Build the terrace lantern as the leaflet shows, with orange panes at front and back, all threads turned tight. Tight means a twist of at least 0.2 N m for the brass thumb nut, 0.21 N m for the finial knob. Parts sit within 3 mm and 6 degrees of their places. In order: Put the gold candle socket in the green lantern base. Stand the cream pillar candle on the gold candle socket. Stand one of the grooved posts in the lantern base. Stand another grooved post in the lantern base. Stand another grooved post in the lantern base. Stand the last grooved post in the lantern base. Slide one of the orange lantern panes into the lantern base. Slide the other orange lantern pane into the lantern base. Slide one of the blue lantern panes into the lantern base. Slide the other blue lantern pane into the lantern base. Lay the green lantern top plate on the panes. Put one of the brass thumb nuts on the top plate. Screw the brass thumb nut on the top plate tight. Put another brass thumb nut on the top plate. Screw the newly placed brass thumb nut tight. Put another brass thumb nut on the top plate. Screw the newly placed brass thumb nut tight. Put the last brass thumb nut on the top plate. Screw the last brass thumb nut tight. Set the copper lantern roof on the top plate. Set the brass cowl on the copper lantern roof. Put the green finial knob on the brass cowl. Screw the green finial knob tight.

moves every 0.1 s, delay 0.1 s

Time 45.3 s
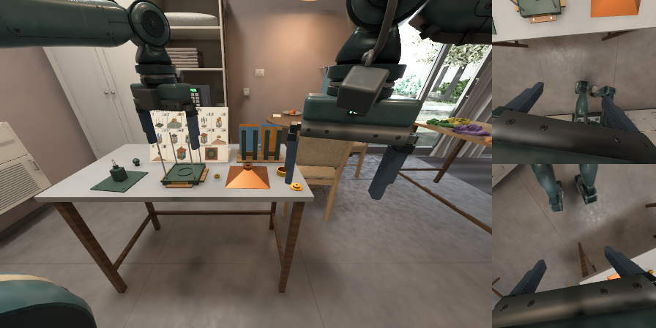C529 R529539301500600500405500530110e592497261 L454537341500600500595500470110e403492288 E518528

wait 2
L499499500
L499498500501500499500
L498497500502500499500
L497496501502500499500
L496495501503500498500e495499493
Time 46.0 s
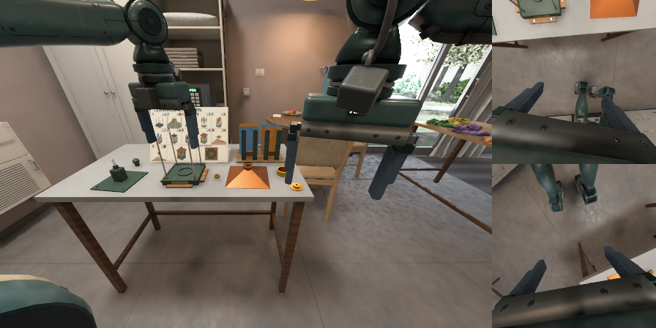C529 R529539301500600500405500530110e592497261 L454536342501600502595500470110e402492287 E518528

L495494501504500497500e493499491
L494493500504501497500e492501491
L493493500504501497500e491502490
L493491501505501496500e490502489
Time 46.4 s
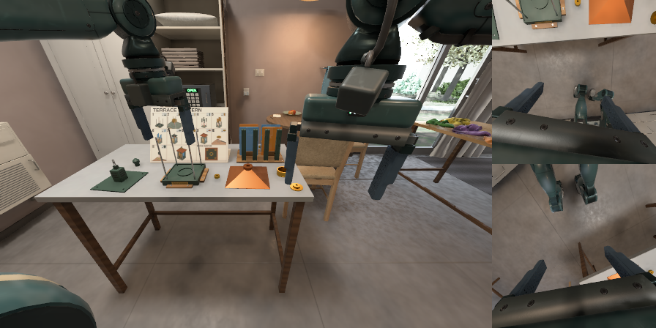C529 R529539301500600500405500530110e592497262 L452534342505600507595498469110e399492284 E518528

L493490501506501496500e489502488
L492490500507501496500e488503487
L491489500507501495500e487505485
L491488500508501495500e487506485
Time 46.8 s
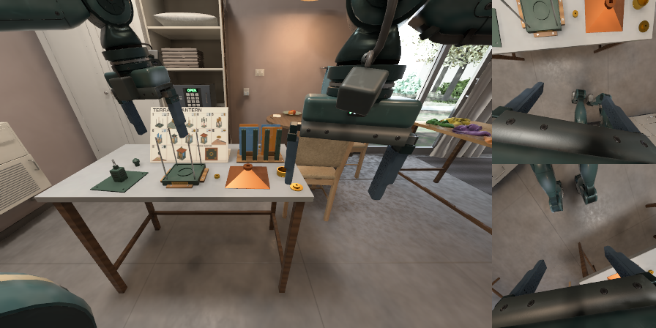C529 R529539301500600500405500530110e592497261 L448530342511598515594495467110e394493279 E518528

L491487499508502495500e486507485
L491487499509502494500e485508484
L490487499509502494500e485510484
L491486499510503494500e485512484
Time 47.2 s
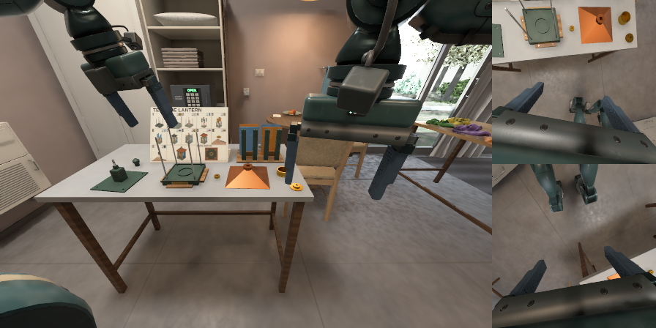C529 R529539301500600500405500530110e592497261 L444525342520594527593491464110e388496272 E518528

L492486498511503493500e485514484
L492486498511504493500e484516484
L493485497512504493500e485517486
L495484497513505493500e485519487
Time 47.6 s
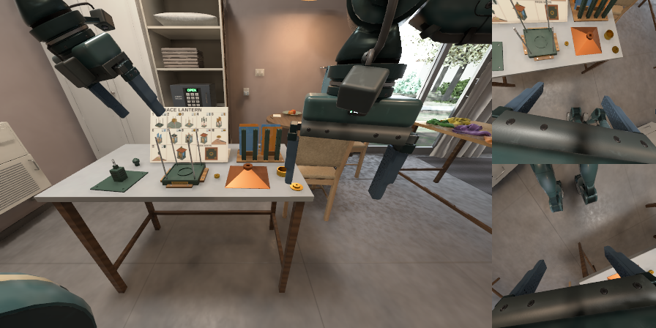C529 R529539301500600500405500530110e592497261 L441518341531586540590488458110e382502266 E518528

L496484496513505493500e486520488
L497483496513506492500e486522490
L499483495514506492500e487523492
L501482495515507493500e488524494
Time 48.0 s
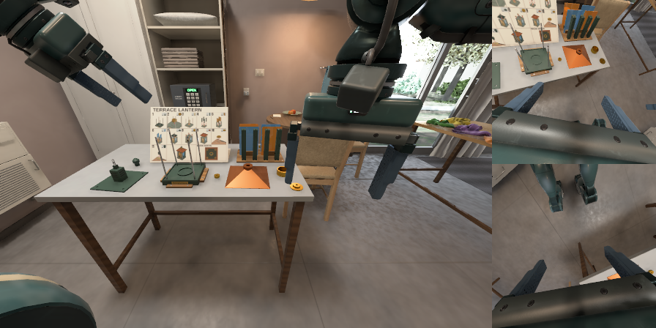C529 R529538301500600500405500530110e592497261 L439511339543573553585487449110e376511261 E518528

L503481493516507493500e489526497
L504480493517508493500e490527499
L504480496518508494500e492526502
L501479507521507495500e494525506
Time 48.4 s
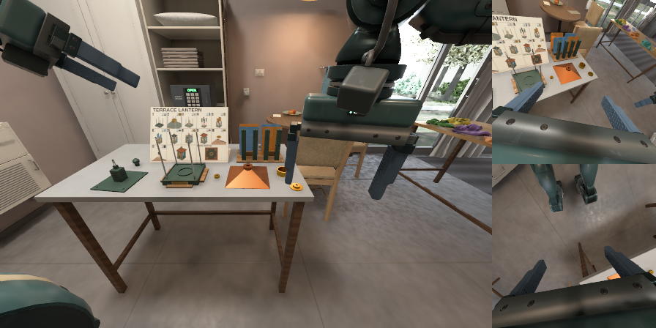C529 R529539301500600500405500530110e592497261 L440503337557554563577492437110e371522259 E518528

L495480520525504497500e495525508
L492480529528502499500e496524510
L494480530530501501500e498522513
L497479527530501502500e500521517
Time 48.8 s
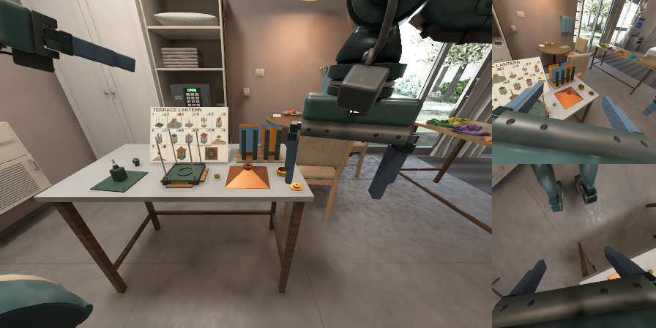C529 R529538301500600500405500530110e592497261 L439495344564526573572512432110e369532263 E518528

L502477524531500504500e501518518
L507475521533499506500e502514519
L512474516534499507500e504510520
L517473510534499508500
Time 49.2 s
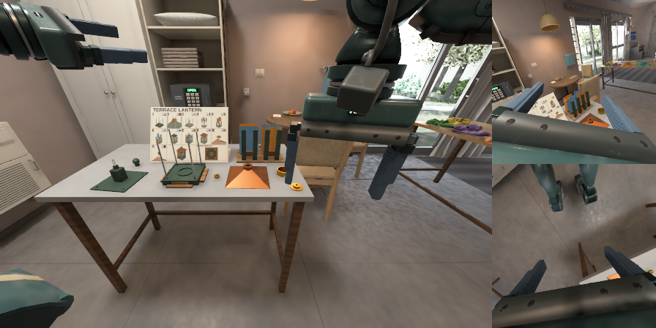C529 R529539301500600500405500530110e592497261 L440485354564494577570546445110e369540271 E518528

L523474506530500504500e508505524
L530481505516507490500e510503524
Re501499501 L530493507498516476500e508498518
Re501502501 L526501508486522469500e506497513
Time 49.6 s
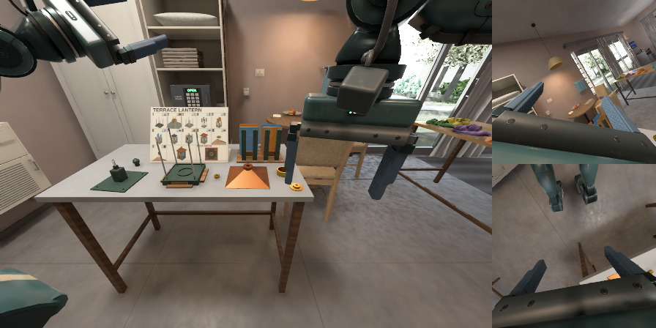C529 R529539301500600500405500530110e592497262 L450475358566465567568565466110e373543281 E518528

Re501503501 L523503506481526466500e507498513
L523507506480527469500
Re500501500 L521507504487524475500e508499514
L518505499502515487500e507498511
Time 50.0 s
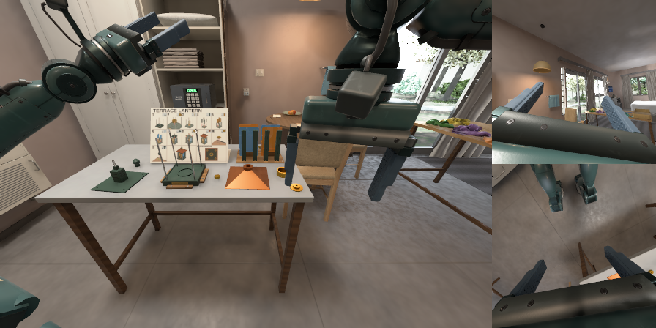C529 R529539301500600500405500530110e592498262 L460476360568449553569519430110e376543287 E518528

L516504491516506499500e506499509
L517507487522502506500e505498507
L520512484523502509500e505499508
L523518480523504511500
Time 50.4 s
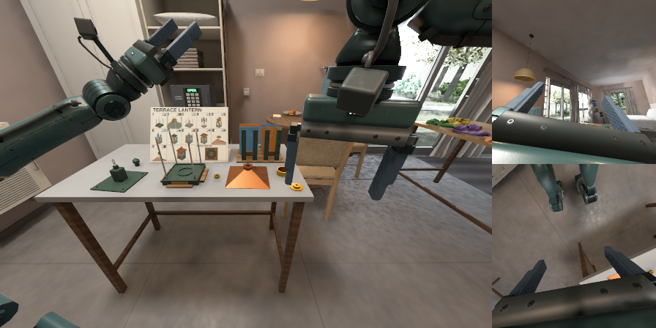C529 R529539301500600500405500530110e592498262 L468478358570438535560526424110e378542291 E518528

L525525478523505513500
L526526473528504516500
L525521465542499517500e506492507
Re499497498 L521515461555495515500e505488506
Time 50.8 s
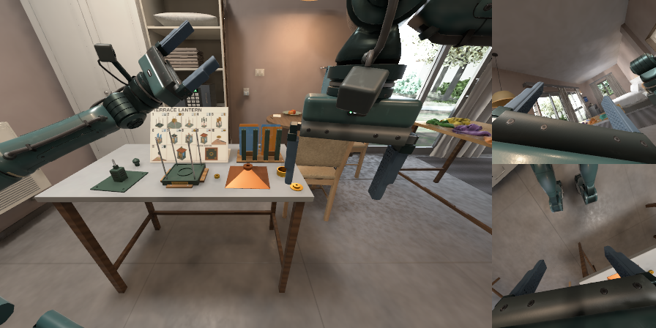C529 R529539301500600500405500530110e592497262 L478487348583445508547562438110e381541294 E518528

L516513461559495511500e506487506
L513517465559497509500e505485504
L510522469557499507500e505484503
L507526474556502507500e505485503
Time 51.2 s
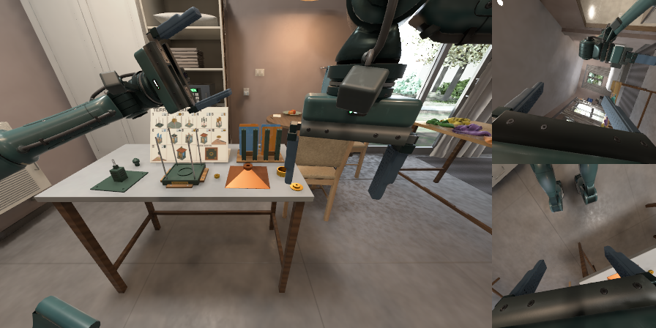C529 R529539301500600500405500530110e592497262 L486494332592468476535593510110e383536297 E518528

L502529479554504507500e505485502
L498530485551506507500e504484500
L495531489548509507500e504485500
L491531493546511508500e504484499
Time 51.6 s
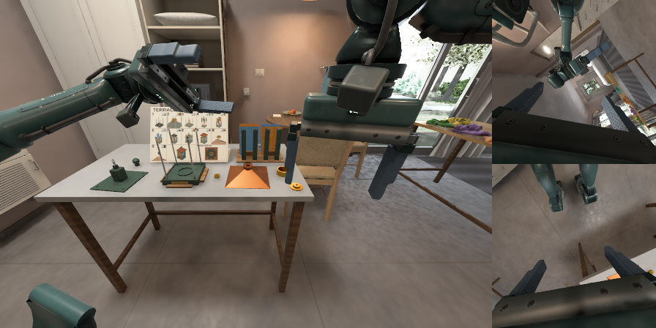C529 R529539301500600500405500530110e592497262 L487506322591505459530560574110e384529297 E518528

L487530498542513509500e503486498
L483528502540514509500e503485497
L480526505537515510500e503485496
L477523507534515511500e502486495
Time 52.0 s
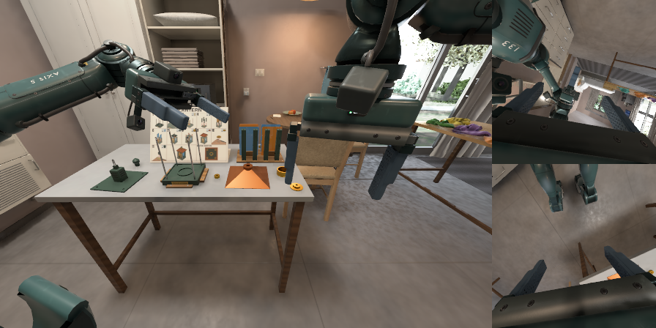C529 R529539301500600500405500530110e592497262 L481519321580543459541509591110e386523296 E518528

L475520509531516512500e502486495
L473516510527516512500e502486495
L472513511524516513500e502487494
L471510511522515513500e502488494
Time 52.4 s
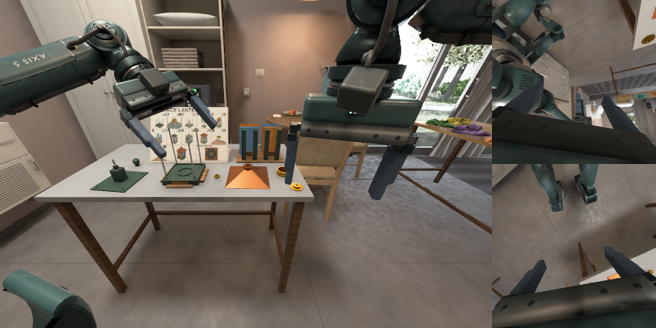C529 R529539301500600500405500530110e592497262 L471528325562572470562478575110e386518294 E518528

L470506511519514514500e502489494
L470504510516514514500e501489493
L471502509514513513500e501490493
L472499508512512512500e500491493
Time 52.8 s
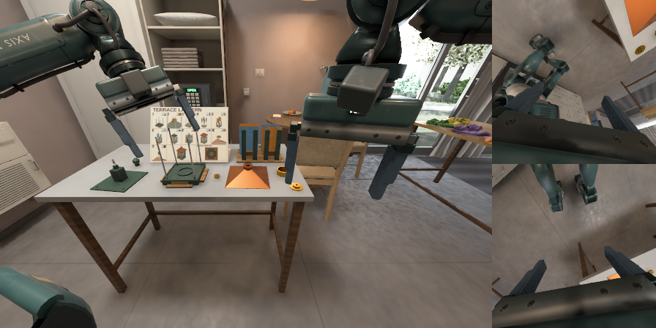C529 R529539301500600500405500530110e592497262 L458531330540590482581474552110e387513291 E518528

L473498506510511512500e500492493
L474497505509510512500e501493495
L476496505507508511500e500494494
L479495504505507510500e501493495
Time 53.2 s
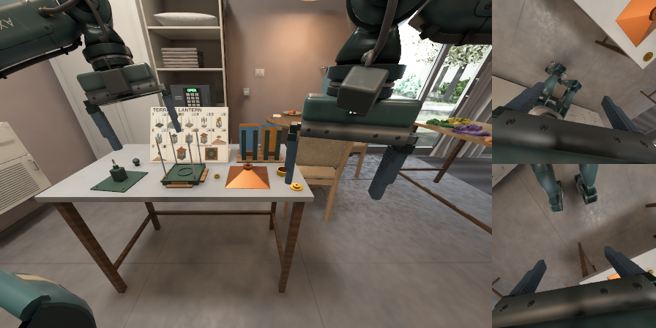C529 R529539301500600500405500530110e592497262 L446530333521597492592482534110e387509289 E518528

L481495502504507509500e501494495
L483495502504505507500e500496495
L485495502503504506500e500497496
L487496501502504506500e500497497
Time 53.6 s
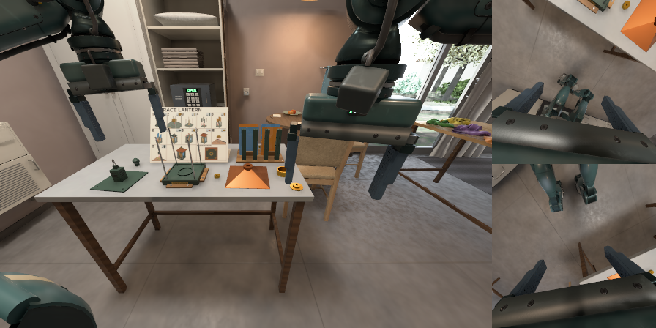C529 R529539301500600500405500530110e592497262 L437528334508600497597493524110e387507286 E518528

L490497500501503505500e500497497
L493497500501502503500
L495498500501501502500
hold
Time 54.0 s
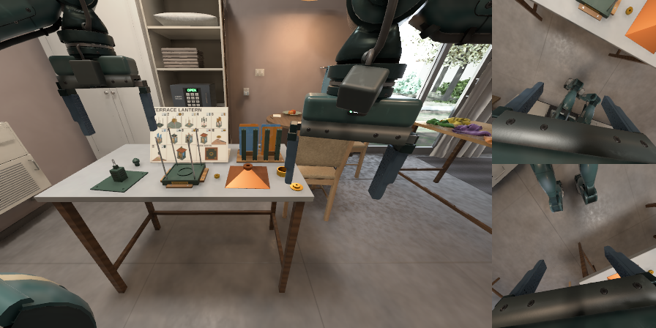C529 R529539301500600500405500530110e592497262 L433526334501600500598499519110e387506285 E518528

L499500500500501501500
L500500500
L500500500500500500500
hold
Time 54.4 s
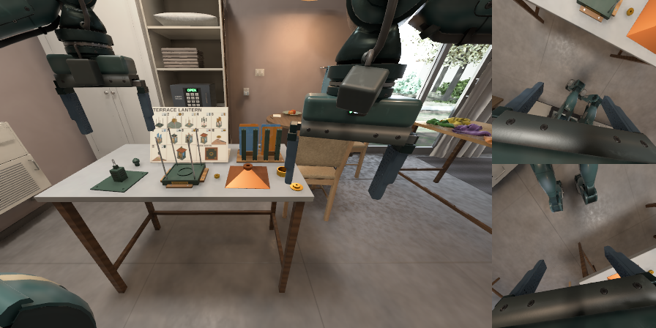C529 R529539301500600500405500530110e592497262 L432526334500600500598500518110e387506285 E518528

R500499500 L500499500
R500494500e500494500 L501494500e500493500
R500487500e500486500 L501487500e500485500
R500479500e500479500 L500480500e500479500
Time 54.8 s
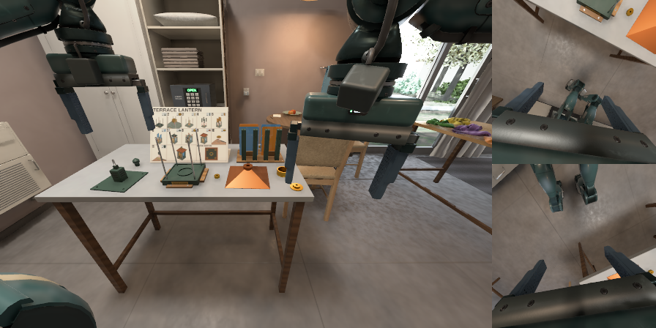C529 R529538301500600500405500530110e592497261 L432526334500600500598500519110e387506285 E518528

R500475500e499477499 L500475500e501477500
R500474500e499477499 L500474500e502476500
R500476500e499479500 L500476500e501478500
R500479500e500479500 L500478500e500479500
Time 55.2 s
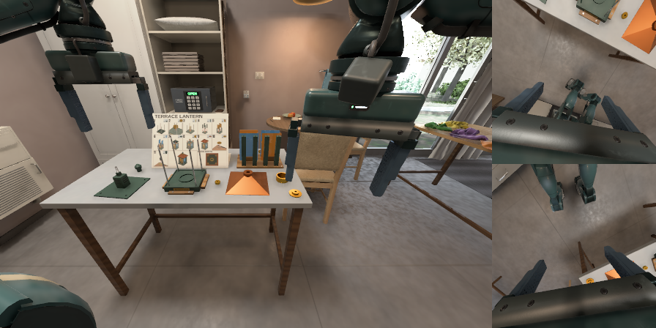C529 R529537301500600500405500530110e591496261 L432525334500600500598500519110e388505285 E518528

R500480500e500479500 L500480500e500480500
R500480500e500480500 L500480500e500480500
R500481500e500481501 L500482500e499481500
R500481500e501480501 L500481500e499480500
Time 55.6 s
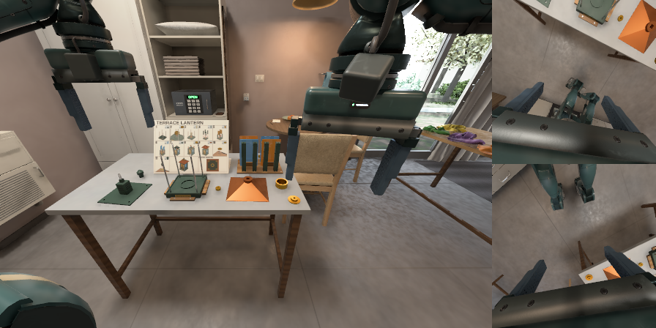C529 R529537301500600500405500530110e591496261 L432524334500600500598500519110e388505285 E518528

R500484500e501480501 L500484500e498481500
R500491500e501486500 L500491500e498488500
hold
hold
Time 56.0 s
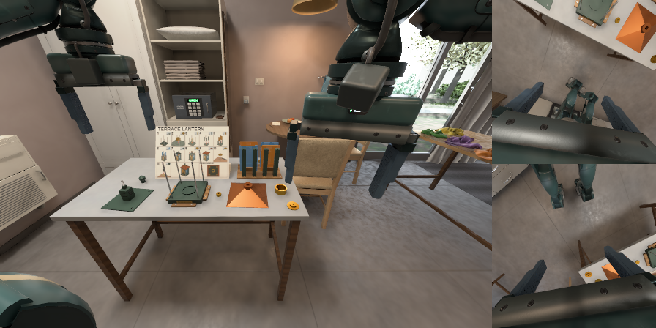C529 R529539301500600500405500530110e592497262 L432526334500600500598500519110e387506285 E518528

hold
hold
hold
B502501501
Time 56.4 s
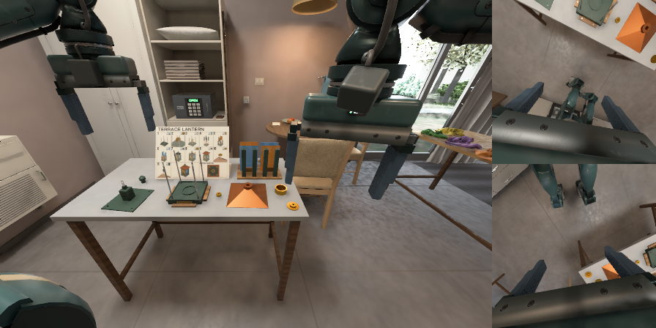C529 R529539301500600500405500530110e592497261 L432526334500600500598500519110e387506285 E518528

B507503505
B514507510
B522511515
B529515519
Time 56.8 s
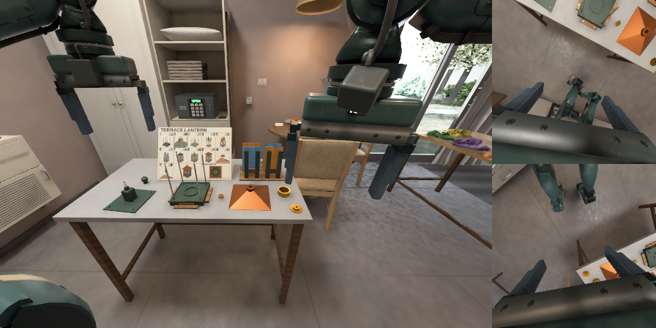C529 R529538301500600500405500530110e592497260 L432526334500600500598500519110e388506285 E518528

B536518524
B542521528
B547525532
B551527535
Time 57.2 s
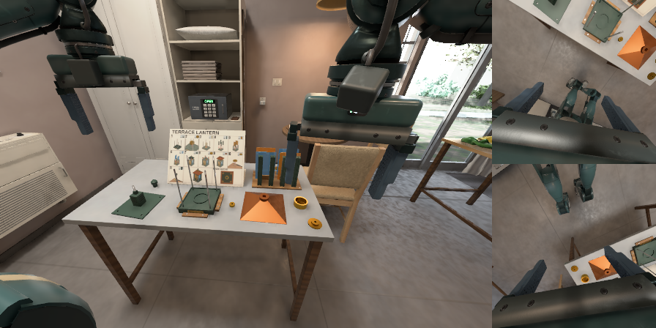C529 R529539301500600500405500530110e592497258 L432526334500600500598500519110e388506284 E518528

B556530538
B559531541
B561533542
B563534543
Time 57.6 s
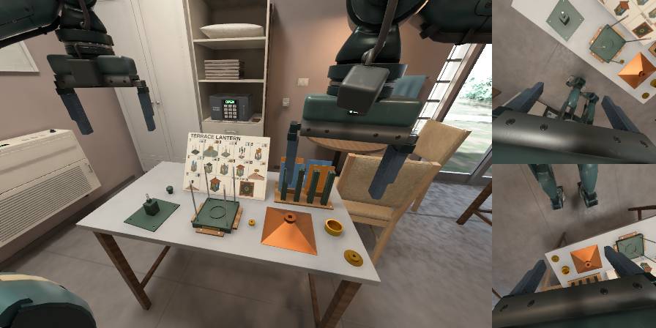C529 R529539301500600500405500530110e592497256 L432526334500600500598500519110e389506283 E518528

B564534544
B563533543
B561533542
B559532541
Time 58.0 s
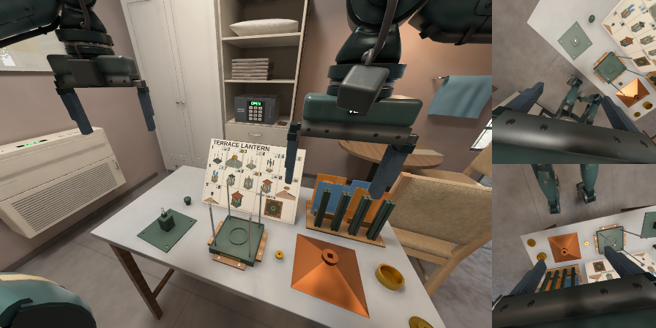C529 R529539301500600500405500530110e593497256 L432526334500600500598500519110e389506283 E518528

B556530539
B552527536
B548525533
B543522529
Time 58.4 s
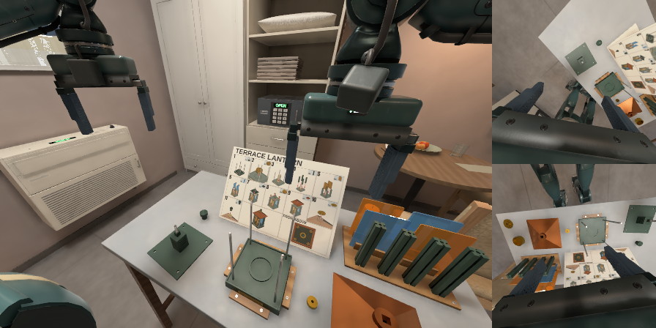C529 R529539301500600500405500530110e592497257 L432526334500600500598500519110e388506283 E518529

B538519526
B531516521
B524512517
B516508511
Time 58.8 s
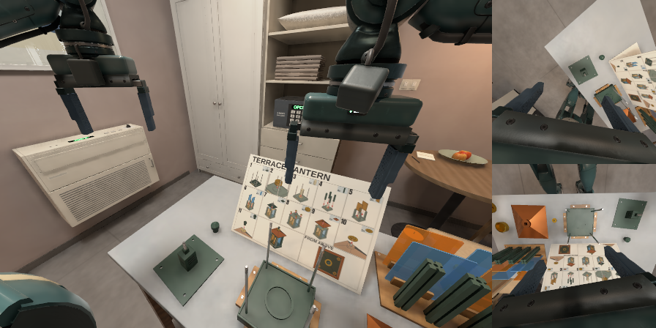C529 R529539301500600500405500530110e592497259 L432526334500600500598500519110e388506284 E518529

B509504506
hold
hold
hold
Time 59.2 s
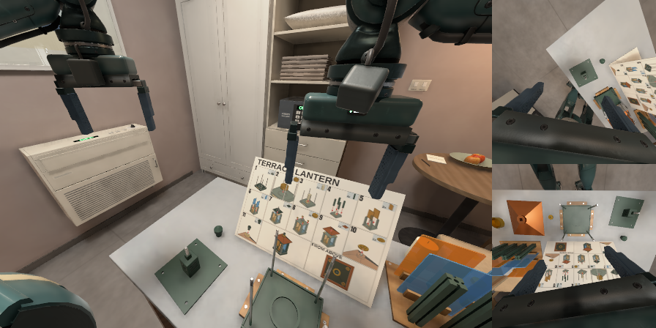C529 R529539301500600500405500530110e591497261 L432526334500600500598500519110e387506285 E518529

hold
hold
E493507
E473526
E448551
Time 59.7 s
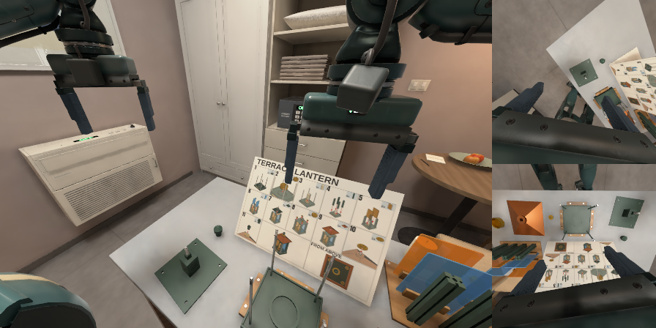C529 R529538301500600500404500530110e591496262 L432526334500600500598500519110e387506284 E517529

E432567
E438561
hold
hold
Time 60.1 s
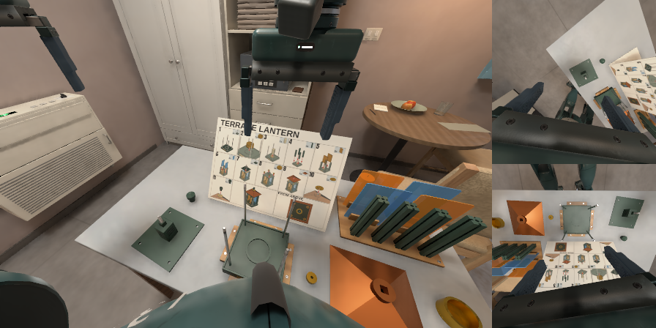C542 R510533308500600500400500506110e581491285 L408521317500600500591500542110e377501258 E504542

hold
hold
hold
hold
hold
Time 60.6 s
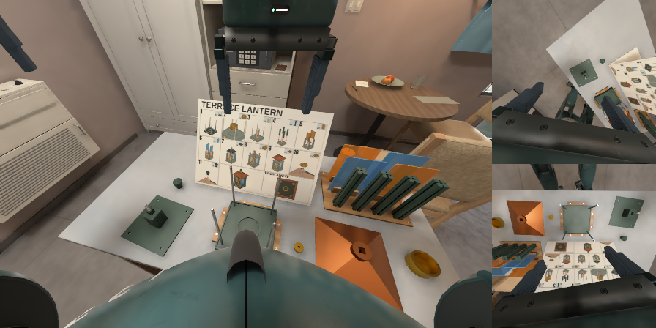C546 R505532310500600500400500499110e577490291 L403520312500600500588500548110e375499251 E500546

R509504497500500500469 L501510500500500500460
R520509494 L502521499500499500460e491517503
R532514491500502500500 L504534499500495500460e486529505
R541518488500505500500 L505543499500491500464e486531503
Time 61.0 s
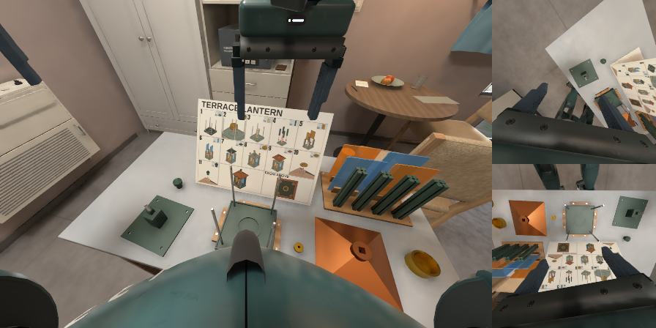C546 R511535308500600500400500500096e581491290 L404526312500600500587500549092e373503252 E500546

R547521486500508500500 L505550499500486500500e487531500
R549522486500510500500 L506551498500482500500
R549523486499512499500 L506553498500481500500
R549524486499513499500e542524471 L505553499500481500500
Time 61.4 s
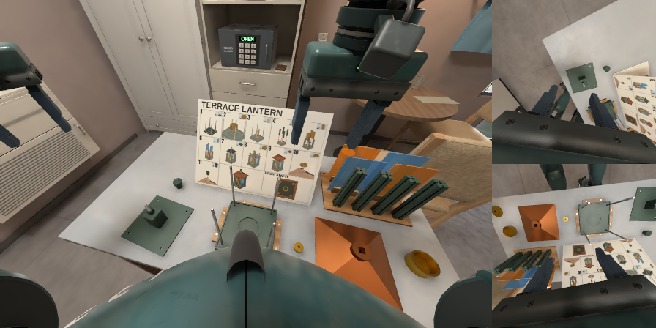C546 R531544302499600500401499512079e600498283 L406547311500600500574500567060e368516252 E500546

R549525486500514500500e541526465 L505554499500481500500
R548525485500514500500 L506553498500481500500
R547526486500514499500 L506553498500481500500e496521499
R547528487499515499500 L505553498500481500500e497520500
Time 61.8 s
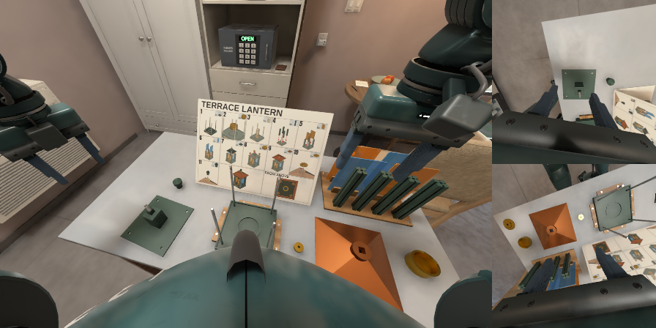C546 R552555296499600500405499533079e618510269 L408571311500600500552500585060e365525250 E500546

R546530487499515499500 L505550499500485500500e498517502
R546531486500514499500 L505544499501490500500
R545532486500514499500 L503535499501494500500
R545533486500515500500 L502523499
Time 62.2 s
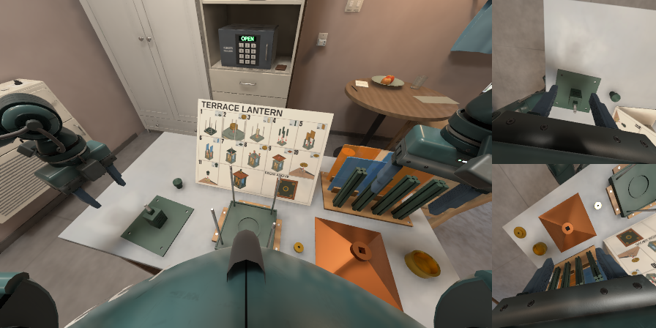C546 R572568290500600500415500552079e630528250 L410591310500600500535500594060e364532251 E500546

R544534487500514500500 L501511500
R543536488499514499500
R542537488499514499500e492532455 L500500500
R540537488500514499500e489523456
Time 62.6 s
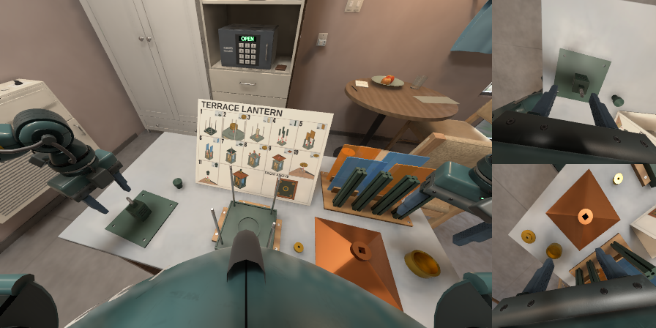C546 R590583285499600499428500569079e631546228 L411596310500600500534500594060e364533251 E500546

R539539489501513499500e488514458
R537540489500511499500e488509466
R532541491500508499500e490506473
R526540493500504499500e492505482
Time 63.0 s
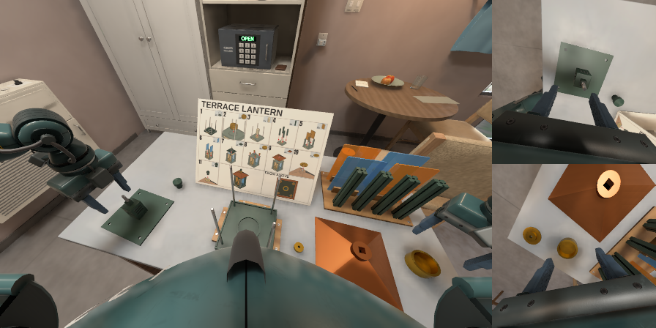C546 R606600280499600499442500581079e626554210 L411596310500600500534500594060e364533251 E500546

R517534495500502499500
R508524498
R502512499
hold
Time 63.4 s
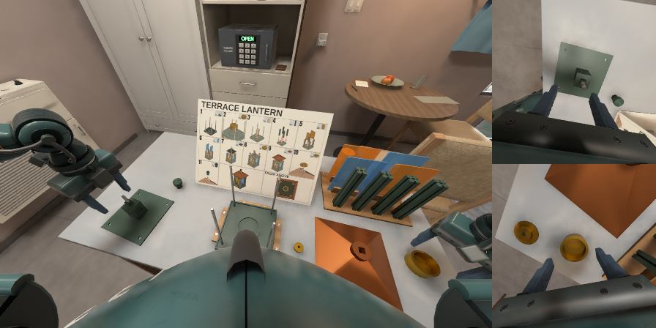C546 R612613279500600499444501583079e624555205 L411596310500600500534500594060e364533251 E500546

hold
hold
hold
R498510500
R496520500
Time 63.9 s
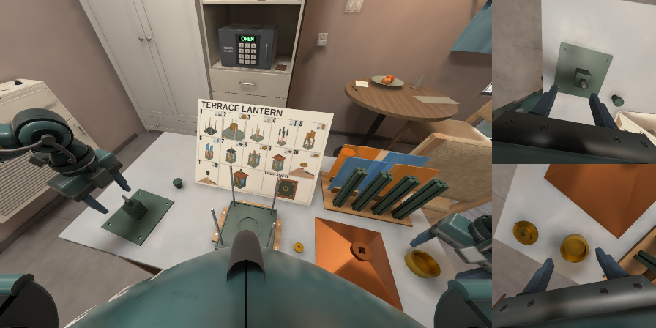C546 R612613279500600500444500583079e624554205 L411596310500600500534500594060e364533251 E500546

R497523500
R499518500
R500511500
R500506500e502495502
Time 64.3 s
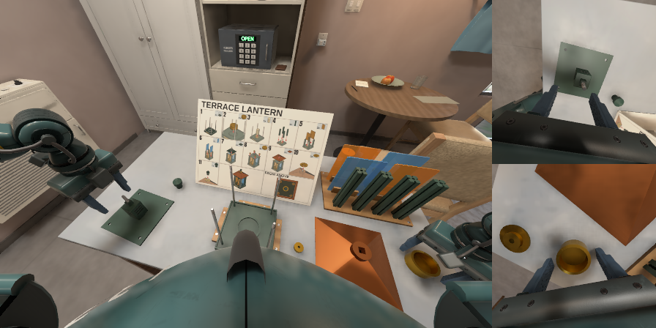C546 R611622279500600500444501583079e625553207 L411596310500600500534500594060e364533251 E500546

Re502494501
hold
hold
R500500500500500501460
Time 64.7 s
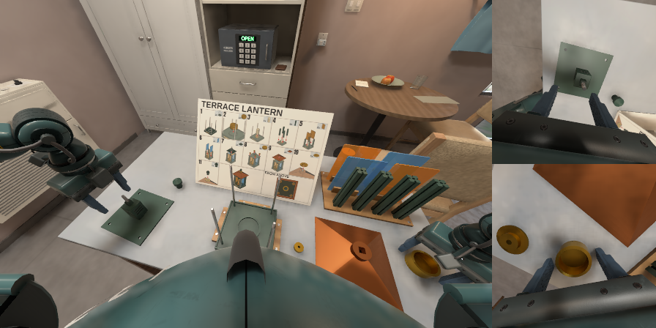C546 R611623279500600500444501583079e626551207 L411595310500600500534500594060e364533251 E500546

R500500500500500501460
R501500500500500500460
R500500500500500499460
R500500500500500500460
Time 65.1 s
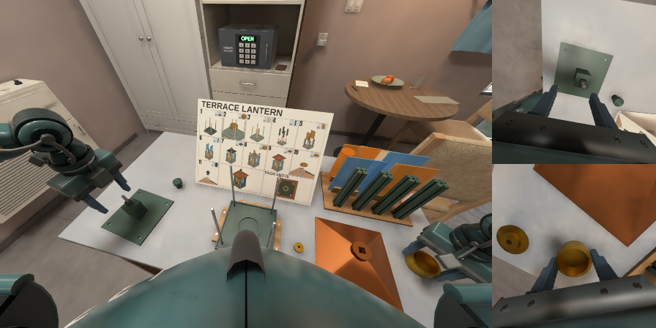C546 R611623279500600500444500583060e626551207 L411595310500600500534500594060e364533251 E500546

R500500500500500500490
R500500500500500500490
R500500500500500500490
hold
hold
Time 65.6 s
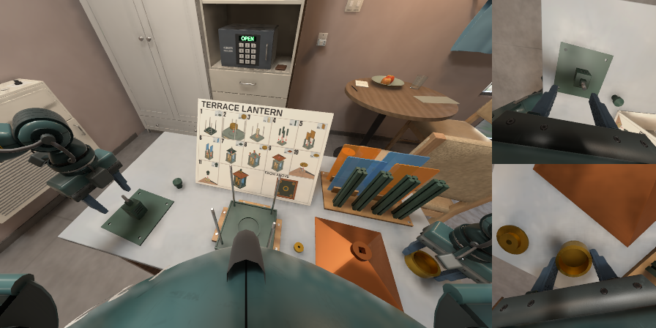C546 R611623279500600500444500583059e626551207 L411595310500600500534500594060e364533251 E500546

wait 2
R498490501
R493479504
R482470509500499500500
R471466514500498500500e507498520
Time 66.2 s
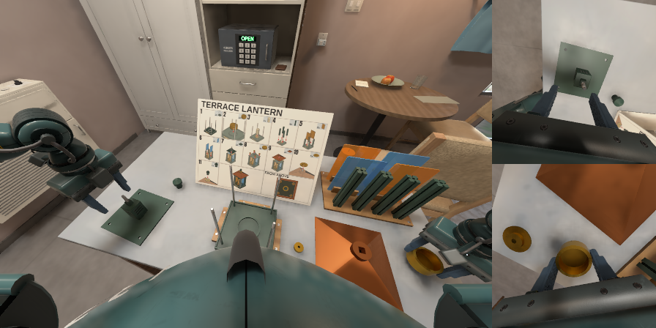C546 R609617280500600500444500583059e626551207 L411595310500600500534500594060e364533251 E500546

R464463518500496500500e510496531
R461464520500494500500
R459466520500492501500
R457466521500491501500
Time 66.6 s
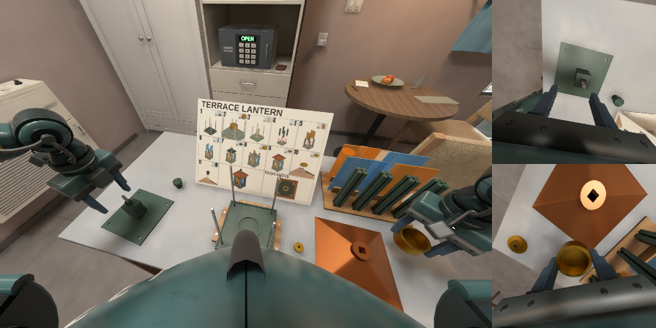C546 R593602287500600500438500579059e630548220 L411595310500600500534500594060e364533251 E500546

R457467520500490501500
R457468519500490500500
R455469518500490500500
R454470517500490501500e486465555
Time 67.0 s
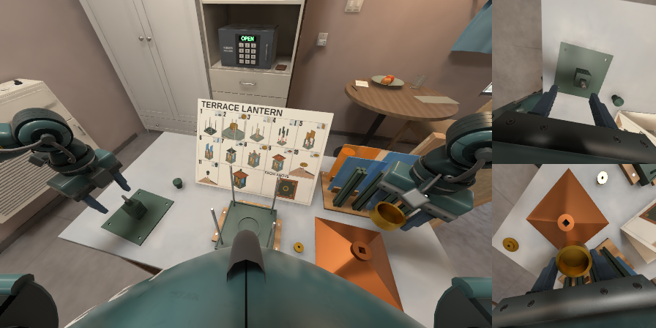C546 R575588295501600500427501569059e632537243 L411595310500600500534500594060e364533251 E500546

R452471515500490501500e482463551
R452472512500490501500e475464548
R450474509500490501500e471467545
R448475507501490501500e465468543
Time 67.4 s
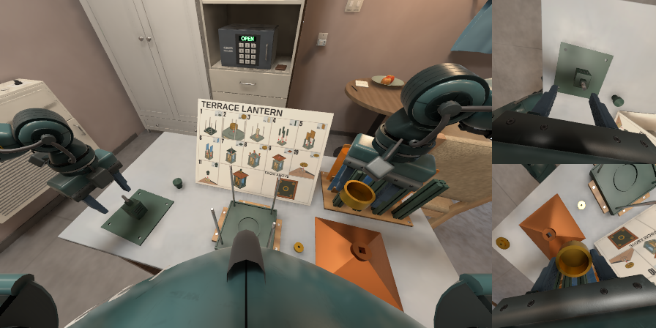C546 R555576301500600499418501557059e624522266 L411595310500600500534500594060e364533251 E500546

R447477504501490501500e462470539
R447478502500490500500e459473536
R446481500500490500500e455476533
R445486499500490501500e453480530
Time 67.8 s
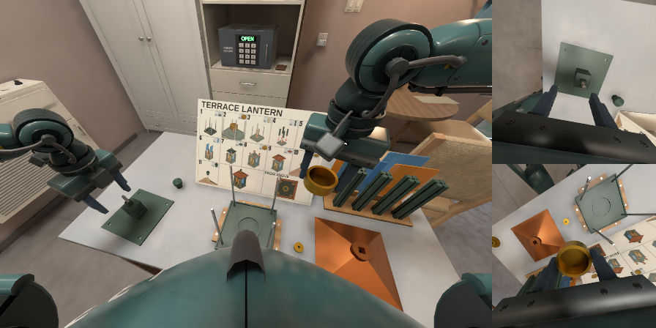C546 R532566302501600499410501544059e607509283 L411596310500600500534500594060e364533251 E500546

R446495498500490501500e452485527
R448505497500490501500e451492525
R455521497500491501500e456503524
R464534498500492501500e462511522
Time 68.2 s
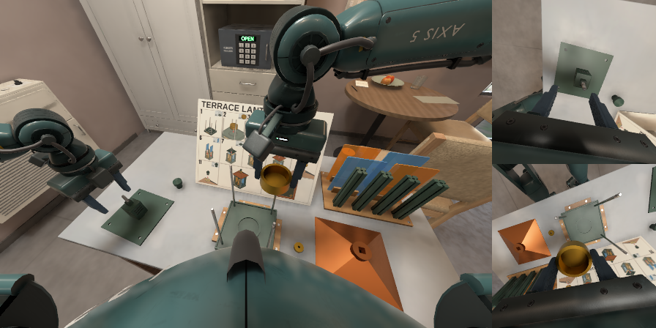C546 R509565301500600499405500531059e586502296 L411596310500600500534500594060e364533251 E500546

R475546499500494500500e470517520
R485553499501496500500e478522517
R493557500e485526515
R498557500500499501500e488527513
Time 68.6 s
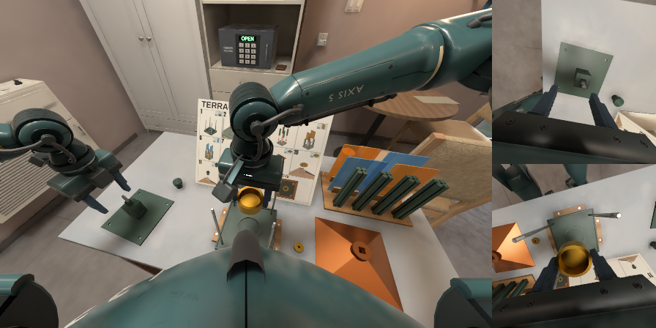C546 R499585300500600500403500523059e572509304 L411596310500600500534500594060e364533251 E500546

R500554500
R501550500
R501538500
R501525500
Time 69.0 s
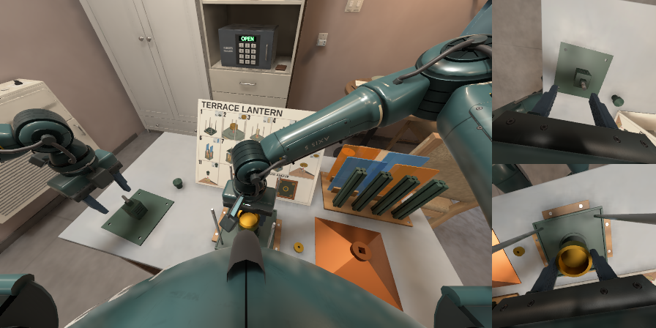C546 R499608300500600499403500523059e567521309 L411596310500600500534500594060e364533251 E500546

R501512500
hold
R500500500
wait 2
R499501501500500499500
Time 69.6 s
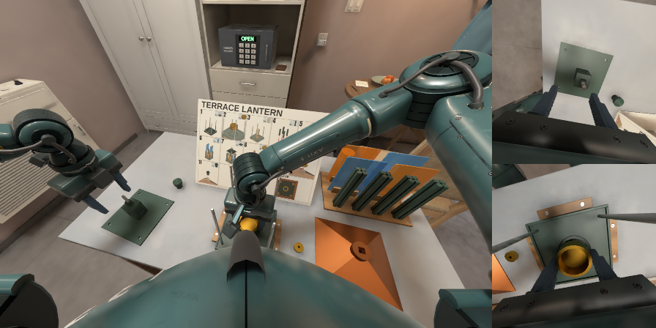C546 R499613300500600499403500523059e566525311 L411596310500600500534500594060e364533251 E500546

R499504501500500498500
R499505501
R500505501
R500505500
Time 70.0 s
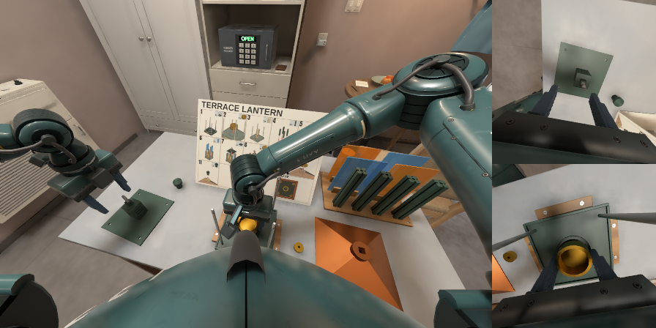C546 R499615301501600499403501523059e564526311 L411596310500600500534500594060e364533251 E500546

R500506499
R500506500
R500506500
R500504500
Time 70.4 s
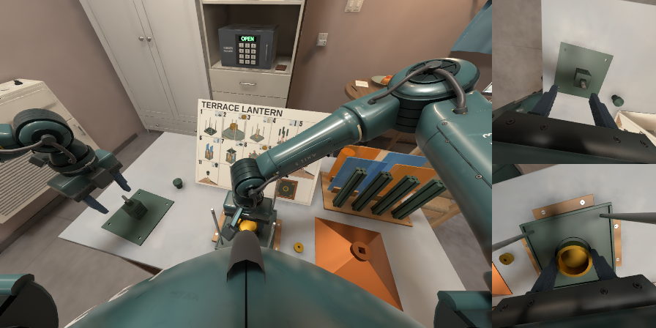C546 R499617301501600499403501523059e564527311 L411596310500600500534500594060e364533251 E500546

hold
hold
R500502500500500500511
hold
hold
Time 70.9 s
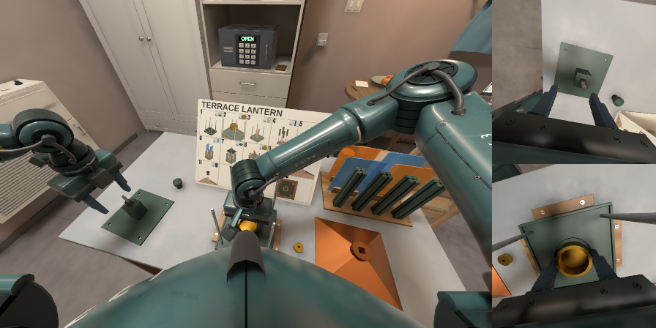C546 R499618301501600499403501523064e564528311 L411596310500600500534500594060e364533251 E500546

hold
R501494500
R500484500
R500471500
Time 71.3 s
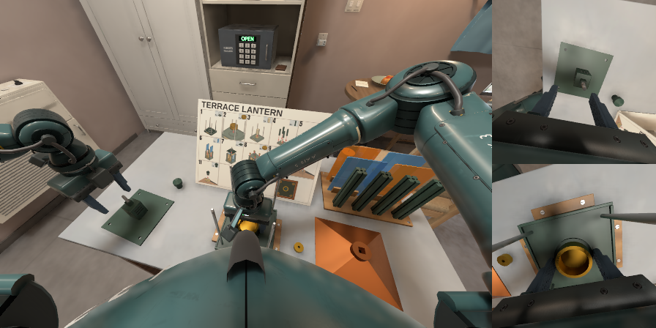C546 R499617301501600499403501523070e564528311 L411596310500600500534500594060e364533251 E500546

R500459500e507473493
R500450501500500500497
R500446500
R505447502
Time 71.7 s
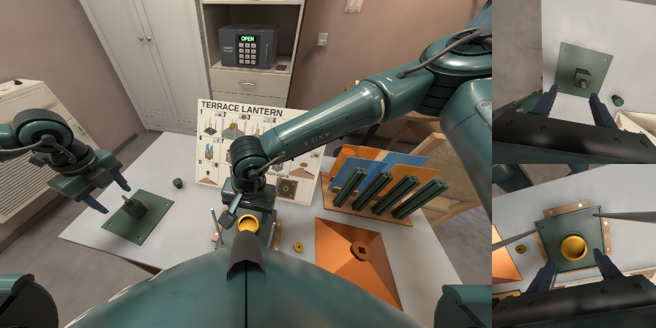C546 R499601301501600500403501523069e567517309 L411596310500600500534500594060e364533251 E500546

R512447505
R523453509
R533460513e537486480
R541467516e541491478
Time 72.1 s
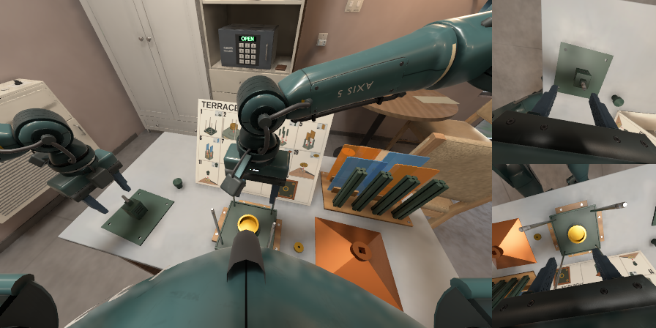C546 R504579303501600500403501522067e577508303 L411596310500600500534500594060e364533251 E500546

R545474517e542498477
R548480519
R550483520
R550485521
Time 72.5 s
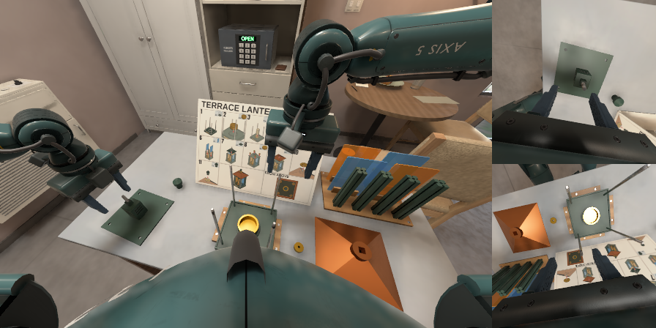C546 R523567310500600499403500522067e595507293 L411596310500600500534500594060e364533251 E500546

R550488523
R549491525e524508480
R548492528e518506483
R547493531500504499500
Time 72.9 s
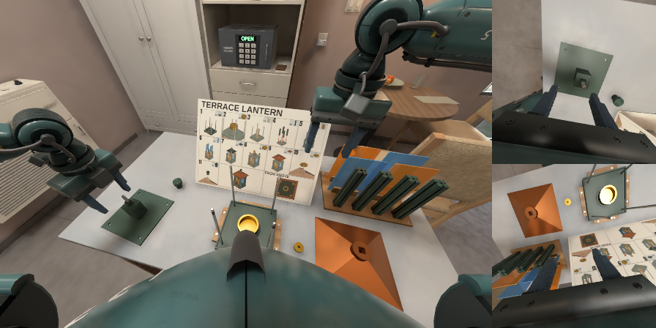C546 R544561320500600499402500522067e609511283 L411596310500600500534500594060e364533251 E500546

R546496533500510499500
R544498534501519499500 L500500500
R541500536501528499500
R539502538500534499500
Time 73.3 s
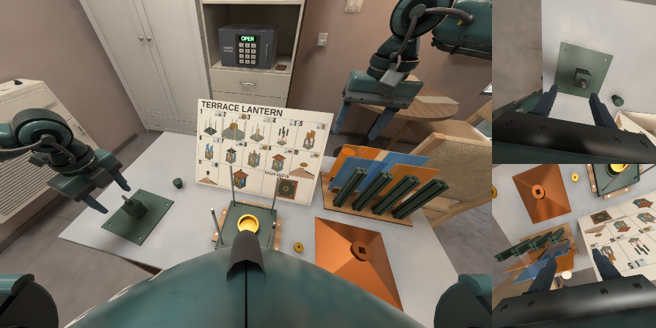C546 R564559334500600499407500536067e613515279 L411596310500600500534500594060e364533251 E500546

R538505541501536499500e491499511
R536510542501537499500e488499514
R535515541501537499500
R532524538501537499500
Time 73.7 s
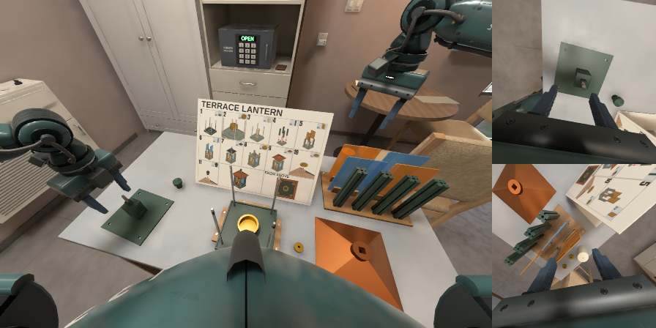C546 R580561350500600499437501577067e610515283 L411595310500600500534500594060e364533251 E500546

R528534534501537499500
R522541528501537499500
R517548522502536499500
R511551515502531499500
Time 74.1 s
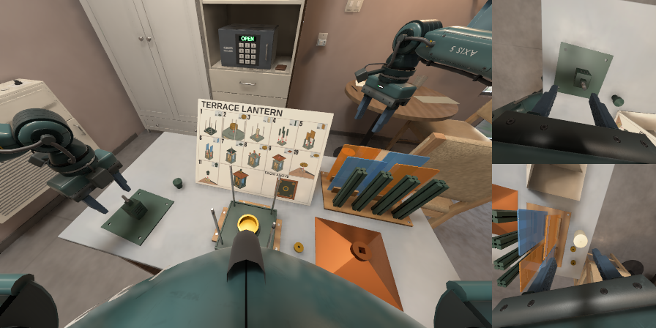C546 R593574364500600498486502599067e605521291 L411596310500600500534500594060e364533251 E500546

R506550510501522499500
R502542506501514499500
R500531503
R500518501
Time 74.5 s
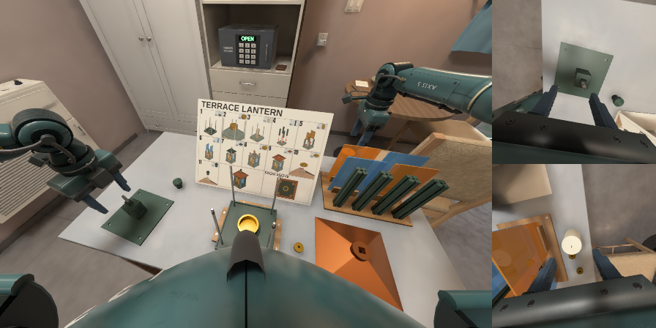C546 R596594369501600499521501598067e602530295 L411596310500600500534500594060e364533251 E500546

R500508500500500500500
hold
hold
R496513497
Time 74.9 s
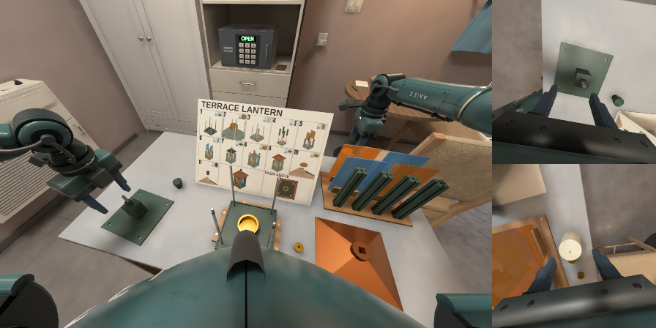C546 R596599369501600499523500597067e602532296 L411596310500600500534500594060e364533251 E500546

R493527495501500501500e503507499
R495531496
R499524499
R500515500
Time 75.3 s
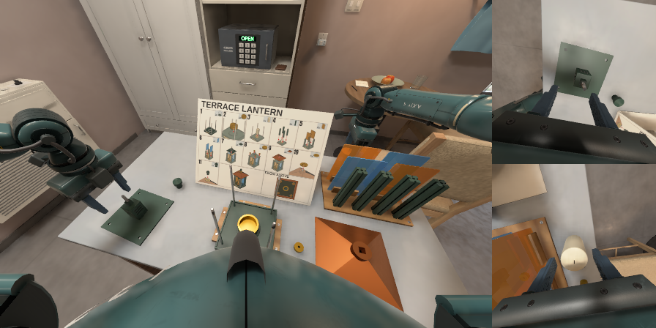C546 R594607368500600500523500597067e603535296 L411595310500600500534500594060e364533251 E500546

R500508500
hold
hold
R500500500500500500470
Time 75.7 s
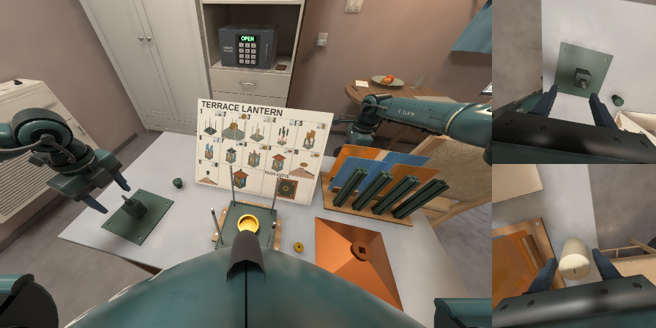C546 R594612368500600500523500597067e602537296 L411595310500600500534500594060e364533251 E500546

hold
hold
hold
hold
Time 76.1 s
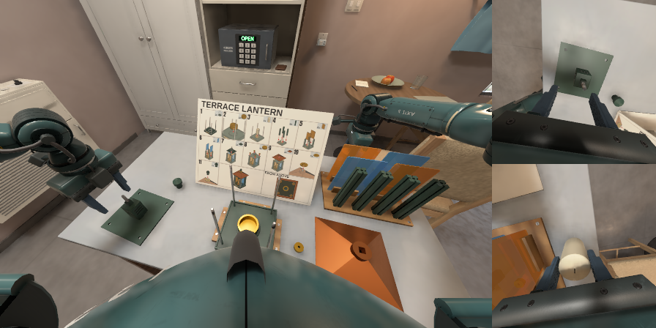C546 R594612368500600500523500597047e602537296 L411595310500600500534500594060e364533251 E500546

hold
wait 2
R500490500
R500477500
R500462501
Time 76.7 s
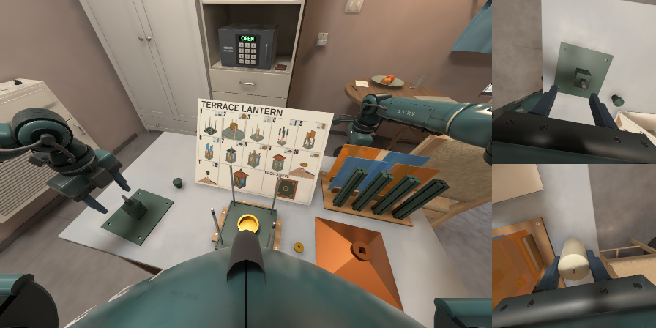C546 R594611368500600500523500597047e603536296 L411595310500600500534500594060e364533251 E500546

R500452500
R500446500
R499443500
R496444499
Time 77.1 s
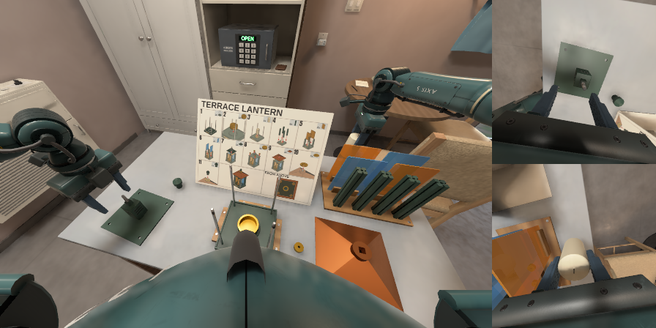C546 R594592368500600500522500597047e604528294 L411595310500600500534500594060e364533251 E500546

R493444496e496474497
R487446491e498475494
R480450486e499476492
R473457482e500477490
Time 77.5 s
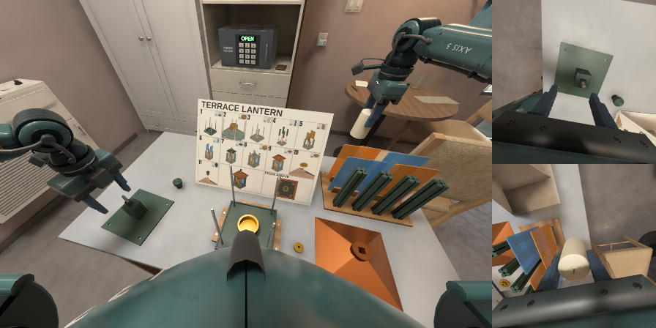C546 R591568366500600500522500597047e603518292 L411596310500600500534500594060e364533251 E500546

R467463478e502481489
R461470473e503485489
R458478471e503487489
R455485469e501488492
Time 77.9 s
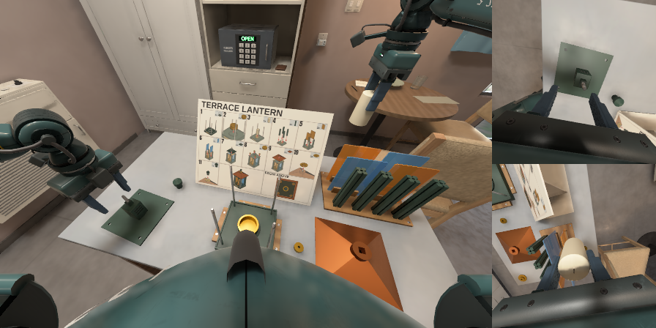C546 R578552357501600501522499598047e604510287 L411596310500600500534500594060e364533251 E500546

R454490468e499490495
R454494468e497491496
R453496468500501501500e494490499
R452497468e492490501
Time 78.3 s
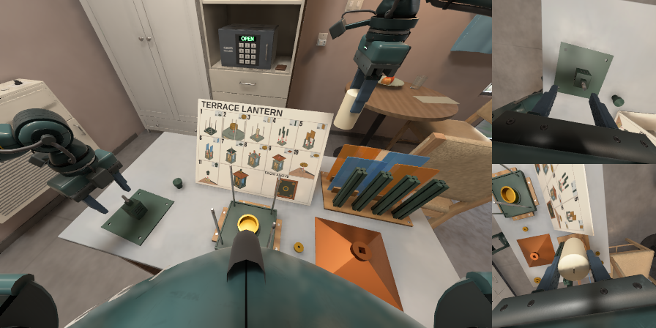C546 R559547343501600500522499598047e604505284 L411596310500600500534500594060e364533251 E500546

R453498468e489489503
R453498468e485487504
R453498468e482486505
R453500468e479487506
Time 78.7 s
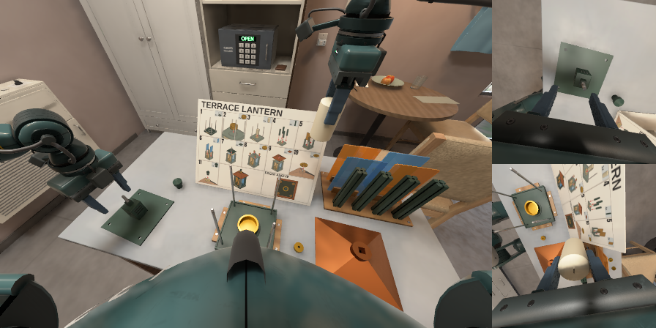C546 R539546329501600501523499597047e599500285 L411596310500600500534500594060e364533251 E500546

R453503468e476487507
R454510469e475489509
R456516470e473491510
R460526472e473495512
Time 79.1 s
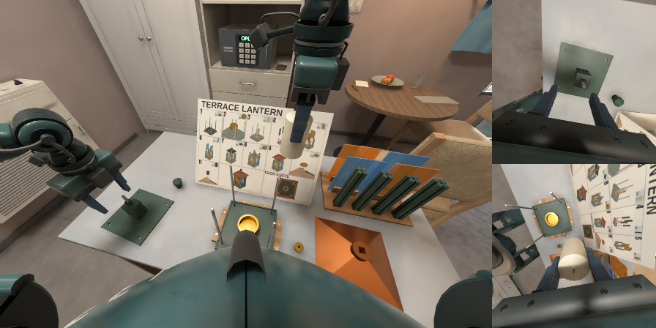C546 R519548315501600501523499597047e589494288 L411595310500600500534500594060e364533251 E500546

R464534475e473499513
R471542480e474505515
R477548485e476510516
R485552490e480514517
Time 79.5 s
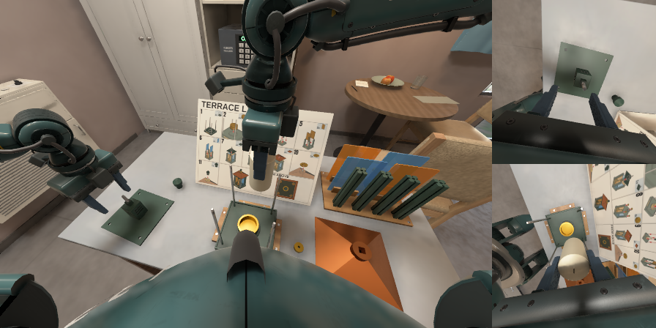C546 R504562304501600500523499597047e576494294 L411596310500600500534500594060e364533251 E500546

R491554493500499501500e482517517
R495552496e485518515
R498548498e486519513
R499537499e489515510
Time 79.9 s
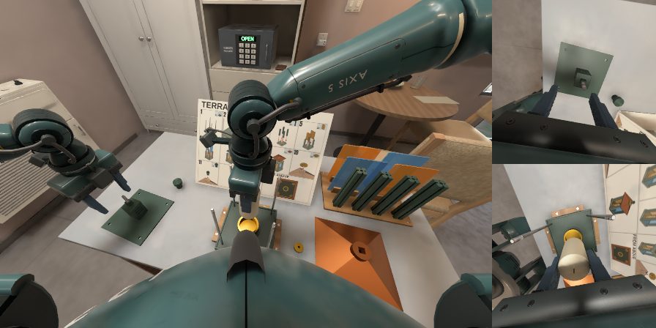C546 R499584301500600500523500597047e568501301 L411596310500600500534500594060e364533251 E500546

R500525500
R500512500
hold
R500499500
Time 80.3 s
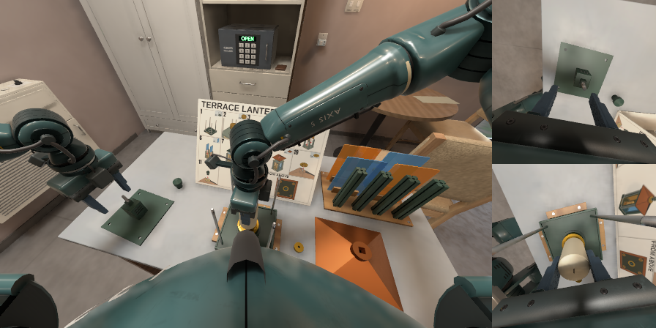C546 R499596301500600500523500597047e564506304 L411596310500600500534500594060e364533251 E500546

hold
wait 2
R500502500
R501505499499500500500
R501507499
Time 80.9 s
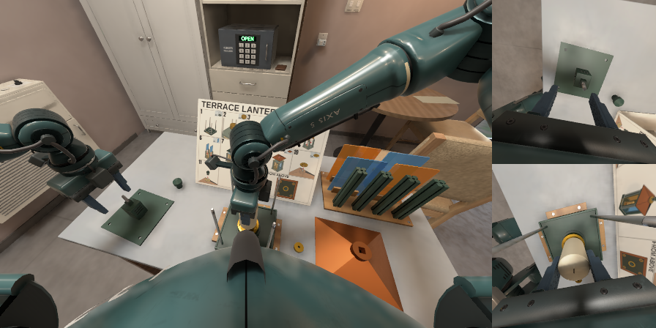C546 R499597301500600500523500597047e564506305 L411596310500600500534500594060e364533251 E500546

R500507500
R500508500
R500508500
hold
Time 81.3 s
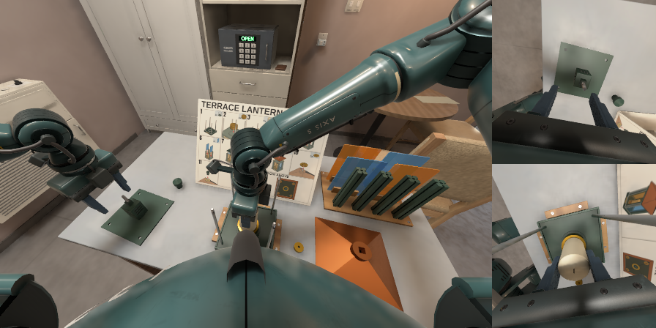C546 R499600300500600499523501597047e564508306 L411596310500600500534500594060e364533251 E500546

R500501500
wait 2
R500504500
R500508500
R500509500
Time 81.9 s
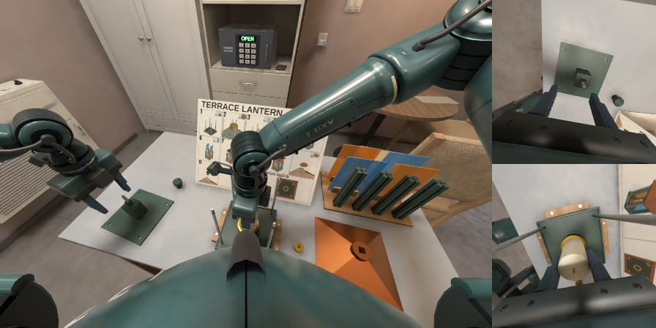C546 R499602300500600499523501597047e563509306 L411596310500600500534500594060e364533251 E500546

R500507500
R500505500
R500504500
hold
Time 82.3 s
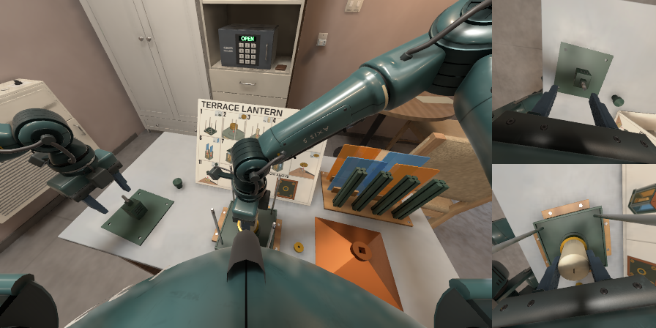C546 R499605301500600499523501597047e562511307 L411596310500600500534500594060e364533251 E500546

R500501500
hold
hold
R500502500500500500513
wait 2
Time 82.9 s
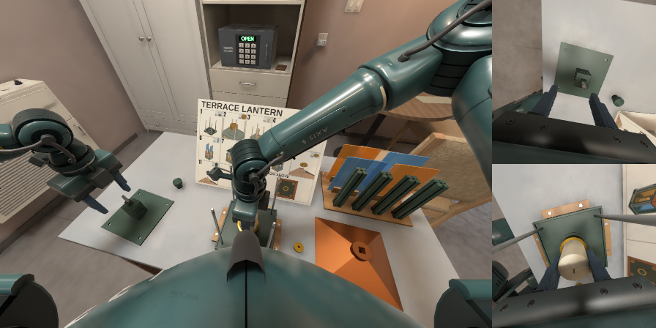C546 R499606301500600499523500597049e562511307 L411596310500600500534500594060e364533251 E500546

hold
R500494500
R500484500
R500470500500500500484
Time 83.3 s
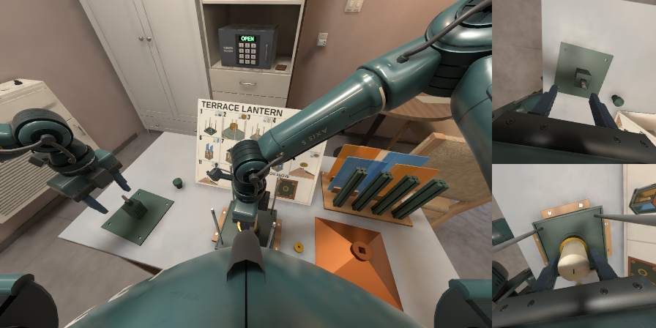C546 R499605301500600499523501597060e562511307 L411596310500600500534500594060e364533251 E500546

R500457500
R502449501
R506445502e519475482
R513446504
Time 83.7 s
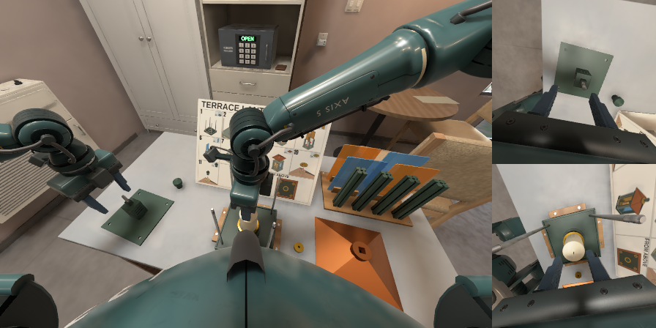C546 R499588301500600500523500597044e568503303 L411596310500600500534500594060e364533251 E500546

R521449506
R531456509499501500500
R540466512
R547477514
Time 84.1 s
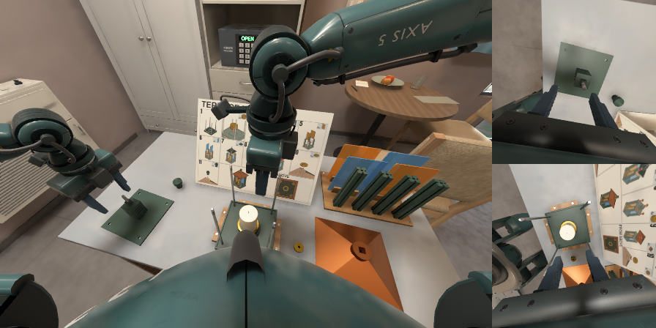C546 R508566303500600499523501597044e581496294 L411595310500600500534500594060e364533251 E500546

R552486516e544508477
R555494517e543512476
R555501516e540518477
R556507516e537522477
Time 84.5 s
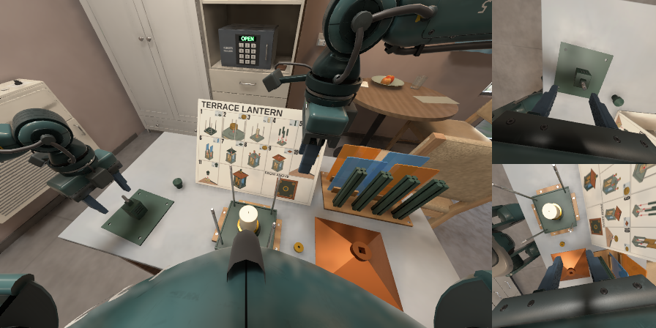C546 R529559310499600499523501597044e600500284 L411596310500600500534500594060e364533251 E500546

R555509516500501499500e533523477
R555511516e529523477
R554514516e526523478
R551519515e521521480
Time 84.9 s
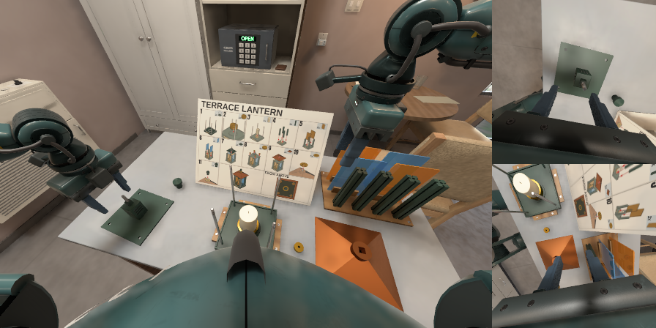C546 R553562316499600499524501597044e615509274 L411595310500600500534500594060e364533251 E500546

R545523514
R534525510
R519523506
R508516503
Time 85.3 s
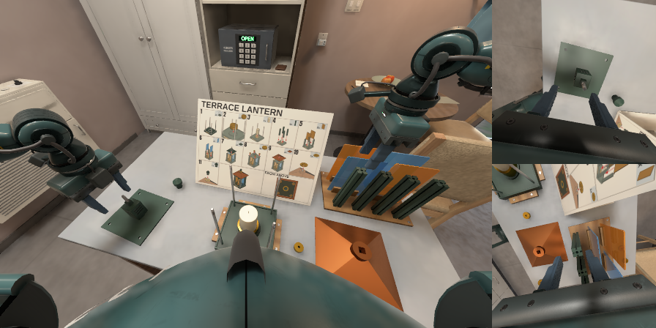C546 R572572322499600499524501597044e622518267 L411596310500600500534500594060e364533251 E500546

R502508501
hold
hold
hold
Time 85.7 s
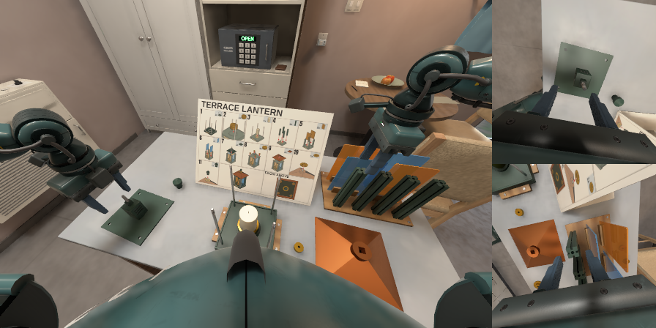C546 R574576323500600499524501597044e623520266 L411596310500600500534500594060e364533251 E500546

R499516499500499500500
R498531498
R499535498501499500500
R499528499
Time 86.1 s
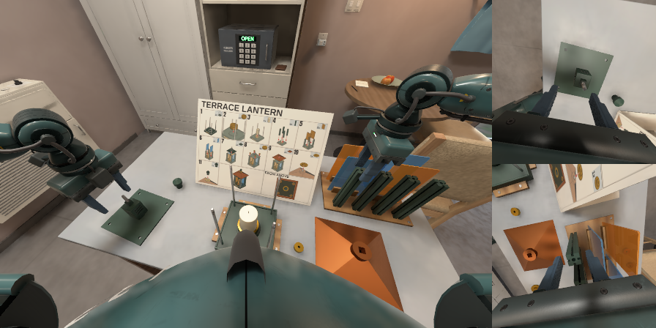C546 R573584322500600499523501597044e623522267 L411596310500600500534500594060e364533251 E500546

R500518499
R500509500
R500503500
R500501500
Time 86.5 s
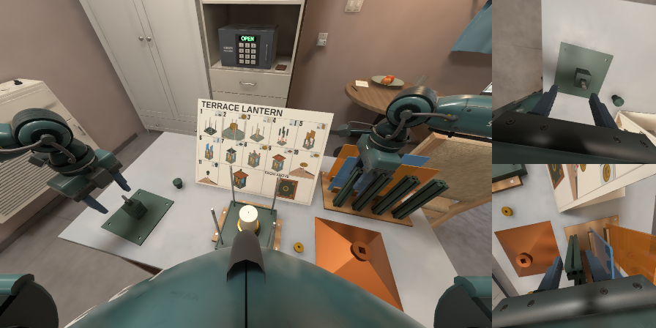C546 R573591322500600500523500597044e623525268 L411596310500600500534500594060e364533251 E500546

R500500500499500500460
R500500500499500500460
R500500500500500500460
R500500500500500500464
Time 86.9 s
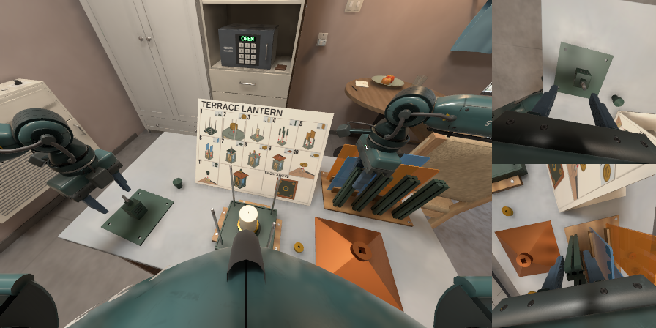C546 R573591322500600499523501597031e623525268 L411596310500600500534500594060e364533251 E500546

hold
hold
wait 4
R500500499
hold
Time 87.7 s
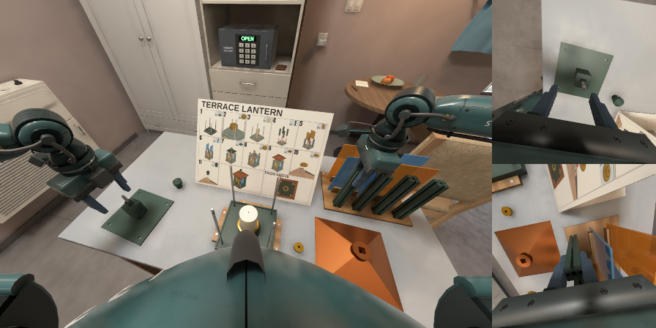C546 R573591322500600500523500597023e623525268 L411596310500600500534500594060e364533251 E500546

hold
R500489499e500494498
R500478499e500492497
R497466499e499489497
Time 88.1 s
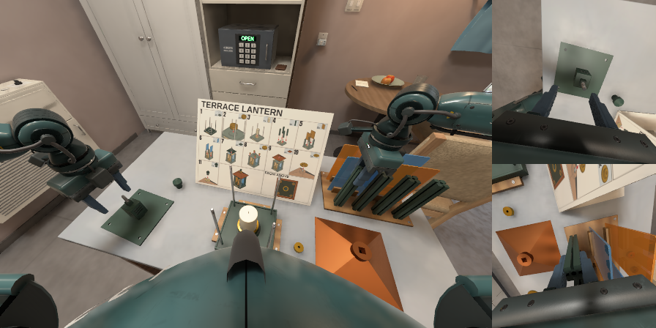C546 R573589322500600500523500597023e623524267 L411596310500600500534500594060e364533251 E500546

R492458499e496486501
R480456501e491480508
R467459500500500501500e485476515
R458463500e480474519
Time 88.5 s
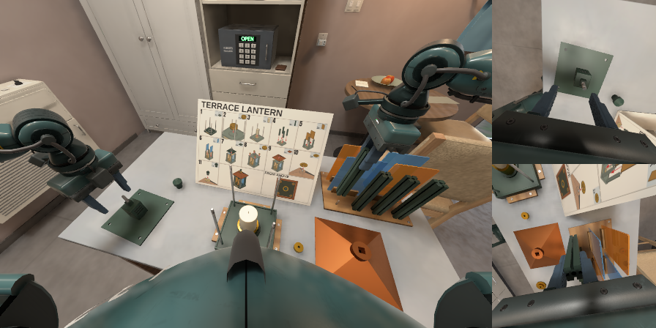C546 R567572322500600499523501597023e621518268 L411596310500600500534500594060e364533251 E500546

R454467499500500501500e476475521
R452470499500500501500e473475522
R450472499e470476522
R450473499499501502500e467477521
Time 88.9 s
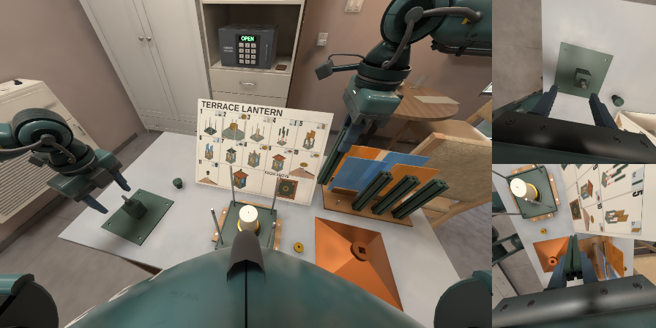C546 R548558321499600499523501597023e611507277 L411596310500600500534500594060e364533251 E500546

R449474498e465478519
R449475498500500502500e463479517
R448476498e460480516
R448476499500500501500e458482514
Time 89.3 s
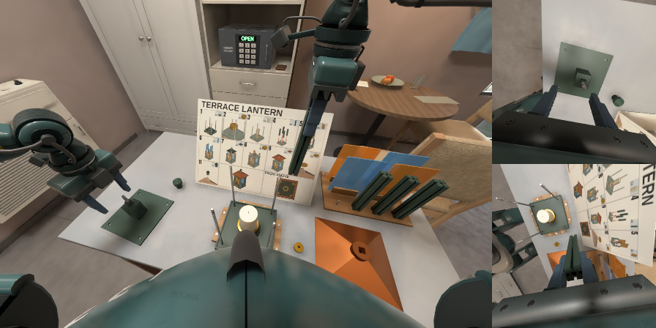C546 R526547320497600498523503597023e596497286 L411596310500600500534500594060e364533251 E500546

R448477499499500501500e457484512
R448478498499500502500e455486510
R449480498e455488507
R455485498
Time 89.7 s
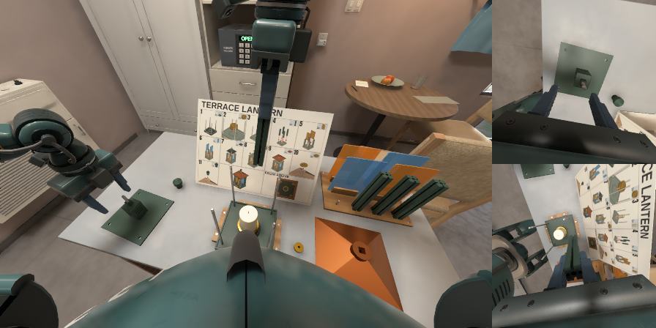C546 R504537319495600496523505597023e577490291 L411596310500600500534500594060e364533251 E500546

R463492499
R478502500
R489509500
R497508500
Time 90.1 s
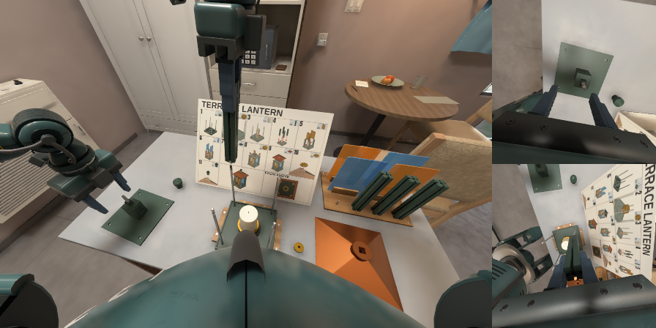C546 R490536319495600497523504597023e563488293 L411596310500600500534500594060e364533251 E500546

hold
R500500500
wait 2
R500503500
R500506500
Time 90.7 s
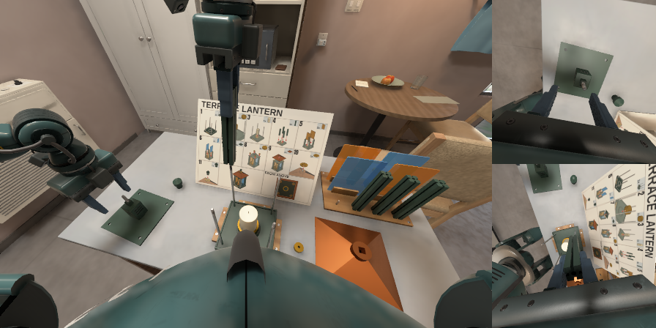C546 R489537319495600497523504597023e562489294 L411596310500600500534500594060e364533251 E500546

R501506500
R501505500
R500506500
R500507500
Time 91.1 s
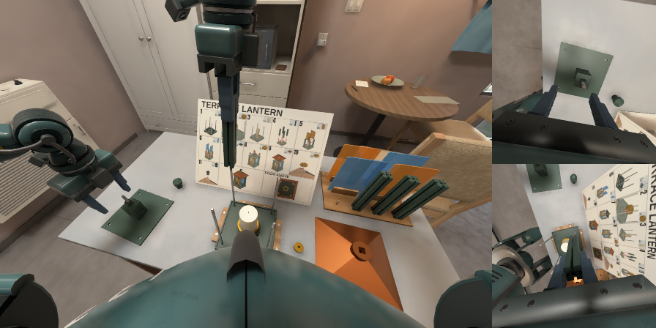C546 R490540319495600497523504597023e563490295 L411596310500600500534500594060e364533251 E500546

R500505500
hold
hold
hold
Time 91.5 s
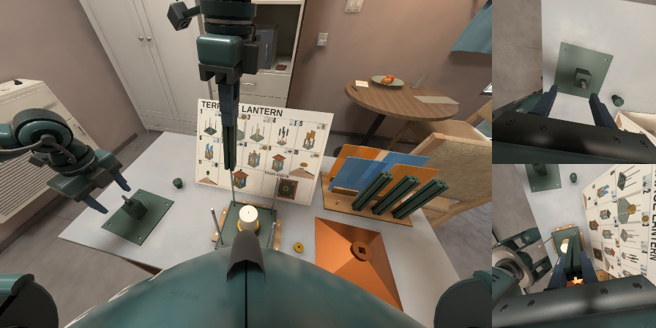C546 R490542319495600497523504597023e563491295 L411596310500600500534500594060e364533251 E500546

R501503501
R502506501
R502508501
R501507501
R499507500501499498500
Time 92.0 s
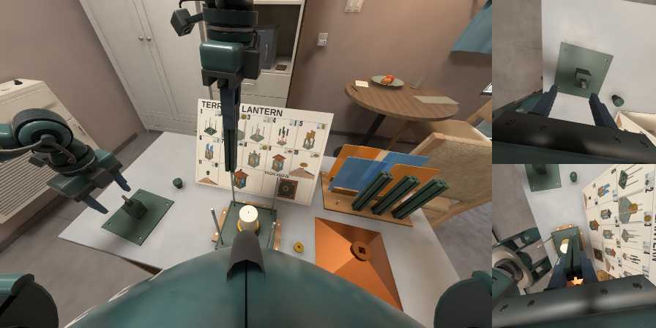C546 R490544319494600496523505597023e564492296 L411596310500600500534500594060e364533251 E500546

R497506498502499496500
R497504498
hold
hold
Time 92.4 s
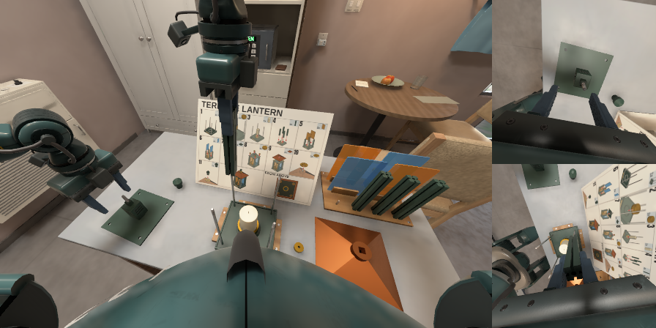C546 R489547319497600498522503597023e562492296 L411596310500600500534500594060e364533251 E500546

hold
R498508499501500498500
R496517498502500497500
R497527498e494503503
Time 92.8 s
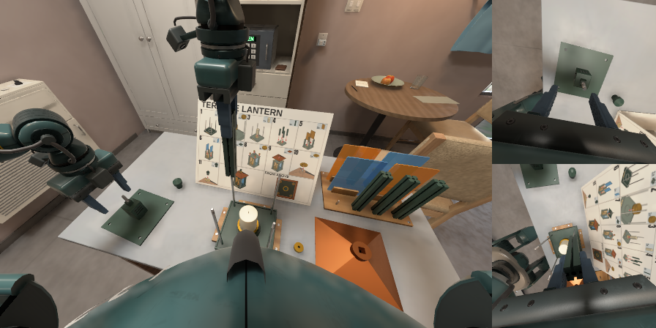C546 R488549319499600499522501597023e561492296 L411596310500600500534500594060e364533251 E500546

R499534499
R500542499
R500546500
R500546500
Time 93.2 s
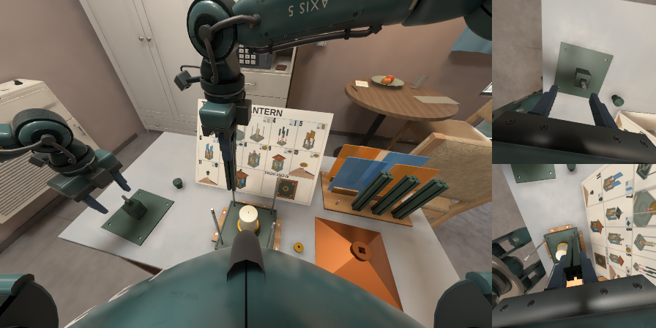C546 R488565318500600499522501597023e559495299 L411596310500600500534500594060e364533251 E500546

R500544499
R500538499e494512507
R500530500
R500519500
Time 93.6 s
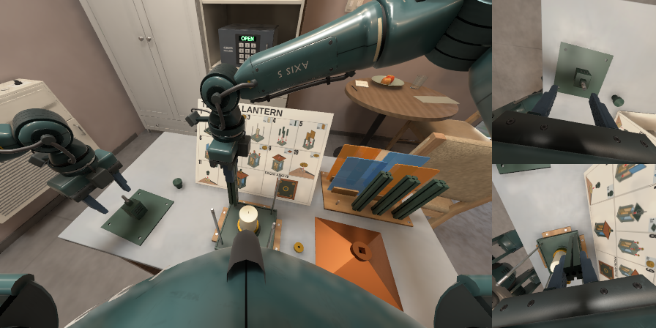C546 R488583318500600499523501597023e557502303 L411596310500600500534500594060e364533251 E500546

R500512500
R500507500
R500505500
R500503500
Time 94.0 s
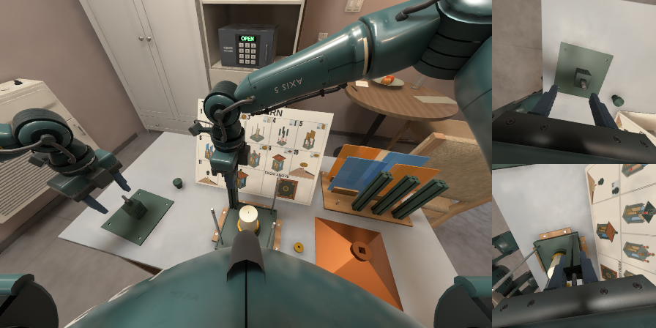C546 R488588318500600499523501597023e556505305 L411596310500600500534500594060e364533251 E500546

hold
hold
R500503500500500500515
hold
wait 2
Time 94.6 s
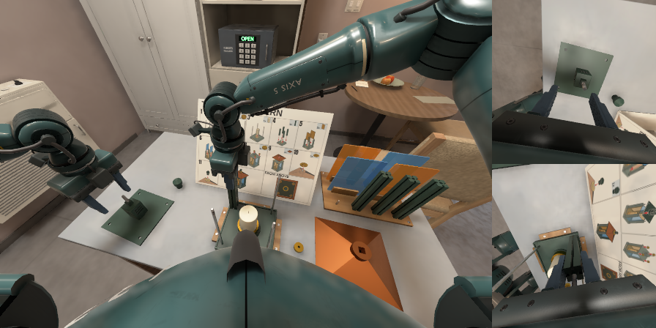C546 R488589318500600499523501597031e556505305 L411596310500600500534500594060e364533251 E500546

hold
hold
R500494500
R500485500
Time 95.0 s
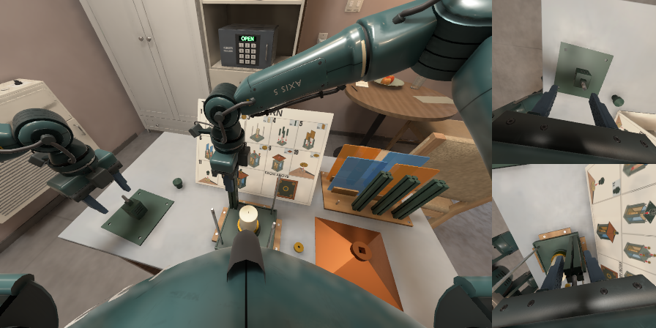C546 R488589318500600499523501597038e556505305 L411596310500600500534500594060e364533251 E500546

R501473500500500500506
R501463500
R508463500
R519468500
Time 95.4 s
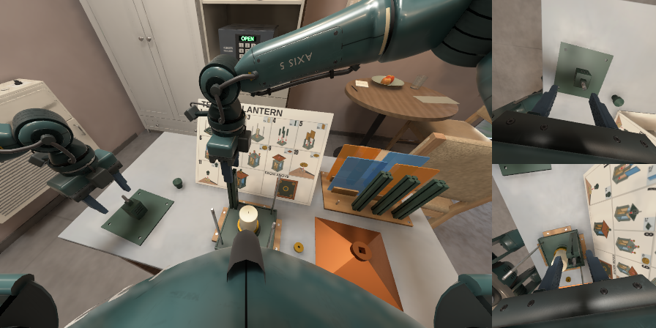C546 R488576318500600500523500597044e558501303 L411596310500600500534500594060e364533251 E500546

R533476500
R546482501
R552488501e548495483
R555492500e549498480
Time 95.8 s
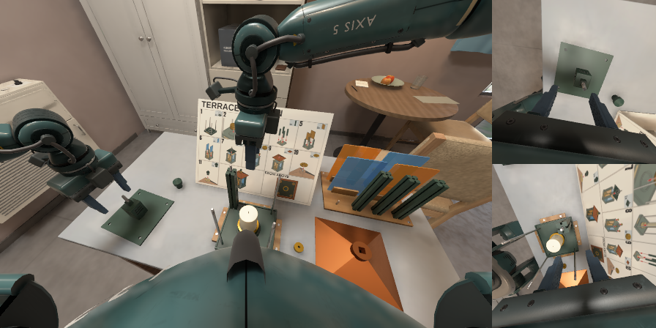C546 R504567318500600500522500597044e572497298 L411596310500600500534500594060e364533251 E500546

R555496500e548504479
R556498501e548509477
R556499500e545511475
R556499500e543513473
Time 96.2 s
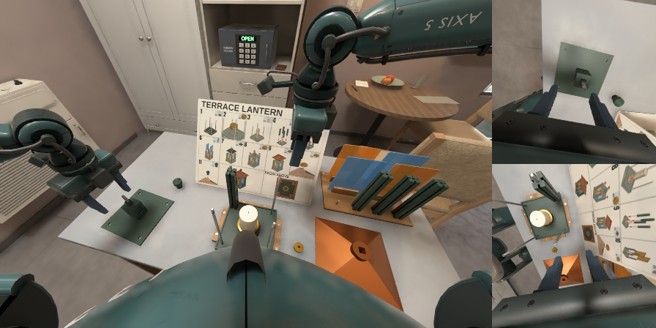C546 R528565319499600500522500597044e593498289 L411596310500600500534500594060e364533251 E500546

R556500500e541516471
R556501501e537518470
R556502501500501499500e534520469
R556503500e530522470
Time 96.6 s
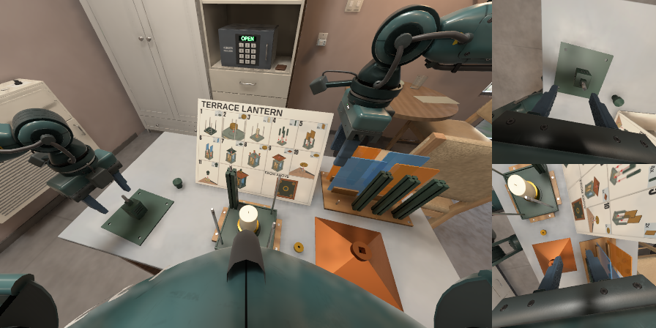C546 R552565319499600500522500597044e611505276 L411595310500600500534500594060e364533251 E500546

R555505500e527523470
R555507501e523524471
R552511501e519525474
R547516500e515524477
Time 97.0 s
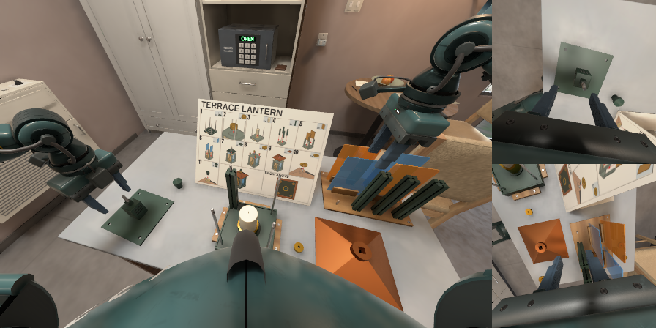C546 R575567319499600500523500597044e623515263 L411596310500600500534500594060e364533251 E500546

R536520500
R520520501
R508515501
R502507500
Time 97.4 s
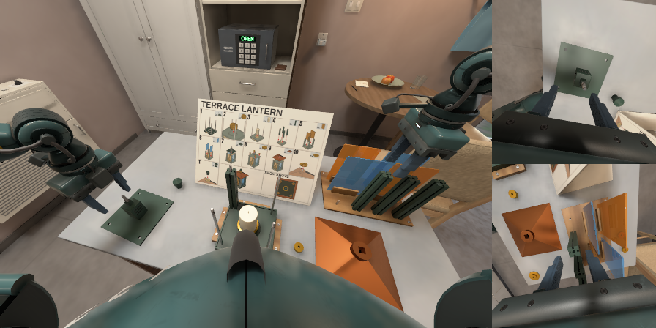C546 R588575319499600500523500597044e628524255 L411595310500600500534500594060e364533251 E500546

R500501500500500500500
R500500500
hold
R499508500
R498524499e501510502
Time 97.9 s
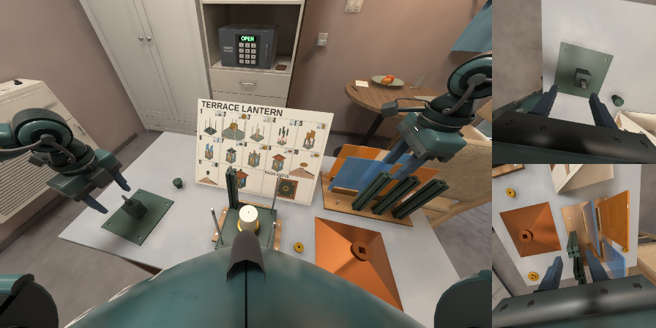C546 R588576319499600500523500597044e628525255 L411595310500600500534500594060e364533251 E500546

R498533499e502512501
R499532499e501510502
R500522500500499500500
R500513500
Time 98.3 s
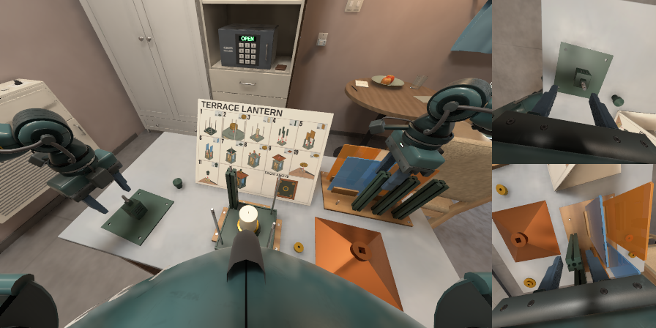C546 R588588319500600500523500597044e628529256 L411596310500600500534500594060e364533251 E500546

R500506500
R500502500
hold
R500499500500500500460
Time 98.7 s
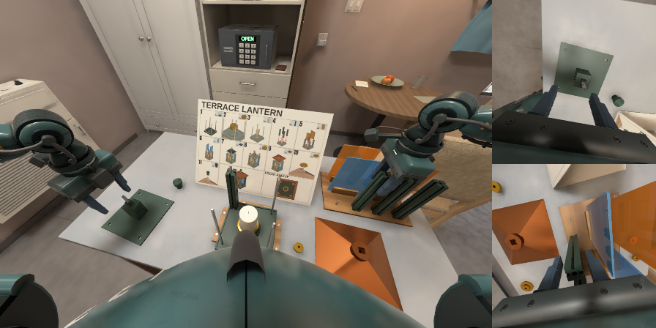C546 R588592319500600500522500597044e629530256 L411596310500600500534500594060e364533251 E500546

R500500500500500500460
R500500500500500500460
hold
hold
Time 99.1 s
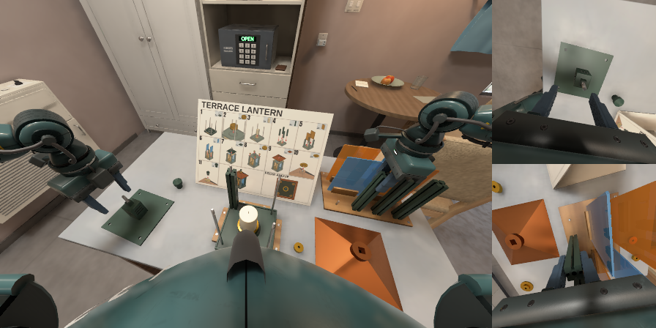C546 R588592319499600500522500597023e629530256 L411596310500600500534500594060e364533251 E500546

hold
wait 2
R500489500
R500478500
R497467500
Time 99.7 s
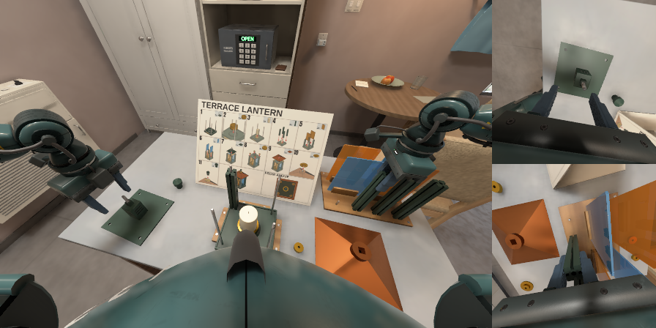C546 R588590319500600500522500597023e628530256 L411596310500600500534500594060e364533251 E500546

R493460498
R481459495
R468462492
R459467489e490477515
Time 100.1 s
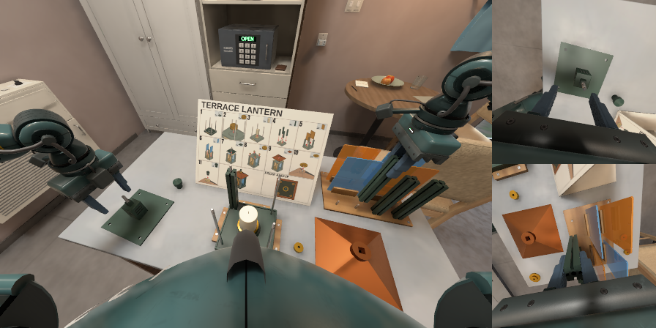C546 R584575318499600500522500597023e628526257 L411596310500600500534500594060e364533251 E500546

R454471488499500501500e487474517
R451475487e484473519
R450477487500500502500e481473520
R449478487
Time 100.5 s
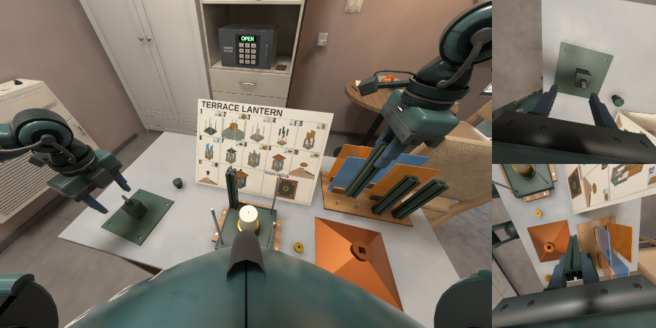C546 R565562313499600499522501597023e622515264 L411595310500600500534500594060e364533251 E500546

R448479486499500502500
R448480486
R448480487e468471519
R448480487500500502500e465470516
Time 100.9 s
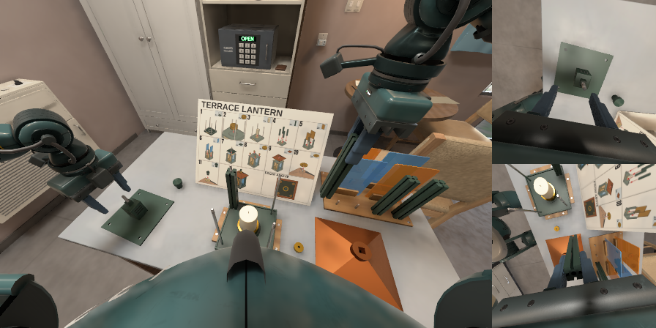C546 R544553306498600498522502597023e612504274 L411596310500600500534500594060e364533251 E500546

R448480486
R448480486
R449481487499500501500
R447481487499500502500e456478509
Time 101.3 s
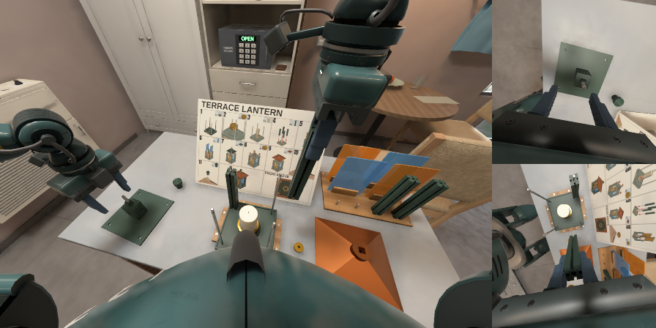C546 R522545300497600498522503597023e595492281 L411596310500600500534500594060e364533251 E500546

R448482486e455479506
R448483486e454482504
R450486487500500501500e455486503
R455490488e459490501
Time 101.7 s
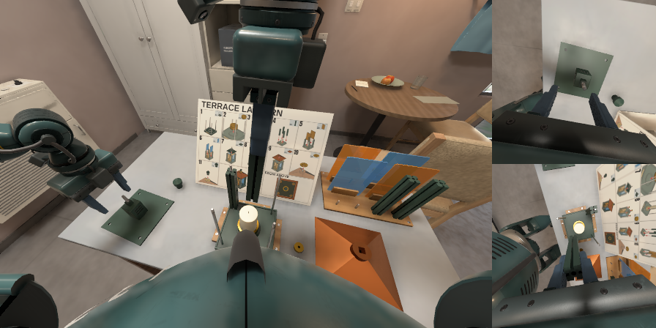C546 R499537294496600497522504597023e576483284 L411596310500600500534500594060e364533251 E500546

R464496490e467493501
R477504494500500501500e479498502
R489510497e490501503
R497508499
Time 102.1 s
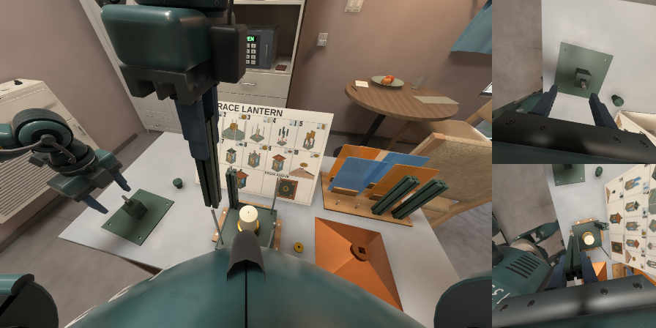C546 R484535290495600497522504597023e561480285 L411596310500600500534500594060e364533251 E500546

hold
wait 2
R500500501
hold
R500500502
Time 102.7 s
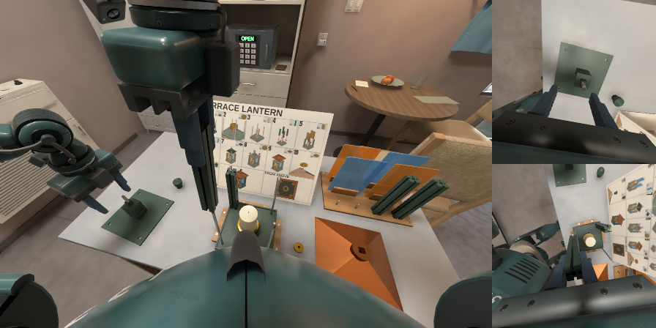C546 R483538290495600497522504597023e560480285 L411596310500600500534500594060e364533251 E500546

hold
hold
hold
R500502499
R500505498
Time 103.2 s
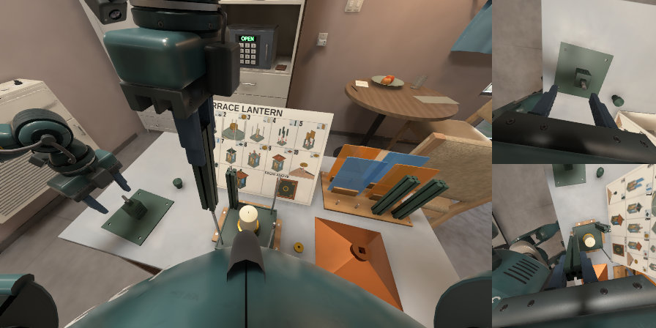C546 R483538290495600497522504597023e560480285 L411596310500600500534500594060e364533251 E500546

R500506498
R500506499
R501506500
R501506500
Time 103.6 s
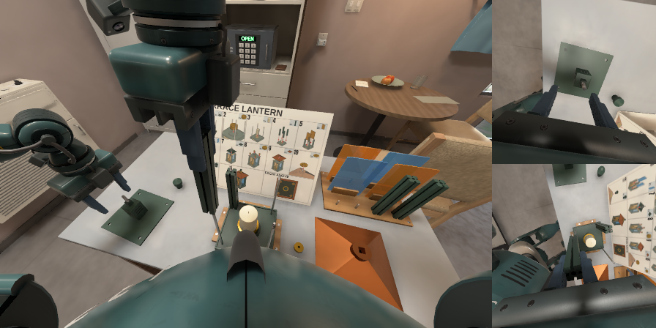C546 R483540290495600497522504597023e560481286 L411596310500600500534500594060e364533251 E500546

R500504500
hold
hold
hold
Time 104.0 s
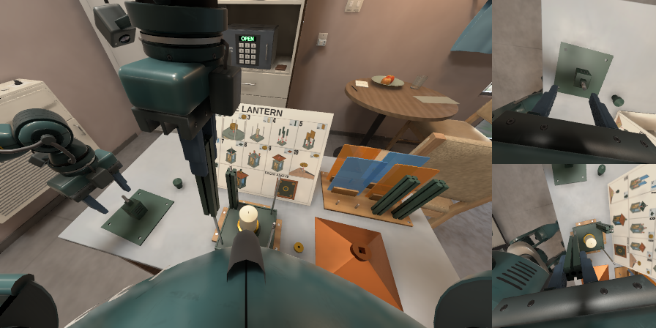C546 R483542290495600497522504597023e560481286 L411596310500600500534500594060e364533251 E500546

hold
hold
R500499499
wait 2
R500499500499501500500
hold
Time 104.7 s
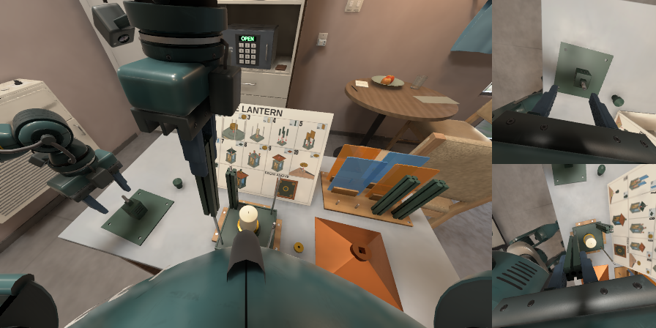C546 R483542290495600497522504597023e560481286 L411596310500600500534500594060e364533251 E500546

R500500500
R501503500
R502506500
R502508501
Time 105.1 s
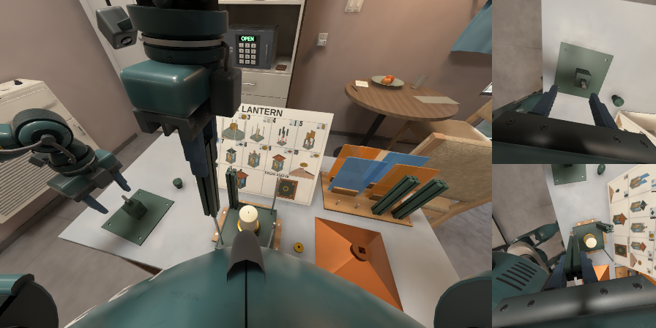C546 R483543290495600496523505597023e560481287 L411596310500600500534500594060e364533251 E500546

R501508500500500499500
R499507499501500497500
R497506497501499496500
R498504498
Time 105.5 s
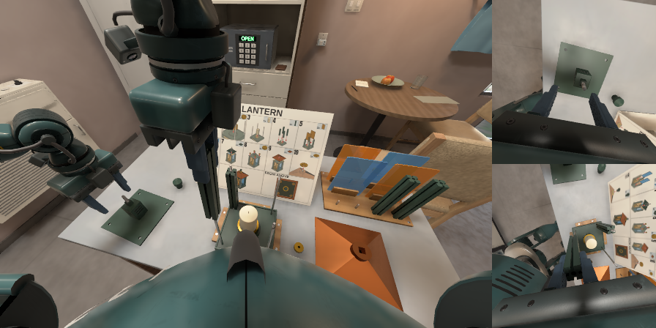C546 R483546290496600497523503597023e560482287 L411596310500600500534500594060e364533251 E500546

R500502499500500499500
hold
hold
R498507498501500498500
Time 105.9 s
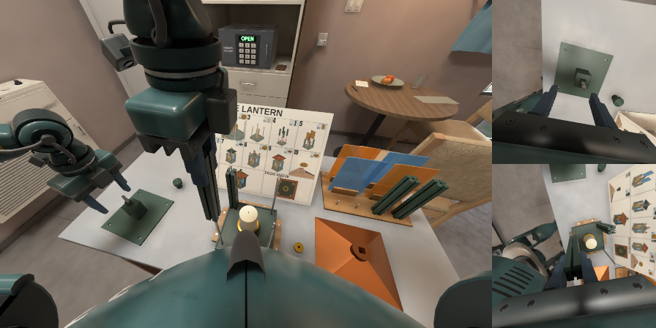C546 R482547289497600498523503597023e558482287 L411596310500600500534500594060e364533251 E500546

R496517497501500497500
R497527498501500497500e487502502
R499534499e490505505
R500541499e491509509
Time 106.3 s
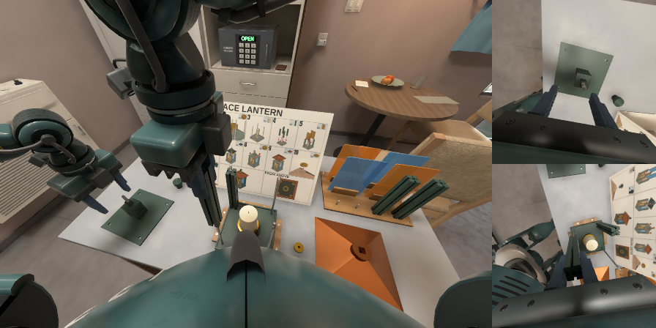C546 R481556289500600500523500597023e554482288 L411596310500600500534500594060e364533251 E500546

R500545499e489512512
R500547499e486513512
R500546499e485514511
R500538499e486512509
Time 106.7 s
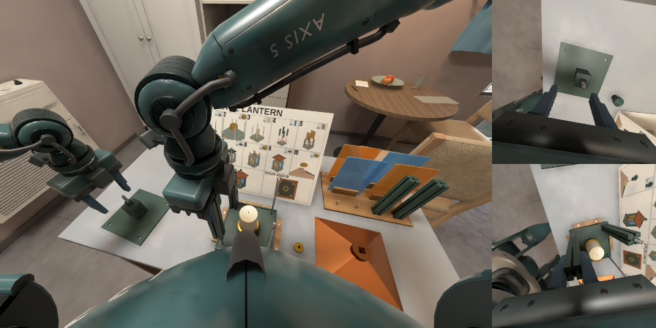C546 R481575289500600500523500597023e549486292 L411596310500600500534500594060e364533251 E500546

R500530499
R500520499
R500513499
R500508499
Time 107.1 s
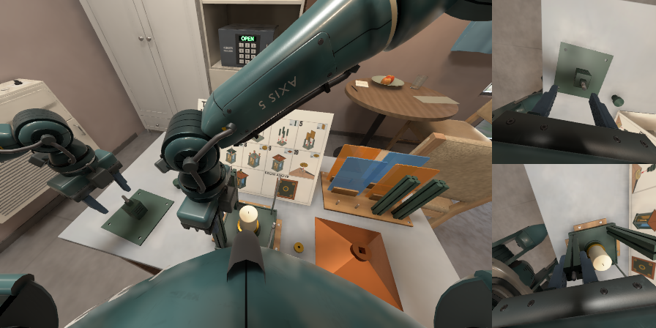C546 R481587289500600499523500597023e544491295 L411596310500600500534500594060e364533251 E500546

R500505499
R500503499
hold
hold
R500502499500500500515
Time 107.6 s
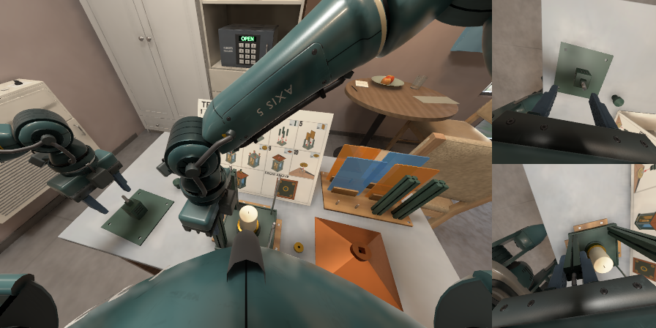C546 R481588289500600500523500597023e543492296 L411596310500600500534500594060e364533251 E500546

hold
hold
hold
R500494500
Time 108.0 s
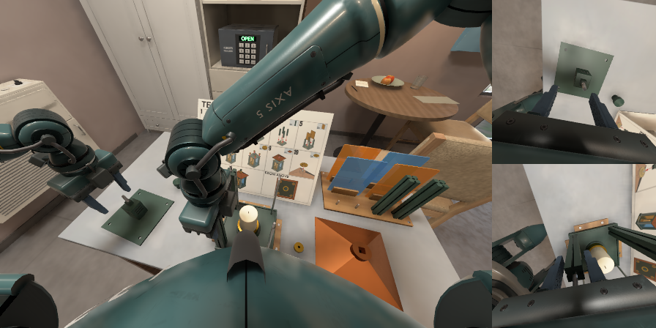C546 R481589289500600500523500597038e543492296 L411596310500600500534500594060e364533251 E500546

R500483500
R500470501500500500506
R501457502
R507453504
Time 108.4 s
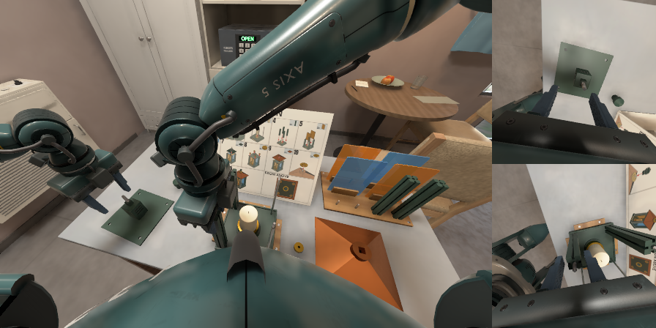C546 R481580289500600500523500597043e546490294 L411596310500600500534500594060e364533251 E500546

R516456508
R528465514
R540474519e547497491
R549485523e551502491
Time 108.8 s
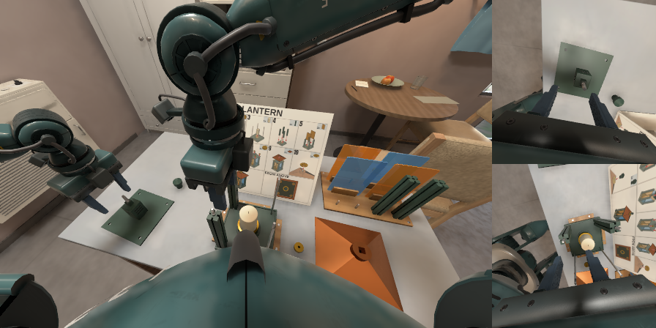C546 R490563293500600500523500597044e559485291 L411596310500600500534500594060e364533251 E500546

R552493524e551507492
R552498525e549512492
R552502524e546515490
R552503522e544516487
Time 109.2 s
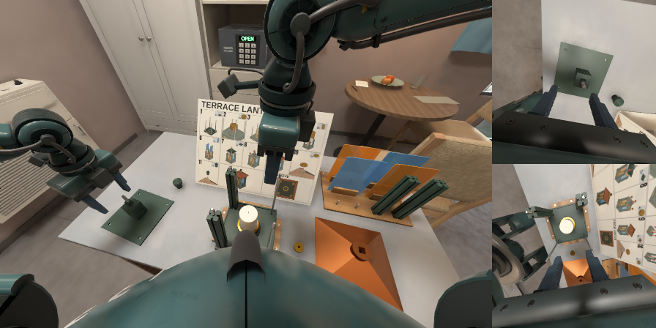C546 R512559304499600500523501597044e581488287 L411596310500600500534500594060e364533251 E500546

R554504520e543517485
R556504518e542519482
R556504515e540521479
R556503512e537522476
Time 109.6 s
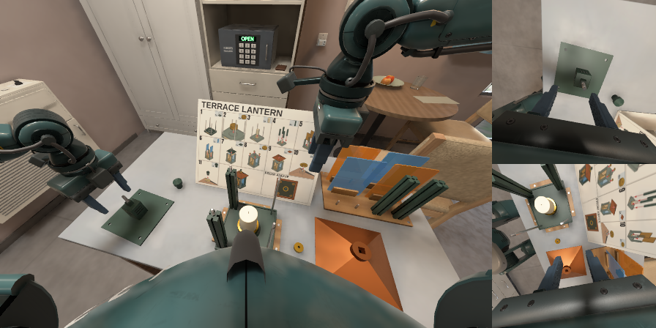C546 R535561312499600500523501597044e600496280 L411596310500600500534500594060e364533251 E500546

R556503510500501499500e534522474
R557503507e532524472
R558503504e529525471
R558503502e526526470
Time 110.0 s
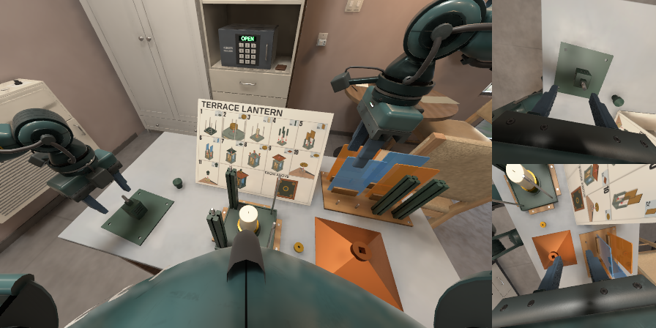C546 R560563315499600499523501597044e616506269 L411596310500600500534500594060e364533251 E500546

R557503501
R557506500
R558509499
R554513499
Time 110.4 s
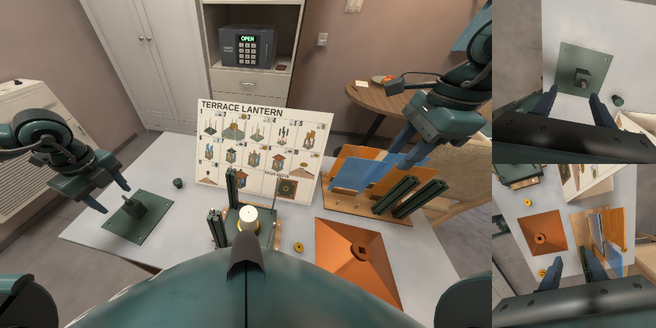C546 R584565316499600500523501597044e626518256 L411596310500600500534500594060e364533251 E500546

R548519499
R535523500
R520523500
R508516500
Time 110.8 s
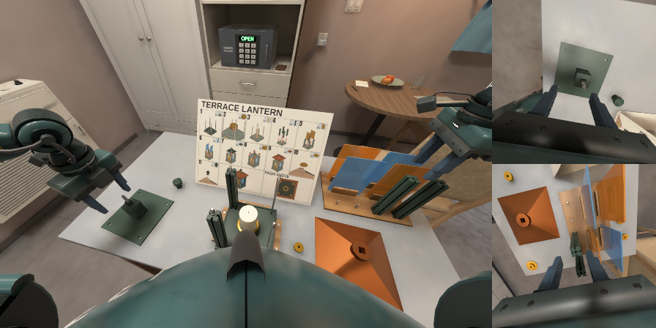C546 R602573315499600500523500597044e630530247 L411595310500600500534500594060e364533251 E500546

R502507500
hold
hold
R499516501
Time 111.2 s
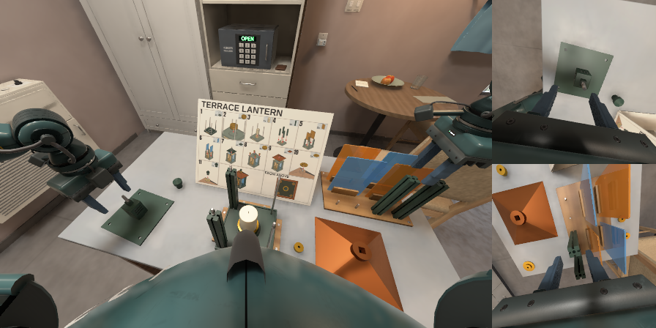C546 R603576315500600500523500597044e631532246 L411596310500600500534500594060e364533251 E500546

R498532502
R498535501
R499528500
R500518499e501506500
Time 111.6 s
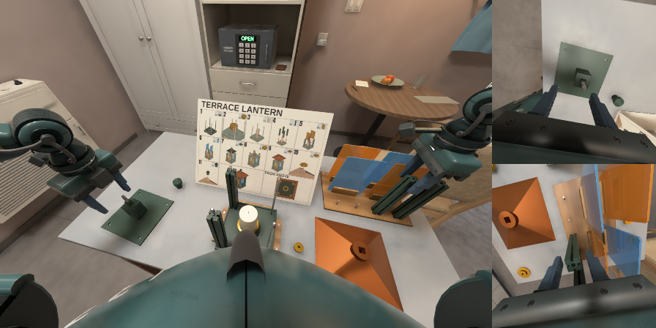C546 R602588316500600500523500597044e631533246 L411596310500600500534500594060e364533251 E500546

R500509500e500504501
Re500502501
hold
hold
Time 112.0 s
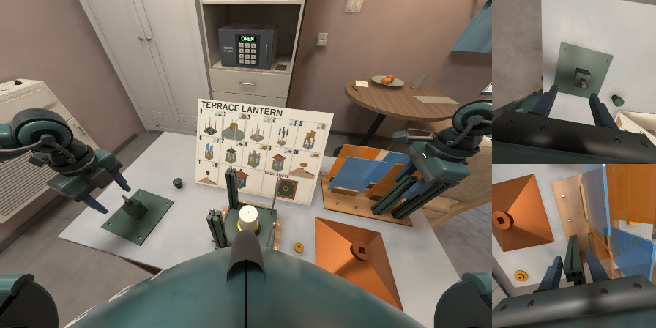C546 R602592316500600500524500597044e631535247 L411596310500600500534500594060e364533251 E500546

R500500500500499499460
R500500500500499499460
R500500500500500500462
hold
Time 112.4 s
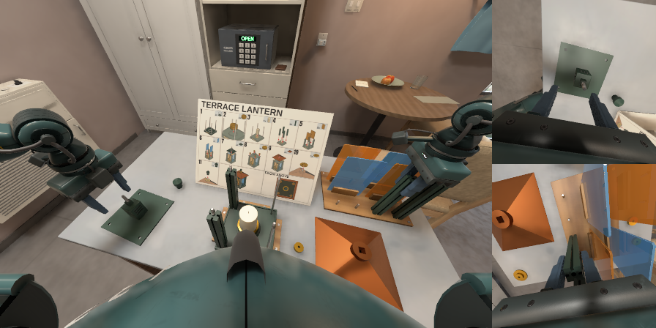C546 R602592316501600500523500597025e631535247 L411596310500600500534500594060e364533251 E500546

hold
hold
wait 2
R500489500
R500478500
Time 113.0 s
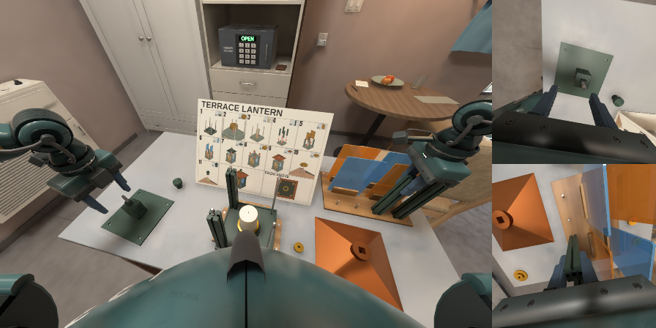C546 R602591316500600500523500597023e631535247 L411596310500600500534500594060e364533251 E500546

R497466500
R492459500
R480456500
R468459499
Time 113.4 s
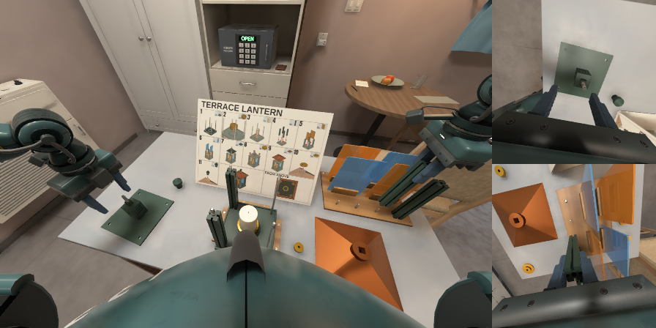C546 R600576316500600500523500597023e631533247 L411595310500600500534500594060e364533251 E500546

R459463499499500501500
R454468499
R451470499e487472524
R450472498500500502500e484470524
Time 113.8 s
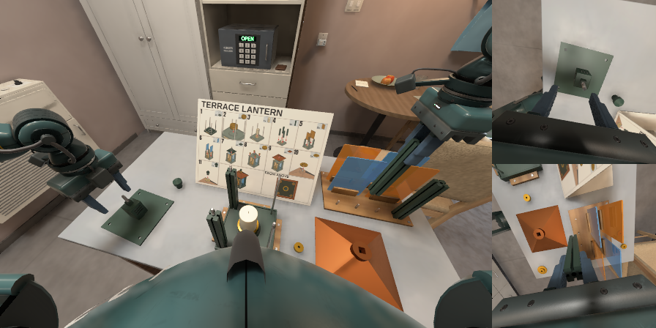C546 R582561315500600499523501597023e628524256 L411596310500600500534500594060e364533251 E500546

R450473498e482472524
R449475499499500502500e478471525
R449476499e474470525
R448475499e472471524
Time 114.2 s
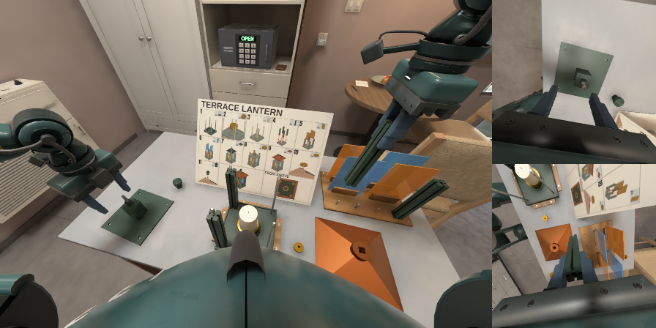C546 R560550314498600498523503597023e620511267 L411595310500600500534500594060e364533251 E500546

R448476499500500502500e470473523
R448477499e467474521
R448478499e464475520
R449480498499500501500e463478518
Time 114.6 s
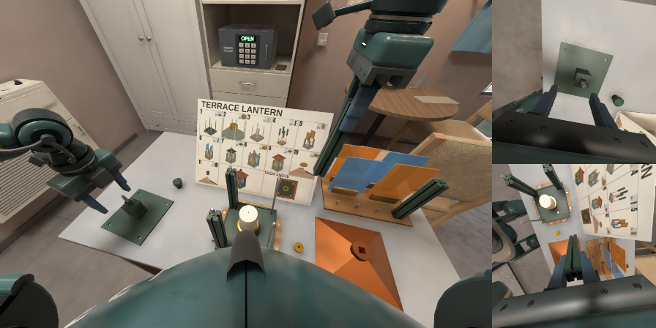C546 R538540313497600497523503597023e606499277 L411595310500600500534500594060e364533251 E500546

R455486498e466482515
R464493499e473488511
R478502500e484495508
R489509500
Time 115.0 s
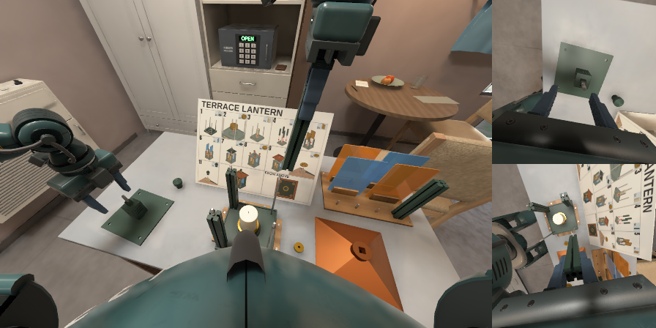C546 R520535313496600496523504597023e591491284 L411596310500600500534500594060e364533251 E500546

R497508500
hold
hold
hold
R500502499
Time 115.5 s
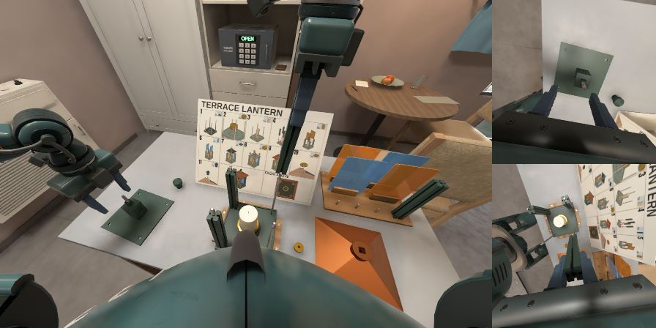C546 R519538313496600496523505597023e590491285 L411596310500600500534500594060e364533251 E500546

R500504498501499500500
R500505499
R500505500
R500507500
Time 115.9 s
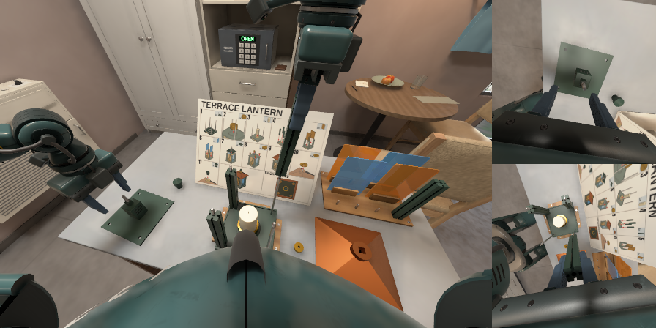C546 R519539312496600497522504597023e590492285 L411596310500600500534500594060e364533251 E500546

R500507500
R500504500
R500501500
hold
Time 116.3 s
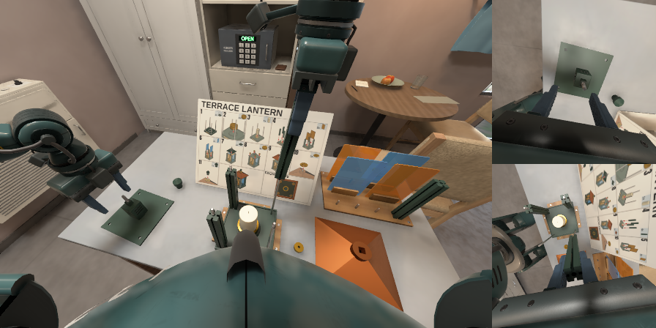C546 R519542312496600497522504597023e590493286 L411596310500600500534500594060e364533251 E500546

hold
R501503501
R502506501
R502508501
R501508501
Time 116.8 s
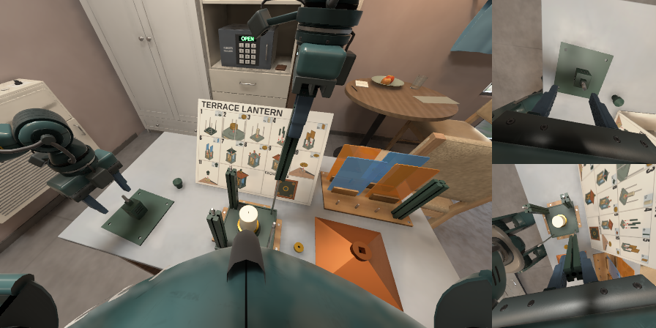C546 R519544312495600497522504597023e591494286 L411596310500600500534500594060e364533251 E500546

R499508500502500498500
R497506499502500496500
R498503499
hold
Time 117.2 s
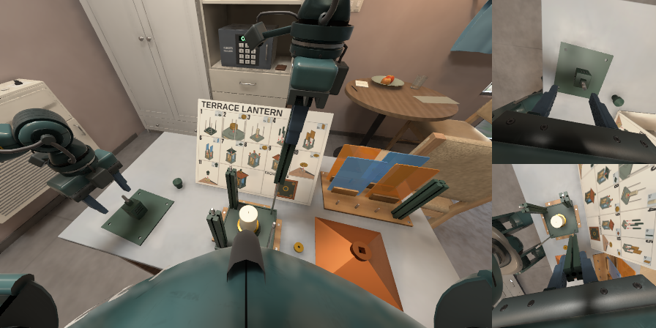C546 R518547312498600498522503598023e590494287 L411596310500600500534500594060e364533251 E500546

hold
hold
R498508499502500498500
R496518498502500497500
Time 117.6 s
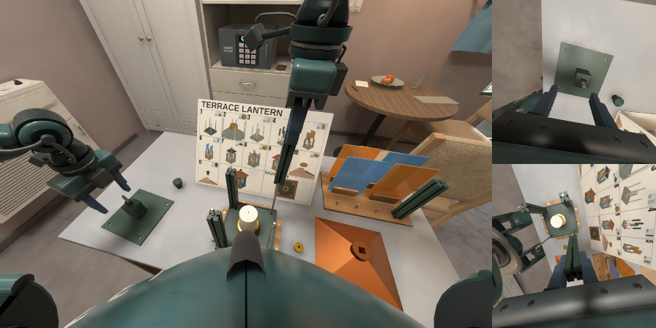C546 R518547312498600498522502597023e590494287 L411596310500600500534500594060e364533251 E500546

R497527498e494502505
R499534499500500499500
R500541500
R500545500
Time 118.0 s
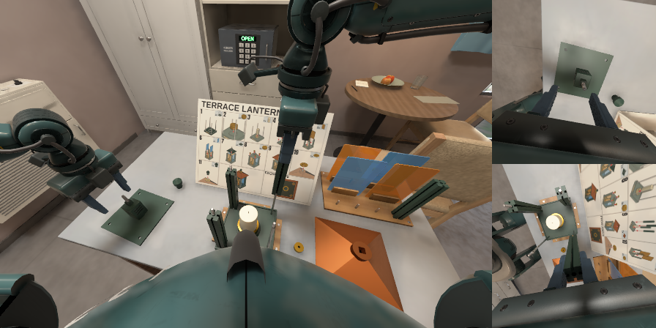C546 R517560311501600500522500598023e588495290 L411596310500600500534500594060e364533251 E500546

R500547500
R500545500e496514512
R500538499
R500529499
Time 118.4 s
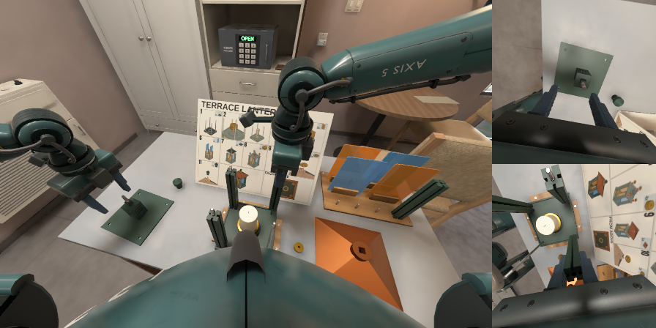C546 R517580311501600500522500597023e587502295 L411596310500600500534500594060e364533251 E500546

R500519500
R501512500
R500508500
R500505500
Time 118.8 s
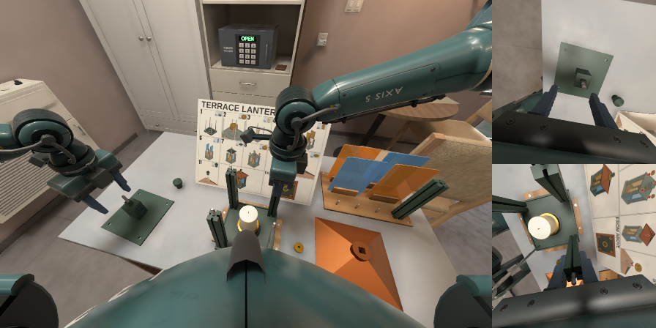C546 R517588311501600500522500597023e586506298 L411596310500600500534500594060e364533251 E500546

R500502500
hold
hold
R501503500501500500515
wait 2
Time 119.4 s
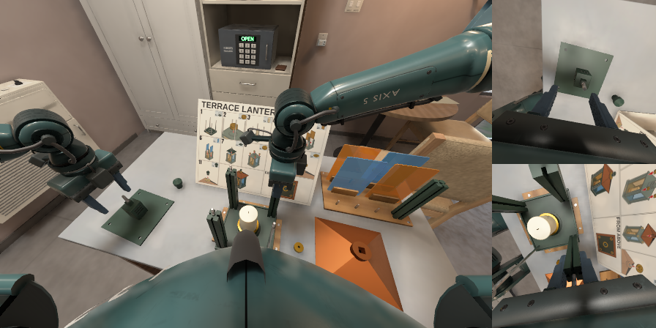C546 R517588311501600500522500597024e585507299 L411596310500600500534500594060e364533251 E500546

hold
R500493500
R500484500
R500471500500500500506
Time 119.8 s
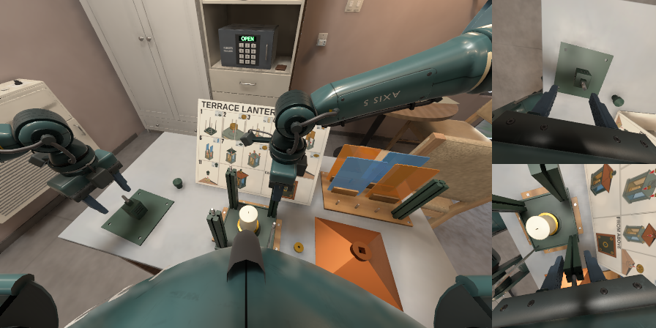C546 R517588311501600500522499597038e586506298 L411596310500600500534500594060e364533251 E500546

R500459500
R507455500499502500500e511482483
R518459500499505500500e518485479
R531467500500510500500e528492475
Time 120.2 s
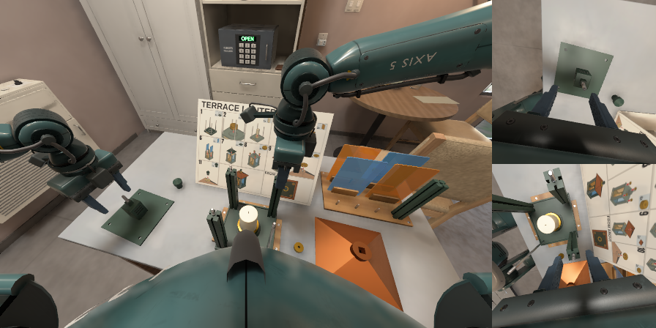C546 R518573311501600500523500597044e589500293 L411596310500600500534500594060e364533251 E500546

R543476500500516500500e536500471
R551484500500523500500e540506467
R555491500500527500500e540511465
R557496500500529500500e538515464
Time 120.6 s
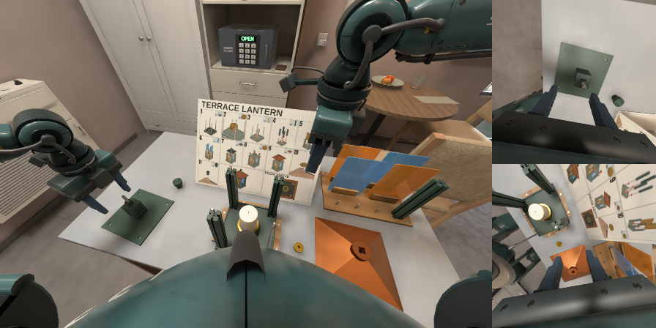C546 R535561311500600500545500589044e603500281 L411596310500600500534500594060e364533251 E500546

R558500501500529500500e535519464
R558503500500529499500
R557504500499530499500
R557505500499530499500
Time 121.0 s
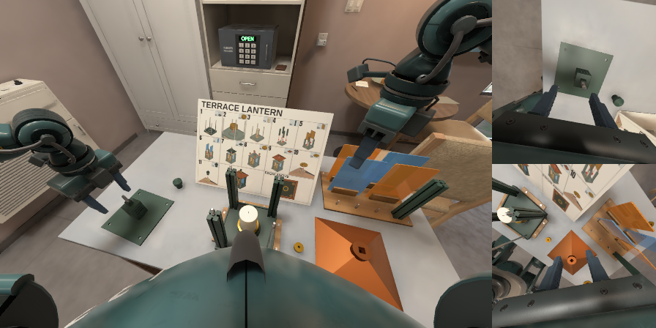C546 R559561311499600500578500563044e619508265 L411596310500600500534500594060e364533251 E500546

R558505501500529499500
R558506501500529499500
R557507500500530499500
R557509500500529499500
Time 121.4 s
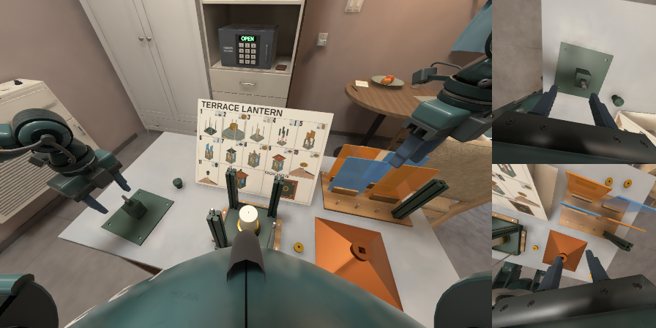C546 R584562312499600500597501524044e628521252 L411596310500600500534500594060e364533251 E500546

R557511500500527499500
R553515500500522499500
R548521501500516498500
R537523501500510498500
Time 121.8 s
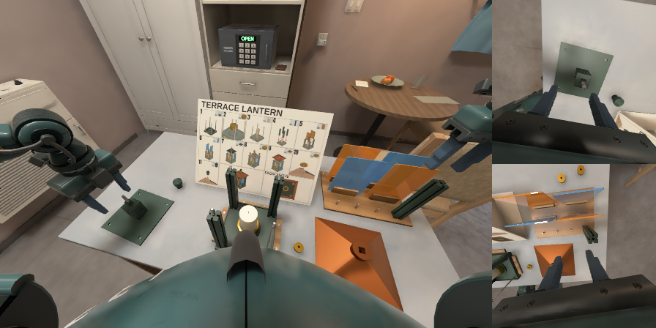C546 R607567311498600500599502486044e631533243 L411596310500600500534500594060e364533251 E500546

R522522500
R510516500
hold
R500501501
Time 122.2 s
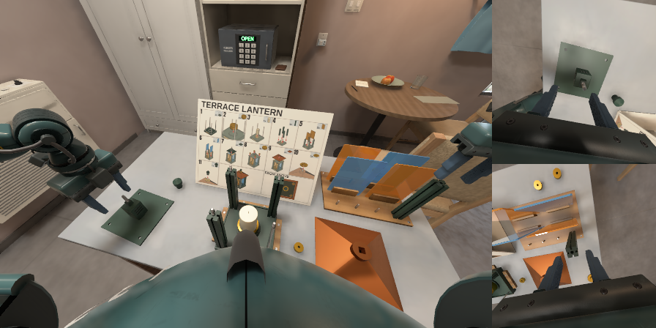C546 R618576312499600500597501477044e632538240 L411596310500600500534500594060e364533251 E500546

hold
hold
R497517500
R495532501
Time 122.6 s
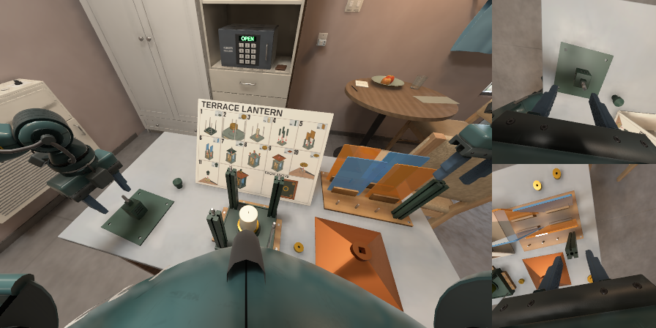C546 R618576312500600500597500477044e632538240 L411596310500600500534500594060e364533251 E500546

R497536500
R499529500
R500518500
R500509500
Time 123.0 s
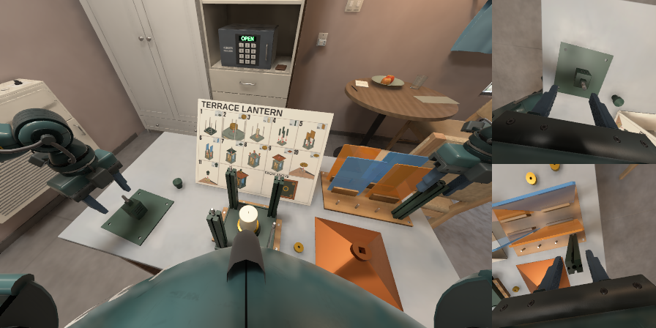C546 R616589312500600500597500477044e632540239 L411596310500600500534500594060e364533251 E500546

hold
hold
R500500500500500500460
R500500500500500500460
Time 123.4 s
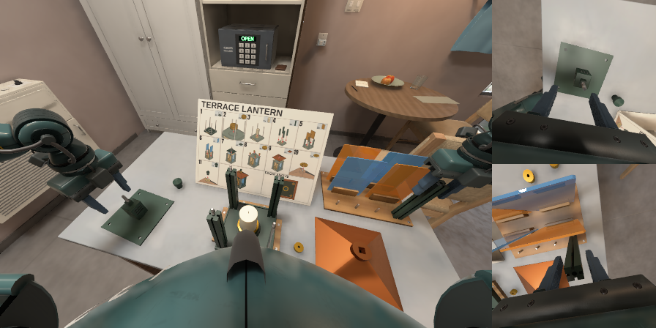C546 R616592312500600500597500477044e632540238 L411596310500600500534500594060e364533251 E500546

R500500500500500500460
hold
hold
hold
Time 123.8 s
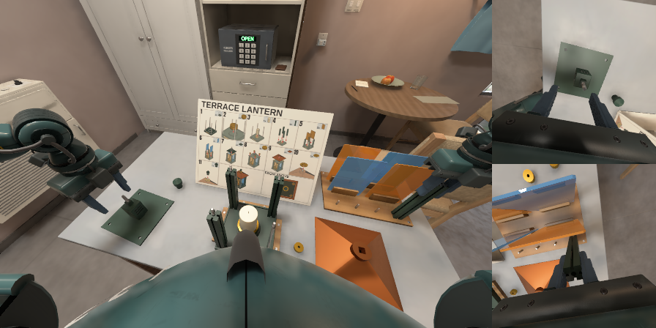C546 R616592312500600500597500477023e632540238 L411596310500600500534500594060e364533251 E500546

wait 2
R500489500
R499478500
R497467500
R493460499
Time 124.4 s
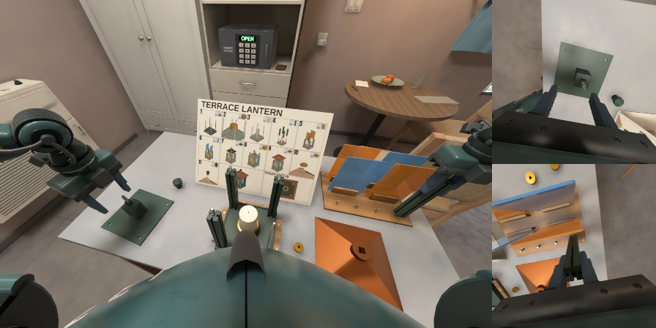C546 R616588312500600500597500477023e632540239 L411596310500600500534500594060e364533251 E500546

R482459496
R469462492499500501500
R459467489
R454471488
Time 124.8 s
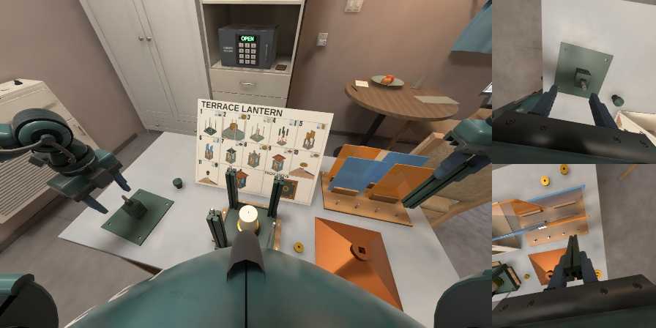C546 R609571310500600500597500477023e632536241 L411596310500600500534500594060e364533251 E500546

R451474487
R450476486499500502500
R449478486
R448479486
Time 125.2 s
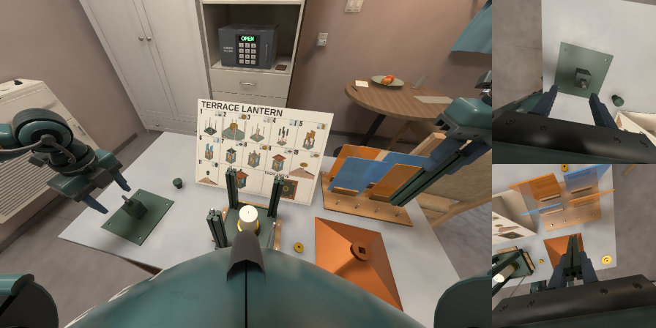C546 R589560304499600499597501477023e630529247 L411596310500600500534500594060e364533251 E500546

R448480486
R448480487500500502500
R448480487e483466522
R448480486499501502500e479463521
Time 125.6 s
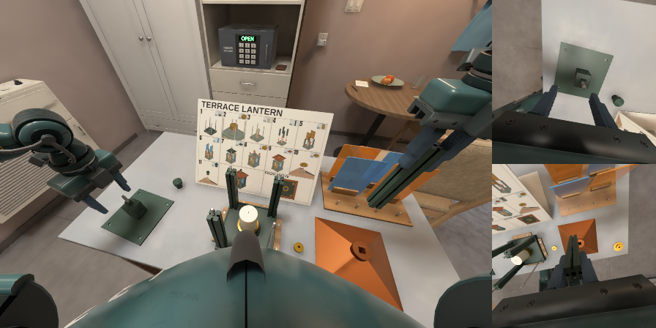C546 R567551298498600499597502478023e626518256 L411596310500600500534500594060e364533251 E500546

R448480486e475462521
R448481486499500502500e471464521
R447481487e468464520
R447481486e464465518
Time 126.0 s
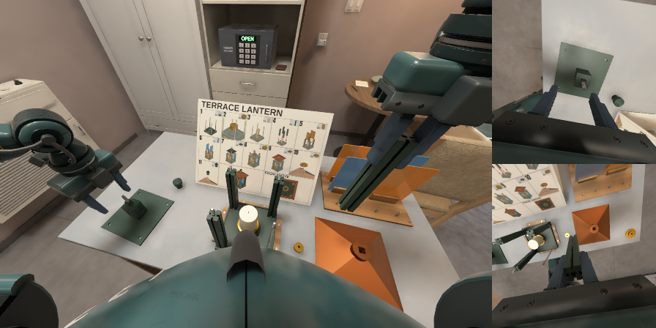C546 R545543292497600498597502477023e615502265 L411596310500600500534500594060e364533251 E500546

R447483487500500502500e461467516
R448485487e460470513
R453489488e462475511
R462495490e468482508
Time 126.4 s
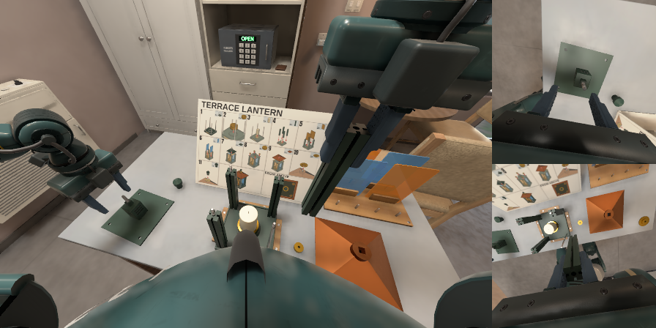C546 R524536286496600497597503477023e599488272 L411596310500600500534500594060e364533251 E500546

R476504495e480491506
R488510498e491498505
R496508500499500501500e497501503
hold
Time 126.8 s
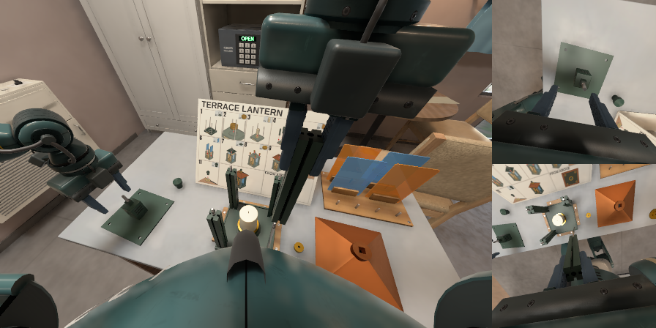C546 R513537283495600497597504477023e590483275 L411596310500600500534500594060e364533251 E500546

hold
hold
R499503499
R498507499
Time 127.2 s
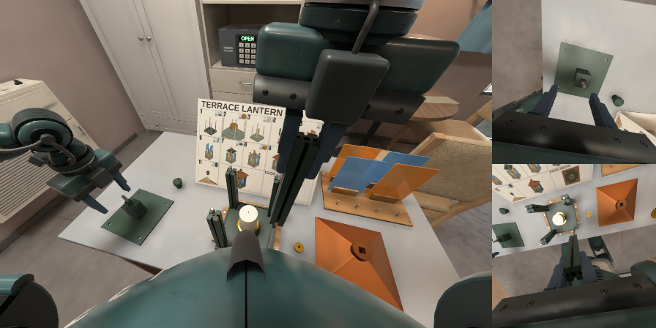C546 R512537283495600497597504477023e589483276 L411595310500600500534500594060e364533251 E500546

R498508499
R499506500
R500506500
R500507500
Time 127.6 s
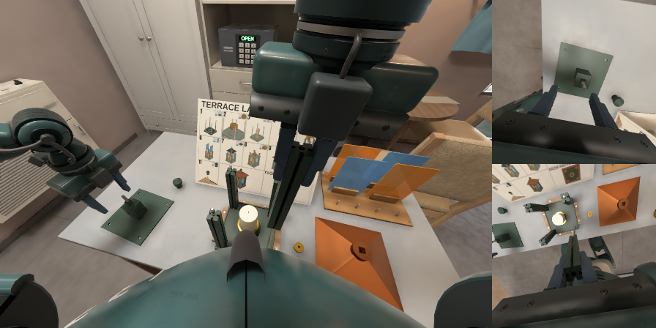C546 R511541282495600497597504477023e589483276 L411595310500600500534500594060e364533251 E500546

hold
R500501500
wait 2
R501503501
R502506501
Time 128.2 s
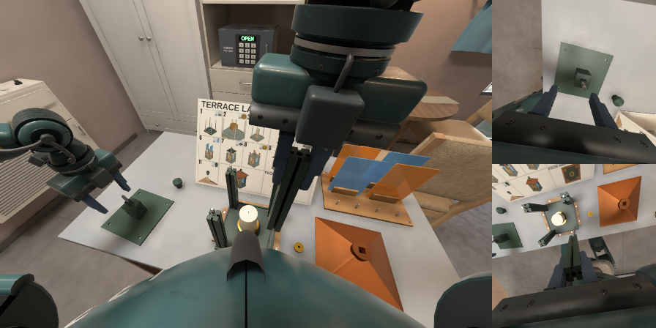C546 R511542282495600497597504477023e589484277 L411595310500600500534500594060e364533251 E500546

R502508501
R501508500501500499500
R498507499502500498500
R497506498502500496500
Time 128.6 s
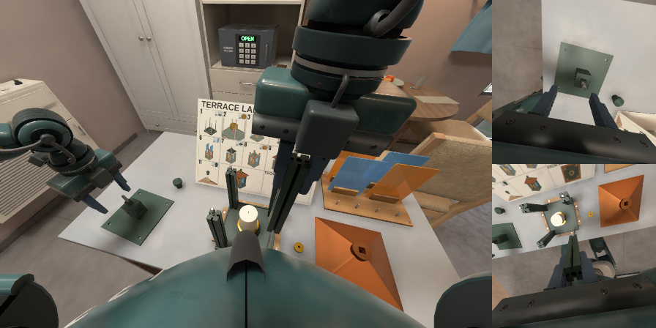C546 R512545283494600497597505477023e590485278 L411595310500600500534500594060e364533251 E500546

R498504499
hold
hold
hold
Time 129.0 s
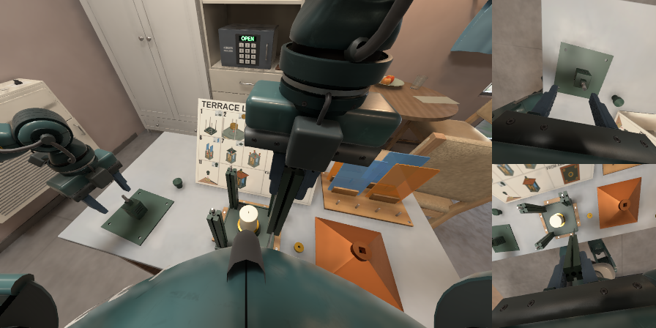C546 R511547282497600498597502477023e587483278 L411595310500600500534500594060e364533251 E500546

R498507499501500498500
R496517498502500497500
R496527498
R498534499
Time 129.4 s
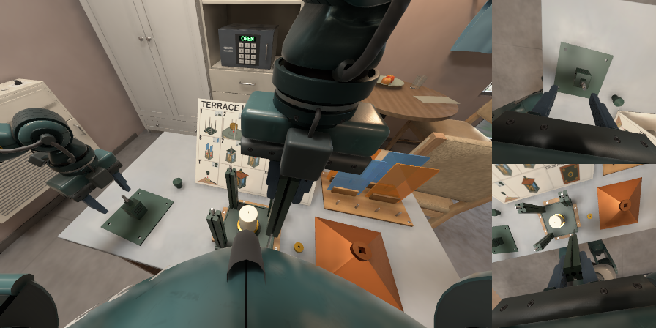C546 R510551282499600500597501477023e584483279 L411595310500600500534500594060e364533251 E500546

R500541500500500500500
R500546500e485505515
R500547500
R500545500
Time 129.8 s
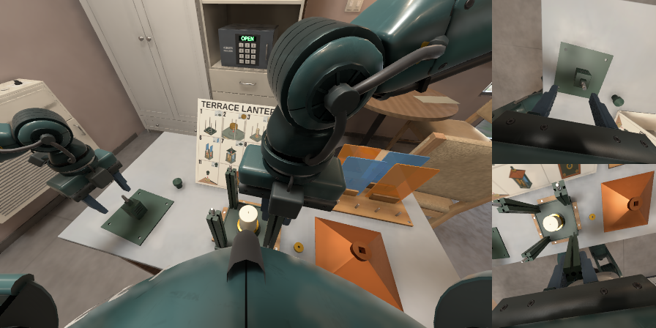C546 R510568282500600500597500477023e579485285 L411595310500600500534500594060e364533251 E500546

R500538500
R500529499
R500519499
R500512500
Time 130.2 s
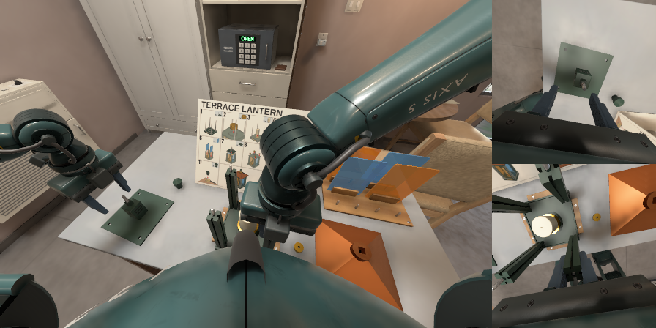C546 R510585282500600500597500477023e571489292 L411596310500600500534500594060e364533251 E500546

R500507500
R500505500
R500503500
hold
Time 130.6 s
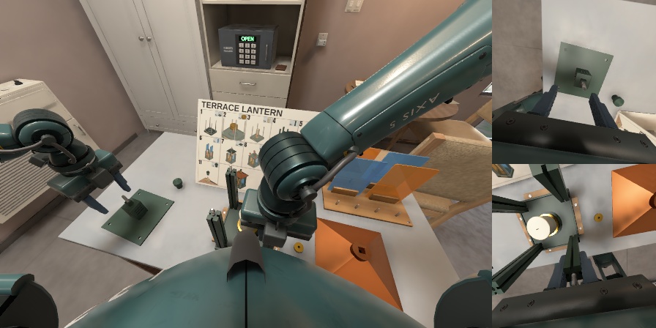C546 R510589282500600500597500477023e569490293 L411596310500600500534500594060e364533251 E500546

hold
R500503500500500500515
hold
hold
hold
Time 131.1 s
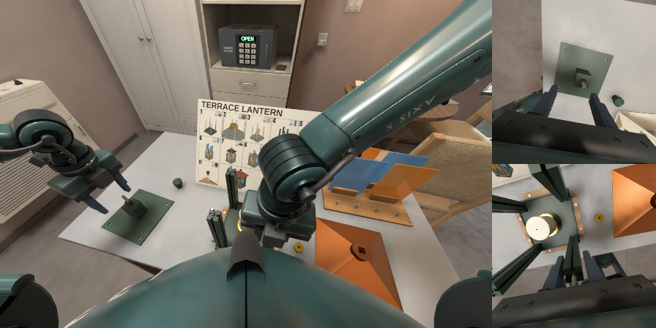C546 R510590282500600500597500477038e569490294 L411596310500600500534500594060e364533251 E500546

R500494500
R500484500
R500471500500500500490
R500459500
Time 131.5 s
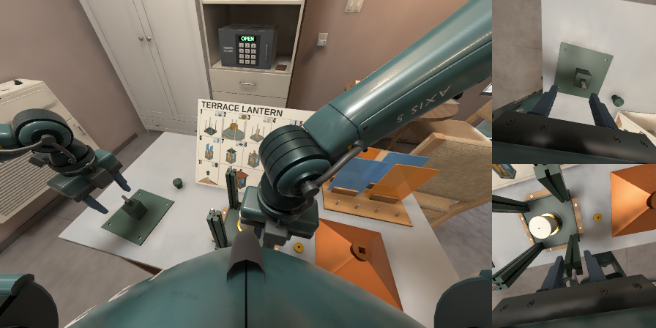C546 R510585282500600500597500477037e571489292 L411596310500600500534500594060e364533251 E500546

R503453501500498500500
R507451503500496500500
R516459507500494500500
R526470512500490500500
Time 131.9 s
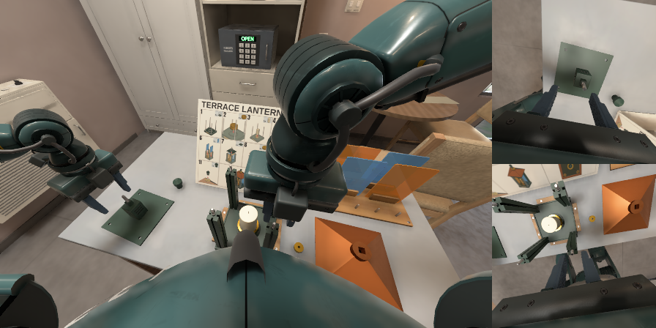C546 R512565283500600501598500481028e581486285 L411596310500600500534500594060e364533251 E500546

R537483517500486500500
R546494520499481499500e547527485
R551502521499477499500e547532483
R552504522500476499500e545535480
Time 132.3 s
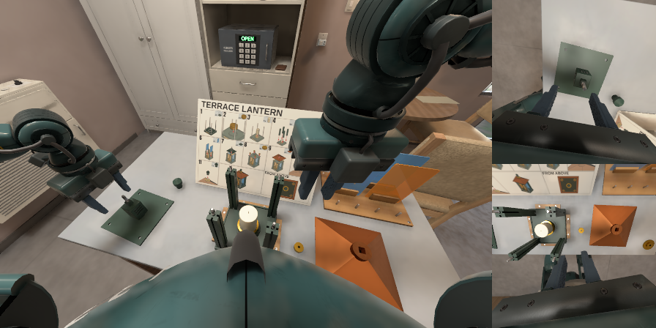C546 R528559290500600500600500505028e599493278 L411595310500600500534500594060e364533251 E500546

R552504523501476499500e540535478
R552505523501475499500e534535477
R552505522500475499500e529533476
R552505522500476499500e524530476
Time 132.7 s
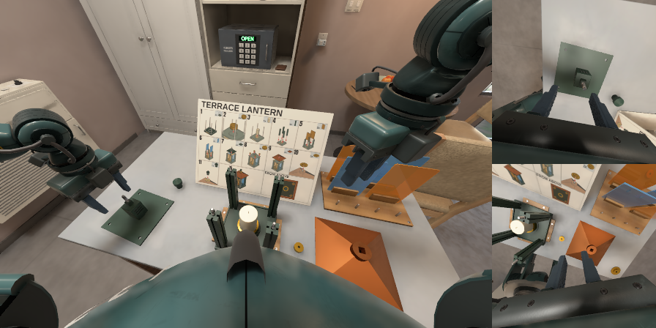C546 R550561299499600500592501540028e617508269 L411596310500600500534500594060e364533251 E500546

R551504523500476499500
R552504523500476499500
R552504523500476499500
R552504523501475499500
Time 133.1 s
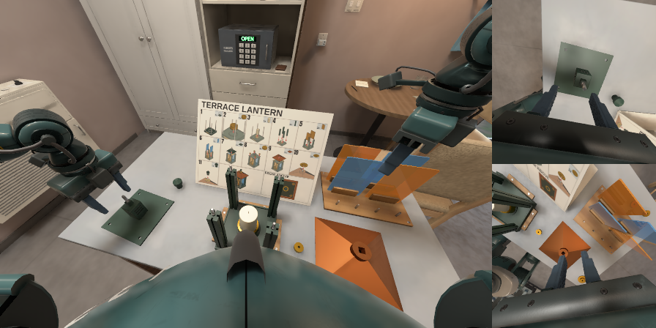C546 R572562309499600499572501569028e626521259 L411596310500600500534500594060e364533251 E500546

R551504523501475499500
R551504523500476499500
R552505523500478499500
R551508522500480499500e501502497
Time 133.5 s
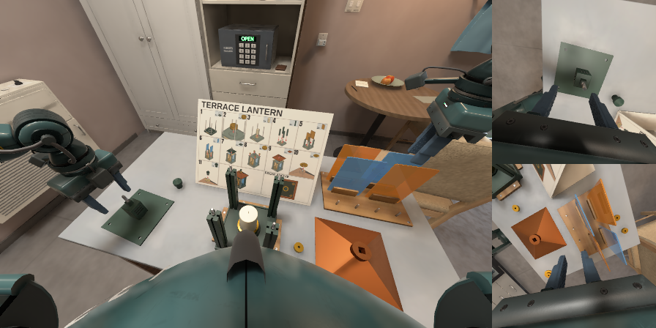C546 R594564318499600499543501590028e629527255 L411596310500600500534500594060e364533251 E500546

R545514520500485499500
R535521517501490499500
R524526512501494499500
R512524506
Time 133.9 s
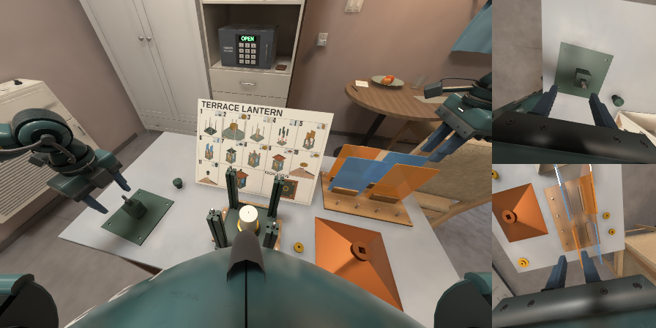C546 R611571326499600500525501597028e629528254 L411596310500600500534500594060e364533251 E500546

R505517502
R501508501
R500502501500500500500
hold
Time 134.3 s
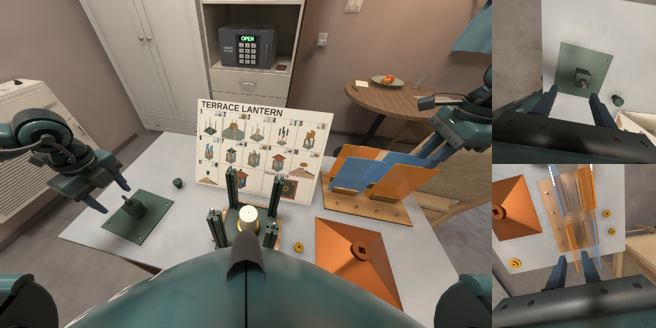C546 R613577327500600500523500597028e629530254 L411595310500600500534500594060e364533251 E500546

hold
R500515500
R499530500500499499500
R500534500
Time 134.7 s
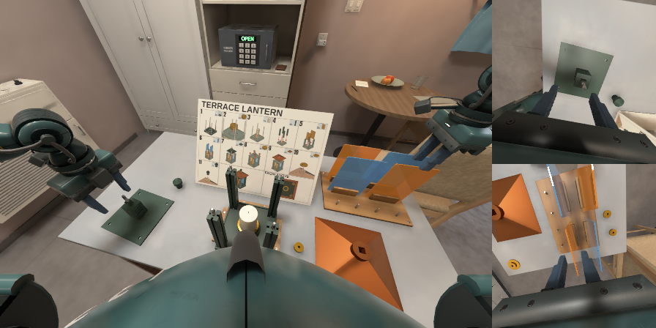C546 R613581327500600500523500597028e629531254 L411596310500600500534500594060e364533251 E500546

R500527500
R500517500
R500508500
R500502500
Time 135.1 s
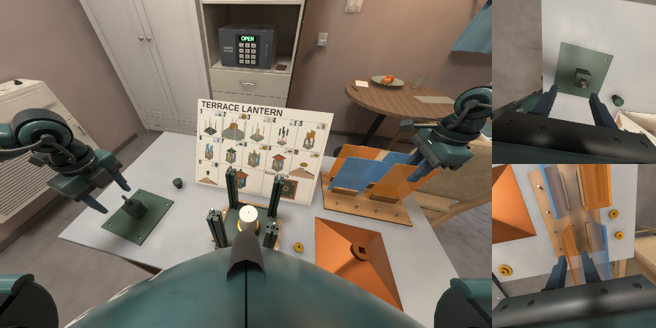C546 R613591327501600500523500597028e629533254 L411596310500600500534500594060e364533251 E500546

hold
R500500500501500500472
hold
hold
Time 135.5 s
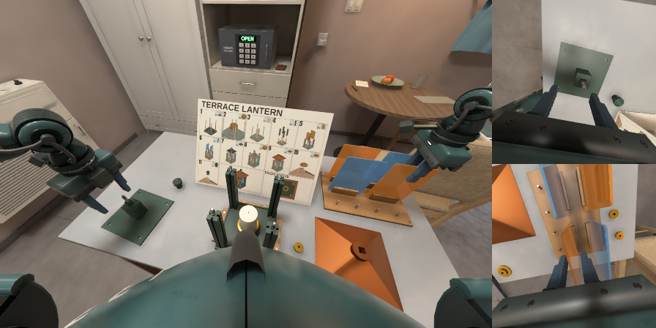C546 R613591327501600500523500597020e630533254 L411596310500600500534500594060e364533251 E500546

hold
hold
hold
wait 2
R500490500
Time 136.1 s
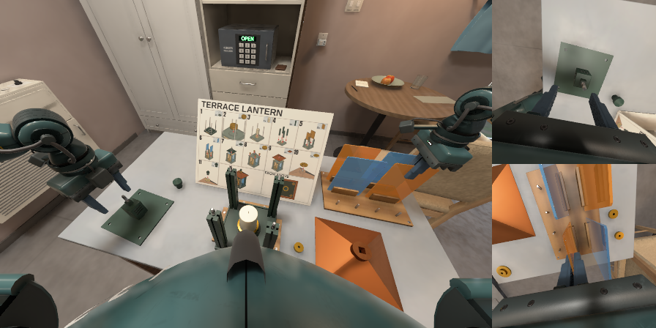C546 R613591327501600501523499597002e630533254 L411596310500600500534500594060e364533251 E500546

R500479500
R500465500
R499455500e498488503
R499449500e497484505
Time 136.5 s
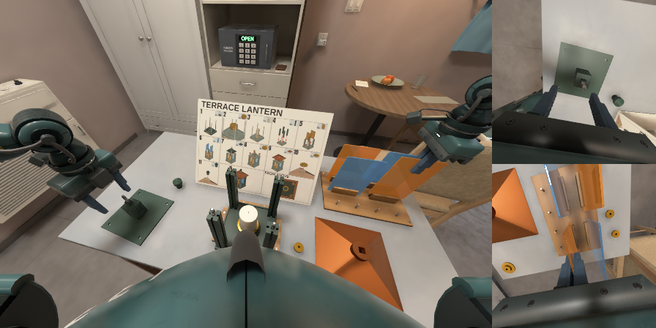C546 R613583327500600501523499597002e629532253 L411596310500600500534500594060e364533251 E500546

R500446500
R500446500499500501500
R499448500
R497453500
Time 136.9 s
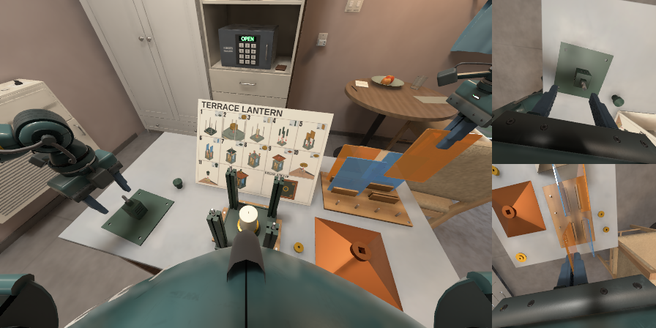C546 R613560327500600500523500597002e628526256 L411596310500600500534500594060e364533251 E500546

R493459500
R480467499
R466474497e492483507
R455481495e492483507
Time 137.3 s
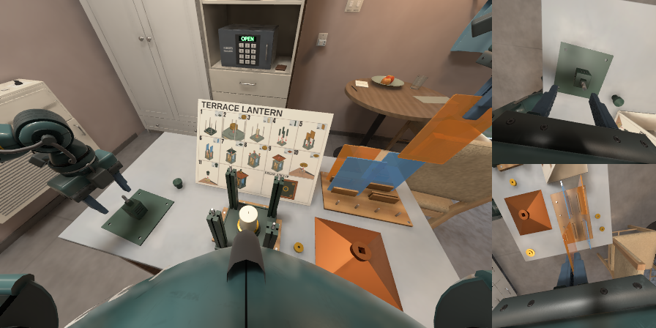C546 R609543326500600500522500597002e625519260 L411596310500600500534500594060e364533251 E500546

R449486494e491485509
R447490495
R446493495
R446495494
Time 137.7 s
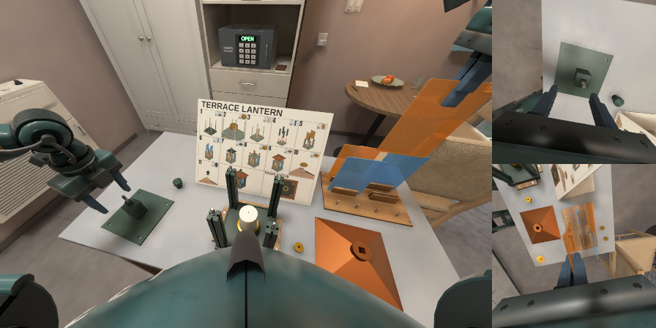C546 R588536324500600500522500597002e621512264 L411596310500600500534500594060e364533251 E500546

R445496494e484483515
R446497495e482481515
R446497495e479481516
R445497494501500501500
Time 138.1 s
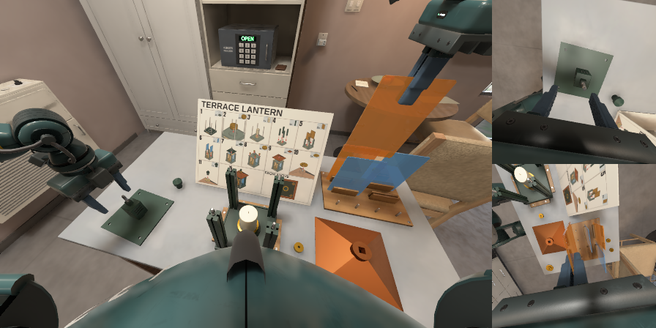C546 R565534321501600499522500597002e614505271 L411596310500600500534500594060e364533251 E500546

R445497494
R446497494
R447498494e467481518
R446498494e464481516
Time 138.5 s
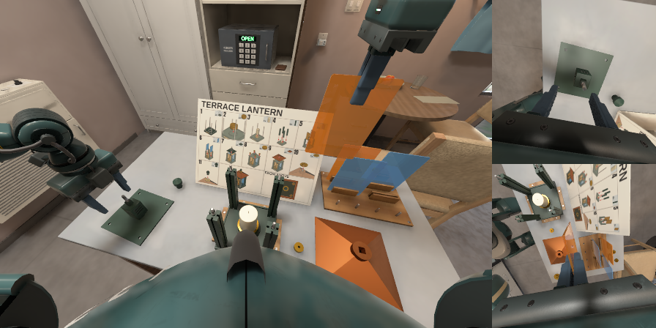C546 R542533319500600500523500597002e603497279 L411595310500600500534500594060e364533251 E500546

R446499494e462484516
R446500494e460487516
R447502495e459489515
R453505495e463492512
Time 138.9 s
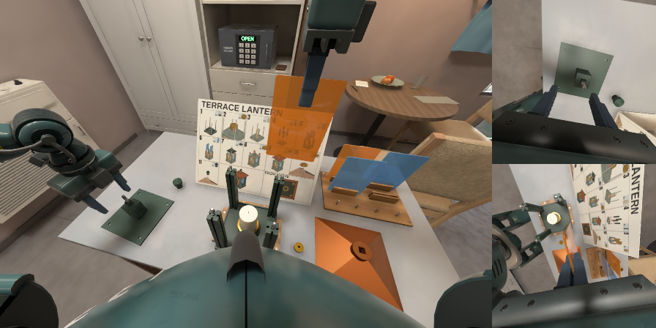C546 R519532316500600500523500597002e586490286 L411596310500600500534500594060e364533251 E500546

R462508496e470496509
R477512498
R490514499
R498510499
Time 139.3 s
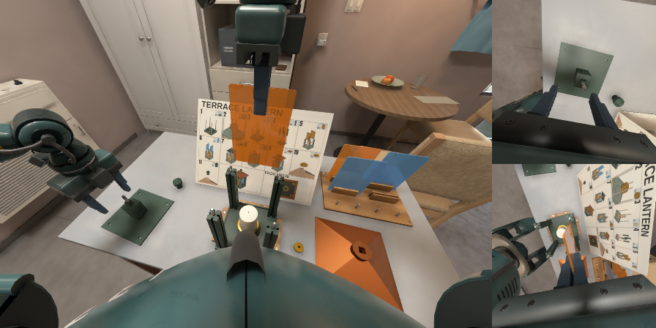C546 R503536314500600500523500597002e573488291 L411596310500600500534500594060e364533251 E500546

R500503500
hold
hold
R502502501500500499500
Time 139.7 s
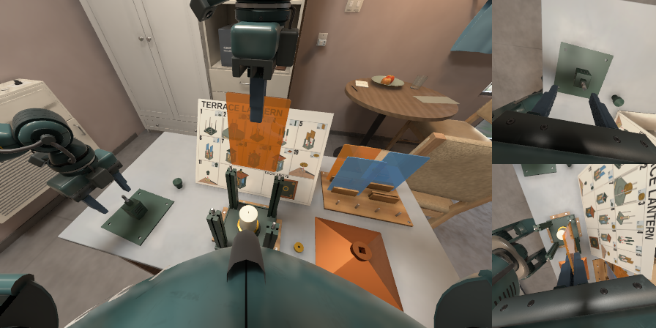C546 R502538314500600500523500597002e573489291 L411596310500600500534500594060e364533251 E500546

R503505501
R502508501
R501511500
R500512500
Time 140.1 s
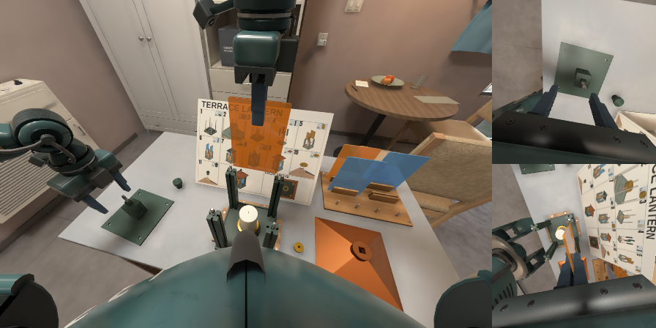C546 R503541315501600500523500597002e573490292 L411596310500600500534500594060e364533251 E500546

R500510500
R500508500
R500506500
R500504500
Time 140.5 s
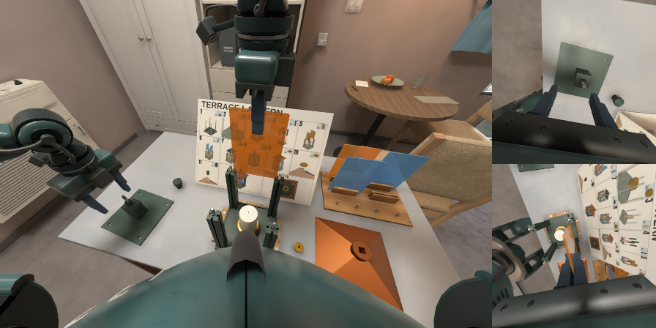C546 R503545315501600500523500597002e574491293 L411596310500600500534500594060e364533251 E500546

R500503500
R500502500
hold
hold
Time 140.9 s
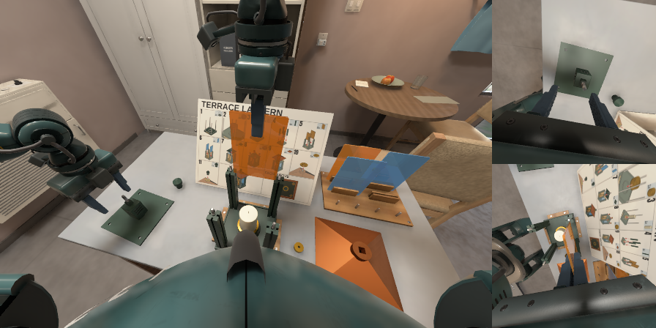C546 R503546315501600500523500597002e574492293 L411596310500600500534500594060e364533251 E500546

R500508500
R500518500
R500528500
R500534500e500508506
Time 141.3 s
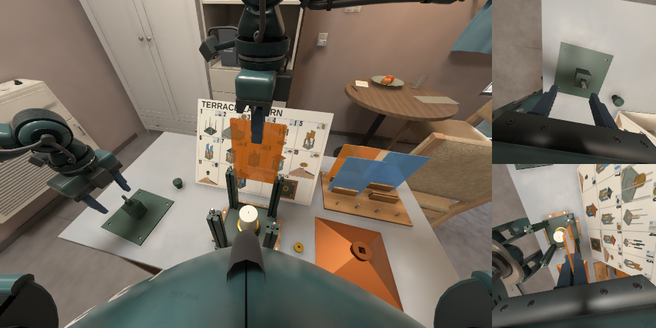C546 R503551315501600500523500597002e574493294 L411596310500600500534500594060e364533251 E500546

R500542500
R500547500
R500548500500499500500
R500546500
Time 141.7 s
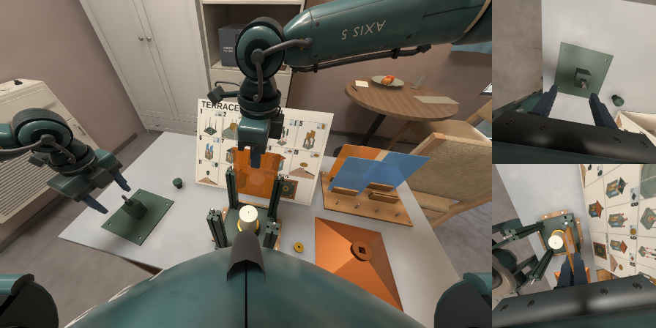C546 R503570315501600500523500597002e574498298 L411596310500600500534500594060e364533251 E500546

R500538500
R500527500
R500517500e496504503
R500511500
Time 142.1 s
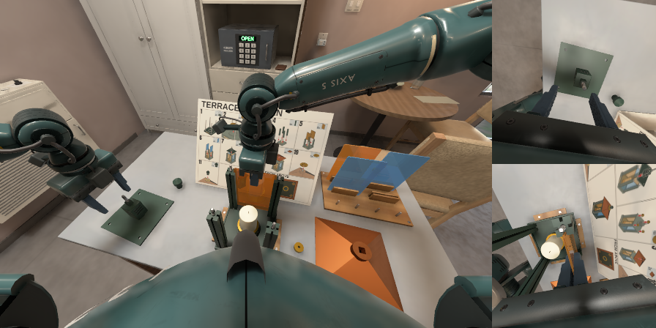C546 R503585315501600500522500598002e572505303 L411595310500600500534500594060e364533251 E500546

R500507500
R500506500
hold
hold
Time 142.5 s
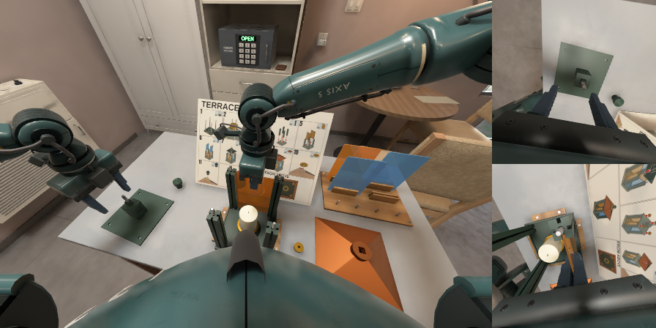C546 R502588315501600500522500597002e571506303 L411595310500600500534500594060e364533251 E500546

hold
R501501500500500500515
hold
hold
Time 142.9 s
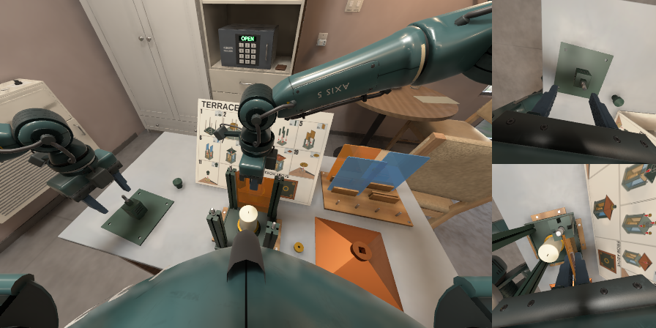C546 R503588315501600500522500597011e571506303 L411596310500600500534500594060e364533251 E500546

hold
R499494500
R499484500
R500471500500500500510
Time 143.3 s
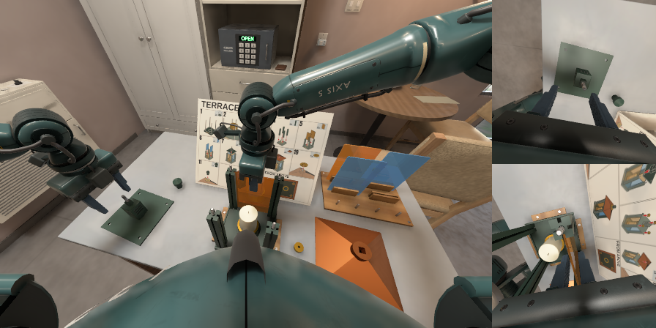C546 R503586315501600500522500598017e571506303 L411595310500600500534500594060e364533251 E500546

R501459500
R505453502500505500500
R512454505500512500500
R522459508500523500500e519481481
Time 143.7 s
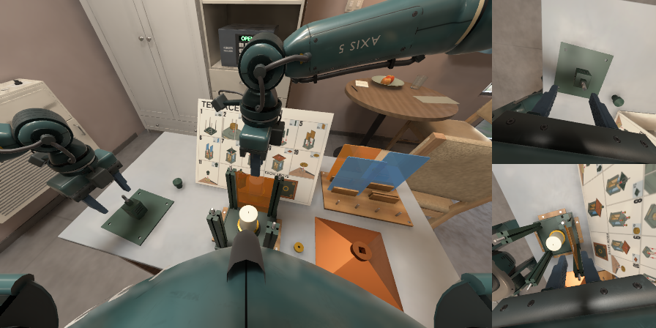C546 R504569315501600500527500596027e574500299 L411596310500600500534500594060e364533251 E500546

R533464513500536500500e524482477
R542473516500547500500e528486476
R547481518500554501500e529491476
R550488518500557501500e528494476
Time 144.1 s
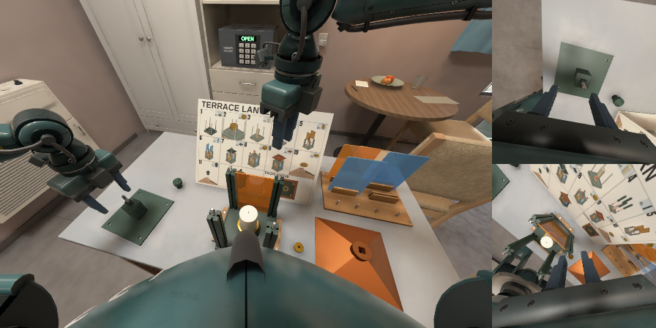C546 R519555321500600500575500566027e584493290 L411596310500600500534500594060e364533251 E500546

R551493518499557500500e525497478
R552497519500558499500e522499480
R552501519500558499500e523506486
R552504519500558500500e527518492
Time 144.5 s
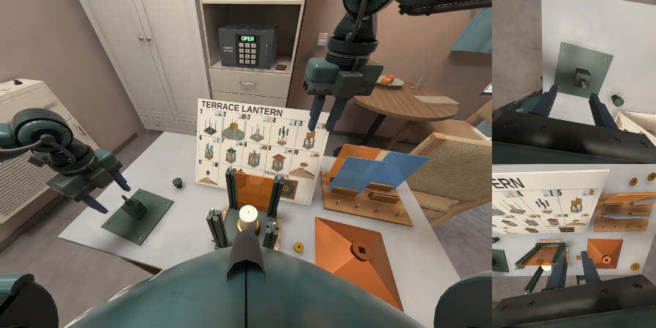C546 R541552329499600500599501487027e596491280 L411595310500600500534500594060e364533251 E500546

R551508519500557500500e527526496
R551512519500558499500e524525496
R550515519500558499500e520523496
R548518518500556500500e518524497
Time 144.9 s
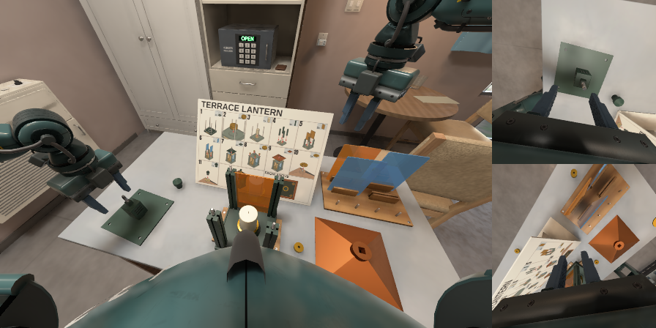C546 R563556337499600500555501416027e607501277 L411596310500600500534500594060e364533251 E500546

R547522517500552500500e514522498
R542527515500543499500e512521499
R534531513500530499500e510522501
R524530509500517499500
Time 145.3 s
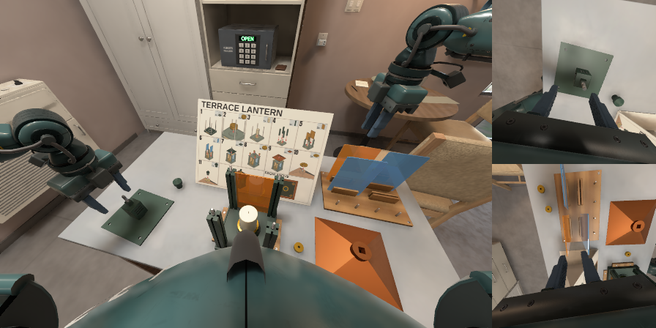C546 R582567344499600500488500401027e614511276 L411596310500600500534500594060e364533251 E500546

R513526505500507499500
R504517502
R501508500501500500500
hold
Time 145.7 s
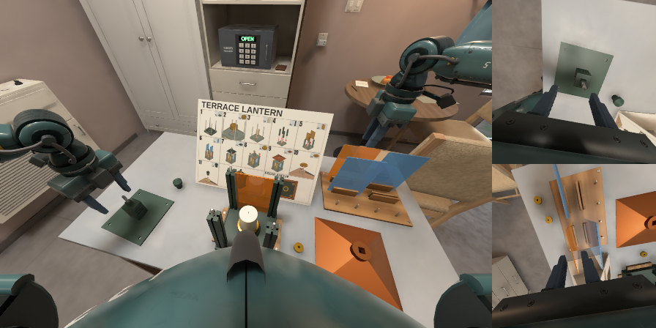C546 R587576346499600500477500403027e616516277 L411596310500600500534500594060e364533251 E500546

hold
hold
R497515500
R496531500
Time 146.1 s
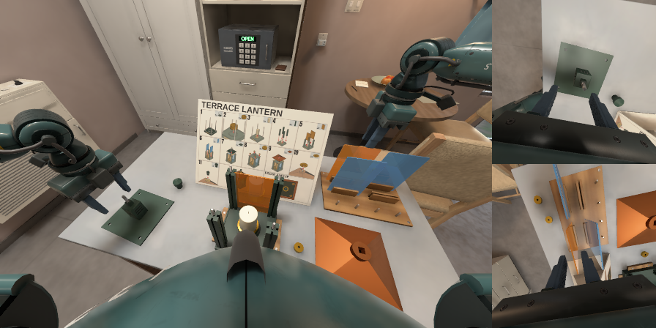C546 R587577346499600501477501403027e616517277 L411596310500600500534500594060e364533251 E500546

R497535500499500500500
R499527500
R500517500e501509502
R500509500e502510501
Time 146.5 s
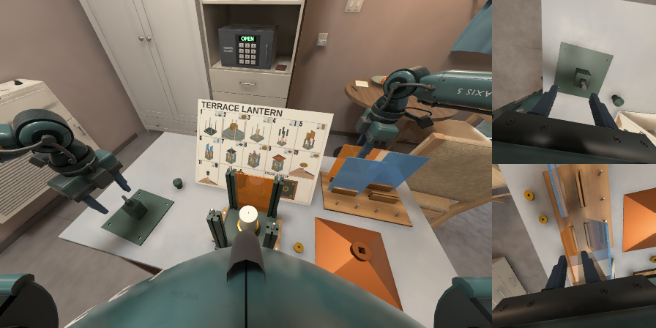C546 R586590346499600500477500403027e616521279 L411596310500600500534500594060e364533251 E500546

hold
hold
R500500500
R500500500500500500473
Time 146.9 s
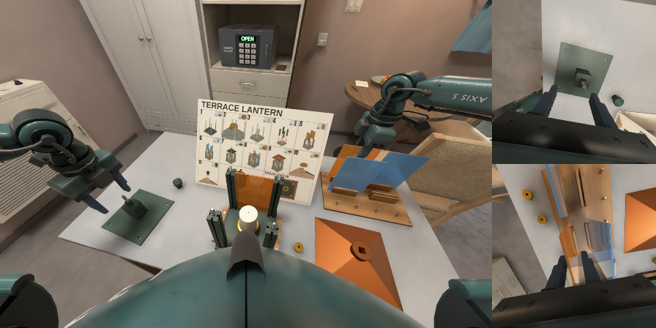C546 R585591346499600500477500403027e616523279 L411596310500600500534500594060e364533251 E500546

hold
hold
hold
hold
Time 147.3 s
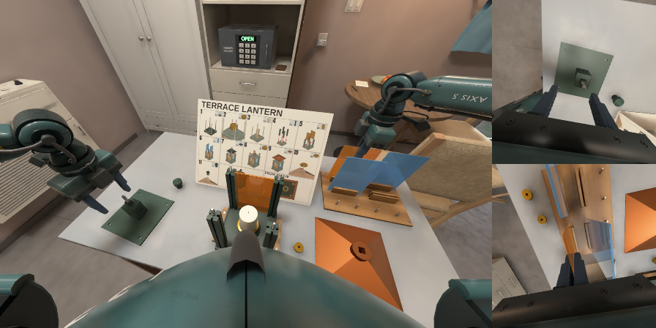C546 R586591346499600500477500403003e616523279 L411596310500600500534500594060e364533251 E500546

hold
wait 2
R500490500
R500479500
R500465500
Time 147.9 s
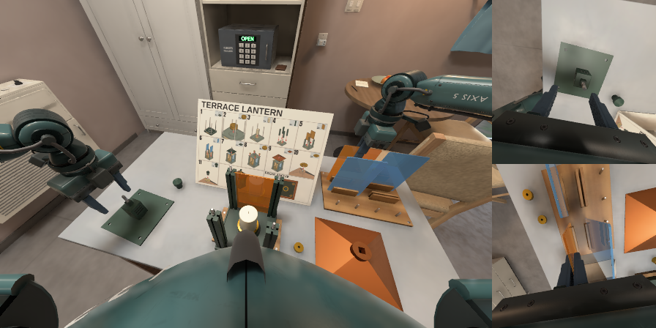C546 R585590346499600500477500403002e616523279 L411596310500600500534500594060e364533251 E500546

R500456500
R500449500
R500447500
R498446499e492479499
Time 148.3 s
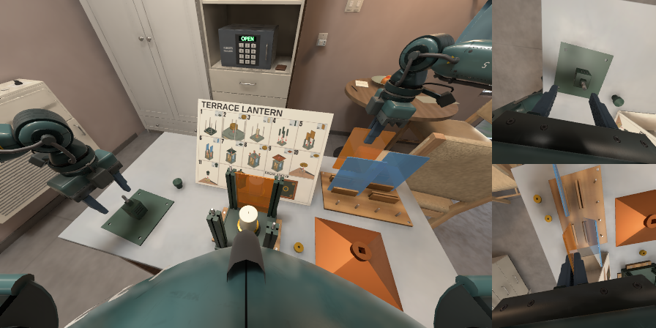C546 R586572346499600500477500403002e616518277 L411596310500600500534500594060e364533251 E500546

R496447498500499500500e490477500
R490453494500496500500
R483460489500490500500
R476469484500476500500
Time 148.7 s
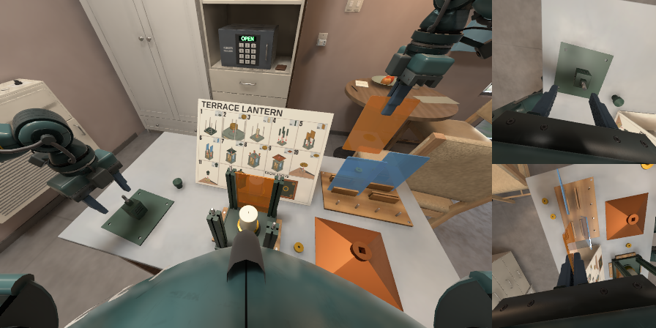C546 R584550345499600500480500402002e612509277 L411596310500600500534500594060e364533251 E500546

R470475481500463500500
R467482479500453500500
R467485478500447500500
R467486477500445500500e495494501
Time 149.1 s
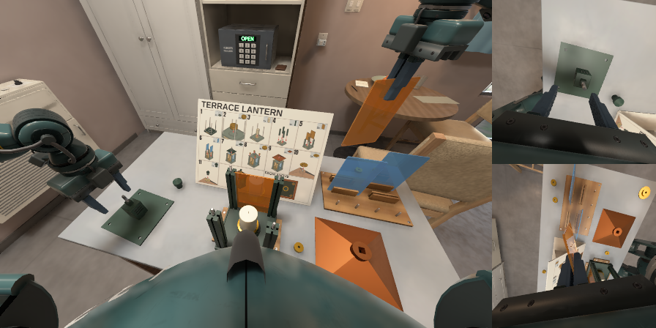C546 R572538337499600500529501404002e611505276 L411596310500600500534500594060e364533251 E500546

R466486477500444500500e494493502
R466486478500444500500e493494505
R467487478500444500500e491490504
R467488478500445500500e489488502
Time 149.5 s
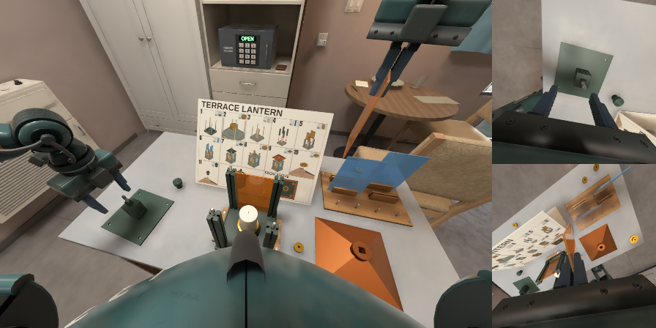C546 R557533327500600501590500457002e608503278 L411596310500600500534500594060e364533251 E500546

R466488477500445500500e488490505
R465490477500444500500e487494509
R465494477500445500500e486492508
R465497477500444500500e484490506
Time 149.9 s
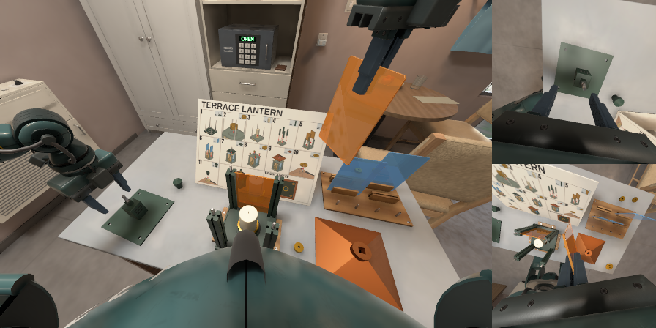C546 R543528317500600501593500537002e603499280 L411596310500600500534500594060e364533251 E500546

R464498476500446500500e483492509
R462500474500454500500e480495513
R459503473500464500500e477494514
R457504472499479501500e473490511
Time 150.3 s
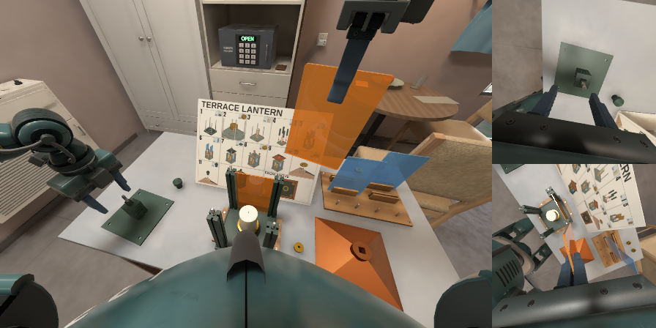C546 R527527307500600501541499591002e595495284 L411595310500600500534500594060e364533251 E500546

R457504470499491501500
R457504470
R457505471500500500500
R462510475
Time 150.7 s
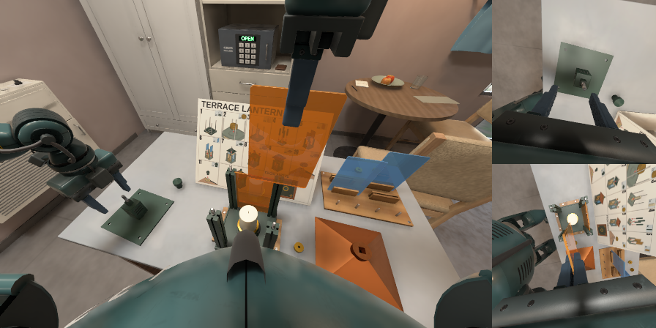C546 R509529294499600501522500598002e583490288 L411595310500600500534500594060e364533251 E500546

R470515479
R482518488
R493517495e495500502
R499511499
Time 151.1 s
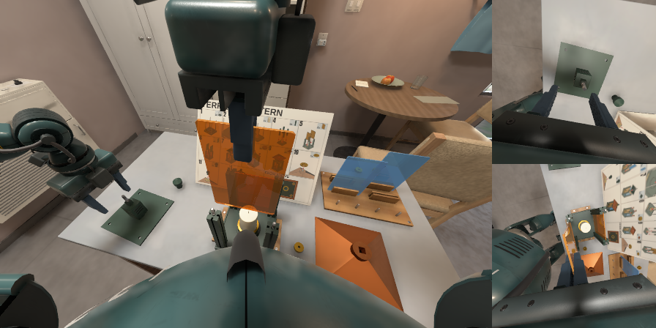C546 R496535285500600501522499598002e571487290 L411595310500600500534500594060e364533251 E500546

R500503500
hold
hold
R500502501
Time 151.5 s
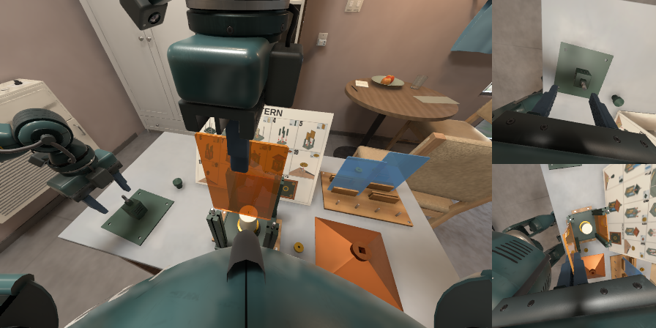C546 R496537285499600501522500598002e571487290 L411596310500600500534500594060e364533251 E500546

R501506502
R501510502
R500513501
R499513500
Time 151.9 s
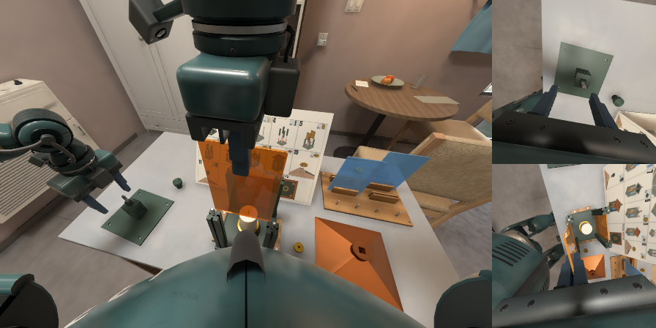C546 R496541286500600501522500598002e571488291 L411596310500600500534500594060e364533251 E500546

R500511499
R500508500
R500506500
R500504500
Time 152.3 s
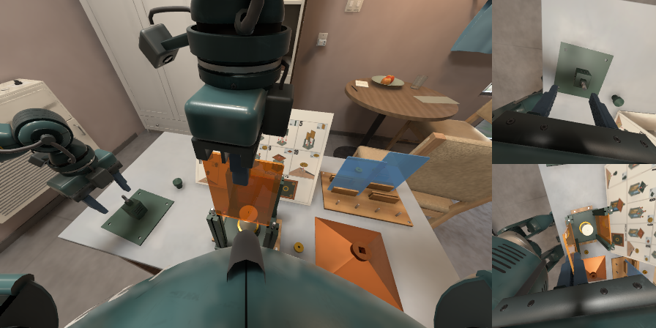C546 R496545286499600501522500598002e571489292 L411596310500600500534500594060e364533251 E500546

R500503500
R500502500
hold
hold
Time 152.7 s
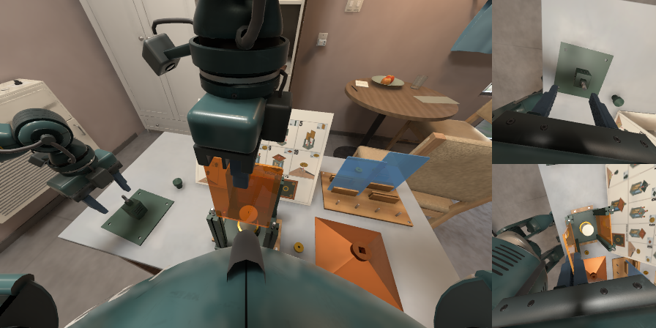C546 R496546286499600500522500598002e571490293 L411596310500600500534500594060e364533251 E500546

R500508500
R500517500
R500527500
R500535500
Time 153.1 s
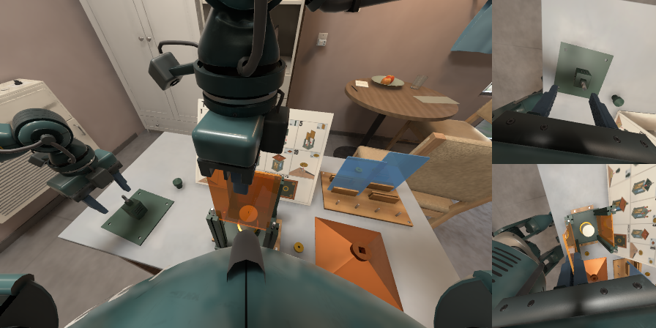C546 R496551286500600501522500598002e571491294 L411596310500600500534500594060e364533251 E500546

R500543500e494511510
R500548500e492513511
R500548500e490515512
R500546500e489516512
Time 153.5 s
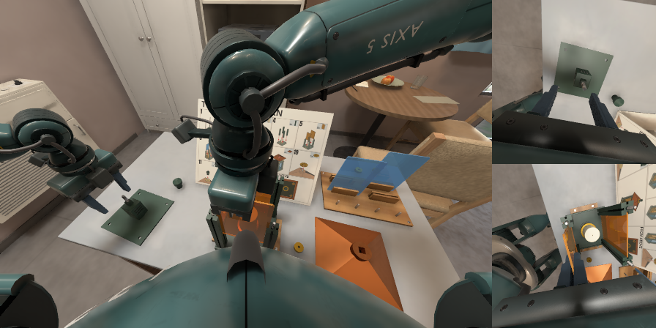C546 R496570286500600500522500598002e568496298 L411596310500600500534500594060e364533251 E500546

R500537500e490513510
R501528500
R500518500
R500511500
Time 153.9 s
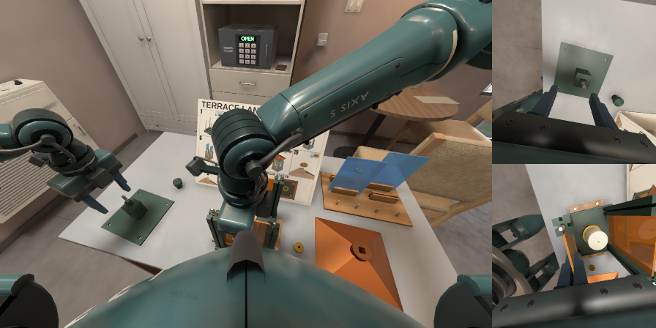C546 R496585286499600500522500597002e564502303 L411596310500600500534500594060e364533251 E500546

R500507500
R500505500
hold
hold
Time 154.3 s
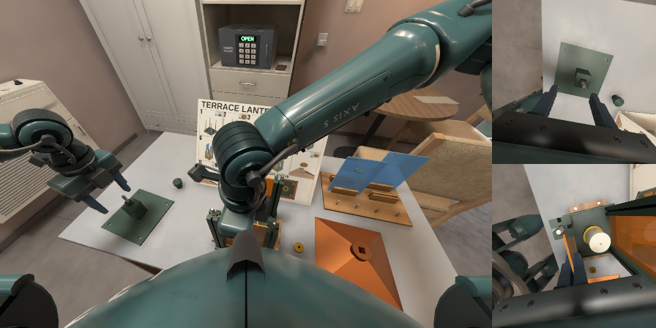C546 R496588286500600500522500597002e563503304 L411596310500600500534500594060e364533251 E500546

hold
R501501500500500500515
hold
hold
hold
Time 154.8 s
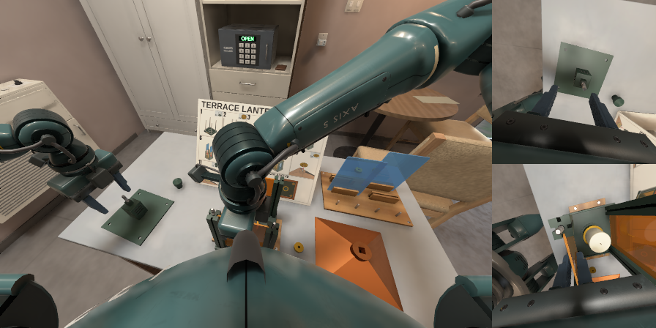C546 R496588286500600500522500597016e563503304 L411596310500600500534500594060e364533251 E500546

hold
hold
R500495500
R500485500
R500474500500500500510
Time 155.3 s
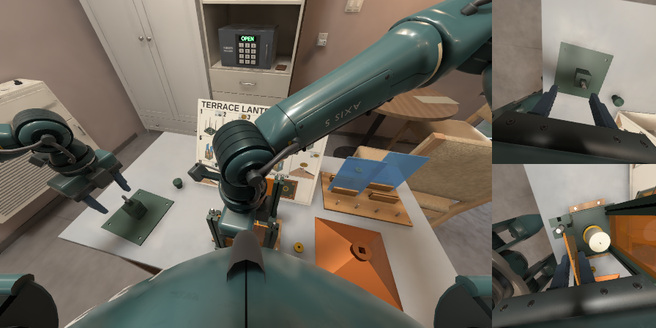C546 R496587286500600500522500597017e563503303 L411596310500600500534500594060e364533251 E500546

R501465501
R507463505
R518469510
R530477516
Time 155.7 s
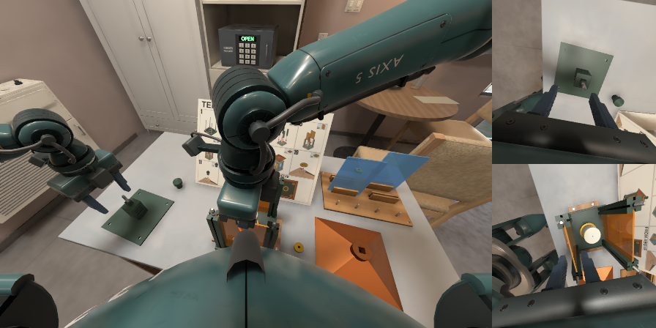C546 R498572287500600501522499598027e569499300 L411596310500600500534500594060e364533251 E500546

R540483522e547504485
R546489526e550509482
R549493526e549514481
R549496526e545517480
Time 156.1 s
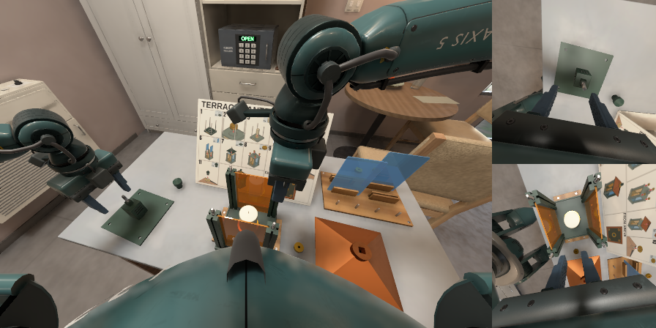C546 R515565297499600500522500598027e588500294 L411596310500600500534500594060e364533251 E500546

R549499527500501499500e540518479
R549500527e536518478
R549500527e531517478
R549500527e527517478
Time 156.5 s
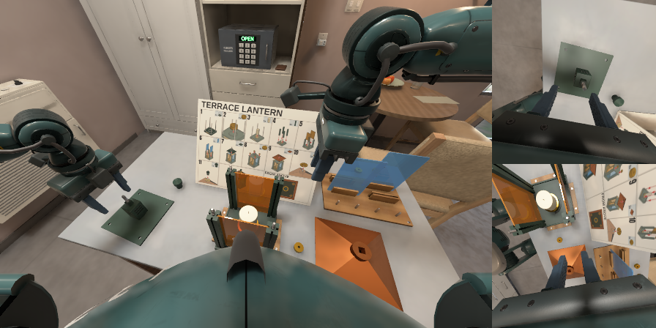C546 R536565308499600500523500597027e606508284 L411596310500600500534500594060e364533251 E500546

R548501527e523517480
R548502527e519516482
R549503527e516514484
R549505526e513513486
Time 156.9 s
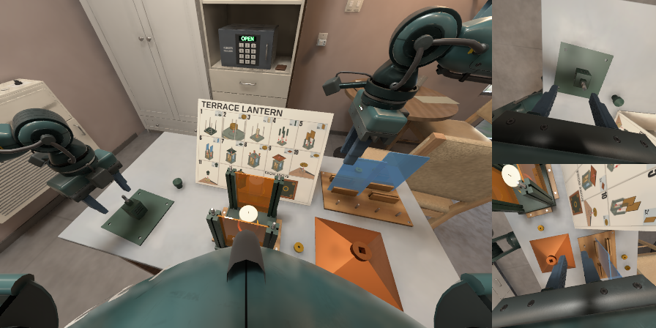C546 R557565320499600500523500597027e616515275 L411596310500600500534500594060e364533251 E500546

R548508526e510512489
R545512525e507511493
R540517522500500499500e505510496
R530520517
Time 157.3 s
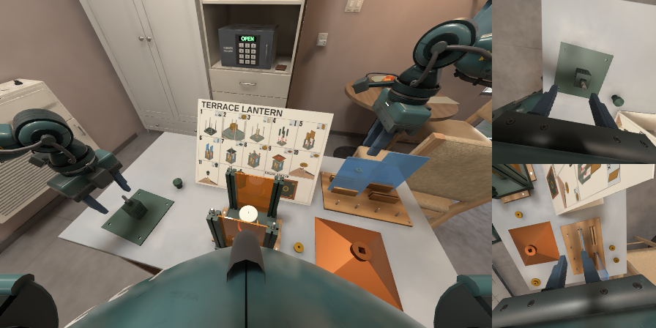C546 R577569330499600500523500597027e621521270 L411596310500600500534500594060e364533251 E500546

R518520510
R508515504
hold
hold
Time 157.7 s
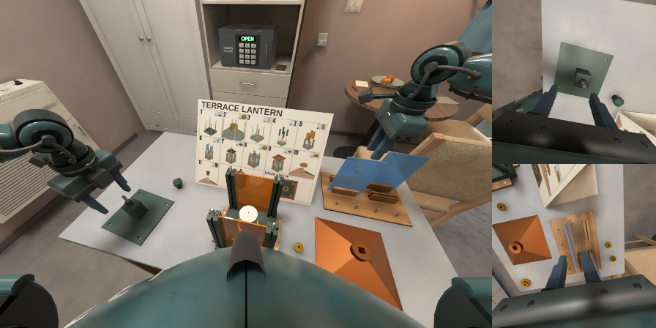C546 R584577334499600500523500597027e622524270 L411596310500600500534500594060e364533251 E500546

hold
hold
R498516501
R497531501
R498534500
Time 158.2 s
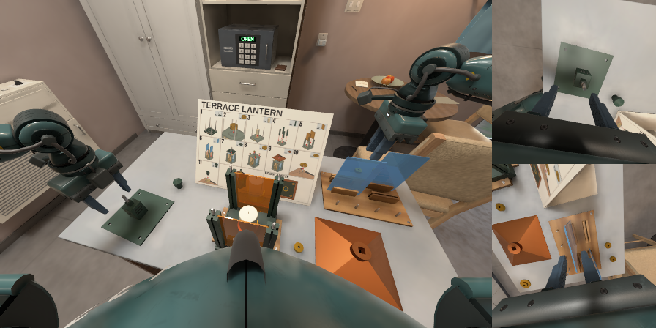C546 R584579334500600500523500597027e622525270 L411596310500600500534500594060e364533251 E500546

R499527499
R500518499
R500509500
hold
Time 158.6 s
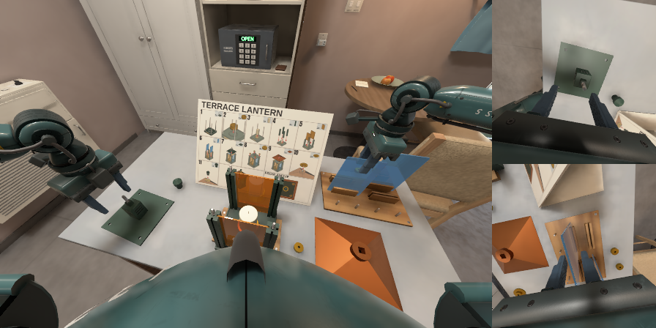C546 R583591334500600500523500597027e623529271 L411596310500600500534500594060e364533251 E500546

hold
R500500500500500500473
hold
hold
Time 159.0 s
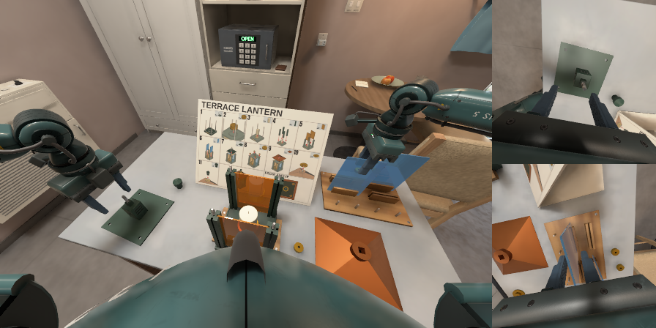C546 R583592334500600500523500597023e623529271 L411596310500600500534500594060e364533251 E500546

hold
hold
hold
hold
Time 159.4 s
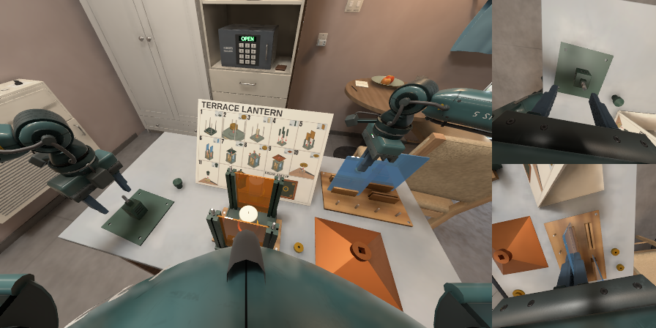C546 R583592334500600500523500597002e623529271 L411596310500600500534500594060e364533251 E500546

hold
R500489500
R500477500
R499464500e498487499
R495455499e497483499
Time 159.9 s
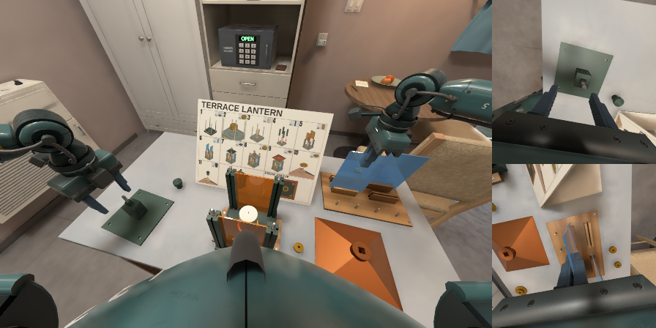C546 R583585334499600500523500597002e623528270 L411596310500600500534500594060e364533251 E500546

R485452496e494482503
R474454492e492483507
R464461489499501500500e489481510
R457467488500504500500e486479512
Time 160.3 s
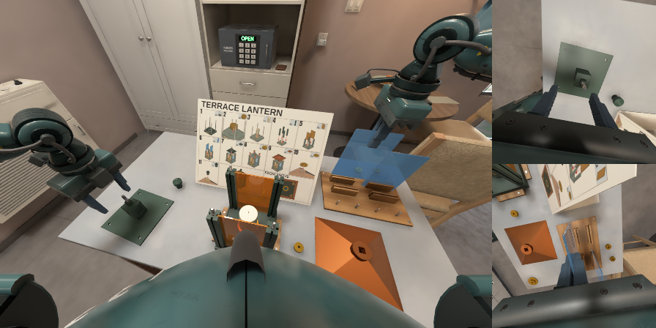C546 R575565332500600500523500597002e620521271 L411595310500600500534500594060e364533251 E500546

R454470487500514500500
R455471486500525500500
R455472486500534501500
R454472486500540501500e476471510
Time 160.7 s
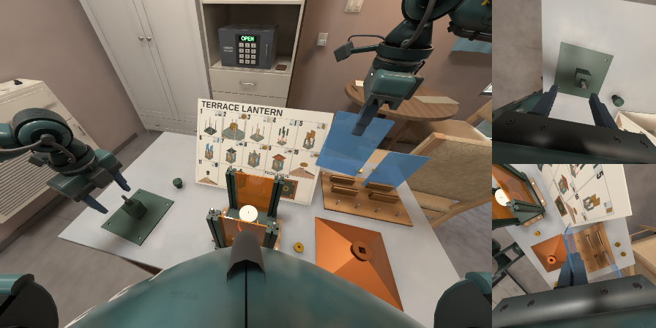C546 R556552326500600500547500588002e613511277 L411595310500600500534500594060e364533251 E500546

R453472486500544501500e472467509
R453474486500545500500e469468507
R451478485500544500500e466469506
R449482485500544501500e463469504
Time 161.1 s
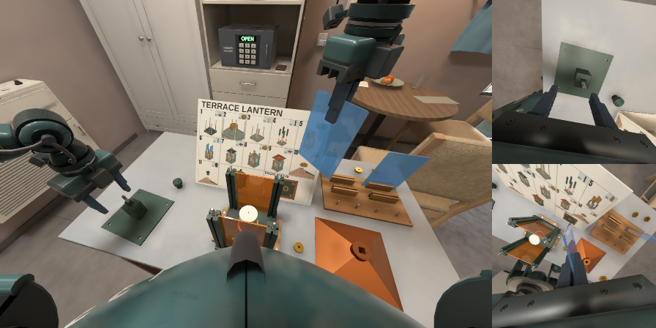C546 R536541320500600500591500542002e602498281 L411596310500600500534500594060e364533251 E500546

R449485484500542501500e461470501
R449489484500538500500e459473500
R448490484500527500500e458478501
R448491484500515501500e457482502
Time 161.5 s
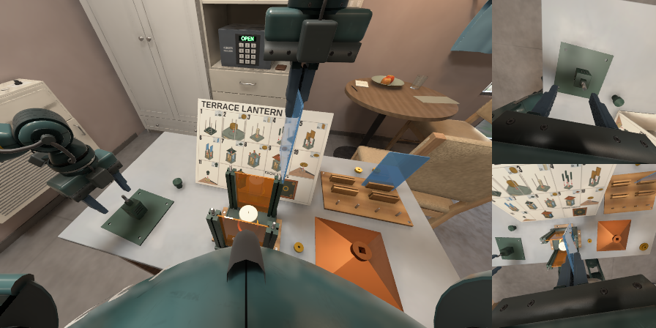C546 R514535313500600500599500486002e585485282 L411595310500600500534500594060e364533251 E500546

R448492484500507501500
R449494485
R456500486
R466506489
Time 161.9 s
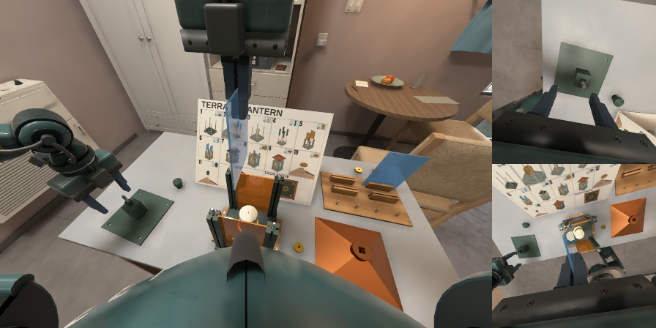C546 R492533306500600500597500477002e566479283 L411596310500600500534500594060e364533251 E500546

R480512494
R492515498
R498511500
hold
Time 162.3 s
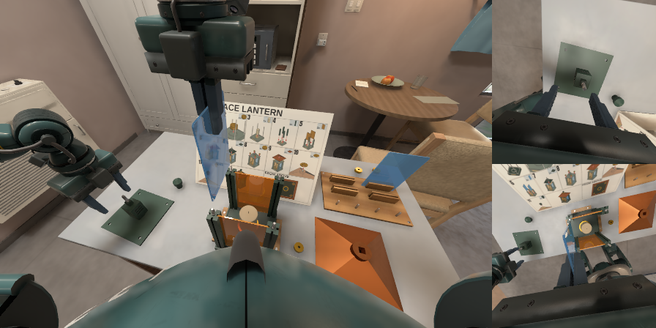C546 R485538303500600500597500477002e557479284 L411596310500600500534500594060e364533251 E500546

hold
hold
R500502499
R500505499501499499500
R500510500
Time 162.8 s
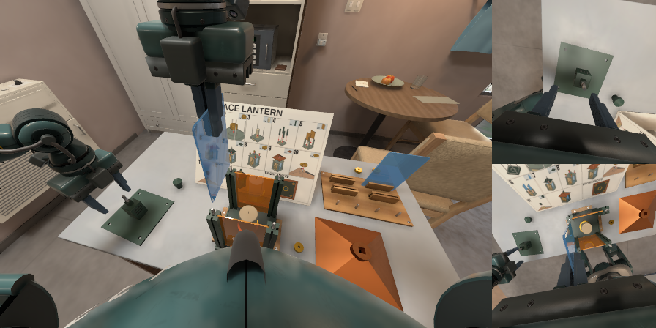C546 R484538303499600500597500477002e557479285 L411596310500600500534500594060e364533251 E500546

R500513500500500500500
R500513500
R500511500
R500508500
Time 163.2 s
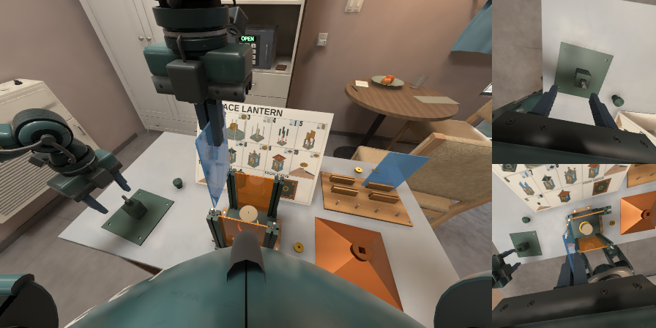C546 R484543303500600500597500477002e557480286 L411596310500600500534500594060e364533251 E500546

R500506500
R500504500
R500504500
hold
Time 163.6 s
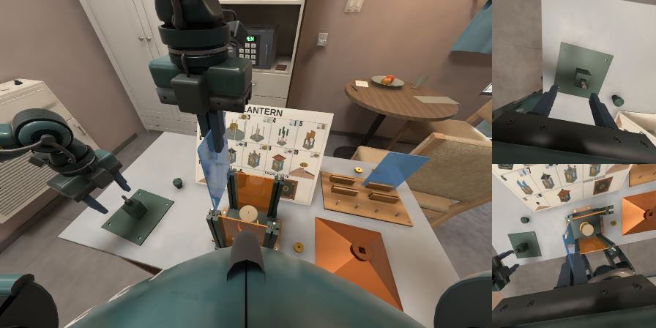C546 R484546303500600500597500477002e557481287 L411596310500600500534500594060e364533251 E500546

hold
hold
R500508500
R500517500
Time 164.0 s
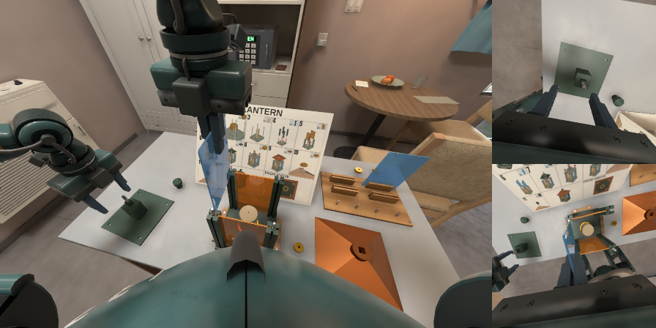C546 R484547303500600500597500477002e557481287 L411596310500600500534500594060e364533251 E500546

R500527500e496504504
R500535500
R500543500
R500548500
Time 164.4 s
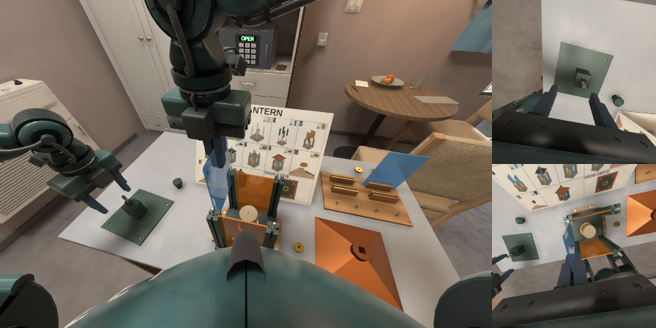C546 R484558303500600500597500477002e555483289 L411596310500600500534500594060e364533251 E500546

R500548500
R500545500
R500537500
R500528500
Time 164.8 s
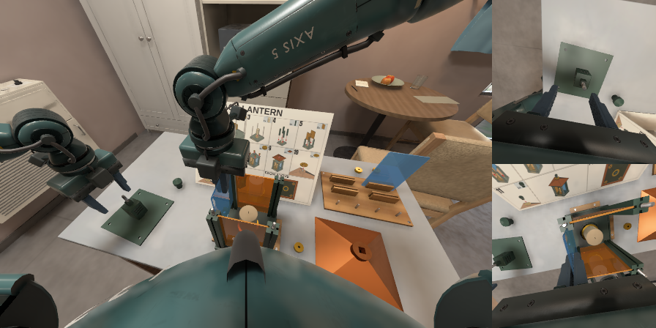C546 R484578303500600500597500477002e551489295 L411595310500600500534500594060e364533251 E500546

R500518500
R500511500
R500506500
R500505500
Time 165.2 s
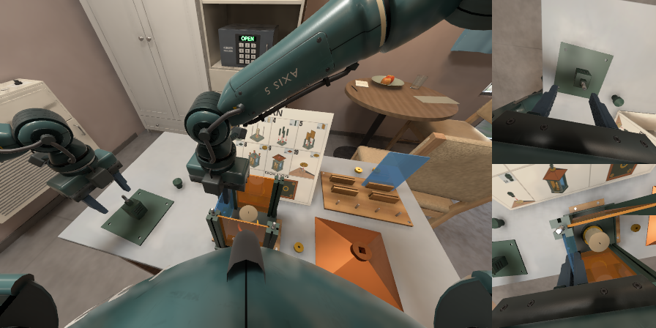C546 R484587303500600500597500477002e548493297 L411596310500600500534500594060e364533251 E500546

hold
hold
R500502500500499500515
hold
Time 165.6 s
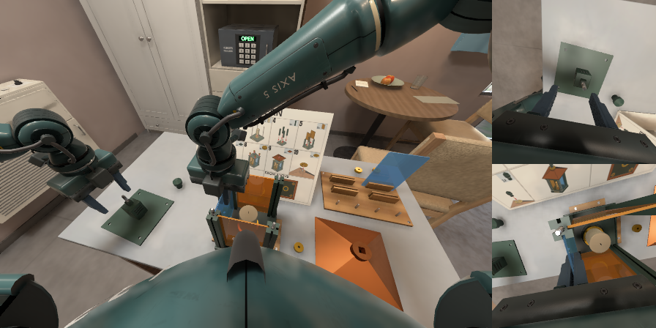C546 R484588304500600500597500477002e547493297 L411596310500600500534500594060e364533251 E500546

hold
hold
R500498500
R500489500
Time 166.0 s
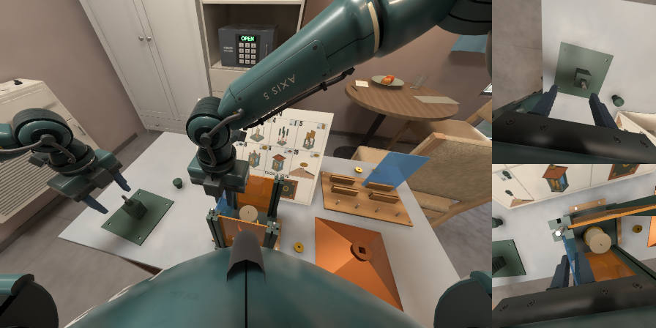C546 R484589303500600500598500478017e547493298 L411596310500600500534500594060e364533251 E500546

R500479500500501500510
R501468500
R504462501500500500500
R514465504500498500500
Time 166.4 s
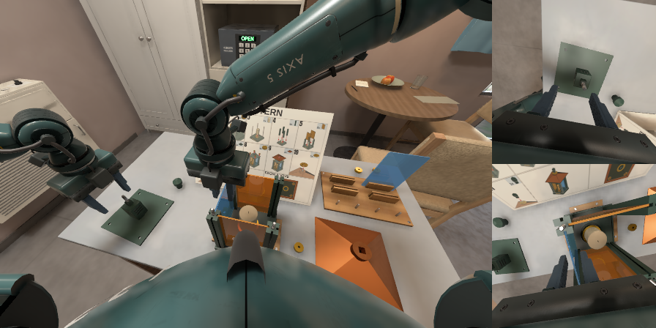C546 R484580303500600500597500477027e550490295 L411596310500600500534500594060e364533251 E500546

R526473507500497500500
R539480510500494500500
R548486513500490499500
R553491514500485499500
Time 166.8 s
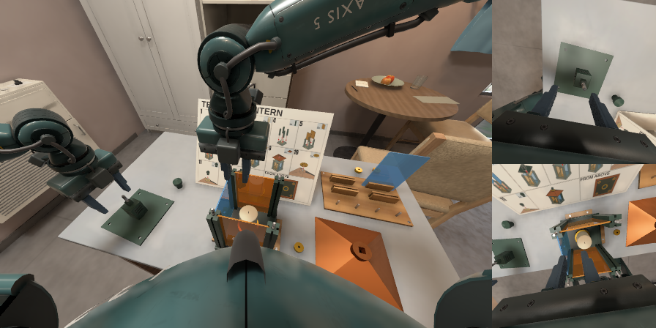C546 R495568306500600501598501482027e564487292 L411596310500600500534500594060e364533251 E500546

R554494515500481499500e551510490
R554497514500479499500e549514488
R553499514500478499500e547517487
R554500515500478500500e545520485
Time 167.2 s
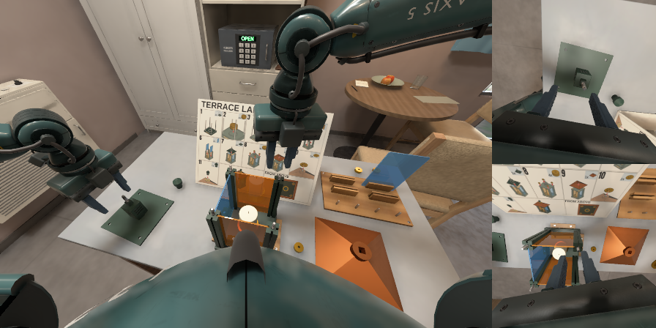C546 R517565312500600501600500508027e586491288 L411596310500600500534500594060e364533251 E500546

R555500515500478499500e542521482
R555501514500478499500e538522481
R553500514500478499500e534522480
R553500514500478499500e530521480
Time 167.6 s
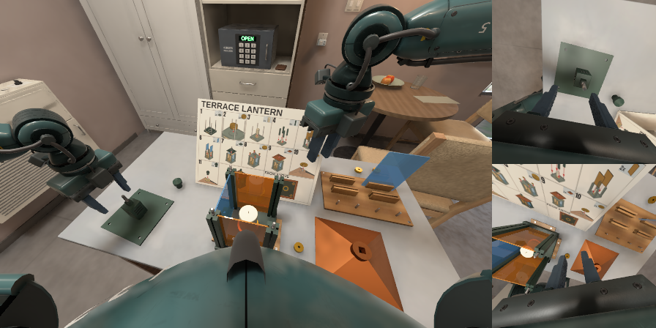C546 R541565319500600501592500540027e605500280 L411596310500600500534500594060e364533251 E500546

R554501514499478499500e526520480
R554500515499478499500
R553500515500478499500
R554500514500477500500
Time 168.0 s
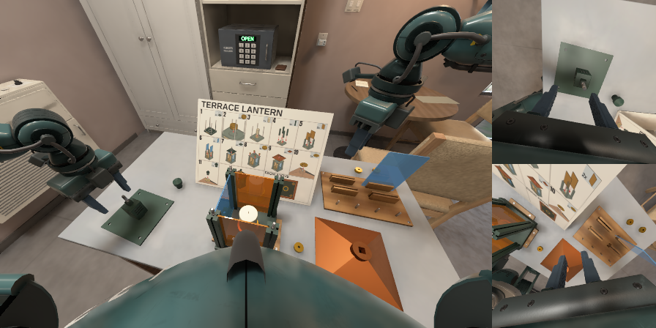C546 R564565325500600500574500567027e616510271 L411596310500600500534500594060e364533251 E500546

R554501514500477500500
R553502514500478499500e510511487
R553503515500479499500e507508490
R553505514500481499500e505508494
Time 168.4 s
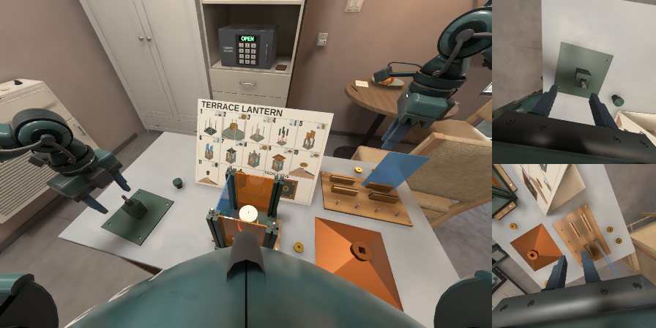C546 R587565331499600500548500588027e622517265 L411596310500600500534500594060e364533251 E500546

R552509514500484499500e504509497
R548515513500488499500e502508501
R541519511500492500500e501507501
R526520507
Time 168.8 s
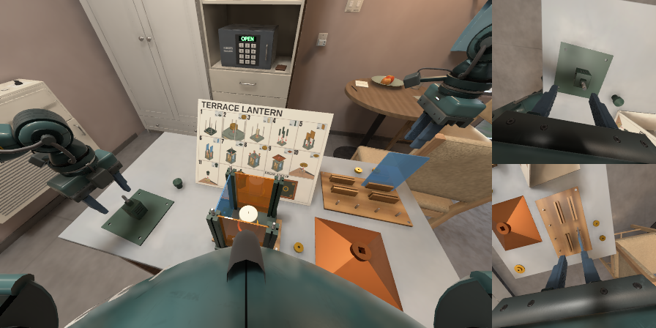C546 R609569337500600500527500596027e624521264 L411596310500600500534500594060e364533251 E500546

R512518504501499499500
R504511501
hold
hold
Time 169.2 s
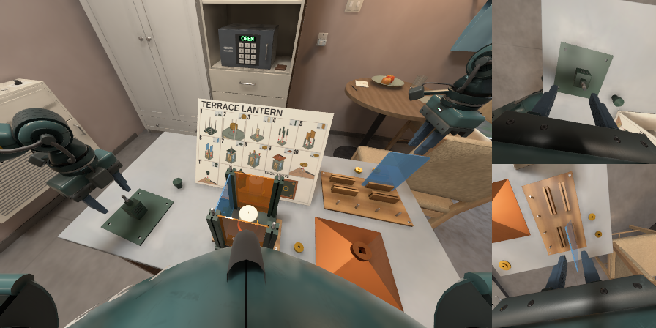C546 R617576339500600501523499597027e624523264 L411595310500600500534500594060e364533251 E500546

hold
R499516499500499500500
R498531499e503514500
R499535499500499500500
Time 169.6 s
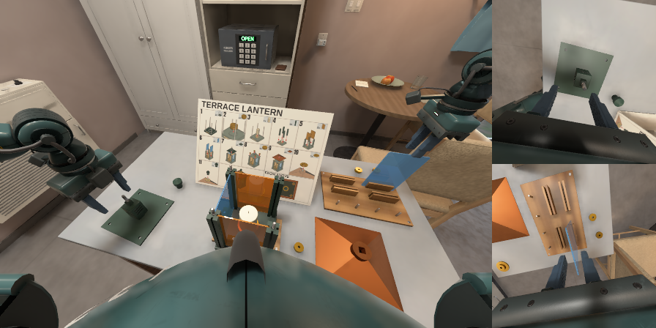C546 R616581339500600501523499597027e625523264 L411595310500600500534500594060e364533251 E500546

R499527500
R500517500
R500509500
hold
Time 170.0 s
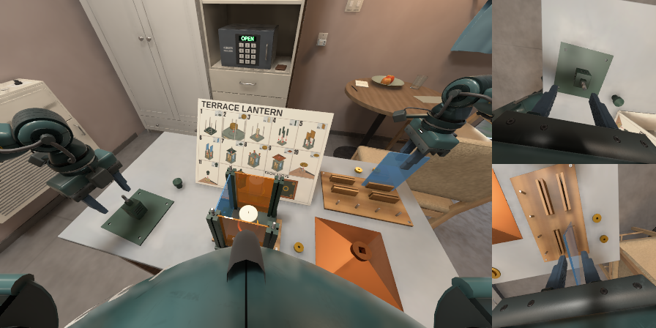C546 R616591339500600501522499598027e625528264 L411595310500600500534500594060e364533251 E500546

hold
R500500500500500500473
hold
hold
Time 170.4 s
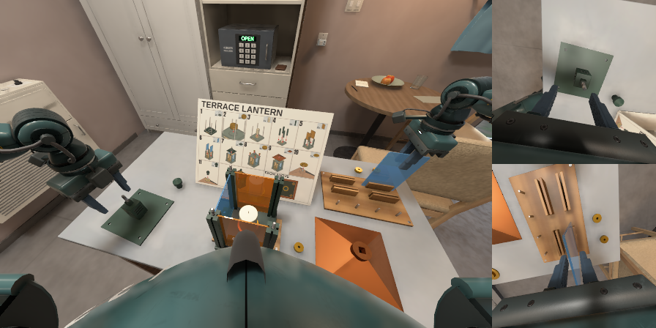C546 R616591339500600501522499598018e625528264 L411595310500600500534500594060e364533251 E500546

hold
hold
hold
hold
hold
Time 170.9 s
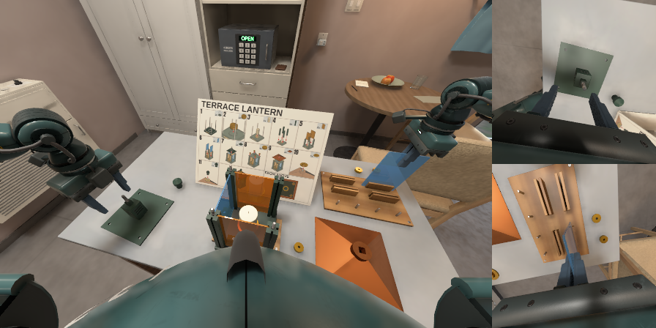C546 R616591339500600501522499597002e625528264 L411595310500600500534500594060e364533251 E500546

R499489499
R499477499
R497466498
R493460497499499501500
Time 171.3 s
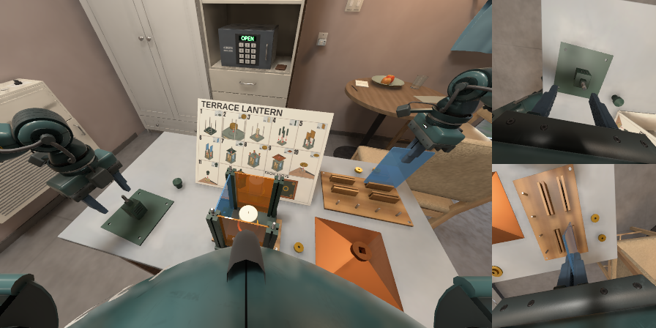C546 R616585339500600501522499597002e626527264 L411595310500600500534500594060e364533251 E500546

R481459493499496501500
R469463488500492500500
R459467484500485500500e499488496
R455471482500480500500
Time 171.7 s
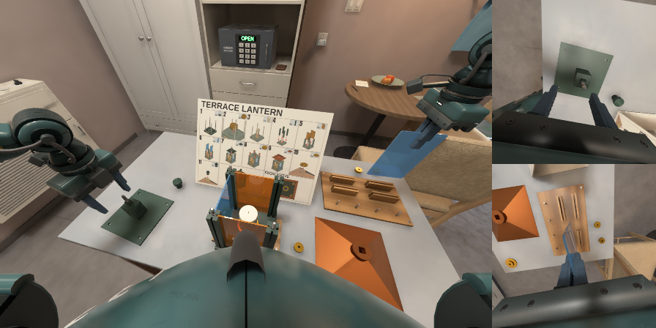C546 R606569335500600501513499599002e625524262 L411595310500600500534500594060e364533251 E500546

R452475482500476500500
R451478481499474500500
R450479480499474500500
R450480481499474501500e491484509
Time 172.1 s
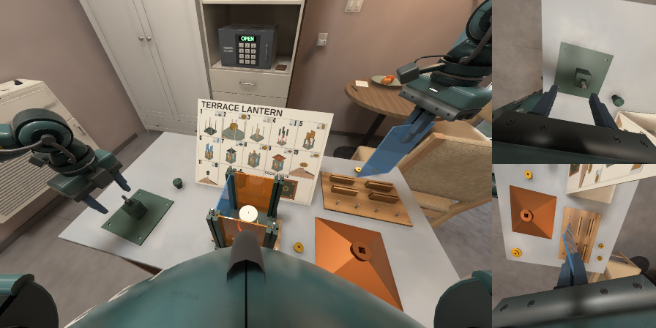C546 R586558326501600501478500597002e624519263 L411596310500600500534500594060e364533251 E500546

R450480481499473501500e489482511
R450481480500473501500e487481512
R449481480500473500500
R449481480500473500500
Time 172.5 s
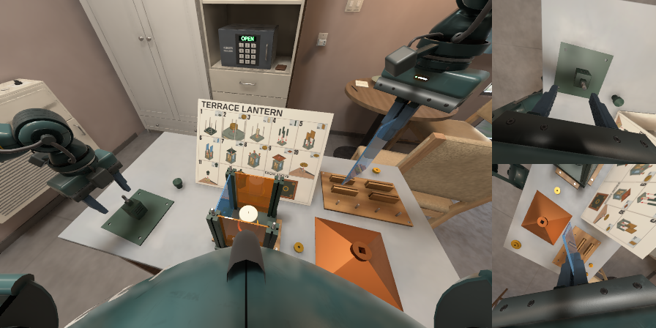C546 R565550317500600501442500581002e620512267 L411596310500600500534500594060e364533251 E500546

R449481480499474501500
R449481480499474501500e475477517
R449482480500474501500e471476517
R449482480500475501500e469478518
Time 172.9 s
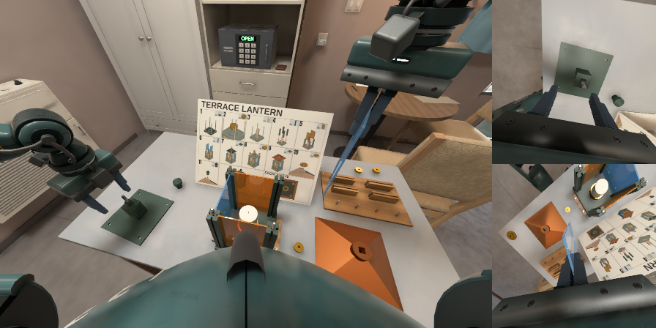C546 R543542309501600500415500553002e610503275 L411596310500600500534500594060e364533251 E500546

R449483480500478501500e466478517
R450486481500483500500e463479516
R456491483500489500500e466482513
R464496485500494501500e472487509
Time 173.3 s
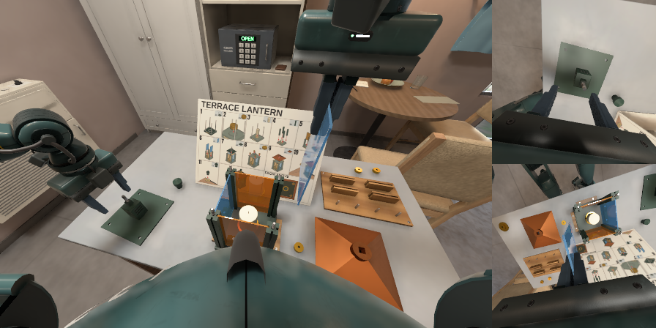C546 R522535300501600501403501525002e596493282 L411596310500600500534500594060e364533251 E500546

R477504491
R489510496
R497509499
hold
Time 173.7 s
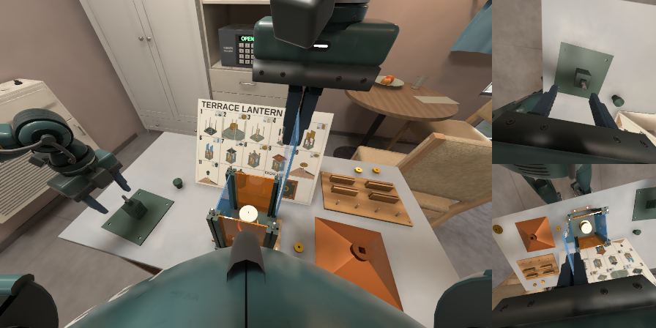C546 R513538297500600501403500522002e587490285 L411596310500600500534500594060e364533251 E500546

R500500500
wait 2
R500503501
R500507501
R501511501
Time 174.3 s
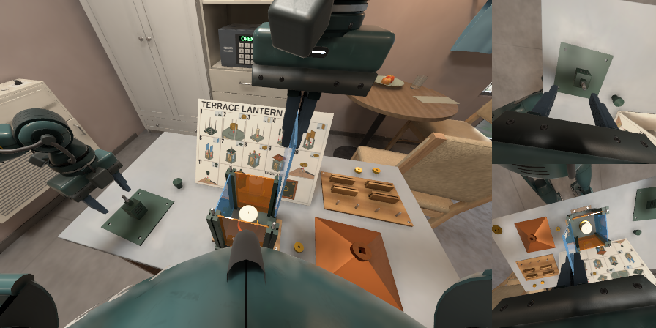C546 R513538297500600501403500522002e587490286 L411596310500600500534500594060e364533251 E500546

R501513501
R500513500
R500511500
R500508500
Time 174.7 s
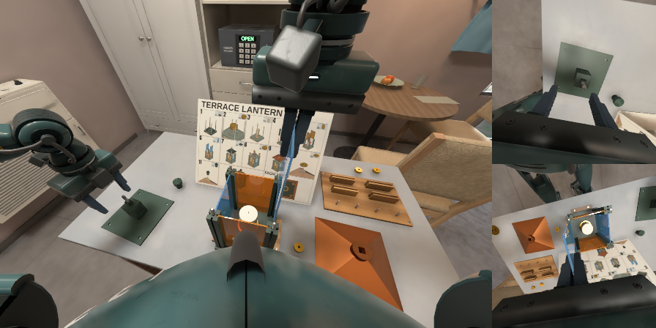C546 R513544297500600501403500522002e588492287 L411596310500600500534500594060e364533251 E500546

R500506500
R500505500
R500504500e499498499
hold
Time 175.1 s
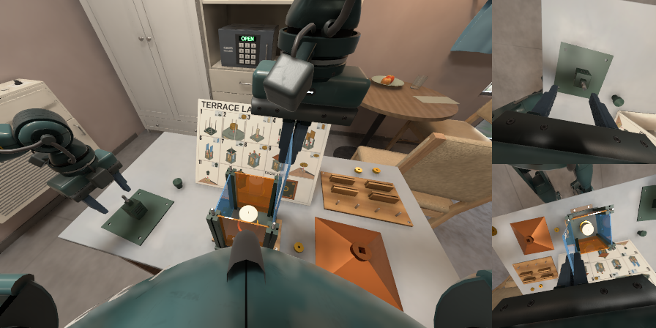C546 R513547297500600501403500523002e588493288 L411596310500600500534500594060e364533251 E500546

hold
hold
R500508500
R500518500
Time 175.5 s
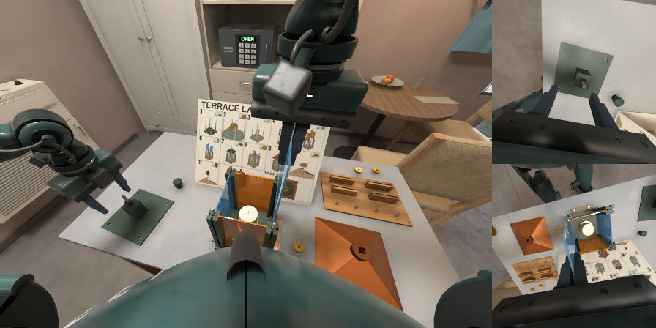C546 R513547297500600501403500523002e588493288 L411596310500600500534500594060e364533251 E500546

R500528500
R500534500
R500542500e497512510
R500548500e495513511
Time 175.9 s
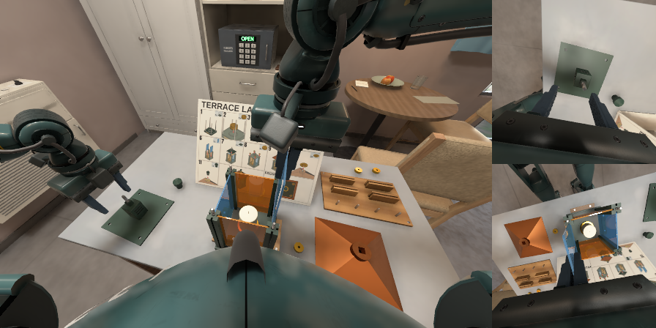C546 R513558297500600501403500523002e588497291 L411596310500600500534500594060e364533251 E500546

R500549500
R500545500
R500537500
R500528500
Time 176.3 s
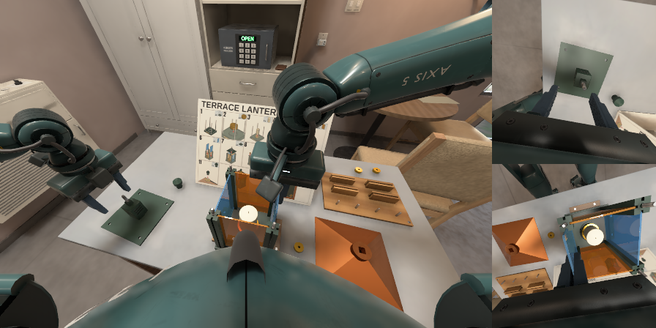C546 R513578297500600500403500523002e586503297 L411595310500600500534500594060e364533251 E500546

R500518500
R500511500
R500507500
R500505500
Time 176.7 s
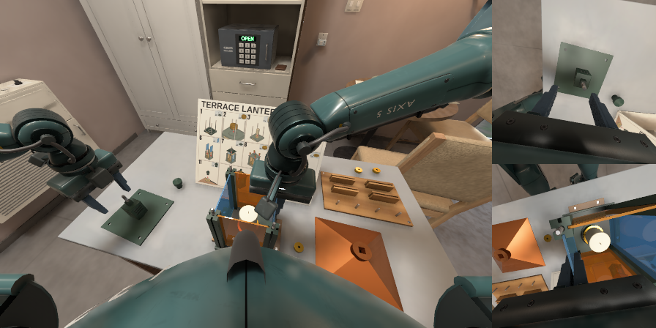C546 R513587297500600501403500523002e584508300 L411595310500600500534500594060e364533251 E500546

hold
hold
R500503500500500500515
hold
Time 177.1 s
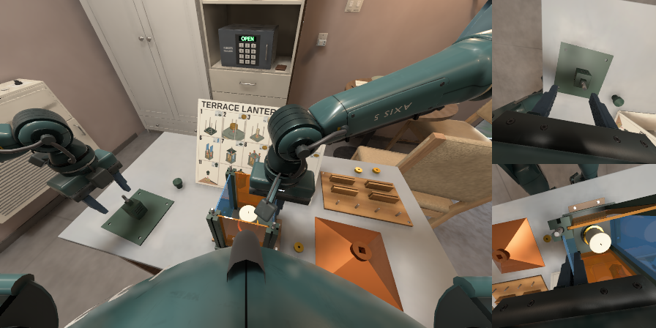C546 R513588297500600501403500523002e584508300 L411596310500600500534500594060e364533251 E500546

hold
hold
R500497500 L500499501
R500489500e501490495 L500496505
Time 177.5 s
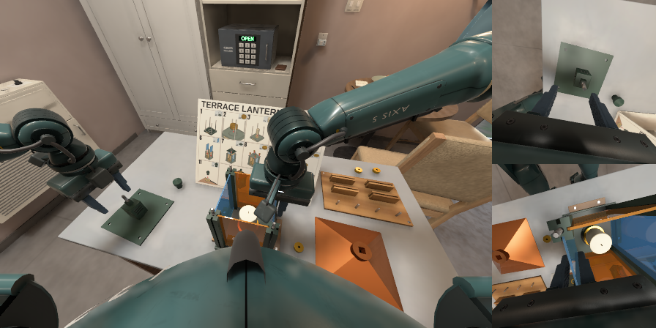C546 R513589297500600501403500523017e584508300 L411595310500600500534500594060e364533251 E500546

R500479500500500500527e503487492 L499493509
R501466501e506486489 L498494511
R503457502500501500500e510485486 L499498511500501500500
R509458507500506500500e514486483 L499504508e502501507
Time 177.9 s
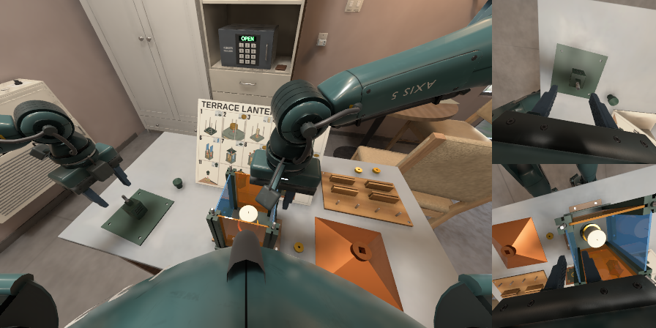C546 R514578297500600501403500523034e585504297 L410593314500600500534500594060e365531253 E500546

R517465513500513500500e519490482 L499508504
R528473521499525500500e524495480 L500506502
R536480527499537500500e527498479 L501502500500500500500
R541489530500547499500e525500479
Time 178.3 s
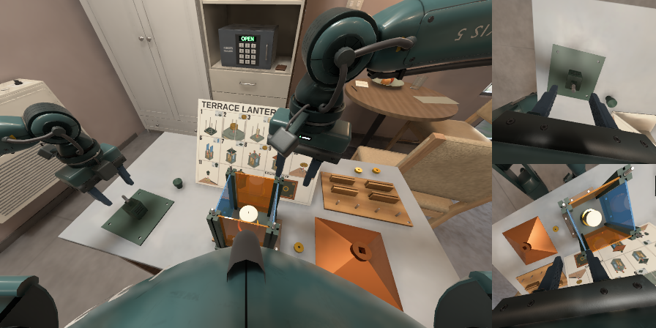C546 R523564304500600500413500549044e594499289 L410596316500600500535500594060e365532256 E500546

R542495531500554499500e522502481
R542499532500557500500e519504483 L499500500
R542501532500558500500e516504486
R542503531500558499500e513504489
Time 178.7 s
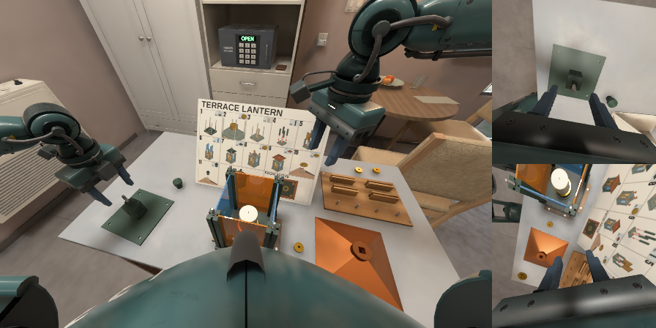C546 R540562318500600499474500597044e604500281 L410596315500600500535500594060e365532255 E500546

R541504531500557499500e510503491
R541505531501557500500e509507494
R541505531501557500500e509512498
R542506531500557499500e509516502
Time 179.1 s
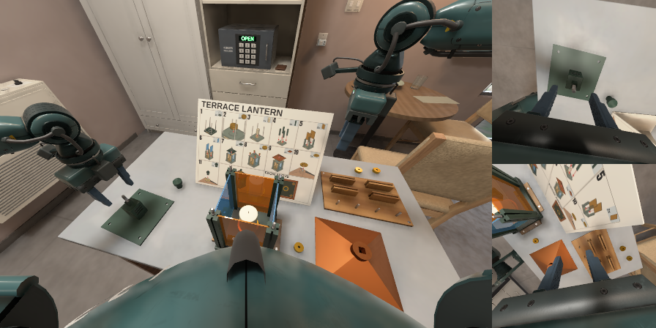C546 R558563331499600500556501583044e609503277 L410596315500600500535500594060e365532255 E500546

R542506531500558499500e506514504
R541505531501558499500e504514505
R542505531501557499500e501512507
R541505532501554500500
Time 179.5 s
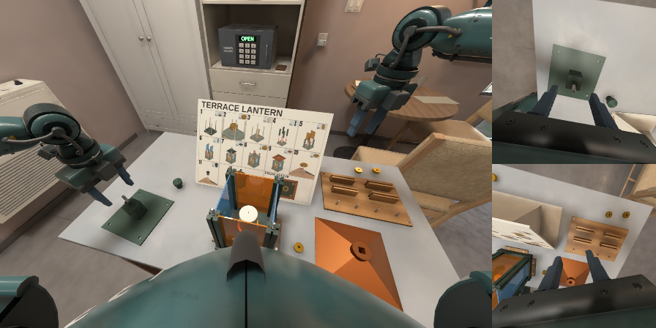C546 R576566344499600500599501512044e612509278 L410596315500600500535500594060e365532255 E500546

R542505532501549499500
R540505530500536499500e492511515
R536504527500524499500
R528504522501512500500
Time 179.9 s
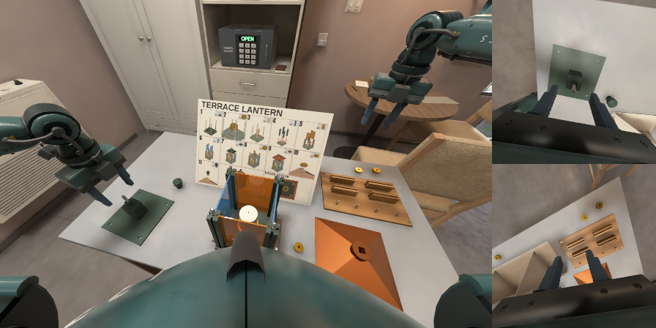C546 R593568358499600500587500451044e609513283 L410596315500600500535500594060e365532255 E500546

R518502515501504500500
R509500508
hold
hold
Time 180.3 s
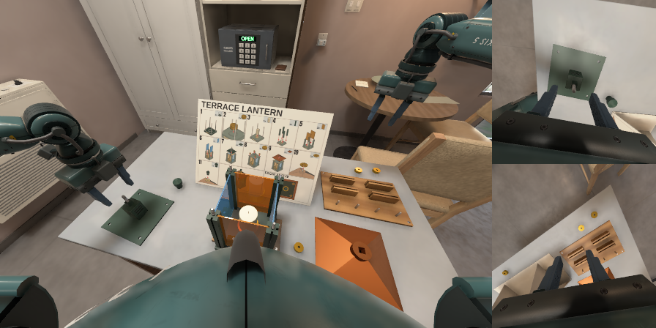C546 R600569363499600500583501444044e606516288 L410596315500600500535500594060e365532255 E500546

hold
L500512500
L501525501
L501535500
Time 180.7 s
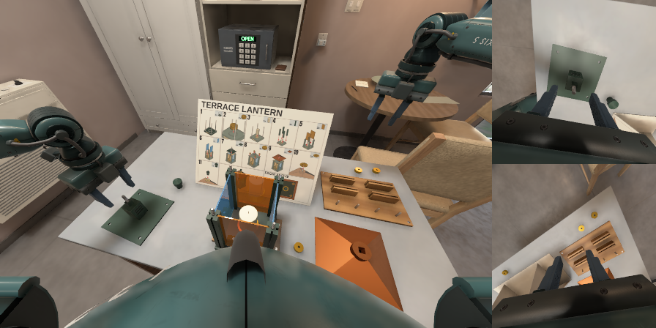C546 R600569363499600500583501445044e606516288 L410599316500600500535500594060e365532256 E500546

L500538500
L499533500e501510506
L500525500
L500515500
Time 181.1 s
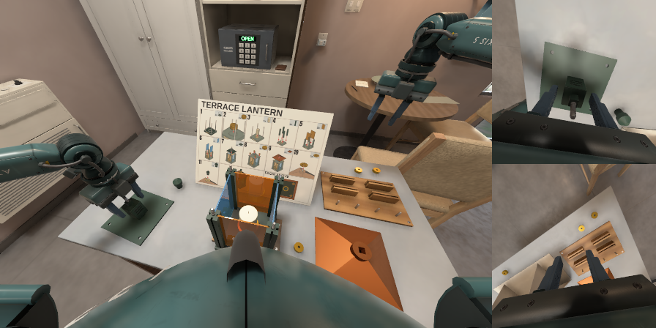C546 R600568363499600500583501445044e606516288 L410614316500600500535500594060e366535259 E500546

L500508500
hold
hold
L500500500500500501460
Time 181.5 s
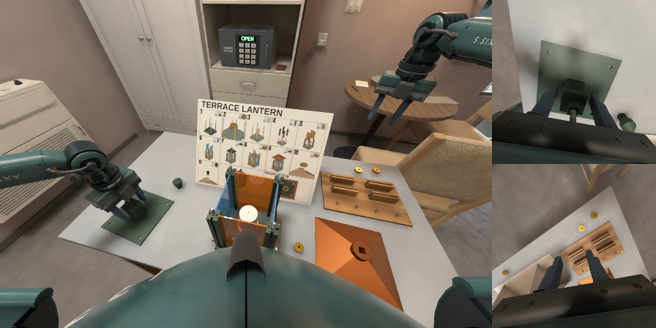C546 R600568363499600501583501445044e606516288 L410617316500600500535500594060e366536260 E500546

L500500500500500501460
L500500500500500500460
L500500500500500500460
L500499500500500500462
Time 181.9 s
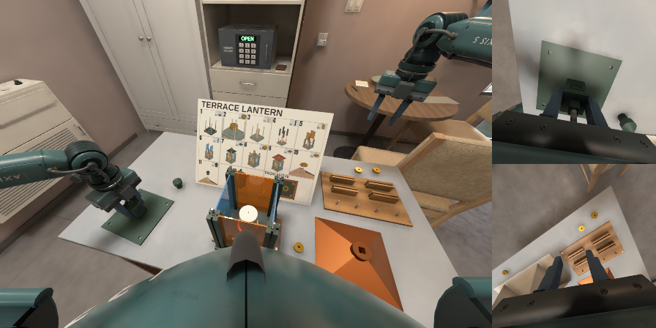C546 R600568363499600501583501445044e606516288 L410617316500600500535500594038e366536260 E500546

hold
hold
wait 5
L501489500
L504478499
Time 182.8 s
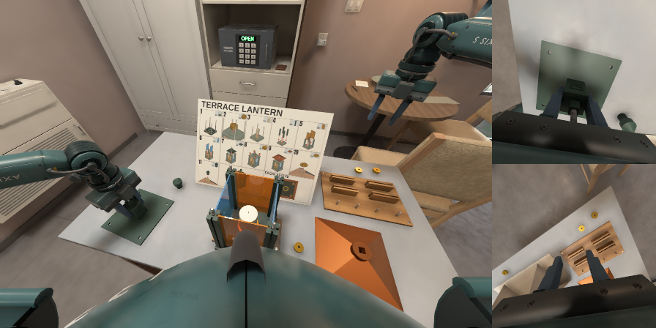C546 R600568363499600500583501445044e606516288 L410617315500600500535500594038e366536260 E500546

L513466498
L521458497
L527454496500499500500
L530454495500498500500
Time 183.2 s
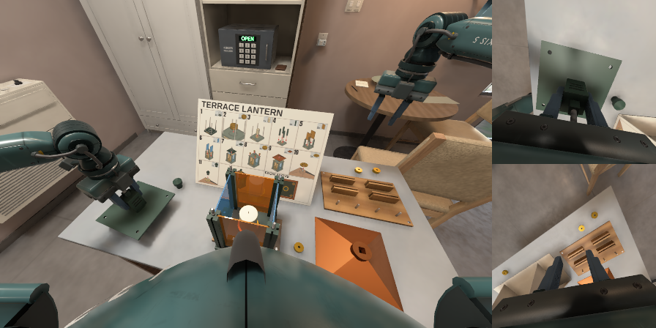C546 R600568363499600500583501445044e606516288 L417602314500600500534500594038e366534260 E500546

L532455495500498500500e508479515
L533456495500497500500
L534456495
L535458495500498499500
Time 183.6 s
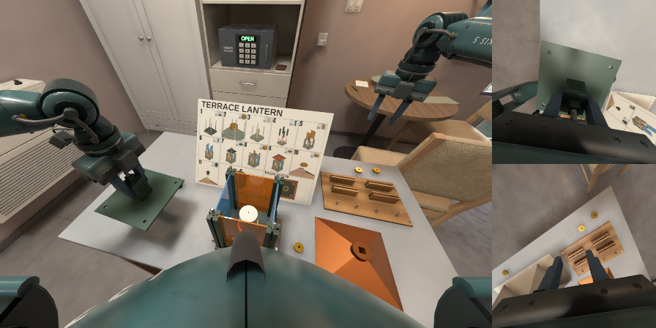C546 R600568363499600500583501445044e606516288 L430583312499600500531500595038e370526266 E500546

L537460494500498499500
L539461494500497500500
L542464494e527469523
L544468493500498500500e531469522
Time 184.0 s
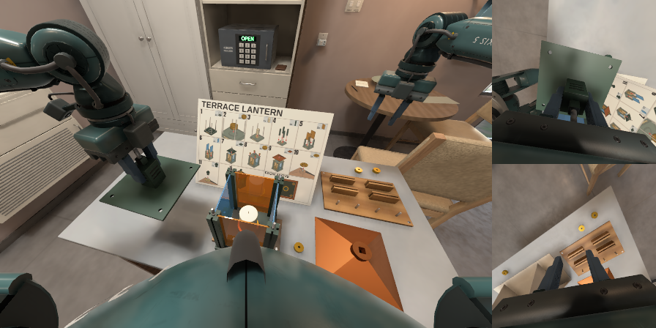C546 R600568363499600500583501445044e606516288 L447566309499600500527500596038e378515275 E500546

L547474492500498499500e534472522
L550480492500497499500e538474522
L552488492e543477522
L553494491500498500500e545481522
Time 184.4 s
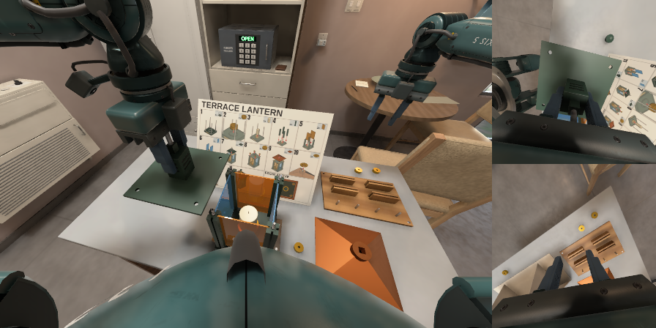C546 R600568363499600500583501445044e606516288 L467556306500600500524500597038e392503285 E500546

R500500500 L551499492e545485520
L545504493e541490516
L531509495e529496511
L517511497
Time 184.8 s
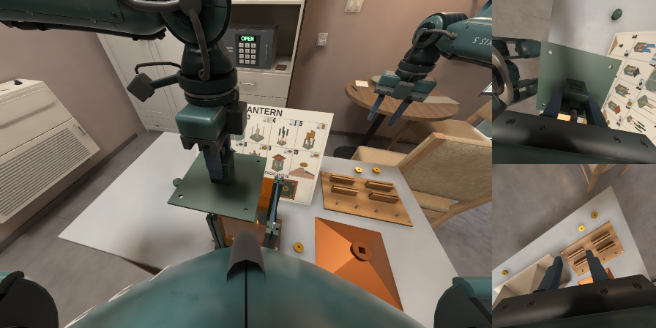C546 R600569363499600500583501445044e606516288 L488557302499600500523501597038e411496293 E500546

L507508499
hold
L500499501
L499498501500499500500
hold
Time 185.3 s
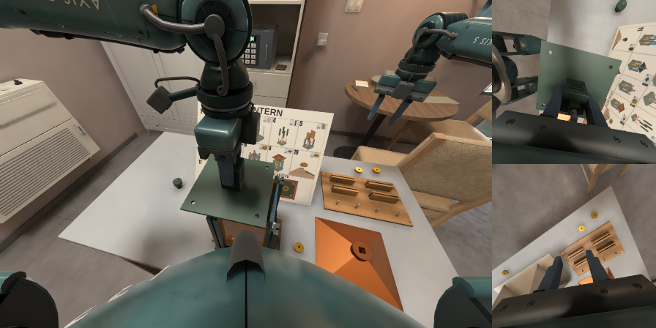C546 R600568363499600500583501445044e606516288 L491560302500600500523500597038e416496296 E500546

L500499500
L502499500
L508500499
L515500498501501500500
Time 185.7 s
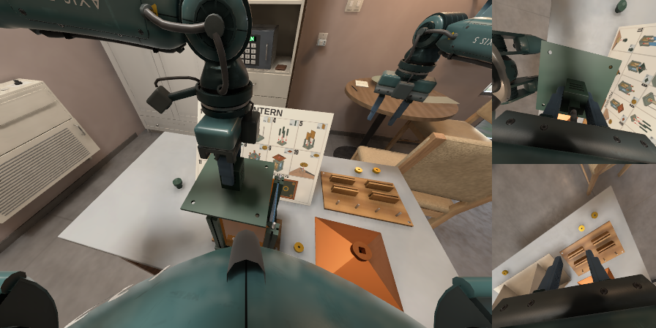C546 R600568363499600500583501445044e606516288 L491560302500600500522500598038e416496296 E500546

L519501498
L518502498
L511504499
L504504499
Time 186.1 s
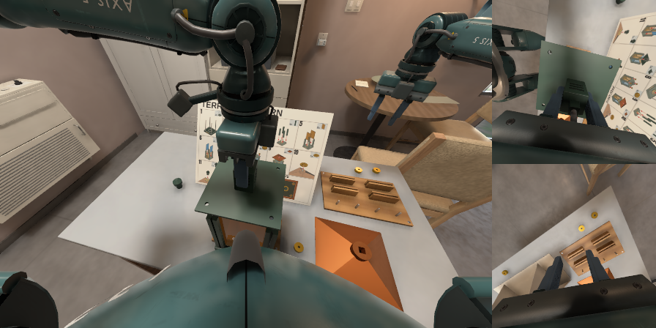C546 R600568363499600500583501445044e606516288 L498561301500600501523500597038e423496298 E500546

L500504500
L499504500
L499505500
L500506500
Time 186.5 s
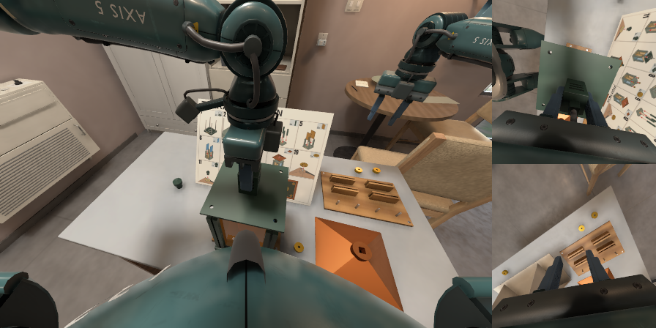C546 R600568363499600500583501445044e606516288 L499563301500600500523500597038e424497298 E500546

L500504500
hold
hold
hold
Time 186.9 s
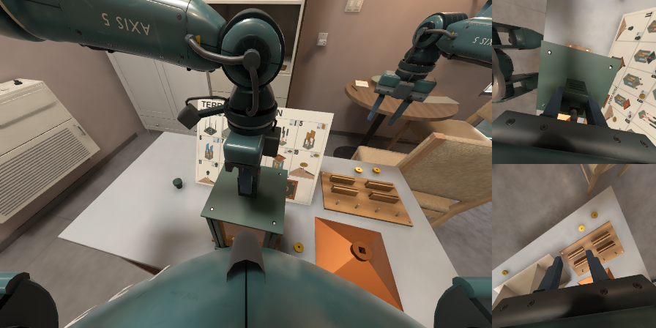C546 R600568363499600500583501445044e606516288 L499565301500600500523500597038e425498299 E500546

L500502499
L500506499
L500507499
L501505500
L500505499
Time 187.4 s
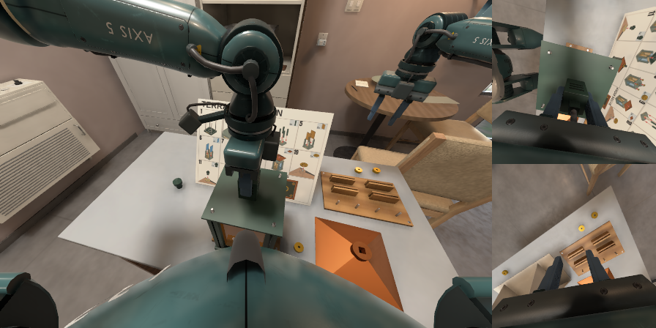C546 R600568363499600500583501445044e606516288 L499568301500600501523500597038e425498300 E500546

L500505499
hold
hold
hold
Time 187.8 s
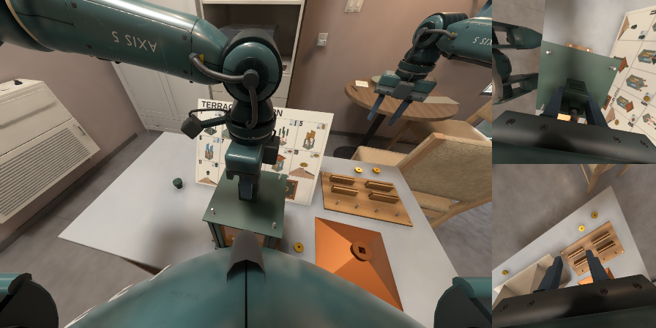C546 R600568363499600501583501445044e606516288 L499569301500600501523499597038e425499300 E500546

L500502500500500500515
hold
hold
hold
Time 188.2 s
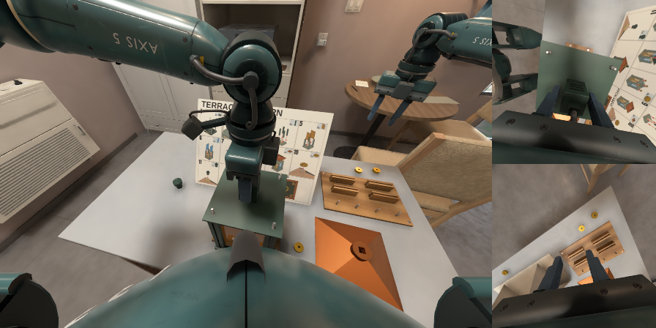C546 R600569363499600500583501445044e606516288 L499570301500600501523499597053e425499300 E500546

R501504500 L500495500
R503512499 L500484500e499491494
R505524498500498500500 L499475501500500500491
R508534498500496500500 L496471501
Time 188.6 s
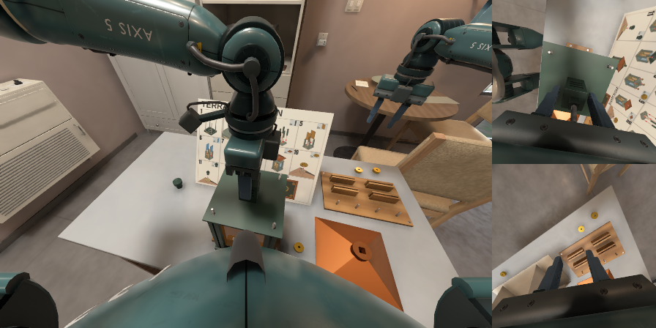C546 R601572363499600501583501445044e607517288 L499565301500600501523499597052e425498299 E500546

R510541498500495500500 L487477503
R510546497500493500500 L474487507500499499500
R510549497500492500500 L462498511499498496500
R510549497500492500500 L453507514499496494500
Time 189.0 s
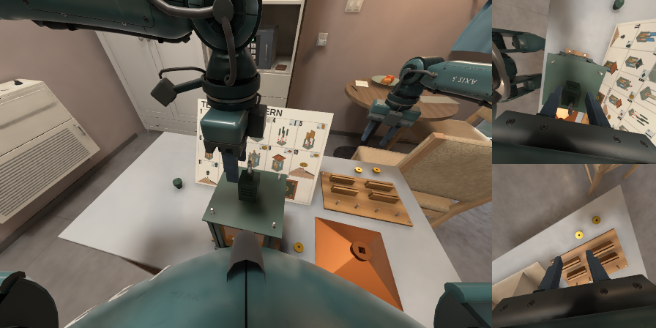C546 R605590362499600500588501453044e609524288 L491557303501600501522499598044e418496296 E500546

R509546498500493499500 L449511515498494491500e438524479
R507542498500494499500 L449512514498493488500e438530472
R506535498500496500500 L449512514498492487500e440535466
R504525499 L450512515498492486500e447537461
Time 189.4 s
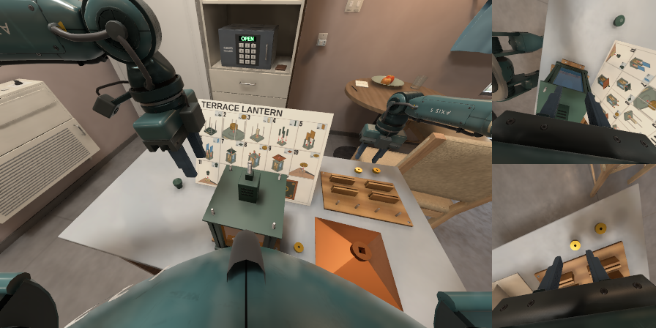C546 R609610361500600500592500461044e610533289 L470562309517599499513499599044e392506287 E500546

R502515500 L450512515499491486500e453537456
L450512515500491486500e462536455
L450511515500491486500e470532455
L449511516500491486500
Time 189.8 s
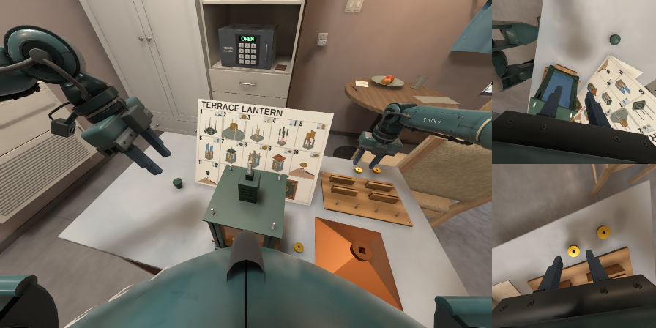C546 R609615361499600500592501462044e609536290 L448567316538593501500499600044e372522269 E500546

L449511516501491486500
L449511516501491486500
L450510517502491486500
L449510517503491486500
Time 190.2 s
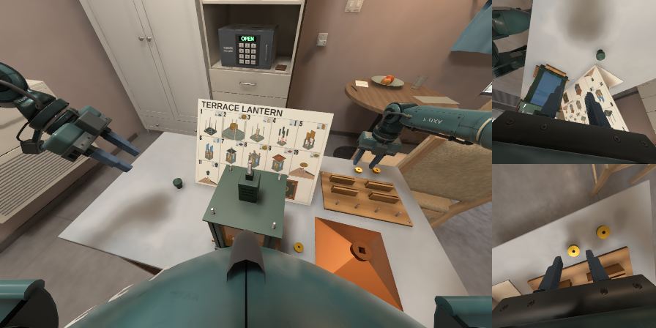C546 R609615361499600500592501462044e609536290 L426571323556582508487500599044e364534252 E500546

L449510517503492487500
L449510517503492487500
L449510517503492487500
L448510517504492488500
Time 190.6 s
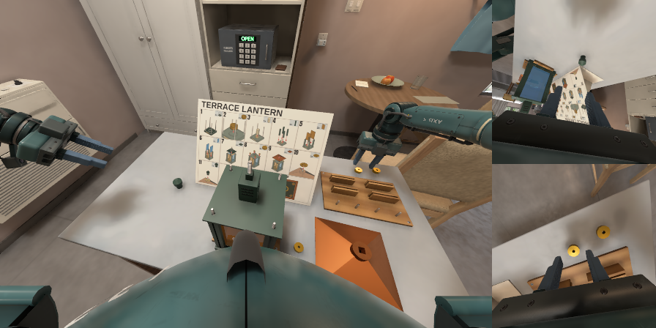C546 R609615361499600500592501462044e609536290 L404576330570569519474499597044e363538244 E500546

L449510516503494491500
L452510515502496494500
L459509513502497497500
Re499500500 L470507510e505497521
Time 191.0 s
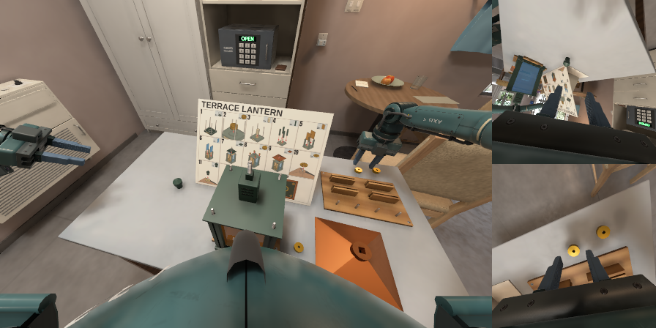C546 R609615361500600500592500462044e609536290 L383580337577558527467500594044e363539249 E500546

L482504506
hold
hold
hold
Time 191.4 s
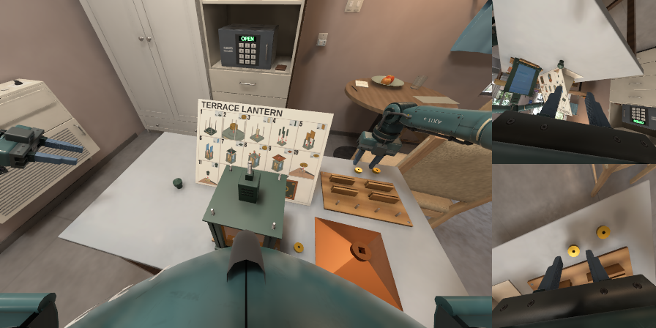C546 R609615361500600500592500462044e609536290 L376582339576558528466499594044e365538255 E500546

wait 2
L499500500
L499501500
L500501500
hold
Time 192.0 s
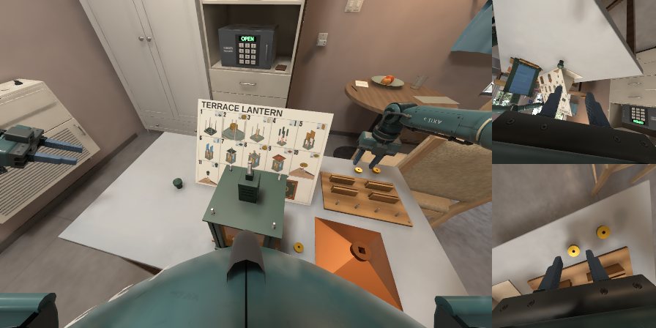C546 R609615361500600500592500462044e609536290 L376582339576558528466499594044e365538255 E500546

hold
R499511500
R499521500
R499523500
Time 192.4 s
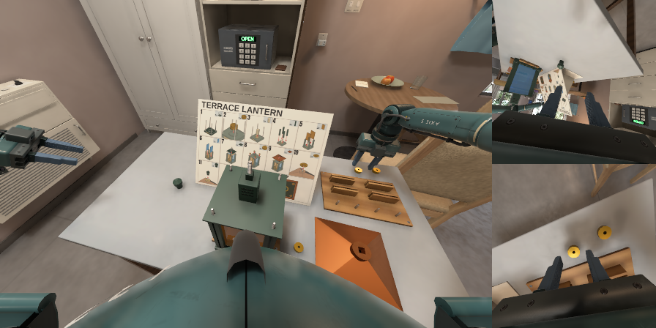C546 R609618361500600500592500462044e609537290 L376582339576558528466499594044e365538255 E500546

R500517500
R500511500
R500506500
hold
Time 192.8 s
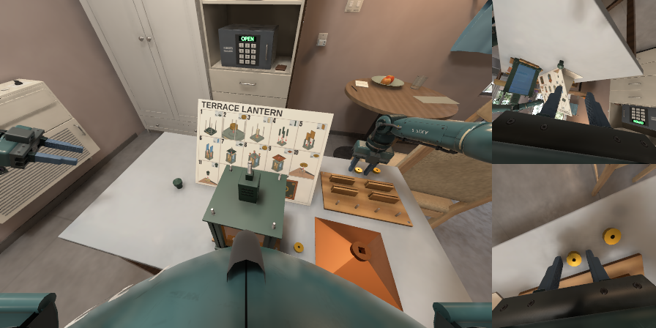C546 R609625361499600500592500462044e608541292 L376582339576558528466499594044e365538255 E500546

hold
R500500500500500500460
R500500500500500500460
R500500500500500500460
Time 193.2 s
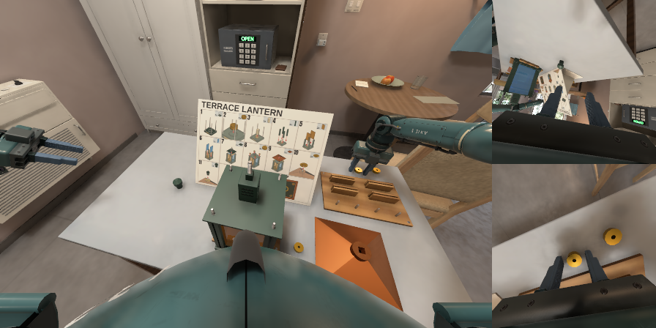C546 R609625361499600500592501462037e608541292 L376582339576558528466499594044e365538255 E500546

hold
hold
hold
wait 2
R500490500
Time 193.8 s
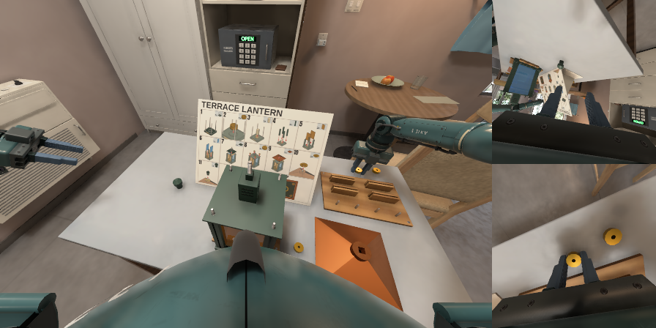C546 R609625361499600500592501462025e608541292 L376582339576558528466499594044e365538255 E500546

R499478500500498500500
R497465499500494500500
R495456497500488500500e508475490
R490450494500479500500
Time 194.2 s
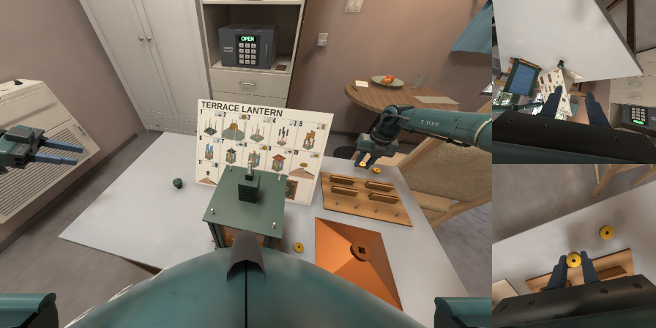C546 R608614361500600500595500468025e609537290 L376582339576558528466499594044e365538255 E500546

R485450490500469500500
R479453487499458500500
R474456484499450500500
R468462480499446500500
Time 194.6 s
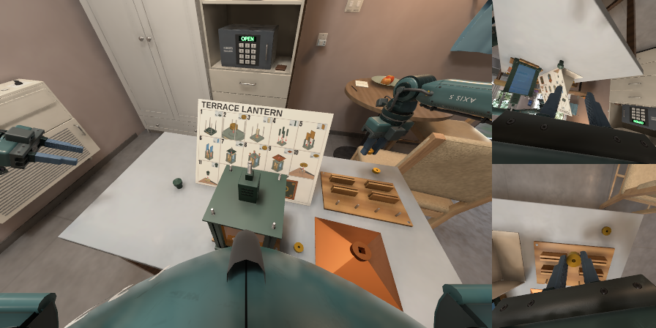C546 R601593356500600501598500519025e614527284 L376582339576558528466499594044e365538255 E500546

R464469478499444501500e506487487
R461476476499444501500e504489490
R457480474499443501500e503492492
R456484474499443500500e501494496
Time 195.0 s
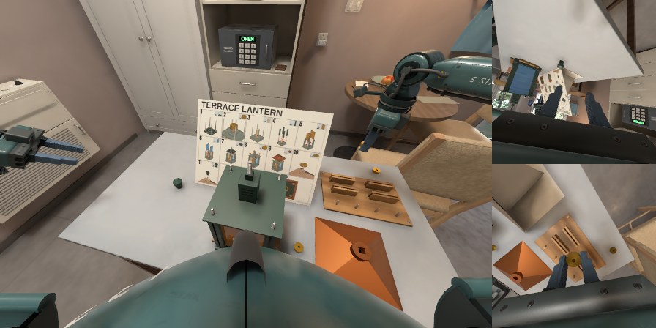C546 R585581346500600501552500585025e617521278 L376582339576558528466499594044e365538255 E500546

R455486475499443500500e498494500
R454487476499443501500e495494504
R453487477499443501500e492493508
R452486479500443501500e488491512
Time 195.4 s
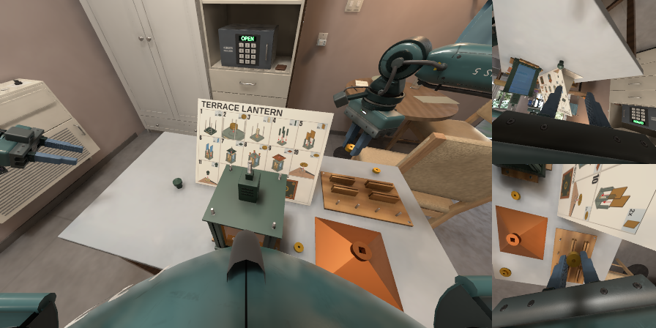C546 R566574335500600500471500596025e616518278 L376582339576558528466499594044e365538255 E500546

R451487481500443500500e484491516
R451487484499443500500e480490519
R451487485499444500500
R450486487500444501500
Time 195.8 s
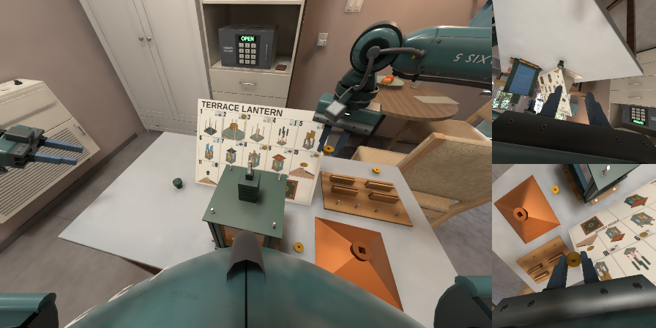C546 R546568327500600500409500541025e609514284 L376582339576558528466499594044e365538255 E500546

R449487489500443501500
R449487491499442500500e465493524
R449487493500443500500e461492523
R448487493500448500500e459495522
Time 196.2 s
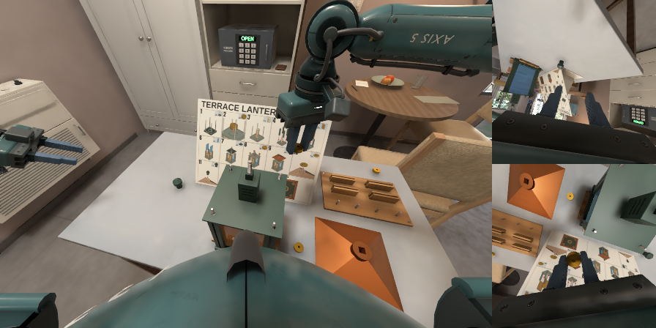C546 R524563322500600499409500458025e596511295 L376582339576558528466499594044e365538255 E500546

R447488494500453500500e456496520
R447490495500461500500e454496517
R448492495500471501500e454497513
R455496494500482501500
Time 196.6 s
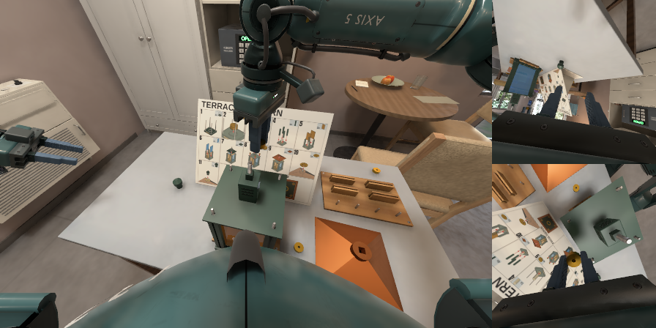C546 R501558320501600500452500412025e577509303 L376582339576558528466499594044e365538255 E500546

R464501496500491501500
R478508498
R489512499
R497509500501500500500
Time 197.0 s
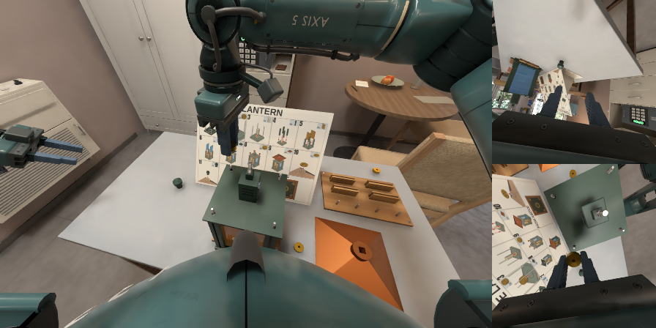C546 R488559318500600499464500407025e562509306 L376582339576558528466499594044e365538255 E500546

hold
hold
hold
R501502500499500500500
R502506500
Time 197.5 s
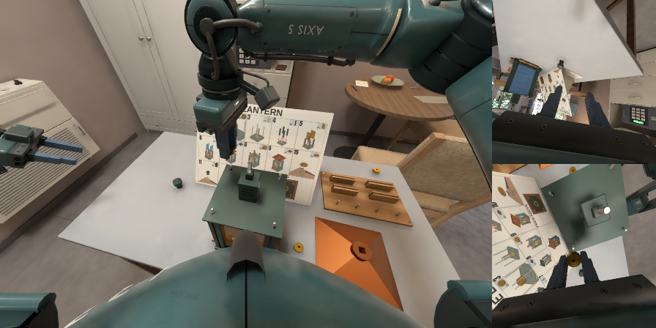C546 R488561318500600500464500407025e562510307 L376581339576558528466499594044e365538255 E500546

R502512500
R501516500
R500517500
R499516500
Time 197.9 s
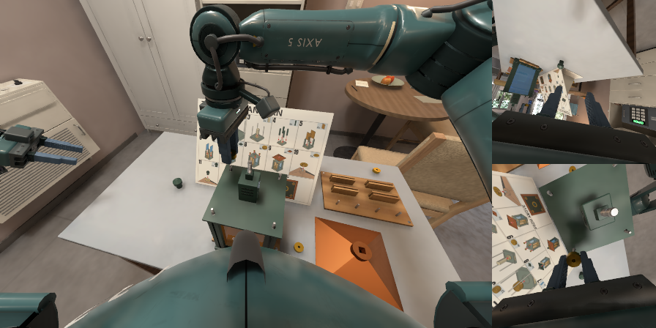C546 R488565318500600499464500407025e562513308 L376581339576558528466499594044e365538255 E500546

R499511501
R499507501
R499505501
R499505501
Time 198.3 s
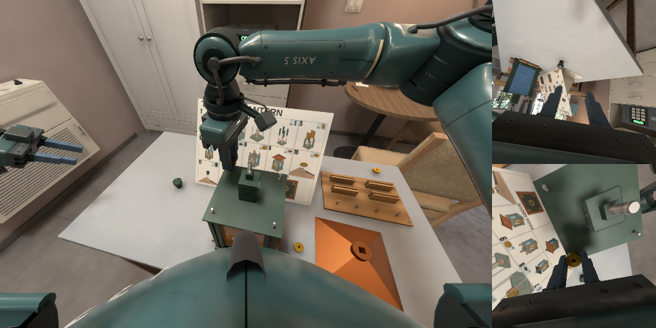C546 R488571318500600499464500407025e562515309 L376582339576558528466499594044e365538255 E500546

R499505500
R500505500
hold
hold
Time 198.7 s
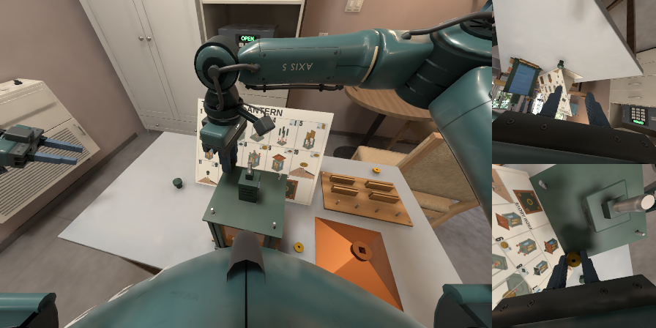C546 R487573319500600499464499407025e562516309 L376581339576558528466499594044e365538255 E500546

hold
R500502500e500497499
R500505500
R500505499
R500504499500504500500
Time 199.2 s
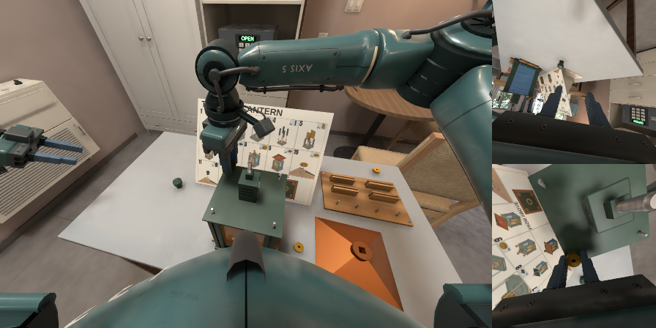C546 R487574319500600499464500407025e562516309 L376581339576558528466499594044e365538255 E500546

R501502500500525500500
R501502500500548500500
R501502500500559500500e499489497
R501502500499561500500
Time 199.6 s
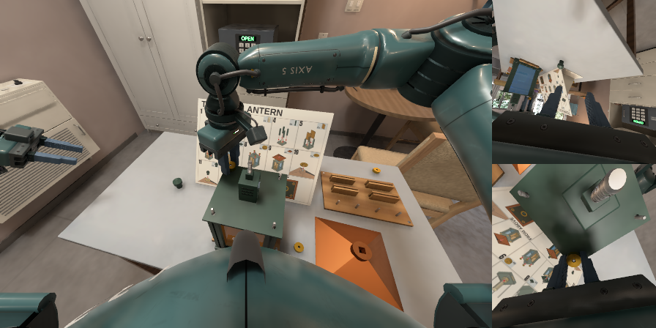C546 R488575319500600500434500425025e562515309 L376581339576558528466499594044e365538255 E500546

R501502500500561500500
R500502500500562500500e497486494
R500502500500562500500
R500502500500562500500
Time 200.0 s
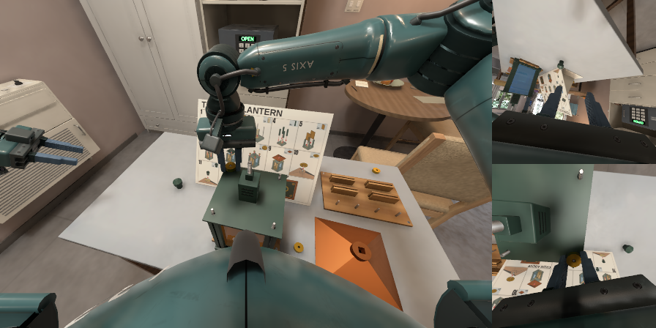C546 R488575319500600500400500504025e561510307 L376582339576558528466499594044e365538255 E500546

R500502500500562500500e496485494
R500502500500561500500
R500502500500561500500e494483492
R500502500500561500500
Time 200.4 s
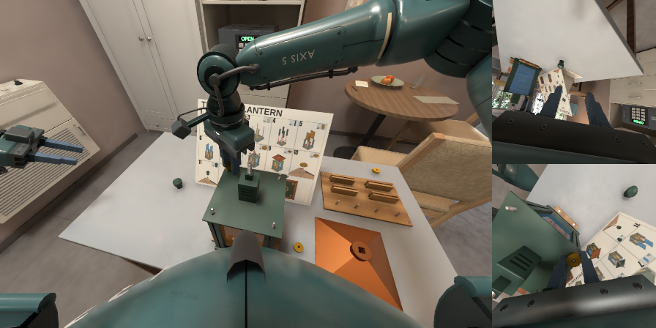C546 R488575319500600500442500581025e559504304 L376582339576558528466499594044e365538255 E500546

R499502500500561500500
R499501500500561500500e490483489
R499501501500561500500
R499501501500561500500
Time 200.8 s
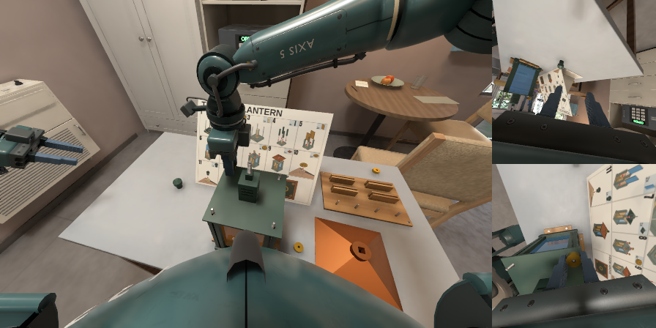C546 R488575318500600500527500596025e556496300 L376582339576558528466499594044e365538255 E500546

R499501501501561500500e486482486
R500501501501561500500
R500501502500562500500
R500501502500561499500e481483483
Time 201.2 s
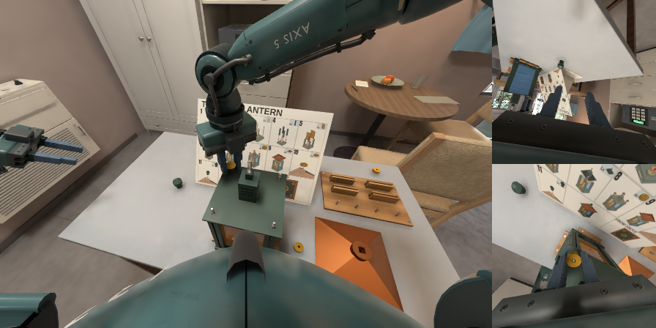C546 R488575318500600500592500539025e552489294 L376581339576558528466499594044e365538255 E500546

R500501502501561499500
R500501502501561499500
R501501502501561500500e485490486
R501501502500562500500e491494492
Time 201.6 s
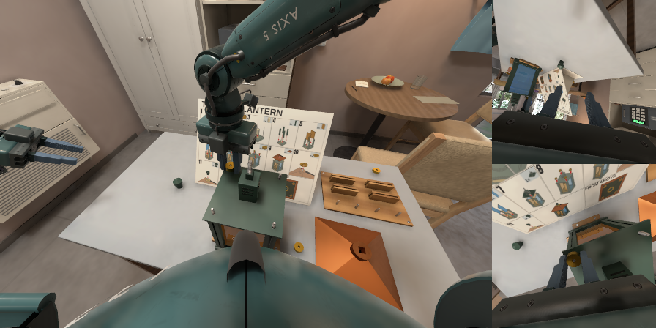C546 R488575318500600499588500453025e544482287 L376582339576558528466499594044e365538255 E500546

R501501502500561500500e496498498
R501501501500561499500e493497495
R501501501500560499500
R501501501500557499500
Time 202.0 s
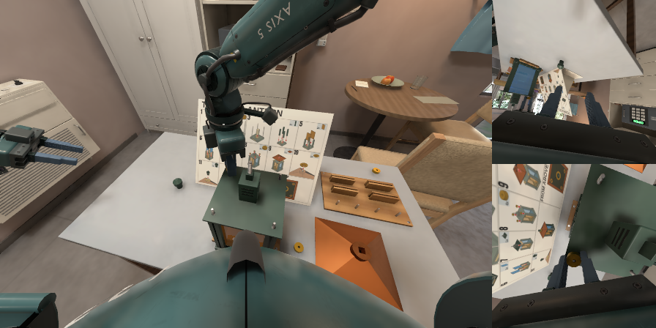C546 R487576318500600499518499402025e541481284 L376582339576558528466499594044e365538255 E500546

R501500501500537499500
hold
R501500500500502500500
hold
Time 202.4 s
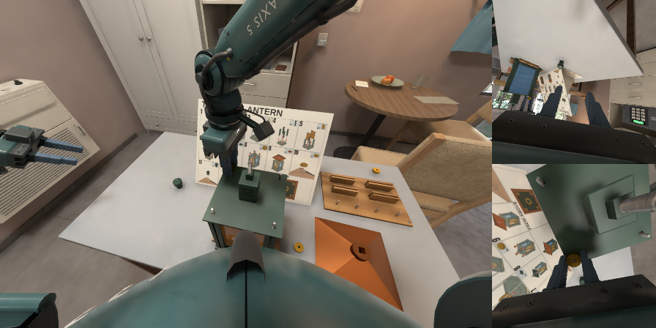C546 R487576318500600499464499407025e535478280 L376582339576558528466499594044e365538255 E500546

R501501500500500500510
R501501500500500500509
hold
hold
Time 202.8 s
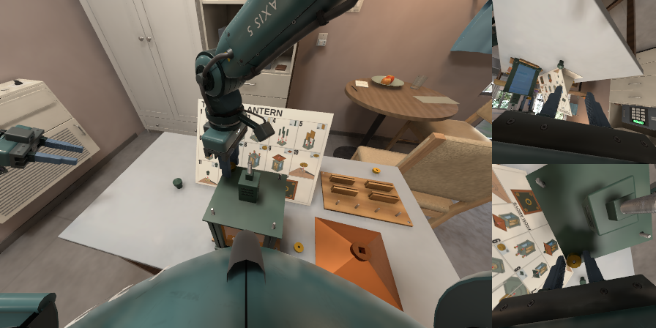C546 R488576318500600499463499407034e535478280 L376582339576558528466499594044e365538255 E500546

R500499500500496500500
R500499500500476500500
R500500500500455500500
R500500500500446500500
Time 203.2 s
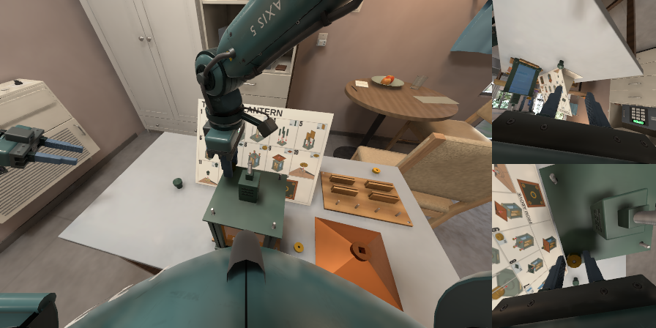C546 R488576318500600499486499401034e537479281 L376582339576558528466499594044e365538255 E500546

R500500500500444500500
R499500500500443500500
R500501500500443500500
R500500500500444500500
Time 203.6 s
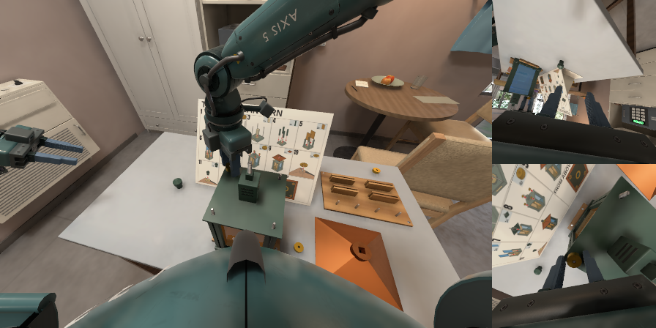C546 R488576318500600500565499424034e545483288 L376582339576558528466499594044e365538255 E500546

R500500500500444500500
R500500500500443500500
R501501500500443500500
R501501500499443500500
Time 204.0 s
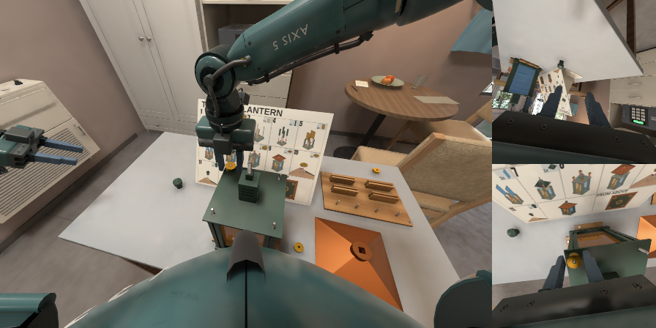C546 R488575318500600500600500497034e552490295 L376582339576558528466499594044e365538255 E500546

R500500500500443500500
R500500500500443500500e508514509
R500500500500443500500
R500501500500443500500
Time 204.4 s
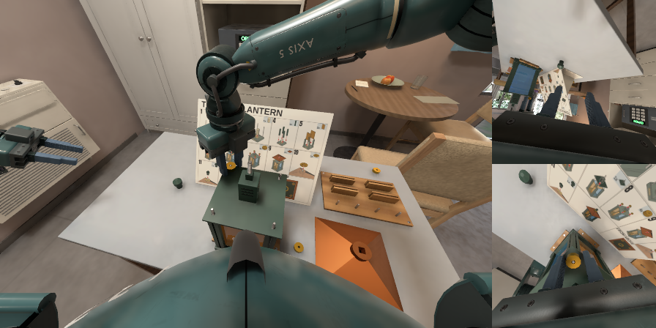C546 R488575318500600500569500573034e557497300 L376582339576558528466499594044e365538255 E500546

R500501500500444500500
R500500500500444500500
R499500500500443500500e504513506
R499500500500443500500
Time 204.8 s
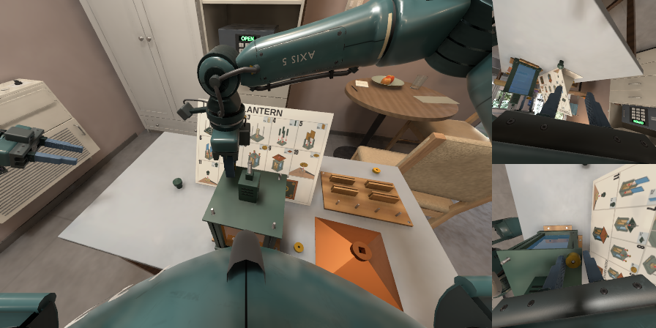C546 R488575319500600500492500600034e560504304 L376582339576558528466499594044e365538255 E500546

R500500500500443500500
R500500500500443500500
R500500500499444500500e501511505
R499500500500444500500
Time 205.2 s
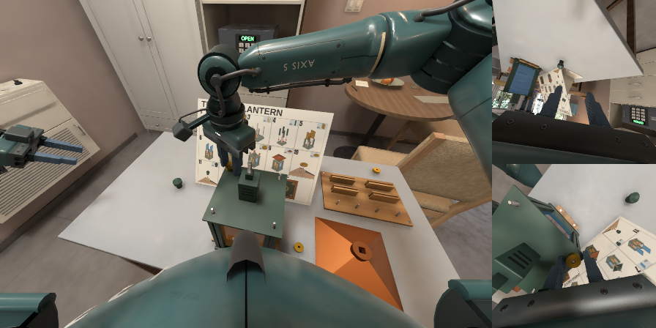C546 R488575319499600500420500560034e561510307 L376581339576558528466499594044e365538255 E500546

R499500500500443500500
R500501500500443500500
R500501500500443500500
R500500499500443500500e500508502
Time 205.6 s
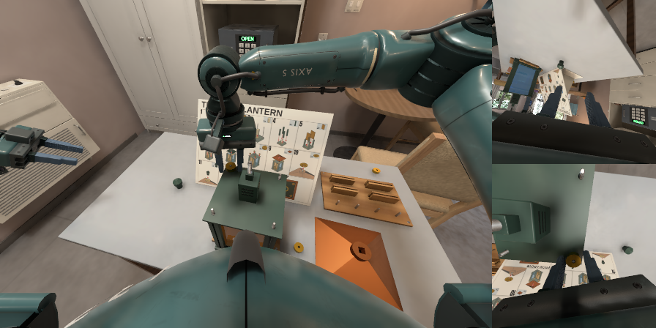C546 R488576319499600499402499481034e562516309 L376582339576558528466499594044e365538255 E500546

R500500500500447500480
R500500500500466500500
hold
R500500500
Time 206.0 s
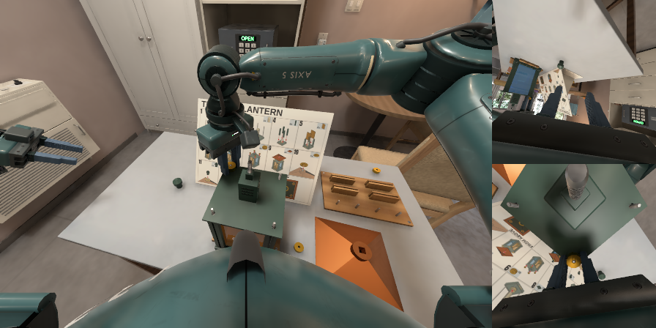C546 R488575319500600499431499428025e562519310 L376581339576558528466499594044e365538255 E500546

R500500500500504500500
R500500500500524500500
R500500500500545499500
R500500500500555499500e498488497
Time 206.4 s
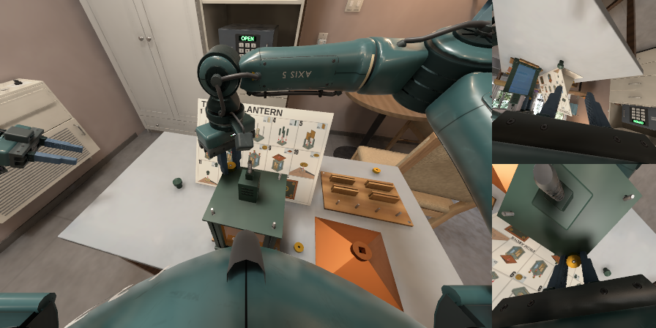C546 R488575319500600499416499446024e562518310 L376581339576558528466499594044e365538255 E500546

R500500500500557500500
R500500500500558500500
R500500500500558500500e498487495
R500500500500558500500
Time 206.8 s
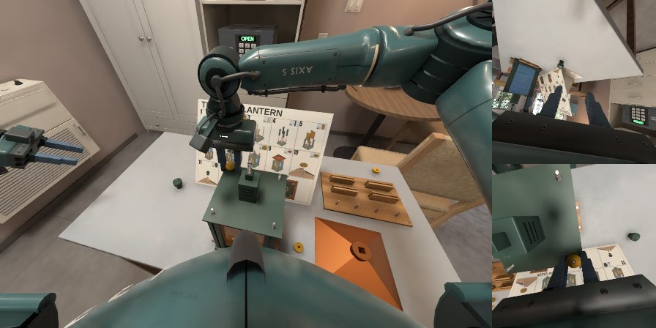C546 R488576319500600499404500527024e562514308 L376582339576558528466499594044e365538255 E500546

R500500500500558500500
R500500500500557500500
R500500501500558500500e495484494
R500499501500558499500
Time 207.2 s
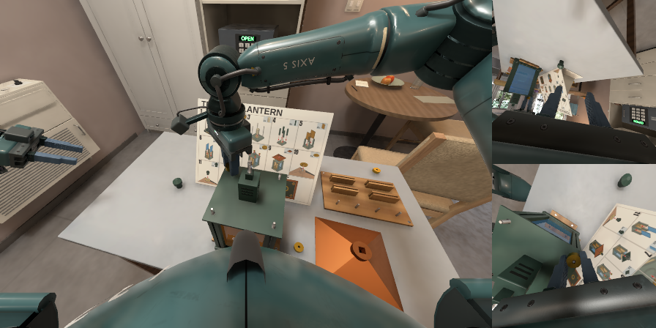C546 R488576319499600499456500590023e561509306 L376581339576558528466499594044e365538255 E500546

R500499501500558499500
R500499501501557500500
R500499501501558500500
R500499501500559500500e491482490
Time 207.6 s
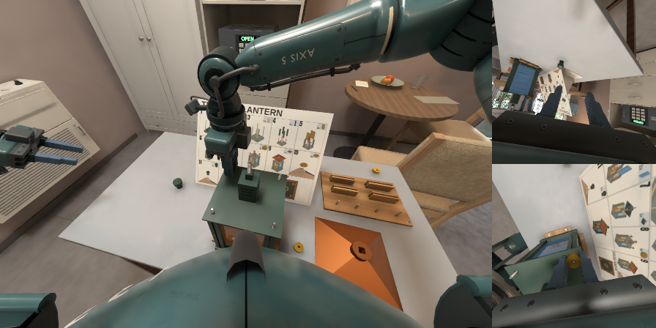C546 R488576318500600499539501592023e559502303 L376582339576558528466499594044e365538255 E500546

R500499501500558499500
R500499501500558499500
R500499501501558499500
R500499501501557499500
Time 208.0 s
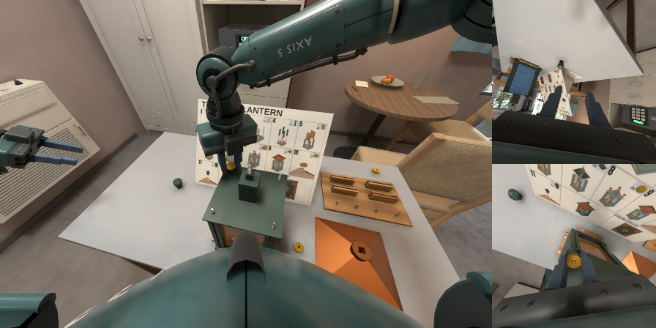C546 R488576318500600499595500530023e555495299 L376582339576558528466499594044e365538255 E500546

R500499501500557499500e486482486
R500499501500557499500
R500499501500558499500
R500499501500558499500
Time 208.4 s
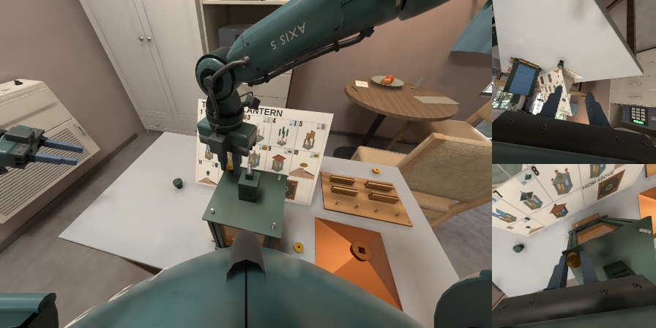C546 R488576318500600499586500449023e550488294 L376582339576558528466499594044e365538255 E500546

R500499501500558499500
R500499501500557499500
R500499501500558499500
R500499501500558499500
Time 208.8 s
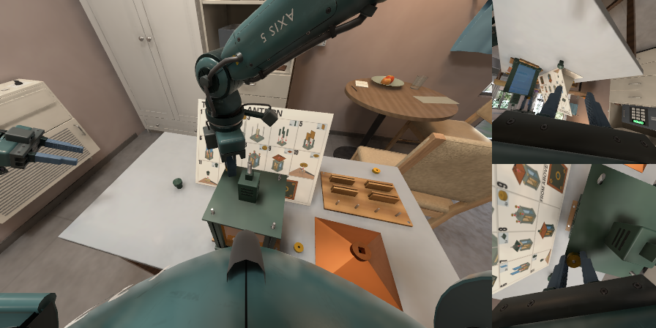C546 R487576318500600499518499402023e543483287 L376582339576558528466499594044e365538255 E500546

R500499501500554499500
R500499501500533500500
R500499501500512500500
hold
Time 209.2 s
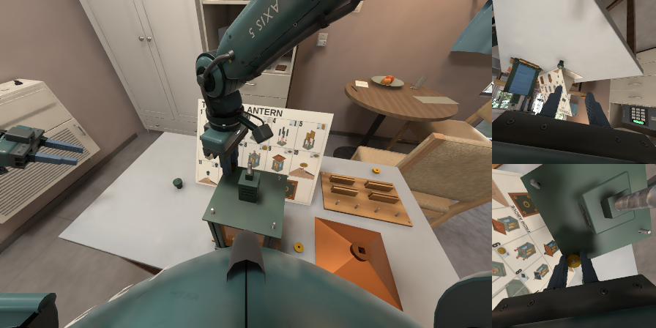C546 R487576318500600499457499410023e536479281 L376582339576558528466499594044e365538255 E500546

hold
R500499501500500500511
hold
hold
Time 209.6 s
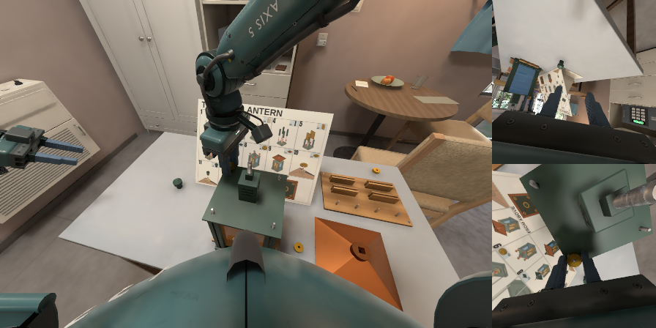C546 R487576319500600499456499410033e536479281 L376582339576558528466499594044e365538255 E500546

hold
R500501499500486500500
R501501499500462500500
R501501499500445500500
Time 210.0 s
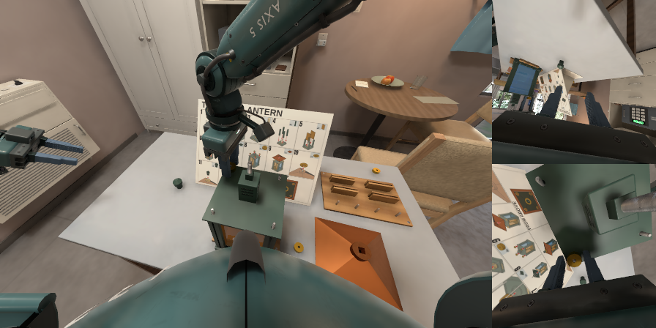C546 R487576319500600499471499404034e537479281 L376582339576558528466499594044e365538255 E500546

R500501500500441500500
R500501500500440500500
R500500500500439500500
R500500500500439500500
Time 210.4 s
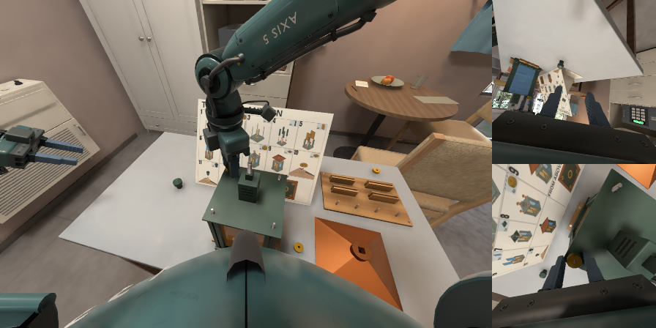C546 R488576318500600499555499416034e545484289 L376582339576558528466499594044e365538255 E500546

R500501500500439500500
R500501500500440500500
R501501499500440500500e512515512
R501501500500440500500
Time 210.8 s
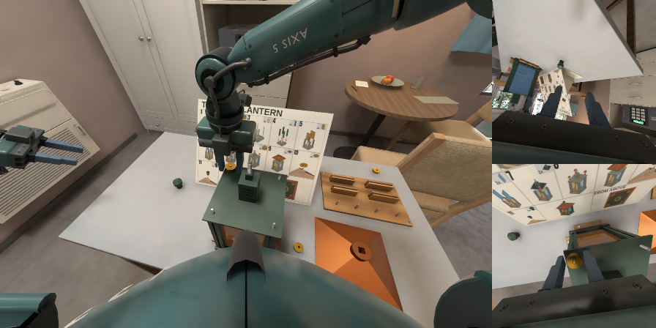C546 R488576318500600500600500491035e552491296 L376582339576558528466499594044e365538255 E500546

R501501500500440500500
R501501500500439500500
R500501499500439500500
R500501499500440499500e506515508
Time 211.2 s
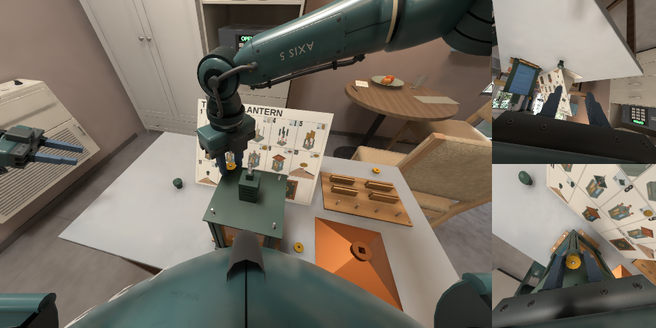C546 R488576319500600500569500572034e557498301 L376582339576558528466499594044e365538255 E500546

R501501500500440499500
R501501500500439500500
R500501500500439500500
R500501501500439500500e502513506
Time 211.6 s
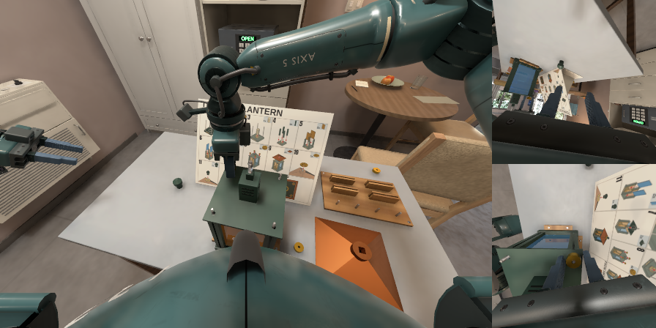C546 R488576319499600500487500599034e560505305 L376582339576558528466499594044e365538255 E500546

R500501501500440499500
R500501501500439500500
R500501500500439500500
R500501500500439500500
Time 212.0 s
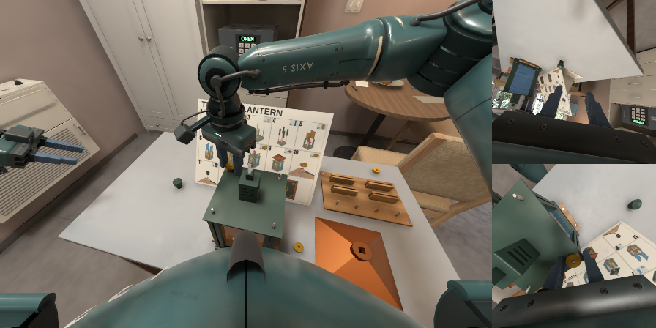C546 R488576319499600499414500552034e561511307 L376582339576558528466499594044e365538255 E500546

R499501500500439500500e501510503
R499501500500439500500
R499501500500440500500
R499501500500440500500
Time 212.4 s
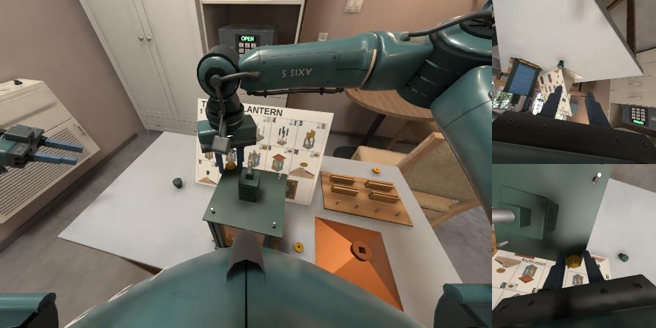C546 R488575319500600500406500466034e562516309 L376581339576558528466499594044e365538255 E500546

R500501499499439500500e500510503
R500501499499452500479
R500501500500476500500
R499501501500493500500
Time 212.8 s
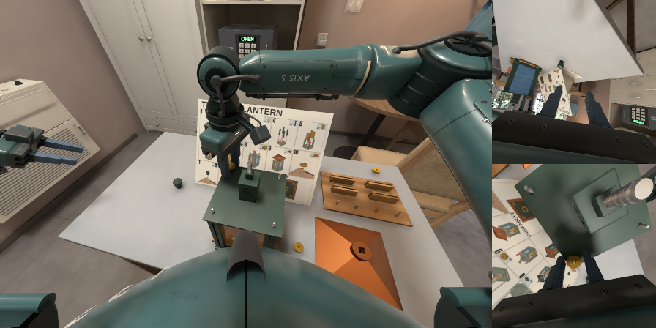C546 R488576319500600499455499411030e562521310 L376582339576558528466499594044e365538255 E500546

hold
hold
hold
R499501500500514500500
R500501500500537500500
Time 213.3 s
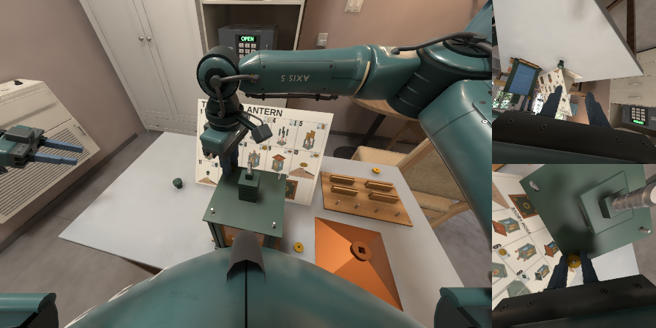C546 R488576319500600499457499410023e562521310 L376582339576558528466499594044e365538255 E500546

R500501501500555500500e500489497
R500501501500561500500
R500501501500561500500
R500501501500560500500
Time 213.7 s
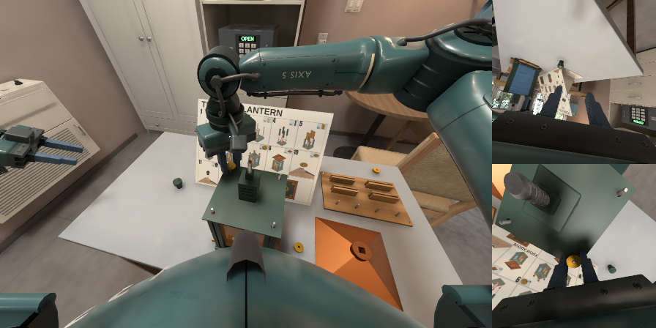C546 R488576319500600499410500457023e562517309 L376582339576558528466499594044e365538255 E500546

R500501501500560500500e498487496
R500501501500561500500
R500501501500561500500
R500501501500560500500e497486495
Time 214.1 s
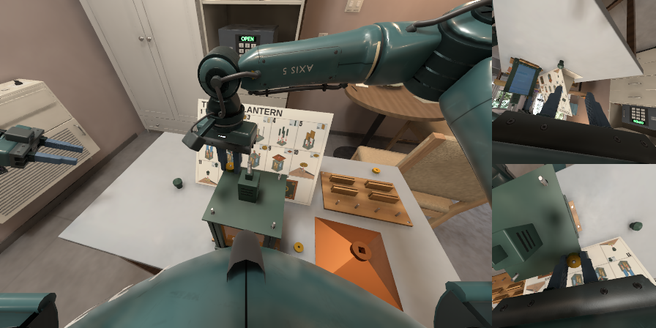C546 R488576319500600500410500543023e562513308 L376582339576558528466499594044e365538255 E500546

R500501501500561500500
R500501501500561500500
R500501501500561500500e495485493
R500501501500561500500
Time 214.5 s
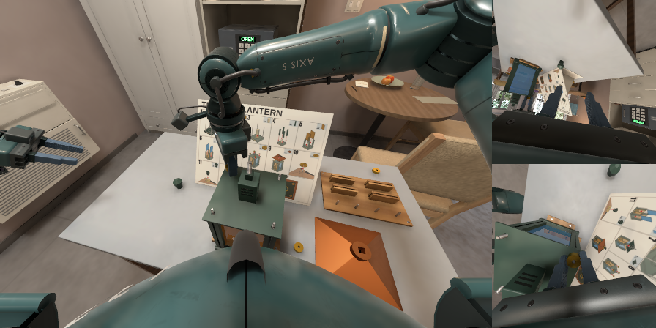C546 R488576319500600500477500597023e560507306 L376582339576558528466499594044e365538255 E500546

R500501501500560500500
R500501501500560500500e492483491
R500501501500561500500
R500501501500561500500
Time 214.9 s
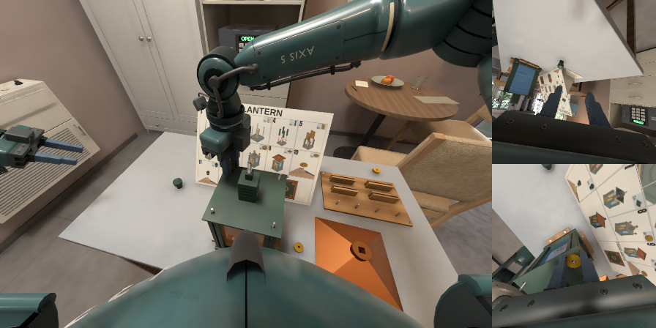C546 R488576318500600500561500580023e558500302 L376582339576558528466499594044e365538255 E500546

R500501501500561500500
R500501501500560500500e487482487
R500501501500561499500
R500501501500561499500
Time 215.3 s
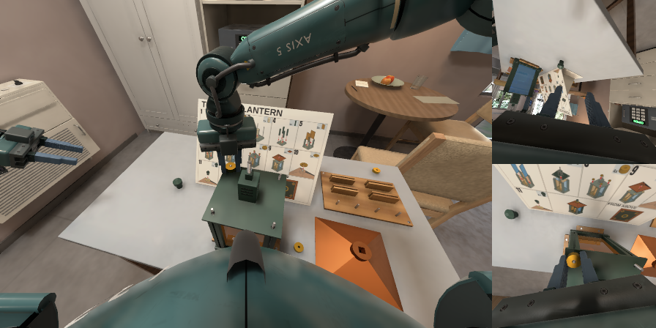C546 R488576318500600500600500503023e554493298 L376582339576558528466499594044e365538255 E500546

R500501501500560499500
R500501501500560499500
R500501501500561499500
R500501501500560499500
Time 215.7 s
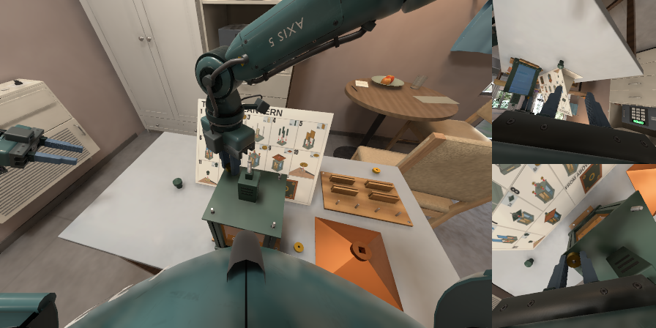C546 R488576318500600499565500424023e548486291 L376581339576558528466499594044e365538255 E500546

R500501501500560499500
R500501501500560500500
R500501501500548500500
R500501501500524499500
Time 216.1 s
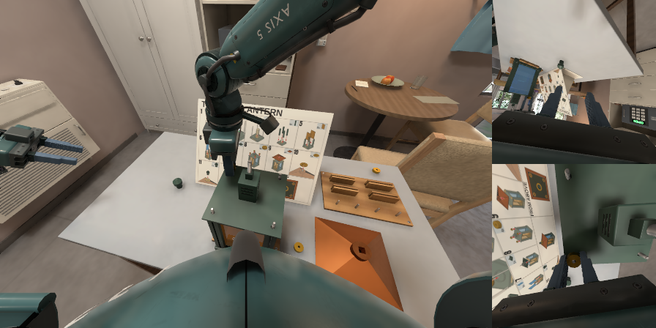C546 R487576318500600499482499402023e540480284 L376581339576558528466499594044e365538255 E500546

R500501501500506499500
hold
hold
R500501501500500500511
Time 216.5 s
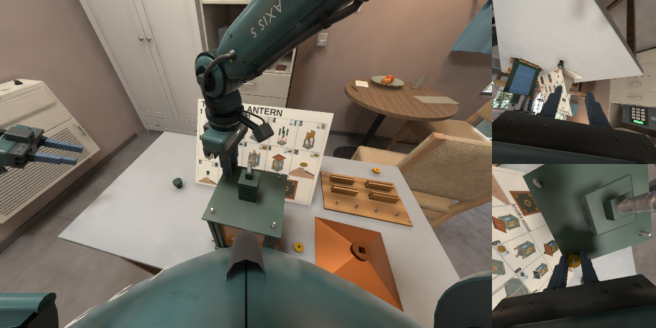C546 R487576318500600499461499408023e537479282 L376581339576558528466499594044e365538255 E500546

hold
hold
hold
R500501500500487500500
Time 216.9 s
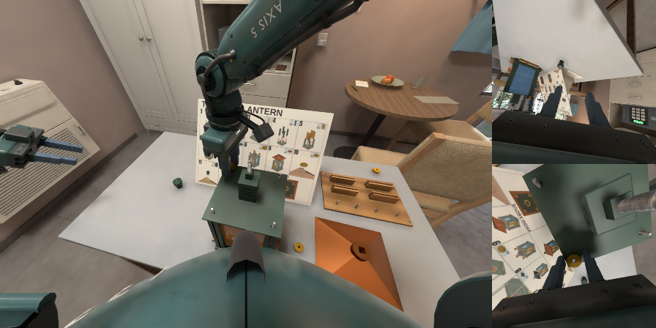C546 R487576319500600499461499408034e537479282 L376582339576558528466499594044e365538255 E500546

R500500500500466500500
R501500499500452500500
R501500499500447500500
R500501500500447500500
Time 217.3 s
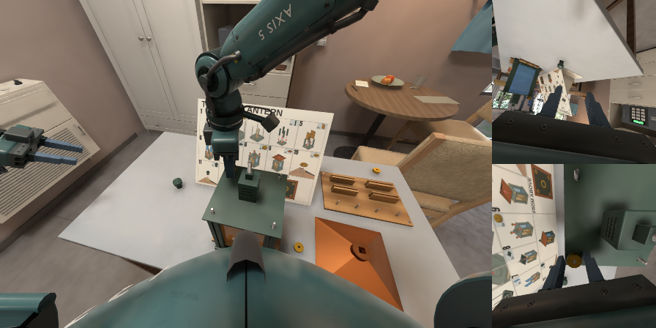C546 R488576318500600499511499401034e542481285 L376582339576558528466499594044e365538255 E500546

R500501500500447500500
R500501500500448500500
R500501500500447500500
R501501500500459500479
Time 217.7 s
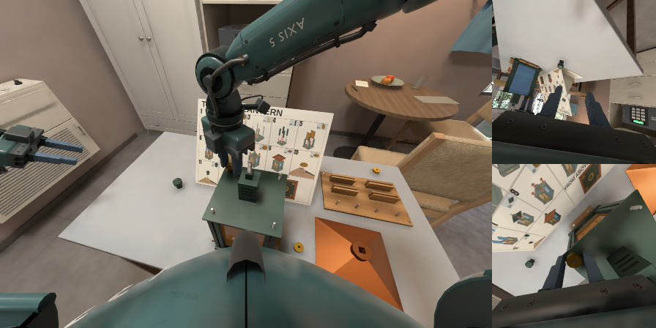C546 R488576318500600500578500438034e549487292 L376582339576558528466499594044e365538255 E500546

R501501500500480499500
hold
hold
hold
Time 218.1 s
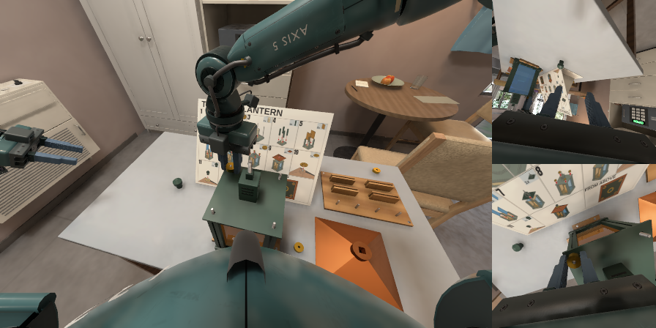C546 R488576319500600500592500462023e552490295 L376582339576558528466499594044e365538255 E500546

hold
R500501499500513500500e495494495
R500501499500537500500
R500501499500554500500
R500501500500559500500
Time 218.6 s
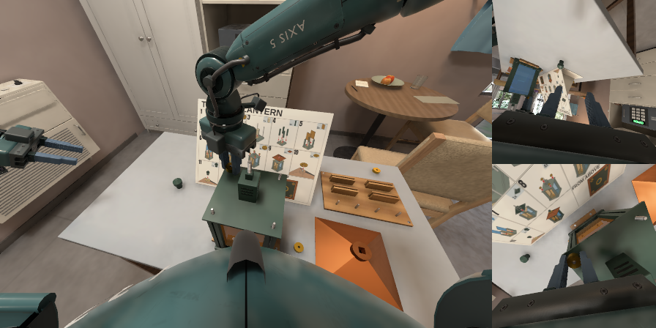C546 R488576318500600500574500433023e550488293 L376582339576558528466499594044e365538255 E500546

R499501500500547500500
R499500500500524500500
R499500500500508500500
hold
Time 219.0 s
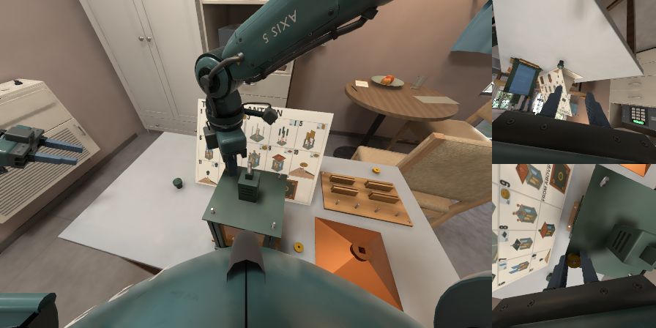C546 R488576318500600499531499405024e545483288 L376582339576558528466499594044e365538255 E500546

hold
R500500500500501500511
hold
hold
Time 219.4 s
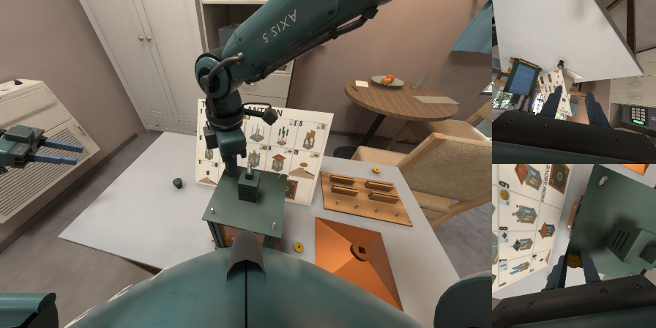C546 R488576318500600499530499405032e545483288 L376582339576558528466499594044e365538255 E500546

hold
R500495501
R500485500
R503477500500500500509
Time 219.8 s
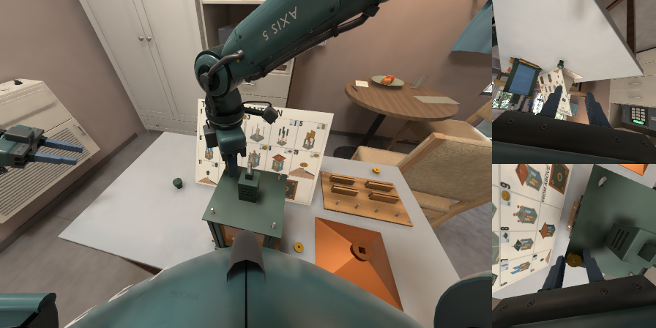C546 R488574318500600499530499404035e545483288 L376582339576558528466499594044e365538255 E500546

R510475501
R522480502500499500500
R537489503500498500500
R548498505499496500500e543499497
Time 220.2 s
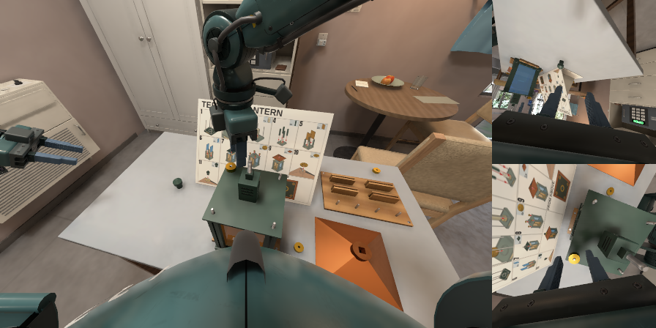C546 R494565319500600500530500405044e551479285 L376582339576558528466499594044e365538255 E500546

R553505505499494500500e551508502
R554511505500491499500e558518506
R553513504500489499500e561527507
R554515505500488500500e561533505
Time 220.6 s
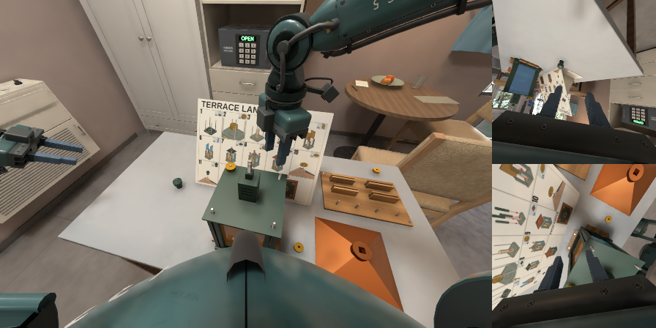C546 R517568321500600499541500409044e572482285 L376582339576558528466499594044e365538255 E500546

R554516506500488500500e557535499
R553516507500488499500e551536494
R552516509500488499500e547538490
R552516510500488500500e540534487
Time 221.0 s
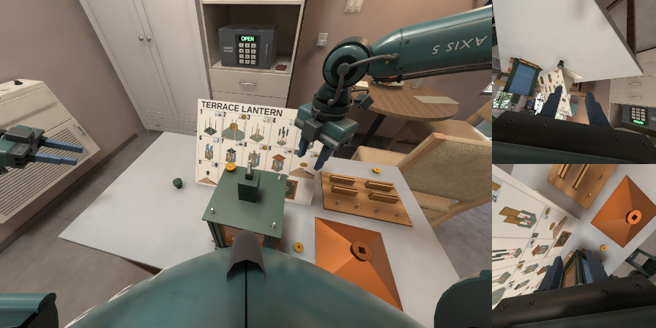C546 R539574324500600500557500418044e597497285 L376582339576558528466499594044e365538255 E500546

R552516512500488500500e535534485
R552516513500488499500e528530485
R551517515500488499500e523526485
R551516517500488499500e519525487
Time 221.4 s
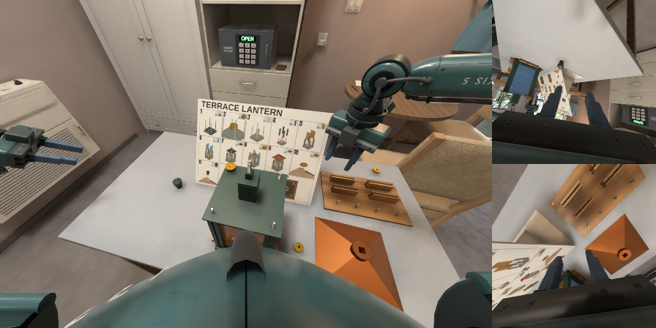C546 R562581329500600500570500429044e613512278 L376582339576558528466499594044e365538255 E500546

R551516518500488499500
R550516520500488500500
R548516521500488500500
R547516522500487500500
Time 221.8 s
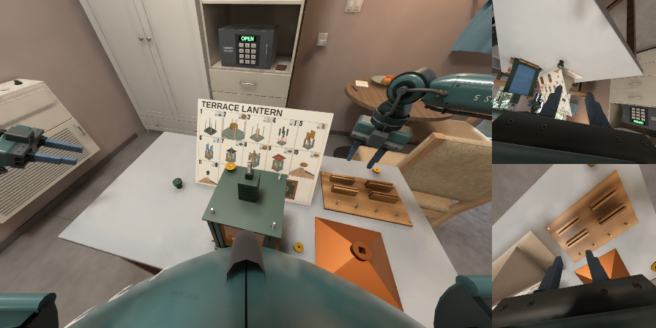C546 R583588338500600499582500442044e619521274 L376582339576558528466499594044e365538255 E500546

R547516524500487499500
R547517525500488499500
R546518525500488500500
R545520525501489500500
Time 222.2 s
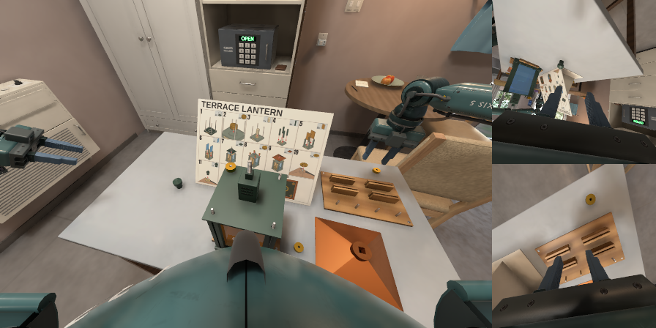C546 R604595348500600499591499458044e619526276 L376582339576558528466499594044e365538255 E500546

R543522525501491499500
R540525523501493499500
R534528520500495500500
R525528515500497500500
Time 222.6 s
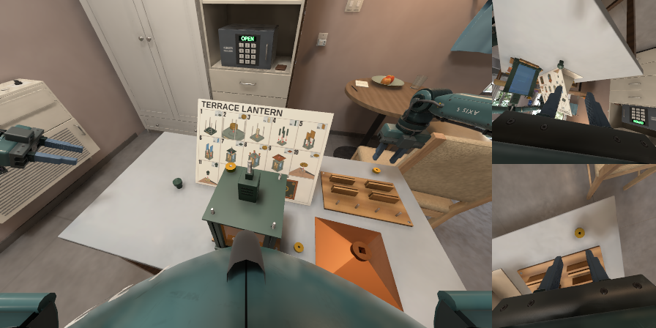C546 R622606357500600499595500469044e614533284 L376582339576558528466499594044e365538255 E500546

R513525509
R505516505
R501507502
hold
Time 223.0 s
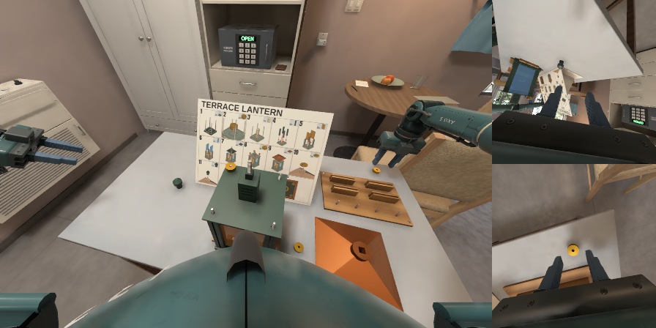C546 R628614361500600499596500471044e608541291 L376582339576558528466499594044e365538255 E500546

hold
hold
R499511501501500500500
R498521500
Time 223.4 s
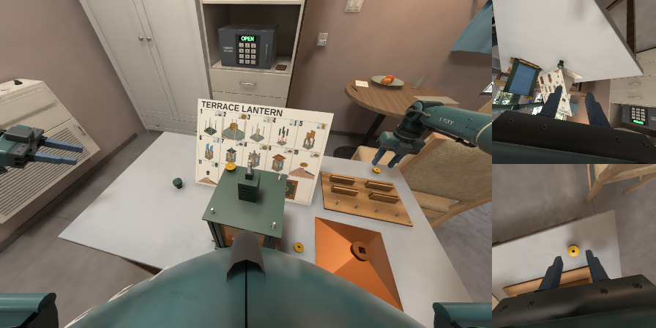C546 R628615361500600499596500471044e608541291 L376582339576558528466499594044e365538255 E500546

R498524500
R499519501
R500512500
R500506500
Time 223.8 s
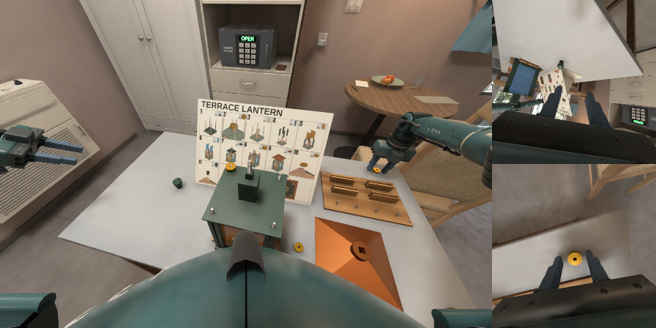C546 R627624361500600500596500471044e606546293 L376582339576558528466499594044e365538255 E500546

hold
hold
R500500500500499500460
R500500500500500500460
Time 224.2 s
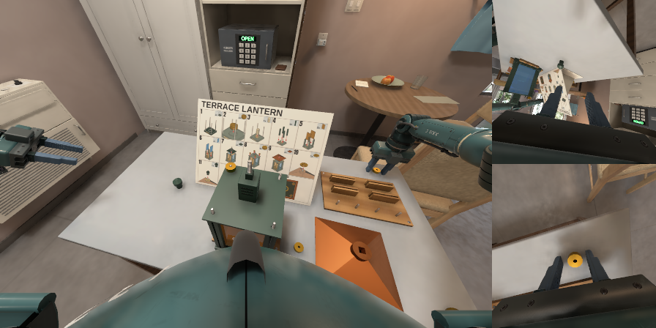C546 R627625361500600500596500471044e606547293 L376582339576558528466499594044e365538255 E500546

R500500500500500500460
hold
hold
hold
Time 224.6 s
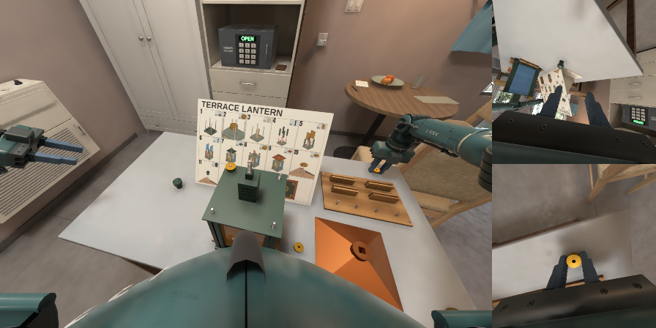C546 R627625361500600500596500471025e606547293 L376582339576558528466499594044e365538255 E500546

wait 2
R498491498
R495480496500499500500e511479491
R486470489500494500500e520470482 Le500501500
R476466482500486500500
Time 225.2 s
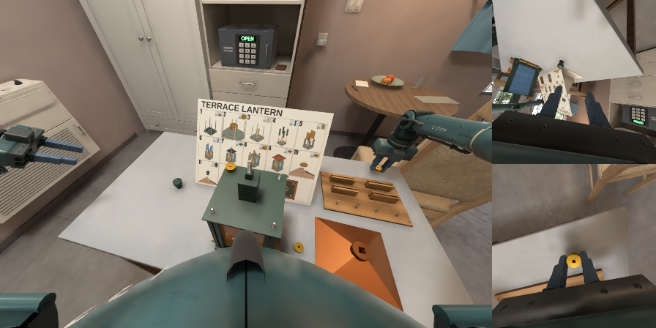C546 R625619360500600500596500473025e608543291 L376582339576558528466499594044e365538255 E500546

R470465476499473501500
R467465474499462501500
R466467474499451501500
R466469475499444501500
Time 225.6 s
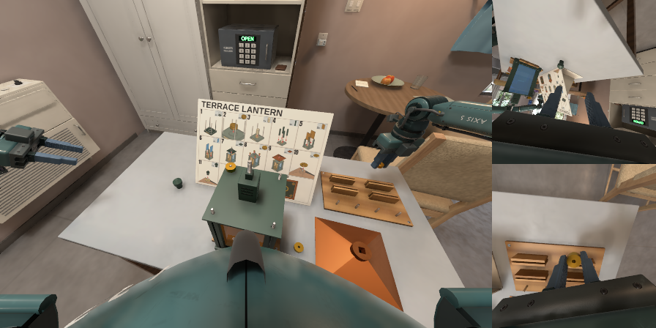C546 R612605350500600501599500517025e618532279 L376582339576558528466499594044e365538255 E500546

R467471475499442501500
R467472476499442501500e507491484
R467472477499442501500e505491487
R466472477499441500500e503493491
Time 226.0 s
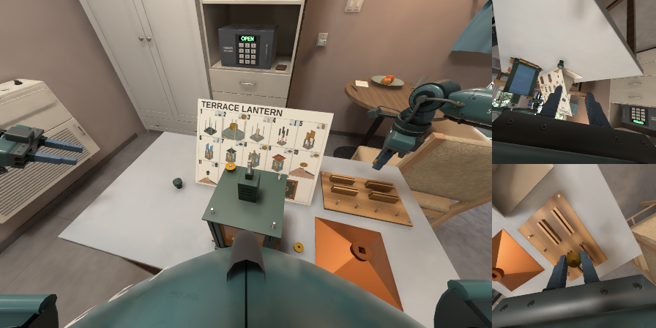C546 R598592339500600501552500585025e623528269 L376582339576558528466499594044e365538255 E500546

R464473478499441500500e501493495
R463474479499441501500
R461475481499441501500
R460476482499442501500
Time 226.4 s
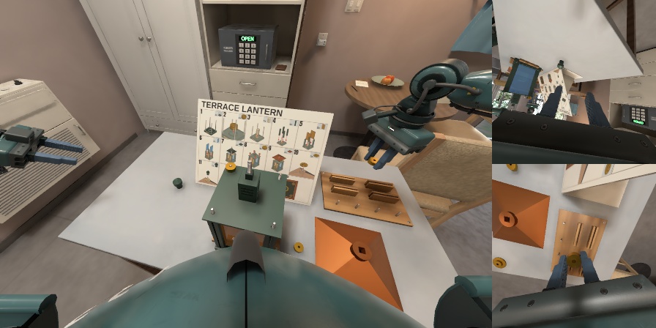C546 R583581329499600500468500595025e624525266 L376582339576558528466499594044e365538255 E500546

R459476483499442500500e492486510
R459477484499442500500
R457479486499442501500
R456481487499442501500
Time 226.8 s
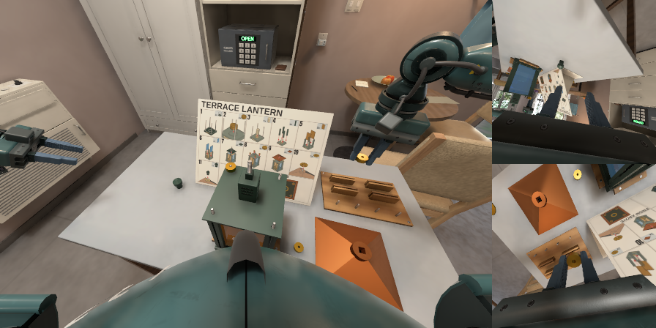C546 R566571322500600500407500537025e621520270 L376582339576558528466499594044e365538255 E500546

R456482489499442501500e481485522
R454482490500442500500e477484524
R453483491500444501500e473486526
R451485491500446501500e470488527
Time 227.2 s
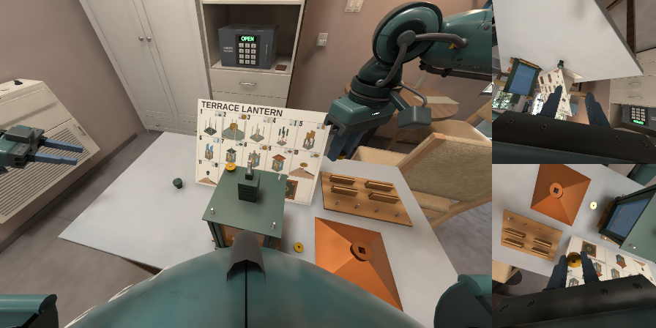C546 R546563317501600499411500454025e613514280 L376582339576558528466499594044e365538255 E500546

R450486492500455501500e466487527
R449487492500464500500e463487526
R456492492500478500500e466490521
R464499494500489501500e472494516
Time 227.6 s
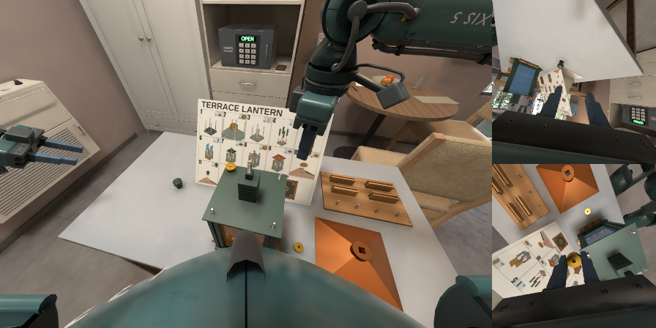C546 R525557313501600499454500411025e598508291 L376582339576558528466499594044e365538255 E500546

R478507496500496501500
R490511498
R497509500
hold
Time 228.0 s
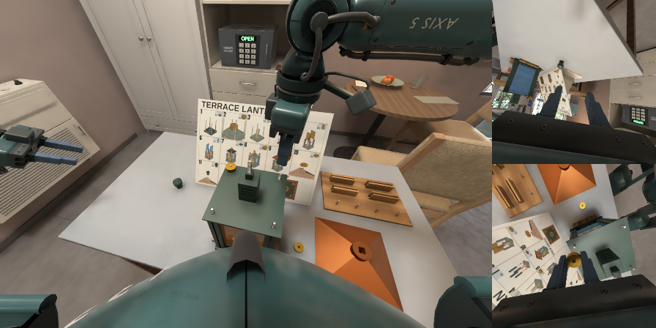C546 R517560312501600499460500408025e590508297 L376582339576558528466499594044e365538255 E500546

hold
hold
R502502498
R502506496500500501500
R502513497
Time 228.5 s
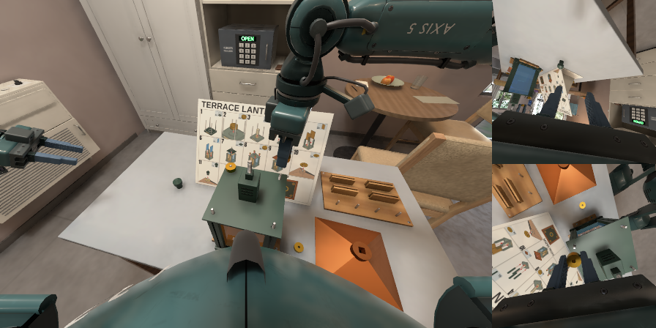C546 R517561312500600499460500408025e590508297 L376582339576558528466499594044e365538255 E500546

R501518499
R500519500
R500516500
R500511500
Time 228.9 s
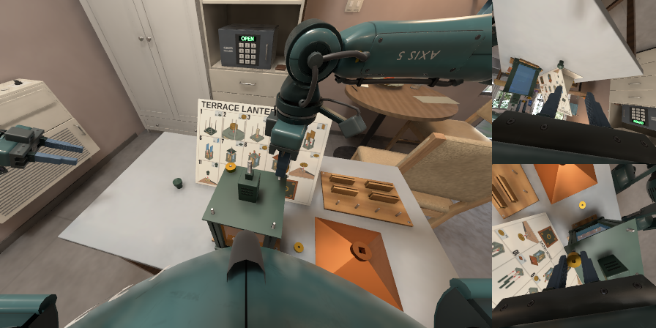C546 R517569311500600499460499408025e591512298 L376582339576558528466499594044e365538255 E500546

R499507500
R499505501e498500501
R498505501e498497500
R499505501e497500501
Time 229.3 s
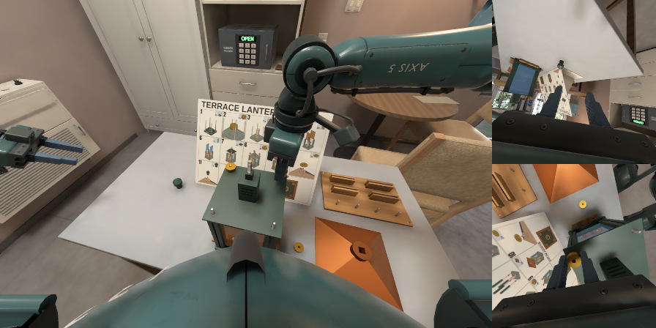C546 R517572311500600499460499409025e591513298 L376582339576558528466499594044e365538255 E500546

R500504500
hold
hold
R500500500
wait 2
R500503500
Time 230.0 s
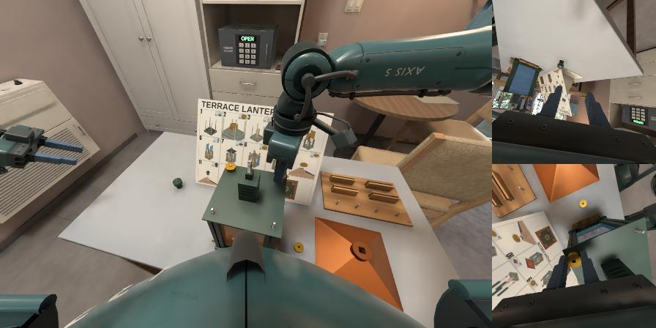C546 R517573311500600499460499409025e591513299 L376582339576558528466499594044e365538255 E500546

R500505500
R500505500
R500504499500504500500
R500503499500525500500
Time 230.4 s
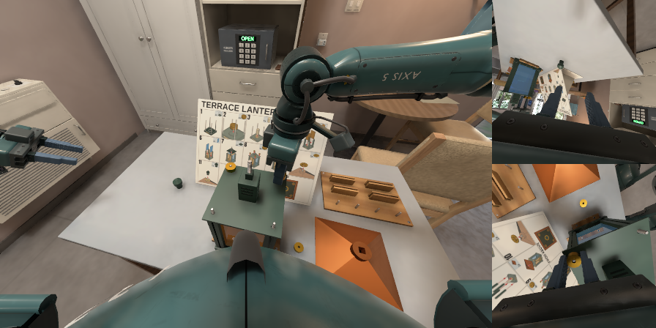C546 R517575311500600500459499409025e591514299 L376582339576558528466499594044e365538255 E500546

R500502499500547500500e499491497
R500502499500558500500
R500502499500561500500e497487496
R500502499499562500500
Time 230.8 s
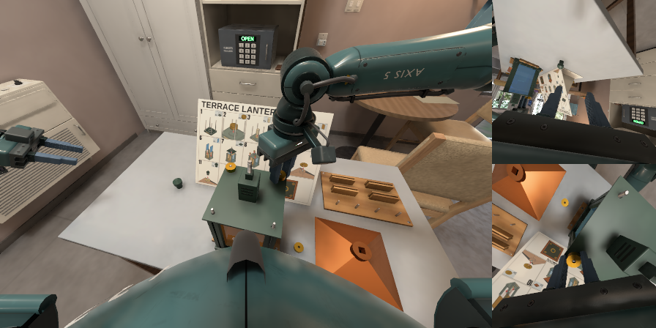C546 R517575312499600500411500454025e590511298 L376582339576558528466499594044e365538255 E500546

R500502499499562500500e496487495
R500502499500562500500
R499502499500561500500
R499502500500561500500e494485495
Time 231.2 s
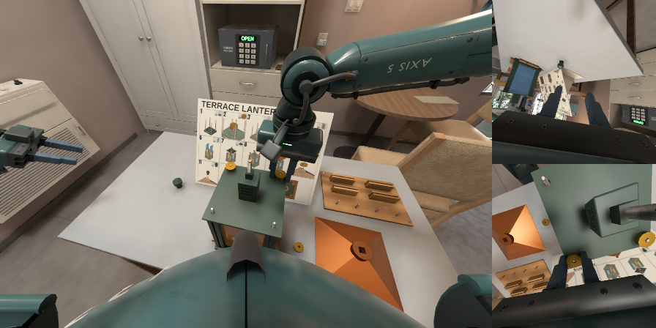C546 R517575312500600500409500541025e589505296 L376581339576558528466499594044e365538255 E500546

R499502500500561501500
R499502500500562501500e493484494
R499502500500562500500
R499501500500561500500e491483492
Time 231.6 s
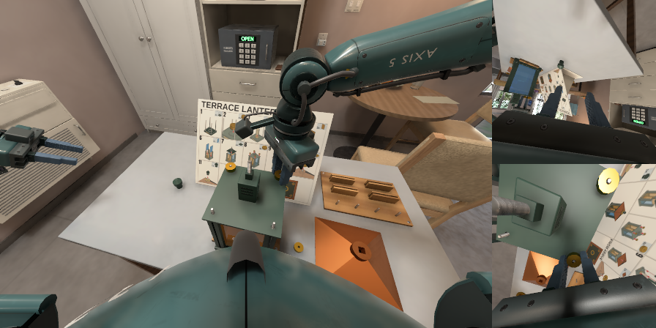C546 R517575311500600500476500597025e587499294 L376582339576558528466499594044e365538255 E500546

R499501501500561501500
R499501501500562501500e489482491
R499501501500561500500
R500501501500562500500
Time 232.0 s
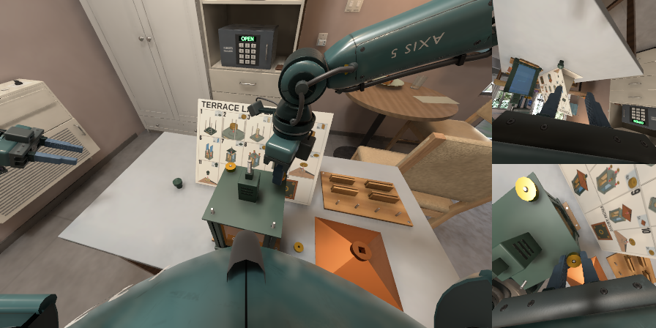C546 R517575311500600500560500580025e583492290 L376582339576558528466499594044e365538255 E500546

R500501501501562500500e485481488
R500501501501561500500
R500501501500561500500e481480486
R501501501500561500500e485486490
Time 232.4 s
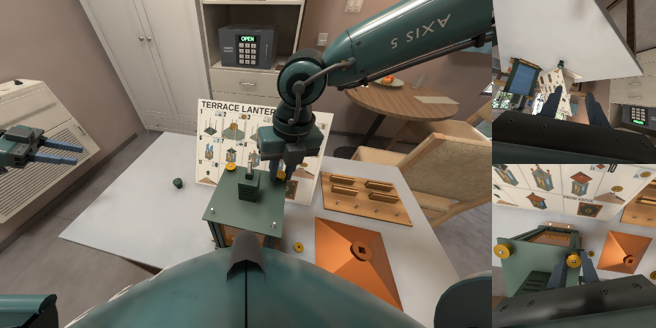C546 R517575311500600500600500502025e577484285 L376582339576558528466499594044e365538255 E500546

R501501501500561500500e493494495
R501501501500561500500e497498498
R501501501500561500500e498498499
R501501501500561500500e496497498
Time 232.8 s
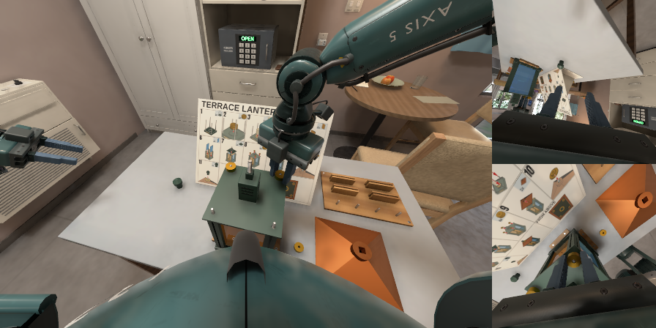C546 R517575311500600499564500423025e573480282 L376582339576558528466499594044e365538255 E500546

R501501501500562500500
R501501500500561500500
R501501500500557499500
R501501500500536499500
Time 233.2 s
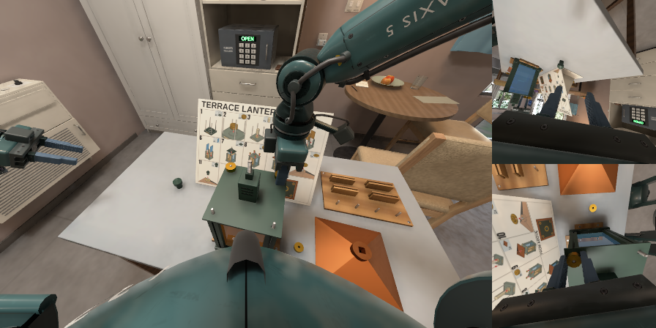C546 R517575311499600500480499402025e569477279 L376582339576558528466499594044e365538255 E500546

R501501500500514499500
hold
hold
R501501500500499500510
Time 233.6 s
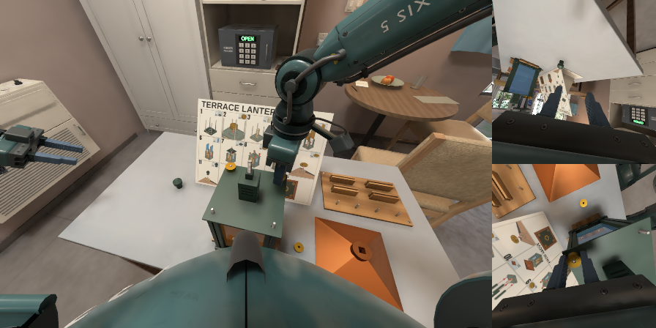C546 R517575311500600500459499409025e564474276 L376582339576558528466499594044e365538255 E500546

R501501500500499500509
hold
hold
R500499500500496500500
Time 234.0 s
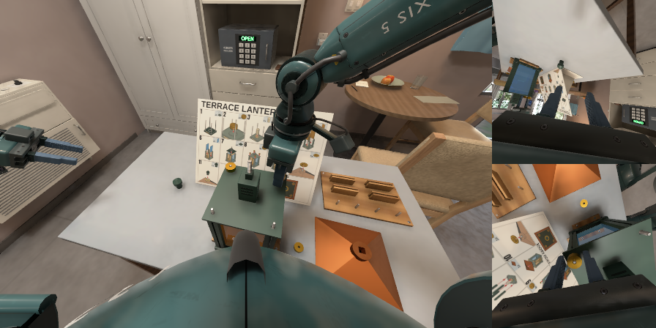C546 R517576311500600499459499409034e564474276 L376582339576558528466499594044e365538255 E500546

R500499500500476500500
R499499500500456500500
R500500500500445500500
R500501500500444500500e526522519
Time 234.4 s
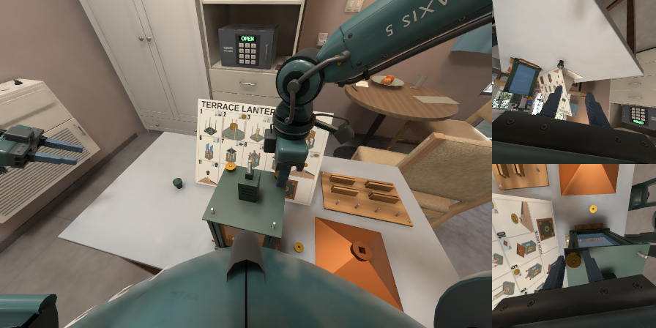C546 R517575311500600499502499400034e568477279 L376582339576558528466499594044e365538255 E500546

R500501500500443500500
R500500501500444500500
R500500501500443500500 L500500500
R499500501500443500500
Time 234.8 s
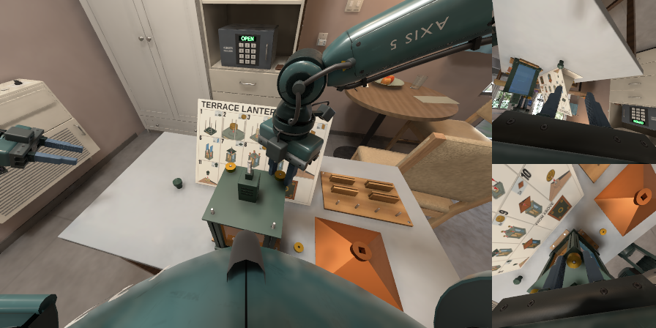C546 R517575311500600499576500435034e578485286 L376582339576558528466499594044e365538255 E500546

R499500500500443500500
R500500500500444500500
R500501500500443500500
R500501500500443500500e507514507
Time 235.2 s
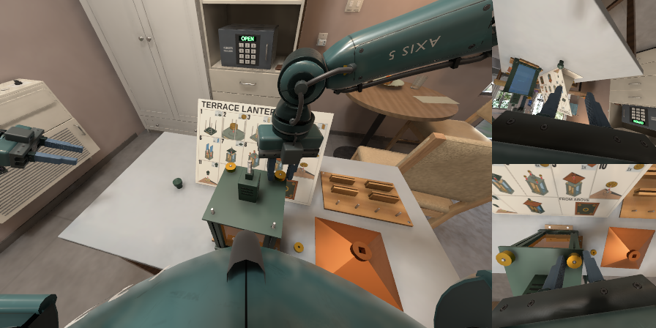C546 R517575312500600500599500513034e584494291 L376582339576558528466499594044e365538255 E500546

R499500499500444500500
R499500499500443500500
R500501500500443500500
R500501500500443500500e505513505
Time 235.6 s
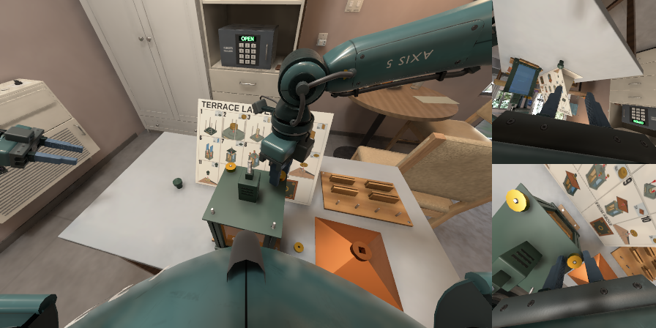C546 R517575312500600500556500583034e587500294 L376582339576558528466499594044e365538255 E500546

R500500500500443500500
R499500499500443500500
R500500500500443500500e504512505
R500500500500443500500
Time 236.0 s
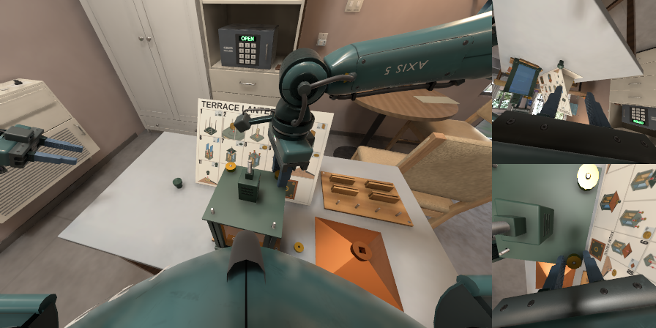C546 R516575311500600500475500597034e589506296 L376581339576558528466499594044e365538255 E500546

R500500499500443500500
R500500499500443500500e502510503
R500500500500443500500
R500500500500444500500
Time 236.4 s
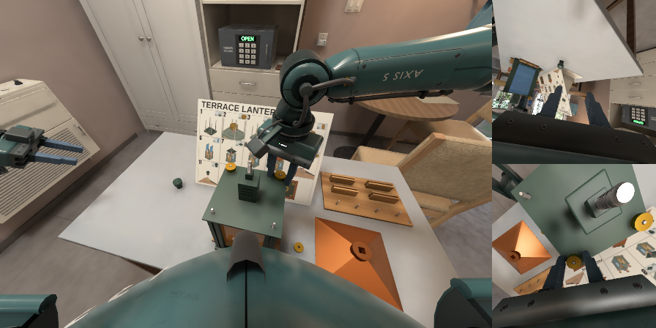C546 R516575311499600500411499546034e590511298 L376582339576558528466499594044e365538255 E500546

R500500500500444500500
R501500500500443500500e502508502
R501500500500442500500
R500500500500447499480
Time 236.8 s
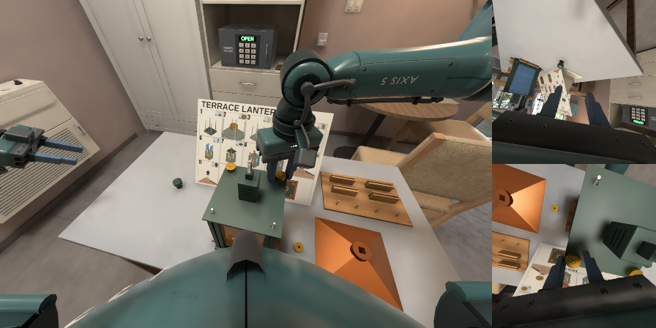C546 R517575311499600500406499465034e591516299 L376582339576558528466499594044e365538255 E500546

R500501500500466500500
hold
R499500499500498500500
R499500499500504500500
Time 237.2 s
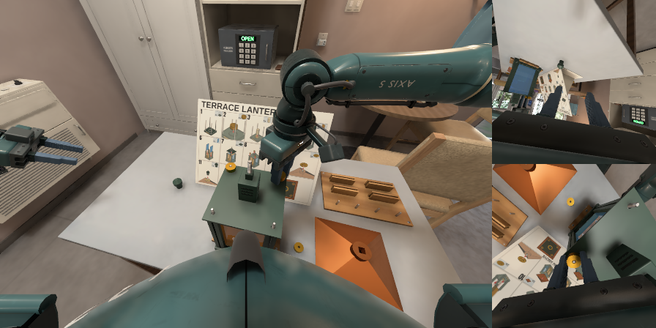C546 R517575311499600500428499431023e591519300 L376582339576558528466499594044e365538255 E500546

R499500499500525500500e499493498
R499500499500548500500
R499500499500559500500
R499500499500561500500e497488497
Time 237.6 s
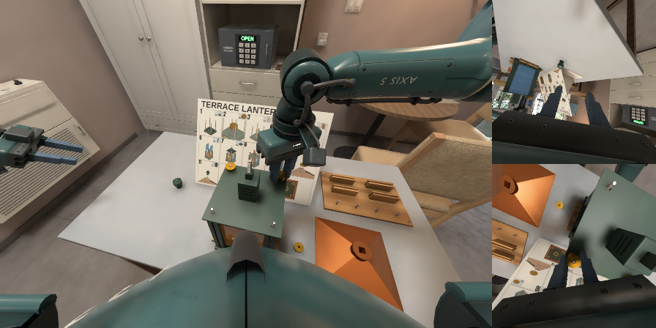C546 R517575311499600500405499470023e591516300 L376581339576558528466499594044e365538255 E500546

R499500500500561500500
R499500500500562500500e497486496
R499500500500562500500
R499500500500562500500
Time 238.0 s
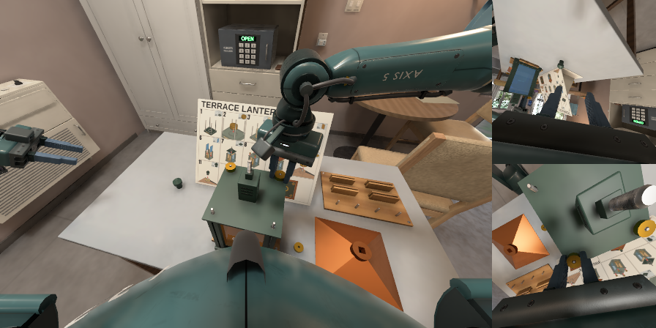C546 R517575311500600500417500556023e590512298 L376581339576558528466499594044e365538255 E500546

R499500500500561500500e496486496
R499500500500561500500
R499500500500561500500
R499500501500561500500e494485494
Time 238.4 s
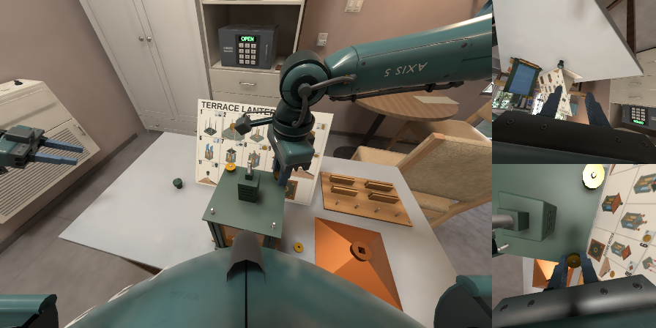C546 R517576311500600500492500600023e589507297 L376582339576558528466499594044e365538255 E500546

R499500501500560500500
R499500501500561500500
R499500501500561500500e494483493
R499500501500561500500
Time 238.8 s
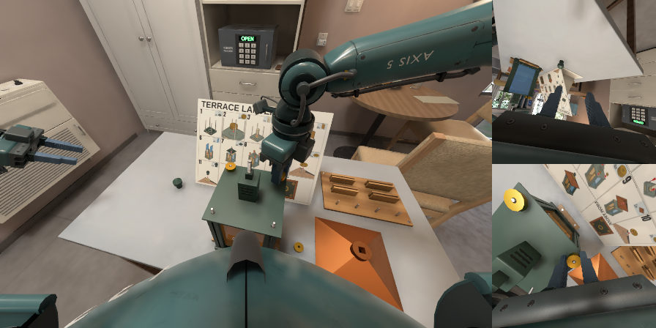C546 R517575311500600500573500568023e587500294 L376581339576558528466499594044e365538255 E500546

R500500501500560500500
R500500501500560500500e491482491
R500500501500561500500
R500500501500560500500
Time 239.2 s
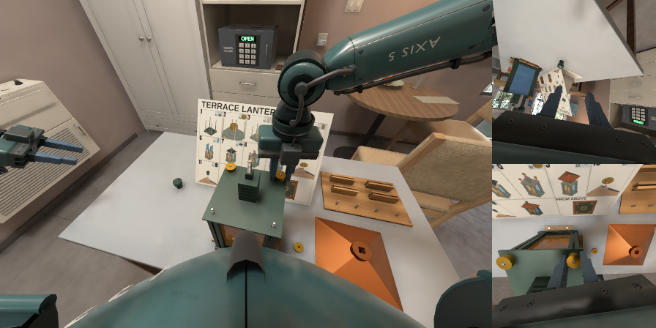C546 R517576311500600499599500486023e583493291 L376582339576558528466499594044e365538255 E500546

R500500501500561500500
R500500500500561500500e484479487
R500500500500561500500
R500500500500561500500
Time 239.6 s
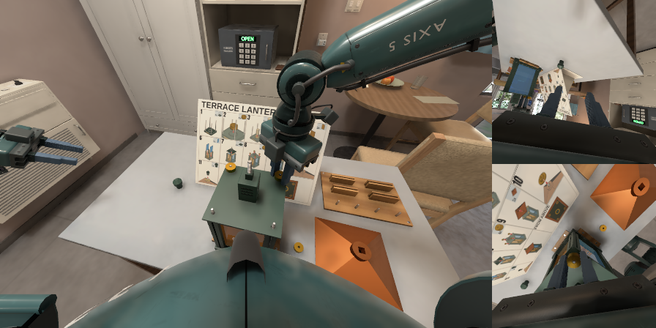C546 R517576311500600499551500414023e578486286 L376582339576558528466499594044e365538255 E500546

R500499500500561500500
R500499500500556499500
R500499500500535499500
R500499500500514500500
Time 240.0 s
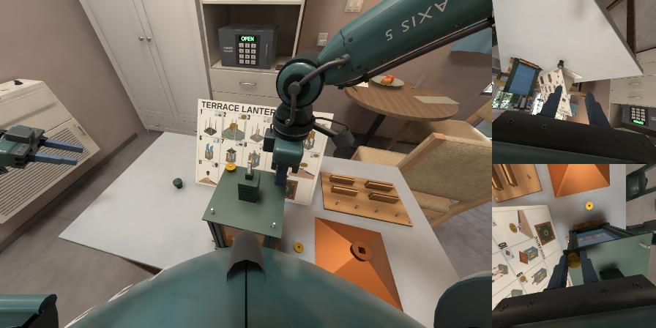C546 R517576311500600499470499404023e570478280 L376582339576558528466499594044e365538255 E500546

hold
hold
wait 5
R500498500500500500511
hold
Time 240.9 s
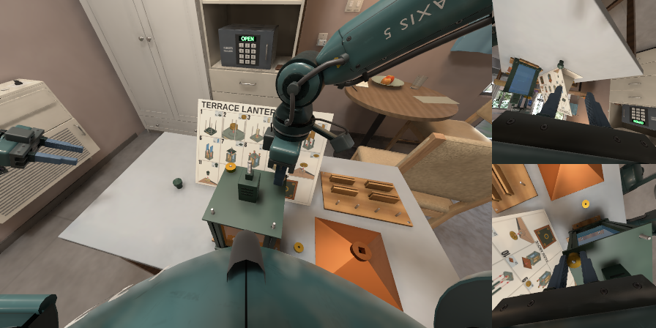C546 R517576311500600499465499406023e568477279 L376582339576558528466499594044e365538255 E500546

hold
hold
R500501500500486500500
R500501500500462500500
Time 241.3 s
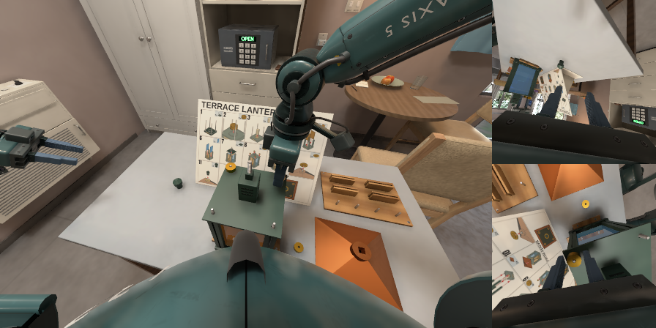C546 R517575311500600499465499406034e568477279 L376582339576558528466499594044e365538255 E500546

R501501500500446500500
R501501500500440500500
R500501500500439500500
R499500500500440500500
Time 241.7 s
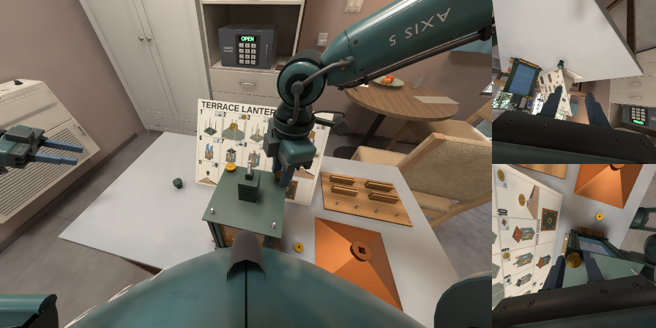C546 R517576311500600499534500406034e576483284 L376582339576558528466499594044e365538255 E500546

R500500501500439500500
R500500501500439500500
R500500500500440500500
R499500500501440500500e508515507
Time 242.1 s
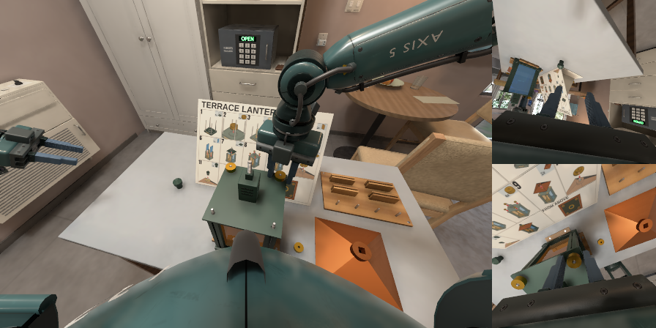C546 R517576312500600499595500468034e582492290 L376582339576558528466499594044e365538255 E500546

R499501500500440500500
R500500500500439500500
R500500500500439500500e507515507
R500500499500439500500
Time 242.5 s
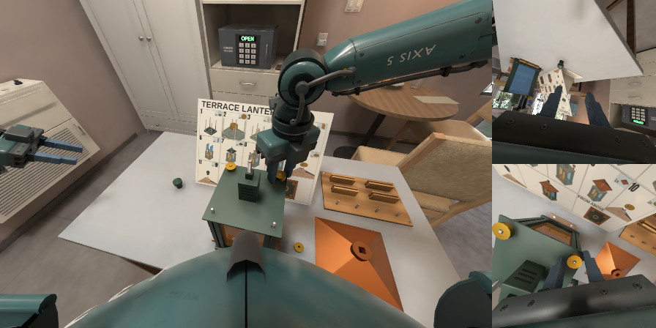C546 R517575312500600500585500553034e586499293 L376581339576558528466499594044e365538255 E500546

R499500499500440500500
R500501500500439500500e505513505
R500501500500439500500
R500500499500439500500
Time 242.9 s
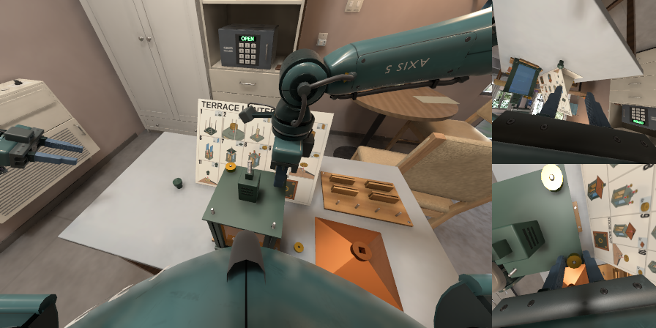C546 R517575311500600500512500599034e588505296 L376582339576558528466499594044e365538255 E500546

R500500499500440500500
R500500500500439500500e502511504
R500500500500439500500
R500500500500439500500
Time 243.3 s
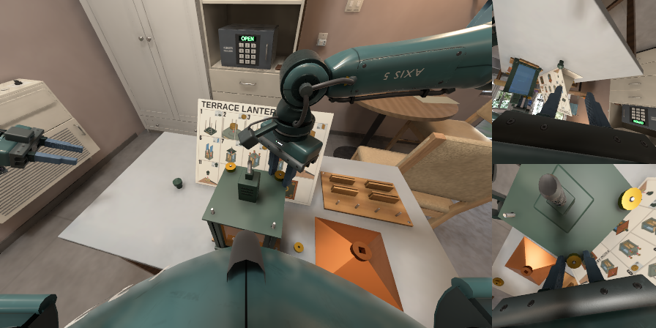C546 R517575311499600500429499571034e590511298 L376582339576558528466499594044e365538255 E500546

R500500500500439500500e501510503
R500500500500440500500
R500500499500440500500
R501500500500440500500e501509503
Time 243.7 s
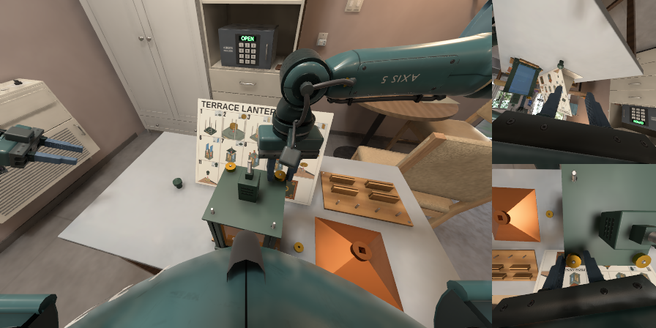C546 R517575311499600500401499488034e591515299 L376581339576558528466499594044e365538255 E500546

R500501500500439500500
R500500500500439500500
R500500500500452500479
R500500500500476500500
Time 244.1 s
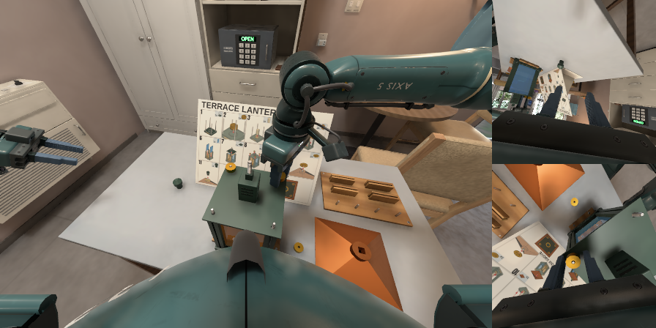C546 R517576311499600499447499415034e591520301 L376582339576558528466499594044e365538255 E500546

R500500500
hold
hold
hold
R500500499500513500500e499493498
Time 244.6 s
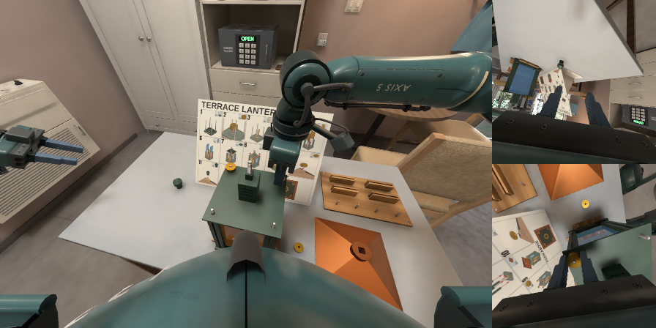C546 R517576311499600499466499406023e591522301 L376582339576558528466499594044e365538255 E500546

R499500499500537500500
R499500499500554500500
R499500499500559500500
R499500499500560500500e498489497
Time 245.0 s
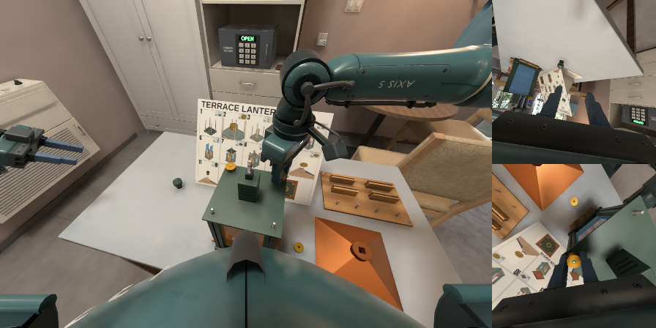C546 R517575311499600500428499431023e591519300 L376582339576558528466499594044e365538255 E500546

R499500499500561500500
R499500499500561500500e497488497
R499500499500561500500
R499500499500560500500e496488497
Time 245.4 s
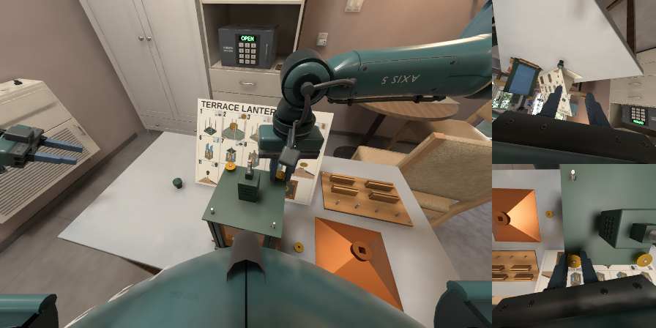C546 R517575311499600500401499512023e591514299 L376581339576558528466499594044e365538255 E500546

R499500500500560500500
R499500500500561500500e496486496
R499500500500561500500
R499500500500560500500
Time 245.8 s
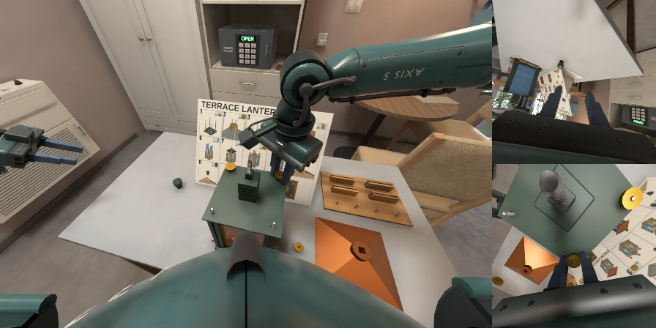C546 R517576311500600500447500585023e590509297 L376582339576558528466499594044e365538255 E500546

R499500500500560500500e495486495
R499500500500560500500
R499500501500560500500
R499500501500561501500e494485494
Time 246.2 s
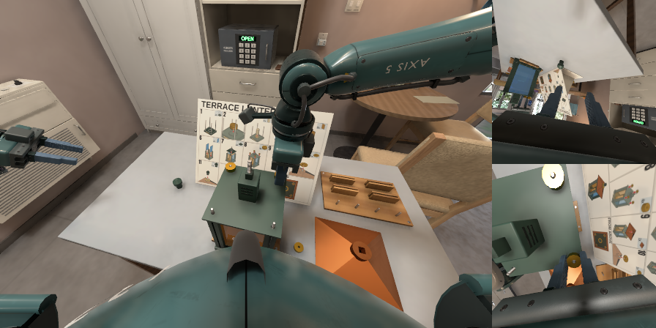C546 R517576311500600500532500595023e588504296 L376582339576558528466499594044e365538255 E500546

R499500501500560500500
R500500501500560500500
R500500501500560500500e492483491
R500500501500560500500
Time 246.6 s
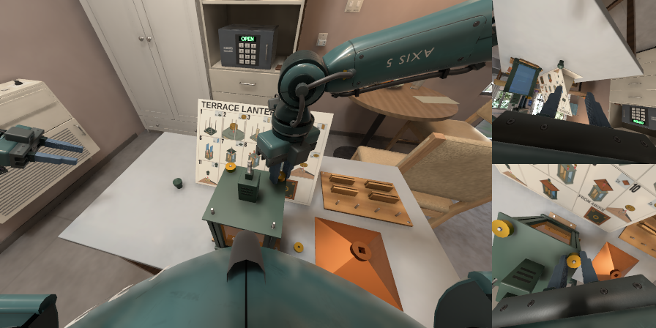C546 R517576311500600500594500535023e585498293 L376582339576558528466499594044e365538255 E500546

R500500501501560500500
R500500500501560500500
R500500500501560500500e487480489
R500500500500559500500
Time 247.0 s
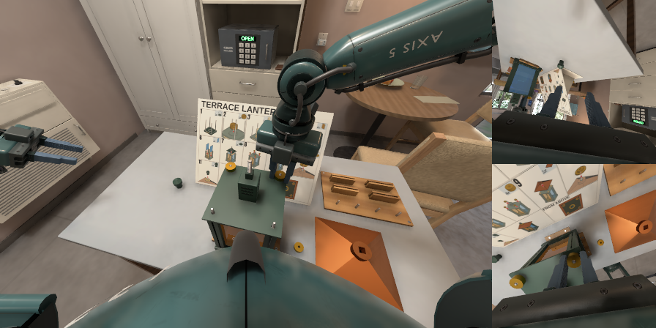C546 R517576311500600499586500449023e581490289 L376581339576558528466499594044e365538255 E500546

R500500500500560500500
R500500500500560500500
R500500500500560500500e479479484
R500499500500546500500
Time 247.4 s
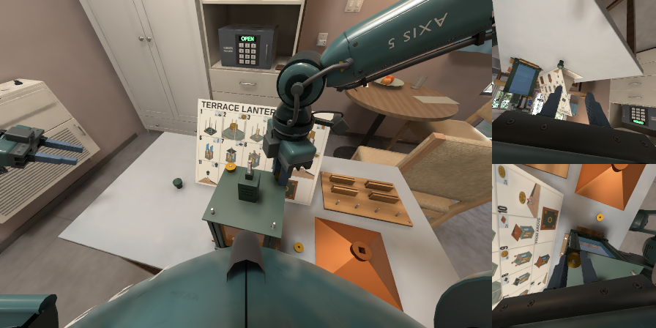C546 R517576311500600499515499401023e575482284 L376582339576558528466499594044e365538255 E500546

R500499500500524500500
hold
hold
hold
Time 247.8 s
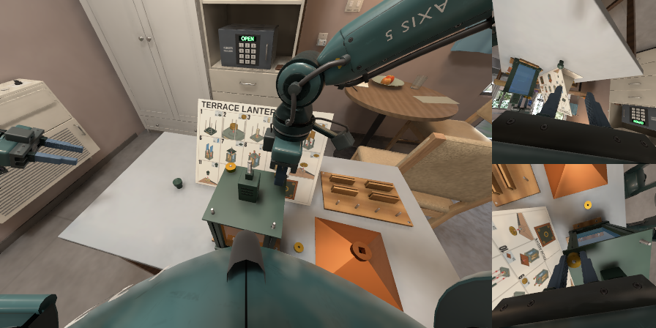C546 R517576311499600499473499404023e570478280 L376582339576558528466499594044e365538255 E500546

R500499500500499500511
hold
hold
hold
R500501500500489500500
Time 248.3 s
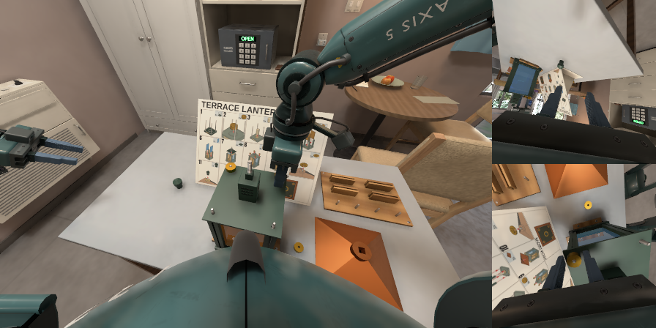C546 R517576311499600499473499404034e570478280 L376582339576558528466499594044e365538255 E500546

R501500500500468500500
R501500500500452500500
R500500500500447500500
R500500500500447500500
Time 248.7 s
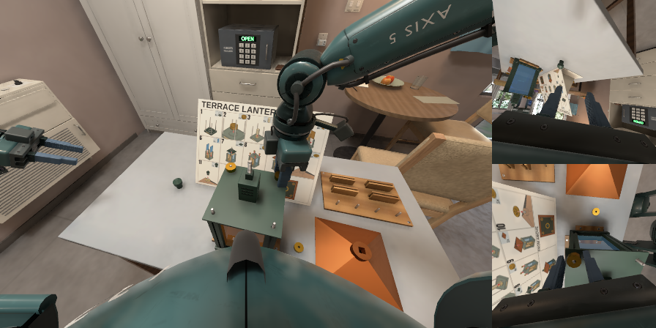C546 R517576311500600499514499401034e574482283 L376582339576558528466499594044e365538255 E500546

R500500501501447500500
R500501501501447500500
R500501500500448499500
R500500500500459499479
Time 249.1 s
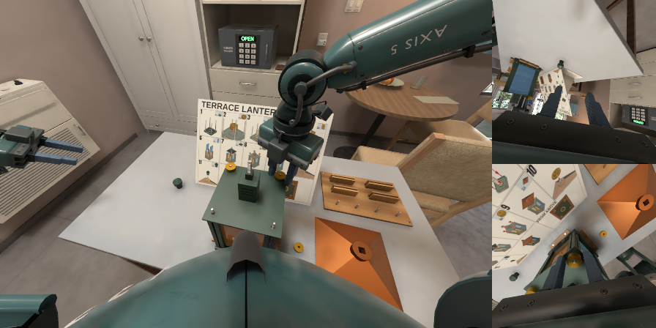C546 R517576312500600500580500440034e581489288 L376582339576558528466499594044e365538255 E500546

R499500500500480500500
hold
hold
hold
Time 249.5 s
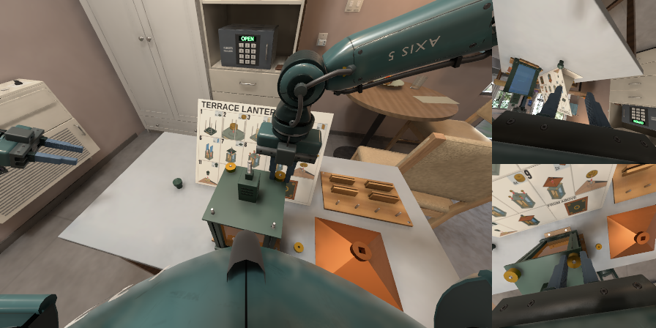C546 R517576312500600500596500473024e583493290 L376582339576558528466499594044e365538255 E500546

hold
R500500500500510500500
R500500500500529500500
R500500500500542500500e491486491
R500500499500546501500
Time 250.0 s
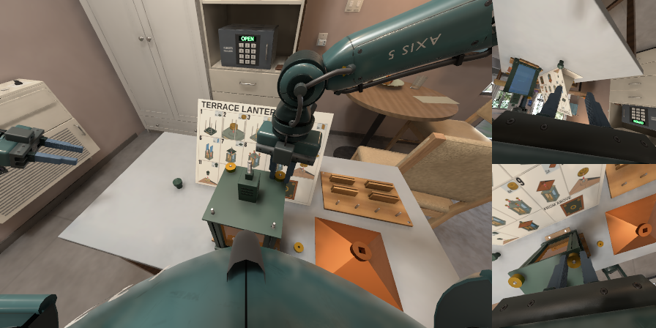C546 R517576312500600500589500455023e582491290 L376582339576558528466499594044e365538255 E500546

R500500499500547500500
R500500499500547500500
R500500500500537500500
R500500500500519500500
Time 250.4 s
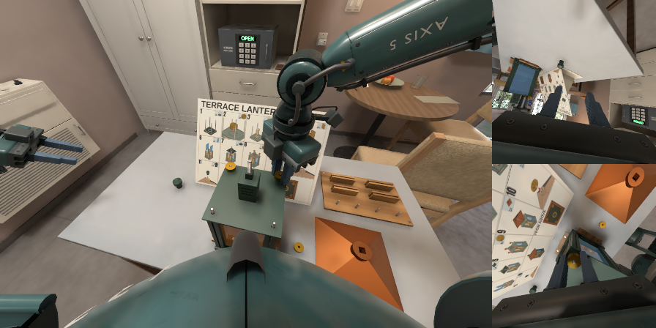C546 R517576311500600499541499409023e577485285 L376581339576558528466499594044e365538255 E500546

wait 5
R500501500
hold
hold
R500501500500510500500
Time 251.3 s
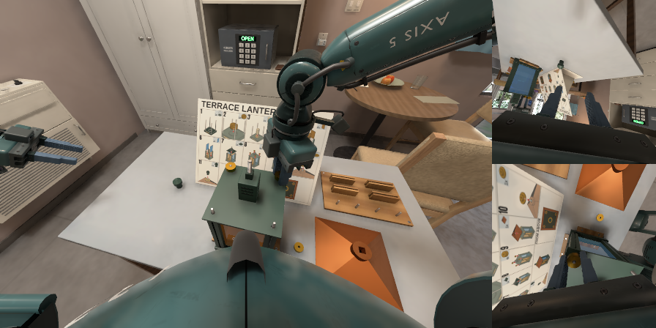C546 R517576311500600499526499403023e576483285 L376581339576558528466499594044e365538255 E500546

R500501500500518500500
R500501500500515500500
hold
hold
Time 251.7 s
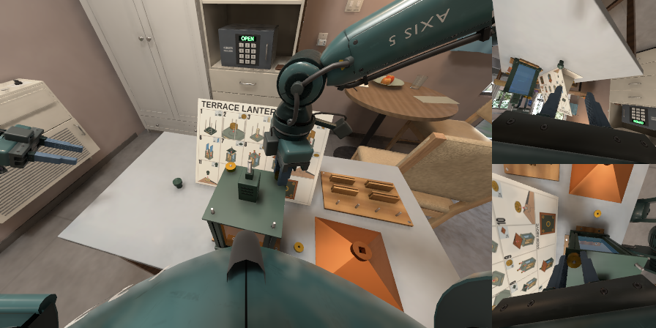C546 R517576311500600500510500401024e575482284 L376581339576558528466499594044e365538255 E500546

R500500500500501500510
hold
hold
hold
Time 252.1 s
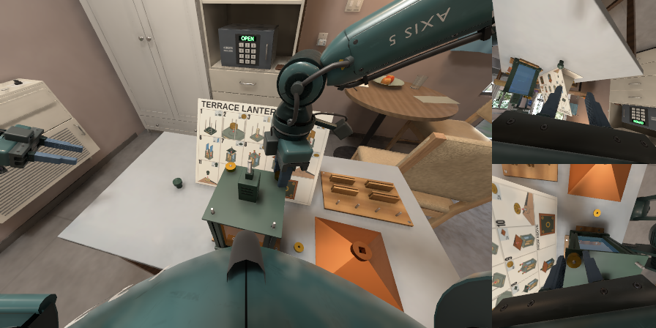C546 R517576311500600499509499400034e574482283 L376581339576558528466499594044e365538255 E500546

R500499500500500500510
R500490500
R501481502
R504476508500497500500
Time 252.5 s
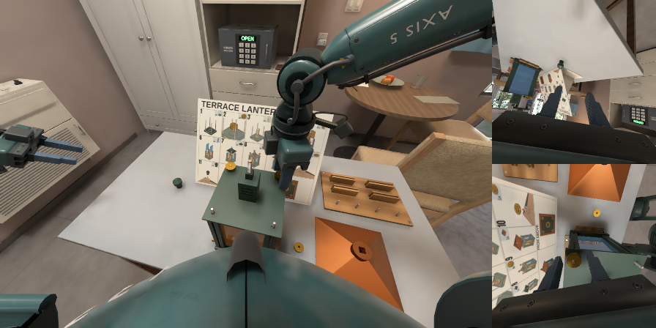C546 R517574311500600499509499400044e575481283 L376581339576558528466499594044e365538255 E500546

R509476516500492500500
R515480528500484500500
R520484537500477500500
R522488540500475500500
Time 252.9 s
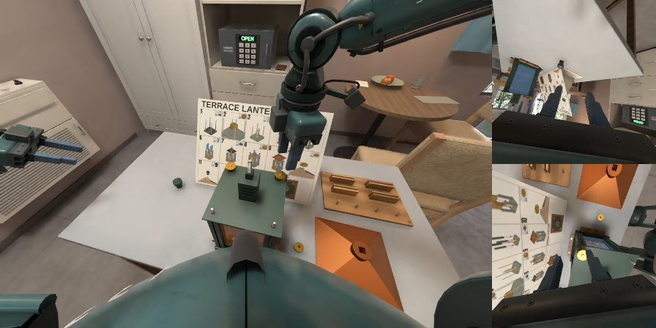C546 R521564318500600500521500402044e580483282 L376581339576558528466499594044e365538255 E500546

R520491537500477499500
R516494529500485499500
R511496520500494500500e506513509
R506498511501498500500e506510506
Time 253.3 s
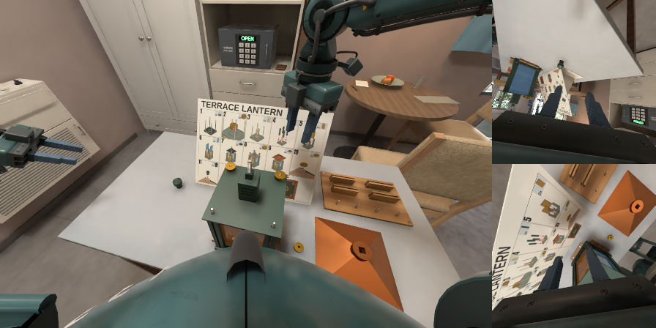C546 R529560333500600499550499414044e584489286 L376581339576558528466499594044e365538255 E500546

hold
hold
hold
R500500500
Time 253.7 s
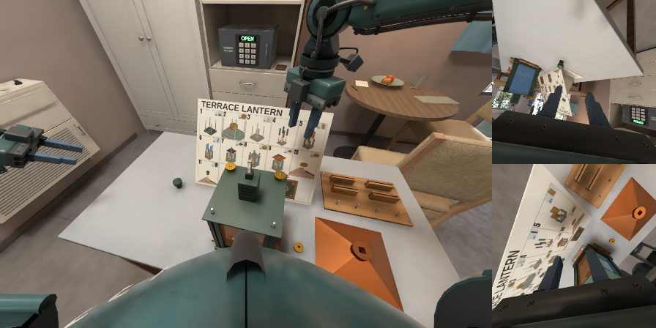C546 R530559336500600500552500414044e586492288 L376581339576558528466499594044e365538255 E500546

hold
R500502500 L500502500
R500508500e500509500 L500509500e501506502
R500517500e500518500 L500518500e500516502
R500524500e500523501 L500523500e500522501
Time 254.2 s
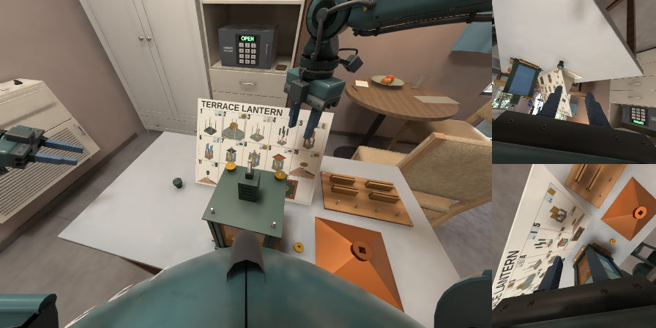C546 R530560336500600500552500414044e586492288 L376582339576558528466499594044e365538256 E500546

R500525500e500522501 L500525500e500522501
R500524500e500522501 L500524500e500522501
R500520500e500521500 L500520500e500521501
R500512500e500516499 L500511500e500516500
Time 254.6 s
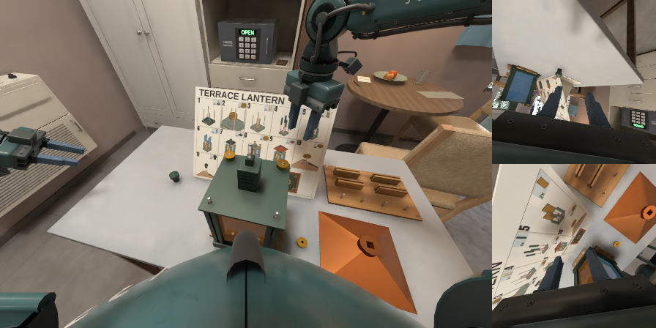C546 R530561336500600500552500414044e586492288 L376583339576558528466499594044e365538256 E500546

hold
hold
hold
hold
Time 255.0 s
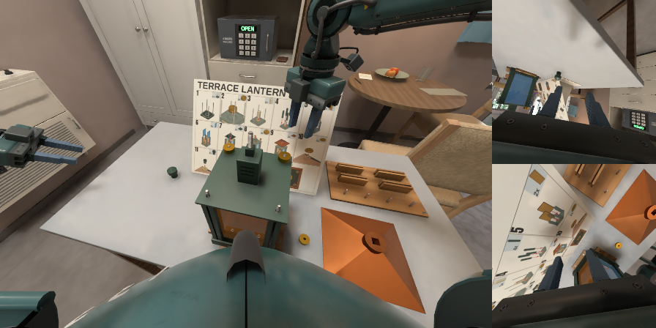C546 R530559336500600500552500414044e586492288 L376581339576558528466499594044e365538255 E500546

hold
B499501498
B498504492
B497509483
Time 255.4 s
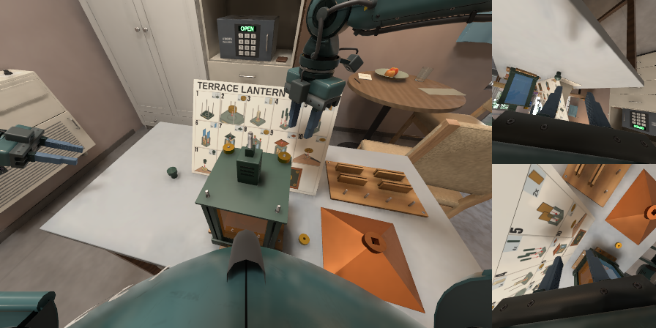C546 R530560336500600500552500414044e586492288 L376582339576558528466499594044e365538255 E500546

B497514474
B496519466
B494524458
B493527452
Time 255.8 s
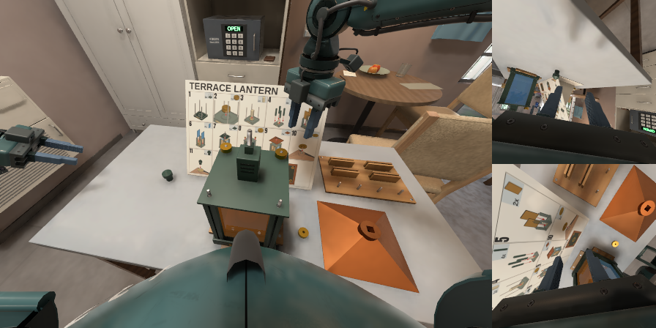C546 R530560336500600500552500414044e586492290 L376582339576558528466499594044e366538254 E500546

B493531445
B492533440
B492536436
B492537434
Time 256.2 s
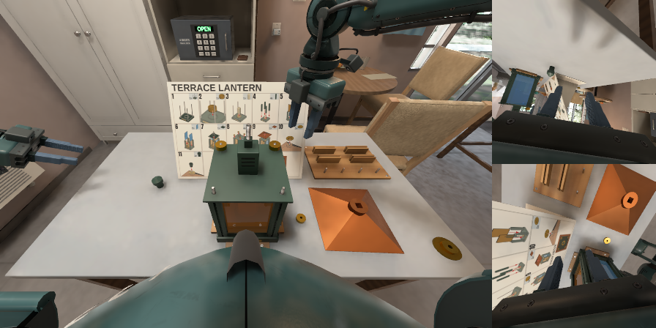C546 R530560336500600500552500414044e587492291 L376582339576558528466499594044e366538253 E500546

B492538431
B491538431
B491538433
B492537434
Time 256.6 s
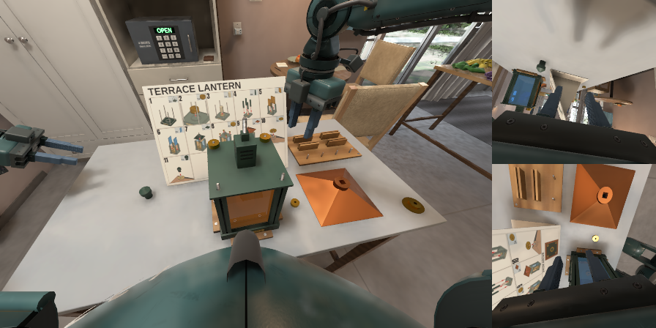C546 R530560336500600500552500414044e587492291 L376582339576558528466499594044e366538253 E500546

B493535437
B493532442
L500500500500500500500 B493529447
B494526453
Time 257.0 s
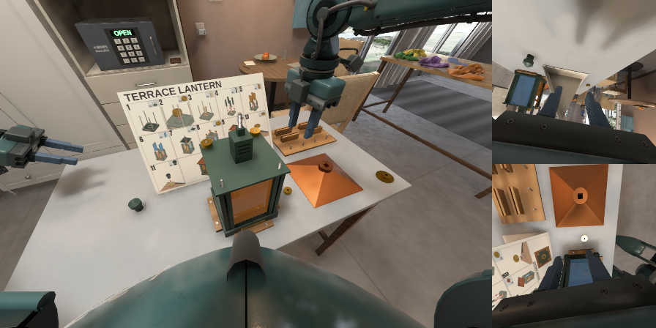C546 R530560336500600500552500414044e587492290 L376582339576558528466499594044e366538253 E500546

B494522460
B495518467
B496513476
B498509485
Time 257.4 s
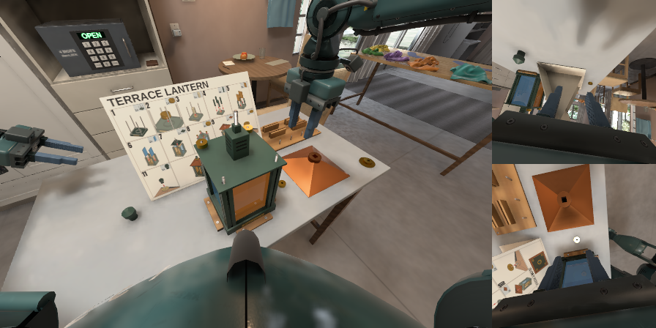C546 R530560336500600500552500414044e586492289 L376582339576558528466499594044e365538255 E500546

B499504493
hold
hold
hold
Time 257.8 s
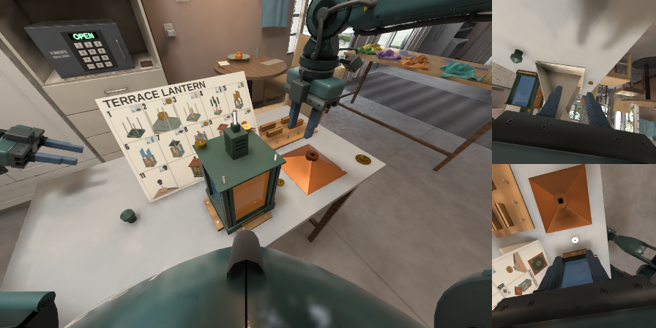C546 R530560336500600500552500414044e586492288 L376582339576558528466499594044e365538256 E500546

hold
R498509499
R497520498
R495534497
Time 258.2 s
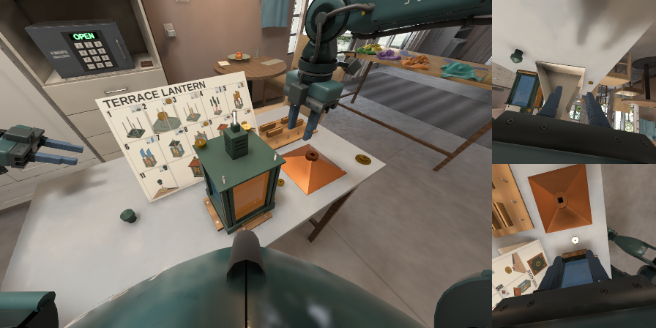C546 R530562336500600500552500414044e586492288 L376582339576558528466499594044e365538256 E500546

R494543497
R493549496e497520516
R492551495e498525518
R493548496
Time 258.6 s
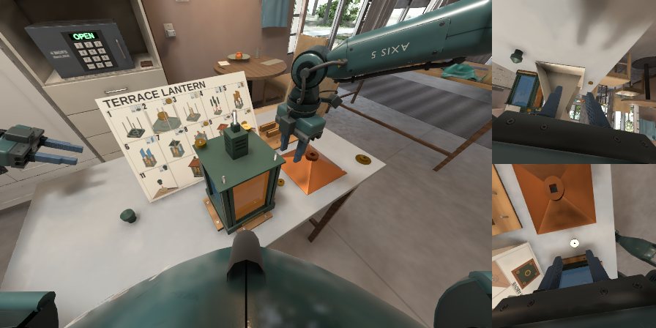C546 R527581335500600500552500414044e585498294 L376582339576558528466499594044e365538256 E500546

R494544497e496523515
R496534498e499525513
R498523498e501518508
R500511499
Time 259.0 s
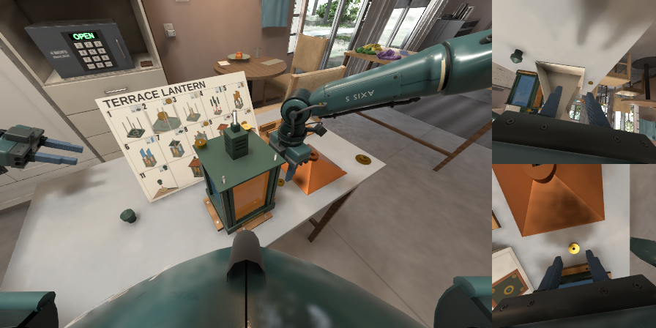C546 R525598333500600500552500414044e584509300 L376582339576558528466499594044e365538255 E500546

hold
R500500500
hold
R500502500
R500511501
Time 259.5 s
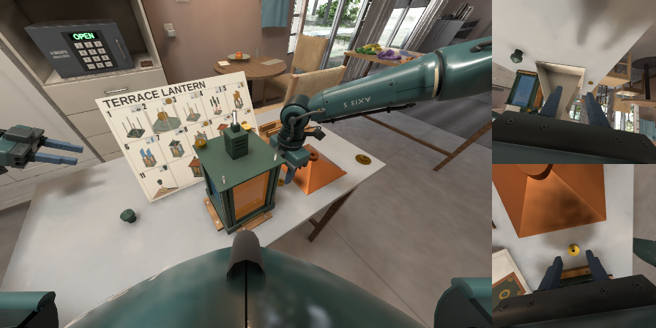C546 R525600333500600500551500414044e584511301 L376582339576558528466499594044e365538255 E500546

R500520501
R500522501e501517506
R500519500e504520505
R501512500
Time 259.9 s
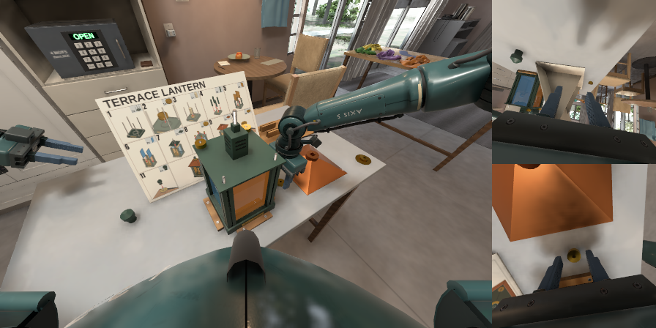C546 R525607333500600500552500414044e583515303 L376582339576558528466499594044e365538255 E500546

R500506500
hold
hold
R500500500500500500460
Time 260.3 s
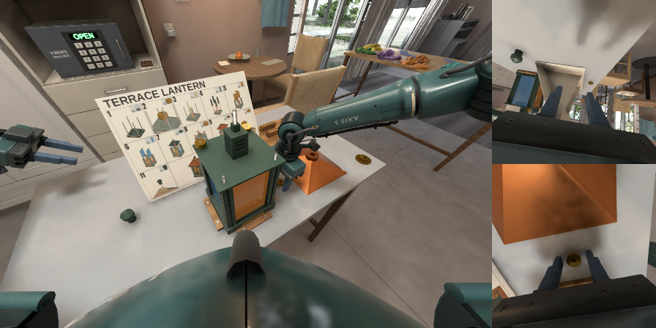C546 R525610333500600500551500414044e584519304 L376581339576558528466499594044e365538255 E500546

R500500500500500500460
R500500500500500500460
R500500500500500500467
hold
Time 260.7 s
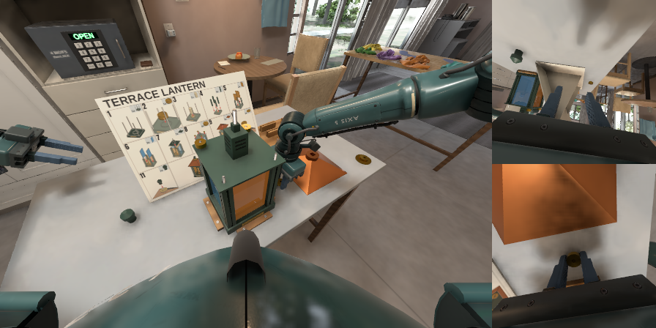C546 R525610333500600500551500414024e584519304 L376581339576558528466499594044e365538255 E500546

hold
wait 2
R500490500
R500478500
R500464500
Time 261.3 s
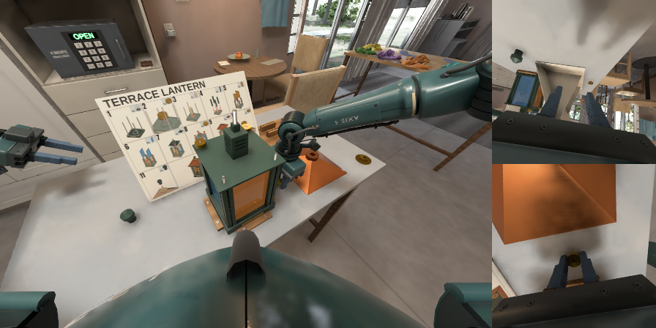C546 R525608333500600500551500414023e584518304 L376582339576558528466499594044e365538255 E500546

R499455500
R499449499
R498448497
R498450496
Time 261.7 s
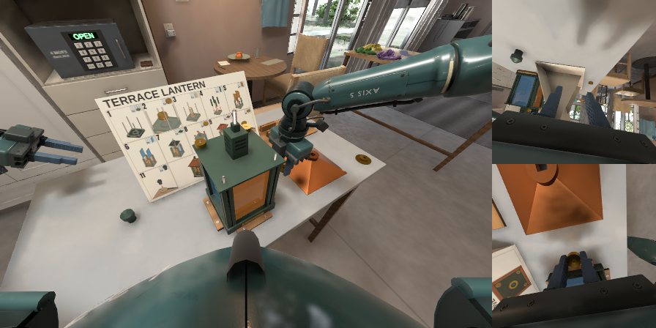C546 R525590333500600500551500414023e587510299 L376582339576558528466499594044e365538255 E500546

R497456496499498500500
R497467496499488500500
R498476497500476500500
R498482497500462500500
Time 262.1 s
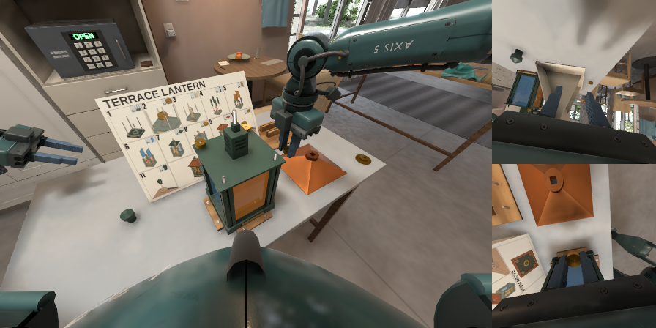C546 R524572331500600500558500418023e588503295 L376582339576558528466499594044e365538256 E500546

R498485497500451500500e502501500
R498487497500445500500
R498488497500444500500
R498489497499444500500
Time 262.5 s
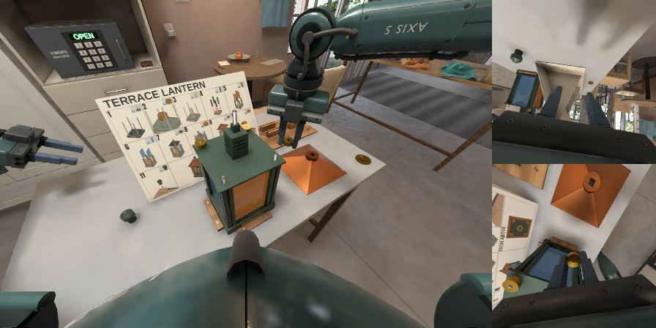C546 R523565330500600500596500472023e589504295 L376582339576558528466499594044e365538256 E500546

R498489497499443500500
R498489497500444500500e500504502
R498489496500444500500e500503502
R497489496500443500500e500505503
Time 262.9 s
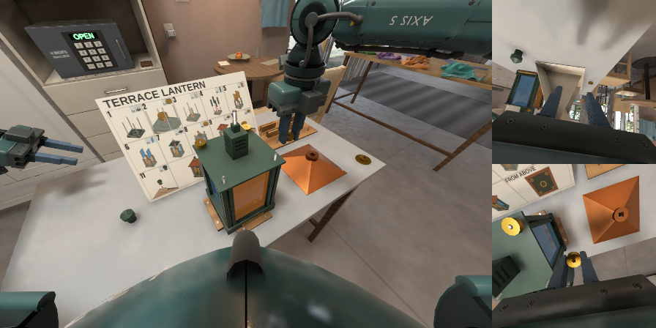C546 R522560329500600500585500552023e589507296 L376582339576558528466499594044e365538255 E500546

R497490496500443500500e499506503
R497490496500443500500e499506503
R496489495499443500500e499505503
R496490494499444500500e498505504
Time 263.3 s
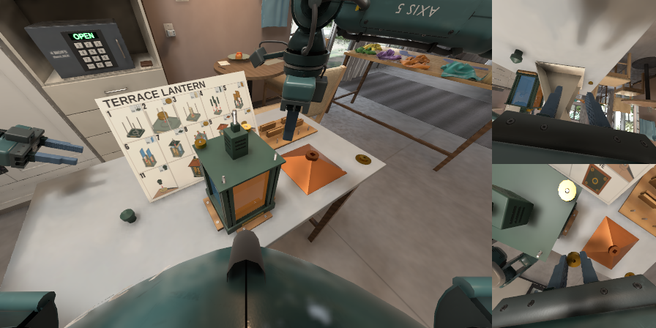C546 R521555327500600500518500598023e589509298 L376582339576558528466499594044e365538255 E500546

R496491494500444500500e498506504
R496491494500443500500e498506504
R496491494500443500500e496505504
R495491493499443500500e496505504
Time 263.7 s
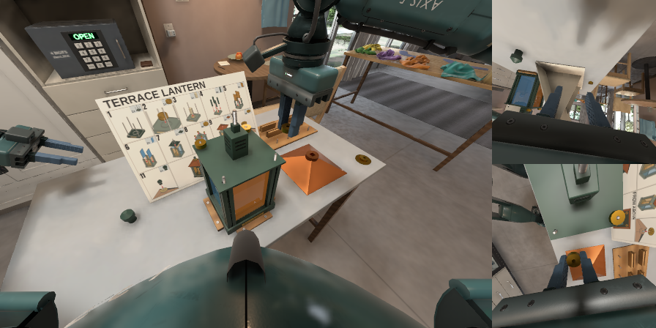C546 R519551324500600500439500579023e588511299 L376582339576558528466499594044e365538256 E500546

R495492492499443500500e497497500
R495492492500444500500e497494499
R495492492500444500500e498491497
R495492492500443500500e497494499
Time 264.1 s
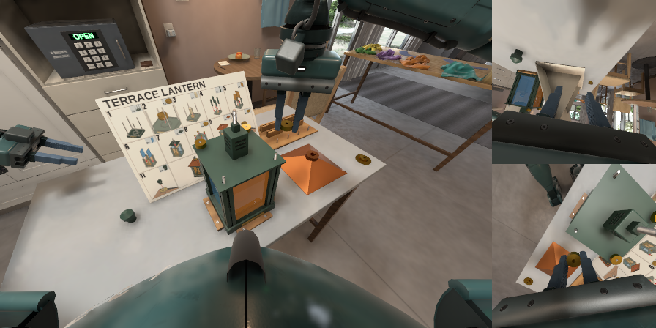C546 R517548321500600500400500507023e587511300 L376582339576558528466499594044e365538256 E500546

R495492492500443500500e496500502
R494492491500445500500e495505505
R493493490499449500500e494505505
R493495488499460500500
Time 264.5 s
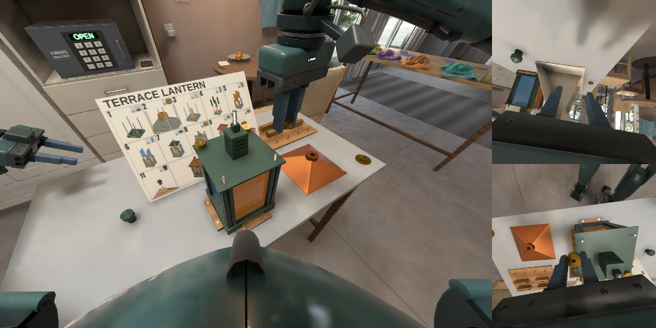C546 R515544318500600500428500431023e585510300 L376582339576558528466499594044e365538255 E500546

R493497488500471500500
R495504491500485500500
R497511495500495500500
R498509498
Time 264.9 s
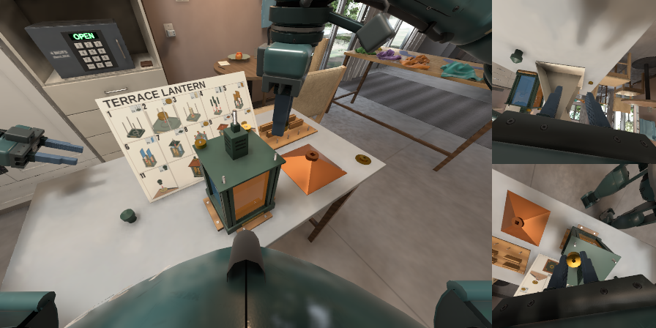C546 R512543313500600500464500407023e583512302 L376582339576558528466499594044e365538256 E500546

R500503500500500500500
hold
hold
hold
R501502500
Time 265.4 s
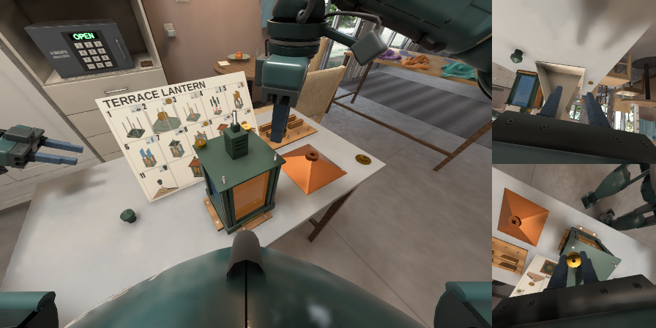C546 R512546313500600500465500406023e583513302 L376582339576558528466499594044e365538255 E500546

R502506499
R502513499
R501518500
R500519500
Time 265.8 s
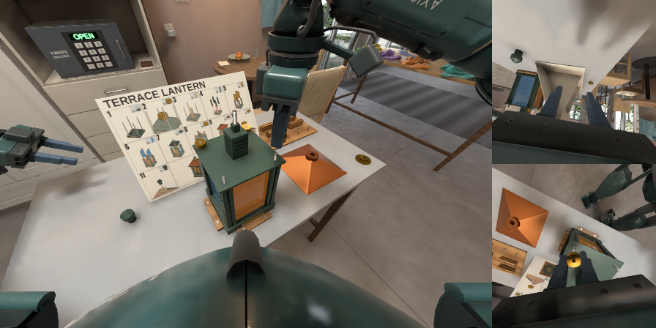C546 R513550312500600500465500406023e584515303 L376582339576558528466499594044e365538256 E500546

R500516500
R499511500
R499507500
R499505501
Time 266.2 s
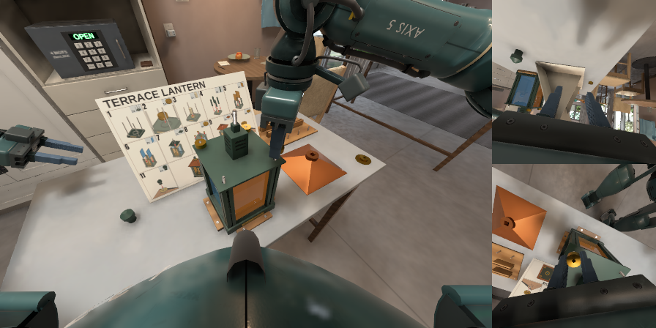C546 R512556312500600500465500406023e585518303 L376582339576558528466499594044e365538255 E500546

R498505501
R498505501
R499504500
hold
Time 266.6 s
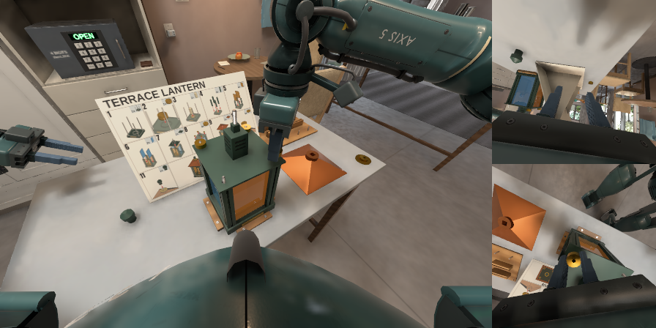C546 R512558313500600500465500406023e584519304 L376582339576558528466499594044e365538256 E500546

R500501500
hold
hold
R500503500
R500505500
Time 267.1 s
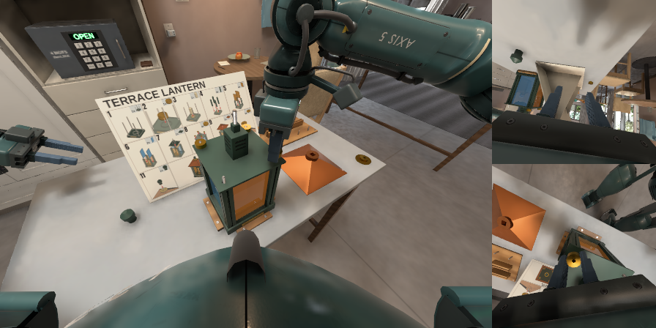C546 R512558313500600500465500406023e585520304 L376582339576558528466499594044e365538256 E500546

R500506500
R500504500500504500500
R500502500500524500500e501492497
R500502500500547500500
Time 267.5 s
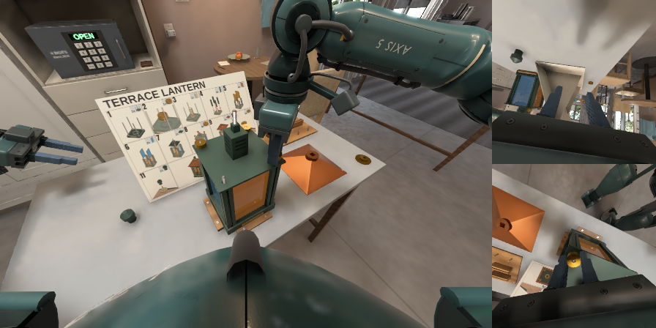C546 R512560313500600500459500409023e585521304 L376582339576558528466499594044e365538256 E500546

R500502500501559500500
R500502500501561500500
R499502499501561500500e500486495
R499502499500561500500
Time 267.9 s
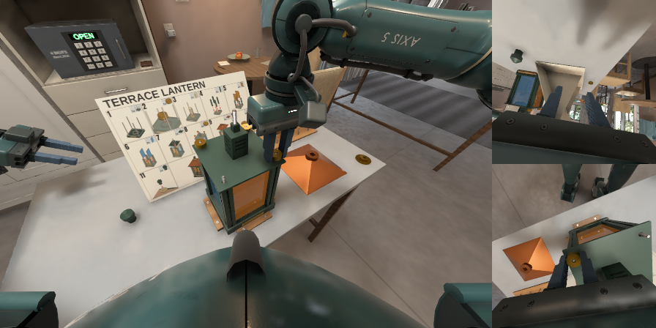C546 R512560313500600500405500469023e586516302 L376582339576558528466499594044e365538256 E500546

R499502499500561500500
R499502499500561500500e499486494
R499502499500561500500
R499502499500561500500
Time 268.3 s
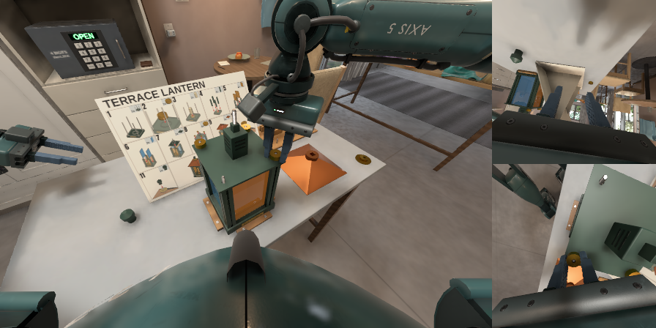C546 R513560313500600500416500555023e586510300 L376581339576558528466499594044e365538256 E500546

R498502500500562500500e497484494
R498501500500561500500
R498501500501561500500
R498501500501561500500e496484492
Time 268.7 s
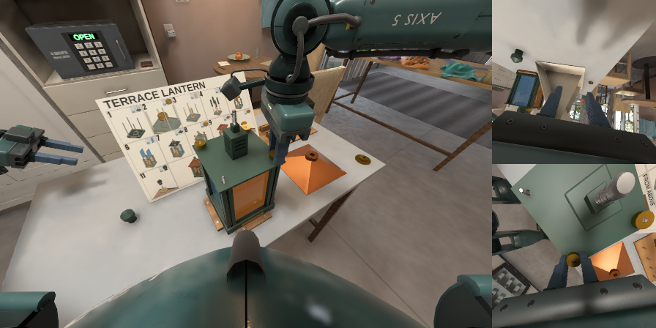C546 R513560313501600500491500600023e586504297 L376582339576558528466499594044e365538256 E500546

R498501501501561500500
R498501501501562500500
R498501501501562500500e493482490
R498501501501562500500
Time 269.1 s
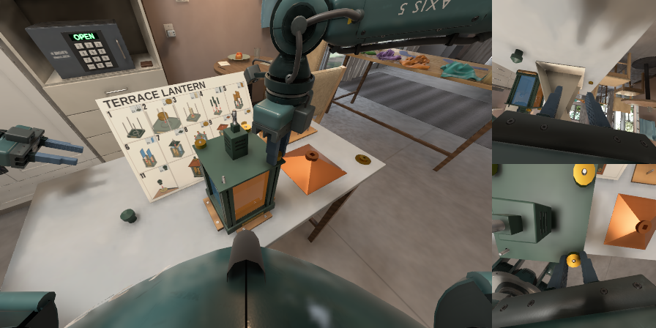C546 R513560312500600499572500570023e584498294 L376582339576558528466499594044e365538256 E500546

R498501502501562500500
R499501502501561500500e490480488
R499501502501561499500
R499501502501562499500
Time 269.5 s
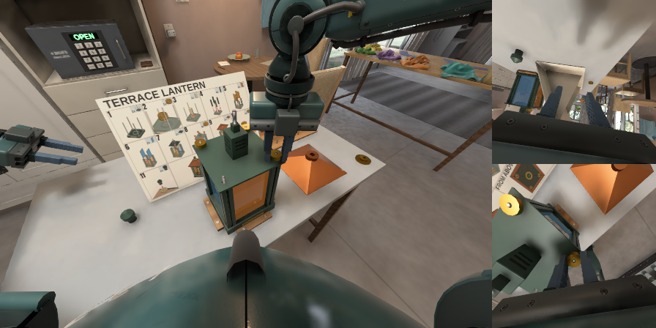C546 R512561312500600499599500487023e582490289 L376582339576558528466499594044e365538256 E500546

R500501502501561499500
R500501502501560500500e485480484
R500501502501561499500
R500501502501562499500
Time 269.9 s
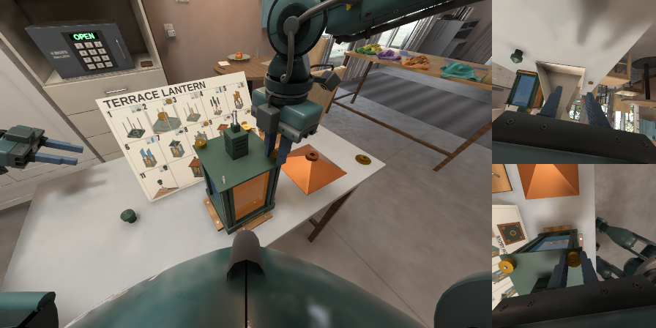C546 R512561312500600499553499415023e577482283 L376582339576558528466499594044e365538256 E500546

R500501502501562500500
R501501501501556500500
R501501501501536500500
hold
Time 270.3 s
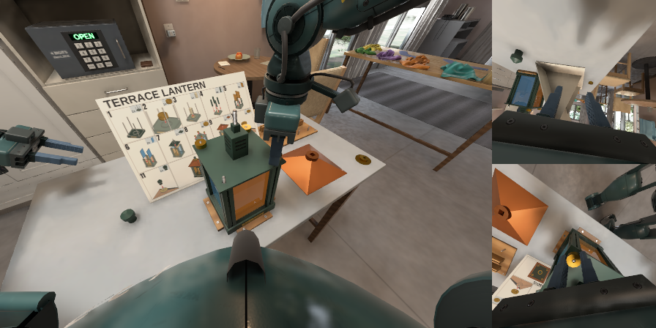C546 R512561313500600499472499404023e570475276 L376582339576558528466499594044e365538256 E500546

hold
hold
R501501501500500499511
hold
hold
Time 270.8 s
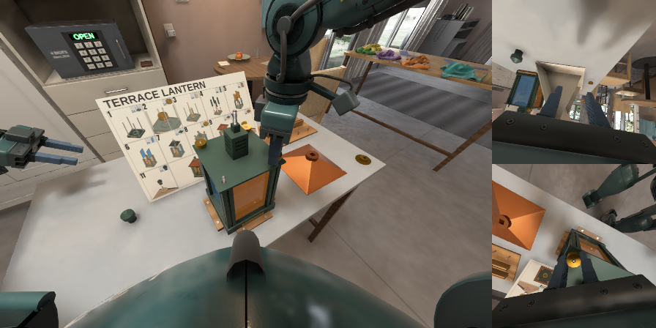C546 R512561313500600499466499406024e568474275 L376582339576558528466499594044e365538256 E500546

R500500500501499500500
R499499499501486500500
R499499499500462500500
R499500500499446500500
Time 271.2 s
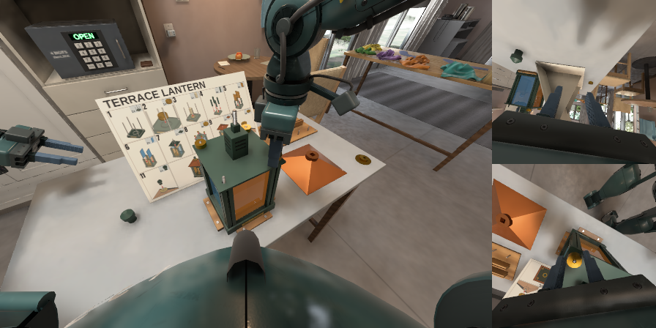C546 R512561313500600500474500404034e569474275 L376582339576558528466499594044e365538256 E500546

R500500500499440500500
R500500500499439500500
R500500500500440500500e514518514
R500500500500440500500
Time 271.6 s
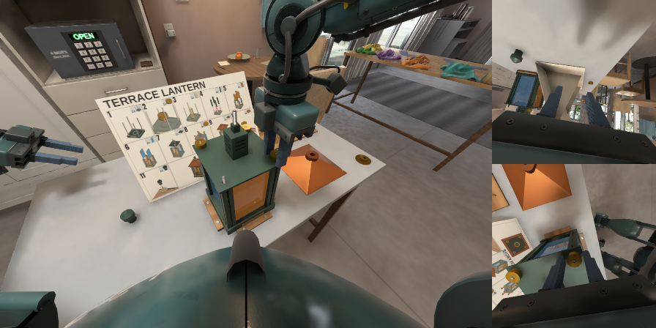C546 R512561312500600499555499417034e576482283 L376582339576558528466499594044e365538256 E500546

R500500499499440500500
R501501500499439500500
R501501500500440500500e508516512
R500500500500439500500
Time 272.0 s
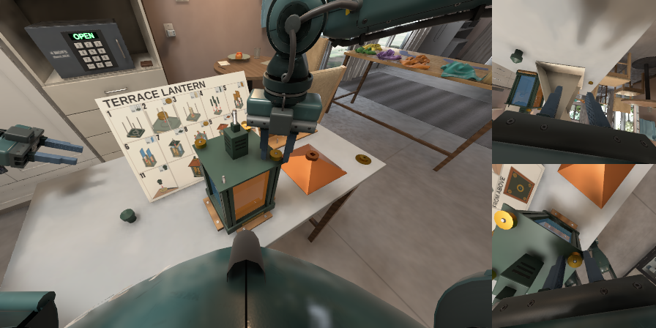C546 R512560313501600499600499490034e581490289 L376581339576558528466499594044e365538255 E500546

R500500500499440500500
R500501500499440500500e505517509
R500500500500439500500
R499500500500439500500
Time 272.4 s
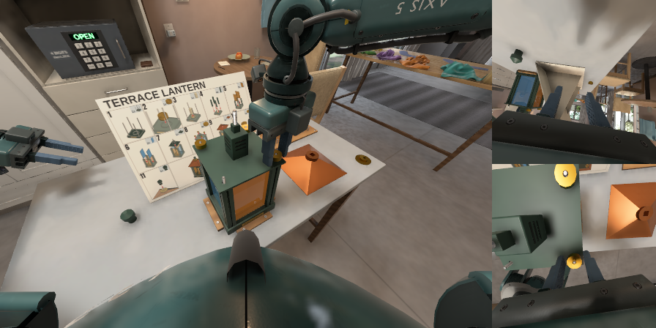C546 R512561313501600499570500572034e584497294 L376582339576558528466499594044e365538255 E500546

R500500500499440500500e503515509
R500500501499440500500
R500500500500439500500
R499501500500439500500e501513506
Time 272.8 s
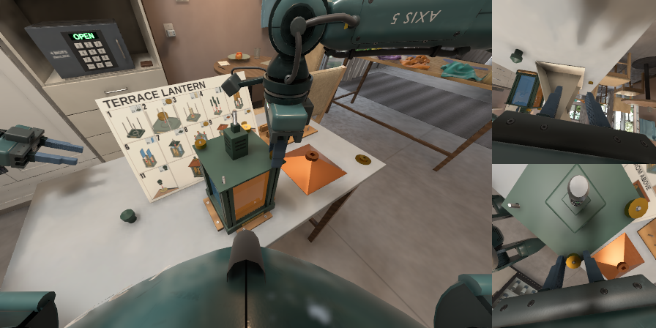C546 R512561313501600500487500599034e585504297 L376582339576558528466499594044e365538256 E500546

R499500500499440500500
R500500500499440500500
R500500500499439500500
R500500500500439500500e500512505
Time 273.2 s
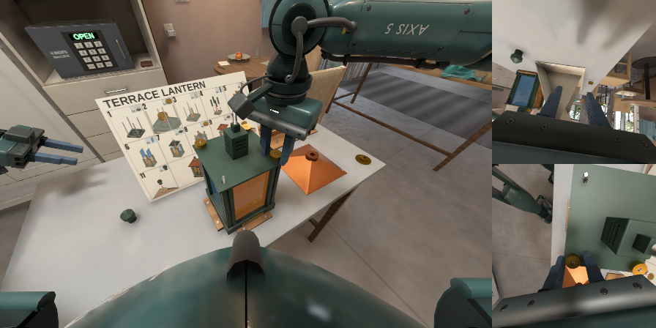C546 R512560313501600500415500552034e586510300 L376582339576558528466499594044e365538256 E500546

R499500500500440500500
R499501499499440500500
R500501500499439500500e499511504
R500500500500439500500
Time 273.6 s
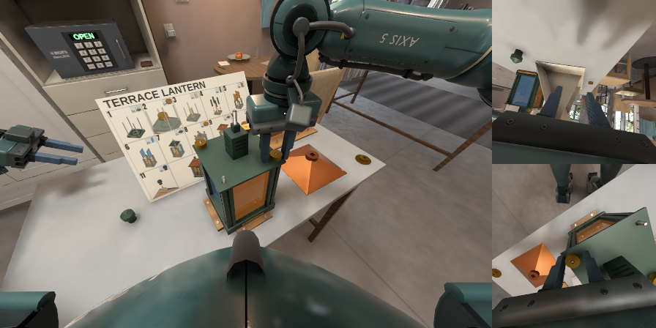C546 R512561313500600500406500466034e585516303 L376582339576558528466499594044e365538256 E500546

R500499499500439500500
R500500499500453500479
R500501500500477500500
hold
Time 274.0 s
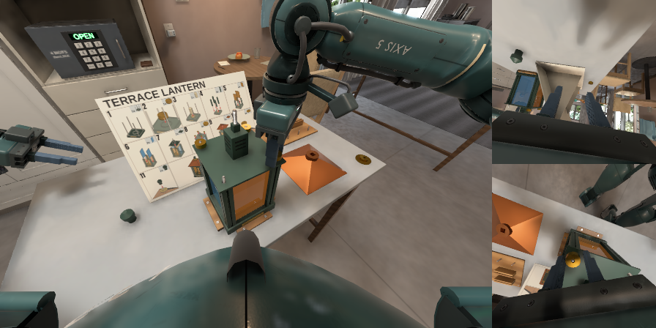C546 R512560313500600500462500408034e585521304 L376582339576558528466499594044e365538255 E500546

hold
hold
hold
R499500499500513500500
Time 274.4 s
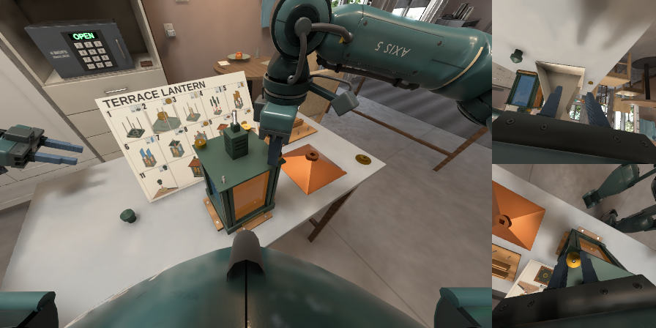C546 R512561313500600500467500406023e585521304 L376582339576558528466499594044e365538255 E500546

R499500500500537500500e501490497
R499500500500555500500
R499500499500561500500
R499500499500561500500e501487495
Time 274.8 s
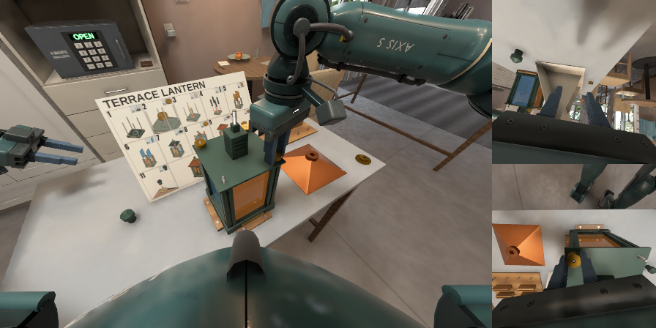C546 R512561313500600500421500438023e585518303 L376582339576558528466499594044e365538255 E500546

R499500499500562500500
R499500499501562500500
R498500499501562500500e499485495
R498500499500561500500
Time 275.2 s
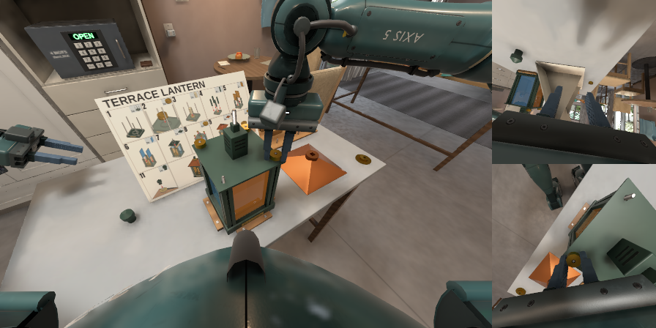C546 R513561313501600500403500523023e586513301 L376581339576558528466499594044e365538255 E500546

R498500499500562500500e498484494
R498500499501562500500
R497500499501562500500
R497500500501561500500e496484493
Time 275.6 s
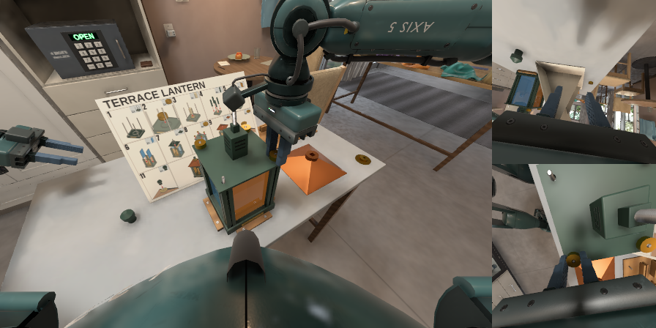C546 R513561313501600500458500591023e586507299 L376582339576558528466499594044e365538256 E500546

R497500500501561501500
R497500500501562501500e496482491
R497500501501562500500
R497500501501561500500
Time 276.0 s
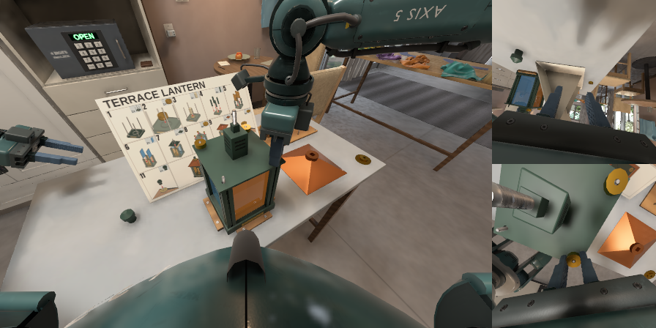C546 R513561312501600499544500590023e585501295 L376582339576558528466499594044e365538256 E500546

R497500501502562500500e494482490
R497500502502562500500
R498500502502562500500
R498500502502561500500e491480487
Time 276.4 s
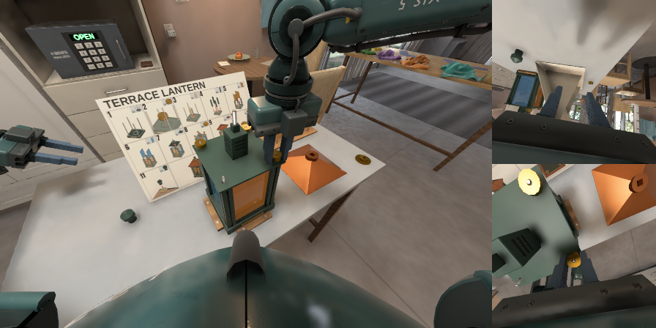C546 R513561312501600498598500522023e583494292 L376582339576558528466499594044e365538256 E500546

R498500503501562500500
R499500503501562500500
R499500503501562499500e486479484
R500500502501562499500
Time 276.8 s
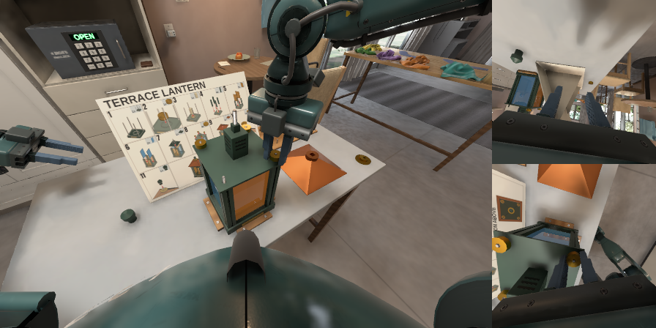C546 R512561312500600499578499437023e580487287 L376582339576558528466499594044e365538256 E500546

R500500502501562499500
R500499502501562499500
R501499502501562499500
R501499501501548499500
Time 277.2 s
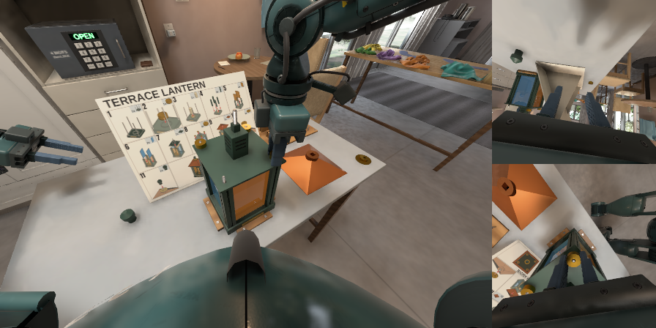C546 R512561312500600499498499400023e573478279 L376582339576558528466499594044e365538256 E500546

R501499501501523499500
hold
hold
R501499500501500500511
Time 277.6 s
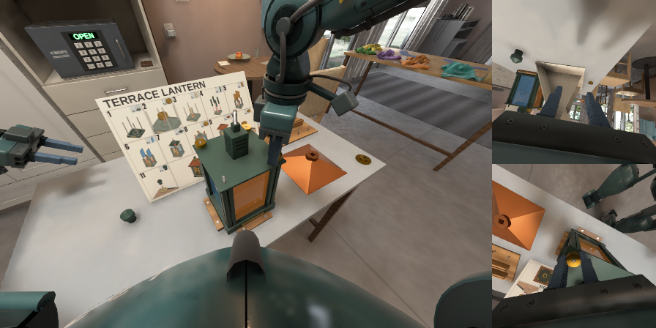C546 R512561313500600499467499406023e569474276 L376582339576558528466499594044e365538255 E500546

hold
hold
hold
R499500500500496500500
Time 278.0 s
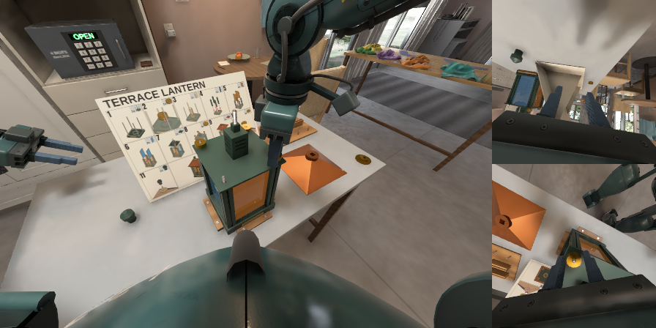C546 R512561313500600500467500406034e569474275 L376582339576558528466499594044e365538256 E500546

R499501500500475500500
R499501500499452500500
R500501500499441499500
R500500500500440500500e514517516
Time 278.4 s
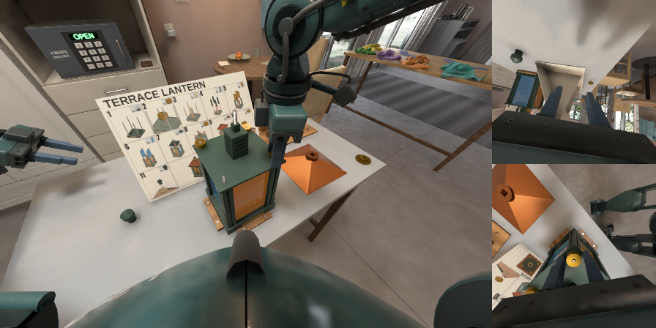C546 R512561313500600499513499401034e572477279 L376582339576558528466499594044e365538255 E500546

R500500500500439500500
R501501500500439500500
R501501500500439500500
R500500499499439500500
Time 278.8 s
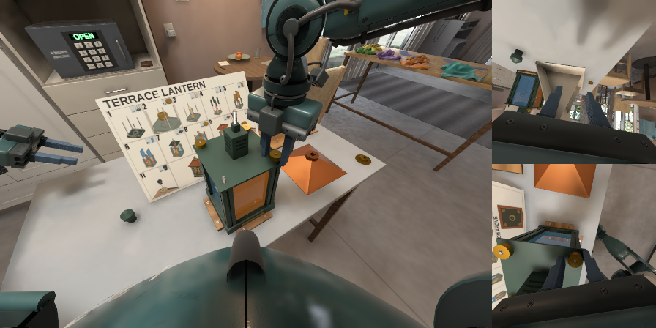C546 R512561313500600500586500448034e579485286 L376582339576558528466499594044e365538255 E500546

R500500499499440500500e507517512
R500501500500440500500
R500501500500440500500
R500501500500439500500
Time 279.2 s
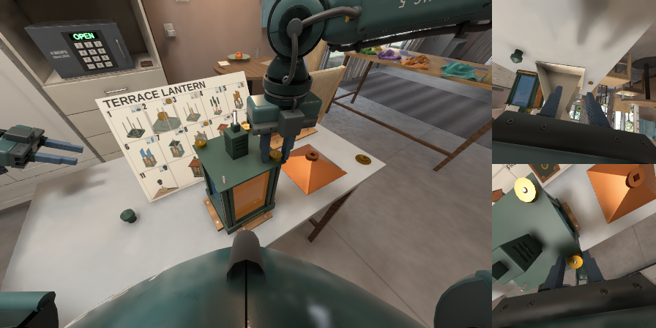C546 R512561313500600500594500534034e582493291 L376582339576558528466499594044e365538256 E500546

R500501500499439500500e503515509
R500501500499439499500
R500501499500439499500
R500501500500439500500
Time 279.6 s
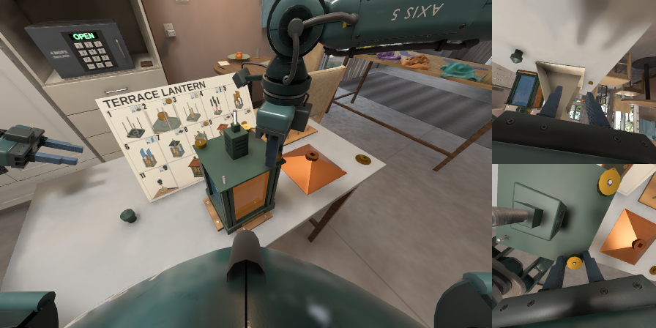C546 R512561313501600500532500595034e584500295 L376582339576558528466499594044e365538256 E500546

R501501500499439500500e503515507
R501501500499440500500
R500501500500439500500
R499501500500439500500e500513506
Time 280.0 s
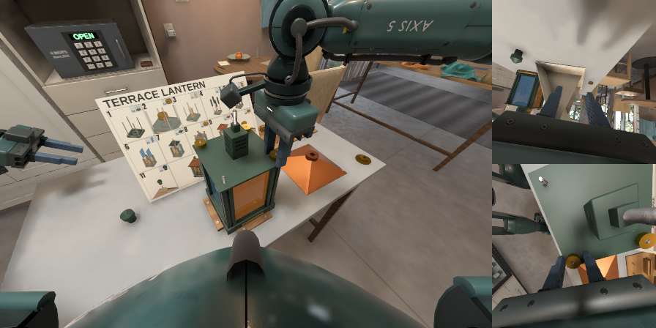C546 R512561313501600500446500584034e585507299 L376582339576558528466499594044e365538256 E500546

R499501500499439500500
R500501500499439500500
R500501500500439500500e499512505
R499501499500439500500
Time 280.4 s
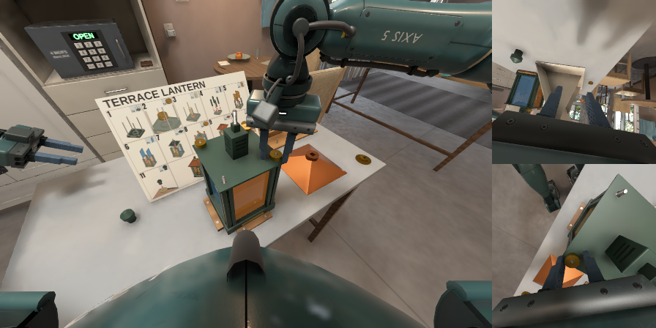C546 R512561313500600500400500510034e586513301 L376582339576558528466499594044e365538255 E500546

R499501499499439500500
R500501499499440499500
R500501500500439500500e498510504
R500501500500443500480
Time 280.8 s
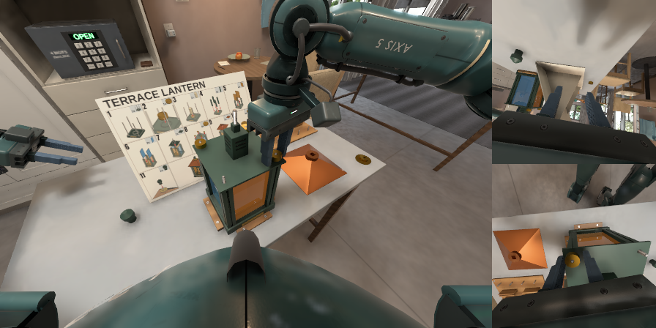C546 R512561313500600500430500429034e585519304 L376582339576558528466499594044e365538255 E500546

R500501499500464500500
R500501500500487500500
R500501500
hold
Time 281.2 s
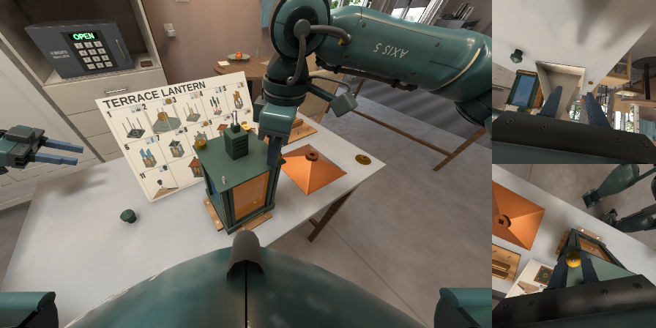C546 R512561313500600500467500406023e585522304 L376582339576558528466499594044e365538255 E500546

hold
R500501499500504500500
R500501499500525500500
R500501499500548500500e502489496
R499501499500560500500
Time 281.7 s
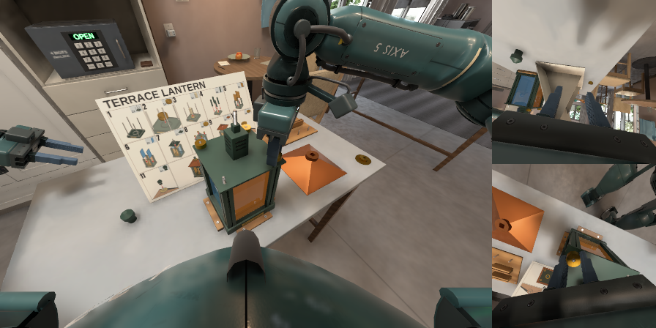C546 R512561313500600500454500411023e585521304 L376582339576558528466499594044e365538255 E500546

R499501499500562500500
R499501499500563500500e500486495
R498501498500562500500
R498501498501561500500
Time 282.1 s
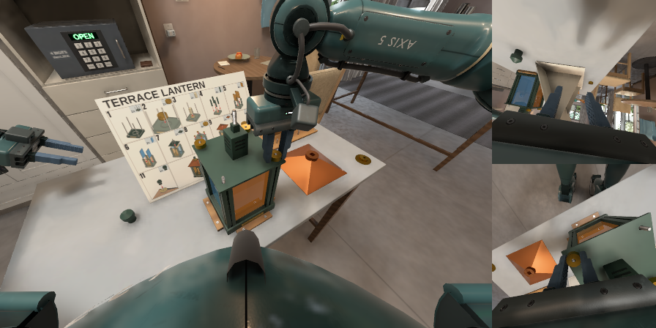C546 R512561313500600500402500479023e585516302 L376582339576558528466499594044e365538255 E500546

R498501498501562500500e499486495
R497501498500562500500
R497501499500562500500e498485494
R496501499501562500500
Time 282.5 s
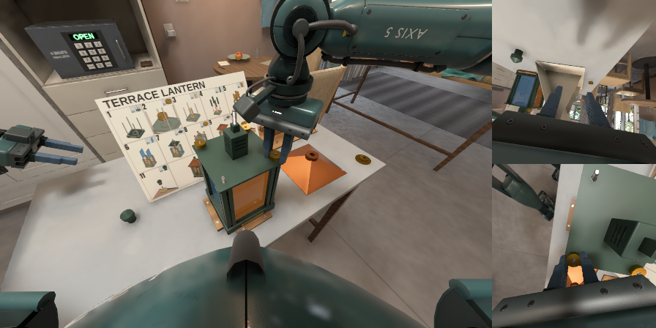C546 R513561313501600500422501563023e586510300 L376582339576558528466499594044e365538256 E500546

R496501500501562500500
R496501500501562501500e497484493
R496501500501562501500e497482492
R496501501501562501500e496482491
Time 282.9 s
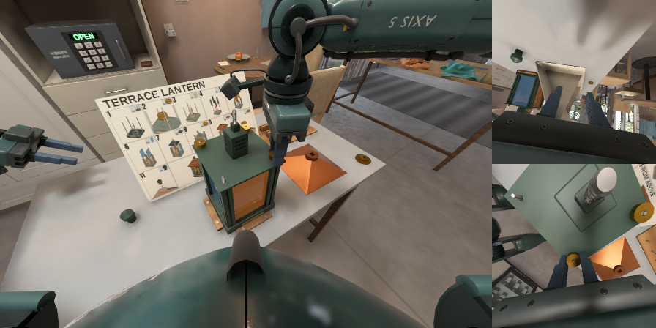C546 R513561313502600499500501600023e585504297 L376581339576558528466499594044e365538256 E500546

R496501501502563501500
R496501501502563500500
R497501502501562500500
R497501502501562500500e493481489
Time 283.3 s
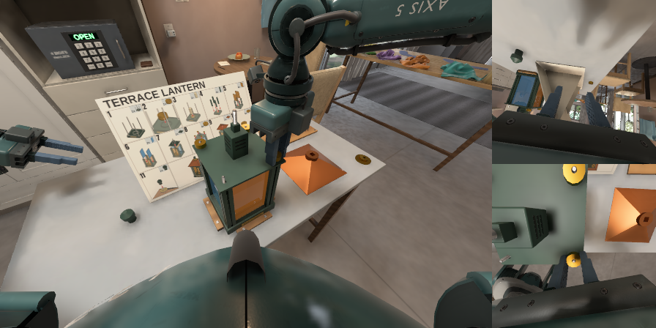C546 R513561312501600499578500562023e584497294 L376582339576558528466499594044e365538256 E500546

R497501502502562500500
R497501503502562500500
R498501503501563500500
R498501503501563500500e487479485
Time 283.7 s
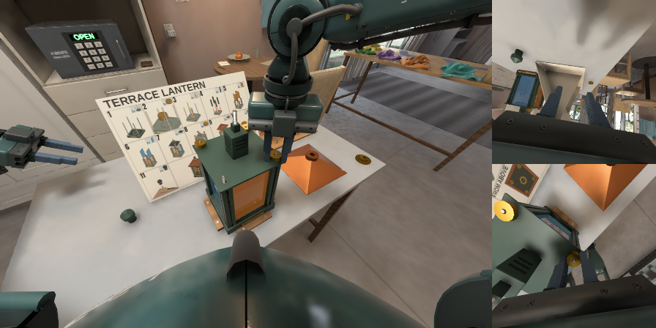C546 R512561312500600499598499478023e581490289 L376582339576558528466499594044e365538256 E500546

R499501503501562499500
R499501503501562499500
R499501502501562499500
R500501502501563500500
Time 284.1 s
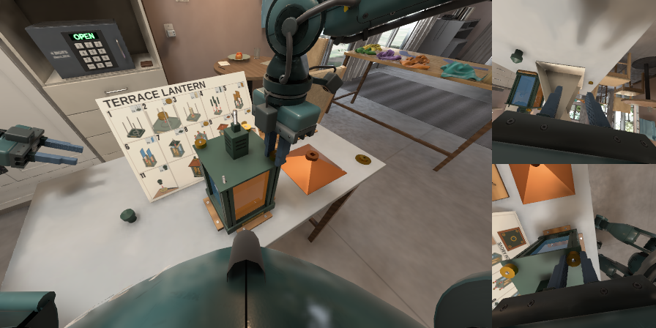C546 R512561312500600499544499410023e576482283 L376582339576558528466499594044e365538256 E500546

R500501502501559500500
R500501501501538500500
hold
hold
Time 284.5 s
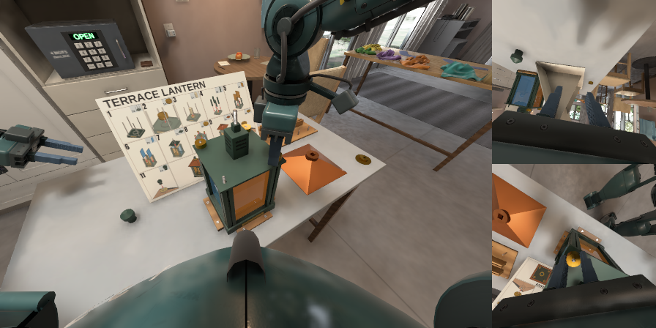C546 R512561313500600499470499404023e570475277 L376582339576558528466499594044e365538256 E500546

hold
R500501500501501500511
hold
hold
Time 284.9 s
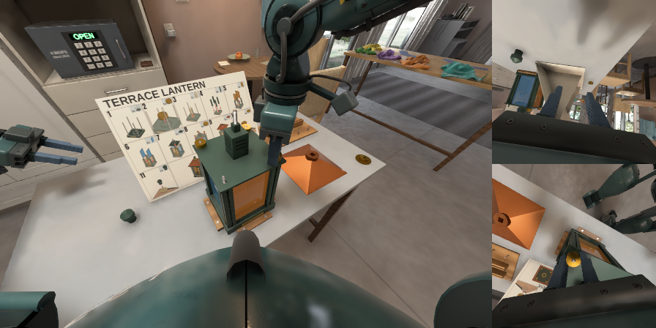C546 R512561312500600499468499405027e570475277 L376582339576558528466499594044e365538256 E500546

R500501501
R500501501500489500500
R500500500500468500500
R500500500500453499500
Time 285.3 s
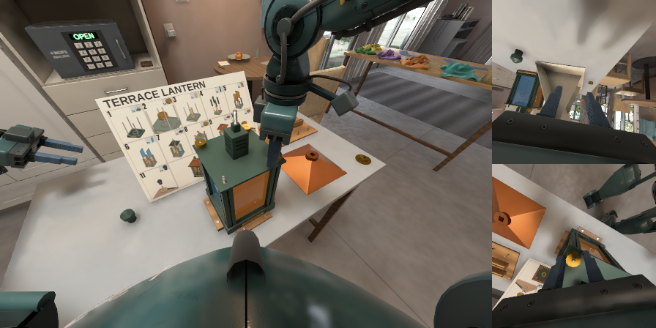C546 R512561313500600500474500403034e570476277 L376582339576558528466499594044e365538256 E500546

R500500500500448500500
R500500500500446500500e513515514
R500501500500447500500
R500501500499447500500
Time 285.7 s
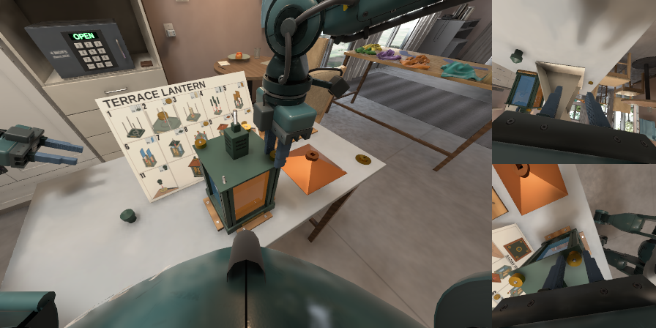C546 R512561312500600500546500411034e576482283 L376582339576558528466499594044e365538255 E500546

R500501500499447500500
R501501500500459500479
R500501499500479500500
hold
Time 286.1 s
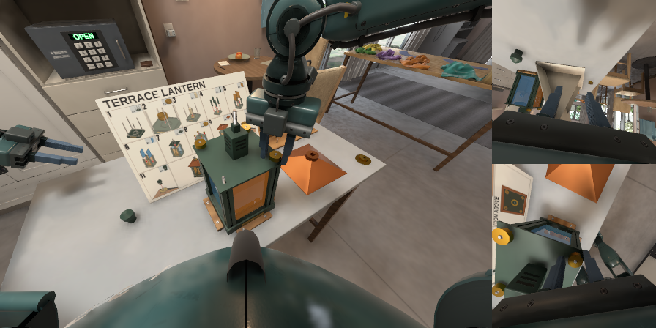C546 R512561313500600500593500463031e580489288 L376582339576558528466499594044e365538255 E500546

hold
hold
hold
R498501500500509500500
R498501500500523500500
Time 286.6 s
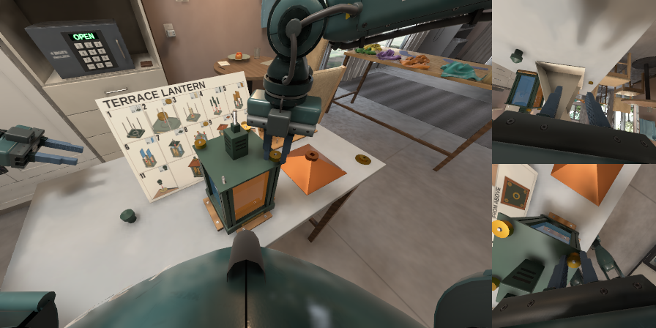C546 R512561313501600500595499468023e581489289 L376582339576558528466499594044e365538256 E500546

R497501500500534500500e491487491
R497501500500538500500
R497501500500530500500
R497501501500517500500
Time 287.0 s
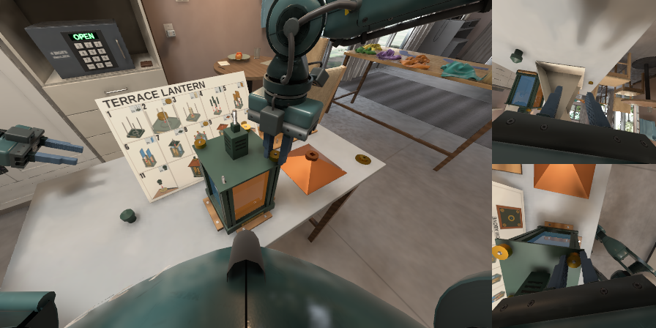C546 R512561313501600499575499434023e578485286 L376582339576558528466499594044e365538256 E500546

R498501501
hold
hold
R498501501500502501511
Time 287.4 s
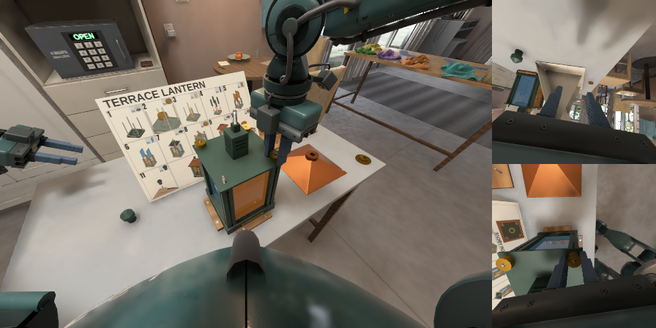C546 R512561312501600499566499425024e578484285 L376581339576558528466499594044e365538256 E500546

hold
hold
hold
R499495501 L501502504
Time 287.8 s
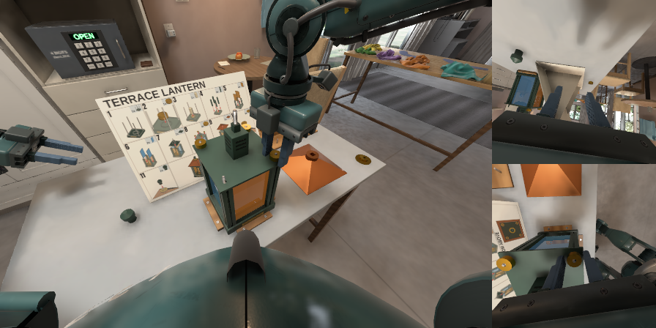C546 R512561312500600499566499424034e578484285 L376582339576558528466499594044e365538256 E500546

R499486501 L504506509
R502480502500501500528 L508510517
R507481506 L512513524
R514489514 L517516530
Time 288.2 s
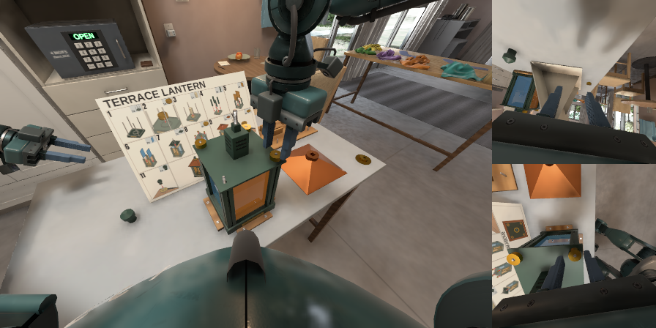C546 R513555313500600499565499424041e579483283 L379584344577558528466499594044e366538260 E500546

R522500522500501500500 L521518533
R529511529500503500500 L524518534500500499500
R533518533500505500500 L526517534
R535522534500505499500 L529515533
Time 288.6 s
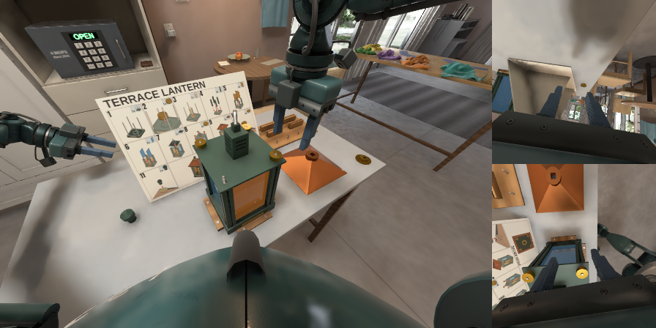C546 R522556323500600499563500422063e584486284 L388592358577557528467500594044e372541273 E500546

R536522535500505499500 L531513531
R536522535501505500500e516523511 L533511529
R536522535501505500500e516526511 L535510528501500499500
R536523534500505500500e515530512 L536509526
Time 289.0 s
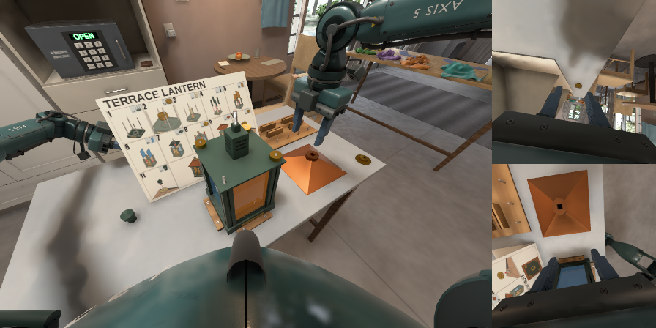C546 R538566338500600499557500418063e590495288 L401597371577557528466499594044e381546285 E500546

R535525534500506499500e511529512 L537508525
R529529529501505499500e506523510 L536505523
R523534522501503500500e503521510 L533504520
R515533515501502500500e504523509 L526504516500500499500
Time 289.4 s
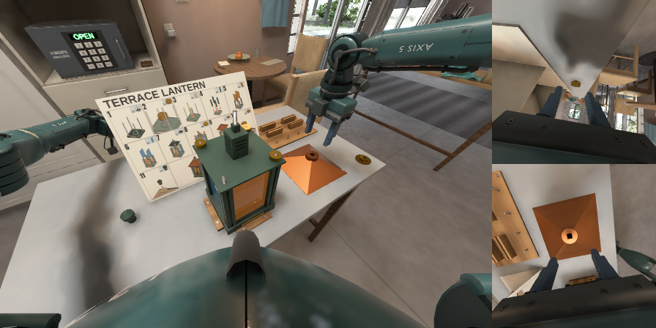C546 R551577352500600499550499414063e595506293 L417600381578556528467499594044e391549294 E500546

R507527508e504521507 L519503511
R502517503 L511502507
R500506500 L504500503
hold
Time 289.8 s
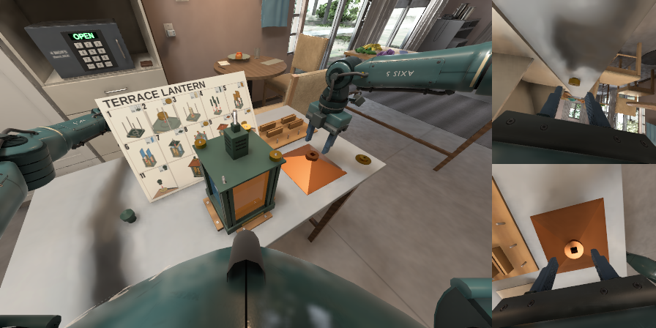C546 R554587355500600500549500413063e596514296 L424601385578556528467500594044e397551299 E500546

hold
R500500500
L504502500
L511507501500499501500
L515512502
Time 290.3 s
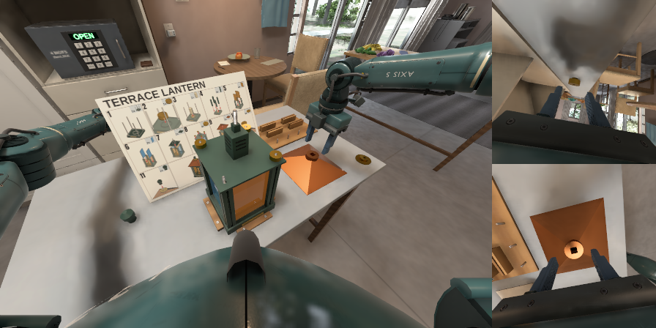C546 R554587355500600500549500413063e596514296 L425601385578555528467499594044e397551299 E500546

L515513504
L512512505
L509510504
L504507502
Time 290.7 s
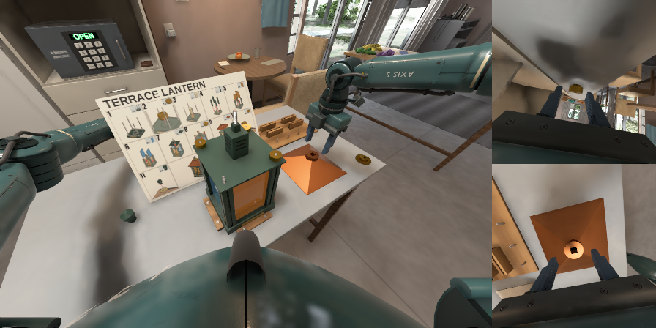C546 R554587355500600500549500413063e596514295 L431606387578556529466499594044e400553300 E500546

L502504501
hold
hold
hold
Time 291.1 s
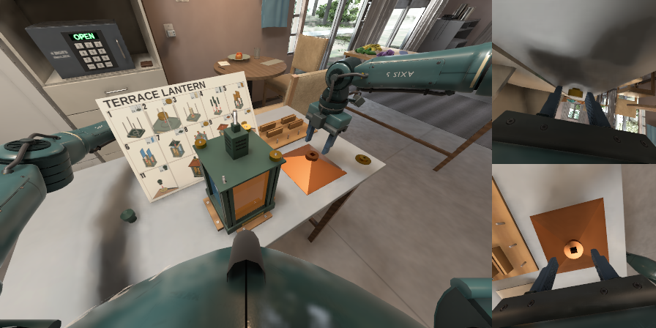C546 R554587355500600500549500413063e596514296 L432608388578556528466499594044e402555301 E500546

L500503500500500500460
L500503500500500500460
L500503501500500501460
hold
hold
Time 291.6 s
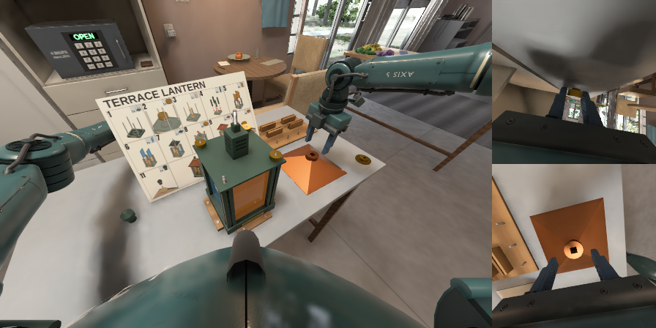C546 R554587355500600500549500413063e596514296 L432608387578556528466500594026e402555302 E500546

hold
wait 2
L497495500
L493487499
L484479494
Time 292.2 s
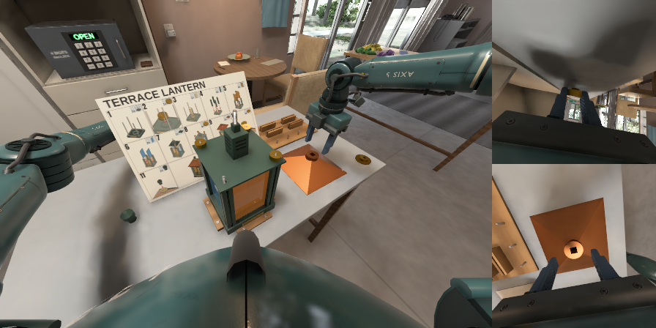C546 R554587355500600500549500413063e596514295 L432607387578556528467500594025e402554301 E500546

L475478487e475481486
L465483481e473484484
L461489478
L458493476
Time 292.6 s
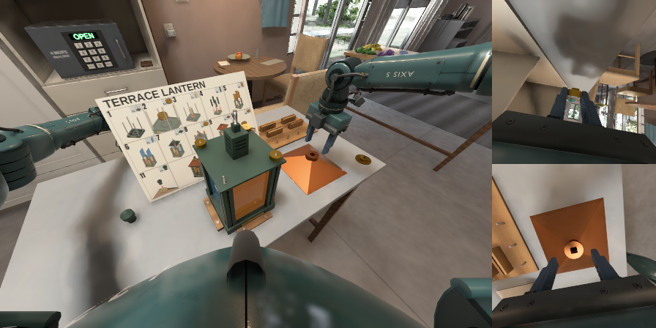C546 R554587355500600500549500413063e596514296 L422599382578556528466499594025e392547296 E500546

L457494475
L459496474
L459497473
L462498470
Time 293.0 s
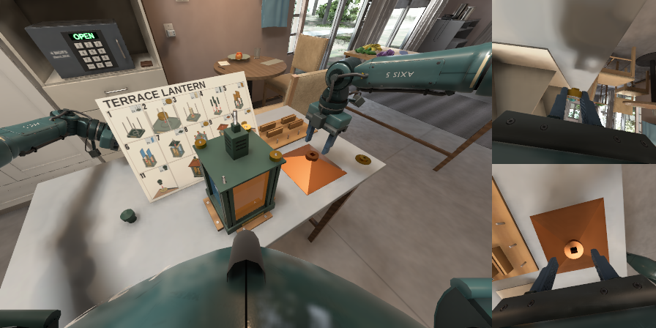C546 R554587355500600500549500413063e596514296 L404597372578556528466499594025e382546287 E500546

L465498467
L470498463
L475499458e477491463
L481501456e479491458
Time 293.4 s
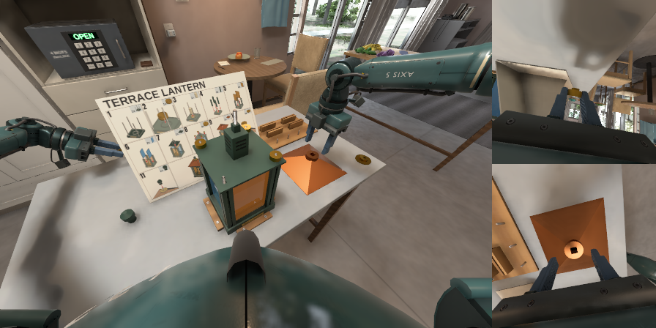C546 R554587355500600500549500413063e596514295 L388596358578556528466499594025e374544275 E500546

L485502454e481494456
L487505454
L488508456
L491515463
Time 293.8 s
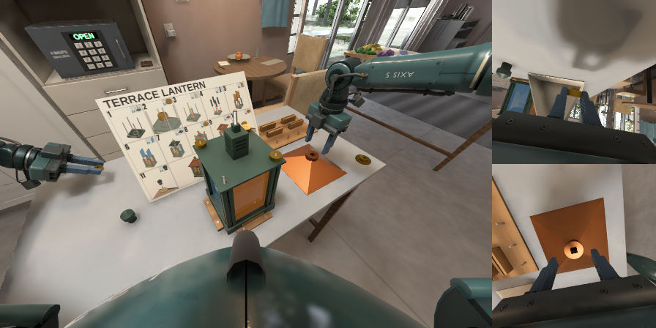C546 R554587355500600500549500413063e596514296 L381597338578556529466499594025e365541257 E500546

L494520474
L496520486
L498517494
L500512499
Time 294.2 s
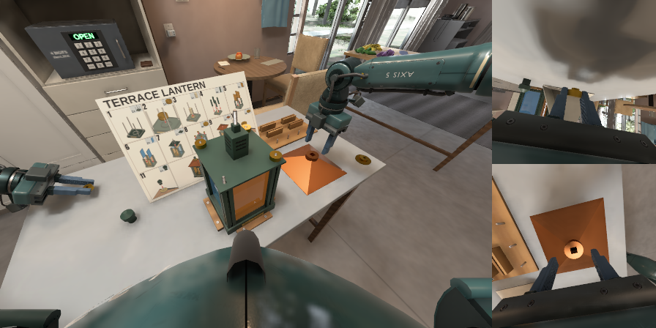C546 R554587355500600500549500413063e596514296 L378605326578556528466500594025e363542248 E500546

L500508500
L500504501
L500502500
L500502500
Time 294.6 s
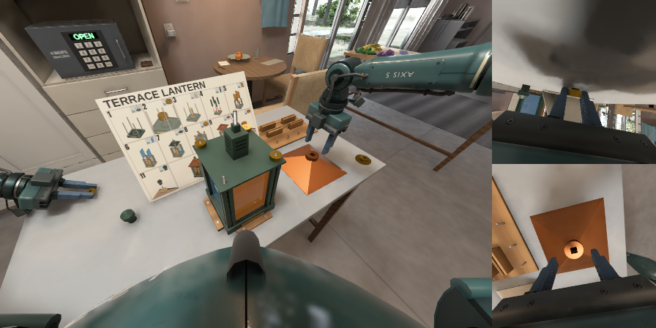C546 R554587355500600500549500413063e596514296 L378608326578556528466500594025e364543250 E500546

hold
hold
L500502500500500500519
hold
hold
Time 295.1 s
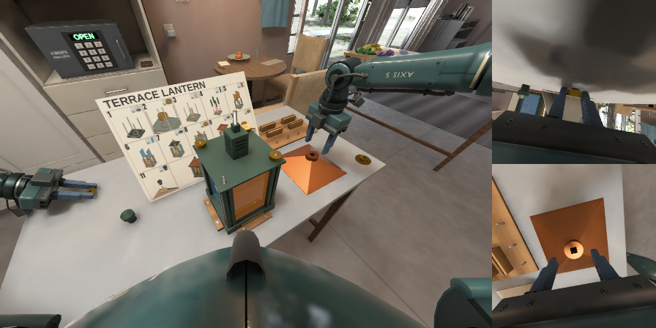C546 R554587355500600500549500413063e596514296 L378608326578556529466499594032e364543250 E500546

hold
hold
hold
L501498498499500501500
L501492498499500502500
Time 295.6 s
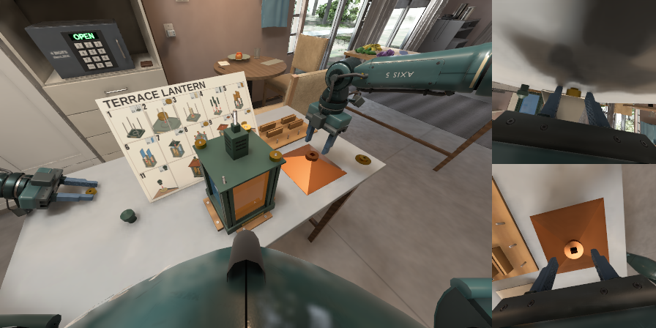C546 R554587355500600500549500413063e596514296 L378608326578556529466499594043e364543250 E500546

L500487499497500508500
L499490499493501519500
L497494499489501529500
L496495499487500536500
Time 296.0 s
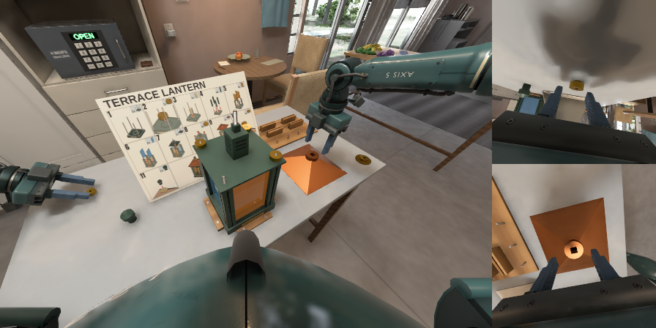C546 R554587355500600500549500413063e596514296 L378605326570567525467500594044e363541245 E500546

L495495499487500538500
L494495498487500537500
L495494499488499533500
L497494501492499525500
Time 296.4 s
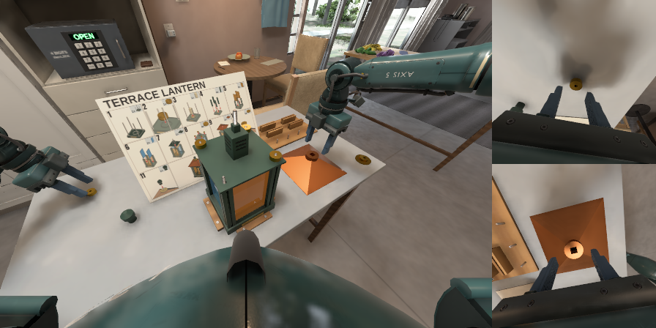C546 R554587355500600500549500413063e596514296 L376602325525596509467500594044e363539245 E500546

L499494501495500516500
hold
L500500500499500502500
hold
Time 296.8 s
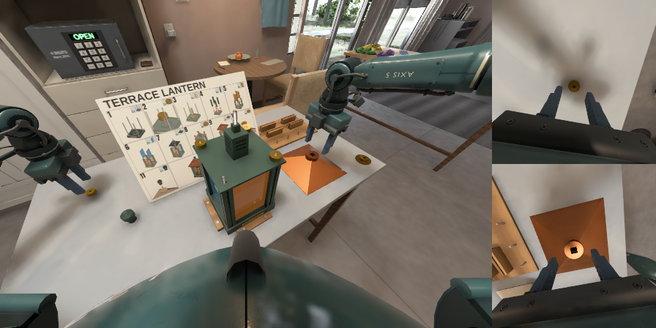C546 R554587355500600500549500413063e596514296 L376600325499600501467499594044e364538251 E500546

hold
hold
hold
L500501499
hold
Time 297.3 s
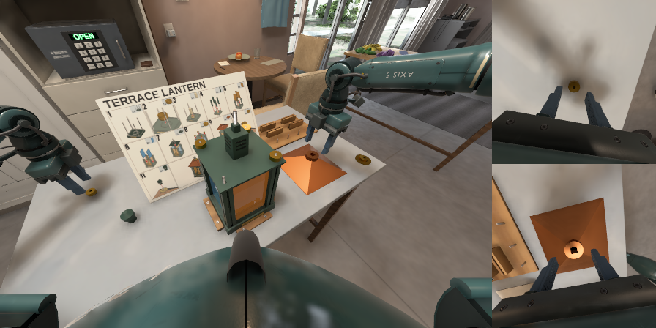C546 R554587355500600500549500413063e596514296 L376600325499600501466499594044e364538251 E500546

hold
hold
Re500500500 L499511500500500499500e500497501
L497521500
L498522500
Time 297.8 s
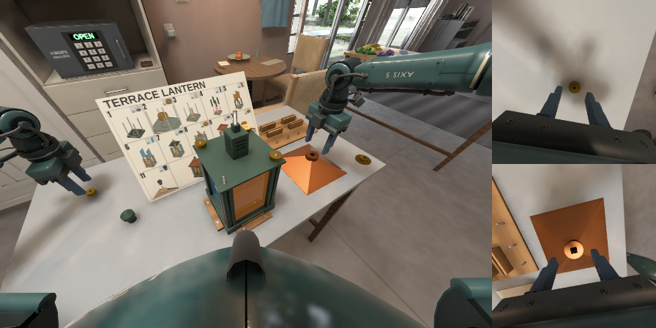C546 R554587355500600500549500413063e596514296 L376602325499600501467499594044e364538251 E500546

L499519499
L500512500
L500506500
L500502500
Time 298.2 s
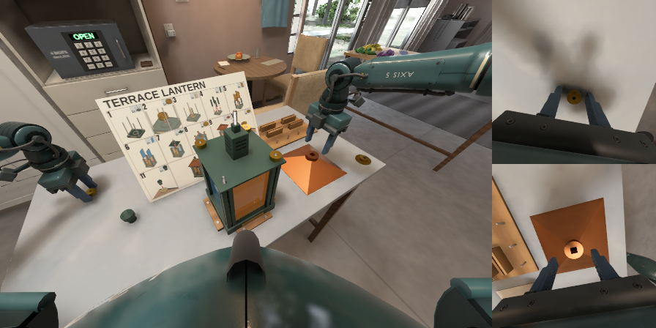C546 R554587355500600500549500413063e596514296 L375610325500600501467499594044e364538252 E500546

L500501500
L500501500500500500460
L500501500500500500460
L500501500500500500460
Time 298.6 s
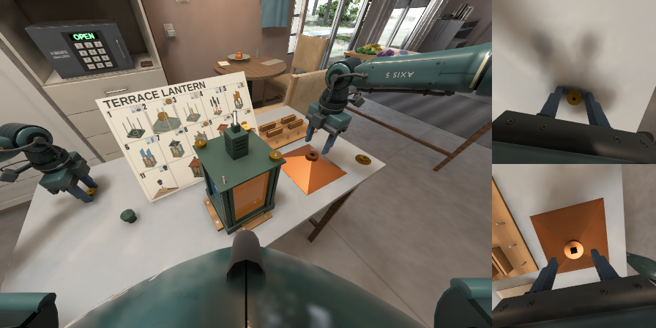C546 R554587355500600500549500413063e596514296 L375610325500600501467499594040e364538252 E500546

L500501500500500500465
hold
hold
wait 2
L500491500
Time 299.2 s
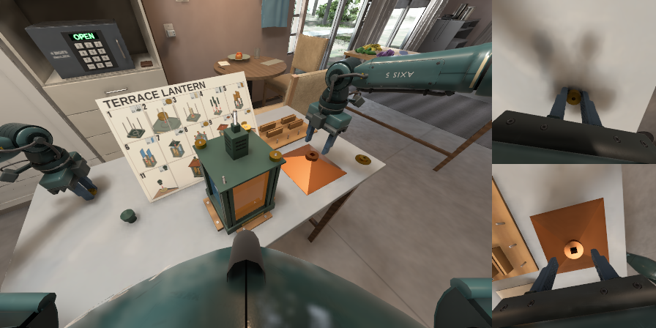C546 R554587355500600500549500413063e596514296 L375610325500600501467499594025e364538252 E500546

L501480500500499500500
L503466500500497500500
L504456498500493500500
L508450496500487500500
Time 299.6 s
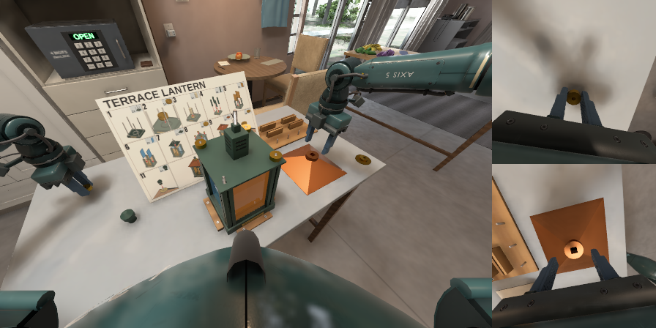C546 R554587355500600500549500413063e596514296 L376602325500600501465499594025e364538251 E500546

L513449493499482500500
L520451490499475500500
L526455487500470499500
L531461484500467500500
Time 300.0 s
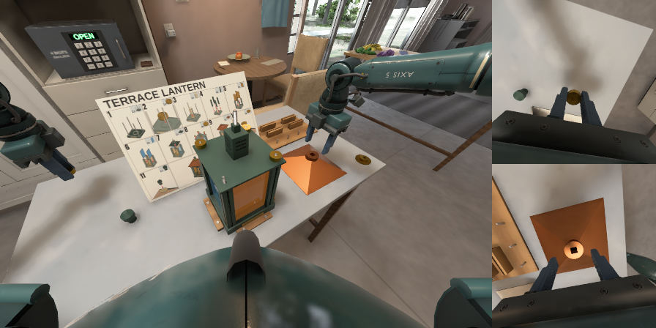C546 R554587355500600500549500413063e596514296 L381581322500600501441499581025e363536249 E500546

L536466481499465500500
L541473479499465500500
L544479477500465500500
L546483477500465499500e503490507
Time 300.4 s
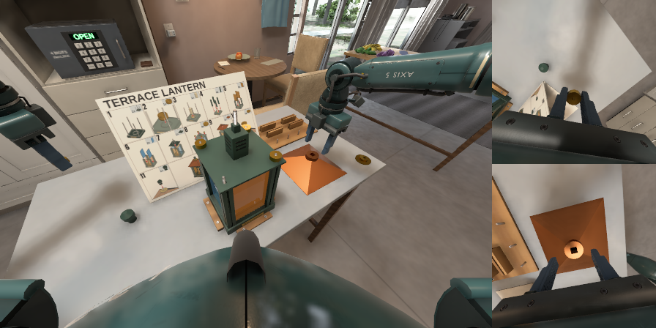C546 R554587355500600500549500413063e596514296 L396566314499600501409499542025e364534249 E500546

L548484479500465499500e504485511
L549485481499465499500
L550486483499465499500
L552485485500465499500
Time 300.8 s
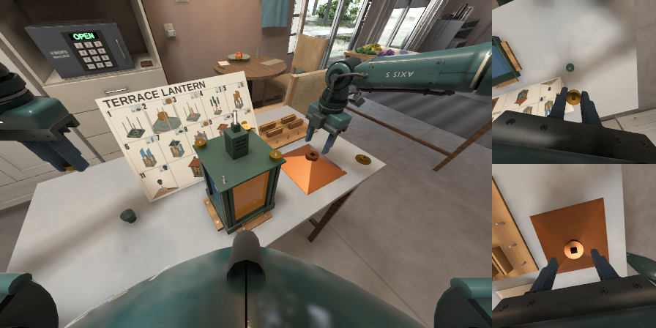C546 R554587355500600500549500413063e596514296 L416559305499600501400499493025e365528254 E500546

L553485488500465500500
L553485491499465499500e523465531
L553486493499465499500
L553485495500465499500
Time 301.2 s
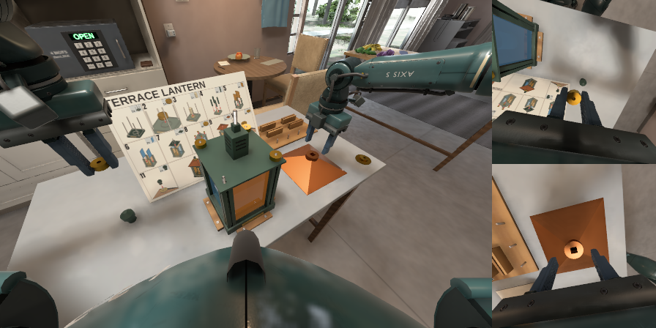C546 R554587355500600500549500413063e596514295 L438552299499600501417500444025e373516266 E500546

L554485498500465499500
L554486500500467499500
L555487501500470499500
L555488502500476499500e547467517
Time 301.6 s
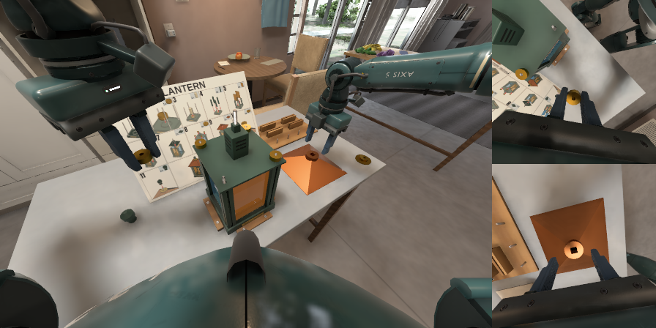C546 R554587355500600500549500413063e596514296 L460546297499600501454500411025e388500278 E500546

L552490502500482499500
L545495501500489499500
L537501501500494499500
L523508501
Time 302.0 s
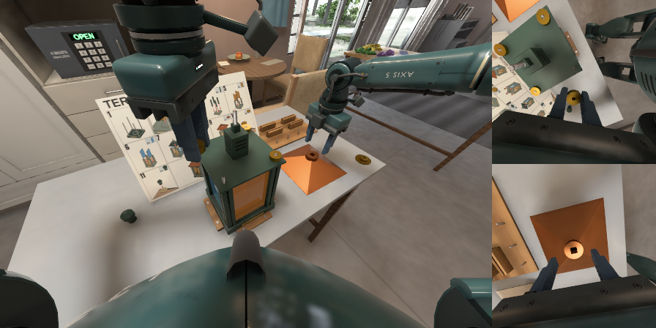C546 R554587355500600500549500413063e596514296 L481542298499600501480500402025e408489285 E500546

L510512501
L503509501
hold
hold
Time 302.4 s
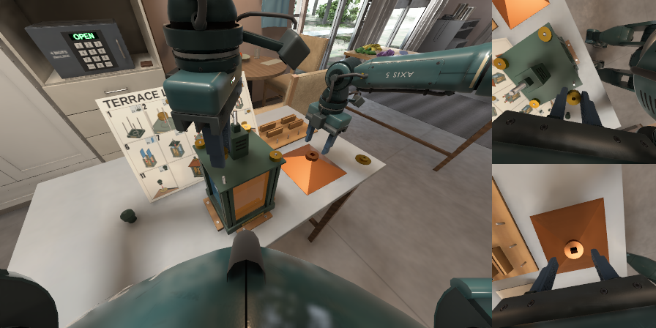C546 R554587355500600500549500413063e596514296 L488546298499600501482501402025e413488288 E500546

L500500500
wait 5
L498502500
L497506499
L498513499
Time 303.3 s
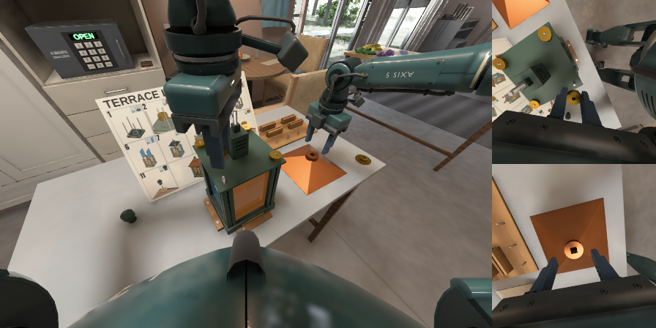C546 R554587355500600500549500413063e596514296 L487547298499600501482501402025e413488288 E500546

L499518500
L500519500
L500516500
L501511500
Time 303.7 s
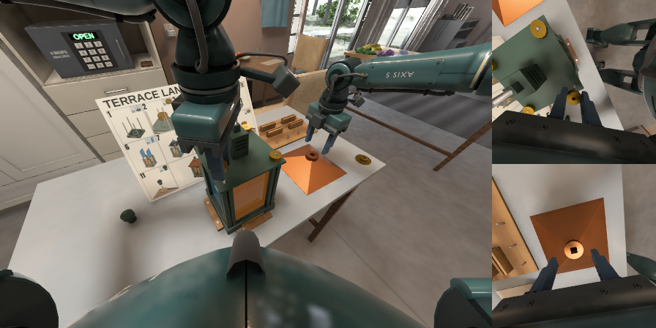C546 R554587355500600500549500413063e596514296 L487554298499600501482500402025e413490289 E500546

L501507500
L501506500
L502505500
L502504500
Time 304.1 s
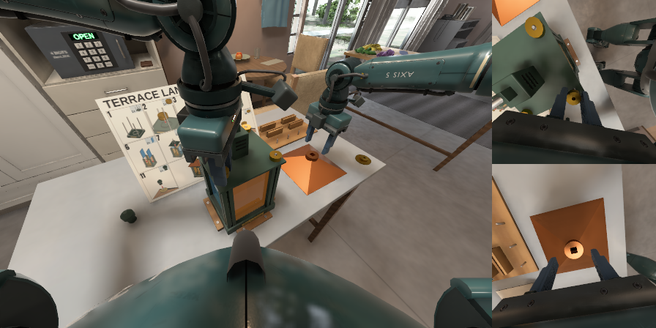C546 R554587355500600500549500413063e596514296 L487557298499600501482501402025e413492291 E500546

L501504500
hold
hold
hold
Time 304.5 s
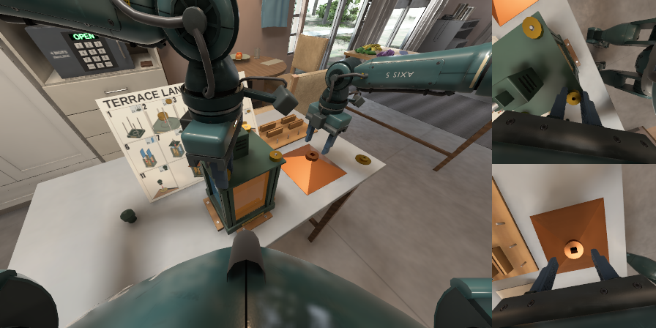C546 R554587355500600500549500413063e596514296 L488559298499600501482501402025e414492291 E500546

L500503500
L499505500
L499505500
L500504500500504500500
L500503500500524500500
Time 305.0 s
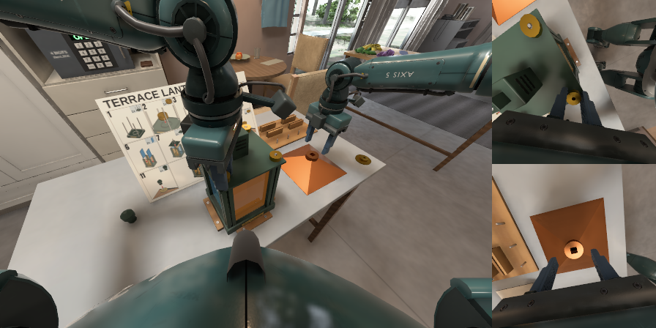C546 R554587355500600500549500413063e596514296 L487560298500600501482500402025e414492291 E500546

L500501500500546500500
L500501501500558500500
L500501501500561500500
L500501501500561500500e498517510
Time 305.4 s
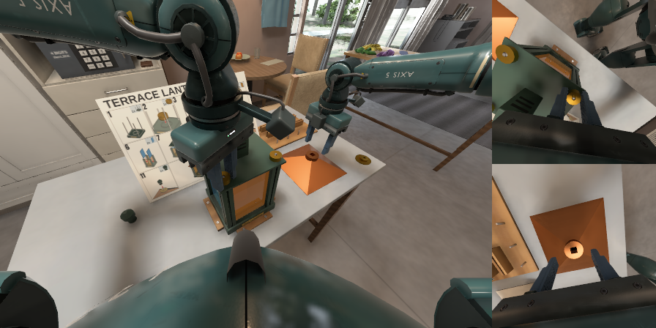C546 R554587355500600500549500413063e596514296 L487561298499600501433500426025e413498295 E500546

L500501502500560500500
L500501502500560500500
L500501502500560500500
L500501502500561500500
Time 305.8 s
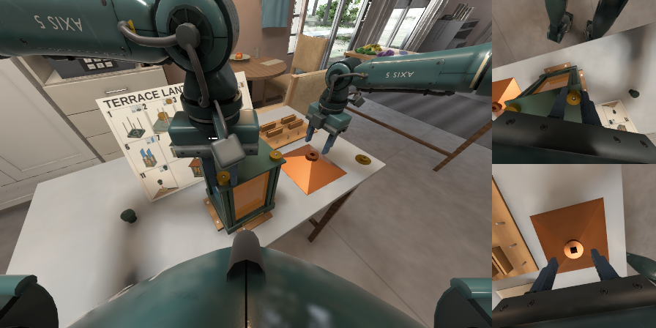C546 R554587355500600500549500413063e597514296 L487561298499600501400499505025e412505300 E500546

L501501502500560500500
L501501502500560500500e502515507
L501501502500561500500
L502501502500560500500
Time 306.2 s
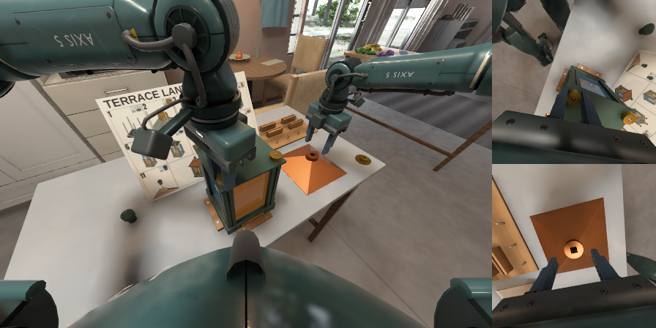C546 R554587355500600500549500413063e597514296 L487561298499600501441499581025e413513303 E500546

L502501502499560500500
L502501502499560500500
L502501501499561500500e502510504
L502501501499561499500e500501500
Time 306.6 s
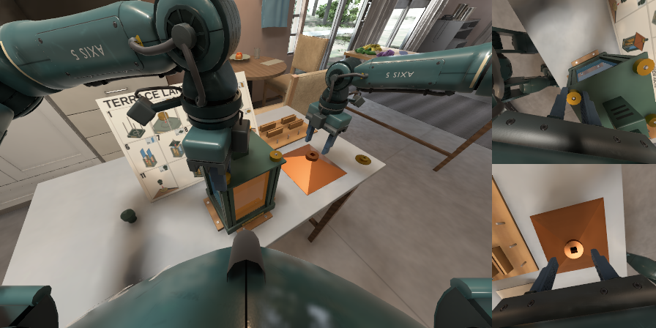C546 R554587355500600500549500413063e597514296 L487561298499600501524499597025e414520306 E500546

L502501501500561499500
L502501500500561500500e500499500
L502501500499561500500e501499500
L502501500499560500500e500497499
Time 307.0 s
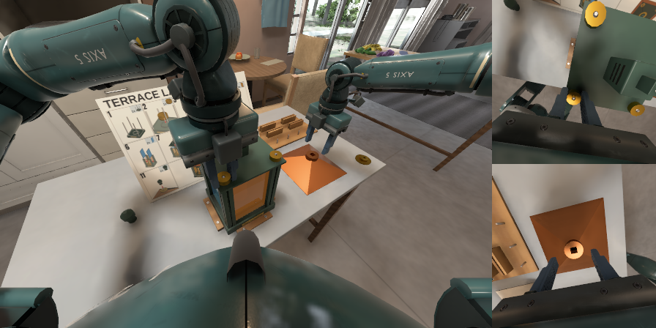C546 R554587355500600500549500413063e597514295 L487561298499600501591500541025e414520306 E500546

L501501500499561500500e501500500
L501501500500561500500e501502501
R500500500 L501501499500560500500e501499500
L501501499500560500500
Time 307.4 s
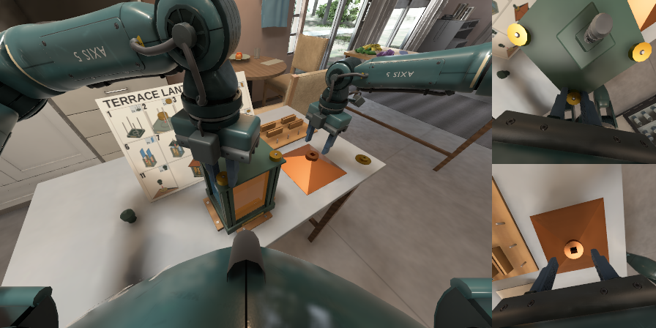C546 R554587355500600500549500413063e596514296 L487561298500600501590501456025e414520306 E500546

L500501500500560500500
L500501500499559500500e504513504
L500501500499555501500e507518506
L499501500500537500500
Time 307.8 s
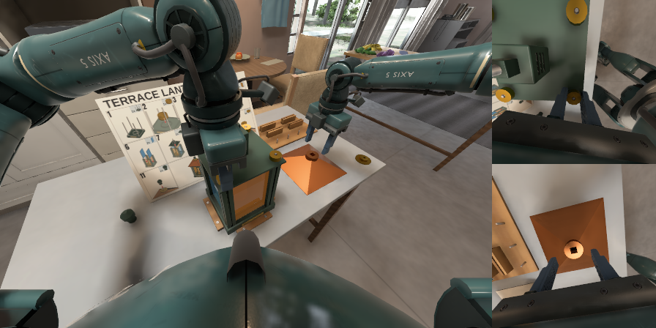C546 R554587355500600500549500413063e596514296 L488561298500600501524501403025e415524307 E500546

L499501501500514500500
hold
hold
L499501501500500500510
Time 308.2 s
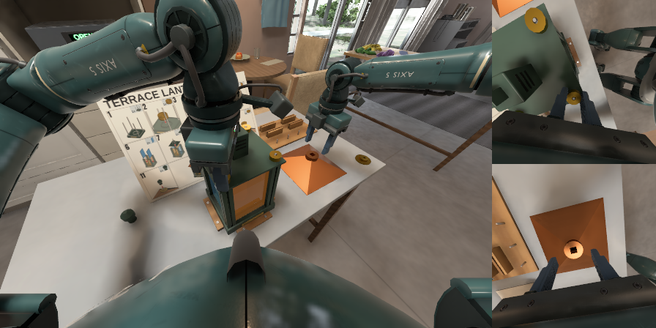C546 R554587355500600500549500413063e596514296 L488561298500600501491501400025e416528308 E500546

hold
hold
hold
L501500500500497501500
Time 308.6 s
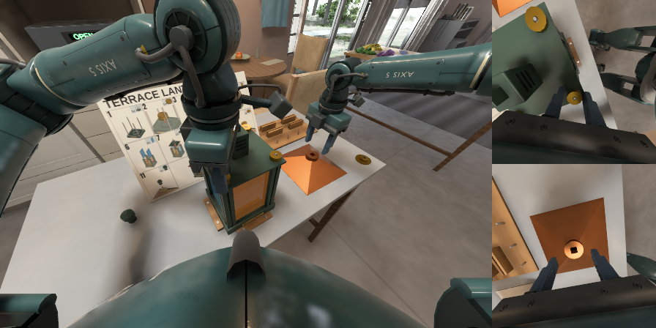C546 R554587355500600500549500413063e596514296 L487561298500600501491501400035e416528308 E500546

L501500500500479500500e497485496
L500499500500457500500
L499498500501445500500e494481494
L500499500500443500500
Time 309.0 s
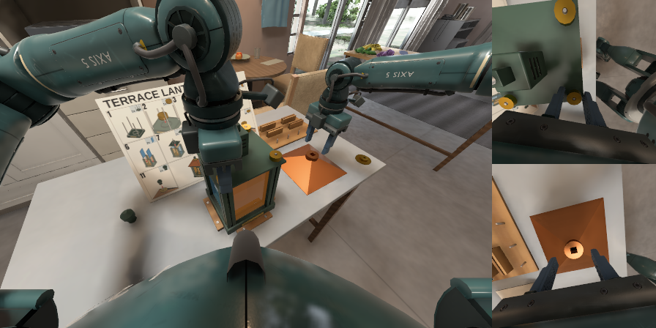C546 R554587355500600500549500413063e596514296 L487561298499600501532501405035e415523307 E500546

L500500500500444500500
L500500500500443500500e496485494
L500500500501443500500
L500499500501444500500
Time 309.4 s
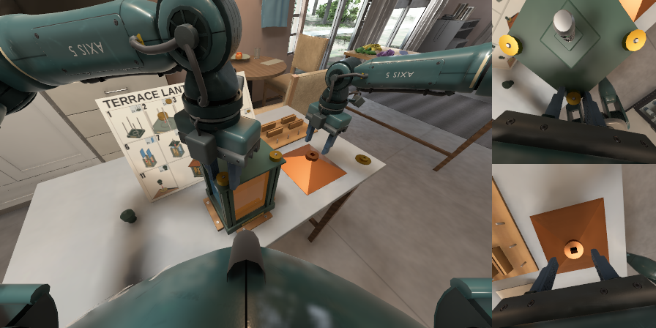C546 R554587355500600500549500413063e596514296 L487561298499600501592501461035e414517305 E500546

L500500500500443499500e497483492
L500500500500443499500
L500500500500443500500
L500500500500443500500
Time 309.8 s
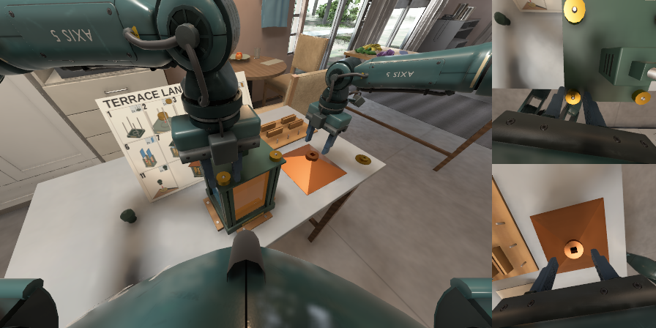C546 R554587355500600500549500413063e596514296 L487561298500600501590500543035e412510302 E500546

L500500500501444500500
L499500500501443500500
L500499500500443500500
L500499500500443500500
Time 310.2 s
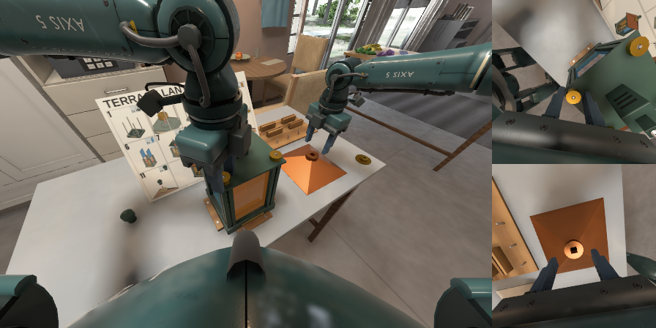C546 R554587355500600500549500413063e596514296 L487561298499600501529499596035e412504299 E500546

L500500500500443500500
L500500499501443500500
L500500499501443500500e502481488
L500500500500444500500
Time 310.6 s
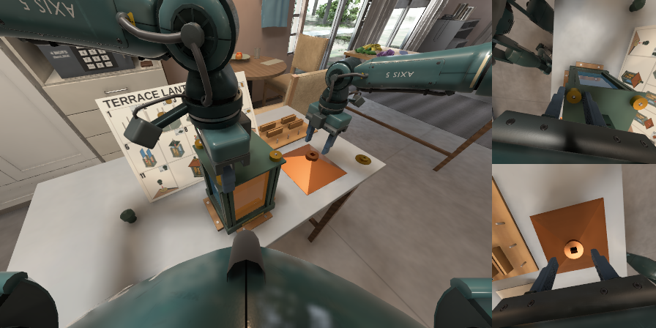C546 R554587355500600500549500413063e596514295 L487561298499600501447499585035e413498295 E500546

L500500500500443499500
L500500500500443500500e505481485
L501500499500443500500
L501499499501443500500
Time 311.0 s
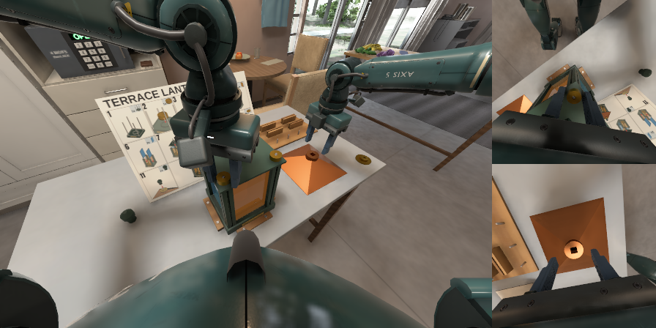C546 R554587355500600500549500413063e597514295 L487560298499600500402499518035e414490290 E500546

L500500500501443500500
L500500500500444500500e510480483
L501500500500444500500
L501500500500446500479
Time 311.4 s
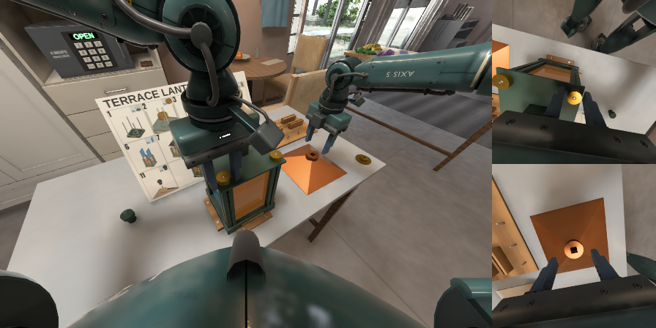C546 R554587355500600500549500413063e596514295 L487561298499600501421500439035e418482283 E500546

L500500500500464500500
L500500500500485500500
hold
L501500501500503500500
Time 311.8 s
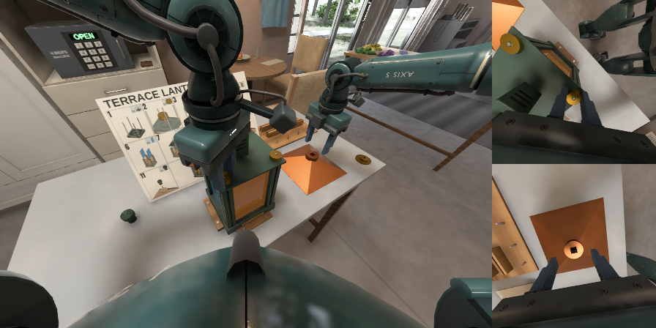C546 R554587355500600500549500413063e597514296 L487561298499600501454500411025e421477277 E500546

L500500500500522500500
L500500500500543500500
L500500501500555500500
L500500501500557500500e489519517
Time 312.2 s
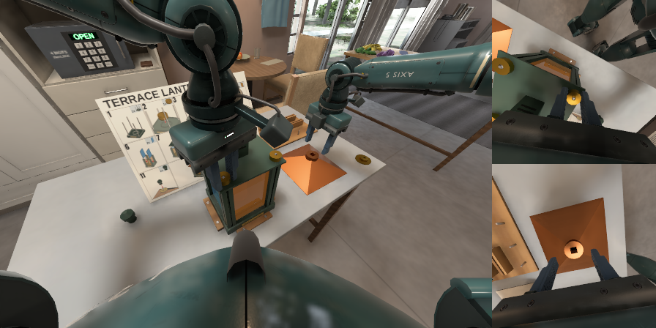C546 R554587355500600500549500413063e596514296 L487561297499600501422500437025e419480281 E500546

L500500501499556500500
L501500502499556500500
L501500502500557499500e493519516
L501500501500557499500
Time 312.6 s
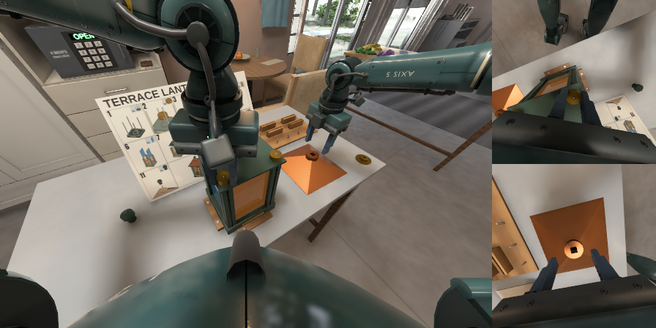C546 R554587355500600500549500413063e597514295 L487561298499600501401499515024e415488288 E500546

L501500501500557500500
L501500501500557500500
L501500501499557500500e497517511
L501500501499557500500
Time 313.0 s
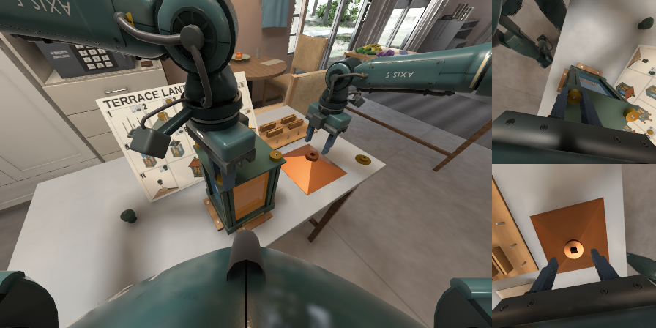C546 R554587355500600500549500413063e597514296 L487561298499600501445498584024e413496294 E500546

L501500501500557500500
L501500501500557499500
L501500501499556500500e499516509
L501500501499557500500
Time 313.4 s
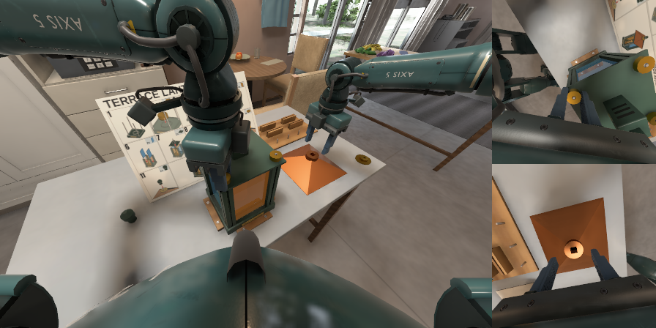C546 R554587355500600500549500413063e596514296 L487561298499600501525499597024e412504299 E500546

L501500501499557500500
L501500501499557500500e501515507
L501500501499556500500
L501500501499557500500
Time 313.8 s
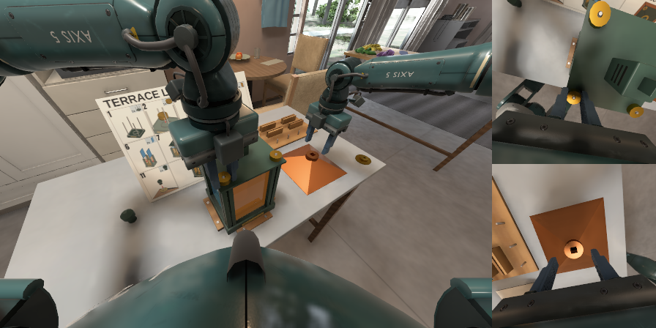C546 R554587355500600500549500413063e597514296 L487561298500600502589500546024e412510302 E500546

L501500501499557500500
L501500501499557500500e503513506
L501500501500556500500
L501500501500556500500
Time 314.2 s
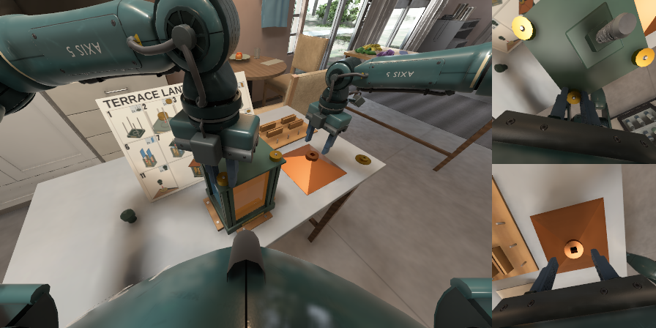C546 R554587355500600500549500413063e597514296 L487561298500600501594500465024e413517305 E500546

L501500500500557500500
L501500500500557500500e505512504
L501500500500557500500
L501500500500554501500
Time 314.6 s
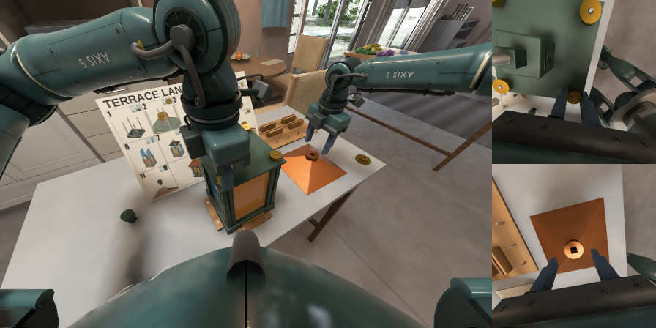C546 R554587355500600500549500413063e597514296 L487561298500600501537501407024e415523307 E500546

L501500500500536501500
L501500500500515500500
hold
hold
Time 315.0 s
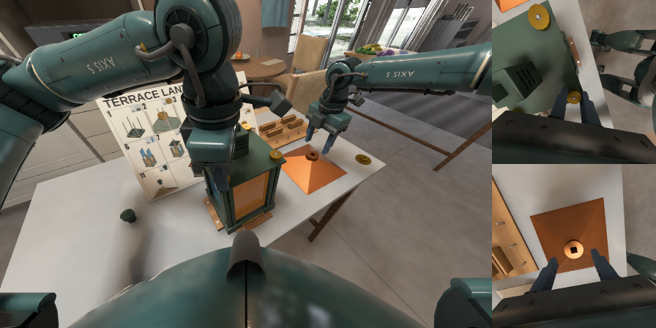C546 R554587355500600500549500413063e597514296 L487561298499600501495501400024e416527308 E500546

L501500501500500500511
hold
hold
hold
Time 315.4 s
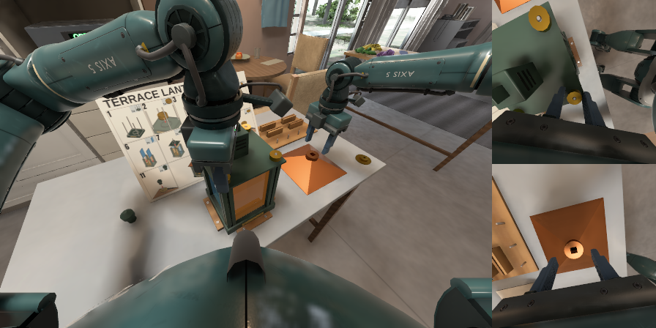C546 R554587355500600500549500413063e596514295 L488561298499600501495501400035e416527308 E500546

L499500499500497500500
L499500499500477500500
L500500500500454500500e495487496
L500499501500442500500
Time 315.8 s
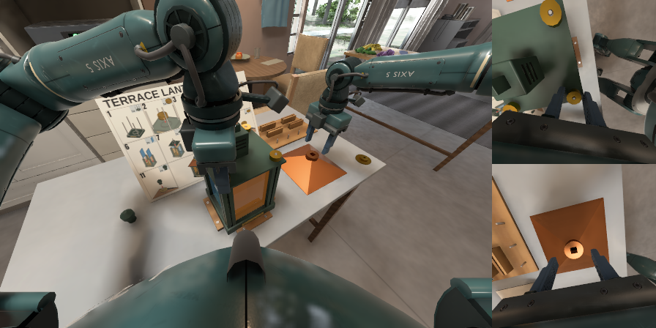C546 R554587355500600500549500413063e596514295 L487561298500600501518501402035e416526308 E500546

L500499501500440500500
L500500500500440500500
L500500500501440500500e496483494
L500500500501439500500
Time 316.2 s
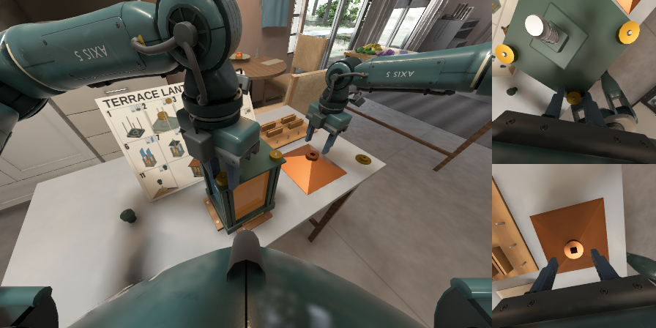C546 R554587355500600500549500413063e596514295 L487561298499600501587501451035e414520306 E500546

L499500500500439500500
L499500500500439499500e496484492
L500500500501439500500
L500500500501439500500
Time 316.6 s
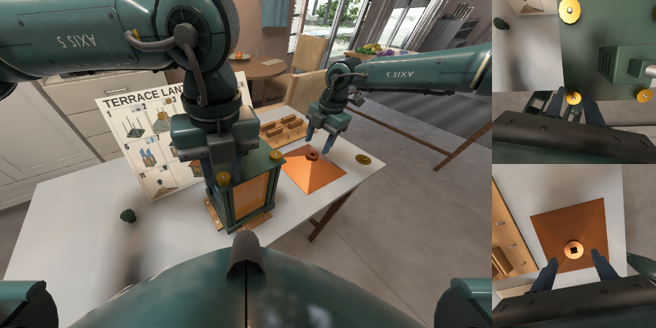C546 R554587355500600500549500413063e596514295 L487561298500600501592500538035e412513303 E500546

L500500500500439500500e498483492
L500500500500439499500
L500499500501440500500
L500500499500440500500e500482490
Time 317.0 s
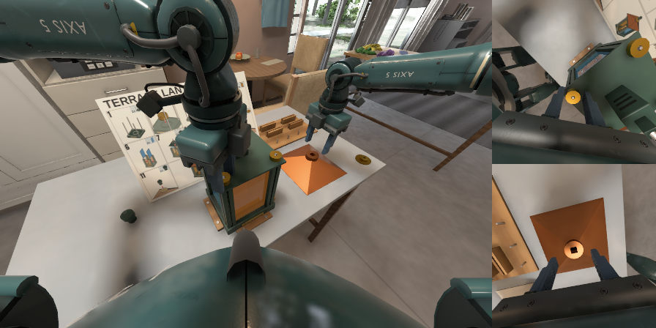C546 R554587355500600500549500413063e596514296 L487561298500600501527499596035e412505300 E500546

L500500500500440500500
L500499500501439500500
L500499500501440500500e502481487
L500500499500440500500
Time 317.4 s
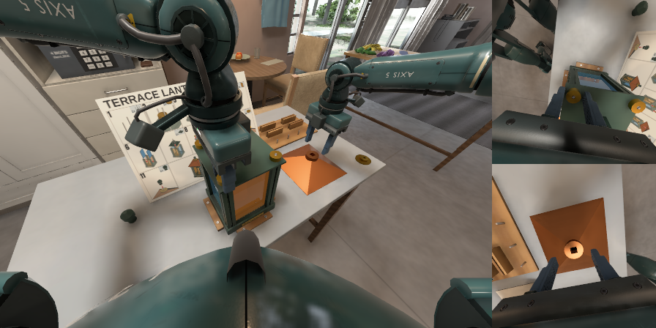C546 R554587355500600500549500413063e596514296 L487561298499600501442499581035e413498295 E500546

L500500499500440500500
L501500500501440500500e506479485
L501500500501439500500
L500500499500439500500
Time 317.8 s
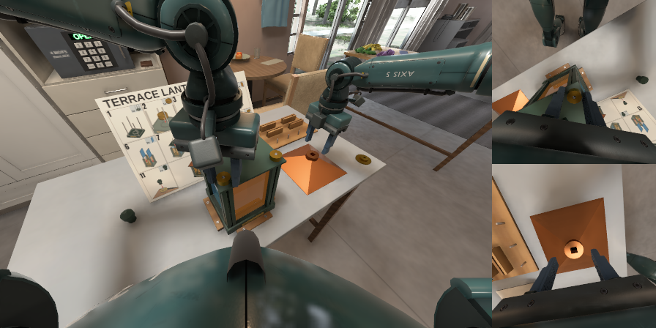C546 R554587355500600500549500413063e596514295 L487561298499600501400499506035e415489289 E500546

L500500499500440500500e509479482
L501500500500440500500
L501499500501439500500
L500500500501439500500
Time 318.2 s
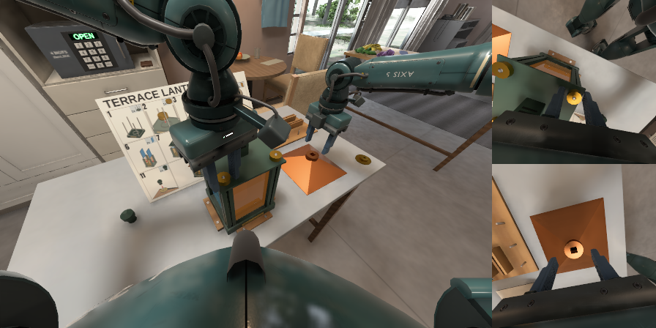C546 R554587355500600500549500413063e596514296 L487561298499600500433500426035e419481282 E500546

L500500500500442500479
L500500500500462500500
L500500501500485500500
L500500500
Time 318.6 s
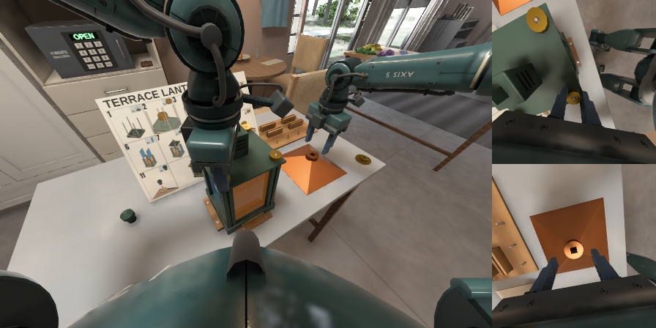C546 R554587355500600500549500413063e596514296 L487561298499600501495501400024e424473274 E500546

L500500500500503500500
L500500500500523500500
L500500500500546500500
L499500500499558500500e486518520
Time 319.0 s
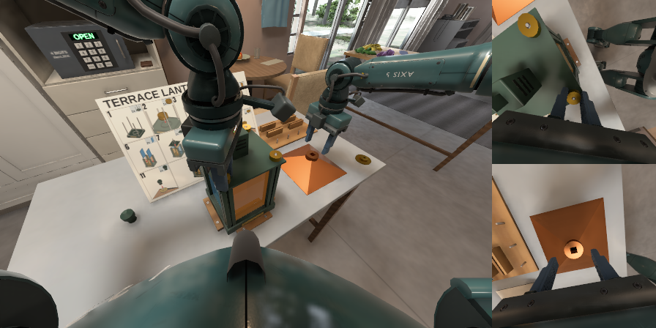C546 R554587355500600500549500413063e596514296 L487561298499600501473501404024e423475275 E500546

L499500500499560500500
L499500501500560500500
L499500501500561500500
L500500502500561500500
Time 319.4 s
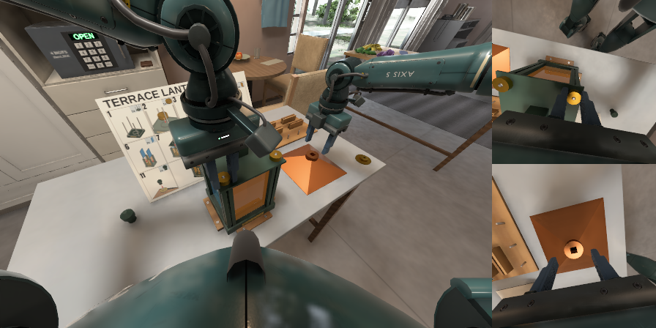C546 R554587355500600500549500413063e596514296 L487561297499600501408500461024e417483284 E500546

L500500502500560500500e494519516
L500500502500561500500
L500500502500561500500
L501500502500561500500
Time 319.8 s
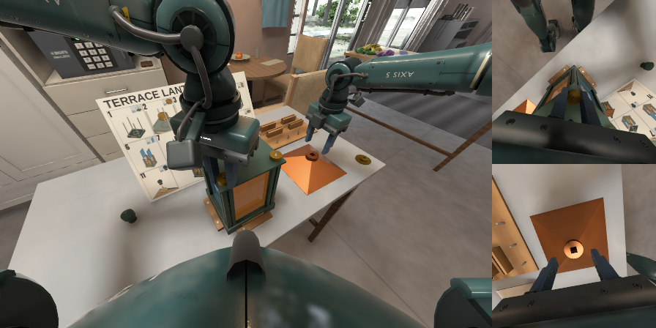C546 R554587355500600500549500413063e596514296 L487561298500600501412499547024e413492291 E500546

L501500502500560501500e499518512
L501500502500560500500
L502500502500561500500
L502500502499560500500e501516510
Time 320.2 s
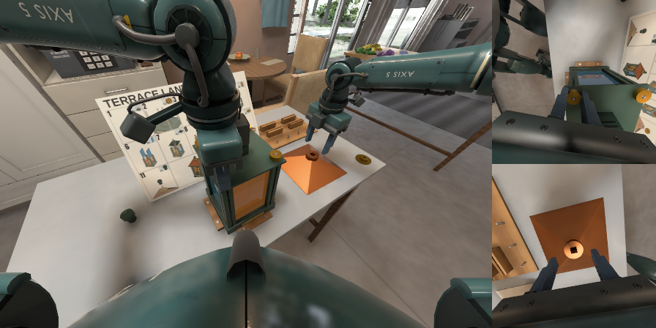C546 R554587355500600500549500413063e596514296 L487561298499600501482499598024e412500296 E500546

L502500501499560500500
L502500501500561500500
L502500501499561500500e502517509
L502500500499561500500
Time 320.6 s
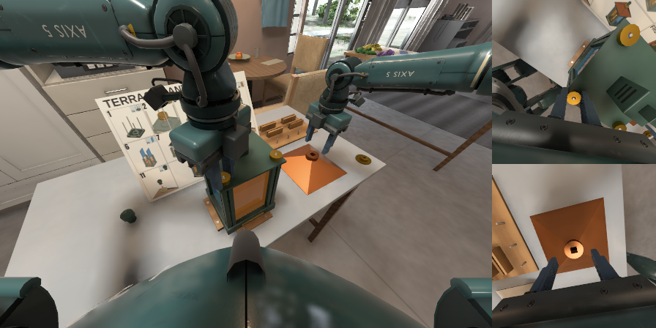C546 R554587355500600500549500413063e597514295 L487561298499600501565499576024e412508300 E500546

L502500500499561500500
L502500500499561500500e503515507
L501500499499561500500
L501500499499561501500
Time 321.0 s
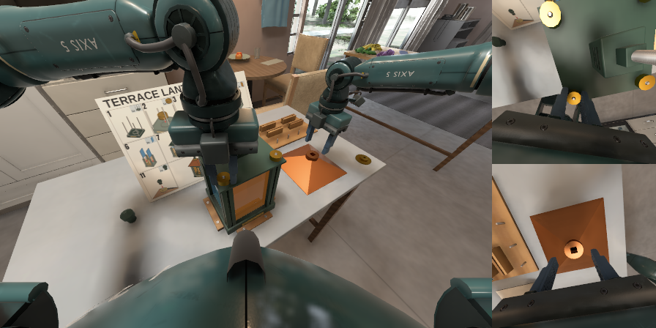C546 R554587355500600500549500413063e597514295 L487561298500600501600500497024e413515304 E500546

L500500499499562501500e505516507
L500500499500561501500e503508504
L500500499500561500500e500500500
L499500499499561501500
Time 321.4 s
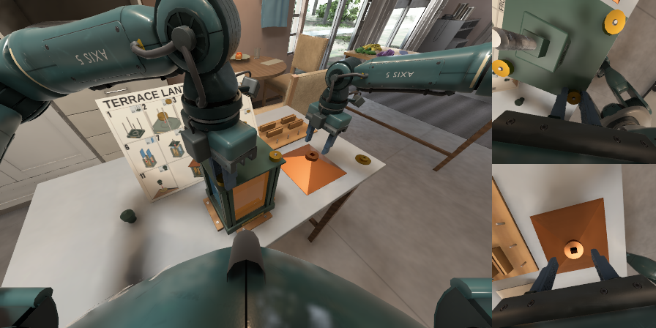C546 R554587355500600500549500413063e596514295 L487561298500600501560501420024e414521306 E500546

L499500500500558501500e502509503
L499500500500538500500
L499500500500516500500
hold
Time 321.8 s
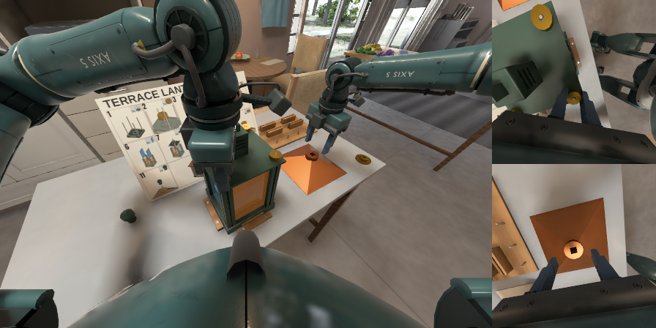C546 R554587355500600500549500413063e596514296 L488561298500600501497501400024e415523307 E500546

hold
L499500501500499500511
hold
L499500500
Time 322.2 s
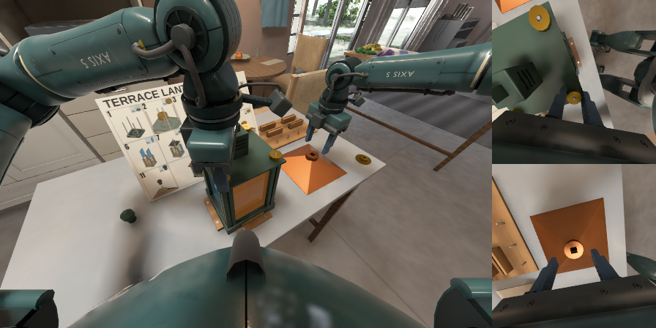C546 R554587355500600500549500413063e596514295 L487561298500600501496501400033e415523307 E500546

hold
L500500500500498500500
L500500500500480500500
L501500500500460500500
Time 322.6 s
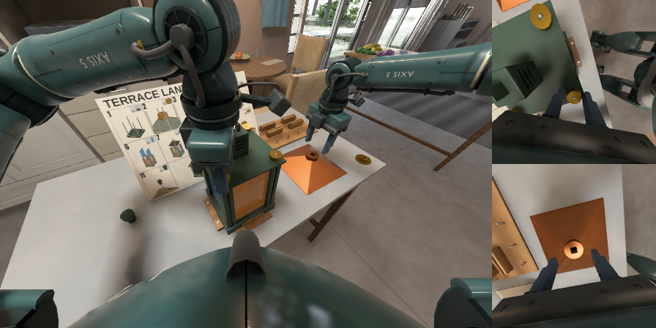C546 R554587355500600500549500413063e596514295 L487561298500600501500501400035e415523307 E500546

L501499500500449500500e498484495
L501499500500447500500
L500500500500447500500
L500500500500447500500
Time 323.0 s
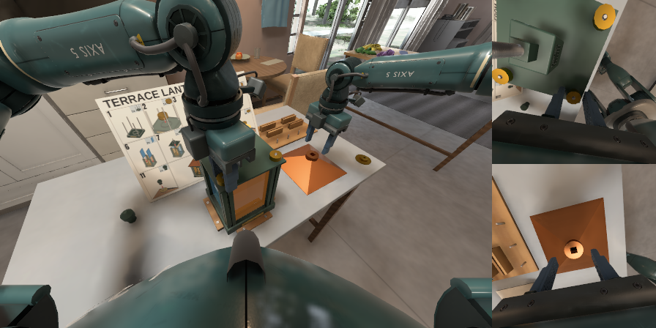C546 R554587355500600500549500413063e596514296 L488561298499600501567501426035e414518305 E500546

L500500500500447500500e497485494
L500500500501449500479
L500500500500467500500
L500500500500487500500
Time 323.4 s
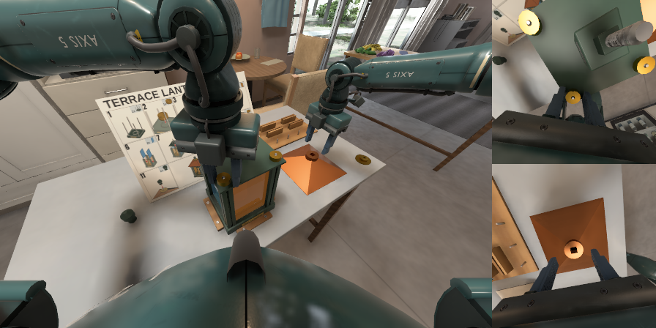C546 R554587355500600500549500413063e596514296 L488561298499600501600501491029e413512303 E500546

hold
L501500500500502499500
L501500500500518499500
L501500500500536500500
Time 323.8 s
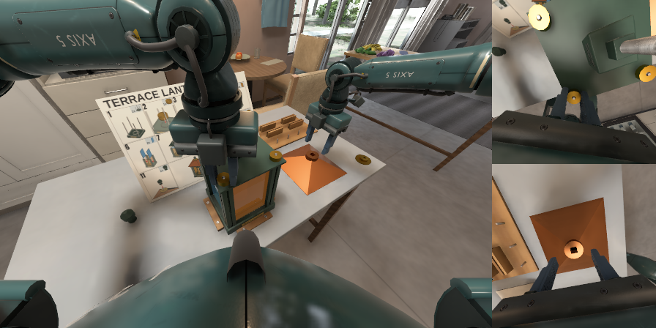C546 R554587355500600500549500413063e596514296 L487561298499600501600501493024e413512303 E500546

L501500500500545500500e502509504
L501500500500548500500
L501500500500548500500
L501500500500545500500
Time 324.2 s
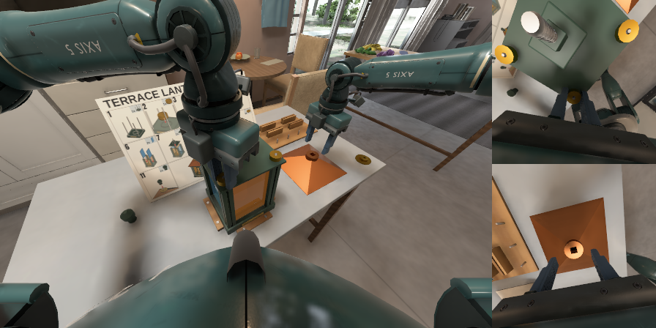C546 R554587355500600500549500413063e596514296 L487561298499600501575501434024e413516304 E500546

L501500500500530500500
hold
hold
hold
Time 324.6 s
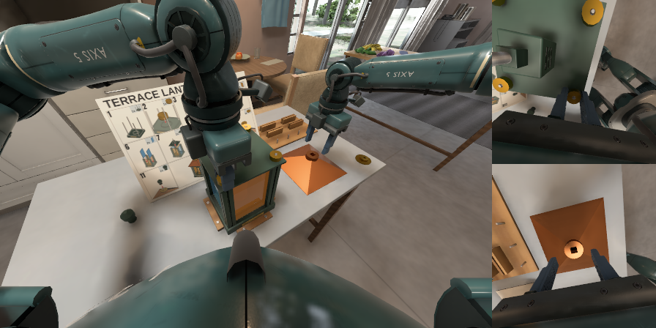C546 R554587355500600500549500413063e597514296 L487561298500600501548501412024e414520306 E500546

L501500500500512500500
L501500500500521500500
L500500500500517500500
hold
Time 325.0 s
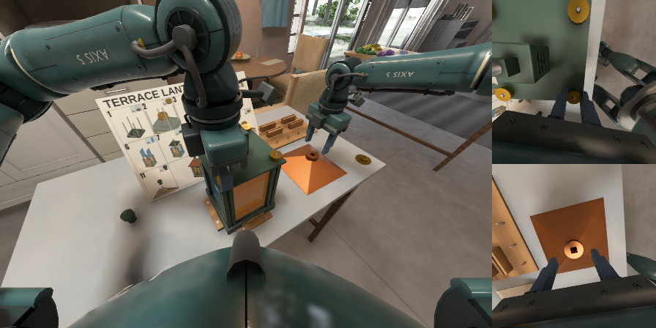C546 R554587355500600500549500413063e597514296 L488561298500600501532501405024e414521306 E500546

L500500500
Le500497499
hold
hold
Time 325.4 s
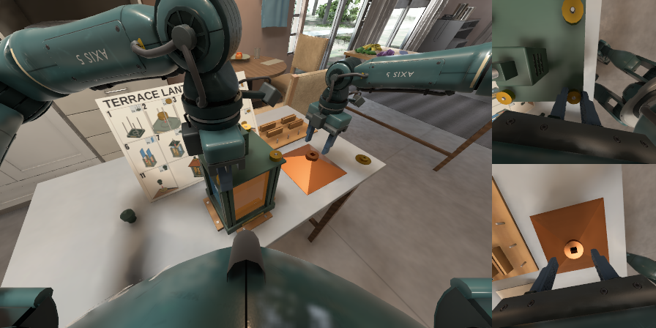C546 R554587355500600500549500413063e596514295 L488561298500600501530501405024e414521306 E500546

L500500500500501500511
hold
hold
hold
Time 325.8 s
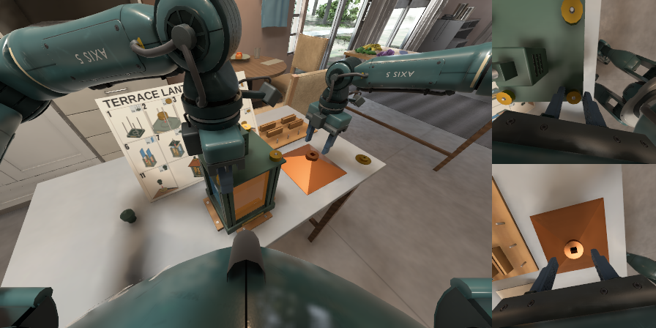C546 R554587355500600500549500413063e596514296 L488561298500600501529501404035e414521306 E500546

R500502500 L500499500
R499513500 L500493500
R498524500 L500487500
R498526500 L500485500
R499522500 L500486500
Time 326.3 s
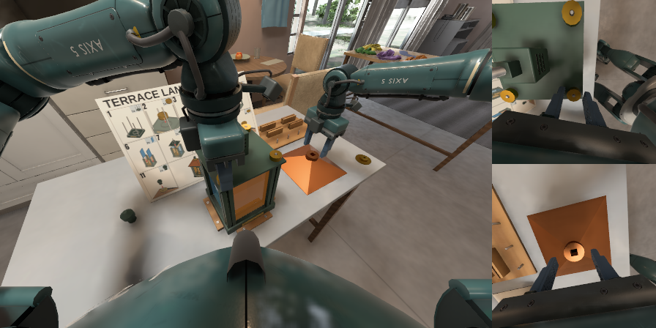C546 R554592355500600500549500413063e596517297 L487558298500600501529501404035e414519306 E500546

R500514499 L500491500
R500507500 L500496500
hold
hold
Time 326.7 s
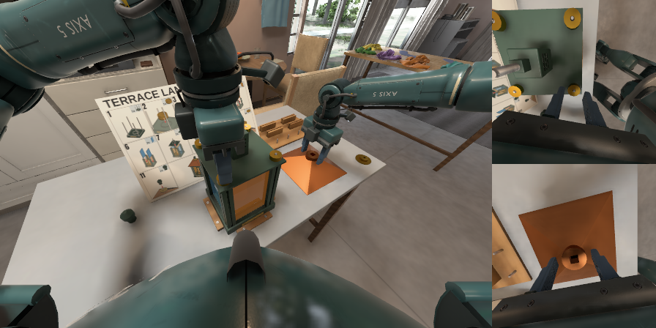C546 R553598355500600500549500413063e596519298 L487554298500600501529501404035e415517306 E500546

R500500500500500499460
R500500500500500499460
R500499500500500500460
R501499500500500500460
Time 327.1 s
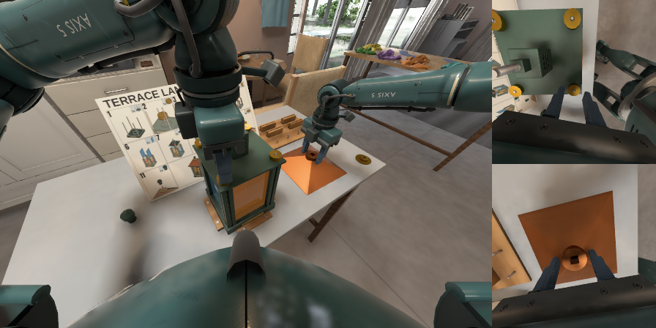C546 R553599355501600500549499413050e595519298 L488554298500600501529501404035e415517305 E500546

R500500500500500500460
R500500500500500500490
R500500500500500500490
R500500500500500500490
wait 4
R500489500 L490500500500499500517
R499477499 L478499500500496500500
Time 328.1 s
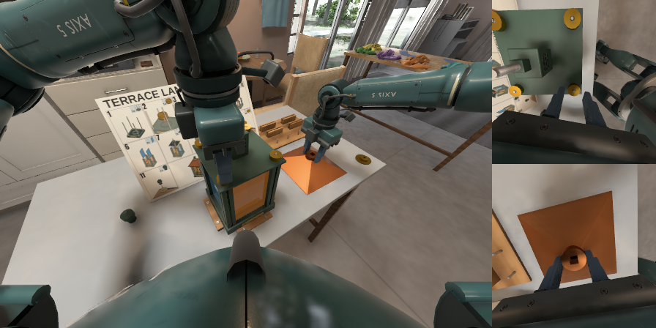C546 R553599355501600500549499413042e595519298 L488554298500600501529501404035e415517306 E500546

R494462498 L466499500500485500500
R490452495 L459500501500472500500e458499478
R485447492 L456503501500458500500e455498472
R480448489 L457505500500447500500e457501470
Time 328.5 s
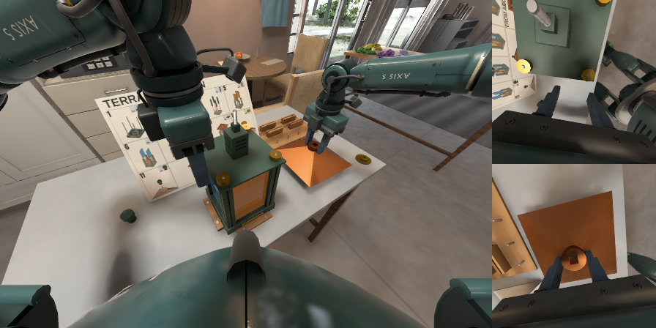C546 R552585353501600500549499413042e596513295 L474554298500600501549501413052e402518300 E500546

R477450487 L459508500500443500500e460503468
R476451486500499500500 L461511500500442500500e464505467
R476450486 L462514500500441500500e467508466
R476450486 L463516500500441500500
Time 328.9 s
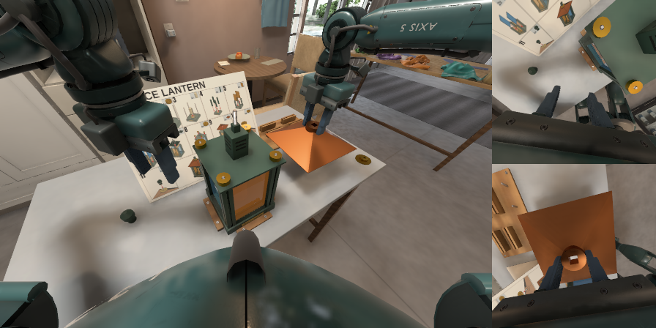C546 R542563348501600500550499413042e592503293 L457557298500600501597500477052e384520286 E500546

R476451486 L464518501500442501500
R475451486500499501500e482477493 L465520500500442501500
R475450486 L466523500500441500500
R475450485 L467525500501440500500
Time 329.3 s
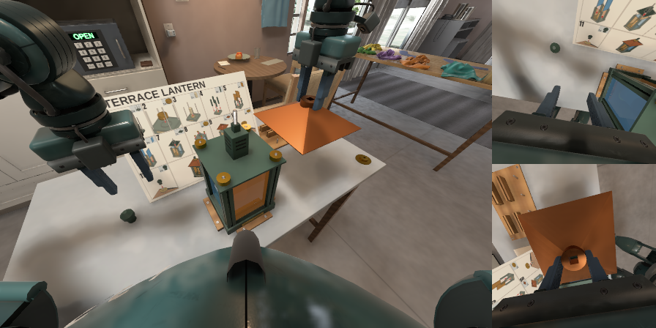C546 R532542342501600500551499414042e585494290 L441565299499600501581500559052e373525271 E500546

R475452485 L469526500501441500500
R474453485 L470528500500441500500
R469460482500499500500 L471530500500442500500
R463469478 L471531501500444500500
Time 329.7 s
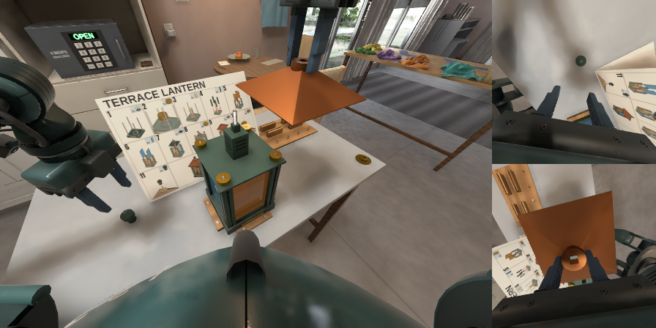C546 R521522335501600499551499414042e575486287 L427576299500600501506499600052e365533257 E500546

R457485475 L472532500500455501500
R453497473 L473531500501467501500
R453507472500499500500 L478525500501482500500
R454510472e473493495 L484519500500493500500
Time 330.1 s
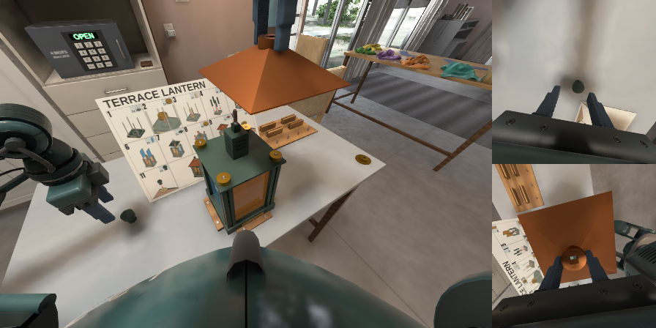C546 R504514325501600500552499414042e563481286 L416590299499600501442499581052e363538245 E500546

R456511473 L492510500
R459510476
R468508481 L500500500
R479505487
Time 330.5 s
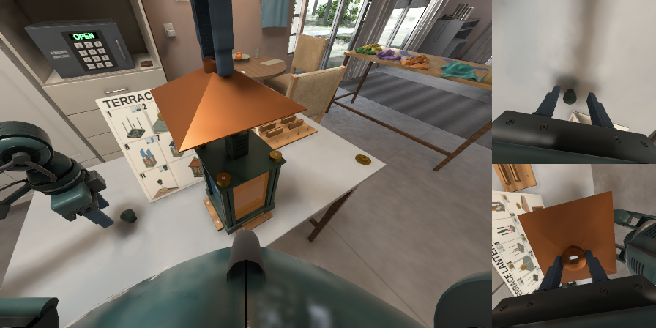C546 R485519313501600499552499415042e551479284 L411595299499600501437499578052e362539241 E500546

R490501494
hold
R501499500
hold
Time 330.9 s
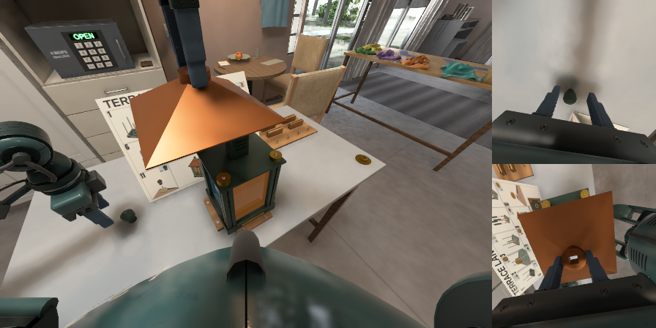C546 R479521310501600499552499415042e547479283 L411595299499600501437499578052e362539241 E500546

R501499500
R506500504
R513501507
R521506512501499500500
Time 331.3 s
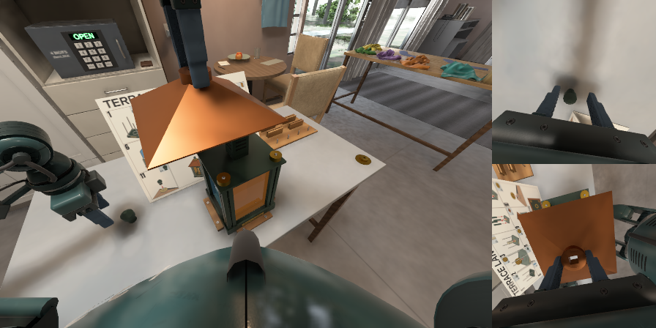C546 R480521310501600499552499415042e548479284 L411595299499600501437499578052e363539242 E500546

R525510514501499499500
R523512513
R516513509
R508519504
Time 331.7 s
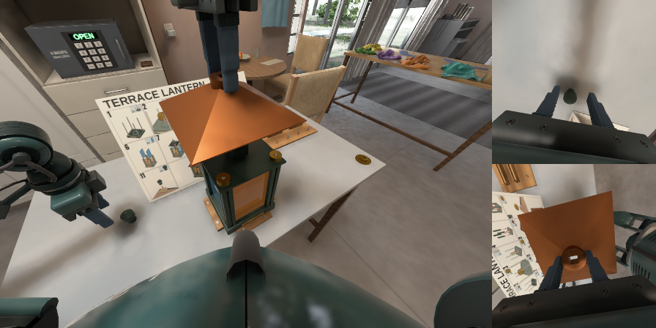C546 R489525316501600500553499415042e556480286 L411595299499600501437499578052e362539241 E500546

R503525501
R501526500
R500523500
R499517499
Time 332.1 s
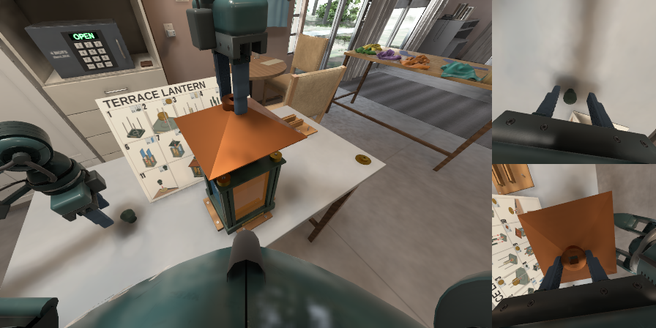C546 R492535317502600500553499415042e560483288 L411595299499600501437499578052e362539241 E500546

R500512499
R500509500
R500507500
R500504500
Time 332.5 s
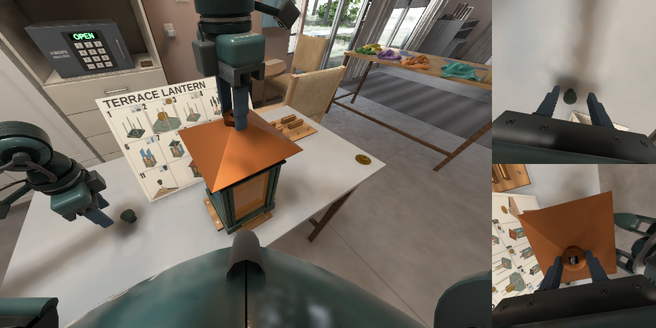C546 R491542317502600500553499415042e560484290 L411595299499600501437499578052e362539241 E500546

hold
hold
hold
R500502500
R500506500
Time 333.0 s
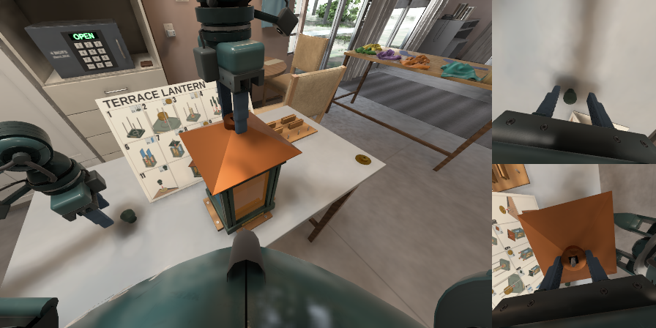C546 R491543317502600500553499415042e560485290 L411595299499600501437499578052e362539241 E500546

R500507500
R500505500
hold
R500502499
hold
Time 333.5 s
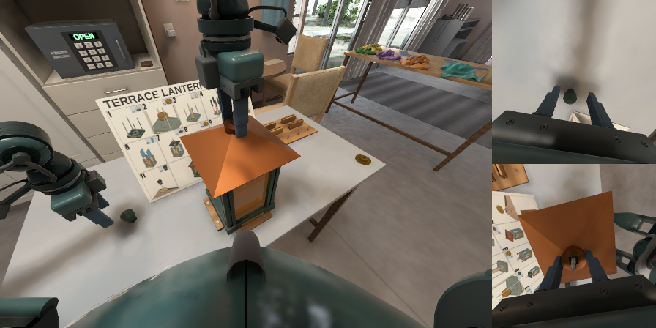C546 R491545317502600500553499415042e561485291 L411595299499600501437499578052e362539241 E500546

hold
R500503499500499500515
hold
R500502500
hold
R500495500
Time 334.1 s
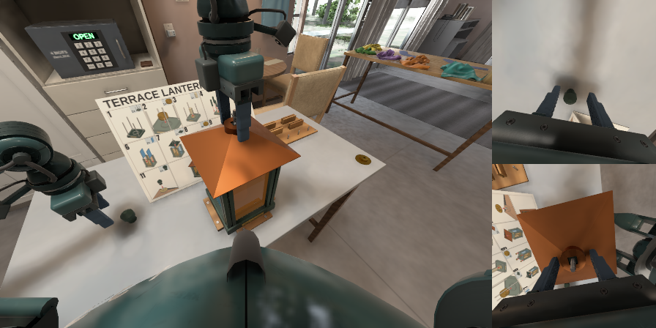C546 R491546317502600500554499416057e561485291 L411595299499600501437499578052e362539242 E500546

R500486500
R504481502500500500489
R512483504
R523490509
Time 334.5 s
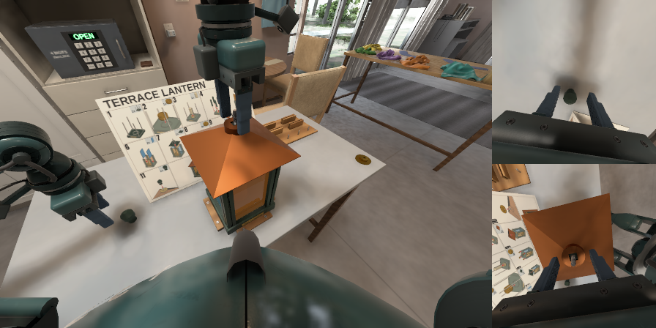C546 R492541317501600500554499416053e561484290 L411595299499600501437499578052e363539242 E500546

R535498514e526501495
R544505516
R549508518
R550511519
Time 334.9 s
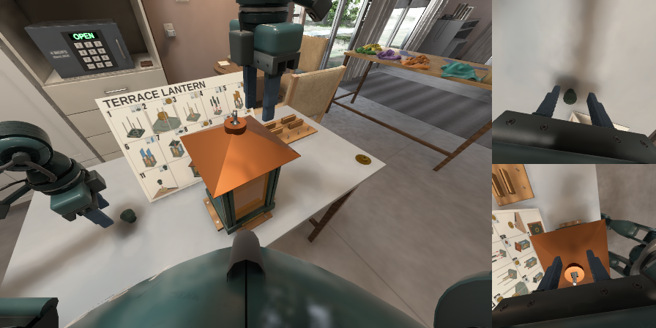C546 R506540322501600500554500416046e572485288 L411595299499600501437499578052e362539241 E500546

R549512519
R549513518
R548515518
R548517518
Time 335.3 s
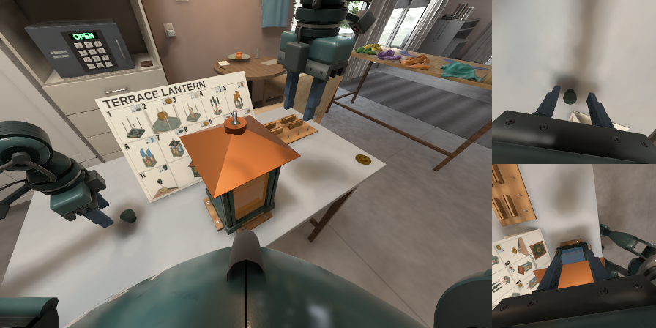C546 R527544331501600500554500416046e587491287 L411595299499600501437499578052e362539241 E500546

R548517518
R548519518
R547520518e520515494
R546522518e518514494
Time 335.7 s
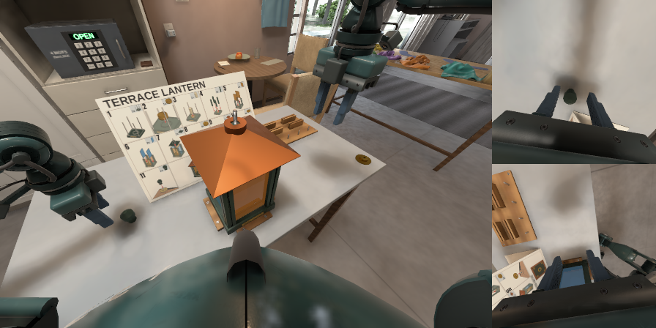C546 R547552338501600500554500416046e599499284 L411595299499600501437499578052e362539241 E500546

R545523517
R545524516
R545526517
R545526517
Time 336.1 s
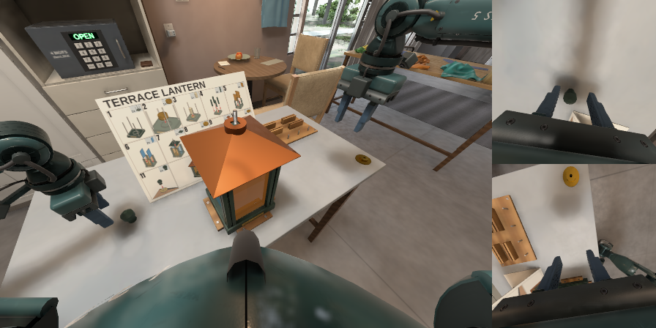C546 R567562346501600500554500416046e606506282 L411595299499600501437499578052e362539241 E500546

R544527517500500500500
R543528516e509524503
R542530516e507524504
R540532515e503519505
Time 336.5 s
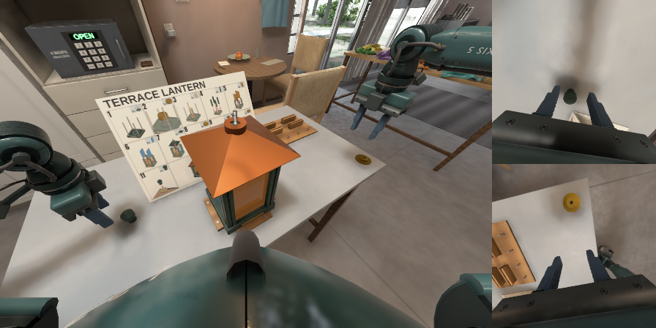C546 R586574353500600500554500416046e611515283 L411595299499600501437499578052e362539242 E500546

R539533515
R535534513
R530536511
R521533508
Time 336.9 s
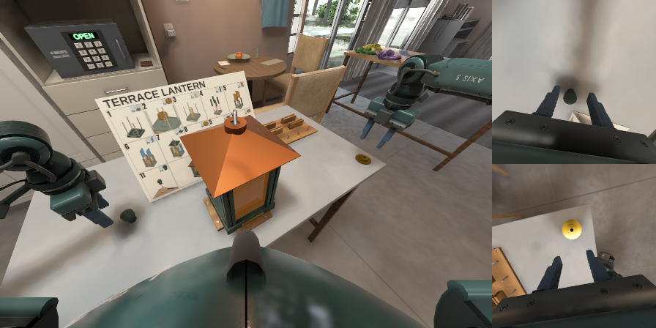C546 R602588360500600500553500415046e611523286 L411595299499600501437499578052e362539241 E500546

R511526504
R504516502
hold
hold
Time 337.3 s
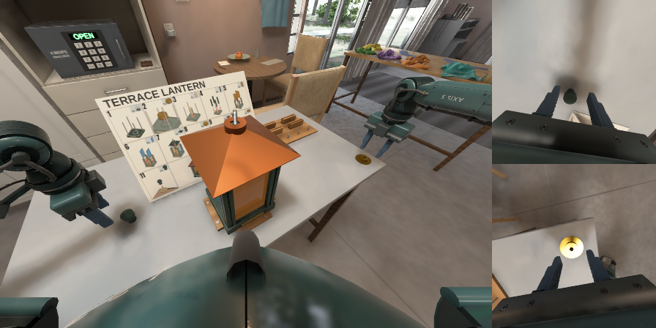C546 R608599362500600500553500415046e610529288 L411595299499600501437499578052e362539241 E500546

hold
hold
hold
R500510502
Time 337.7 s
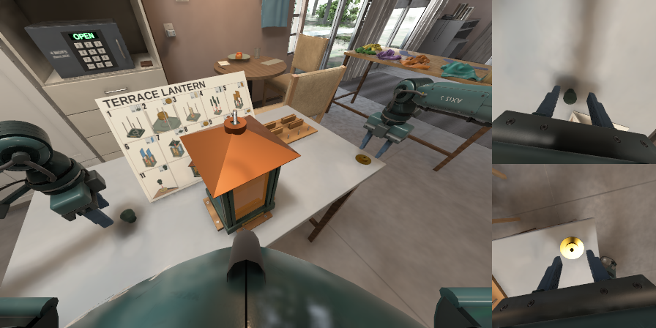C546 R608599362500600500553500415046e610529288 L411595299499600501437499578052e362539241 E500546

R500520504499500500500
R500522503
R500517502
R500510500
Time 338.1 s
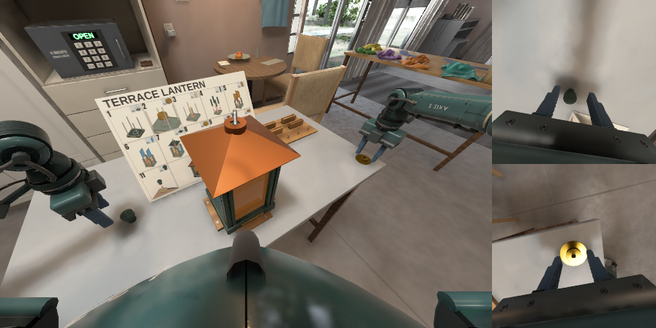C546 R609607363500600499553499415046e608532291 L411595299499600501437499578052e362539241 E500546

R499506500
hold
hold
R500500500500500500460
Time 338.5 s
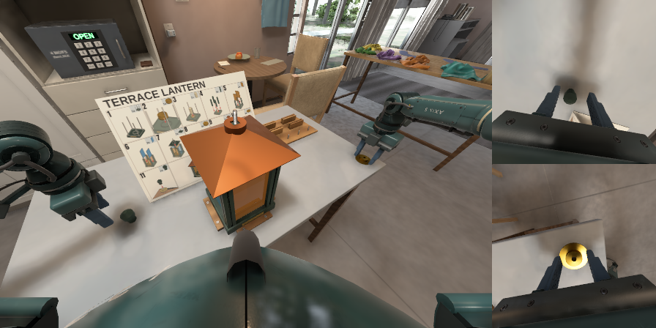C546 R608609363500600500553499415046e608534291 L411595299499600501437499578052e362539242 E500546

R500500500500500500460
R500500500500500500460
R500500500500500500465
hold
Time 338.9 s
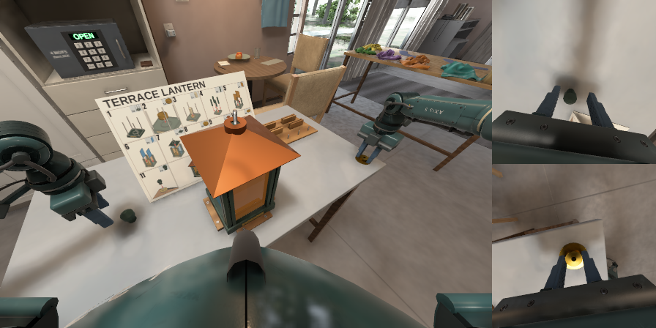C546 R608609363500600500553499415030e608534291 L411595299499600501437499578052e362539242 E500546

hold
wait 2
R498491499
R494481497
R484470494
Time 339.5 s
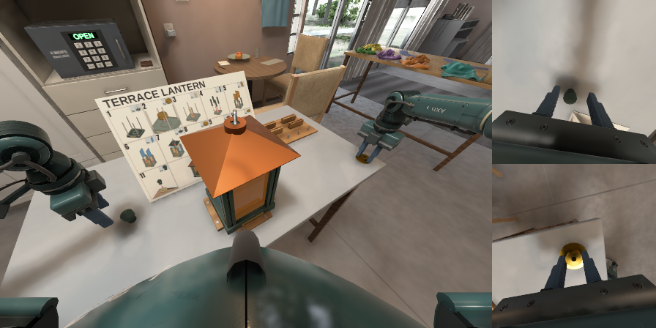C546 R608606363500600500553500415029e608533291 L411595299499600501437499578052e362539241 E500546

R474465491
R467463488e504475490
R463463486
R461464485
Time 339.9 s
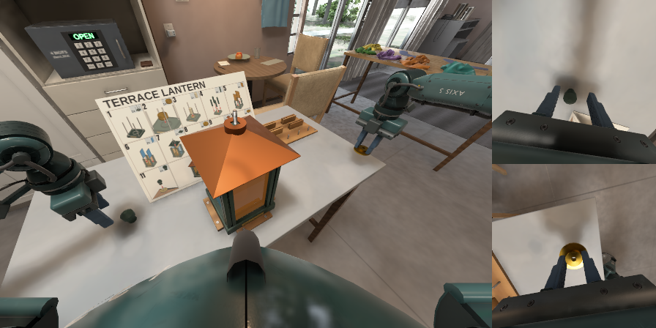C546 R596592358501600500553499415029e610525287 L411595299499600501437499578052e362539241 E500546

R461465485
R461465485
R460466485
R459467485
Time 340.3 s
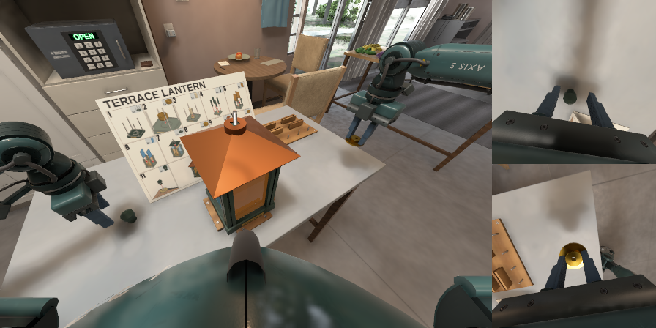C546 R579577352501600500553499415029e610516284 L411595299499600501437499578052e362539242 E500546

R459467484
R459467484500500501500e488479500
R458468484
R458470484
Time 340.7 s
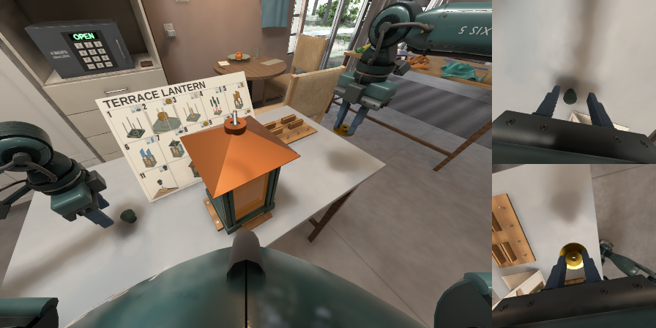C546 R562563345500600500553500416029e606508284 L411595299499600501437499578052e362539242 E500546

R456470484
R457471484
R456472483
R456474483
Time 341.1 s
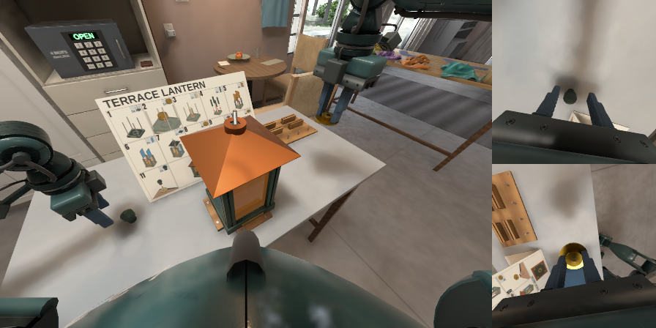C546 R543550338501600500554499416029e598500286 L411595299499600501437499578052e362539242 E500546

R455475483
R454475483e470480502
R453476482e468479501
R453477482
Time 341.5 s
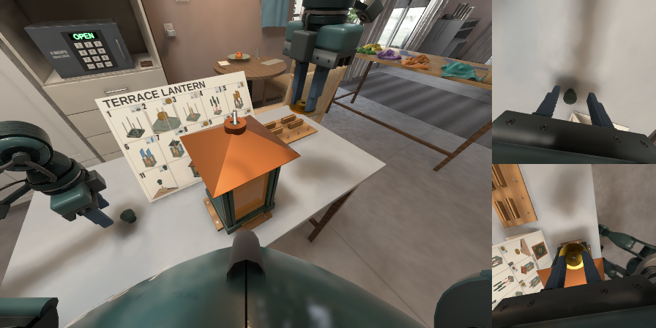C546 R524539330501600499554499416029e587492288 L411595299499600501437499578052e362539241 E500546

R453479482
R453481482
R454483482
R460488484
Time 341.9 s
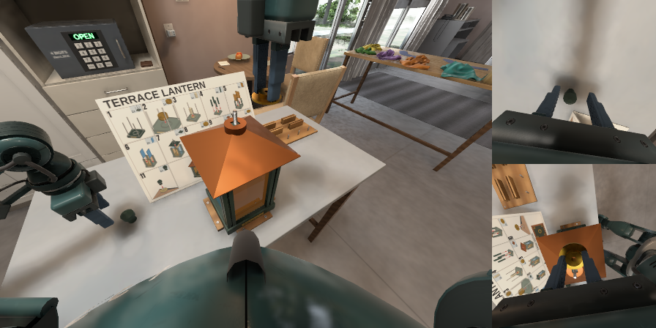C546 R503531322501600499554499416029e571485289 L411595299499600501437499578052e362539242 E500546

R469495488
R481505493
R491511496
R497509499
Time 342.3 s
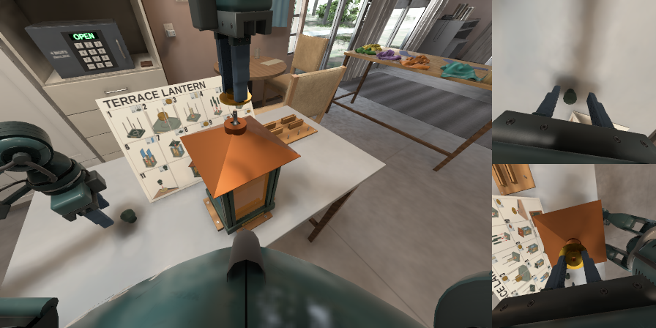C546 R492530317501600499554499416029e560483289 L411595299499600501437499578052e363539242 E500546

hold
hold
hold
R502502501501500500500
R503504501
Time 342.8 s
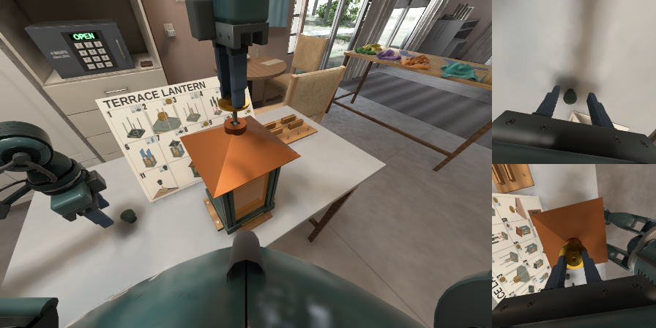C546 R492532317501600499554499416029e560484289 L411595299499600501437499578052e362539241 E500546

R503505501501500499500
R501505501
R499504500
R498503499
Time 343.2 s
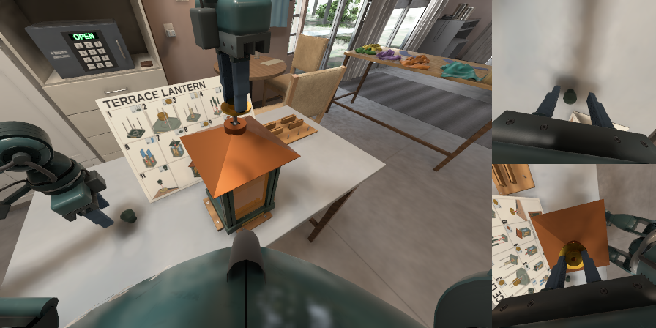C546 R492534318502600501554500416029e561484289 L411595299499600501437499578052e362539241 E500546

R498503499
R499503499
R500503500
R500503500
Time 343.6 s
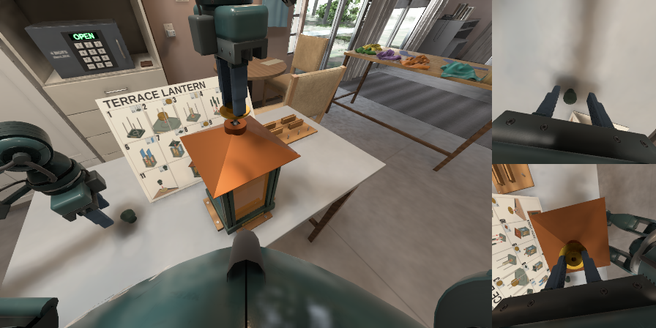C546 R492535317502600501554500416029e561484290 L411595299499600501437499578052e362539241 E500546

hold
hold
hold
R500504500
R501509500
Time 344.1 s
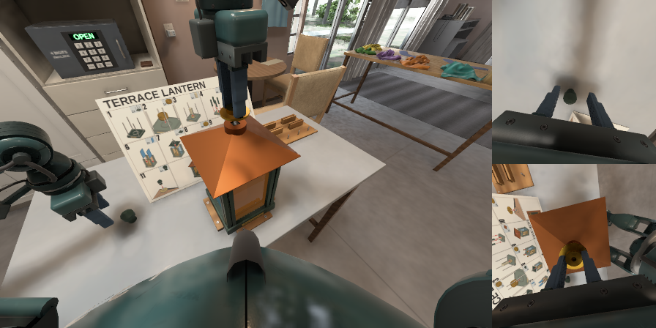C546 R492536317502600501554500416029e561485290 L411595299499600501437499578052e362539242 E500546

R501511500
R500509500
R500507500
R500505500
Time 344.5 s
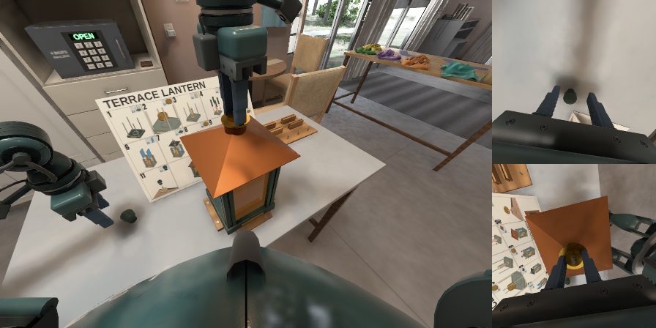C546 R492540317501600501554500416029e561486291 L411595299499600501437499578052e362539241 E500546

R500503500
hold
hold
R500502500500500500510
hold
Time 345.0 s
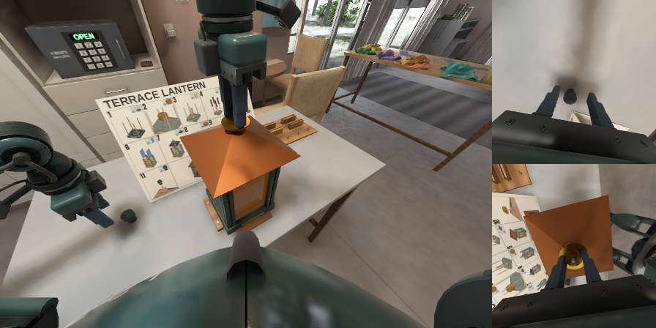C546 R492541317501600500554500416029e561486291 L411595299499600501437499578052e362539242 E500546

hold
hold
R500496501 L502498502
R500487501 L507494505
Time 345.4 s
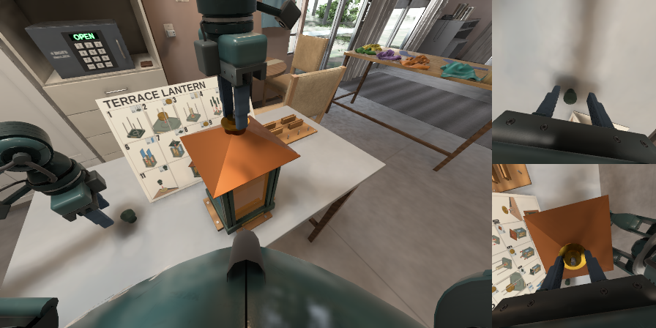C546 R492541317501600500554500416039e562486291 L411595299499600501437499578052e362539242 E500546

R502479500 L512493507
R505476499 L514495509
R515481498 L512500508
R528489497 L507506505
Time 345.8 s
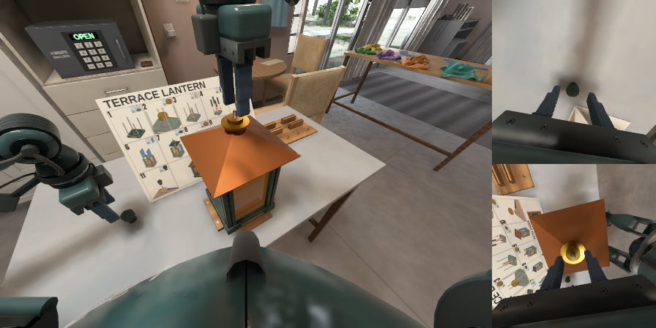C546 R493534317501600501554500416039e562484289 L415593302499600501437499578052e363538248 E500546

R540498495 L503508501
R548505494e545503487
R551509494e547506485 L501501500
R552509494e547511484
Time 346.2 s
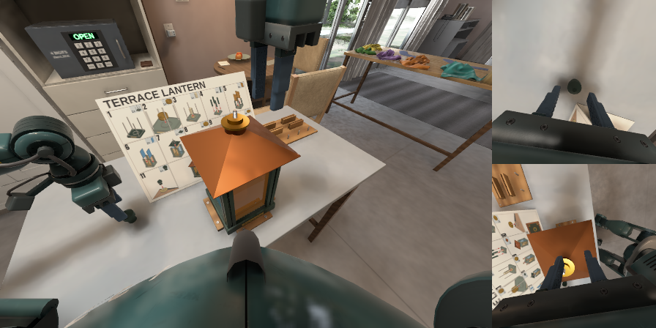C546 R509532315501600501554500416039e576484285 L417595303499600500437499578052e364539250 E500546

R552510494499500500500e546514483 Le500496500
R552510494
R552509494500501500500
R551509494
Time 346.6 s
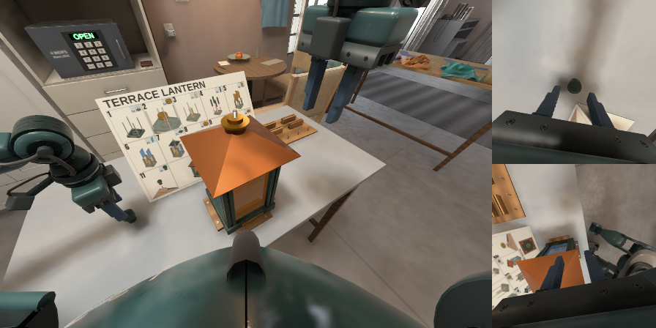C546 R531536313500600500554500416039e596490278 L418595303499600501437499578052e364538250 E500546

R551510494
R552510494499500500500
R552510494
R553510494
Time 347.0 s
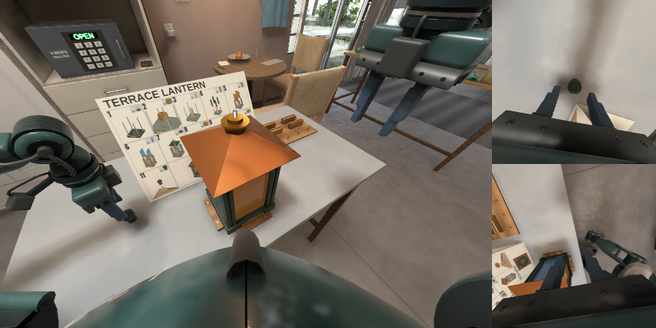C546 R553540310500600500553501415039e613501268 L418595303499600501437499578052e364538250 E500546

R550509494e524527473
R546508495e519525476
R538507496e514521481
R528505497
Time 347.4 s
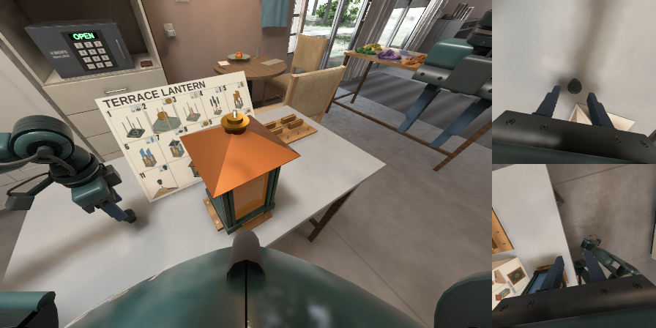C546 R574544308499600500553501415039e624513257 L417595303499600501437499578052e364538250 E500546

R517503498
hold
R501500500
hold
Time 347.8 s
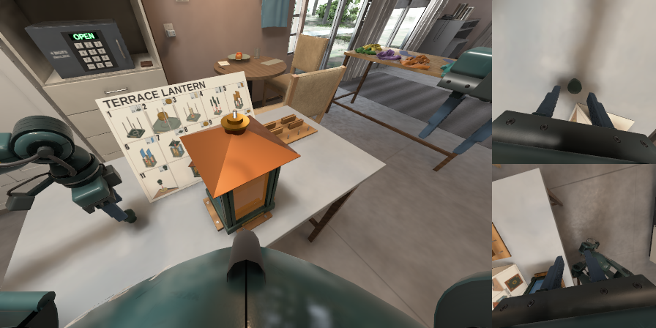C546 R582546307500600500553500415039e627518253 L417595303499600501437499578052e364538250 E500546

hold
L499514501
L498527501501499500500
L499529500
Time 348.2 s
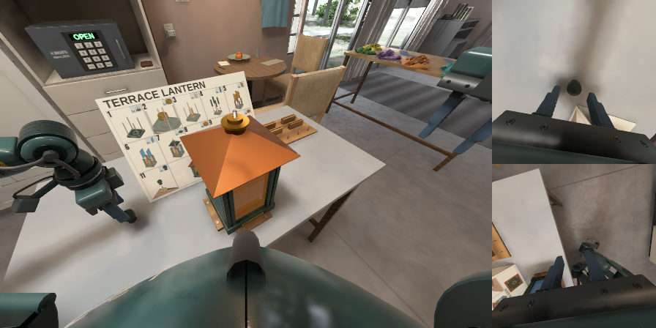C546 R582546307500600500553500415039e627518253 L417599303499600501437499578052e364538250 E500546

L500523499
L500515500
L500508500
hold
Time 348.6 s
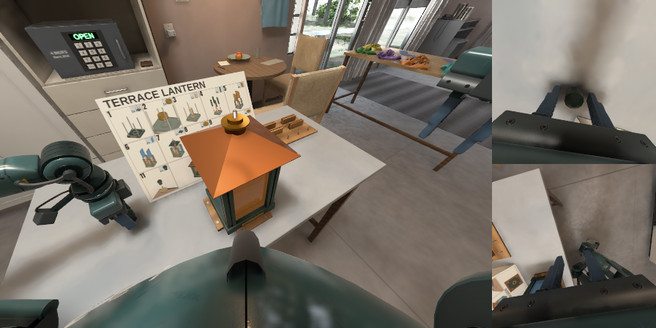C546 R582546307500600500553500415039e627518253 L417608303499600501437498577052e364540251 E500546

hold
L500500500500500500460
L500500500500500500460
L500500500500500500460
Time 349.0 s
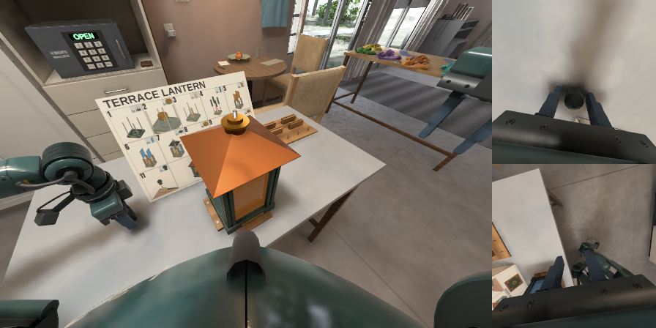C546 R582546307500600500553500415039e627518253 L417608303499600501437498577042e364540251 E500546

L500500500500500500462
hold
hold
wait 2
L501490501
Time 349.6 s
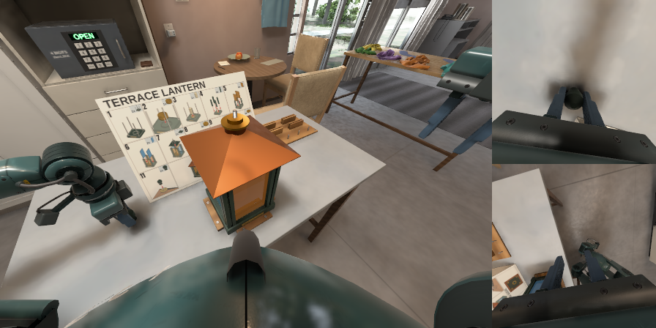C546 R582546307500600500553500415039e627518253 L417608303499600501437498577031e364540251 E500546

L503479501500499500500
L508467502500495500500
L514458503500489500500
L521454505500479500500
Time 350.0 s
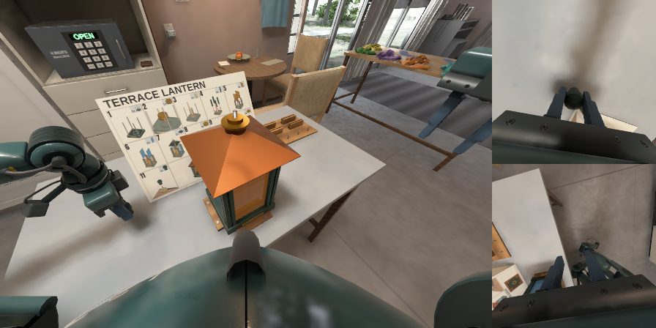C546 R582546307500600500553500415039e627518253 L419598304499600502432498574031e364539252 E500546

L527454506500469500500
L530455506500462500500e512478532
L531456507500457499500
L533457507500455499500
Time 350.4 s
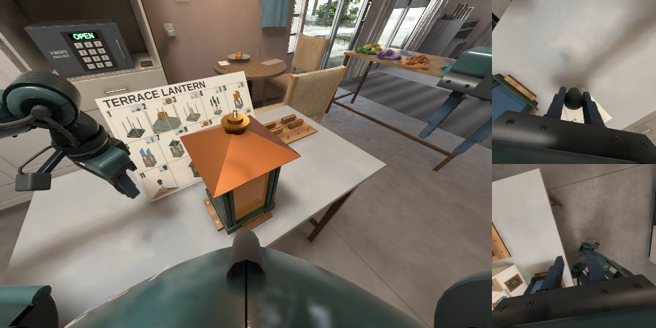C546 R582546307500600500553500415039e627518253 L431578306499600502406498534031e368532263 E500546

L534458507500455500500
L535459508500456500500
L536460508500456500500e528467527
L537461508500455500500e531464523
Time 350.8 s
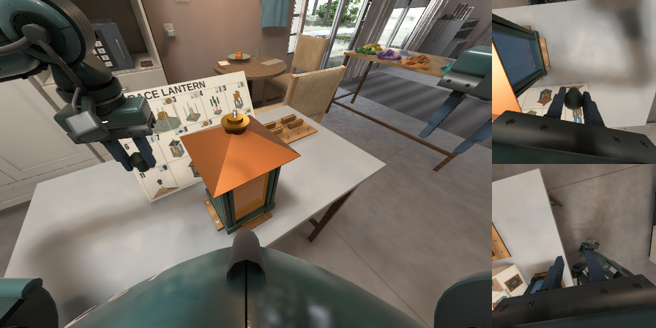C546 R582546307500600500553500415039e627518253 L446559309499600501405499470031e377520277 E500546

L539462508500455499500e534465520
L541464508500455499500e536466516
L541466508500456500500
L542467509501457500500
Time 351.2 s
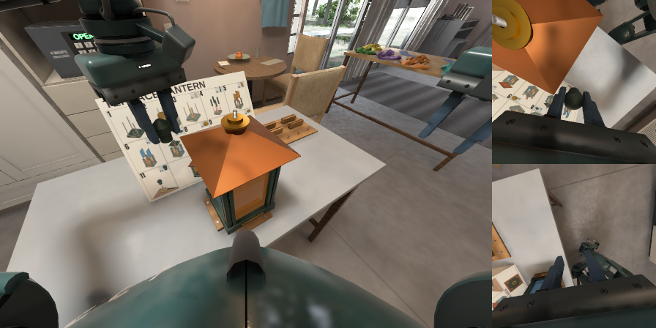C546 R582546307500600500553500415039e627518253 L463543312499600500444500417031e392505286 E500546

L544468509501458500500e544463503
L544472509500465499500e546459493
L543476509500474499500e548460487
L537483508501484500500e542471489
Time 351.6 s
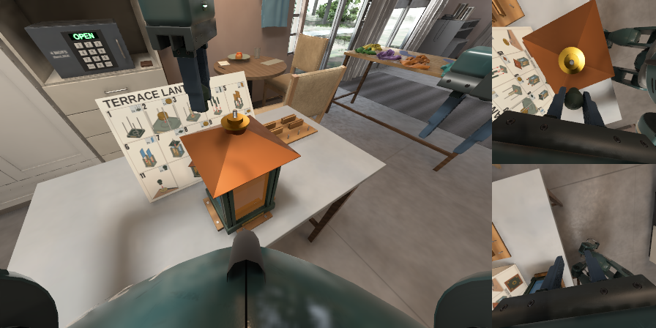C546 R582546307500600500553500415039e627518253 L481531316499600500496500400031e411489287 E500546

L529492506501492500500e532485496
L517503504
L508510502
L502509501
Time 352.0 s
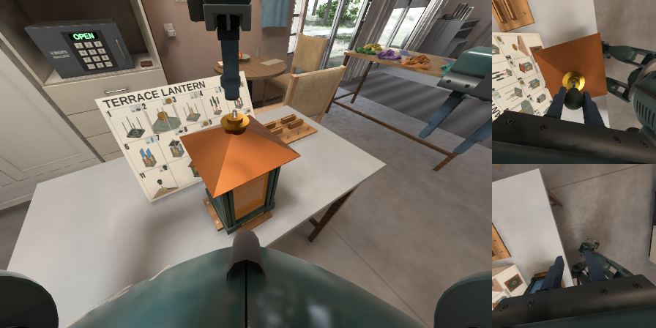C546 R582546307500600500553500415039e627518253 L492529318499600501507501400031e425481285 E500546

hold
hold
hold
L500503500
L500506499500500499500
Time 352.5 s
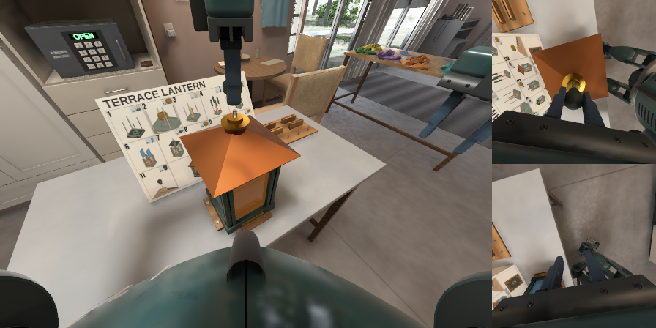C546 R582546307500600500553500415039e627518253 L492530318499600501507501400031e425482286 E500546

L500506499
L500505500
L501504501
L502504501
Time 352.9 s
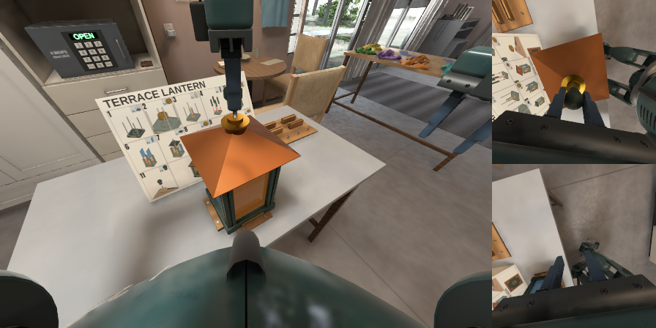C546 R582546307500600500553500415039e627518253 L492533318500600501507501400031e424483286 E500546

L502503500
L501503500
L500503500
L500503500
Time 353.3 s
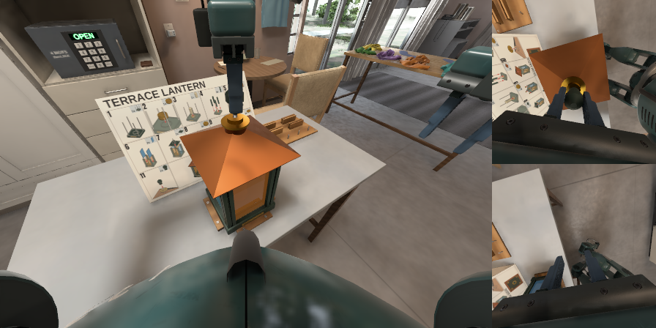C546 R582546307500600500553500415039e627518253 L493534319500600501507501400031e425483287 E500546

L500502500
hold
hold
hold
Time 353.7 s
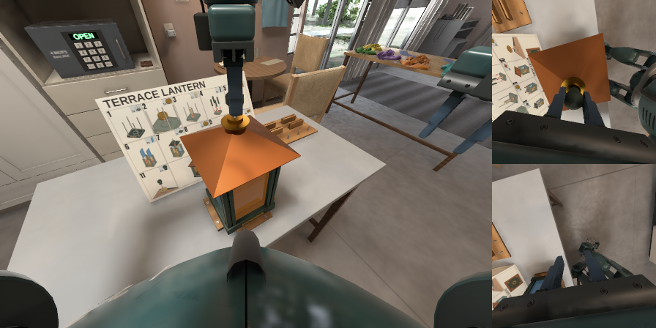C546 R582546307500600500553500415039e627518253 L493535318500600501507501400031e425483287 E500546

L500500500
L500501500
L500503500
L500504500500504500500
L500503500500524500500
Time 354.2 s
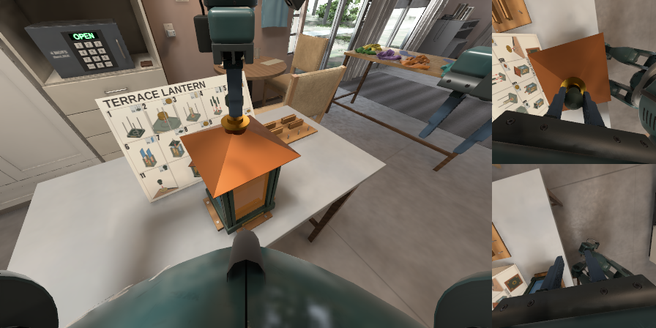C546 R582546307500600500553500415039e627518253 L493536318500600501506501400031e424483287 E500546

L500503500500546500500
L500503500500557500500
L499503500500560500500
L499503501500559500500
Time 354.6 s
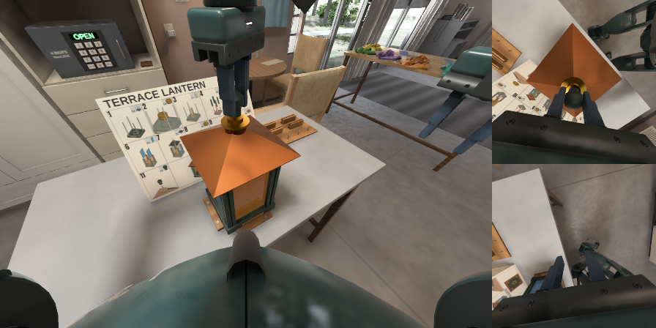C546 R582546307500600500553500415039e627518253 L493536318500600501444500417031e423488291 E500546

L499503501500559500500
L500503501500560500500e499514511
L500503501500560500500
L500503502500560500500
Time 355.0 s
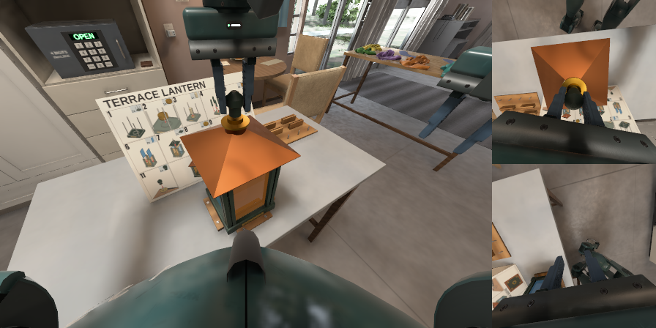C546 R582546307500600500553500415039e627518253 L493536318500600501401500489031e422494296 E500546

L500503502500559500500
L500503502500559500500e501508505
L501503502500559500500e501504502
L501503502500560500500e501501501
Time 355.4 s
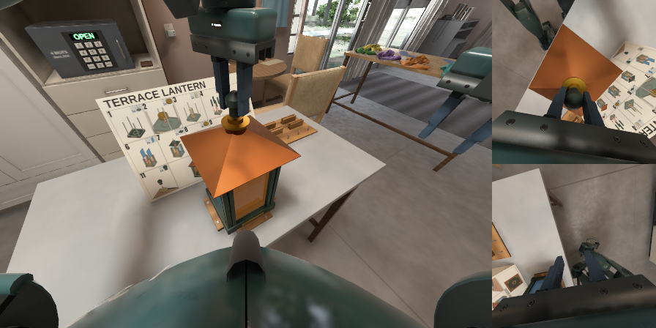C546 R582546307500600500553500415039e627518253 L492536318499600501427499569031e422499300 E500546

L501503502499560500500e501502502
L502503502500560500500e501499500
L502503501500560500500e501502502
L502503501500560500500e501501501
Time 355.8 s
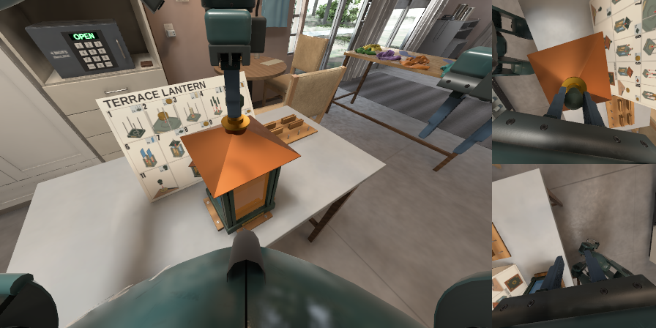C546 R582546307500600500553500415039e627518253 L492536319500600501506499600031e422500300 E500546

L502503501500560500500e501503502
L502503501499559500500e501501501
L502503500500559500500e502503502
L502503500500560500500e501501500
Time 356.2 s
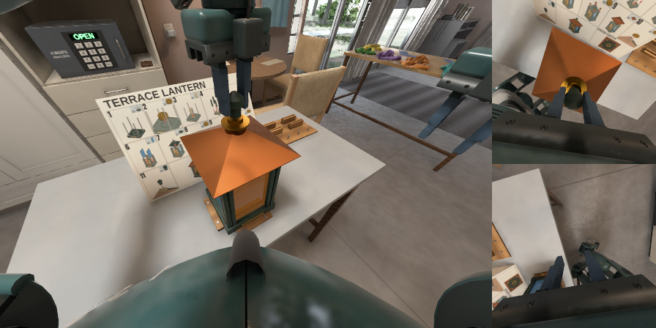C546 R582546307500600500553500415039e627518253 L492536319500600501580499560031e422500300 E500546

L502503500499560500500e501501501
L502503499500560500500e501499500
L501503499500560500500e501502502
L501503499499560501500e501502501
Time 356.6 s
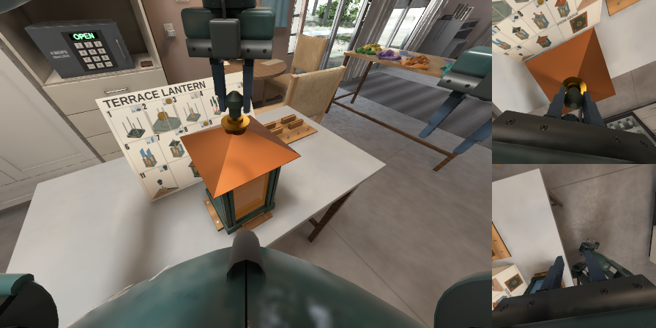C546 R582546307500600500553500415039e627518253 L493536319500600502597500477031e422500300 E500546

L501503499499559501500
L500503499500559500500e502511507
L500503499500556500500e504520512
L500503500500536501500e504520511
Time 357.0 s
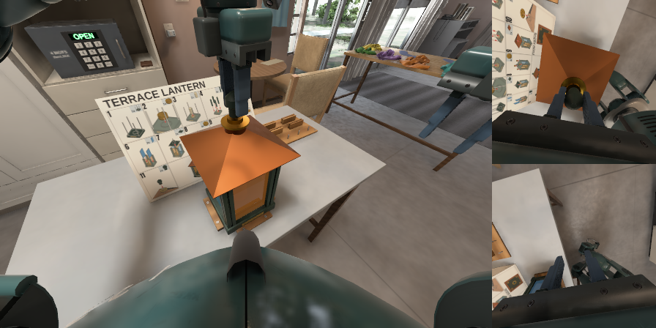C546 R582546307500600500553500415039e627518253 L493536319500600501547501412031e422503301 E500546

hold
hold
hold
L499503500500501500510
hold
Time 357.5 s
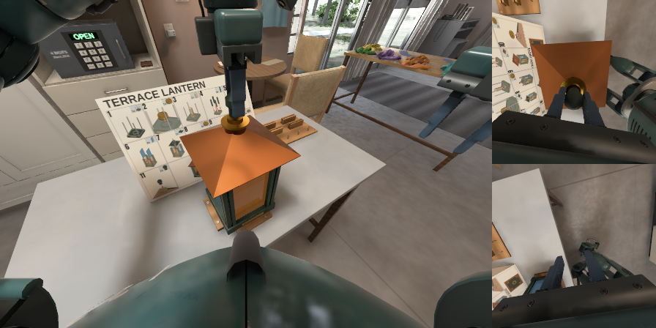C546 R582546307500600500553500415039e627518253 L493536319500600501527501404031e423507304 E500546

L499503500500500501500
hold
L501499500500487500500
L500498500500463500500
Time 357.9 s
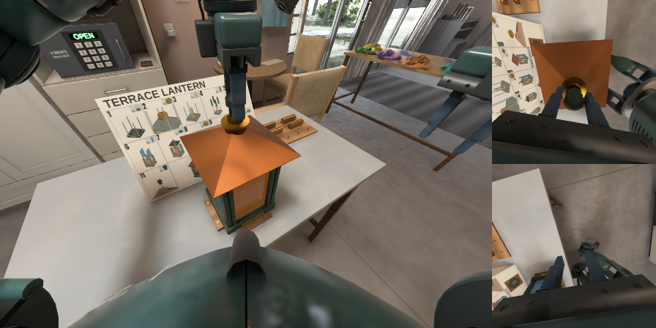C546 R582546307500600500553500415039e627518253 L493537318500600501526501404041e423508304 E500546

L500498500500446500500e496478488
L500498500500440500500
L500499500500439500500e497479487
L500500501500440500500
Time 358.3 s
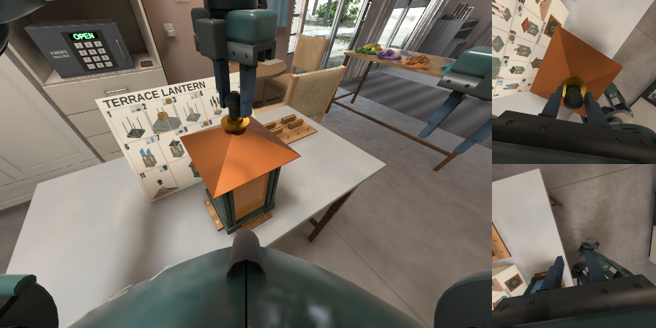C546 R582546307500600500553500415039e627518253 L493536319499600501582501442041e422501301 E500546

L499500500500439500500
L499500499500440500500e500485489
L500500500501440500500
L500500500501440500500e502483487
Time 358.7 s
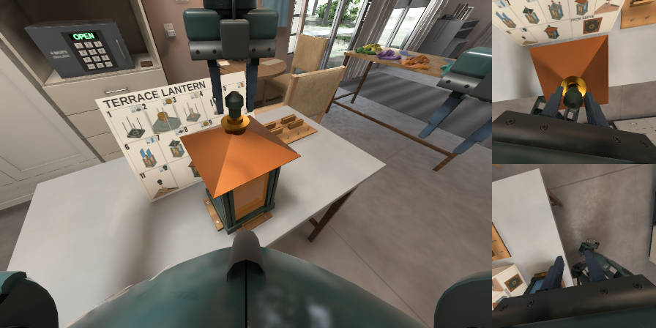C546 R582546307500600500553500415039e627518253 L492536318499600501596501528041e422494296 E500546

L500500500500440500500
L500500499500440500500
L500500499500440500500
L500500499500440500500
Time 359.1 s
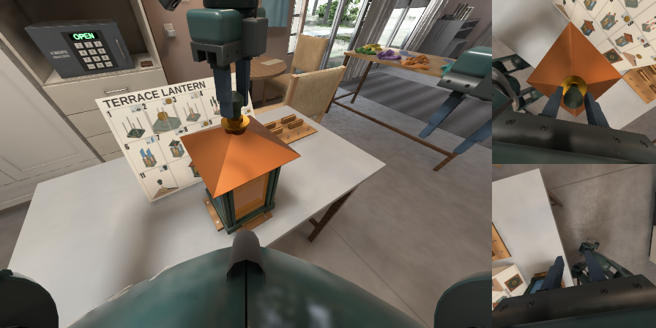C546 R582546307500600500553500415039e627518253 L492536319499600501539500592041e423487291 E500546

L500500500500439500500
L500500500501440500500e507484484
L500500500501440500500
L500499499500439500500
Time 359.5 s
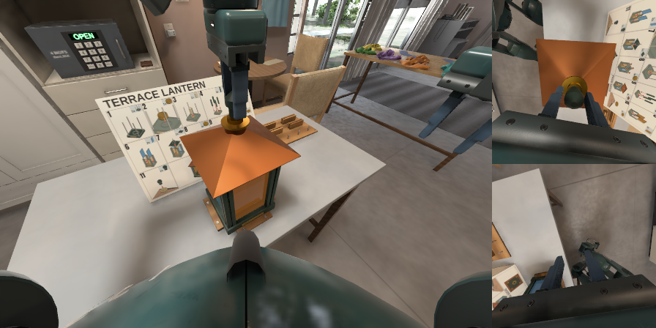C546 R582546307500600500553500415039e627518253 L492536318499600501453499588041e425481285 E500546

L501500500500439500500e512483481
L501500500500440500500
L501500499500440500500e508491489
L500500500500439500500e503497496
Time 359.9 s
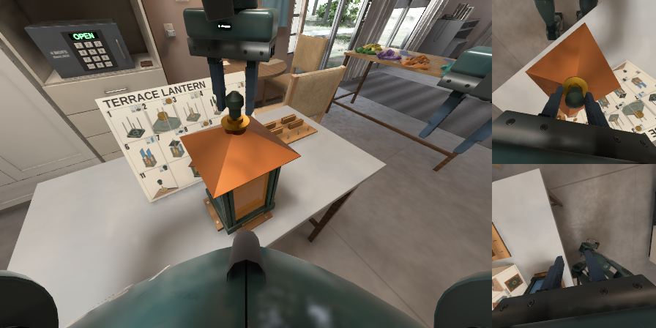C546 R582546307500600500553500415039e627518253 L493536318499600501402499519041e430475277 E500546

L500500501500440500500e502499499
L500500500500440500500e501499499
L500500500500440501500e501500500
L500500500500440501500e501500500
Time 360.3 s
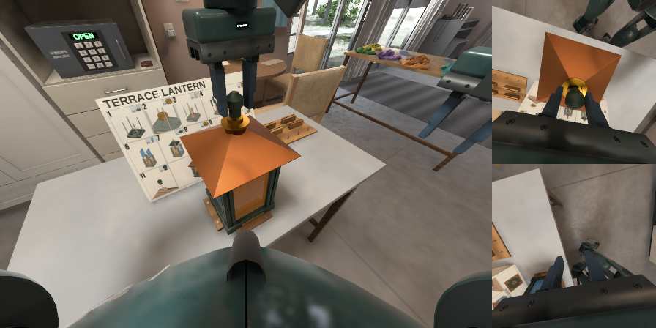C546 R582546307500600500553500415039e627518253 L493536318500600501424500435041e431474276 E500546

L501500500500440500500
L501500500500439500500
L501500500500439500500
L500500500500440500500e522488477
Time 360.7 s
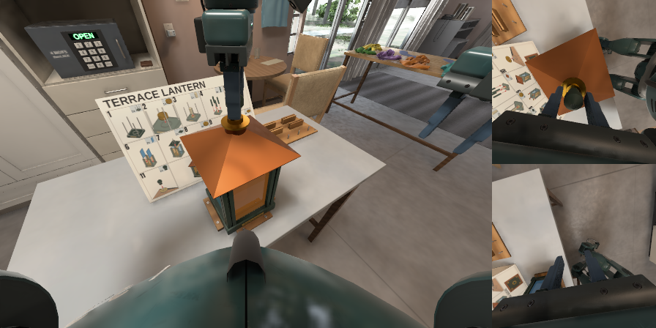C546 R582546307500600500553500415039e627518253 L493536318500600501503501400041e434471273 E500546

L500500500500453500479e526488475
L500499500500477500500
L500500501500494500500
hold
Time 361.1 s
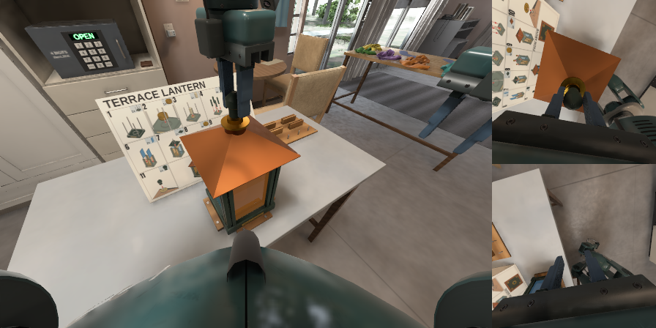C546 R582546307500600500553500415039e627518253 L492536319499600501563501422032e442467264 E500546

hold
hold
L501500498500514500500
L501500498500538500500e479509519
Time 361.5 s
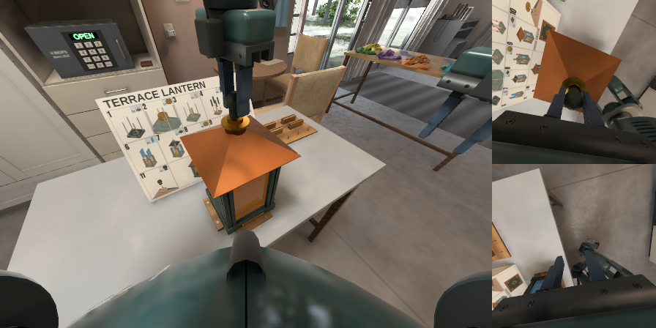C546 R582546307500600500553500415039e627518253 L493536319499600501562501422031e443467264 E500546

L501500498500555500500e469516531
L500500498499561500500e469520533
L500500499499563500500
L500500499499562499500
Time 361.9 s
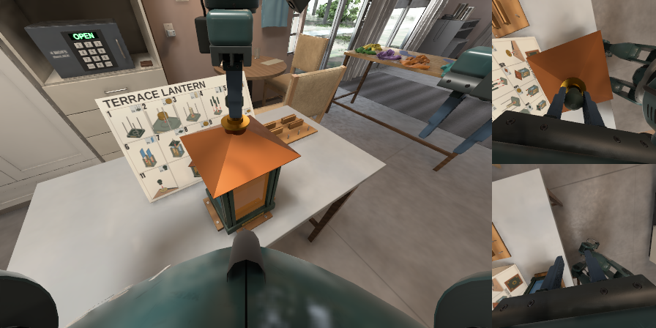C546 R582546307500600500553500415039e627518253 L493536318499600501489501401031e433472274 E500546

L500500500499561499500
L500500500499561500500
L500500501500561500500e491516517
L500500501499560500500
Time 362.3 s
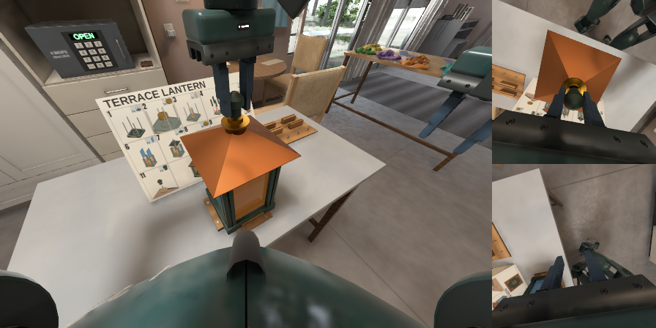C546 R582546307500600500553500415039e627518253 L493536318499600501415500448031e426480284 E500546

L500500501499560500500e494514514
L500500502500561500500e496512511
L500500502500561500500
L501500502500561500500
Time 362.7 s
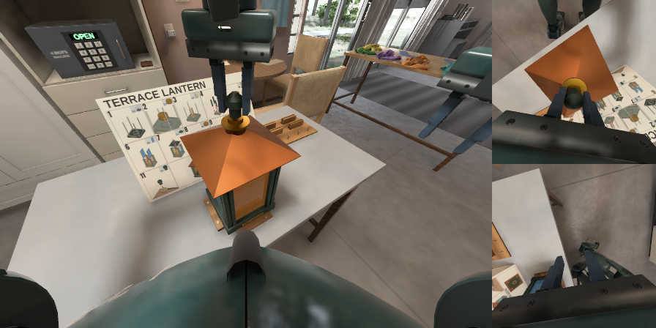C546 R582546307500600500553500415039e627518253 L492536318499600501406499534031e423486289 E500546

L501500502500561500500e498515513
L502500502500560500500
L502500502500561500500
L502500502499561500500
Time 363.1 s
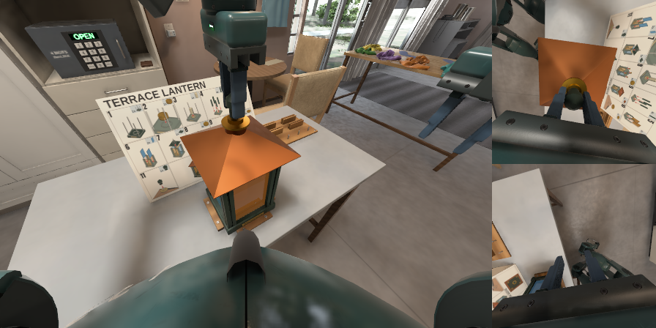C546 R582546307500600500553500415039e627518253 L492536318499600501467499594031e422493295 E500546

L502500501499561500500e501514510
L503500501499561499500
L503500500499561499500e501509506
L503500500499561500500e502504503
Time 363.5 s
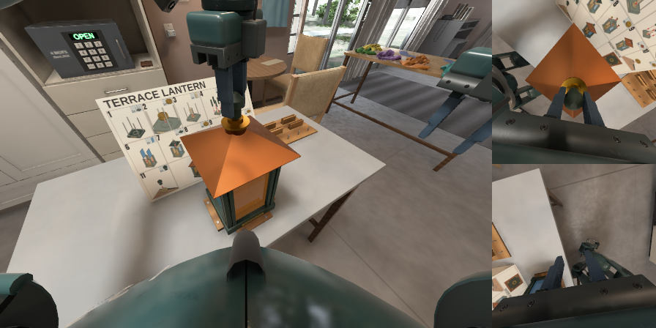C546 R582546307500600500553500415039e627518253 L492536319499600501554499584031e422499299 E500546

L503500500499561500500e502503502
L502500499499561500500e502500500
L502500499499561500500e501500500
L502500499499561500500e501498499
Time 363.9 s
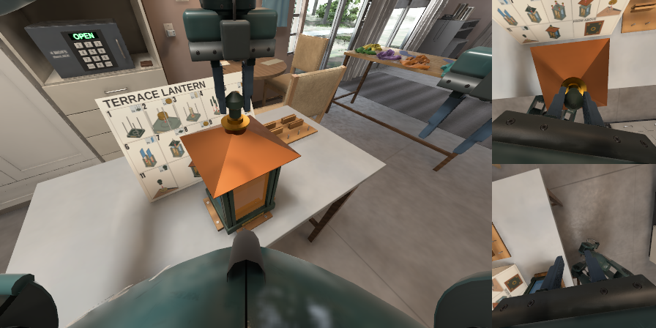C546 R582546307500600500553500415039e627518253 L492536319500600502599500511031e422500300 E500546

L501500498499561501500
L501500498500561501500e502509506
L500500499499548501500
L500500499500524500500
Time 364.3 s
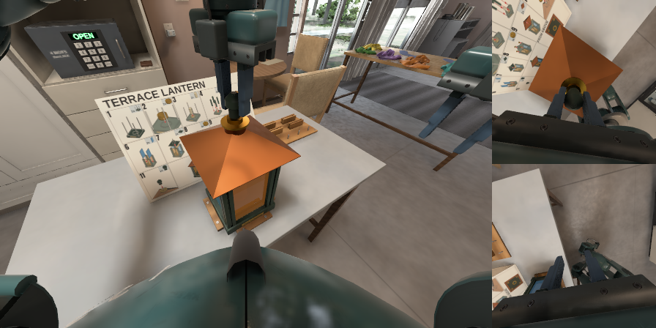C546 R582546307500600500553500415039e627518253 L493536319500600501571501430031e422502301 E500546

L500500499500506500500
hold
hold
L499500499500500500510
hold
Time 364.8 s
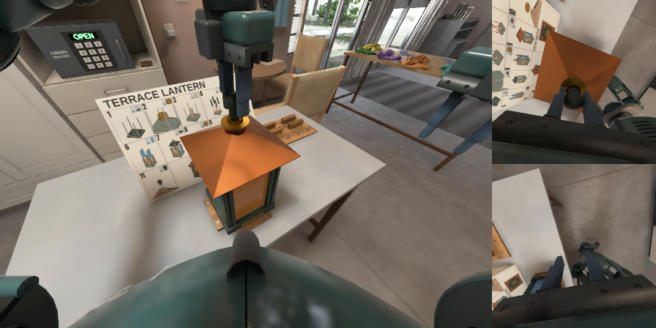C546 R582546307500600500553500415039e627518253 L493536319500600501563501422031e422504302 E500546

hold
hold
L501500501500487500500
L500500501500464500500e500490494
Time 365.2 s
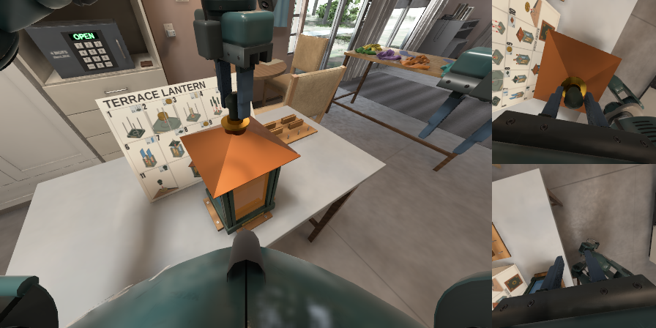C546 R582546307500600500553500415039e627518253 L493536318500600501563501422041e422504302 E500546

L500500500500448500500
L500499500500443500500
L500500500500443500500e500485491
L500500500500443500500
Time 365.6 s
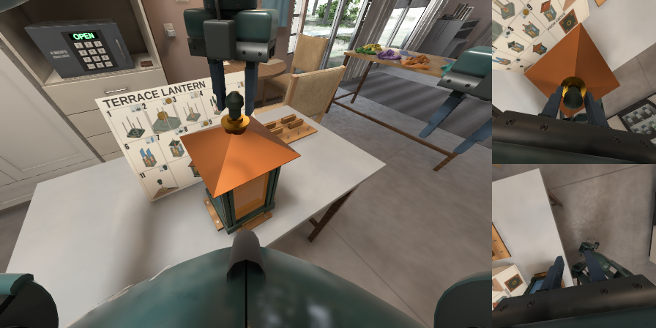C546 R582546307500600500553500415039e627518253 L493536319500600501597501477041e422499299 E500546

L499500500500443500500
L499500500500442500500e500484488
L500500500500442500500
L500499499500442500500
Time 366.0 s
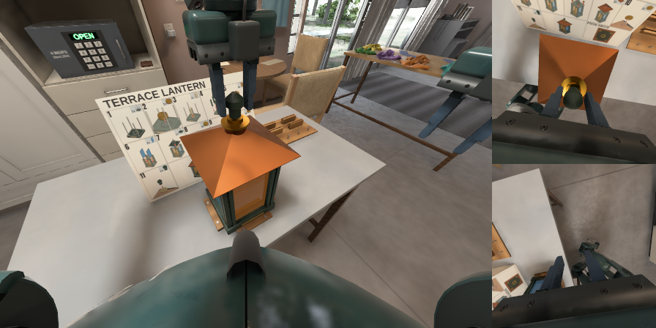C546 R582546307500600500553500415039e627518253 L493537319499600501582500558041e422493295 E500546

L500500500500442500500e503484487
L500500500501443500500
L500500499501443500500
L500500499500443500500e506485485
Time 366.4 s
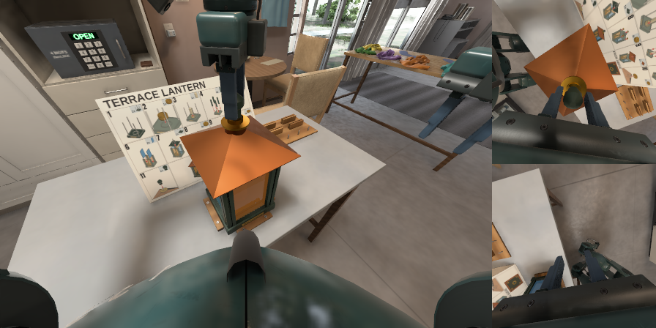C546 R582546307500600500553500415039e627518253 L492537319499600501510499599041e423486289 E500546

L500500500500442500500
L501499500500443500500
L501499499500443500500e510484483
L500500500500442500500
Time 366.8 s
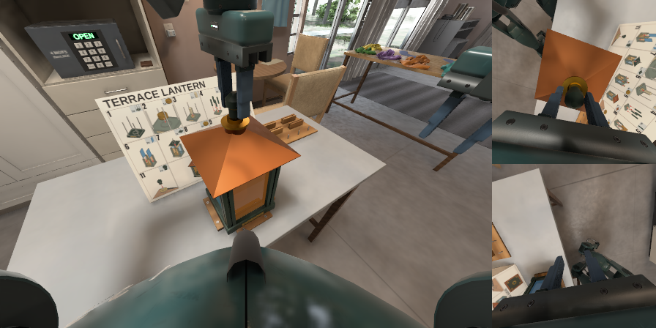C546 R582546307500600500553500415039e627518253 L493536318499600500432499574041e426480283 E500546

L500500499500442500500
L500500500500442500500e507492490
L501500500500443501500e503497497
L501500500500443501500e500500501
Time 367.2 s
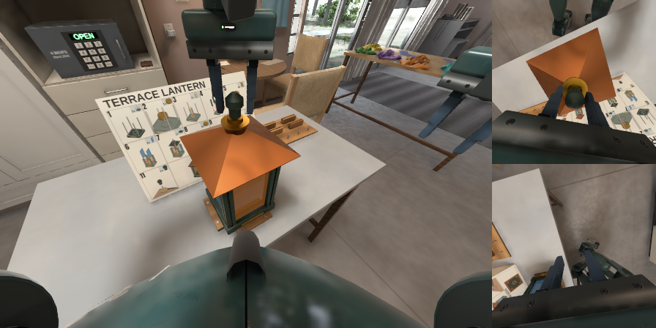C546 R582546307500600500553500415039e627518253 L492536318500600500400500497041e430474277 E500546

L500500500500443500500e499501501
L500500500501443500500e498501501
L500500501500442500500e499501501
L500500501500443500500e503498497
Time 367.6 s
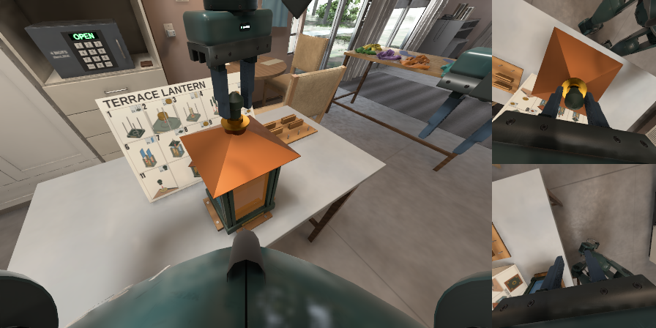C546 R582546307500600500553500415039e627518253 L493536318500600501437500423041e430474277 E500546

L500500500500443500500
L501500499500442500500
L501500500500445500500
L500500500500450501500e526486475
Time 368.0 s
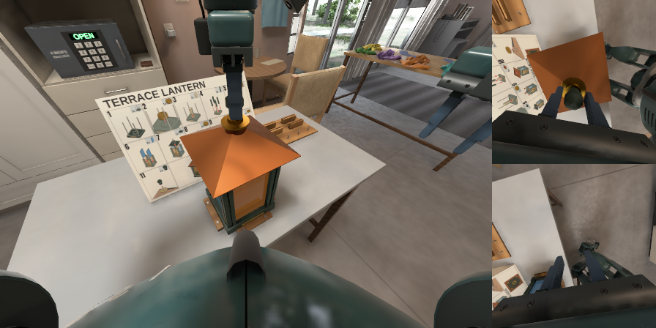C546 R582546307500600500553500415039e627518253 L493536318500600501516501401041e433472273 E500546

L500500500500456500479e546483460
L501499500500472500500e540489467
hold
hold
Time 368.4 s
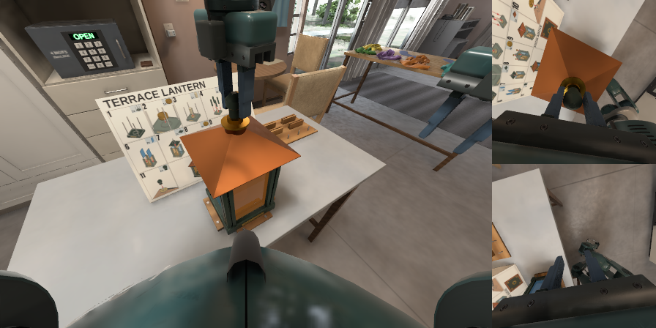C546 R582546307500600500553500415039e627518253 L492536319499600501570502429033e448466260 E500546

L502500499500505499500
L502500498499526500500e476505519
L501500498499549500500e457513537
L501500498499560499500e457518539
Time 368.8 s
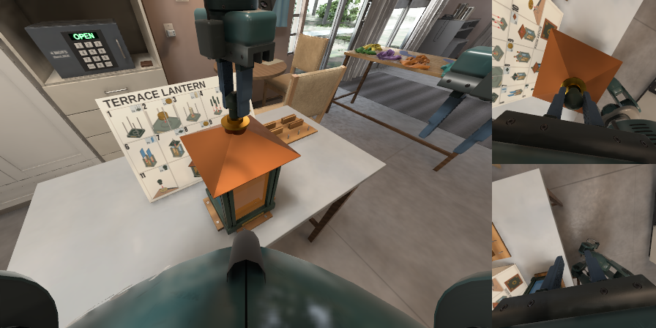C546 R582546307500600500553500415039e627518253 L492536319499600501560502420031e445467263 E500546

L501500499499561499500
L501500499499561499500
L500500499499561499500
L500500500499562499500
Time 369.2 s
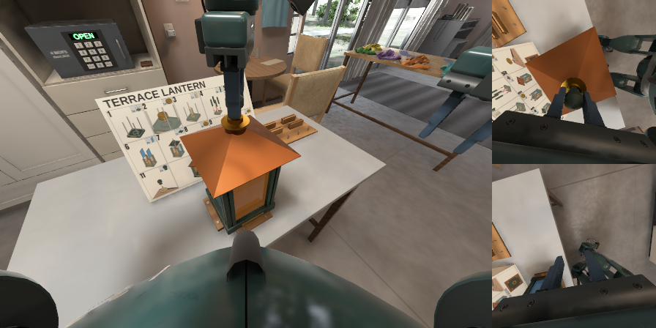C546 R582546307500600500553500415039e627518253 L493536318499600501478501403031e432473276 E500546

L500500500499562500500
L500500501499562500500
L500500501499561500500e492516517
L500500501499561500500
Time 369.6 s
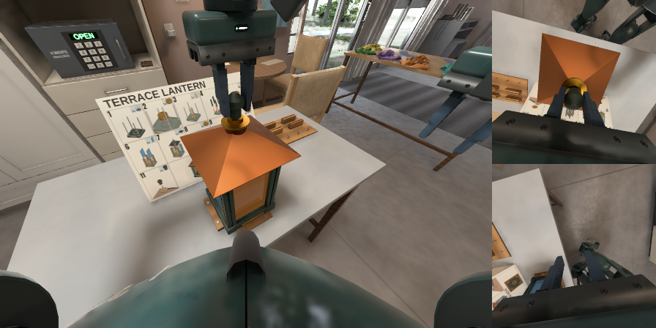C546 R582546307500600500553500415039e627518253 L493536318499600501409500458031e425481284 E500546

L500500502500561500500e495513513
L500500502500561500500
L501500502500561500500e497514512
L501500502500561500500
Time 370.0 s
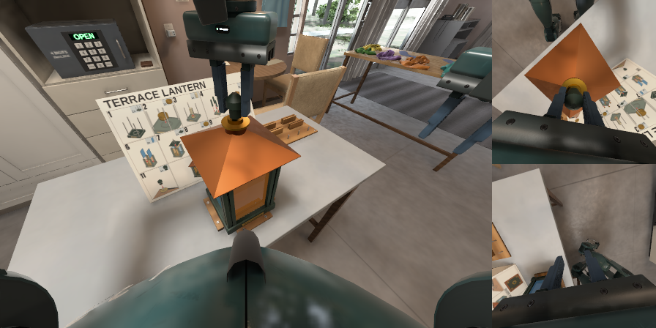C546 R582546307500600500553500415039e627518253 L492537318499600501410499544031e423487290 E500546

L501500502500561500500
L502500502500561500500
L502500502499561500500e500515511
L502500501499561500500
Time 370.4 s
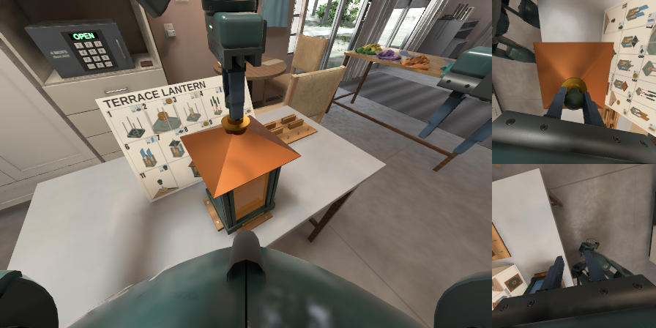C546 R582546307500600500553500415039e627518253 L492537318499600501479499598031e422494296 E500546

L502500501499561500500
L502500501499561499500
L502500500499561499500e501506504
L502500500499561500500e501502502
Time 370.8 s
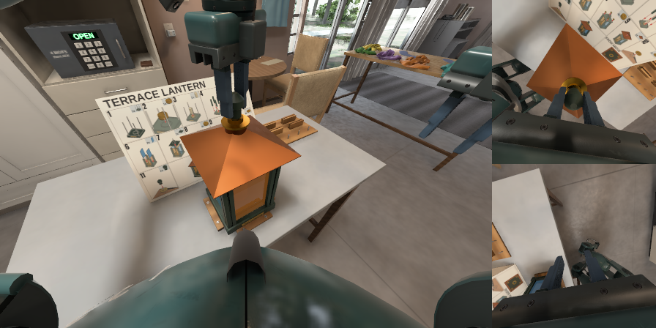C546 R582546307500600500553500415039e627518253 L492537319499600502563499577031e422500300 E500546

L502500500499561500500e502499500
L502500500499562500500e502501501
L502500499499561500500e502501501
L501500499499561500500e501499500
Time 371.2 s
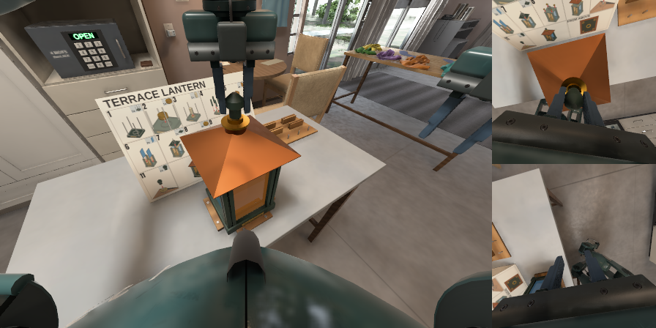C546 R582546307500600500553500415039e627518253 L493537319500600501600500498031e422500300 E500546

L501500499500557500500
L500500499500536500500
hold
hold
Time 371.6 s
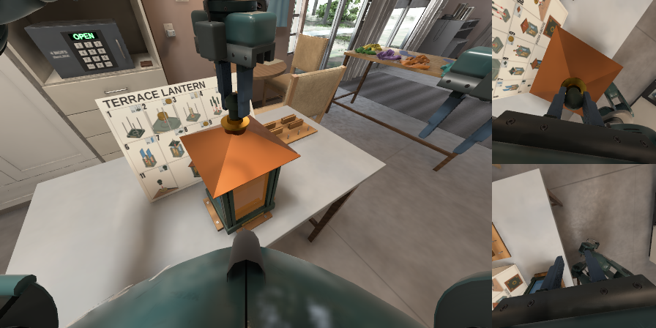C546 R582546307500600500553500415039e627518253 L493537319500600501572501430031e422502301 E500546

L500500500
L500500500500500500510
hold
hold
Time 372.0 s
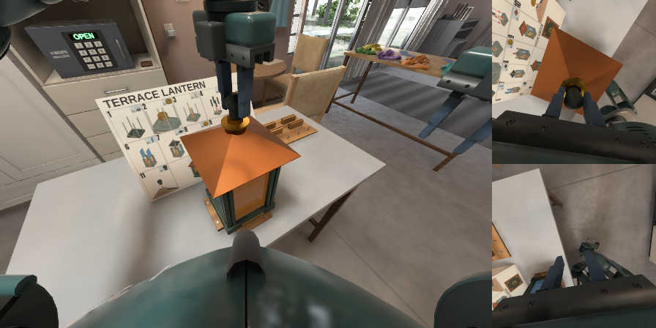C546 R582546307500600500553500415039e627518253 L493537319500600501570501429039e422502301 E500546

hold
L500500500500496500500
L500500500500477500500e500492495
L500500500500456500500
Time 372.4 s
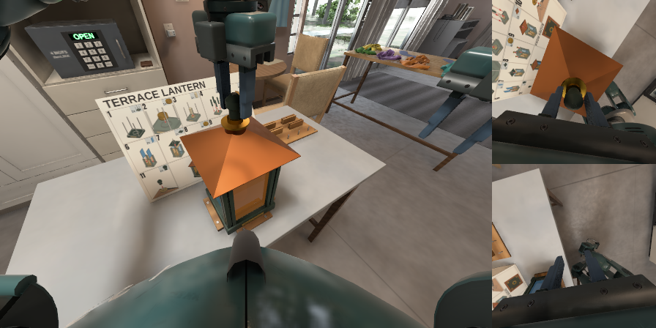C546 R582546307500600500553500415039e627518253 L493537319500600501575501433041e422502301 E500546

L499499500500445500500
L499500500500443500500e499485490
L500500500500443500500
L500500500500443500500
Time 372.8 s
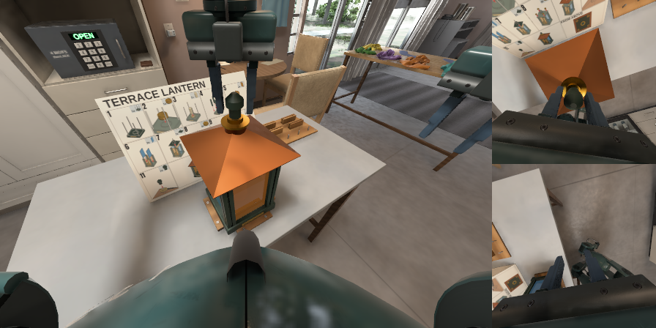C546 R582546307500600500553500415039e627518253 L493537319500600501600500507041e422496297 E500546

L500500500500443500500e501485489
L500500500500443500500
L500499499501444500500
L500500500500443500500e504484486
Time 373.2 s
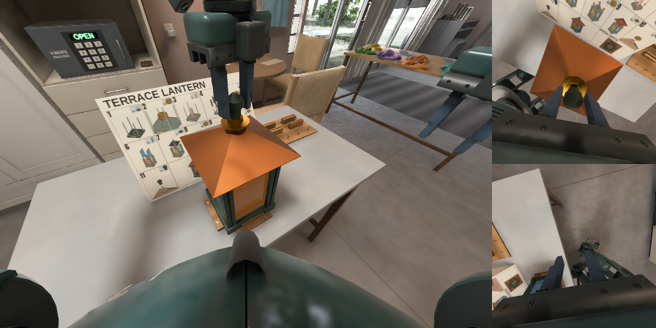C546 R582546307500600500553500415039e627518253 L493537319499600501561500579041e422490293 E500546

L500500500500444500500
L500499500500443500500
L500500499500443500500e506484485
L500500499500443500500
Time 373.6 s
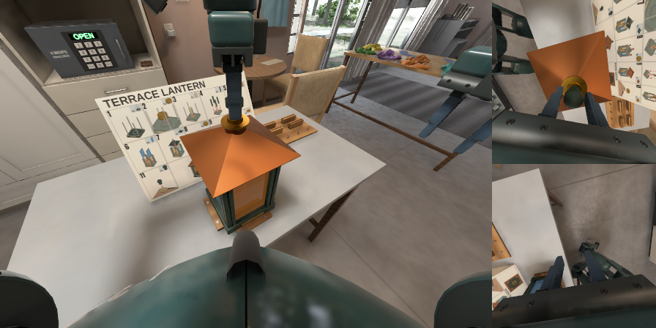C546 R582546307500600500553500415039e627518253 L492536319499600500482499598041e424484287 E500546

L500500499500443500500
L500500500500443500500e510485483
L500500500500444500500
L501500499500444501500e510489487
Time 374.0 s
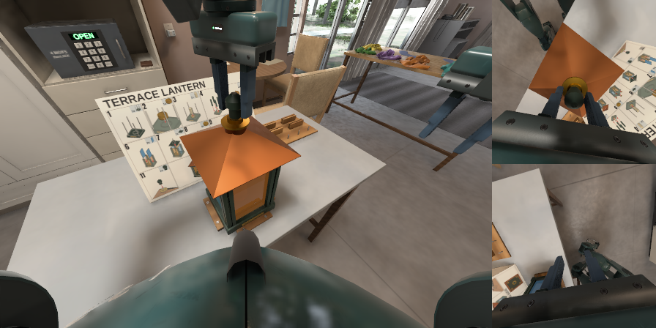C546 R582546307500600500553500415039e627518253 L492537318500600500415500552041e428477280 E500546

L501500500500444501500e504496495
L501500501500443500500e502498498
L500500500501444500500e499500499
L500500499500444501500e500500500
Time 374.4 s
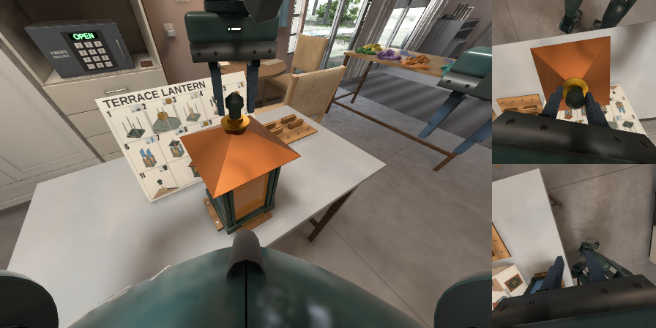C546 R582546307500600500553500415039e627518253 L493537318500600500404500472041e430474277 E500546

L500500500500443500500e500500501
L500500501500444500500e499501501
L500500500500443500500e500501501
L500500500500443500500e503497496
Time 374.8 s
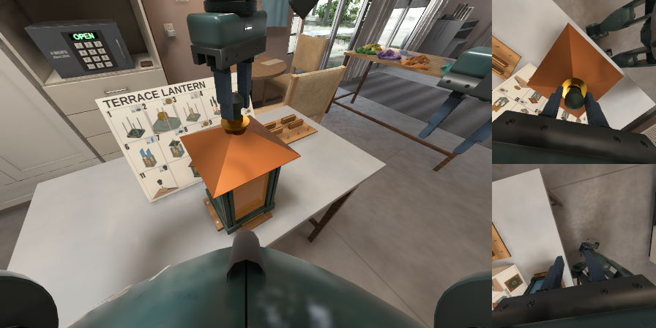C546 R582546307500600500553500415039e627518253 L493537318500600501456500410041e430474277 E500546

L501500500500443500500
L501500500500444500500
L501500500500449500500e520487479
L500501500499453501500e542481461
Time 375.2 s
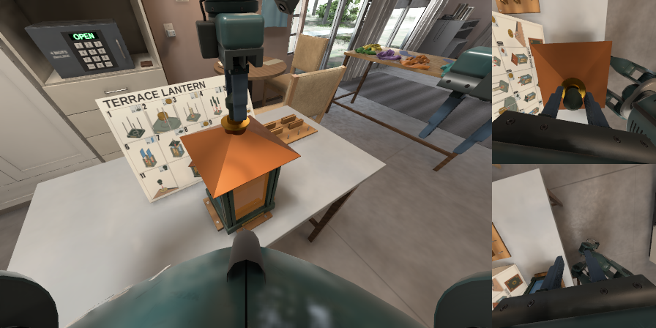C546 R582546307500600500553500415039e627518253 L493537318500600501537501407041e434472273 E500546

L500500500500465500479e549484458
L501497501501483500500
hold
hold
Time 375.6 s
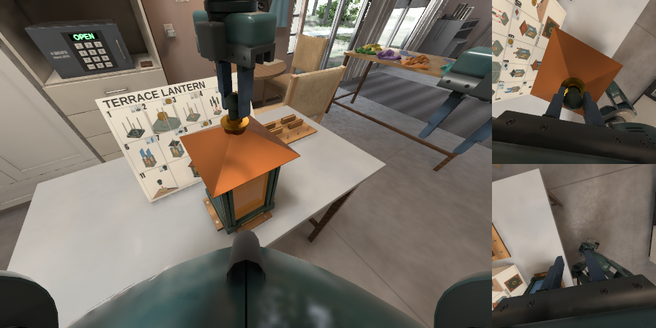C546 R582546307500600500553500415039e627518253 L492537319499600501572501430032e449466260 E500546

hold
hold
L501500498500514500500e490501507
L501501498500538500500e465509528
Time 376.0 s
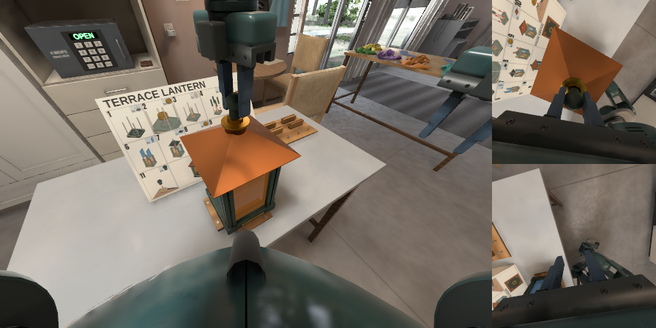C546 R582546307500600500553500415039e627518253 L493537319499600501570501429031e449466260 E500546

L501500498500555500500e454516540
L500500498499561499500
L500500499499562499500e469521534
L500500499499561499500
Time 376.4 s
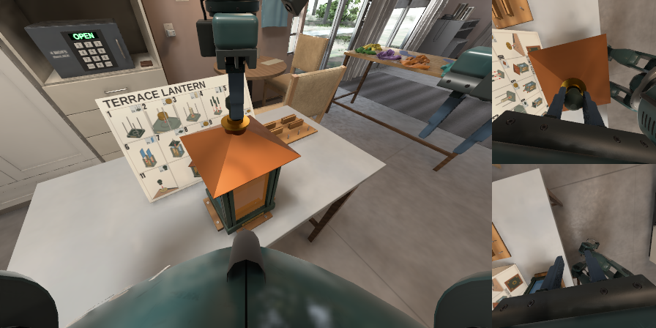C546 R582546307500600500553500415039e627518253 L493537318499600501500501400031e435471272 E500546

L499500500499561499500
L499500500499561500500
L499500501499560500500
L499500501499561500500
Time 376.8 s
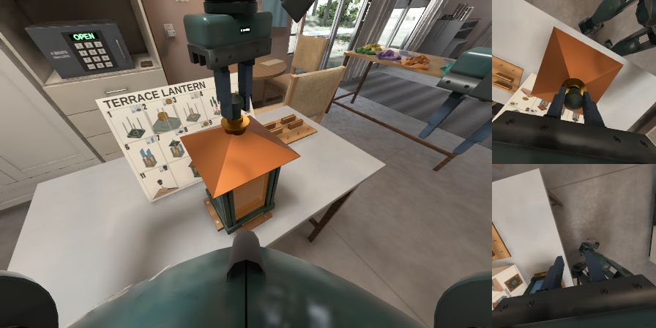C546 R582546307500600500553500415039e627518253 L493537318500600501421500438031e426479283 E500546

L499500502500561500500
L500500502500560500500e496513511
L500500503500561500500
L501500503500561500500e498513511
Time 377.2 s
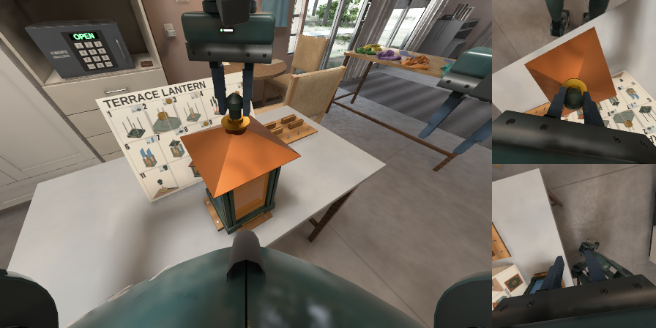C546 R582546307500600500553500415039e627518253 L492537318499600501403499523031e423486290 E500546

L501500503500560500500
L501500503500560500500
L502500503500560500500
L502500502500560500500e501514511
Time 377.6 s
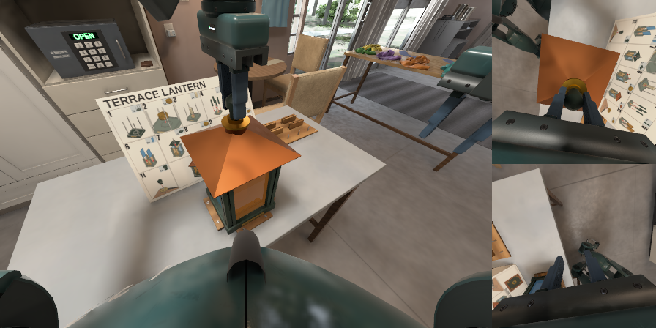C546 R582546307500600500553500415039e627518253 L492537318499600501458499591031e422493295 E500546

L503500502500561500500
L503500501499561500500
L503500501499561500500e502512508
L503500500499560500500e502503502
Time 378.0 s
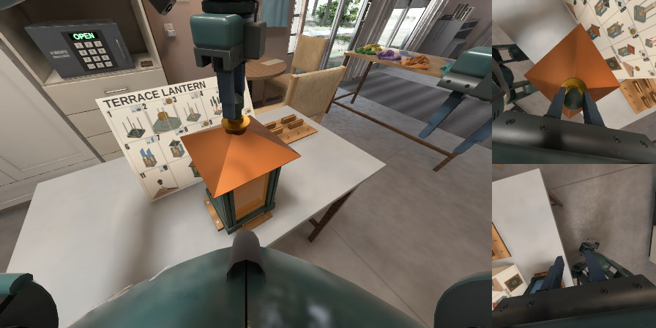C546 R582546307500600500553500415039e627518253 L492537319499600502544499590031e422499299 E500546

L503500500499561500500e502502502
L503500499499561500500e502501501
L502500499499561500500e502502502
L502500499499561500500e502500500
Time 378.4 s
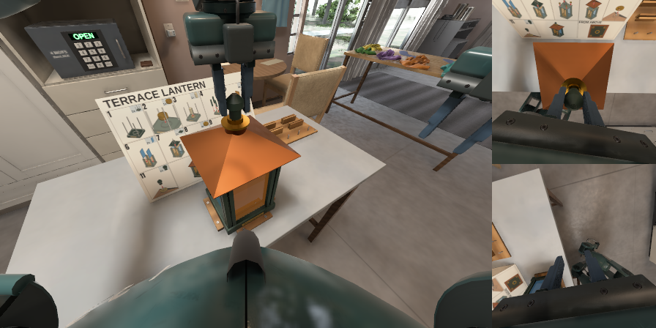C546 R582546307500600500553500415039e627518253 L492537319500600502598500522031e422501300 E500546

L501500498499561501500e502500501
L501500498499561501500e502505503
L500500498499548501500
L500500499499523501500
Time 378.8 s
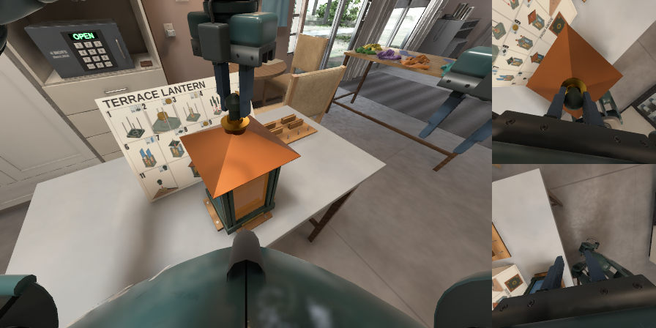C546 R582546307500600500553500415039e627518253 L493537319500600501579501439031e422502301 E500546

L499500499500507501500
hold
hold
L499500499500500500510
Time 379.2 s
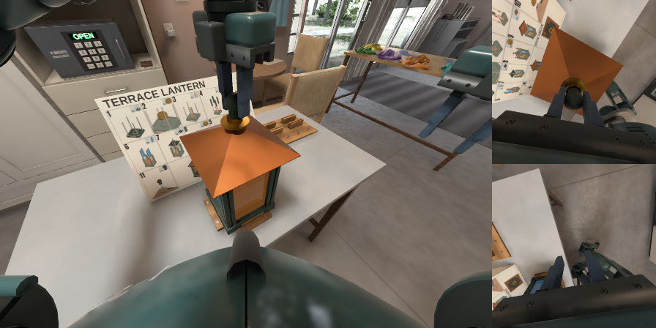C546 R582546307500600500553500415039e627518253 L493537319500600501571501430031e422503302 E500546

hold
L500500500
hold
L500500500500489501500
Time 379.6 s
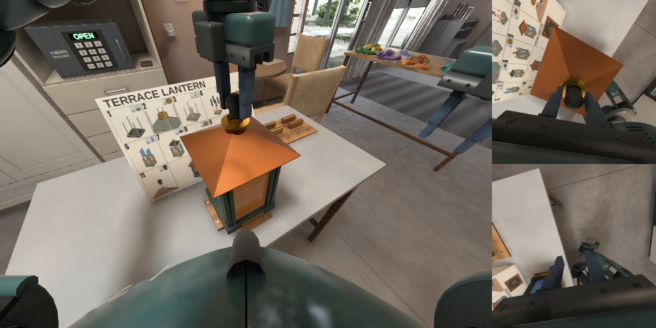C546 R582546307500600500553500415039e627518253 L493537319500600501571500430041e422503302 E500546

L500500500500472501500
L500500501500459500500e499489494
L500500501500455500500
L500500500500455500500
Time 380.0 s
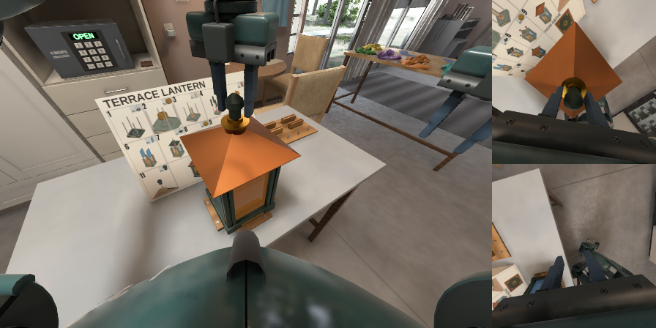C546 R582546307500600500553500415039e627518253 L493537319499600501594501467041e422501300 E500546

L500500500500455500500e499488492
L500500500501465500479
L500500500501482500500
L500500500
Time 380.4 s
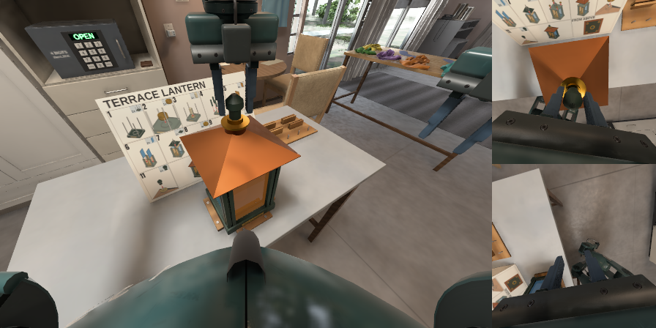C546 R582546307500600500553500415039e627518253 L493537319499600501598501522034e422496297 E500546

hold
hold
hold
L501500500500512499500
L502500500499532499500
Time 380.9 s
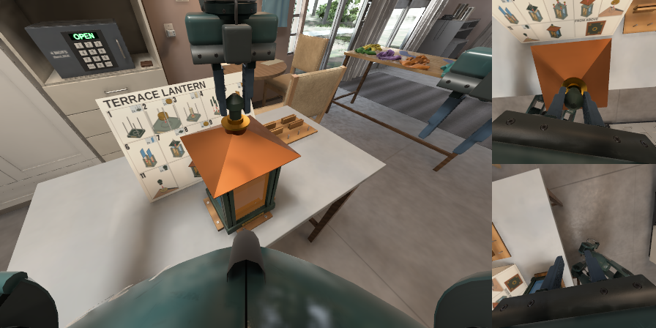C546 R582546307500600500553500415039e627518253 L492537319499600501598501522031e422496297 E500546

L502500500499547499500e501512508
L502500500500552500500
L501500500500542500500
L501500500500522500500
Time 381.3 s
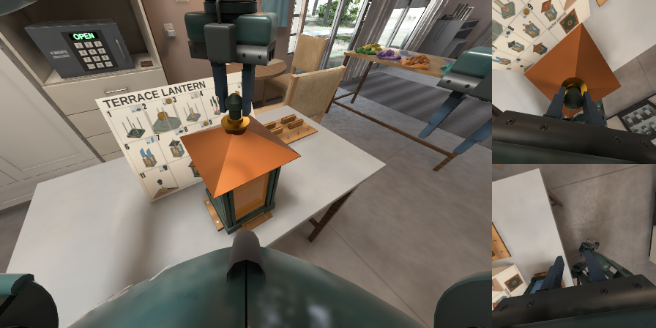C546 R582546307500600500553500415039e627518253 L493537319499600501592501460032e422500300 E500546

hold
hold
L500500500500508500500
L500500500500514500500
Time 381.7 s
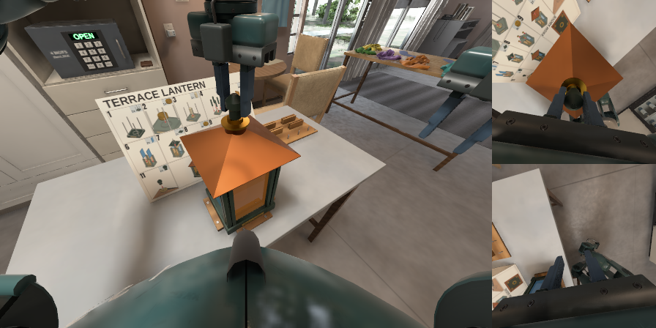C546 R582546307500600500553500415039e627518253 L493537319499600501587501450031e422502301 E500546

L500500500500511500500
hold
hold
L500500499500508500500
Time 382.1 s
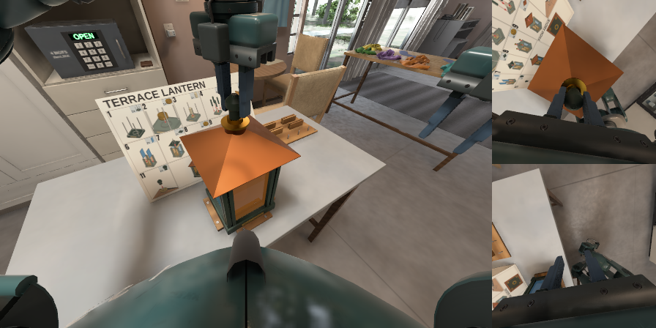C546 R582546307500600500553500415039e627518253 L493537319500600501580501440031e422503302 E500546

L500500499500513500500
L500500500500511500500
hold
hold
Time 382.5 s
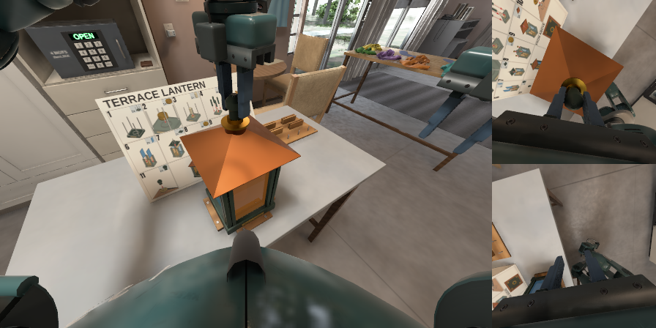C546 R582546307500600500553500415039e627518253 L493537319500600501573501431031e422504302 E500546

L500500500500501500510
hold
hold
hold
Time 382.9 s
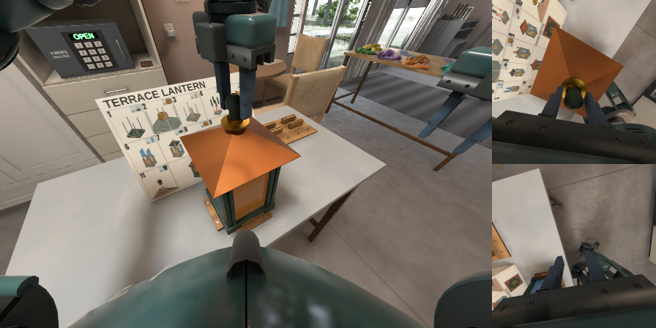C546 R582546307500600500553500415039e627518253 L493537319500600501572501431041e422504302 E500546

L500499500
L500490500e502493497
L500480500e504487494
L498473500e503480488
L494472499e501479487
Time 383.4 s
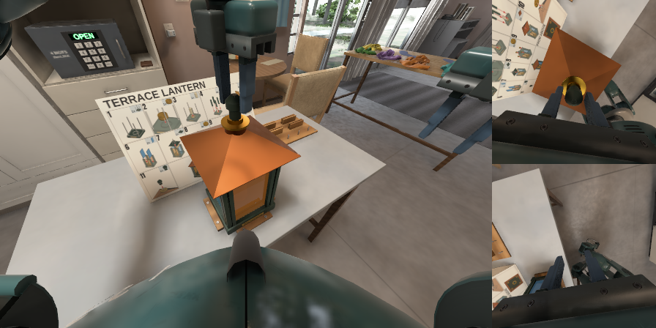C546 R582546307500600500553500415039e627518253 L493533319500600501572501431041e423501301 E500546

L483479497500499500500e489488489
L470489496500497500500e476497491
L458499495500493500500e462499485
L450505494500490500500e454499478
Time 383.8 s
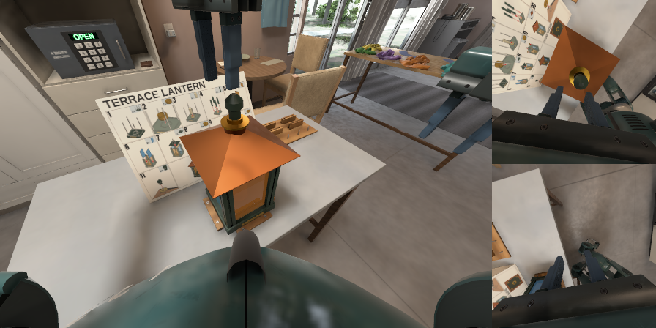C546 R582546307500600500553500415039e627518253 L486524318500600501573501432041e418496296 E500546

L447508493500488500500e452505476
L447509493500486500500e454511477
L447510493499486500500e458515477
L446510493499486500500e459518475
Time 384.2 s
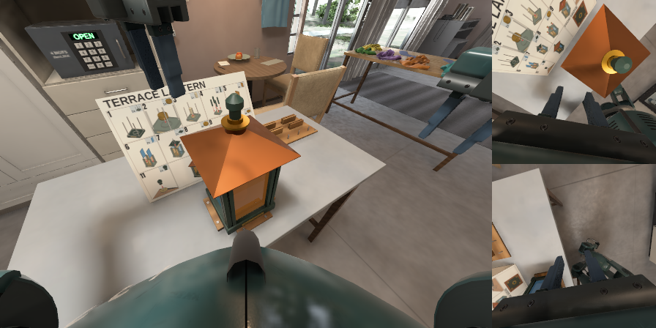C546 R582546307500600500553500415039e627518253 L464527315500600502584501446041e399498286 E500546

L447509492500487501500e463519474
L448509492500487501500e466519472
L447510493500486501500e468522471
L447510493500487500500e472523471
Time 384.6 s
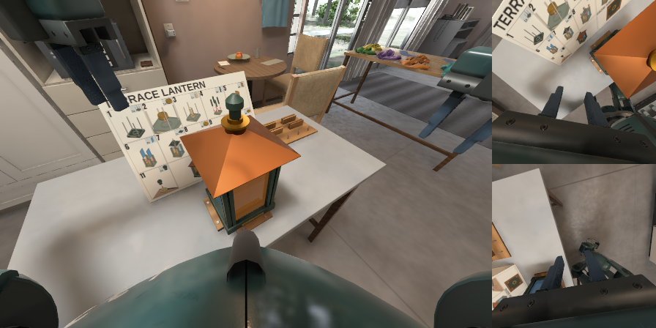C546 R582546307500600500553500415039e627518253 L441531312500600501593501464041e382506275 E500546

L449509494500490500500e476521471
L455508494499493501500e481515472
L466506495e488508477
L477504497500499500500e492505482
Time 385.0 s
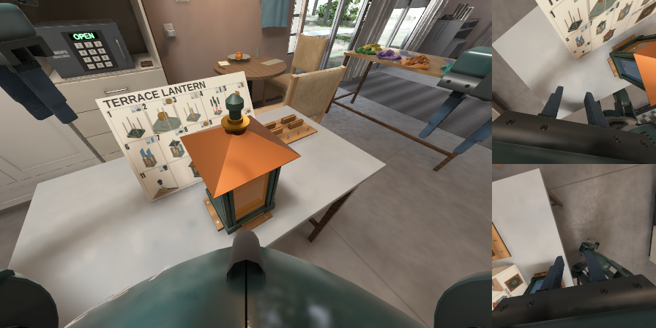C546 R582546307500600500553500415039e627518253 L420535309500600501598500479041e371515262 E500546

L488501499e496502490
L496500500
L500500500500500501500
hold
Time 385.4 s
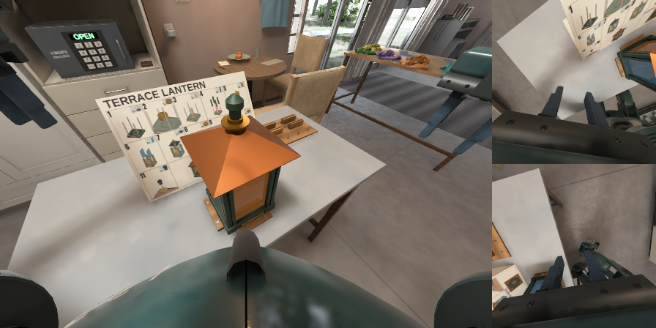C546 R582546307500600500553500415039e627518253 L413536308500600501598500479041e369516257 E500546

hold
hold
hold
hold
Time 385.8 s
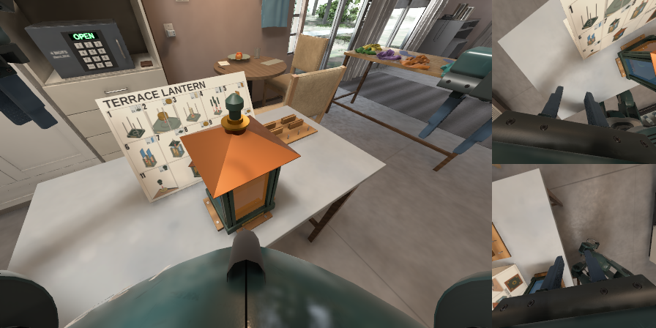C546 R582546307500600500553500415039e627518253 L413536308499600501598501480041e369516257 E500546

hold
hold
hold
hold
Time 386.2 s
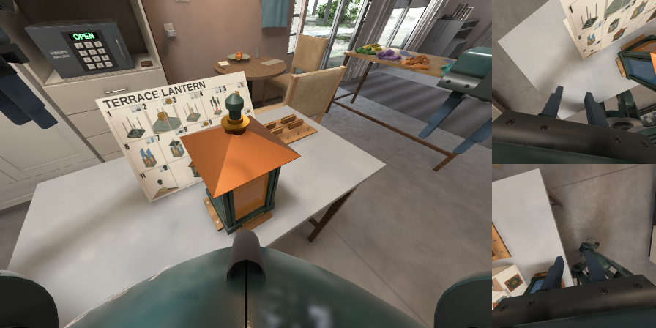C546 R582546307500600500553500415039e627518253 L413536308499600501598501480041e369516257 E500546

done
